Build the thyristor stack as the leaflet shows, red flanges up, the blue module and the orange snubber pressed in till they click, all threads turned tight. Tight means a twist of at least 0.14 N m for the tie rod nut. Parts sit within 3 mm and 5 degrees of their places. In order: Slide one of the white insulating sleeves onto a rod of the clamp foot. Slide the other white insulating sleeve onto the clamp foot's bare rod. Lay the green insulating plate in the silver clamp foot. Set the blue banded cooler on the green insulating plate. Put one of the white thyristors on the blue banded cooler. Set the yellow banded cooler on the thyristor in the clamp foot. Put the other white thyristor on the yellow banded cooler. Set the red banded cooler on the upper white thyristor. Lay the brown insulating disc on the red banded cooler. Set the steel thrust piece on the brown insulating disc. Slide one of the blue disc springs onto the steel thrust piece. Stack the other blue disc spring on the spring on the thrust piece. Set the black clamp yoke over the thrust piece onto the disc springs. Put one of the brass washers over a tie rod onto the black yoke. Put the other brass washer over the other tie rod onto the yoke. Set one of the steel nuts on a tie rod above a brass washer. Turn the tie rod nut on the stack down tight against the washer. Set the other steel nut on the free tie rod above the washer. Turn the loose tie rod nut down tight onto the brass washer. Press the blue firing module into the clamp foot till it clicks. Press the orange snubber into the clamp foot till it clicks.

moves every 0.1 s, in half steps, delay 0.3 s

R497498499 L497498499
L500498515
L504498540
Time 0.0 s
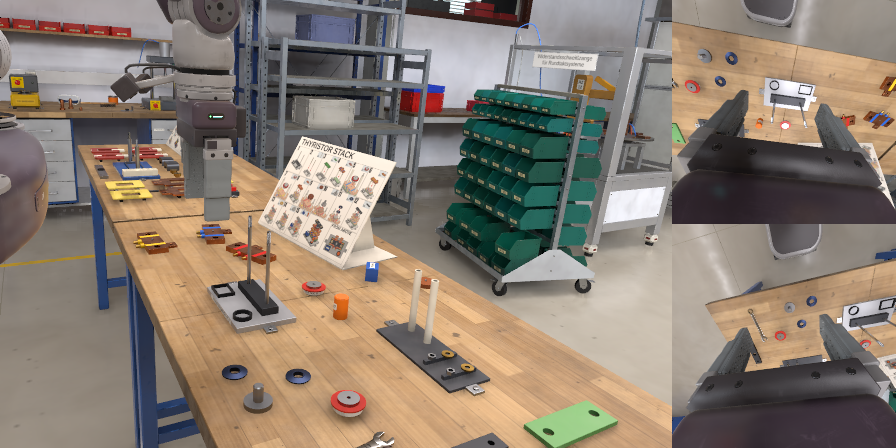C517 R462544413500600500455500589094e430431386 L441549482499600499455500589094e402435466

L510498570
L513498599502500499500
L517498617
L516498621
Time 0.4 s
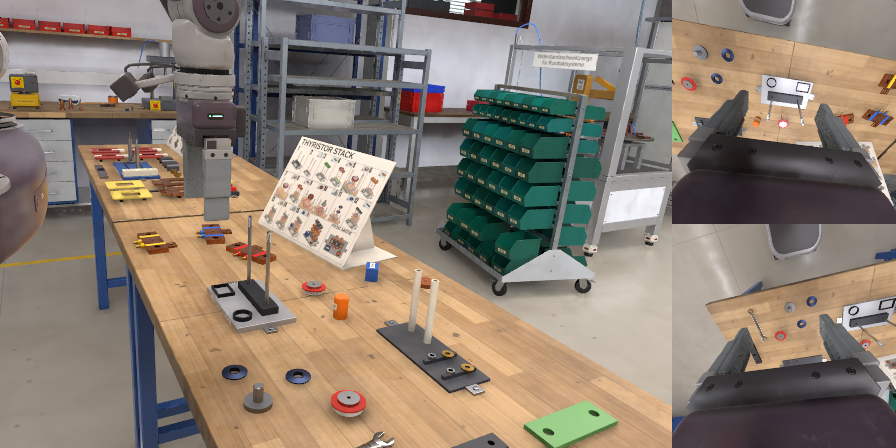C517 R462544413500600501455500589094e430431386 L443548490499600499455501589094e403437470

L516498621
L515498617
L513496597
L509496572
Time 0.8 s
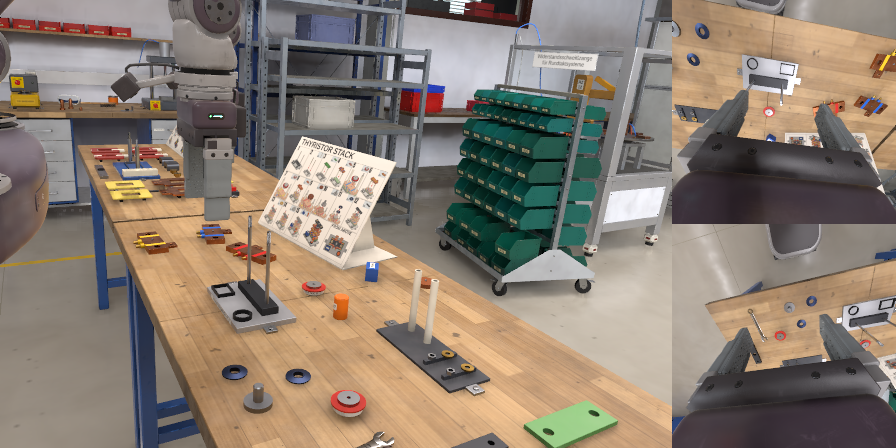C517 R462544413500600501455500589094e430431386 L446549512500600499455501589094e406441480

L505498543
hold
hold
L498498496
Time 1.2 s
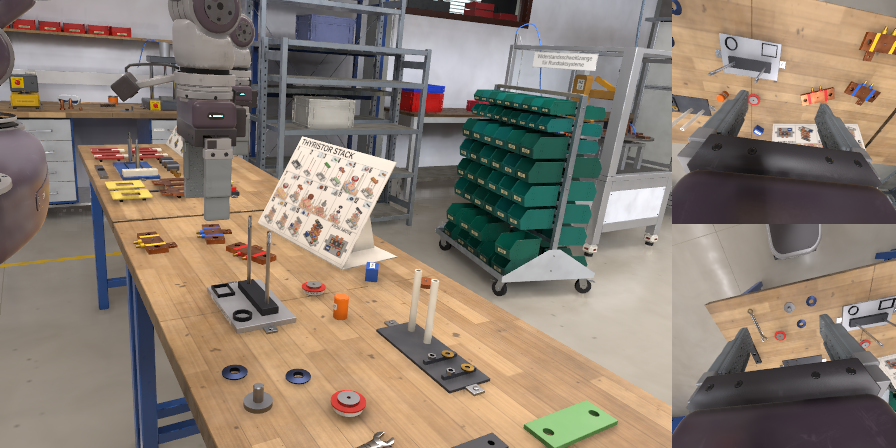C517 R462544413500600500455500589094e430431385 L449549531500600499455501589094e408449491

L499498498502500499500
B501500501
B505498508
B512496521
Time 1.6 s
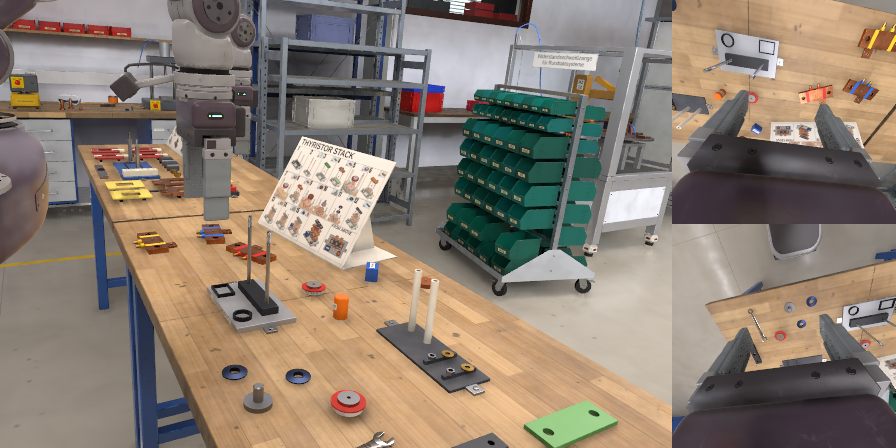C517 R462544413500600500455500589094e430431385 L449549532500600500455500589094e408450492

B521493535
B529491548
B535489558
B540487567
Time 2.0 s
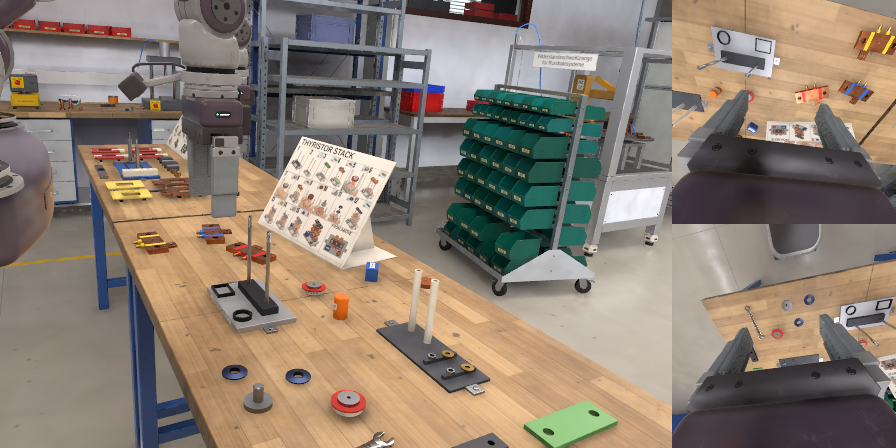C517 R465544418501600501450500587094e436431390 L446548537500600500450500587094e408450495

B543487573
B545487575
B545487574
B543487572
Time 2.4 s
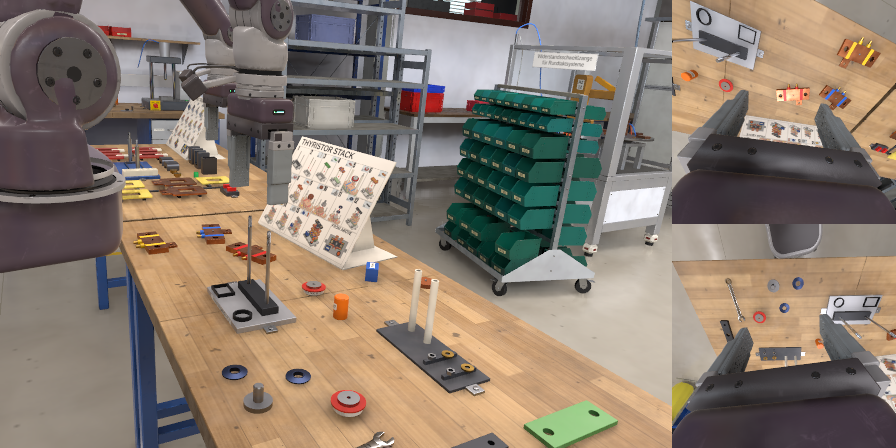C517 R479544439500600501435500576094e454431405 L437549551500600500435500576094e407450503

B539488565
B534489557
B527491546
B519494533
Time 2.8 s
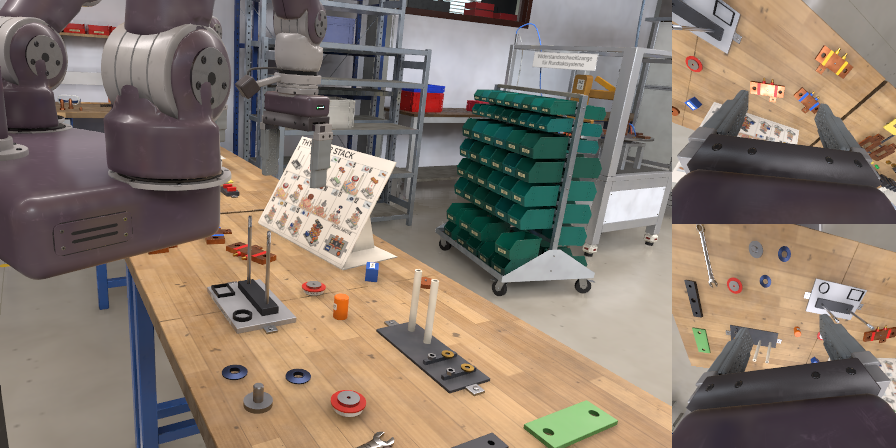C517 R487544462500600500422500562094e467431421 L425549564500600500422500562094e405450510

B511496519
hold
hold
hold
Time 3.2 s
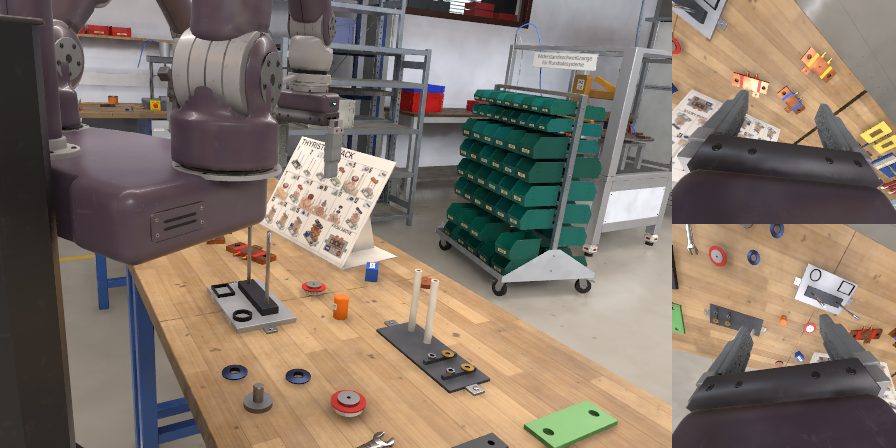C517 R489544477500600500414500552094e477431436 L415549571500600500414500552094e401449515

hold
L503500501
hold
hold
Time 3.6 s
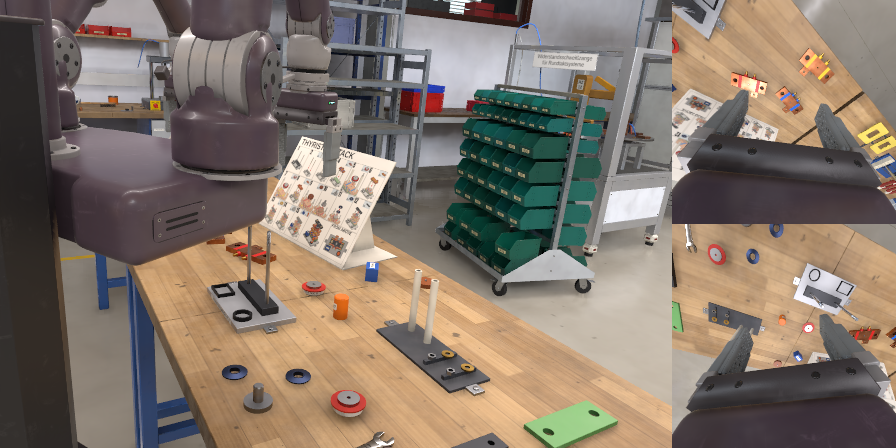C517 R489544477500600501414500552094e477431437 L414548571500600500414500552094e402449516

hold
hold
R522514500500496500460
R545534505500490500460
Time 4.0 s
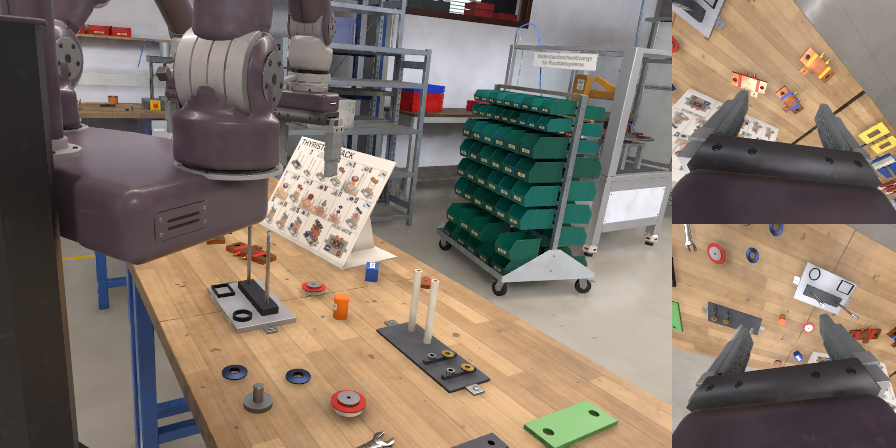C517 R489544477500600500414500552094e477431437 L415549571500600500414500552094e402449516

R572556511500484500460
R591570514500480500485
R601576514502476499500
R602578511501476497500
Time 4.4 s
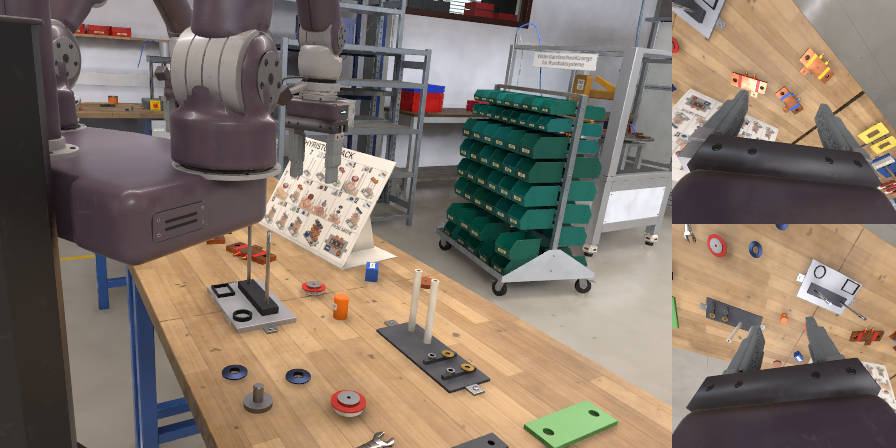C517 R498551479500600500411500546051e483435444 L415549571500600500414500552094e402450516

R605578512501476497500
R605578512501476497500
R603578513501476497500
R599576515501478497500
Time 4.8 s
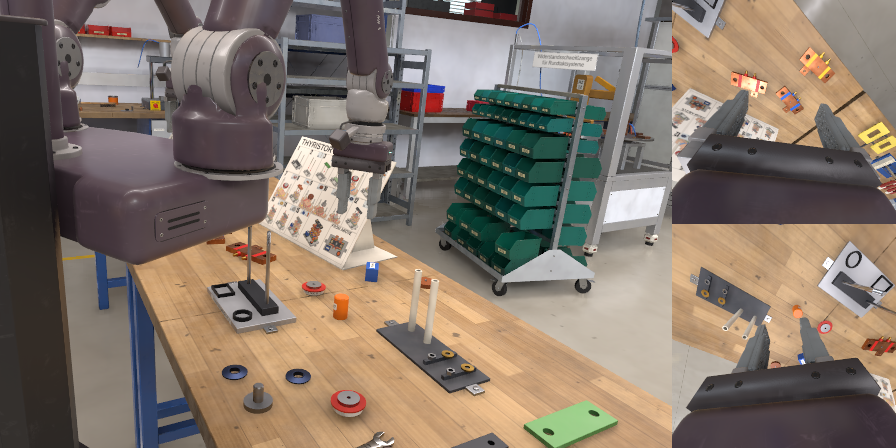C517 R517566482499600500405499532044e496445453 L415549571500600500414500552094e402449515

R583564513501482497500
R564548508503486497500
R540528503503490497500
R522514500501494497500
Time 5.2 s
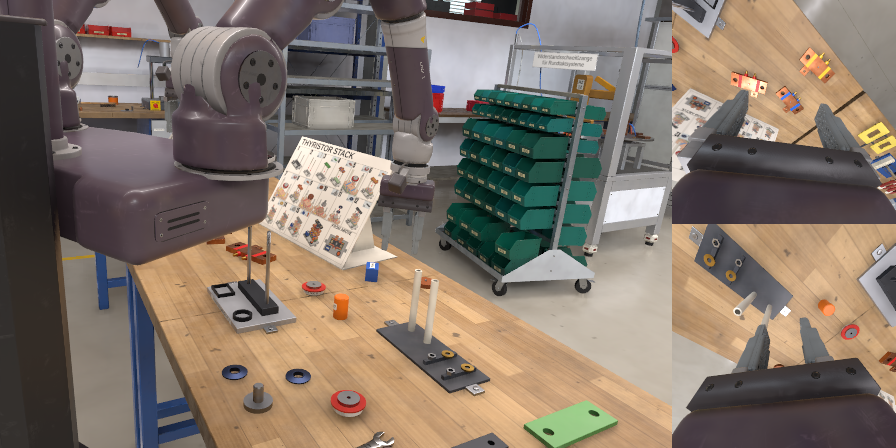C517 R538582485498600499401499516044e513462459 L415549571500600500414500552094e402449515

hold
R502500499
hold
hold
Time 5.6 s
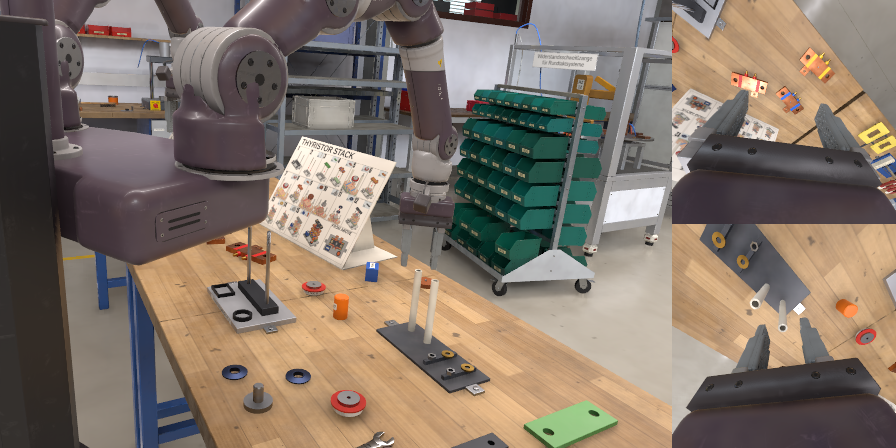C517 R545588486499600500401499510044e519471460 L415549571500600500414500552094e402449515

hold
hold
R497496497
hold
hold
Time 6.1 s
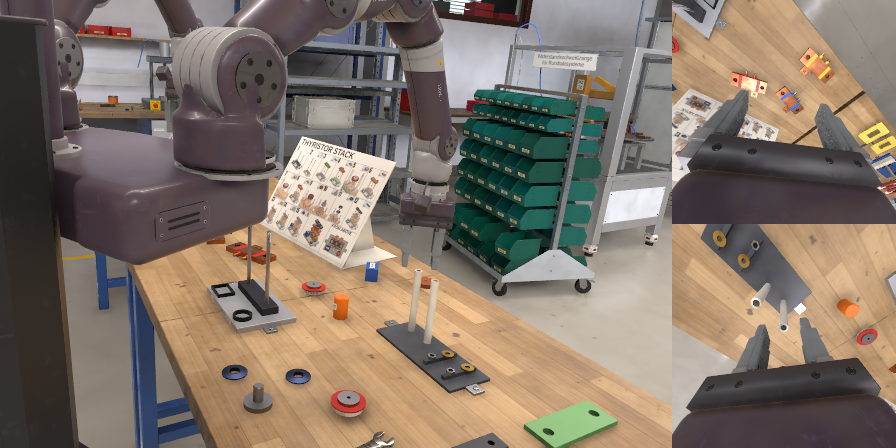C517 R546588486500600500401500510044e519471460 L415549571500600500414500552094e402449515

hold
R502520499
R503542503
R503546501
R500534500
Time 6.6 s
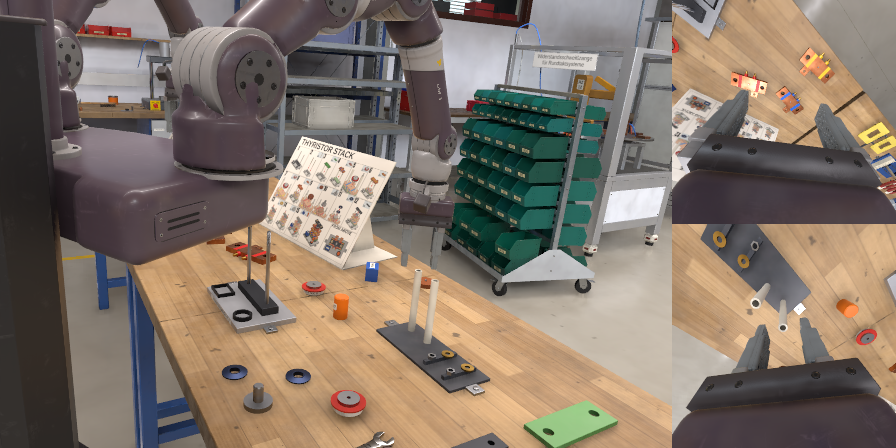C517 R545588486500600500401500510044e519471460 L415549571500600500414500552094e402449515

R499518498
hold
hold
hold
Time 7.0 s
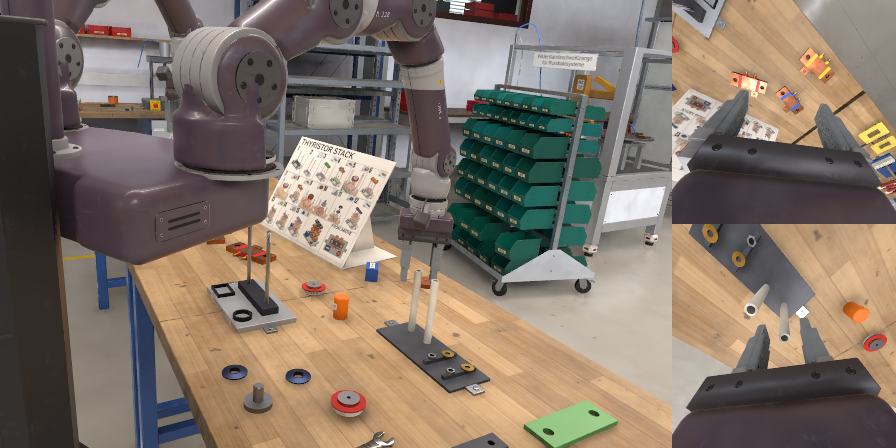C517 R546596486499600500401499510044e521478462 L415549571500600500414500552094e402449515

R499498498500500500460
R499498498500500500460
R499498498500500500469
hold
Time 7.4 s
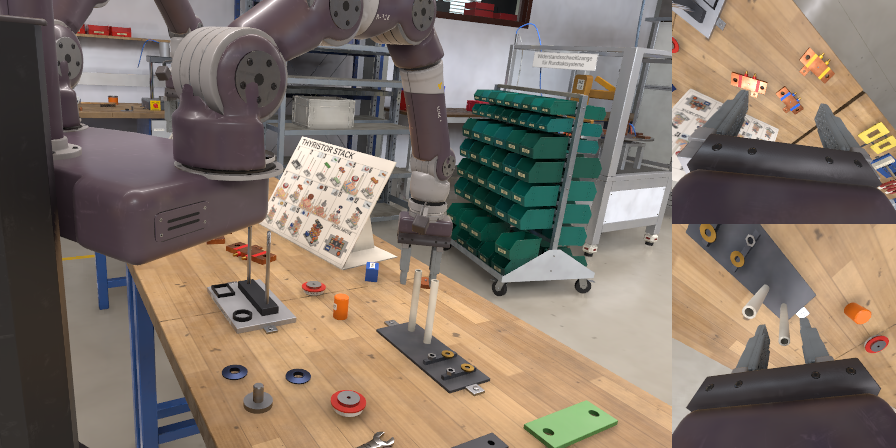C517 R546597486500600500401500510044e521479462 L415549571500600500414500552094e402449515

R499494498
R499472498
R496446500
R480432500
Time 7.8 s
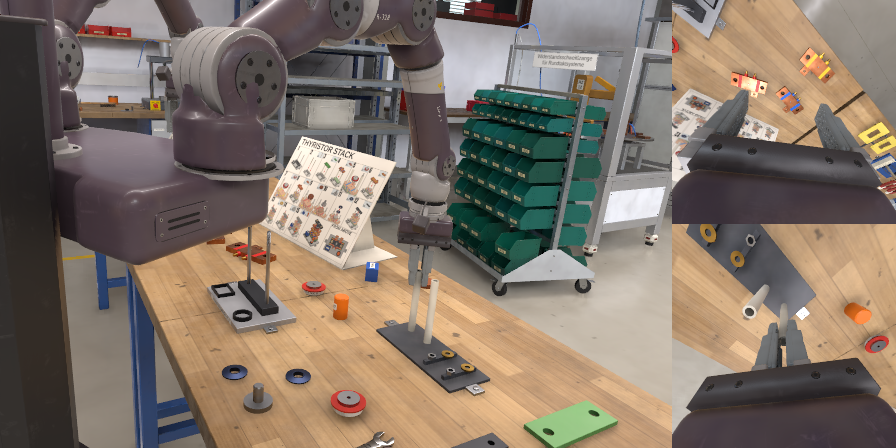C517 R546597486500600500401500510013e521479462 L415549571500600500414500552094e402449515

R461430501
R429432506500500500500
R402436509
R386436509
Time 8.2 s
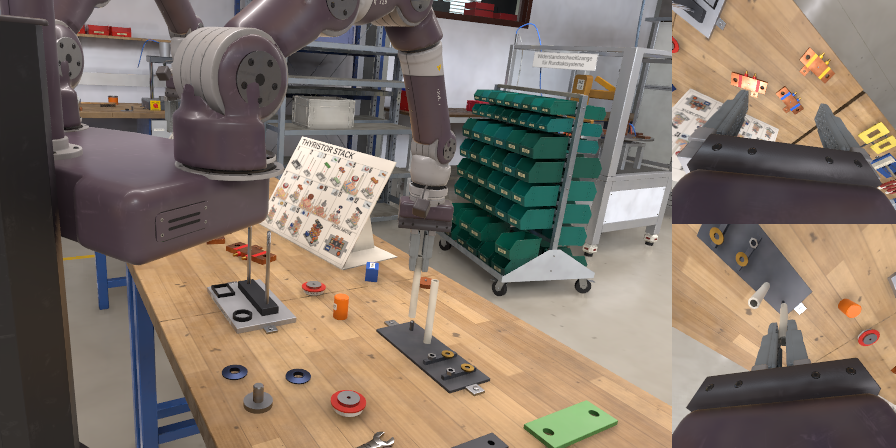C517 R544586487500600500401500510013e516467460 L415549571500600500414500552094e402449515

R385436510
R386438509
R386438509
R386436509499500503500
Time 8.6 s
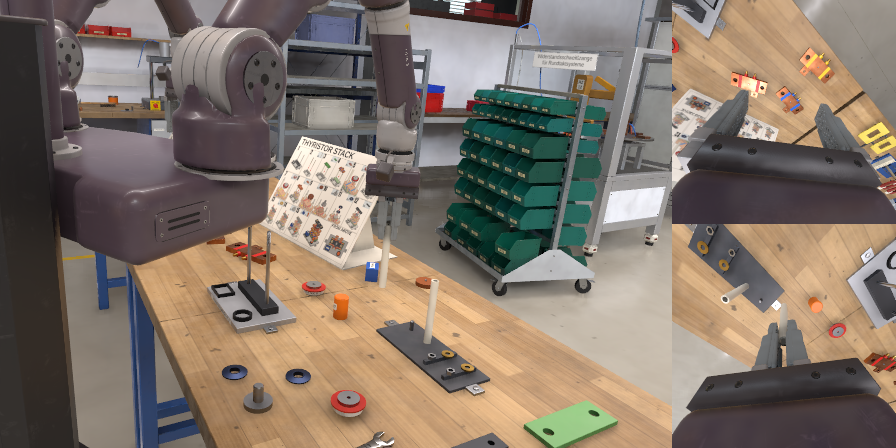C517 R526574489501600501401501510013e505456460 L415549571500600500414500552094e402449515

R386436509
R388440508
R397446509
R420460506
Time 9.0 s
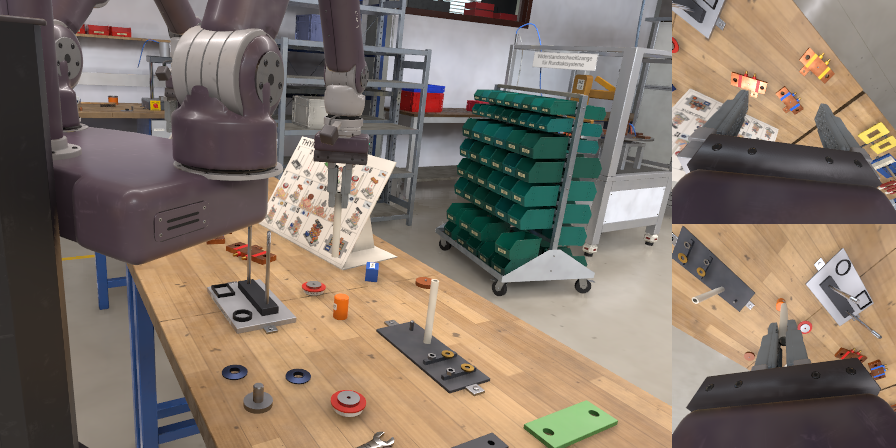C517 R502561491501600501401501510013e488444456 L415549571500600500414500552094e402449515

R445476504
R472496501
R489508500
R497508497500500500500
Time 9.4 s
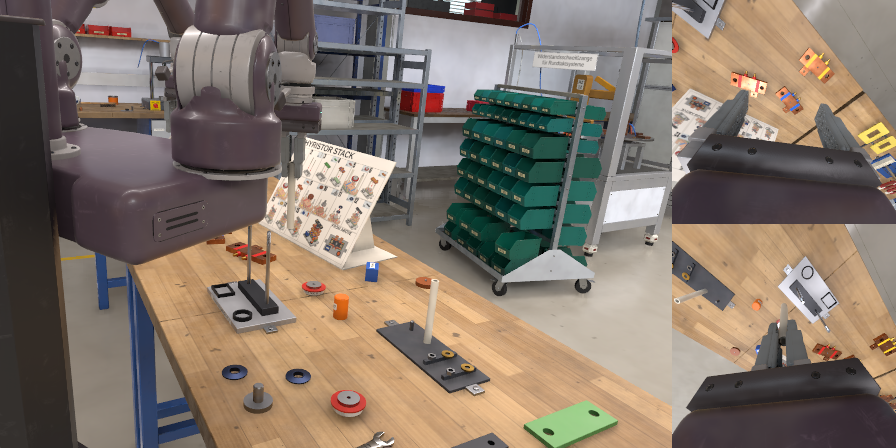C517 R480549493501600500401501510012e474437450 L415549571500600500414500552094e402449516

hold
hold
hold
hold
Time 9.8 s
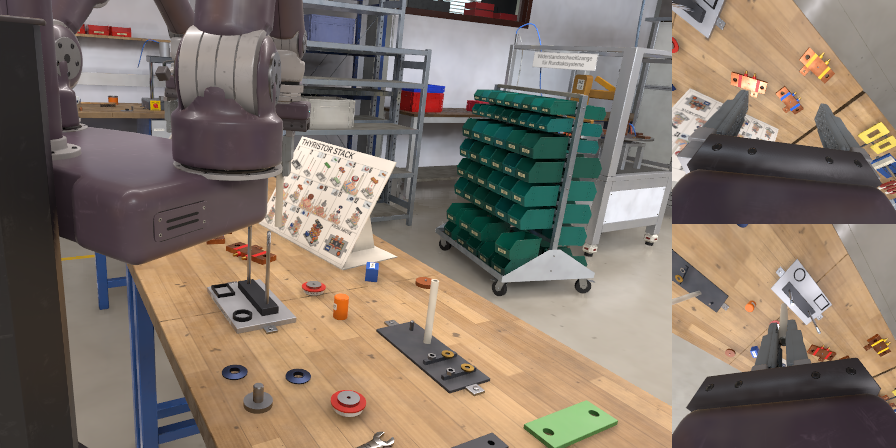C517 R477550494500600500401500510012e473438451 L415549571500600500414500552094e402449516

hold
R504500498
L501498497
hold
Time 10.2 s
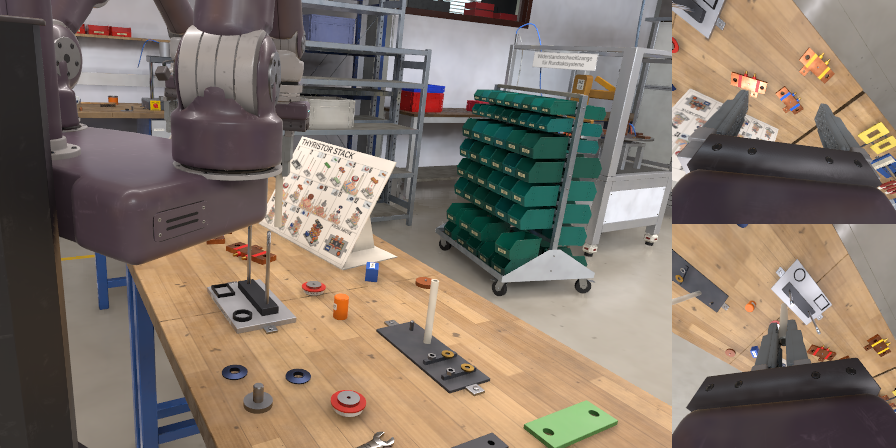C517 R477550494500600500401500510012e473438451 L415549571500600500414500552094e402449515

R500498496
hold
R498498496
R486500502
R474504505
R477510503
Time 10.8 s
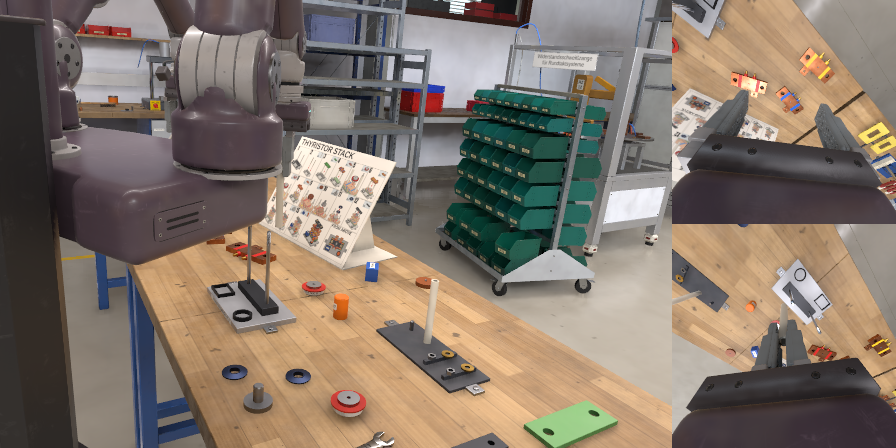C517 R478550494500600500401500510012e473438451 L415549571500600500414500552094e402449516

R487514501
R497514499
R501510497
hold
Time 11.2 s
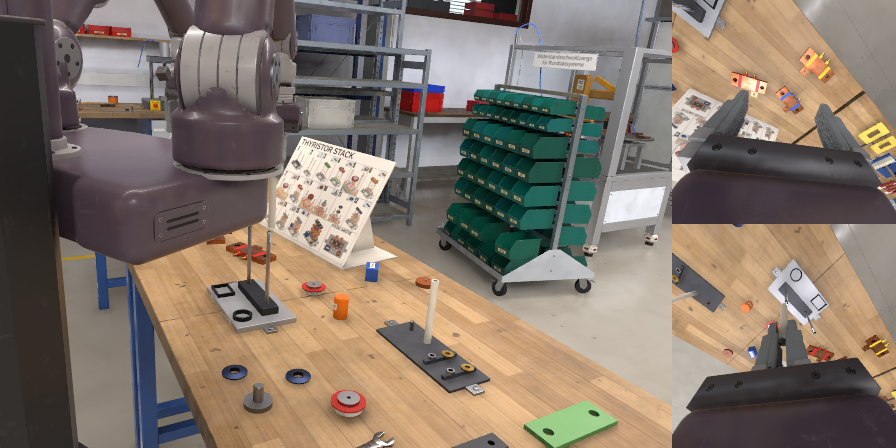C517 R474551495501600500401501510012e471439452 L415549571500600500414500552094e402449516

hold
R500500496
hold
R501502497
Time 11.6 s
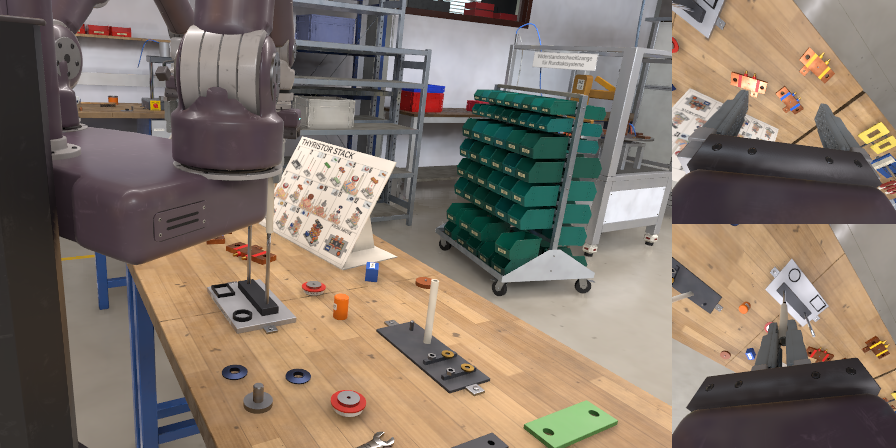C517 R473554495500600500401500510012e471440454 L415549571500600500414500552094e402449516

R501522497
R500546496
R501566497
R501574497
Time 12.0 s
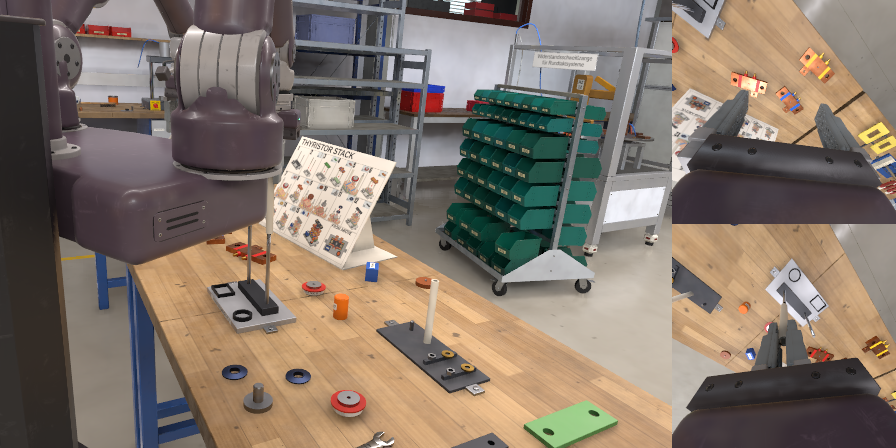C517 R473554495500600500401500510012e471440454 L415549571500600500414500552094e402449516

R501580497
R500580496
R500580496
R502576495
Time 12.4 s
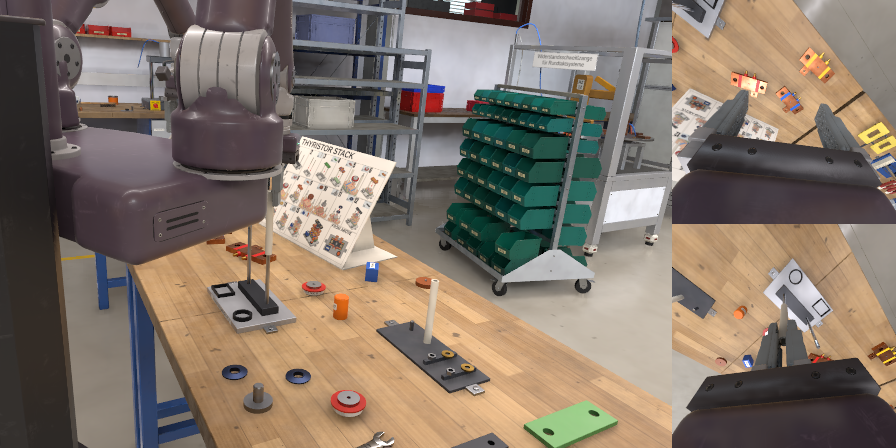C517 R473569495500600499401500510012e472451466 L415549571500600500414500552094e402449516

R501562497
R501544497
R501526497
R501514497
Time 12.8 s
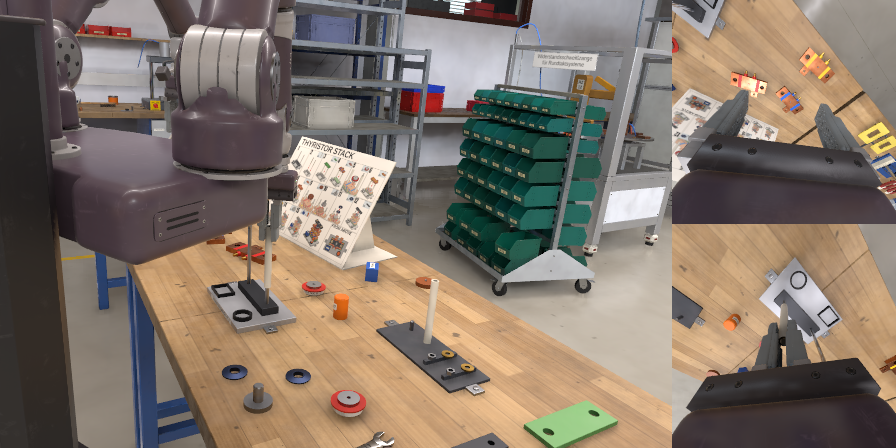C517 R473586495500600499401500510012e472464474 L415549571500600500414500552094e402449515

hold
hold
hold
R501498497500500500532
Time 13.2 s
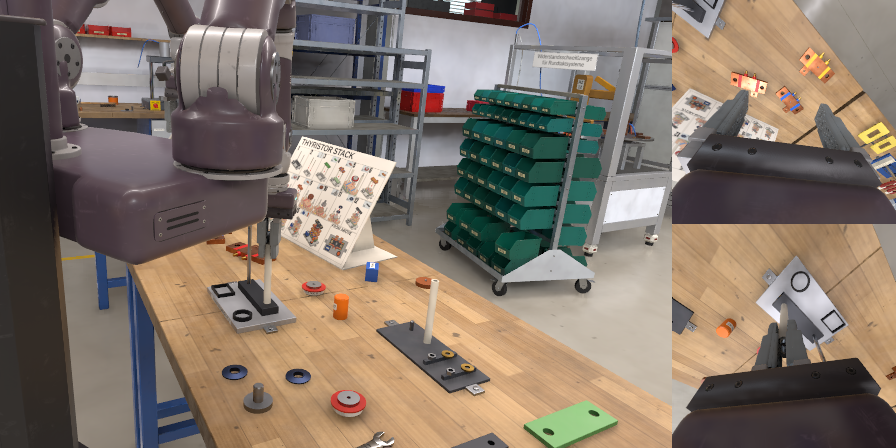C517 R473592495500600500401500510012e472467476 L415549571500600500414500552094e402449515

hold
hold
hold
R500486496
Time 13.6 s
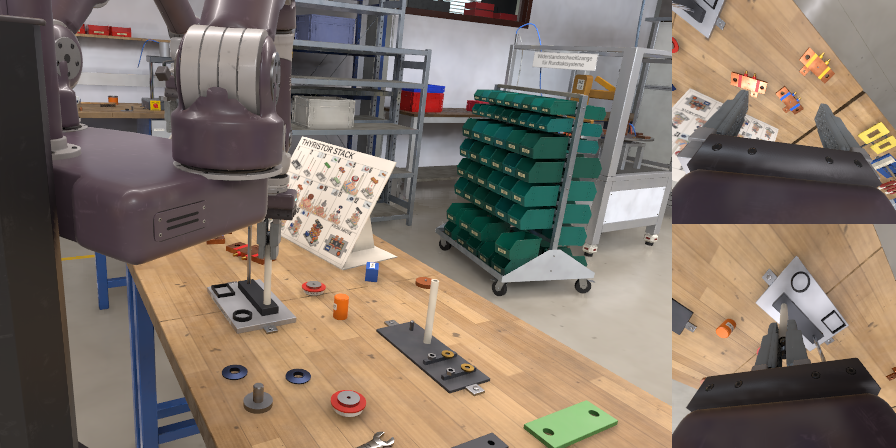C517 R473591495500600500401500510028e472467476 L415549571500600500414500552094e402449515

R500460496
R501436497
R505422496
R518430492500502500500
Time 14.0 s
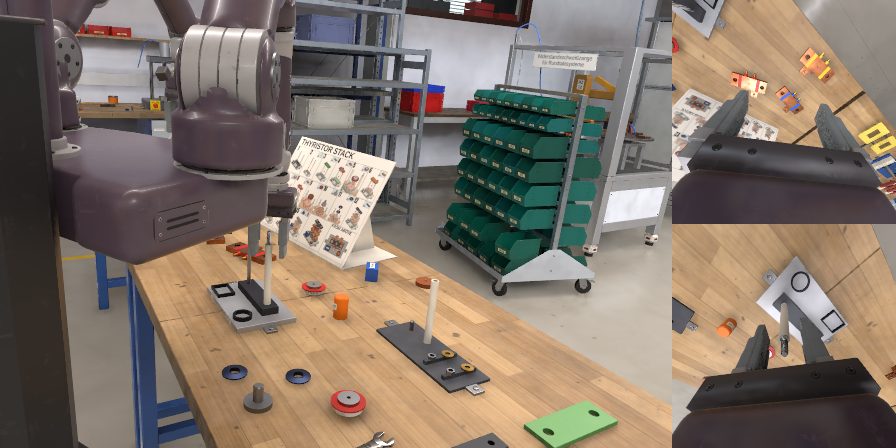C517 R473588495500600500401500510044e472464474 L415549571500600500414500552094e402449516

R540454487500508500500
R568482482498512501500
R596500475498516501500
R615512469500520500500
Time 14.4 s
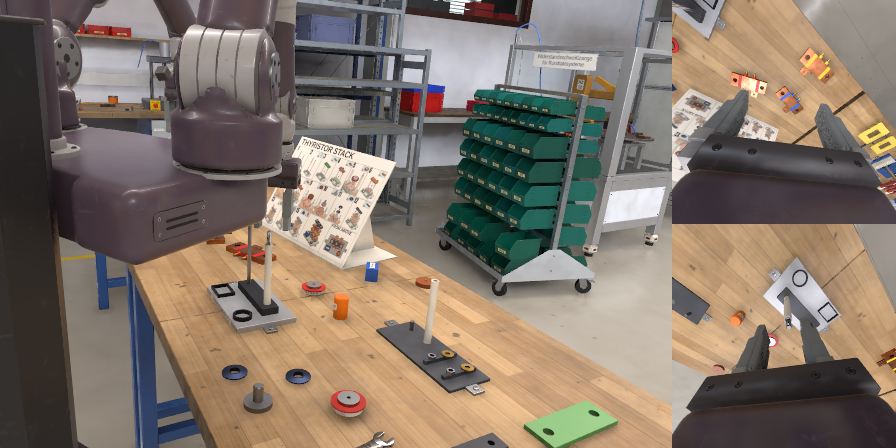C517 R476575494500600501401500511044e473454468 L415549571500600500414500552094e402449516

R620520467500520500500
R620522467499520498500
R620520467501520497500
R620522467501522497500
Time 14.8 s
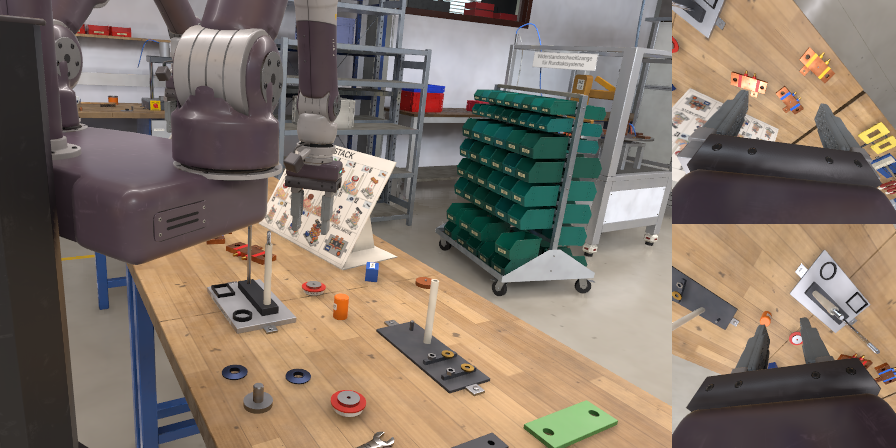C517 R497576489499600500403499524044e486453464 L415549571500600500414500552094e402450516

R620522467499522498500
R620522467498520496500
R619522467498520496500
R605520471499518498500
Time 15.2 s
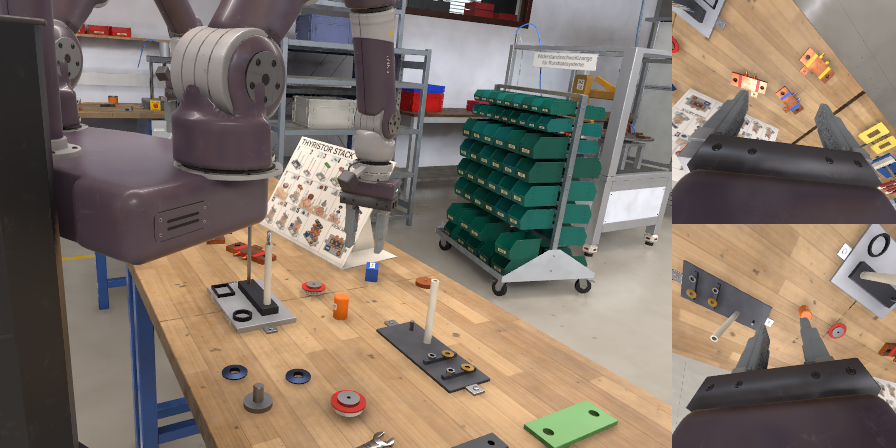C517 R525581482498600501408498540044e508460459 L415549571500600500414500552094e402449515

R581516477501514497500
R556512483500510496500
R533506490498506496500
R515502494
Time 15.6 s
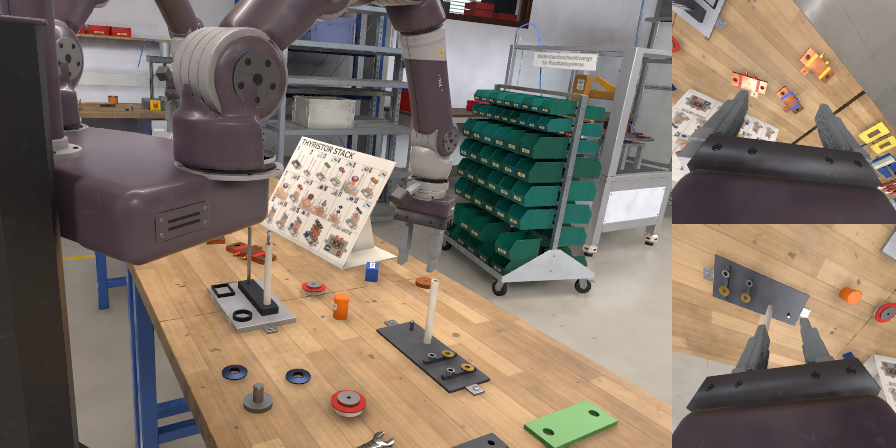C517 R547586476499600500414499551044e521468454 L415549571500600500414500552094e402449515

hold
R499500498
hold
hold
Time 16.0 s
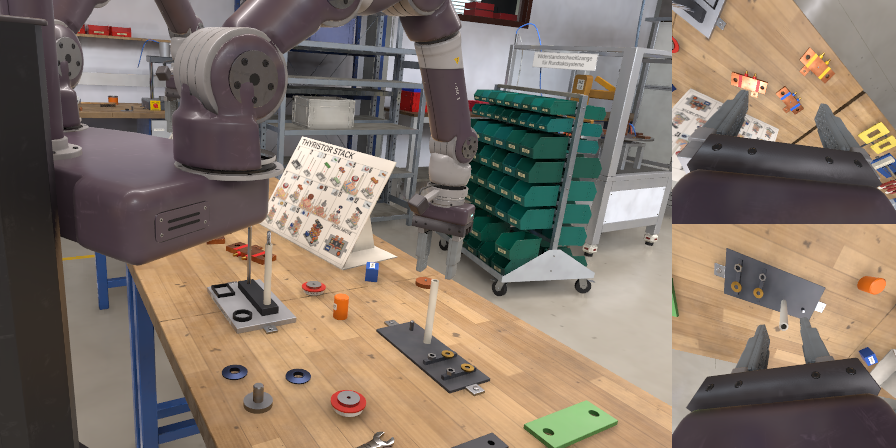C517 R551587475500600500415500553044e523469453 L415549571500600500414500552094e402449515

hold
hold
R497498499
hold
R497498499
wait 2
R502514499
R504530500
R504538500
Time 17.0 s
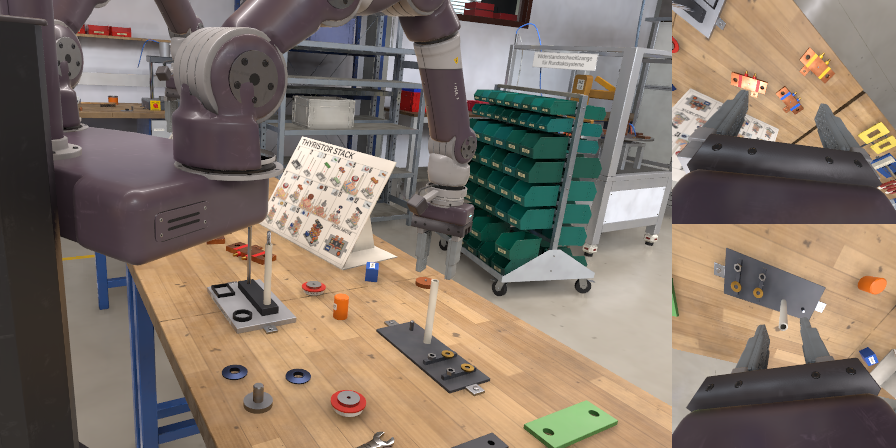C517 R551587475500600500415500553044e523469453 L415549571500600500414500552094e402449515

R502538499
R499530498502500499500
R497518499
R497506499
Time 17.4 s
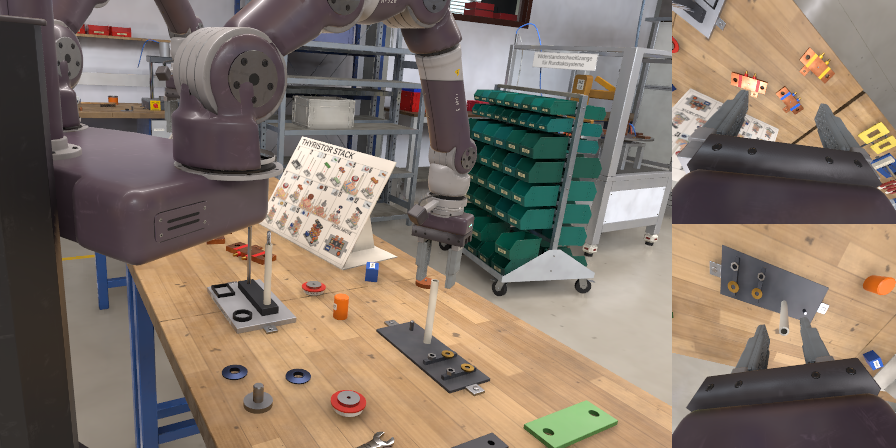C517 R552592475500600500415500553044e525474454 L415549571500600500414500552094e402449515

hold
R499498498
hold
hold
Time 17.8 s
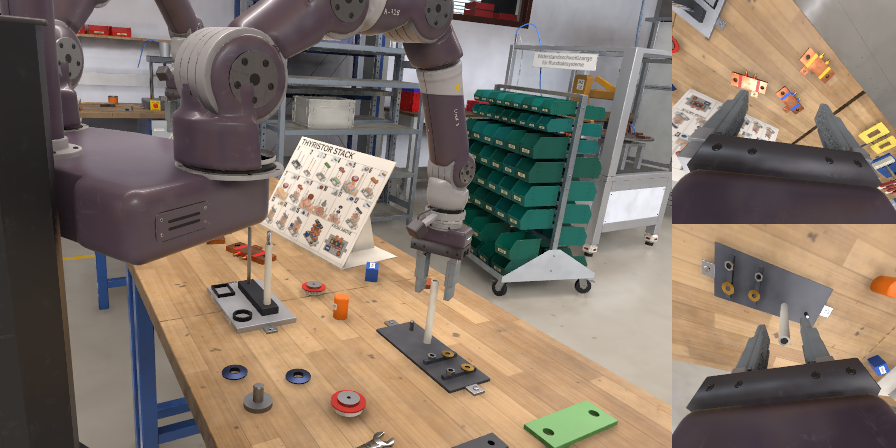C517 R552597475500600500415500553044e526478455 L415549571500600500414500552094e402449515

hold
R497498499500500500460
R497498499500500500460
R499498498500500500465
hold
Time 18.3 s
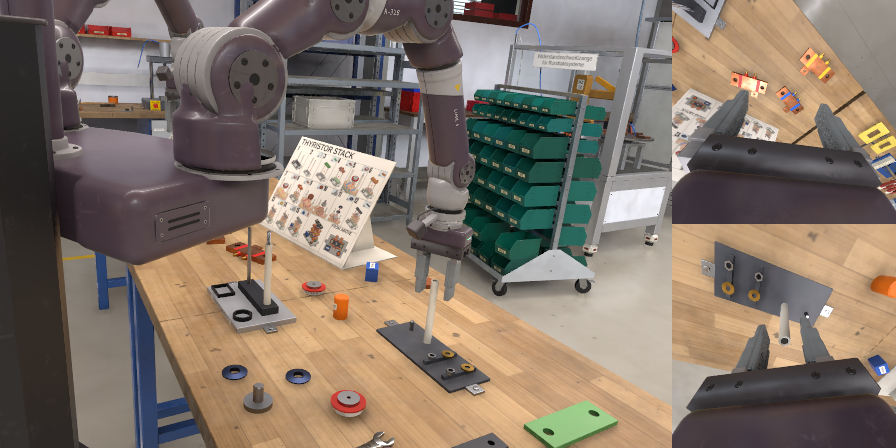C517 R552597475500600500415500553044e526478455 L415549571500600500414500552094e402449515

R499484498
R499460498
R492440501
R477434507
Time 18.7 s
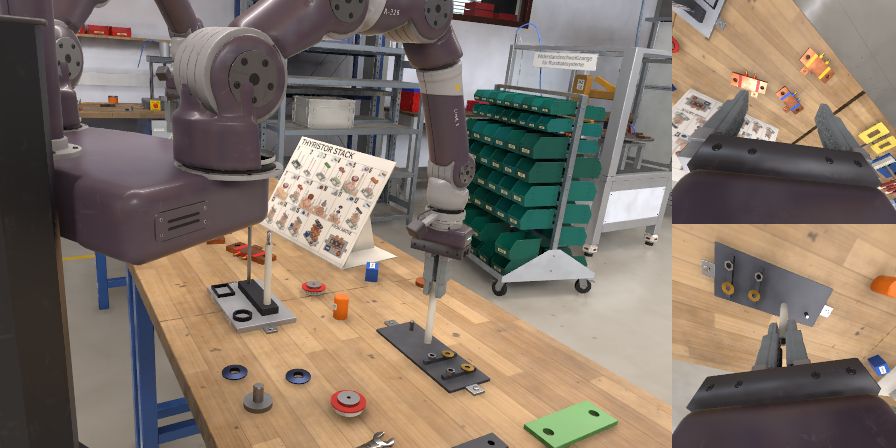C517 R552596475500600500415500553012e526477455 L415549571500600500414500552094e402449515

R451438518
R423446533
R403452543
R392454548e433452531 Le501504502
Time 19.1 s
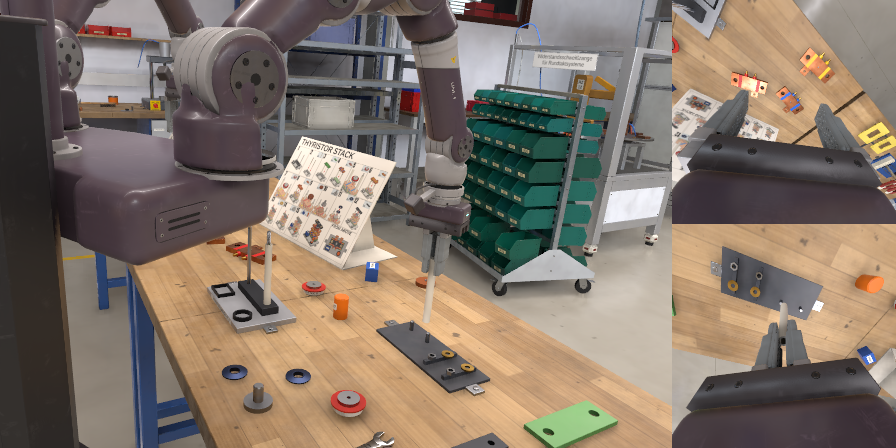C517 R549585477501600500415500553012e522469453 L415549571500600500414500552094e402449515

R388454549
R391454546
R392452548
R392452548
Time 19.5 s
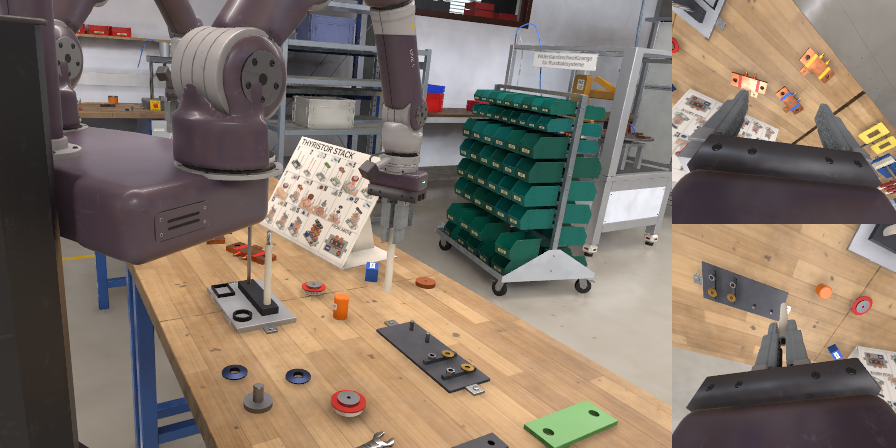C517 R526574488501600500415501553012e505456459 L415549571500600500414500552094e402450515

R390452548
R392454548
R392454548
R392452548501500502500
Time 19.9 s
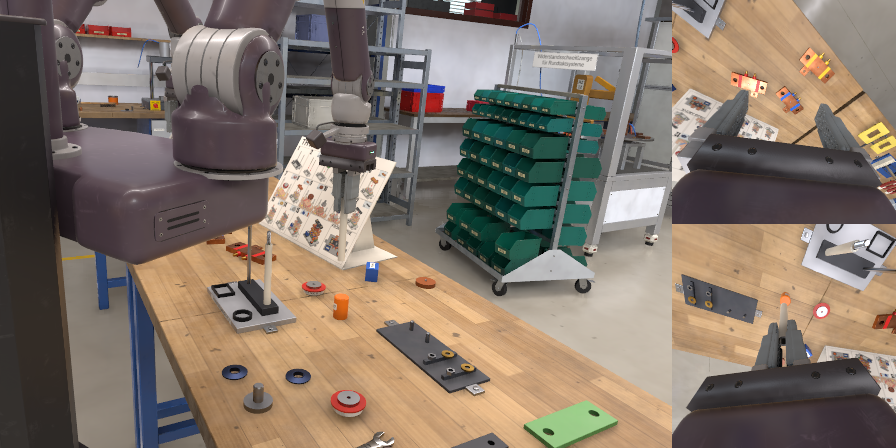C517 R503564498501600500415501553012e488448461 L415549571500600500414500552094e402450515

R392454548
R396454546
R410464538
R432478529
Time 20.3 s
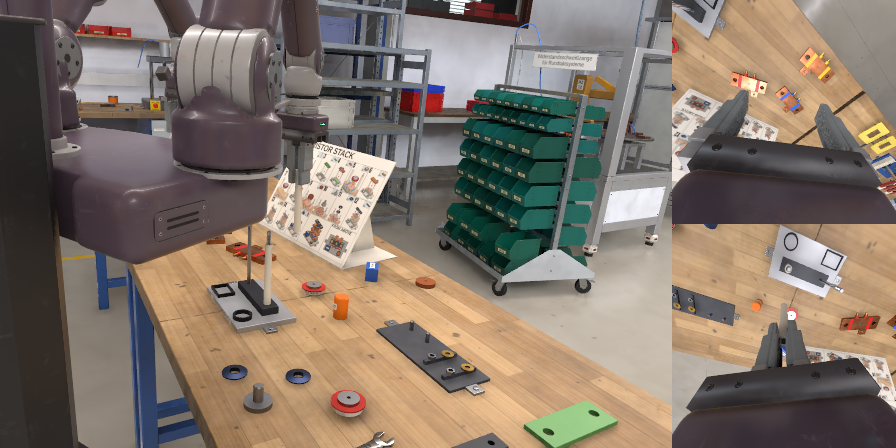C517 R480554509501600500415501553012e474445462 L415549571500600500414500552094e402450515

R458492518
R482504508
R496508500
hold
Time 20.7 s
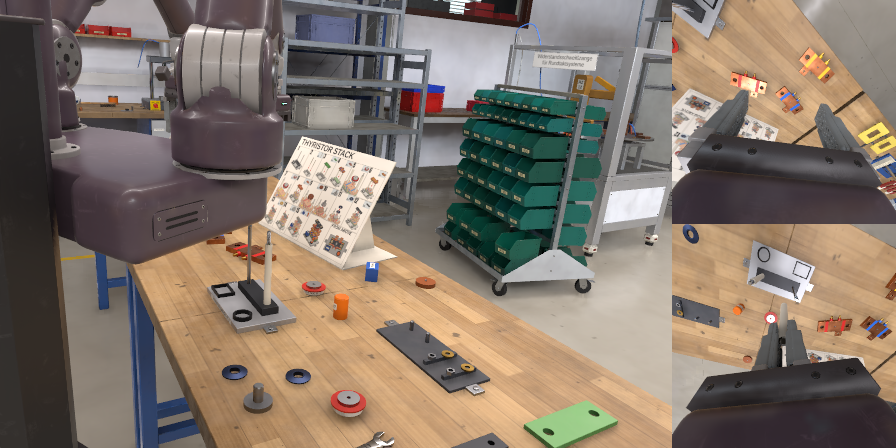C517 R466549515501600500415500553012e468445463 L415549571500600500414500552094e402450515

hold
hold
hold
R501500497
hold
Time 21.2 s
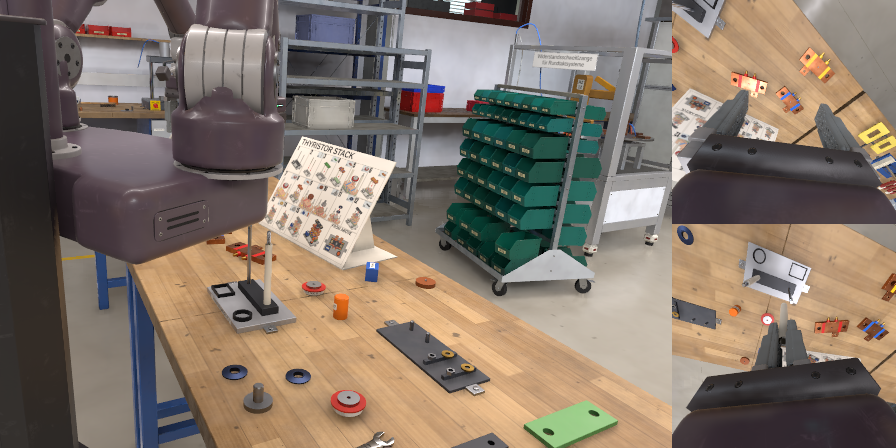C517 R464550516500600500415500553012e466446464 L415549571500600500414500552094e402450515

R503498497
hold
hold
hold
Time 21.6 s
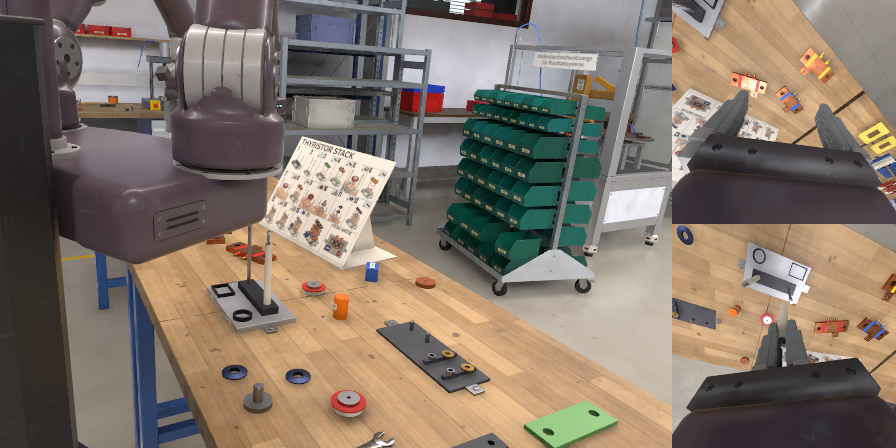C517 R464550516500600500415500553012e466446464 L415549571500600500414500552094e402450515

R486500504
R475504508
R479510507
R490516502
R499514498
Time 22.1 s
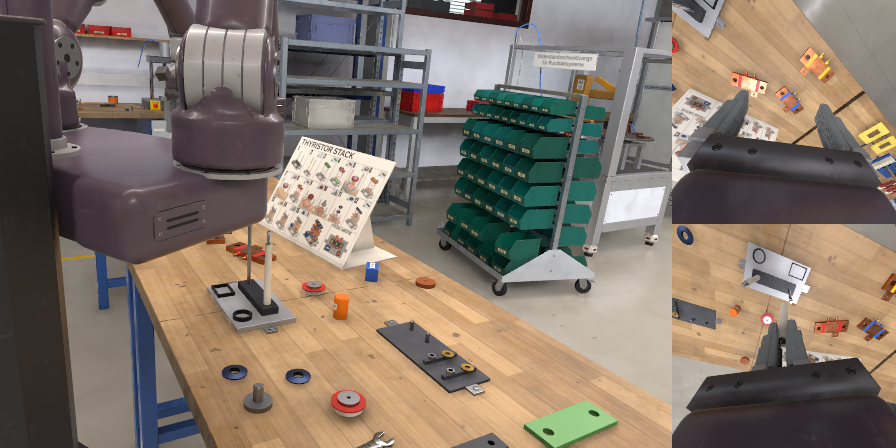C517 R463550517500600500415500553012e466446464 L415549571500600500414500552094e402450515

R502510495
hold
hold
hold
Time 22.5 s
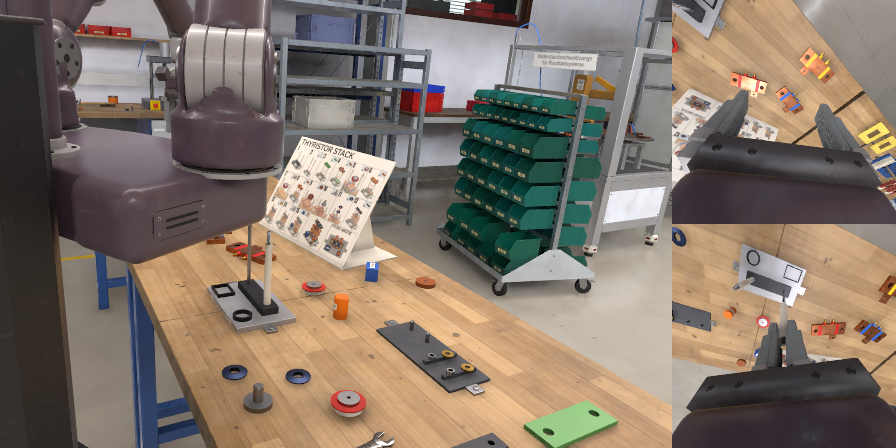C517 R460553518500600500415500553012e464449466 L415549571500600500414500552094e402450515

R501522497
R501548497
R501568497
R501576497
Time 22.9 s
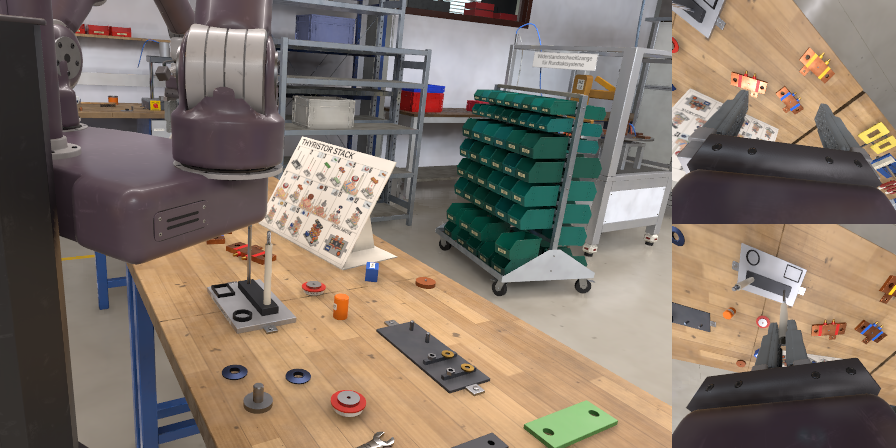C517 R461554518500600501415500553012e464449467 L415549571500600500414500552094e402450515

R500578496
R500580496
R500580496
R500576496
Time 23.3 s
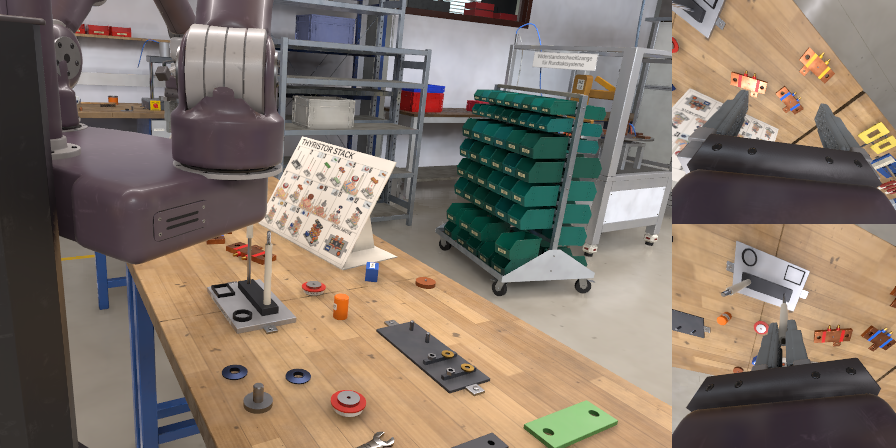C517 R461567518500600500415500553012e464457473 L415549571500600500414500552094e402450515

R501560497
R501542497
R500526496
R500514496
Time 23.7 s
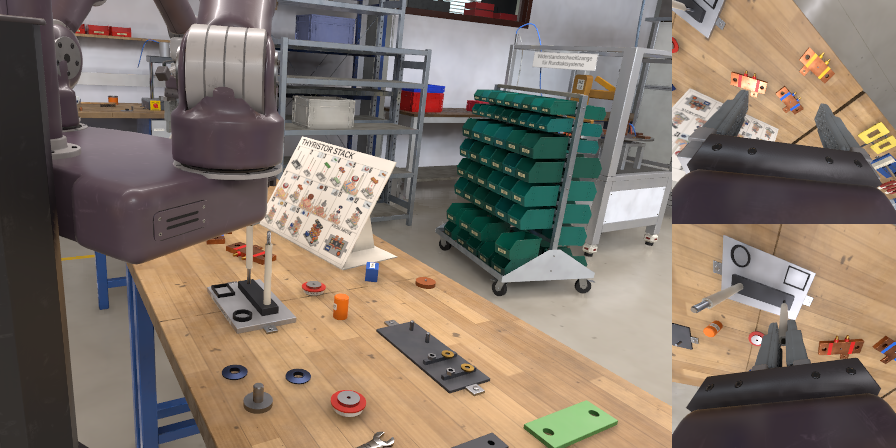C517 R461586518500600500415500553012e463471481 L415549571500600500414500552094e402450515

R501506497
hold
hold
hold
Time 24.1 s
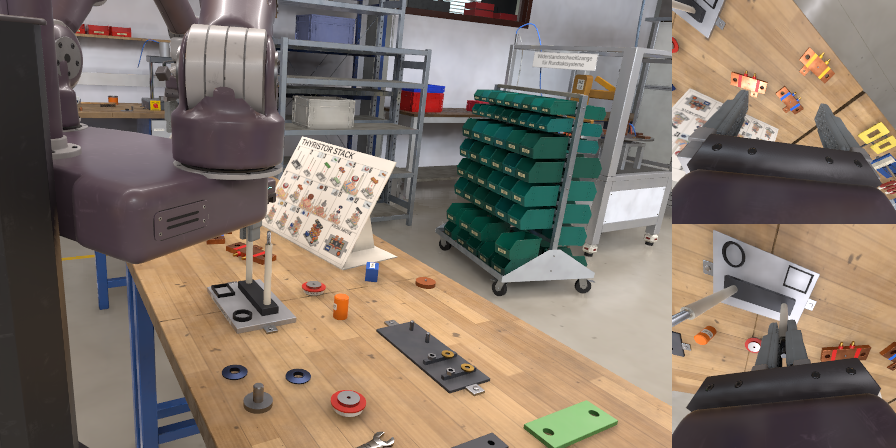C517 R461591518500600500415500553012e463474482 L415549571500600500414500552094e402449515

R501498497500500500540
R501498497500500500540
R501498497500500500540
R500498496500500500532
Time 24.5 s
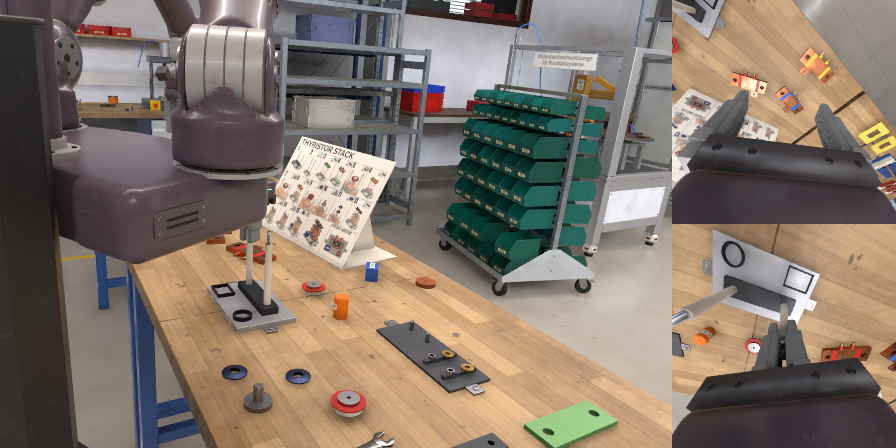C517 R461592518500600500415500553014e463474482 L415549571500600500414500552094e402450515

hold
R499498498
R499482498
R501454497
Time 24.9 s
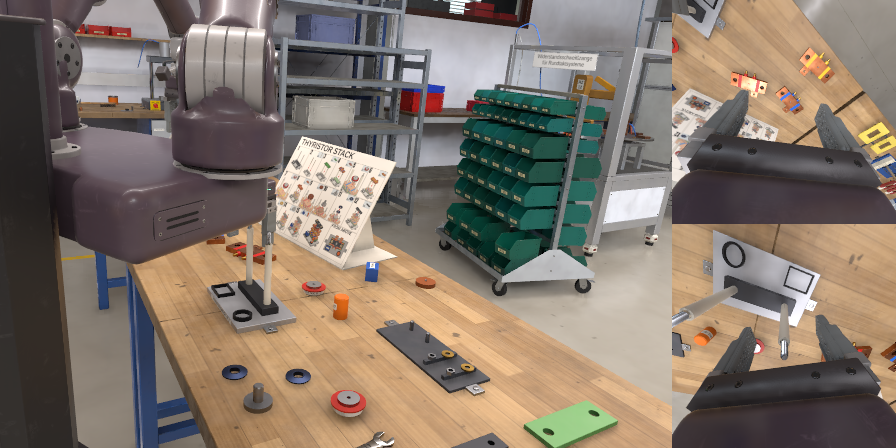C517 R461592518500600500415500553084e463474482 L415549571500600500414500552094e402450515

R510430492
R522420480500502500500
R544432464500506500500
R574460443500508500500
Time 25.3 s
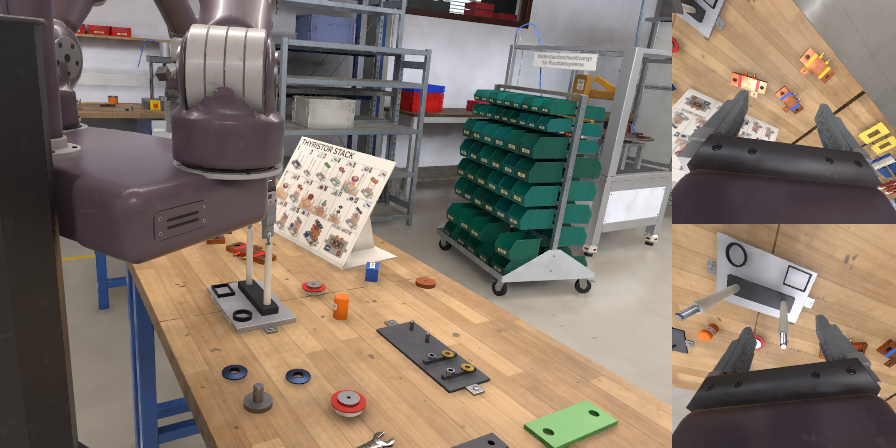C517 R461585518500600500415500553084e463471480 L415549571500600500414500552094e402450515

R596492429498510501500
R606516421497512499500
R607530418497512499500
R607536418499512498500
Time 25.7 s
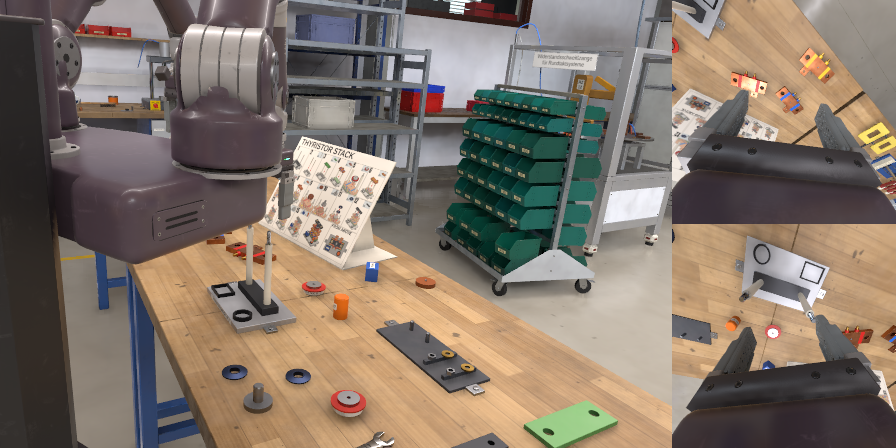C517 R472574509500600501418499557084e469458473 L415549571500600500414500552094e402450515

R607536418499512498500
R606536416499512498500
R606536416499512498500
R607536418499512498500
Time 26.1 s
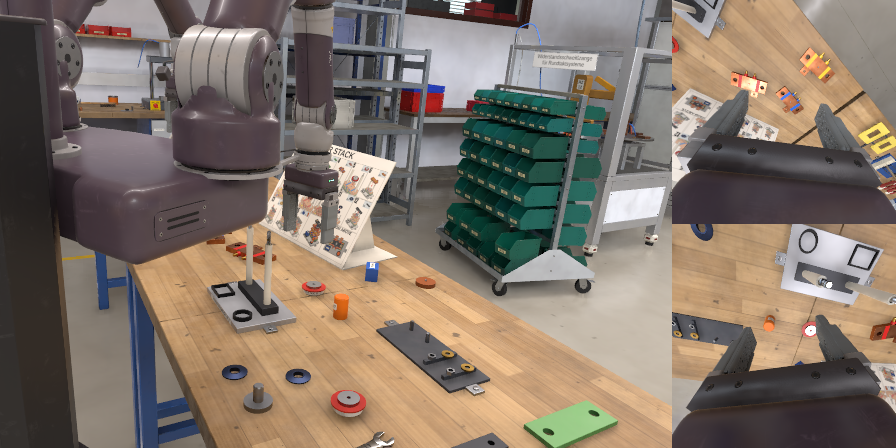C517 R497582491500600501423499564084e489459468 L415549571500600500414500552094e402450515

R608538417499512498500
R607538418499512498500
R607536420499512498500
R605536419499512498500
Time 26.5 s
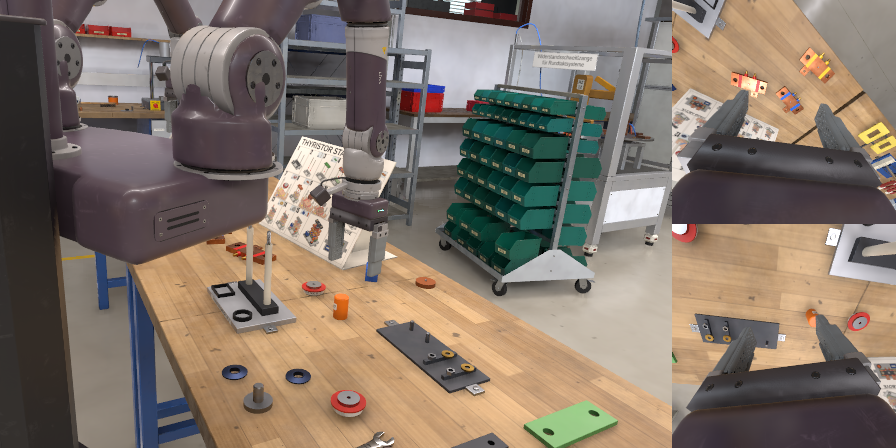C517 R517588477499600501429499570084e504463463 L415549571500600500414500552094e402450515

R605536419499512498500
R608538417499512498500
R607538418499512498500
R607536420499512498500
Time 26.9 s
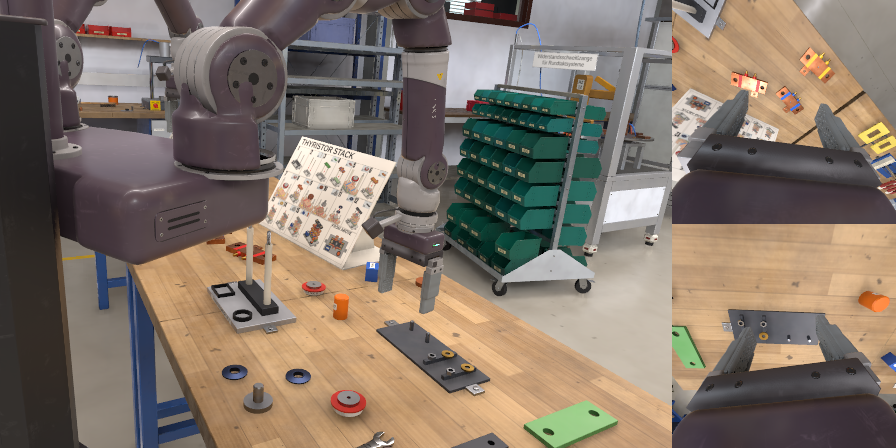C517 R540596460499600501435499576084e523471451 L415549571500600500414500552094e402450515

R606536421499510498500
R606536421498510496500
R605536419498512496500
R605536419498512496500
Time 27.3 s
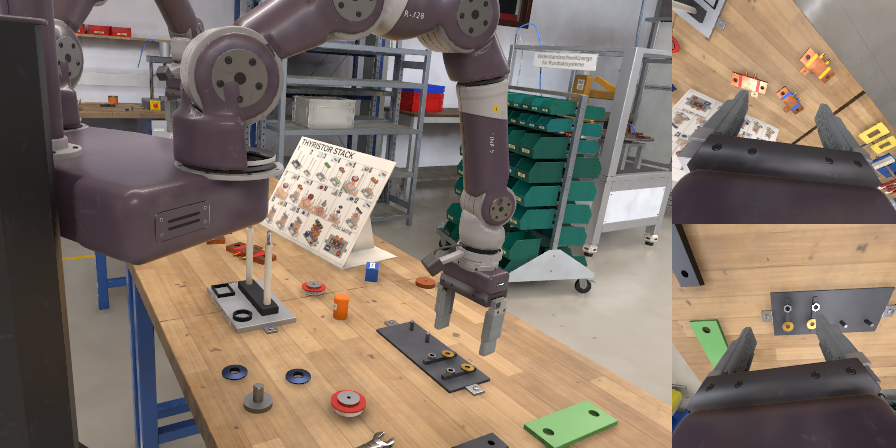C517 R563604444499600501441498581084e537481436 L415549571500600500414500552094e402450515

R595534427499512498500
R577528440499510498500
R554518458
R530510474498504496500
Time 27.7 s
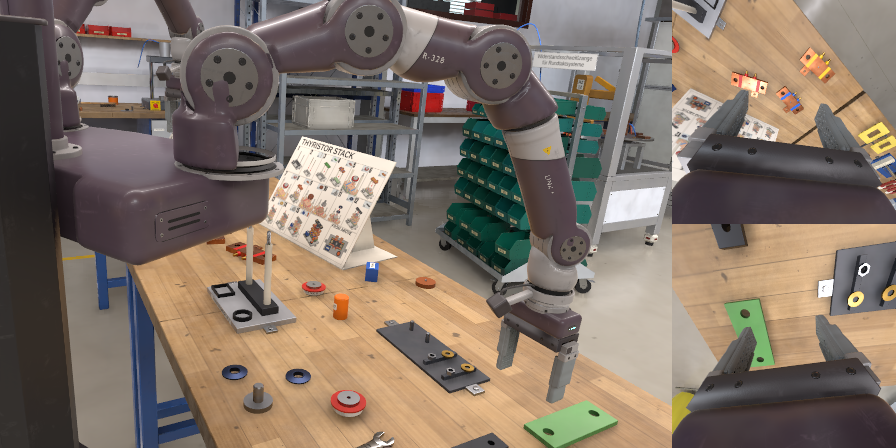C517 R585612427499600501448499585084e545496422 L415549571500600500414500552094e402450515

R514504487
hold
hold
hold
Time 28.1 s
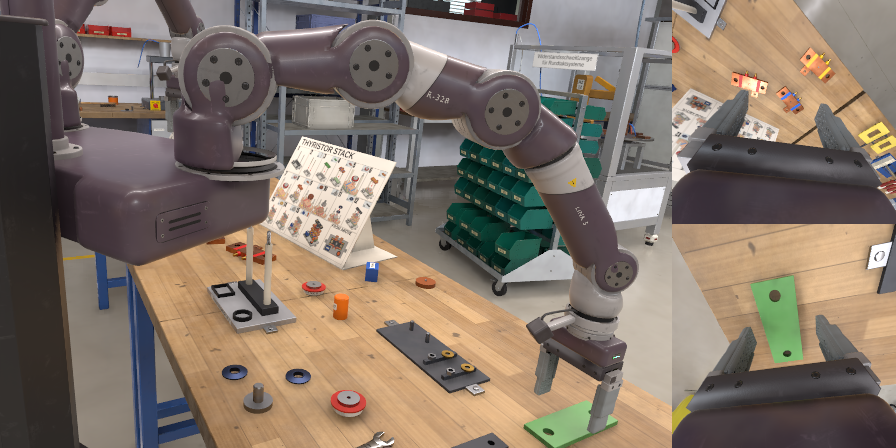C517 R596616419500600501452499588084e547508416 L415549571500600500414500552094e402450515

hold
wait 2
R494496502
hold
hold
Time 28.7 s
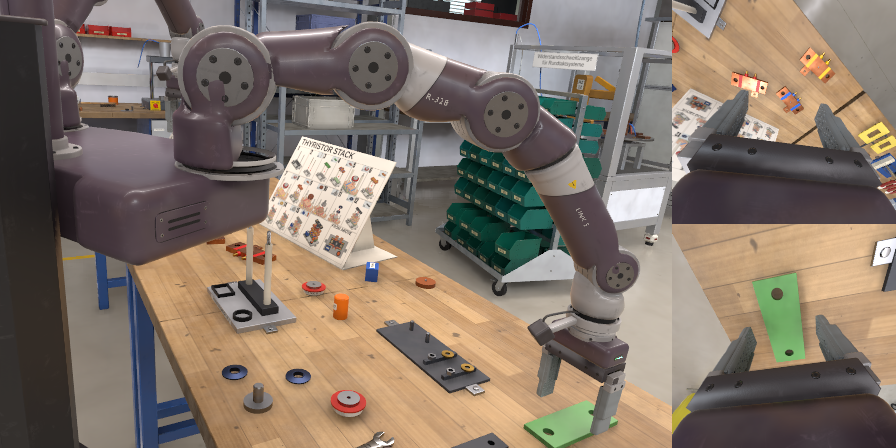C517 R596616419500600501452500588084e547509416 L415549571500600500414500552094e402450515

R499498498
hold
R498508496
R498526494
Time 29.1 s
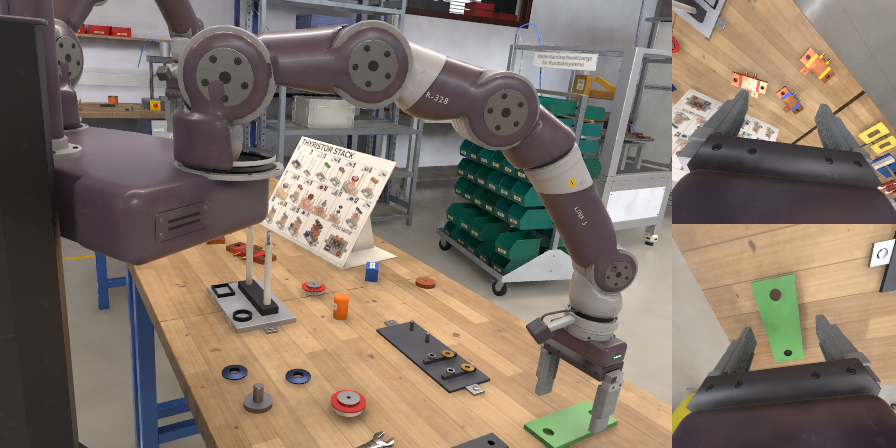C517 R595616420500600501452500588084e547508416 L415549571500600500414500552094e402450515

R500534494498502501500
R498528496
R497516499
hold
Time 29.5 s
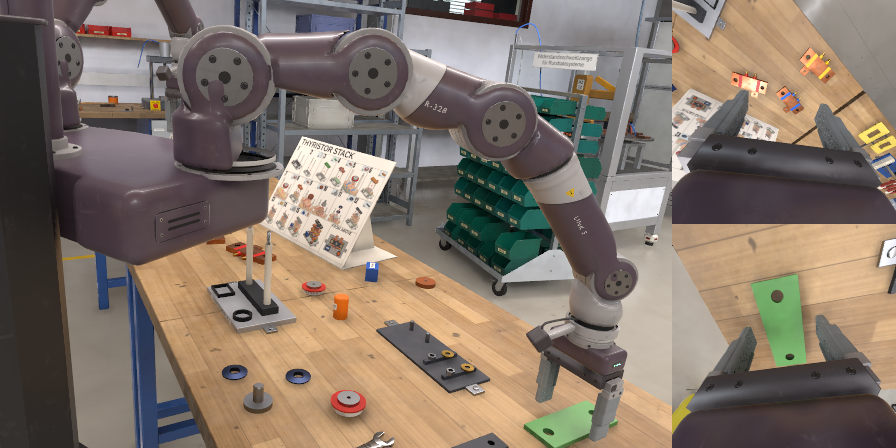C517 R595620419500600500452500588084e547511415 L415549571500600500414500552094e402450515

R497500499
hold
hold
hold
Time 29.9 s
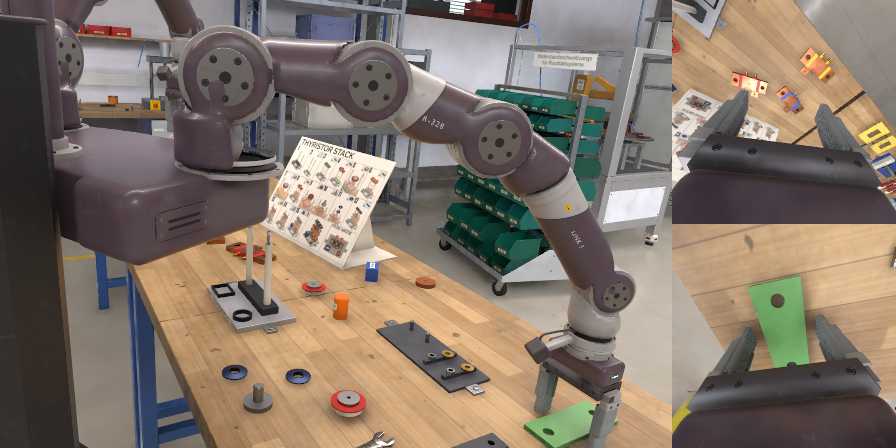C517 R596623419500600500453500588084e547517415 L415549571500600500414500552094e402450515

hold
hold
R497496499
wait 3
R497498499502500499460
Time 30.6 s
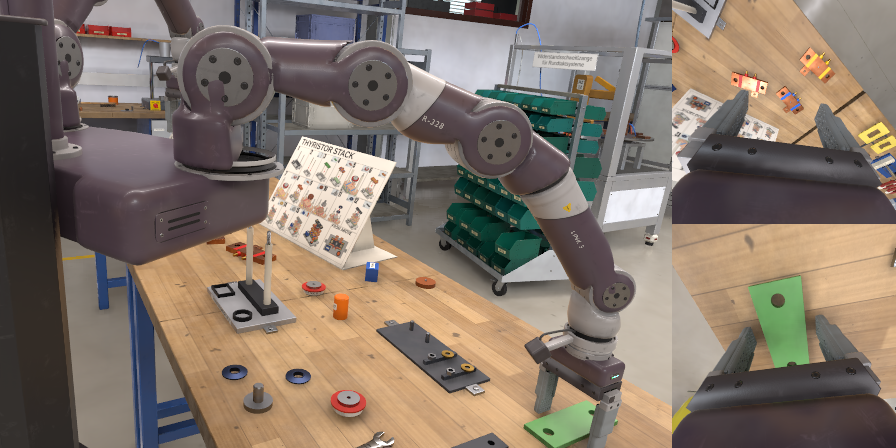C517 R596623419500600500453500588084e547516415 L415549571500600500414500552094e402450515

R497498499502500499460
R497496499500500500460
R498496501500500500460
R498498501500500500490
R497498499500500500490
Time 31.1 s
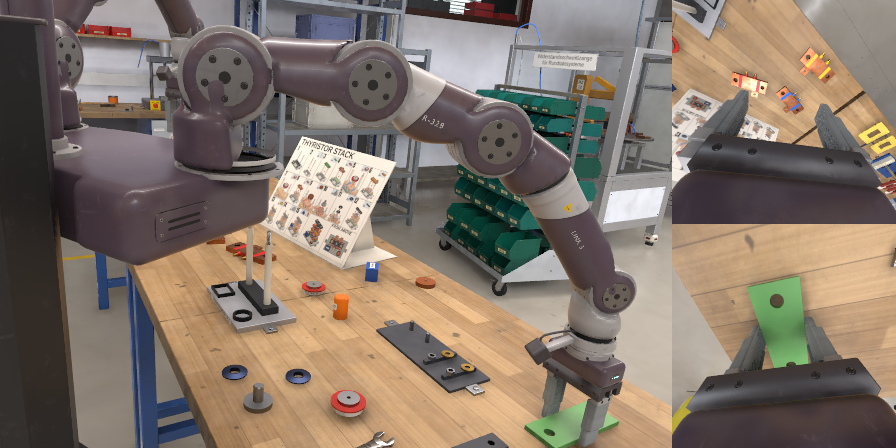C517 R596623418500600500453500588055e547516415 L415549571500600500414500552094e402450515

R497482499500500500490
R497454499
R497432499
R496428500
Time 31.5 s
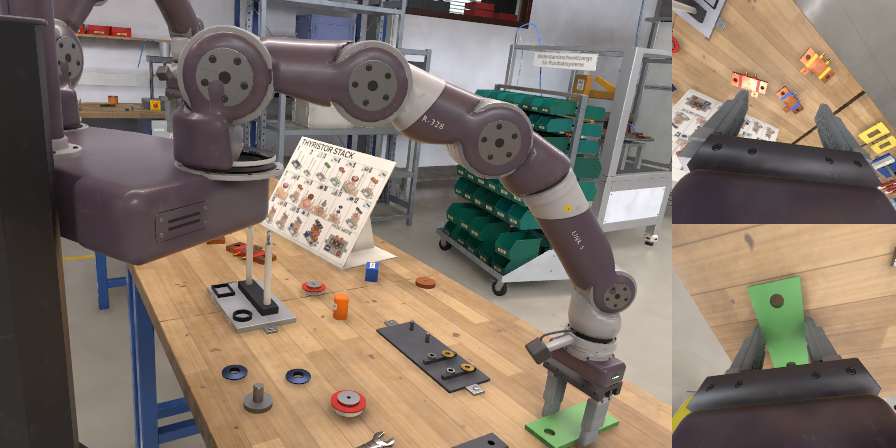C517 R596622419500600500453499588055e547516415 L415549571500600500414500552094e402450515

R496446500
R497472499
hold
hold
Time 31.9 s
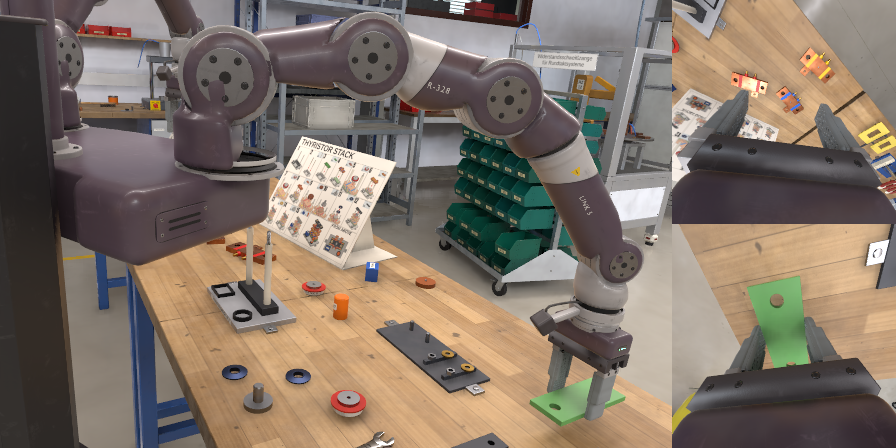C517 R596610419500600500453500588055e547502415 L415549571500600500414500552094e402450515

hold
B500503497
B498513486
B496528472
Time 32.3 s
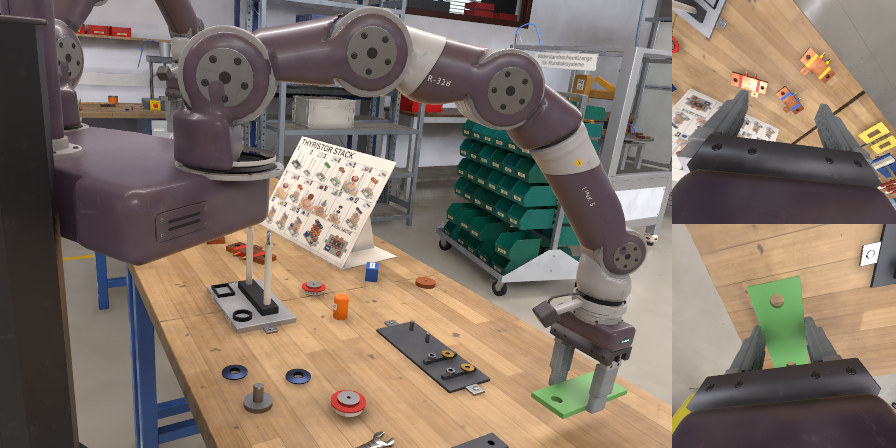C517 R596609418499600500453499588055e547502415 L415549571500600500414500552094e402450515

B495541459
B494551448
R491490504 B493558441
B493561438
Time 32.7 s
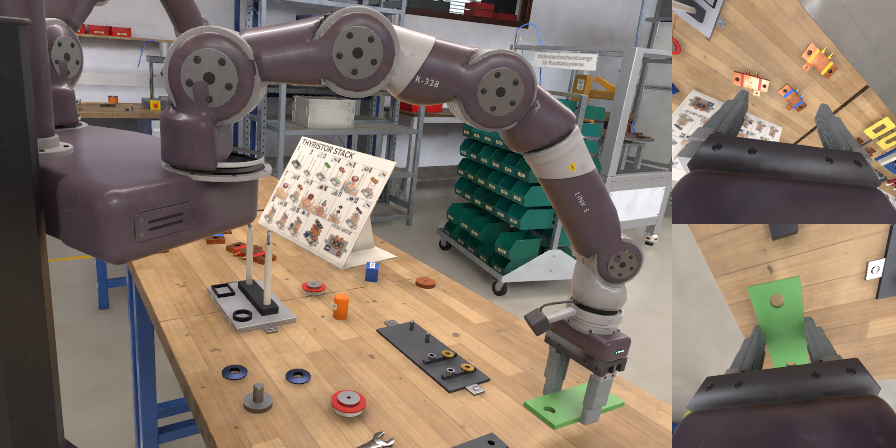C517 R586610409499600501459499591055e537501410 L418548575500600500418499558094e399450521

B494561439
B494554445
B495545453
B496533465
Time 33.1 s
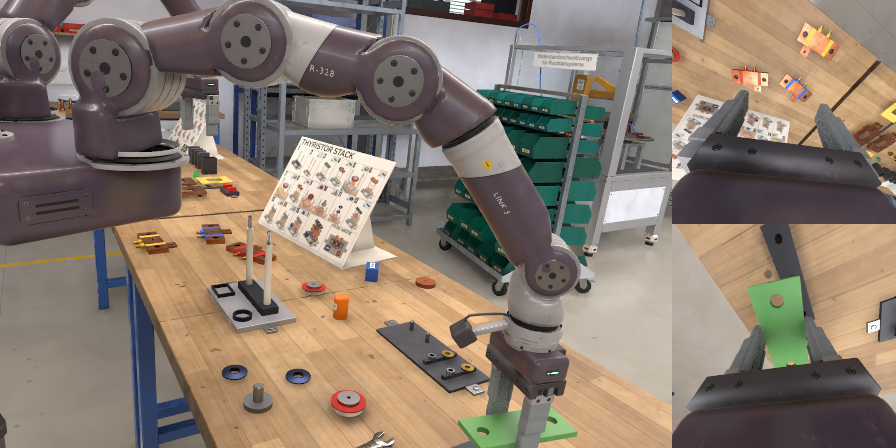C517 R561609394500600501474499597055e517501403 L420549584500600500428500570094e395450531

B497519480
hold
hold
hold
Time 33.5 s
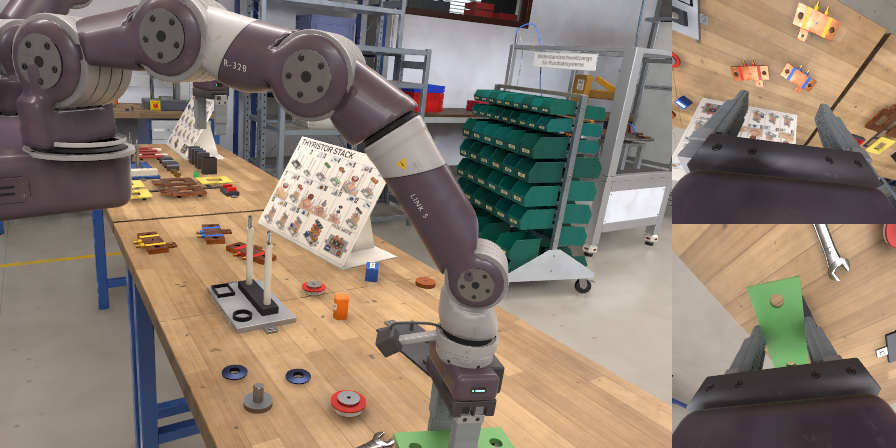C517 R540608385500600500486500599055e496502398 L424549591500600500438500578094e393450542

hold
hold
hold
hold
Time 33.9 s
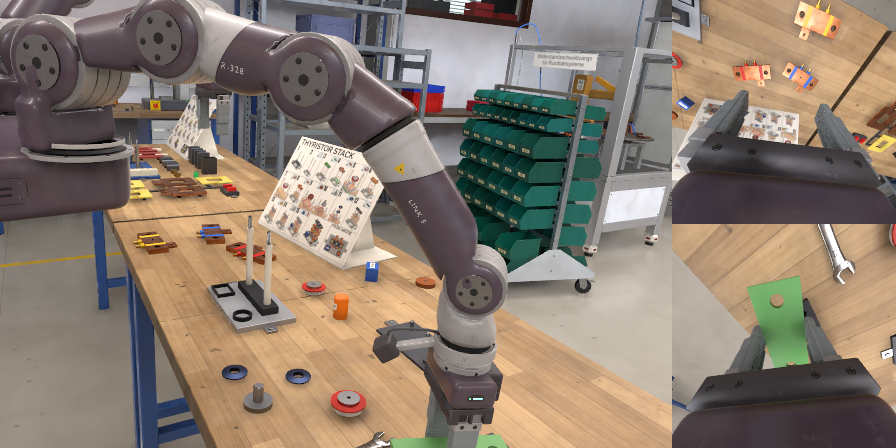C517 R541609383500600501487499599055e494502398 L426548589500600500438500579094e393450543

hold
hold
R487490521500506500500
R475478548500512500500
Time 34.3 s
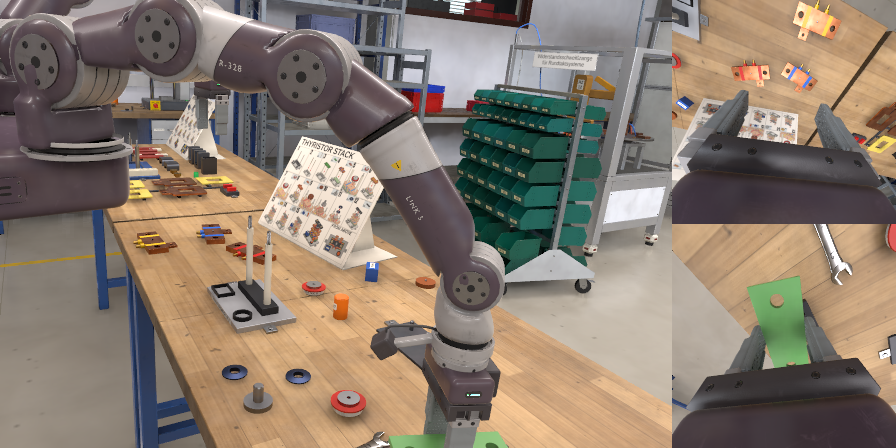C517 R540609384500600500487500599055e494502398 L425549590500600500438500578094e393450543

R458466576500520500500
R449460595500524500500
R444458604501528502500
R441456607501528502500
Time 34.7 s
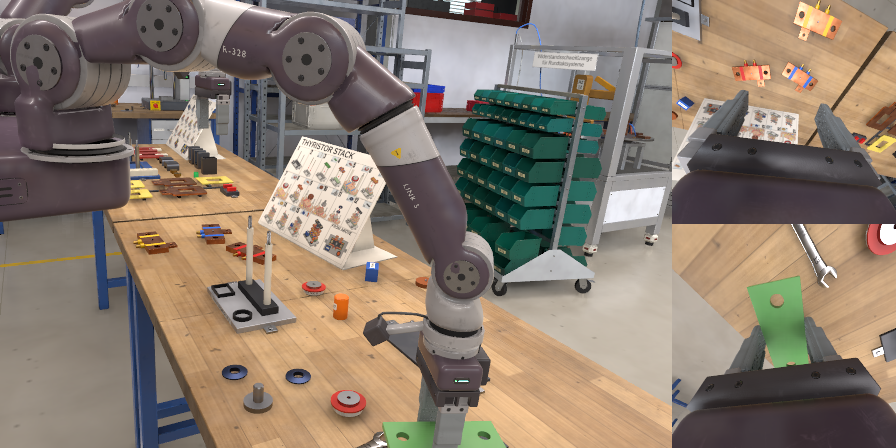C517 R537607390500600500493500600055e494497400 L425549590500600500438500578094e393450543

R441458607501530502500
R442458609503530501500
R442458609503528501500
R442456609501528502500
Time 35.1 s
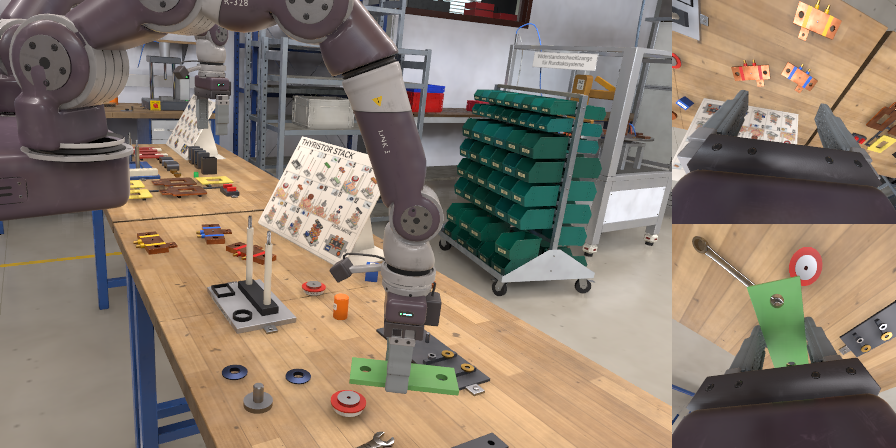C517 R526598412500600500513500599055e492482413 L425549590500600500438500578094e393450543

R442456609501530502500
R442458609501530502500
R442458609503530501500
R444458608503530501500
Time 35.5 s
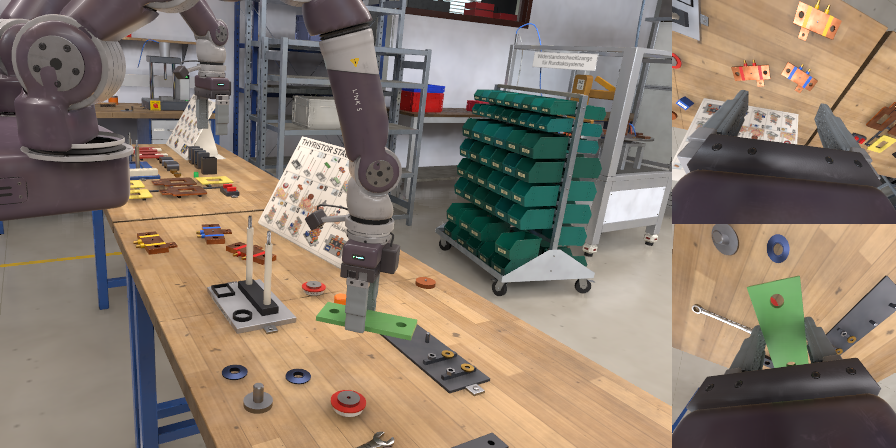C517 R514590436500600500534500594055e486470429 L425549590500600500438500578094e393450543

R446456608501530502500
R446458608501528502500
R444462608502528499500
R443466611502530499500
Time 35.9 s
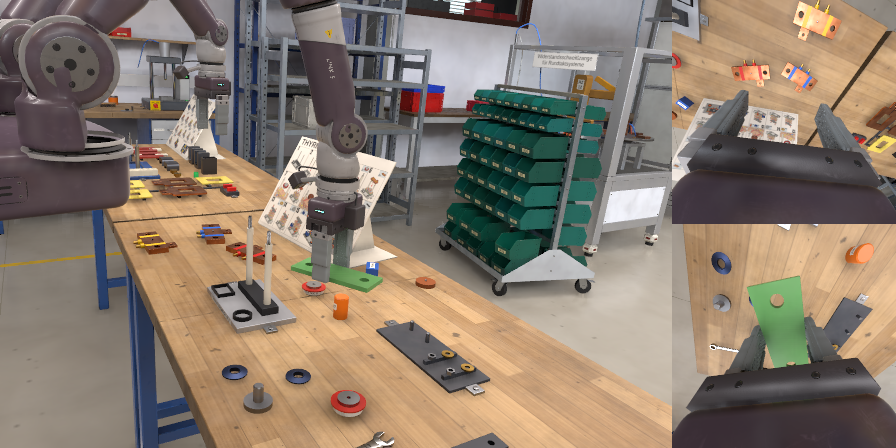C517 R502581459500600500554500584055e477462445 L425549590500600500438500578094e393450543

R443474613503530501500
R443486613503530501500
R443494611501530502500
R446496608501530502500
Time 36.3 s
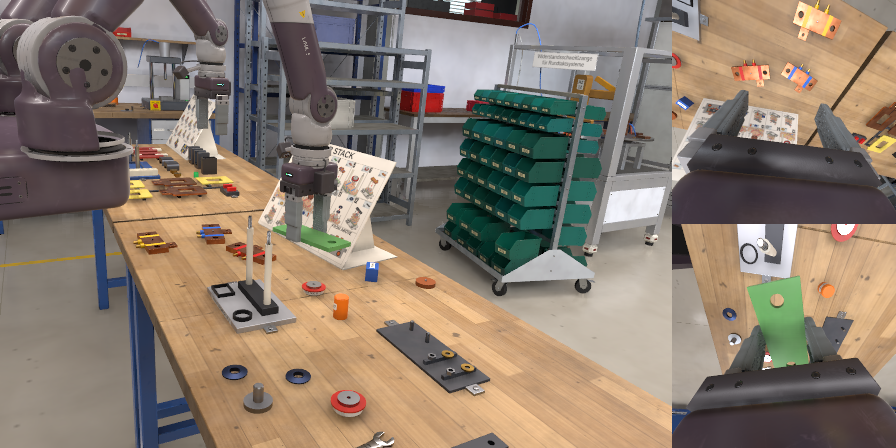C517 R489573485501600500573500568055e463456461 L425549590500600500438500578094e393450543

R453498589503524501500
R465498567502518499500
R478498540502512499500
R489498520
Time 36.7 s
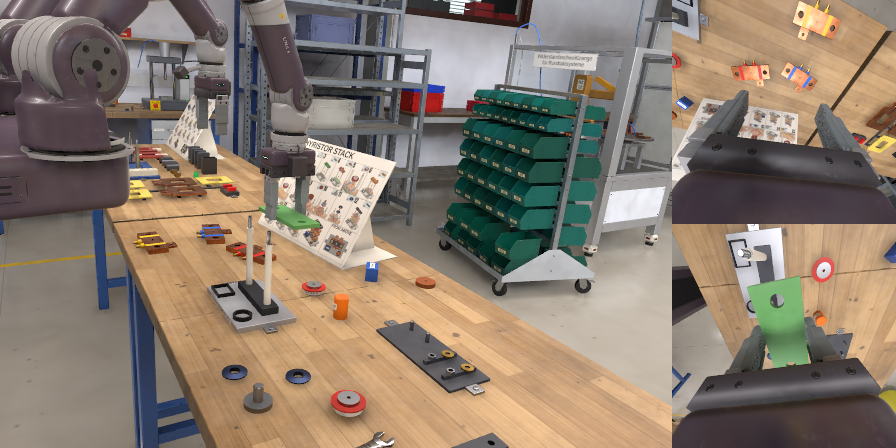C517 R479573505500600499585501553055e456459471 L425549590500600500438500578094e393450543

R497496508
hold
R499498498
hold
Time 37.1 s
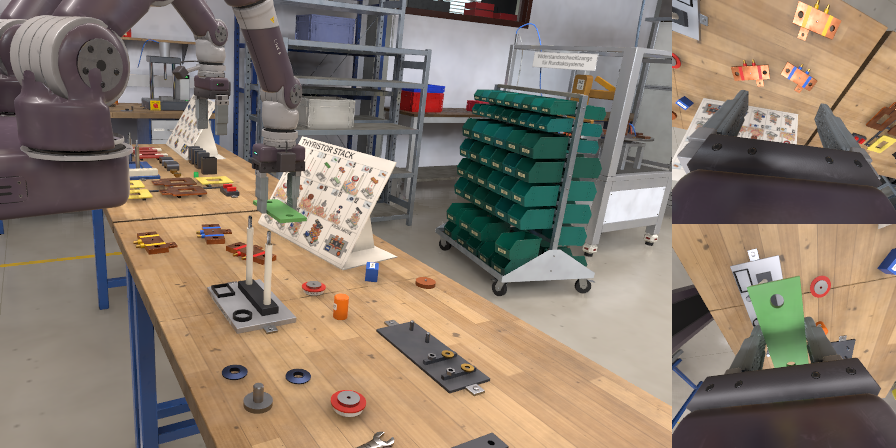C517 R475573513500600500588500547055e452461476 L425549590500600500438500578094e393449543

hold
hold
R500498496
R501498493
hold
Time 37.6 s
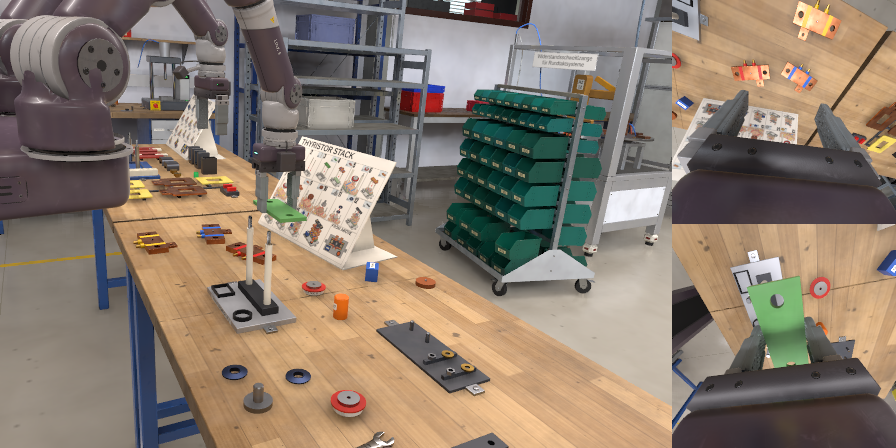C517 R475573514500600500588500547055e452461476 L425549590500600500438500578094e393450543

hold
hold
R480500489
R460504478500502500500
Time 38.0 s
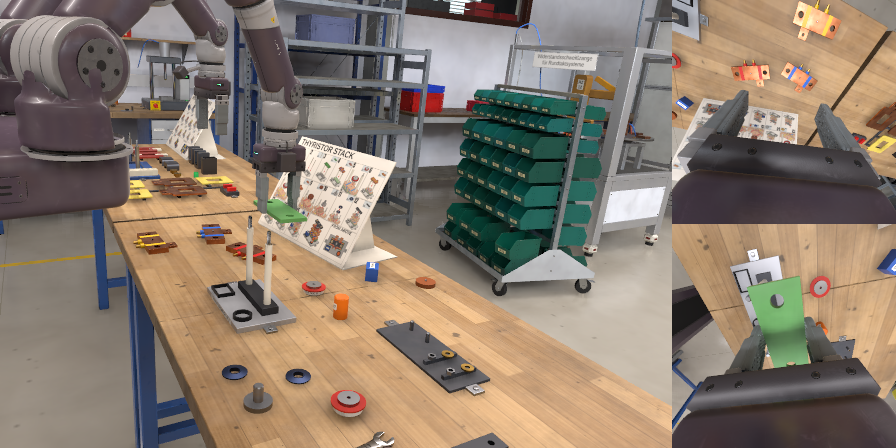C517 R475573513500600500588500547055e452461476 L425549590500600500438500578094e393450543

R452512475
R458518477
R474526485
R493532494
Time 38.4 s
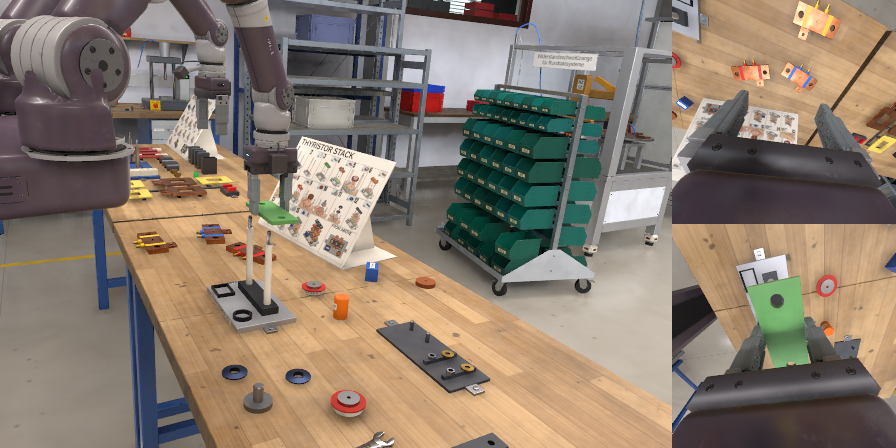C517 R470574511500600500588500547055e450460475 L425549590500600500438500578094e393450543

R501536497
R501532497
R498522496
R497512497
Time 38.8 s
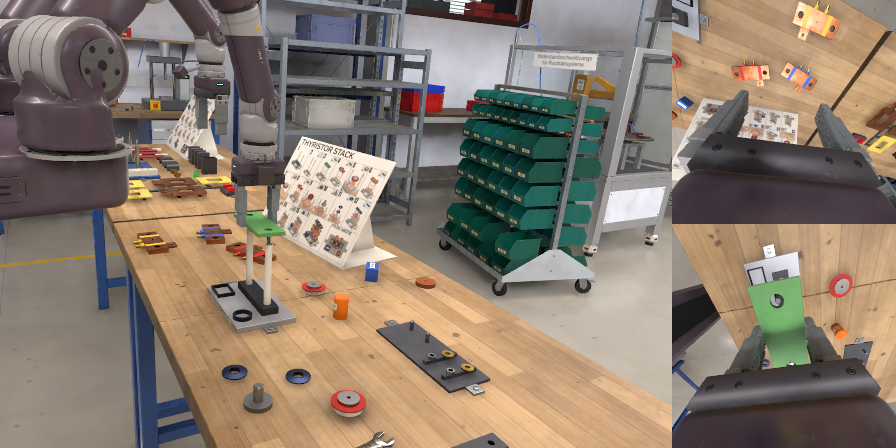C517 R466581509500600500588500547055e449462477 L425549590500600500438500578094e393450543

R498506496
hold
hold
hold
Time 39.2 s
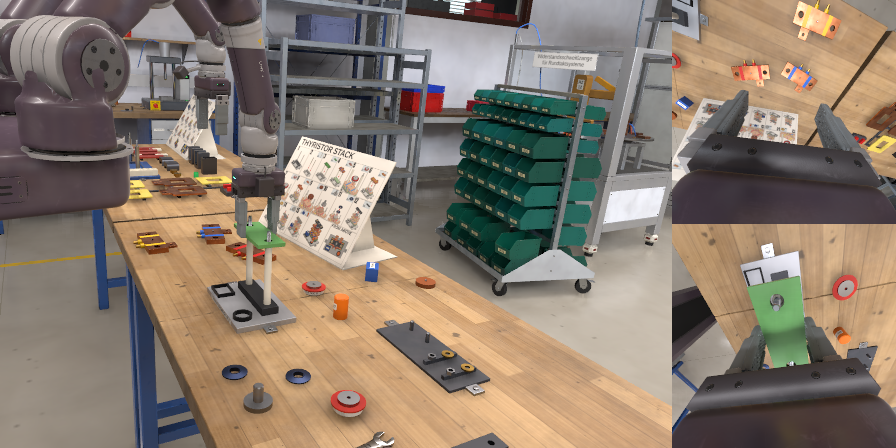C517 R466585509500600500588500547055e450467479 L425549590500600500438500578094e393449543

R499520498
R498546496
R498568496
R499576498
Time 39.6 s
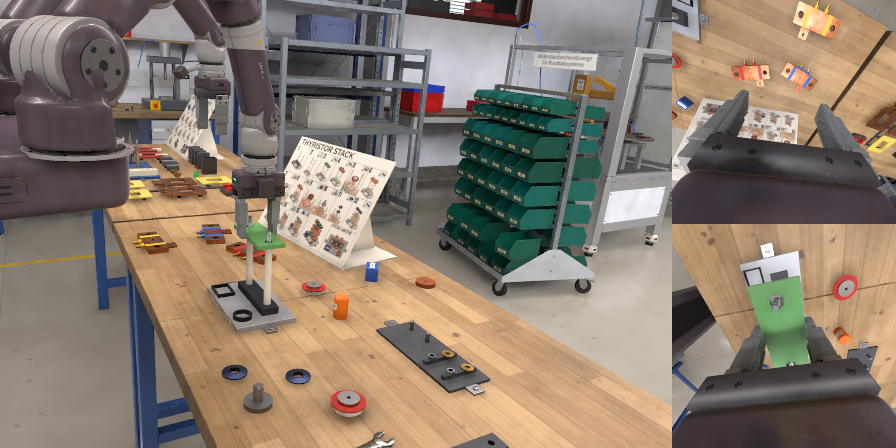C517 R466587509500600500588500547055e450468480 L425549590500600500438500578094e393450543

R499580498
R499578498
R498568496
R498552496
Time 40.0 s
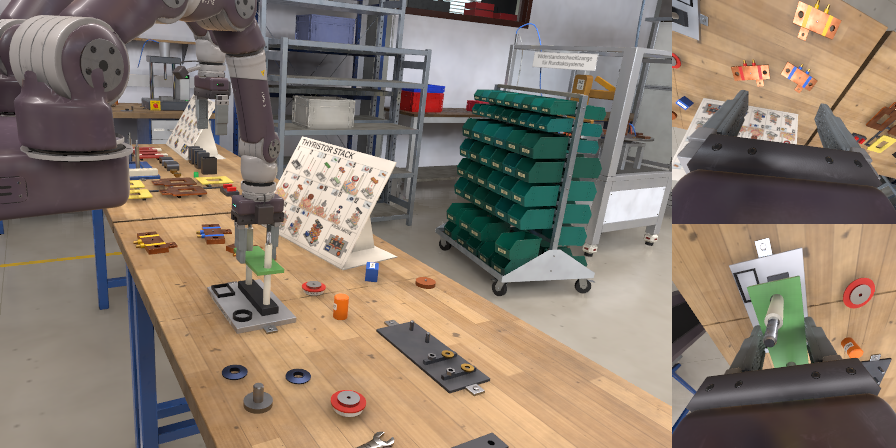C517 R466603509500600499588501547055e453482485 L425549590500600500438500578094e393450543

R501532497
R501514497
R499504498
R499500498
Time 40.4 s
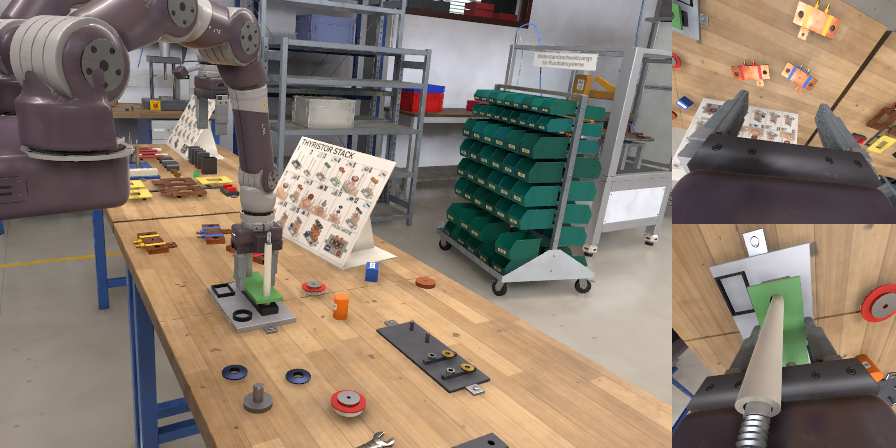C517 R466615509500600500588500547055e454493487 L425549590500600500438500578094e393449543

hold
hold
R498498496500500500517
hold
hold
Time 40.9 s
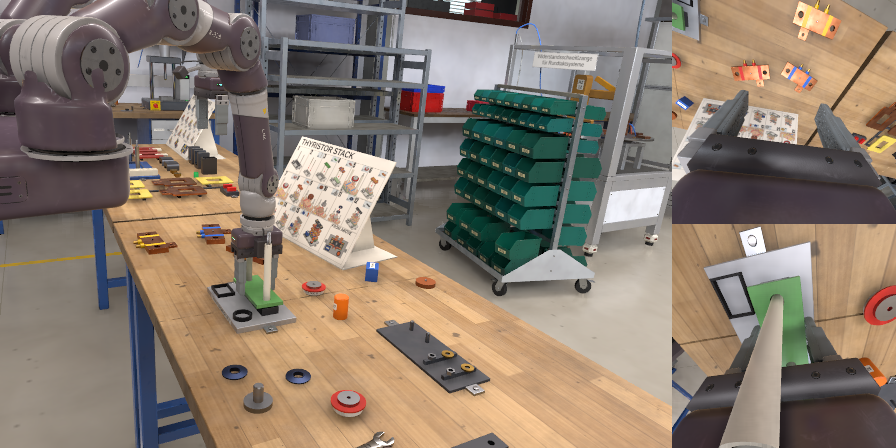C517 R466616509500600500588500547055e454494487 L425549590500600500438500578094e393450543

hold
R501484497 L498510501500494500500
R501460497 L496530506500482500500
R501430497 L495560513500466500500
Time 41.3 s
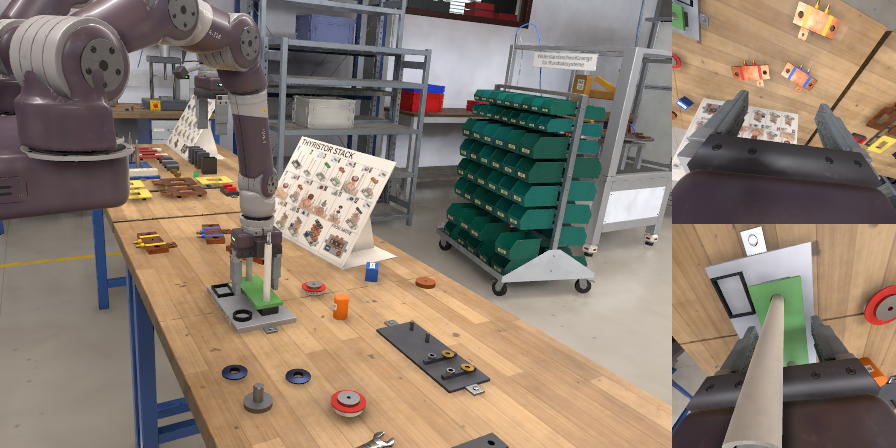C517 R466616509500600500588500547072e454494487 L425549590500600500438500578094e393450543

R501404493 L493588520500450500500
R511398474 L492608527502440499500
R524408444 L491618530502436499500
R538424419 L491622530502432499500
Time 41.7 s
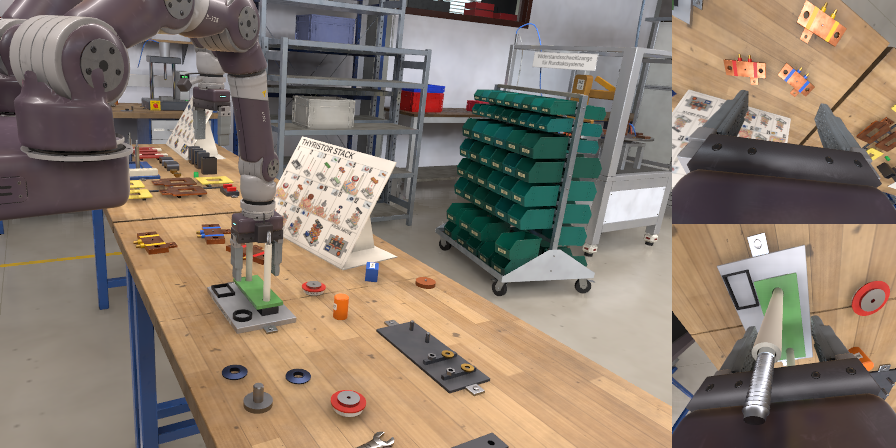C517 R466606509500600501588500547072e453486485 L424558593500600499425500566094e394454546

R544434403 L491622530502430499500
R548436397 L492622532504432498500
R546438398 L492616532504436498500
R546440398498500501500 L491602525504444498500
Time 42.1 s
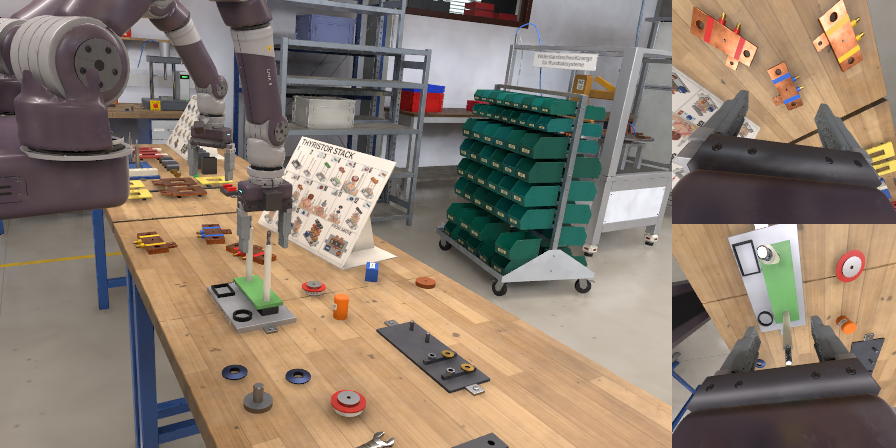C517 R472587497500600501588499547072e455467475 L422584599499600499403499523094e398472557

R547440395 L493578518504456498500
R547440395 L497550512504470498500
R547438395 L499528507502482499500
R546440398 L499512503502492499500
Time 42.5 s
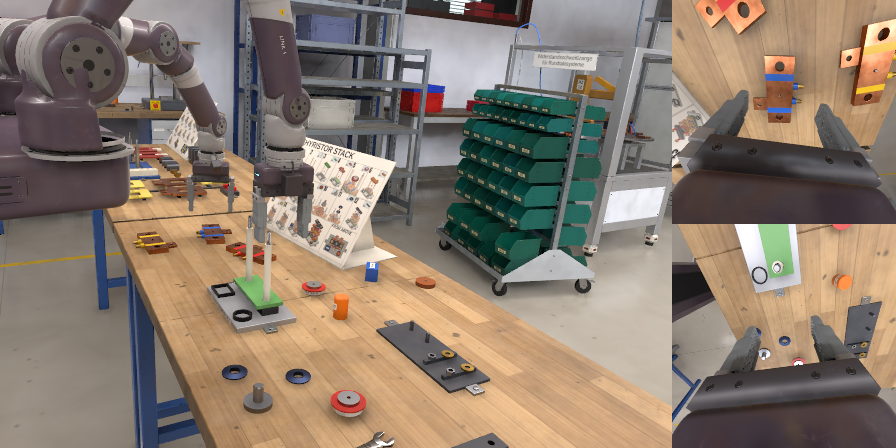C517 R482574476500600502588499547072e460454458 L420608605499600499402499480094e398496564

R548438397
R546440398
R546442403
R539450416
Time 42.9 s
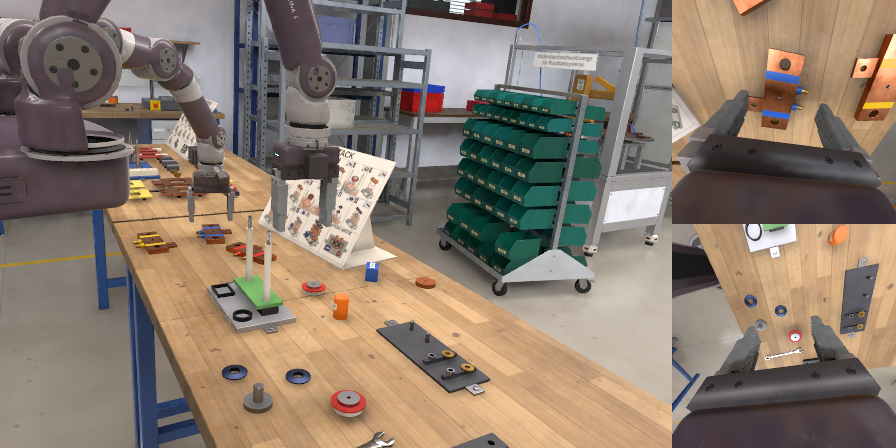C517 R492561455500600502588499547072e460444441 L420613607499600499405499468094e398505565

R529462436
R520476459
R507490480
hold
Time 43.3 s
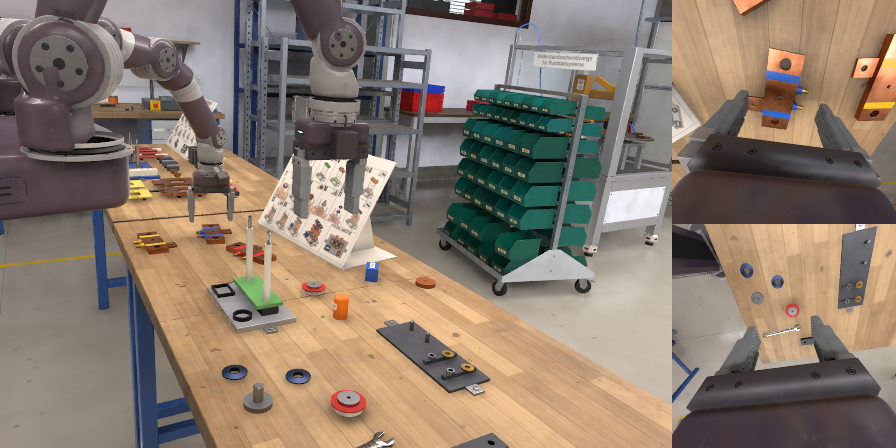C517 R501550436500600501588499547072e458439429 L420613607500600500405500468094e398505565

hold
R499498498
hold
hold
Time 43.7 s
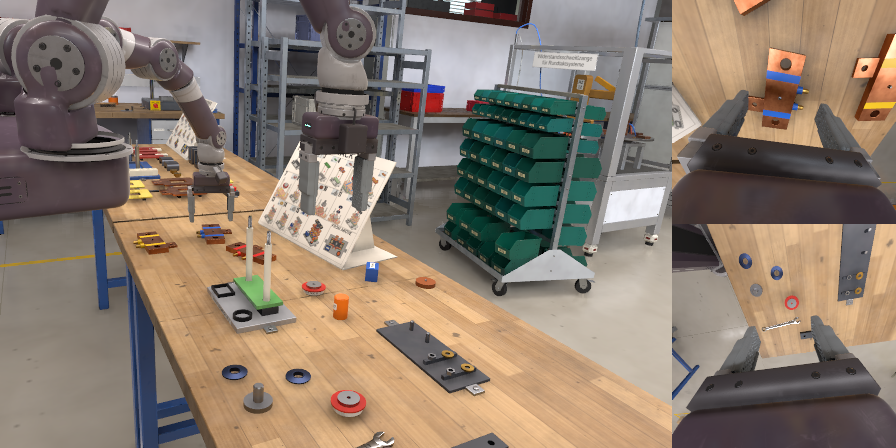C517 R503548433500600500588500547072e458438426 L420613607500600500405500468094e398505565

L497496497
hold
hold
hold
L497516493
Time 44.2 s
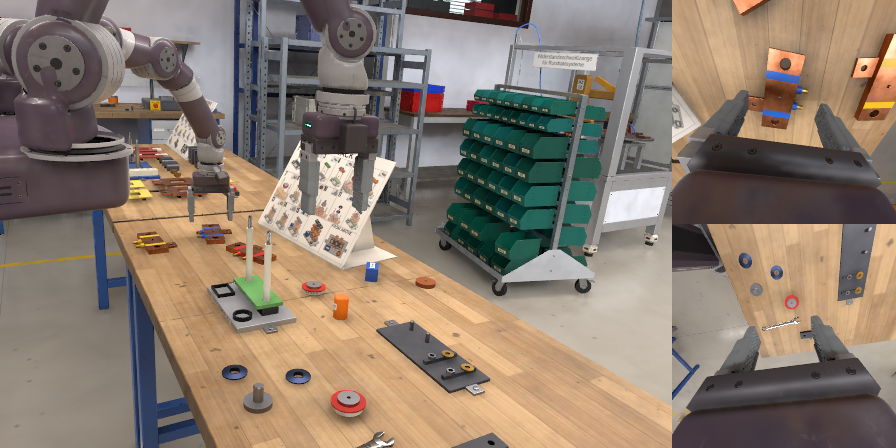C517 R503548433500600500588500547072e458438426 L420613607500600500405500468094e398504565

L495534489
L496544491
L498544496
L499534498
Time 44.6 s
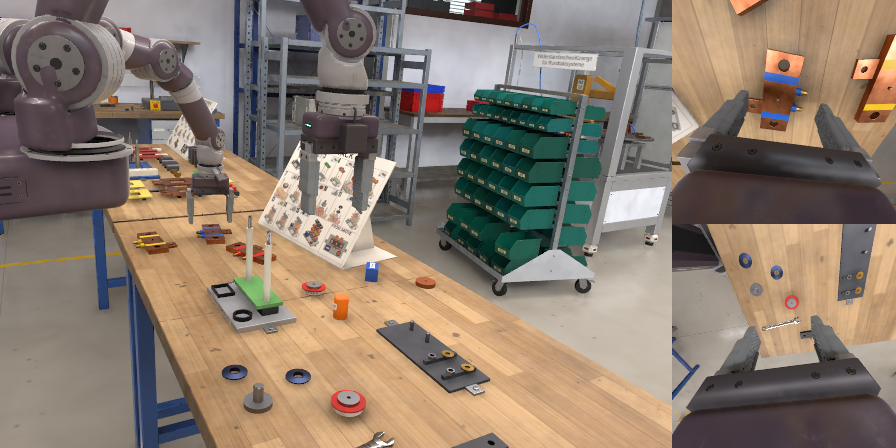C517 R503548432500600500588500547072e458438426 L419616606499600499405499468094e398505565

L499522498501500497500
L499508498
hold
hold
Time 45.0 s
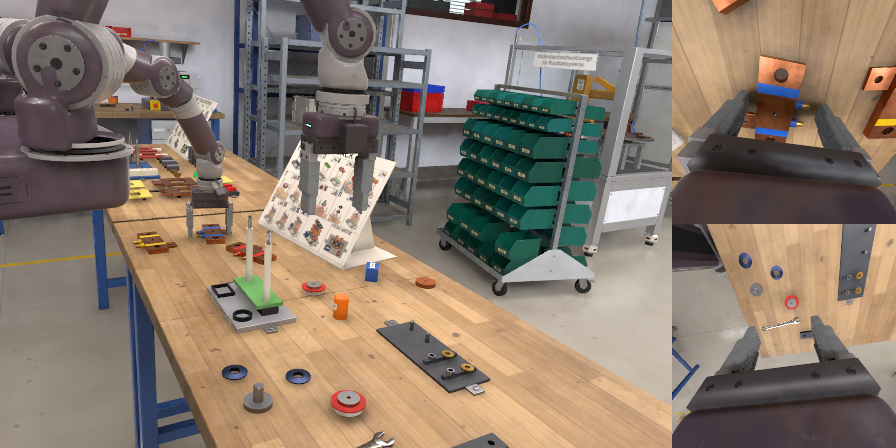C517 R503548433500600500588500547072e458438426 L419625605500600499405500468094e397515564

L499498498500500500460
L497498499500500500460
L497498499500500500460
L497498499500500500490
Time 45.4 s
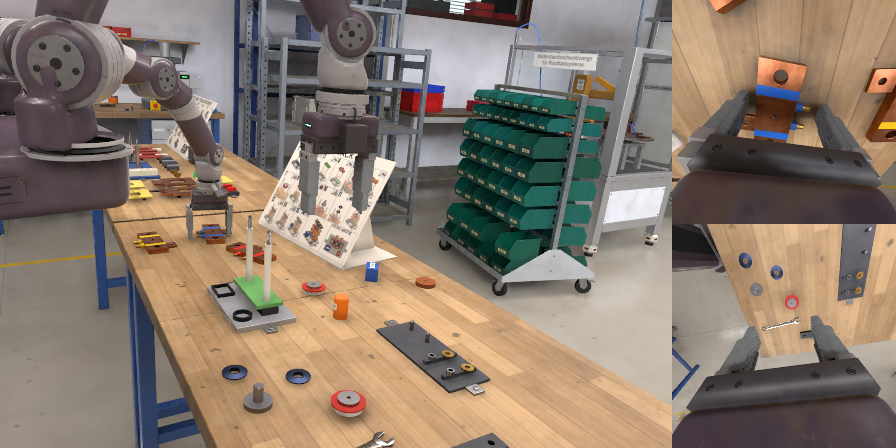C517 R503548432500600500588500547072e458438426 L419625605500600500405500468094e397515564

L500484496500500500490
L504458490500500500490
L518432471502498499500
L535416438502496499500
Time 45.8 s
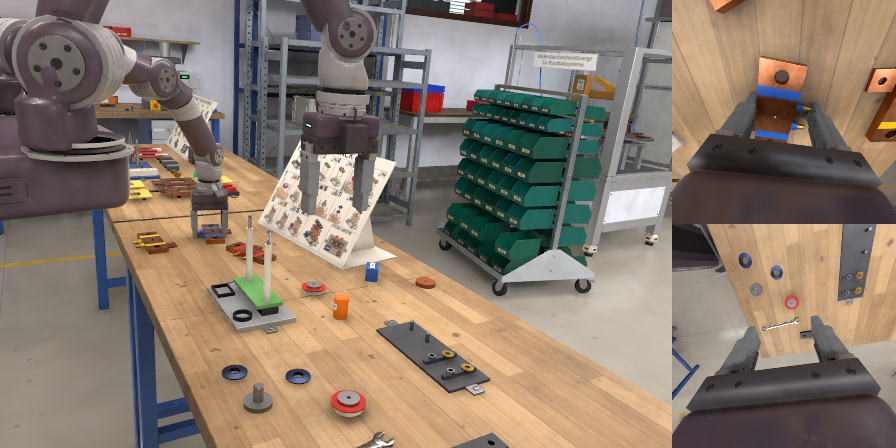C517 R503548432500600500588500547072e458438426 L419625605500600499405500468069e397515564

L548414413500496500500
L556420401500496500500
L557428393499496498500
L557432393497496499500
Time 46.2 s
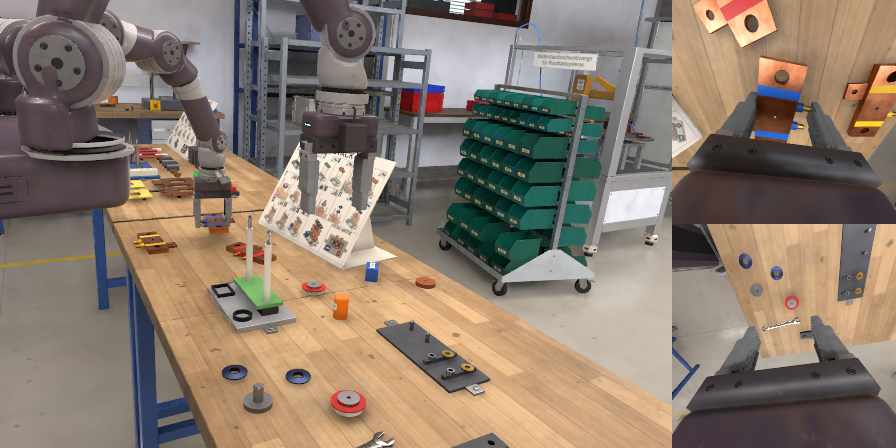C517 R503548433500600500588500547072e458438426 L424612597500600500406500466069e401500562

L558432395498496501500
L559432397500494500500
L558430395499494498500
L557430393499496498500
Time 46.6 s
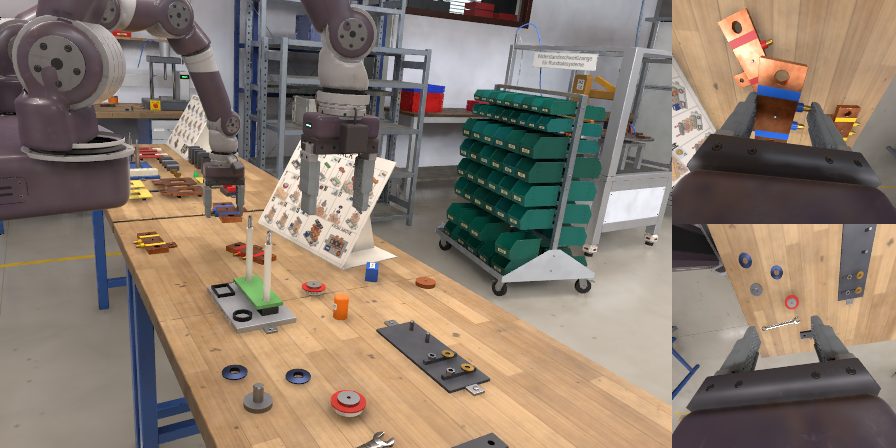C517 R503548432500600500588500547072e458438426 L436598575500600500407500463069e410482550

L557432393499496498500
L557436393499496498500
L559444393499496498500
L562456389500494500500
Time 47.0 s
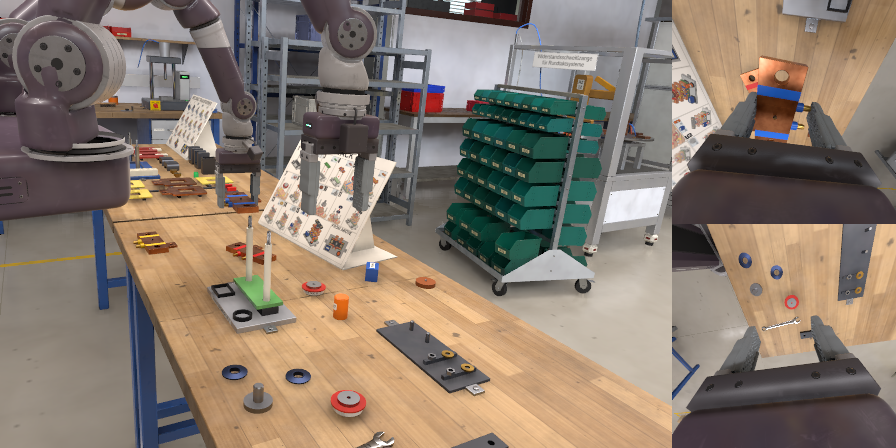C517 R503548432500600500588500547072e458438426 L450583551500600500409500459069e417466530

L565470386500494500500
L566482383499496498500
L558490395499496498500
L547492415499496498500
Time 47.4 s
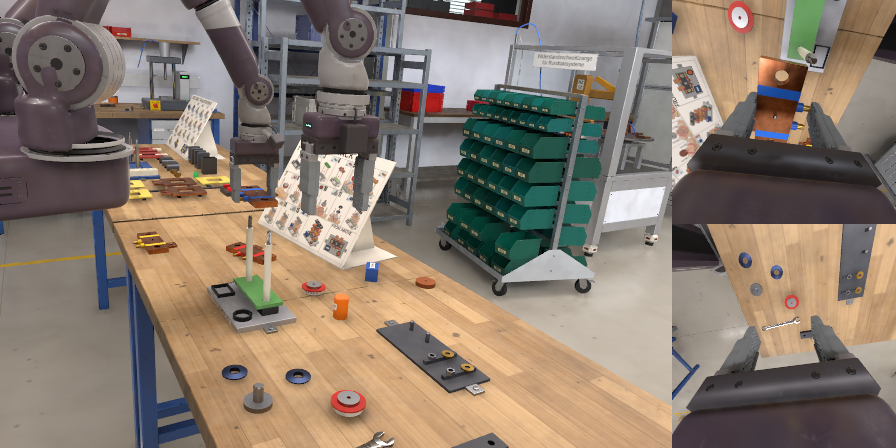C517 R503548432500600500588500547072e458438426 L463575528499600500411500455069e422461514

L532492441
L518492464498498496500
L508492484
hold
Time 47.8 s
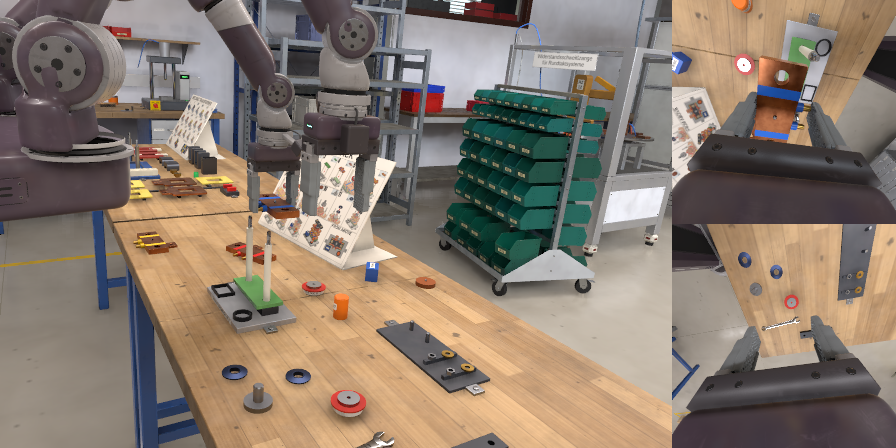C517 R503548432500600500588500547072e458438426 L473575509499600500412499453069e427464503

hold
hold
hold
hold
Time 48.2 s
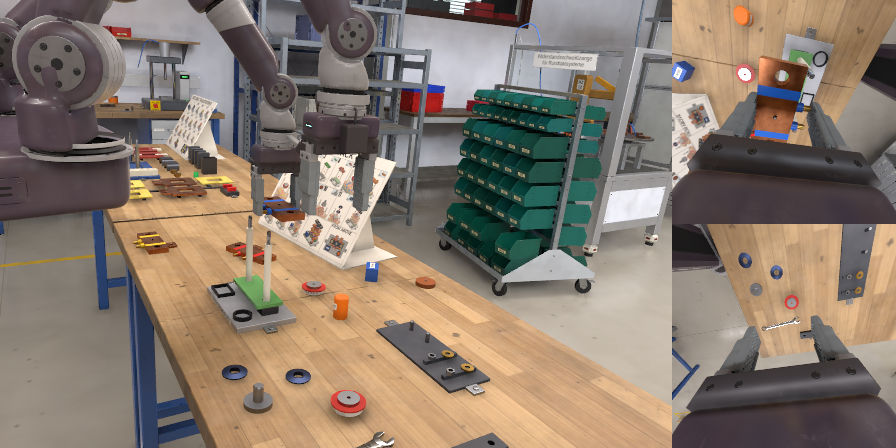C517 R503548432500600500588500547072e458438426 L475574507500600499412500453069e427465502

hold
L496494502
hold
L496494502
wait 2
L476498489503500501500
L457502479
L451508475
L458514478
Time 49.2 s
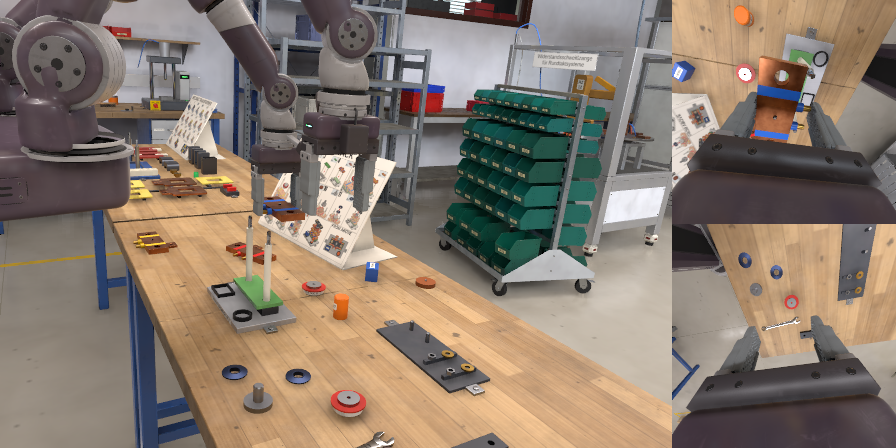C517 R503548432500600500588500547072e458438426 L475574507500600499412500453069e427465502

L473524487
L490530496
L496532502
L498528501
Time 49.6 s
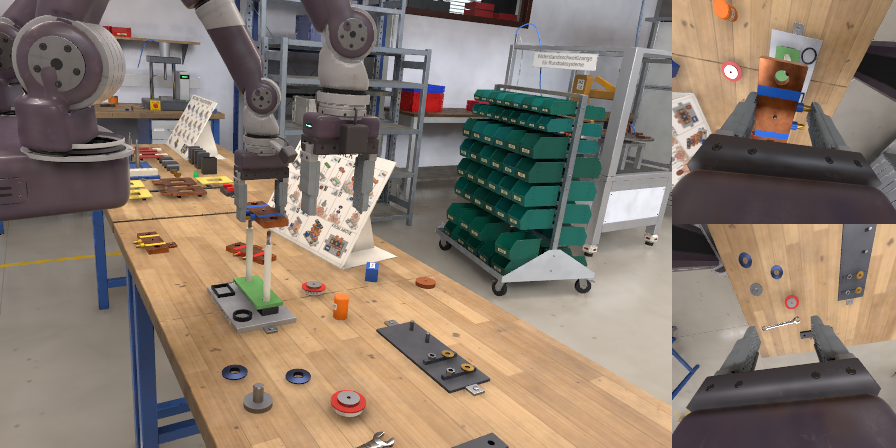C517 R503548432500600500588500547072e458438426 L466577503500600500412500453069e425462499

L498518501
L496508500
L496500500
hold
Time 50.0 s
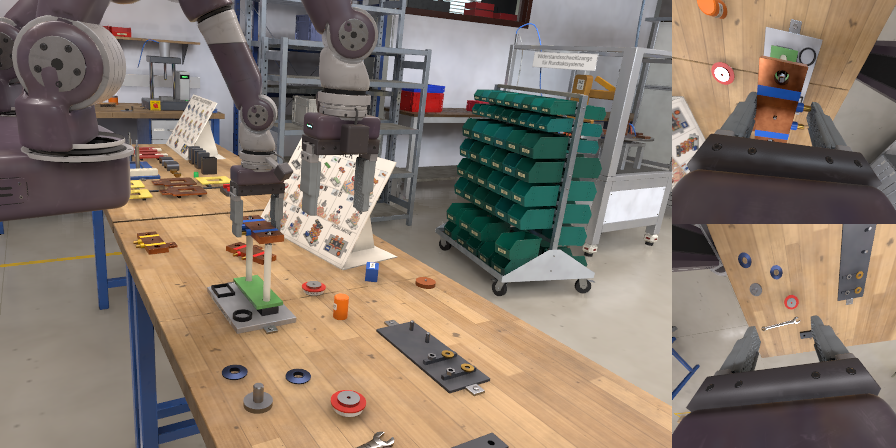C517 R503548432500600500588500547072e458438426 L466585502499600500412499453069e428468499

hold
hold
L493498503
L490496502
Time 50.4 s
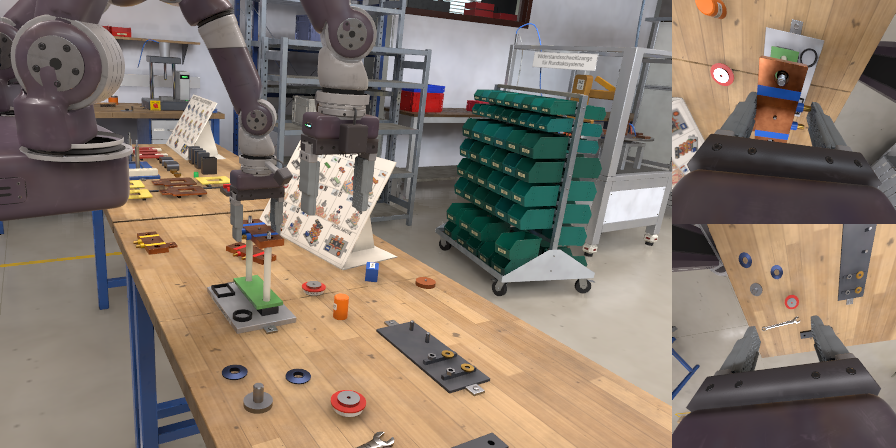C517 R503548432500600500588500547072e458438426 L466586502500600500412500452069e428469499

L491494499
L496492495
L500492494
L502494495
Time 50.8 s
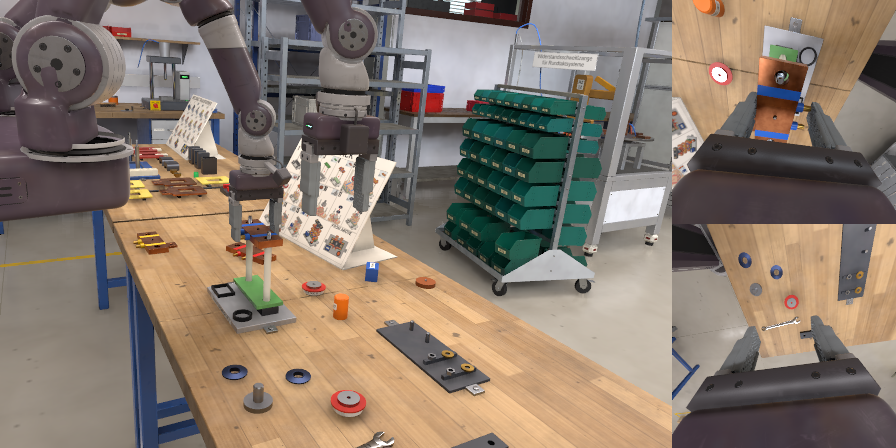C517 R503548432500600500588500547072e458438426 L465587502500600500412500453069e428468499

L502494499
L502494504
L500494506
L496494506
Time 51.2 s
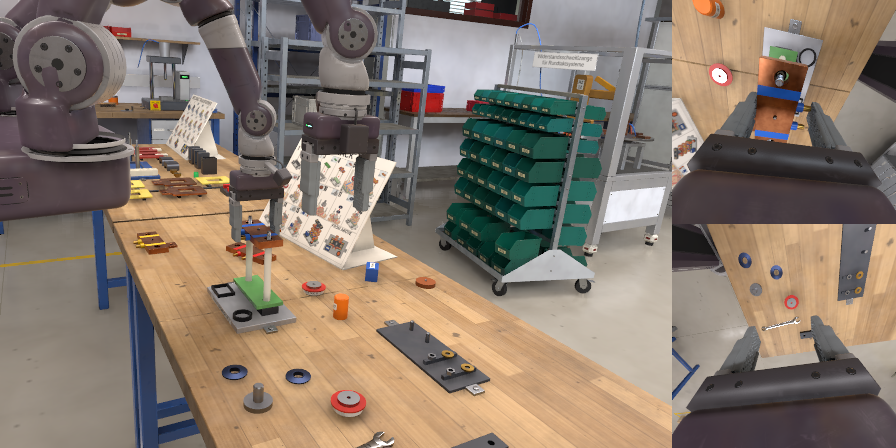C517 R503548432500600500588500547072e458438426 L465586502499600500412500453069e428469499

L493494503
L491494499
hold
L499496498
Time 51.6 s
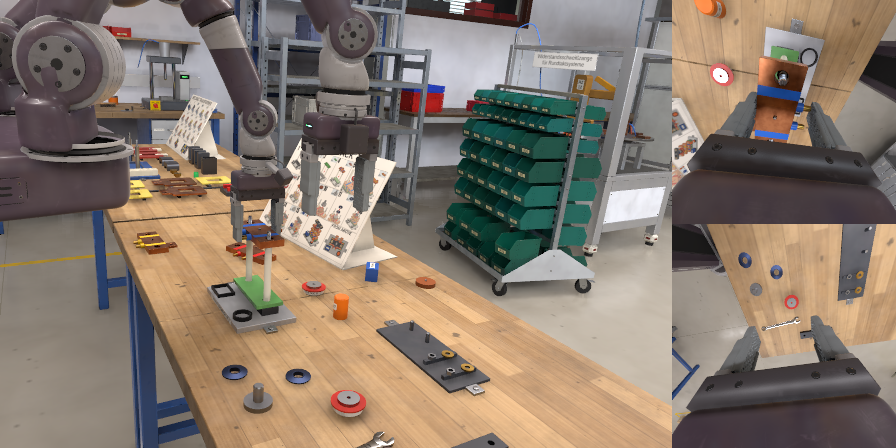C517 R503548432500600500588500547072e458438426 L466587503500600500412500453069e428469500

hold
hold
hold
L496494500
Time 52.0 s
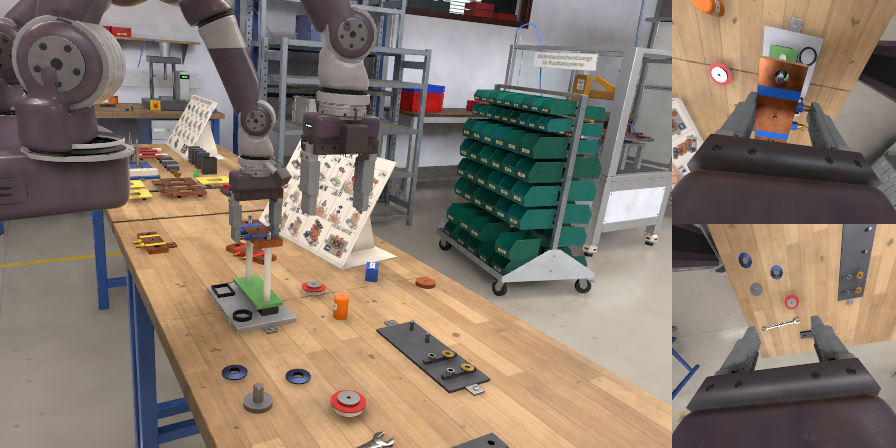C517 R503548432500600500588500547072e458438426 L465587502500600500412500453069e428469499

hold
hold
L497518499
L498544501
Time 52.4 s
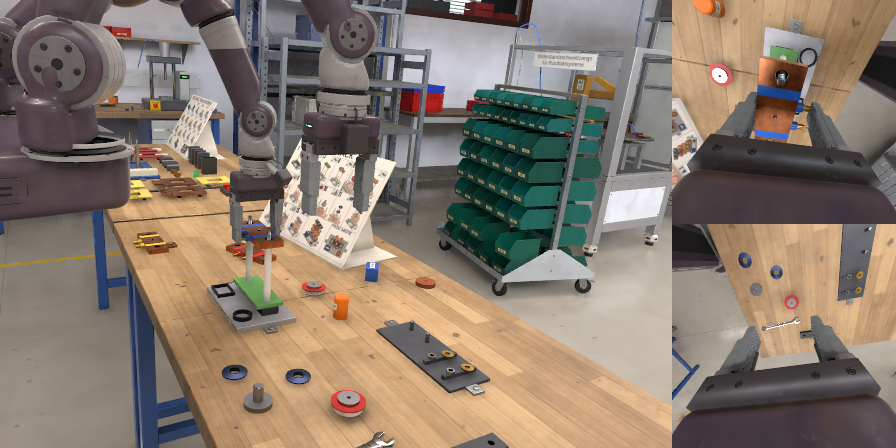C517 R503548432500600500588500547072e458438426 L465587502500600500412500453069e428469499

L496564502
L498570501
L498576501
L497572499
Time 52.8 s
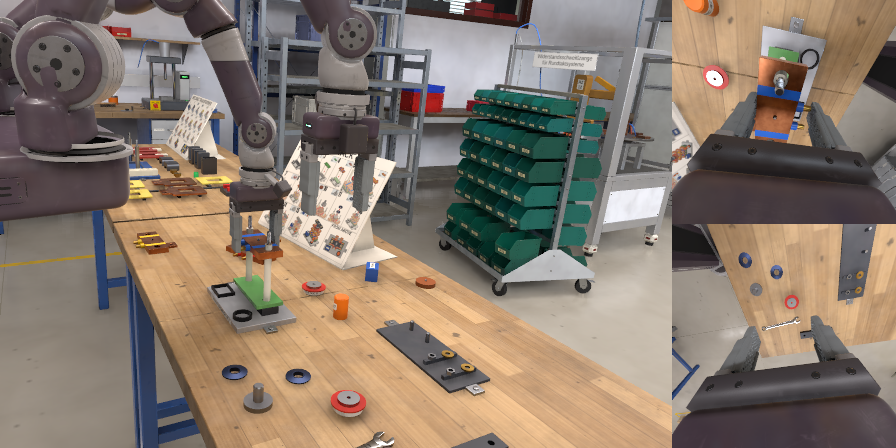C517 R503548432500600500588500547072e458438426 L465594502499600500412499453069e430473499

L496556500
L496536502
L498520501
L498510501
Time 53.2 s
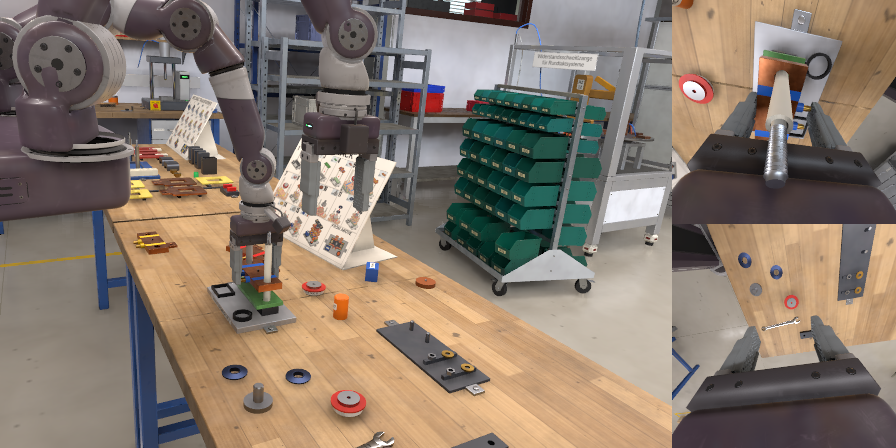C517 R503548432500600500588500547072e458438426 L465612502499600500412499453069e435490500

hold
hold
hold
R496498500500500500508 L497500499499500498516
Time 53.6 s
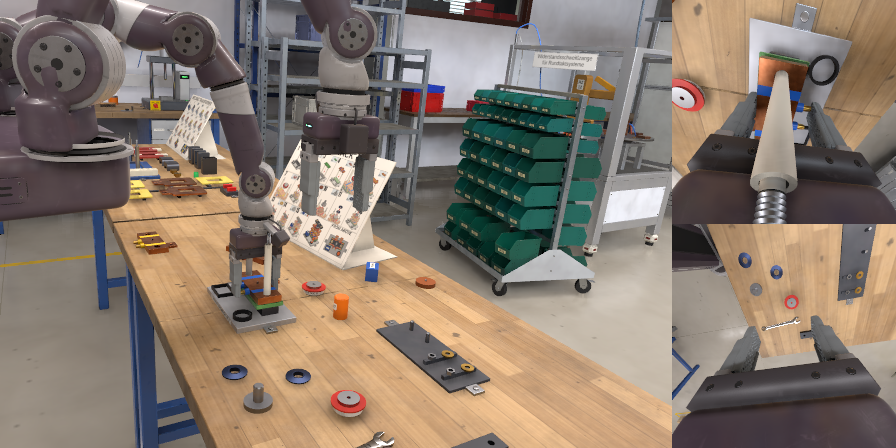C517 R503548432500600500588500547072e458438426 L465616502500600500412500453069e436494500

hold
hold
L496498502
R498502501500498500500 L496494502
R500520500500494500500 L496472502
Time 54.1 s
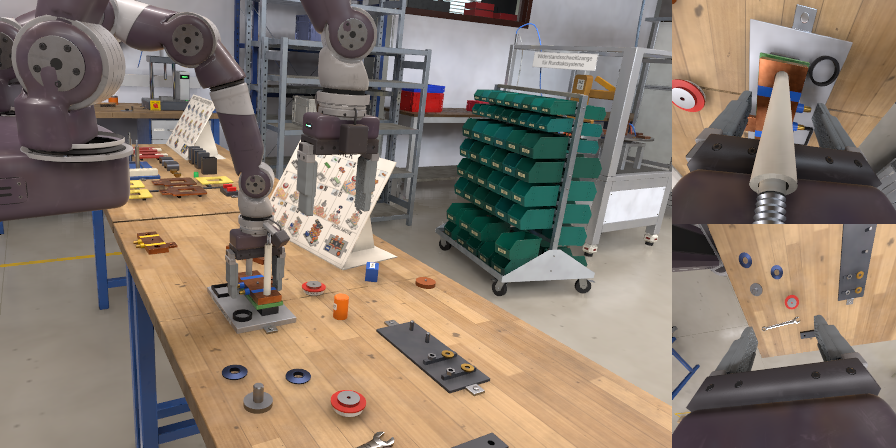C517 R503548432500600500588500547080e458438426 L465616502500600500412500453085e436494500

R502546495500492500500e518512501 L496444500e497448499
R509578490502486499500 L494410502e489418500
R513600486502480499500 L490388507
R515614485499478498500e584574499 L478380520501500502500e480440504
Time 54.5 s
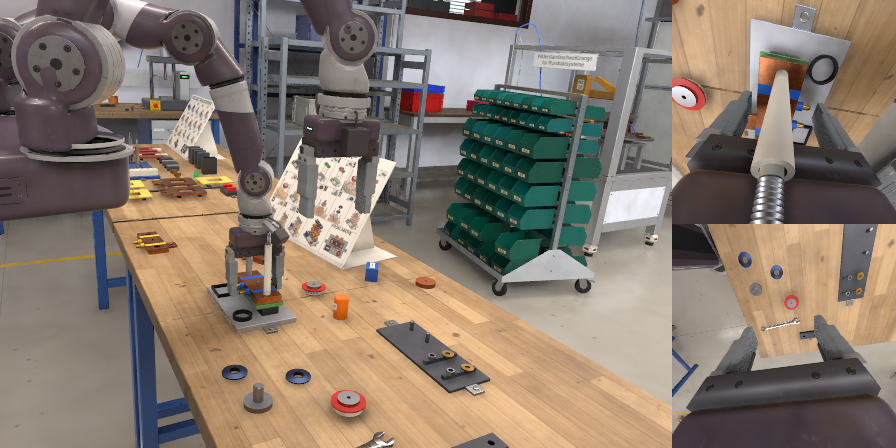C517 R503552432500600500587500549080e461441426 L465612502501600500412500453085e435488500

R513618486499478498500e546544502 L463384535e452398520
R512618486501478497500 L446390551
R511618485501478497500 L434402565
R513616484499478498500 L425424575
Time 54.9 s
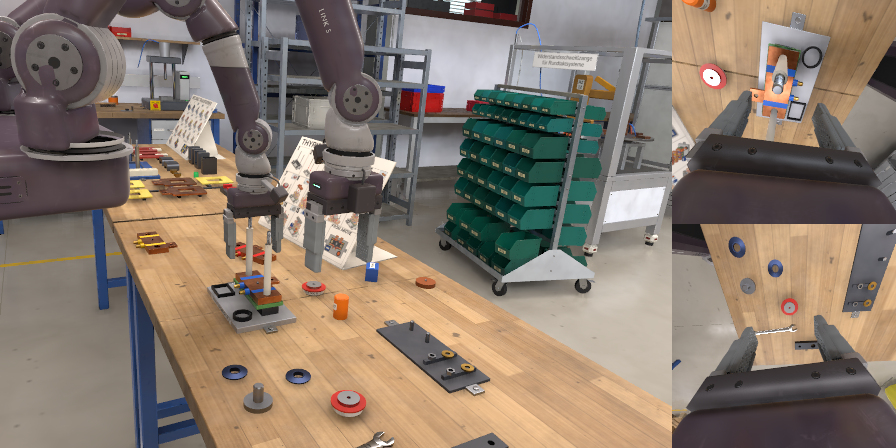C517 R506570429499600500581501559080e474452426 L463592504500600500412501452085e430472501

R513610486499480498500 L418440583
R511590489501484497500 L414452589
R507566491500486496500 L413456591
R504538494 L411460592
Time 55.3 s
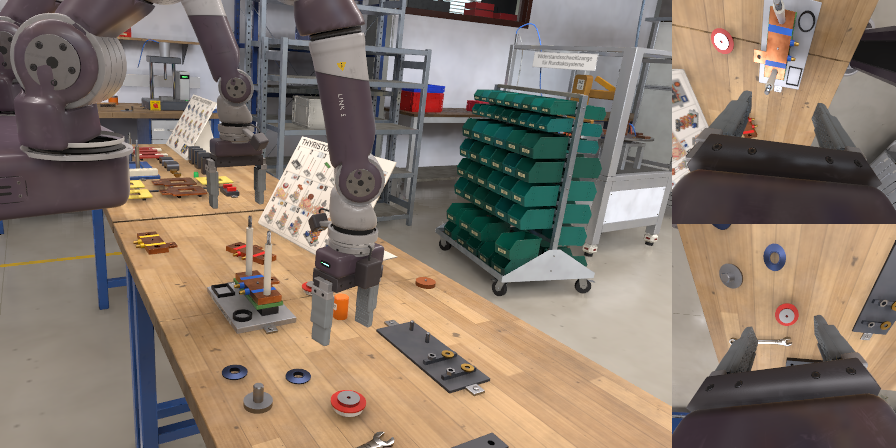C517 R510599426498600500569501573080e488479424 L449570519501600500412501453085e413450511

R501520497499496498500 L409460593
R499506498499498498500 L409458593
Re511498500 L410458590e464486517
L414460589e441482525
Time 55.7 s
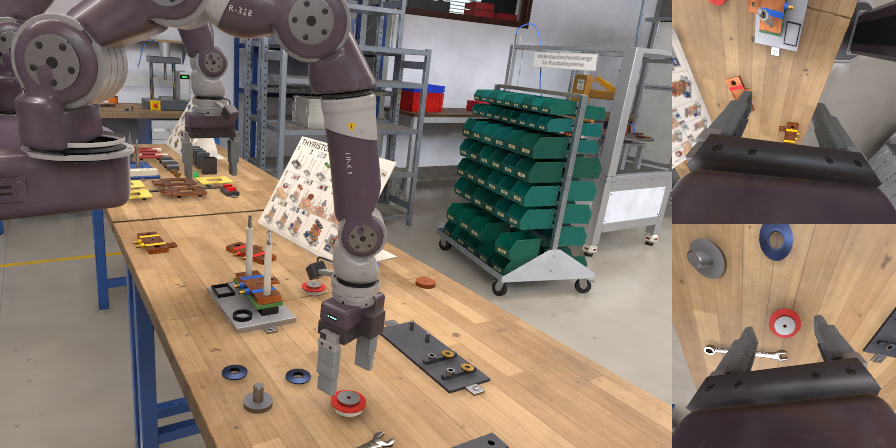C517 R512612424499600500563500578080e491488423 L432561538501600499412501453085e399442521

L418464584e447488523
L433470567502500504500e459492515
L452478546e476494510
L473488524e490498507
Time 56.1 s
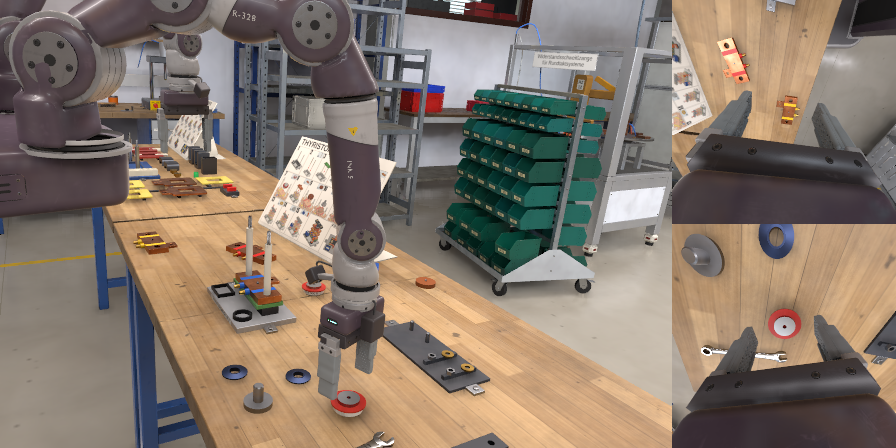C517 R512612424500600500562500578080e492488423 L417554554501600499412501453085e389438526

Le499500503
L496498502
hold
hold
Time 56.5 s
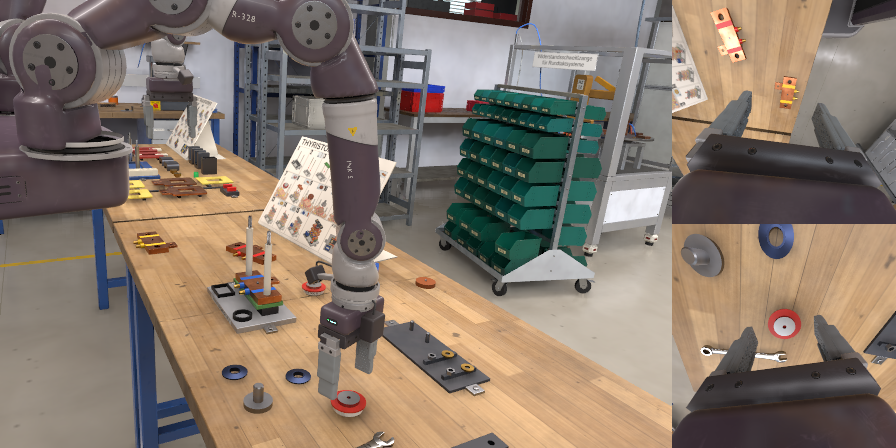C517 R512612424500600500562500578080e492488423 L406549565500600500412500453085e382437528

hold
R496498502
R496498502
R496498502
hold
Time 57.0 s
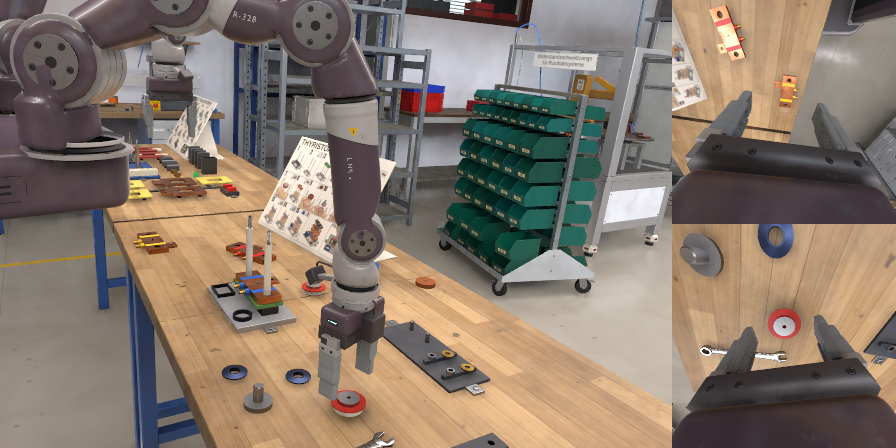C517 R512612424500600500562500578080e492488423 L406549565500600500412500453085e382437528

hold
hold
R498522496
R500544494
R498546496
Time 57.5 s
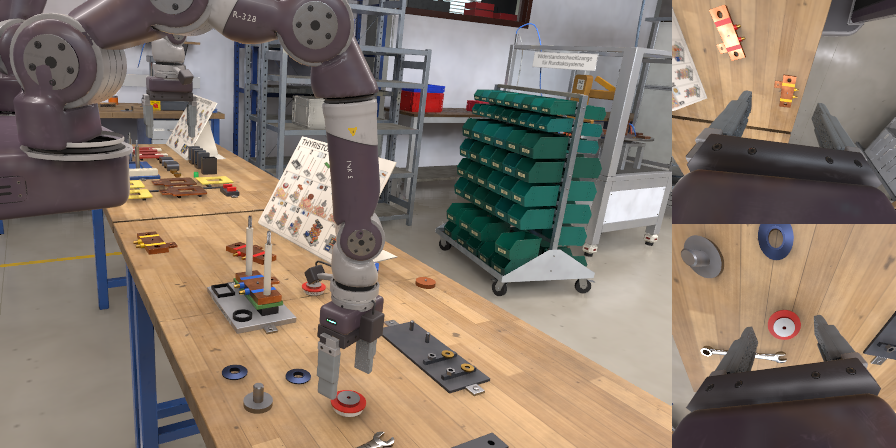C517 R512612424500600500562500578080e492488424 L406549565500600500412500453085e382437528

R499534498
R497518499
hold
hold
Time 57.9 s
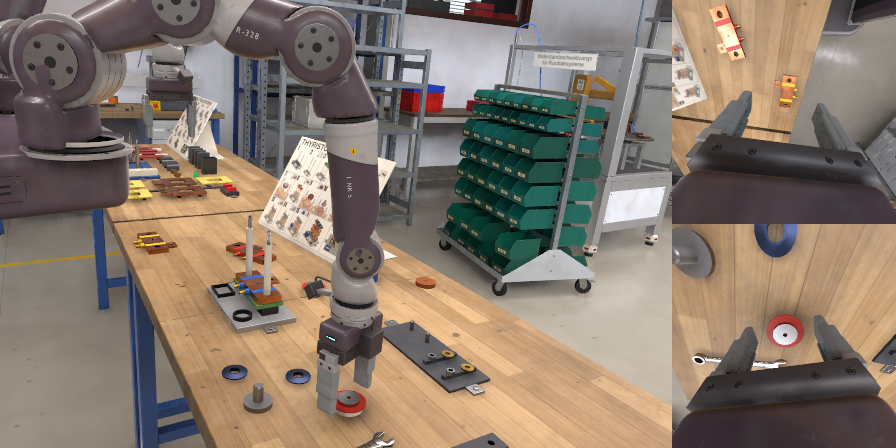C517 R512620424500600500562500578080e493495423 L406549565500600500412500453085e382437528

hold
R500498500500500500460
R500498500500500500460
R497498499500500500460
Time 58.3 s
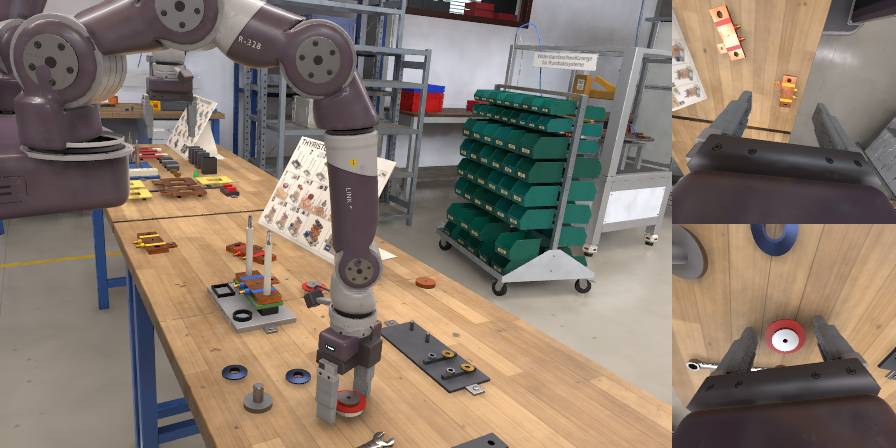C517 R512622424500600500562500578080e493498423 L406549565500600500412500453085e382437528

R497498499500500500490
R496494502500500500490
R492474508500502500490
R488452518
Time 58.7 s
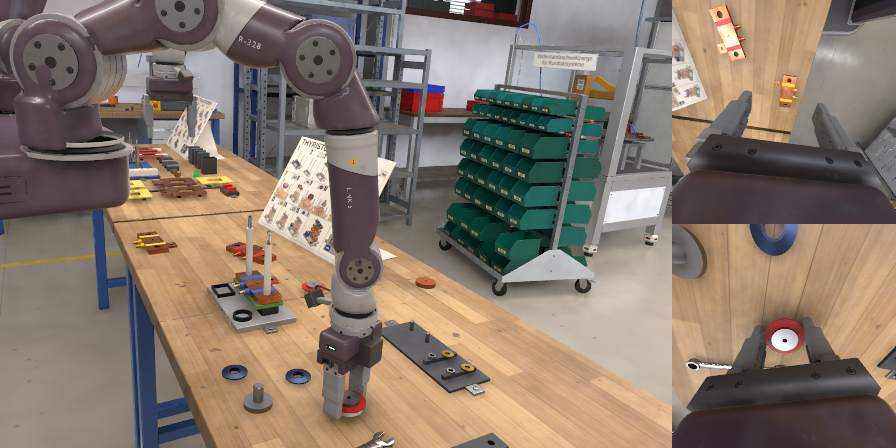C517 R512622424500600500562500578052e493498423 L406549565500600500412500453085e382437528

R475438548500506500500
R456434575500510500500
R446430592500512500500
R445428597501514502500
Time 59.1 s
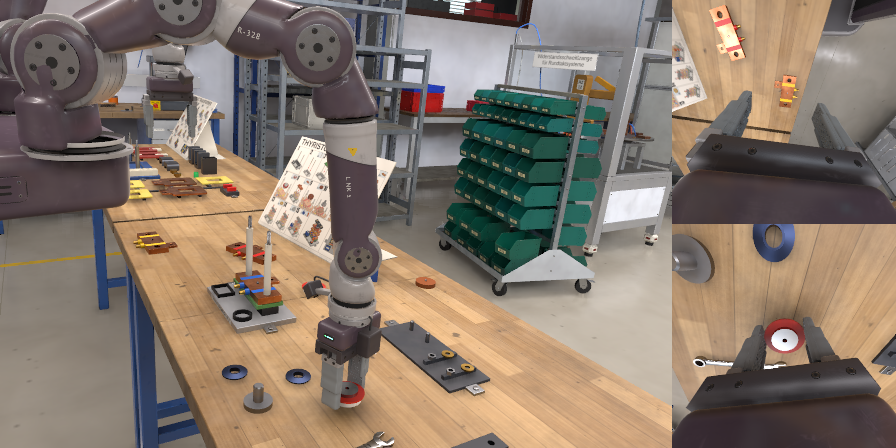C517 R511617426500600500563500578052e492493425 L407549565500600500412500453085e382437528

R443426598501514502500
R443426598501514502500
R445426597501514502500
R445426597501514502500
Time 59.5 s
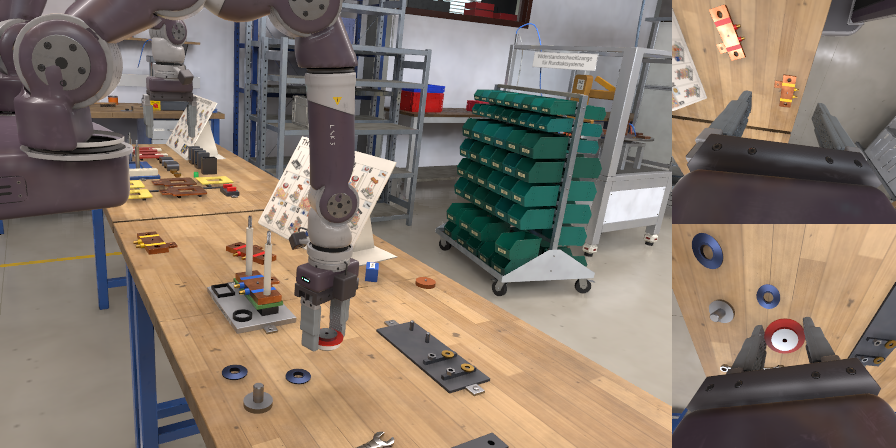C517 R501603444500600500570500572052e486478439 L406549565500600500412500453085e382437528

R443428598500514500500
R443430598502514499500
R444434599503514501500
R444444604501514502500
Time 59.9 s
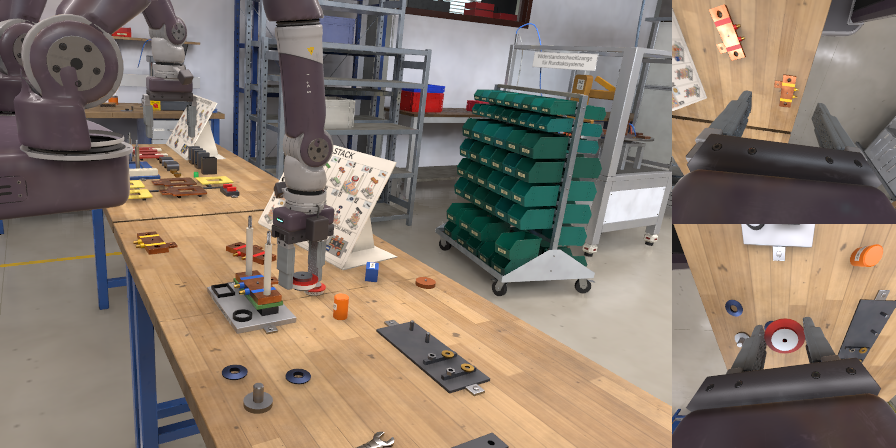C517 R490588464500600500577500564052e472464454 L406549565500600500412500453085e382437528

R440464610501514502500
R439490608501514502500
R449530591503512501500
R463570566503510501500
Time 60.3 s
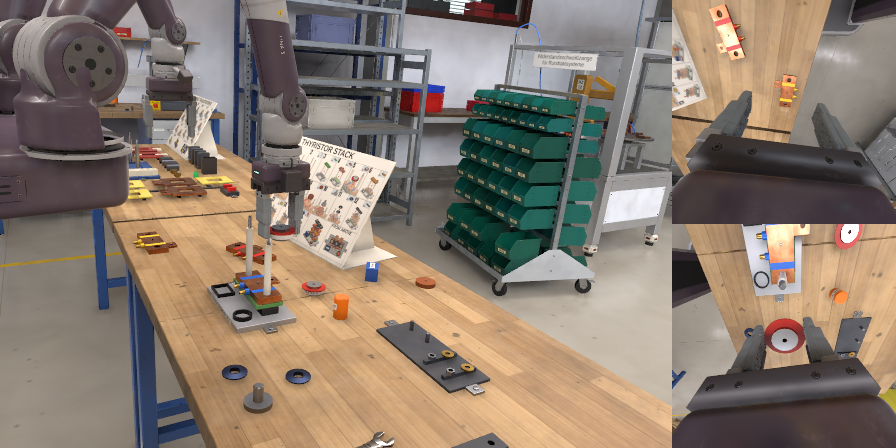C517 R478574486501600500583500556052e457454464 L406549565500600500412500453085e382437528

R477602538
R490616517
R495604504
R498582501504502498500
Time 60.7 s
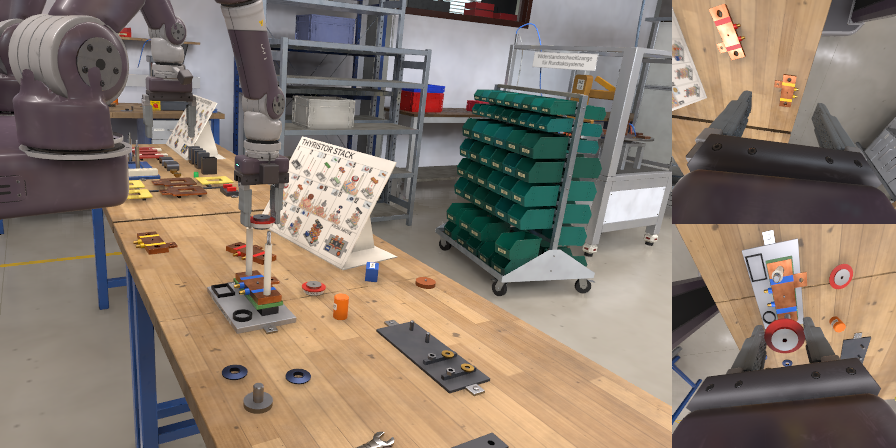C517 R467580505500600499588500548052e451462476 L406549566500600500412500453085e382437528

R497550499
R498526496
R499510498
hold
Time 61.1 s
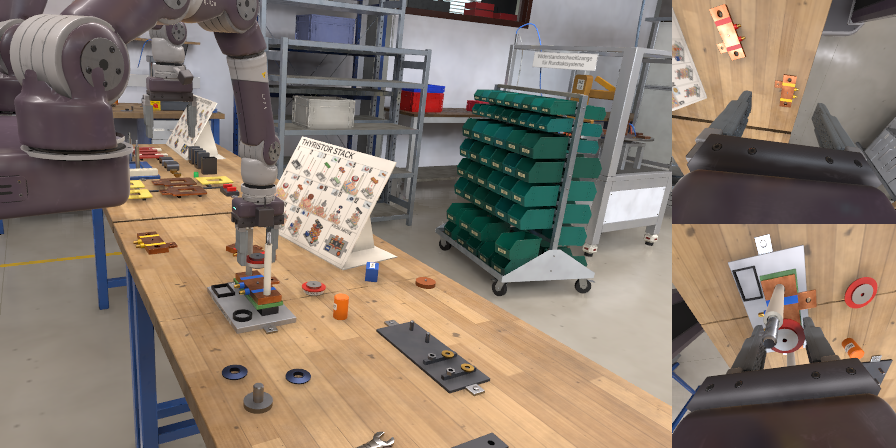C517 R466603508500600500588500547052e453482485 L406549566500600500412500453085e382437528

hold
hold
hold
hold
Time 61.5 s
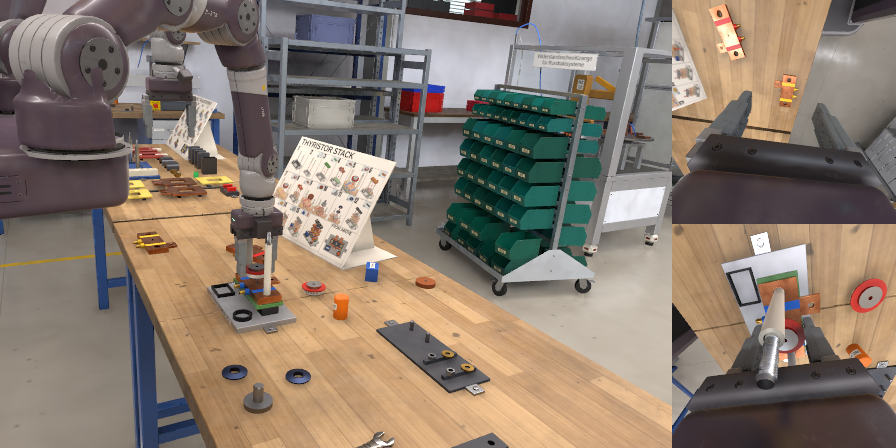C517 R466606508500600501588499547052e453484485 L406549566500600500412500453085e382437528

R500498496
R502498495
hold
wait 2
R499508498
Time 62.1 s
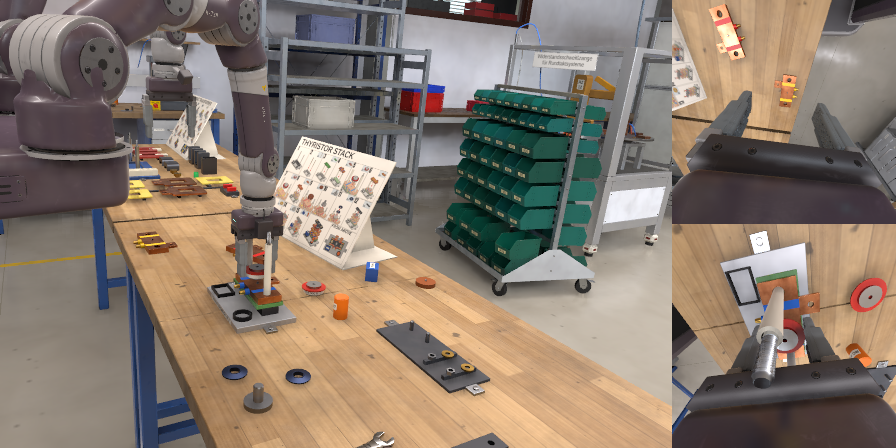C517 R466606508500600501588500547052e454484485 L406549566500600500412500453085e382437528

R501516497
R500516496
R501510497500500500500
hold
hold
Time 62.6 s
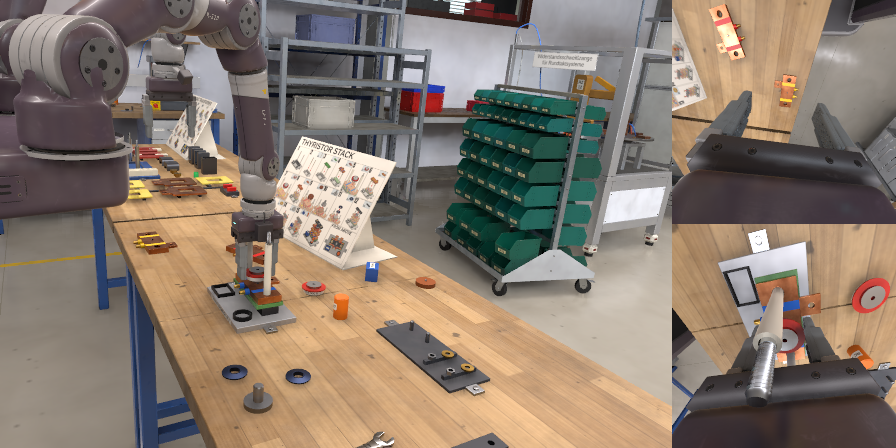C517 R466608508500600500588500547052e454486485 L406549566500600500412500453085e382437528

hold
R499500498500500500518 L500498496502500499508
hold
L499498498
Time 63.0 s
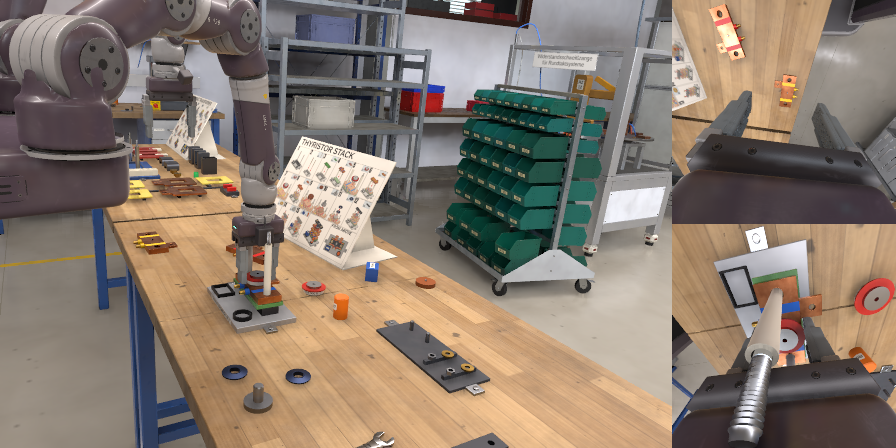C517 R467610508500600500588500547052e454487486 L406549566500600500412500453085e382437528

hold
R498494496 L497502499
R498470496 L493522503500498500500
R502440495 L484548509
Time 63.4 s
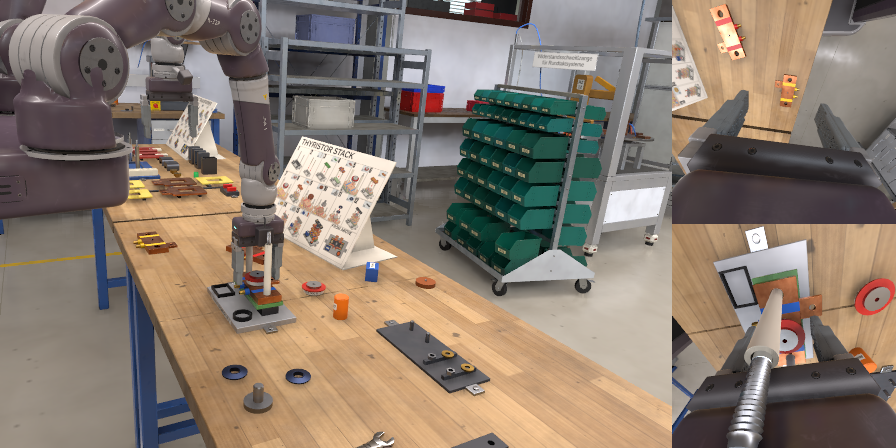C517 R466610508500600500588500547070e454487486 L406549566500600500412500453093e382437528

R512410486 L473578518
R521390474 L464602524500498500500
R535384459 L461614527
R547392446 L461616527502498499500
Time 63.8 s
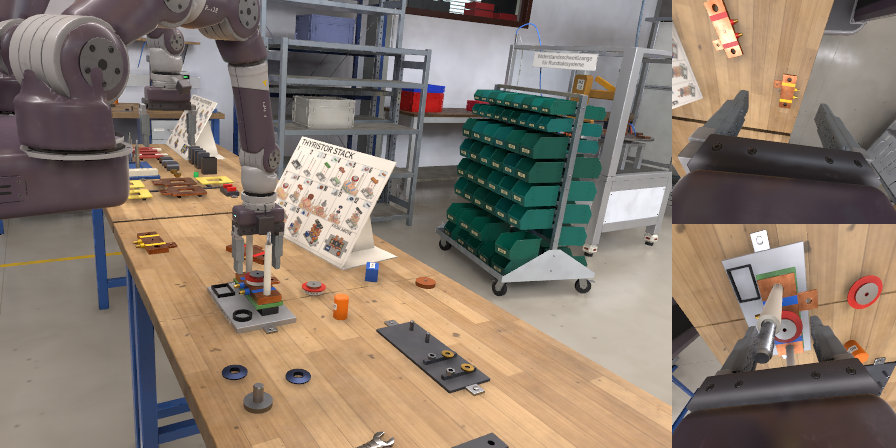C517 R467601507500600500588500547070e454482484 L404557567500600500412500452093e383440532

R559406429 L461616525502496499500
R569422417 L461616525
R577436409 L461614527503498501500
R580446406 L463612526504498500500
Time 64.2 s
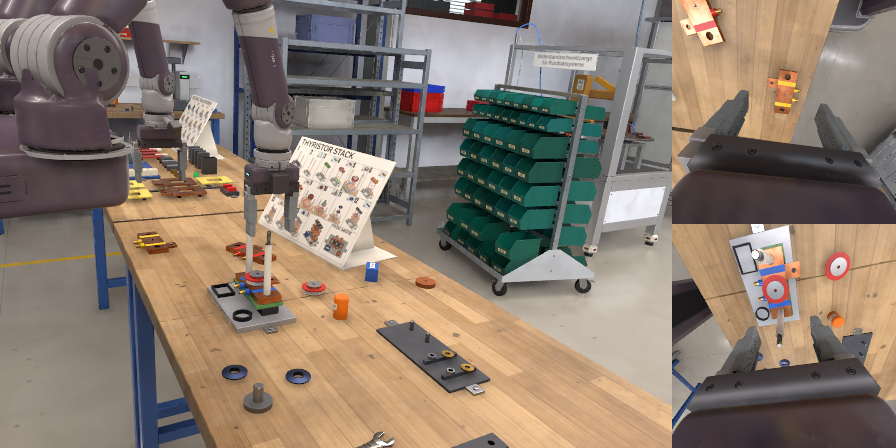C517 R475578498500600501588499547070e455461473 L396581574500600499413500450093e385455548

R583450404 L467594520
R583450404 L476568515
R583450402498500501500 L484540509502498499500
R583450402 L491522504
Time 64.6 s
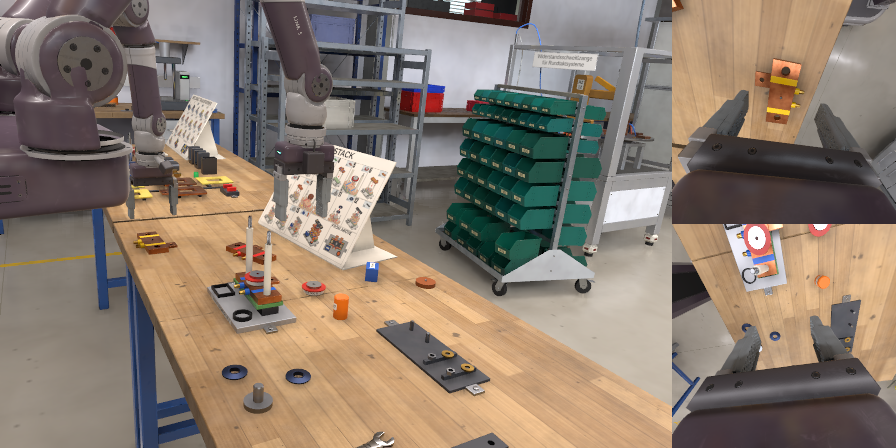C517 R494564477500600501588499547070e462449453 L388608580500600499414500449093e382482563

R581452405
R577456411
R561464429
R541474448
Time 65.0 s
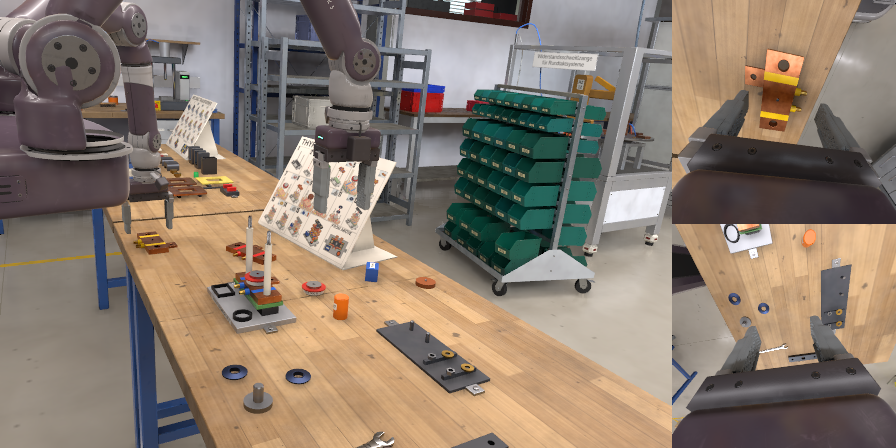C517 R509555460499600501588500547070e465446442 L385614581500600499415500448093e381487565

R521486472
R506494489
L497500499
R499498498
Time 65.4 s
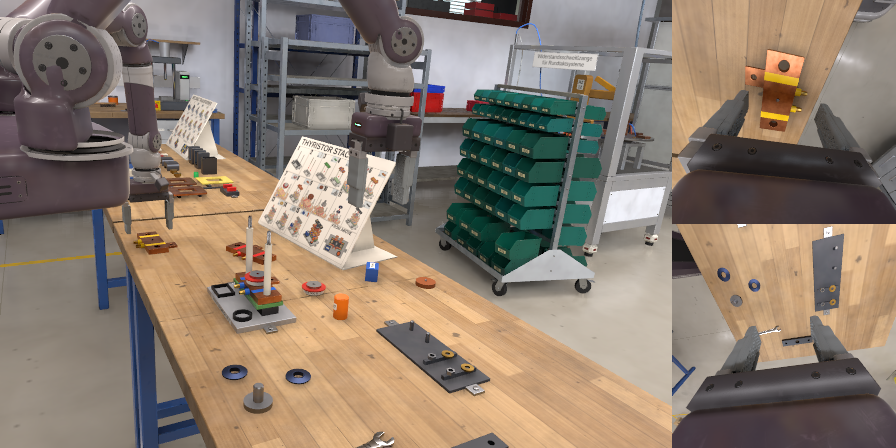C517 R520548447499600501588500547070e469446434 L386614581500600500415500448093e381488565

hold
hold
hold
L501498497
hold
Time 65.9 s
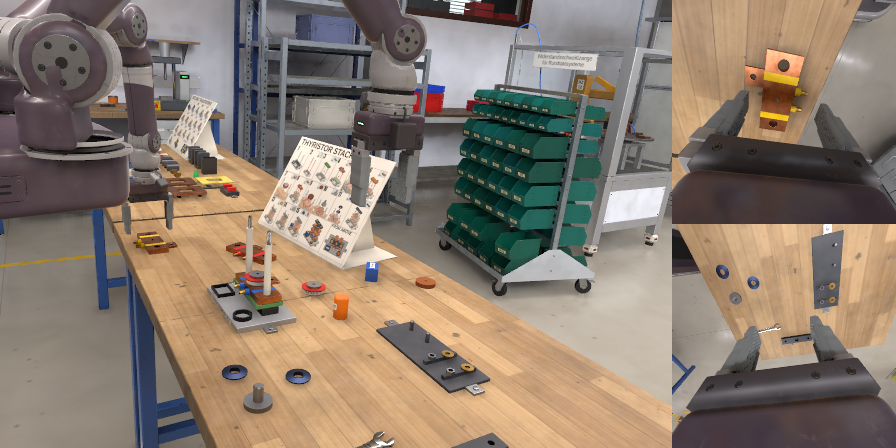C517 R521548446500600500588500547070e469446433 L385614581500600500415500448093e381488565

hold
hold
L498514496
L498532496500502500500
L498540496
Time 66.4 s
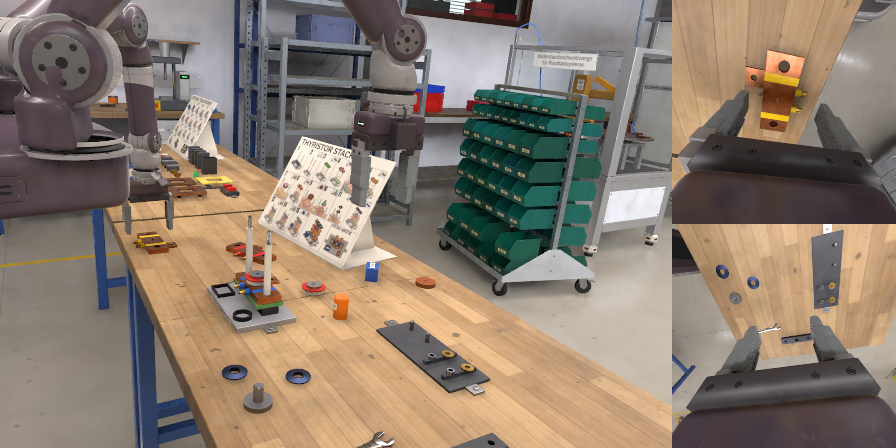C517 R521548446500600500588500547070e469446433 L386614581500600500415500448093e381488565

L499536498
L499526498
L499514498
L499506498
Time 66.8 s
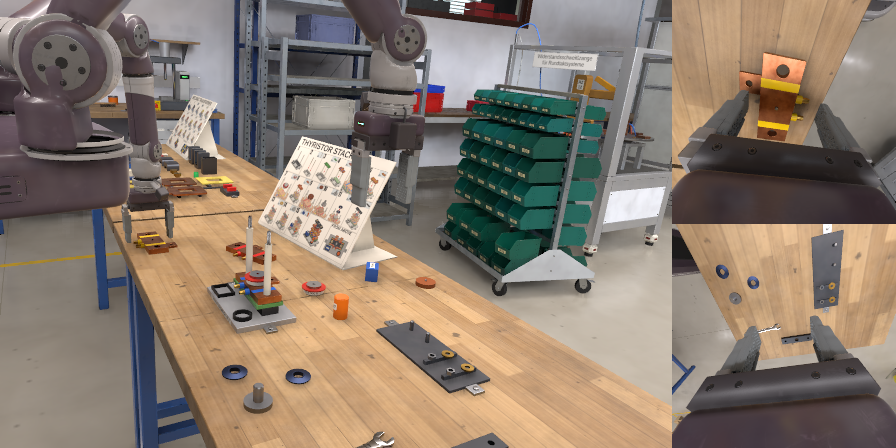C517 R521548446500600500588500547070e469446433 L386622580500600500414500449093e381495566

hold
hold
hold
L497498499
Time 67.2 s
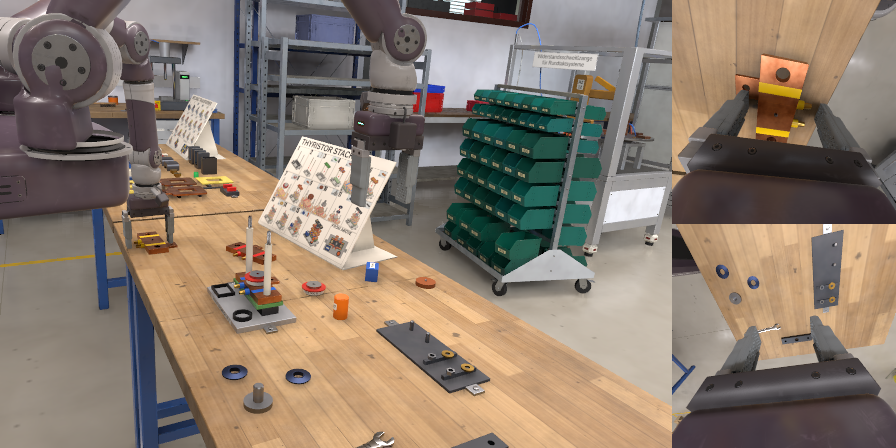C517 R521548446500600500588500547070e469446433 L386624580500600500414500449093e381497566

L497496499
hold
hold
hold
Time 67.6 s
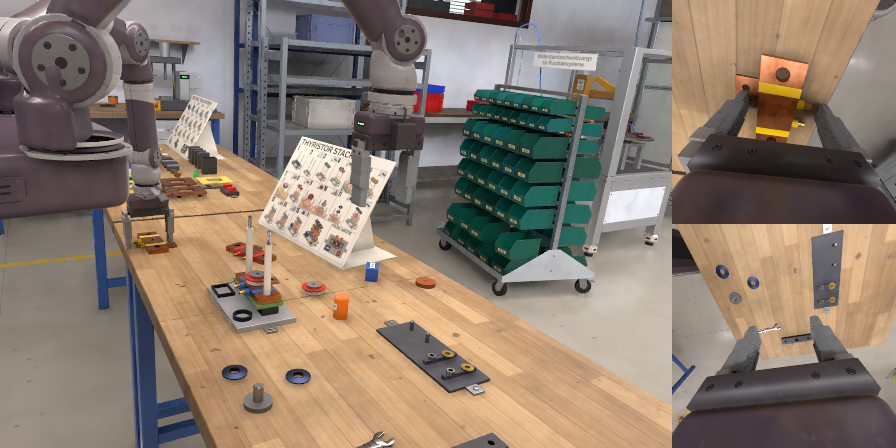C517 R521548446500600500588500547070e469446433 L386624581500600500414500449093e381497566

L499498498500500500460
L499498498500500500460
L499498498500500500460
L499498498500500500490
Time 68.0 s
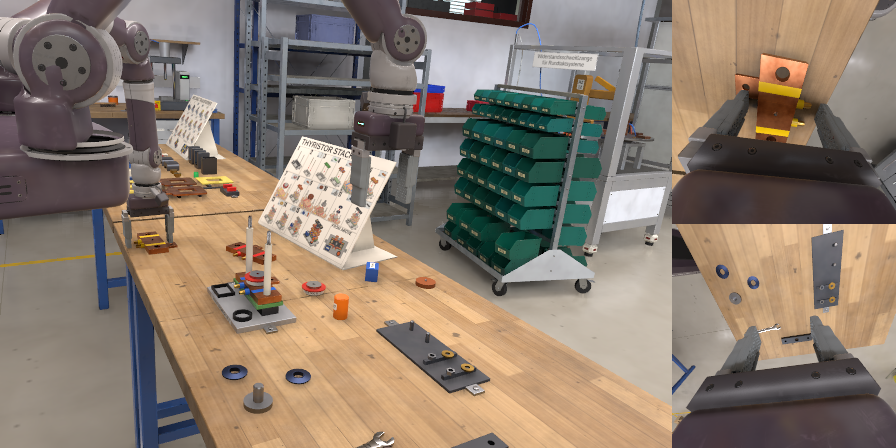C517 R521548446500600500588500547070e469446433 L386623581500600500414500449087e381497566

L502486495502500499490
L509466490502500499490
L527446476
L553434451500502500500
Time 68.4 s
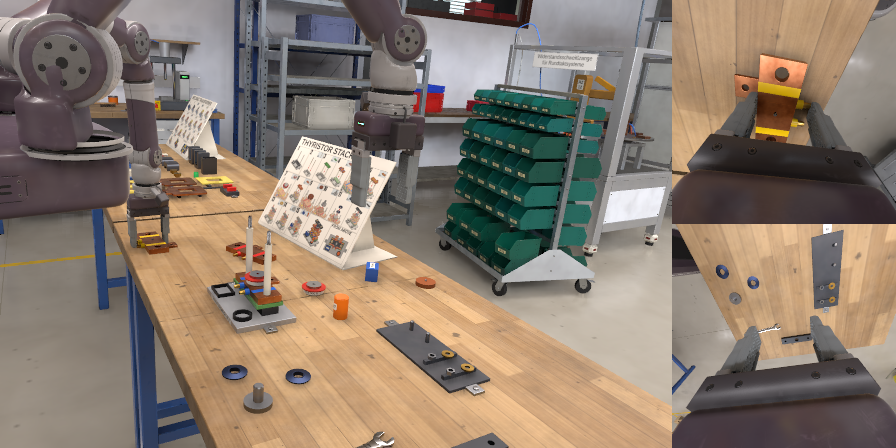C517 R521548446500600500588500547070e469446433 L386623580500600500414500449069e381497566

L573432430
L582432422
L583432419
L581432420
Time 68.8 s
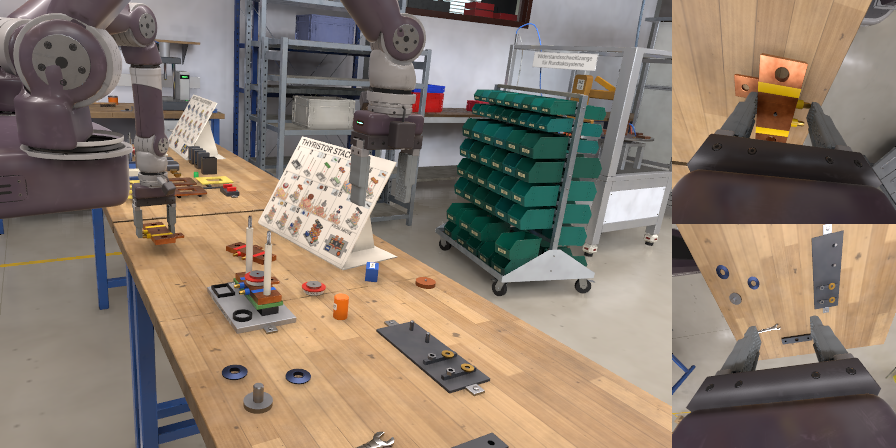C517 R520548447500600500588500547070e469446433 L394613574500600500414500449069e387487562

L581434418500502500500
L579434415
L575434414500502500500
L573432411
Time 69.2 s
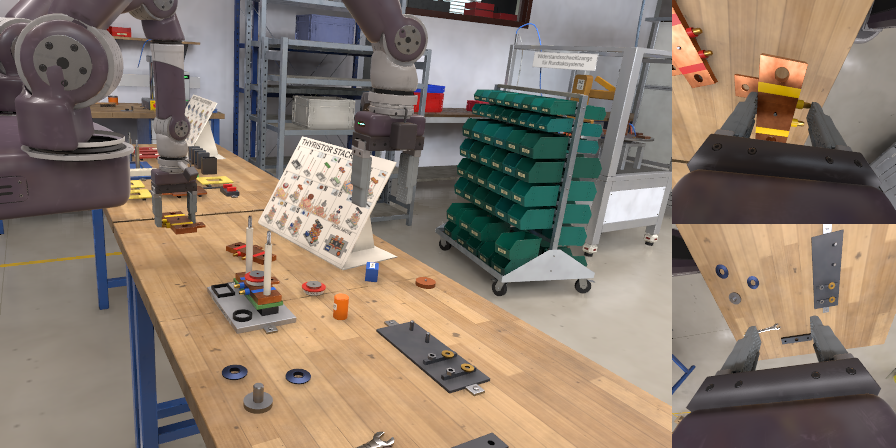C517 R521548446500600500588500547070e469446433 L413598555500600500414500450069e405470545

L572434409499502498500
L570434410
L569440406
L569446401
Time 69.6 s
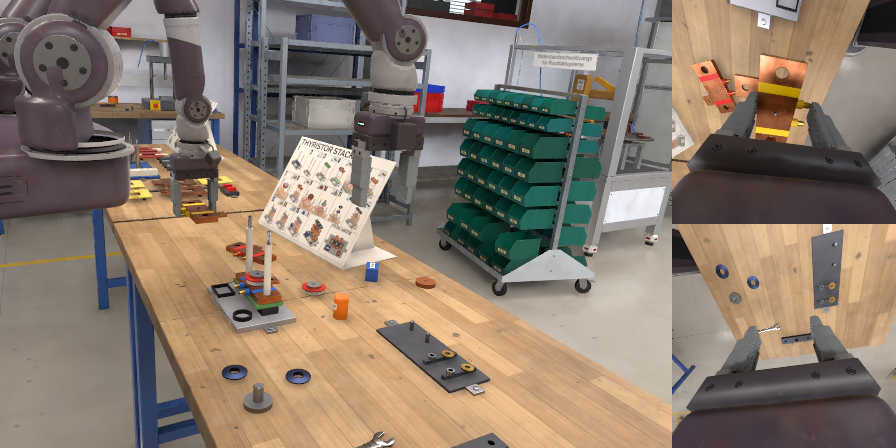C517 R521548446500600500588500547070e469446433 L429584537500600501413500451069e412459526

L568462398499502498500
L568476393
L561488403499502498500
L549494421
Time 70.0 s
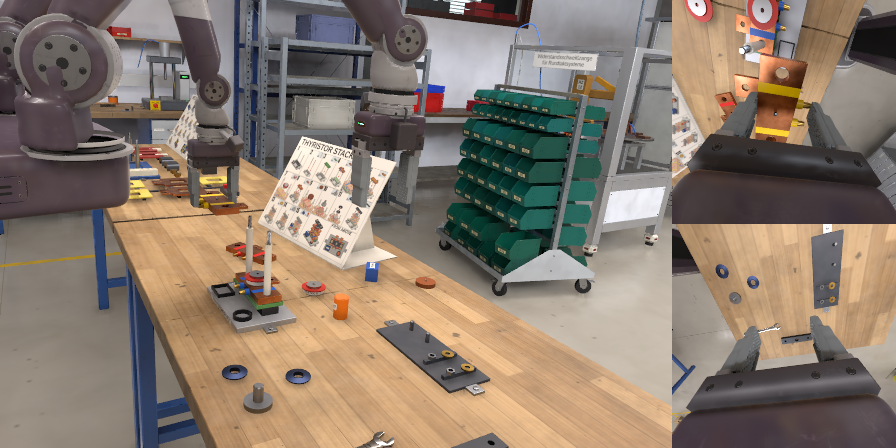C517 R521548446500600500588500547070e469446433 L442575519499600501413500451069e414453512

L532494447
L517494469
L506494484
hold
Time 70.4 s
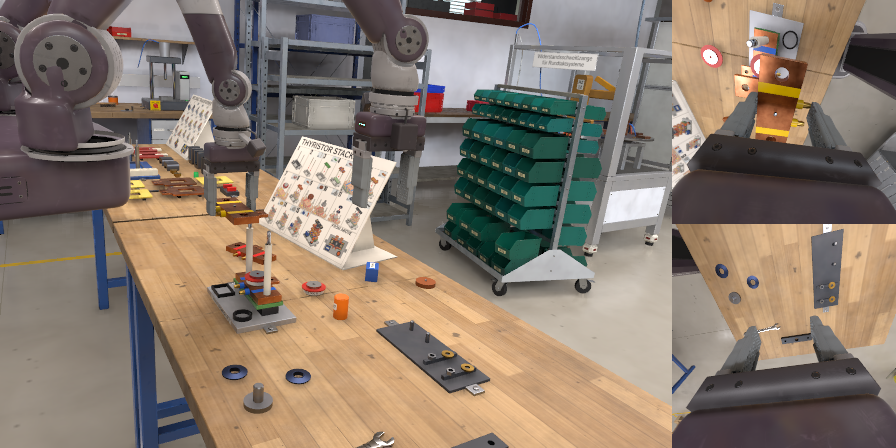C517 R521548446500600500588500547070e469446433 L454574500499600501412500452069e419454499

hold
hold
hold
hold
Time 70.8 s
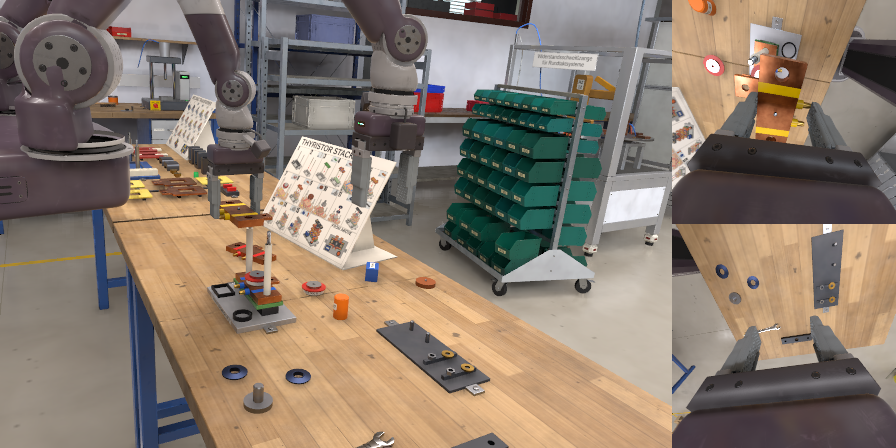C517 R521548446500600500588500547070e469446433 L456574497500600500412500452069e420455496

L494494502
hold
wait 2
L518498512
L537502521
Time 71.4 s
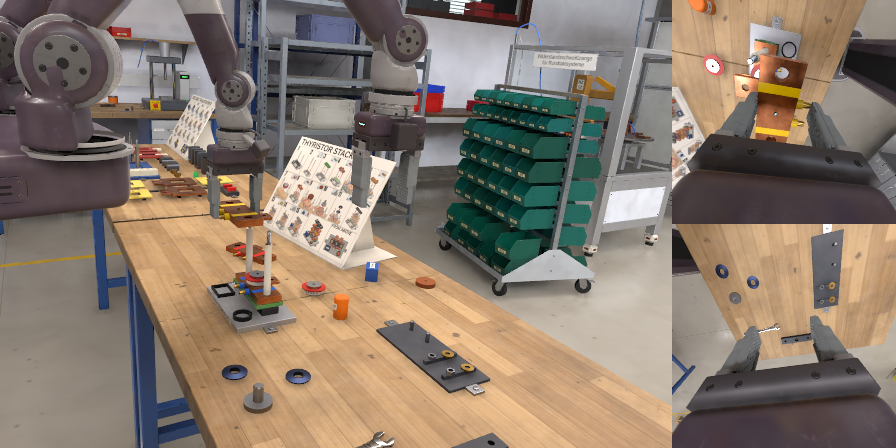C517 R521548446500600500588500547070e469446433 L456574498500600500412500452069e420455496

L545506524
L540510522
L521520515
L505528507501502497500
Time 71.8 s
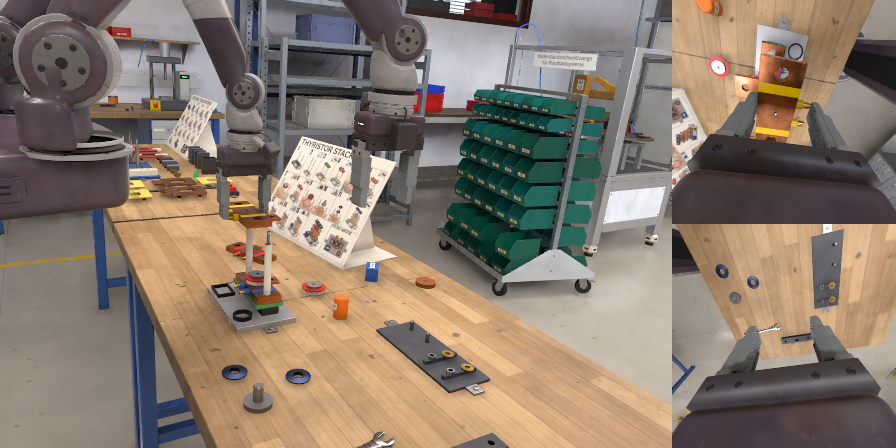C517 R521548446500600500588500547070e469446433 L462575501499600500412500452069e423459498

L496530500
L496526500
L497520499
L496512502
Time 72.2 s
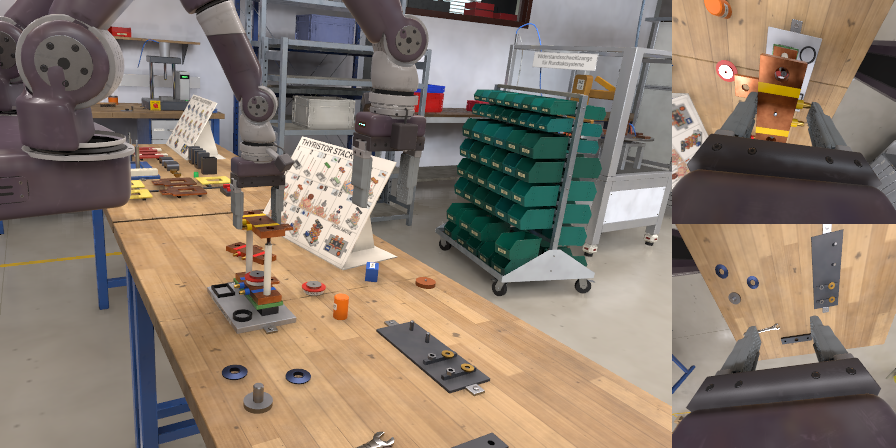C517 R521548446500600500588500547070e469446433 L465582503500600500412500453069e427465500

L498502501
hold
hold
hold
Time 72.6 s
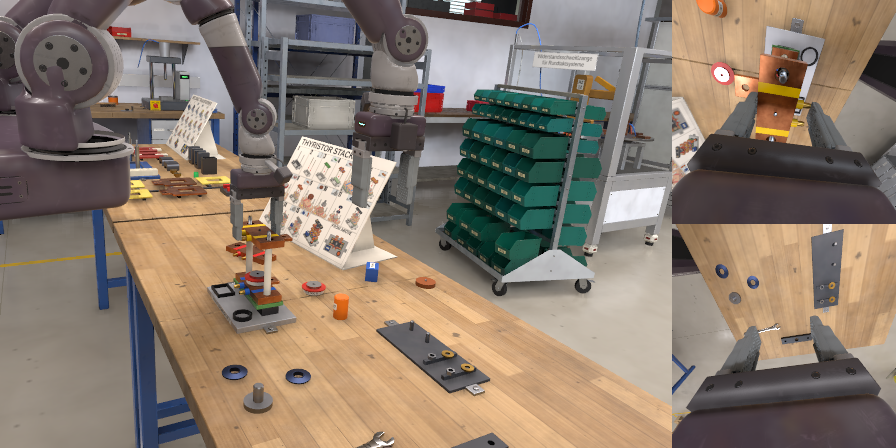C517 R521548446500600500588500547070e469446433 L466586503500600500412500453069e428468500

L496516500
L496540500
L496558500500500500500
L498564501
L496556500
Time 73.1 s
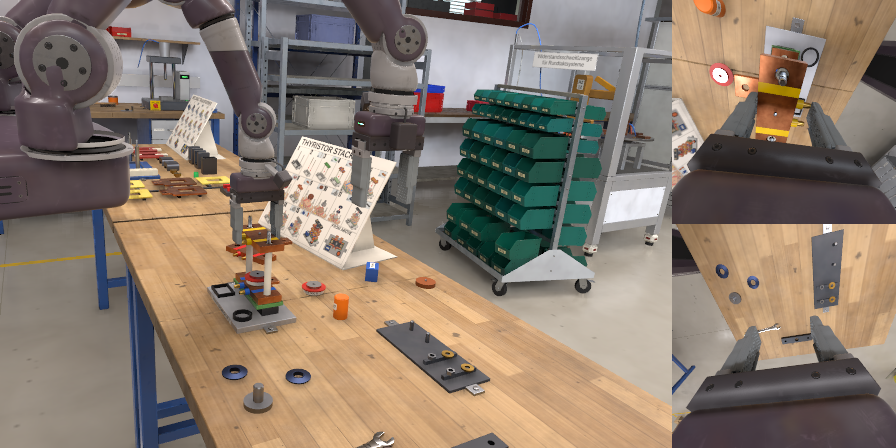C517 R521548446500600500588500547070e469446433 L465591503500600500412500453069e430472500

L496540500
L496522500
L496510500
hold
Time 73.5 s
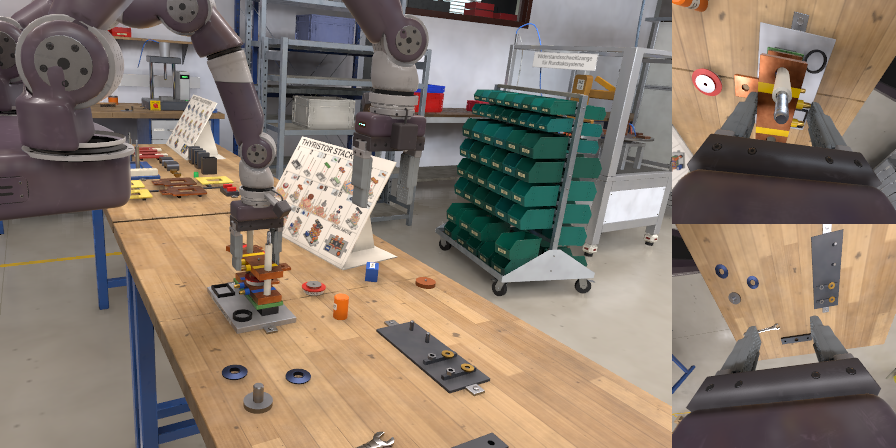C517 R521548446500600500588500547070e469446433 L465604503500600500412500453069e434483500

hold
L498496501
hold
hold
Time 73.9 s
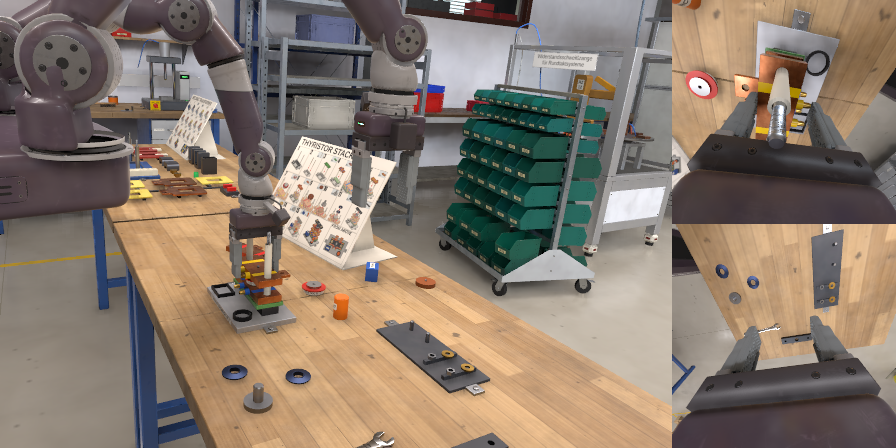C517 R521548446500600500588500547070e469446433 L465606503500600500412500453069e434484500

hold
L498494501
hold
hold
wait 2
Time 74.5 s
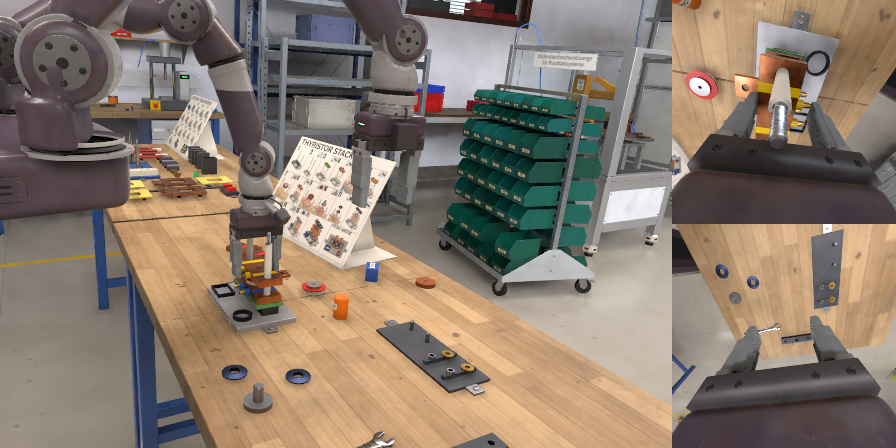C517 R521548446500600500588500547070e469446433 L465606503500600500412500453069e434484500

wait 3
L496492500
hold
hold
L498494501
hold
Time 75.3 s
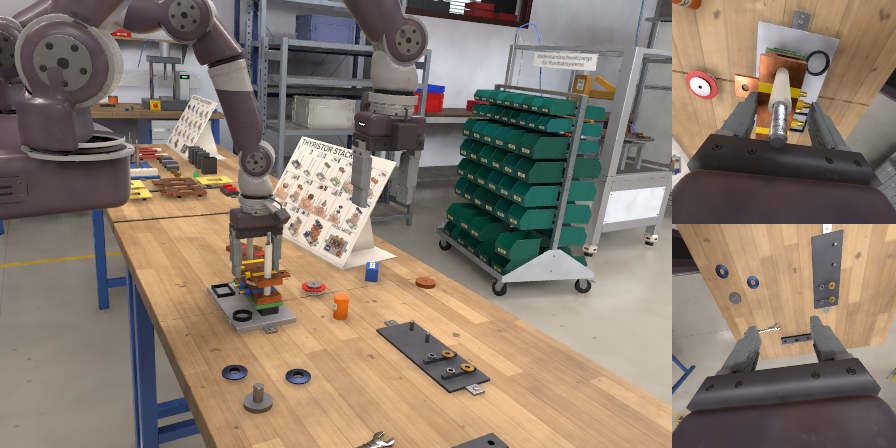C517 R521548446500600500588500547070e469446433 L465605503500600500412500453069e434484500

R496498500500500500510 L498498501500500500517
hold
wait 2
R498500505 L496496500
R490514524500496500500 L494474502
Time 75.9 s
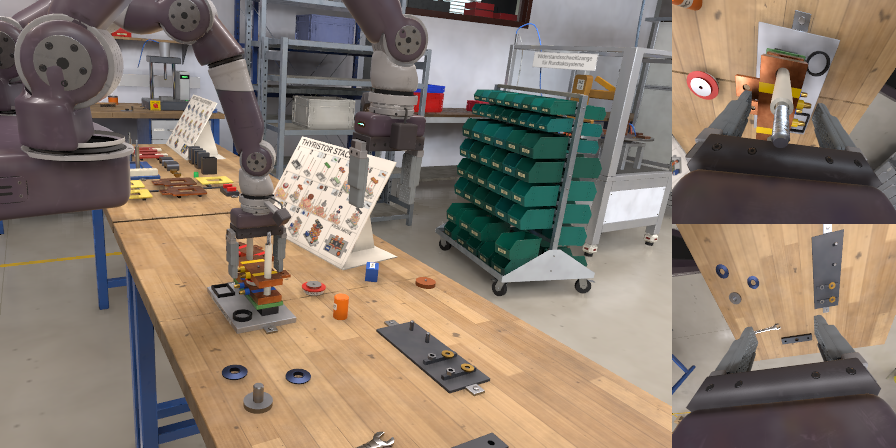C517 R521548446499600500588500547080e469446433 L465605503500600500412500453086e434484500

R483532546500492500500 L492450508
R471554575499488498500 L481430532
R464568595499486498500 L466424558
R462576605502484499500 L454428580
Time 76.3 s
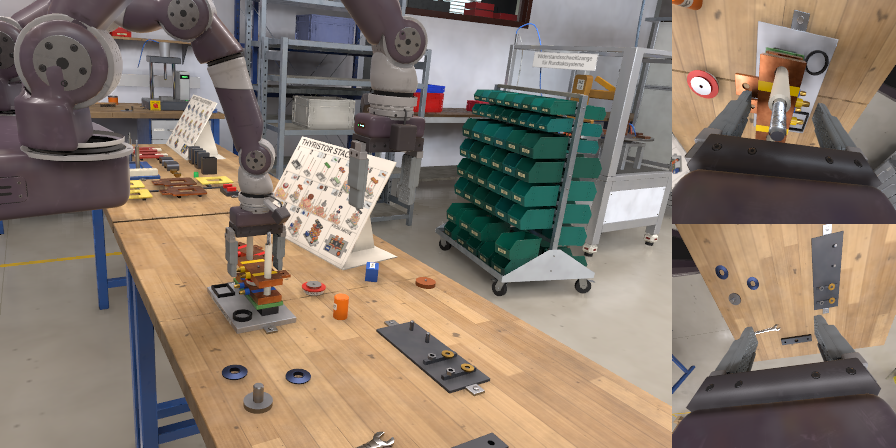C517 R521549448499600500588500548080e470446435 L465603503500600500412500453086e433482500

R463578607502482499500 L448434593
R462578605502482499500 L445438597
R462578605502482499500 L445440597
R461578603502482499500 L445440597
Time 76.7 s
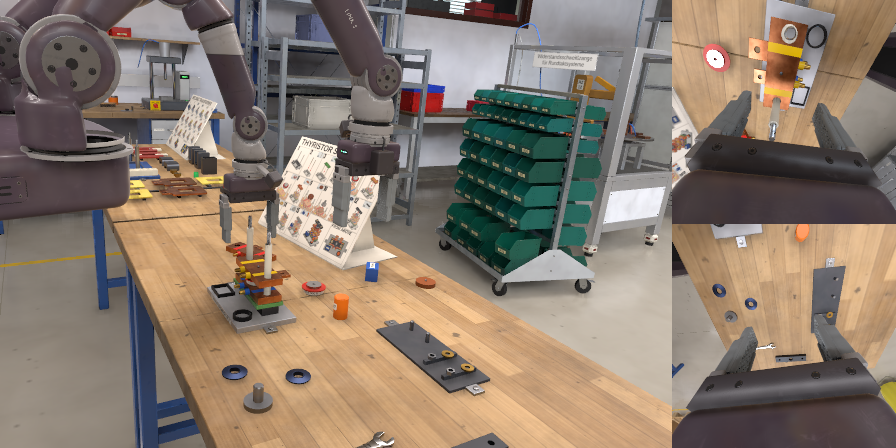C517 R514565469499600500582501558080e473457451 L458587516501600500412501453086e424465510

R462580605504482498500 L443440598
R463580607504484498500 L443438598
R464578604502484499500 L445438597
R465580602502484499500 L445438597
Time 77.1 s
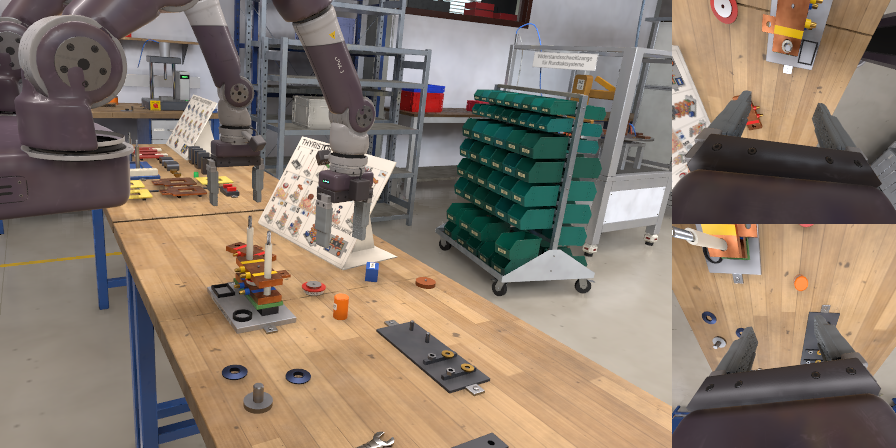C517 R506583492499600499573501568080e472473467 L447574537501600499412501453086e412455522

R466582599504484498500 L445438597
R471576582504486498500 L448440593
R479562559504490498500 L450444586
R488540533504494498500 L462454568
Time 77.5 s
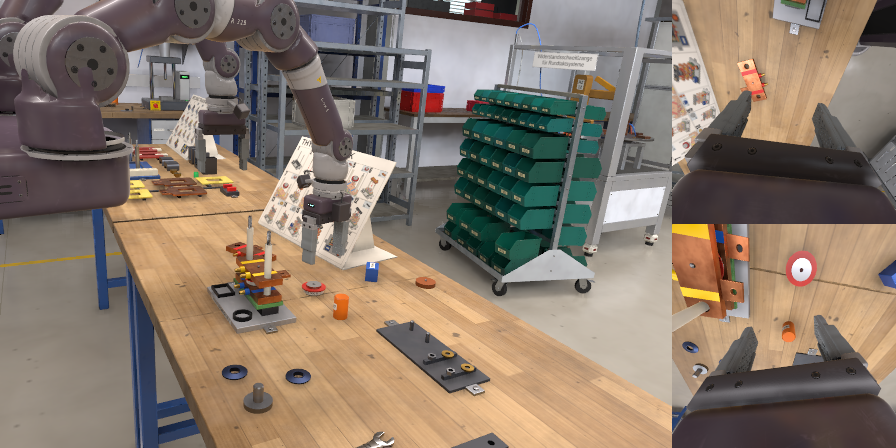C517 R500598511499600499566502575080e469488478 L438563554501600499412501453086e403449528

R494520516 L474466546
R499506507 L485482521
R500502500
L500498500
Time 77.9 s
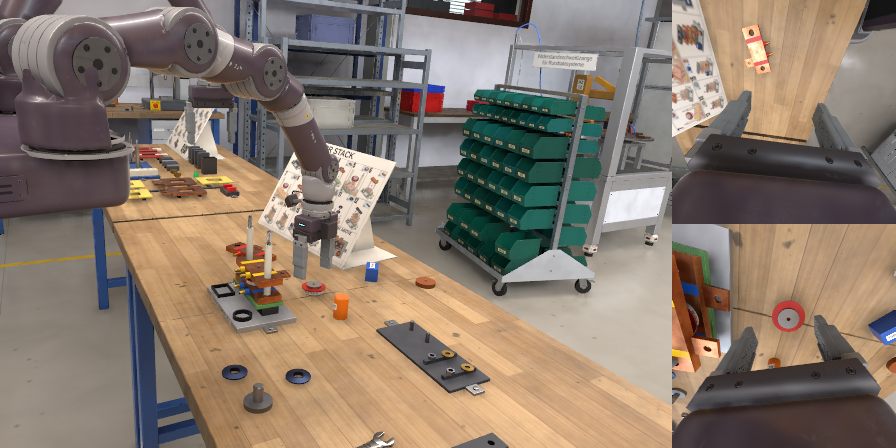C517 R495611525500600499560501580080e465505484 L428552573501600499412501453086e394445534

hold
R499502498500498500500
R498522501
R499542503 L498498496
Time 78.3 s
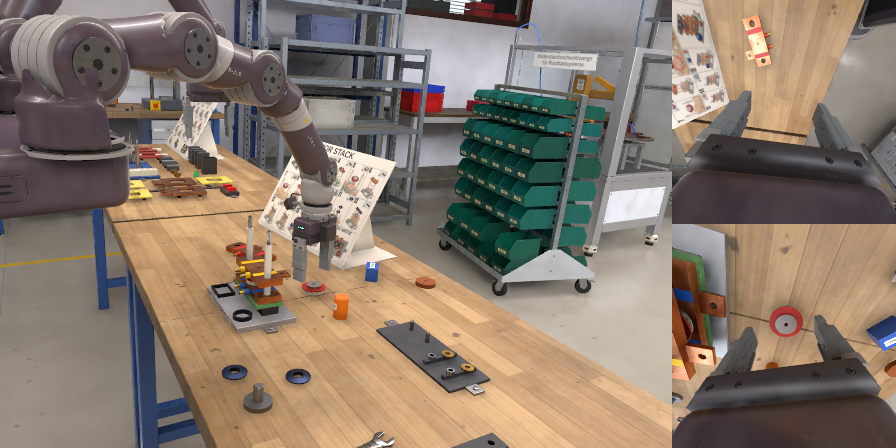C517 R495612526500600500560500580080e465507485 L427550576500600499412500453086e393445535

R500546500
R499534498
R499518498
hold
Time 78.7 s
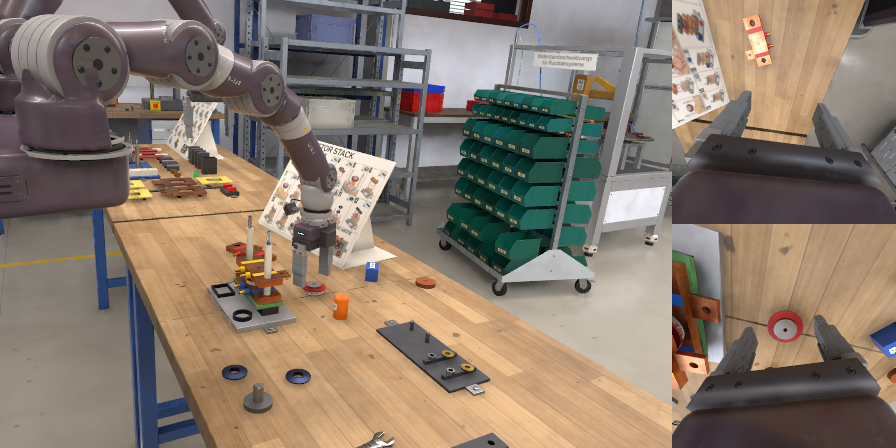C517 R495618526500600499559501580080e464516484 L426550576500600500412500453086e393445535

hold
hold
hold
R498498496500500500460
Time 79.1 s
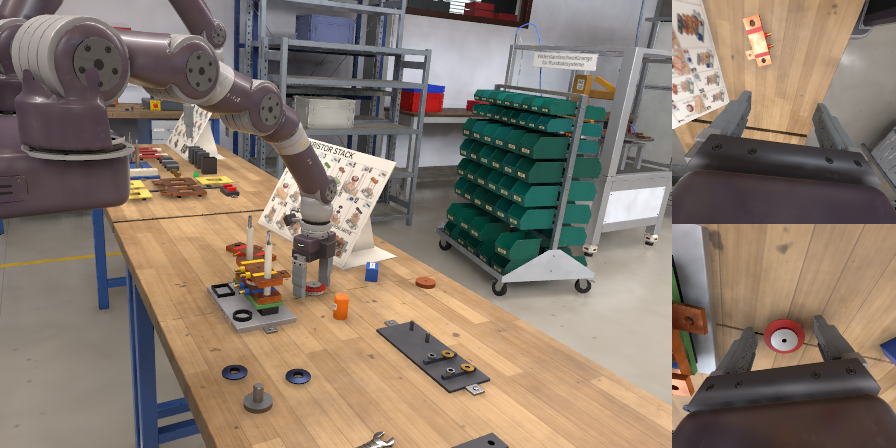C517 R495622527500600500559500580080e464519484 L427550576500600500412500453086e393445535

R498498496500500500460
R499498498502500499460
R499498498502500499490
R498494496500500500490
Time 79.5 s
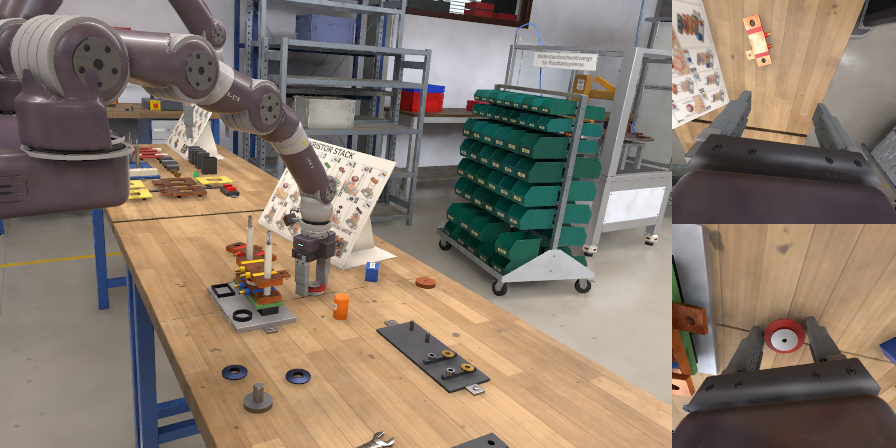C517 R495622526500600500559500580053e464519484 L427550576500600500412500453086e393445535

R498472494500502500490
R496444495
R490410491500504500500
R481392486498508501500
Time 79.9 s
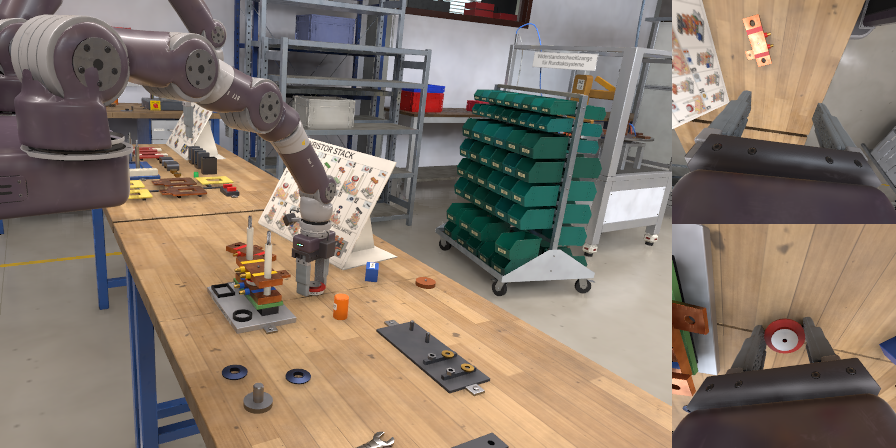C517 R495620526500600500560500580053e464516484 L427550576500600500412500453086e393445535

R473396481498512501500
R463418474499514503500
R450446465499520503500
R436470456498528501500e477436497 Le503504501
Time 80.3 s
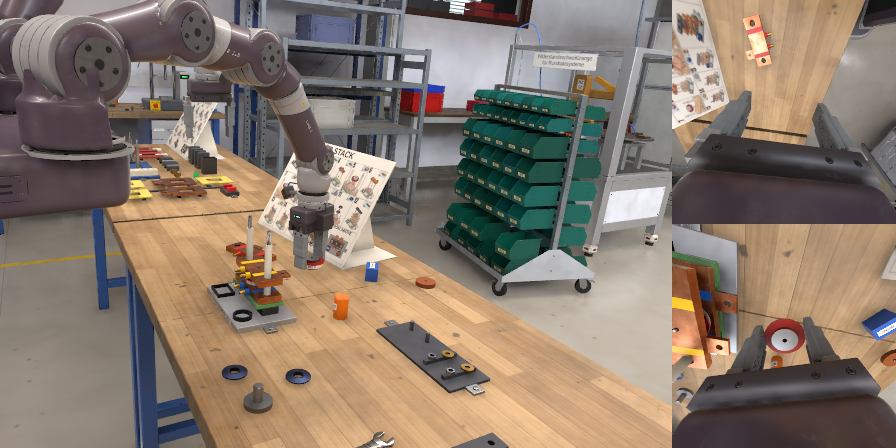C517 R492601524501600501564499577053e463493484 L427550576500600499412500453086e393445535

R420484445498536501500
R412488440498540501500
R424500448498532501500
R444510461498524501500
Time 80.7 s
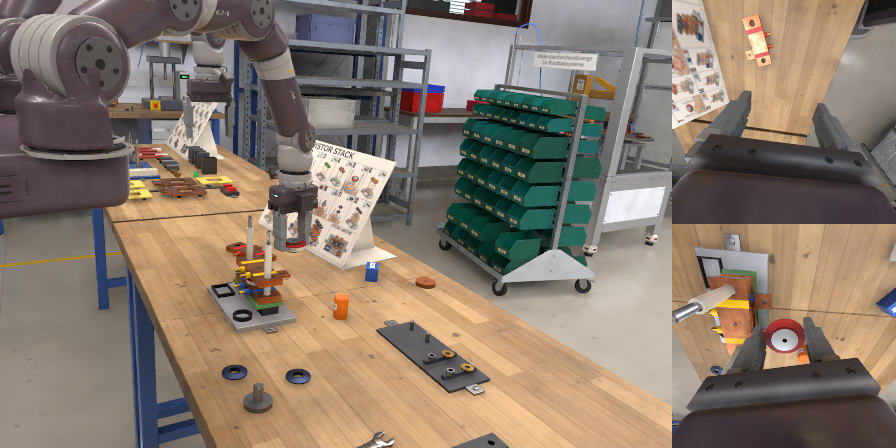C517 R481594517501600501575499566053e459481483 L427550576500600499412500453086e393445535

R471516478
R492514492501504502500
R498508496
hold
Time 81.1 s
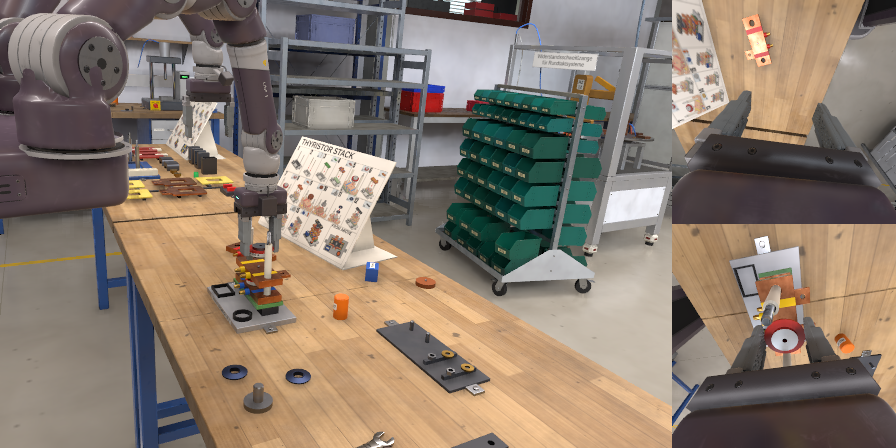C517 R467595508501600500588499548053e453474482 L426550576500600500412500453086e393445535

hold
hold
R499498498
R499500498
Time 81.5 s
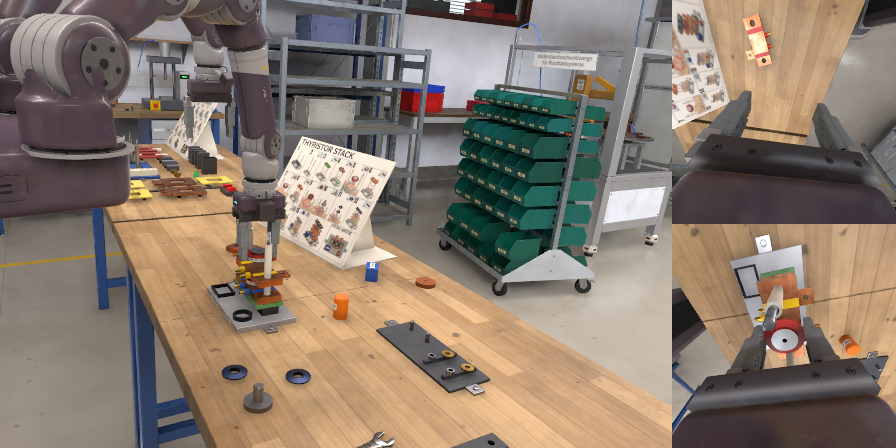C517 R467597508500600500588500548053e453475483 L427550576500600500412500453086e393445535

R499508498
R499516498
R499516498
R500510500
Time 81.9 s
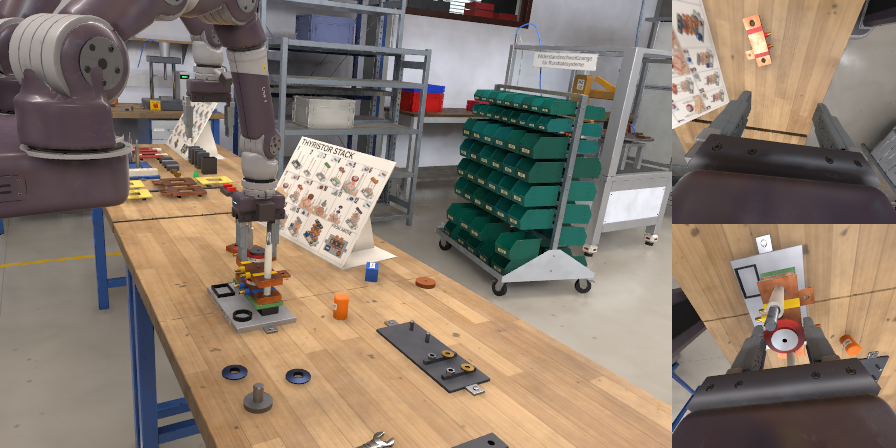C517 R466598508500600500588500548053e453476483 L427550576500600500412500453086e393445535

R499504498
hold
hold
hold
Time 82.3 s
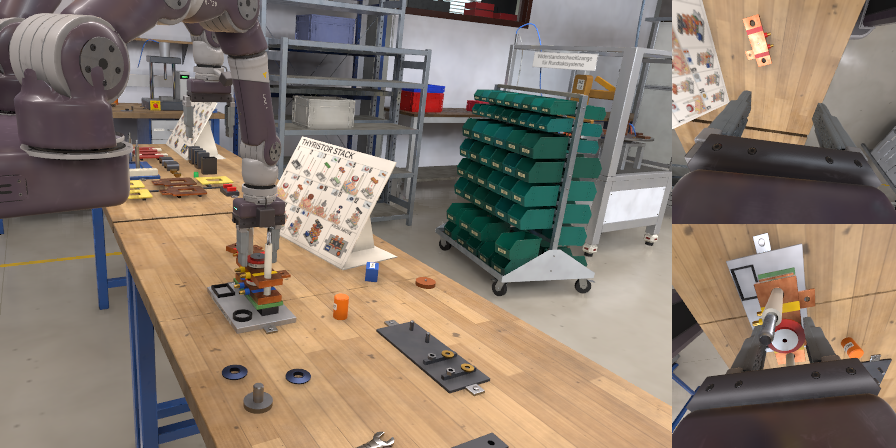C517 R467600508500600500588500548053e453478484 L427550576500600500412500453086e393445535

R498498496500500500517 L498498496501500502507
hold
hold
R499500498 L499498498
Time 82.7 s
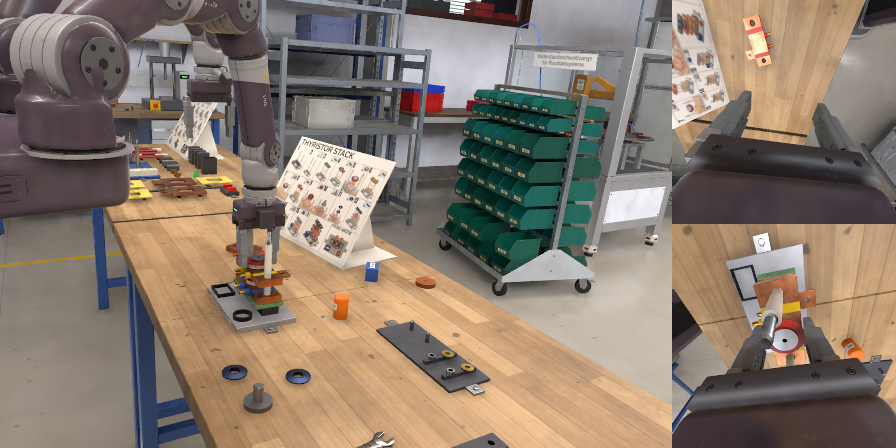C517 R467601508500600500588500548054e453479484 L427550576500600500412500453086e393445535

R499496498 L501502497
R500474496 L510522498502496499500
R507448491 L520548496501490497500
R520426474 L532578493499484498500
R535410459 L543602493500480500500
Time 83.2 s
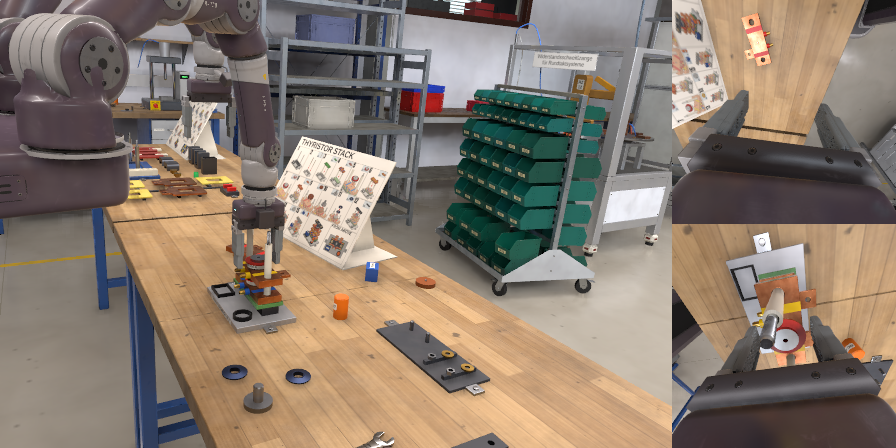C517 R466601508500600500588500548070e453479484 L427550576500600500412499453093e393446535

R548410443 L549614492502478499500
R558414432 L552620493502478499500
R565428423 L551620492501478497500
R571438416 L549620492501478497500
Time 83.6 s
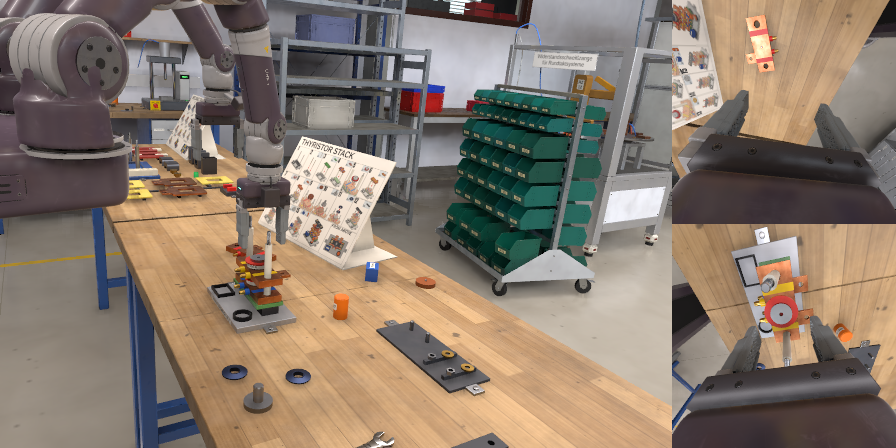C517 R470586503500600501588500548070e454466477 L433566576500600499417499444093e401456540

R572446413 L549618492501478497500
R574450412 L545612494503478497500
R576452412 L539594494503482497500
R576454412 L529570496503488497500
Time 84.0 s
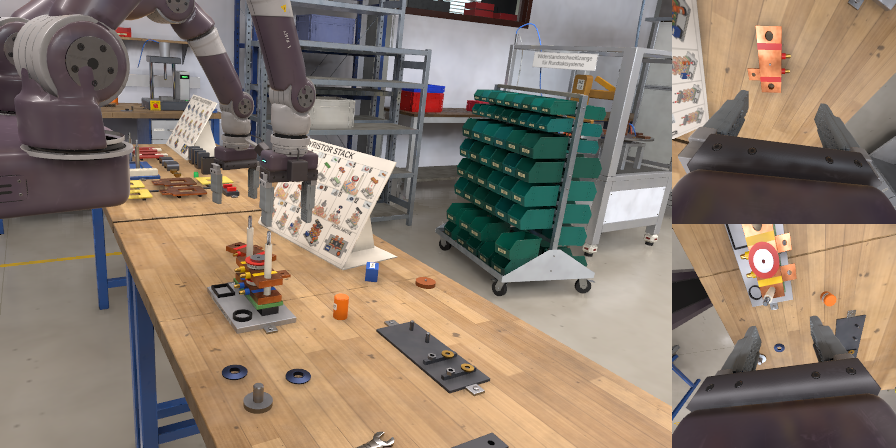C517 R484571488500600501588500548070e459453462 L444591574499600499428499431093e413478545

R576454412 L518544497501492497500
R574452412 L508522499
R572452413 L502508499502498499500
R568456419
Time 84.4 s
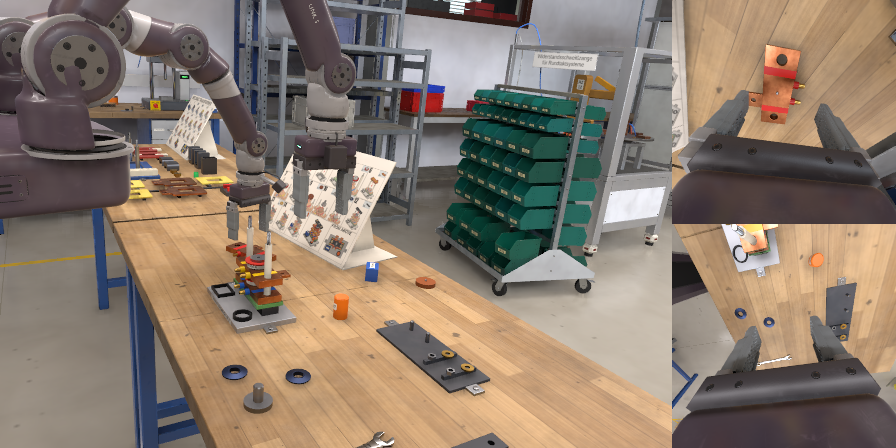C517 R500560470500600501588500548070e464447448 L452612574499600500437499422093e419499545

R553466436
R536478457
R519488477
hold
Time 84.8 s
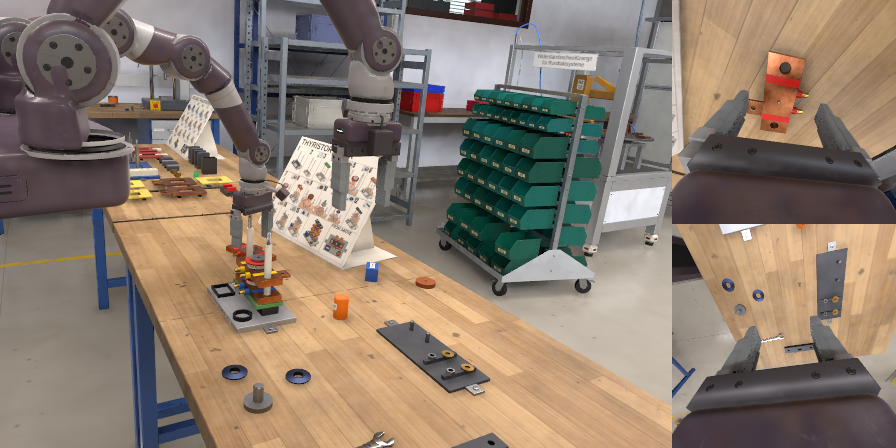C517 R515551452500600501588500548070e468445436 L453615573499600501439500421093e420502545

hold
hold
hold
hold
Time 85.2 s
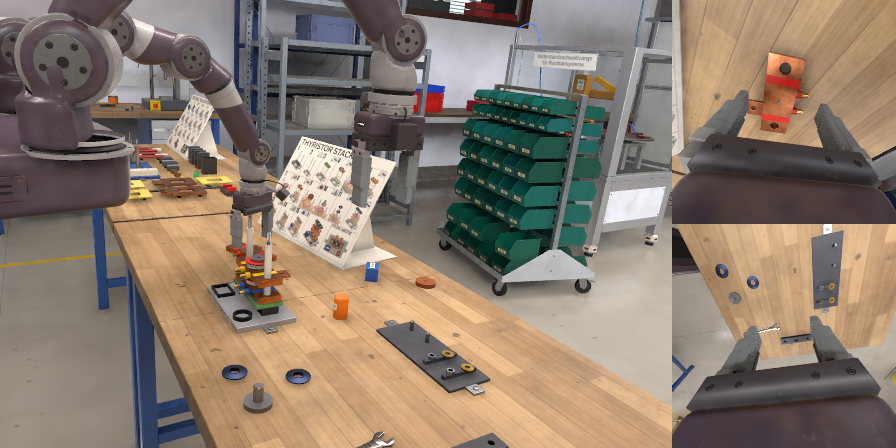C517 R521548446500600500588500548070e469445433 L453615573500600501439500421093e420502545

hold
R496498500
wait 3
L497524497
L496546495499502498500
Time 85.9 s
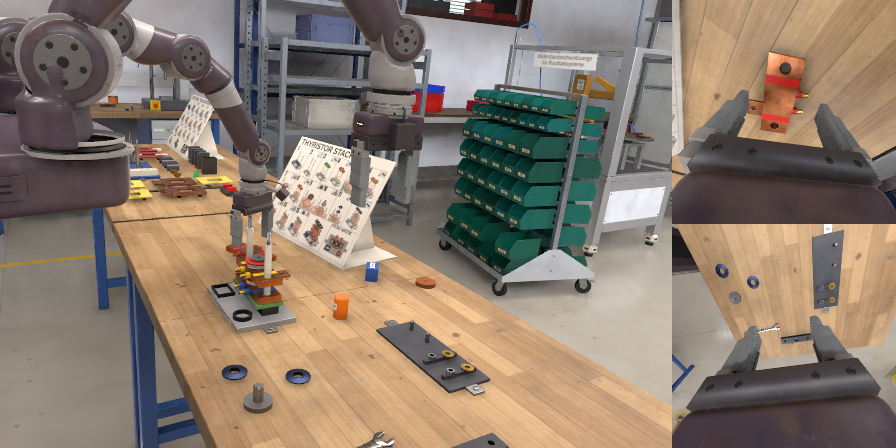C517 R520548446500600500588500548070e469445434 L453615573500600501439500421093e420502545

R498498501 L497548497
L498534501
L497518499
hold
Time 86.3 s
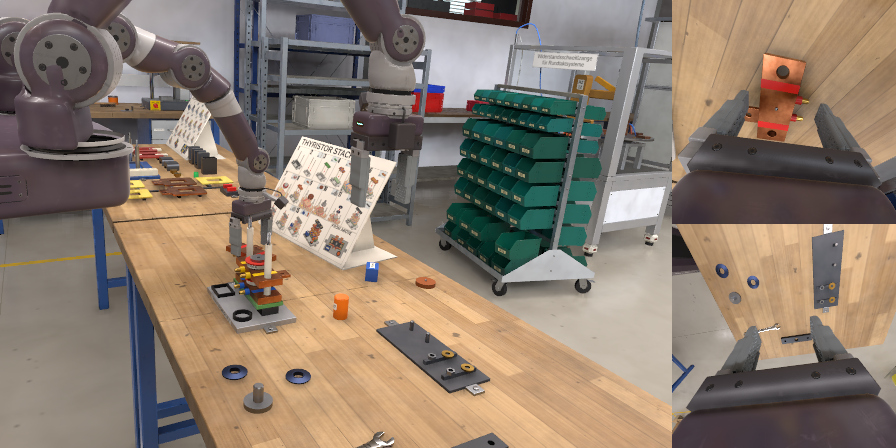C517 R520548447500600500588500548070e469445434 L453622573500600500438500421093e420509545

L497498499
hold
L497498499500500500460
L498498501500500500460
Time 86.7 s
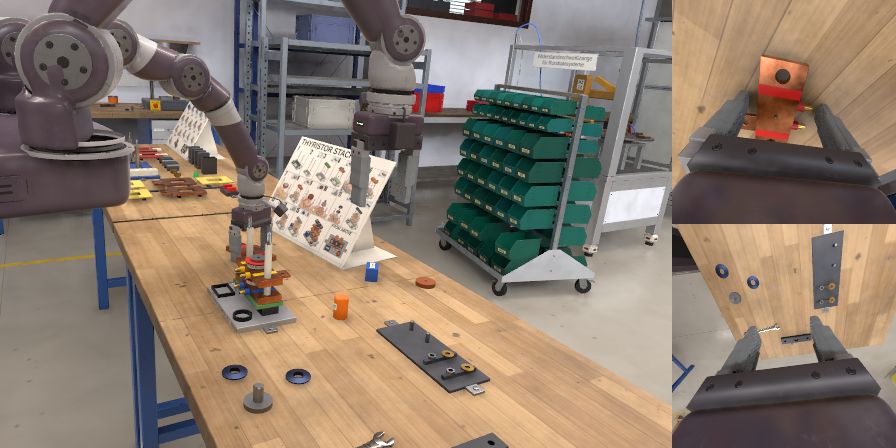C517 R520548447500600500588500548070e469445434 L453625573500600500438500421093e420512545

L498498501500500500460
L498498501500500500490
L499494498500500500490
L501472491500502500490
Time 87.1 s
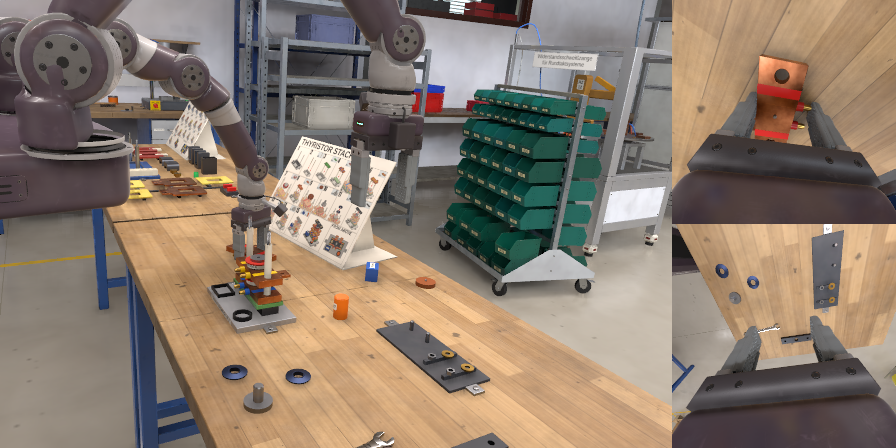C517 R520548447500600500588500548070e469445434 L453625573500600500438500421069e420512545

L504444479500504500500
L515416453500508500500
L522398423500514500500
L527390410500516500500
L528392408500516500500
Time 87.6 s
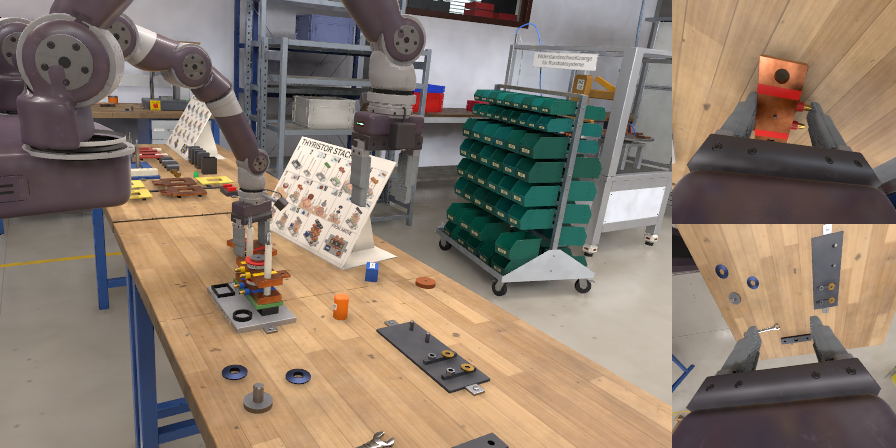C517 R521548447500600500588500548070e469445434 L453619570500600500437500423069e420506544

L530396407500516500500
L529396410500516500500
L526398413498516501500
L525406416498516501500
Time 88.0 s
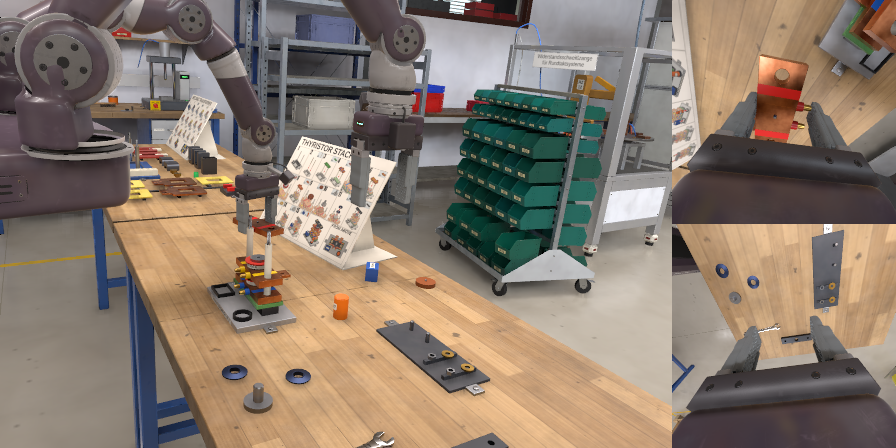C517 R521548446500600500588500548070e469445434 L460595549501600501427501431069e424479529

L521430426500514500500
L518456436500512500500
L523478425500514500500
L529488410500516500500
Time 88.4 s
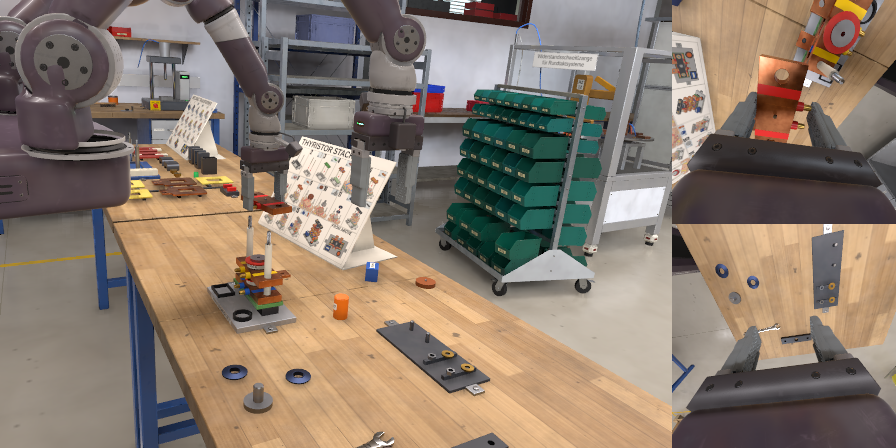C517 R521548447500600500588500548070e469445434 L466578534500600500421500439069e423467519

L529492410500516500500
L524492423499514498500
L514492446499510498500
L507492471
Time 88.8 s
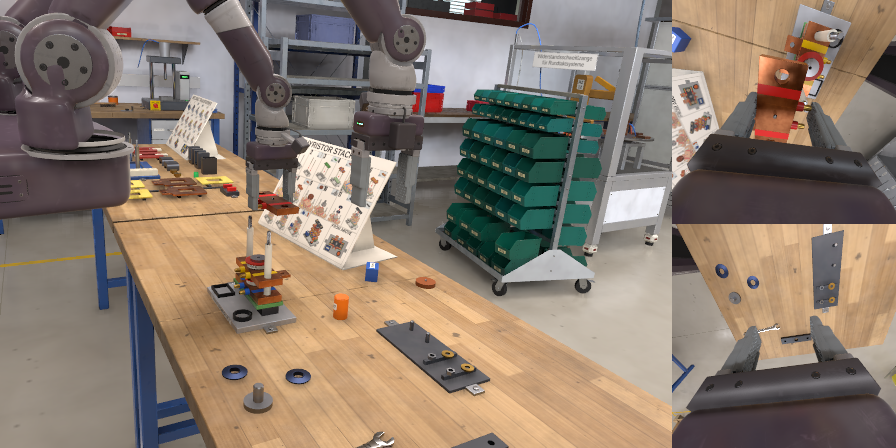C517 R521548447500600500588500548070e469445434 L471575517499600500415500447069e425464509

hold
hold
hold
hold
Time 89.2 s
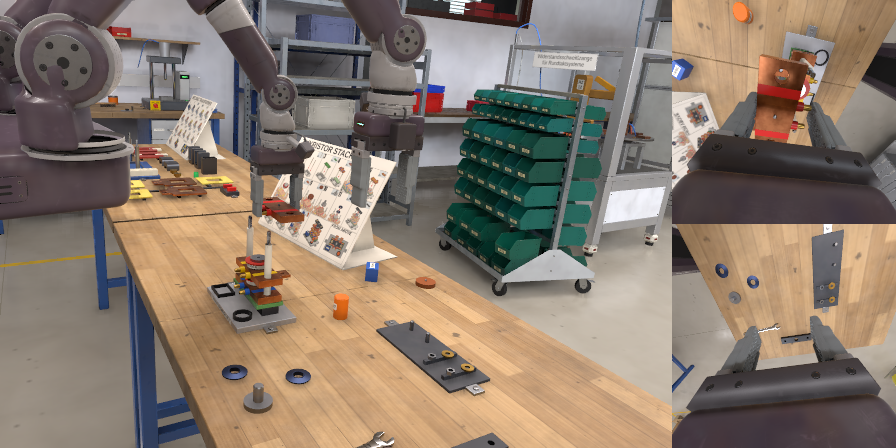C517 R521548446500600500588500548070e469445434 L475575508500600500412500452069e427465502

hold
hold
L476496489502502499500
L457502479
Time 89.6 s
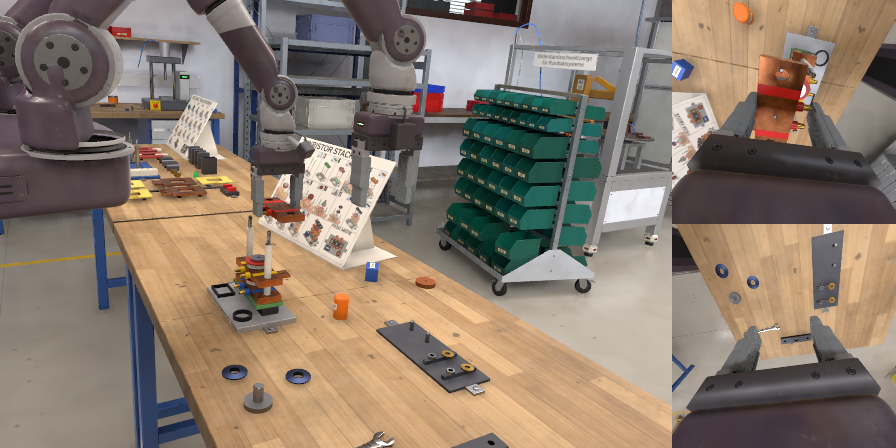C517 R521548447500600500588500548070e469445434 L475575508500600500412500452069e427465502

L451508477
L457514479
L475522487
Re503504501 L491528495e520520500
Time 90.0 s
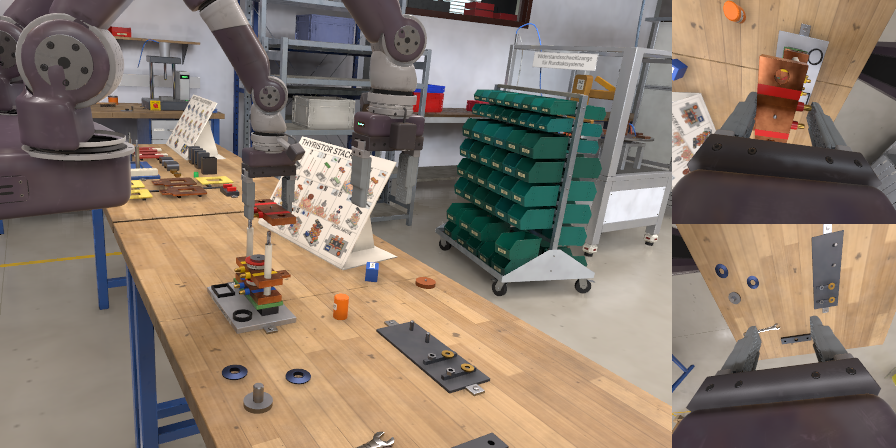C517 R521548447500600500588500548070e469445434 L469576505500600500412501453069e425463501

L498532501
L499528503
L496518502
L494508500
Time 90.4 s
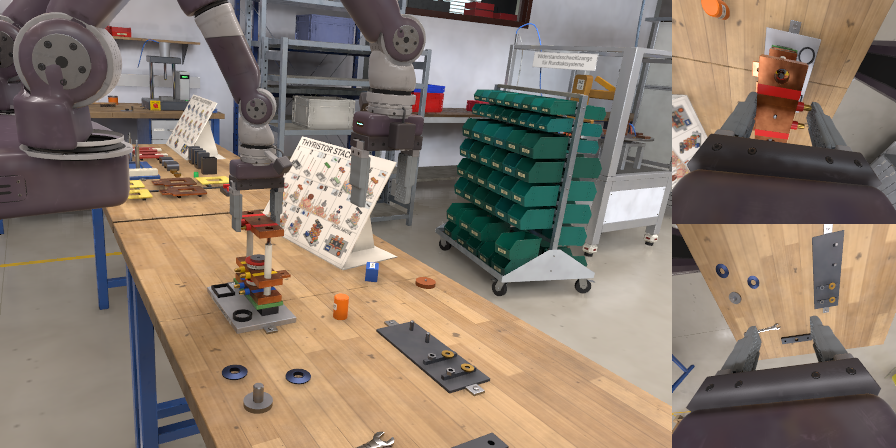C517 R520548446500600500588500548070e469445434 L465582502500600500412500453069e426465499

L496500500
hold
hold
hold
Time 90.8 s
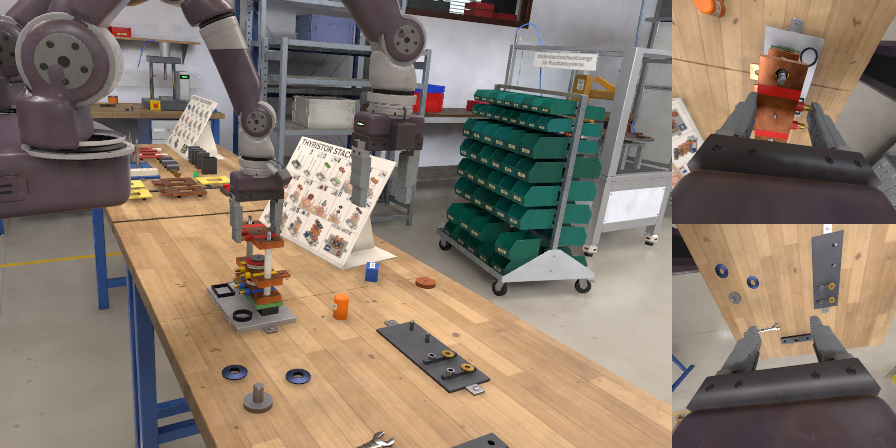C517 R520548447500600500588500548070e469445434 L465587503500600500412500453069e428469499

L496518502
L496538500
L496542500
L496532502
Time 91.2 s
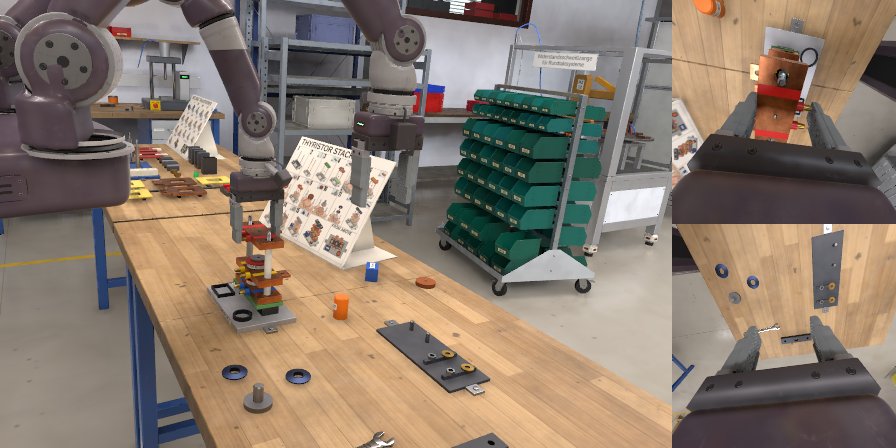C517 R521548447500600500588500548070e469445434 L465589503500600500412500453069e429470500

L496520502
L496508500
L496500500
L496498500
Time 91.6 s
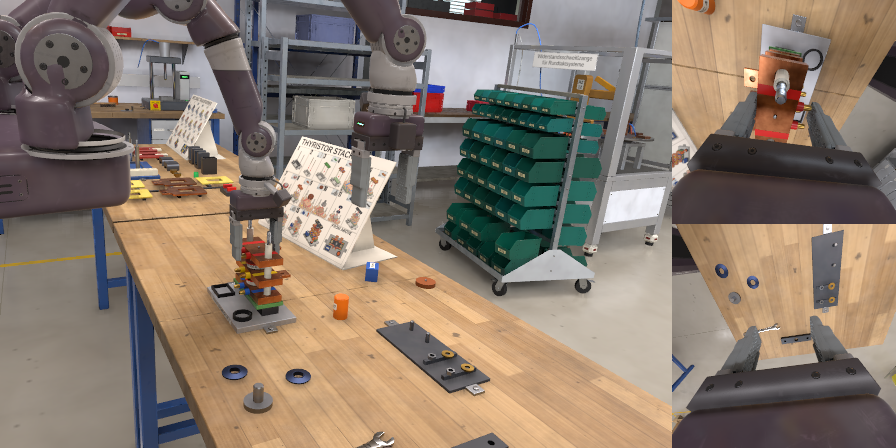C517 R521548447500600500588500548070e469445434 L465597503500600500412500453069e432477500

hold
hold
L496496500
L496494500
hold
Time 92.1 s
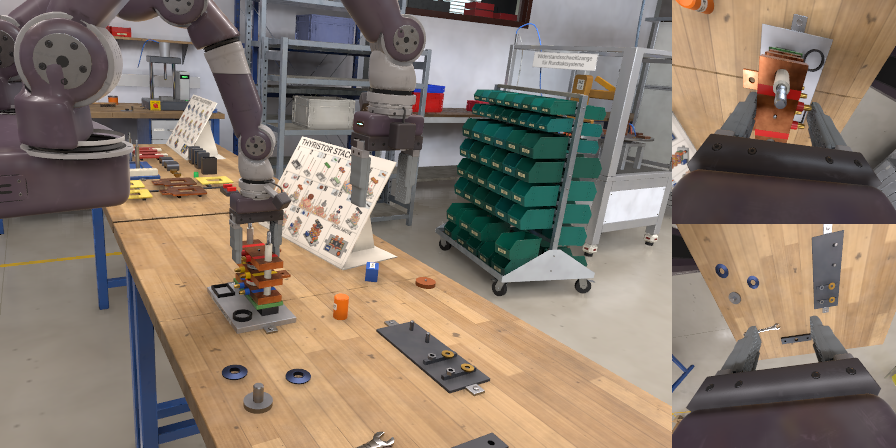C517 R521548446500600500588500548070e469445434 L465598503500600501412500453069e432478500

hold
hold
hold
L498492501
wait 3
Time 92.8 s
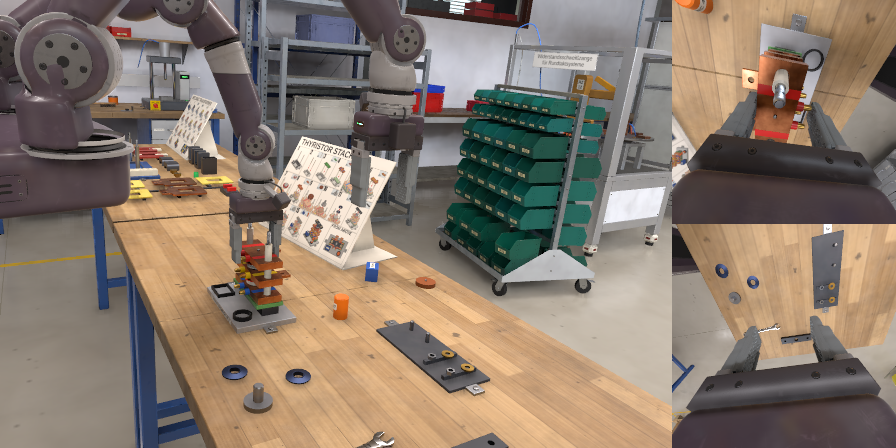C517 R521548447500600500588500548070e469445434 L465598503500600500412500453069e432478500

L496498500500500500516
hold
hold
hold
L495486504
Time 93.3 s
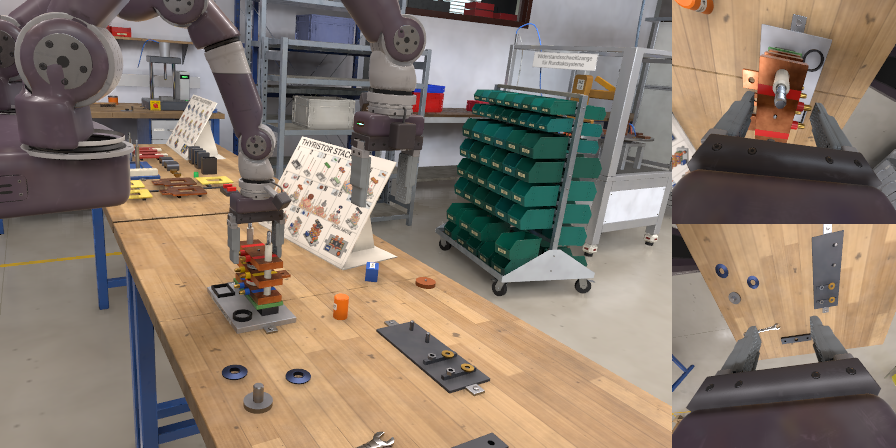C517 R521548446500600500588500548070e469445434 L465597503500600500412500453085e432477500

L494460507
L480438524
L458430555
L440432579
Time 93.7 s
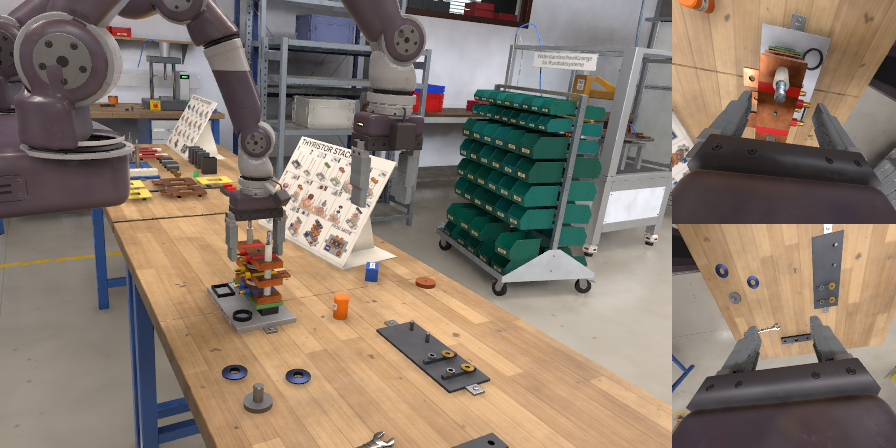C517 R521548446500600500588500548070e469445434 L465595503500600500412500453085e431477500

L432436592
L430440597
L430442597
L428442598
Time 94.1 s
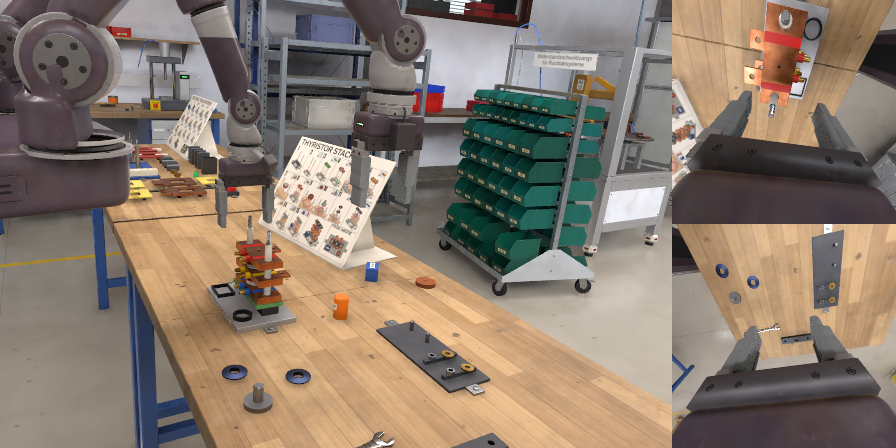C517 R520548447500600500588500548070e469445434 L455579518501600500412501453085e421460510

L428440598
L429440599
L428440598
L428440598
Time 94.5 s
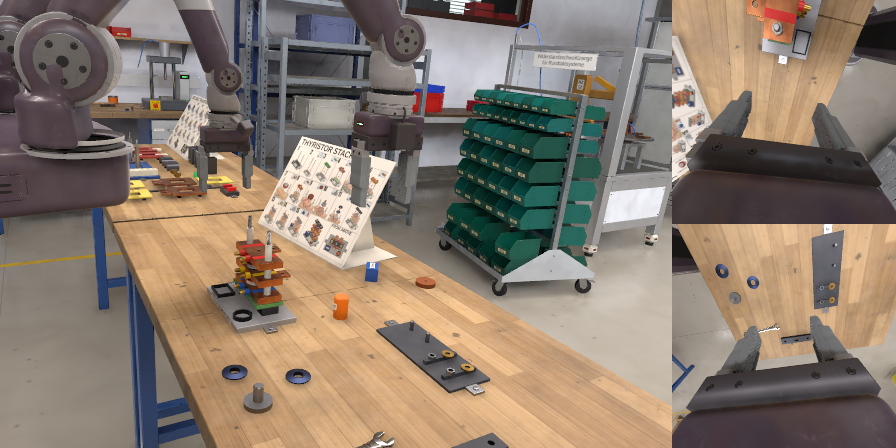C517 R521548447500600500588500548070e469445434 L442569536501600499412501453085e411452518

L431444594503500503500
L441450581
L455460562
L472476538
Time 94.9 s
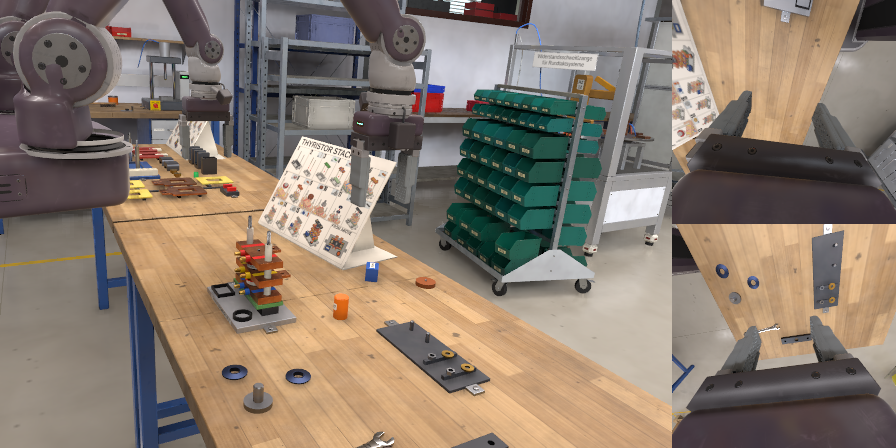C517 R520548447500600500588500548070e469445434 L427555559501600500412501453085e394442528

L487490516
hold
hold
L497498499
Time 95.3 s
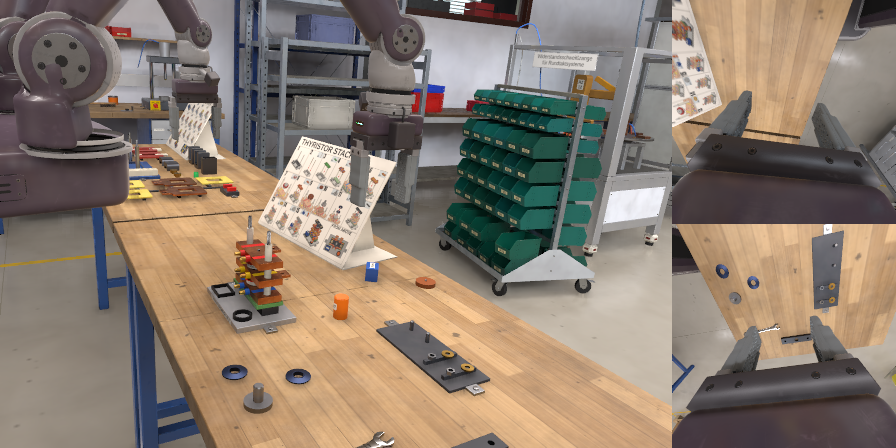C517 R520548447500600500588500548070e469445434 L420550568501600500412501453085e389441530

hold
B503501501
B511502505
B522504510
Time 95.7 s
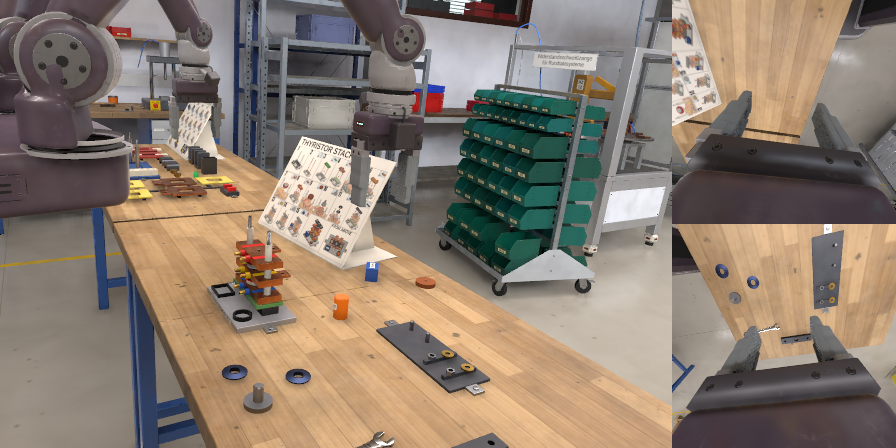C517 R520548447500600500588500548070e469445434 L420549568500600501412500453085e389441530

B533506515
B542509520
B550510523
B555511525
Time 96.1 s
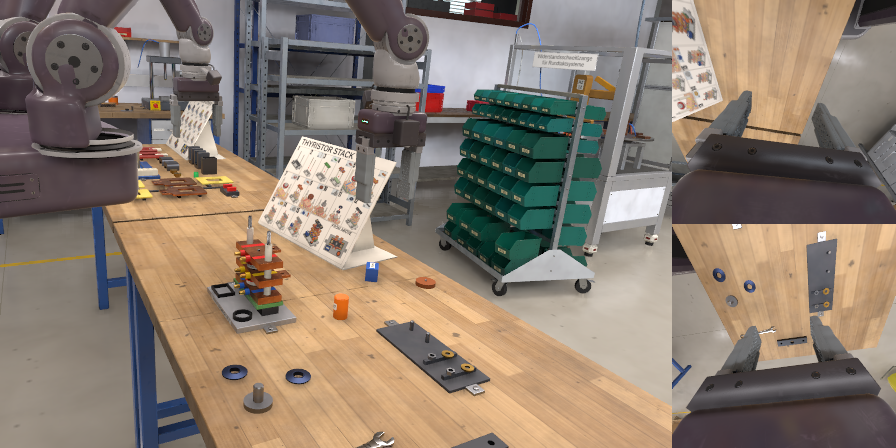C517 R524547453501600500587499549070e472446439 L421549572500600501413501451085e391441534

B557512526
B555512526
B552511524
B546509521
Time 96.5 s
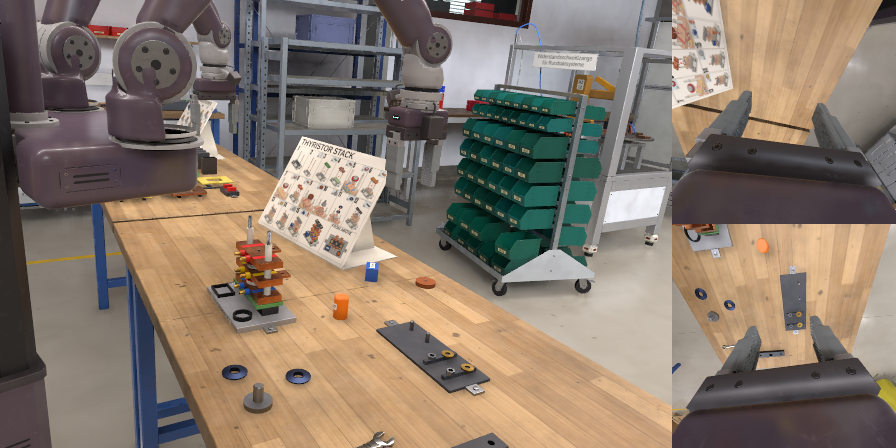C517 R540548486500600500583500556070e490446468 L428550596500600501417500444085e401441556

B537507518
B527505513
B515503507
hold
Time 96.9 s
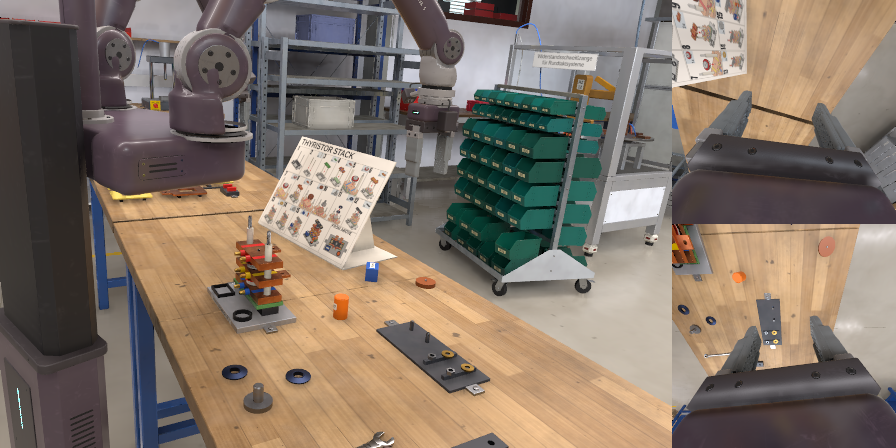C517 R549548510500600499579500561070e499445486 L431550614500600500420500440085e405440569

hold
hold
hold
hold
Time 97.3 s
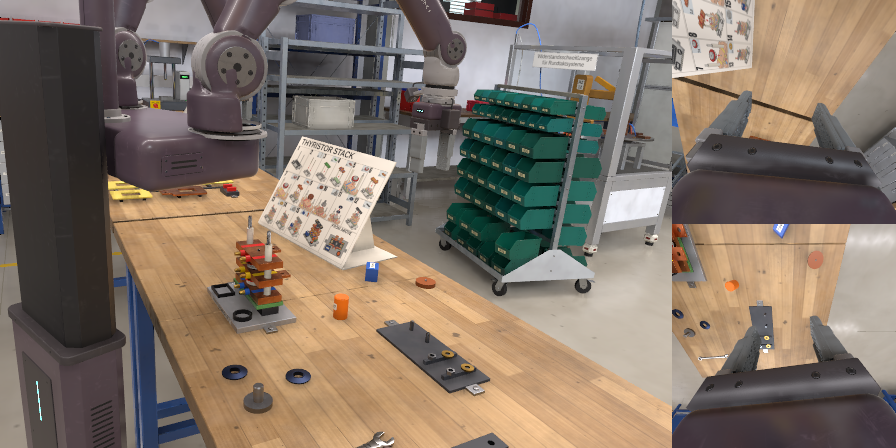C517 R551548516500600500578500562070e502445494 L431549618500600501421501438085e407440575

hold
hold
hold
hold
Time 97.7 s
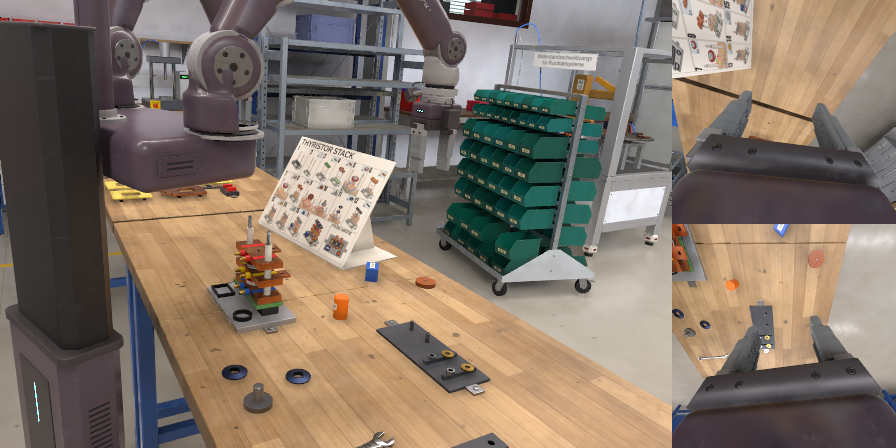C517 R552548517500600500578500562070e503446495 L432550618500600500421500438085e408441576

hold
R503524512500496500504
R508554525500490500500
R514584538500482500500
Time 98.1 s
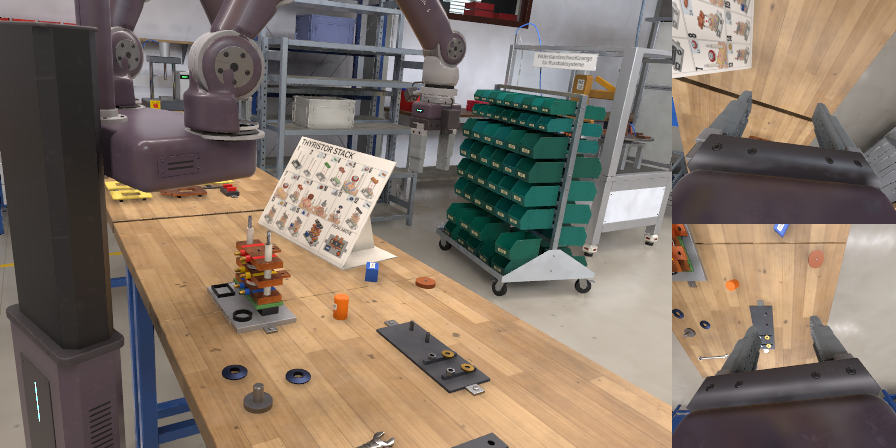C517 R551548516500600500578500562070e503445494 L431549618500600501421501438085e407441575

R518604547500478500500
R519616551502478499500
R517618551501476497500
R517620551501476497500
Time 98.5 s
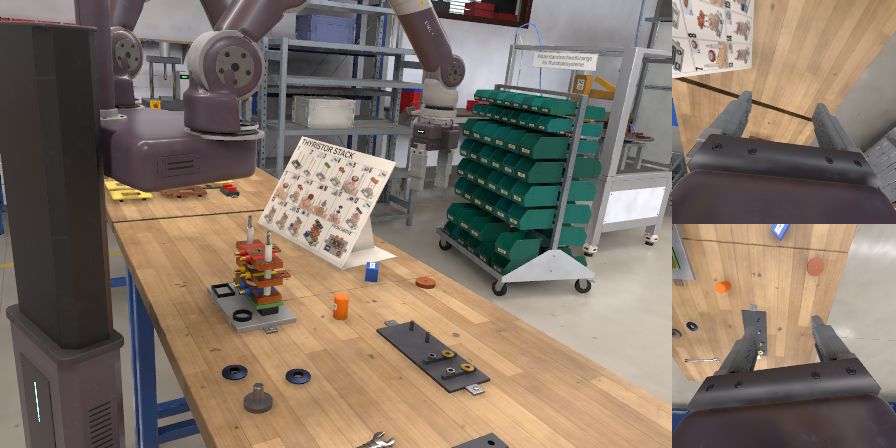C517 R553561522499600499572501569074e508453499 L432550618500600501421500438085e408441575

R518620553503476497500
R518620553504476498500
R517616551504476498500
R514596544501480497500
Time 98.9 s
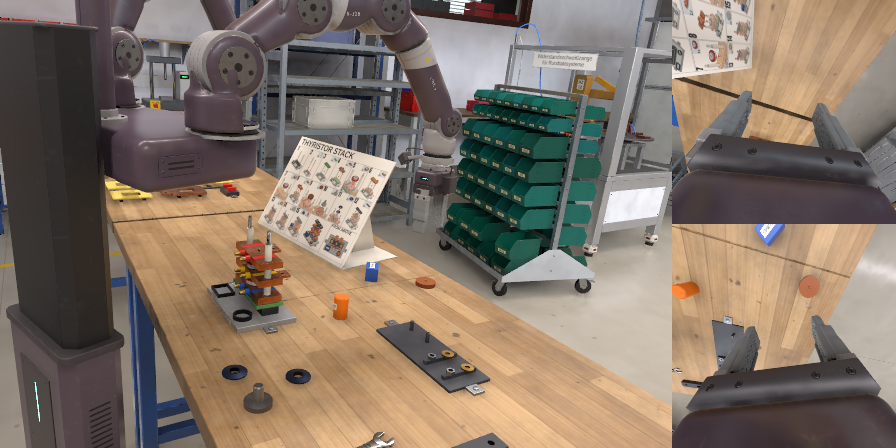C517 R558590535499600499558501582074e519481511 L432549618500600501421501438085e407441575

R512574534501486497500
R507546521503490497500
R502524510
R502508506
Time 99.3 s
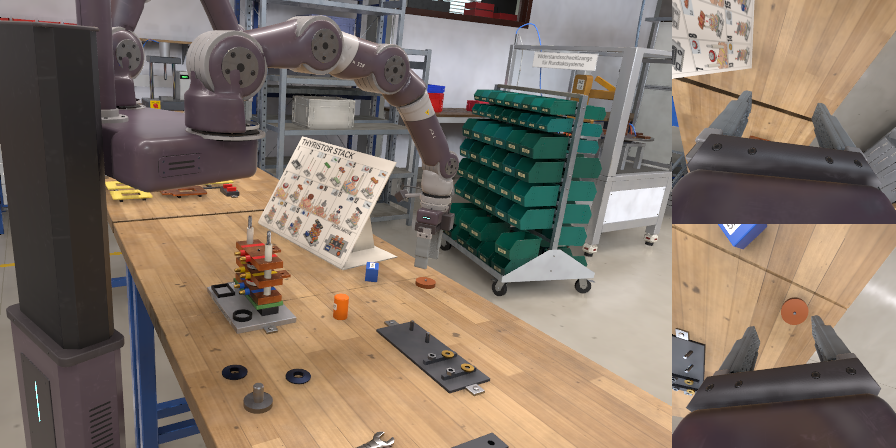C517 R562609543499600499546502589074e521500516 L432549618500600501421500438085e407441575

hold
hold
hold
hold
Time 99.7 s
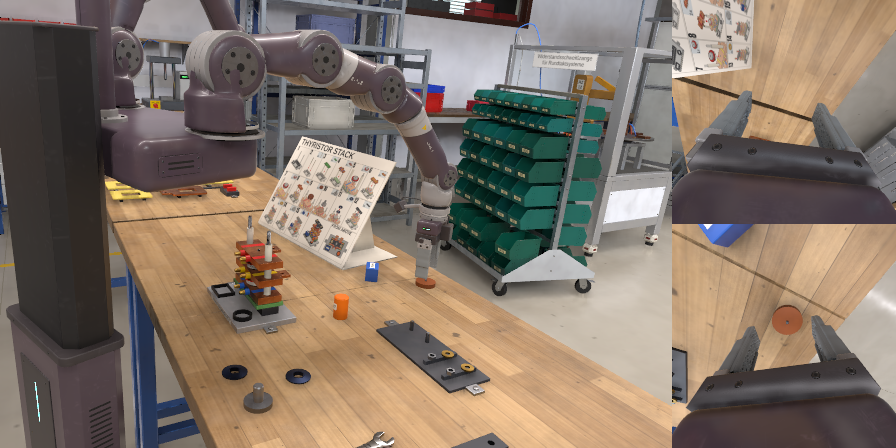C517 R562615546500600500544500590074e520509517 L431549618500600501421500438085e407441575

hold
R500518500
R501540502
R501542502
R500530500
R499516498
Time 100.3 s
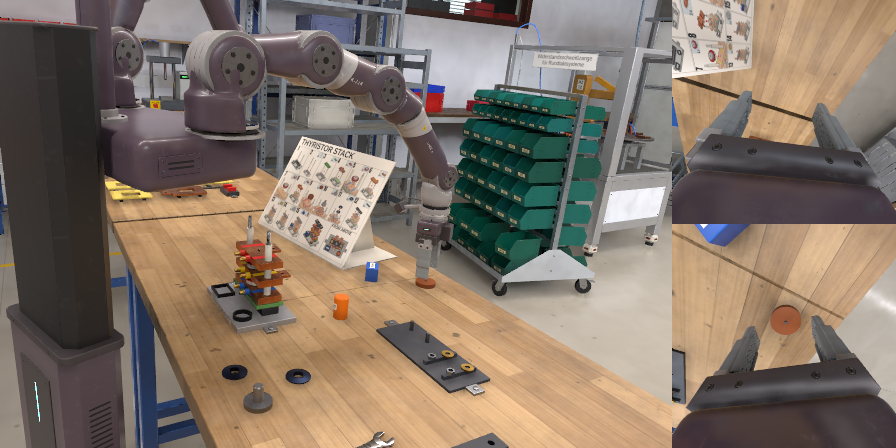C517 R563616546500600500544500590074e520511517 L431549618500600501421500438085e407441575

hold
hold
hold
hold
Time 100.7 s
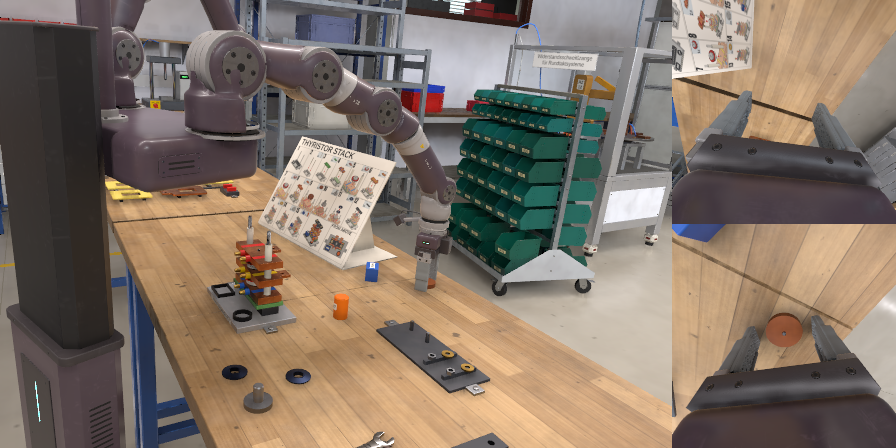C517 R563623546500600500544500590074e519520516 L432549618500600501421500438085e407441575

hold
R500498500
hold
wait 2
R499496498
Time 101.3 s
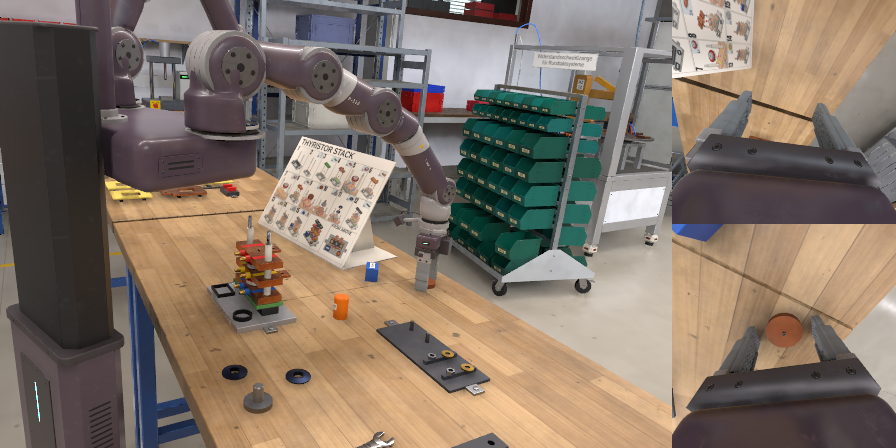C517 R563623546500600500544500590074e519521516 L431549618500600501421500438085e407441575

hold
R497496499
hold
hold
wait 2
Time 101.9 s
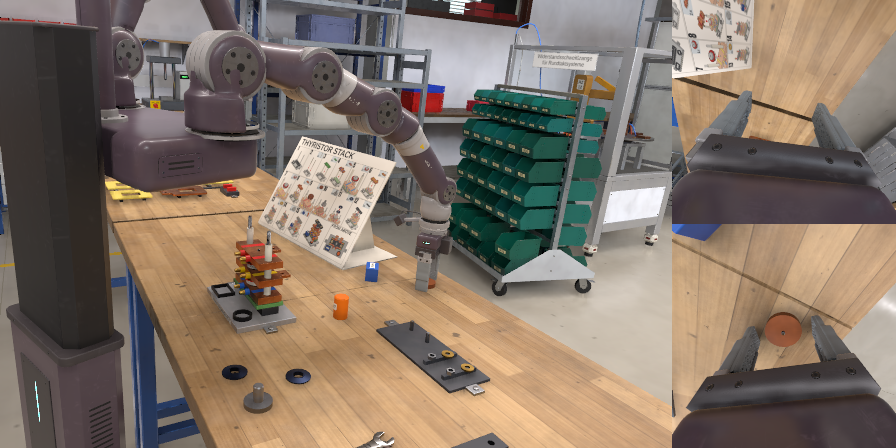C517 R563623546500600500544500590074e519520516 L432549618500600501421500438085e407441575

R499498498500498500460
R499498498500498500460
R497498499500500500460
R497498499500502500490
R497494499500500500490
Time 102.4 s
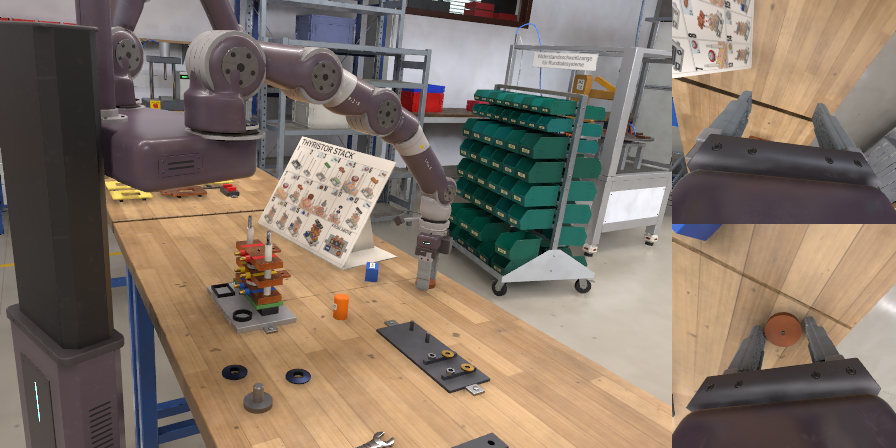C517 R564623546500600500543500590046e519521516 L431549618500600501421500438085e407441575

R497474499500500500490
R499450498
R497426497500500500500
R497412497
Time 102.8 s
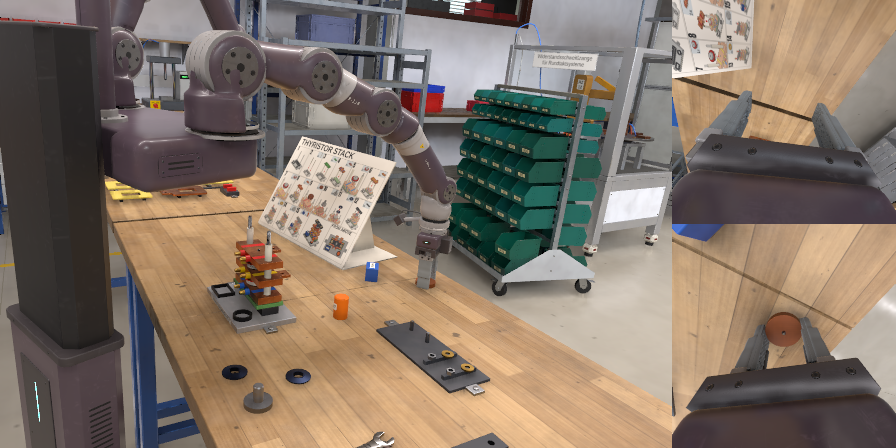C517 R564621547500600500543500590046e520518517 L432550618500600501421500438085e407441575

R497420497
R497442499
R497468499
hold
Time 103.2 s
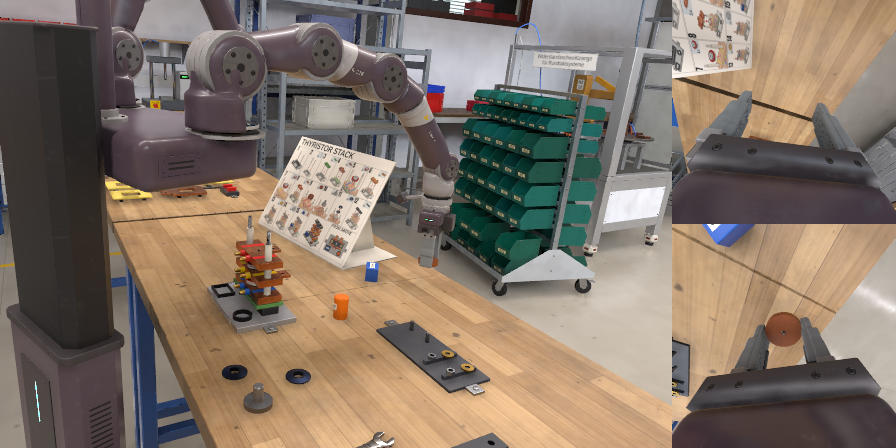C517 R564607546501600500543499590046e520505517 L431549618500600501421500438085e407441575

hold
hold
hold
B495501499
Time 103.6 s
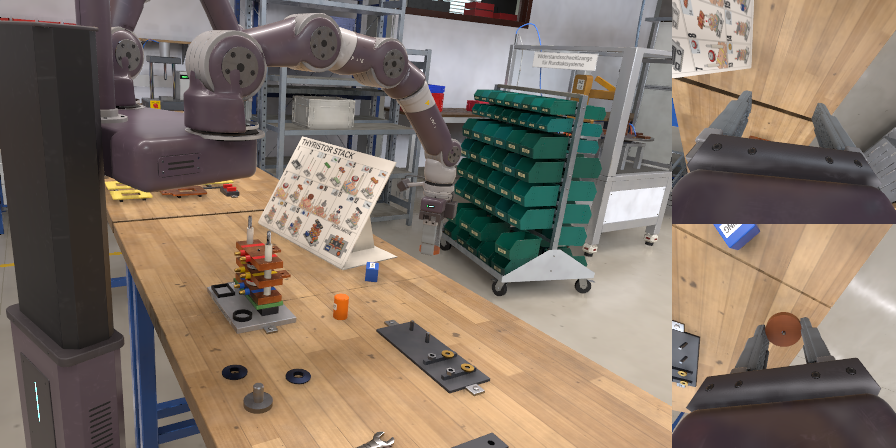C517 R563602546500600500543500590046e520498517 L432550618500600501421500438085e407441575

B485504496
B474507492
B465510490
B456512488
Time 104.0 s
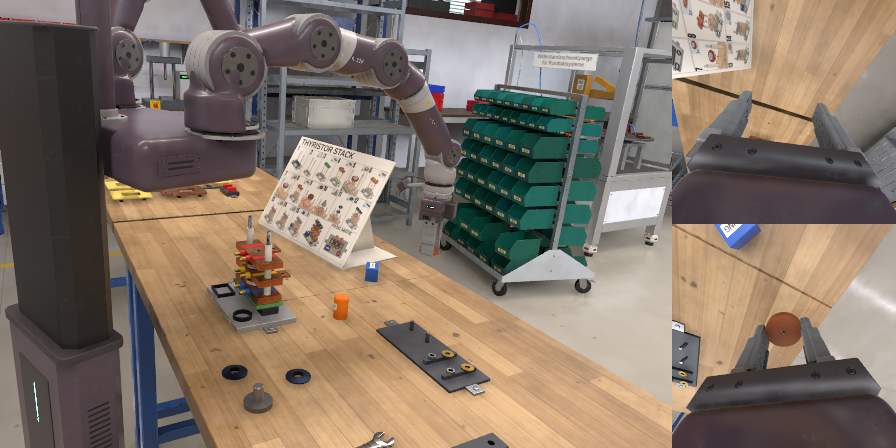C517 R562602545500600500544501590046e518498515 L431550617500600500421500439085e405440574

B448515485
B442517483
R498498501 B438518482
B435518482
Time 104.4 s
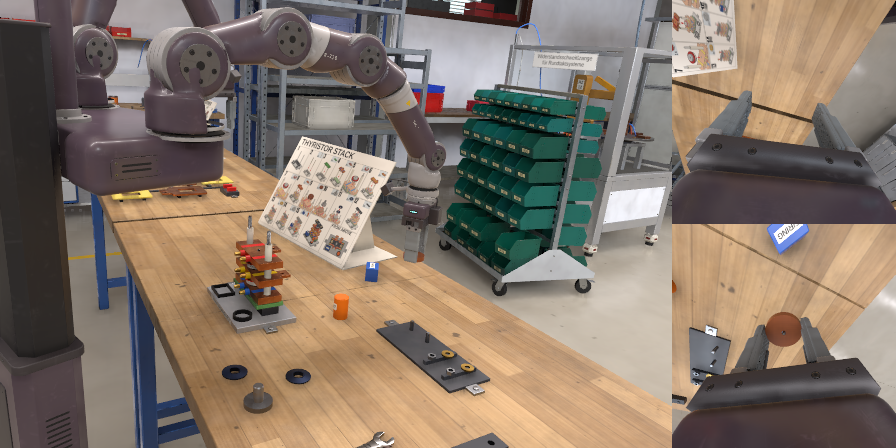C517 R547602528500600500547500588046e503497501 L418549605500600501419500441085e392440563

B434519481
B435518481
B437518482
B443516484
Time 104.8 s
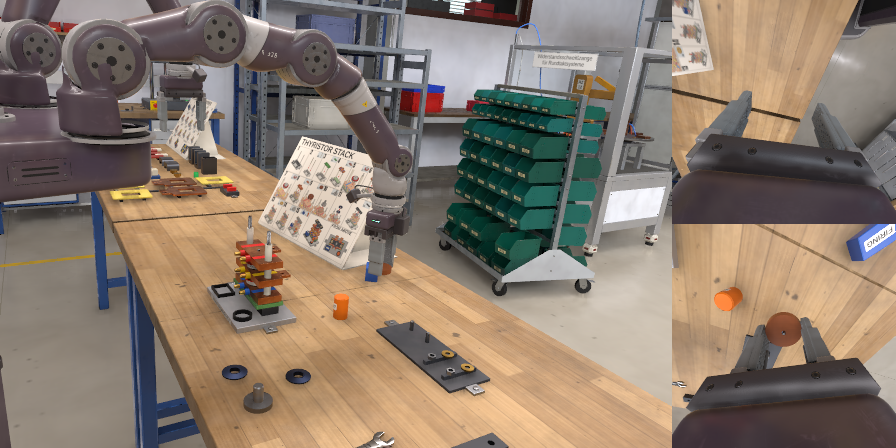C517 R525602506500600500552500586046e479498481 L401549590500600501416500446085e373440550

B449515485
B457512488
B465510490
B476506493
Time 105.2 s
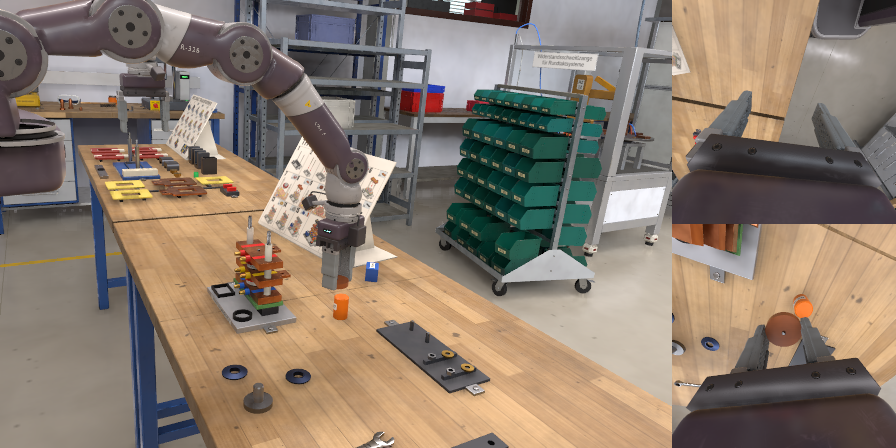C517 R506601488500600500555500583046e462498468 L385549578500600501414501450085e358441540

B486503496
hold
hold
hold
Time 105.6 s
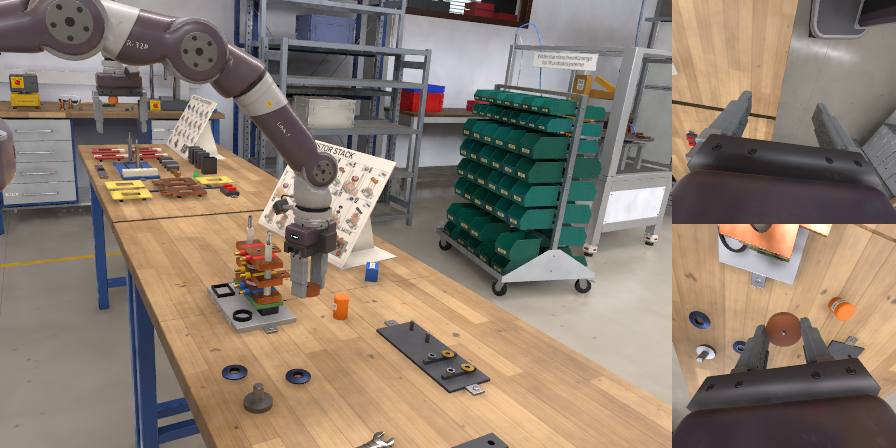C517 R493601478500600500558500582046e447498457 L375549571500600501412501452085e345441533

hold
hold
hold
hold
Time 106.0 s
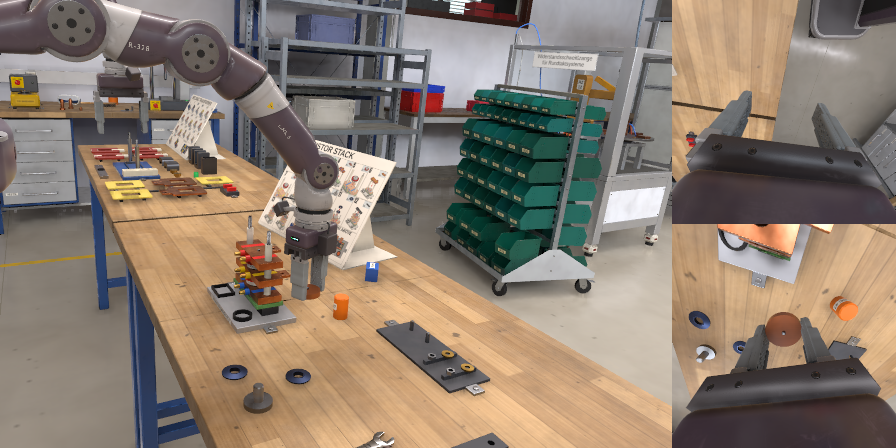C517 R495602479500600500558500582046e447498457 L377550571500600500412500452085e345441533

hold
hold
R490474508500504500500
R479446517500510500500
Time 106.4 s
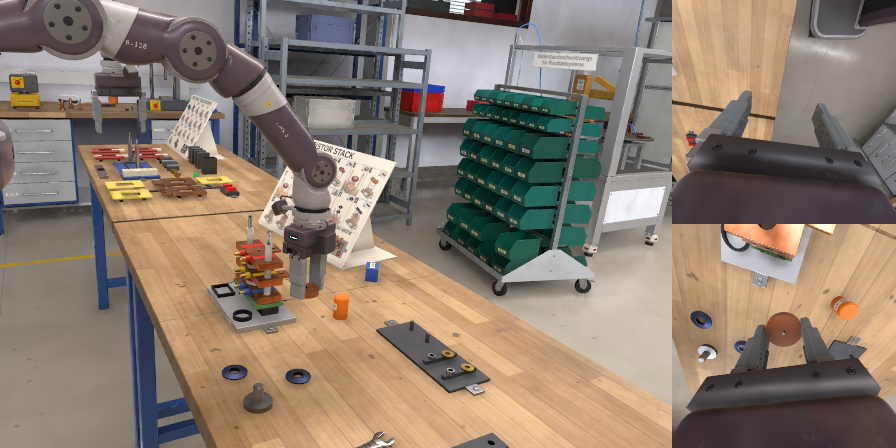C517 R494601478500600500558500582046e447498457 L376549571500600501412501452085e345441533

R467418529500514500500
R460400539500518500500
R449396550498524501500
R441406560499530503500
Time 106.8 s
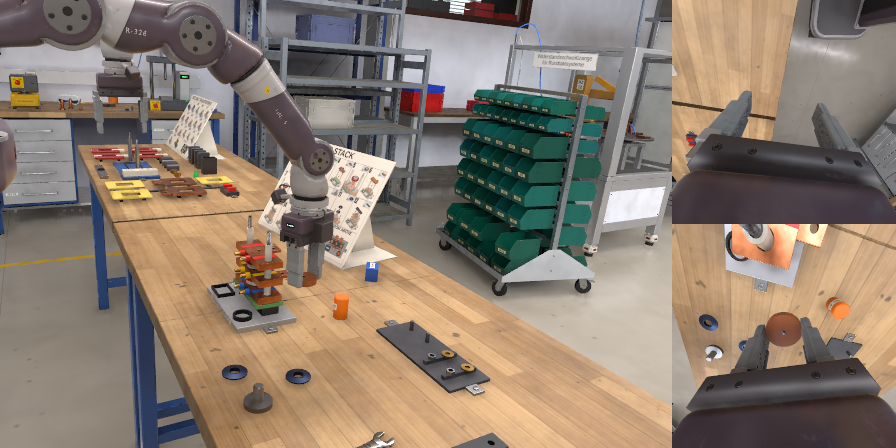C517 R492595481500600500561500579046e445492458 L376549571500600501412500452085e345441533

R428440572501536502500
R420476579501538502500
R431516568501532502500
R451544549501524502500
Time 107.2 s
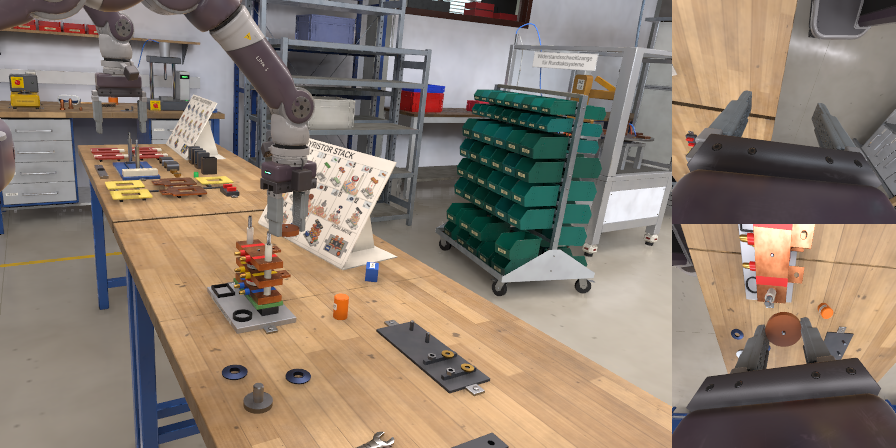C517 R479574495501600500578499563046e434472464 L376549571500600501412500452085e345441533

R472560527500514500500
R487562510500506500500
R494546502502502499500
R497526499
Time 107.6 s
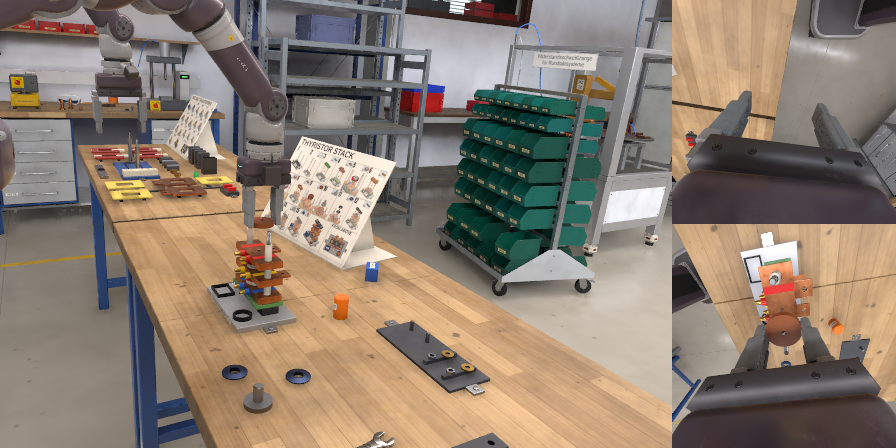C517 R468582506500600499588501548046e430477472 L376550571500600501412500452085e345441533

R498508496
hold
hold
hold
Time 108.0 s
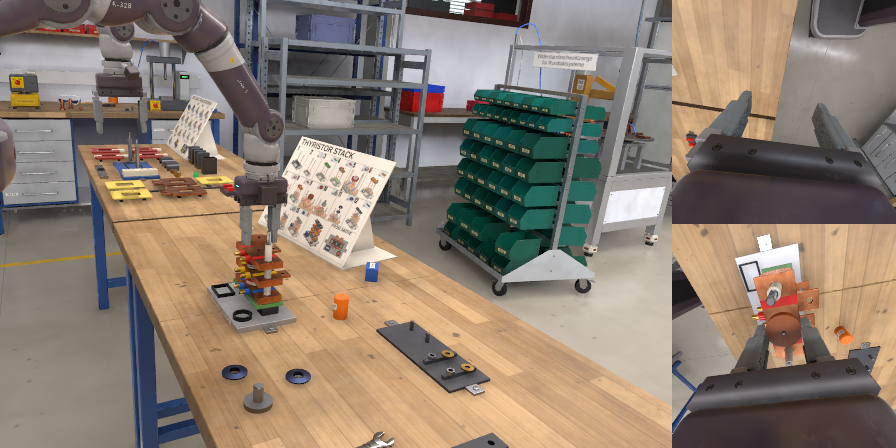C517 R468589506500600500588500547046e431482474 L376549571500600501412500452085e345441533

R499510498
R499518498
R498518496
R499510498
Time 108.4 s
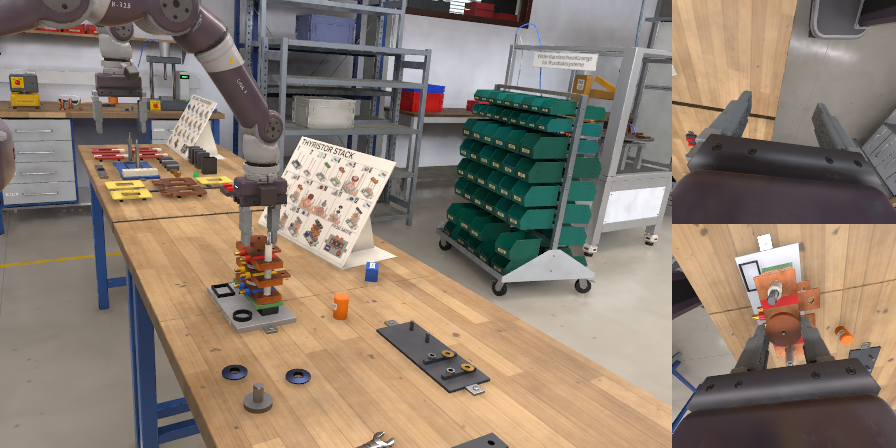C517 R468589506500600500588500547046e431482474 L376550571500600501412500452085e345441533

R499506498
hold
hold
hold
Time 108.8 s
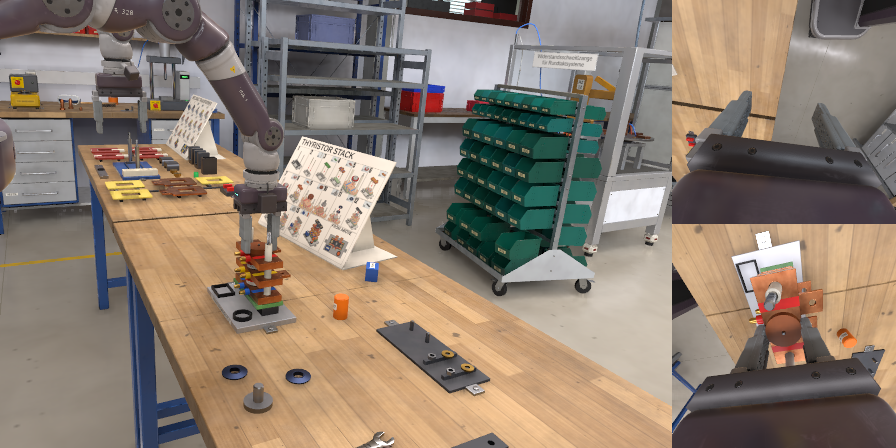C517 R468593506500600500588500547046e432484474 L376549571500600501412500452085e345441533

R497500499500500500518
hold
hold
hold
R500482496
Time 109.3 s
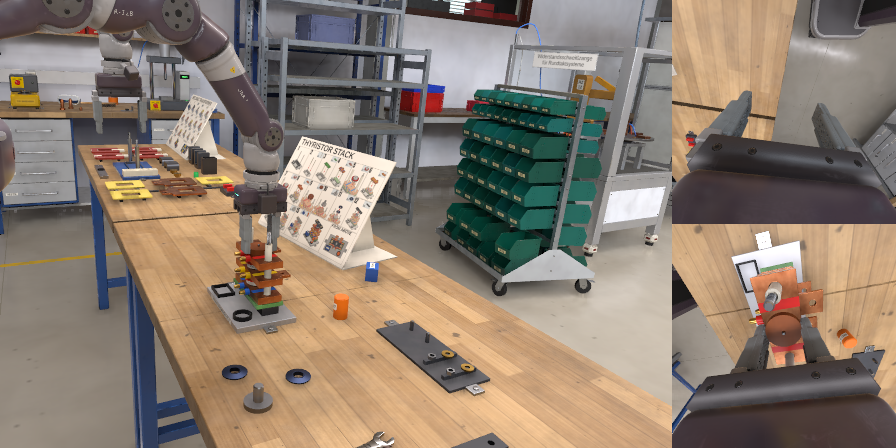C517 R468593506500600500588500547052e432485474 L376550571500600501412500452085e345441533

R501454491
R503428471500496500500
R505410439500492500500
R509424407500488500500
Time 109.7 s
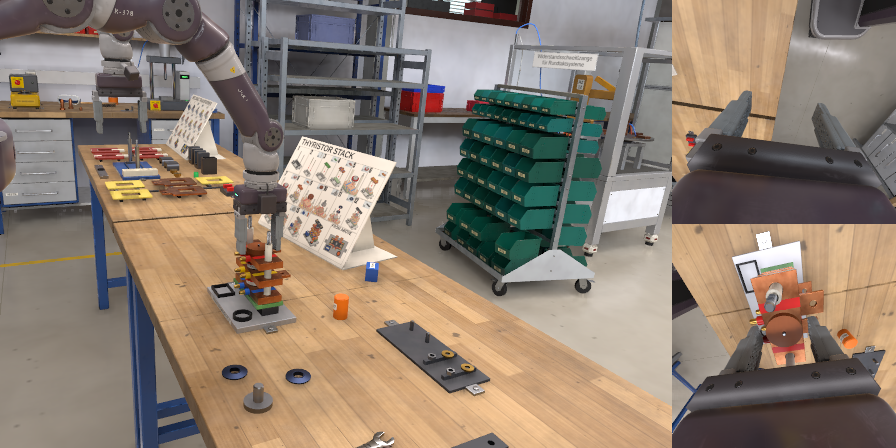C517 R468590506500600500588500547064e431481473 L376550571500600501412500452085e345441533

R514464383499486503500
R515506372499486503500
R516538374498484501500
R513558377498484501500
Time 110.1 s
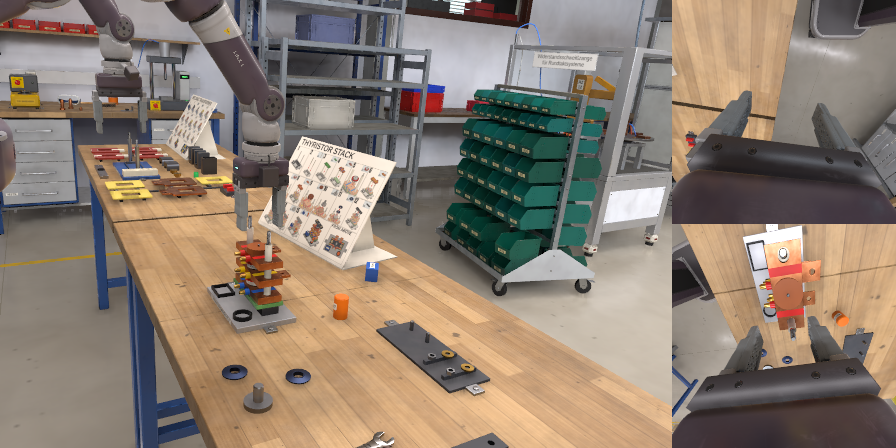C517 R469575492501600501585499553064e431466462 L376550571500600500412500452085e345441533

R512566380498486501500
R512568380500486500500 L497498499
R512568380499484498500
R512568380499484498500
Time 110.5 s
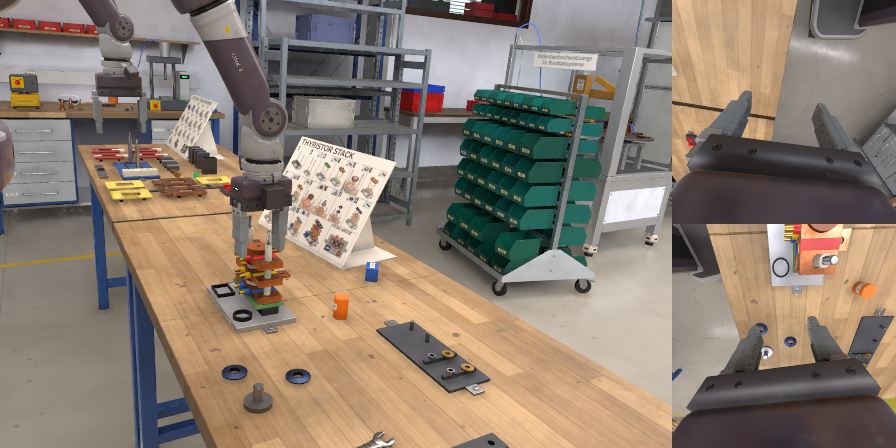C517 R473582469500600500579500561064e436468452 L376549571500600500412500452085e345441533

R510568381499486498500
R511562393497488499500
R509550414497490499500
R506536437499492498500
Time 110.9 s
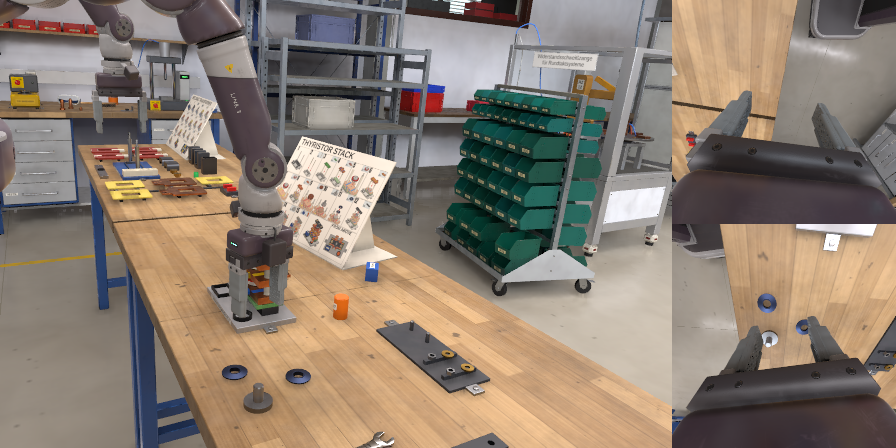C517 R476599441500600501571500570064e446480433 L376549571500600501412500452085e345441533

R502520462499494498500
R499508481
hold
hold
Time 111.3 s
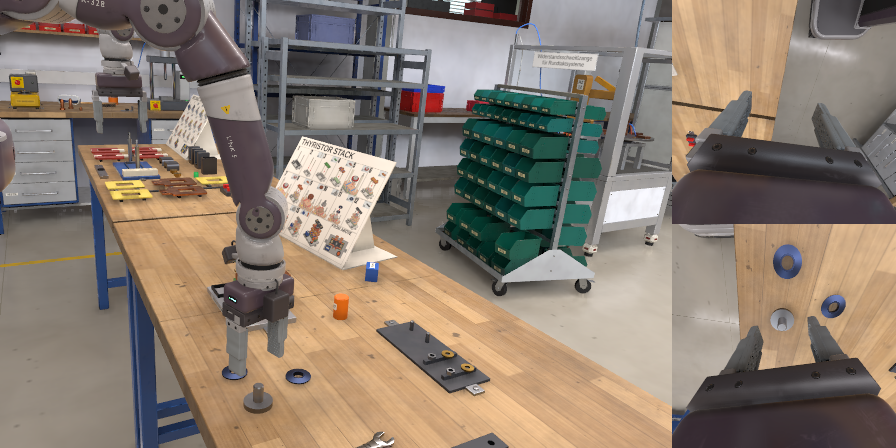C517 R478609424500600501566500575064e449488423 L376549571500600501412500452085e345441533

hold
R503514501500500500480
R505530502
R503538503
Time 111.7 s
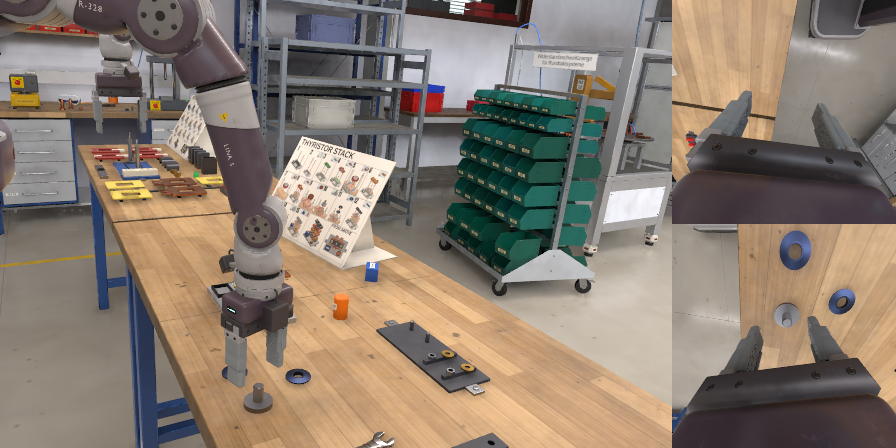C517 R478609423500600500565500576064e449489423 L376549571500600501412500452085e345441533

R501536502
R498528501
R497518499
hold
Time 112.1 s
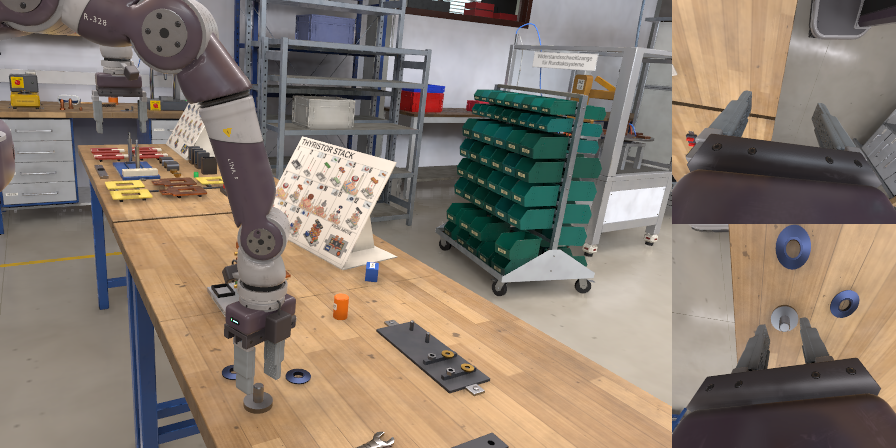C517 R480616423500600500566500576044e450496423 L376549571500600501412500452085e345441533

hold
R498498501
hold
hold
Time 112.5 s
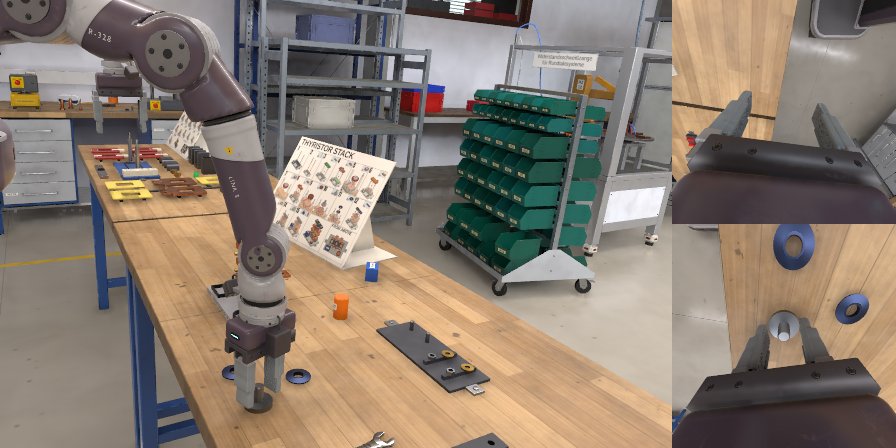C517 R479620423500600500565500576044e450499423 L376549571500600501412500452085e345441533

hold
R497498499500500500460
R497498499500500500460
R498498501500500500466
R498496501
R498484505
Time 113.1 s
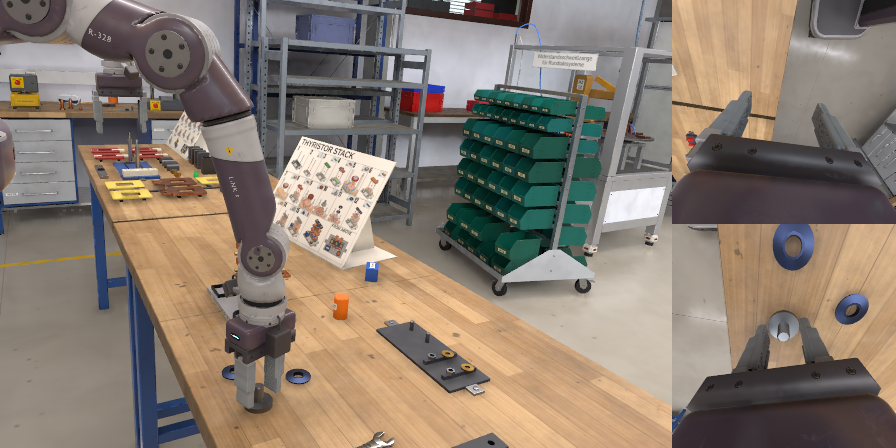C517 R479620423500600500565500576018e450499423 L376549571500600501412500452085e345441533

R497462512499502498500
R493442535499504498500
R487430566500508500500
R484424591501512502500
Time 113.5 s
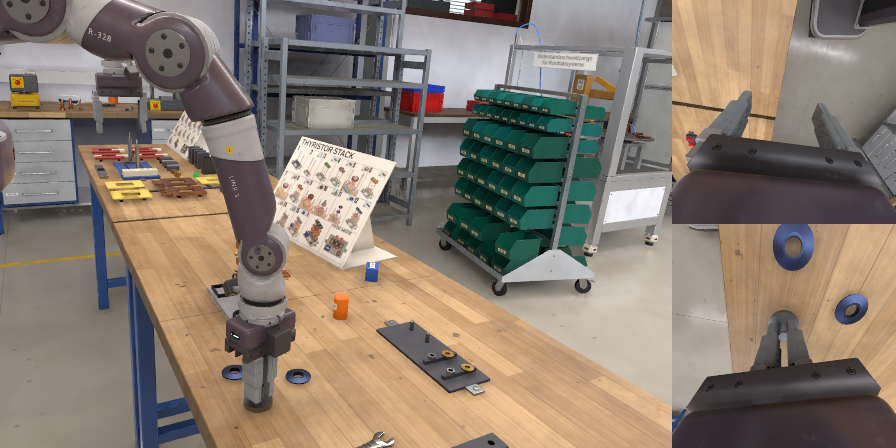C517 R479619423500600500565500576015e450498423 L376549571500600501412500452085e345441533

R483422603501514502500
R482422607501514502500
R482420607500512500500
R482420605500512500500
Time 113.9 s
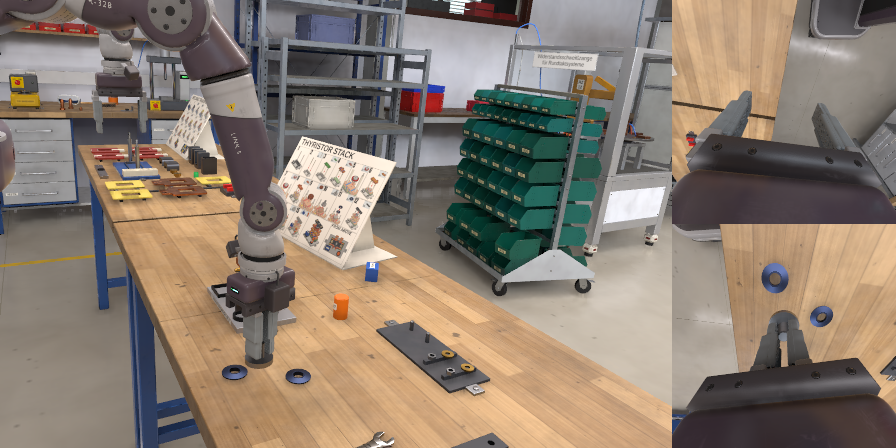C517 R477603439500600500571500571015e446481436 L376549571500600501412500452085e345441533

R482420605501514502500
R483422605501514502500
R484422607503514501500
R482432612503514501500
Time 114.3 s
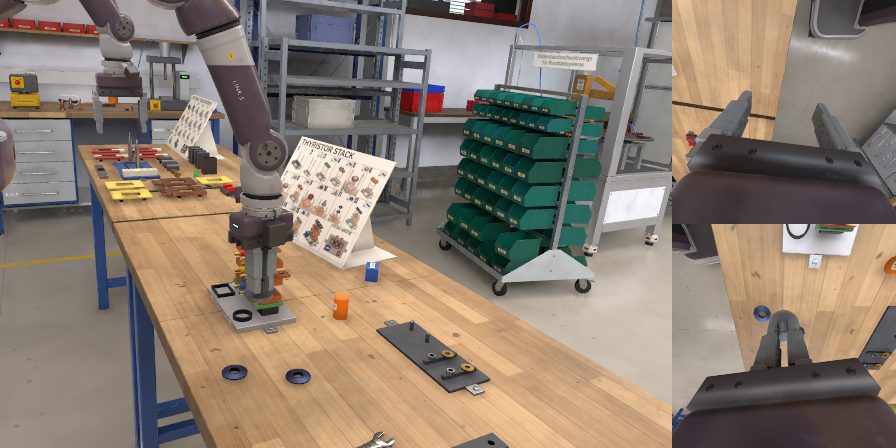C517 R474587461501600499577500564015e438469450 L376549571500600501412500452085e345441533

R483446620500514500500
R482476616500514500500
R483510605502514499500
R488538579502510499500
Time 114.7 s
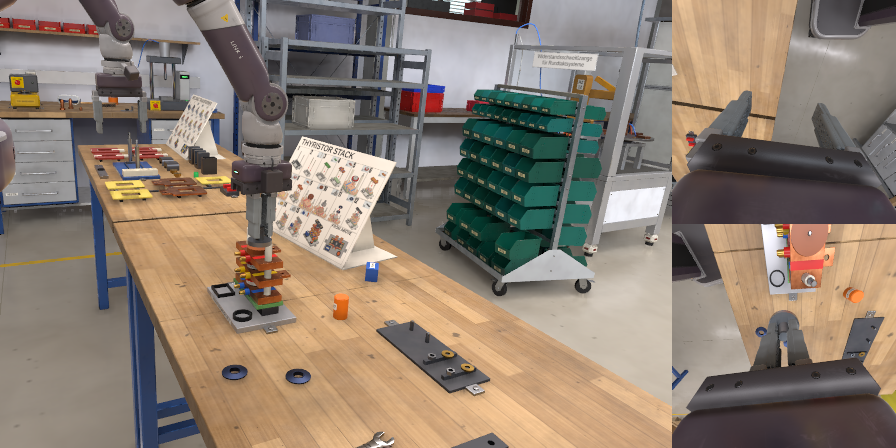C517 R470572485500600500583500555015e430464461 L376549571500600501412500452085e345441533

R492556547502506499500
R496554521
R498536505
R499516498
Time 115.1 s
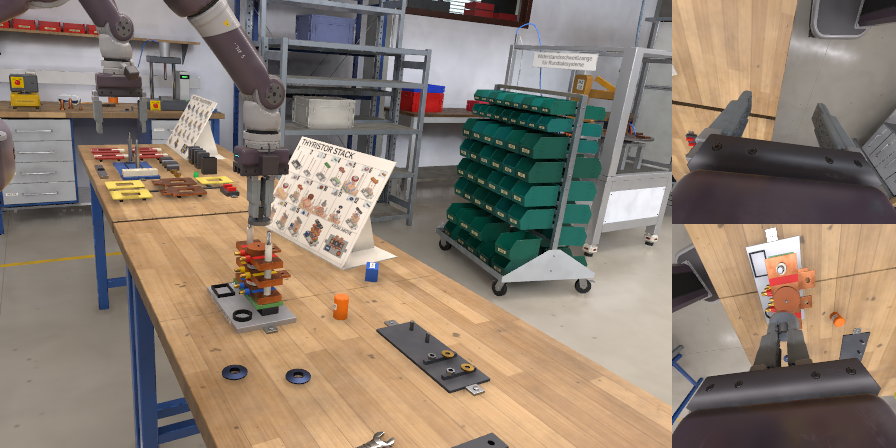C517 R468574503500600499587501549015e429470470 L376550571500600501412500452085e345441533

hold
hold
hold
R497508499
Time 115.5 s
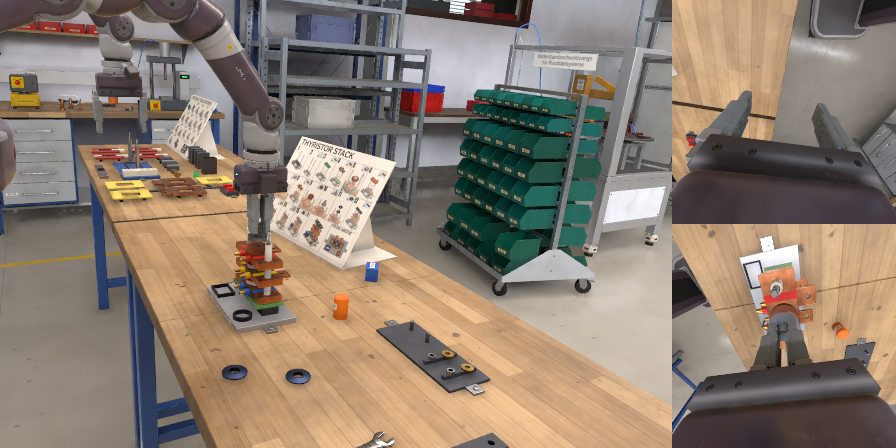C517 R467583506500600500588500548015e430477473 L376549571500600501412500452085e345440533

R497518499
R499518498
R499510498
R499504498
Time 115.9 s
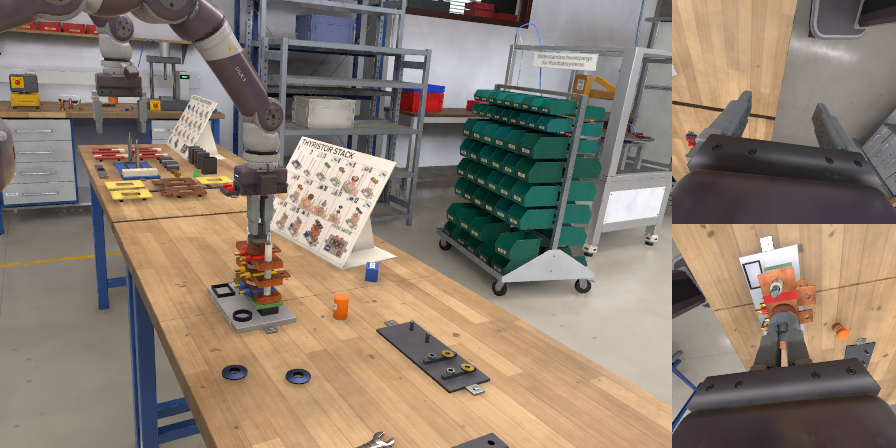C517 R467584506500600500588500548015e430479473 L376549571500600501412500452085e345441533

hold
hold
hold
R499500498500500500540
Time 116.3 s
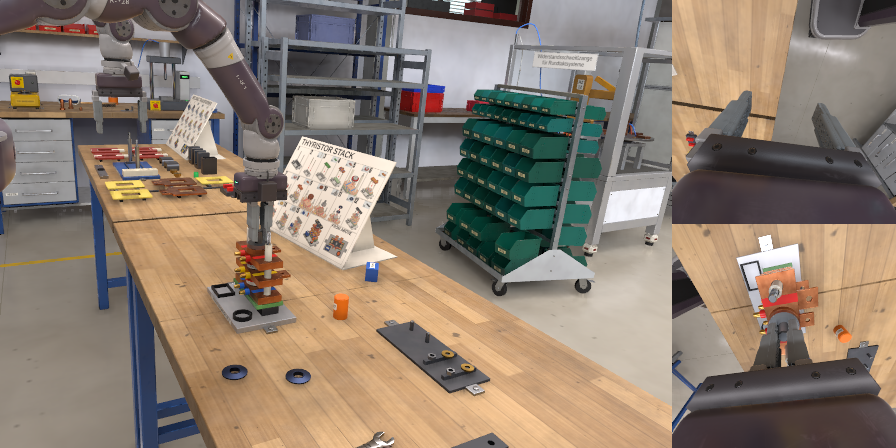C517 R467587506500600500588500548015e430480473 L376549571500600501412500452085e345441533

R499500498500500500540
R498500496500500500532
R497498497
hold
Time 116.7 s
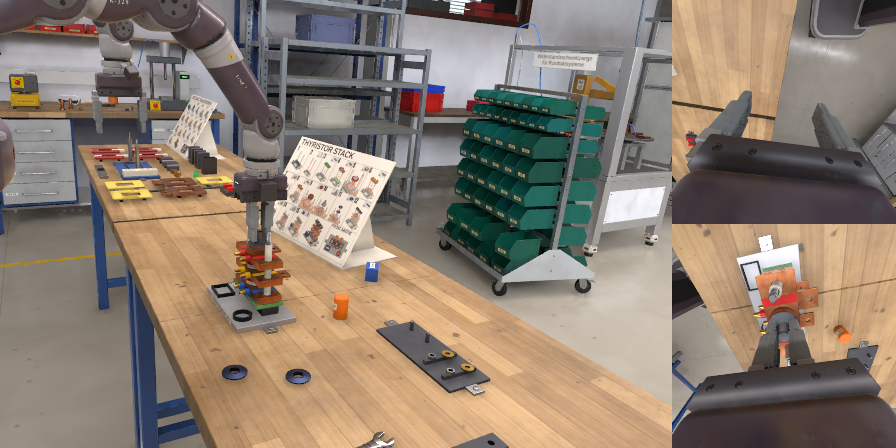C517 R467587506500600500588500548034e430480473 L376549571500600501412500452085e345441533

hold
R499494498
R500474496
R503454488
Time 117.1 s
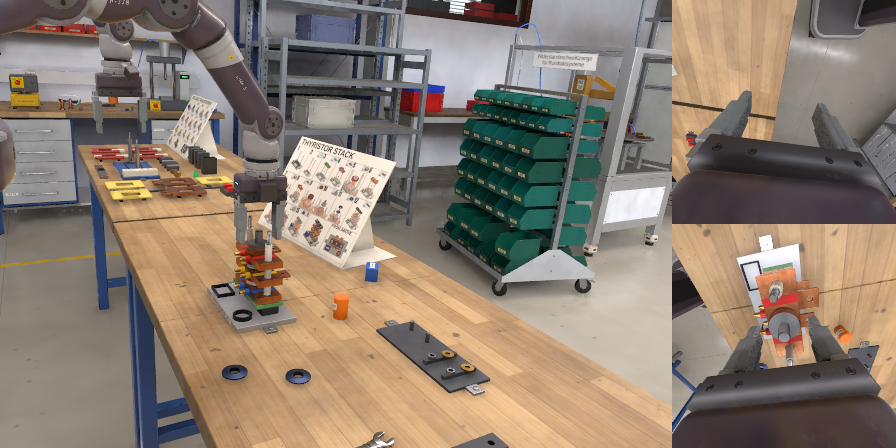C517 R467587506500600500588500548066e430480473 L376549571500600501412500452085e345441533

R513450464500496500500
R523464436500490500500
R535484409501486502500
R541504392501484502500
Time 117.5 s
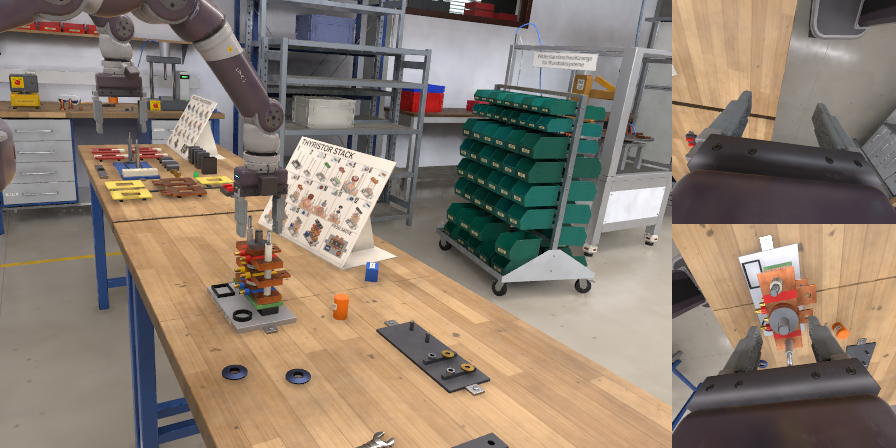C517 R468581505500600500588500548066e430474470 L376550571500600500412500452085e345441533

R543528391500482500500
R540548394498482501500
R537566402497484499500
R534576410499486498500
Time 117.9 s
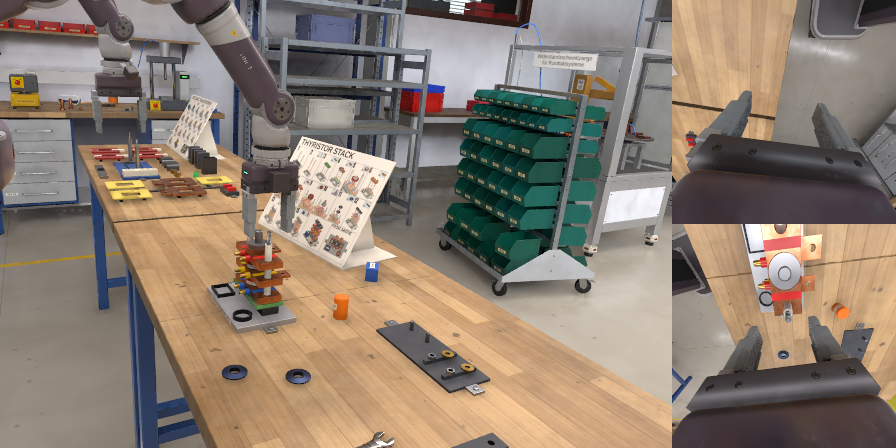C517 R475578488500600501583500555066e434471461 L376549571500600500412500452085e345441533

R531582413499486498500
R531580415499488498500
R533580414499488498500
R530576418499488498500
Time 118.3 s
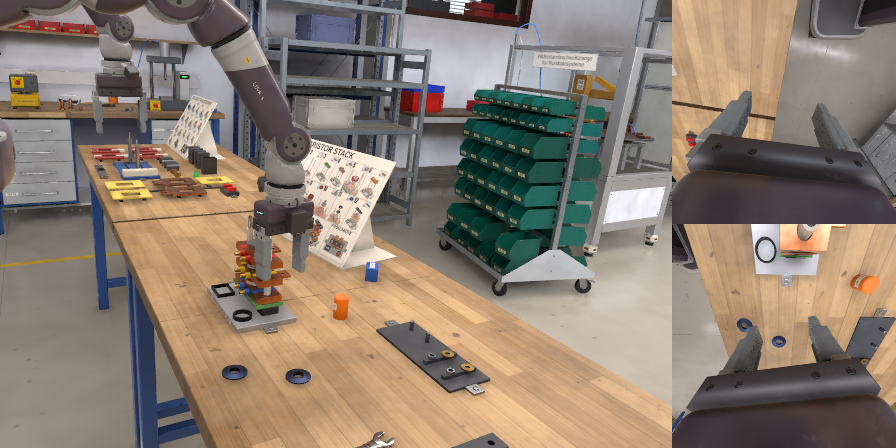C517 R483591467499600501576500565066e443480451 L376549571500600501412500452085e345441533

R524564433499488498500
R517546452499492498500
R509528470499496498500
R504514483
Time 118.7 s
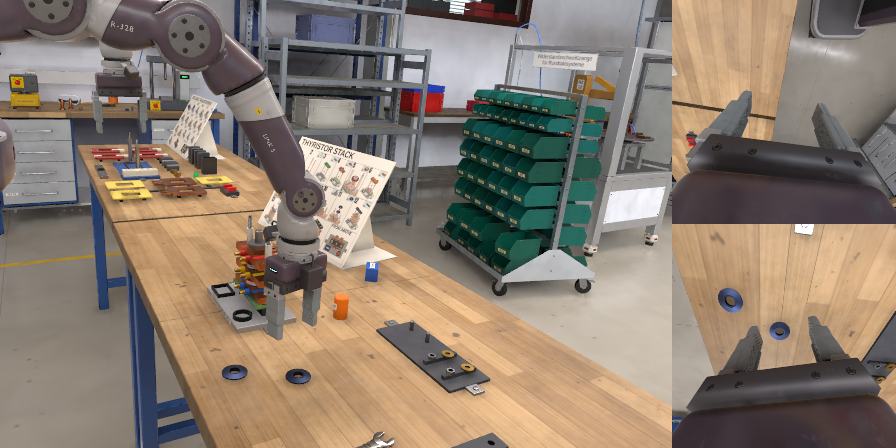C517 R490608449499600500570500572066e450495440 L376549571500600501412500452085e345441533

R501504493499498498500
hold
hold
hold
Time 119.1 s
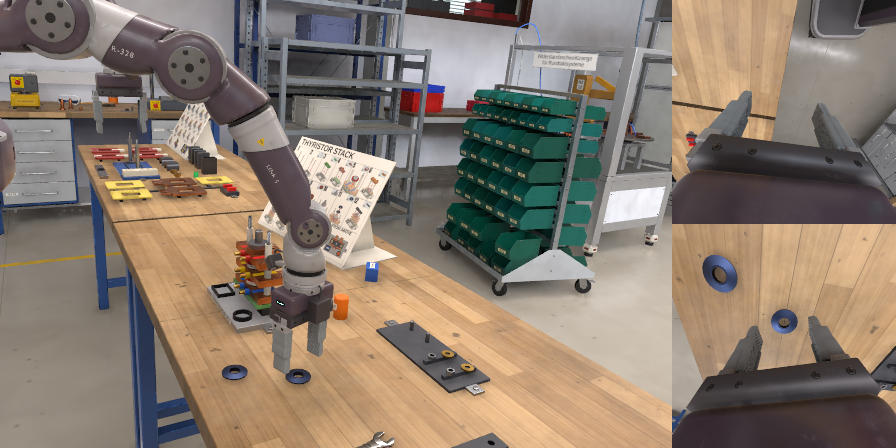C517 R493616442499600500567500575066e451503435 L376549571500600501412500452085e345441533

R498520501
R500538500
R500538500
R498524501
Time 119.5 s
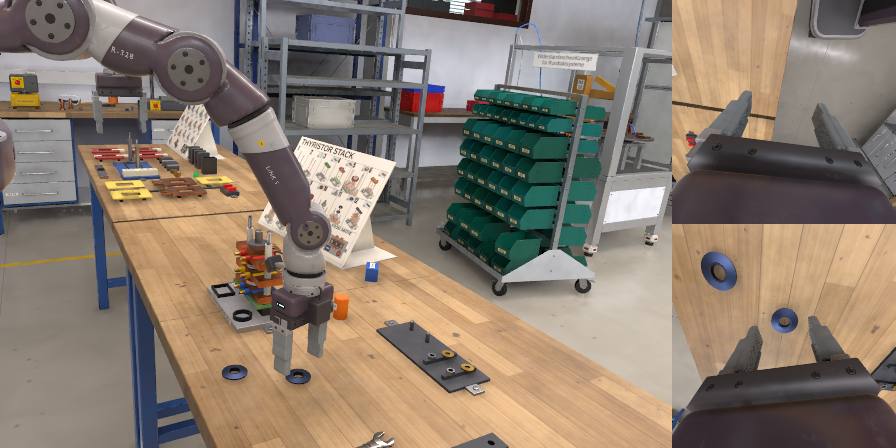C517 R493616442500600500566500575066e451503435 L376549571500600501412500452085e345441533

R497510499
R497502499
hold
hold
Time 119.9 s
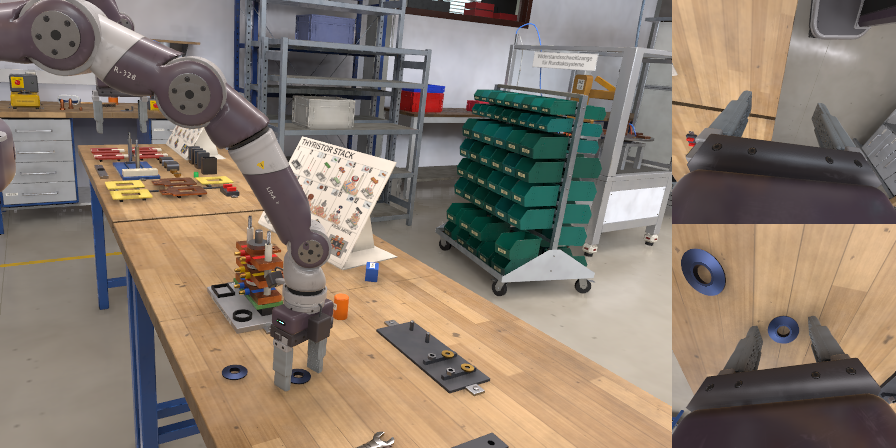C517 R493623442500600500566500575066e451511435 L376549571500600501412500452085e345441533

R497500499
R497498499
hold
hold
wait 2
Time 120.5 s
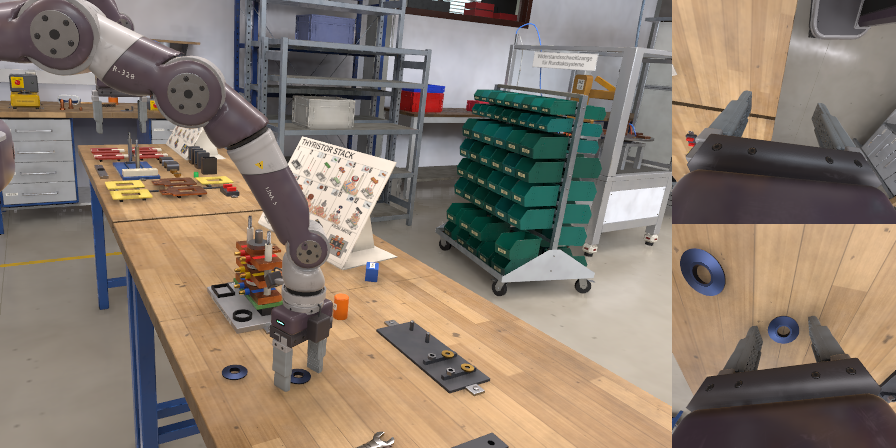C517 R493623442500600500566500575066e451511435 L376549571500600501412500452085e345441533

hold
R497496499
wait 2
R498498501
R498498501500500500460
R498498501500500500460
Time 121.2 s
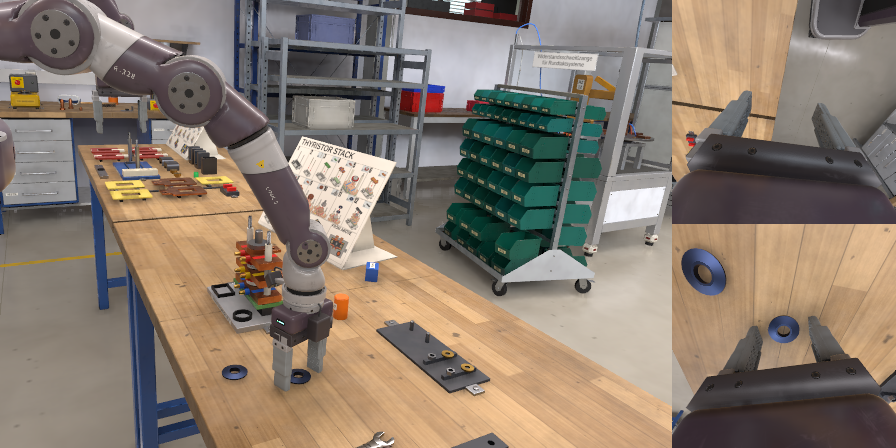C517 R493623442500600500566500575066e451510435 L376549571500600501412500452085e345441533

R497498499499500498460
R497498499499500498490
R498494501500500500490
R496474506500502500490
R491448515
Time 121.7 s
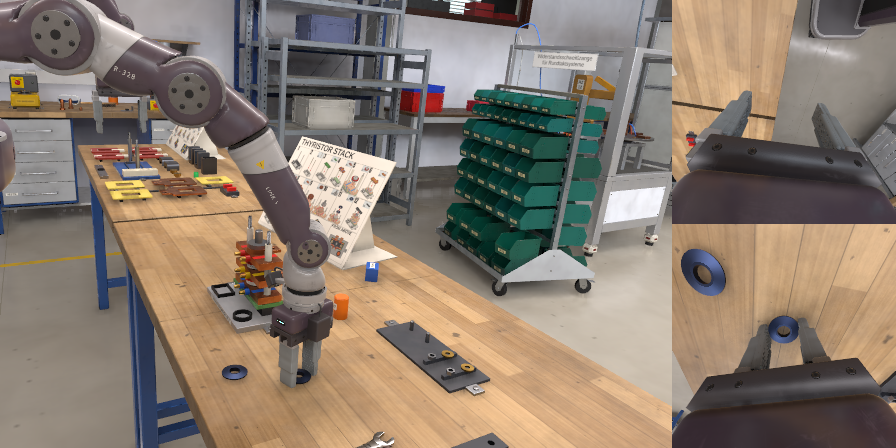C517 R493623442500600500566500575040e451510436 L376549571500600501412500452085e345441533

R480428539500506500500
R471418564501512502500
R466410579501514502500
R463408583501514502500
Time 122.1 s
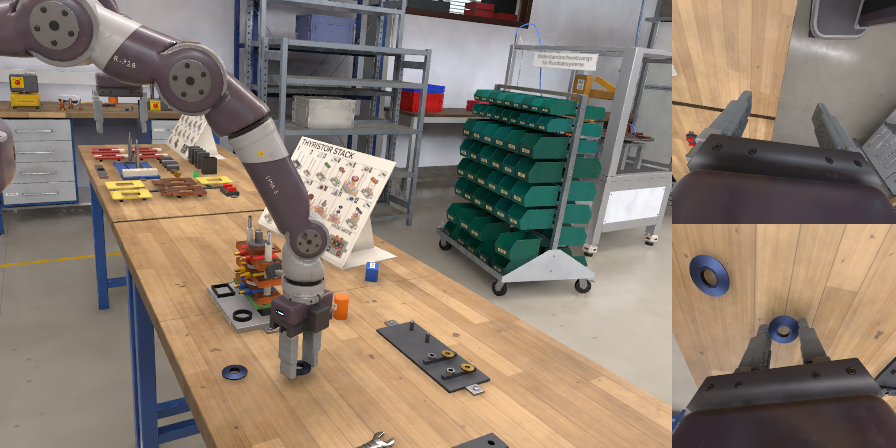C517 R493618443501600500567500574040e451505437 L376549571500600501412500452085e345441533

R463408583501514502500
R465408582501514502500
R465408582501514502500
R465410582501512502500
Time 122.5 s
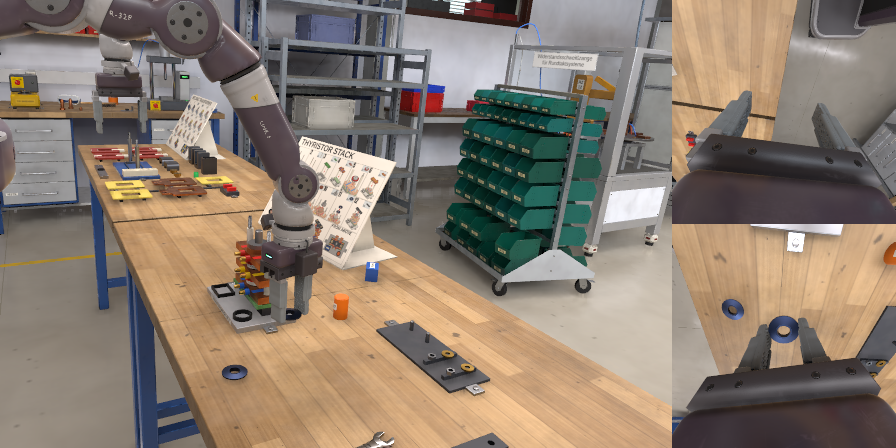C517 R487600459501600500573499568040e446487446 L376549571500600501412500452085e345441533

R467426577499512503500
R470442573501512502500
R465466582500514500500
R463484592500516500500
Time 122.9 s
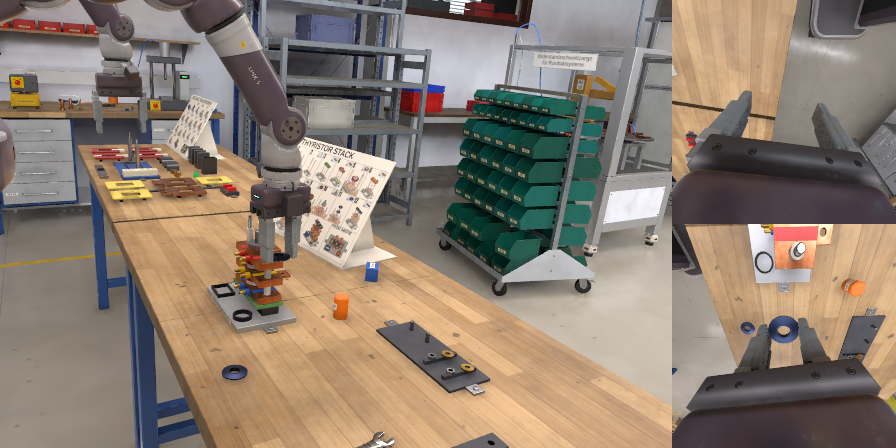C517 R479579478501600500580499560040e436470457 L376549571500600501412500452085e345441533

R466496584500514500500
R471502564503510501500
R483506537503506501500
R491508515
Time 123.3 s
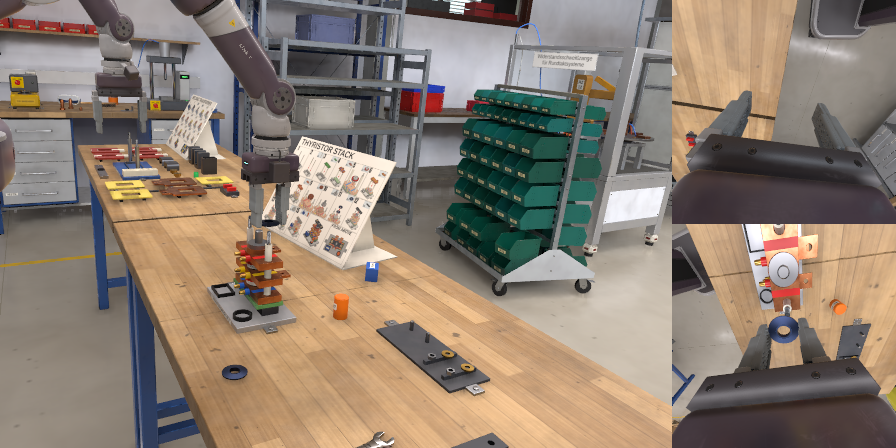C517 R473573494501600499586500552040e431469464 L376549571500600501412500452085e345441533

R496506502
hold
R499498498
hold
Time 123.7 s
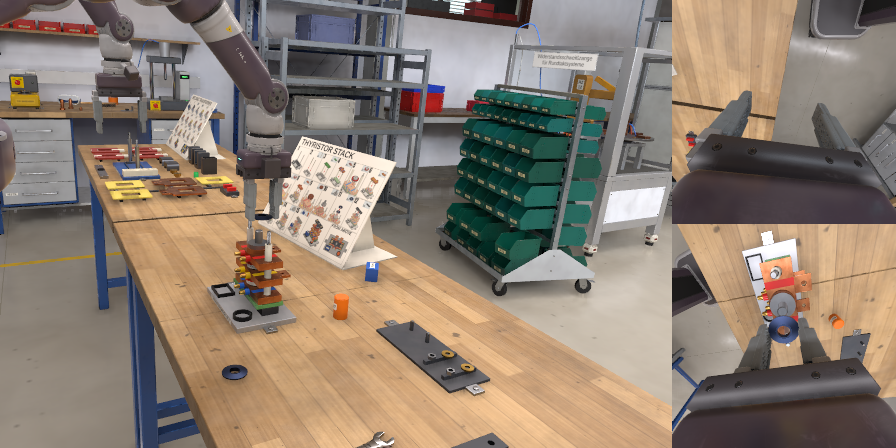C517 R469575503500600500588500547040e429471469 L376550571500600501412500452085e345441533

R498500501
R493510509
R488518518
R491524515
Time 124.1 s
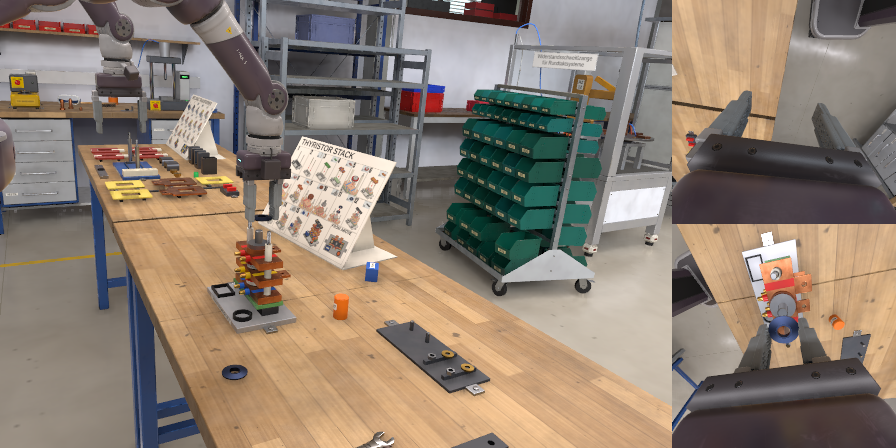C517 R469575504500600500588500547040e429472470 L376549571500600501412500452085e345441533

R495528504
R497522499
R498514496
hold
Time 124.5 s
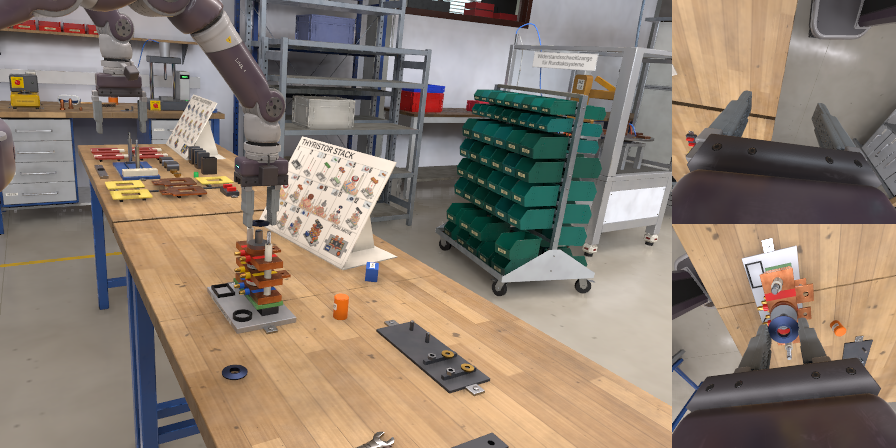C517 R467581507500600500588500547040e429476472 L376549571500600501412500452085e345441533

hold
hold
hold
R499514498
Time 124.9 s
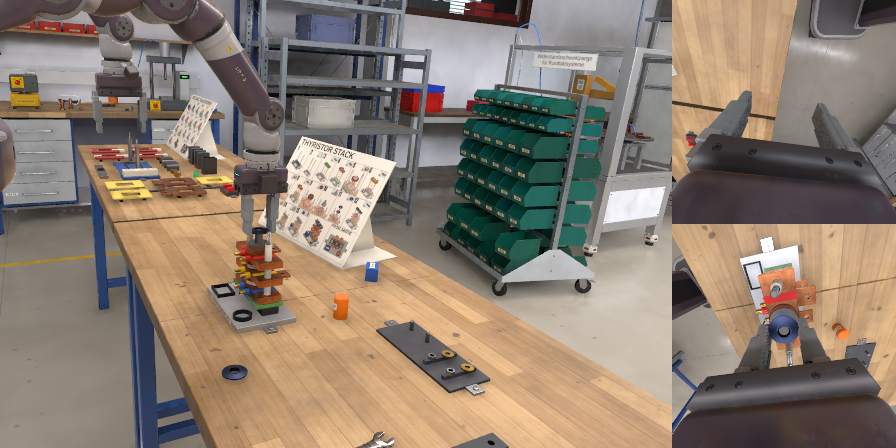C517 R467583506500600500588500547040e430477472 L376549571500600501412500452085e345441533

R499530498
R499528498
R499516498
hold
hold
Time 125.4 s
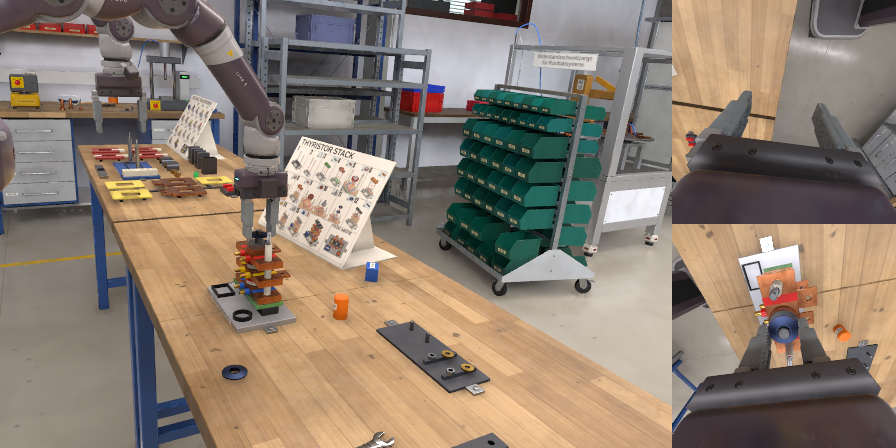C517 R467586506500600500588500547040e430480473 L376549571500600501412500452085e345441533

hold
R499500498499500498500
R499498498
hold
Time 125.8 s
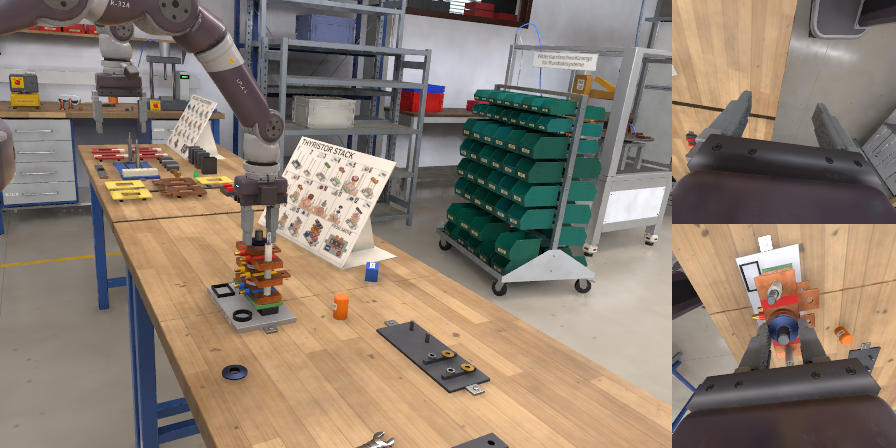C517 R467588506500600500588500547040e431482473 L376549571500600501412500452085e345441533

hold
hold
hold
hold
hold
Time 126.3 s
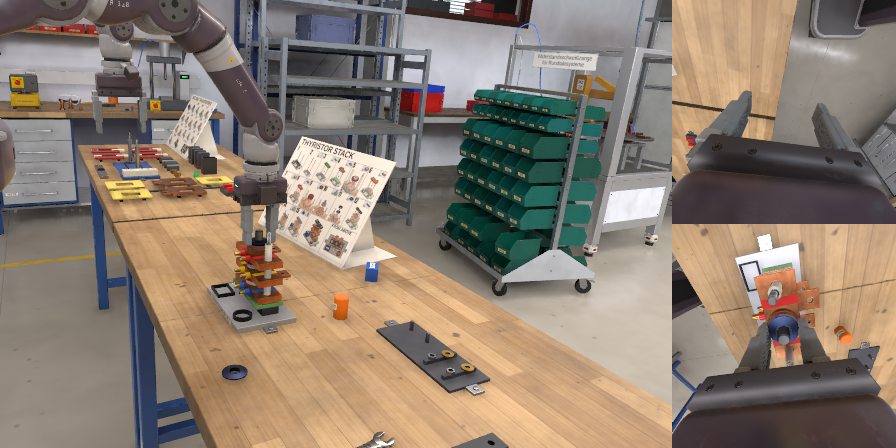C517 R467588506500600500588500547040e430482473 L376549571500600501412500452085e345441533

hold
hold
R498496496
hold
hold
hold
R497498499500500500526
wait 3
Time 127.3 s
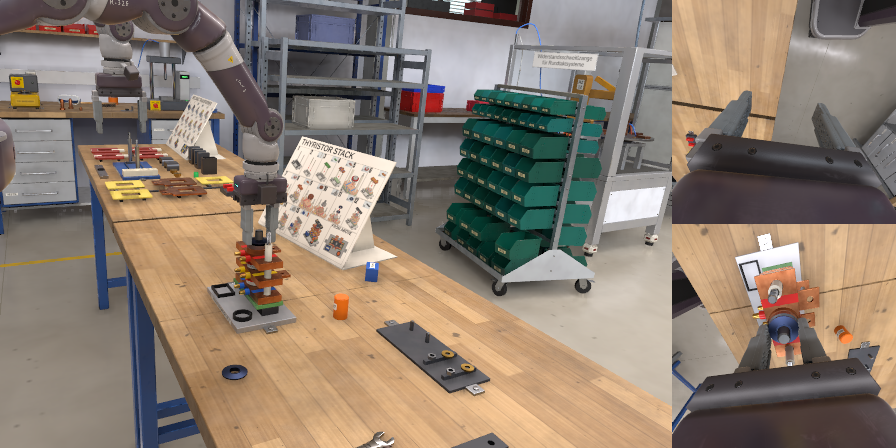C517 R467588506500600500588500547040e430481473 L376549571500600501412500452085e345441533

R500484494
R499458487
R499438461500494500500
R498430423500486500500
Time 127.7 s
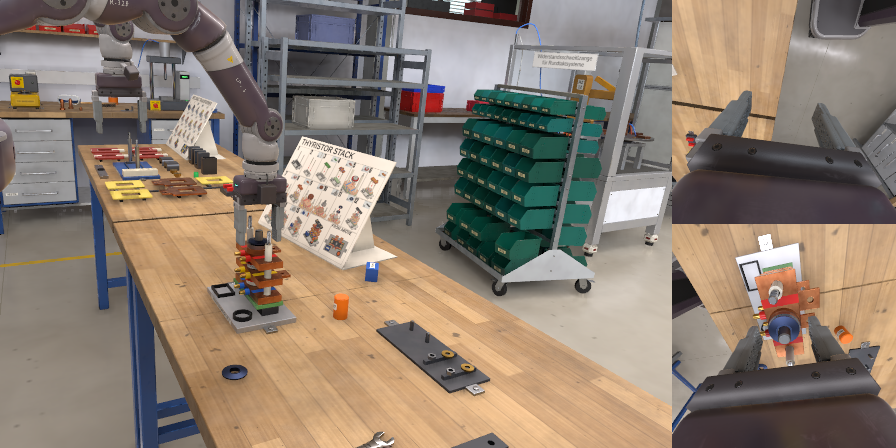C517 R467588506500600500588500547066e430481473 L376549571500600501412500452085e345441533

R497450390501480502500
R497488373499478503500
R497534375499478503500
R498570388498480501500
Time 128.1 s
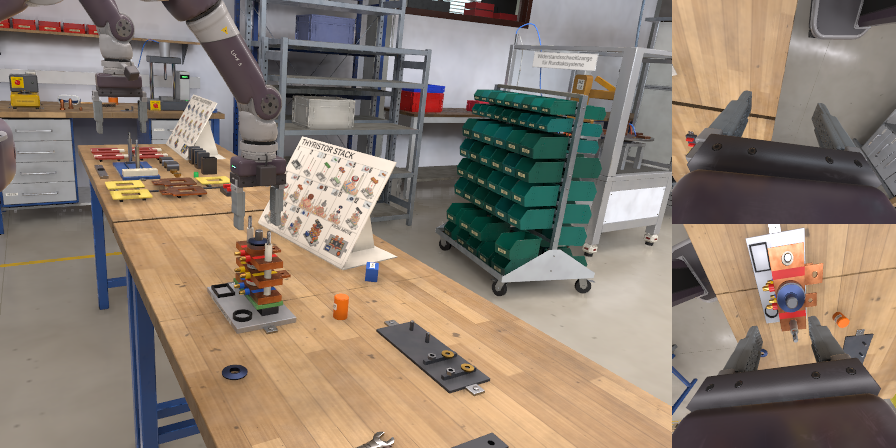C517 R467575492501600501584499555066e429466463 L376549571500600500412500452085e345441533

R497590399498482501500
R496598402498484501500
R496600404499484498500
R495600405499484498500
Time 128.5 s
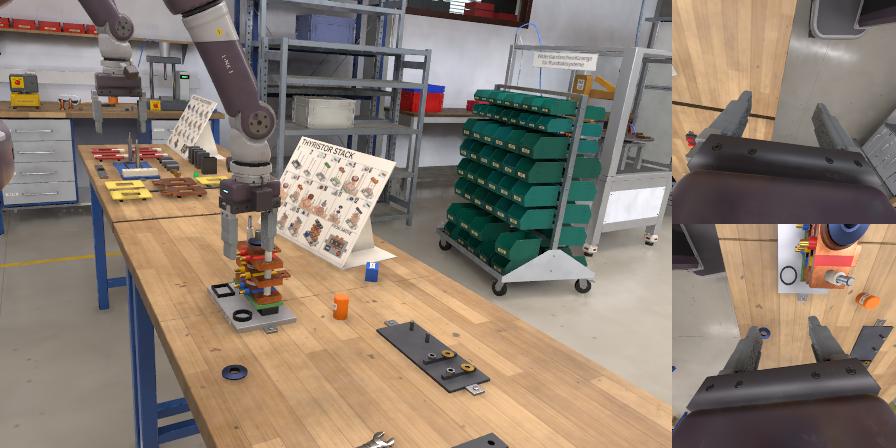C517 R467585471500600500576500566066e433467455 L376549571500600500412500452085e345441533

R494590414499484498500
R496574430499488498500
R497552451499492498500
R496530471499494498500
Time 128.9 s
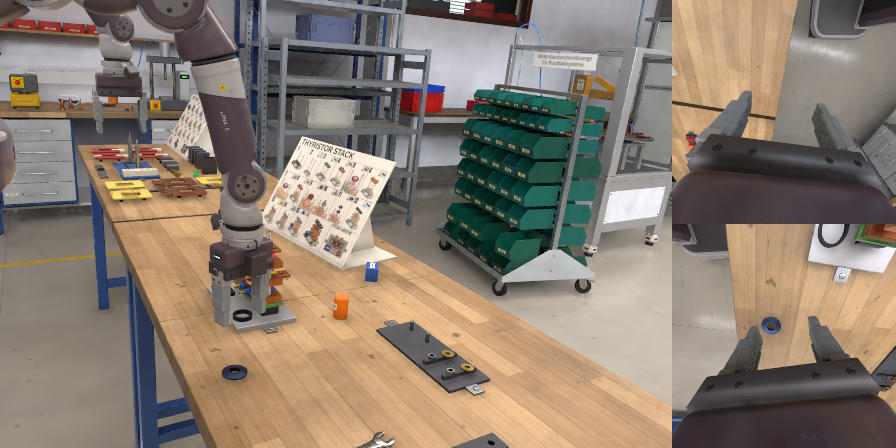C517 R467608449500600500566500575066e444485443 L376549571500600501412501452085e345441533

R496514484
R498504494
hold
hold
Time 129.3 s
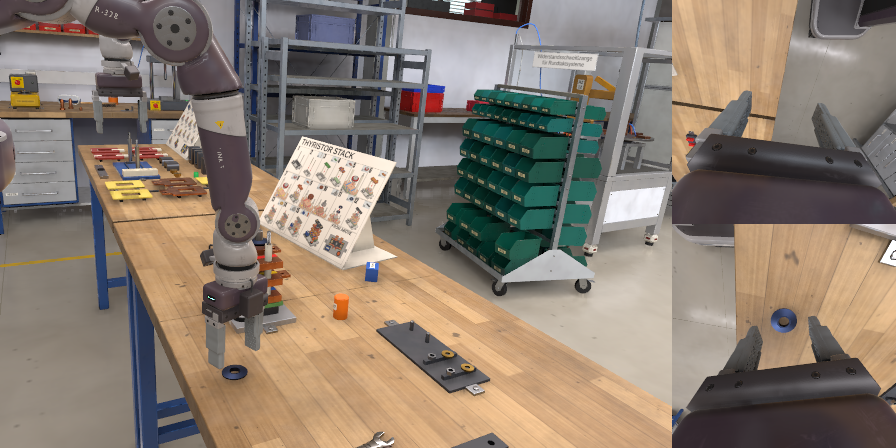C517 R467616442500600500563500578066e446491438 L376549571500600501412500452085e345441533

R500520500
R500538500
R498538501501500502500
R498524501
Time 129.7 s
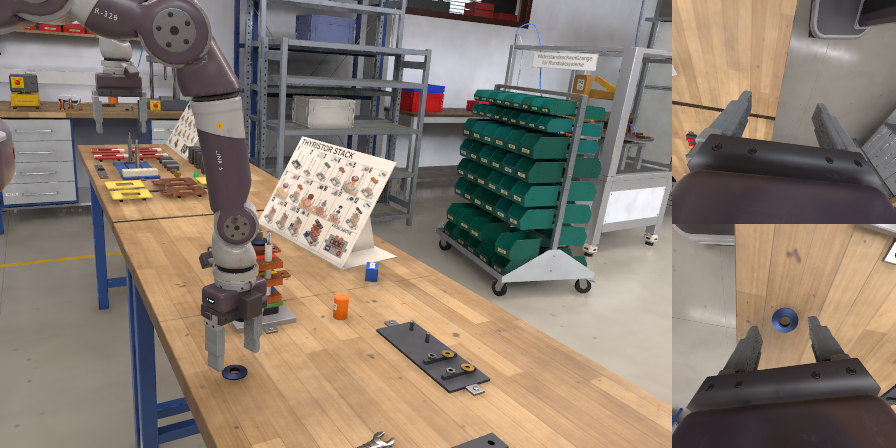C517 R467616442501600500563500578066e446492438 L376549571500600501412500452085e345441533

R497512499
hold
hold
hold
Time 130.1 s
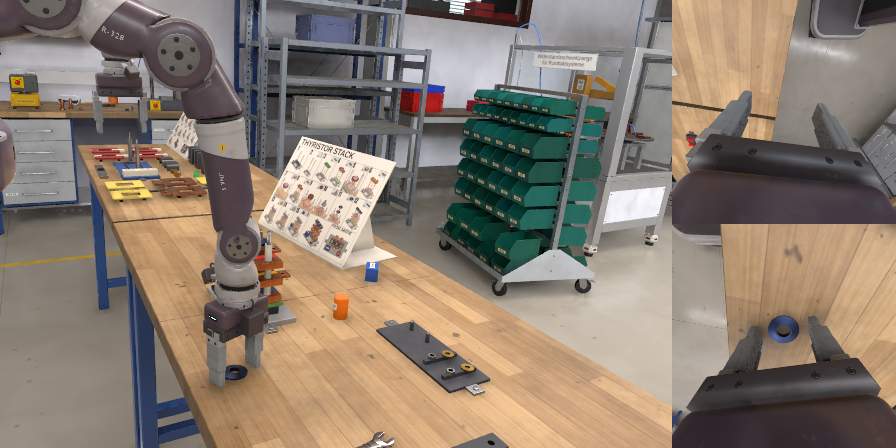C517 R467623442500600500563500578066e447499438 L376549571500600501412500452085e345441533

R497498499
hold
hold
hold
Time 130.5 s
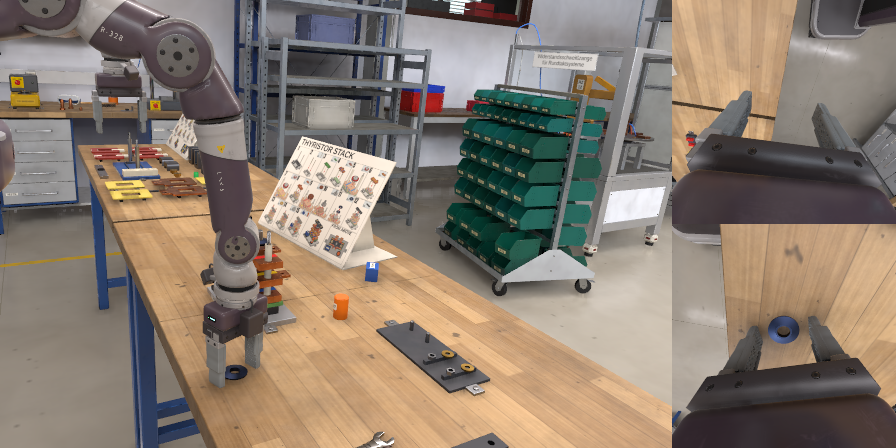C517 R467624442500600501563499578066e447499438 L376549571500600501412500452085e345441533

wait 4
R497496499
hold
hold
hold
R498498501500500500460
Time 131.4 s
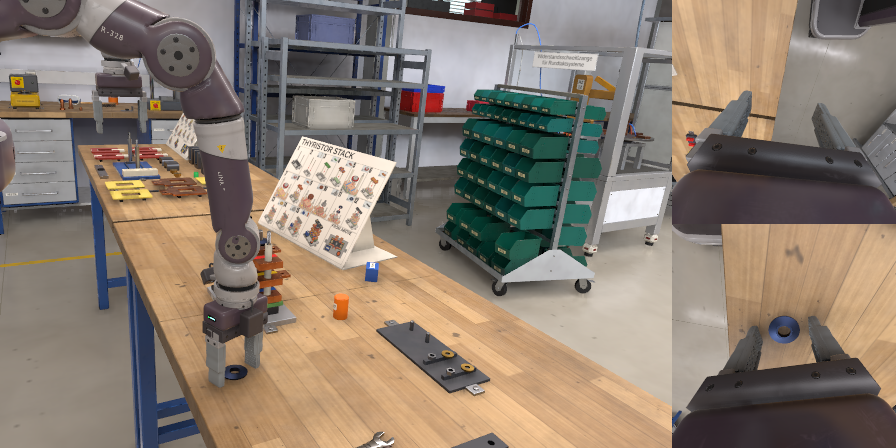C517 R467623442500600500563500578066e447499438 L376549571500600501412500452085e345441533

R498498501500500500460
R497498499499500498460
R497498499499500498490
R497486503500500500490
R498462510500502500490
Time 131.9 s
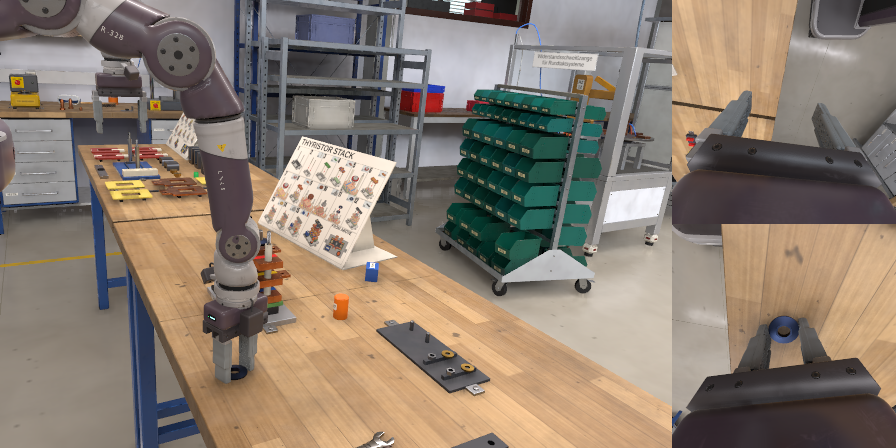C517 R467623442500600500563500578040e447499438 L376549571500600501412500452085e345441533

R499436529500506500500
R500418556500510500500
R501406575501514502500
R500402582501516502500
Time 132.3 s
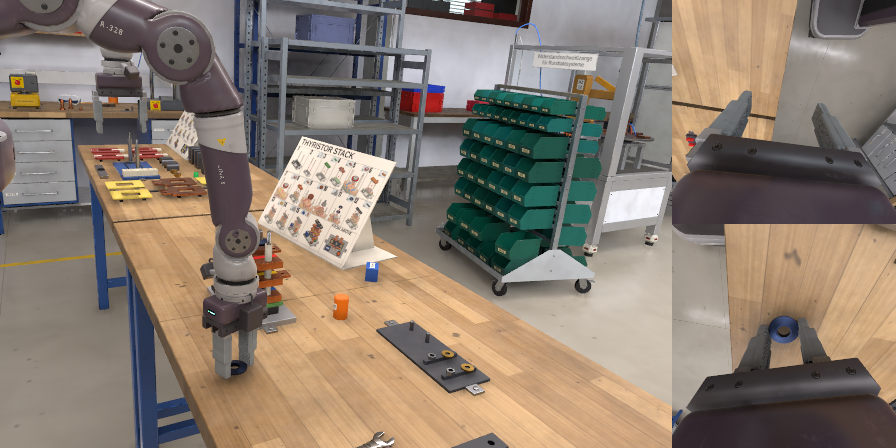C517 R467620443500600500564500577040e447496439 L376549571500600501412500452085e345441533

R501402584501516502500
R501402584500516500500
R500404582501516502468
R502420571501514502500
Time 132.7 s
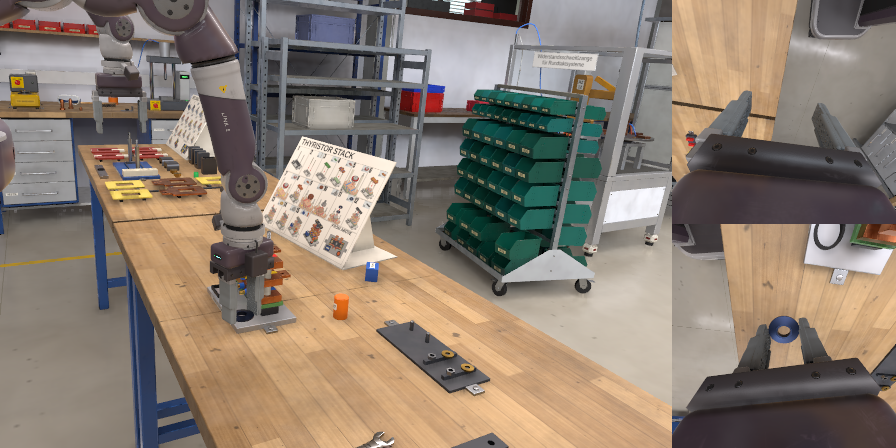C517 R467601457501600500570500571041e441480448 L376549571500600501412500452085e345441533

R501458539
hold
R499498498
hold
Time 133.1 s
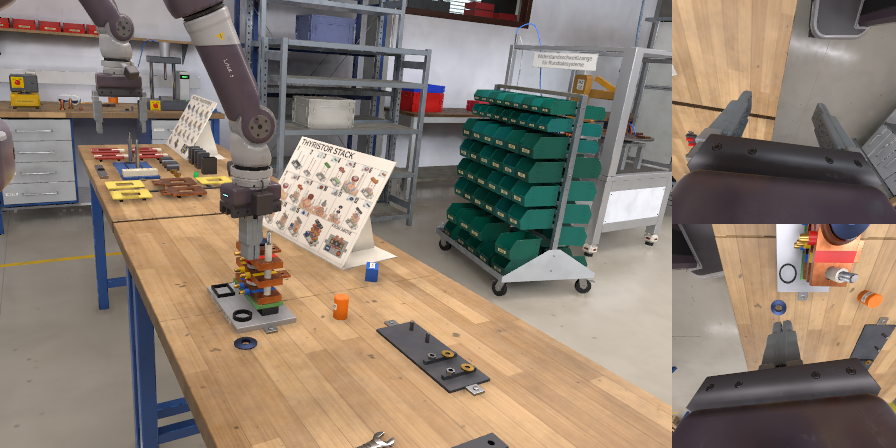C517 R468581476501600500578500562000e433466456 L376549571500600501412500452085e345441533

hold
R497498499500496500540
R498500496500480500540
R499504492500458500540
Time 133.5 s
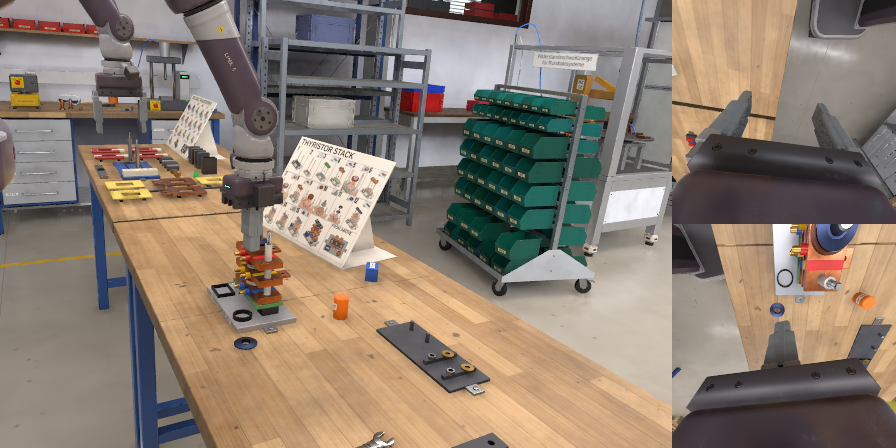C517 R468581476500600500578500562000e433466456 L376549571500600501412500452085e345441533

R499516487500432500527
R498528486500414500500
R497540484502406499500
R497548484502404499500
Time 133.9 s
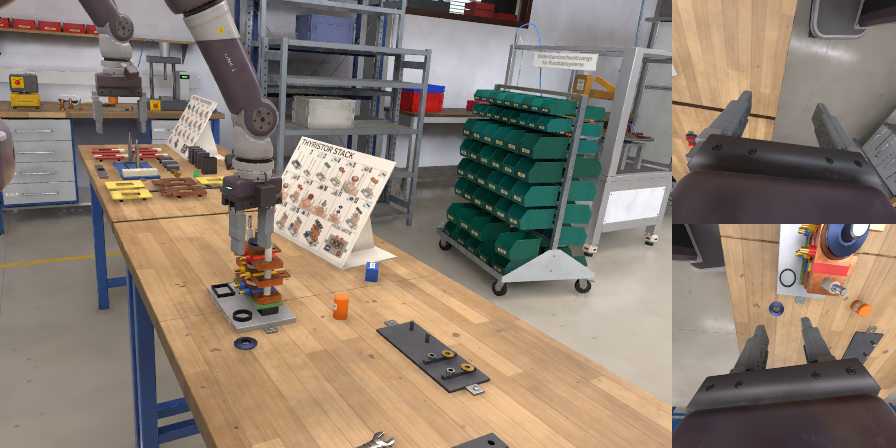C517 R468582475500600500563500578063e433467456 L376549571500600501412500452085e345441533

R497556484500404500500
R497562484500402500500
R497564484500402500500
R497562484502402499500
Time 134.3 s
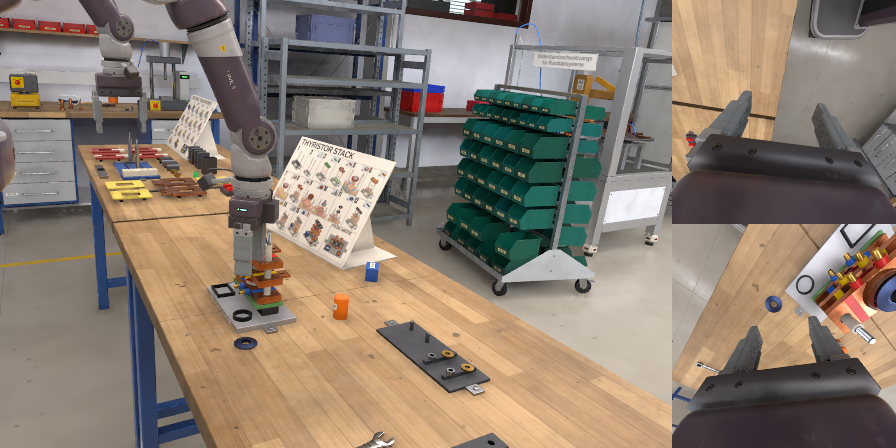C517 R468590472500600500508500600066e436472455 L376549571500600501412500452085e345441533

R497560484502404499500
R497558484500408500500
R499548487499424498500
R498536490501444497500
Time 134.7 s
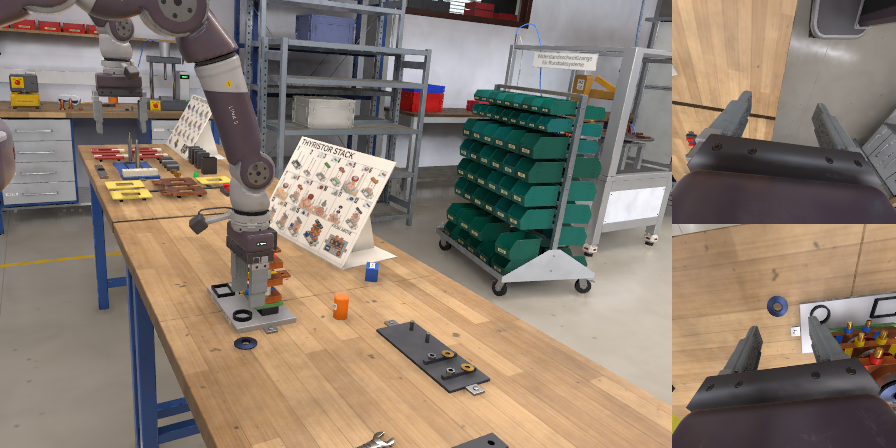C517 R468603469500600500440499580066e440484455 L376549571500600501412500452085e345441533

R497520493501466497500
R498510496500482500500
R499502498500492500500
hold
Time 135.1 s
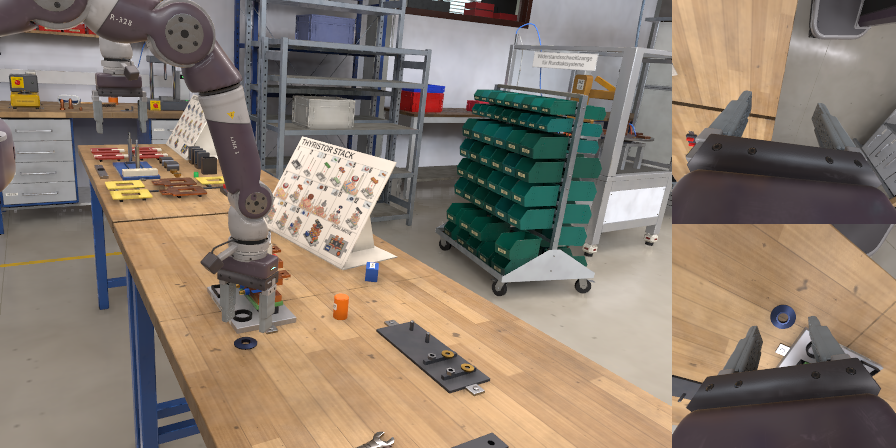C517 R468614466500600500406500535066e442493454 L376549571500600501412500452085e345441533

hold
R498520501
R498540501
R500538500
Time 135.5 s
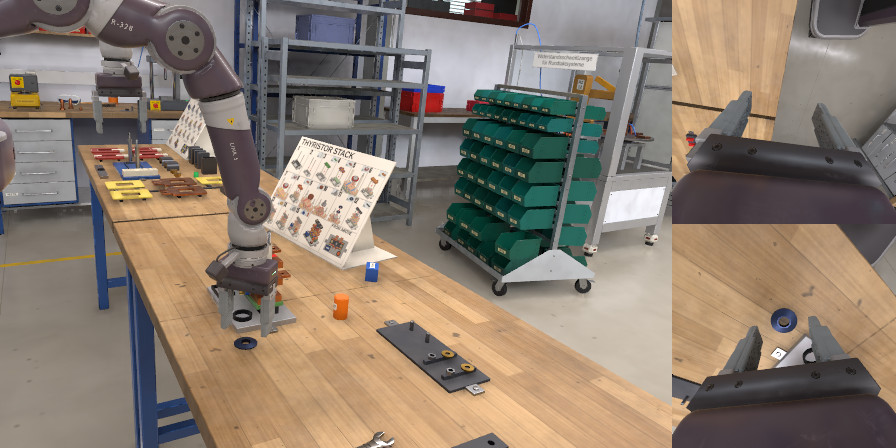C517 R468616466500600500404500527066e442494454 L376549571500600501412500452085e345441533

R500524500
R497512499
R497502499
hold
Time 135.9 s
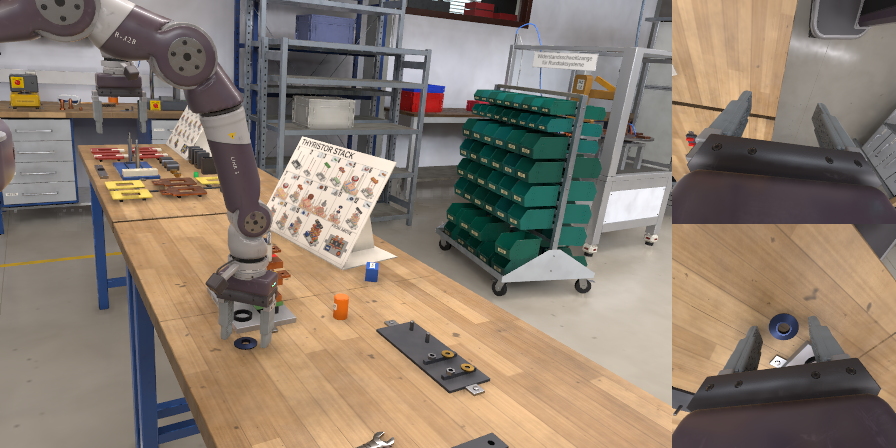C517 R468622466500600500404500527066e443501455 L376549571500600501412500452085e345441533

hold
R497498499
hold
R497496499
hold
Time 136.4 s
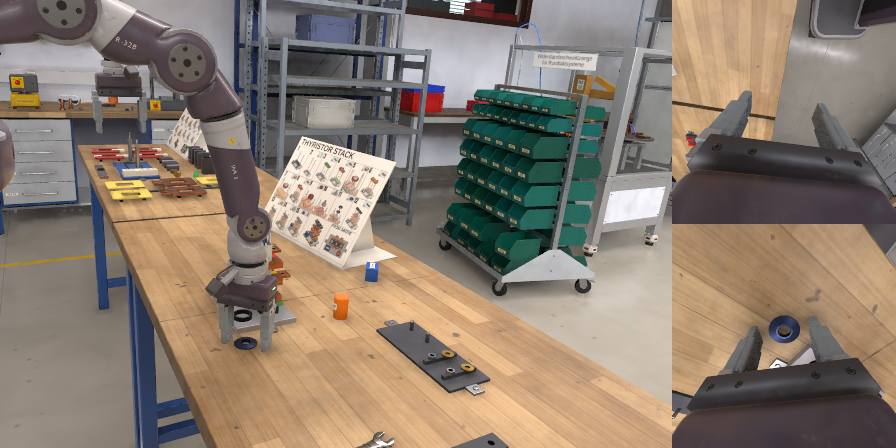C517 R468623466500600500404500527066e443502455 L376549571500600501412500452085e345441533

hold
hold
R499498498500500500460
R499498498500500500460
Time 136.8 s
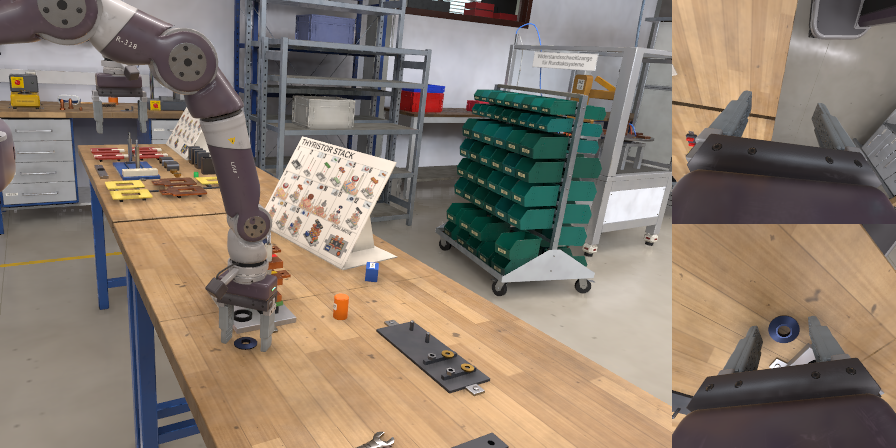C517 R468623466500600500404500527066e443502455 L376549571500600501412500452085e345441533

R499498498500500500460
R498498501500500500490
R498484501500500500490
R499458503500498500490
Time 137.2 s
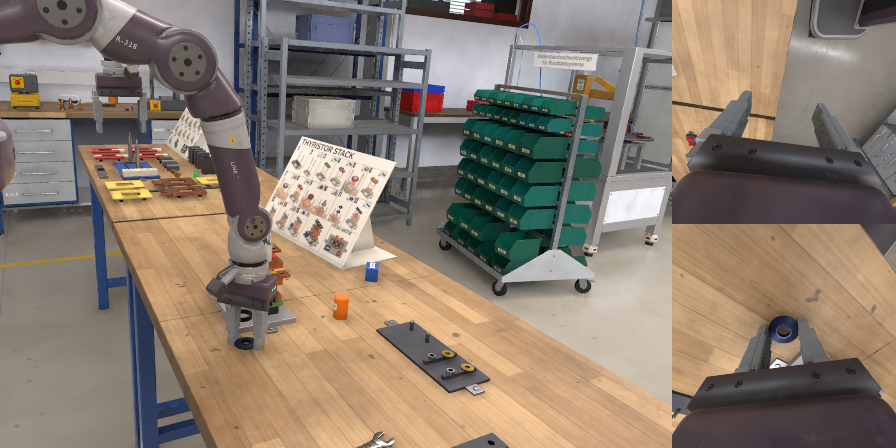C517 R468623466500600500404500527039e443502455 L376549571500600501412500452085e345441533

R498428512500492500500
R496406526500486500500
R496390541500480500500
R494382548500476500500
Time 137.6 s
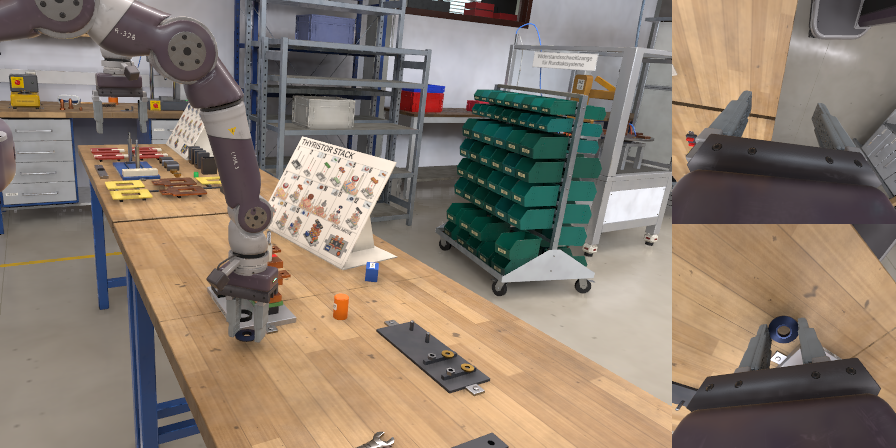C517 R468618467500600500403500526039e443498455 L376549571500600501412500452085e345441533

R495382550499474503500
R496382552499472503500
R495398556501470502500
R494420563501466502500
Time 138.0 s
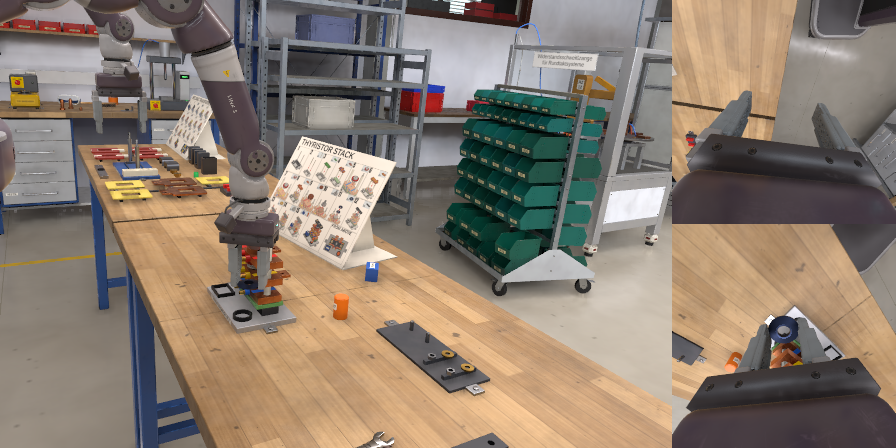C517 R467591477501600500400501509039e435475458 L376549571500600501412500452085e345441533

R496448578500460500500
R495472597500450500500
R494492598500450500500
R495500580500460500500
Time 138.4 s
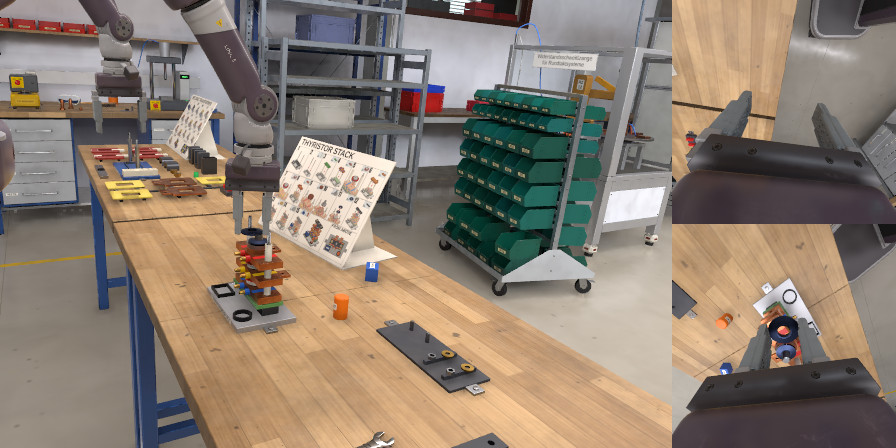C517 R467574491501600500401501483039e428465463 L376549571500600501412500452085e345441533

R496506552502474499500
R497508525503486501500
R499506507502494499500
hold
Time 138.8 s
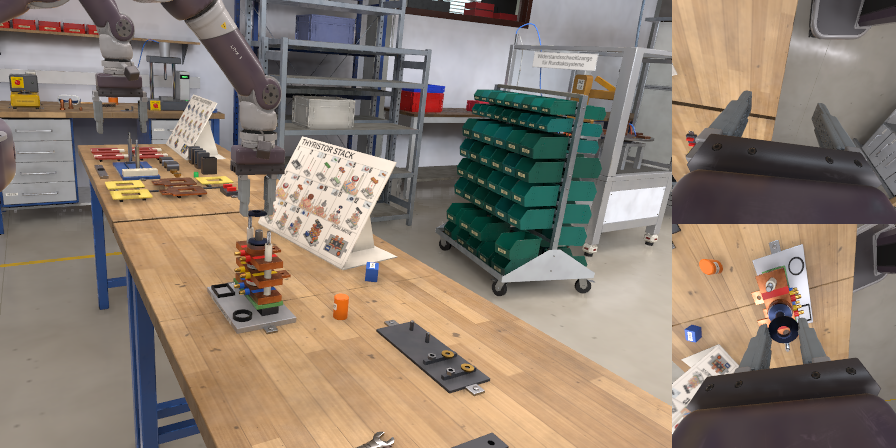C517 R466574507500600499410500457039e427470471 L376550571500600501412500452085e345441533

hold
hold
hold
hold
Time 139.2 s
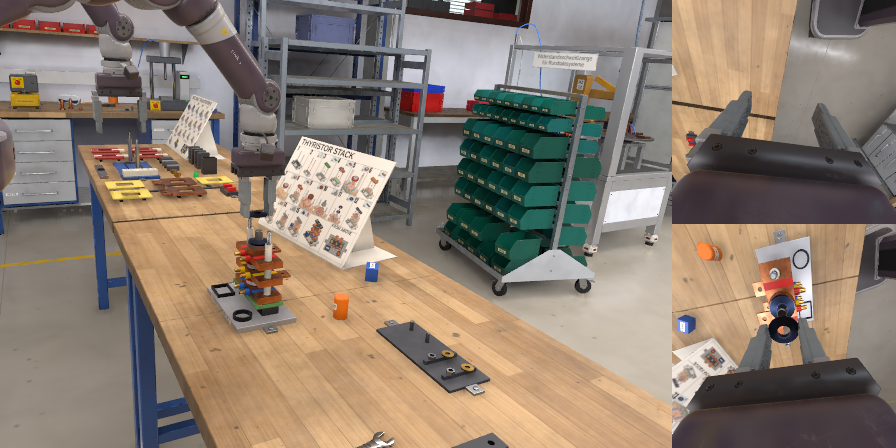C517 R466575509501600500412500453039e427472473 L376549571500600501412500452085e345441533

hold
R500498496
hold
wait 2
R503508488
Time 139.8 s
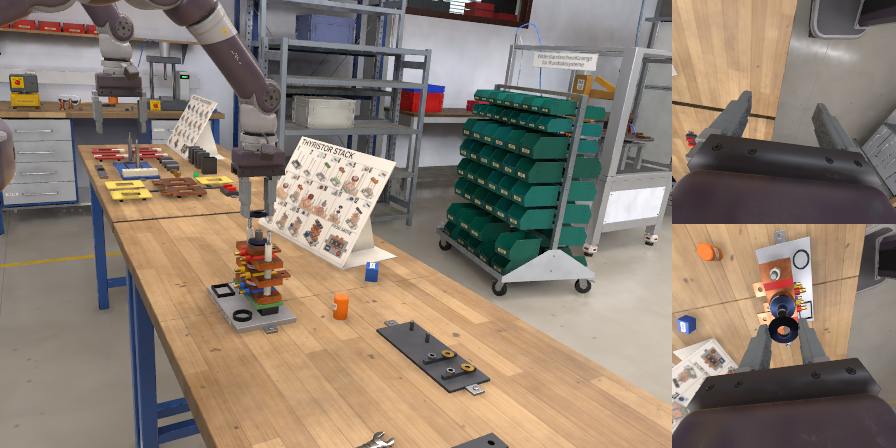C517 R466575509501600500412500453039e427472473 L376549571500600501412500452085e345441533

R509520479501500502500
R508528484
R504528494
R499522498
R497512499
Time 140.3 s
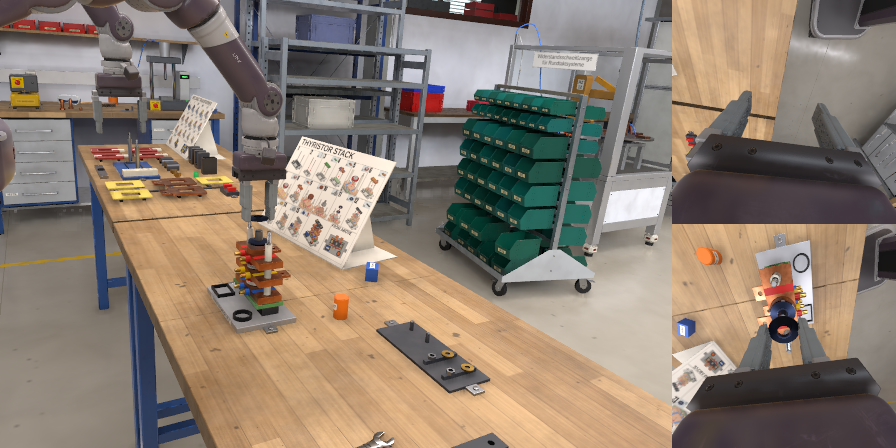C517 R467577507500600500412500453039e428474472 L376549571500600501412500452085e345441533

R497504497
hold
hold
R499510498
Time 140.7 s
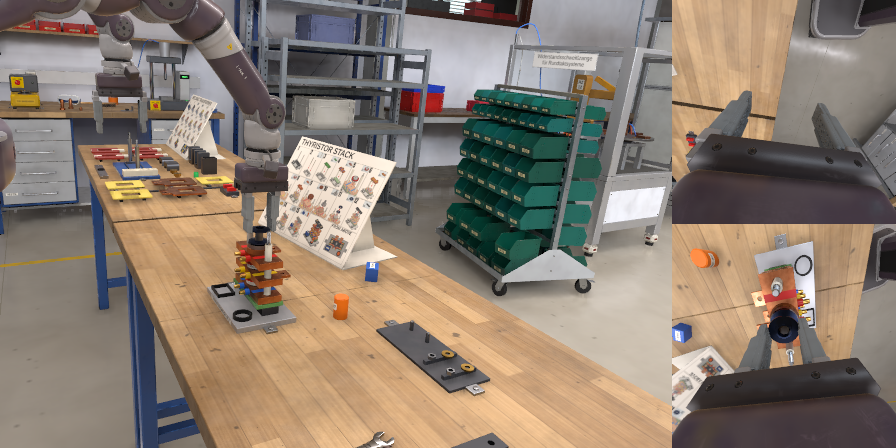C517 R468582507500600500412500453039e430477472 L376549571500600501412500452085e345441533

R499518498
R499518498
R499510498
R497504497
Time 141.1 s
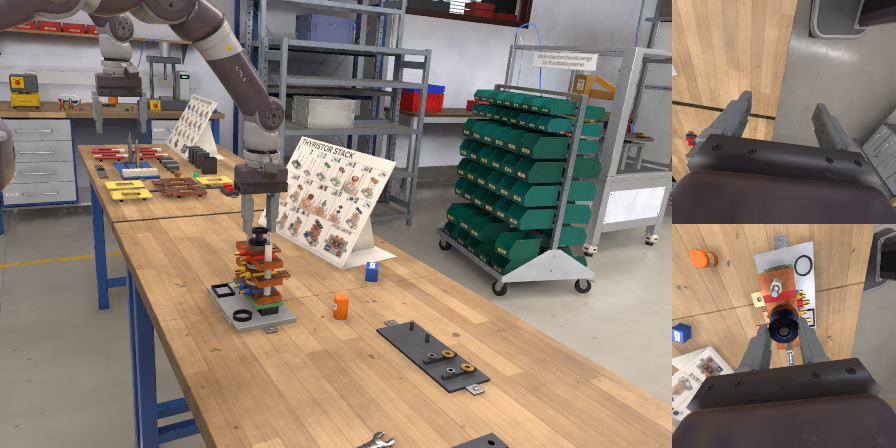C517 R467584506499600500412499453039e430479473 L376549571500600501412500452085e345441533

hold
hold
R499498498
R499498498500500500519
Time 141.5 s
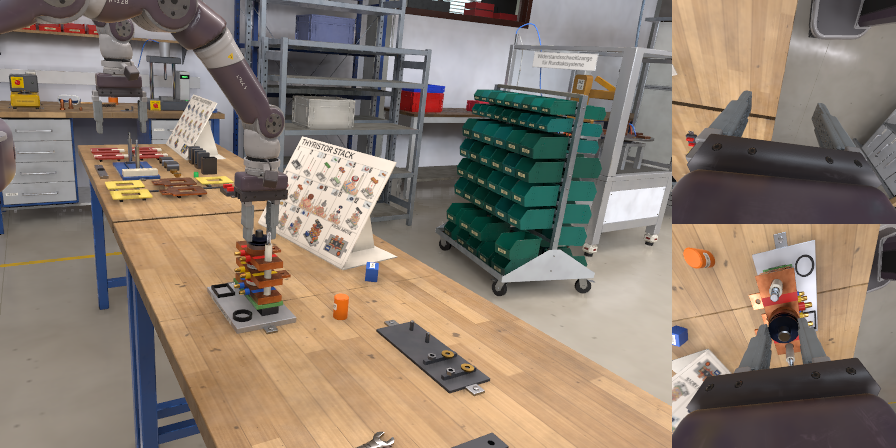C517 R467586506500600500412500453039e430480473 L376549571500600501412500452085e345441533

hold
hold
hold
R499494498
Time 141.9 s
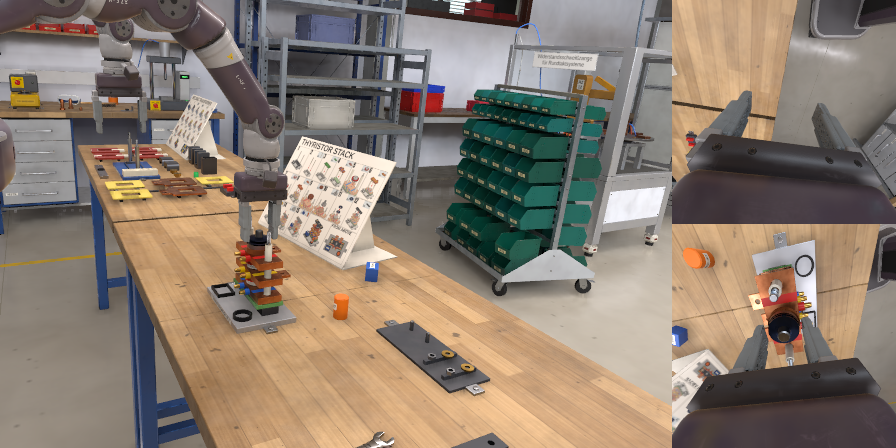C517 R467586506500600500412500453058e430480473 L376549571500600501412500452085e345441533

R499470498
R499442498
R497432499
R497438497
R498462496
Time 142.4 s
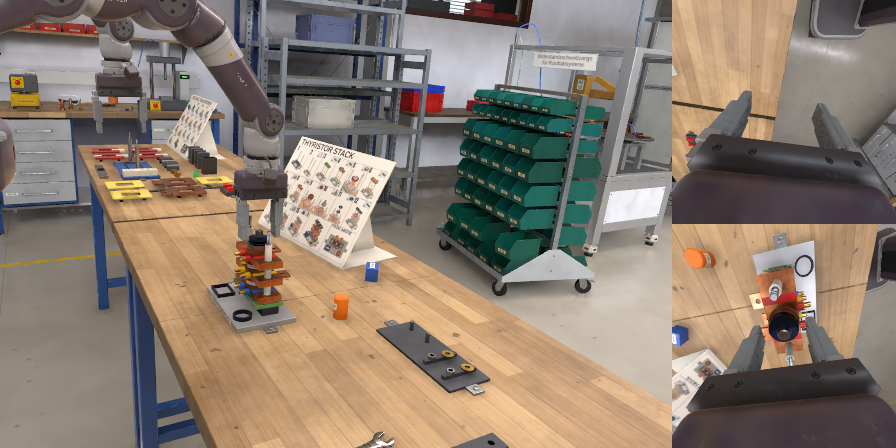C517 R468584506500600500412500453058e430479473 L376550571500600501412500452085e345441533

R499486498
hold
hold
hold
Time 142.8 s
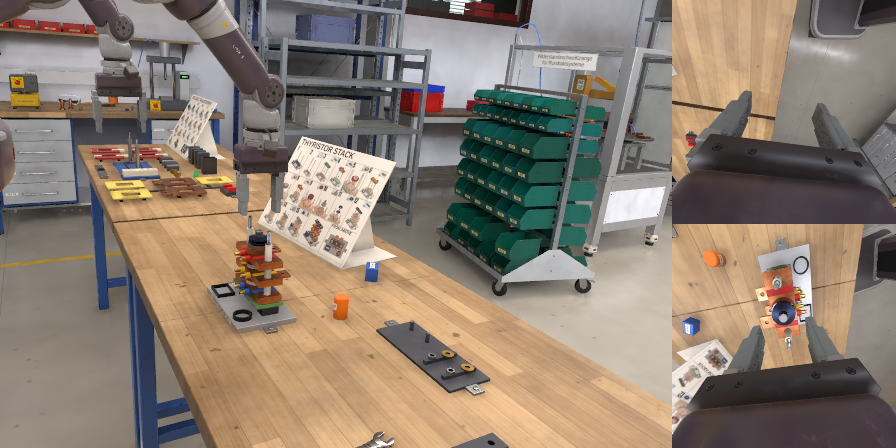C517 R467572506500600500412500453058e427470470 L376549571500600501412500452085e345441533

B504495503
B512485507
B520475512
B527466516
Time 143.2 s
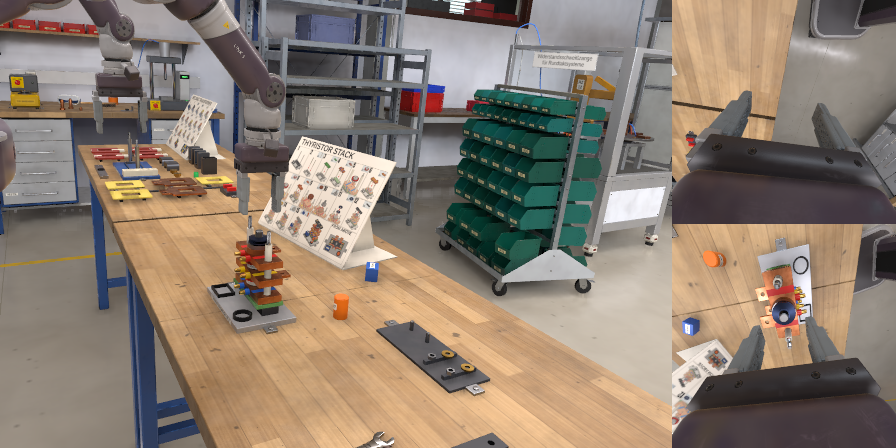C517 R467572507500600500412500453058e428470471 L376550571500600501412500452085e345441533

B533459520
B538453522
B540451524
B541451524
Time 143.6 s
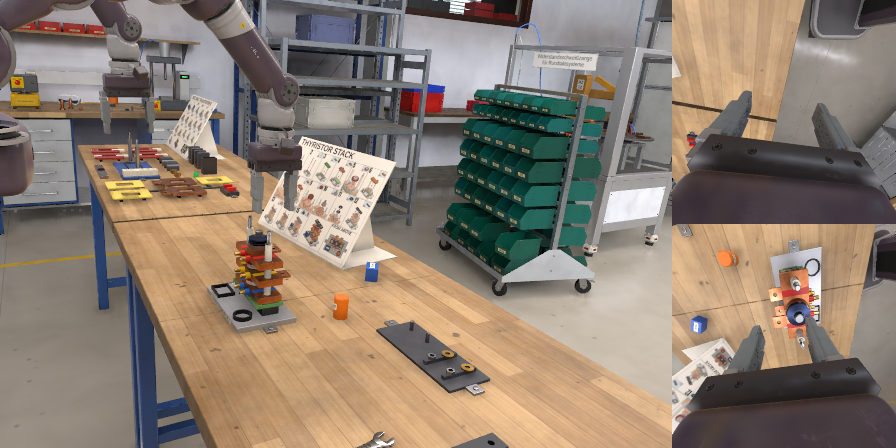C517 R479572508500600500414500450058e445471471 L385549569500600501414501449085e359441529

B540452524
B536456521
B530463518
B524470514
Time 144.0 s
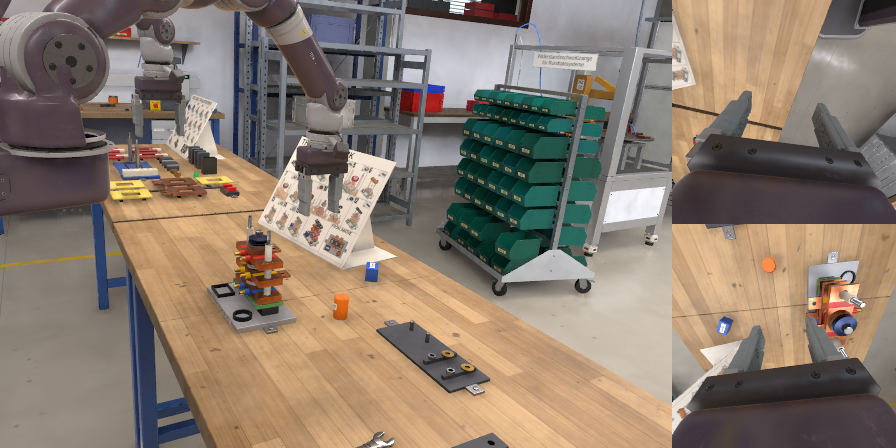C517 R499572513500600500417500444058e463471473 L402549568500600501417500444085e375441527

B516480510
B507491505
hold
hold
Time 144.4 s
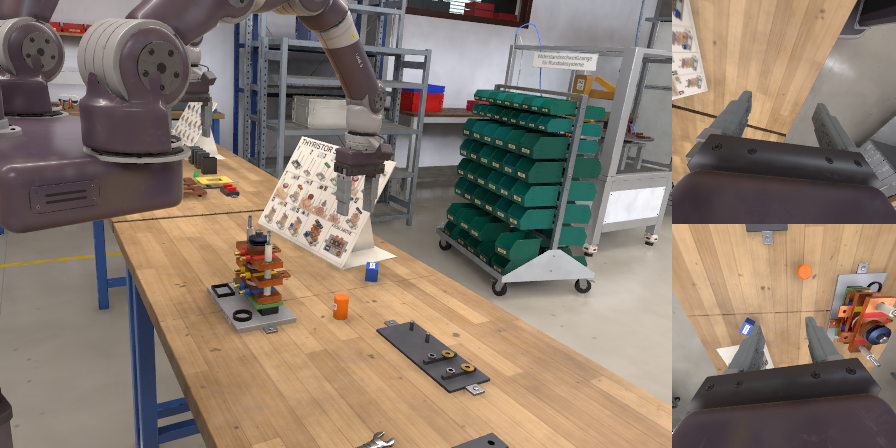C517 R517573517499600500420499440058e482470476 L417549567500600501421500439085e391440524

hold
hold
hold
hold
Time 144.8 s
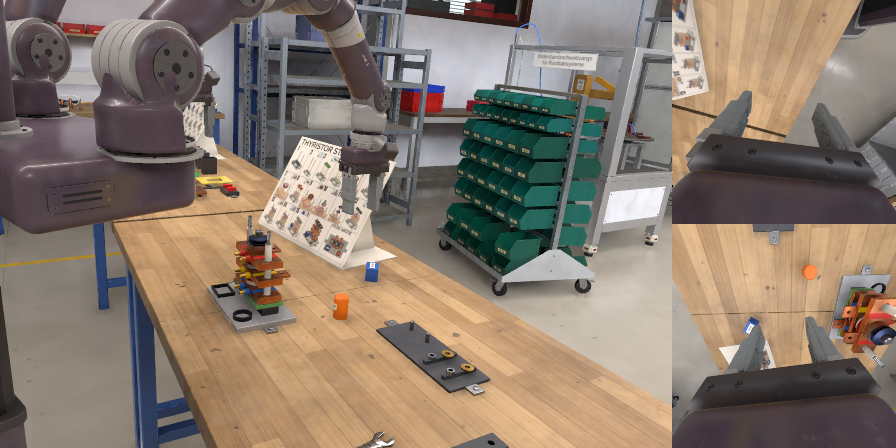C517 R518572518500600500421500439058e484470477 L417549567500600501421501438085e393440524

hold
hold
R502506473500510500500
R512516445500522500500
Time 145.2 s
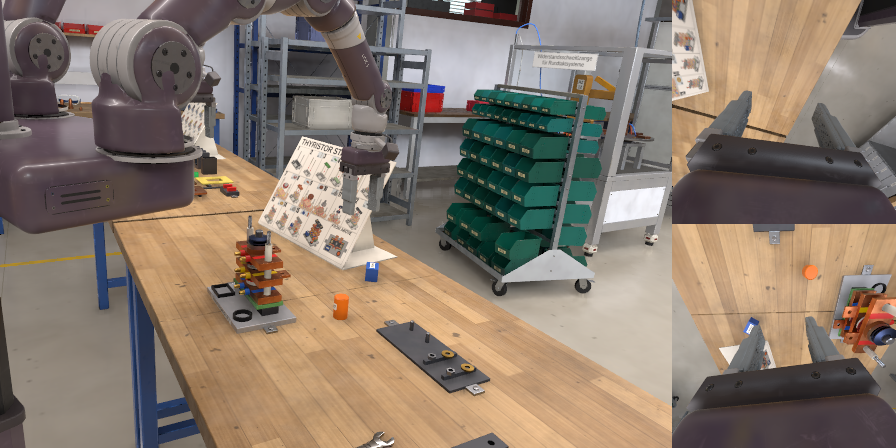C517 R519572519499600500421500439058e485470477 L418550567500600500421500438085e393441524

R523528415500534500500
R530534392500544500500
R533540378500550500500
R531540374500550500500
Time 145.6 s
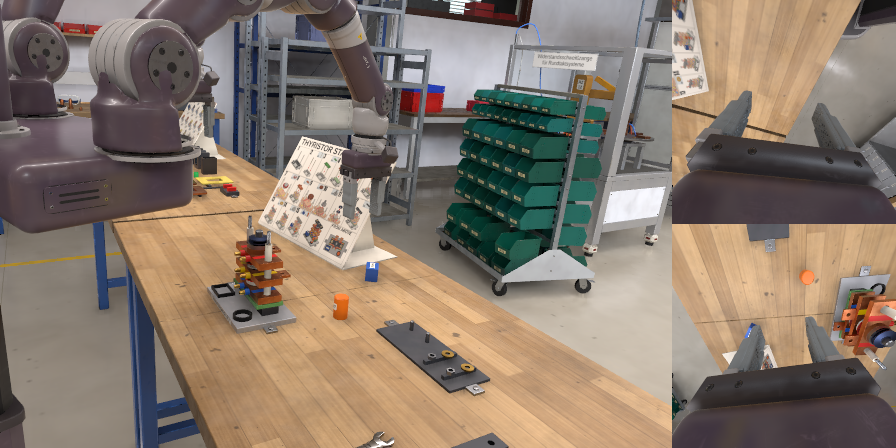C517 R520575511500600500415500448058e488469472 L417550567500600500421500438085e393441524

R531540372499550498500
R531542372497552499500
R531542374497552499500
R532542376498552501500
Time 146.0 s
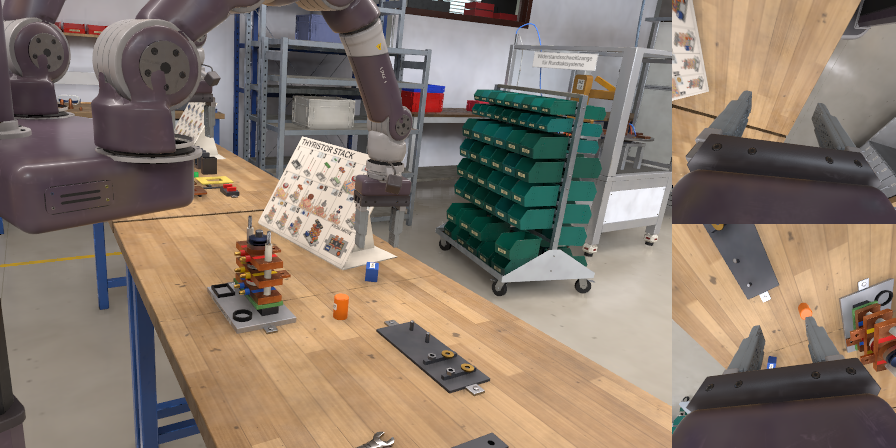C517 R526582489499600501403500477058e494469463 L417549567500600501421500438085e393441524

R531542374498552501500
R533542373499552498500
R531540374499550498500
R531540374497552499500
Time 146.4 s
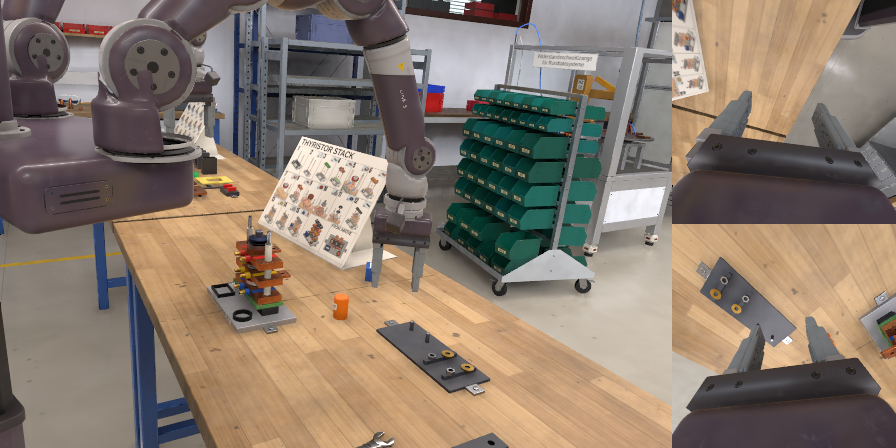C517 R533592463499600501401499515058e503473449 L417549567500600501421500438085e393441524

R531542374497552499500
R531542374497552499500
R532542376497550499500
R532538380497548499500
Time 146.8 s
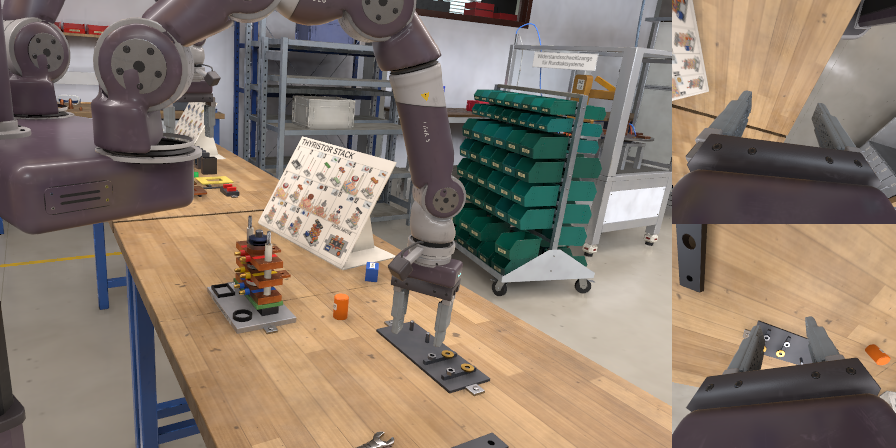C517 R541602433499600501416499555058e512483427 L417549567500600501421500438085e393441524

R525532400497540499500
R520524424497532499500
R513514453497520497500
R504506474497510499500
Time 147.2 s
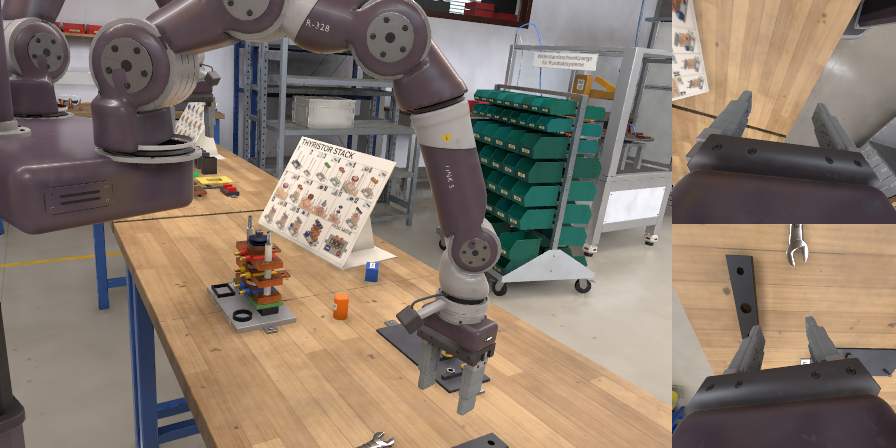C517 R548611407499600501441498581058e514494410 L417549567500600501421500438085e393441524

hold
R498498496499502498500
hold
hold
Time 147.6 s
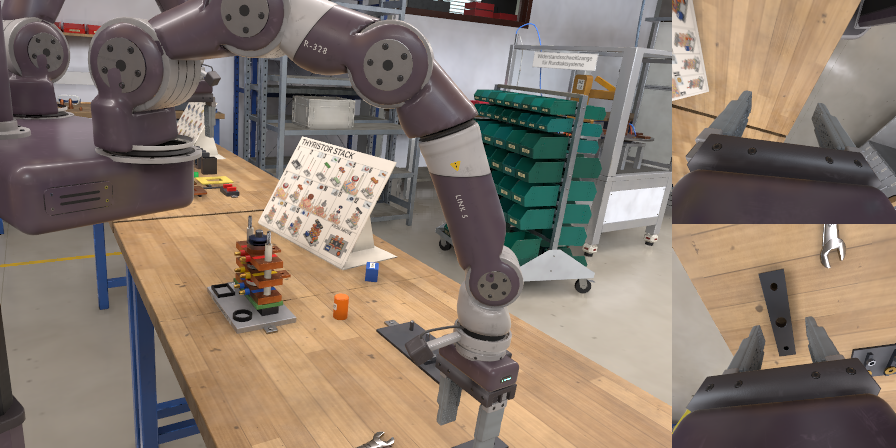C517 R551614398499600501452499588058e514498406 L417549567500600501421500438085e393441525

R498498501
hold
R497498503
R497496503
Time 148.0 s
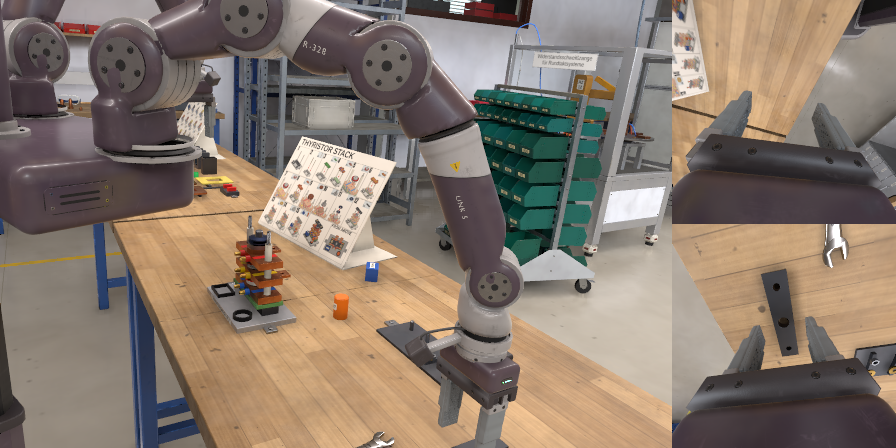C517 R551614398500600500453500588058e514498406 L417549567500600501421500438085e393441525

hold
hold
hold
R497520497
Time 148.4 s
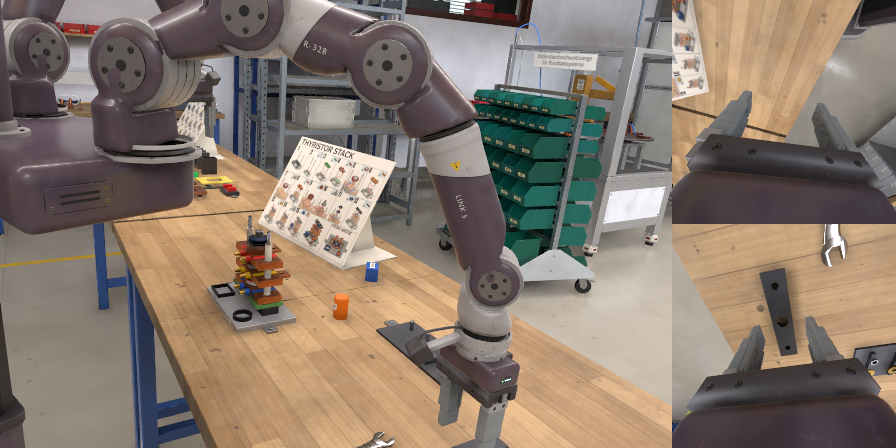C517 R551614399500600500452500588058e514497406 L417549567500600501421500438085e393441525

R496542495
R496542495500502500500
R497530499
R498514501
hold
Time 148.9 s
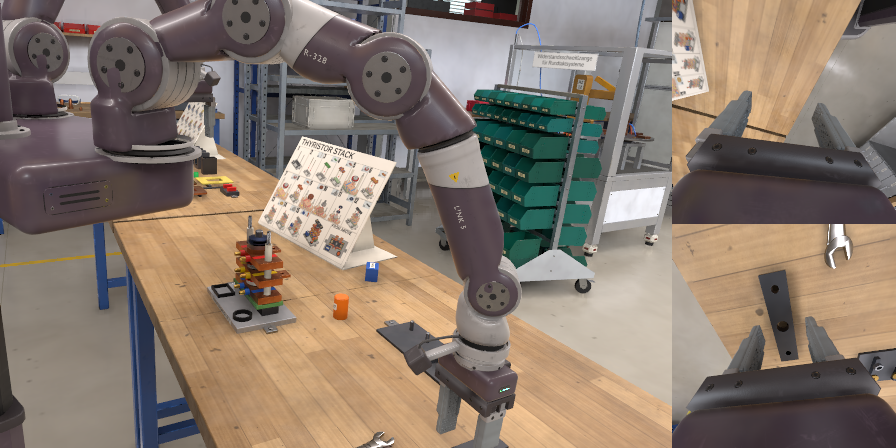C517 R551619398500600500452500588058e515502406 L417549567500600501421500438085e393441525

hold
hold
hold
R497498499
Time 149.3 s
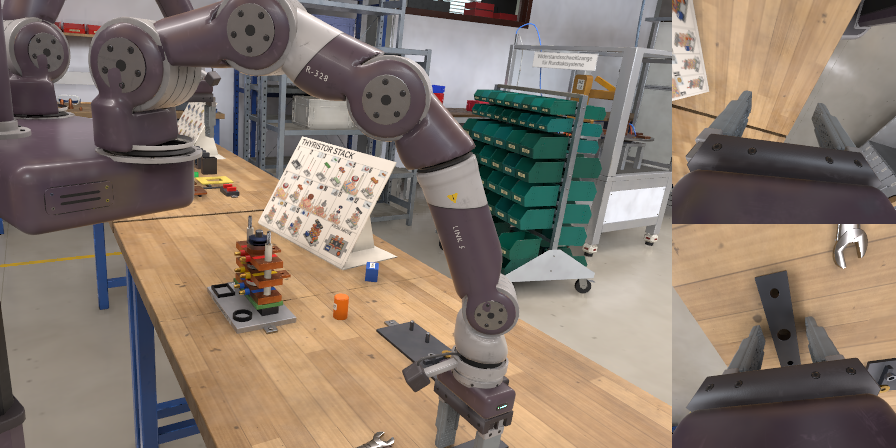C517 R551623398500600500453500588058e515506406 L417549567500600501421500438085e393441525

hold
R497498497
hold
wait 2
R498498501500500500460
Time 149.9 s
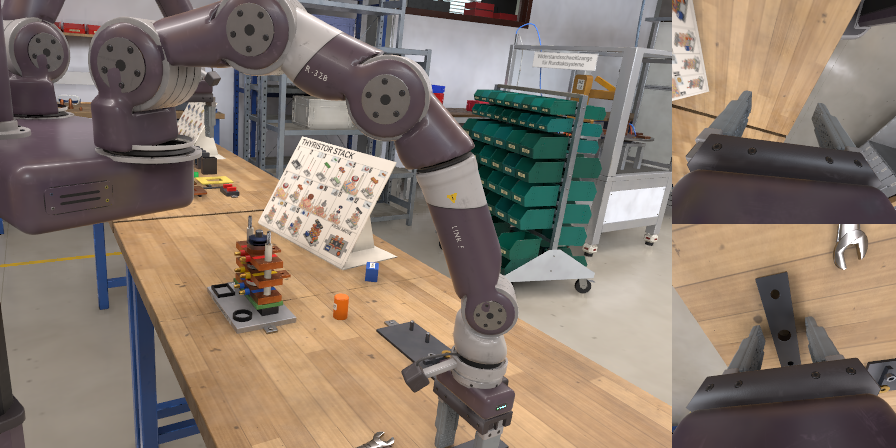C517 R550623398500600500453500588058e515506406 L417549567500600501421500438085e393441525

R498498501500500500460
R497496499500500500460
R497496499500500500469
hold
hold
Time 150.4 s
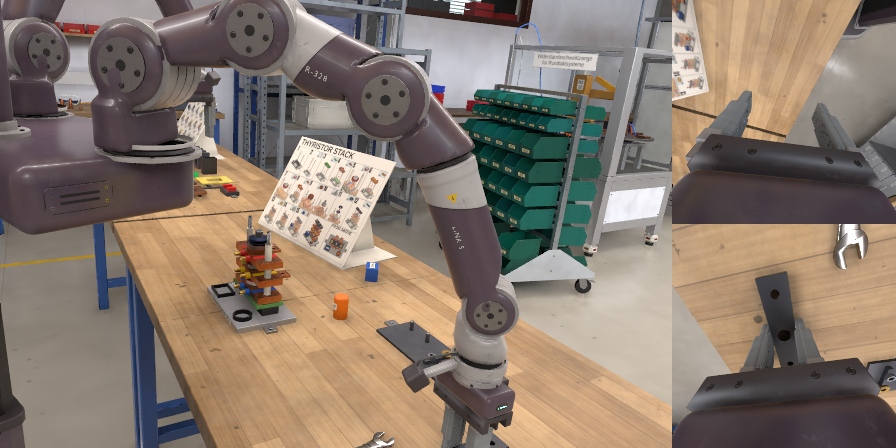C517 R551623398500600500453500588031e515506406 L417549567500600501421500438085e393441525

R495486504
R492466512500504500500
R484452533500512500500
R468446563500522500500
R457448590500532500500
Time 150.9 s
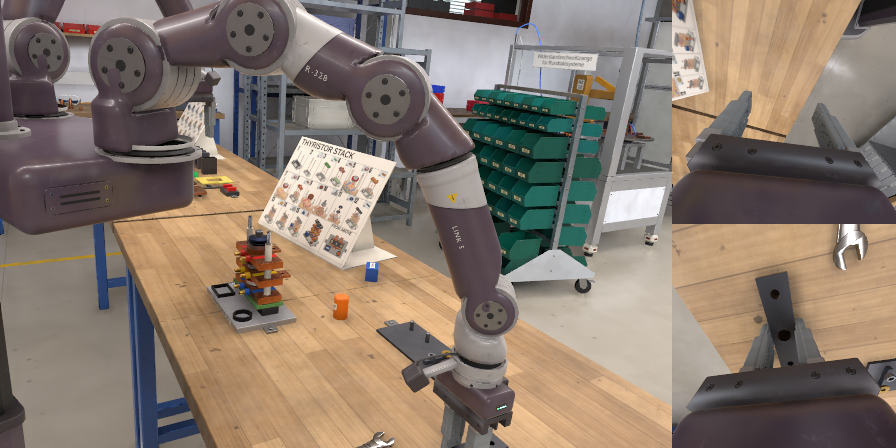C517 R550622398500600500453500589032e515503406 L418549567500600501421500438085e393441525

R450450603500536500500
R446450608501538502500
R444448608501538502500
R440448605501540502500
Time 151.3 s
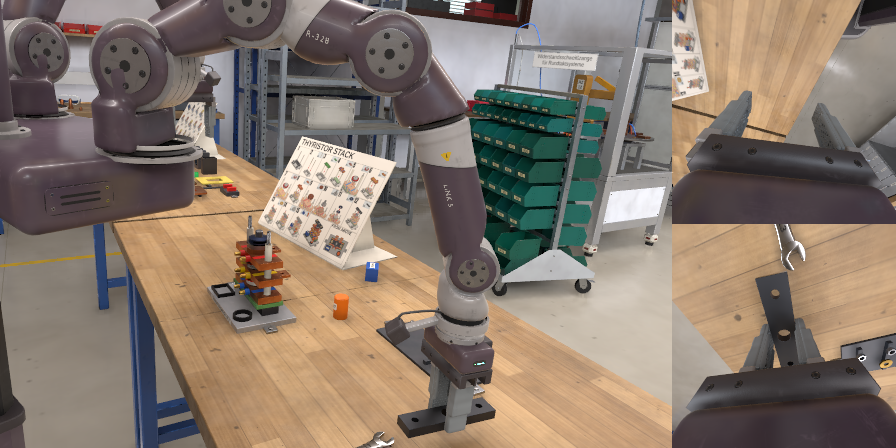C517 R544612413501600500471500596032e513489418 L417549567500600501421500438085e393441525

R438450604501538502500
R435450603502538499500
R434450602502538499500
R430450601501540502500
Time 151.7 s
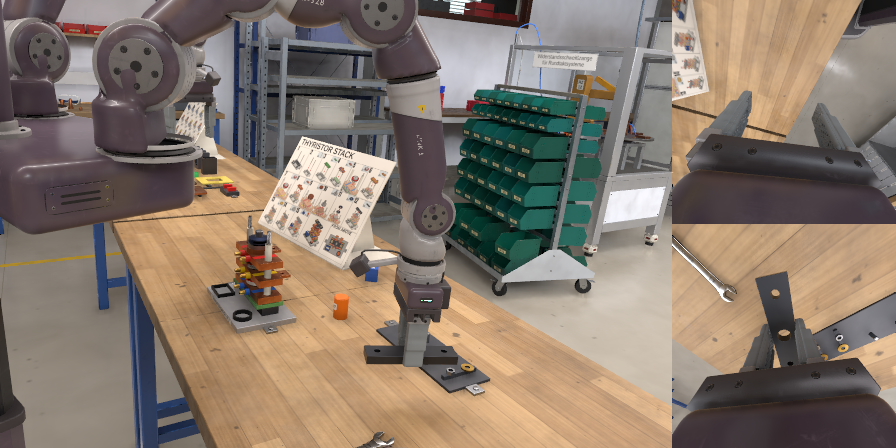C517 R532602436500600499499501600032e507477435 L418549567500600501421500438085e393441524

R429450599501538502500
R427450596501538502500
R427450594503538501500
R425450595502540499500
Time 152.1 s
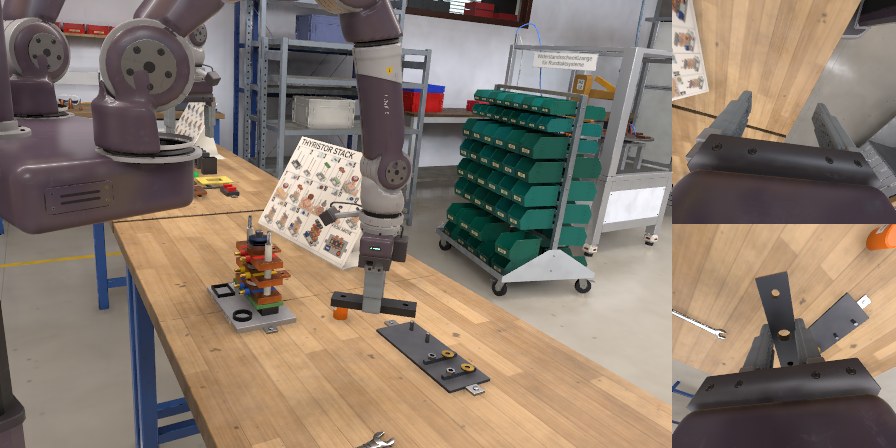C517 R520593455500600499524500597032e499469447 L417549567500600501421500438085e393441524

R423450595500540500500
R420452594501540502500
R419454591501540502500
R418460589503540501500
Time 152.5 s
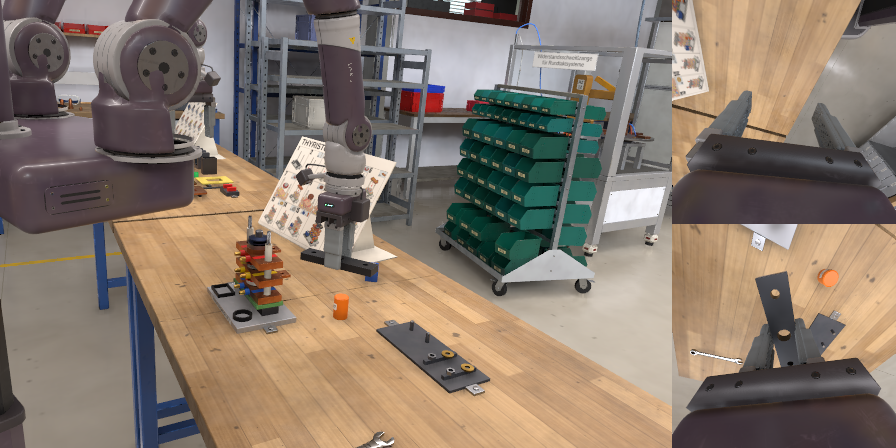C517 R505583476501600500550500586032e485461460 L417549567500600501421500438085e393441524

R415472588502540499500
R422482578502536499500
R439490561501530502500
R459494541501522502500
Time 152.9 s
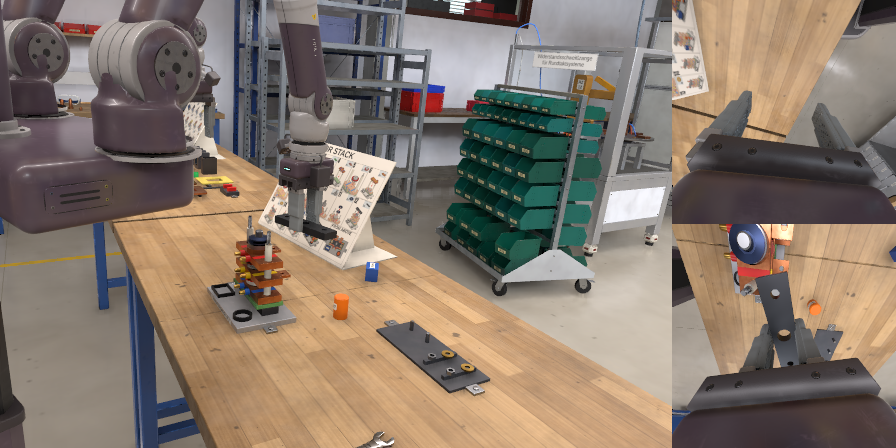C517 R486574498500600500576500565032e467455471 L417549567500600501421500438085e393441524

R475496523503512501500
R489496509503506501500
R496494502
hold
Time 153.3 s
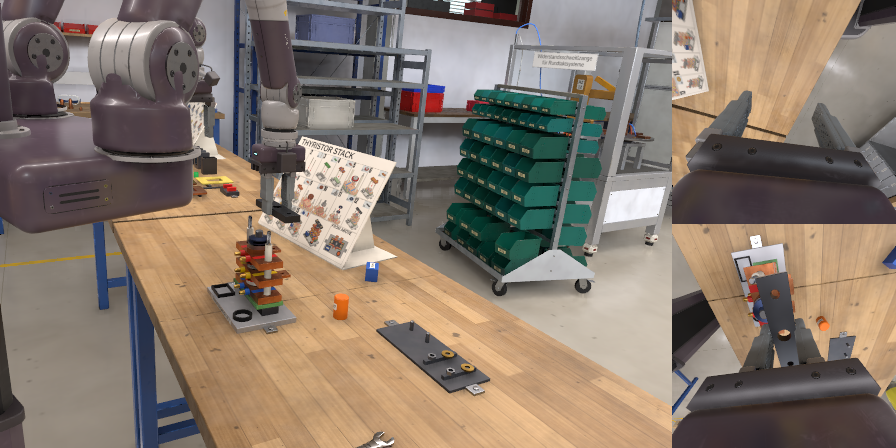C517 R474573509500600499587500549032e461456476 L417550567500600501421500438085e393441524

hold
hold
hold
hold
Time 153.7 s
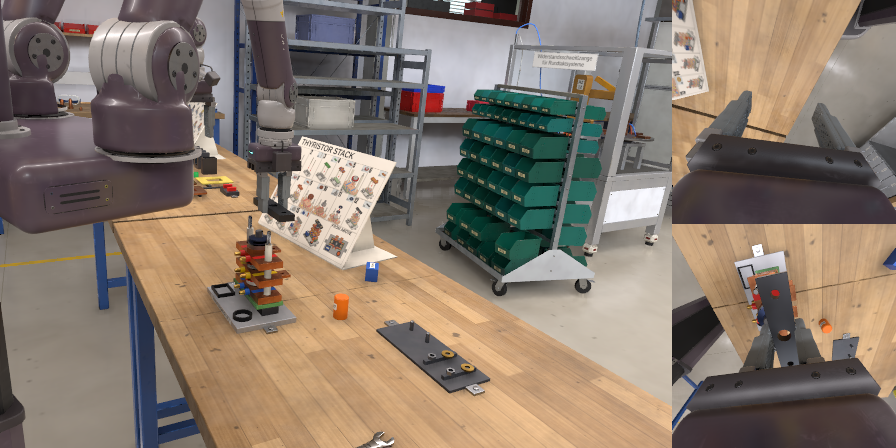C517 R473572510500600500588500547032e461456476 L417549567500600501421500438085e393441524

R501496497
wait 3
R479502487
R462508477
R465516478
R479520485
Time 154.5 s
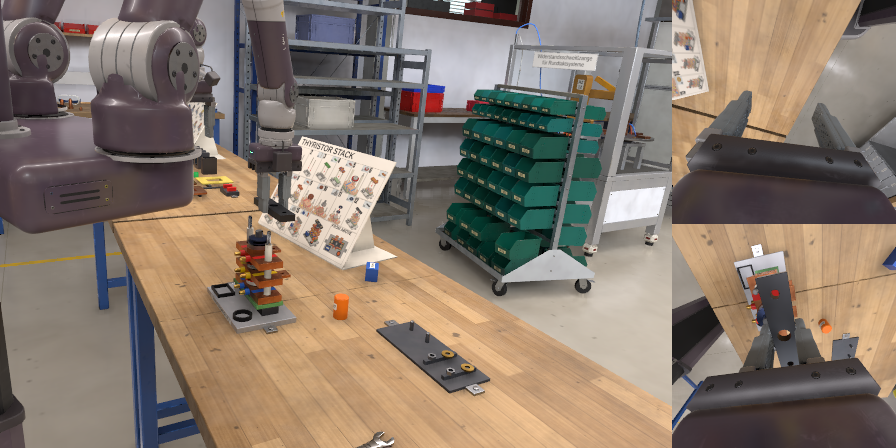C517 R473573510500600500588500547032e461456476 L417550567500600501421500438085e393441524

R490518491
R498510496
R501502497
hold
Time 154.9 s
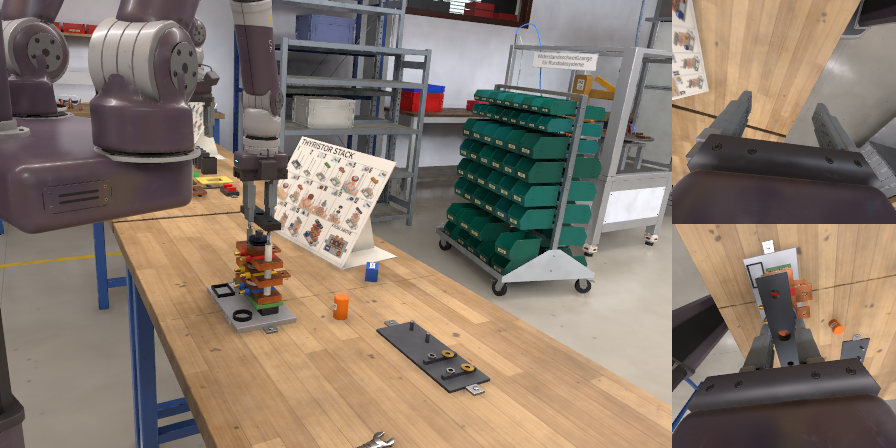C517 R467577507500600500588500547032e458458477 L417549567500600501421500438085e393441524

R498496496
hold
R499498498
R499506498
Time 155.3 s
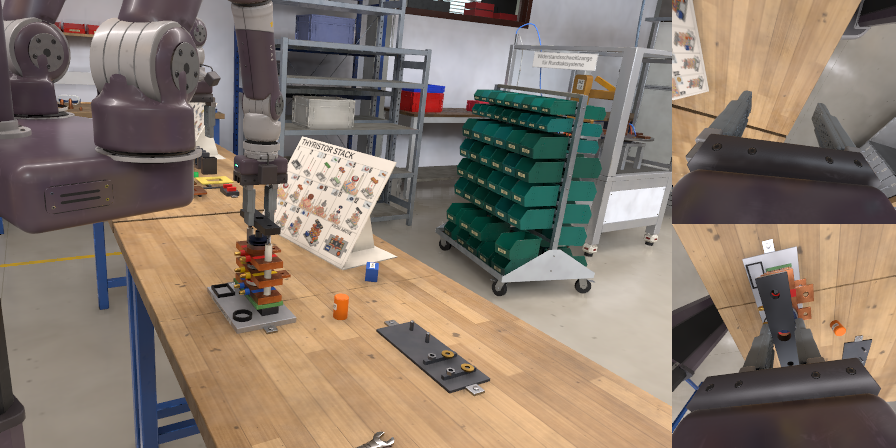C517 R467578507500600500588500547032e458458477 L417550567500600501421500438085e393441524

R499514498
R499514498
R499508498
hold
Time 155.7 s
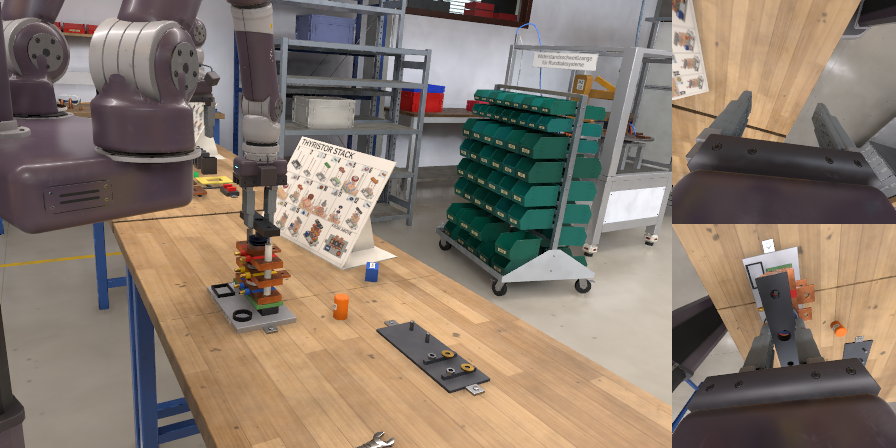C517 R467580507500600500588500547032e458459478 L417550567500600501421500438085e393441524

R498498496
hold
hold
R498500496
R498506496
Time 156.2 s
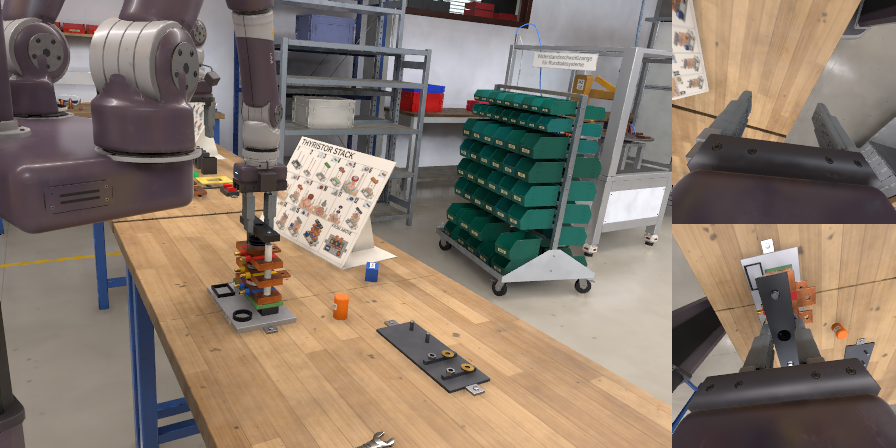C517 R467582507500600500588500547032e458461479 L417549567500600501421500438085e393441524

R500508496
R500506496
hold
hold
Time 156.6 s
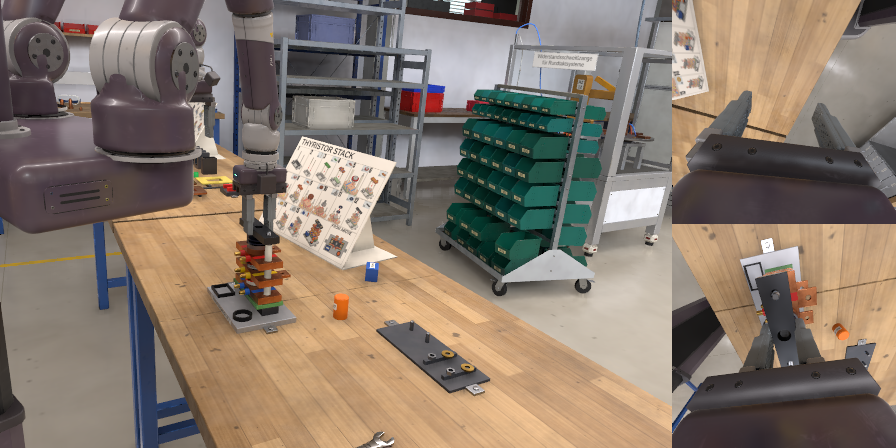C517 R467584507500600500588500547032e459462480 L417550567500600501421500438085e393441524

hold
R500498496
R502496495
hold
R499496498499500498500
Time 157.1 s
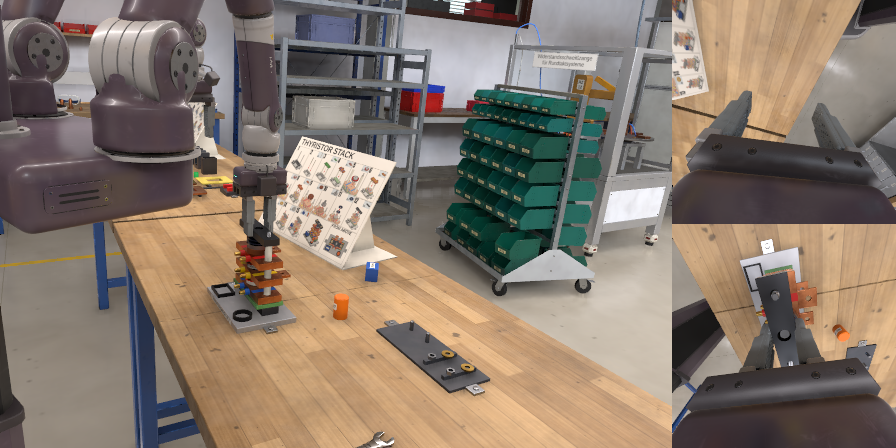C517 R467584507499600501588500547032e459462480 L417550567500600501421500438085e393441524

R499496498
R499496498
hold
R498496496
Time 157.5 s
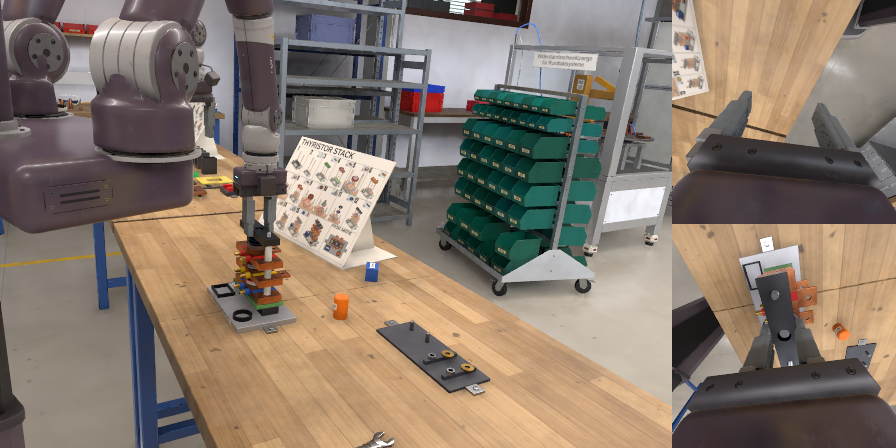C517 R467584507500600500588500547032e458463480 L417550567500600501421500438085e393441524

hold
R500498496
hold
R499498498
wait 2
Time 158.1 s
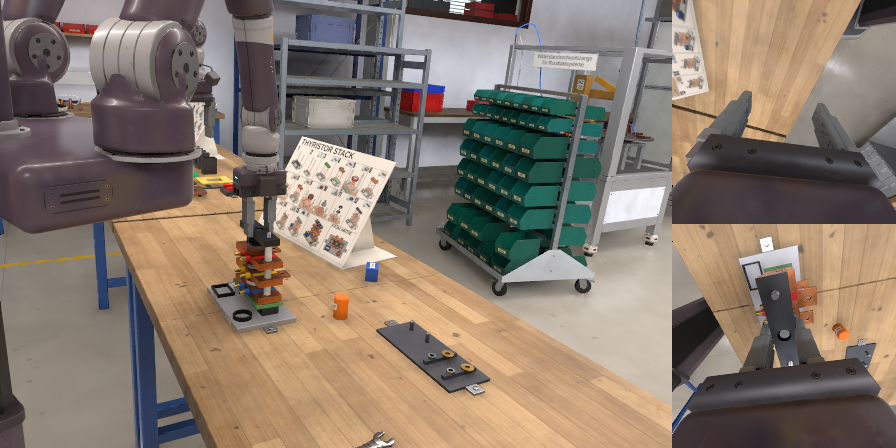C517 R467584507500600500588500547032e459463480 L417550567500600500421500438085e393441524

hold
R501500497500500500516
hold
hold
hold
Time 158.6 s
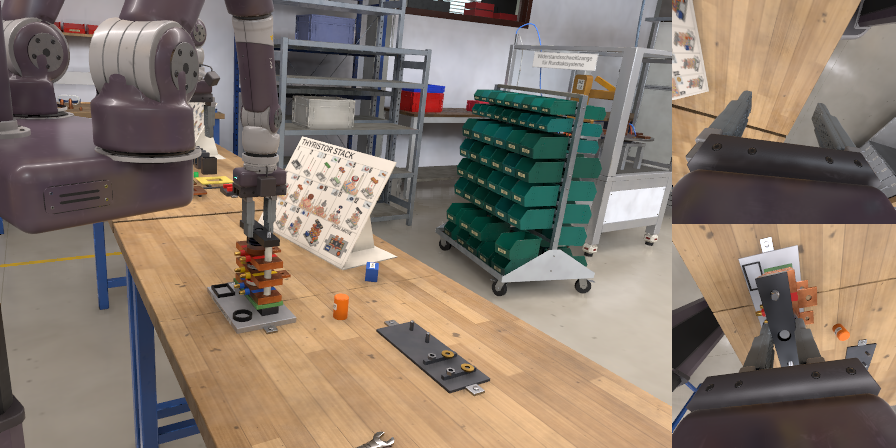C517 R467584507500600500588500547032e459463480 L417549567500600501421500438085e393441524

R500494496
R502470495500498500500
R511448491500494500500
R537446476500484500500
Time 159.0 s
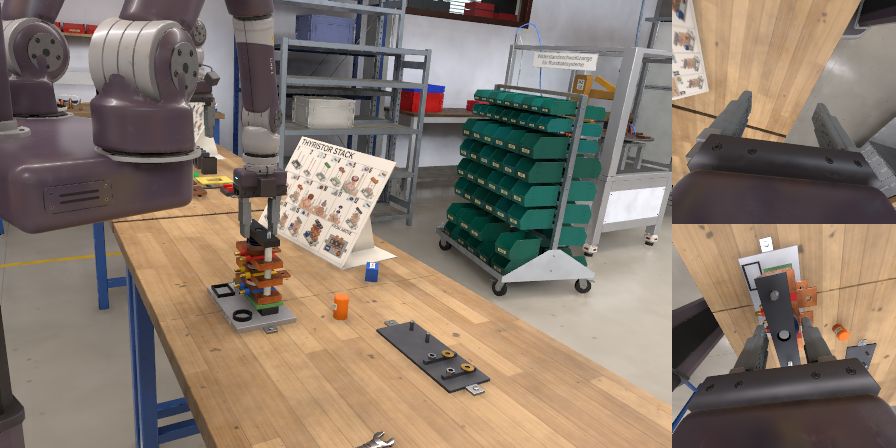C517 R467584507500600500588500547048e459463480 L417550567500600501421500438085e393441524

R567460459500474500500
R594486445500464500500
R608512437498456501500
R612532436498454501500
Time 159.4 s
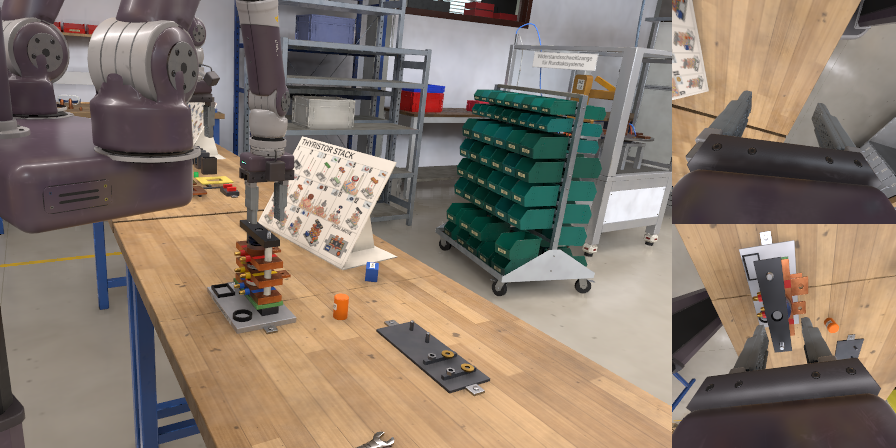C517 R472575504500600501584499554048e460456475 L417550567500600500421500438085e393441524

R609544434499454498500
R609550434499454498500
R607552435499456498500
R607552435501456497500
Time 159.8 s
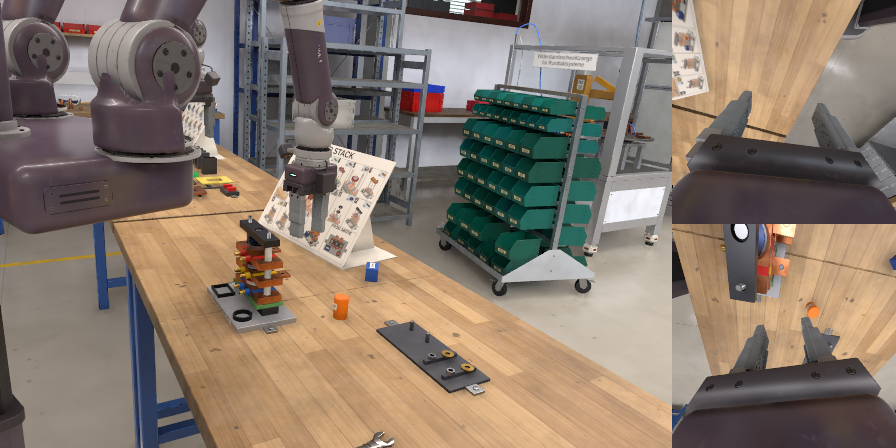C517 R498580489499600500560500580048e479459467 L417550567500600501421500438085e393441525

R607552435501456497500
R608552437499456498500
R608554437499456498500
R608554437500454496500
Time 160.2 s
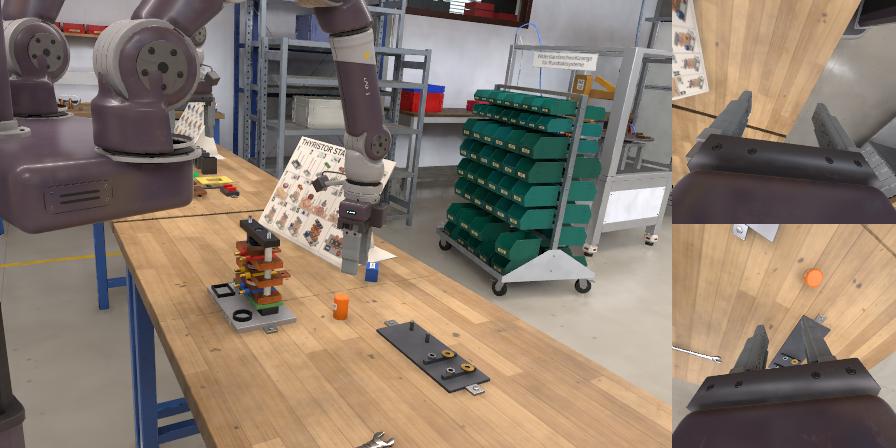C517 R518590478499600501534500594048e492468461 L417549567500600501421501438085e393441524

R610552436500454496500
R608552437499456498500
R603550439499458498500
R585542449500464496500
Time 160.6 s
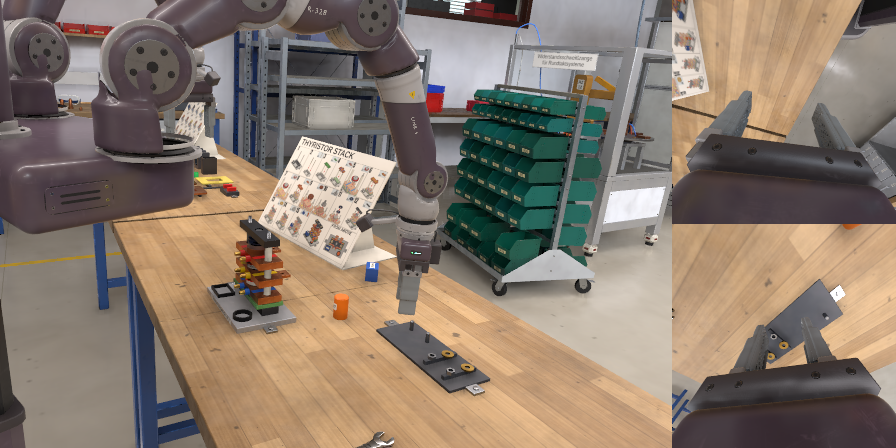C517 R541601465499600501502499600048e506482451 L417549567500600501421501438085e393441524

R564532460500474496500
R539520475498484496500
R521510487499490498500
hold
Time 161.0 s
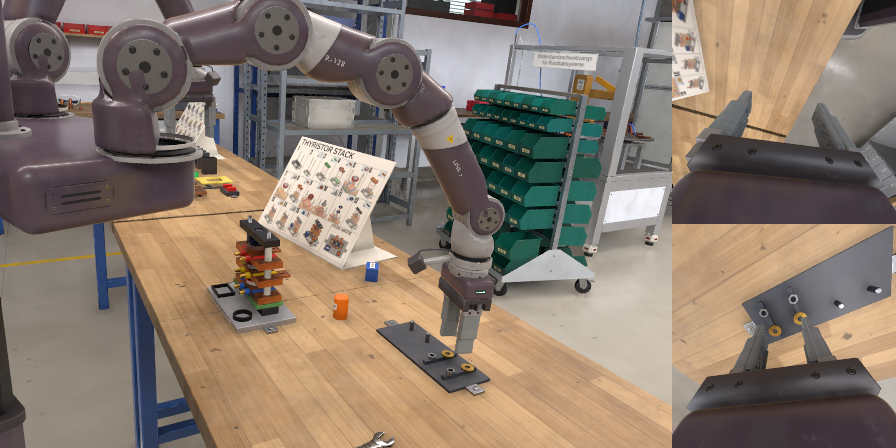C517 R561611453499600501474499597048e515500442 L418549567500600501421500438085e393441524

hold
R497498499
hold
hold
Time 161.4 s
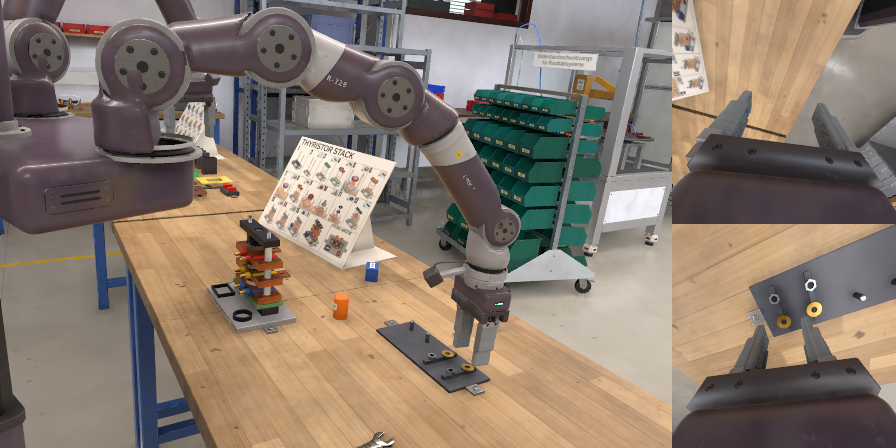C517 R565613451499600500468500595048e517507439 L417549567500600501421500438085e393441524

hold
R496498502
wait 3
R497514499499500498490
R497532497
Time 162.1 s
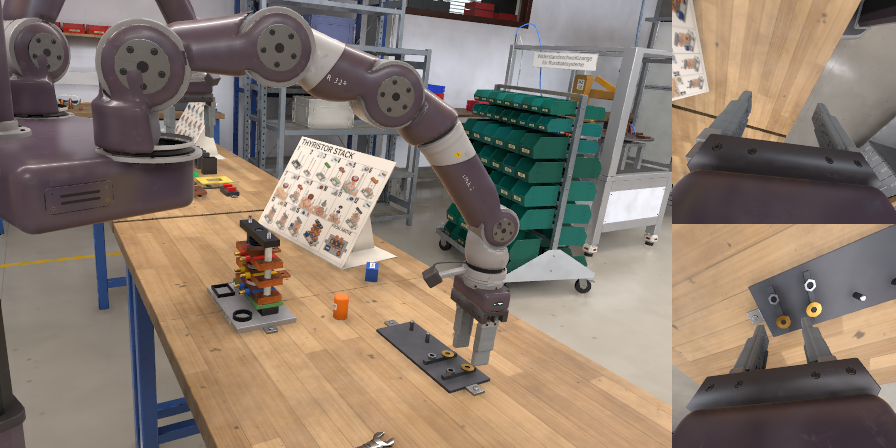C517 R565613451500600500468500595048e517507440 L417549567500600501421500438085e393441524

R497532497
R499520498
R500508500
R497502499
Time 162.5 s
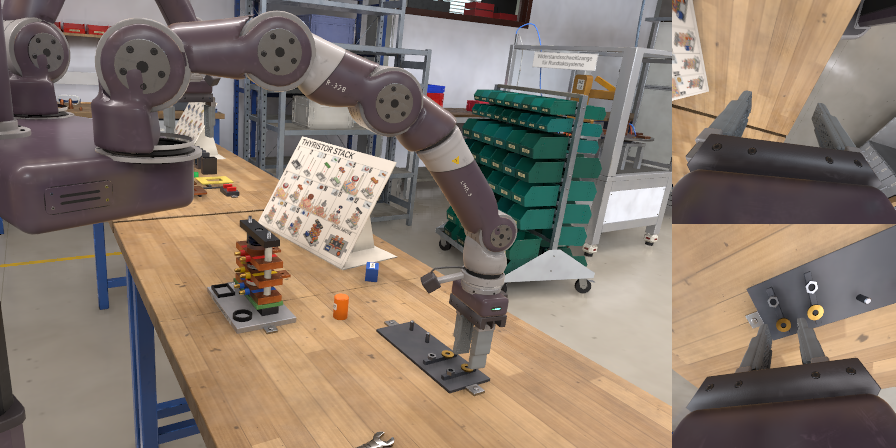C517 R565617451500600500469500595038e516511440 L417549567500600501421500438085e393441524

hold
hold
R497498499500500500462
hold
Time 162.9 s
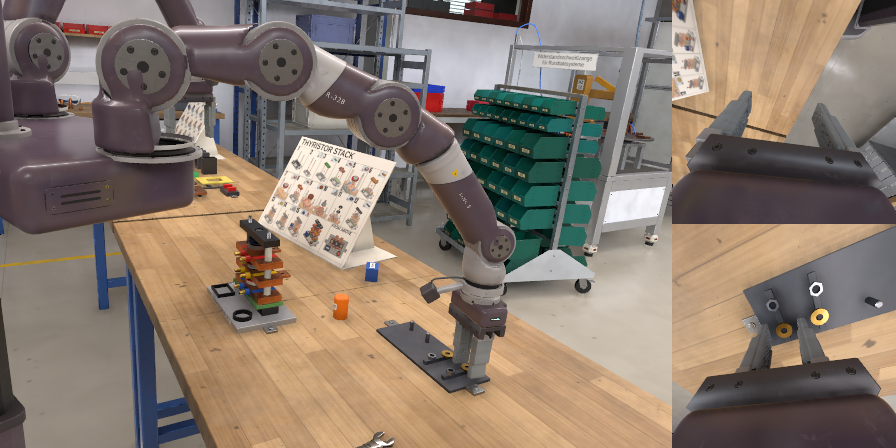C517 R565620451500600500469500595038e516514439 L417549567500600501421500438085e393441524

hold
hold
R496494502
R493474503
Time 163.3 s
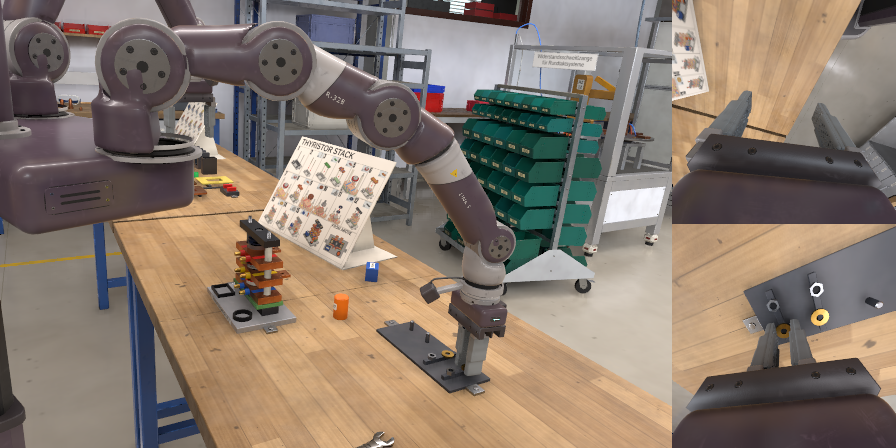C517 R565620451500600500469500595019e516514439 L417549567500600501421500438085e393441524

R485454506
R460446519
R427448533
R407448546
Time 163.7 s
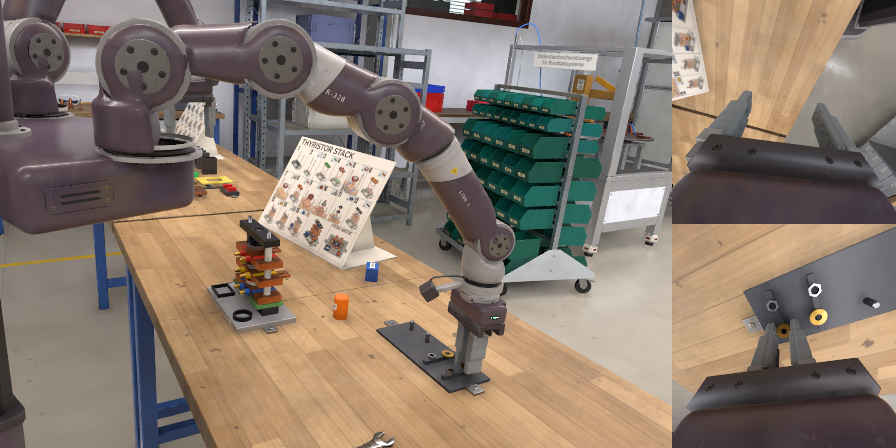C517 R565617451501600500469500595019e516508440 L417549567500600501421500438085e393441524

R395446551501500502500
R390446553
R392446552
R394446551
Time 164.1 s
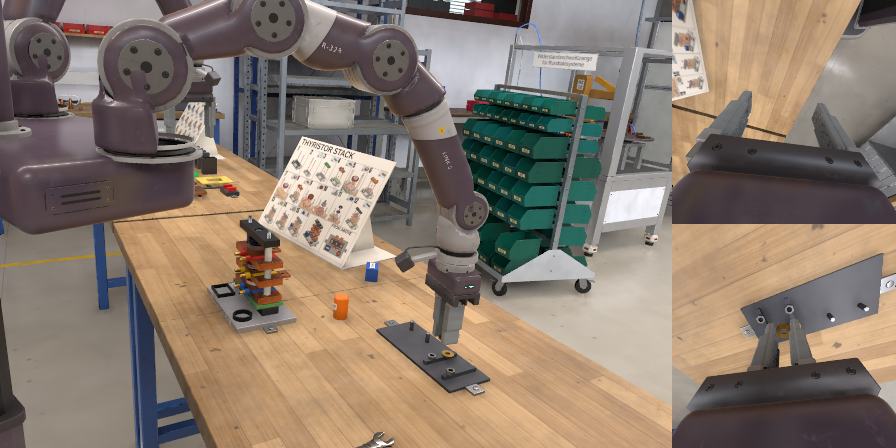C517 R552608457501600500469501595019e512494445 L417549567500600501421500438085e393441524

R392446552
R392446552
R392446552
R392446552
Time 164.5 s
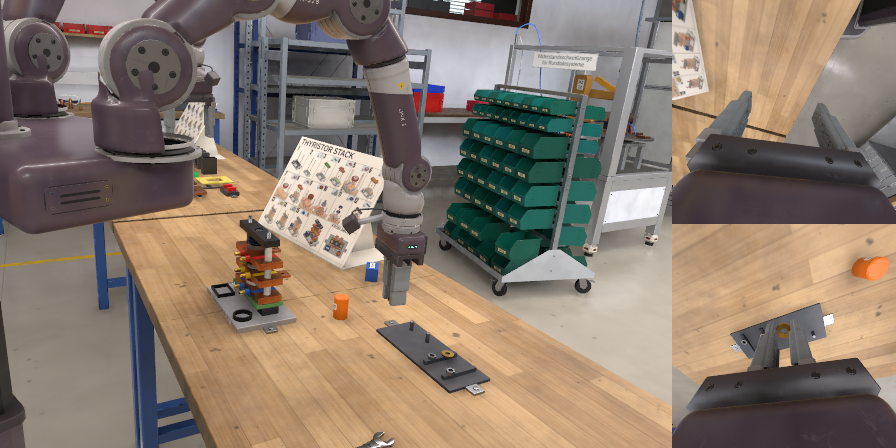C517 R527595470501600500469500595019e498473456 L417549567500600501421500438085e393441524

R394448551
R394448551
R395450551
R409458543
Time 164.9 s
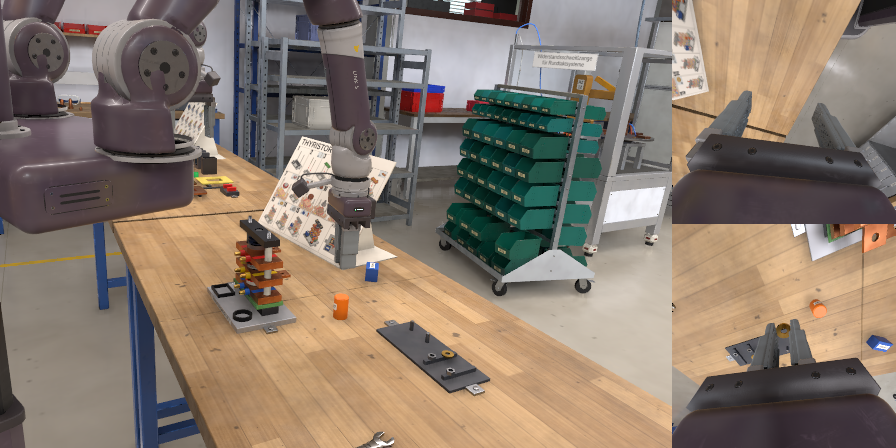C517 R508585480501600500469500595019e486464462 L417549567500600501421500438085e393441524

R425468534
R438482528
R449496524
R469506515
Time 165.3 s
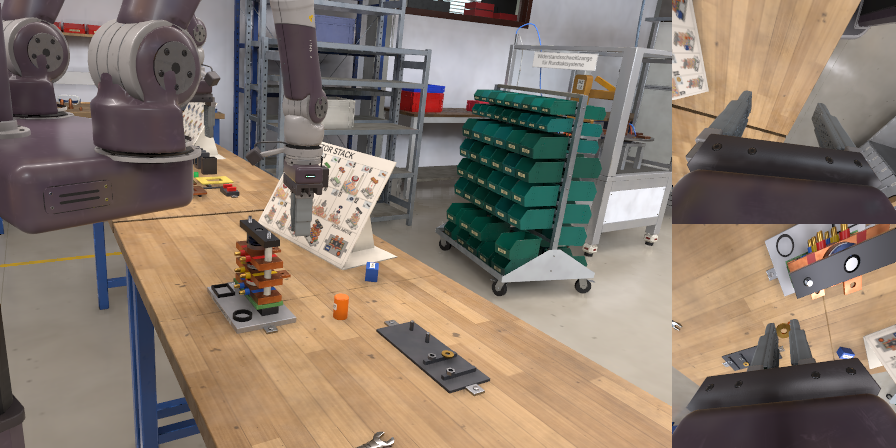C517 R487575491501600500469500595019e470454467 L417549567500600501421500438085e393441524

R487510505500500500500
R496508500
R497502499
hold
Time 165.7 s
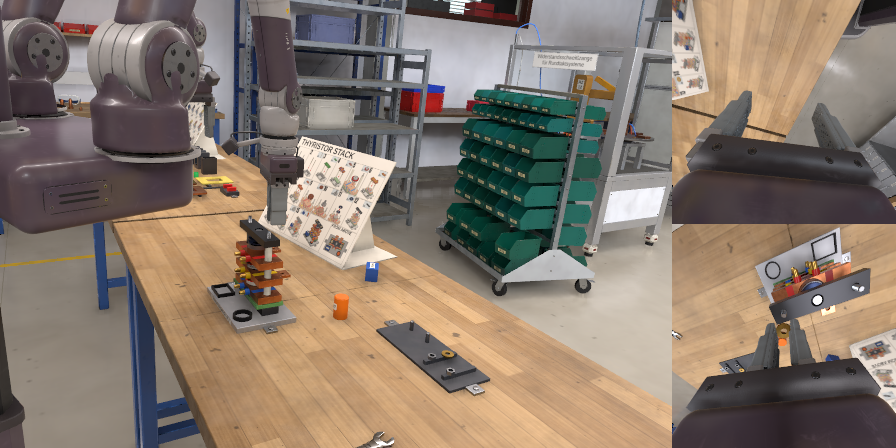C517 R476574496500600500469500595019e464454470 L417550567500600501421500438085e393441524

hold
hold
hold
R501500497
R503500497
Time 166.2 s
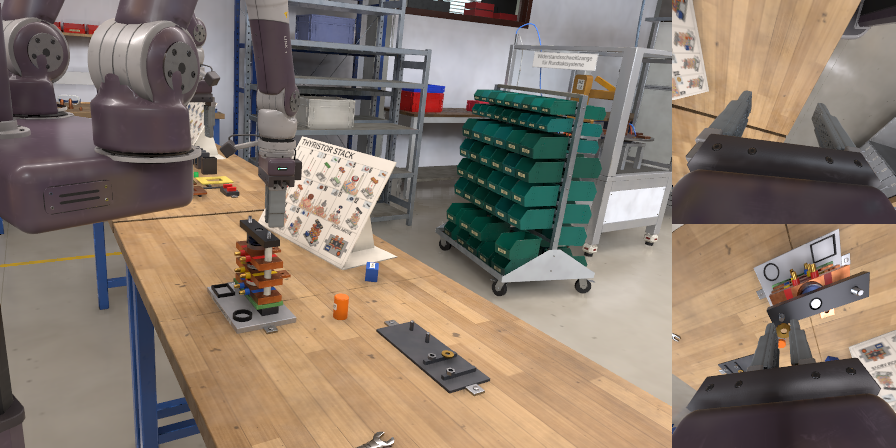C517 R476575496501600500469500595019e463454470 L417549567500600501421500438085e393441524

hold
hold
hold
R488502492
R478506490
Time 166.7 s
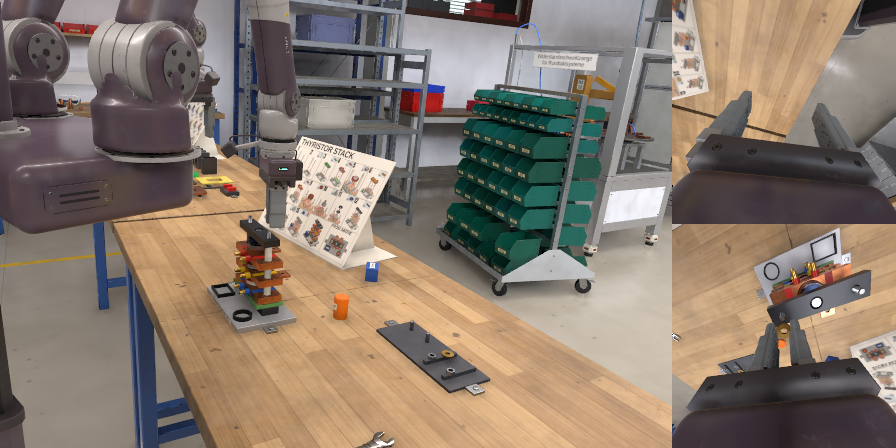C517 R476575496500600500469500595019e464454470 L417549567500600501421500438085e393441524

R482510493
R492512497501500502500
R498512496
R501510497
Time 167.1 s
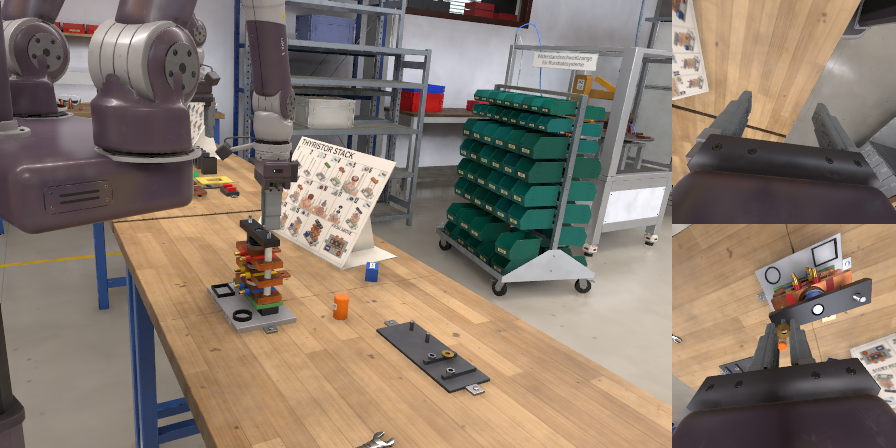C517 R473576495501600500469500595019e463454471 L417549567500600501421500438085e393441524

hold
hold
hold
hold
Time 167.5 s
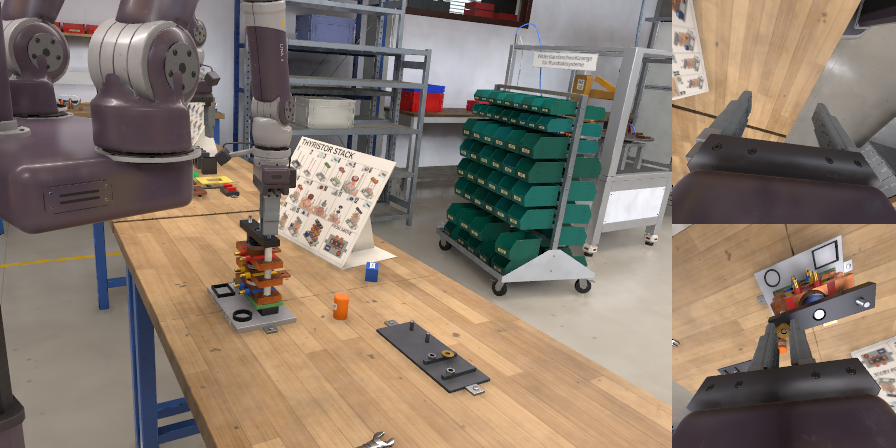C517 R473579495500600500469500595019e463456472 L417550567500600501421500438085e393441524

R498504496
R498510496
R499512498
R499508498
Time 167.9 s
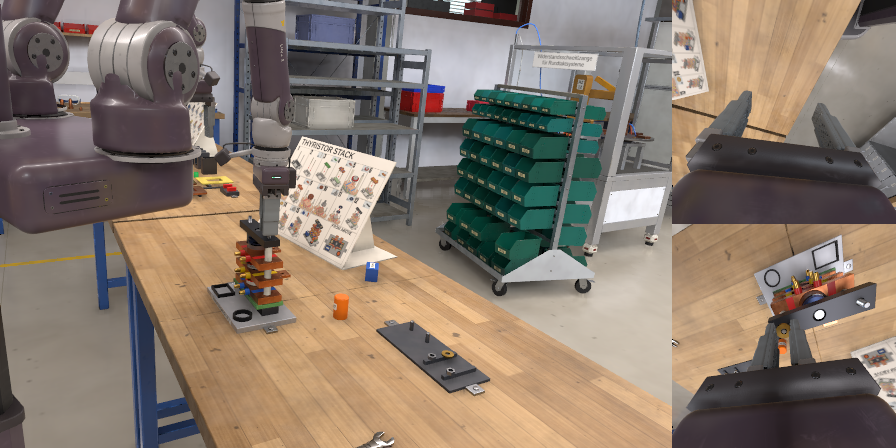C517 R473579495500600500469500595019e463457472 L417549567500600501421500438085e393441524

hold
hold
hold
R498498496500500500519
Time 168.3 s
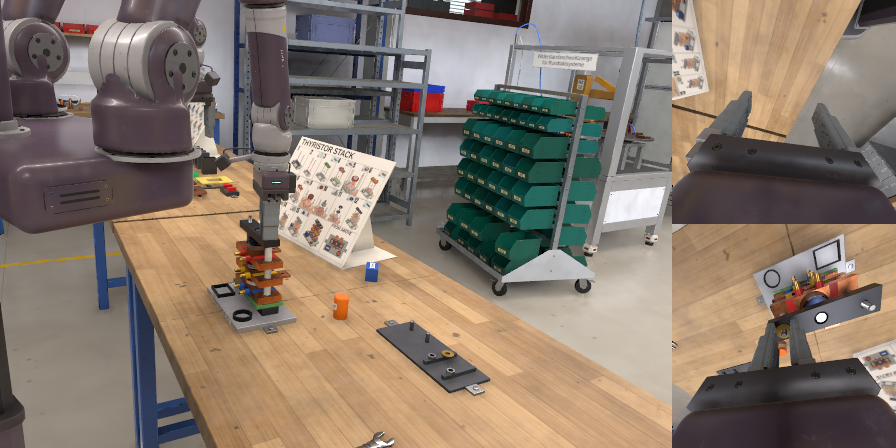C517 R473581495500600500469500595019e464458473 L417549567500600501421500438085e393441524

hold
hold
hold
R501486497
R507464497
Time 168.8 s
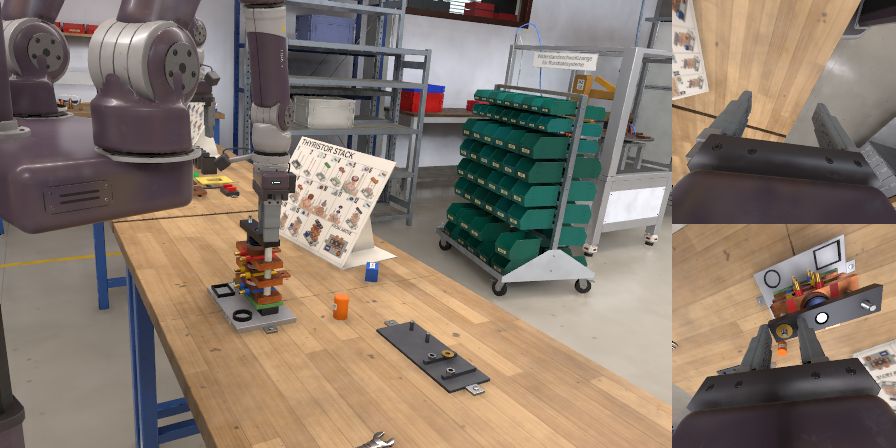C517 R473581495500600500469500595038e463458473 L417549567500600501421500438085e393441524

R526458489
R555470475
R581498466
R600526458
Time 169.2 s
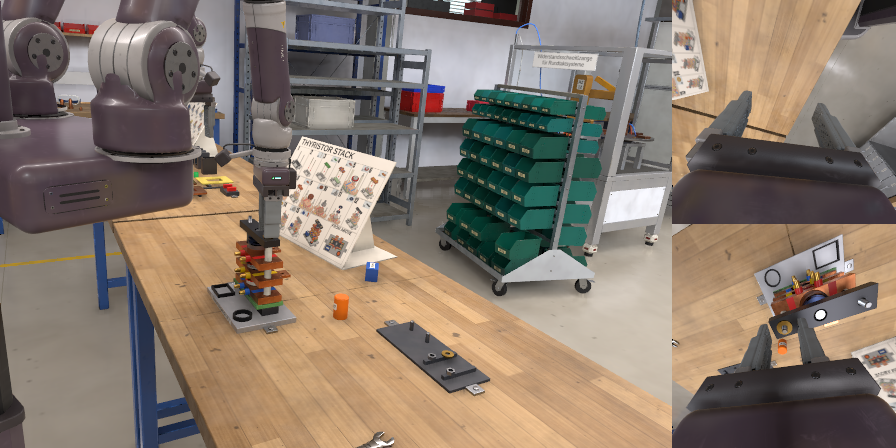C517 R474578495500600500469500595038e463456471 L417550567500600500421500438085e393441524

R607544455
R610552456
R607556455
R604556454
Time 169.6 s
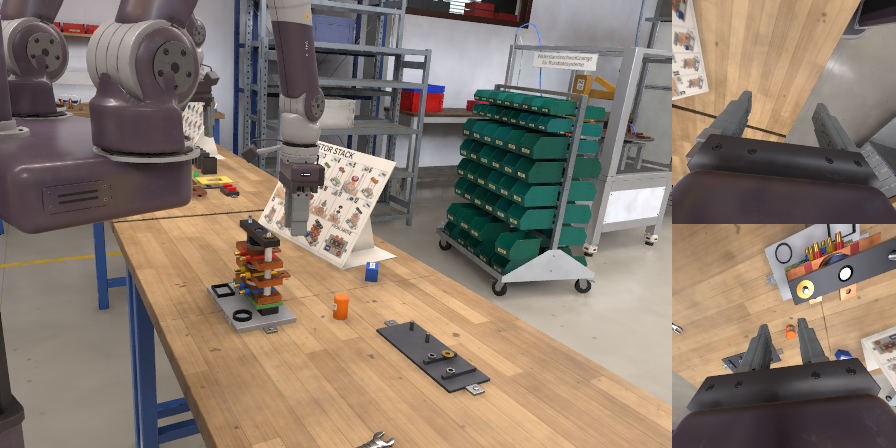C517 R492578487499600500469499595038e478458465 L417549567500600501421500438085e393441525

R606556453
R607556455
R607558455
R608558457
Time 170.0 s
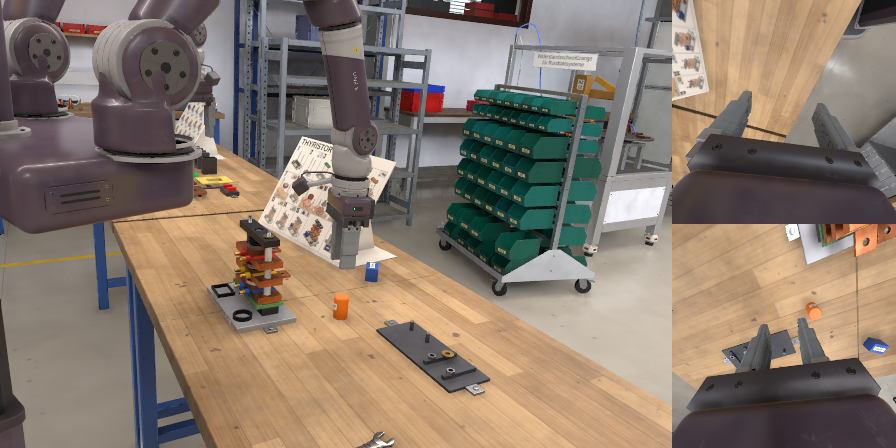C517 R512588480499600500469499595038e490467462 L417549567500600501421501438085e393441524

R608556457
R605556456
R592550461
R573540467
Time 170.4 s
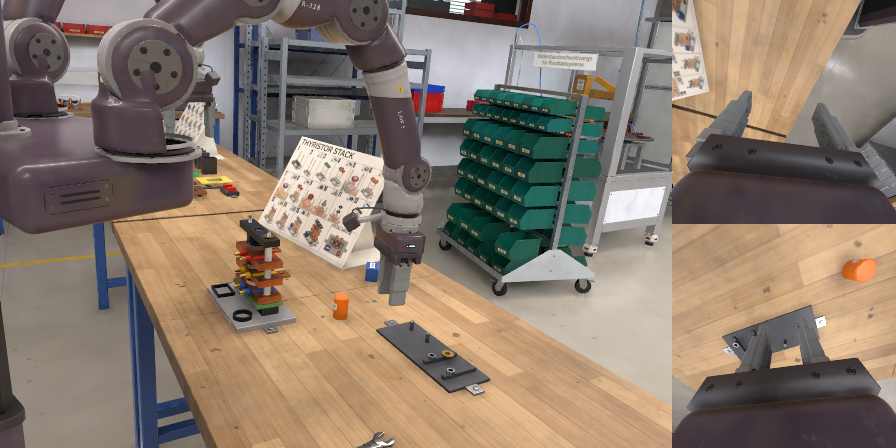C517 R535601471499600500469499595038e505483454 L417549567500600501421501438085e393441524

R550526479
R529514488
R513506495
hold
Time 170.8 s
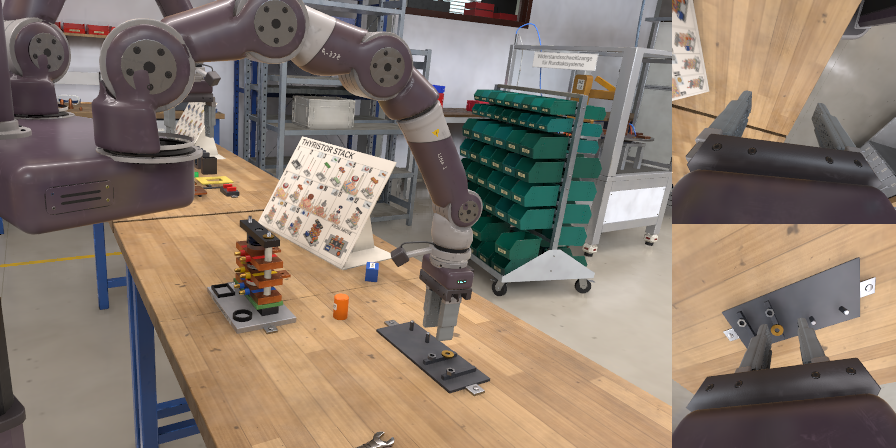C517 R555611462499600500469500595038e513500448 L417549567500600501421500438085e393441524

R497500499
hold
hold
hold
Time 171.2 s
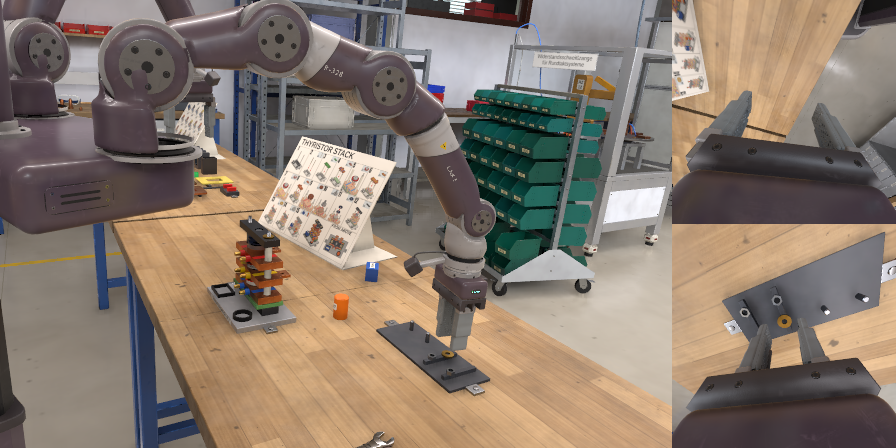C517 R559613461500600500469500595038e514505446 L417549567500600501421500438085e393441524

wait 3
R496514502
R496532502
R496532500
R497520499
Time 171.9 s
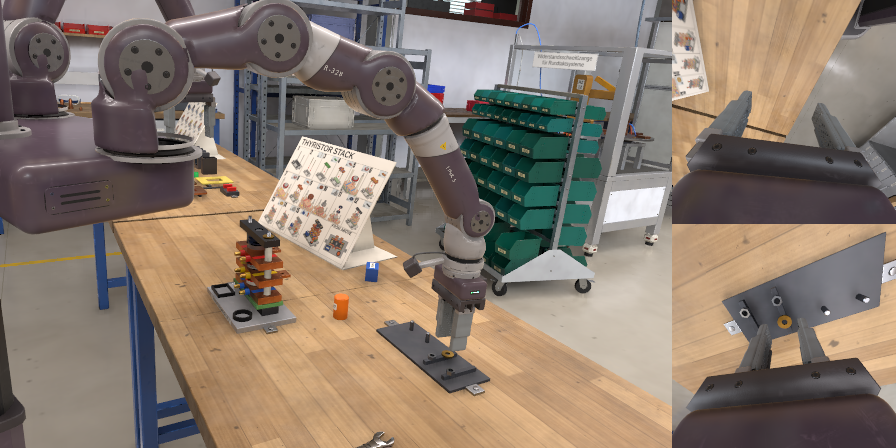C517 R559613461500600500469500595038e514505446 L417549567500600501421500438085e393441524

R499508498
hold
R497498499
hold
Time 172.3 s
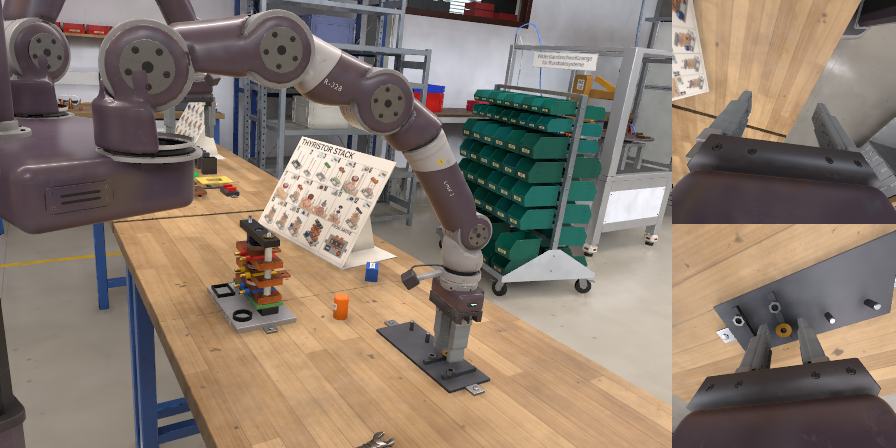C517 R559620461500600500469500595038e514511446 L417549567500600501421500438085e393441524

R498498501500500500462
hold
R497498499
hold
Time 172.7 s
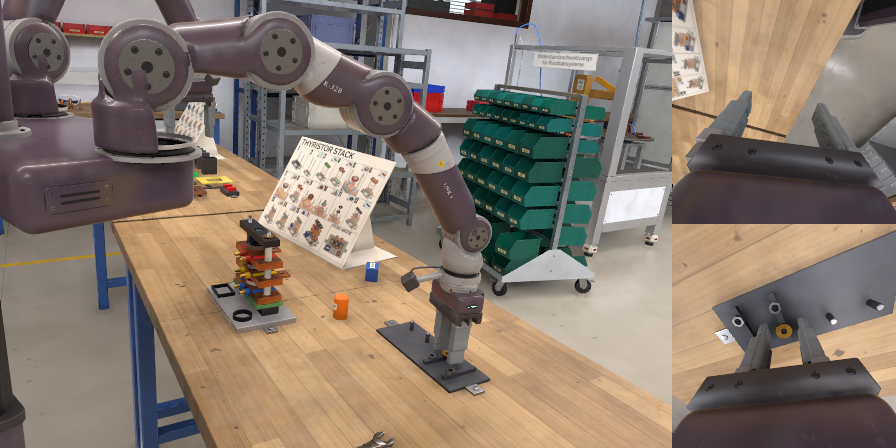C517 R559620461500600500469500595032e514511446 L417549567500600501421500438085e393441524

R496494500
R493474503
R482452510
R454440526
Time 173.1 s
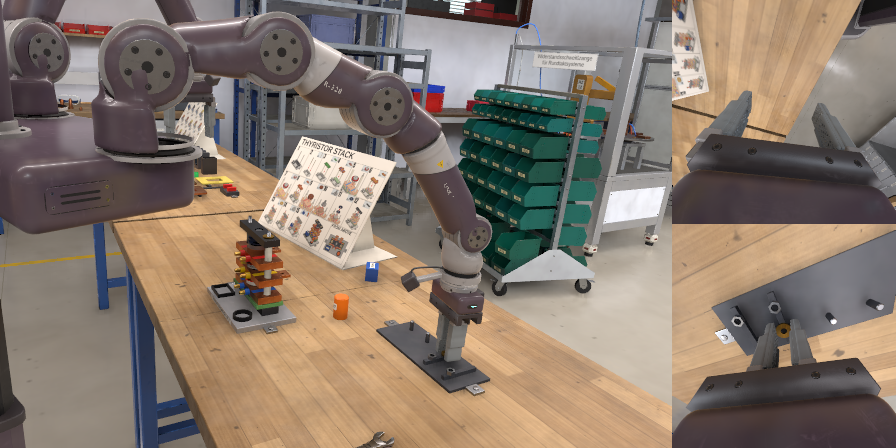C517 R559620461500600500469500595020e514511446 L417549567500600501421500438085e393441524

R423440543
R402442556
R396444561
R394446562
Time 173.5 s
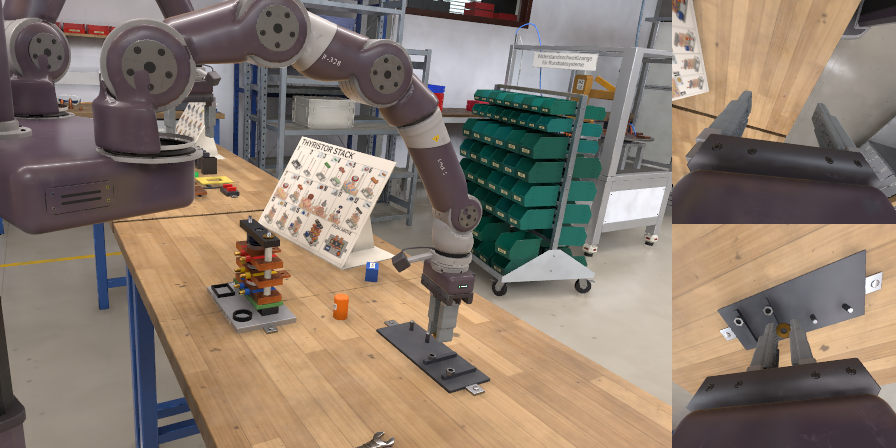C517 R552611465501600500469500595020e513501448 L418549567500600501421500438085e393441524

R393448560
R393448560
R394448562
R394448562
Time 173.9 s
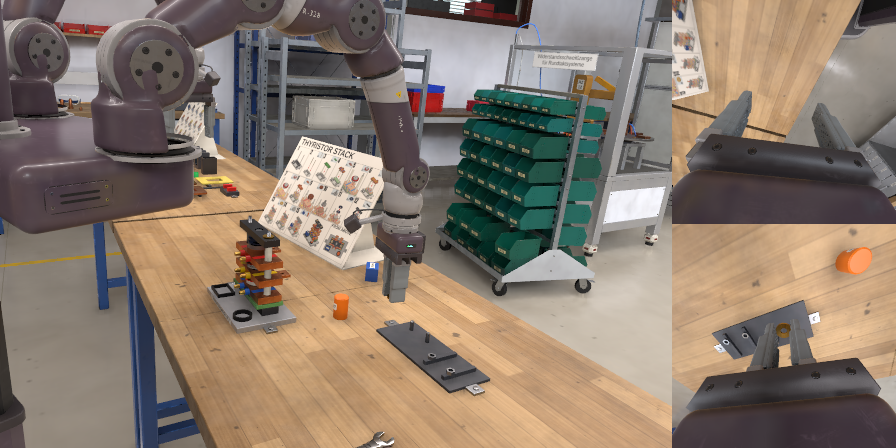C517 R531600478501600500469501595020e502483458 L417549567500600501421500438085e393441524

R394450562
R394448562
R394448562
R394450562
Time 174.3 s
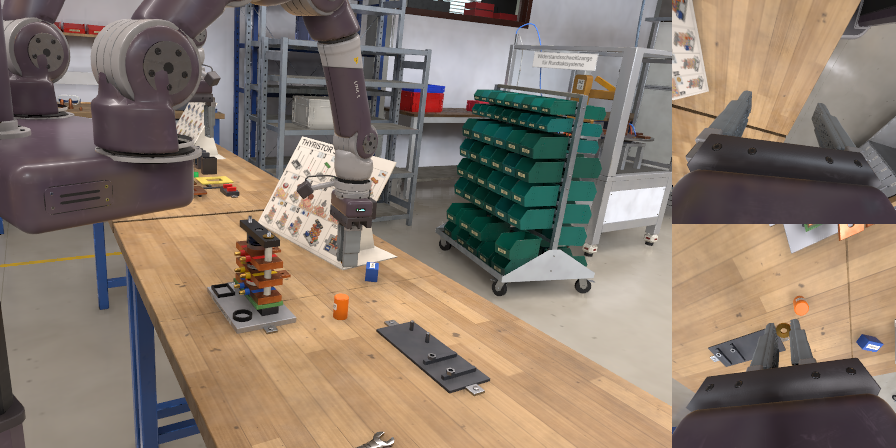C517 R509589491501600500469501595020e488471468 L417549567500600501421500438085e393441524

R394454562501500502500
R394460562
R396468561
R411482553
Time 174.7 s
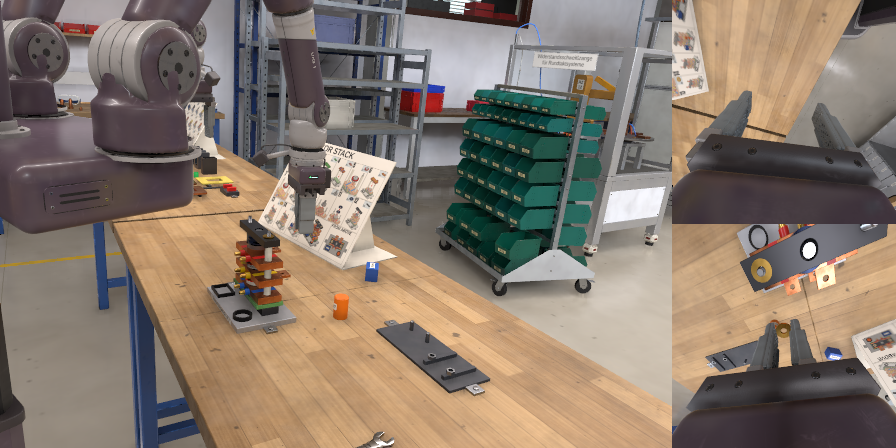C517 R487579505501600500469500595020e472462474 L417549567500600501421500438085e393441524

R432494540
R461504521
R485510506
R497508499
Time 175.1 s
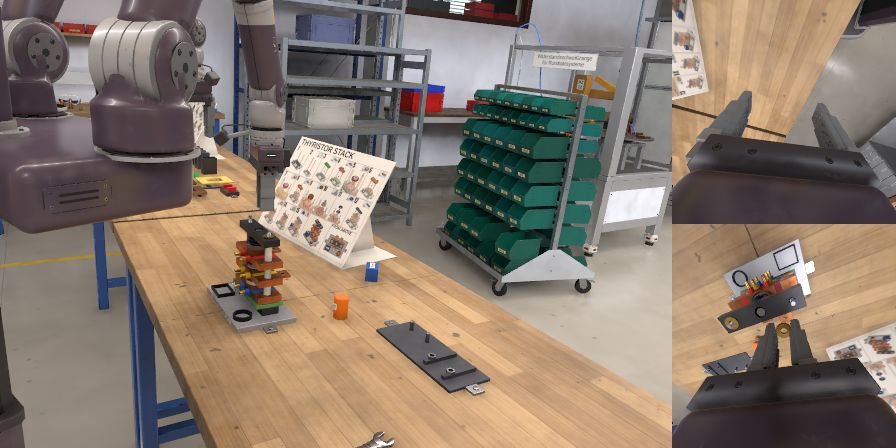C517 R466573518501600500469501595020e456459479 L417550567500600501421500438085e393441524

hold
hold
hold
hold
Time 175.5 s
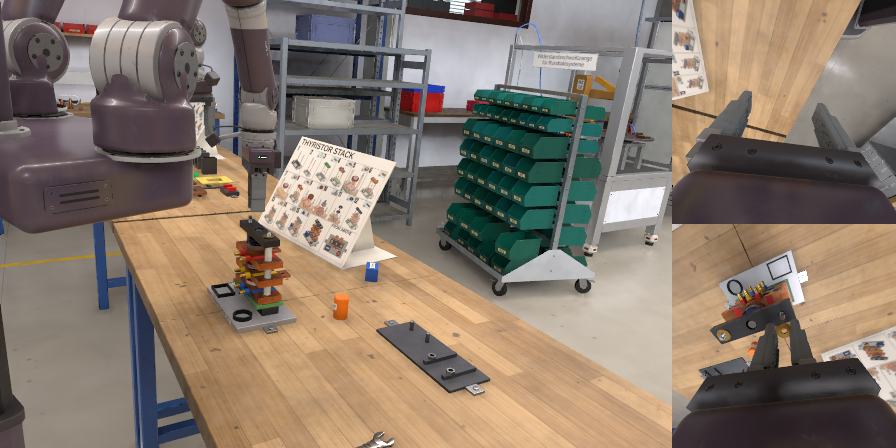C517 R464575519500600500469500595020e455460481 L417550567500600501421500438085e393441524

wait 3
R490502491
R479506487
R483510490
R493514494
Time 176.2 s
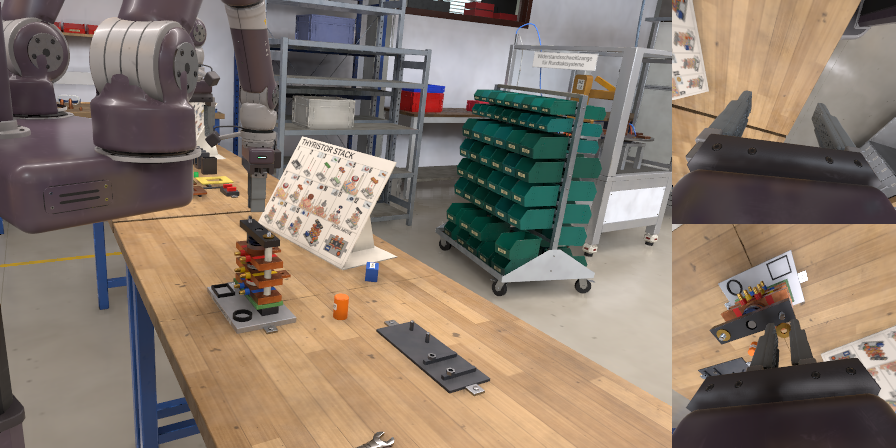C517 R464575519500600500469500595020e455460481 L417550567500600501421500438085e393441524

R498514496
R499510498
hold
hold
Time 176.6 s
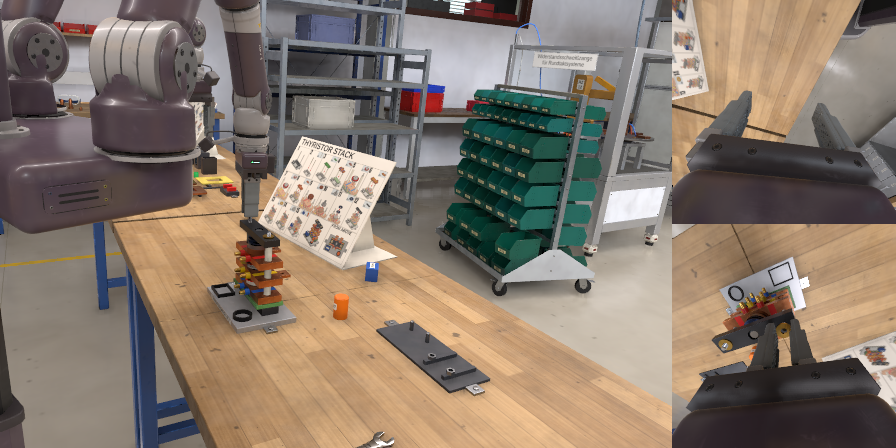C517 R461578518500600500469500595020e453461481 L417549567500600501421500438085e393441524

R500502496
hold
hold
R498502494
R497500493
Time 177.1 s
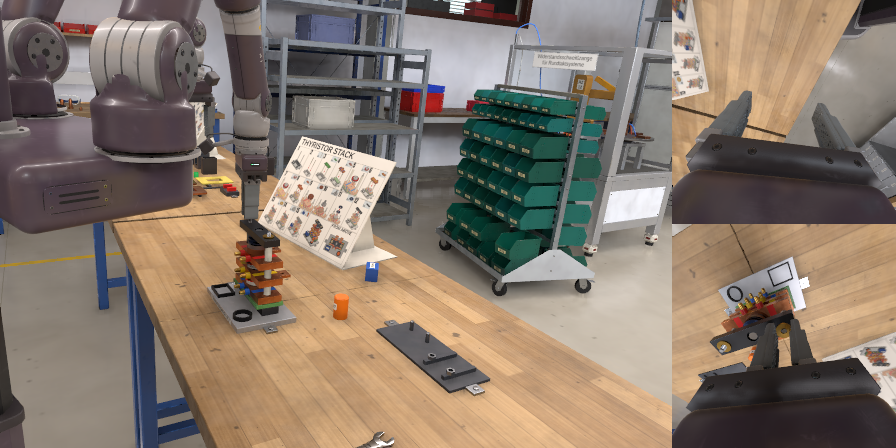C517 R461578518500600500469500595020e453462482 L417549567500600501421500438085e393441524

R501500491
R504500494
R504500500
R503500503
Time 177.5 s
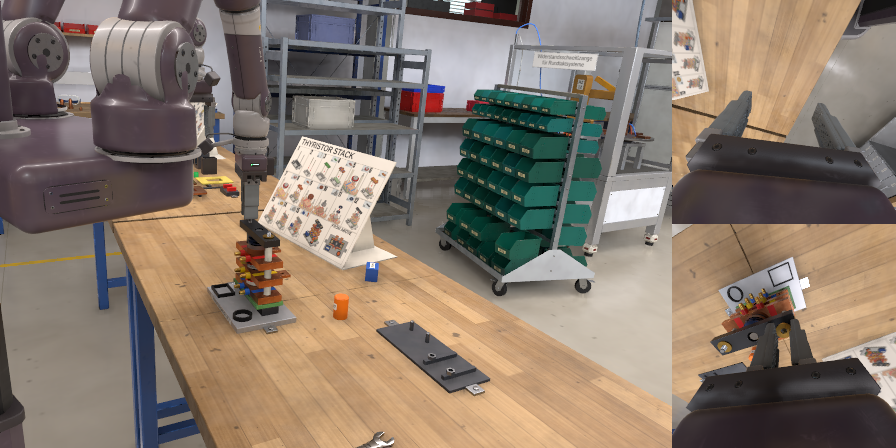C517 R461578517500600500469500595020e453462481 L417550567500600501421500438085e393441524

R500500504
R496500502
R495500498
R493498494
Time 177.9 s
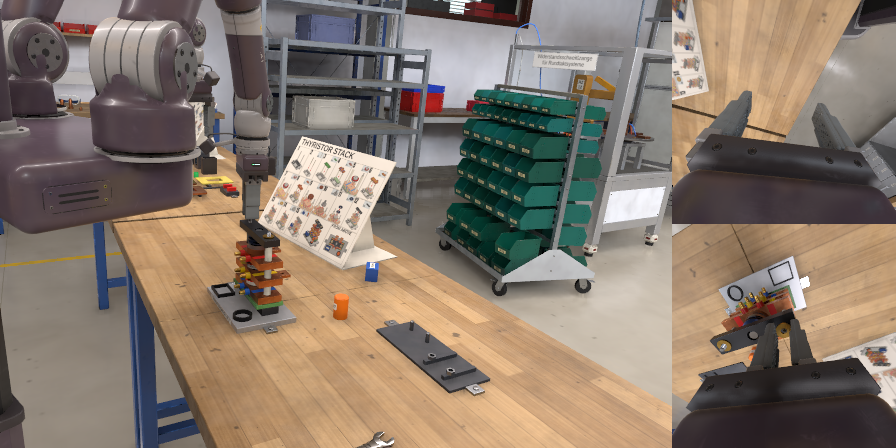C517 R461579518500600500469500595020e454462482 L417549567500600501421500438085e393441524

R495498493
R496498491
R497500493
R498500494
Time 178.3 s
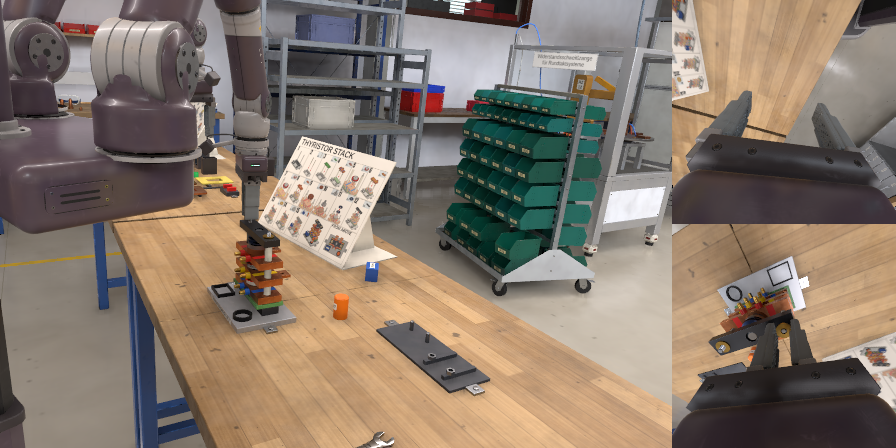C517 R461579518500600500469500595020e453462482 L417550567500600501421500438085e393441524

R498502496
hold
hold
hold
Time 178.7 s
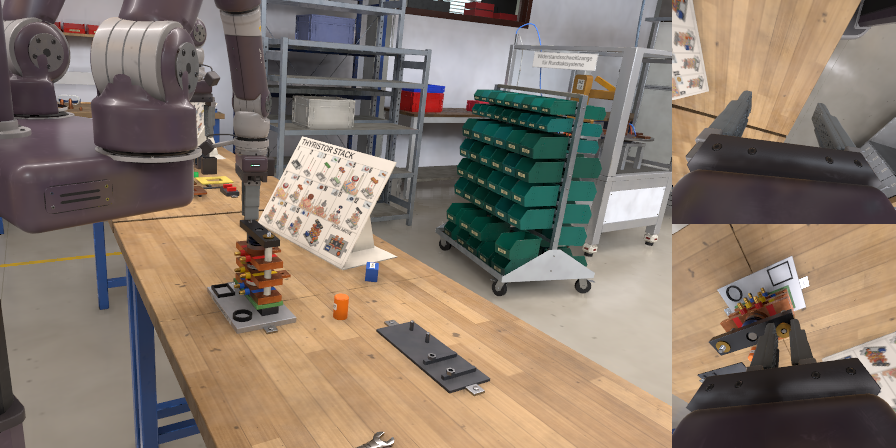C517 R461579518500600500469500595020e453462482 L417549567500600501421500438085e393441524

R498504496
R498508496
R498508496
R498506496
hold
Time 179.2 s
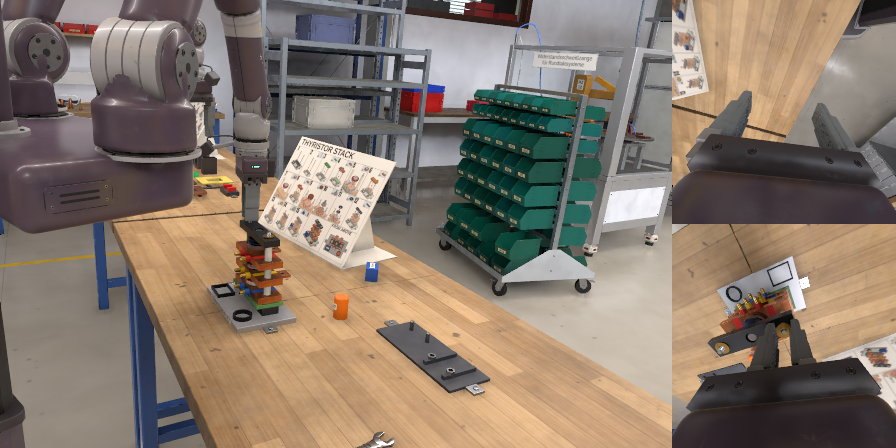C517 R461580518500600500469500595020e453463482 L417550567500600501421500438085e393441524

hold
hold
R498500496500500500518
hold
hold
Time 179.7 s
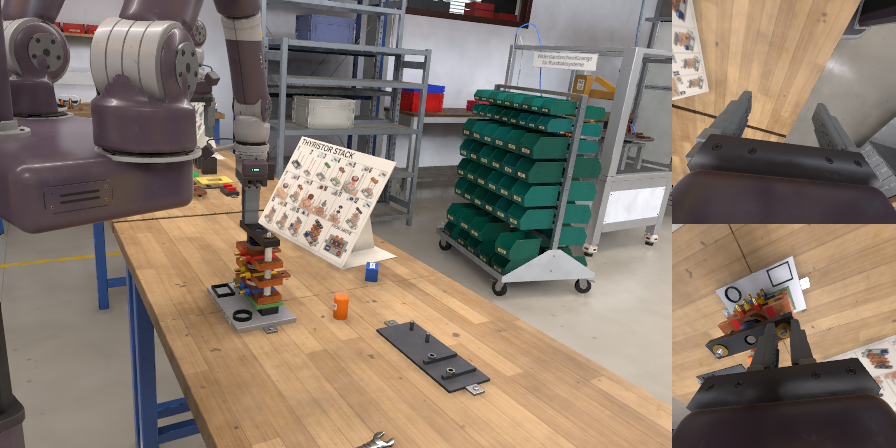C517 R461581518500600500469500595020e453464483 L417549567500600501421500438085e393441524

hold
R502486495
R508464492
R526456478
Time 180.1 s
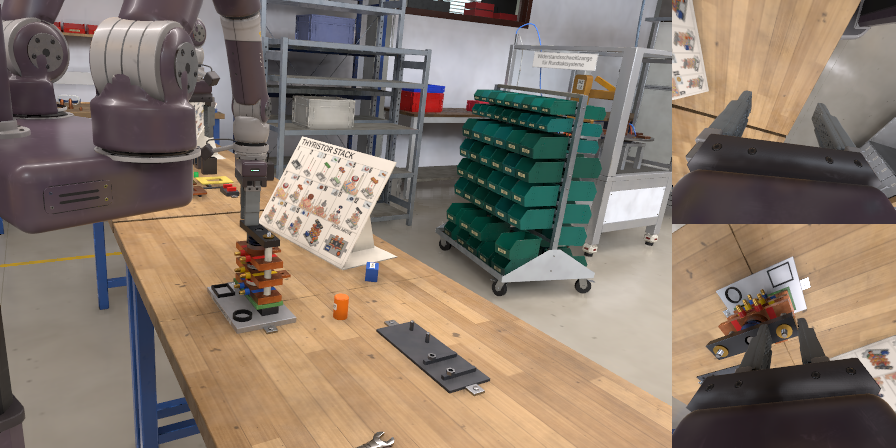C517 R460581518500600500469500595038e453464483 L417549567500600501421500438085e393441524

R552466459500498500500
R577482440500496500500
R593498428500494500500
R598514424500494500500
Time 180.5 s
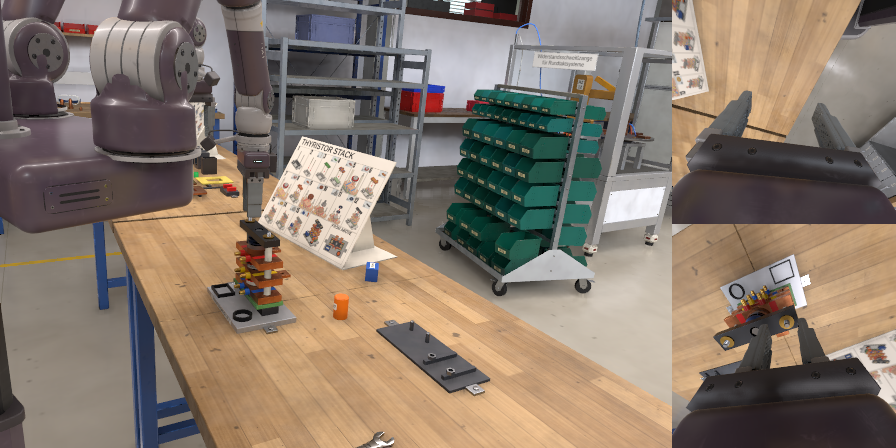C517 R463576516500600500469500595038e454459480 L417550567500600500421500438085e393441524

R599528426497494499500
R596538425497494499500
R593542428499494498500
R593546426
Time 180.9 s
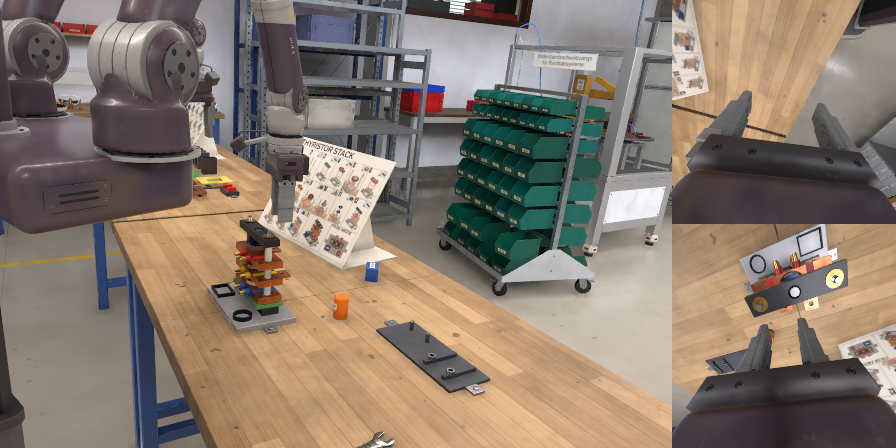C517 R481575503499600501465499594038e466456472 L417549567500600500421500438085e393441525

R593548428499496498500
R593548428499494498500
R593548428499494498500
R593548428501496497500
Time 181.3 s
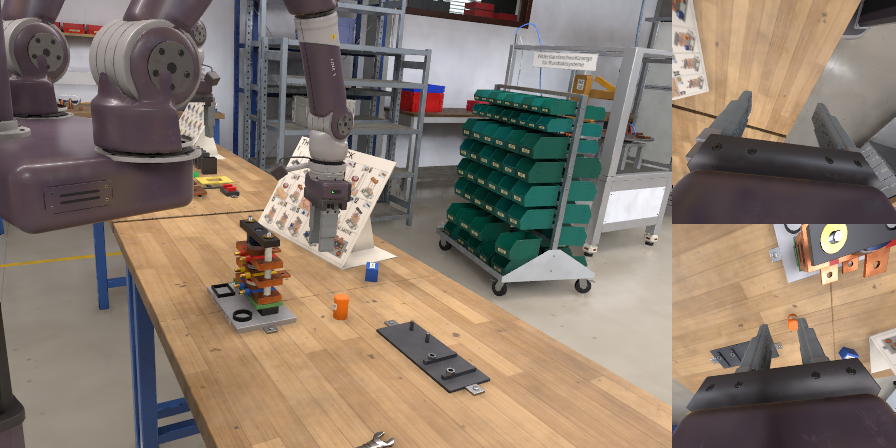C517 R504585486499600500461499592038e486465464 L417549567500600501421500438085e393441524

R593546428500496496500
R593546428498494496500
R593548428499494498500
R594548430499494498500
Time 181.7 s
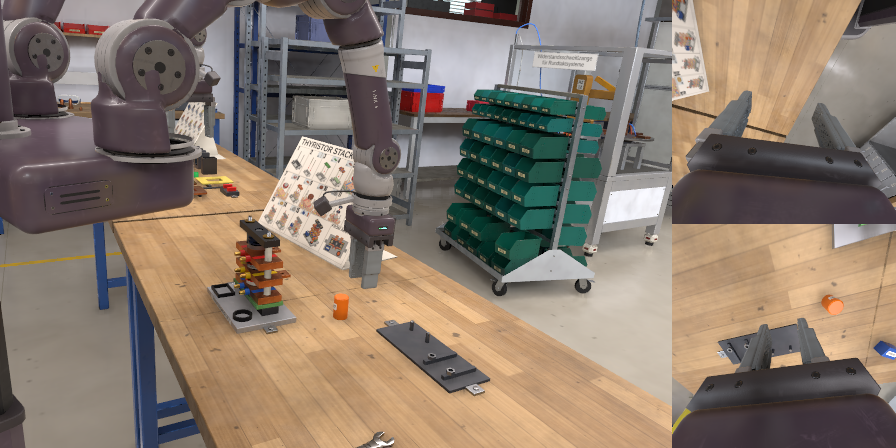C517 R521594473499600501458499591038e497473457 L417549567500600501421500438085e393441524

R592546431
R580542438498496496500
R563532449
R544522464498498496500
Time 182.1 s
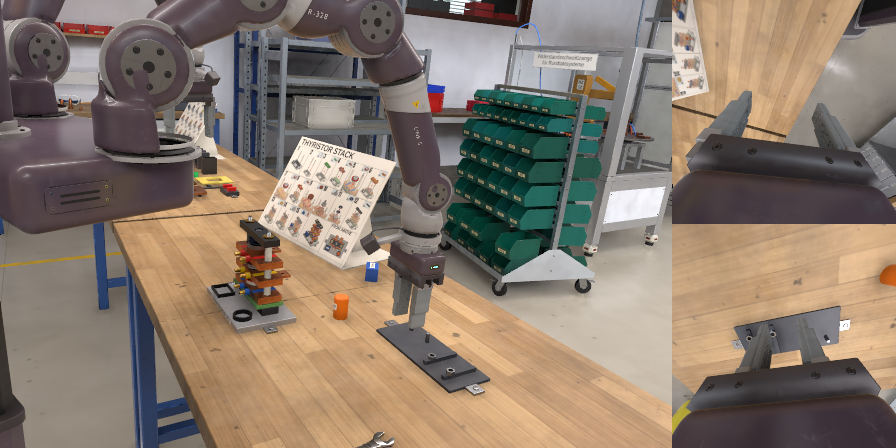C517 R541604458499600501454499589038e509487446 L417549567500600501421501438085e393441524

R526512478
R511504491499498498500
hold
hold
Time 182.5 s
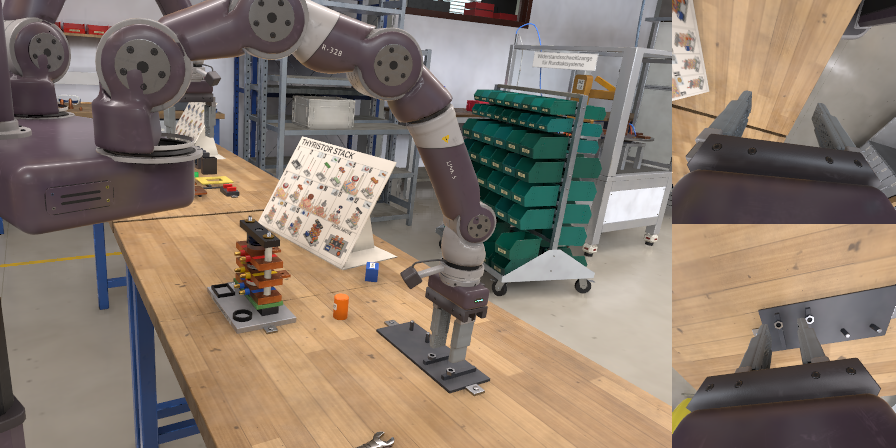C517 R556612446499600500452499588038e515499437 L417549567500600501421500438085e393441524

hold
hold
hold
R496498502
hold
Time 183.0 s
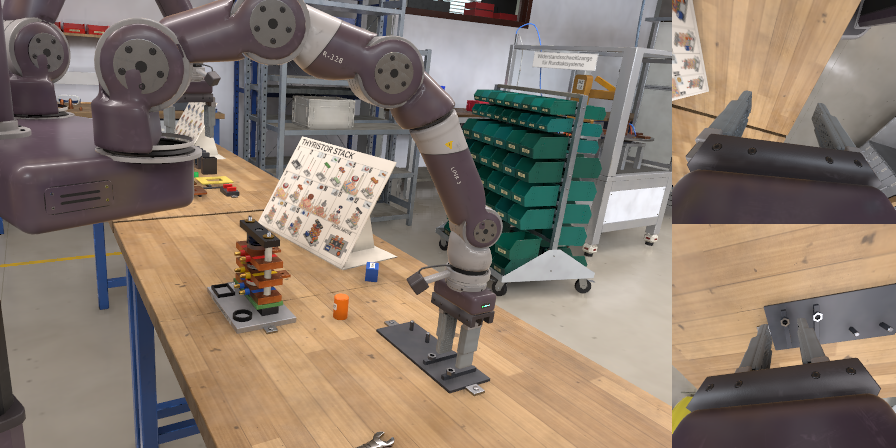C517 R557613446500600500452500587038e515500437 L417549567500600501421500438085e393441524

hold
hold
R497516499500504500492
R497534499500506500500
R497534499
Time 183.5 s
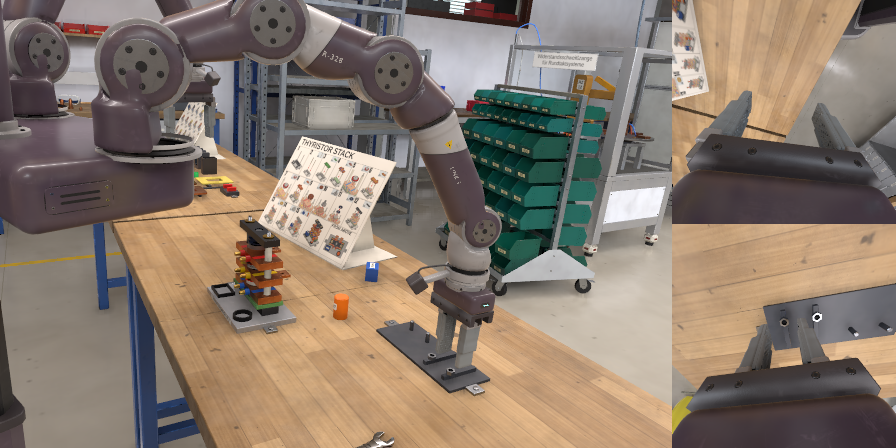C517 R557613446500600500452500587038e515500437 L417549567500600501421500438085e393441524

R500522500501502497500
R498510501
hold
hold
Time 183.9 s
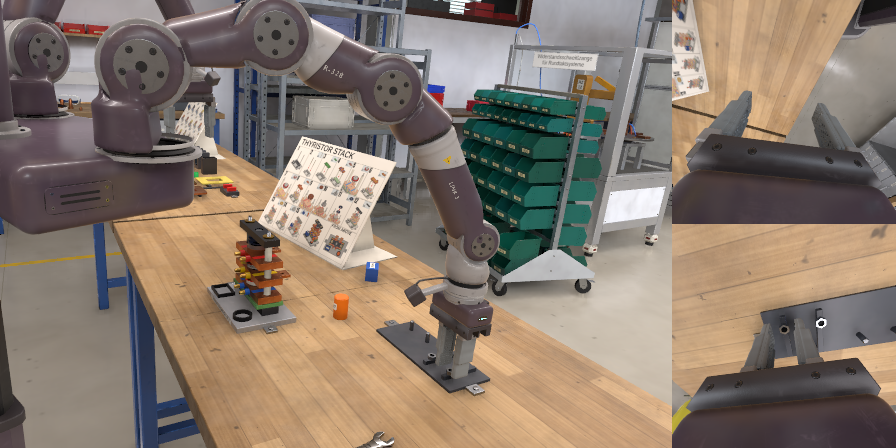C517 R557619446499600500454500589030e516505437 L417549567500600501421500438085e393441524

hold
R499498498500500500470
hold
hold
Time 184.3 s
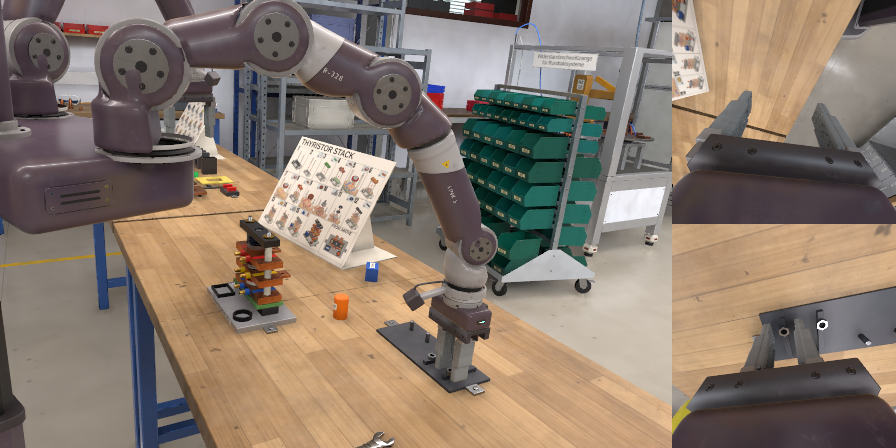C517 R557620446500600500454500589030e515507438 L417549567500600501421500438085e393441524

hold
R496494500500498500500
R491476504500492500500
R482456508500482500500
R460448519500456500500
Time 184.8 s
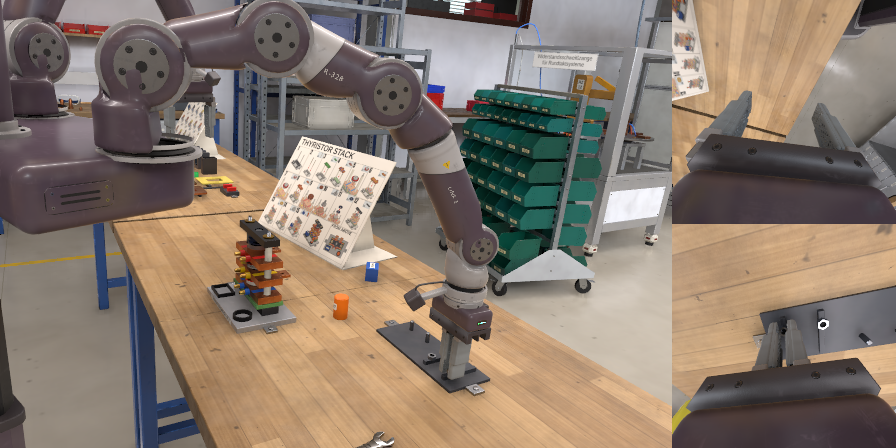C517 R557620446500600500454500589012e515507437 L417549567500600501421500438085e393441524

R438452533501430502500
R422454542501410502500
R413452545501400502500
R411452546498398501500
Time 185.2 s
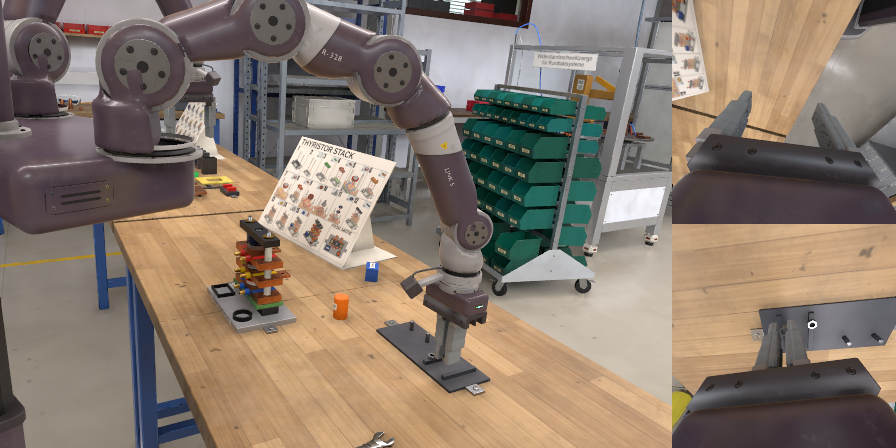C517 R552612449501600500435500576012e513494441 L417549567500600501421500438085e393441524

R411452546498398501500
R413452545501398502500
R410450544502396504500
R410452544499396503500
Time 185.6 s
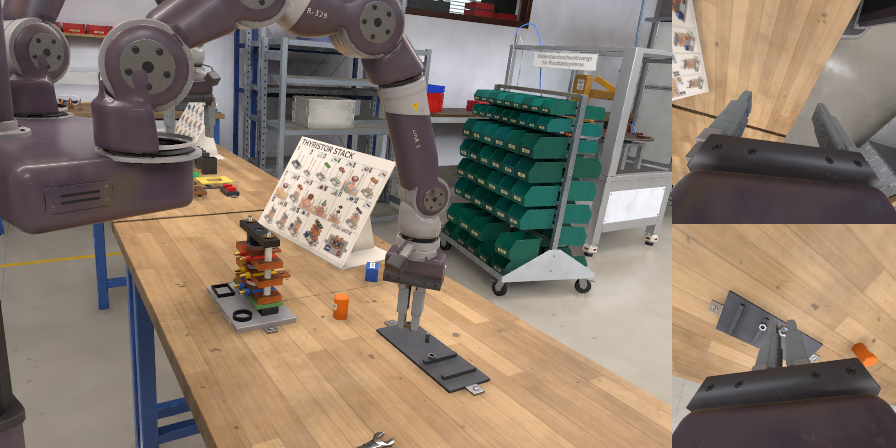C517 R536603458501600500403501523012e507483447 L417549567500600501421500438085e393441524

R413452545501398502500
R413452545501398502500
R413450545501396502500
R412452544499396503500
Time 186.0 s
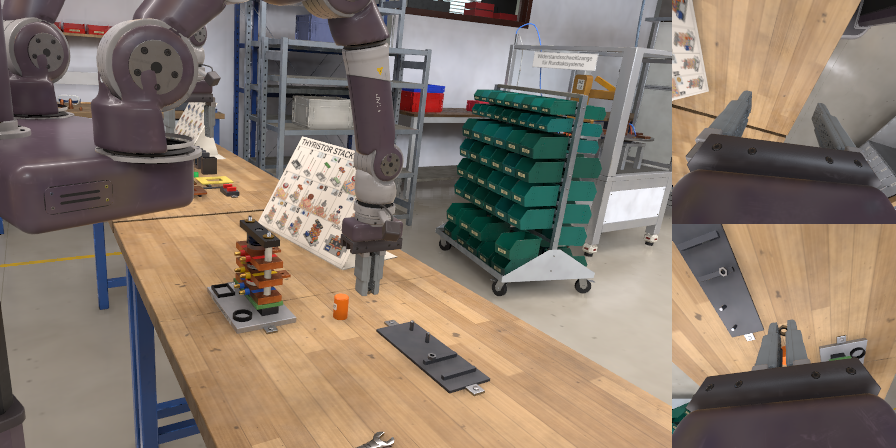C517 R516592469501600500418501443012e493468456 L417549567500600501421500438085e393441524

R412454544499398503500
R413454545501398502500
R413456545502398504500
R416466542500400504500
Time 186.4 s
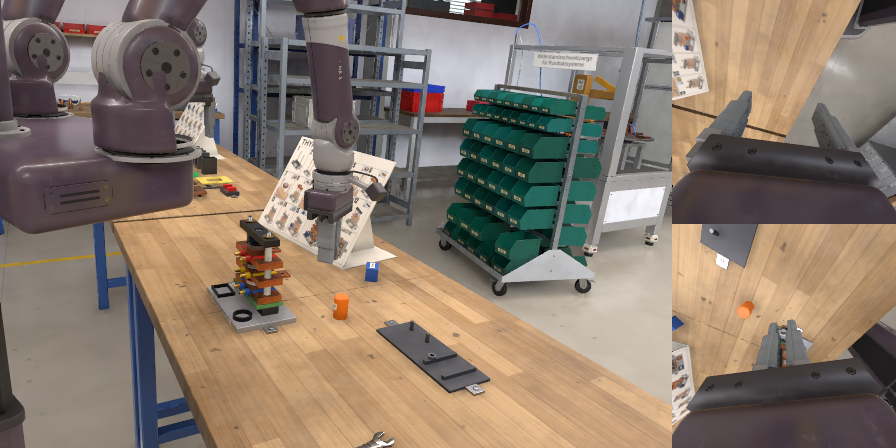C517 R500583477501600500471500404012e482460461 L417549567500600501421500438085e393441524

R421476540499406503500
R436488534501424502500
R452498525501444502500
R473508513501468502500
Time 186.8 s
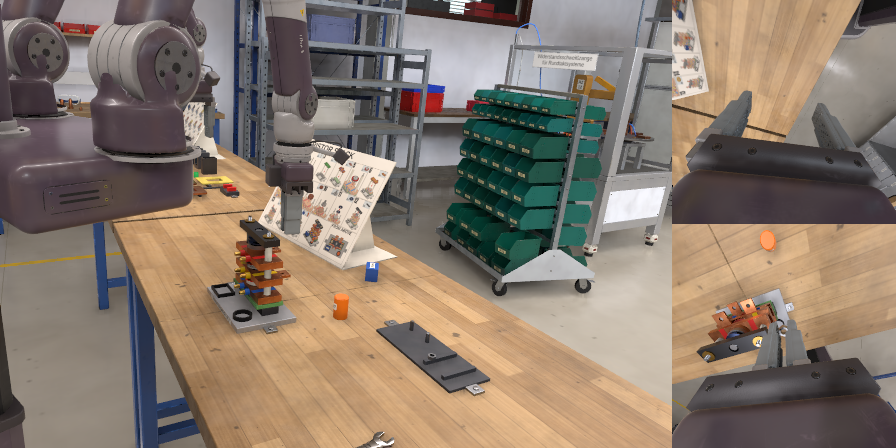C517 R482574487501600500543499410012e468452465 L417549567500600501421500438085e393441524

R489510505501486502500
R496508500
R499502498
hold
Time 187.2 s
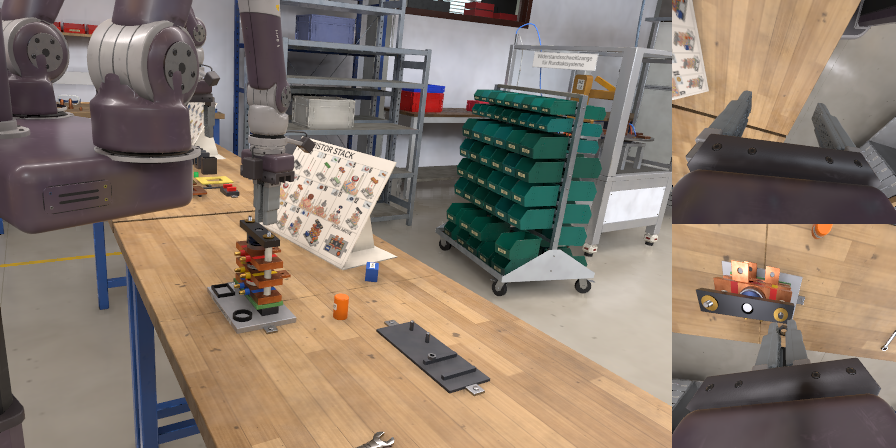C517 R472574493501600500576499435012e461452468 L417550567500600501421500438085e393441524

hold
hold
R499498498500498500500
R503504503
R509512511
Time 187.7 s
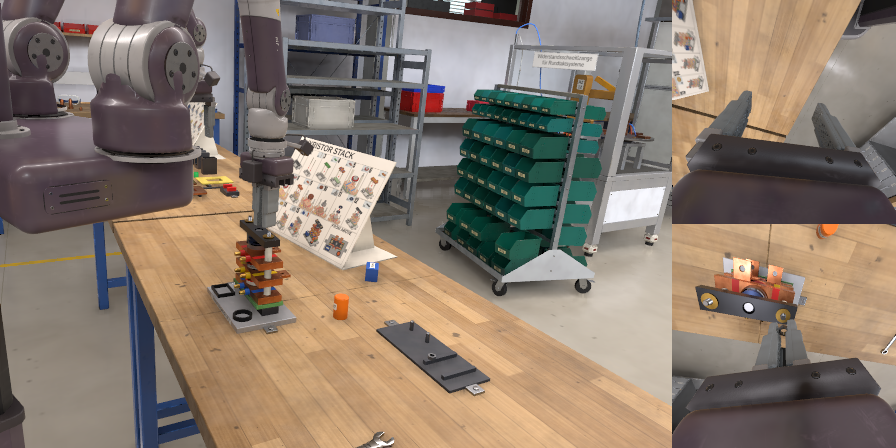C517 R471575493500600500577500437012e461453469 L417549567500600501421500438085e393441524

R509516511
R504514505
R500510500
R499508498
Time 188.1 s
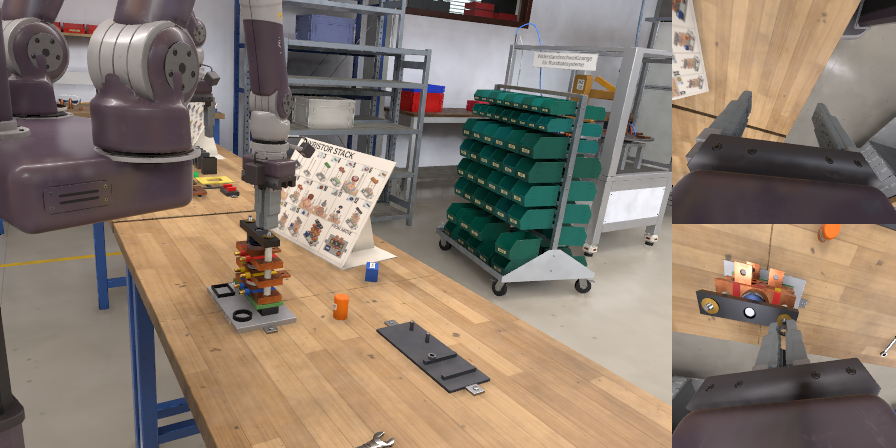C517 R473577495500600500578500437012e462454470 L417549567500600501421500438085e393441524

R499508498
hold
hold
R500504496
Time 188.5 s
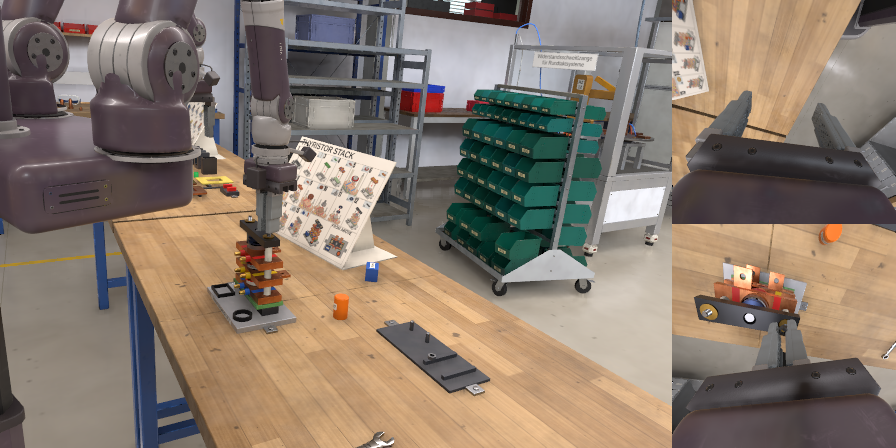C517 R473578495501600500578500437012e463456472 L417549567500600501421501438085e393441524

R500500496
hold
R501500497
hold
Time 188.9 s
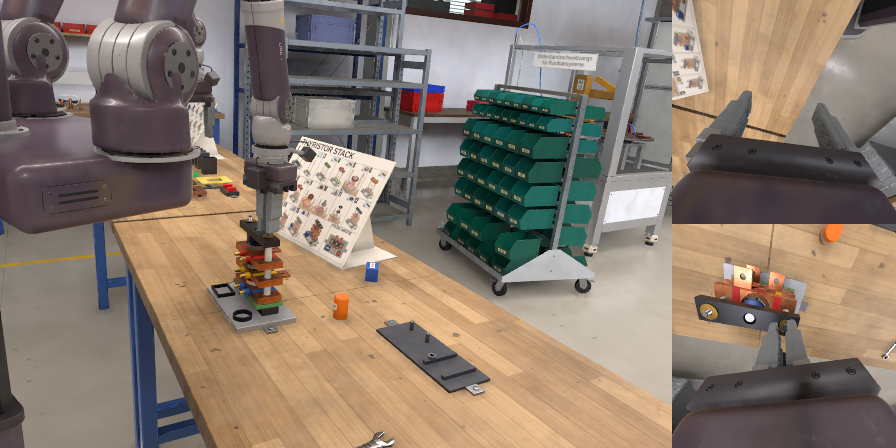C517 R473578495500600500578500437012e463456472 L417550567500600500421500438085e393441525

R498500501
R496500500
hold
R498502494
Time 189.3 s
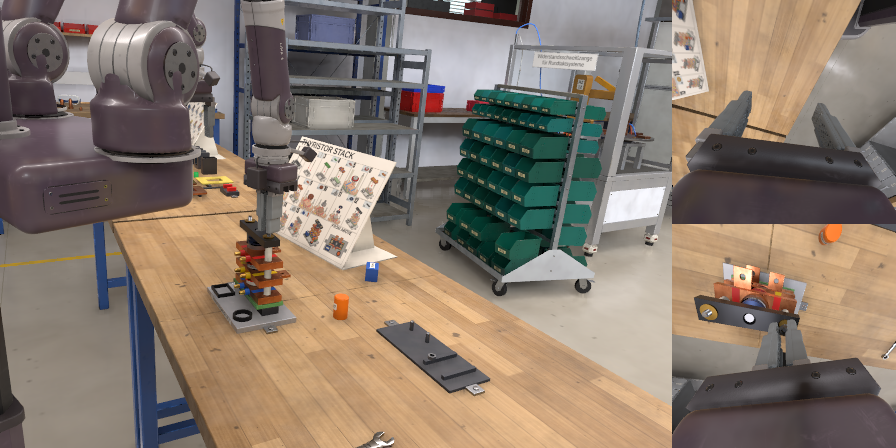C517 R473578496500600500578500437012e463456472 L417549567500600501421500438085e393441524

R499502492
hold
R501502493
R500502496
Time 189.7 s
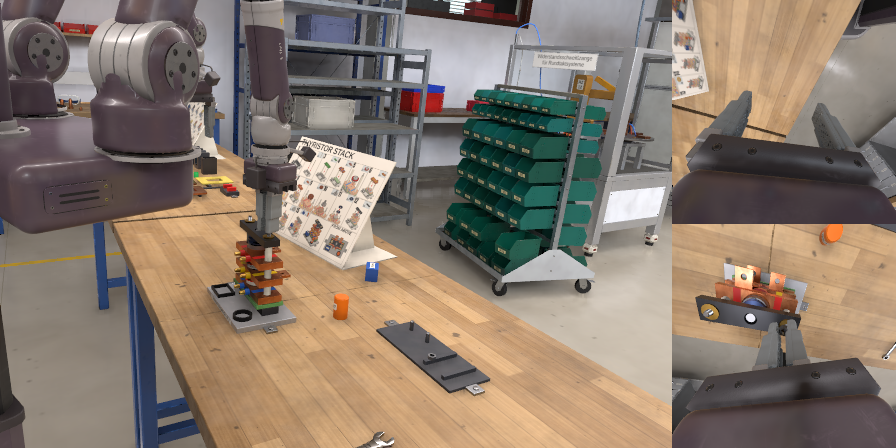C517 R473578496500600500578500437012e462456472 L417550567500600501421500438085e393441524

R499504498
R499506498
R499508498
hold
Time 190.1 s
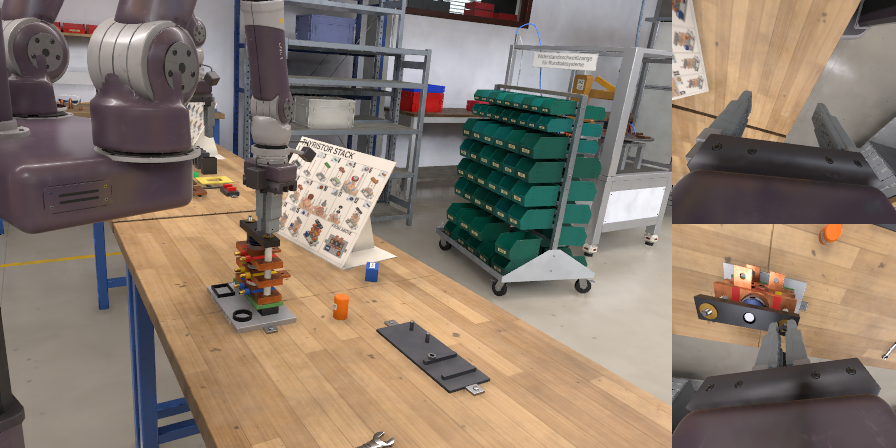C517 R473578495500600500578500437012e462456472 L417549567500600501421500438085e393441524

hold
R501504497
R504500498
hold
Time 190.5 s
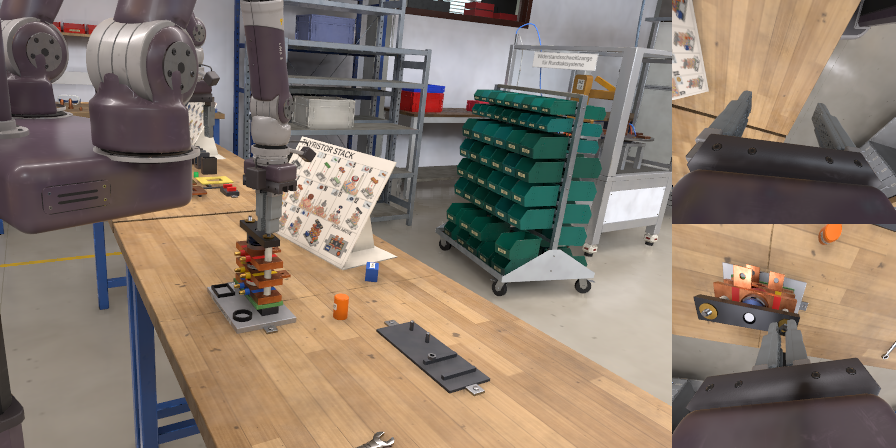C517 R473578495500600500578499437012e463456472 L417549567500600501421500438085e393441525

R501500502
R497500503502500499500
R494500502
R493500499
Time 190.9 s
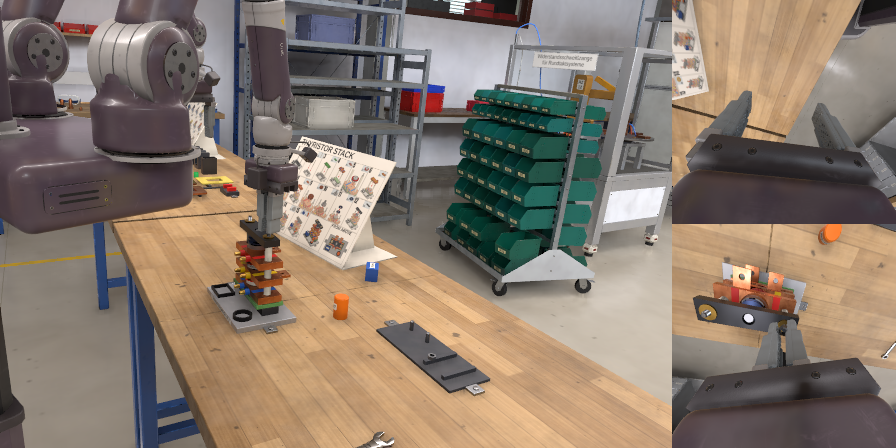C517 R473578495500600499578500437012e463456472 L417549567500600501421500438085e393441525

R494500496
R496502495
R500502494
R502502495
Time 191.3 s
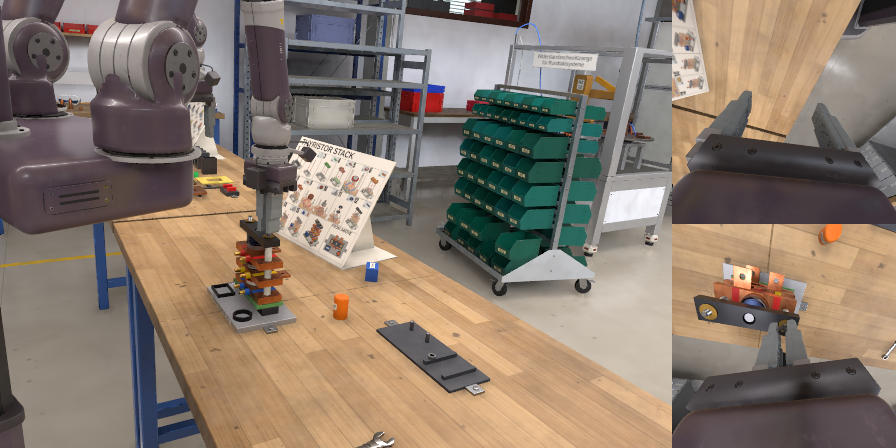C517 R473578495501600500578500437012e462456472 L417549567500600501421500438085e393441525

R504500498
R501498502
R496500502
R496502500
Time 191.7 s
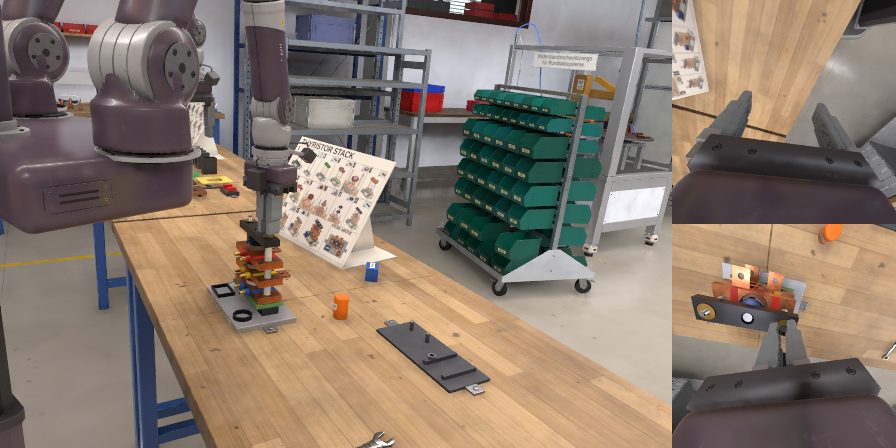C517 R473579495500600500578500437012e463456472 L417549567500600501421500438085e393441524

R497504499
hold
hold
R498500501500546500500
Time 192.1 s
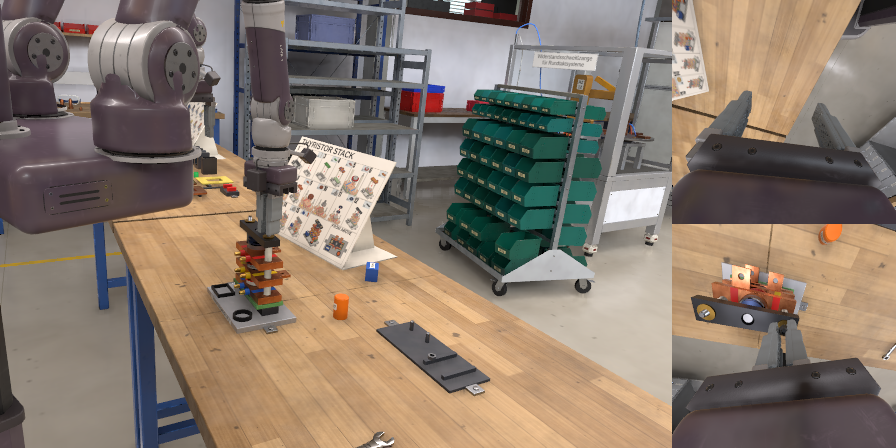C517 R473579495500600500578500437012e463457472 L417549567500600501421500438085e393441524

R498500501500592500500
R498500501500612500500
R498500501500614500500
R498500501502614499500
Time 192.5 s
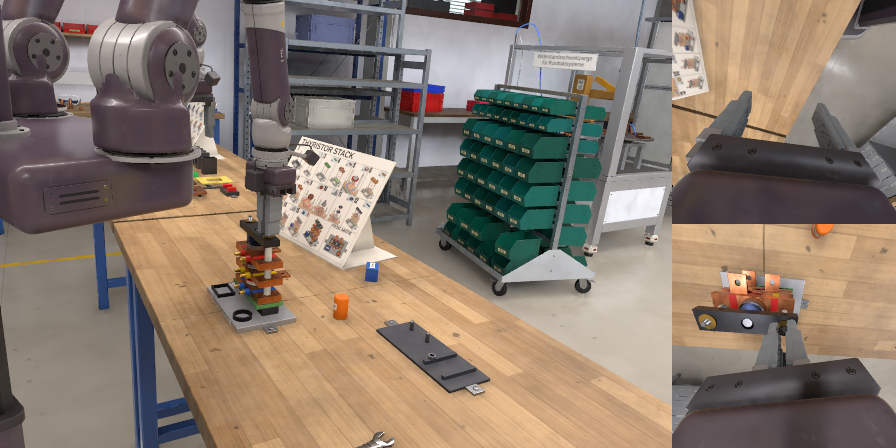C517 R473579495500600500562500422012e463457472 L417549567500600501421500438085e393441524

R497500499502612499500
R497500499500612500500
R497500499500614500500
R497500499500614500500
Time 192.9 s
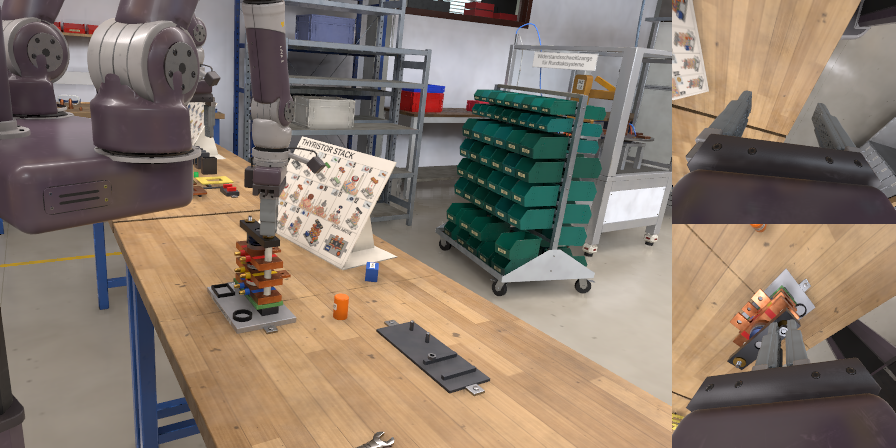C517 R473579495500600500485500401012e463457472 L417549567500600501421500438085e393441525

R499500498500612500500
R499498498500612500500
R497498497500612500500
R497498497500612500500
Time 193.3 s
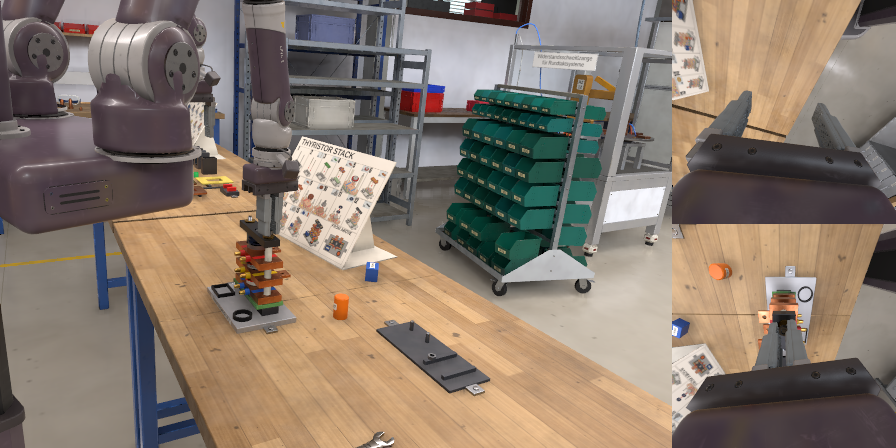C517 R473579495500600500417500445012e463457472 L417549567500600501421500438085e393441524

R497498497500612500500
R497498497500612500500
R497498497500612500500
R497498497500612500500
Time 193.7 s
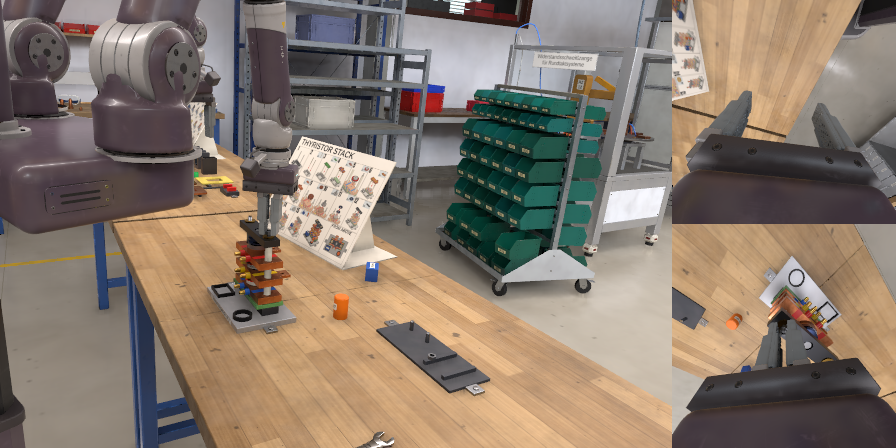C517 R473579495500600500406500534012e463457472 L417549567500600501421500438085e393441524

R497498497500610500500
R497498497500610500500
R497498497500612500500
R497498497500612500500
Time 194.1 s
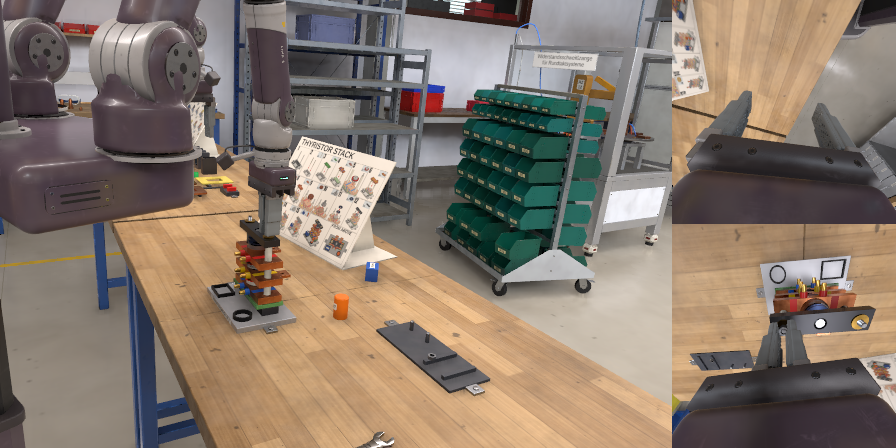C517 R474580495500600501462500592012e463457472 L417549567500600501421500438085e393441524

R497498497500612500500
R497498497500612500500
R497498499500612500500
R497498499500612500500
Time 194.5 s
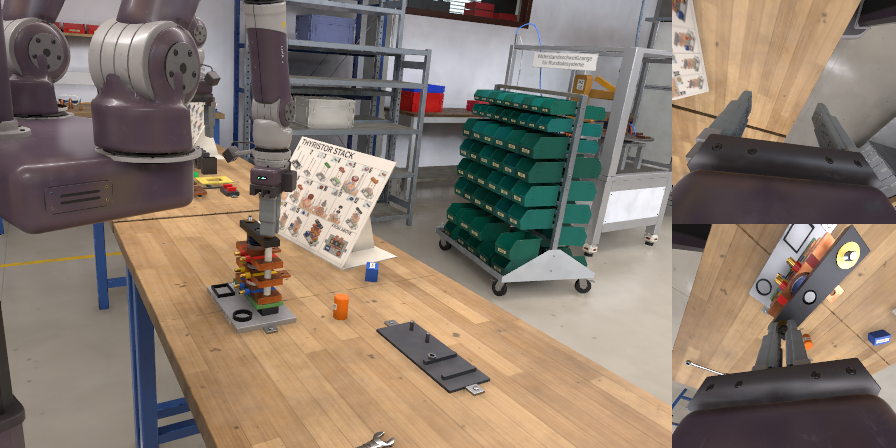C517 R474580495500600500542499591012e463457472 L417549567500600501421500438085e393441524

R497498499500612500500
R497498499500612500500
R497498499500604500500
R497498499502566499500
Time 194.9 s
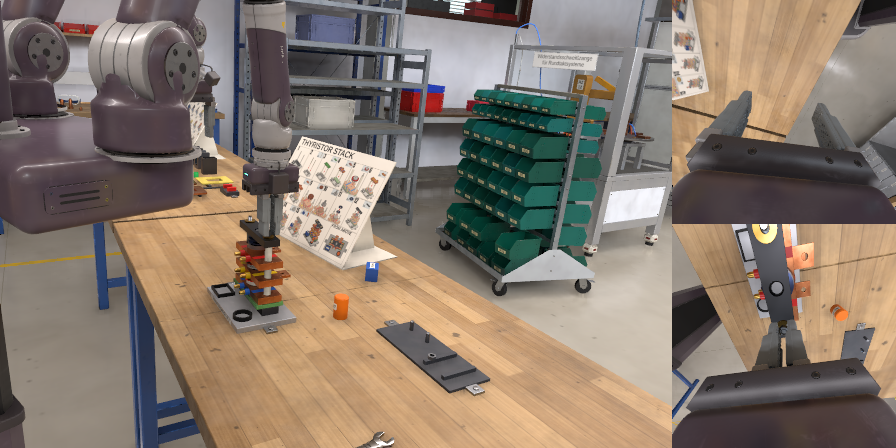C517 R473580495500600500595500530012e463457472 L417549567500600501421500438085e393441524

R497498499500524500500
R497498499500504500500
hold
hold
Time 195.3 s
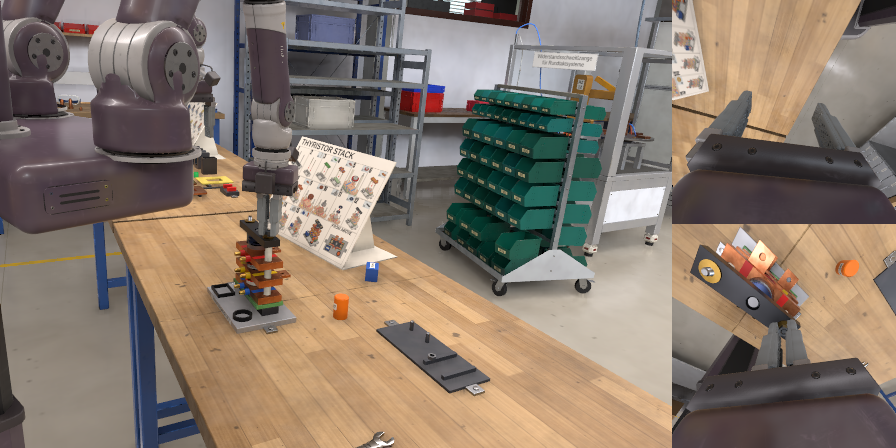C517 R473580495500600500598500481012e463457472 L417549567500600501421500438085e393441524

R497498499500498500510
hold
hold
hold
R501498497500492500500
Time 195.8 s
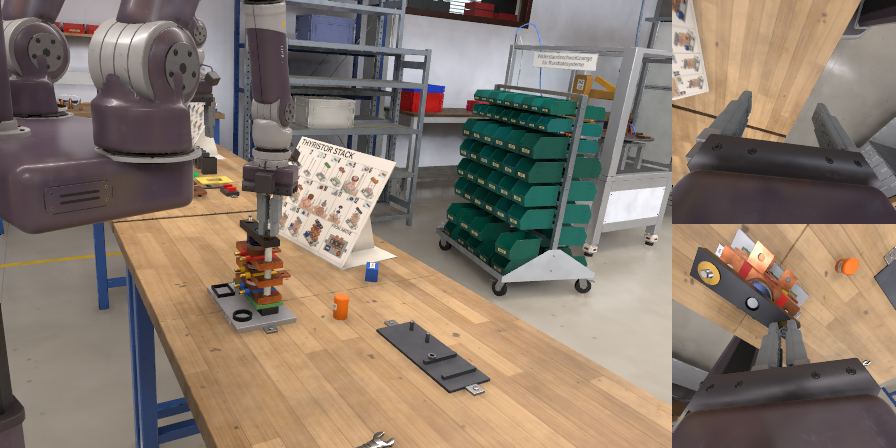C517 R473580495500600500598500481022e463457472 L417549567500600501421500438085e393441524

R501498497500452500500
R501498497500408500500
R498500496501386502500
R498500496501382502500
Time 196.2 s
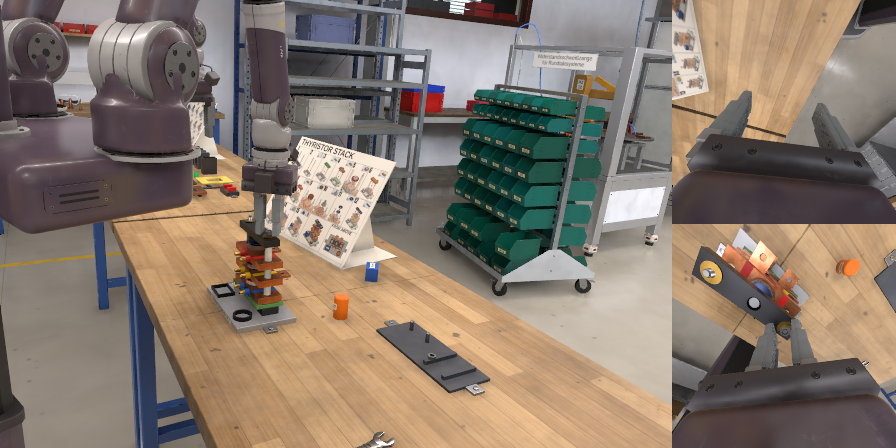C517 R473579495500600500599500487022e463457472 L417549567500600501421500438085e393441524

R499498498500382500500
R499498498500382500500
R499498498501382502500
R499498498501382502500
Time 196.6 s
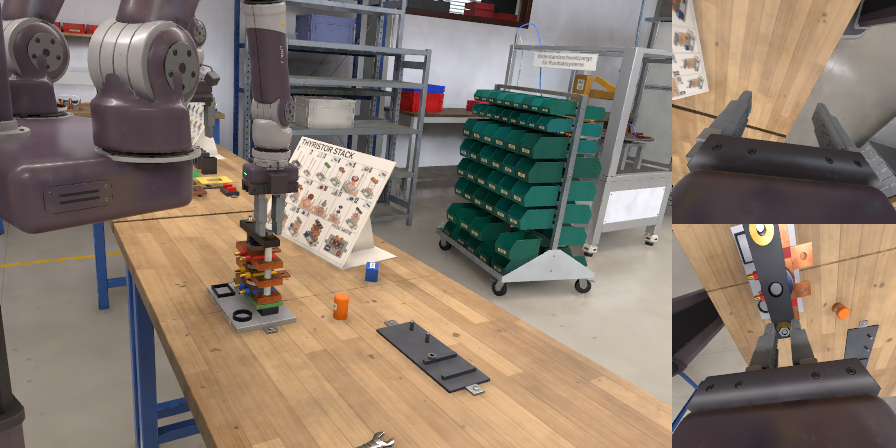C517 R473580495500600500577500564022e463457472 L417549567500600501421500438085e393441524

R499498498500382500500
R499500498500382500500
R498500496500382500500
R501498497500382500500
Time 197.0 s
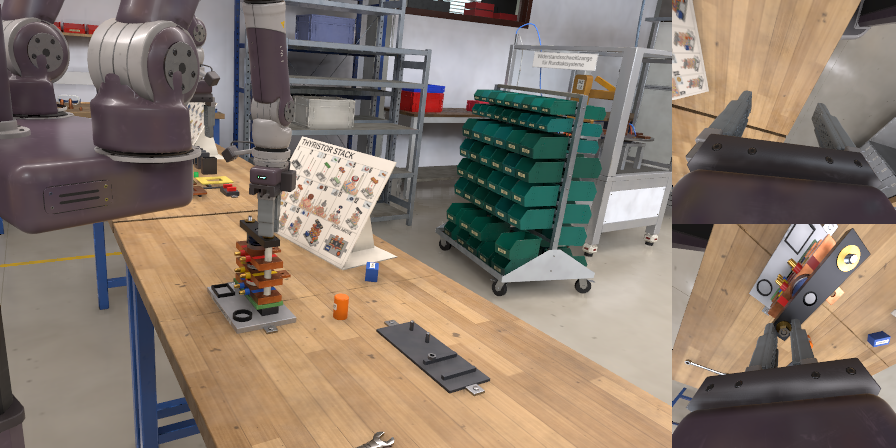C517 R473579495500600500511500599022e463457472 L417549567500600501421500438085e393441524

R501498497500382500500
R499498498501382502500
R499498498500382500500
R499498498500382500500
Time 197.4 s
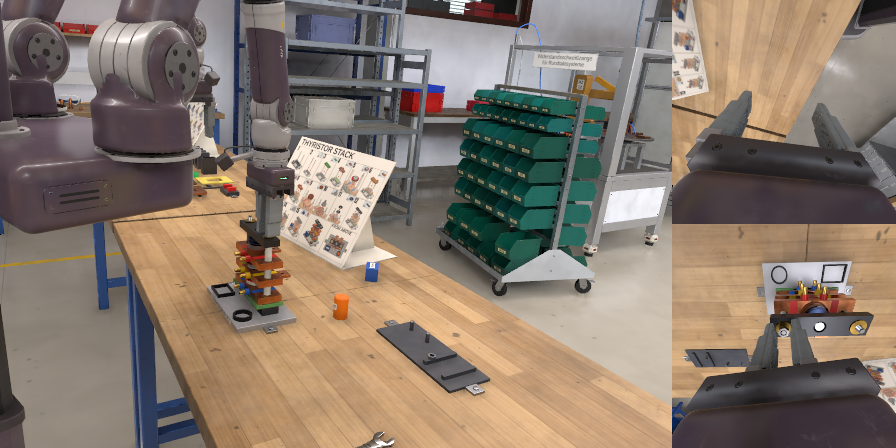C517 R473579495501600500431500572022e463457473 L417549567500600501421500438085e393441524

R498498496500384500500
R498498496500382500500
R499498498500382500500
R499500498500382500500
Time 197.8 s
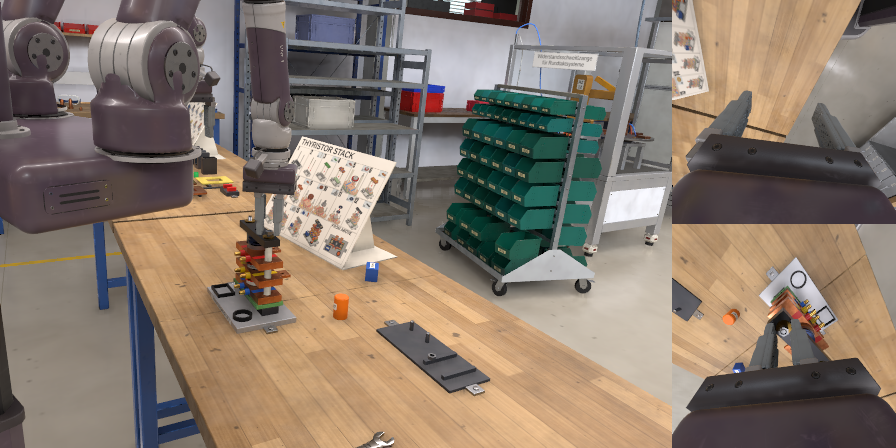C517 R473579495500600500401500483022e463457473 L417549567500600501421500438085e393441524

R501500497500382500500
R501498497500382500500
R499498498500382500500
R499498498500390500500
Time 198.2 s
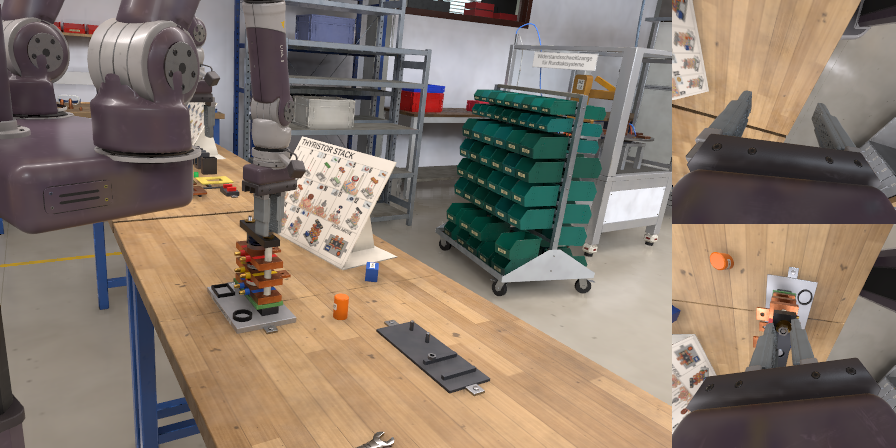C517 R473580495500600500450500414022e463457473 L417549567500600501421500438085e393441524

R499498498500430500500
hold
hold
hold
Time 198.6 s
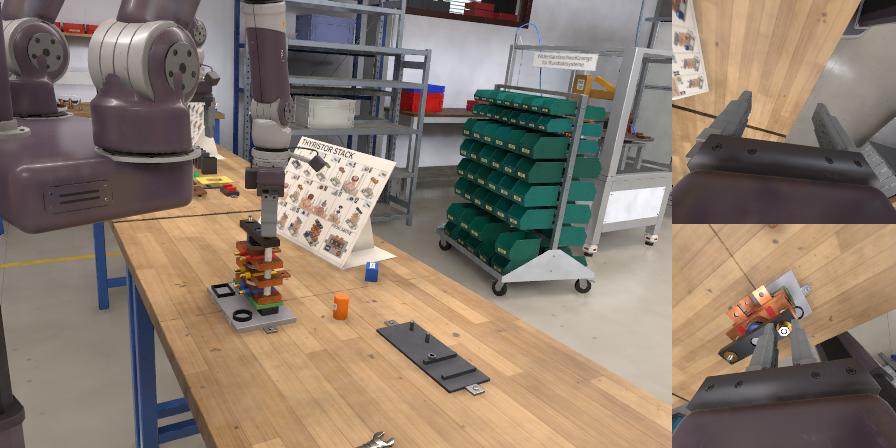C517 R473579495500600500528500404022e463457473 L417549567500600501421500438085e393441524

hold
hold
R500500496
R502500495
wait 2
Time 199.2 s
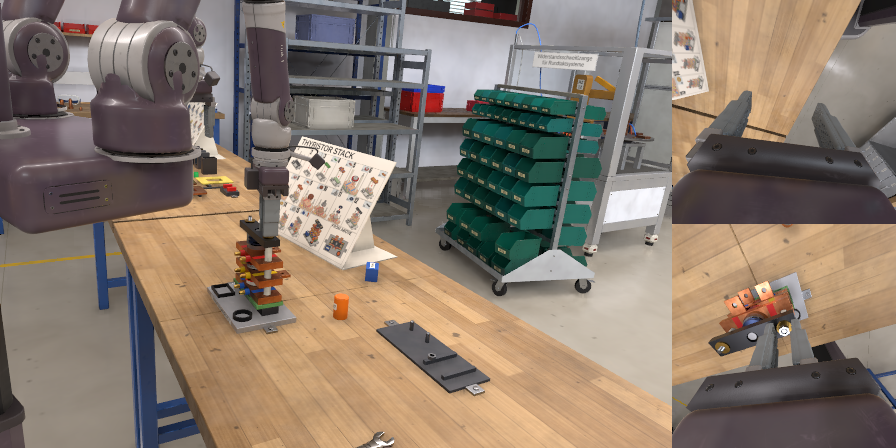C517 R473579495500600500532500405022e463457473 L417549567500600501421500438085e393441524

R499498498500498500500
R499498498500498500478
hold
hold
hold
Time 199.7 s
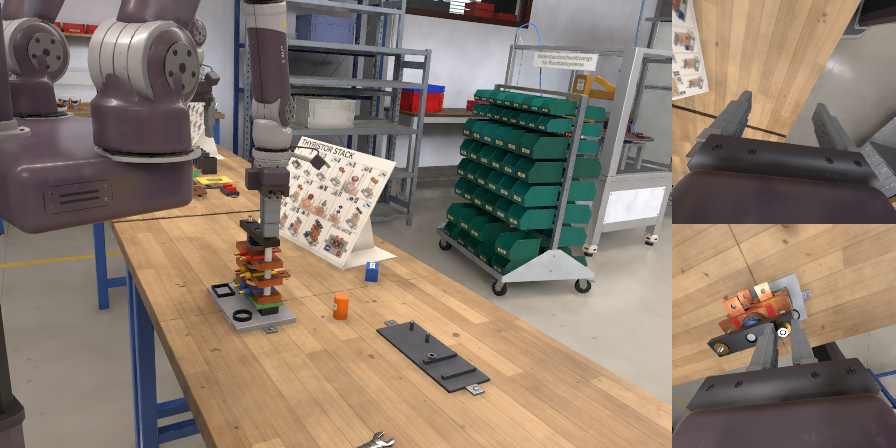C517 R474579495500600500533500405019e463457473 L417549567500600501421500438085e393441524

R498500496500508500500
R498500496500548500500
R498500496500592500500
R500500496500614500500
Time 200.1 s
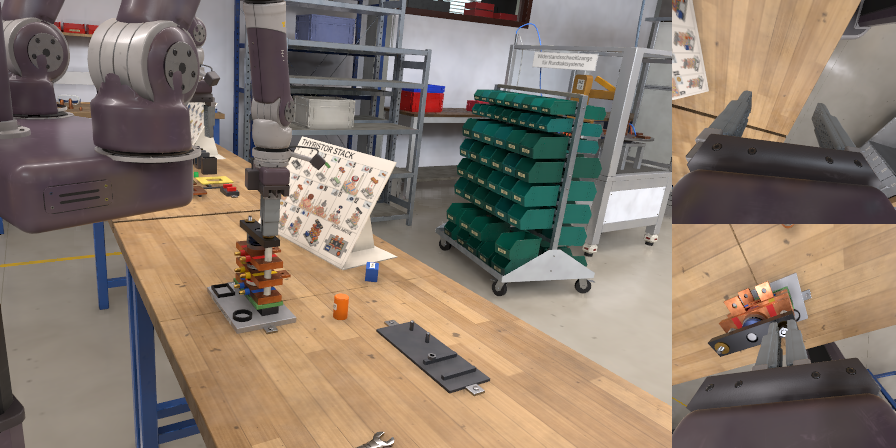C517 R473579495500600500532500405012e463457473 L417550567500600501421500438085e393441524

R500500496500618500500
R498500496500618500500
R498500496500618500500
R498500496500618500500
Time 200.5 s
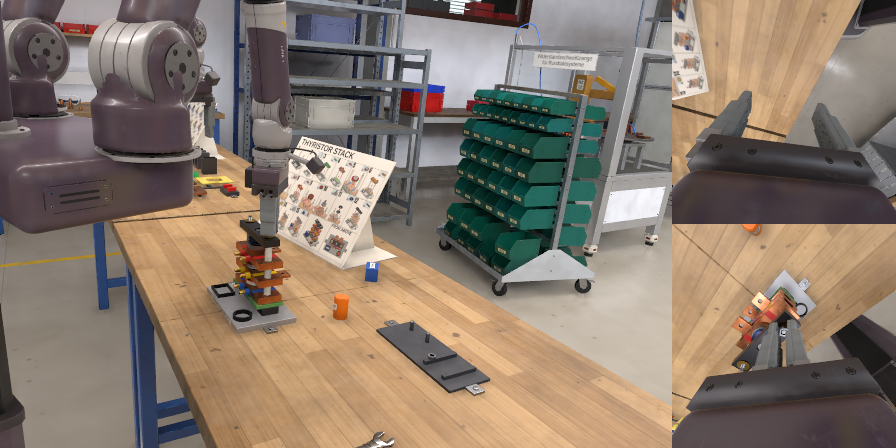C517 R473580495500600500477500403012e463457473 L417550567500600501421500438085e393441524

R500500496500620500500
R500500496500618500500
R500500496500618500500
R500500496500616500500
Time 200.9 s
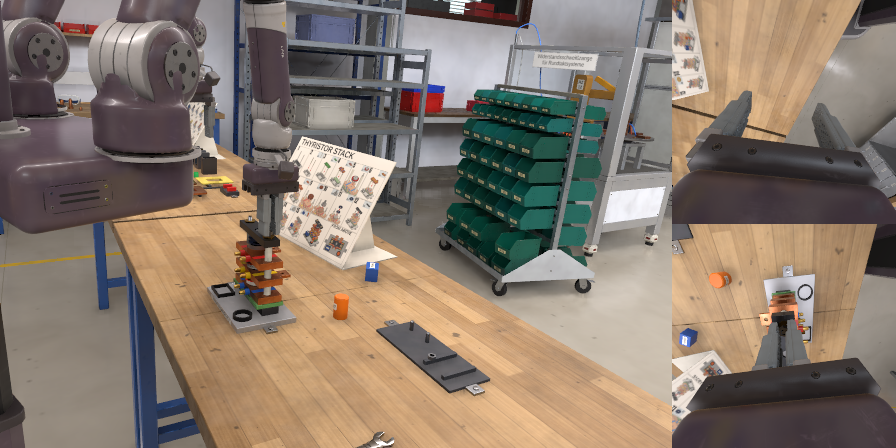C517 R473580495500600500411500455012e463457473 L417549567500600501421500438085e393441524

R500500496500618500500
R500500496500618500500
R500500496500618500500
R500500496499618498500
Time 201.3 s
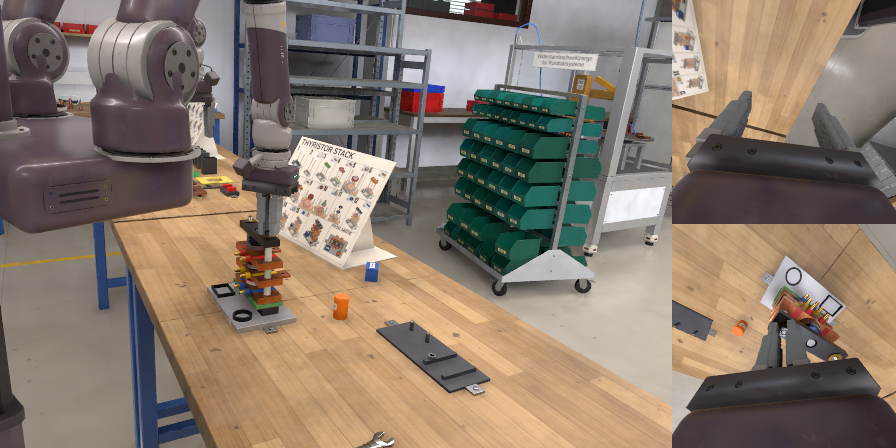C517 R473580495500600501413500549012e464457473 L417550567500600500421500438085e393441524

R500500496500618500500
R500500496500618500500
R500500496500618500500
R500500496500618500500
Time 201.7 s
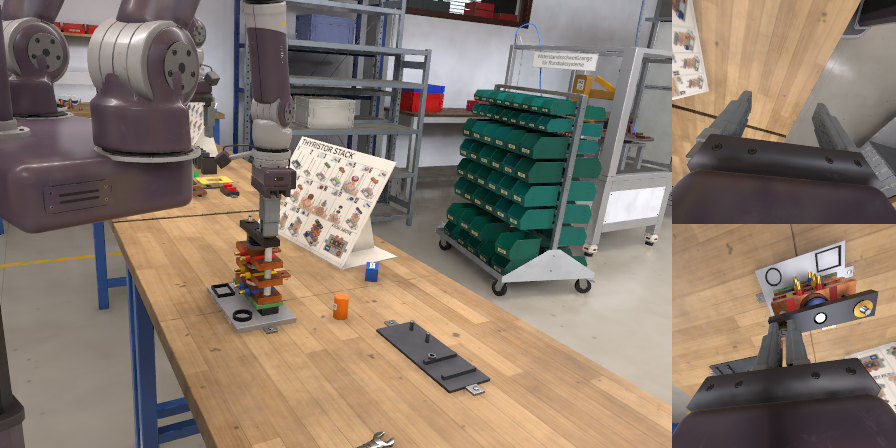C517 R473580495500600500471500596012e464457473 L417550567500600500421500438085e393441524

R500500496499618498500
R500500496499618498500
R500500496500616500500
R500500496500618500500
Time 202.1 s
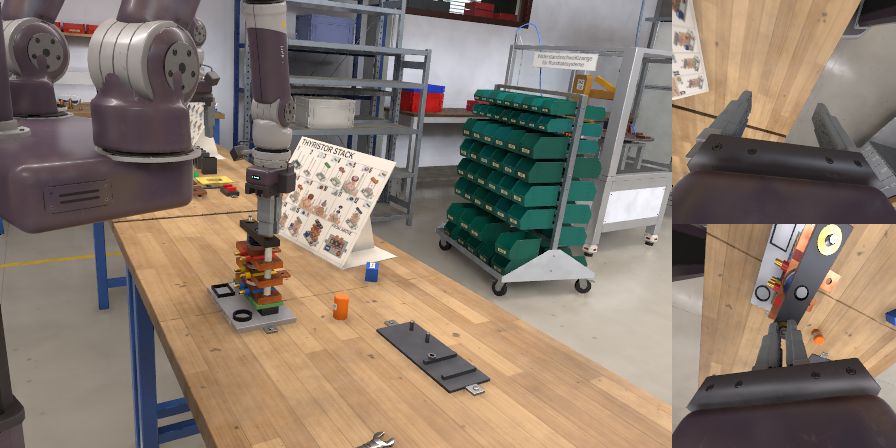C517 R473580495500600501555499584012e464457473 L417550567500600501421500438085e393441524

R500500496499610498500
R500500496499570498500
hold
R500500496500504500500
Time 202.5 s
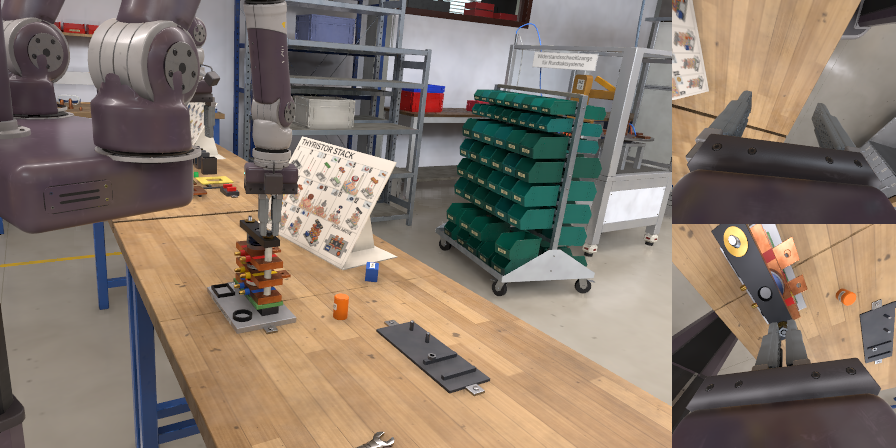C517 R473580495500600500600500502012e464457473 L417550567500600501421500438085e393441524

hold
hold
R500500496500498500510
hold
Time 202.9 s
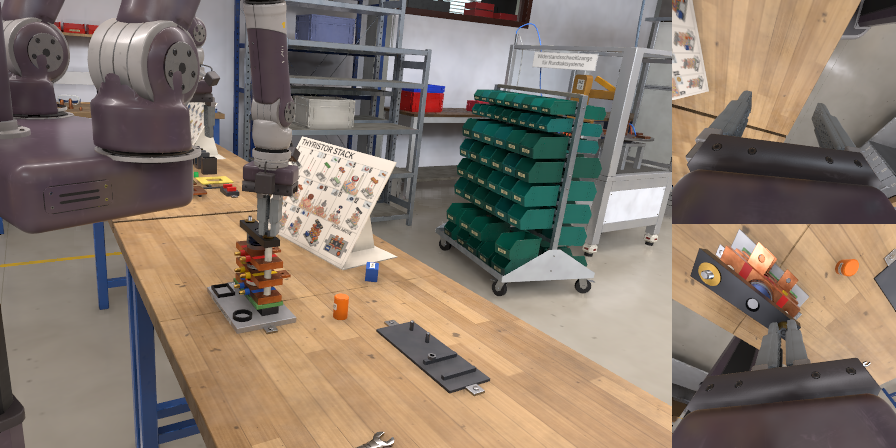C517 R473580495500600501598500480012e464457473 L417550567500600501421500438085e393441524

R501498497500492500500
R499498498500452500500
R499498498500408500500
R499498498500386500500
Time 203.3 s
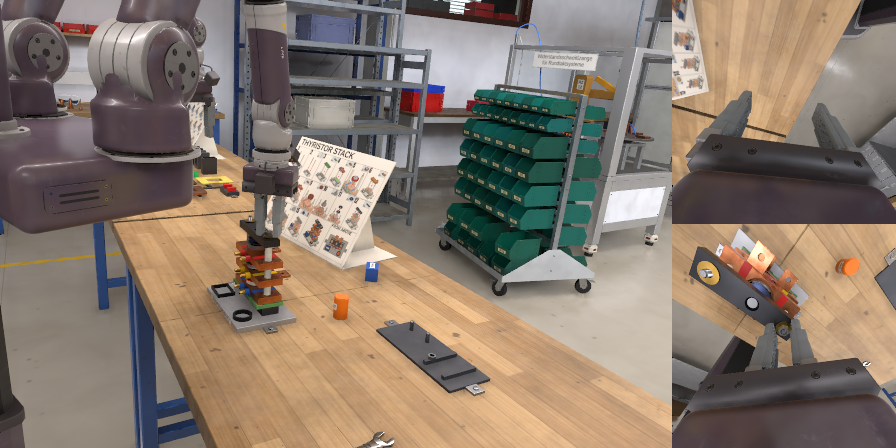C517 R473580495500600500598500481022e464457473 L417549567500600501421500438085e393441524

R499498498500382500500
R499498498500382500500
R499498498501382502500
R499500498501384502500
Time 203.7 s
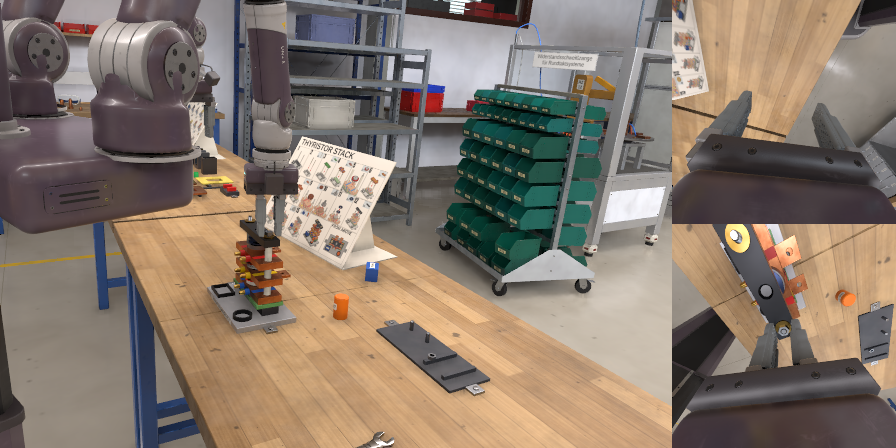C517 R473580495500600500589500546022e463457473 L417549567500600501421500438085e393441524

R500500496500384500500
R498498496500382500500
R499498498500382500500
R499498498500382500500
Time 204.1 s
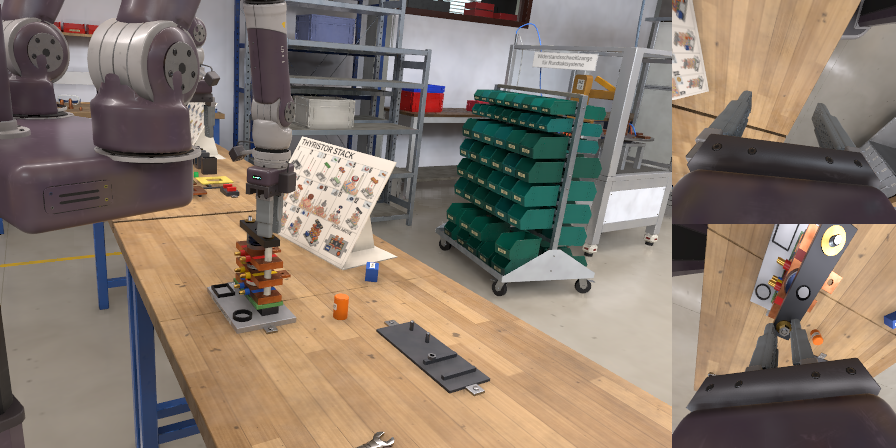C517 R473580495500600500532500595022e464457473 L417549567500600501421500438085e393441524

R499500498500382500500
R499500498501382502500
R501498497498380501500
R501498497500382500500
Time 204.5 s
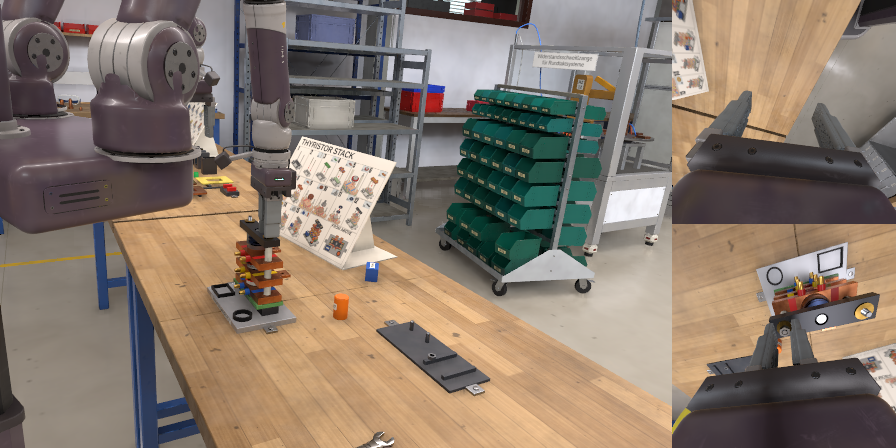C517 R473580495501600500449500586022e464457473 L417549567500600501421500438085e393441524

R499498498500382500500
R498498496500384500500
R498498496500382500500e498504494 Le502500504
R499500498500382500500
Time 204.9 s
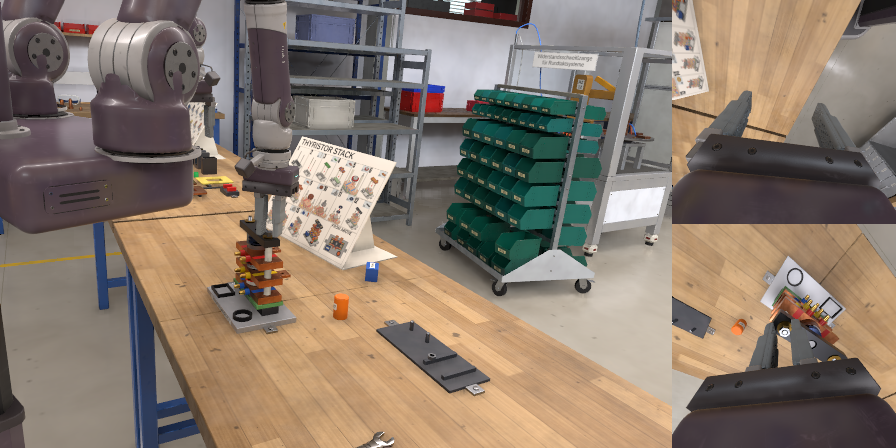C517 R474580495500600500401500515022e464457473 L417549567500600501421500438085e393441524

R499498498500382500500
R499498498500382500500
R499498498500382500500
R499500498501382502500
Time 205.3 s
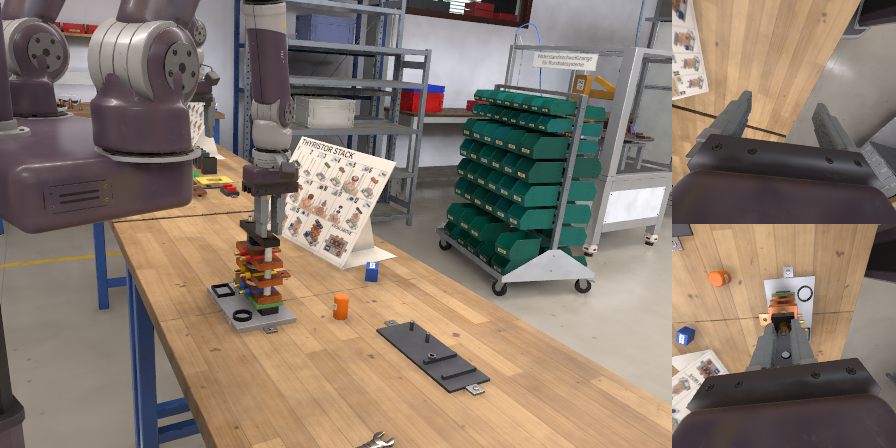C517 R473580495500600500432500427022e463457473 L417549567500600501421500438085e393440525

R501498497501390502500
R501498497502432499500
R499498498502474499500
R498498496500496500500
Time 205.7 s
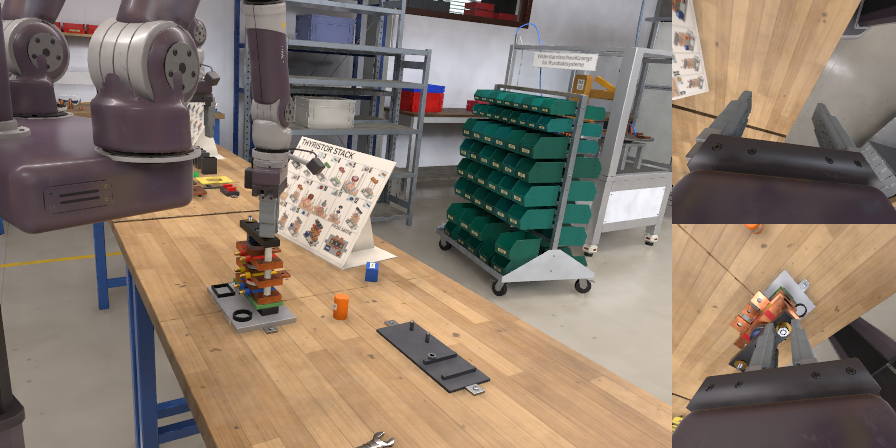C517 R473580495500600500512500401022e464457473 L417549567500600501421500438085e393440525

hold
hold
R499500498500500500478
hold
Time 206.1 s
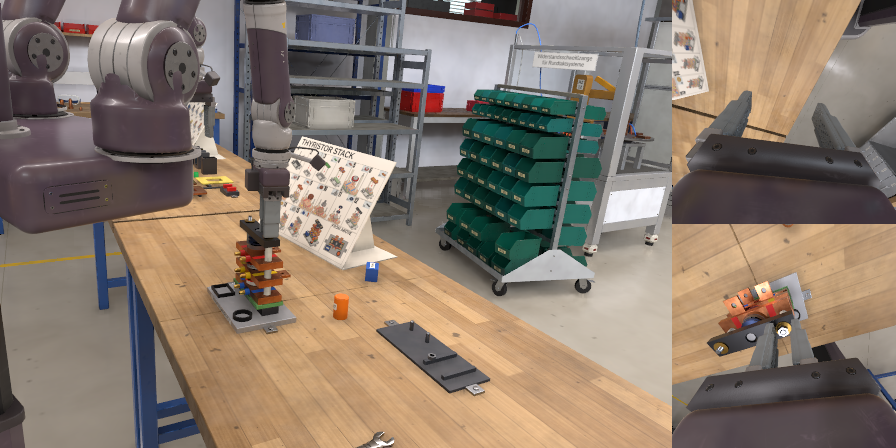C517 R473580495500600500533500405022e464457473 L417549567500600501421500438085e393440525

hold
hold
R500500496500508500500
R500500496500548500500
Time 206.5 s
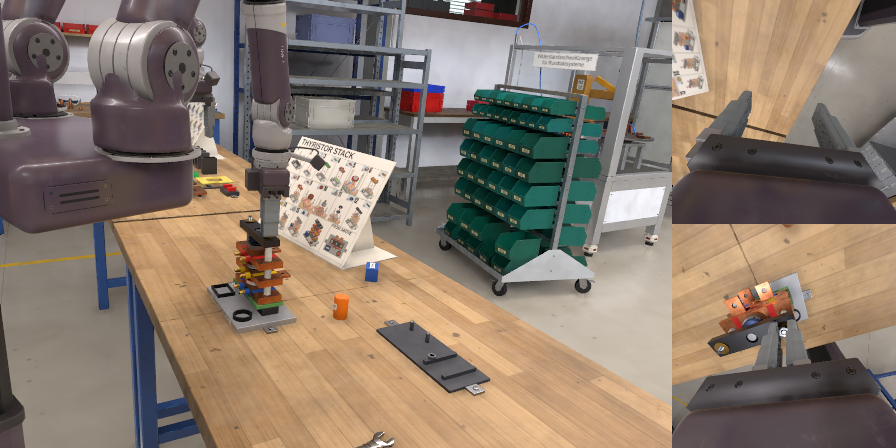C517 R473580495500600500532500405012e463457473 L417550567500600500421500438085e393440525

R500500496500592500500
R500500496500614500500
R500500496500618500500
R500500496498618501500
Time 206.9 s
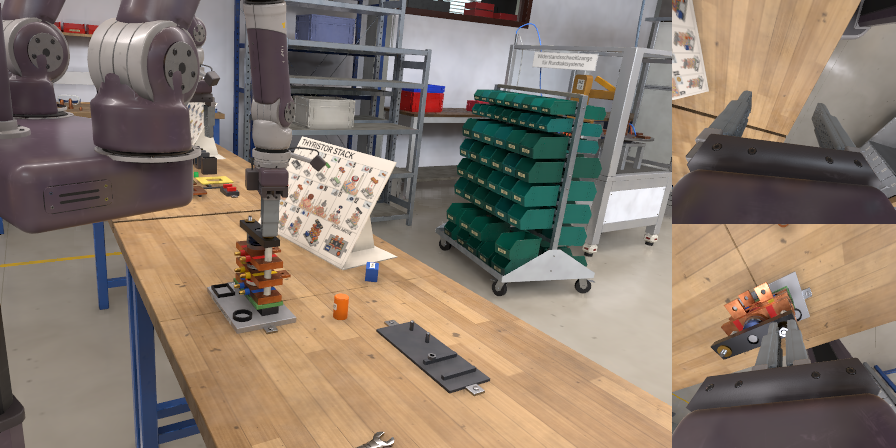C517 R473580495500600501509501400012e464457473 L417550567500600501421500438085e393440525

R500500496498618501500
R500500496500618500500
R500500496500618500500
R500500496498618501500
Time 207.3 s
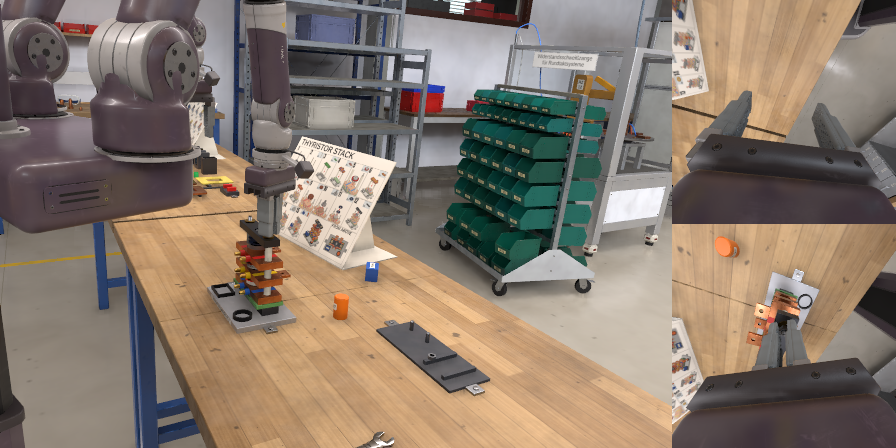C517 R473580495500600501438500422012e464457473 L417550567500600501421500438085e393440525

R500500496500618500500
R500500496500616500500
R500500496500618500500
R500500496500618500500
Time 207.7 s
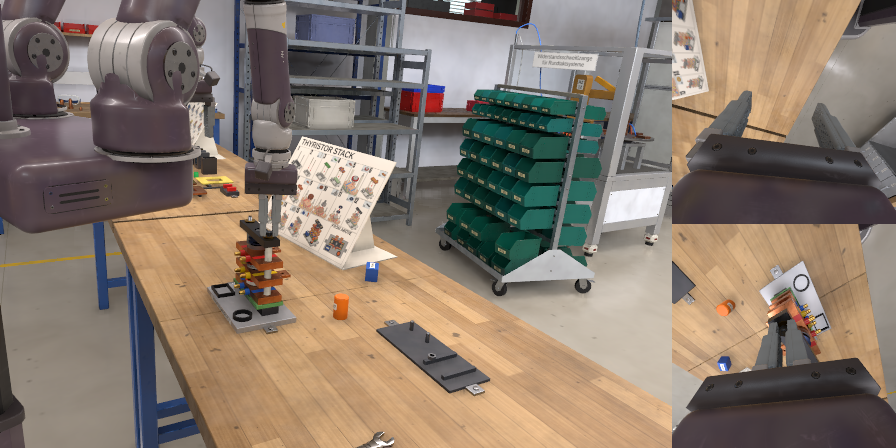C517 R473580495500600500400500508012e464457473 L417550567500600500421500438085e393440525

R500500496500620500500
R500500496500620500500
R500500496500618500500
R500500496500618500500
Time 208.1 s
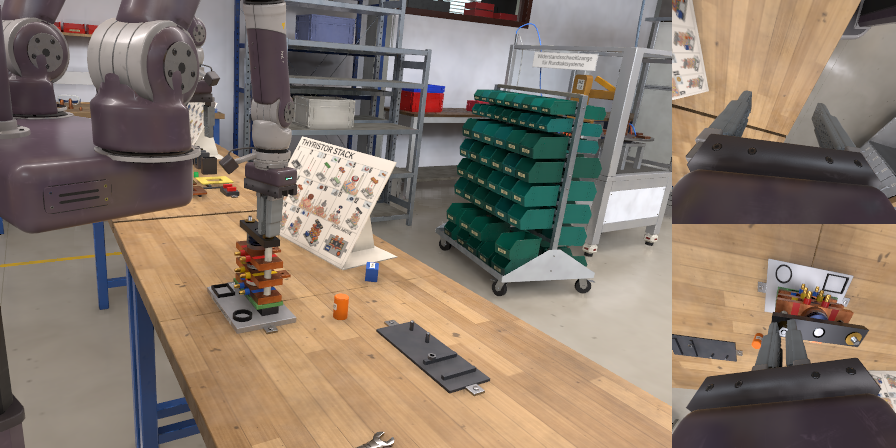C517 R473580495500600500442500581012e464457473 L417550567500600500421500438085e393440525

R500500496500618500500
R500500496500616500500
R500500496500618500500
R500500496500618500500
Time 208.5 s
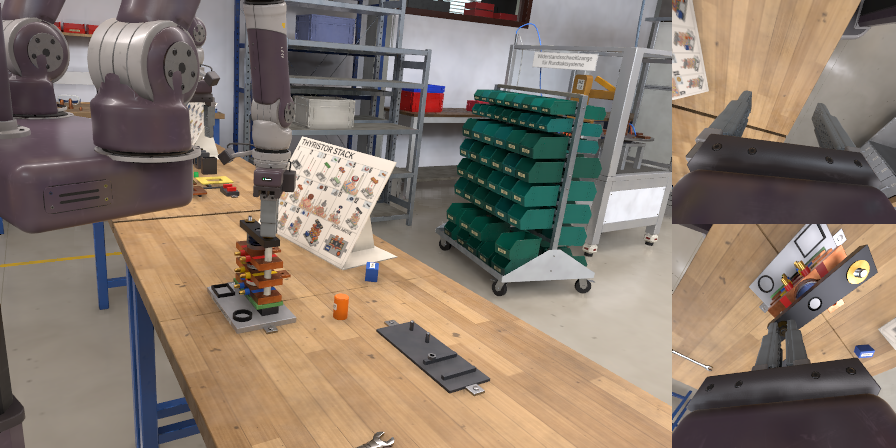C517 R473580495500600501525500597012e464457473 L417550567500600501421500438085e393440525

R500500496500616500500
R500500496499616498500
R500500496499610498500
R500500496500570500500
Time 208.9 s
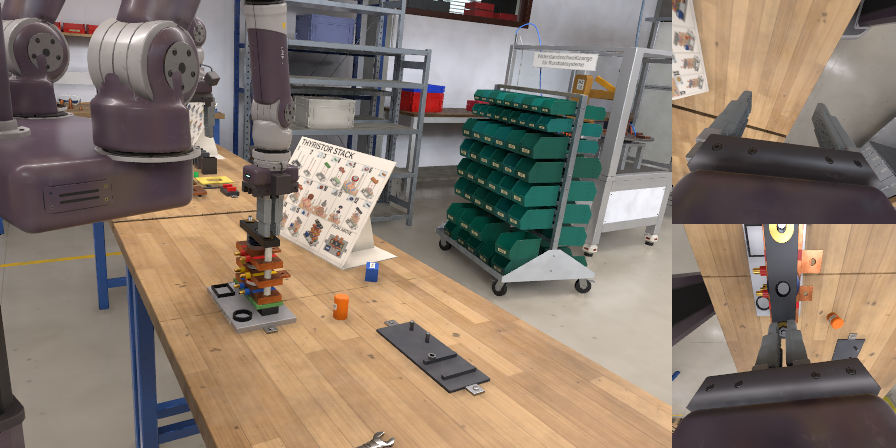C517 R473580495500600501585500552012e464457473 L417550567500600501421500438085e393440525

R500500496500526500500
hold
hold
R501498497500500500500
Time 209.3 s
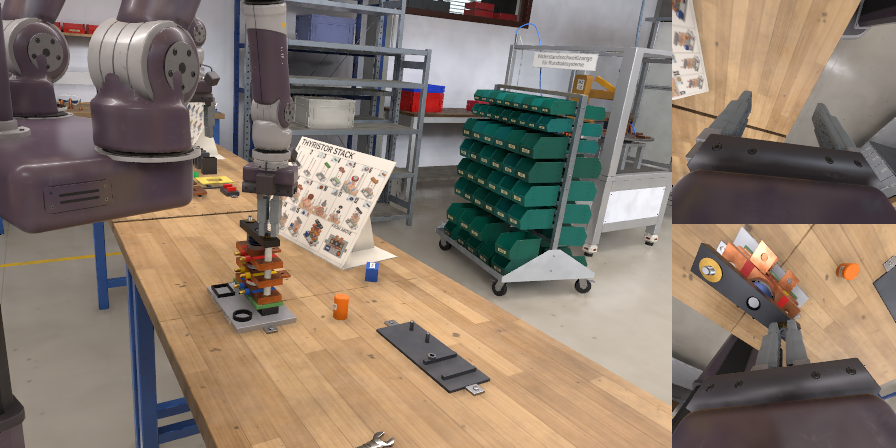C517 R473580495500600501598500483012e464457473 L417550567500600500421500438085e393440525

hold
hold
hold
R501498497500500500500
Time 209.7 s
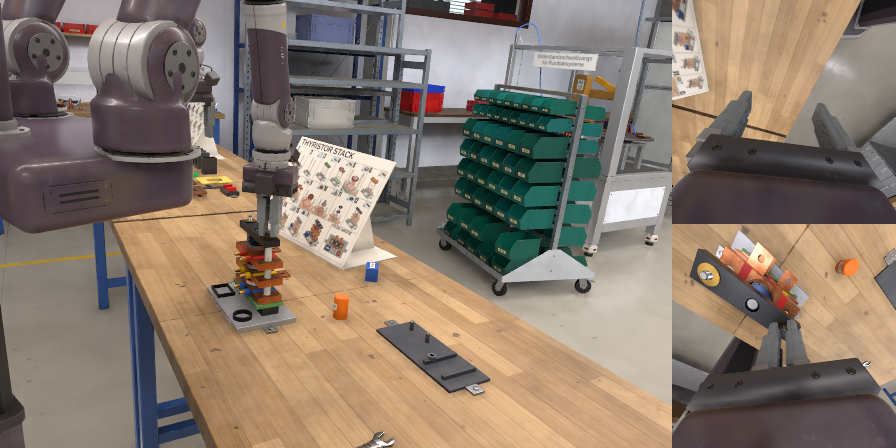C517 R473580495500600501598500480012e464457473 L417550567500600501421500438085e393440525

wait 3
R501498497500500500510
hold
hold
R498500496500468500500
R498500496500420500500
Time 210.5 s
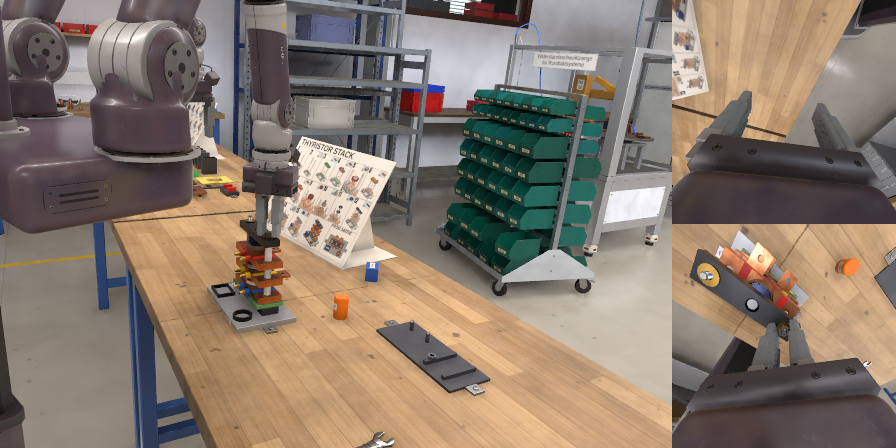C517 R473580495500600501598500480022e464457473 L417549567500600501421500438085e393440525

R498500496500390500500
R498498496500382500500
R498498496500380500500
R499498498500382500500
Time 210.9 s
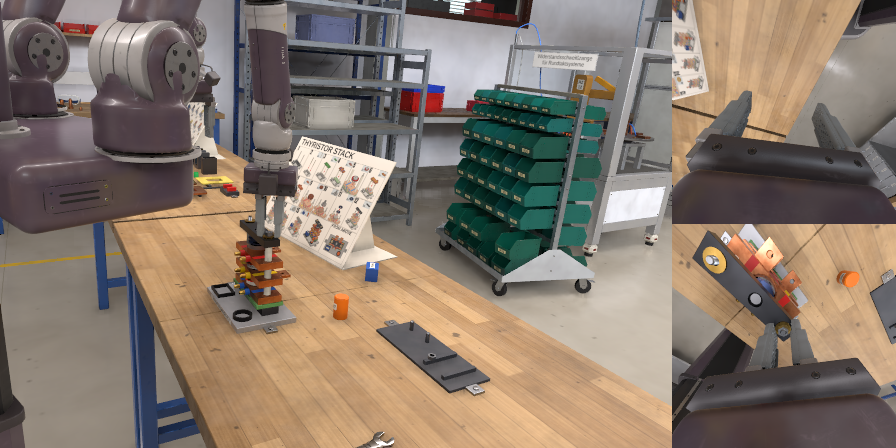C517 R474580495500600500599500517022e464457473 L417549567500600501421500438085e393440525

R499498498500382500500
R499498498500382500500
R499500498501382502500
R501500497499382503500
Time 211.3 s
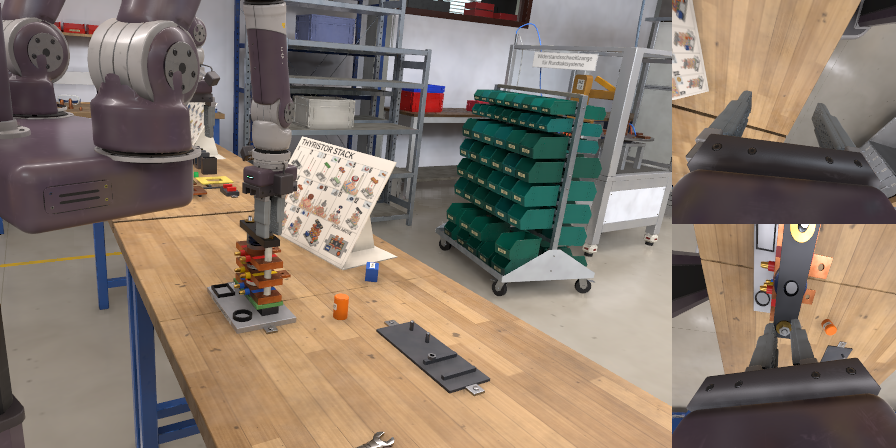C517 R473580495501600500559499581022e464457473 L417549567500600501421500438085e393440525

R501498497500382500500
R499498498500382500500
R498498496500382500500
R499498498500382500500
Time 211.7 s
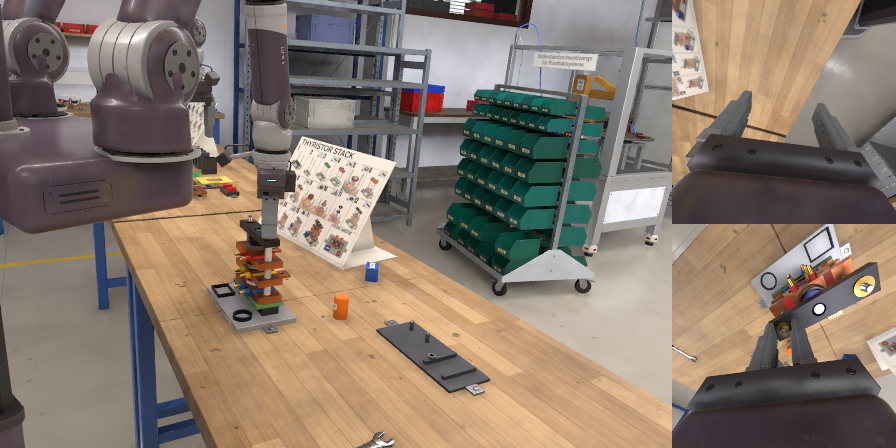C517 R474580495500600500466500594022e464457473 L417549567500600501421500438085e393440525

R499498498500380500500
R499500498500382500500
R499500498500382500500
R501498497500382500500
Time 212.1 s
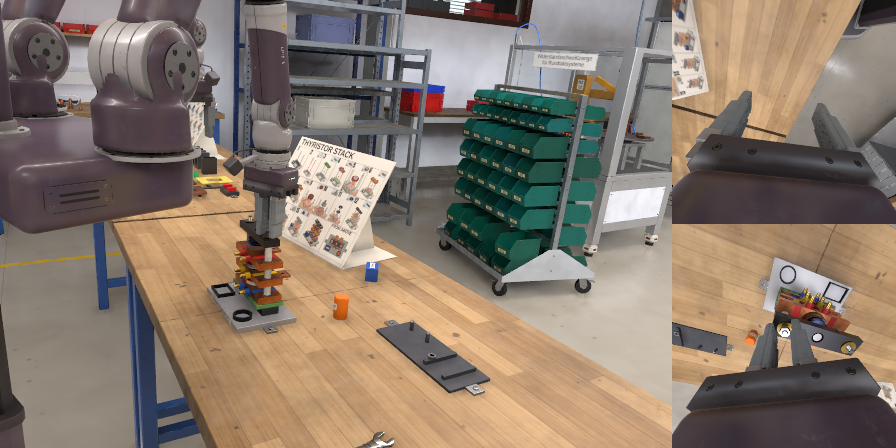C517 R473580495500600500406500535022e464457473 L417549567500600501421500438085e393440525

R501498497500382500500
R498498496500382500500
R498498496500382500500
R499498498500382500500
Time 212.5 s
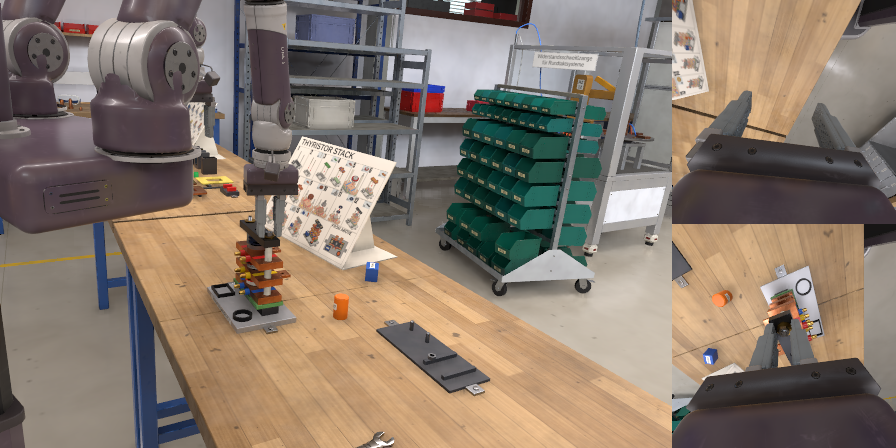C517 R474580495500600500413500450022e464457473 L417549567500600501421500438085e393440525

R499500498500382500500
R499500498501382502500
R499498498501414502500
R500498496500460500500
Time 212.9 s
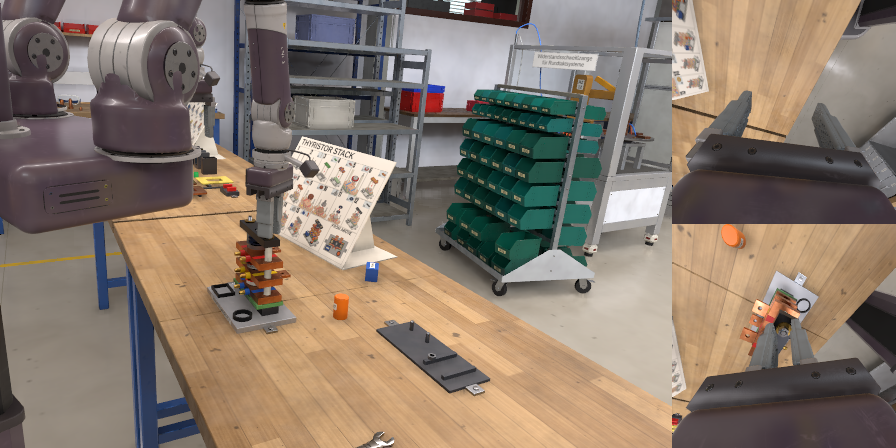C517 R473580495500600500472500404022e464457474 L417549567500600501421500438085e393440525

hold
R499498498
R499498498502500499478
hold
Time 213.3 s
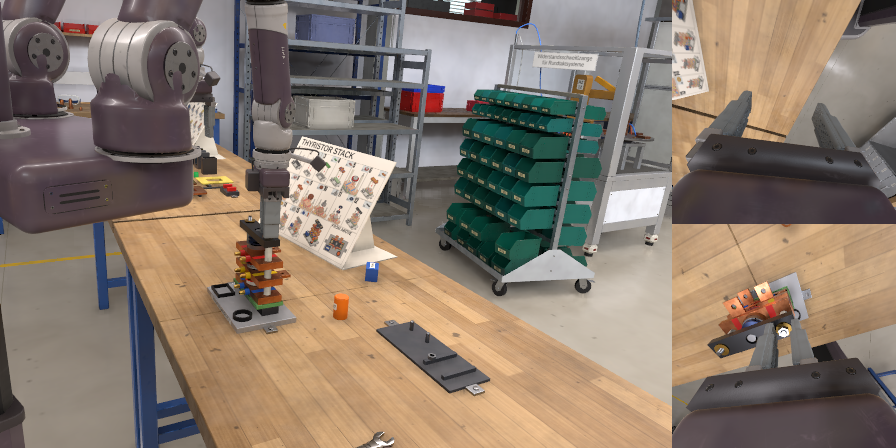C517 R474580495500600500532500405022e464457474 L417549567500600501421500438085e393440525

hold
hold
hold
R500500496500532500500
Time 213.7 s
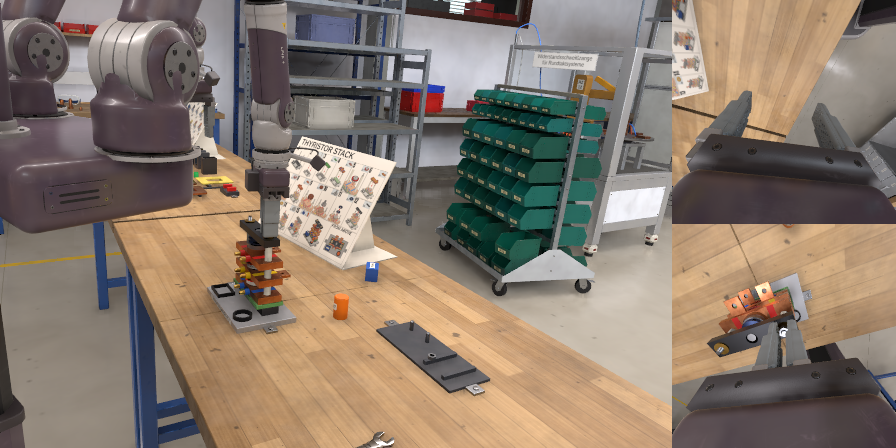C517 R473580495500600501533500406012e464457474 L417550567500600500421500438085e393440525

R500500496498578501500
R500500496500608500500
R500500496500618500500
R500500496500618500500
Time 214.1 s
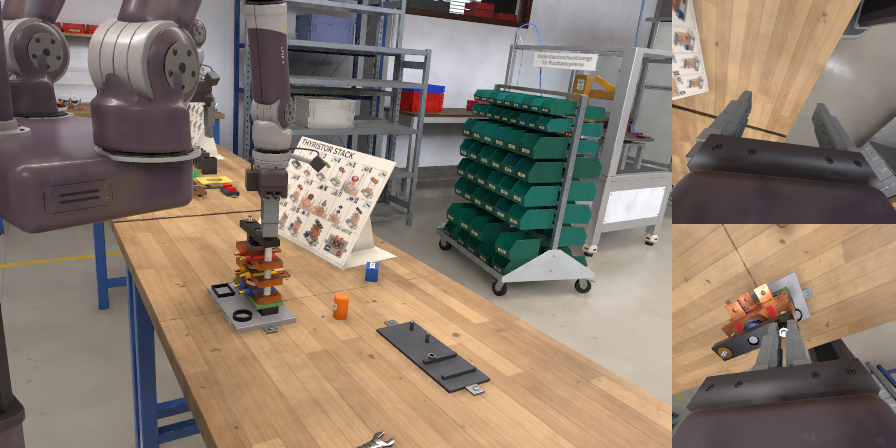C517 R473580495500600501507500400012e464457474 L417549567500600501421500438085e393440525

R500500496500616500500
R500500496500618500500
R500500496500618500500
R500500496498618501500
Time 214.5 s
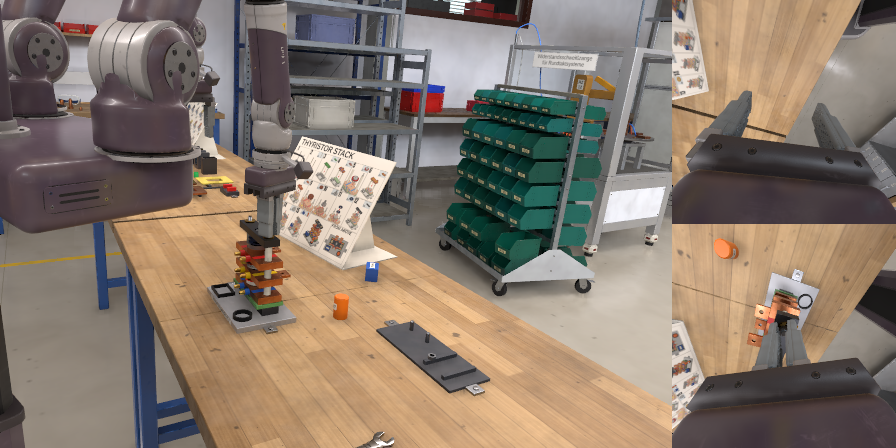C517 R473580495500600501428501430012e464457474 L417550567500600501421500438085e393440525

R500500496500616500500
R500500496500618500500
R500500496500618500500
R500500496500618500500
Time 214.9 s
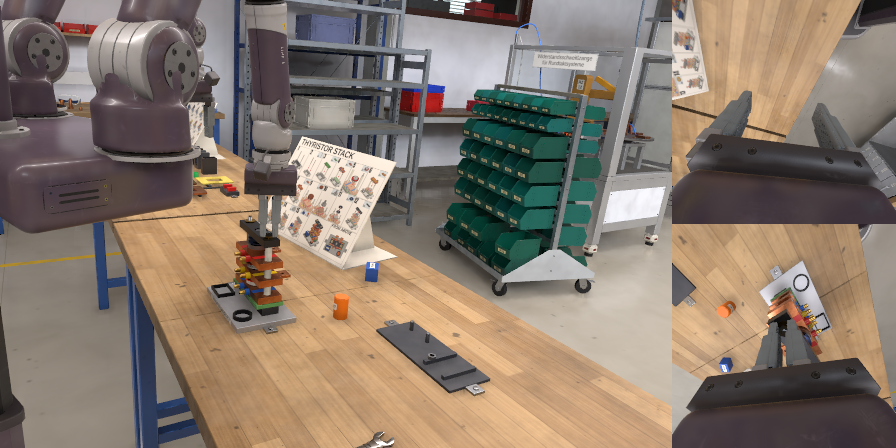C517 R473580495500600501400500499012e464457474 L417550567500600501421500438085e393440525

R500500496500616500500
R500500496500618500500
R500500496500618500500
R500500496500618500500
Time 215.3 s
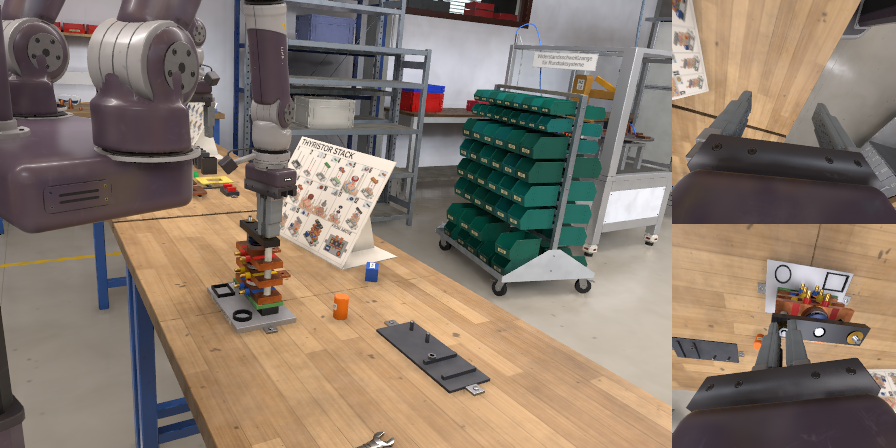C517 R473580495500600501435500576012e464457474 L417550567500600500421500438085e393440525

R500500496500618500500
R500500496500618500500
R500500496500618500500
R500500496500618500500
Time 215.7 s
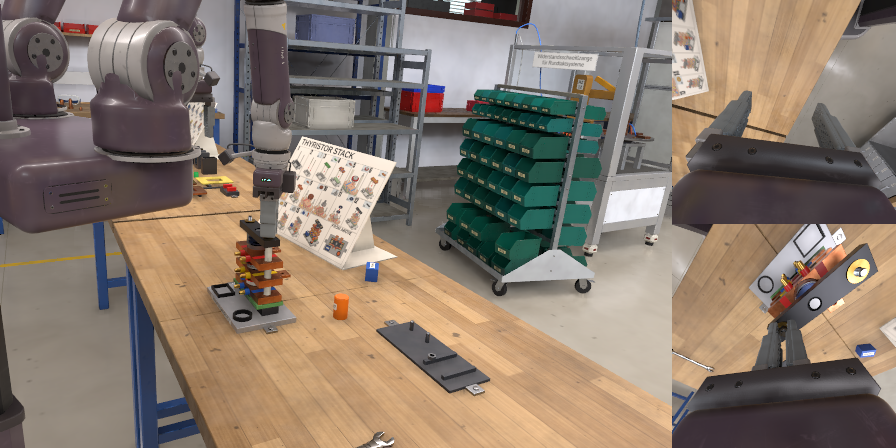C517 R473580495500600500516500599012e464457474 L417550567500600500421500438085e393440525

R500500496499616498500
R500500496499618498500
R500500496500618500500
R500500496500588500500
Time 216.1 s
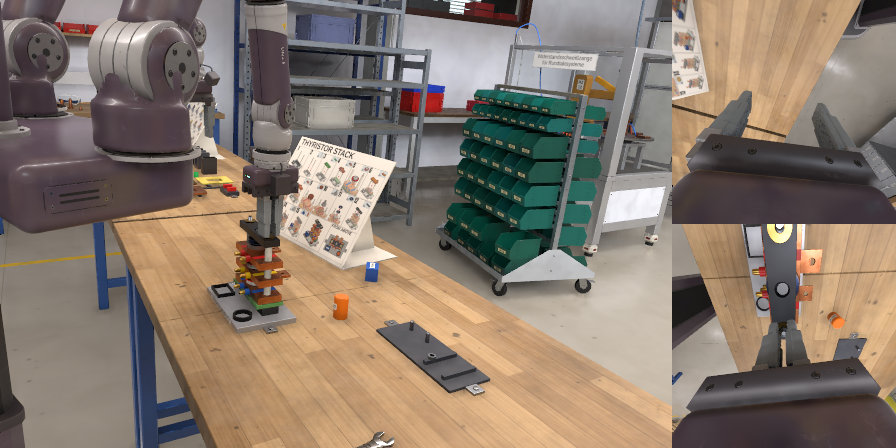C517 R473580495500600501586500551012e464457474 L417550567500600501421500438085e393440525

R500500496500540500500
hold
hold
R500500496500498500510
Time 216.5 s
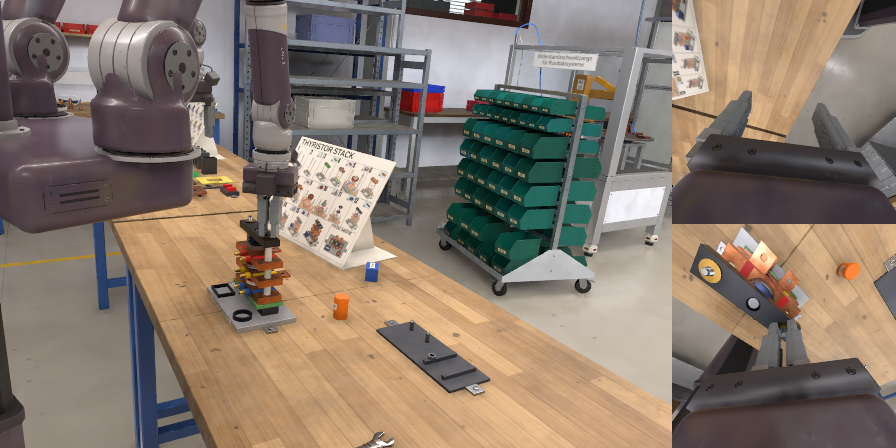C517 R473580495500600501598500481012e464457474 L417550567500600501421500438085e393440525

hold
hold
hold
R499498498500488500500
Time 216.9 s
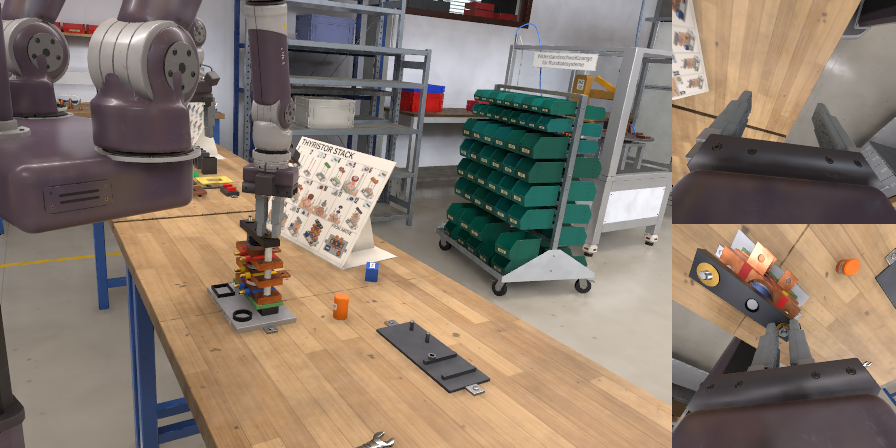C517 R473581495500600500598500480022e464457474 L417550567500600501421500438085e393440525

R499498498500446500500
R499498498500404500500
R499498498500386500500
R499498498500384500500
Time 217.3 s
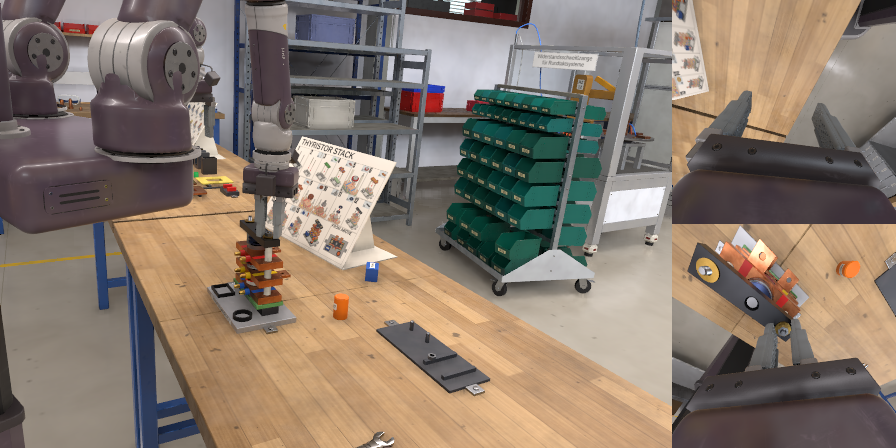C517 R473581495500600500599500488022e464457474 L417549567500600501421500438085e393440525

R499498498500382500500
R499498498501382502500
R498500496501380502500
R500500496500382500500
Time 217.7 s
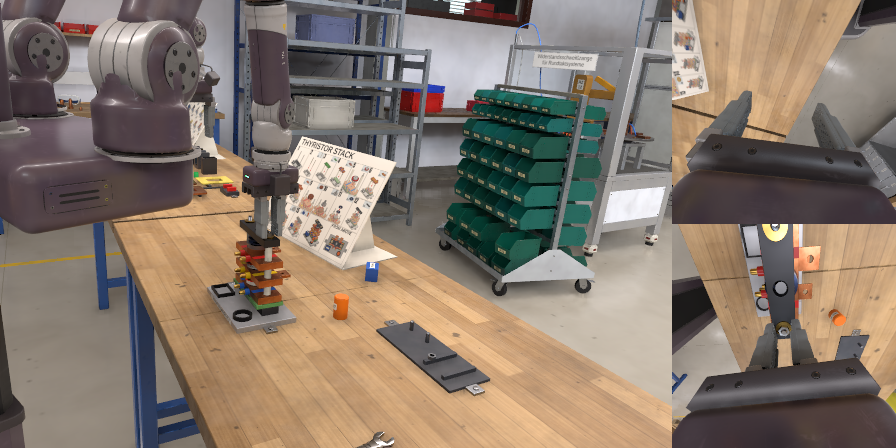C517 R473580495500600500576500565022e464457474 L417549567500600501421500438085e393440525

R501498497500382500500
R499498498500382500500
R499498498500382500500
R499498498500382500500
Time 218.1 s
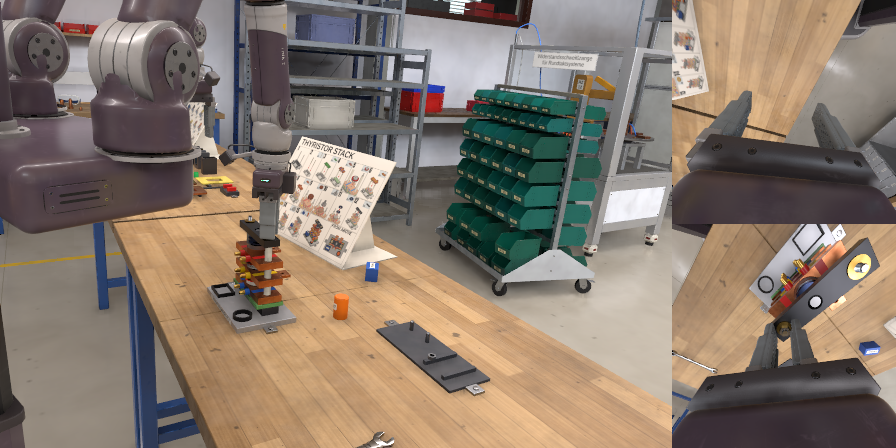C517 R474580495500600500487500599022e464457474 L417549567500600501421500438085e393440525

R499498498500382500500
R498500496500382500500
R499500498500382500500
R501498497498382501500
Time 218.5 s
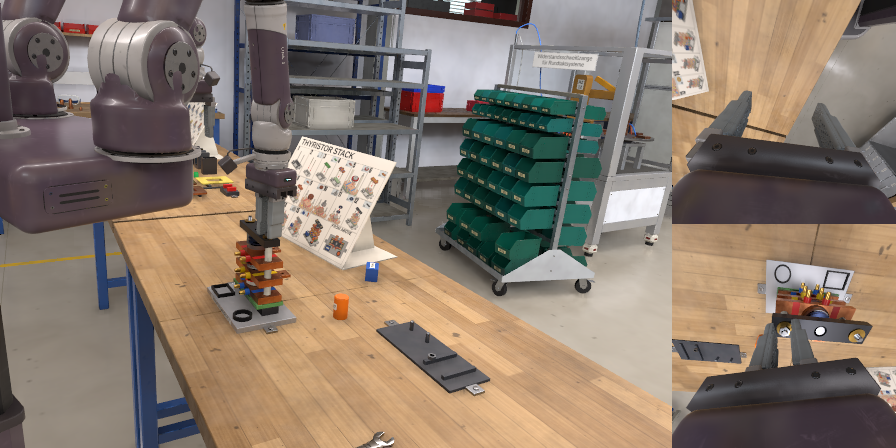C517 R473580495501600500422500563022e464457474 L417549567500600501421500438085e393440525

R501498497498382501500
R499498498501382502500
R499500498501382502500
R499500498500382500500
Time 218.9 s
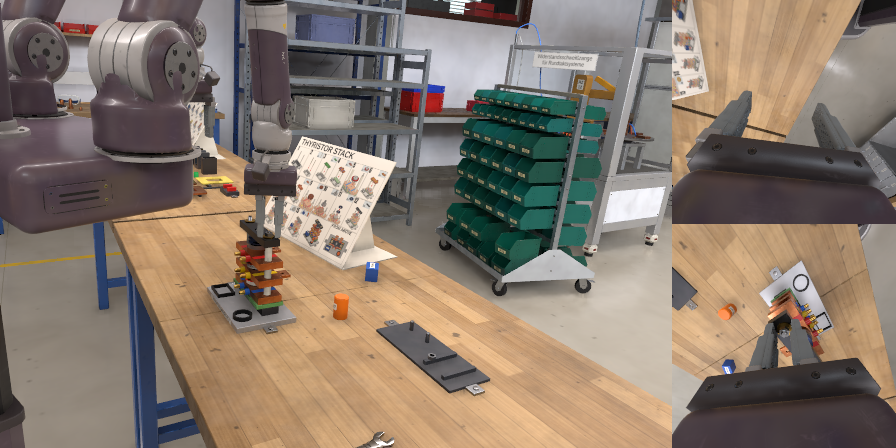C517 R474580495500600500404500470022e464457474 L417549567500600501421500438085e393440525

R498498496502382499500
R498498496502382499500
R501498497500384500500
R499498498500394500500
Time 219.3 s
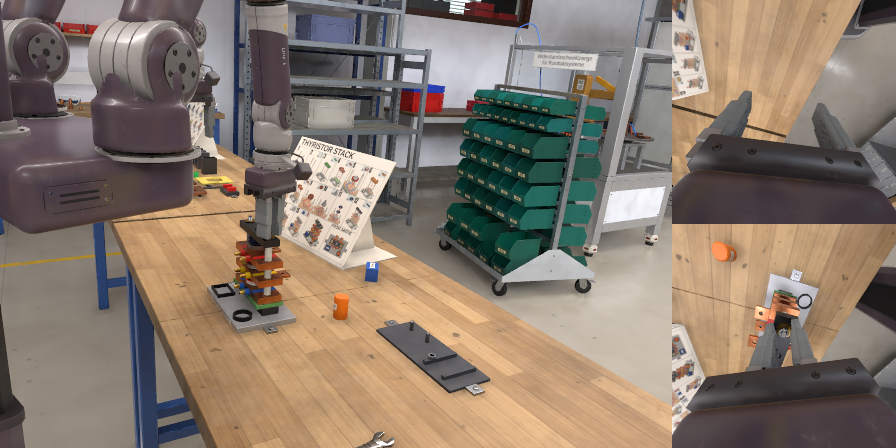C517 R473580495500600500462500408022e464457474 L417549567500600501421500438085e393440525

R499498498500434500500
hold
hold
R499500498500500500478
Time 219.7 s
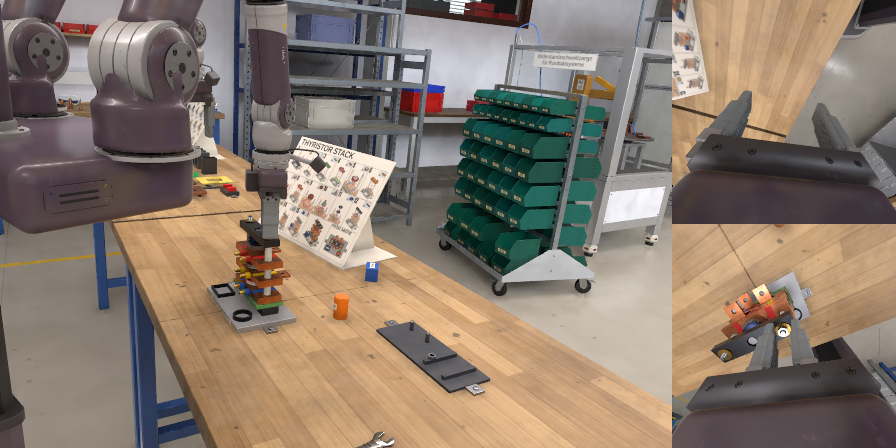C517 R473580495500600500528500404022e464457474 L417549567500600501421500438085e393440525

hold
hold
hold
hold
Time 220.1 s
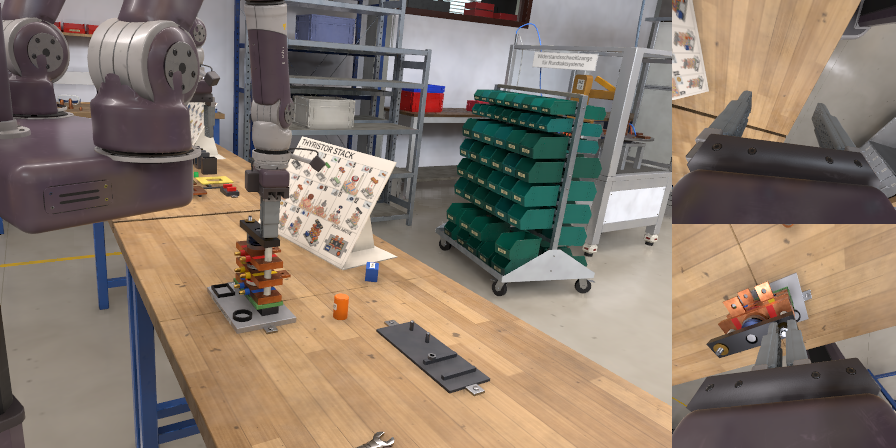C517 R473580495500600500533500405012e464457474 L417549567500600501421500438085e393440525

R500498496500530500500
R500498496500574500500
R500498496500604500500
R500498496500612500500
R500498496500612500500
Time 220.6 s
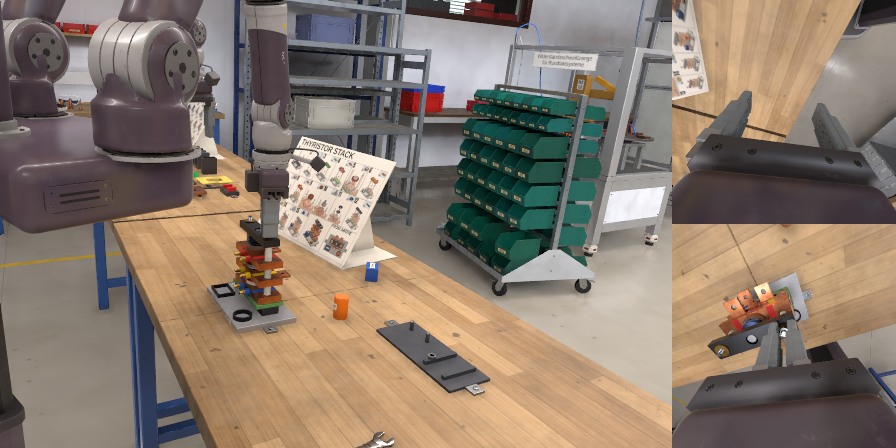C517 R473580495500600500525500403012e464457474 L417550567500600501421500438085e393440525

R500498496500614500500
R500498496499612498500
R500498496499612498500
R500498496500612500500
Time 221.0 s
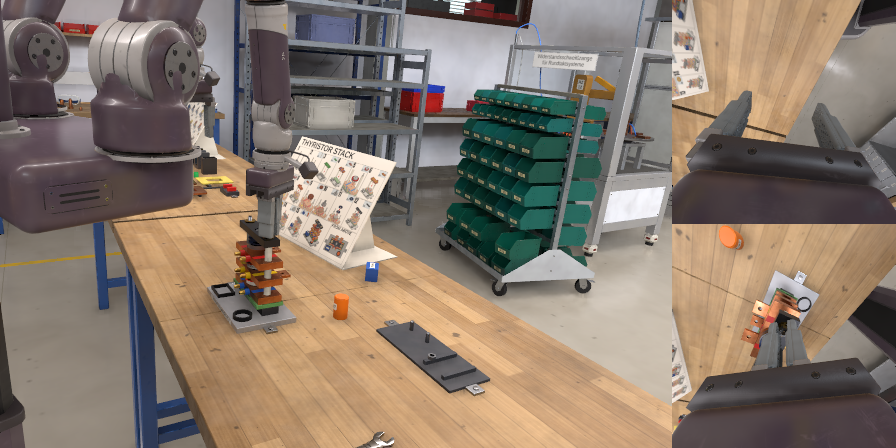C517 R473580495500600500440500420012e464457474 L417550567500600501421500438085e393440525

R500498496500612500500
R500498496500614500500
R500498496500612500500
R500498496500612500500
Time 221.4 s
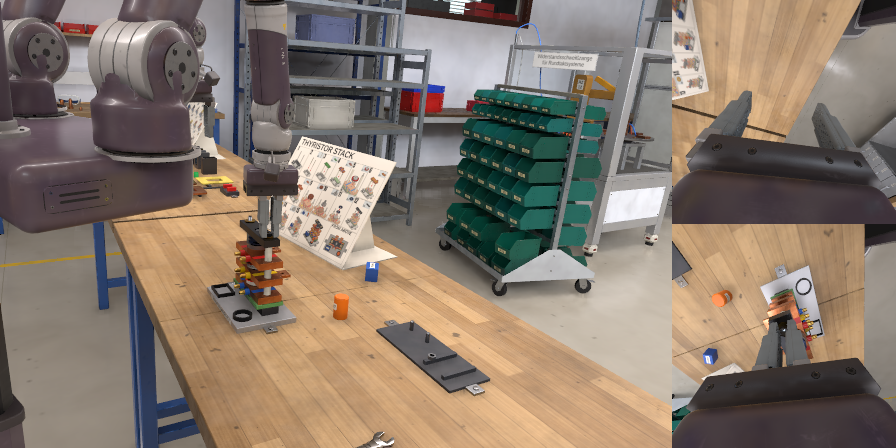C517 R473581495500600500402500480012e464457474 L417550567500600500421500438085e393440525

R500498496500612500500
R500498496500604500500
R500498496500590500500
R500498496500580500500
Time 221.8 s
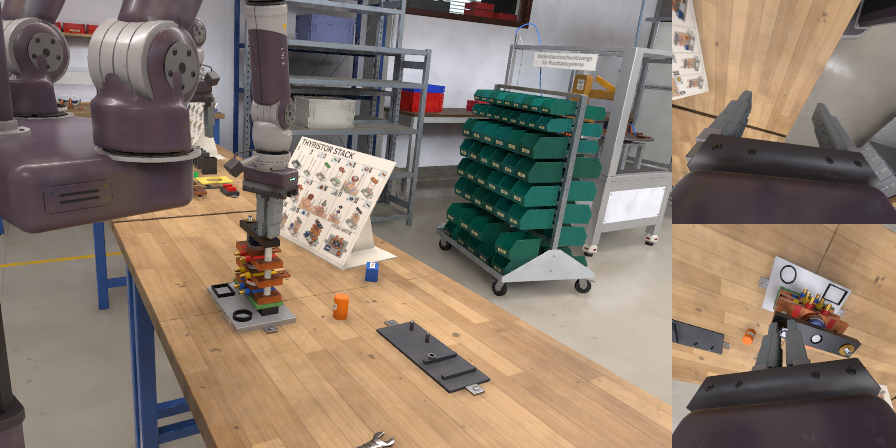C517 R473581495500600501420500559012e464457474 L417550567500600500421500438085e393440525

R500498496500578500500
R500498496500578500500
R500498496500578500500
R500498496500578500500
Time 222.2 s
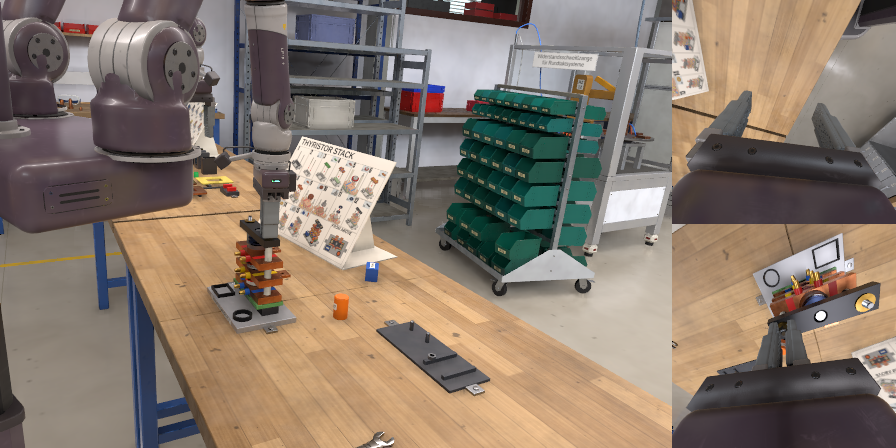C517 R473581495500600501476499597012e464457474 L417550567500600500421500438085e393440525

R500498496498578501500
R500498496500580500500
R500498496500580500500
R501498497500490500500
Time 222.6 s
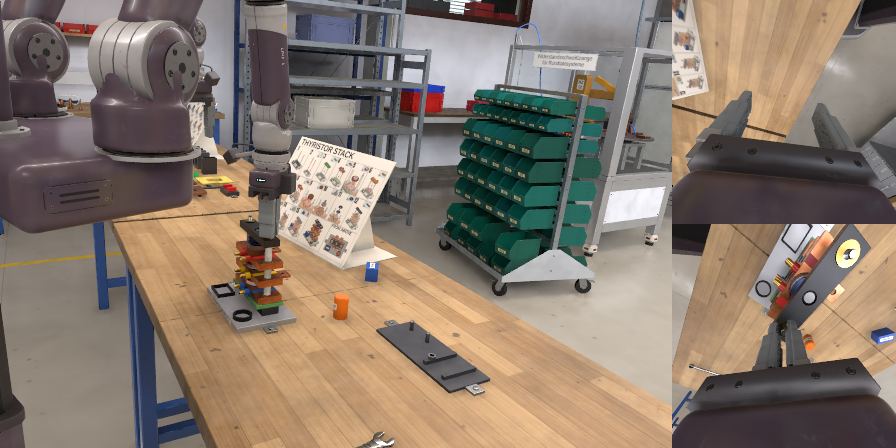C517 R473581495500600501533499594012e464457474 L417550567500600500421500438085e393440525

hold
hold
hold
hold
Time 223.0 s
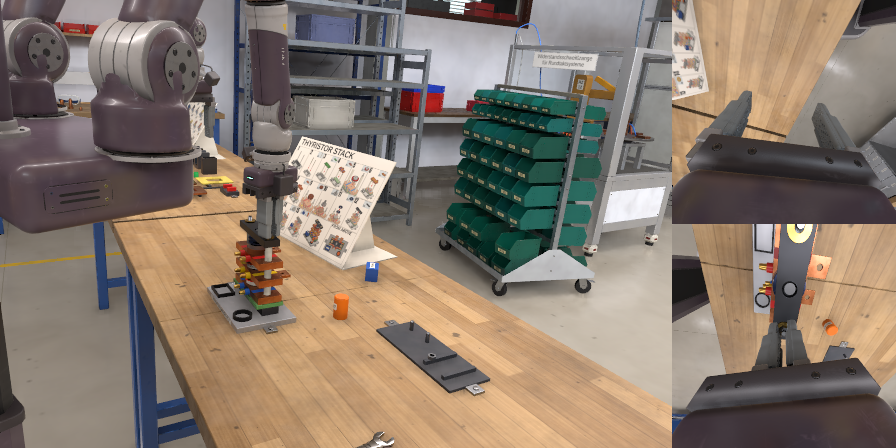C517 R473581495500600501557500582012e464457474 L417549567500600501421500438085e393440525

R498498496500516500500
R498496496500534500500
R498496496500528500500
hold
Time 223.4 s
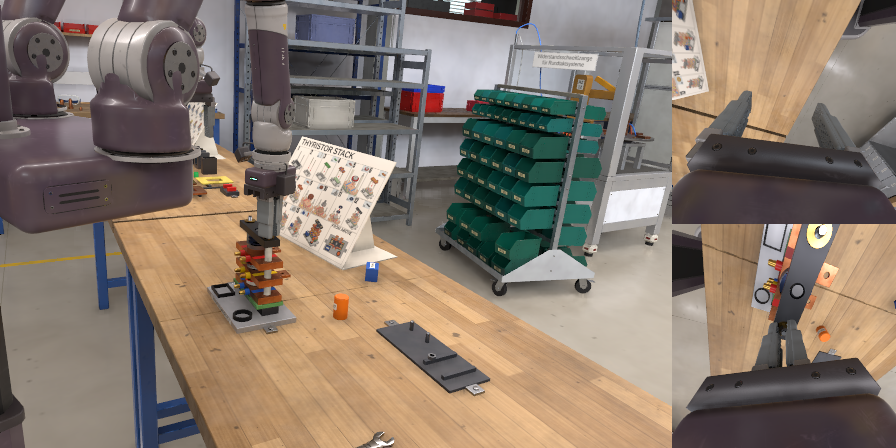C517 R473581495500600501556499583012e464457474 L417549567500600501421500438085e393440525

hold
hold
hold
R498496496498504501500
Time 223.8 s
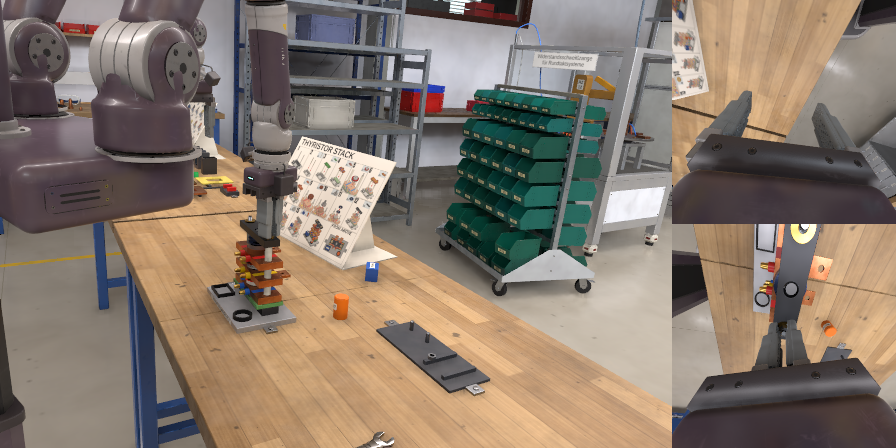C517 R473581495500600501567499574012e464457474 L417550567500600501421500438085e393440525

R498496496498504501518
hold
hold
hold
R501488497500500500500
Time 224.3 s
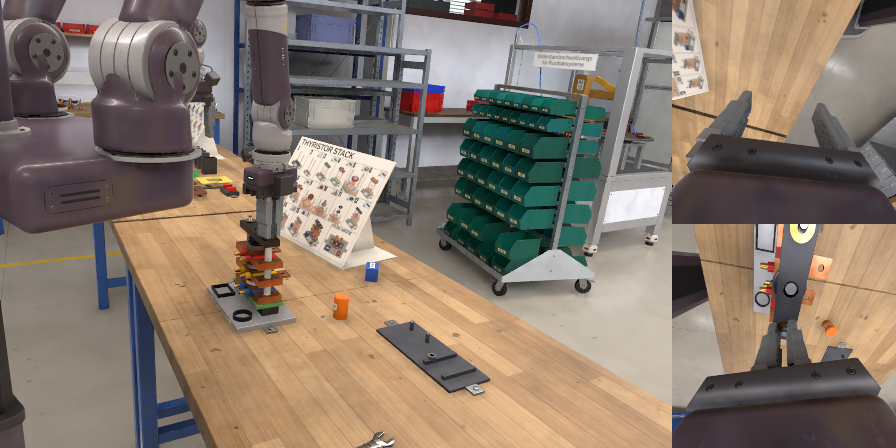C517 R473580495500600500568500573030e464457474 L417549567500600501421500438085e393440525

R505466496500498500500
R519460488500490500500
R540476477500480500500
R564504466500470500500
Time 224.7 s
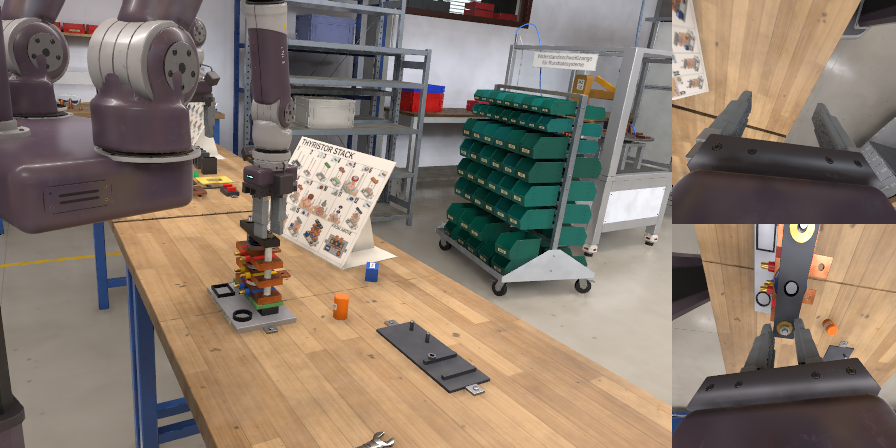C517 R473579495500600500568500573030e464456474 L417549567500600501421500438085e393440525

R584532458500462500500
R597550453500456500500
R600554449500454500500
R601554446499454498500
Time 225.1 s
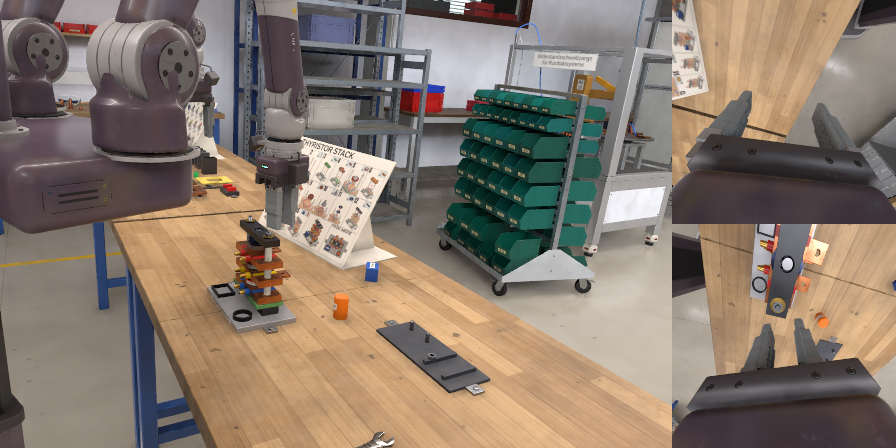C517 R481575491500600500558500582030e468453468 L417549567500600501421501438085e393440525

R601554446501454497500
R599554447501452497500
R601556446501452497500
R602556448499452498500
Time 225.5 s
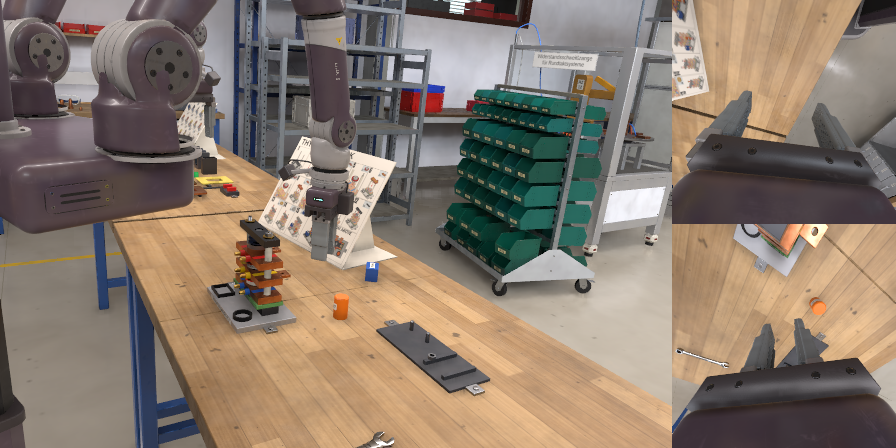C517 R505588480499600500524500597030e490466462 L417550567500600501421500438085e393440525

R602556448498452496500
R600554449500454496500
R596552451501456497500
R584544456499460498500
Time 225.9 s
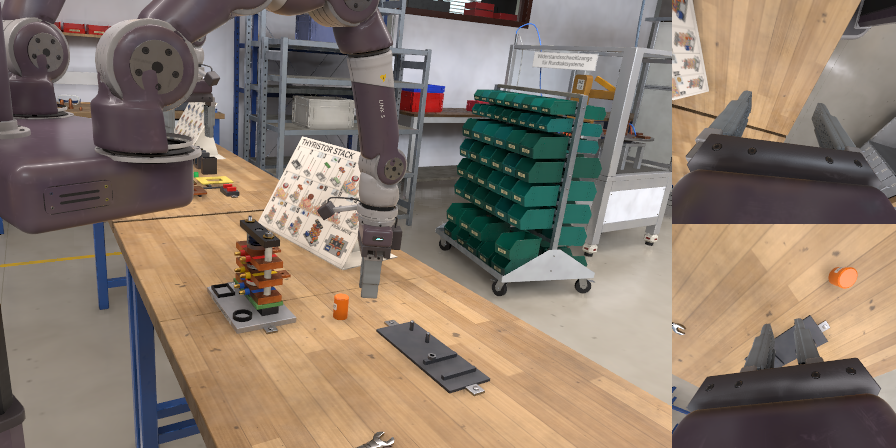C517 R524598470498600501494499600030e501476456 L417549567500600501421501438085e393440525

R564534466498470496500
R543524478498480496500
R525514487499488498500
R510506493499494498500
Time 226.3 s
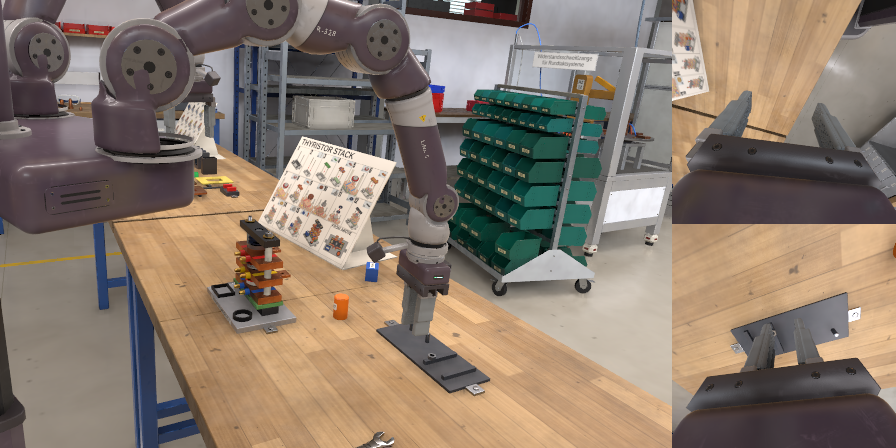C517 R546610459499600500460499592030e513494446 L417549567500600501421500438085e393440525

hold
hold
hold
hold
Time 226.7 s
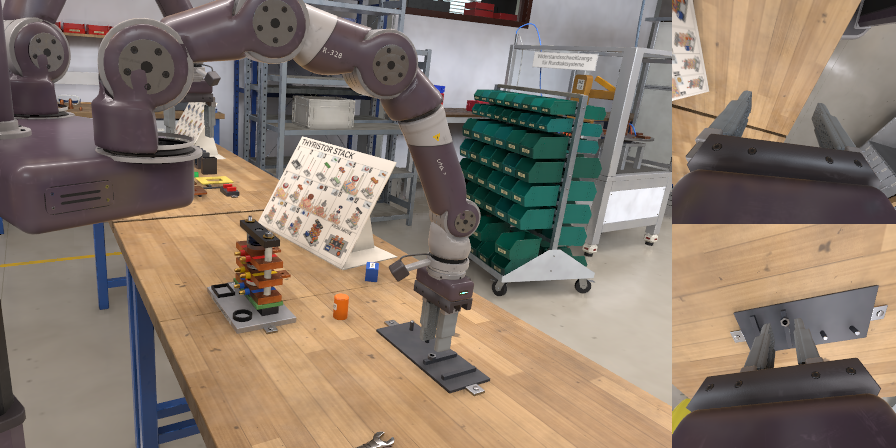C517 R551613457499600500453500588030e514498445 L417549567500600501421500438085e393440525

hold
hold
R496496502
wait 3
R497518499502498499500
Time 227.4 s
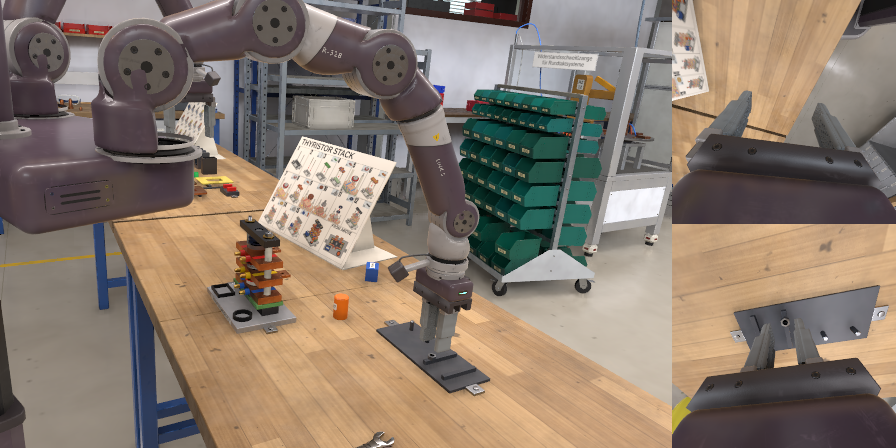C517 R551613457500600500453500588030e514497445 L417549567500600501421500438085e393440525

R497534499502496499500
R497534499
R498522501
R498510501
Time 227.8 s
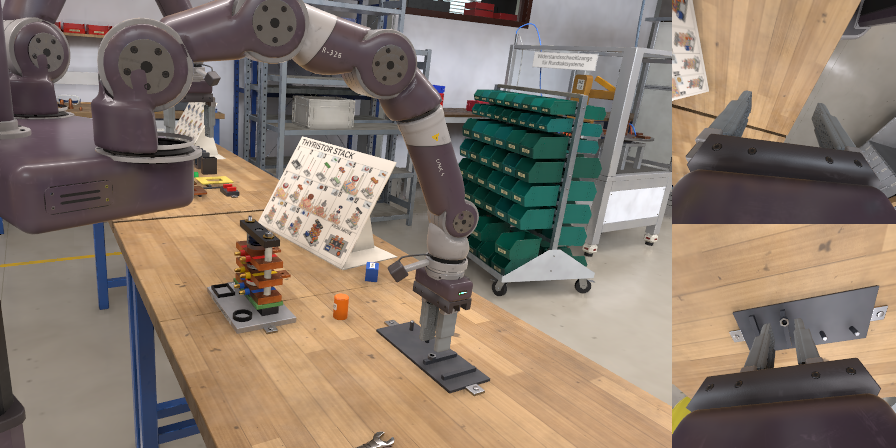C517 R551615457500600500452500588030e514501445 L417549567500600501421500438085e393440525

R497502499
hold
hold
R497498499500500500470
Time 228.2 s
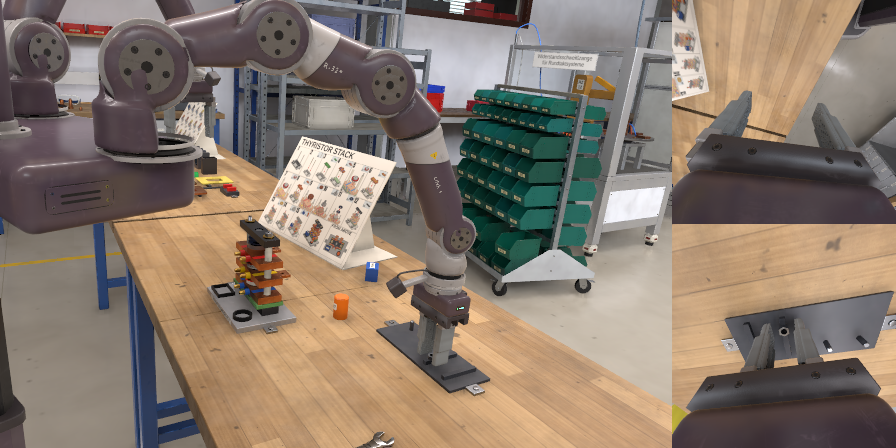C517 R551620457500600500451500587030e514504445 L417549567500600501421500438085e393440525

hold
hold
hold
R498494501
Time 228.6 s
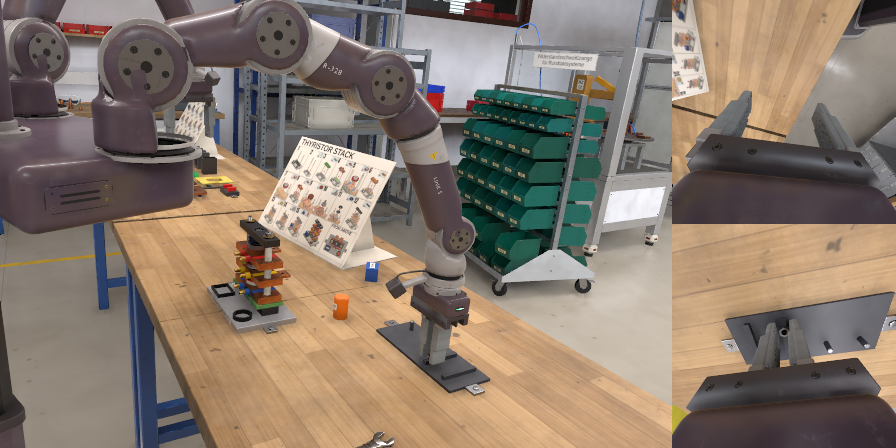C517 R551620457500600500451500587012e514504445 L417549567500600501421500438085e393440525

R493476503500494500500
R483458507500484500500
R464450522500460500500
R441452536500434500500
R424452545500414500500
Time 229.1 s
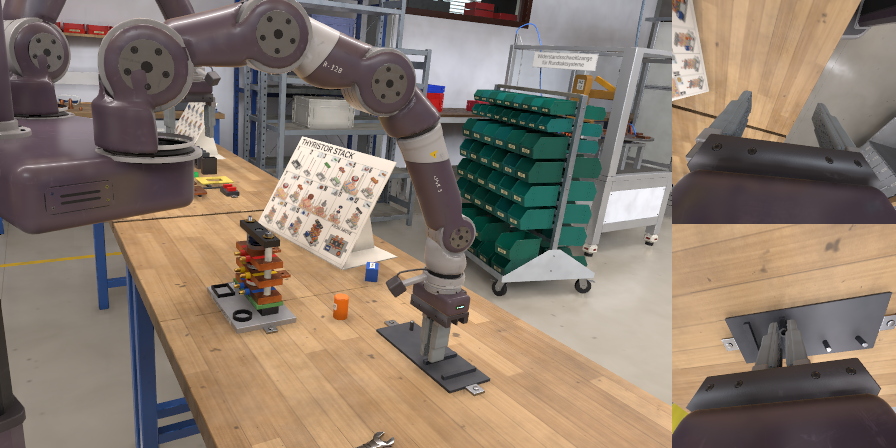C517 R550618458500600501450500587012e514502445 L417549567500600501421500438085e393440525

R417450550499406503500
R415448551499402503500
R413448552501402502500
R413448552501402502500
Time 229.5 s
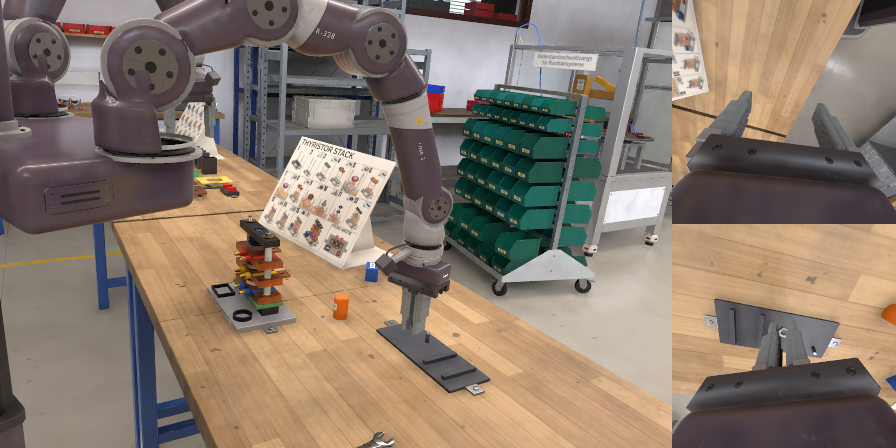C517 R540608464501600501418501557012e509489451 L417549567500600501421500438085e393440525

R413450552501400502500
R413450552501400502500
R415450551501402502500
R416448553499402503500
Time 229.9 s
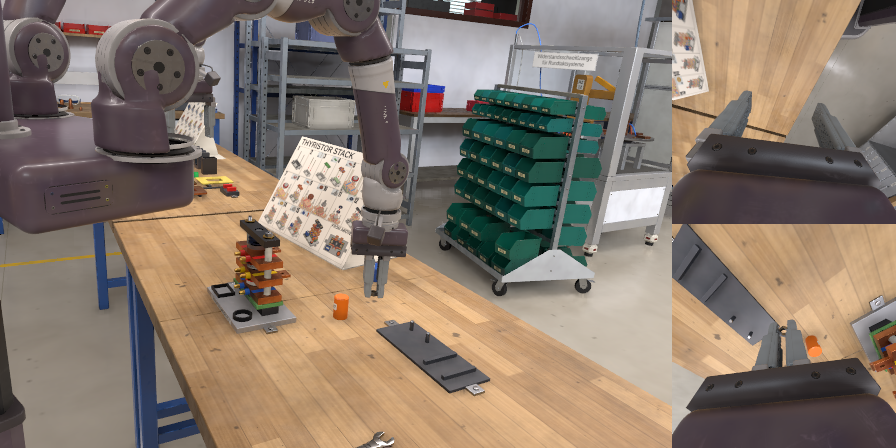C517 R522597476501600500401501490012e498476460 L417549567500600501421500438085e393440525

R416448553499400503500
R415450551501400502500
R413452552501400502500
R415456551501402502500
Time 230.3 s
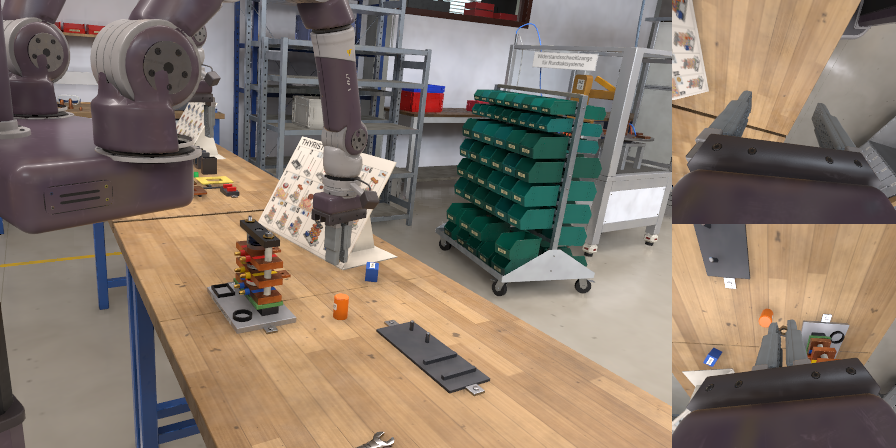C517 R504587487501600500433501426012e485465467 L417549567500600501421500438085e393440525

R417462550501402502500
R418474552501402502500
R416484553499402503500
R420492551499406503500
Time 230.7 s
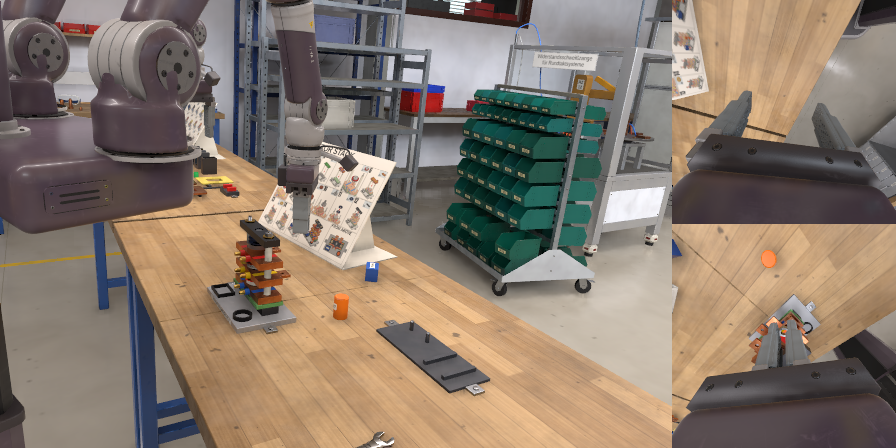C517 R486577498501600500500500400012e470457472 L417549567500600501421500438085e393440525

R426496546501414502500
R441500536502430504500
R458504524502450504500
R475508513501472502500
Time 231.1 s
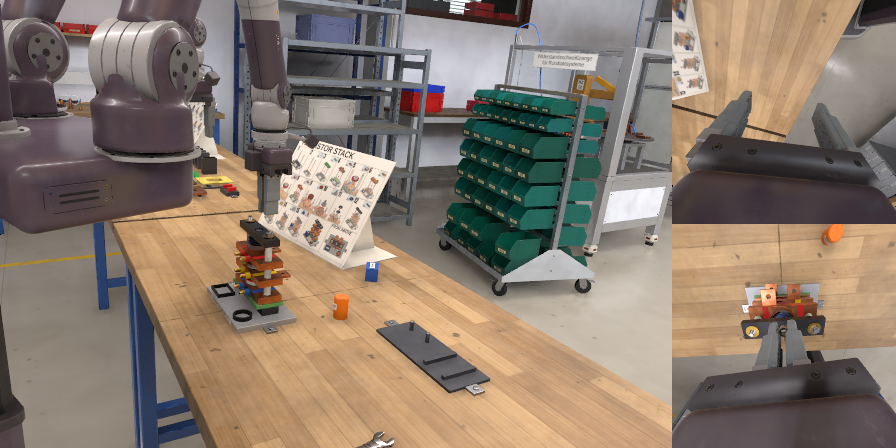C517 R469573510501600500565499424012e458455476 L417549567500600501421500438085e393440525

R489508505500488500500
R497506499
hold
hold
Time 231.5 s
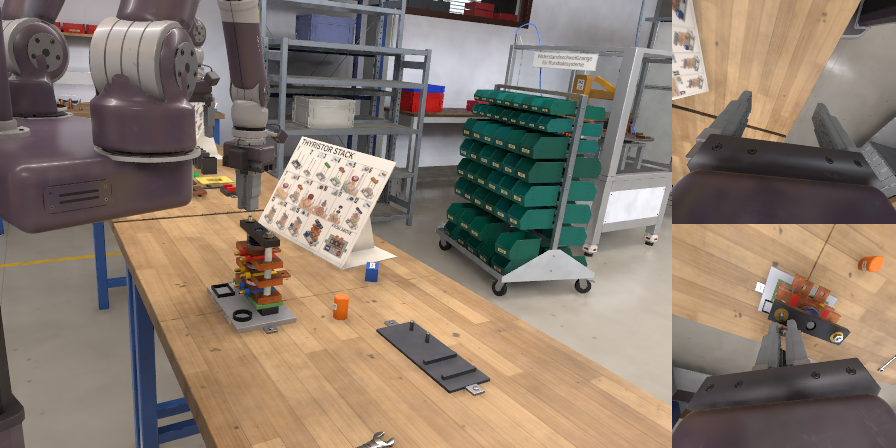C517 R459574516500600500589500455012e452458480 L417549567500600501421500438085e393440525

hold
hold
hold
R503498497
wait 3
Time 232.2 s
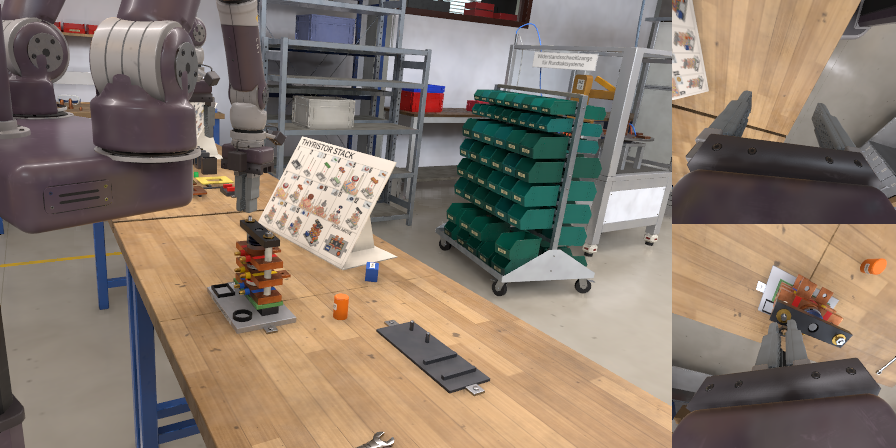C517 R459575516500600500589500455012e452458480 L417549567500600501421500438085e393440525

R504508505
R507516512503500501500
R506516508
R503512501
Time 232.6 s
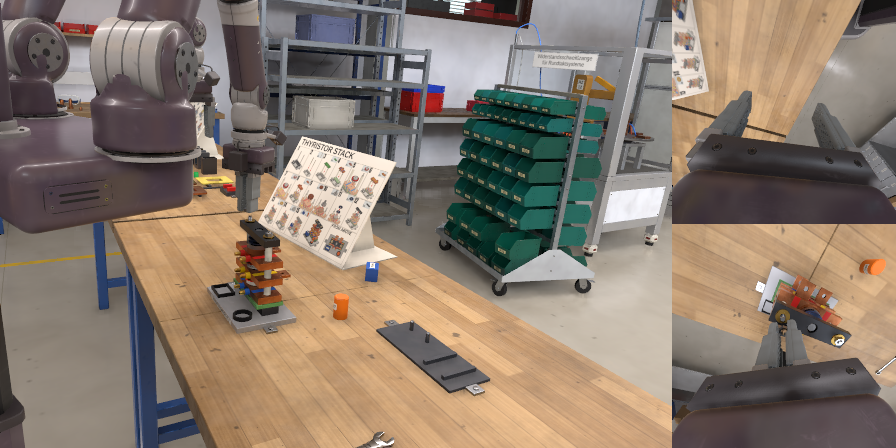C517 R460575516500600500589500455012e452458480 L417549567500600501421500438085e393440525

R499510498
R498508496
hold
hold
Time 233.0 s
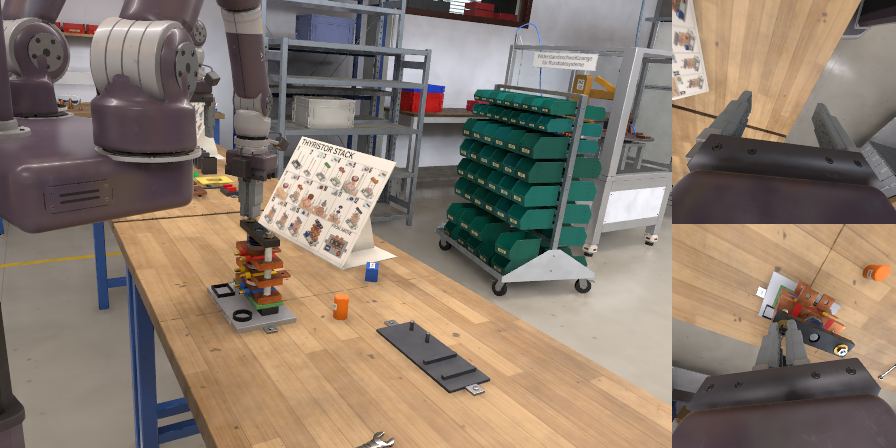C517 R461579518500600501589500455012e454461482 L417550567500600501421500438085e393440525

R498502496500546500500
R498502496500592500500
R498502496500610500500
R498502496500612500500
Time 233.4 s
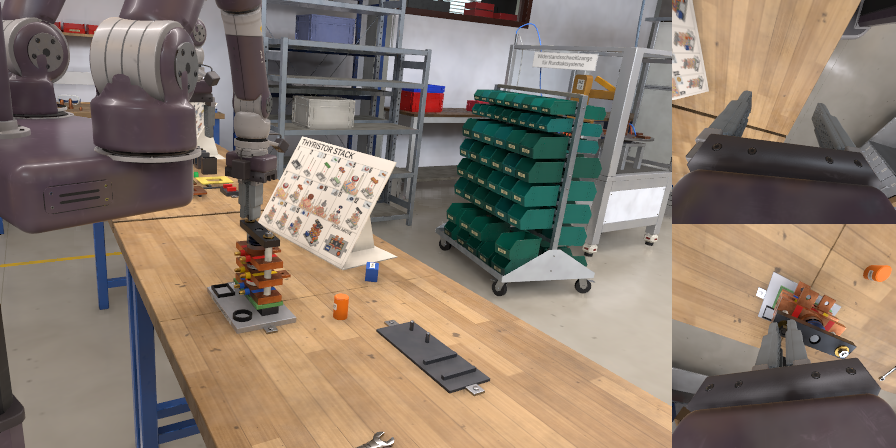C517 R461579518500600501583500444012e453462483 L417549567500600501421500438085e393440525

R498502496500614500500
R498502496500614500500
R498502496500614500500
R498502496500612500500
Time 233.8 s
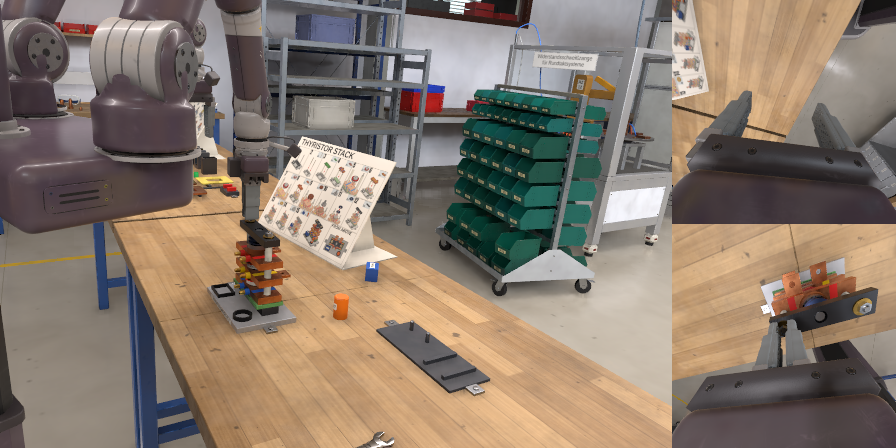C517 R461579518500600501527501404012e453462483 L417549567500600501421500438085e393440525

R498502496501612502500
R498502496501612502500
R498502496500614500500
R498502496500614500500
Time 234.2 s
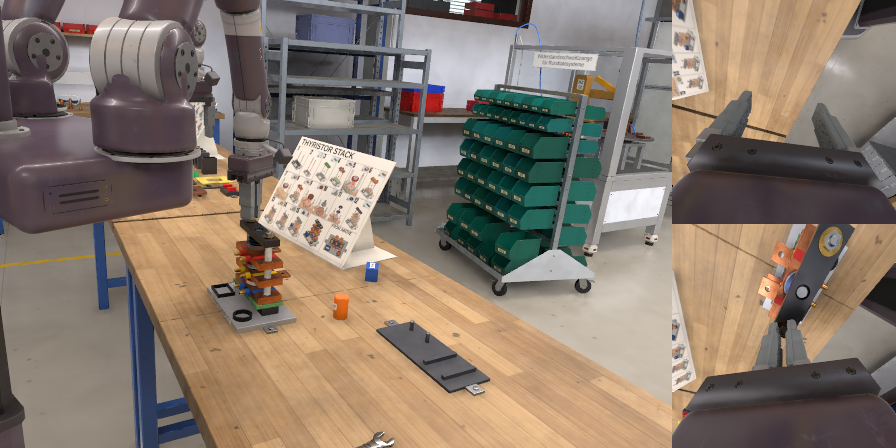C517 R461579518500600501439501421012e453462483 L417549567500600501421500438085e393440525

R498502496501614502500
R498502496501614502500
R498500496500614500500
R498500496500612500500
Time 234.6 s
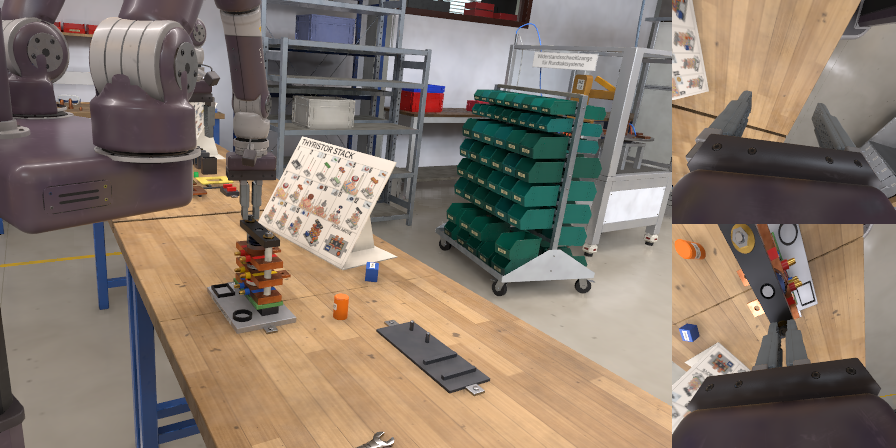C517 R461579518500600501400500492012e453462483 L417549567500600501421500438085e393440525

R498500496500612500500
R498500496500612500500
R498500496500612500500
R498500496500612500500
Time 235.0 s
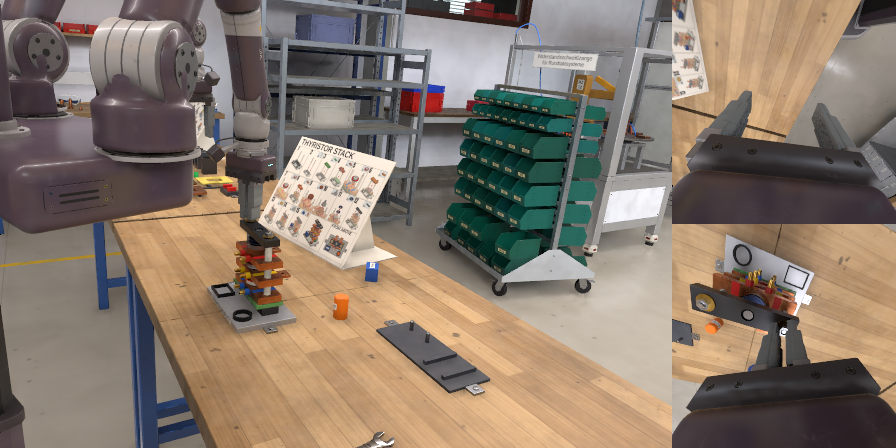C517 R461579518500600501420500561012e453462483 L417550567500600501421500438085e393440525

R498500496500612500500
R500500496500610500500
R500500496500612500500
R500500496500612500500
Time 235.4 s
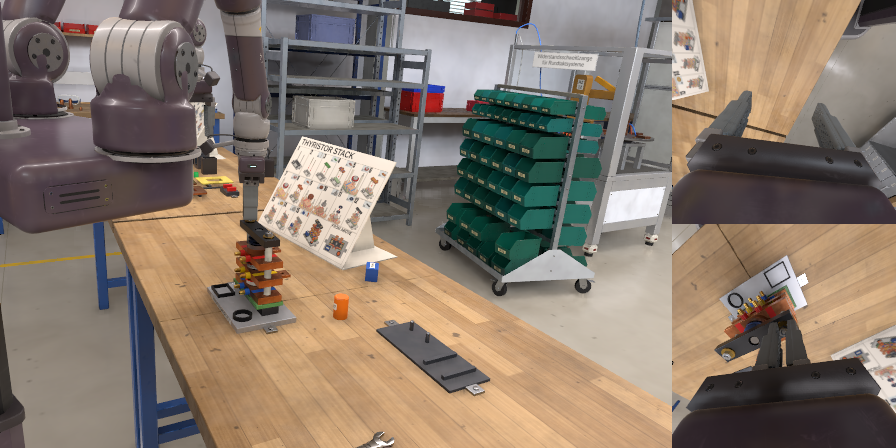C517 R461579518500600500501500600012e453462483 L417550567500600501421500438085e393440525

R500500496500612500500
R500500496502612499500
R500500496502612499500
R500500496500604500500
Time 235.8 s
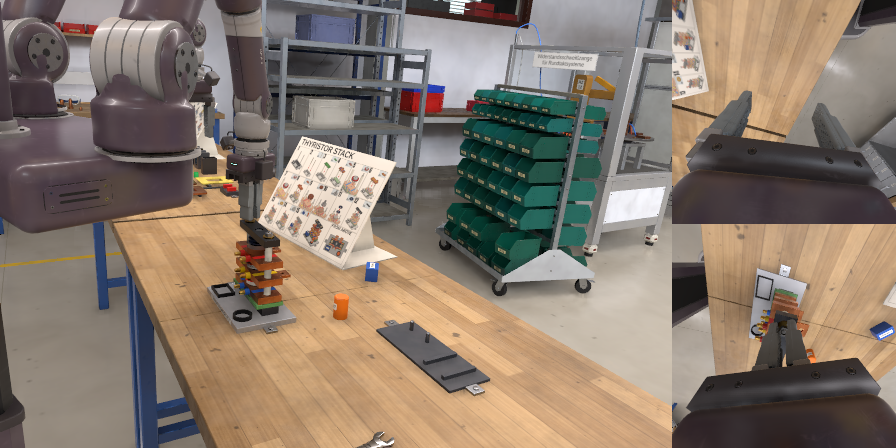C517 R461579518500600500567500574012e454462483 L417550567500600500421500438085e393440525

R498500496500566500500
R498500496500524500500
R498500496500504500500
hold
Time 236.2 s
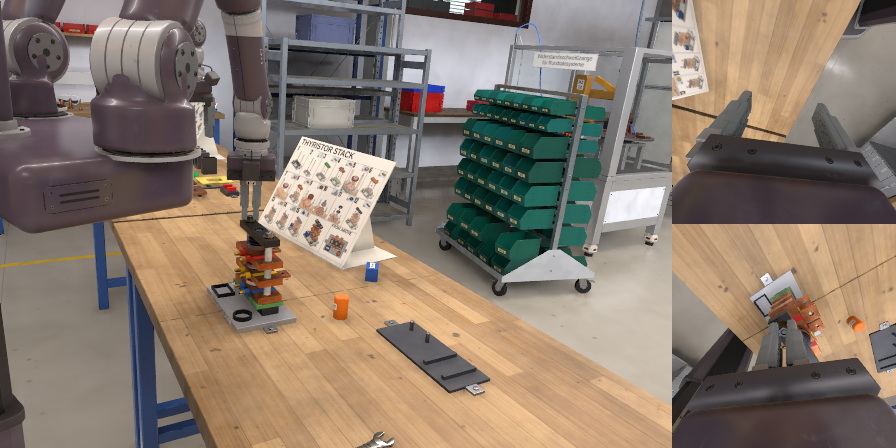C517 R461579518500600501600500504012e454462483 L417550567500600501421500438085e393440525

hold
R498500496500500500510
hold
hold
hold
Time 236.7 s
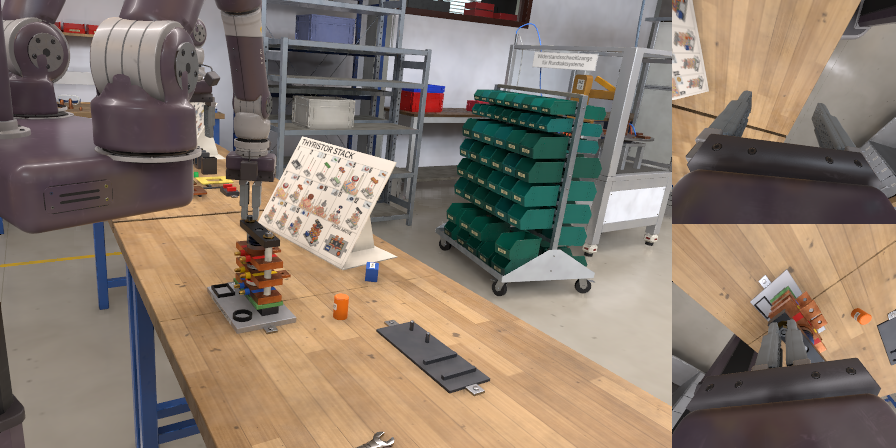C517 R461579518500600501600500502012e453462483 L417550567500600501421500438085e393440525

R501498497500492500500
R501498497500450500500
R501498497500406500500
R499498498500386500500
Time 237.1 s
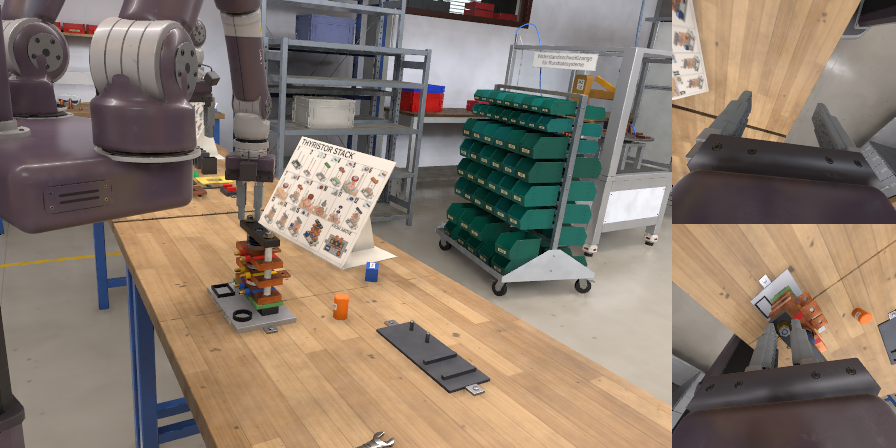C517 R461580518500600501600500504022e453462483 L417549567500600501421500438085e393440525

R498498496500382500500
R500498496500382500500
R501498497500382500500
R501498497501382502500
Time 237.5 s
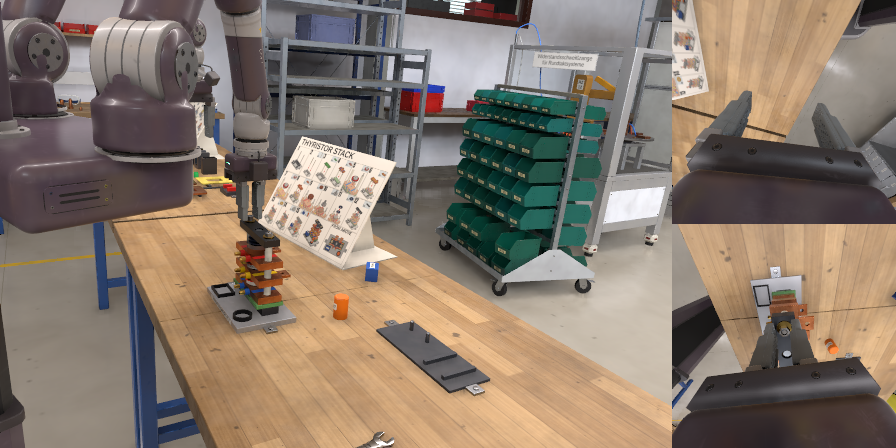C517 R461580518500600500577500564022e453462483 L417549567500600501421500438085e393440525

R499498498501382502500
R499500498500382500500
R499500498500382500500
R500498496500382500500
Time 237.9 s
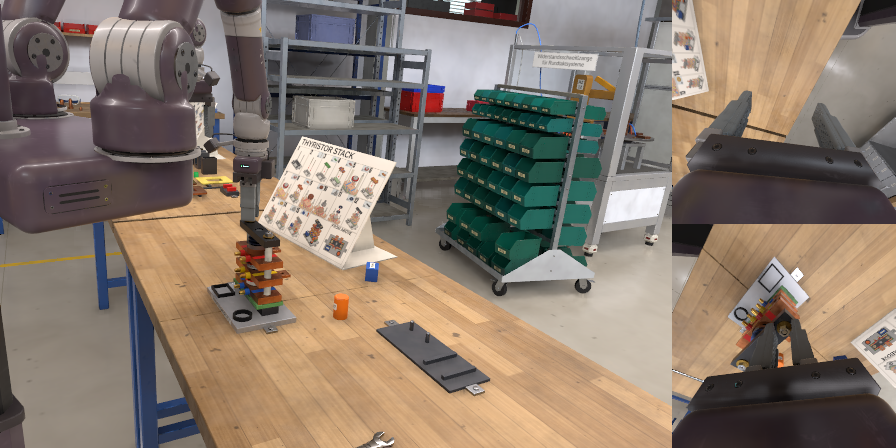C517 R461579518500600501489499599022e454462483 L417549567500600501421500438085e393440525

R500498496500382500500
R501498497500384500500
R499498498500382500500
R499498498500382500500
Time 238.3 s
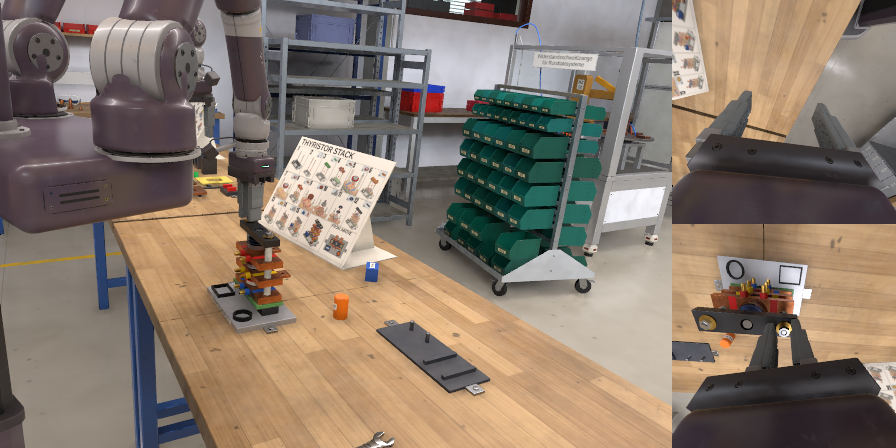C517 R461580518500600501424499564022e453462483 L417550567500600501421500438085e393440525

R499498498500382500500
R501498497500382500500
R500498496500382500500
R500500496500382500500
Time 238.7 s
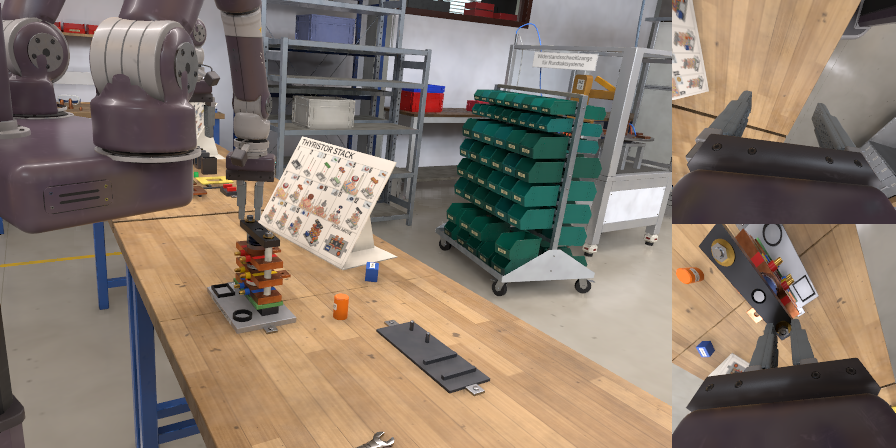C517 R461579518500600500404500472022e453462483 L417549567500600501421500438085e393440525

R499500498500382500500
R499498498500382500500
R499498498502382499500
R501498497503384501500
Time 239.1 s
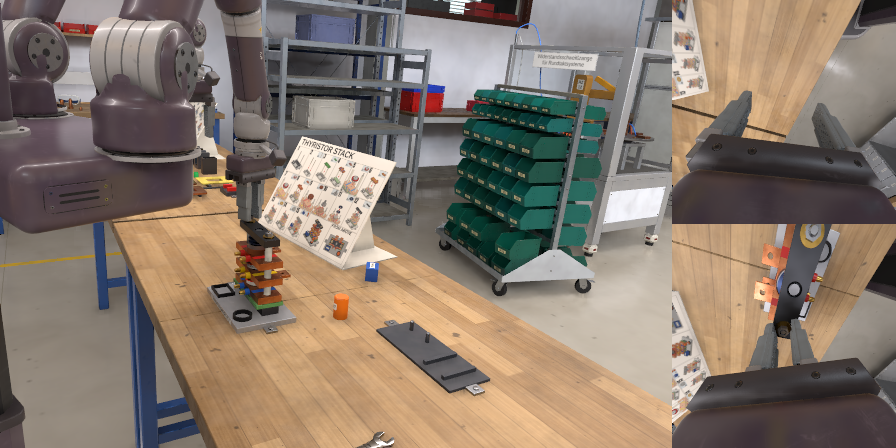C517 R461580518500600500450500414022e453462483 L417549567500600501421500438085e393440525

R500498496500390500500
R500498496500430500500
R499498498500474500500
hold
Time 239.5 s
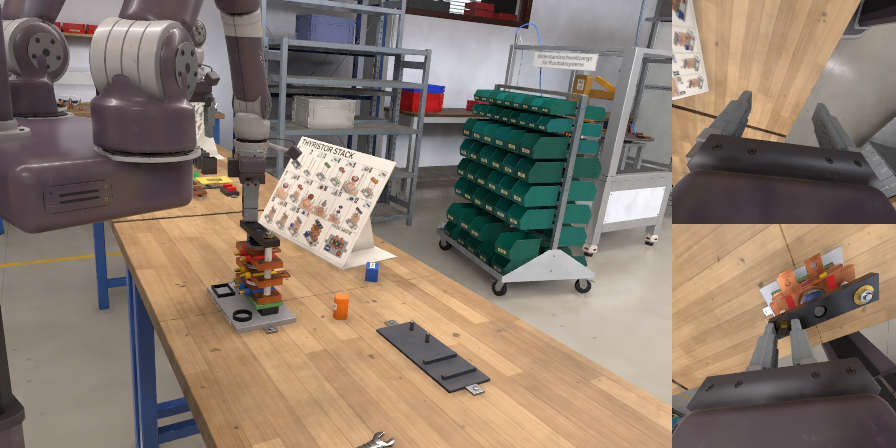C517 R461580518500600500542500409022e453462483 L417549567500600501421500438085e393440525

hold
R501500497500502500478
hold
hold
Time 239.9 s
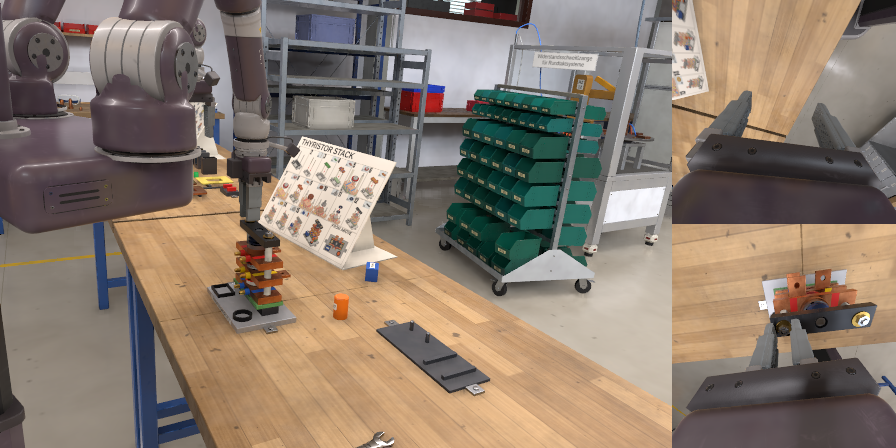C517 R461579518500600500552500415022e453462483 L417550567500600501421500438085e393440525

hold
R498498496500508500500
R498498496500548500500
R498498496500592500500
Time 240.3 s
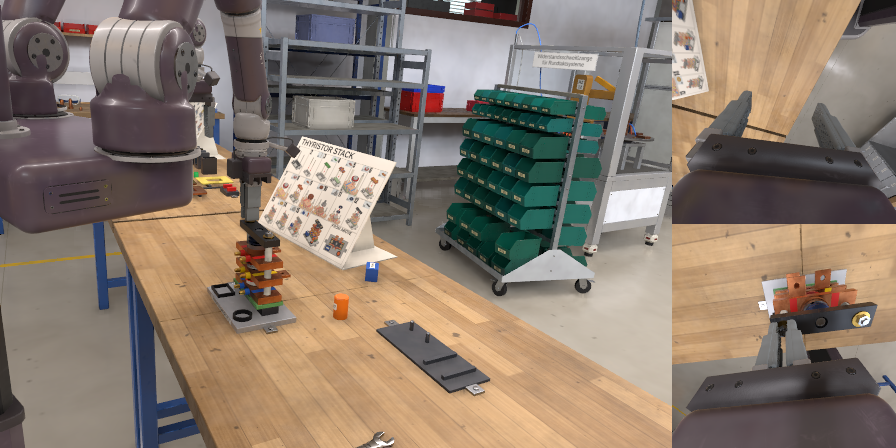C517 R461580518500600500552500414012e453462483 L417549567500600501421500438085e393440525

R500498496500614500500
R500498496500618500500
R500498496500618500500
R500498496500618500500
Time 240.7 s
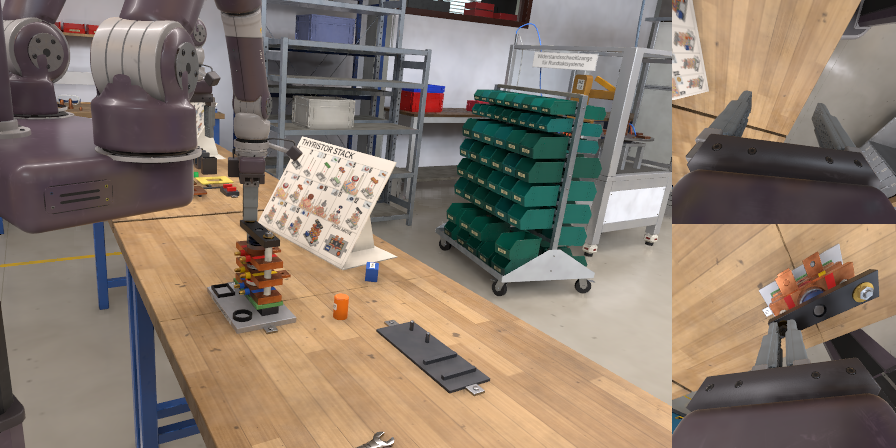C517 R461580518500600500509500400012e453462483 L417550567500600500421500438085e393440525

R500498496499618498500
R500498496499616498500
R500498496500616500500
R500498496500618500500
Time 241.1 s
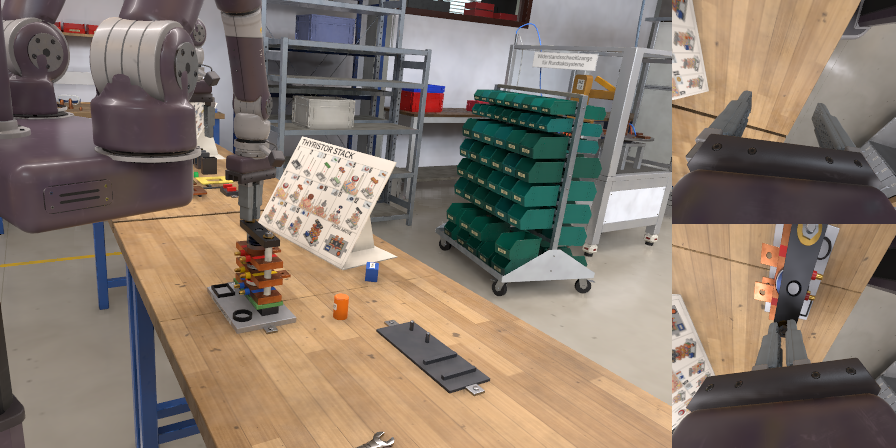C517 R461580518500600501429501429012e454462483 L417550567500600500421500438085e393440525

R498498496500618500500
R498498496500618500500
R498498494500618500500
R498498494500618500500
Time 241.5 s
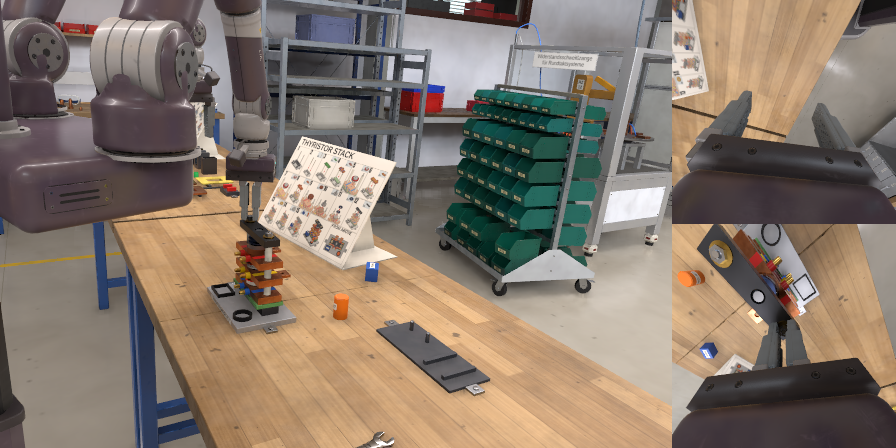C517 R461580518501600501402500519012e453462483 L417550567500600500421500438085e393440525

R498498494500618500500
R498498496500618500500
R498498496501618502500
R498498496500618500500
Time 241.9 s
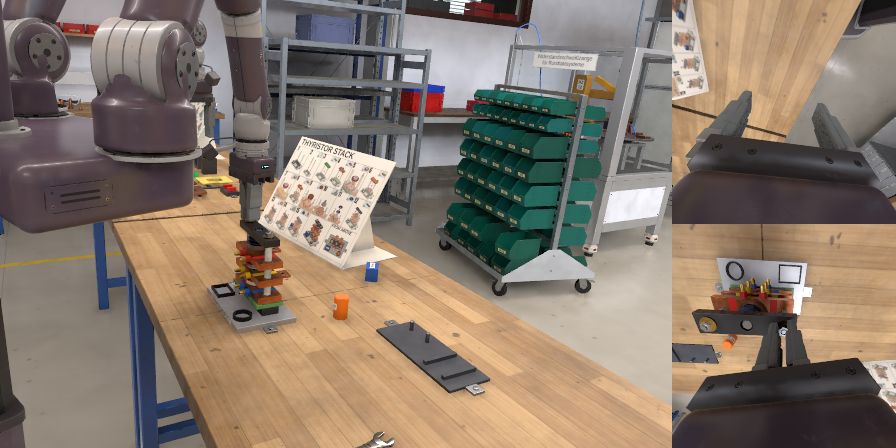C517 R461580518500600500442500582012e453462483 L417550567500600500421500438085e393440525

R498498496500618500500
R498498496502618499500
R498498496502618499500
R498498496500618500500
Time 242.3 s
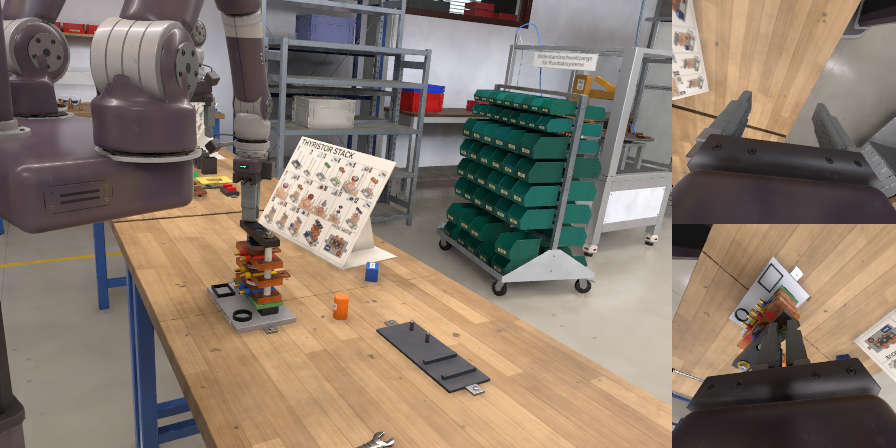C517 R461580518500600500525500597012e453463483 L417549567500600501421500438085e393440525

R498498496500618500500
R498498496500610500500
R498498496500570500500
hold
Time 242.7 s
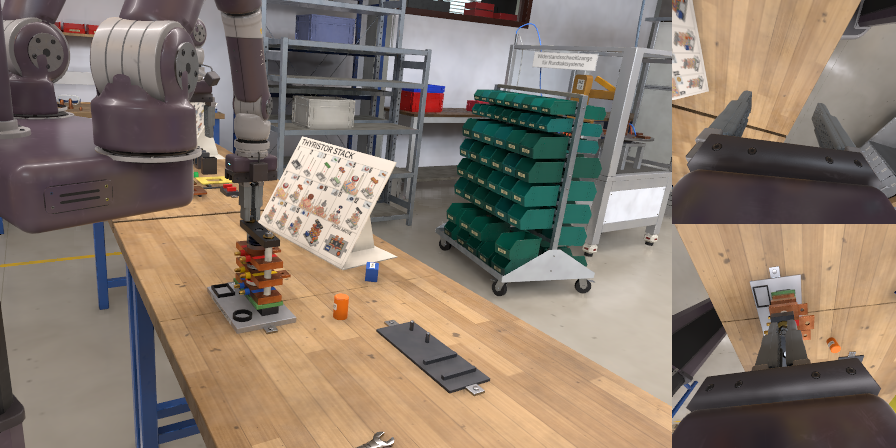C517 R461580518500600500590500543012e454463483 L417550567500600501421500438085e393440525

R499498498500504500500
hold
R499498498500500500510
hold
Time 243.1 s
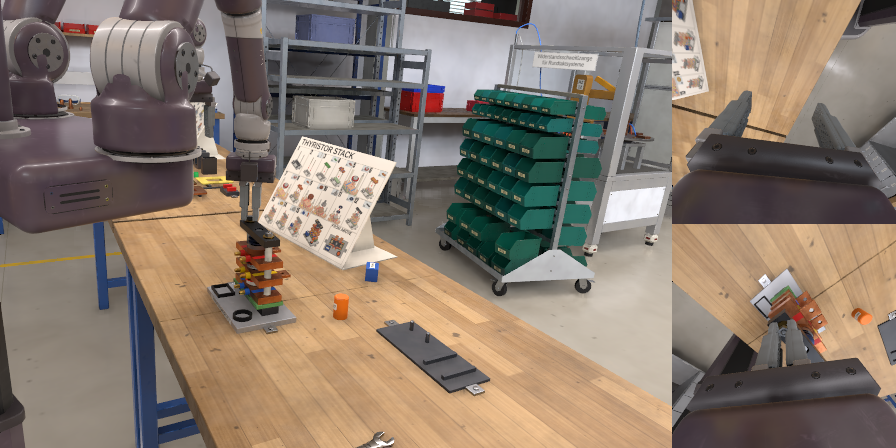C517 R461580518500600500600500502012e454463483 L417550567500600501421500438085e393440525

hold
hold
R500498496500492500500
R500498496500452500500
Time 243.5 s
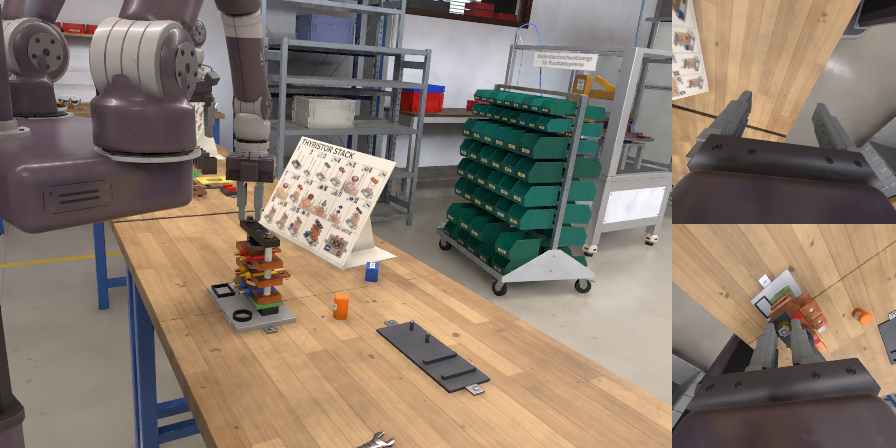C517 R461580518500600500600500502022e454463483 L417549567500600501421500438085e393440525

R498498496502408499500
R499498498502386499500
R499498498500382500500
R501498497498380501500
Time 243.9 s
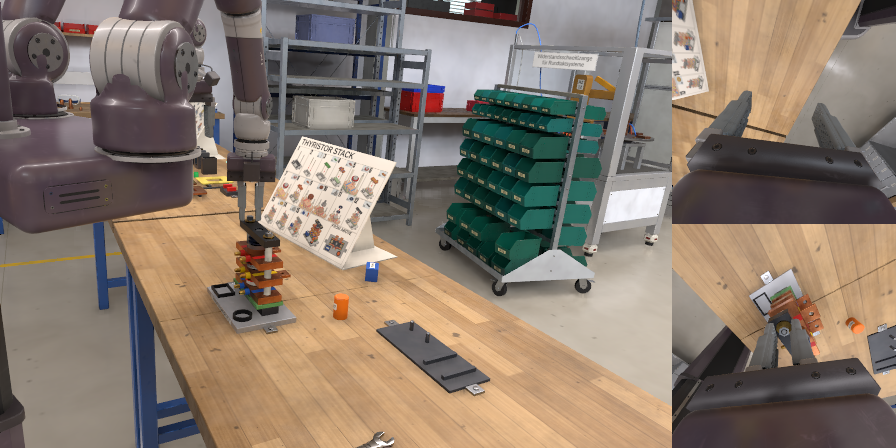C517 R461580518500600500597500526022e454463483 L417550567500600501421500438085e393440525

R501500497500382500500
R501500497501382502500
R498498496501382502500
R498498496500382500500
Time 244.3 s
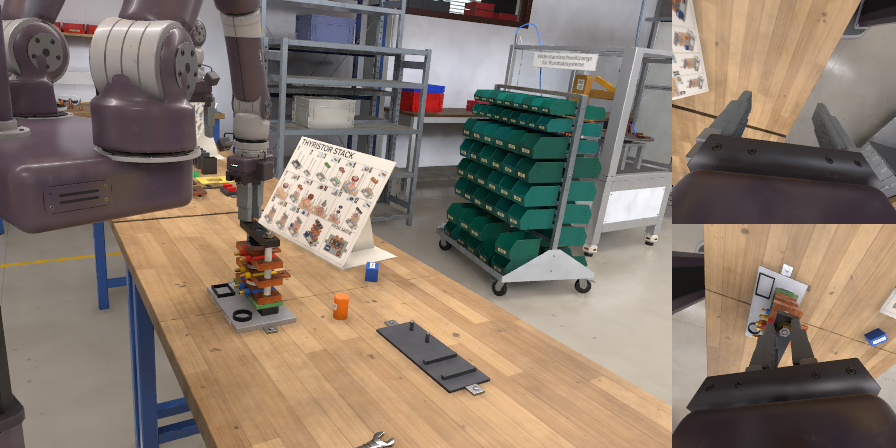C517 R461580518500600500532499595022e453463483 L417550567500600501421500438085e393440525

R500498496500382500500
R501498497500382500500
R499498498500382500500
R499498498500384500500
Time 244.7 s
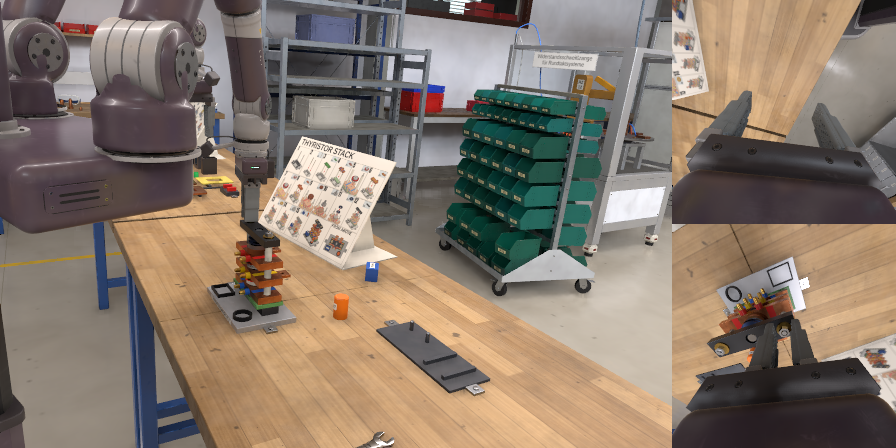C517 R461580518500600501448499586022e453462483 L417549567500600501421500438085e393440525

R501498497500382500500
R501498497500382500500
R498498496500382500500
R498500496500382500500
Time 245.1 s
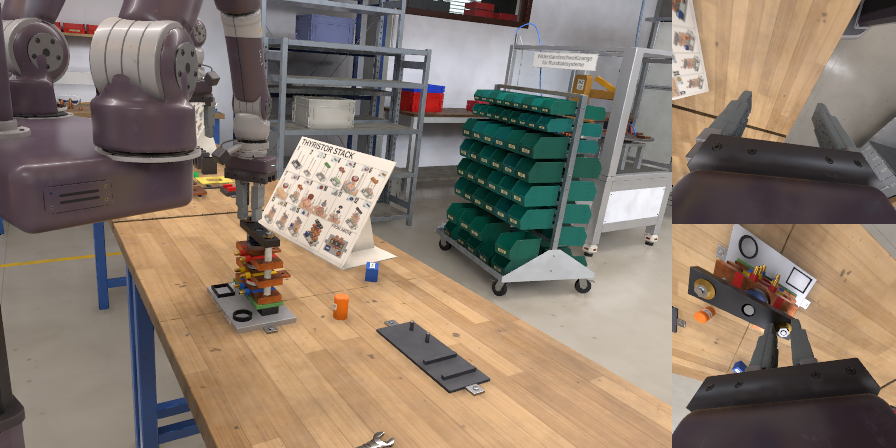C517 R461580518500600501401500515022e453462483 L417550567500600501421500438085e393440525

R501500497500382500500
R501498497500382500500
R501498497500382500500
R498498496500382500500
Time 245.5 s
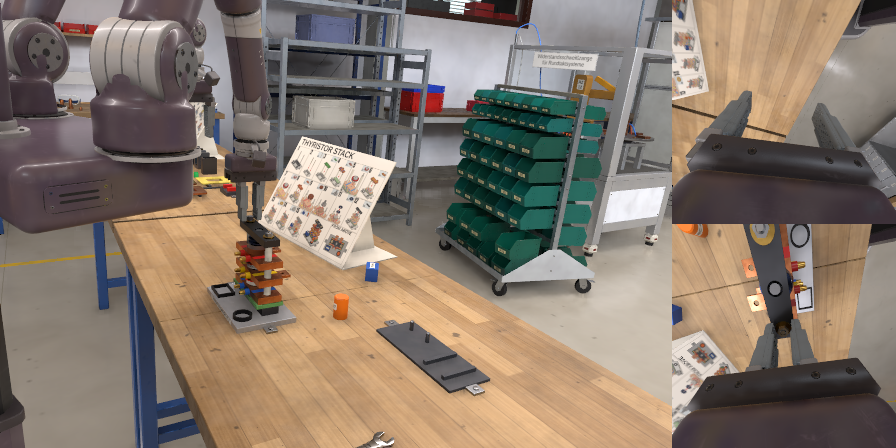C517 R461580518500600500418500443022e453463483 L417549567500600501421500438085e393440525

R498498496500382500500
R499498498500382500500
R501498497501390502500
R501498497503432501500
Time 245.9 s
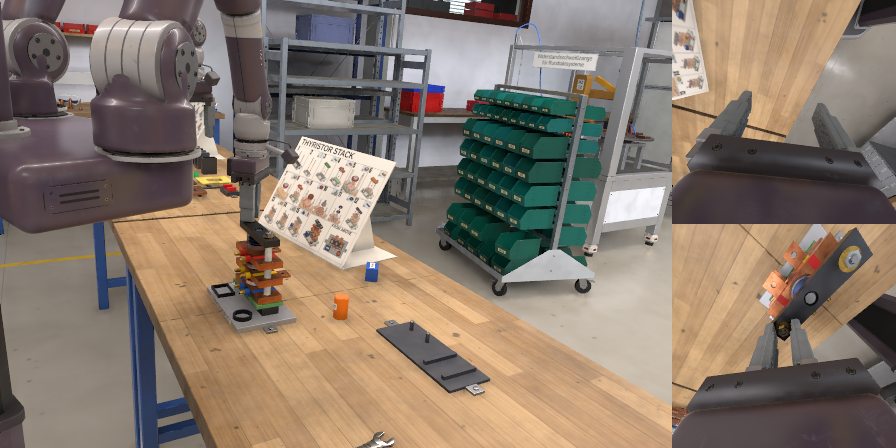C517 R461580518500600500491500400022e453463483 L417550567500600501421500438085e393440525

R501498497502474499500
hold
hold
R498500496500500500478
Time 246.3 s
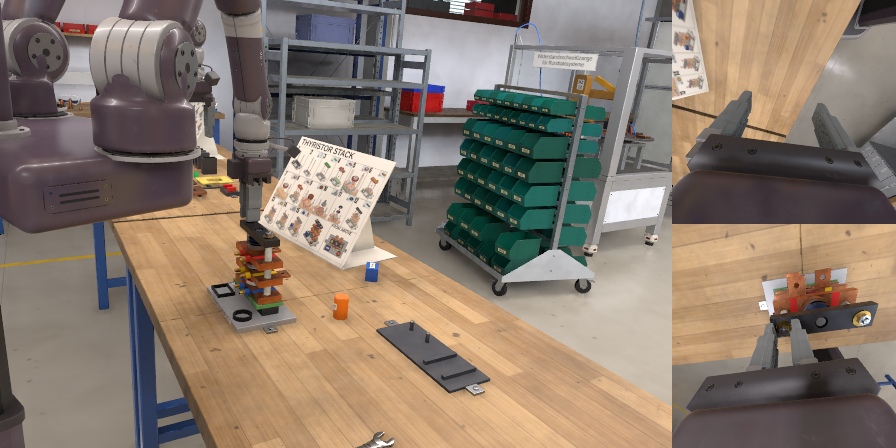C517 R461580518500600501552501414022e454463483 L417550567500600501421500438085e393440525

hold
hold
hold
R498500496500508500500
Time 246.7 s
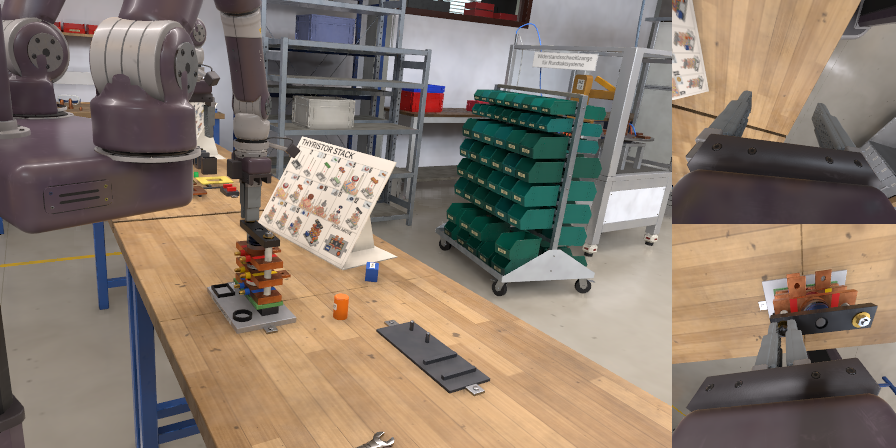C517 R461580518500600500552500415012e453462483 L417550567500600501421500438085e393440525

R498500496500550500500
R498500496500592500500
R500500496500614500500
R500500496500618500500e503498507 Le501504502
R500500496500618500500
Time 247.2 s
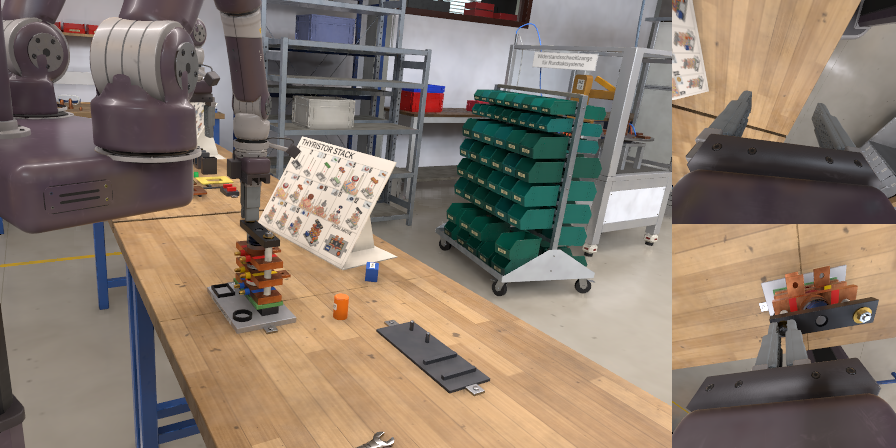C517 R461580518500600501539500408012e453462483 L417550567500600501421500438085e393440525

R500500496500618500500
R500500496500618500500
R500500496500618500500
R500500496500618500500
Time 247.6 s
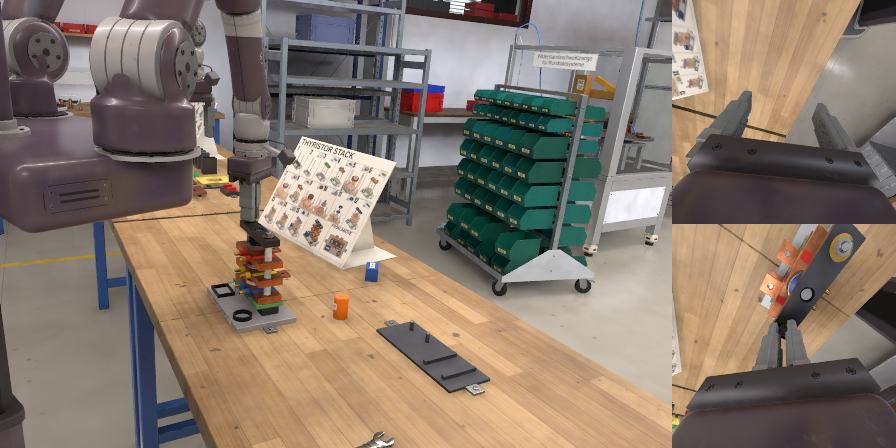C517 R461580518500600501457501410012e454462483 L417550567500600500421500438085e393441524

R500500496500618500500
R498500496500618500500
R498500496500618500500
R498500496500618500500
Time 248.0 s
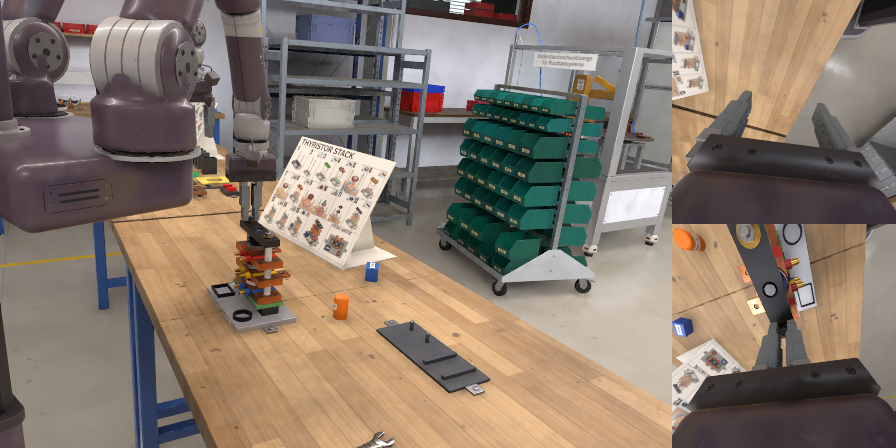C517 R461580518500600500401501486012e454462483 L417550567500600501421500438085e393441524

R498500496500618500500
R498500496500618500500
R498500496500618500500
R498500496502618499500
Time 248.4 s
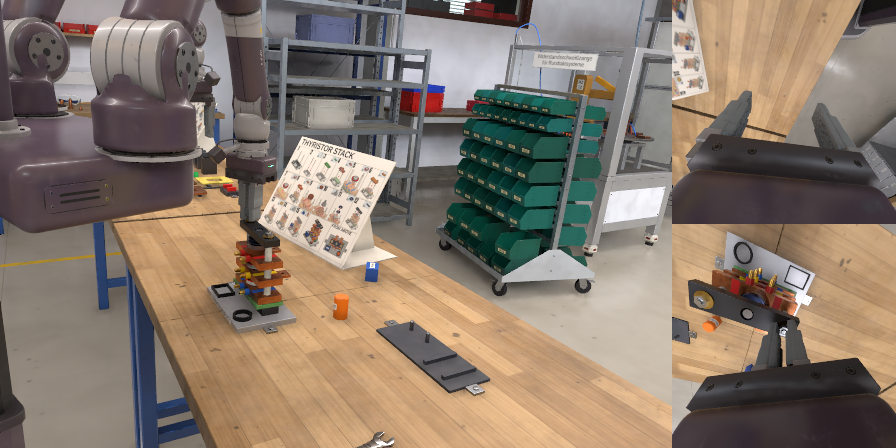C517 R461580518500600500419500559012e453462483 L417549567500600501421500438085e393441524

R498500496502618499500
R498500496502618499500
R498500496500618500500
R498500496500618500500
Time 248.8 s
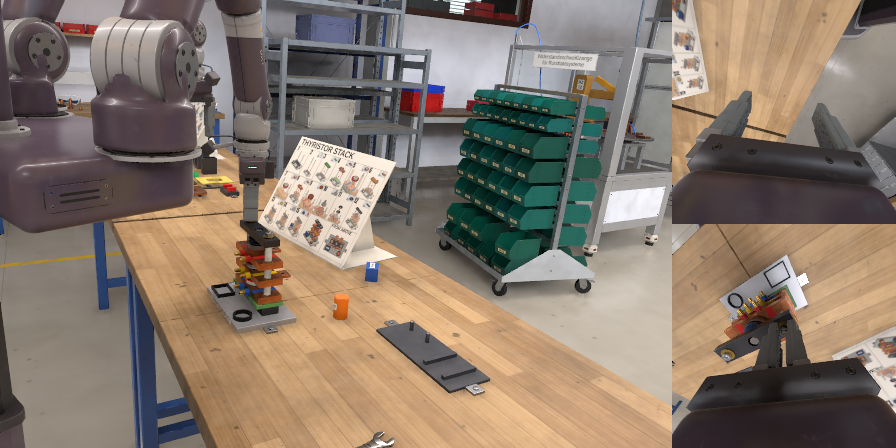C517 R461580518500600500493500600012e454462483 L417549567500600501421500438085e393441524

R498500496500618500500
R498500496500620500500
R498500496500610500500
R498500496500570500500
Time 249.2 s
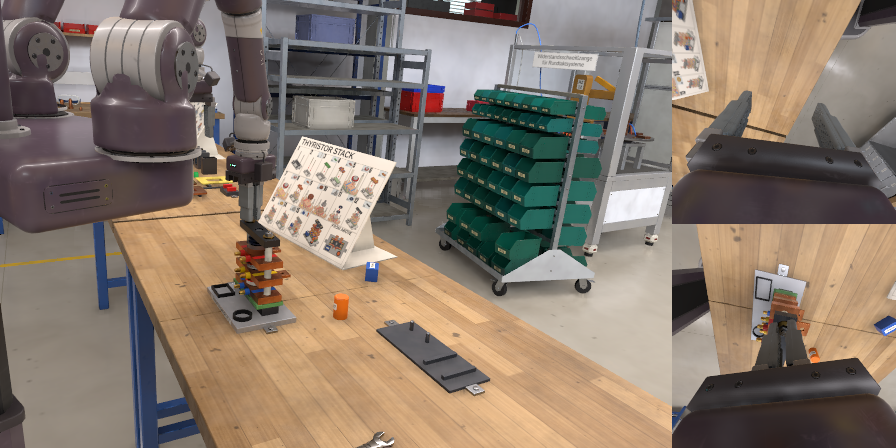C517 R461580518500600500571500570012e454462483 L417549567500600501421500438085e393441524

hold
hold
R499500498500500500500
hold
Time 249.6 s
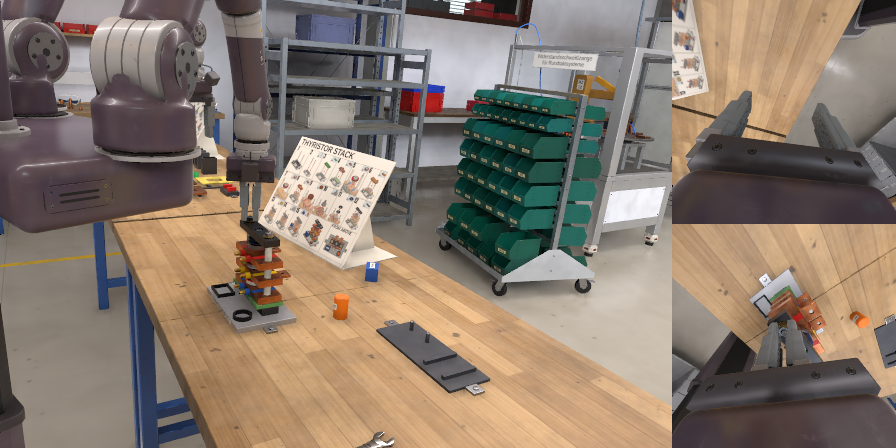C517 R461580518500600500600500502012e454462483 L417550567500600501421500438085e393441524

hold
R499500498500498500510
hold
hold
hold
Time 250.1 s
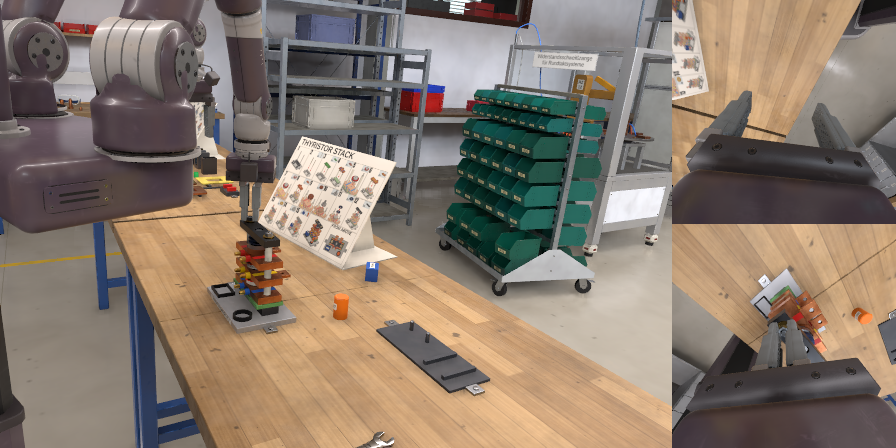C517 R461580518500600500600500502021e454462483 L417549567500600501421500438085e393441524

R498498496500492500500
R500498496500452500500
R501498497500408500500
R501498497501386502500
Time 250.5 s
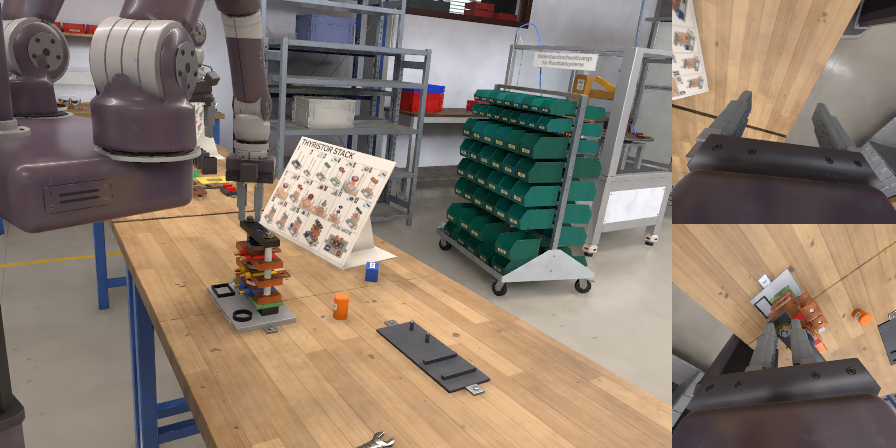C517 R461580518500600500600500503022e454463483 L417550567500600500421500438085e393441524

R499498498501384502500
R499498498500382500500
R499498498500382500500
R500498496501382502500
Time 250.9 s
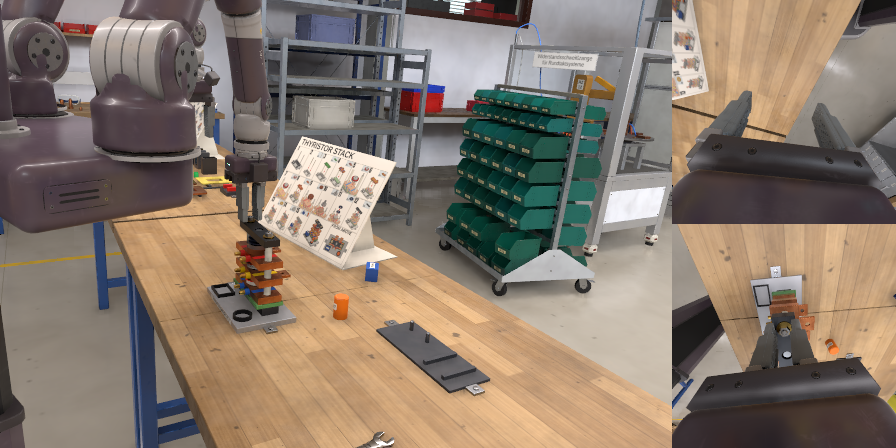C517 R461580518500600500577500564022e454463483 L417549567500600501421500438085e393441524

R500498496501382502500
R501498497500382500500
R499498498500382500500
R499498498500382500500
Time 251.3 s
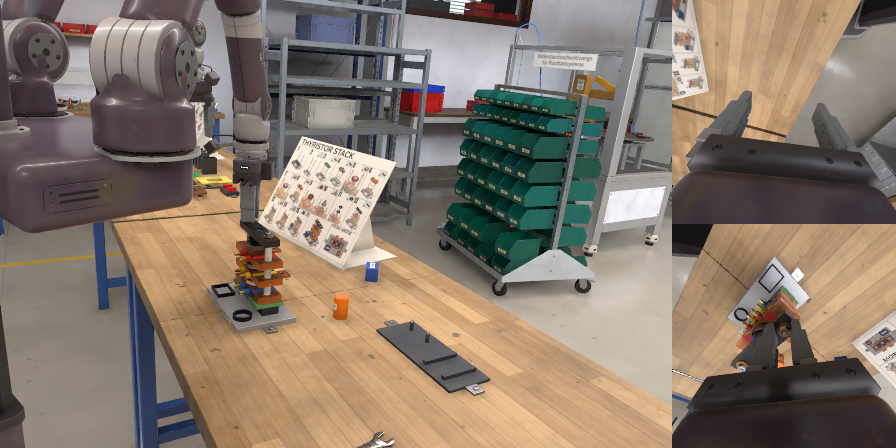C517 R461580518500600500500500600022e454463483 L417550567500600501421500438085e393441524

R499500498500382500500
R500500496500382500500
R500498496500382500500
R501498497500384500500
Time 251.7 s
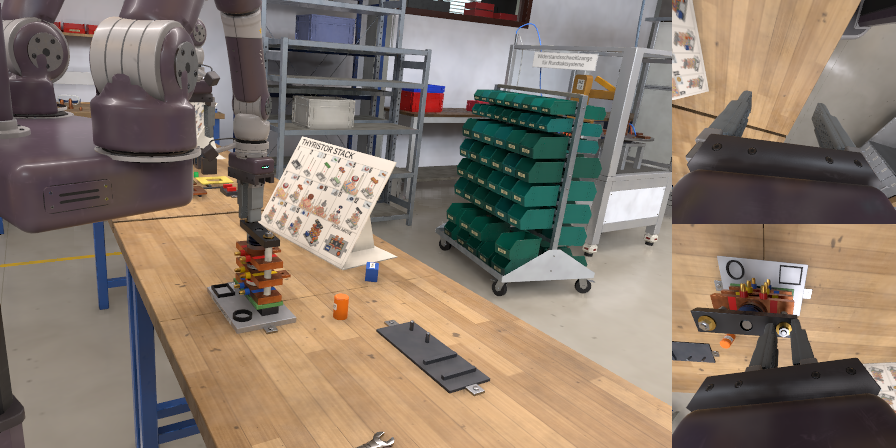C517 R461580518500600500417500556022e453463483 L417549567500600501421500438085e393441524

R499498498500382500500
R499498498500382500500
R501498497500382500500
R501498497500382500500
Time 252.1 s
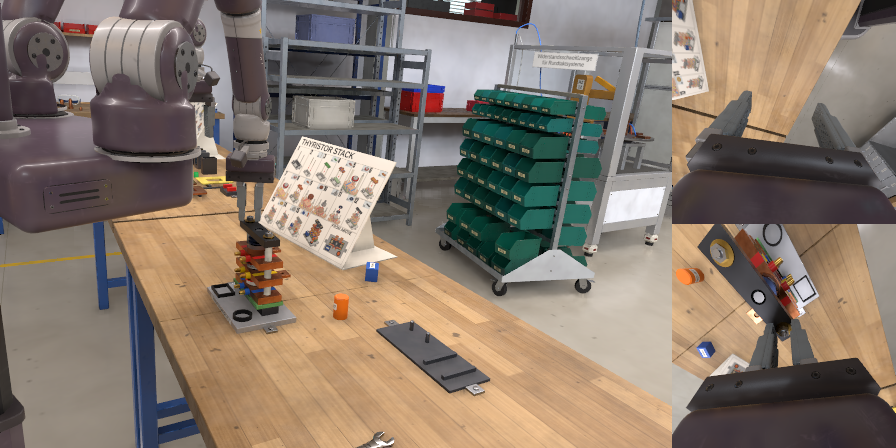C517 R461580518500600500401500483022e453462483 L417549567500600501421500438085e393441524

R500498496500382500500
R498498496500382500500
R498500496500382500500
R499500498500382500500
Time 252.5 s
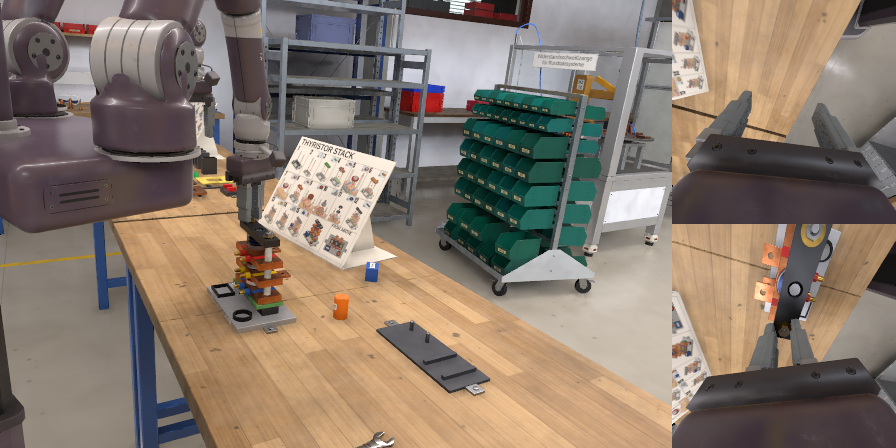C517 R461580518500600500449500414022e454462483 L417550567500600501421500438085e393441524

R501498497500390500500
R501498497500432500500
R501498497500474500500
hold
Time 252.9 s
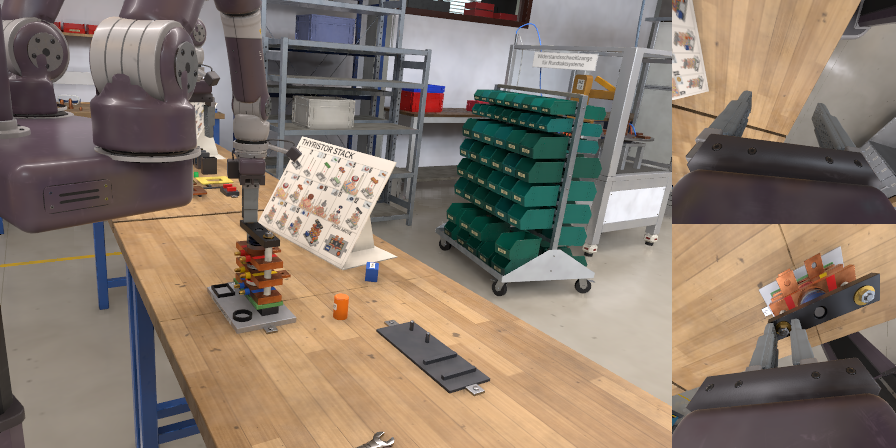C517 R461580518500600500542500409022e453463483 L417549567500600501421500438085e393441524

hold
R498498496501502502478
hold
R498498496500500500500
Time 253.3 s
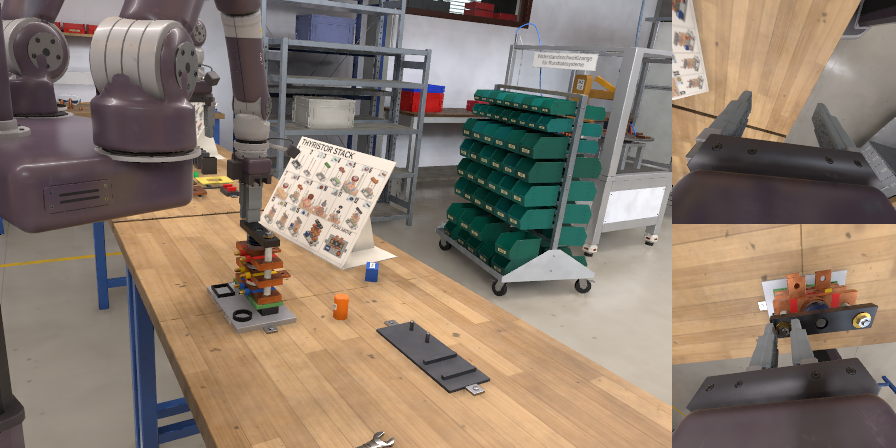C517 R461580518500600500552500415022e453463483 L417549567500600501421500438085e393441524

hold
R498498496500508500500
R500498496500548500500
R500498496500592500500
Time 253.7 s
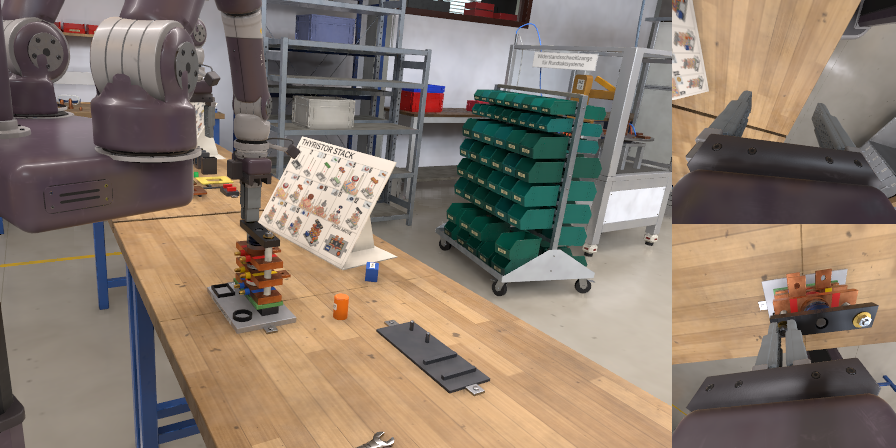C517 R461580518500600500552500414012e454462483 L417550567500600501421500438085e393441524

R500498496500614500500
R500498496500618500500
R500498496500618500500
R500498496500618500500
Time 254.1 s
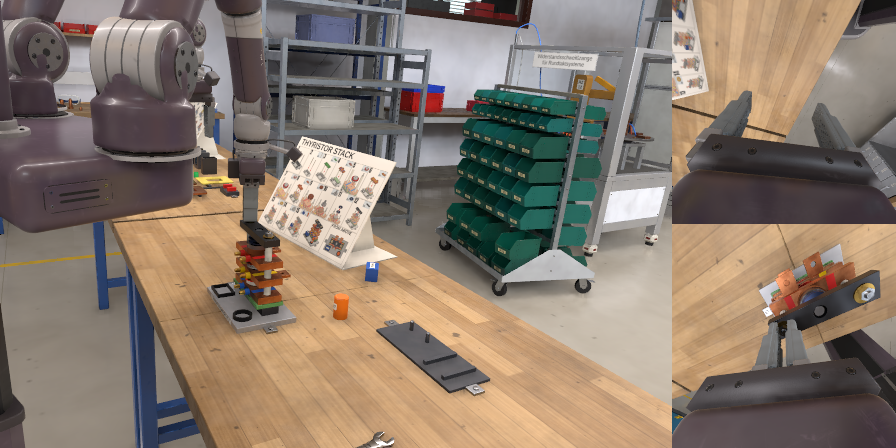C517 R461580518500600500509500400012e454462483 L417550567500600500421500438085e393441524

R500498496500618500500
R500498496500618500500
R500498496500618500500
R500498496500618500500
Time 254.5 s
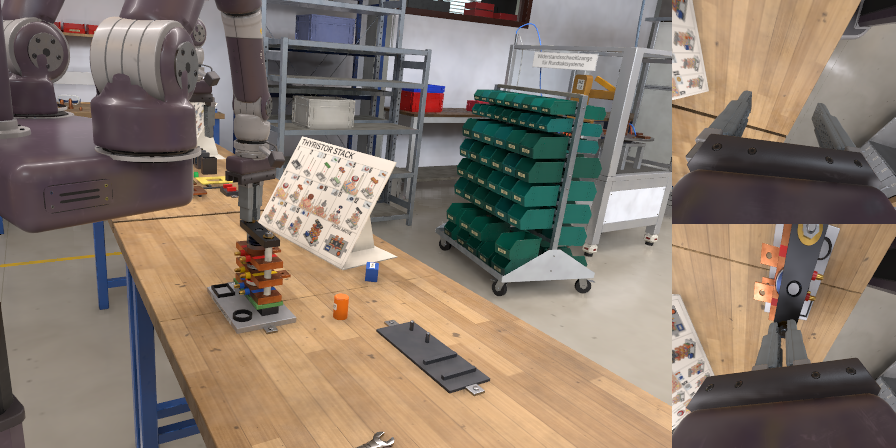C517 R461580518500600501430500429012e454462483 L417550567500600500421500438085e393441524

R498498496500618500500
R498500496500618500500
R498500494500618500500
R498500494500618500500
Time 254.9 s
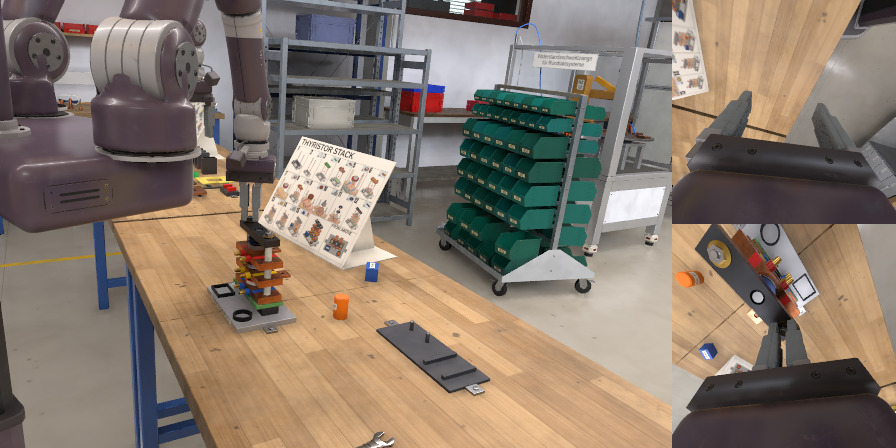C517 R461580518500600501400500508012e454462483 L417550567500600500421500438085e393441524

R498500494500618500500
R498500496500618500500
R498500496500620500500
R498500496500618500500
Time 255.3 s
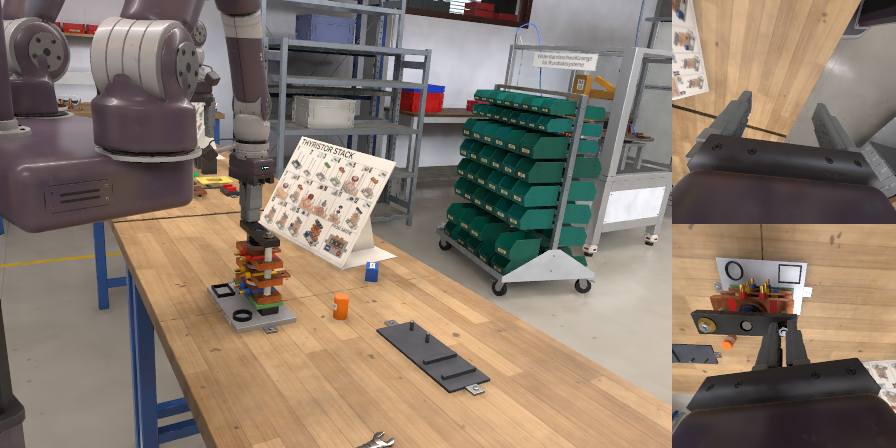C517 R461580518500600501451500587012e453463483 L417550567500600500421500438085e393441524

R498500496501618502500
R498500496501618502500
R498500496500618500500
R498500496500618500500
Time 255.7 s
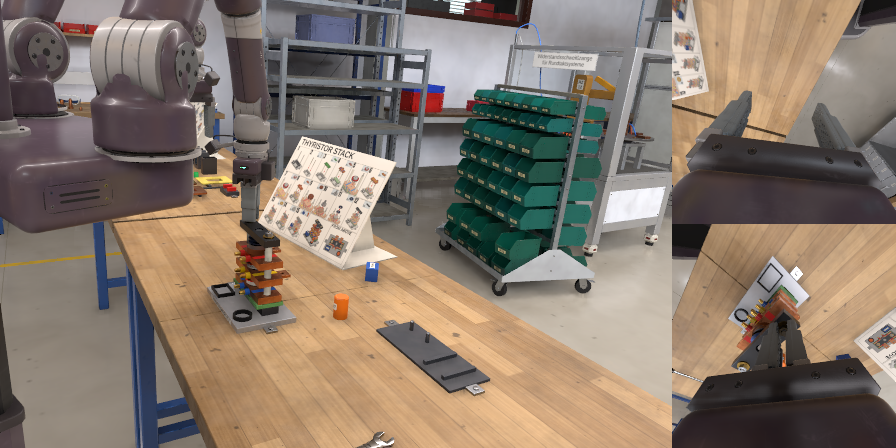C517 R461580518500600500536500593012e454463483 L417550567500600501421500438085e393441524

R498500496500618500500
R498500496500610500500
R498500496500570500500
R498498496500526500500
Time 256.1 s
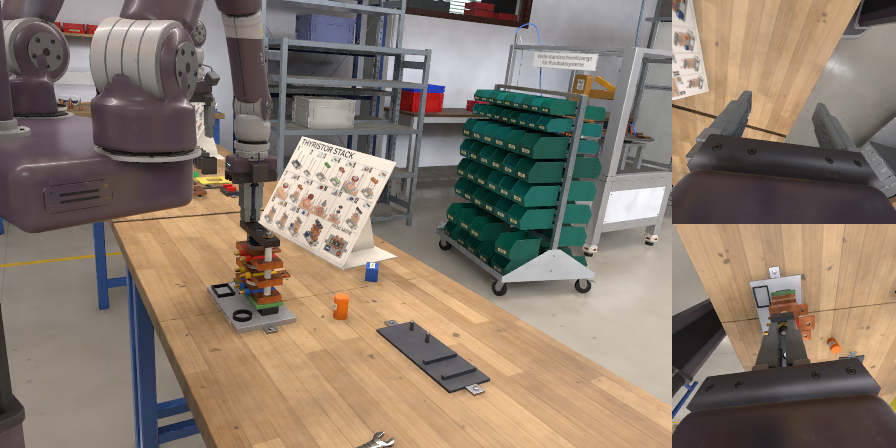C517 R461580518500600500594500533012e454463483 L417550567500600501421500438085e393441524

hold
hold
R499498498500498500510
hold
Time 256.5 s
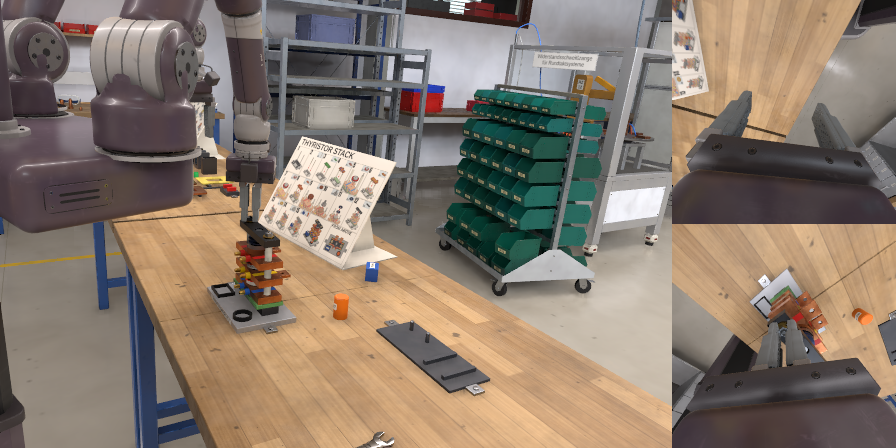C517 R461580518500600500600500502012e454463483 L417550567500600500421500438085e393441524

R499498498500500500500
hold
R501500497500492500500
R501500497500452500500
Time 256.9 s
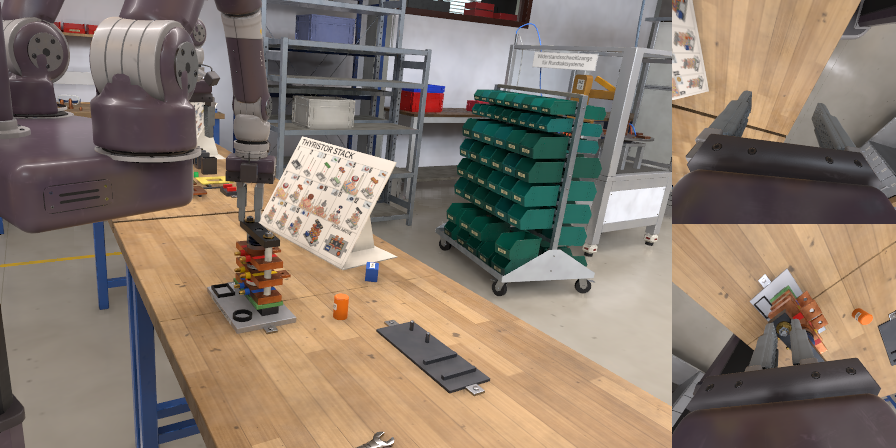C517 R461580518500600500600500502022e454463483 L417549567500600501421500438085e393441524

R499498498500408500500
R498498496500386500500
R498498496501382502500
R501498497501382502500
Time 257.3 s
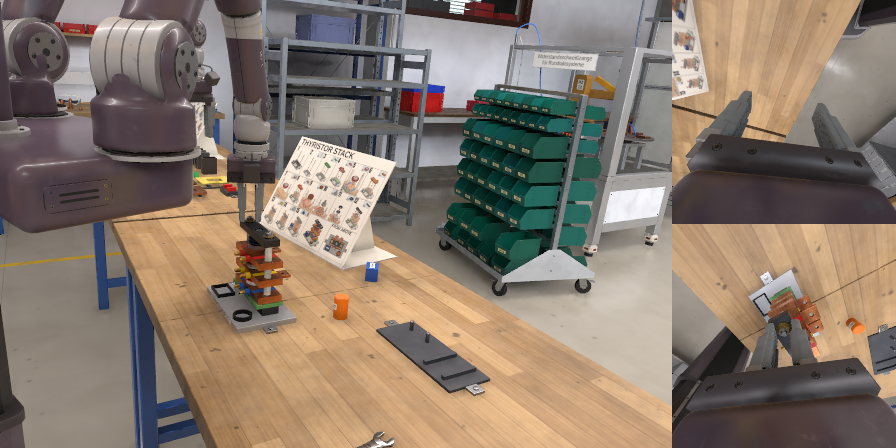C517 R461581518500600500597500525022e454463483 L417550567500600500421500438085e393441524

R501498497500382500500
R501498497500380500500
R499498498500382500500
R499498498501382502500
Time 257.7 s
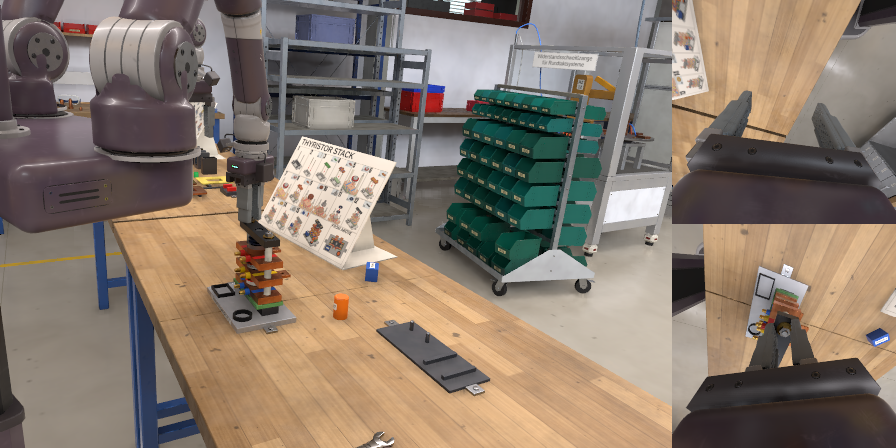C517 R461580518500600500543500590022e454463483 L417549567500600501421500438085e393441524

R498498496501382502500
R500498496500382500500
R501500497500382500500
R499500498500382500500
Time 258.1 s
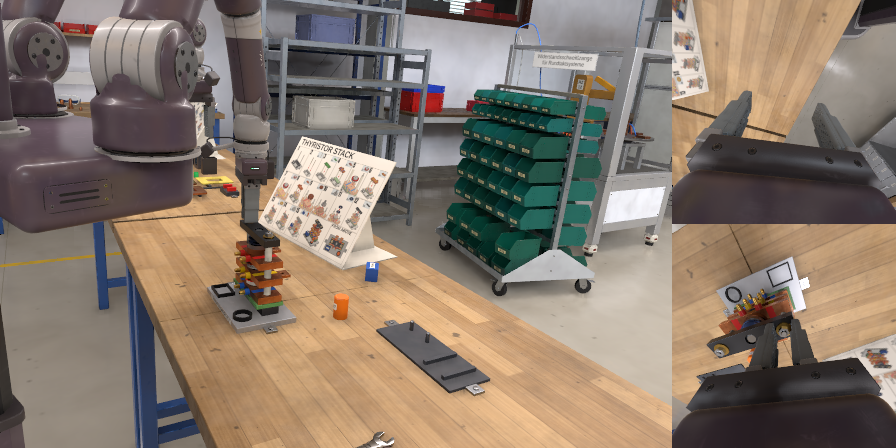C517 R461580518500600500458500591022e453463483 L417550567500600501421500438085e393441524

R499498498500382500500
R501498497500384500500
R501498497500382500500
R500498496500382500500
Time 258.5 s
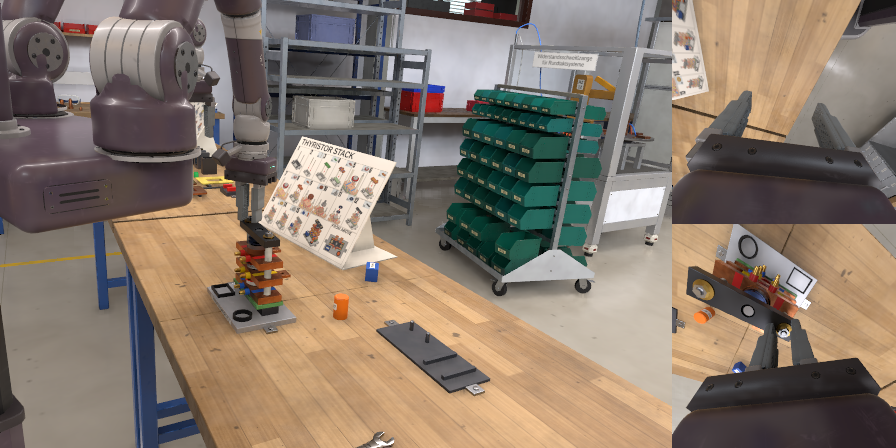C517 R461581518500600500404500527022e454463483 L417549567500600501421500438085e393441524

R498498496500382500500
R499498498500382500500
R499498498500382500500
R501498497500382500500
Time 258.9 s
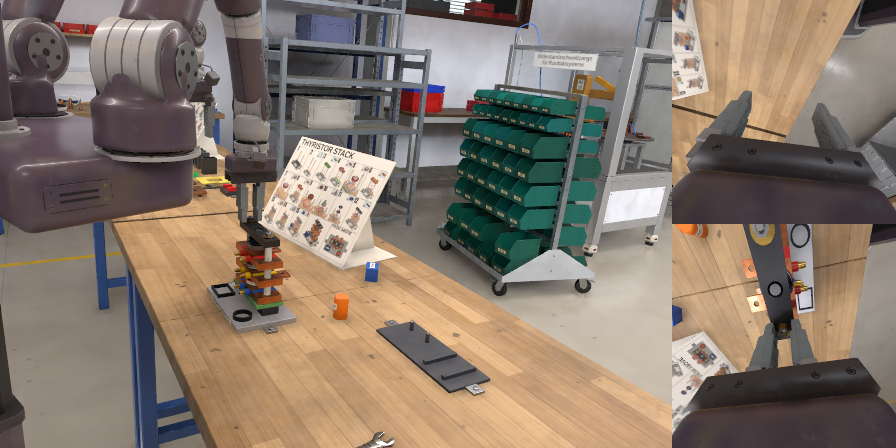C517 R461580518500600500418500443022e454463483 L417550567500600501421500438085e393441524

R501498497501382502500
R501498497501382502500
R500500496500390500500
R498500496502430499500
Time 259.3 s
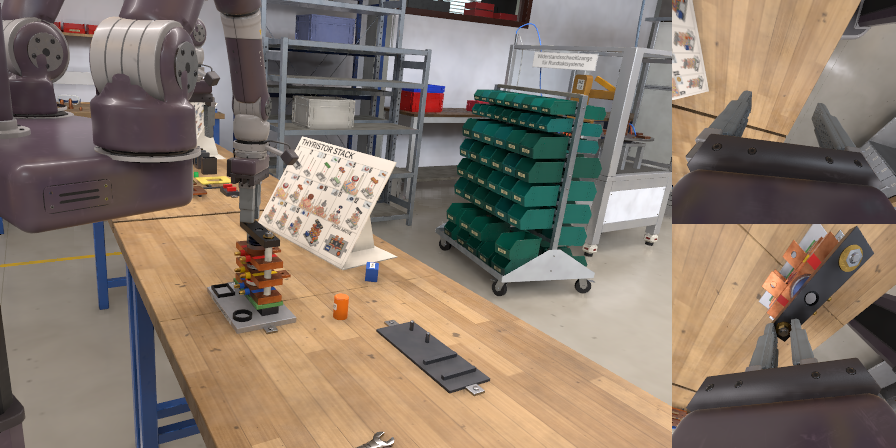C517 R461580518500600500491500400022e453463483 L417550567500600501421500438085e393441524

R499498498502476499500
hold
R501498497500500500500
hold
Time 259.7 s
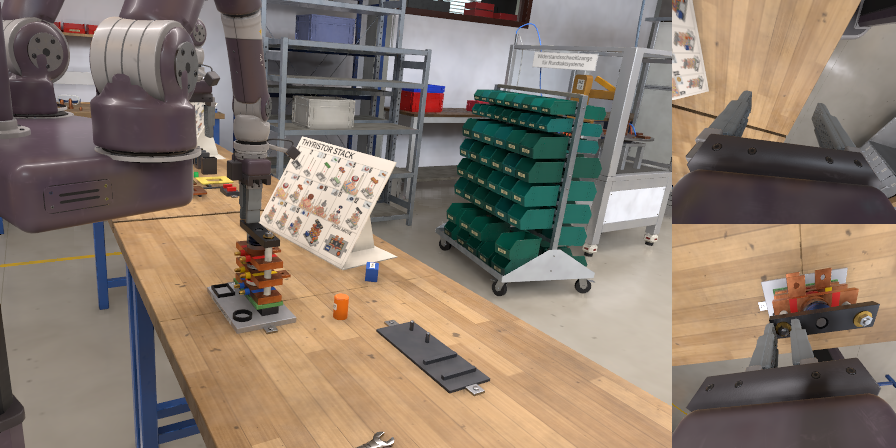C517 R461581518500600500551500414022e453463483 L417550567500600501421500438085e393441524

hold
R499498498500500500478
hold
hold
hold
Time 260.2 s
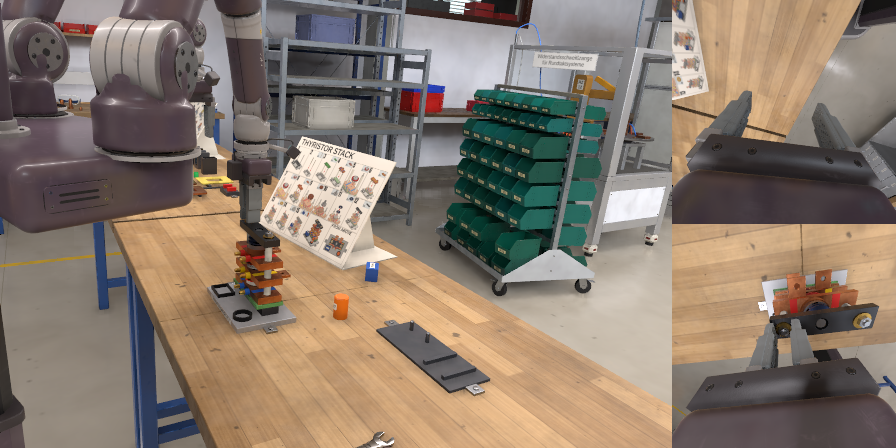C517 R461580518500600500552500414022e454463483 L417550567500600501421500438085e393441524

R498498496500508500500
R498498496500546500500
R498498496500588500500
R498498496500608500500
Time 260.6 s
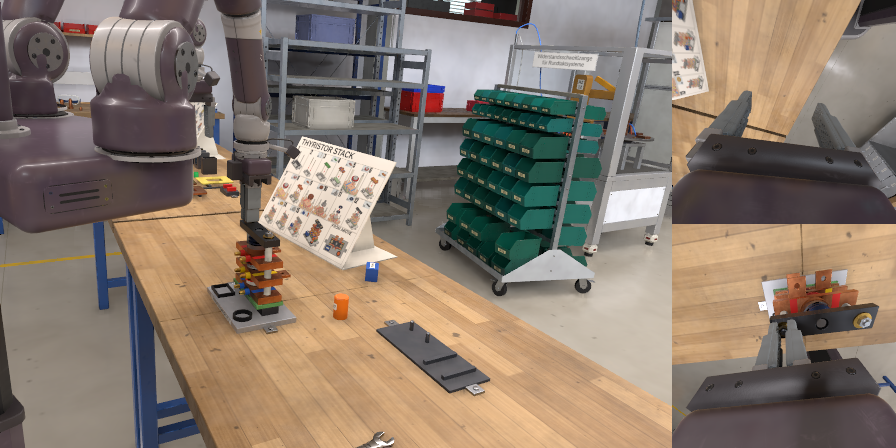C517 R461580518500600500551500414012e453463483 L417549567500600501421500438085e393441524

R498498496500612500500
R498498496500612500500
R498498496500612500500
R498498496500612500500
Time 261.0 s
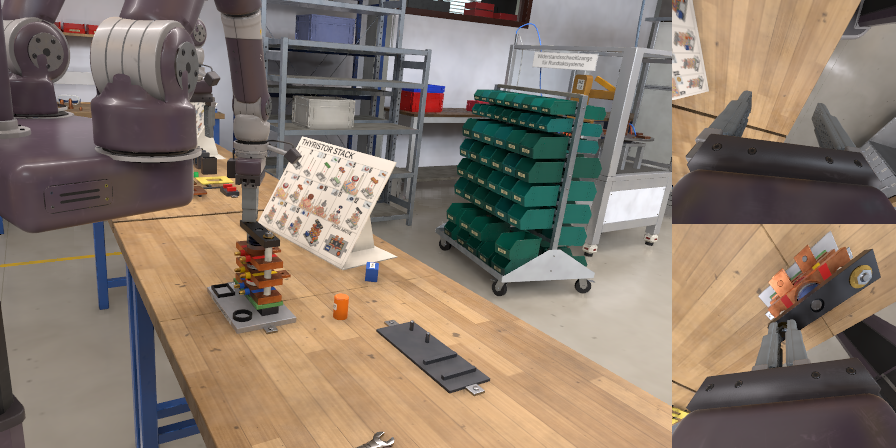C517 R461580518500600500491500400012e453463483 L417550567500600501421500438085e393441524

R498498496500614500500
R498498496500612500500
R498498496500612500500
R498498496500612500500
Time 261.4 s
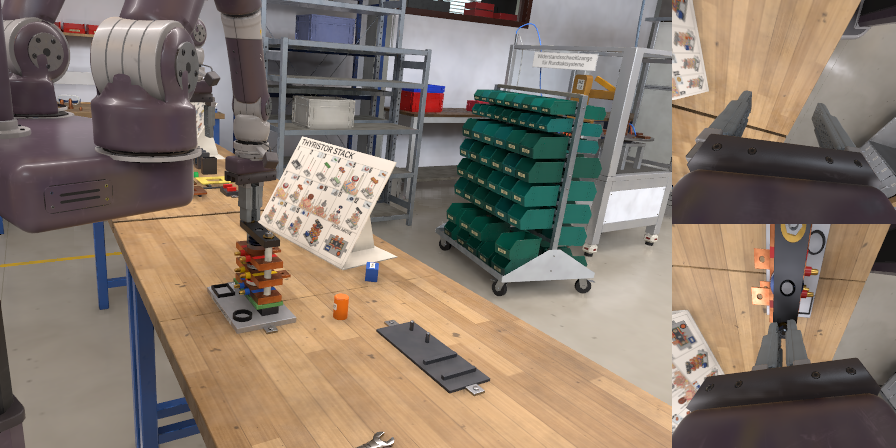C517 R461581518500600500420501440012e453463483 L417550567500600501421500438085e393441524

R498498496500612500500
R498498496500612500500
R498498496500610500500
R498498496500600500500
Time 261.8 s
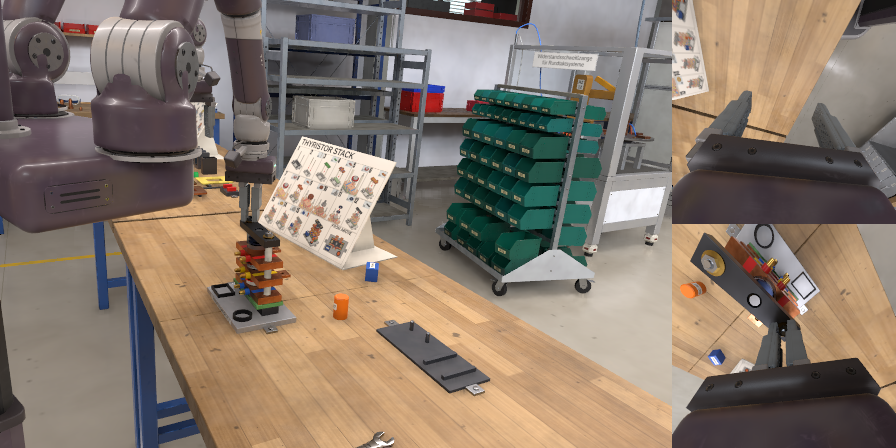C517 R461581518500600500402500519012e453463483 L417550567500600501421500438085e393441524

R498498496500586500500
R498498496500580500500
R498498496500580500500
R498498496500578500500
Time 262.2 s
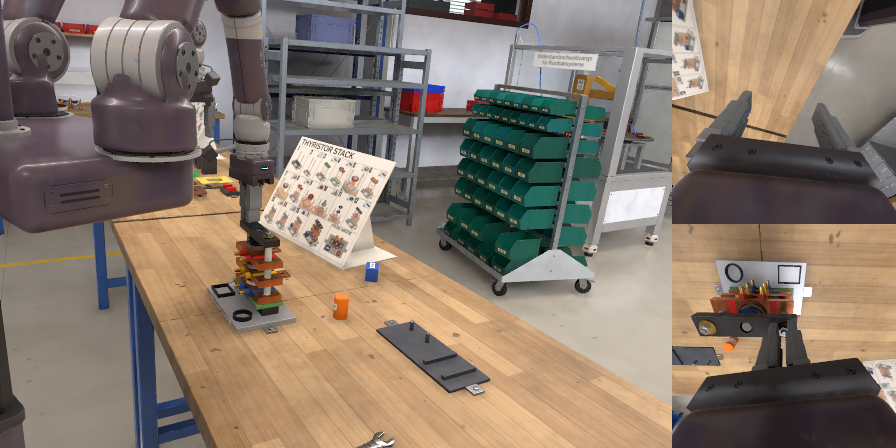C517 R461581518500600500442500581012e453463483 L417549567500600501421500438085e393441524

R498498496500580500500
R498498496500580500500
R498498496500576500500
R498498496500558500500
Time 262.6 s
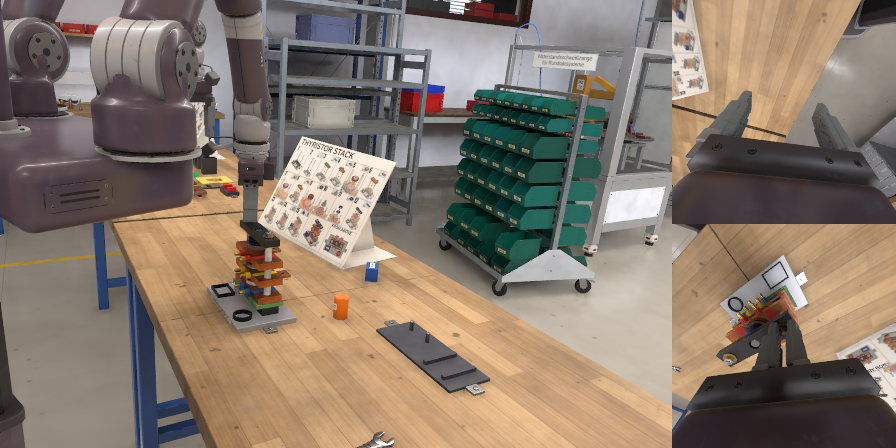C517 R461581518500600501503499600012e454463483 L417550567500600501421500438085e393441524

R499498498500492500500
hold
hold
hold
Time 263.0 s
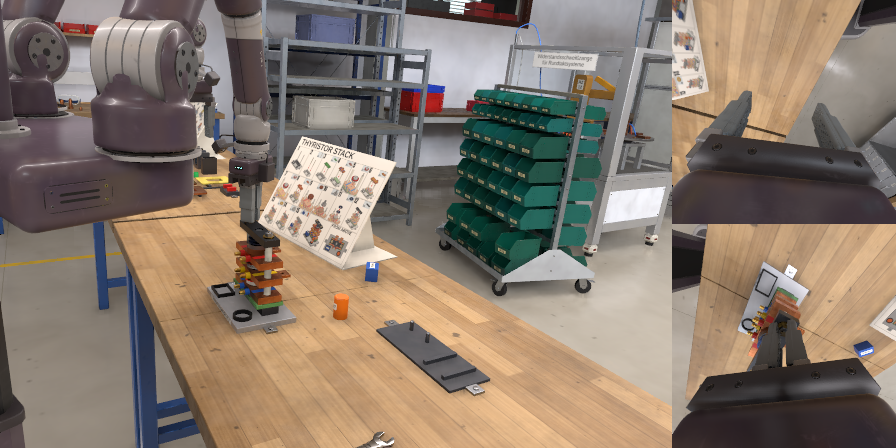C517 R461581518500600501533499595012e454463483 L417550567500600501421500438085e393441524

hold
R499496498500516500500
R499496498500532500500
R499496498500528500500
R499496498500514500500
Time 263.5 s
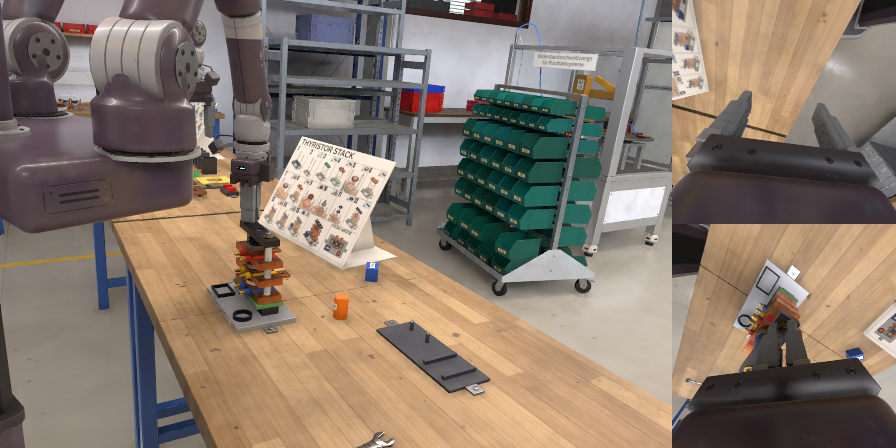C517 R461581518500600501528499596012e454463483 L417549567500600501421500438085e393441524

hold
hold
hold
hold
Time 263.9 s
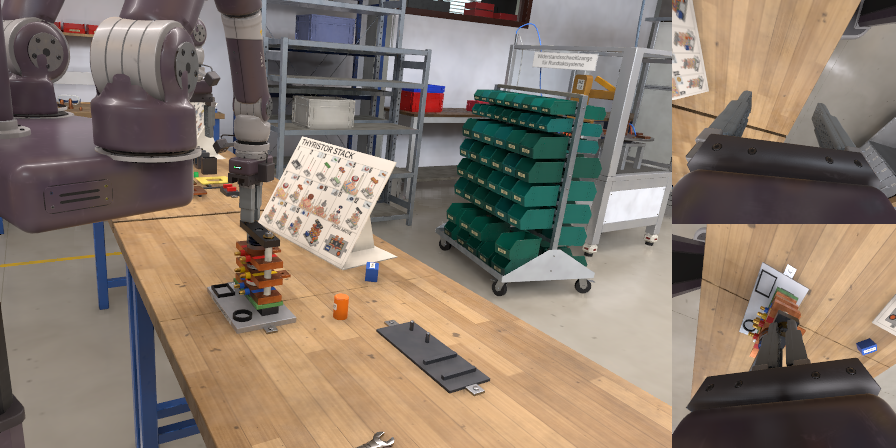C517 R461581518500600500542500591012e454463483 L417549567500600501421500438085e393441524

R499494498
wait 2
R499494498500532500500
R499494498500562500500
R499494498500576500500
R499498498500492500500
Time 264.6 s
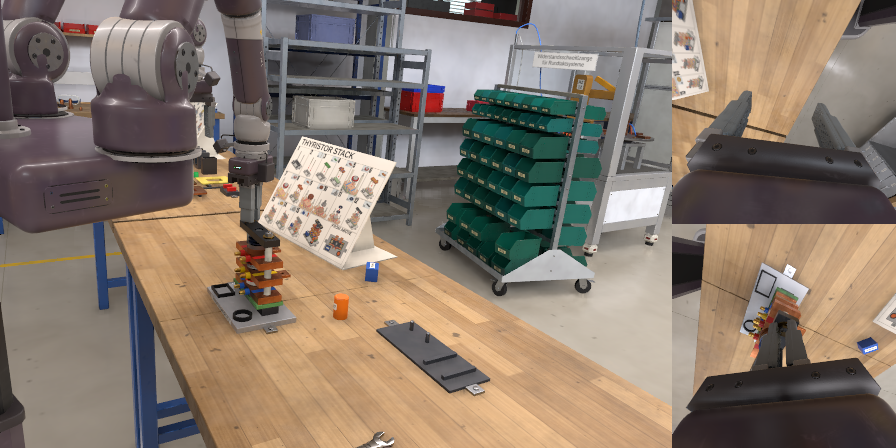C517 R461581518500600500549500587012e454463483 L417549567500600501421500438085e393441524

hold
hold
hold
hold
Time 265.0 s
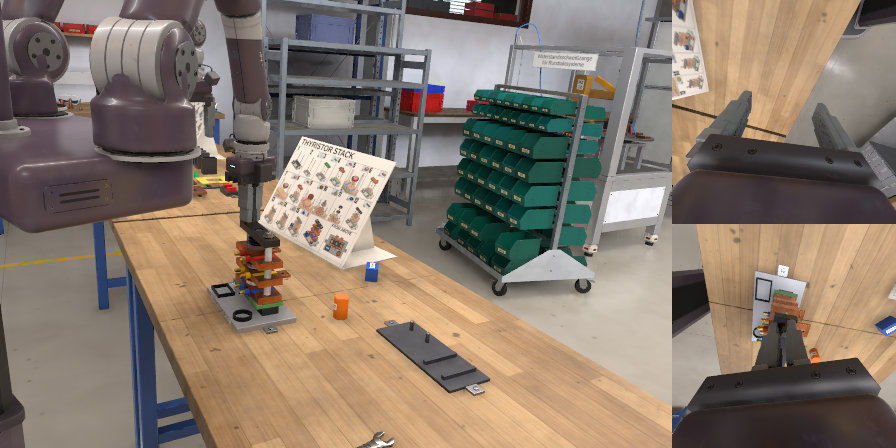C517 R461581518500600500559500581012e454463483 L417549567500600501421500438085e393441524

R502498495500516500500
R502496495500532500500
R502496495500528500500
R502496495500516500500
hold
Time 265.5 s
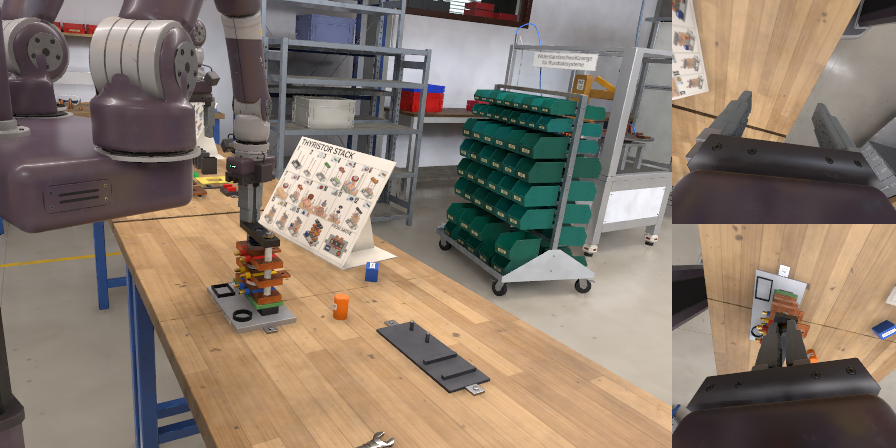C517 R461581518500600500565500576012e454463483 L417550567500600500421500438085e393441525

hold
R502496495500504500517
hold
hold
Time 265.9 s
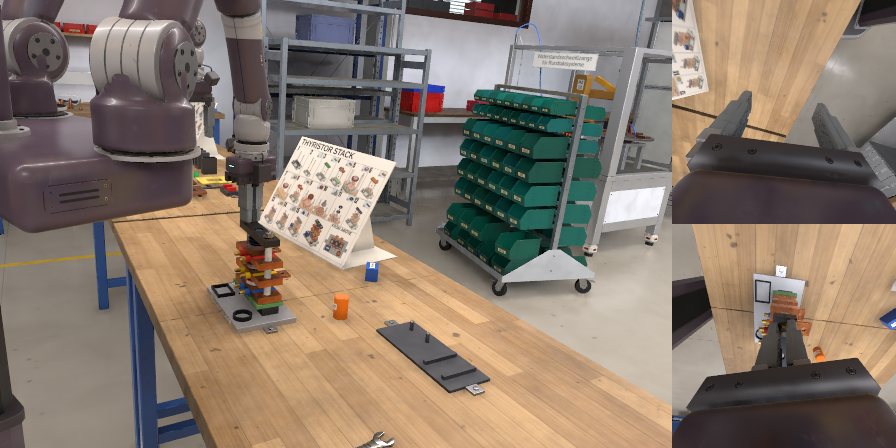C517 R461581518500600501569500572012e454463483 L417550567500600501421500438085e393441524

hold
R499496498
R499482498
R499468498
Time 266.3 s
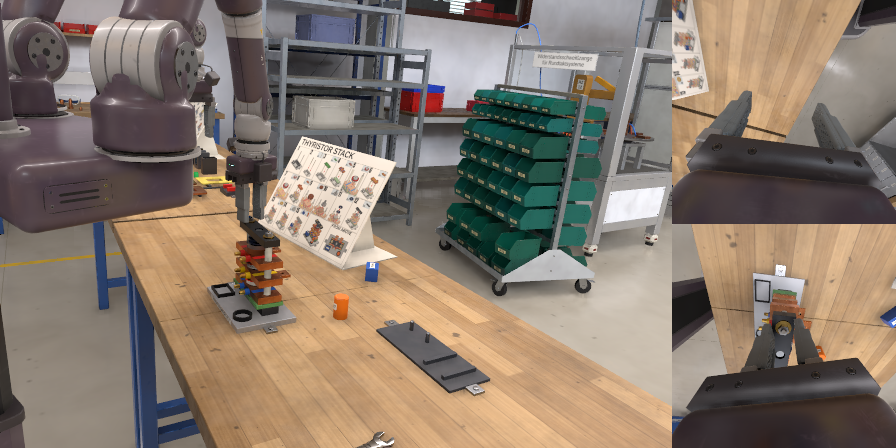C517 R461580518500600501570500571029e454463483 L417549567500600501421500438085e393441524

R498462496
R500466496
R501478497
hold
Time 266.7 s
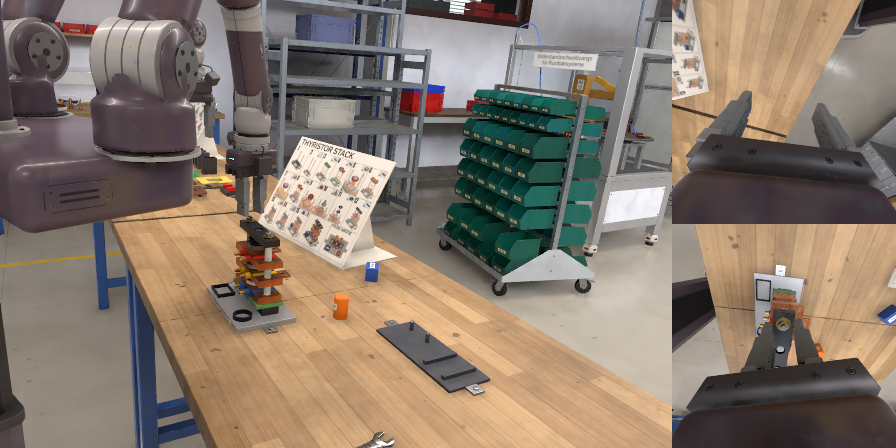C517 R461576518500600501570500571029e453460481 L417550567500600500421500438085e393441525

hold
hold
hold
hold
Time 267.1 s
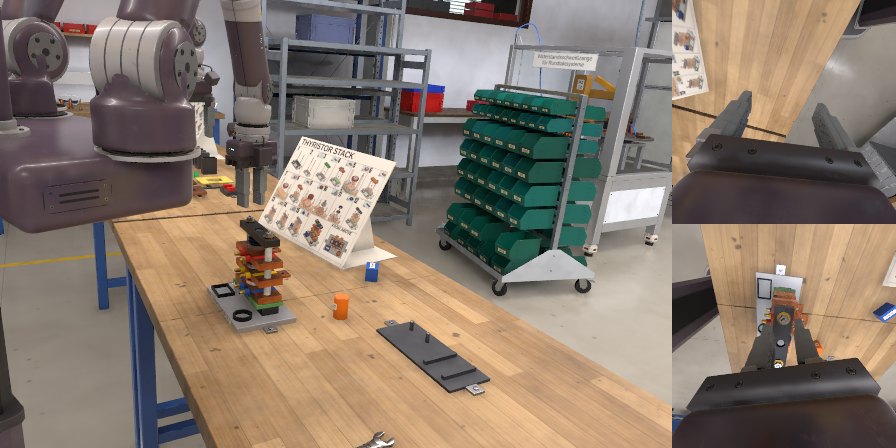C517 R461572518500600501570500571029e453457479 L417550567500600501421500438085e393441525

R500500494
hold
hold
hold
R499500498 B504500504
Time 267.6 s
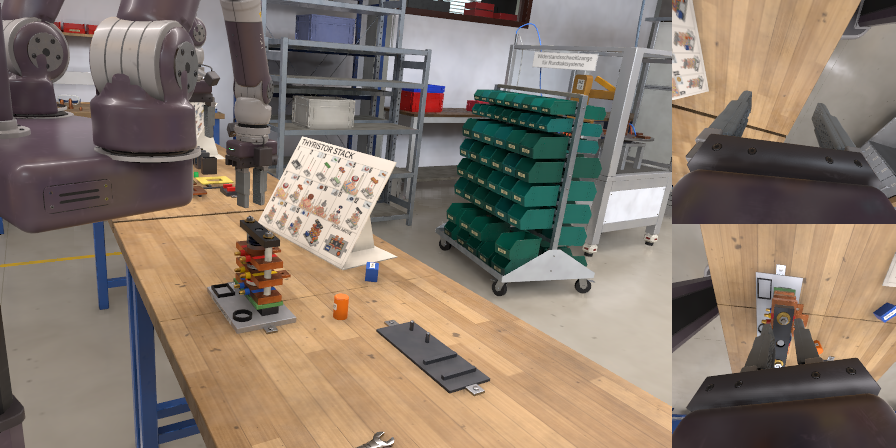C517 R461572518500600500570500571029e453457479 L417549567500600501421500438085e393441524

B514498514
B528497527
B540496538
B545496543
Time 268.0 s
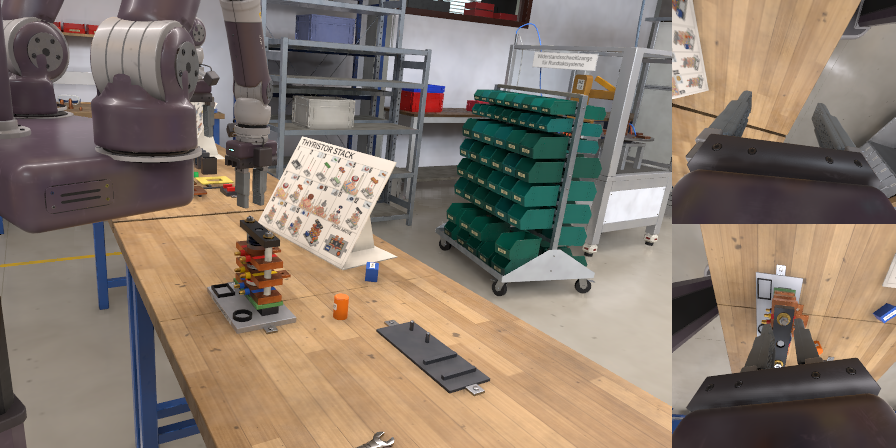C517 R461573518500600501570500572029e453457480 L416549568500600501422501438085e393441525

B543495541
B535496533
B521498521
hold
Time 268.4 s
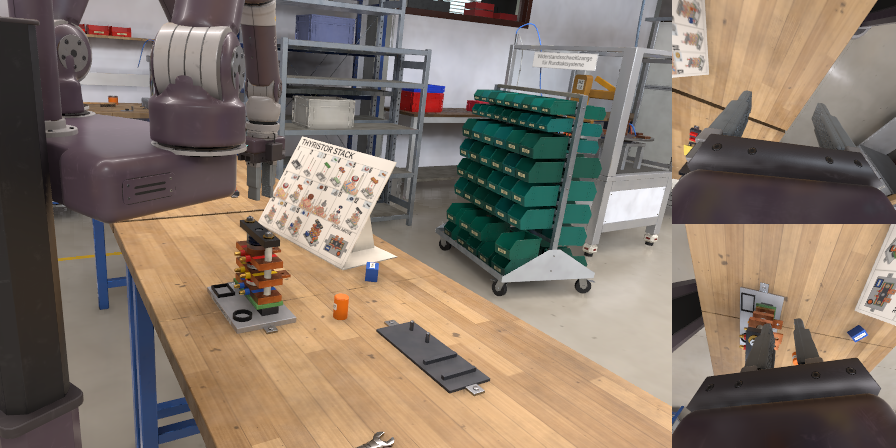C517 R465573538500600500561500579029e460458496 L415550582500600500429500429085e396441535

hold
hold
hold
hold
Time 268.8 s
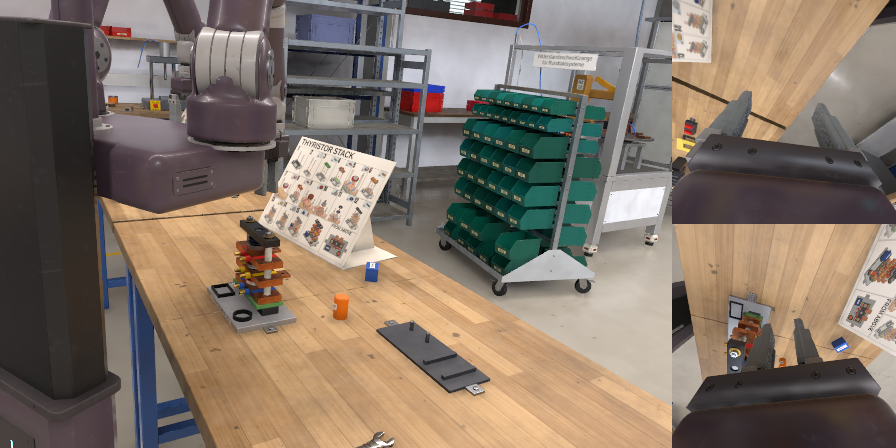C517 R464573545500600500557500582029e463457506 L413549587500600501433501426085e396440540

hold
R502498499
hold
hold
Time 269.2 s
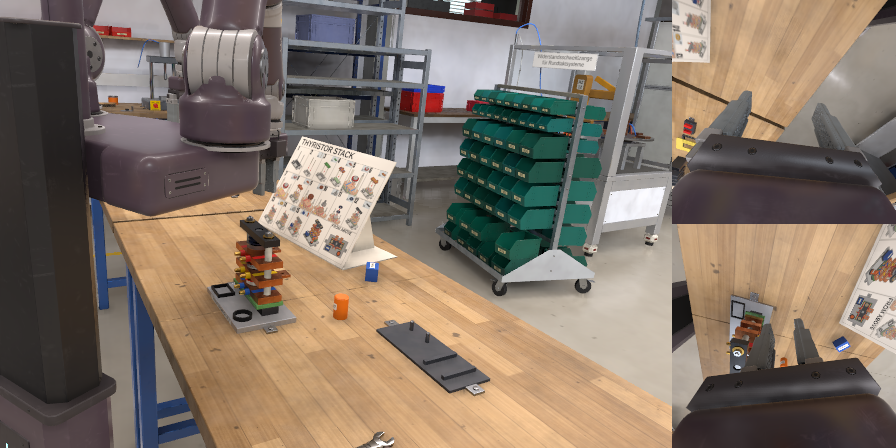C517 R465573546500600500557500582029e464457507 L413550587500600500433500426085e397441541

hold
R526512500500494500540
R554528505499488498500
R583542506498482496500
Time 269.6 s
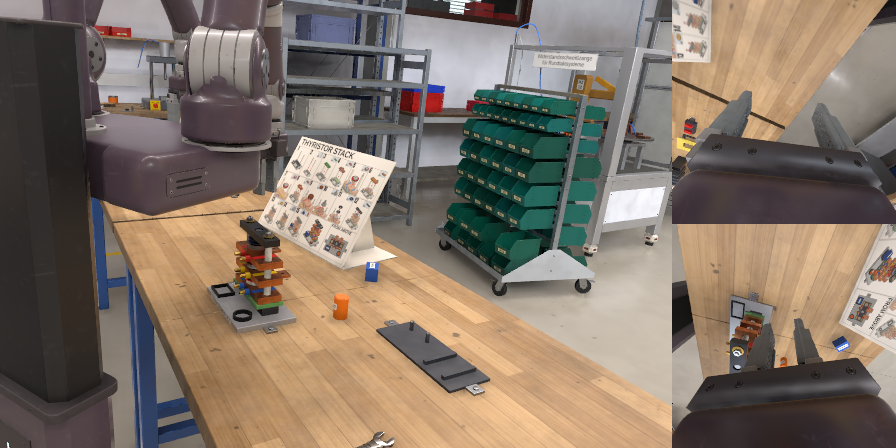C517 R465572545500600501557500582029e464457507 L413549587500600501433501426085e397440541

R604552506498476494500
R614558504498474494500
R617560505500474494500
R620560508500472494500
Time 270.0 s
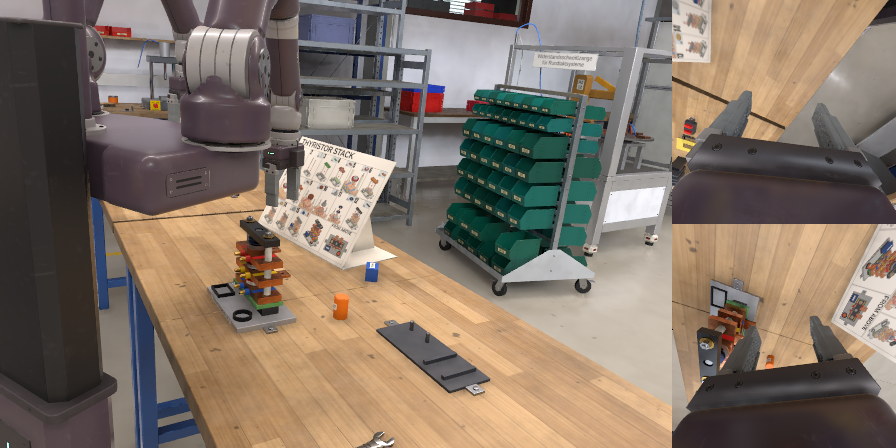C517 R478579547501600499549500587069e470462510 L413550587500600500433500426085e397441541

R619560509500472494500
R619562509499472492500
R612562509501474491500
R591558505501480493500
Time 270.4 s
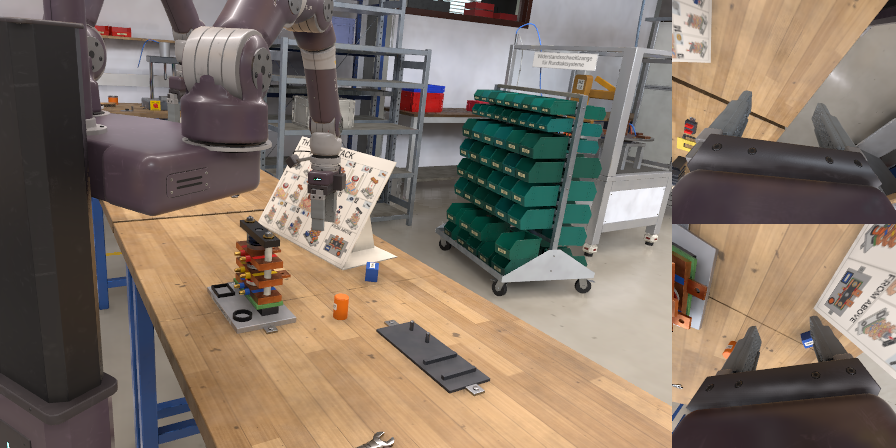C517 R503593549504600498531501595069e484475514 L413549587500600501433501426085e397441541

R564550503502486495500
R538534502502490495500
R520516500
R506506500
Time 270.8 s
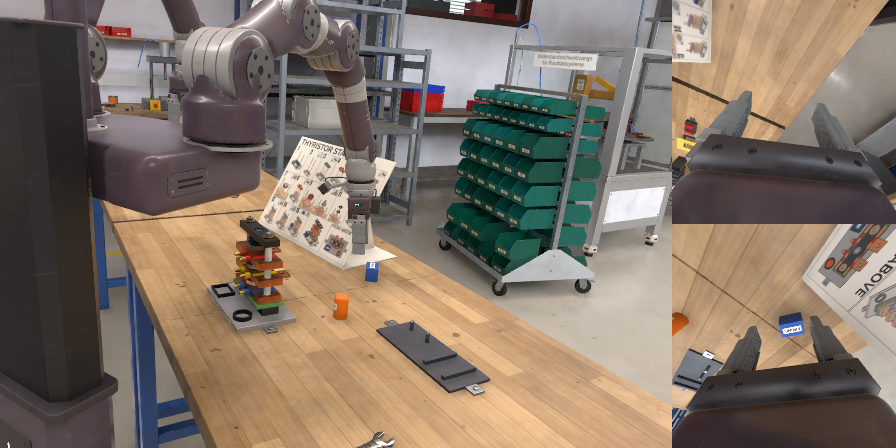C517 R524606550508600498515501599069e497491514 L413549587500600501433501426085e397440541

hold
R500498500
hold
hold
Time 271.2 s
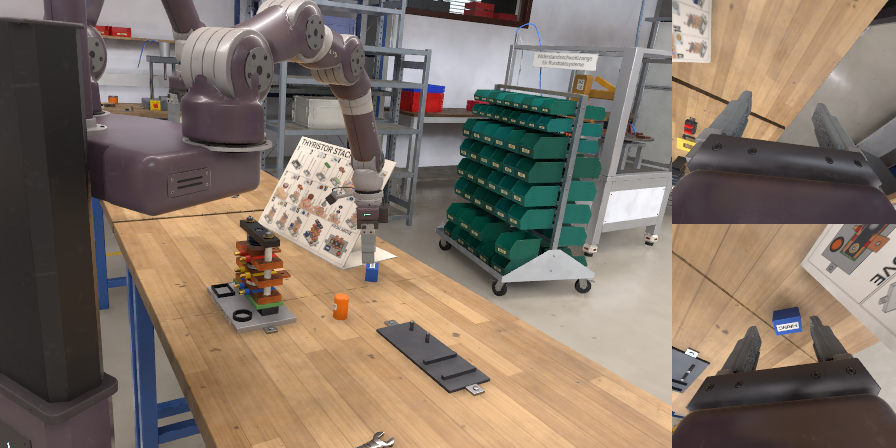C517 R528610551510599499511500599069e500498514 L413549587500600501433500426085e397440541

hold
hold
R498498501
hold
R499498498
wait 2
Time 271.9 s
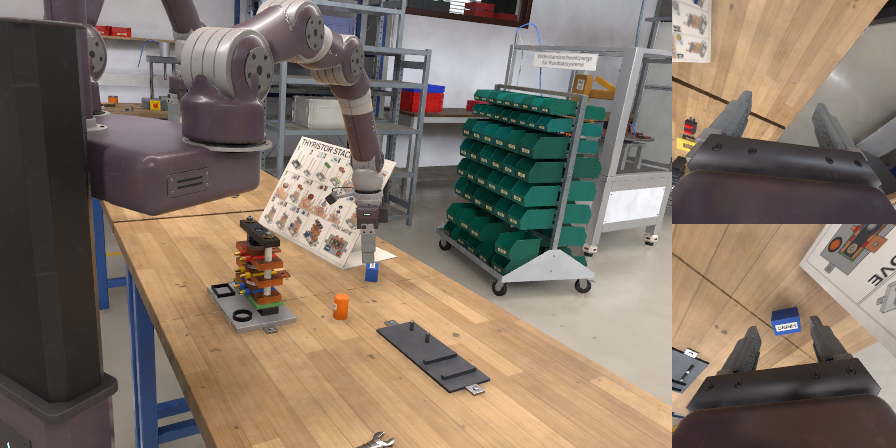C517 R528610551510599499512500599069e500498514 L413549587500600501433500426085e397441541

R500520500
R503540501500498500500
R503542501
R500530500
R498514496
R498502496
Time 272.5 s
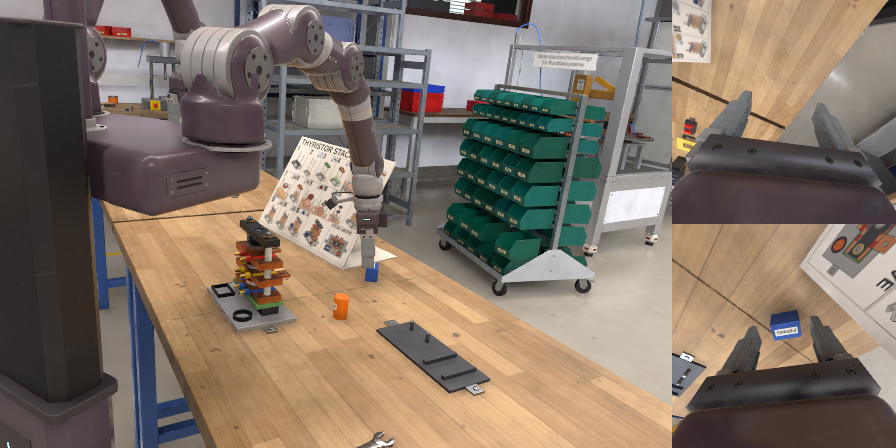C517 R528615552510599499511500599069e500505514 L413549587500600501433500426085e397441541

hold
hold
R500498500500500500460
R500498500500500500460
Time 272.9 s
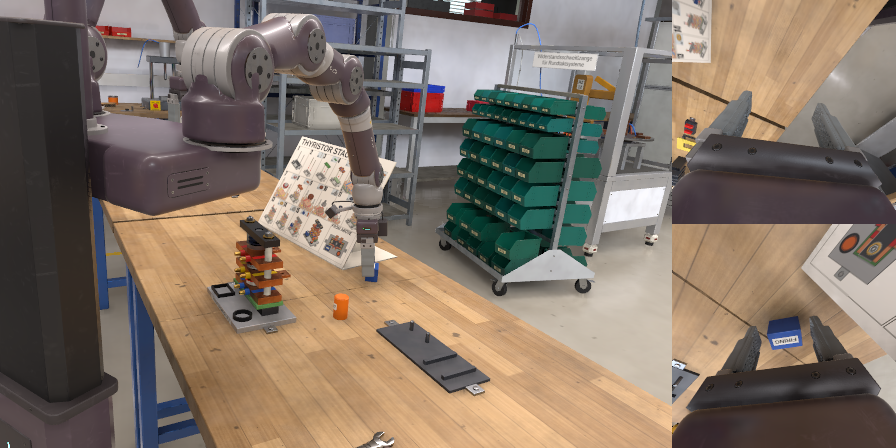C517 R528618552510599499511500599069e500506514 L413549587500600501433500426085e397440541

R499498498500500500460
hold
hold
R499498498500500500460
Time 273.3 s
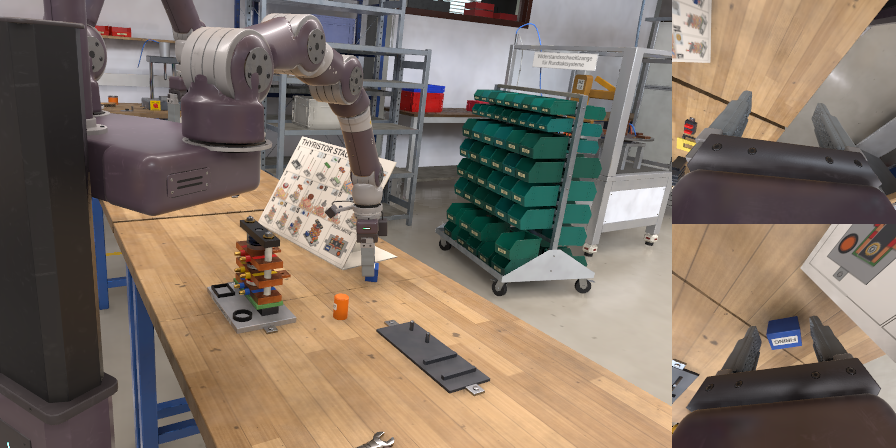C517 R528618552510599499511500599069e500507514 L413549587500600501433500426085e397441541

R499494498500500500490
R499478498500500500490
R499456498501500502490
R497430499502500506500
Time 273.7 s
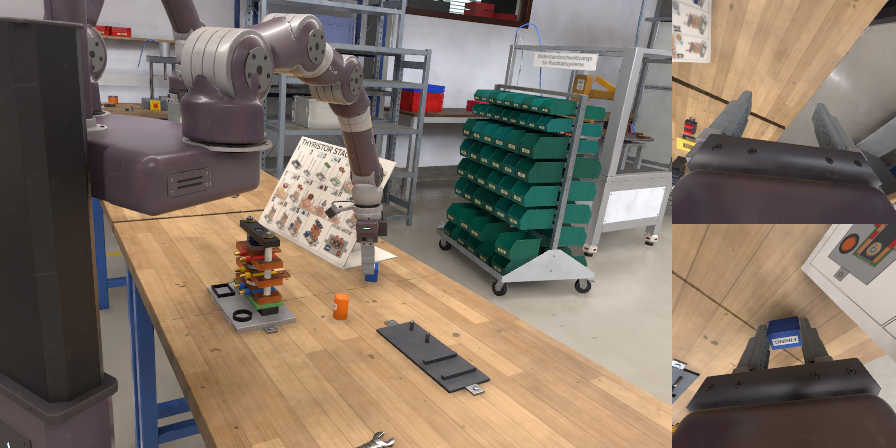C517 R528618552510599499511500599043e500507514 L413549587500600501433500426085e397440541

R497412497502500510500
R497402497500500511500
R497408497498500512500
R497426499498500510500
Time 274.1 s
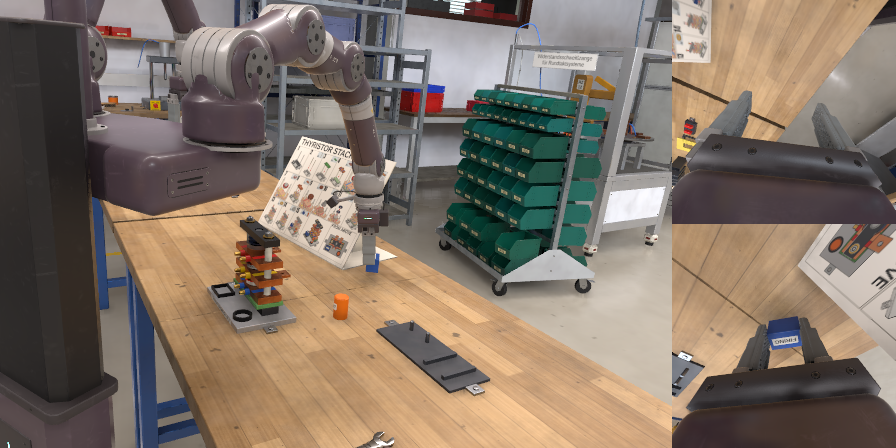C517 R528610552509600500511499599043e500498514 L413550587500600500433500426085e397440541

R499450498499500507500
R498474496500500504500
hold
hold
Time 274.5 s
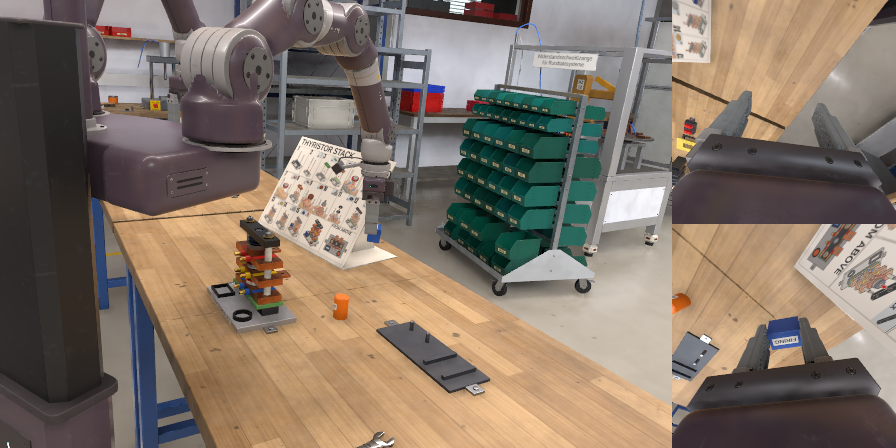C517 R528591552502600500511500599043e501483511 L413549587500600501433500426085e397441541

hold
R499496498 B497499500
B489498500
B477495500
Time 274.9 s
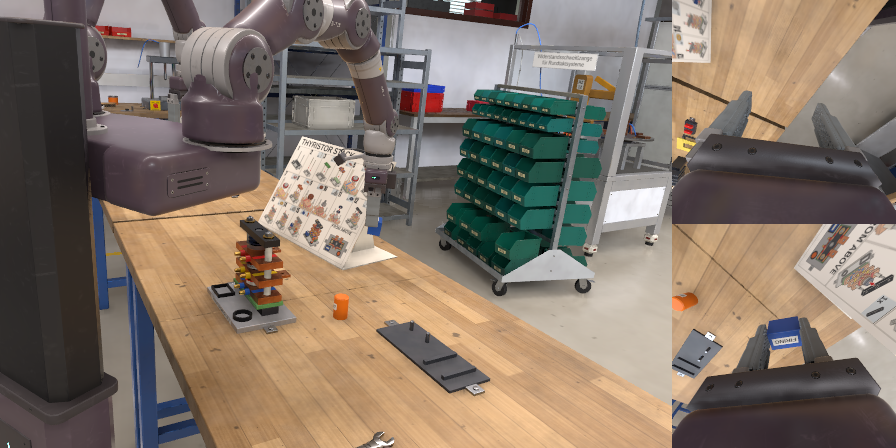C517 R528588552500600500510500599043e501481510 L413549587500600501433500426085e397441541

B464492500
B453490500
R497494488 B445488499
B440487499
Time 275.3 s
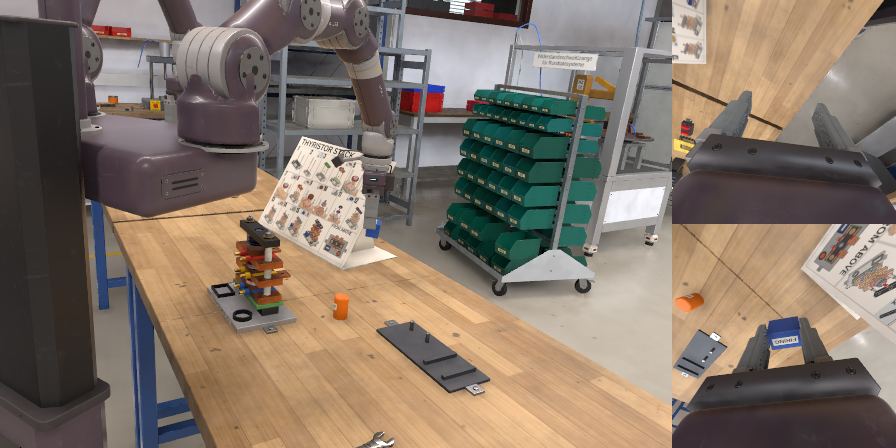C517 R525589544500600500510500599043e498480501 L411550580500600500433500426085e394440532

B437487500
B436487500
B439487500
B444488500
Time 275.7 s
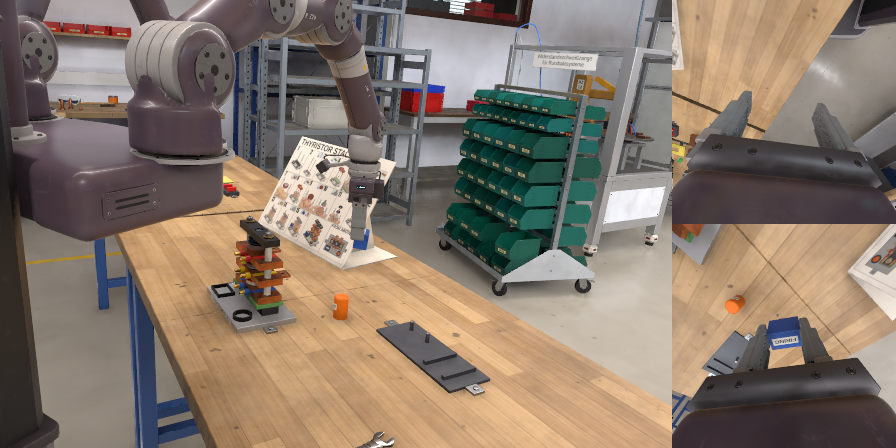C517 R516588519500600500511500599043e489481478 L402549554500600501433501426085e385440508

B452489500
B461491499
B473494499
B486497500
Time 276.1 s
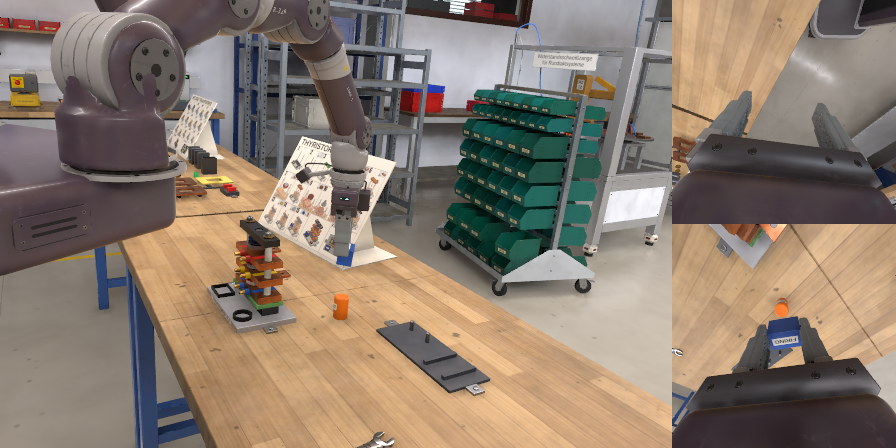C517 R507588495500600500511500599043e481482455 L393549531500600501433501426085e377441486

hold
hold
hold
hold
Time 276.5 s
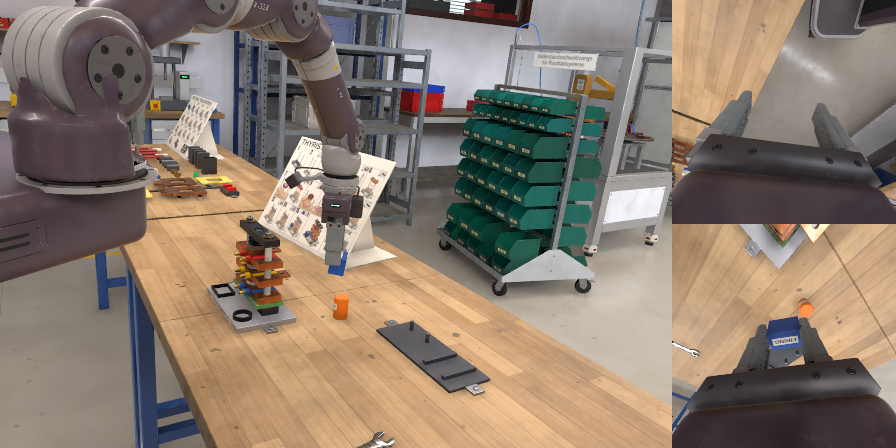C517 R505588488500600501511499599043e479482447 L391549523500600501433501426085e375441478

hold
hold
hold
hold
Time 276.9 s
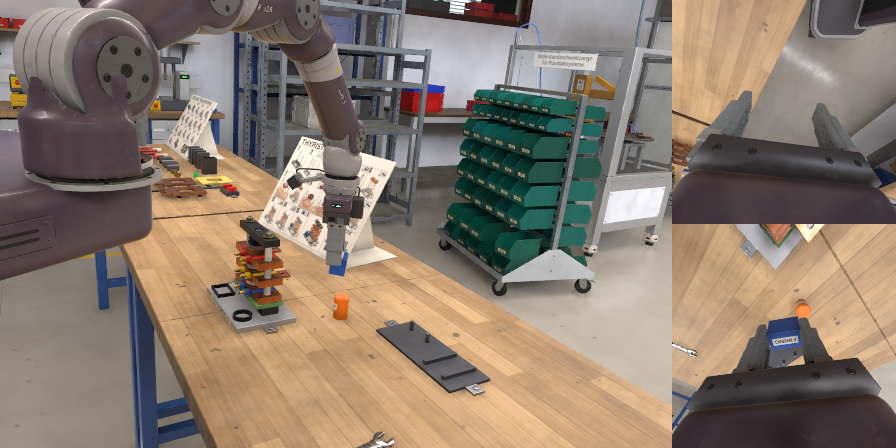C517 R506588489500600500511500599043e479481447 L391550525500600500433500426085e375441478

R496496502
R479480507499494498500
R457460512501488497500
R431436522501480497500
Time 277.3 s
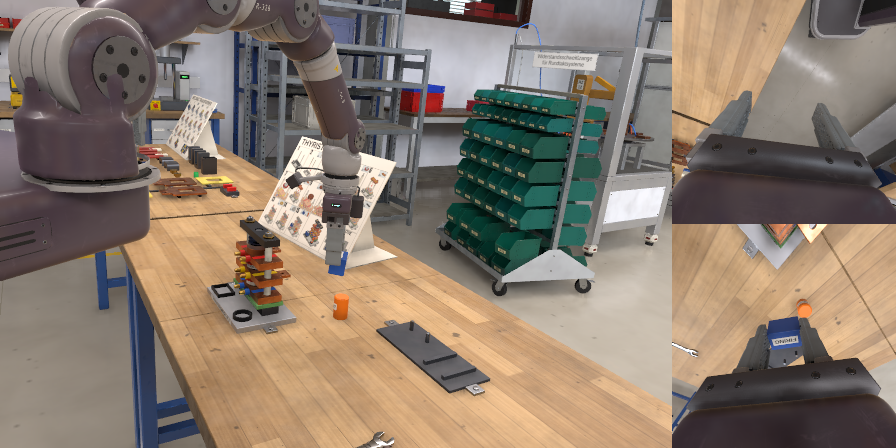C517 R505588489500600500511500599043e479481447 L391549524500600501433500426085e375441478

R413422530498476496500
R406426533498474496500
R404438536500474496500
R397460539500470496500
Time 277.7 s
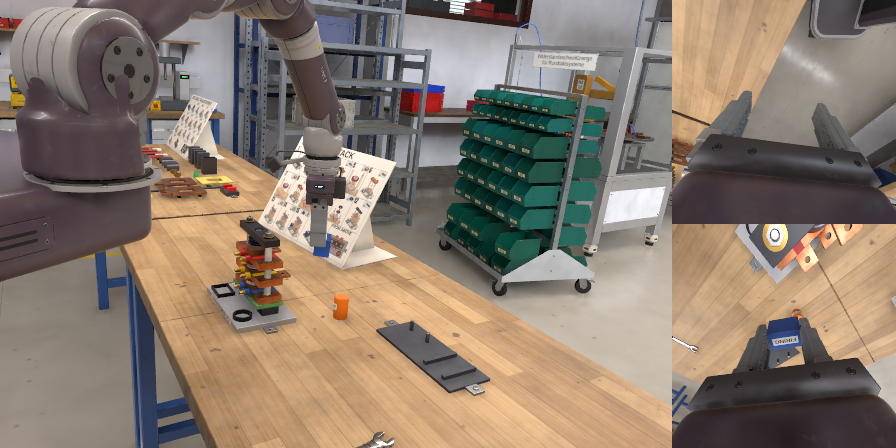C517 R492577494503600500498500600043e469471448 L391549524500600501433500426085e375440478

R388480543500466496500
R379494547501464497500
R378502545503466497500
R394514538503470497500
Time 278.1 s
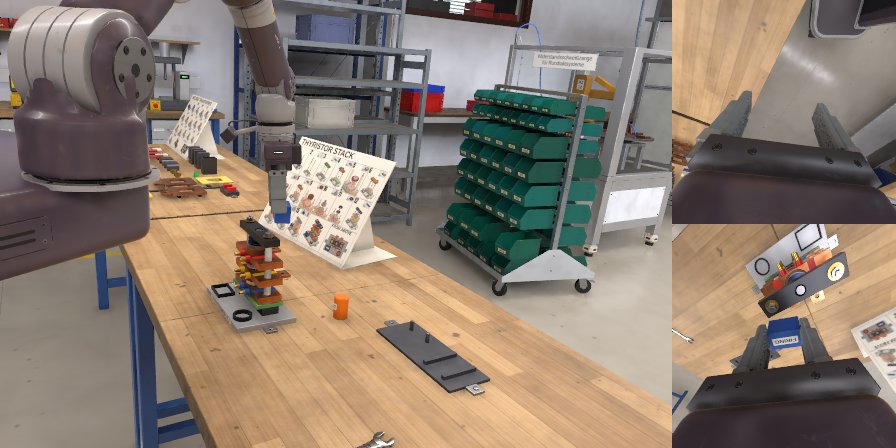C517 R471568502507600501476500597043e454465450 L391550524500600501433500426085e375441478

R419530530503478497500
R449566519502486499500
R475602508503492501500
R492626501503496501500
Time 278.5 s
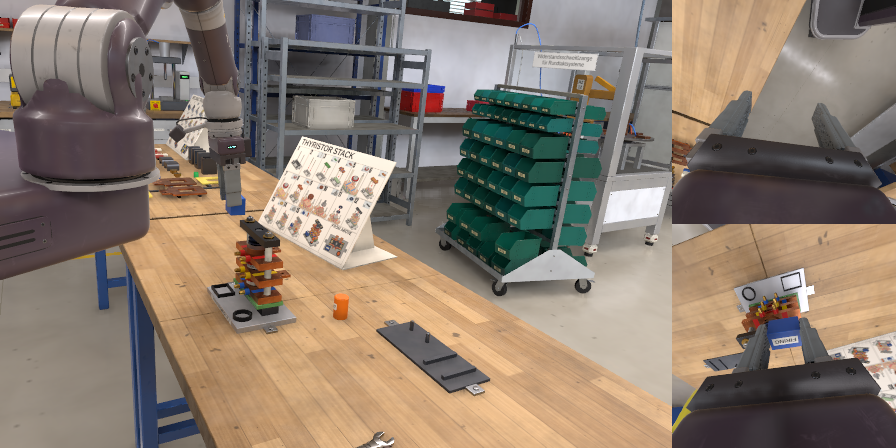C517 R448571511509599504456501590043e441470455 L391549524500600501433500426085e375441478

R499628498
R500612496
R500588496
R499554498
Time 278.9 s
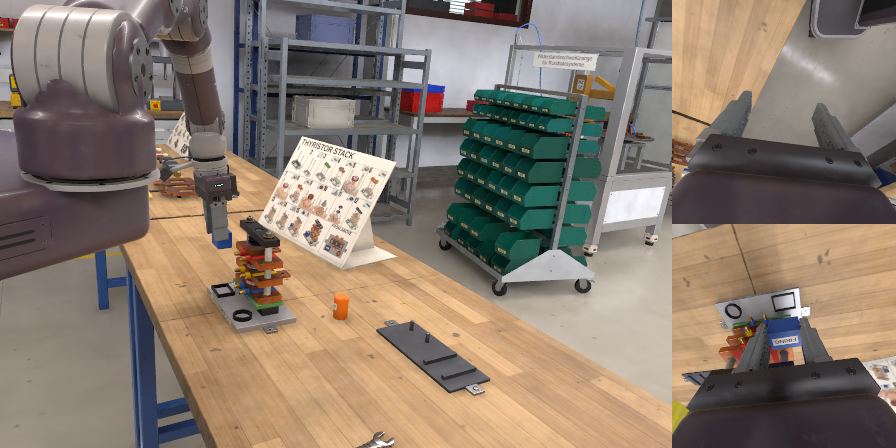C517 R445592513509599504453501588043e439483460 L391550525500600501433500426085e375441478

R501528497
R501510497
hold
hold
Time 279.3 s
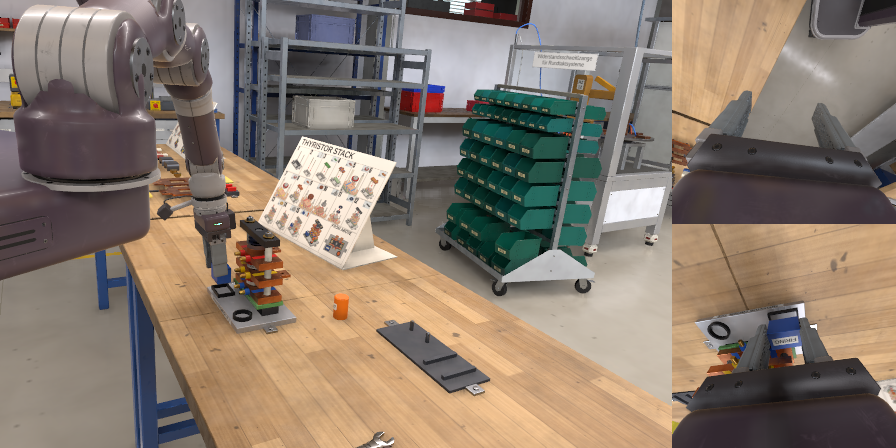C517 R445609513509599505453500588043e439500462 L391549524500600501433500426085e375440478

hold
hold
hold
R503498497
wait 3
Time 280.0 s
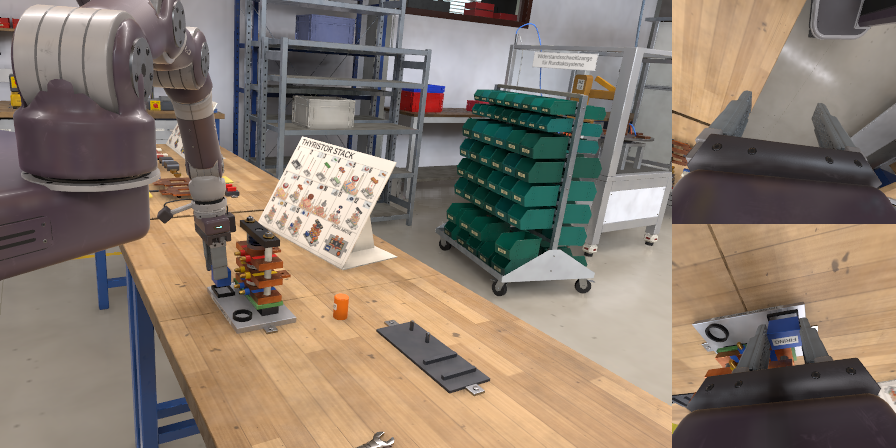C517 R445609513509599505453500588043e439501462 L391550525500600501433500426085e375441478

R504510498
R506522500
R506520498
R503512497
R501506497
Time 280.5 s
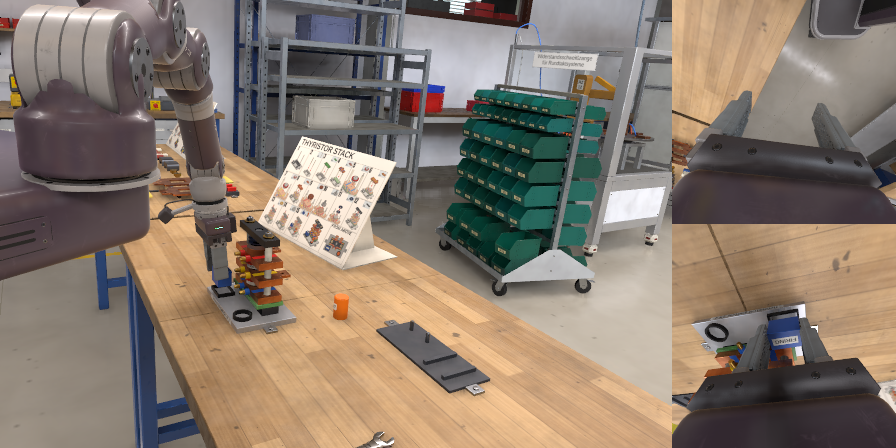C517 R445610513509599505453500588043e439502463 L391549524500600501433500426085e375441478

hold
hold
hold
R501510497
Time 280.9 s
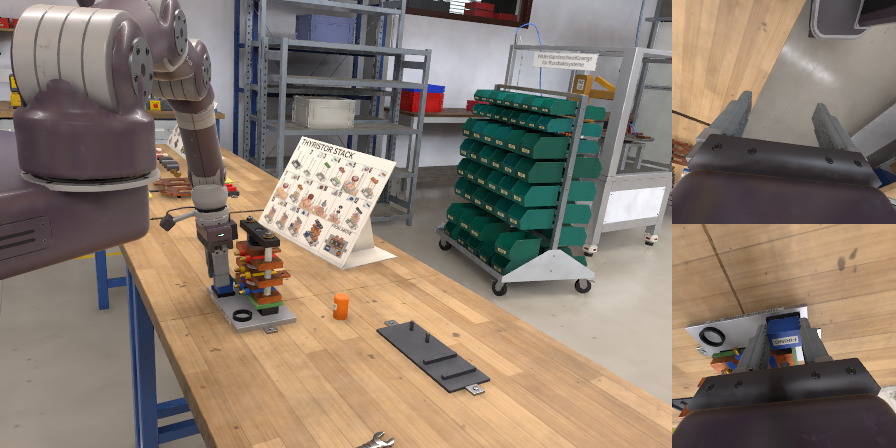C517 R446614513509599505453500588043e440505463 L391549524500600501433500426085e375441478

R501516497
R501520497
R503522497
hold
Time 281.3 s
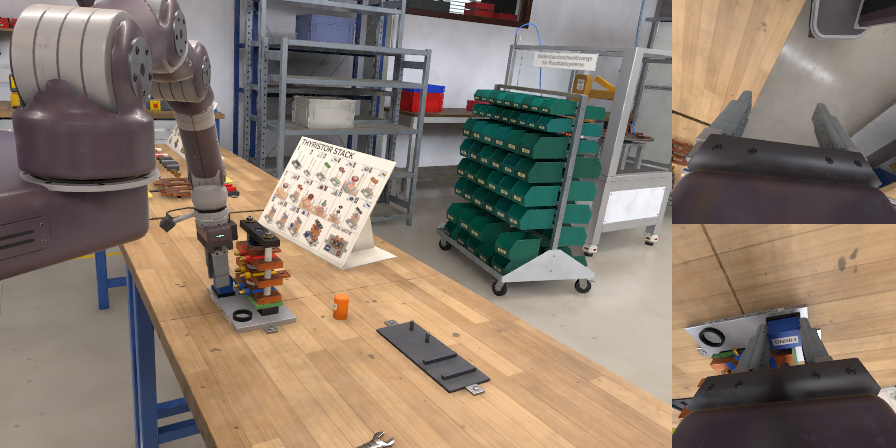C517 R446614513509599505453500588043e440506463 L391549524500600501433500426085e375441478

hold
R501508497
R501502497
R501500497
hold
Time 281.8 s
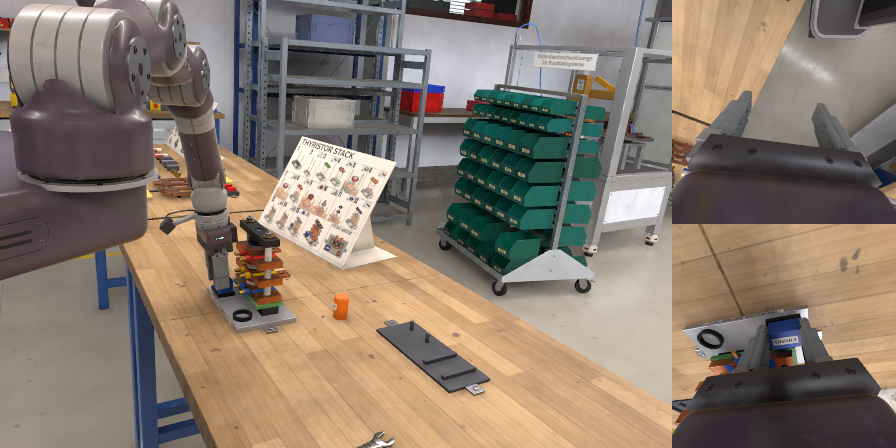C517 R446615513509599505453500588043e440507463 L391549524500600501433501426085e375441479

hold
hold
R501500497500500500513
hold
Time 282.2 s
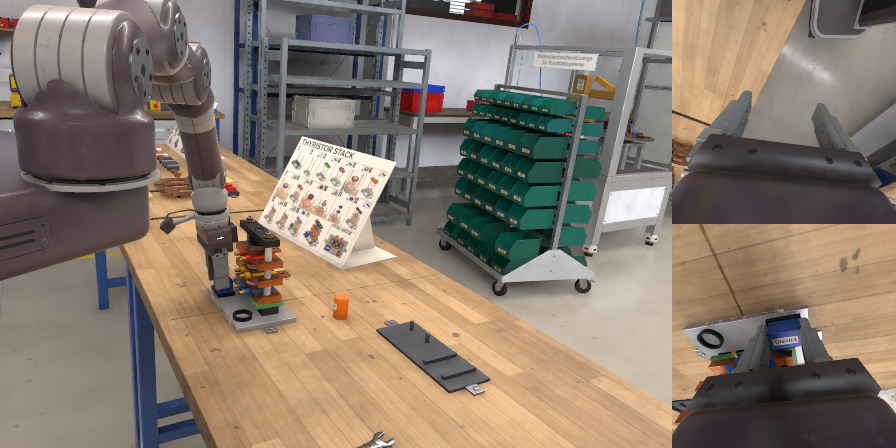C517 R446615513509599505453500588043e440507463 L391550525500600500433500426085e375441478

hold
R501498497
R501492497
R501468497
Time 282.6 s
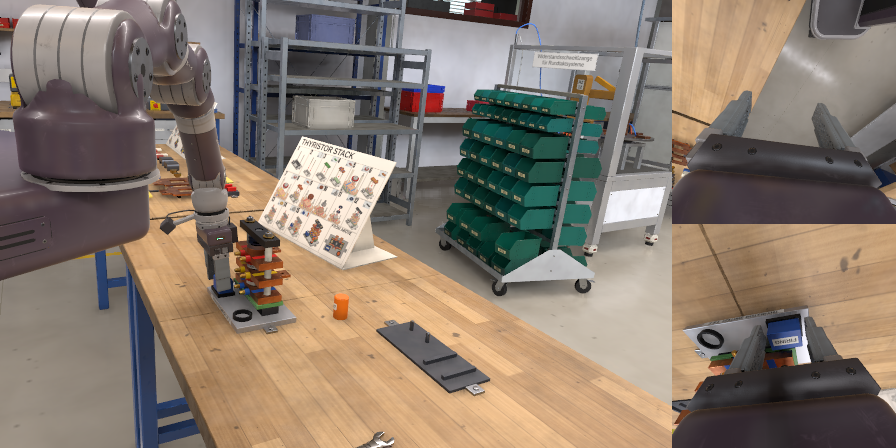C517 R446615513509599505453500588056e440507463 L391550525500600501433500426085e375441478

R501438497
R501402497
R500378496
R507366495
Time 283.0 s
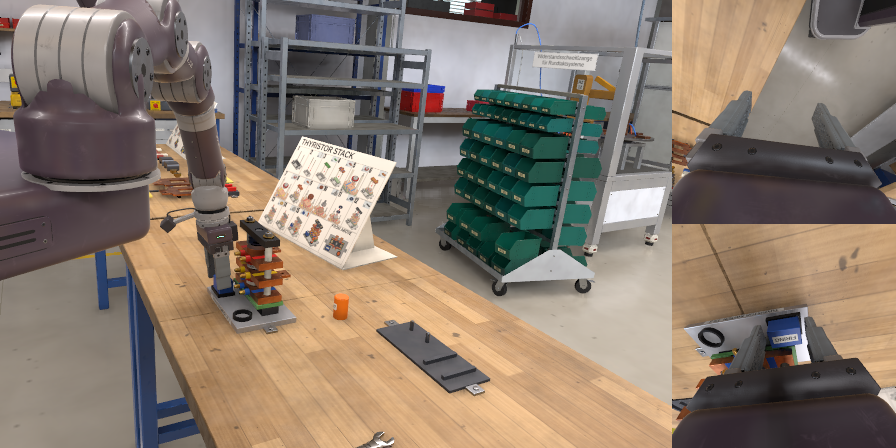C517 R446613513509599505453500588056e440504463 L391549525500600501433500426085e375441478

R518372492498498501500
R548398486497492499500
R581430477497488499500
R610464469499484498500
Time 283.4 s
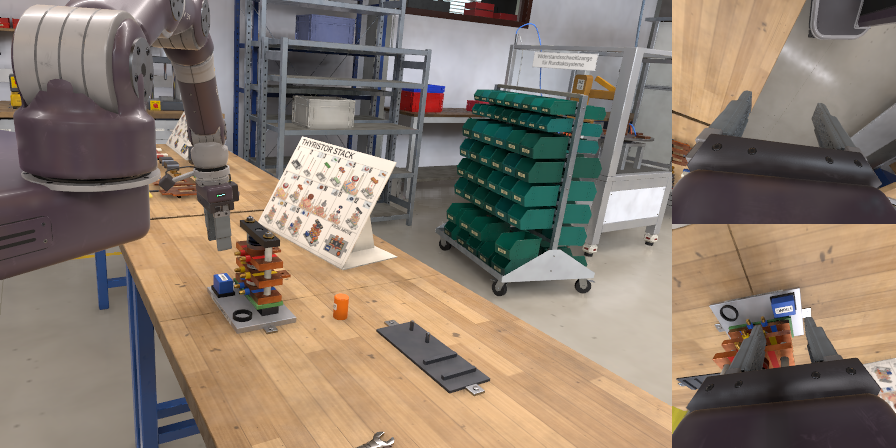C517 R447586513509599506452499588056e441478458 L391549524500600500433500426085e375441478

R627486466499482498500
R630506465499480498500
R627524466499480498500
R612554468501484497500
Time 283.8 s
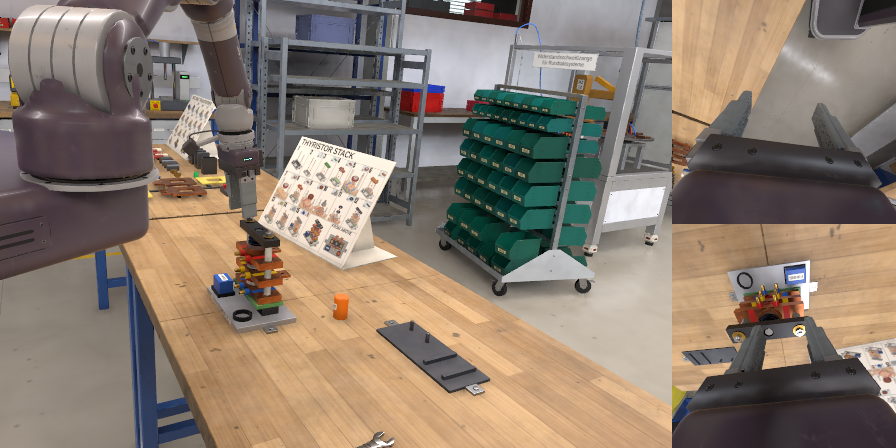C517 R465574508509599507444499583056e453469453 L391550524500600500433500426085e375441478

R601580472501486497500
R591598475501486497500
R583602476501488497500
R568588480504490498500
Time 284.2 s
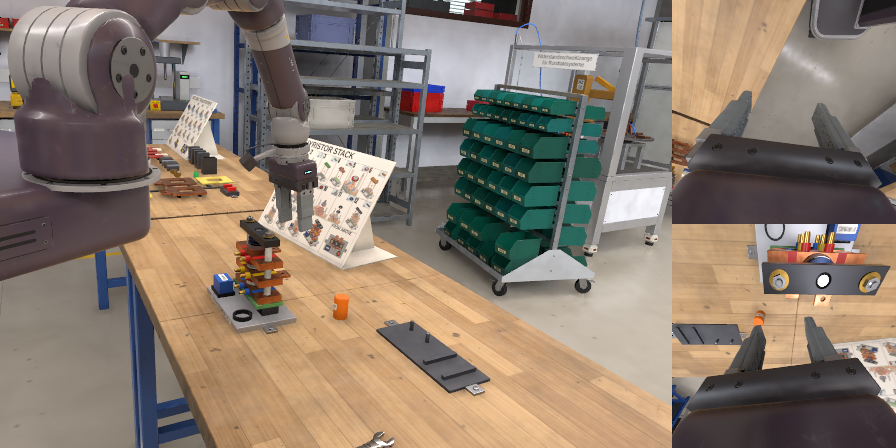C517 R490582502509599508434500575056e468478452 L391549524500600501433501426085e375441478

R551568483504492498500
R532544489
R517522493501498497500
R507506497
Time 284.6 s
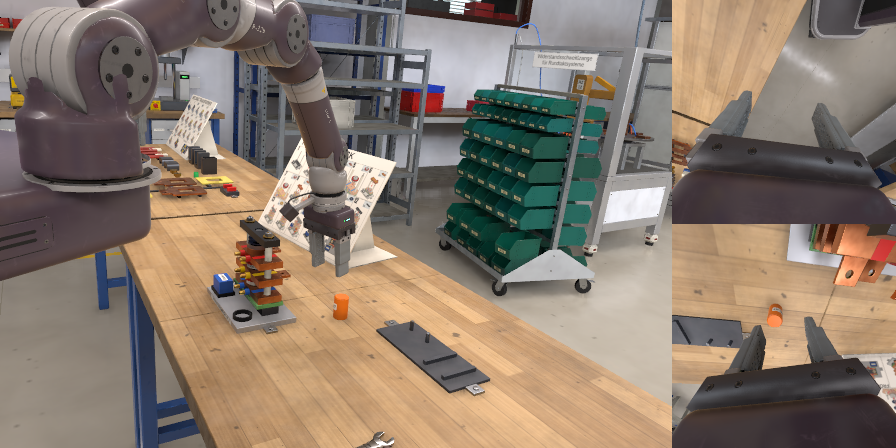C517 R507601498508599510427499569056e478495451 L391549525500600501433500426085e374440478

R501502497
hold
hold
hold
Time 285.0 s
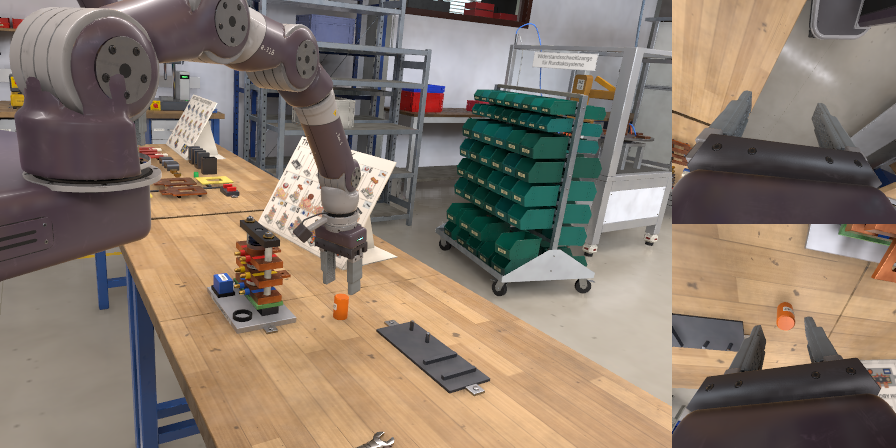C517 R510606497509599510426500568056e480498451 L391549524500600501433500426085e375440478

hold
hold
R497498499
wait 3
R500522500
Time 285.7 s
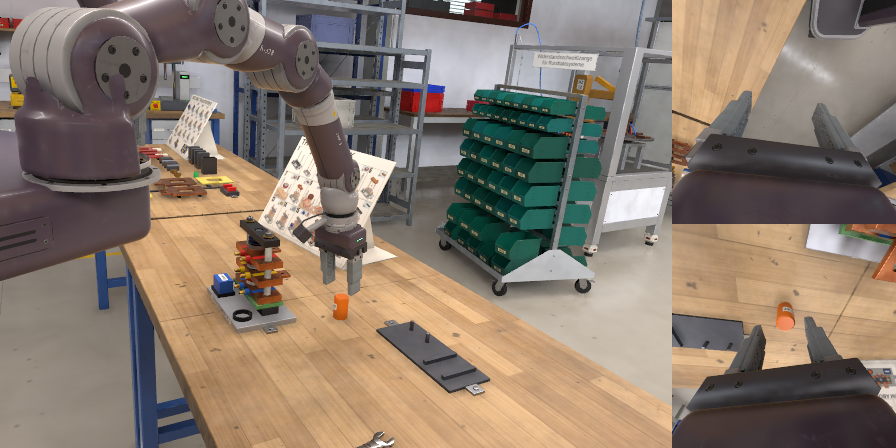C517 R510606497509599510426500568056e480498451 L391549524500600501433500426085e375440478

R501544502
R498546501
R500534500
R499516498
R498504496
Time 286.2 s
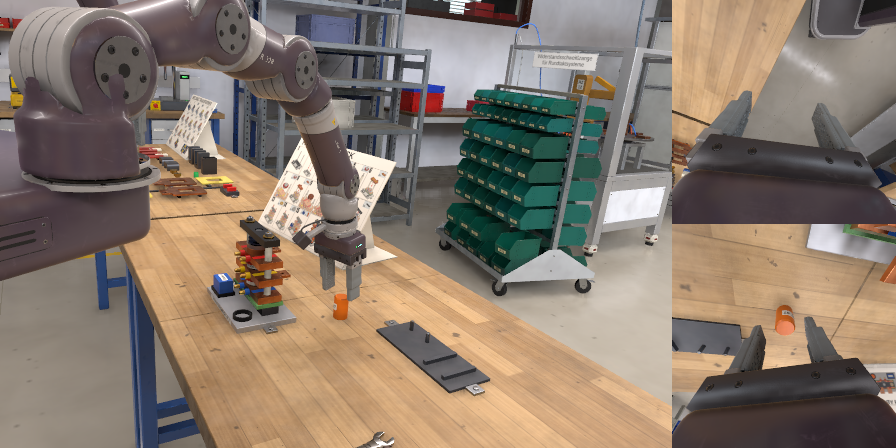C517 R510611498509599510426500568056e480503451 L391549524500600501433500426085e375441478

hold
hold
R499498498500500500460
R499498498500500500460
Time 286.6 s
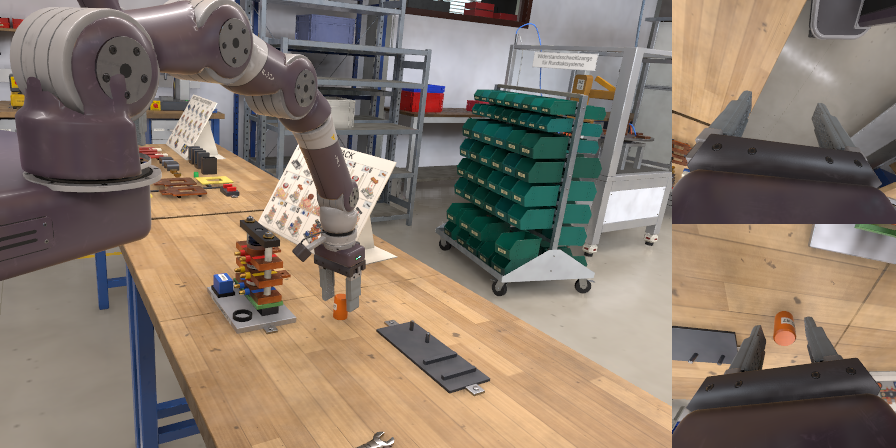C517 R510615498509599510426500568056e480508451 L391549524500600501433500426085e375440478

R499498498500500500463
hold
R498494496
R494472496
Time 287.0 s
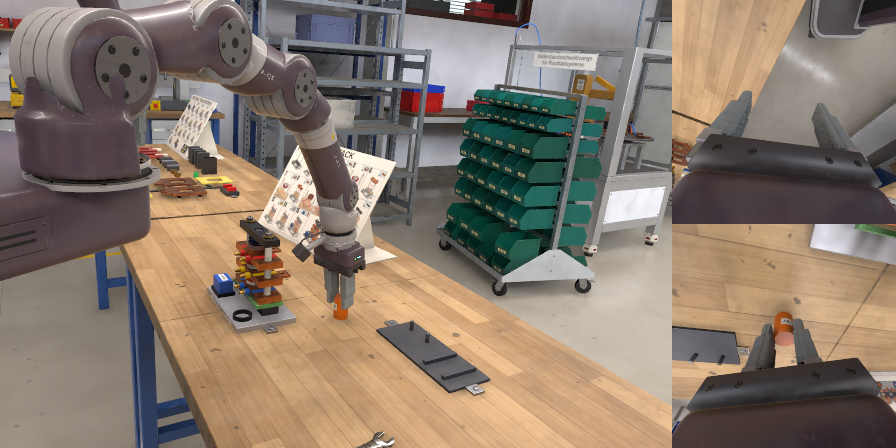C517 R510615498509599510426500568028e480508451 L391549524500600501433500426085e375441478

R488444497500502500500
R468414492500506500500
R450394484500510500500
R438384483498512501500
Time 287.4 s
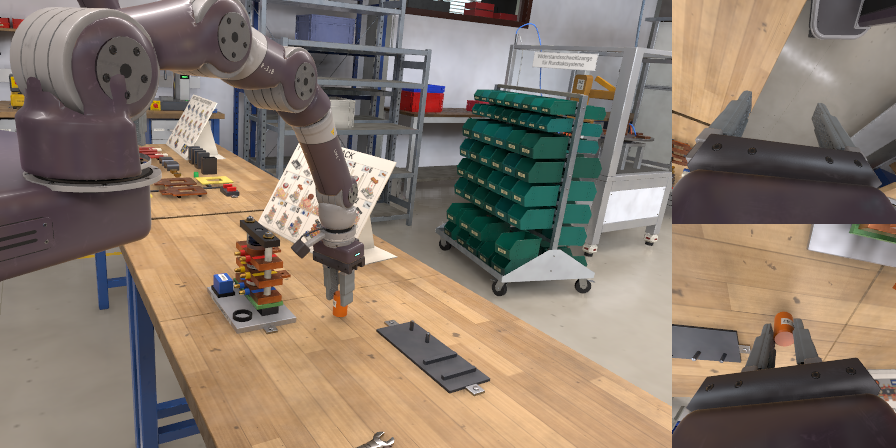C517 R510612498510599510426500568028e479505451 L391549524500600501433500426085e375441478

R437384483496512502500
R437384483498512501500
R433388480499514503500
R421404477499516503500
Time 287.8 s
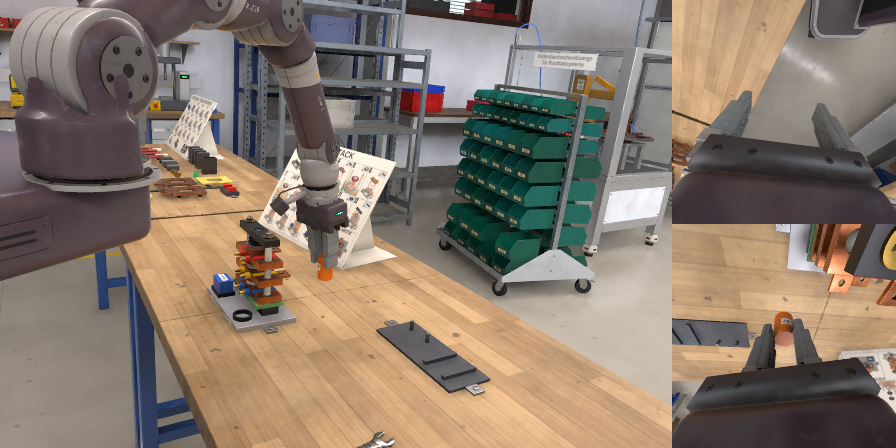C517 R498587495511599510432500573028e471477449 L391549524500600500433500426085e375441478

R407426474498518501500
R394456471498520501500
R392486472498520501500
R414516476498516501500 L499498498
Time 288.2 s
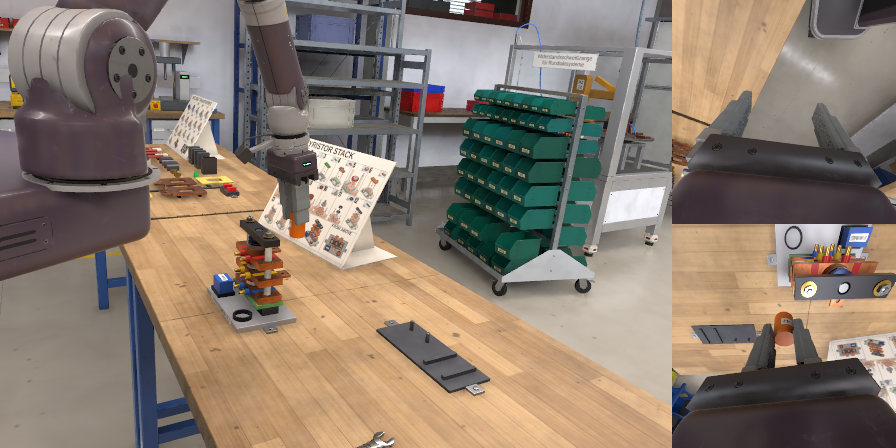C517 R484569491512599509440500580028e462462444 L391549524500600500433500426085e375441478

R441542484499512503500
R467578490501508502500
R484606494
R494622496
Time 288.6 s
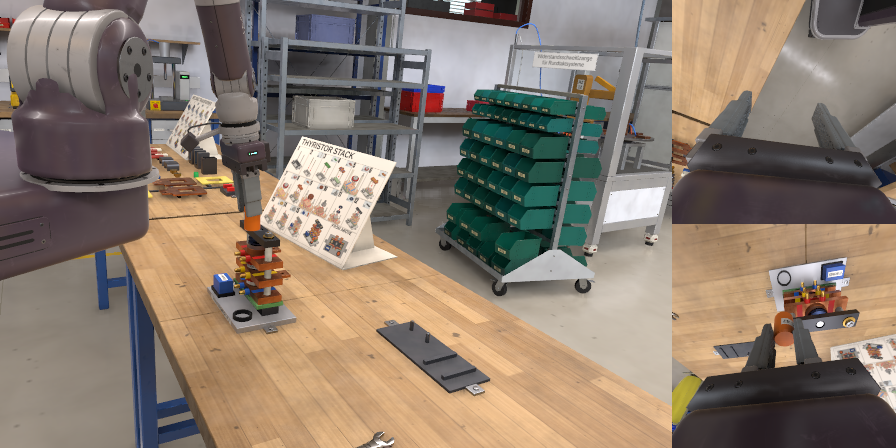C517 R464568486513599507450501587028e450455441 L391549524500600501433500426085e375441478

R498620496
R498600496
R498576496
R499548498
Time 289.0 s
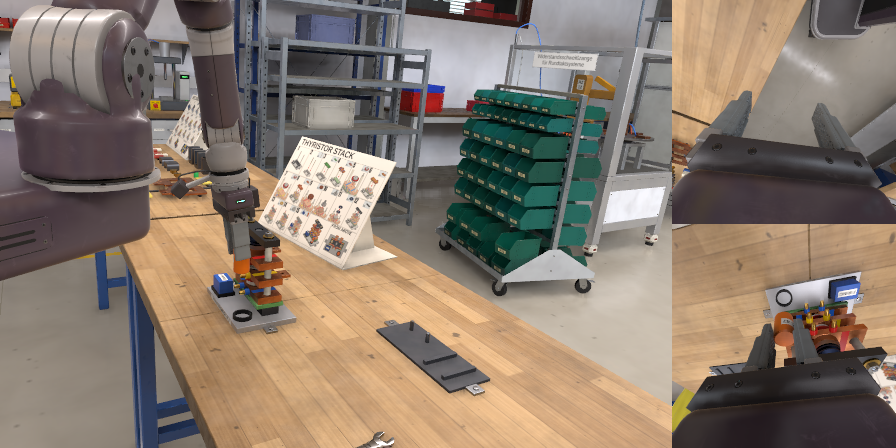C517 R461591486512599506453501588028e448470449 L391549525500600501433500426085e375441478

R499526498
hold
hold
R501498497
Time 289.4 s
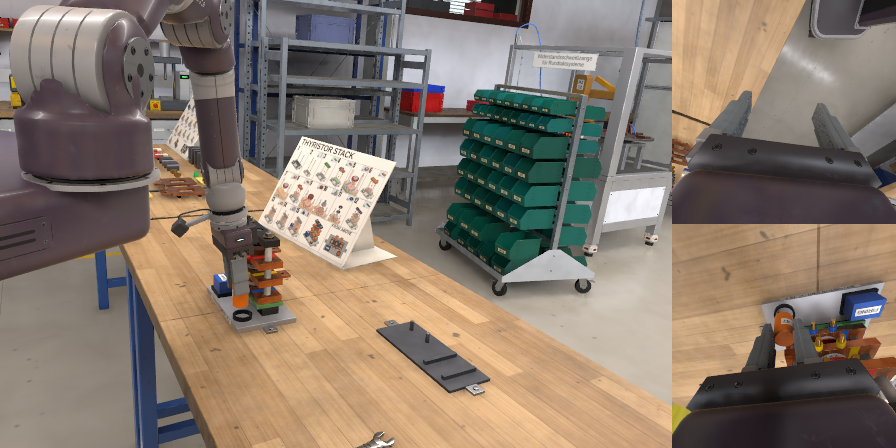C517 R461606486512599506452500588028e449485453 L391549524500600501433501426085e375440478

hold
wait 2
R504512500
R507522501
R504520500
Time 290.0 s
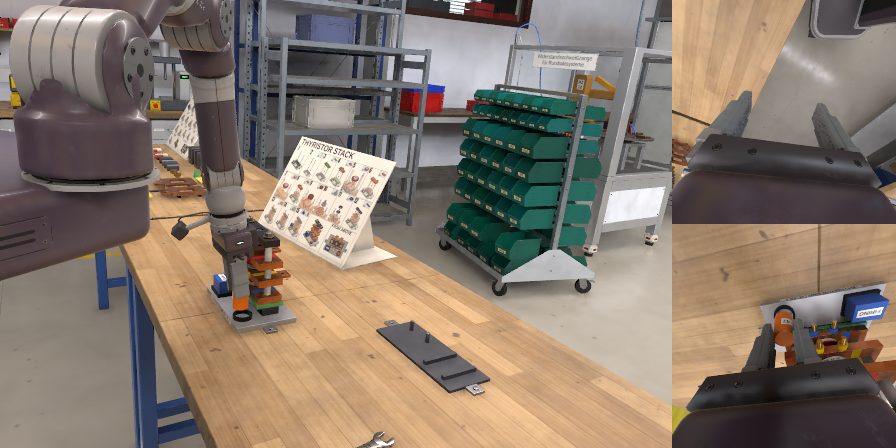C517 R461607485512599507452500588028e449486453 L391549524500600501433500426085e375441478

R502512499
R499506498
hold
hold
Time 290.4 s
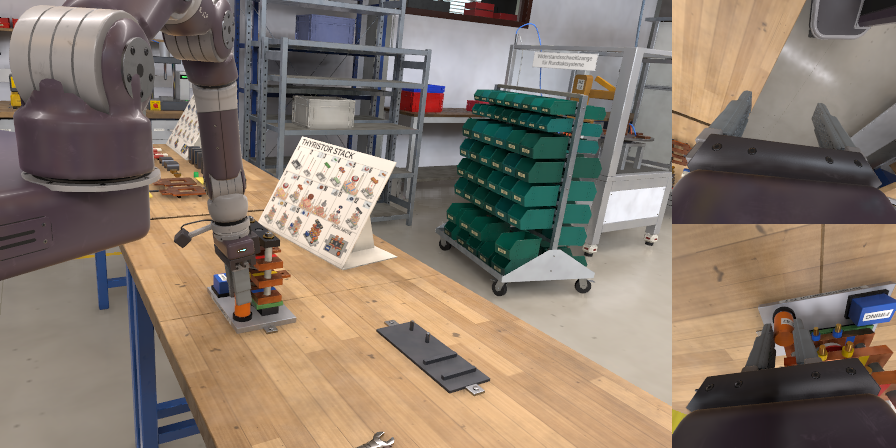C517 R462611486512599506453500588028e450490454 L391549525500600501433500426085e375441478

hold
R501506497
R501514497
R501514497
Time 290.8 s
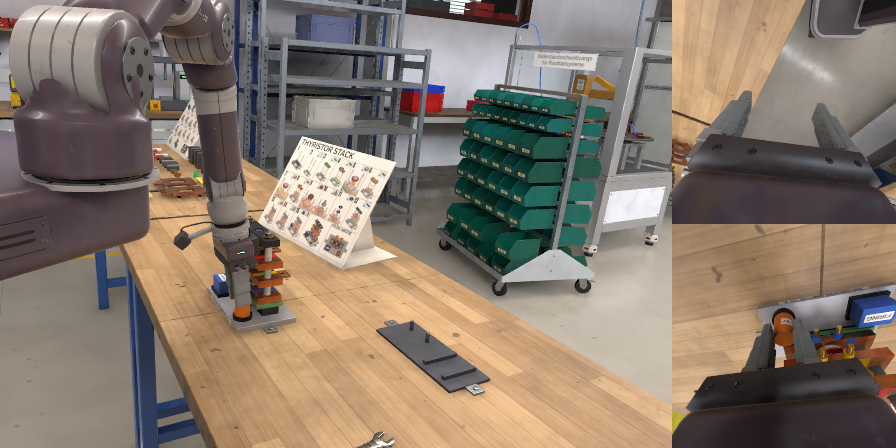C517 R461611486513599507453500588028e450491454 L391549524500600501433500426085e375440478

R501516497
hold
R499514498498500501500
R499508498
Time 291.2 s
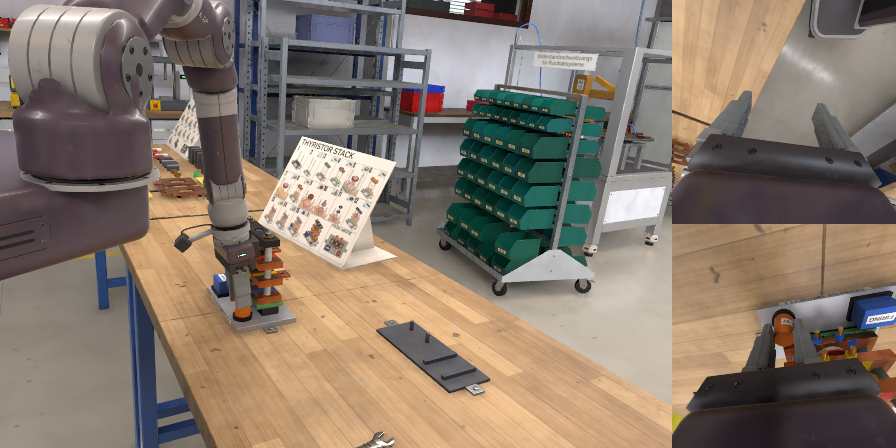C517 R462613486513599507452500588028e450492454 L391549524500600501433501426085e375441478

R499500498
hold
hold
hold
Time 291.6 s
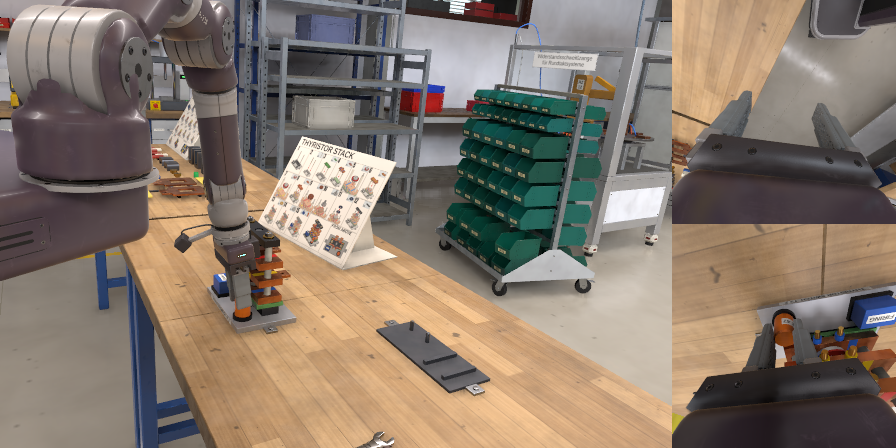C517 R462613486513599507453500588027e450492454 L391549524500600501433500426085e375441479

R499498498500500500500
hold
hold
hold
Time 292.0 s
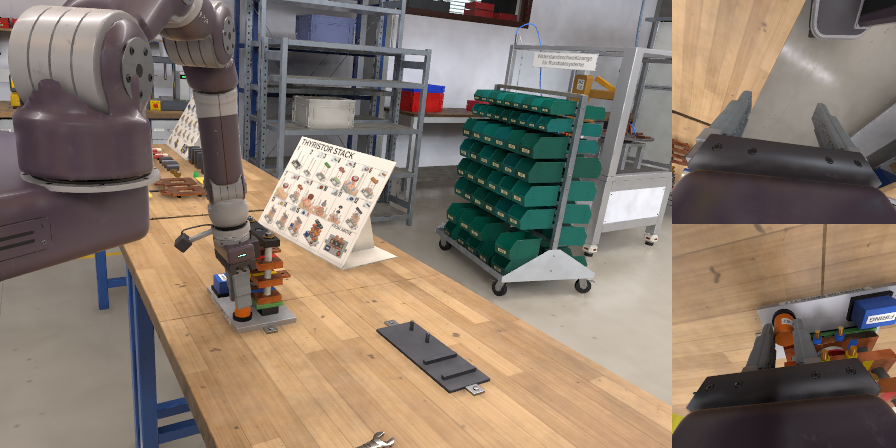C517 R462613486512599507453499588027e450492454 L391549524500600501433500426085e375441478

hold
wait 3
R499498498500500500514
hold
hold
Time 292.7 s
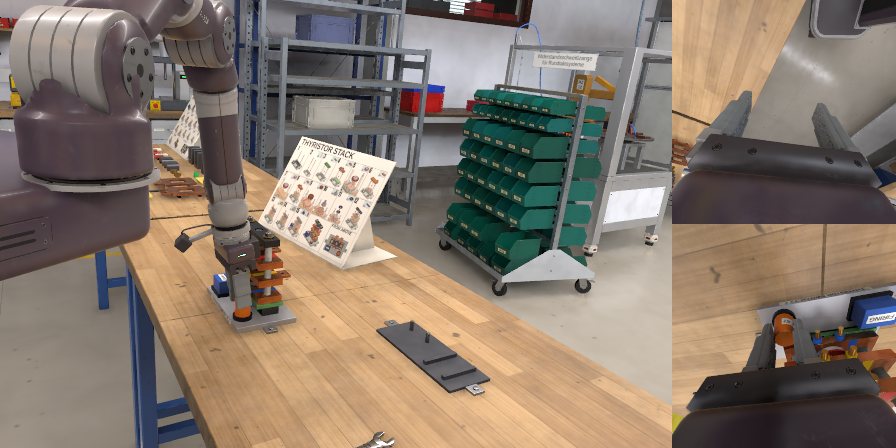C517 R462613486512599507453499588027e450492454 L391549524500600501433500426085e375441478

hold
R500492496
R500470496
R501442497498500501500
R499410498
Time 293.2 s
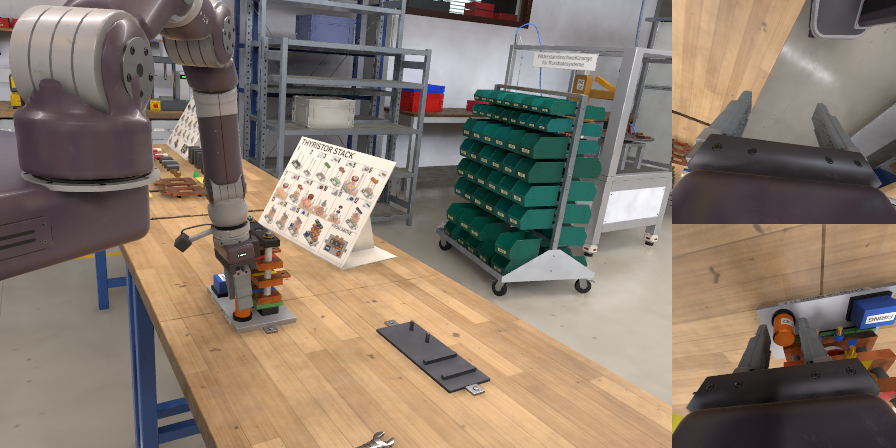C517 R462612486512599507453500588041e450492454 L391549524500600501433500426085e375441478

R500386496
R502376488497500503500
R501374482496500506500
R501374476493500509500
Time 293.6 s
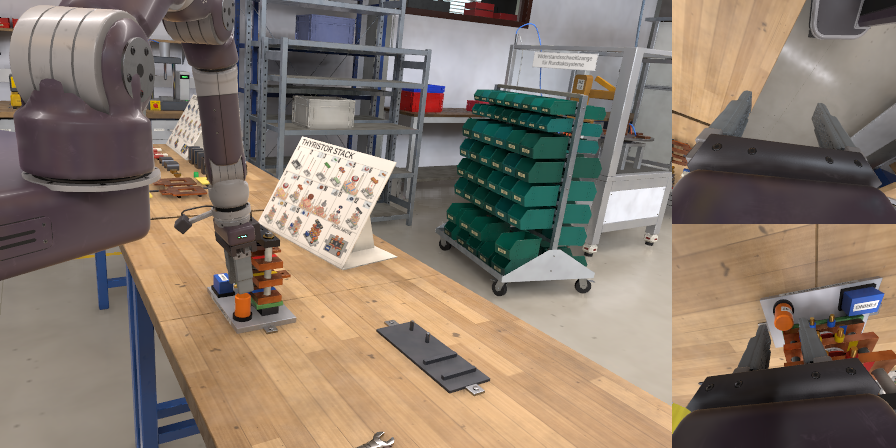C517 R462601486512599507452500588041e450481452 L391549524500600500433500426085e375441478

R502376473492502512500
R504378472492502512500
R502386473493500509500
R501410478492500508500
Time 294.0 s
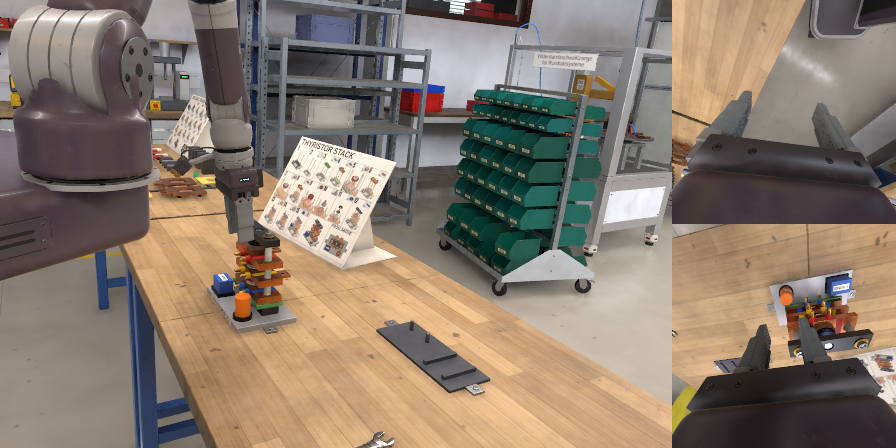C517 R462571483507600505452499588041e450454440 L391549524500600500433500426085e375441478

R499436483494500507500
R501468491
hold
hold
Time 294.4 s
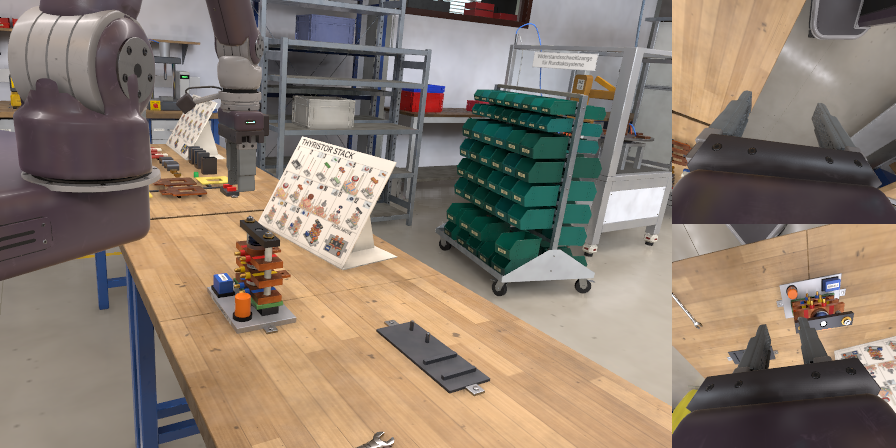C517 R462550478501600501453500588041e450443429 L391549524500600500433500426085e375441478

hold
R498498496
hold
hold
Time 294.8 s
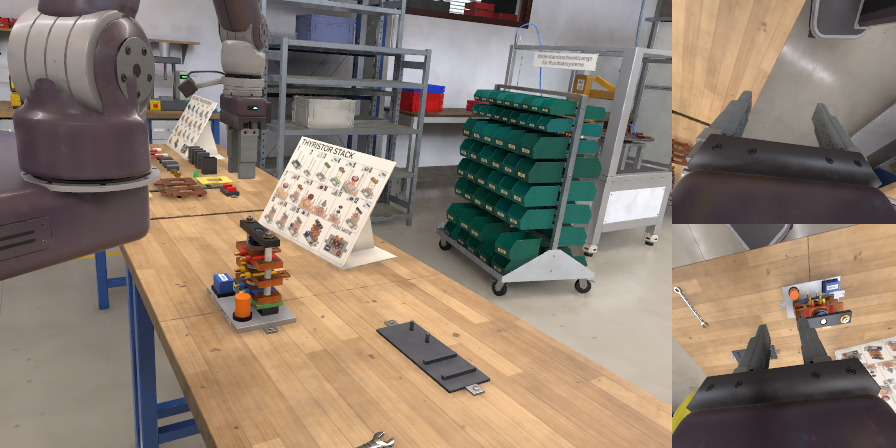C517 R462548478500600500453500588041e450442429 L391549525500600501433500426085e375441478

hold
hold
hold
hold
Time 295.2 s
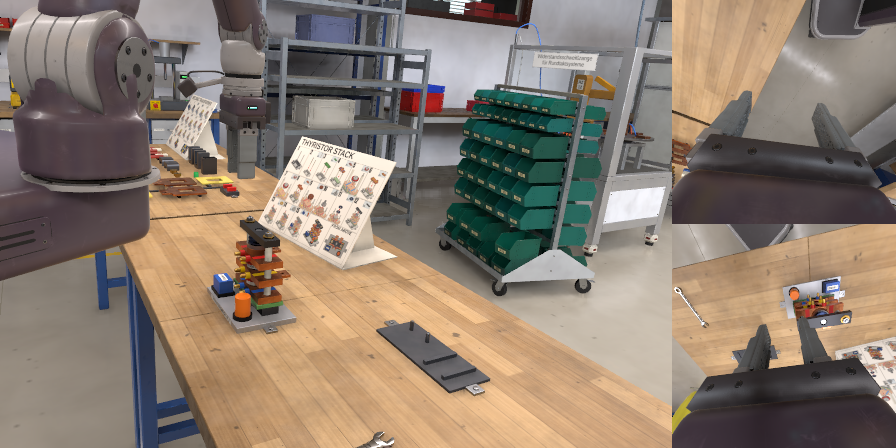C517 R462548477500600500453500588041e450442429 L391549524500600501433500426085e375441478

hold
hold
hold
hold
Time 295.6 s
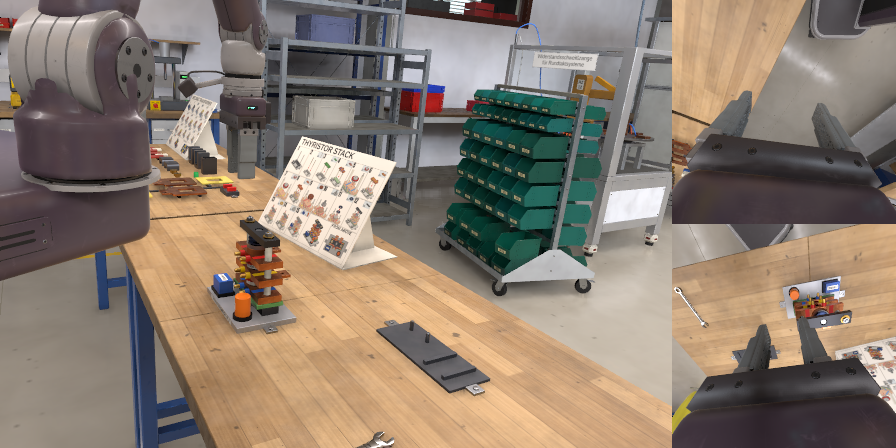C517 R462548477500600500453500588041e450442429 L391549524500600501433500426085e375441478

hold
hold
hold
hold
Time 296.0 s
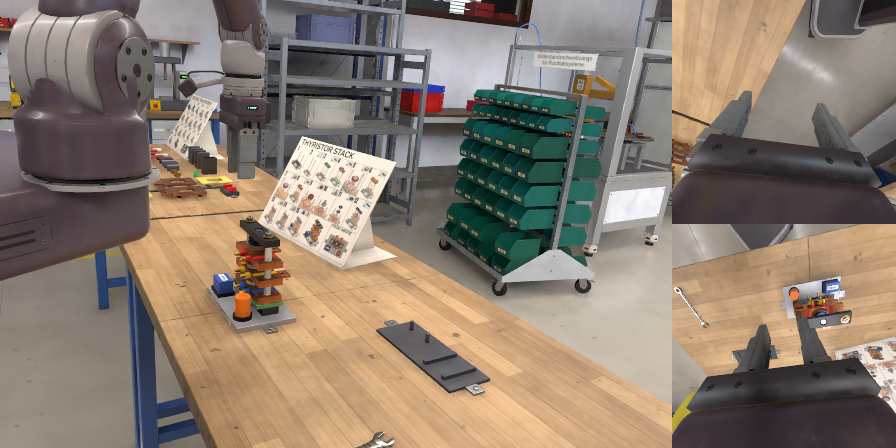C517 R462548477500600500453500588041e450442429 L391549524500600501433500426085e375441478

done
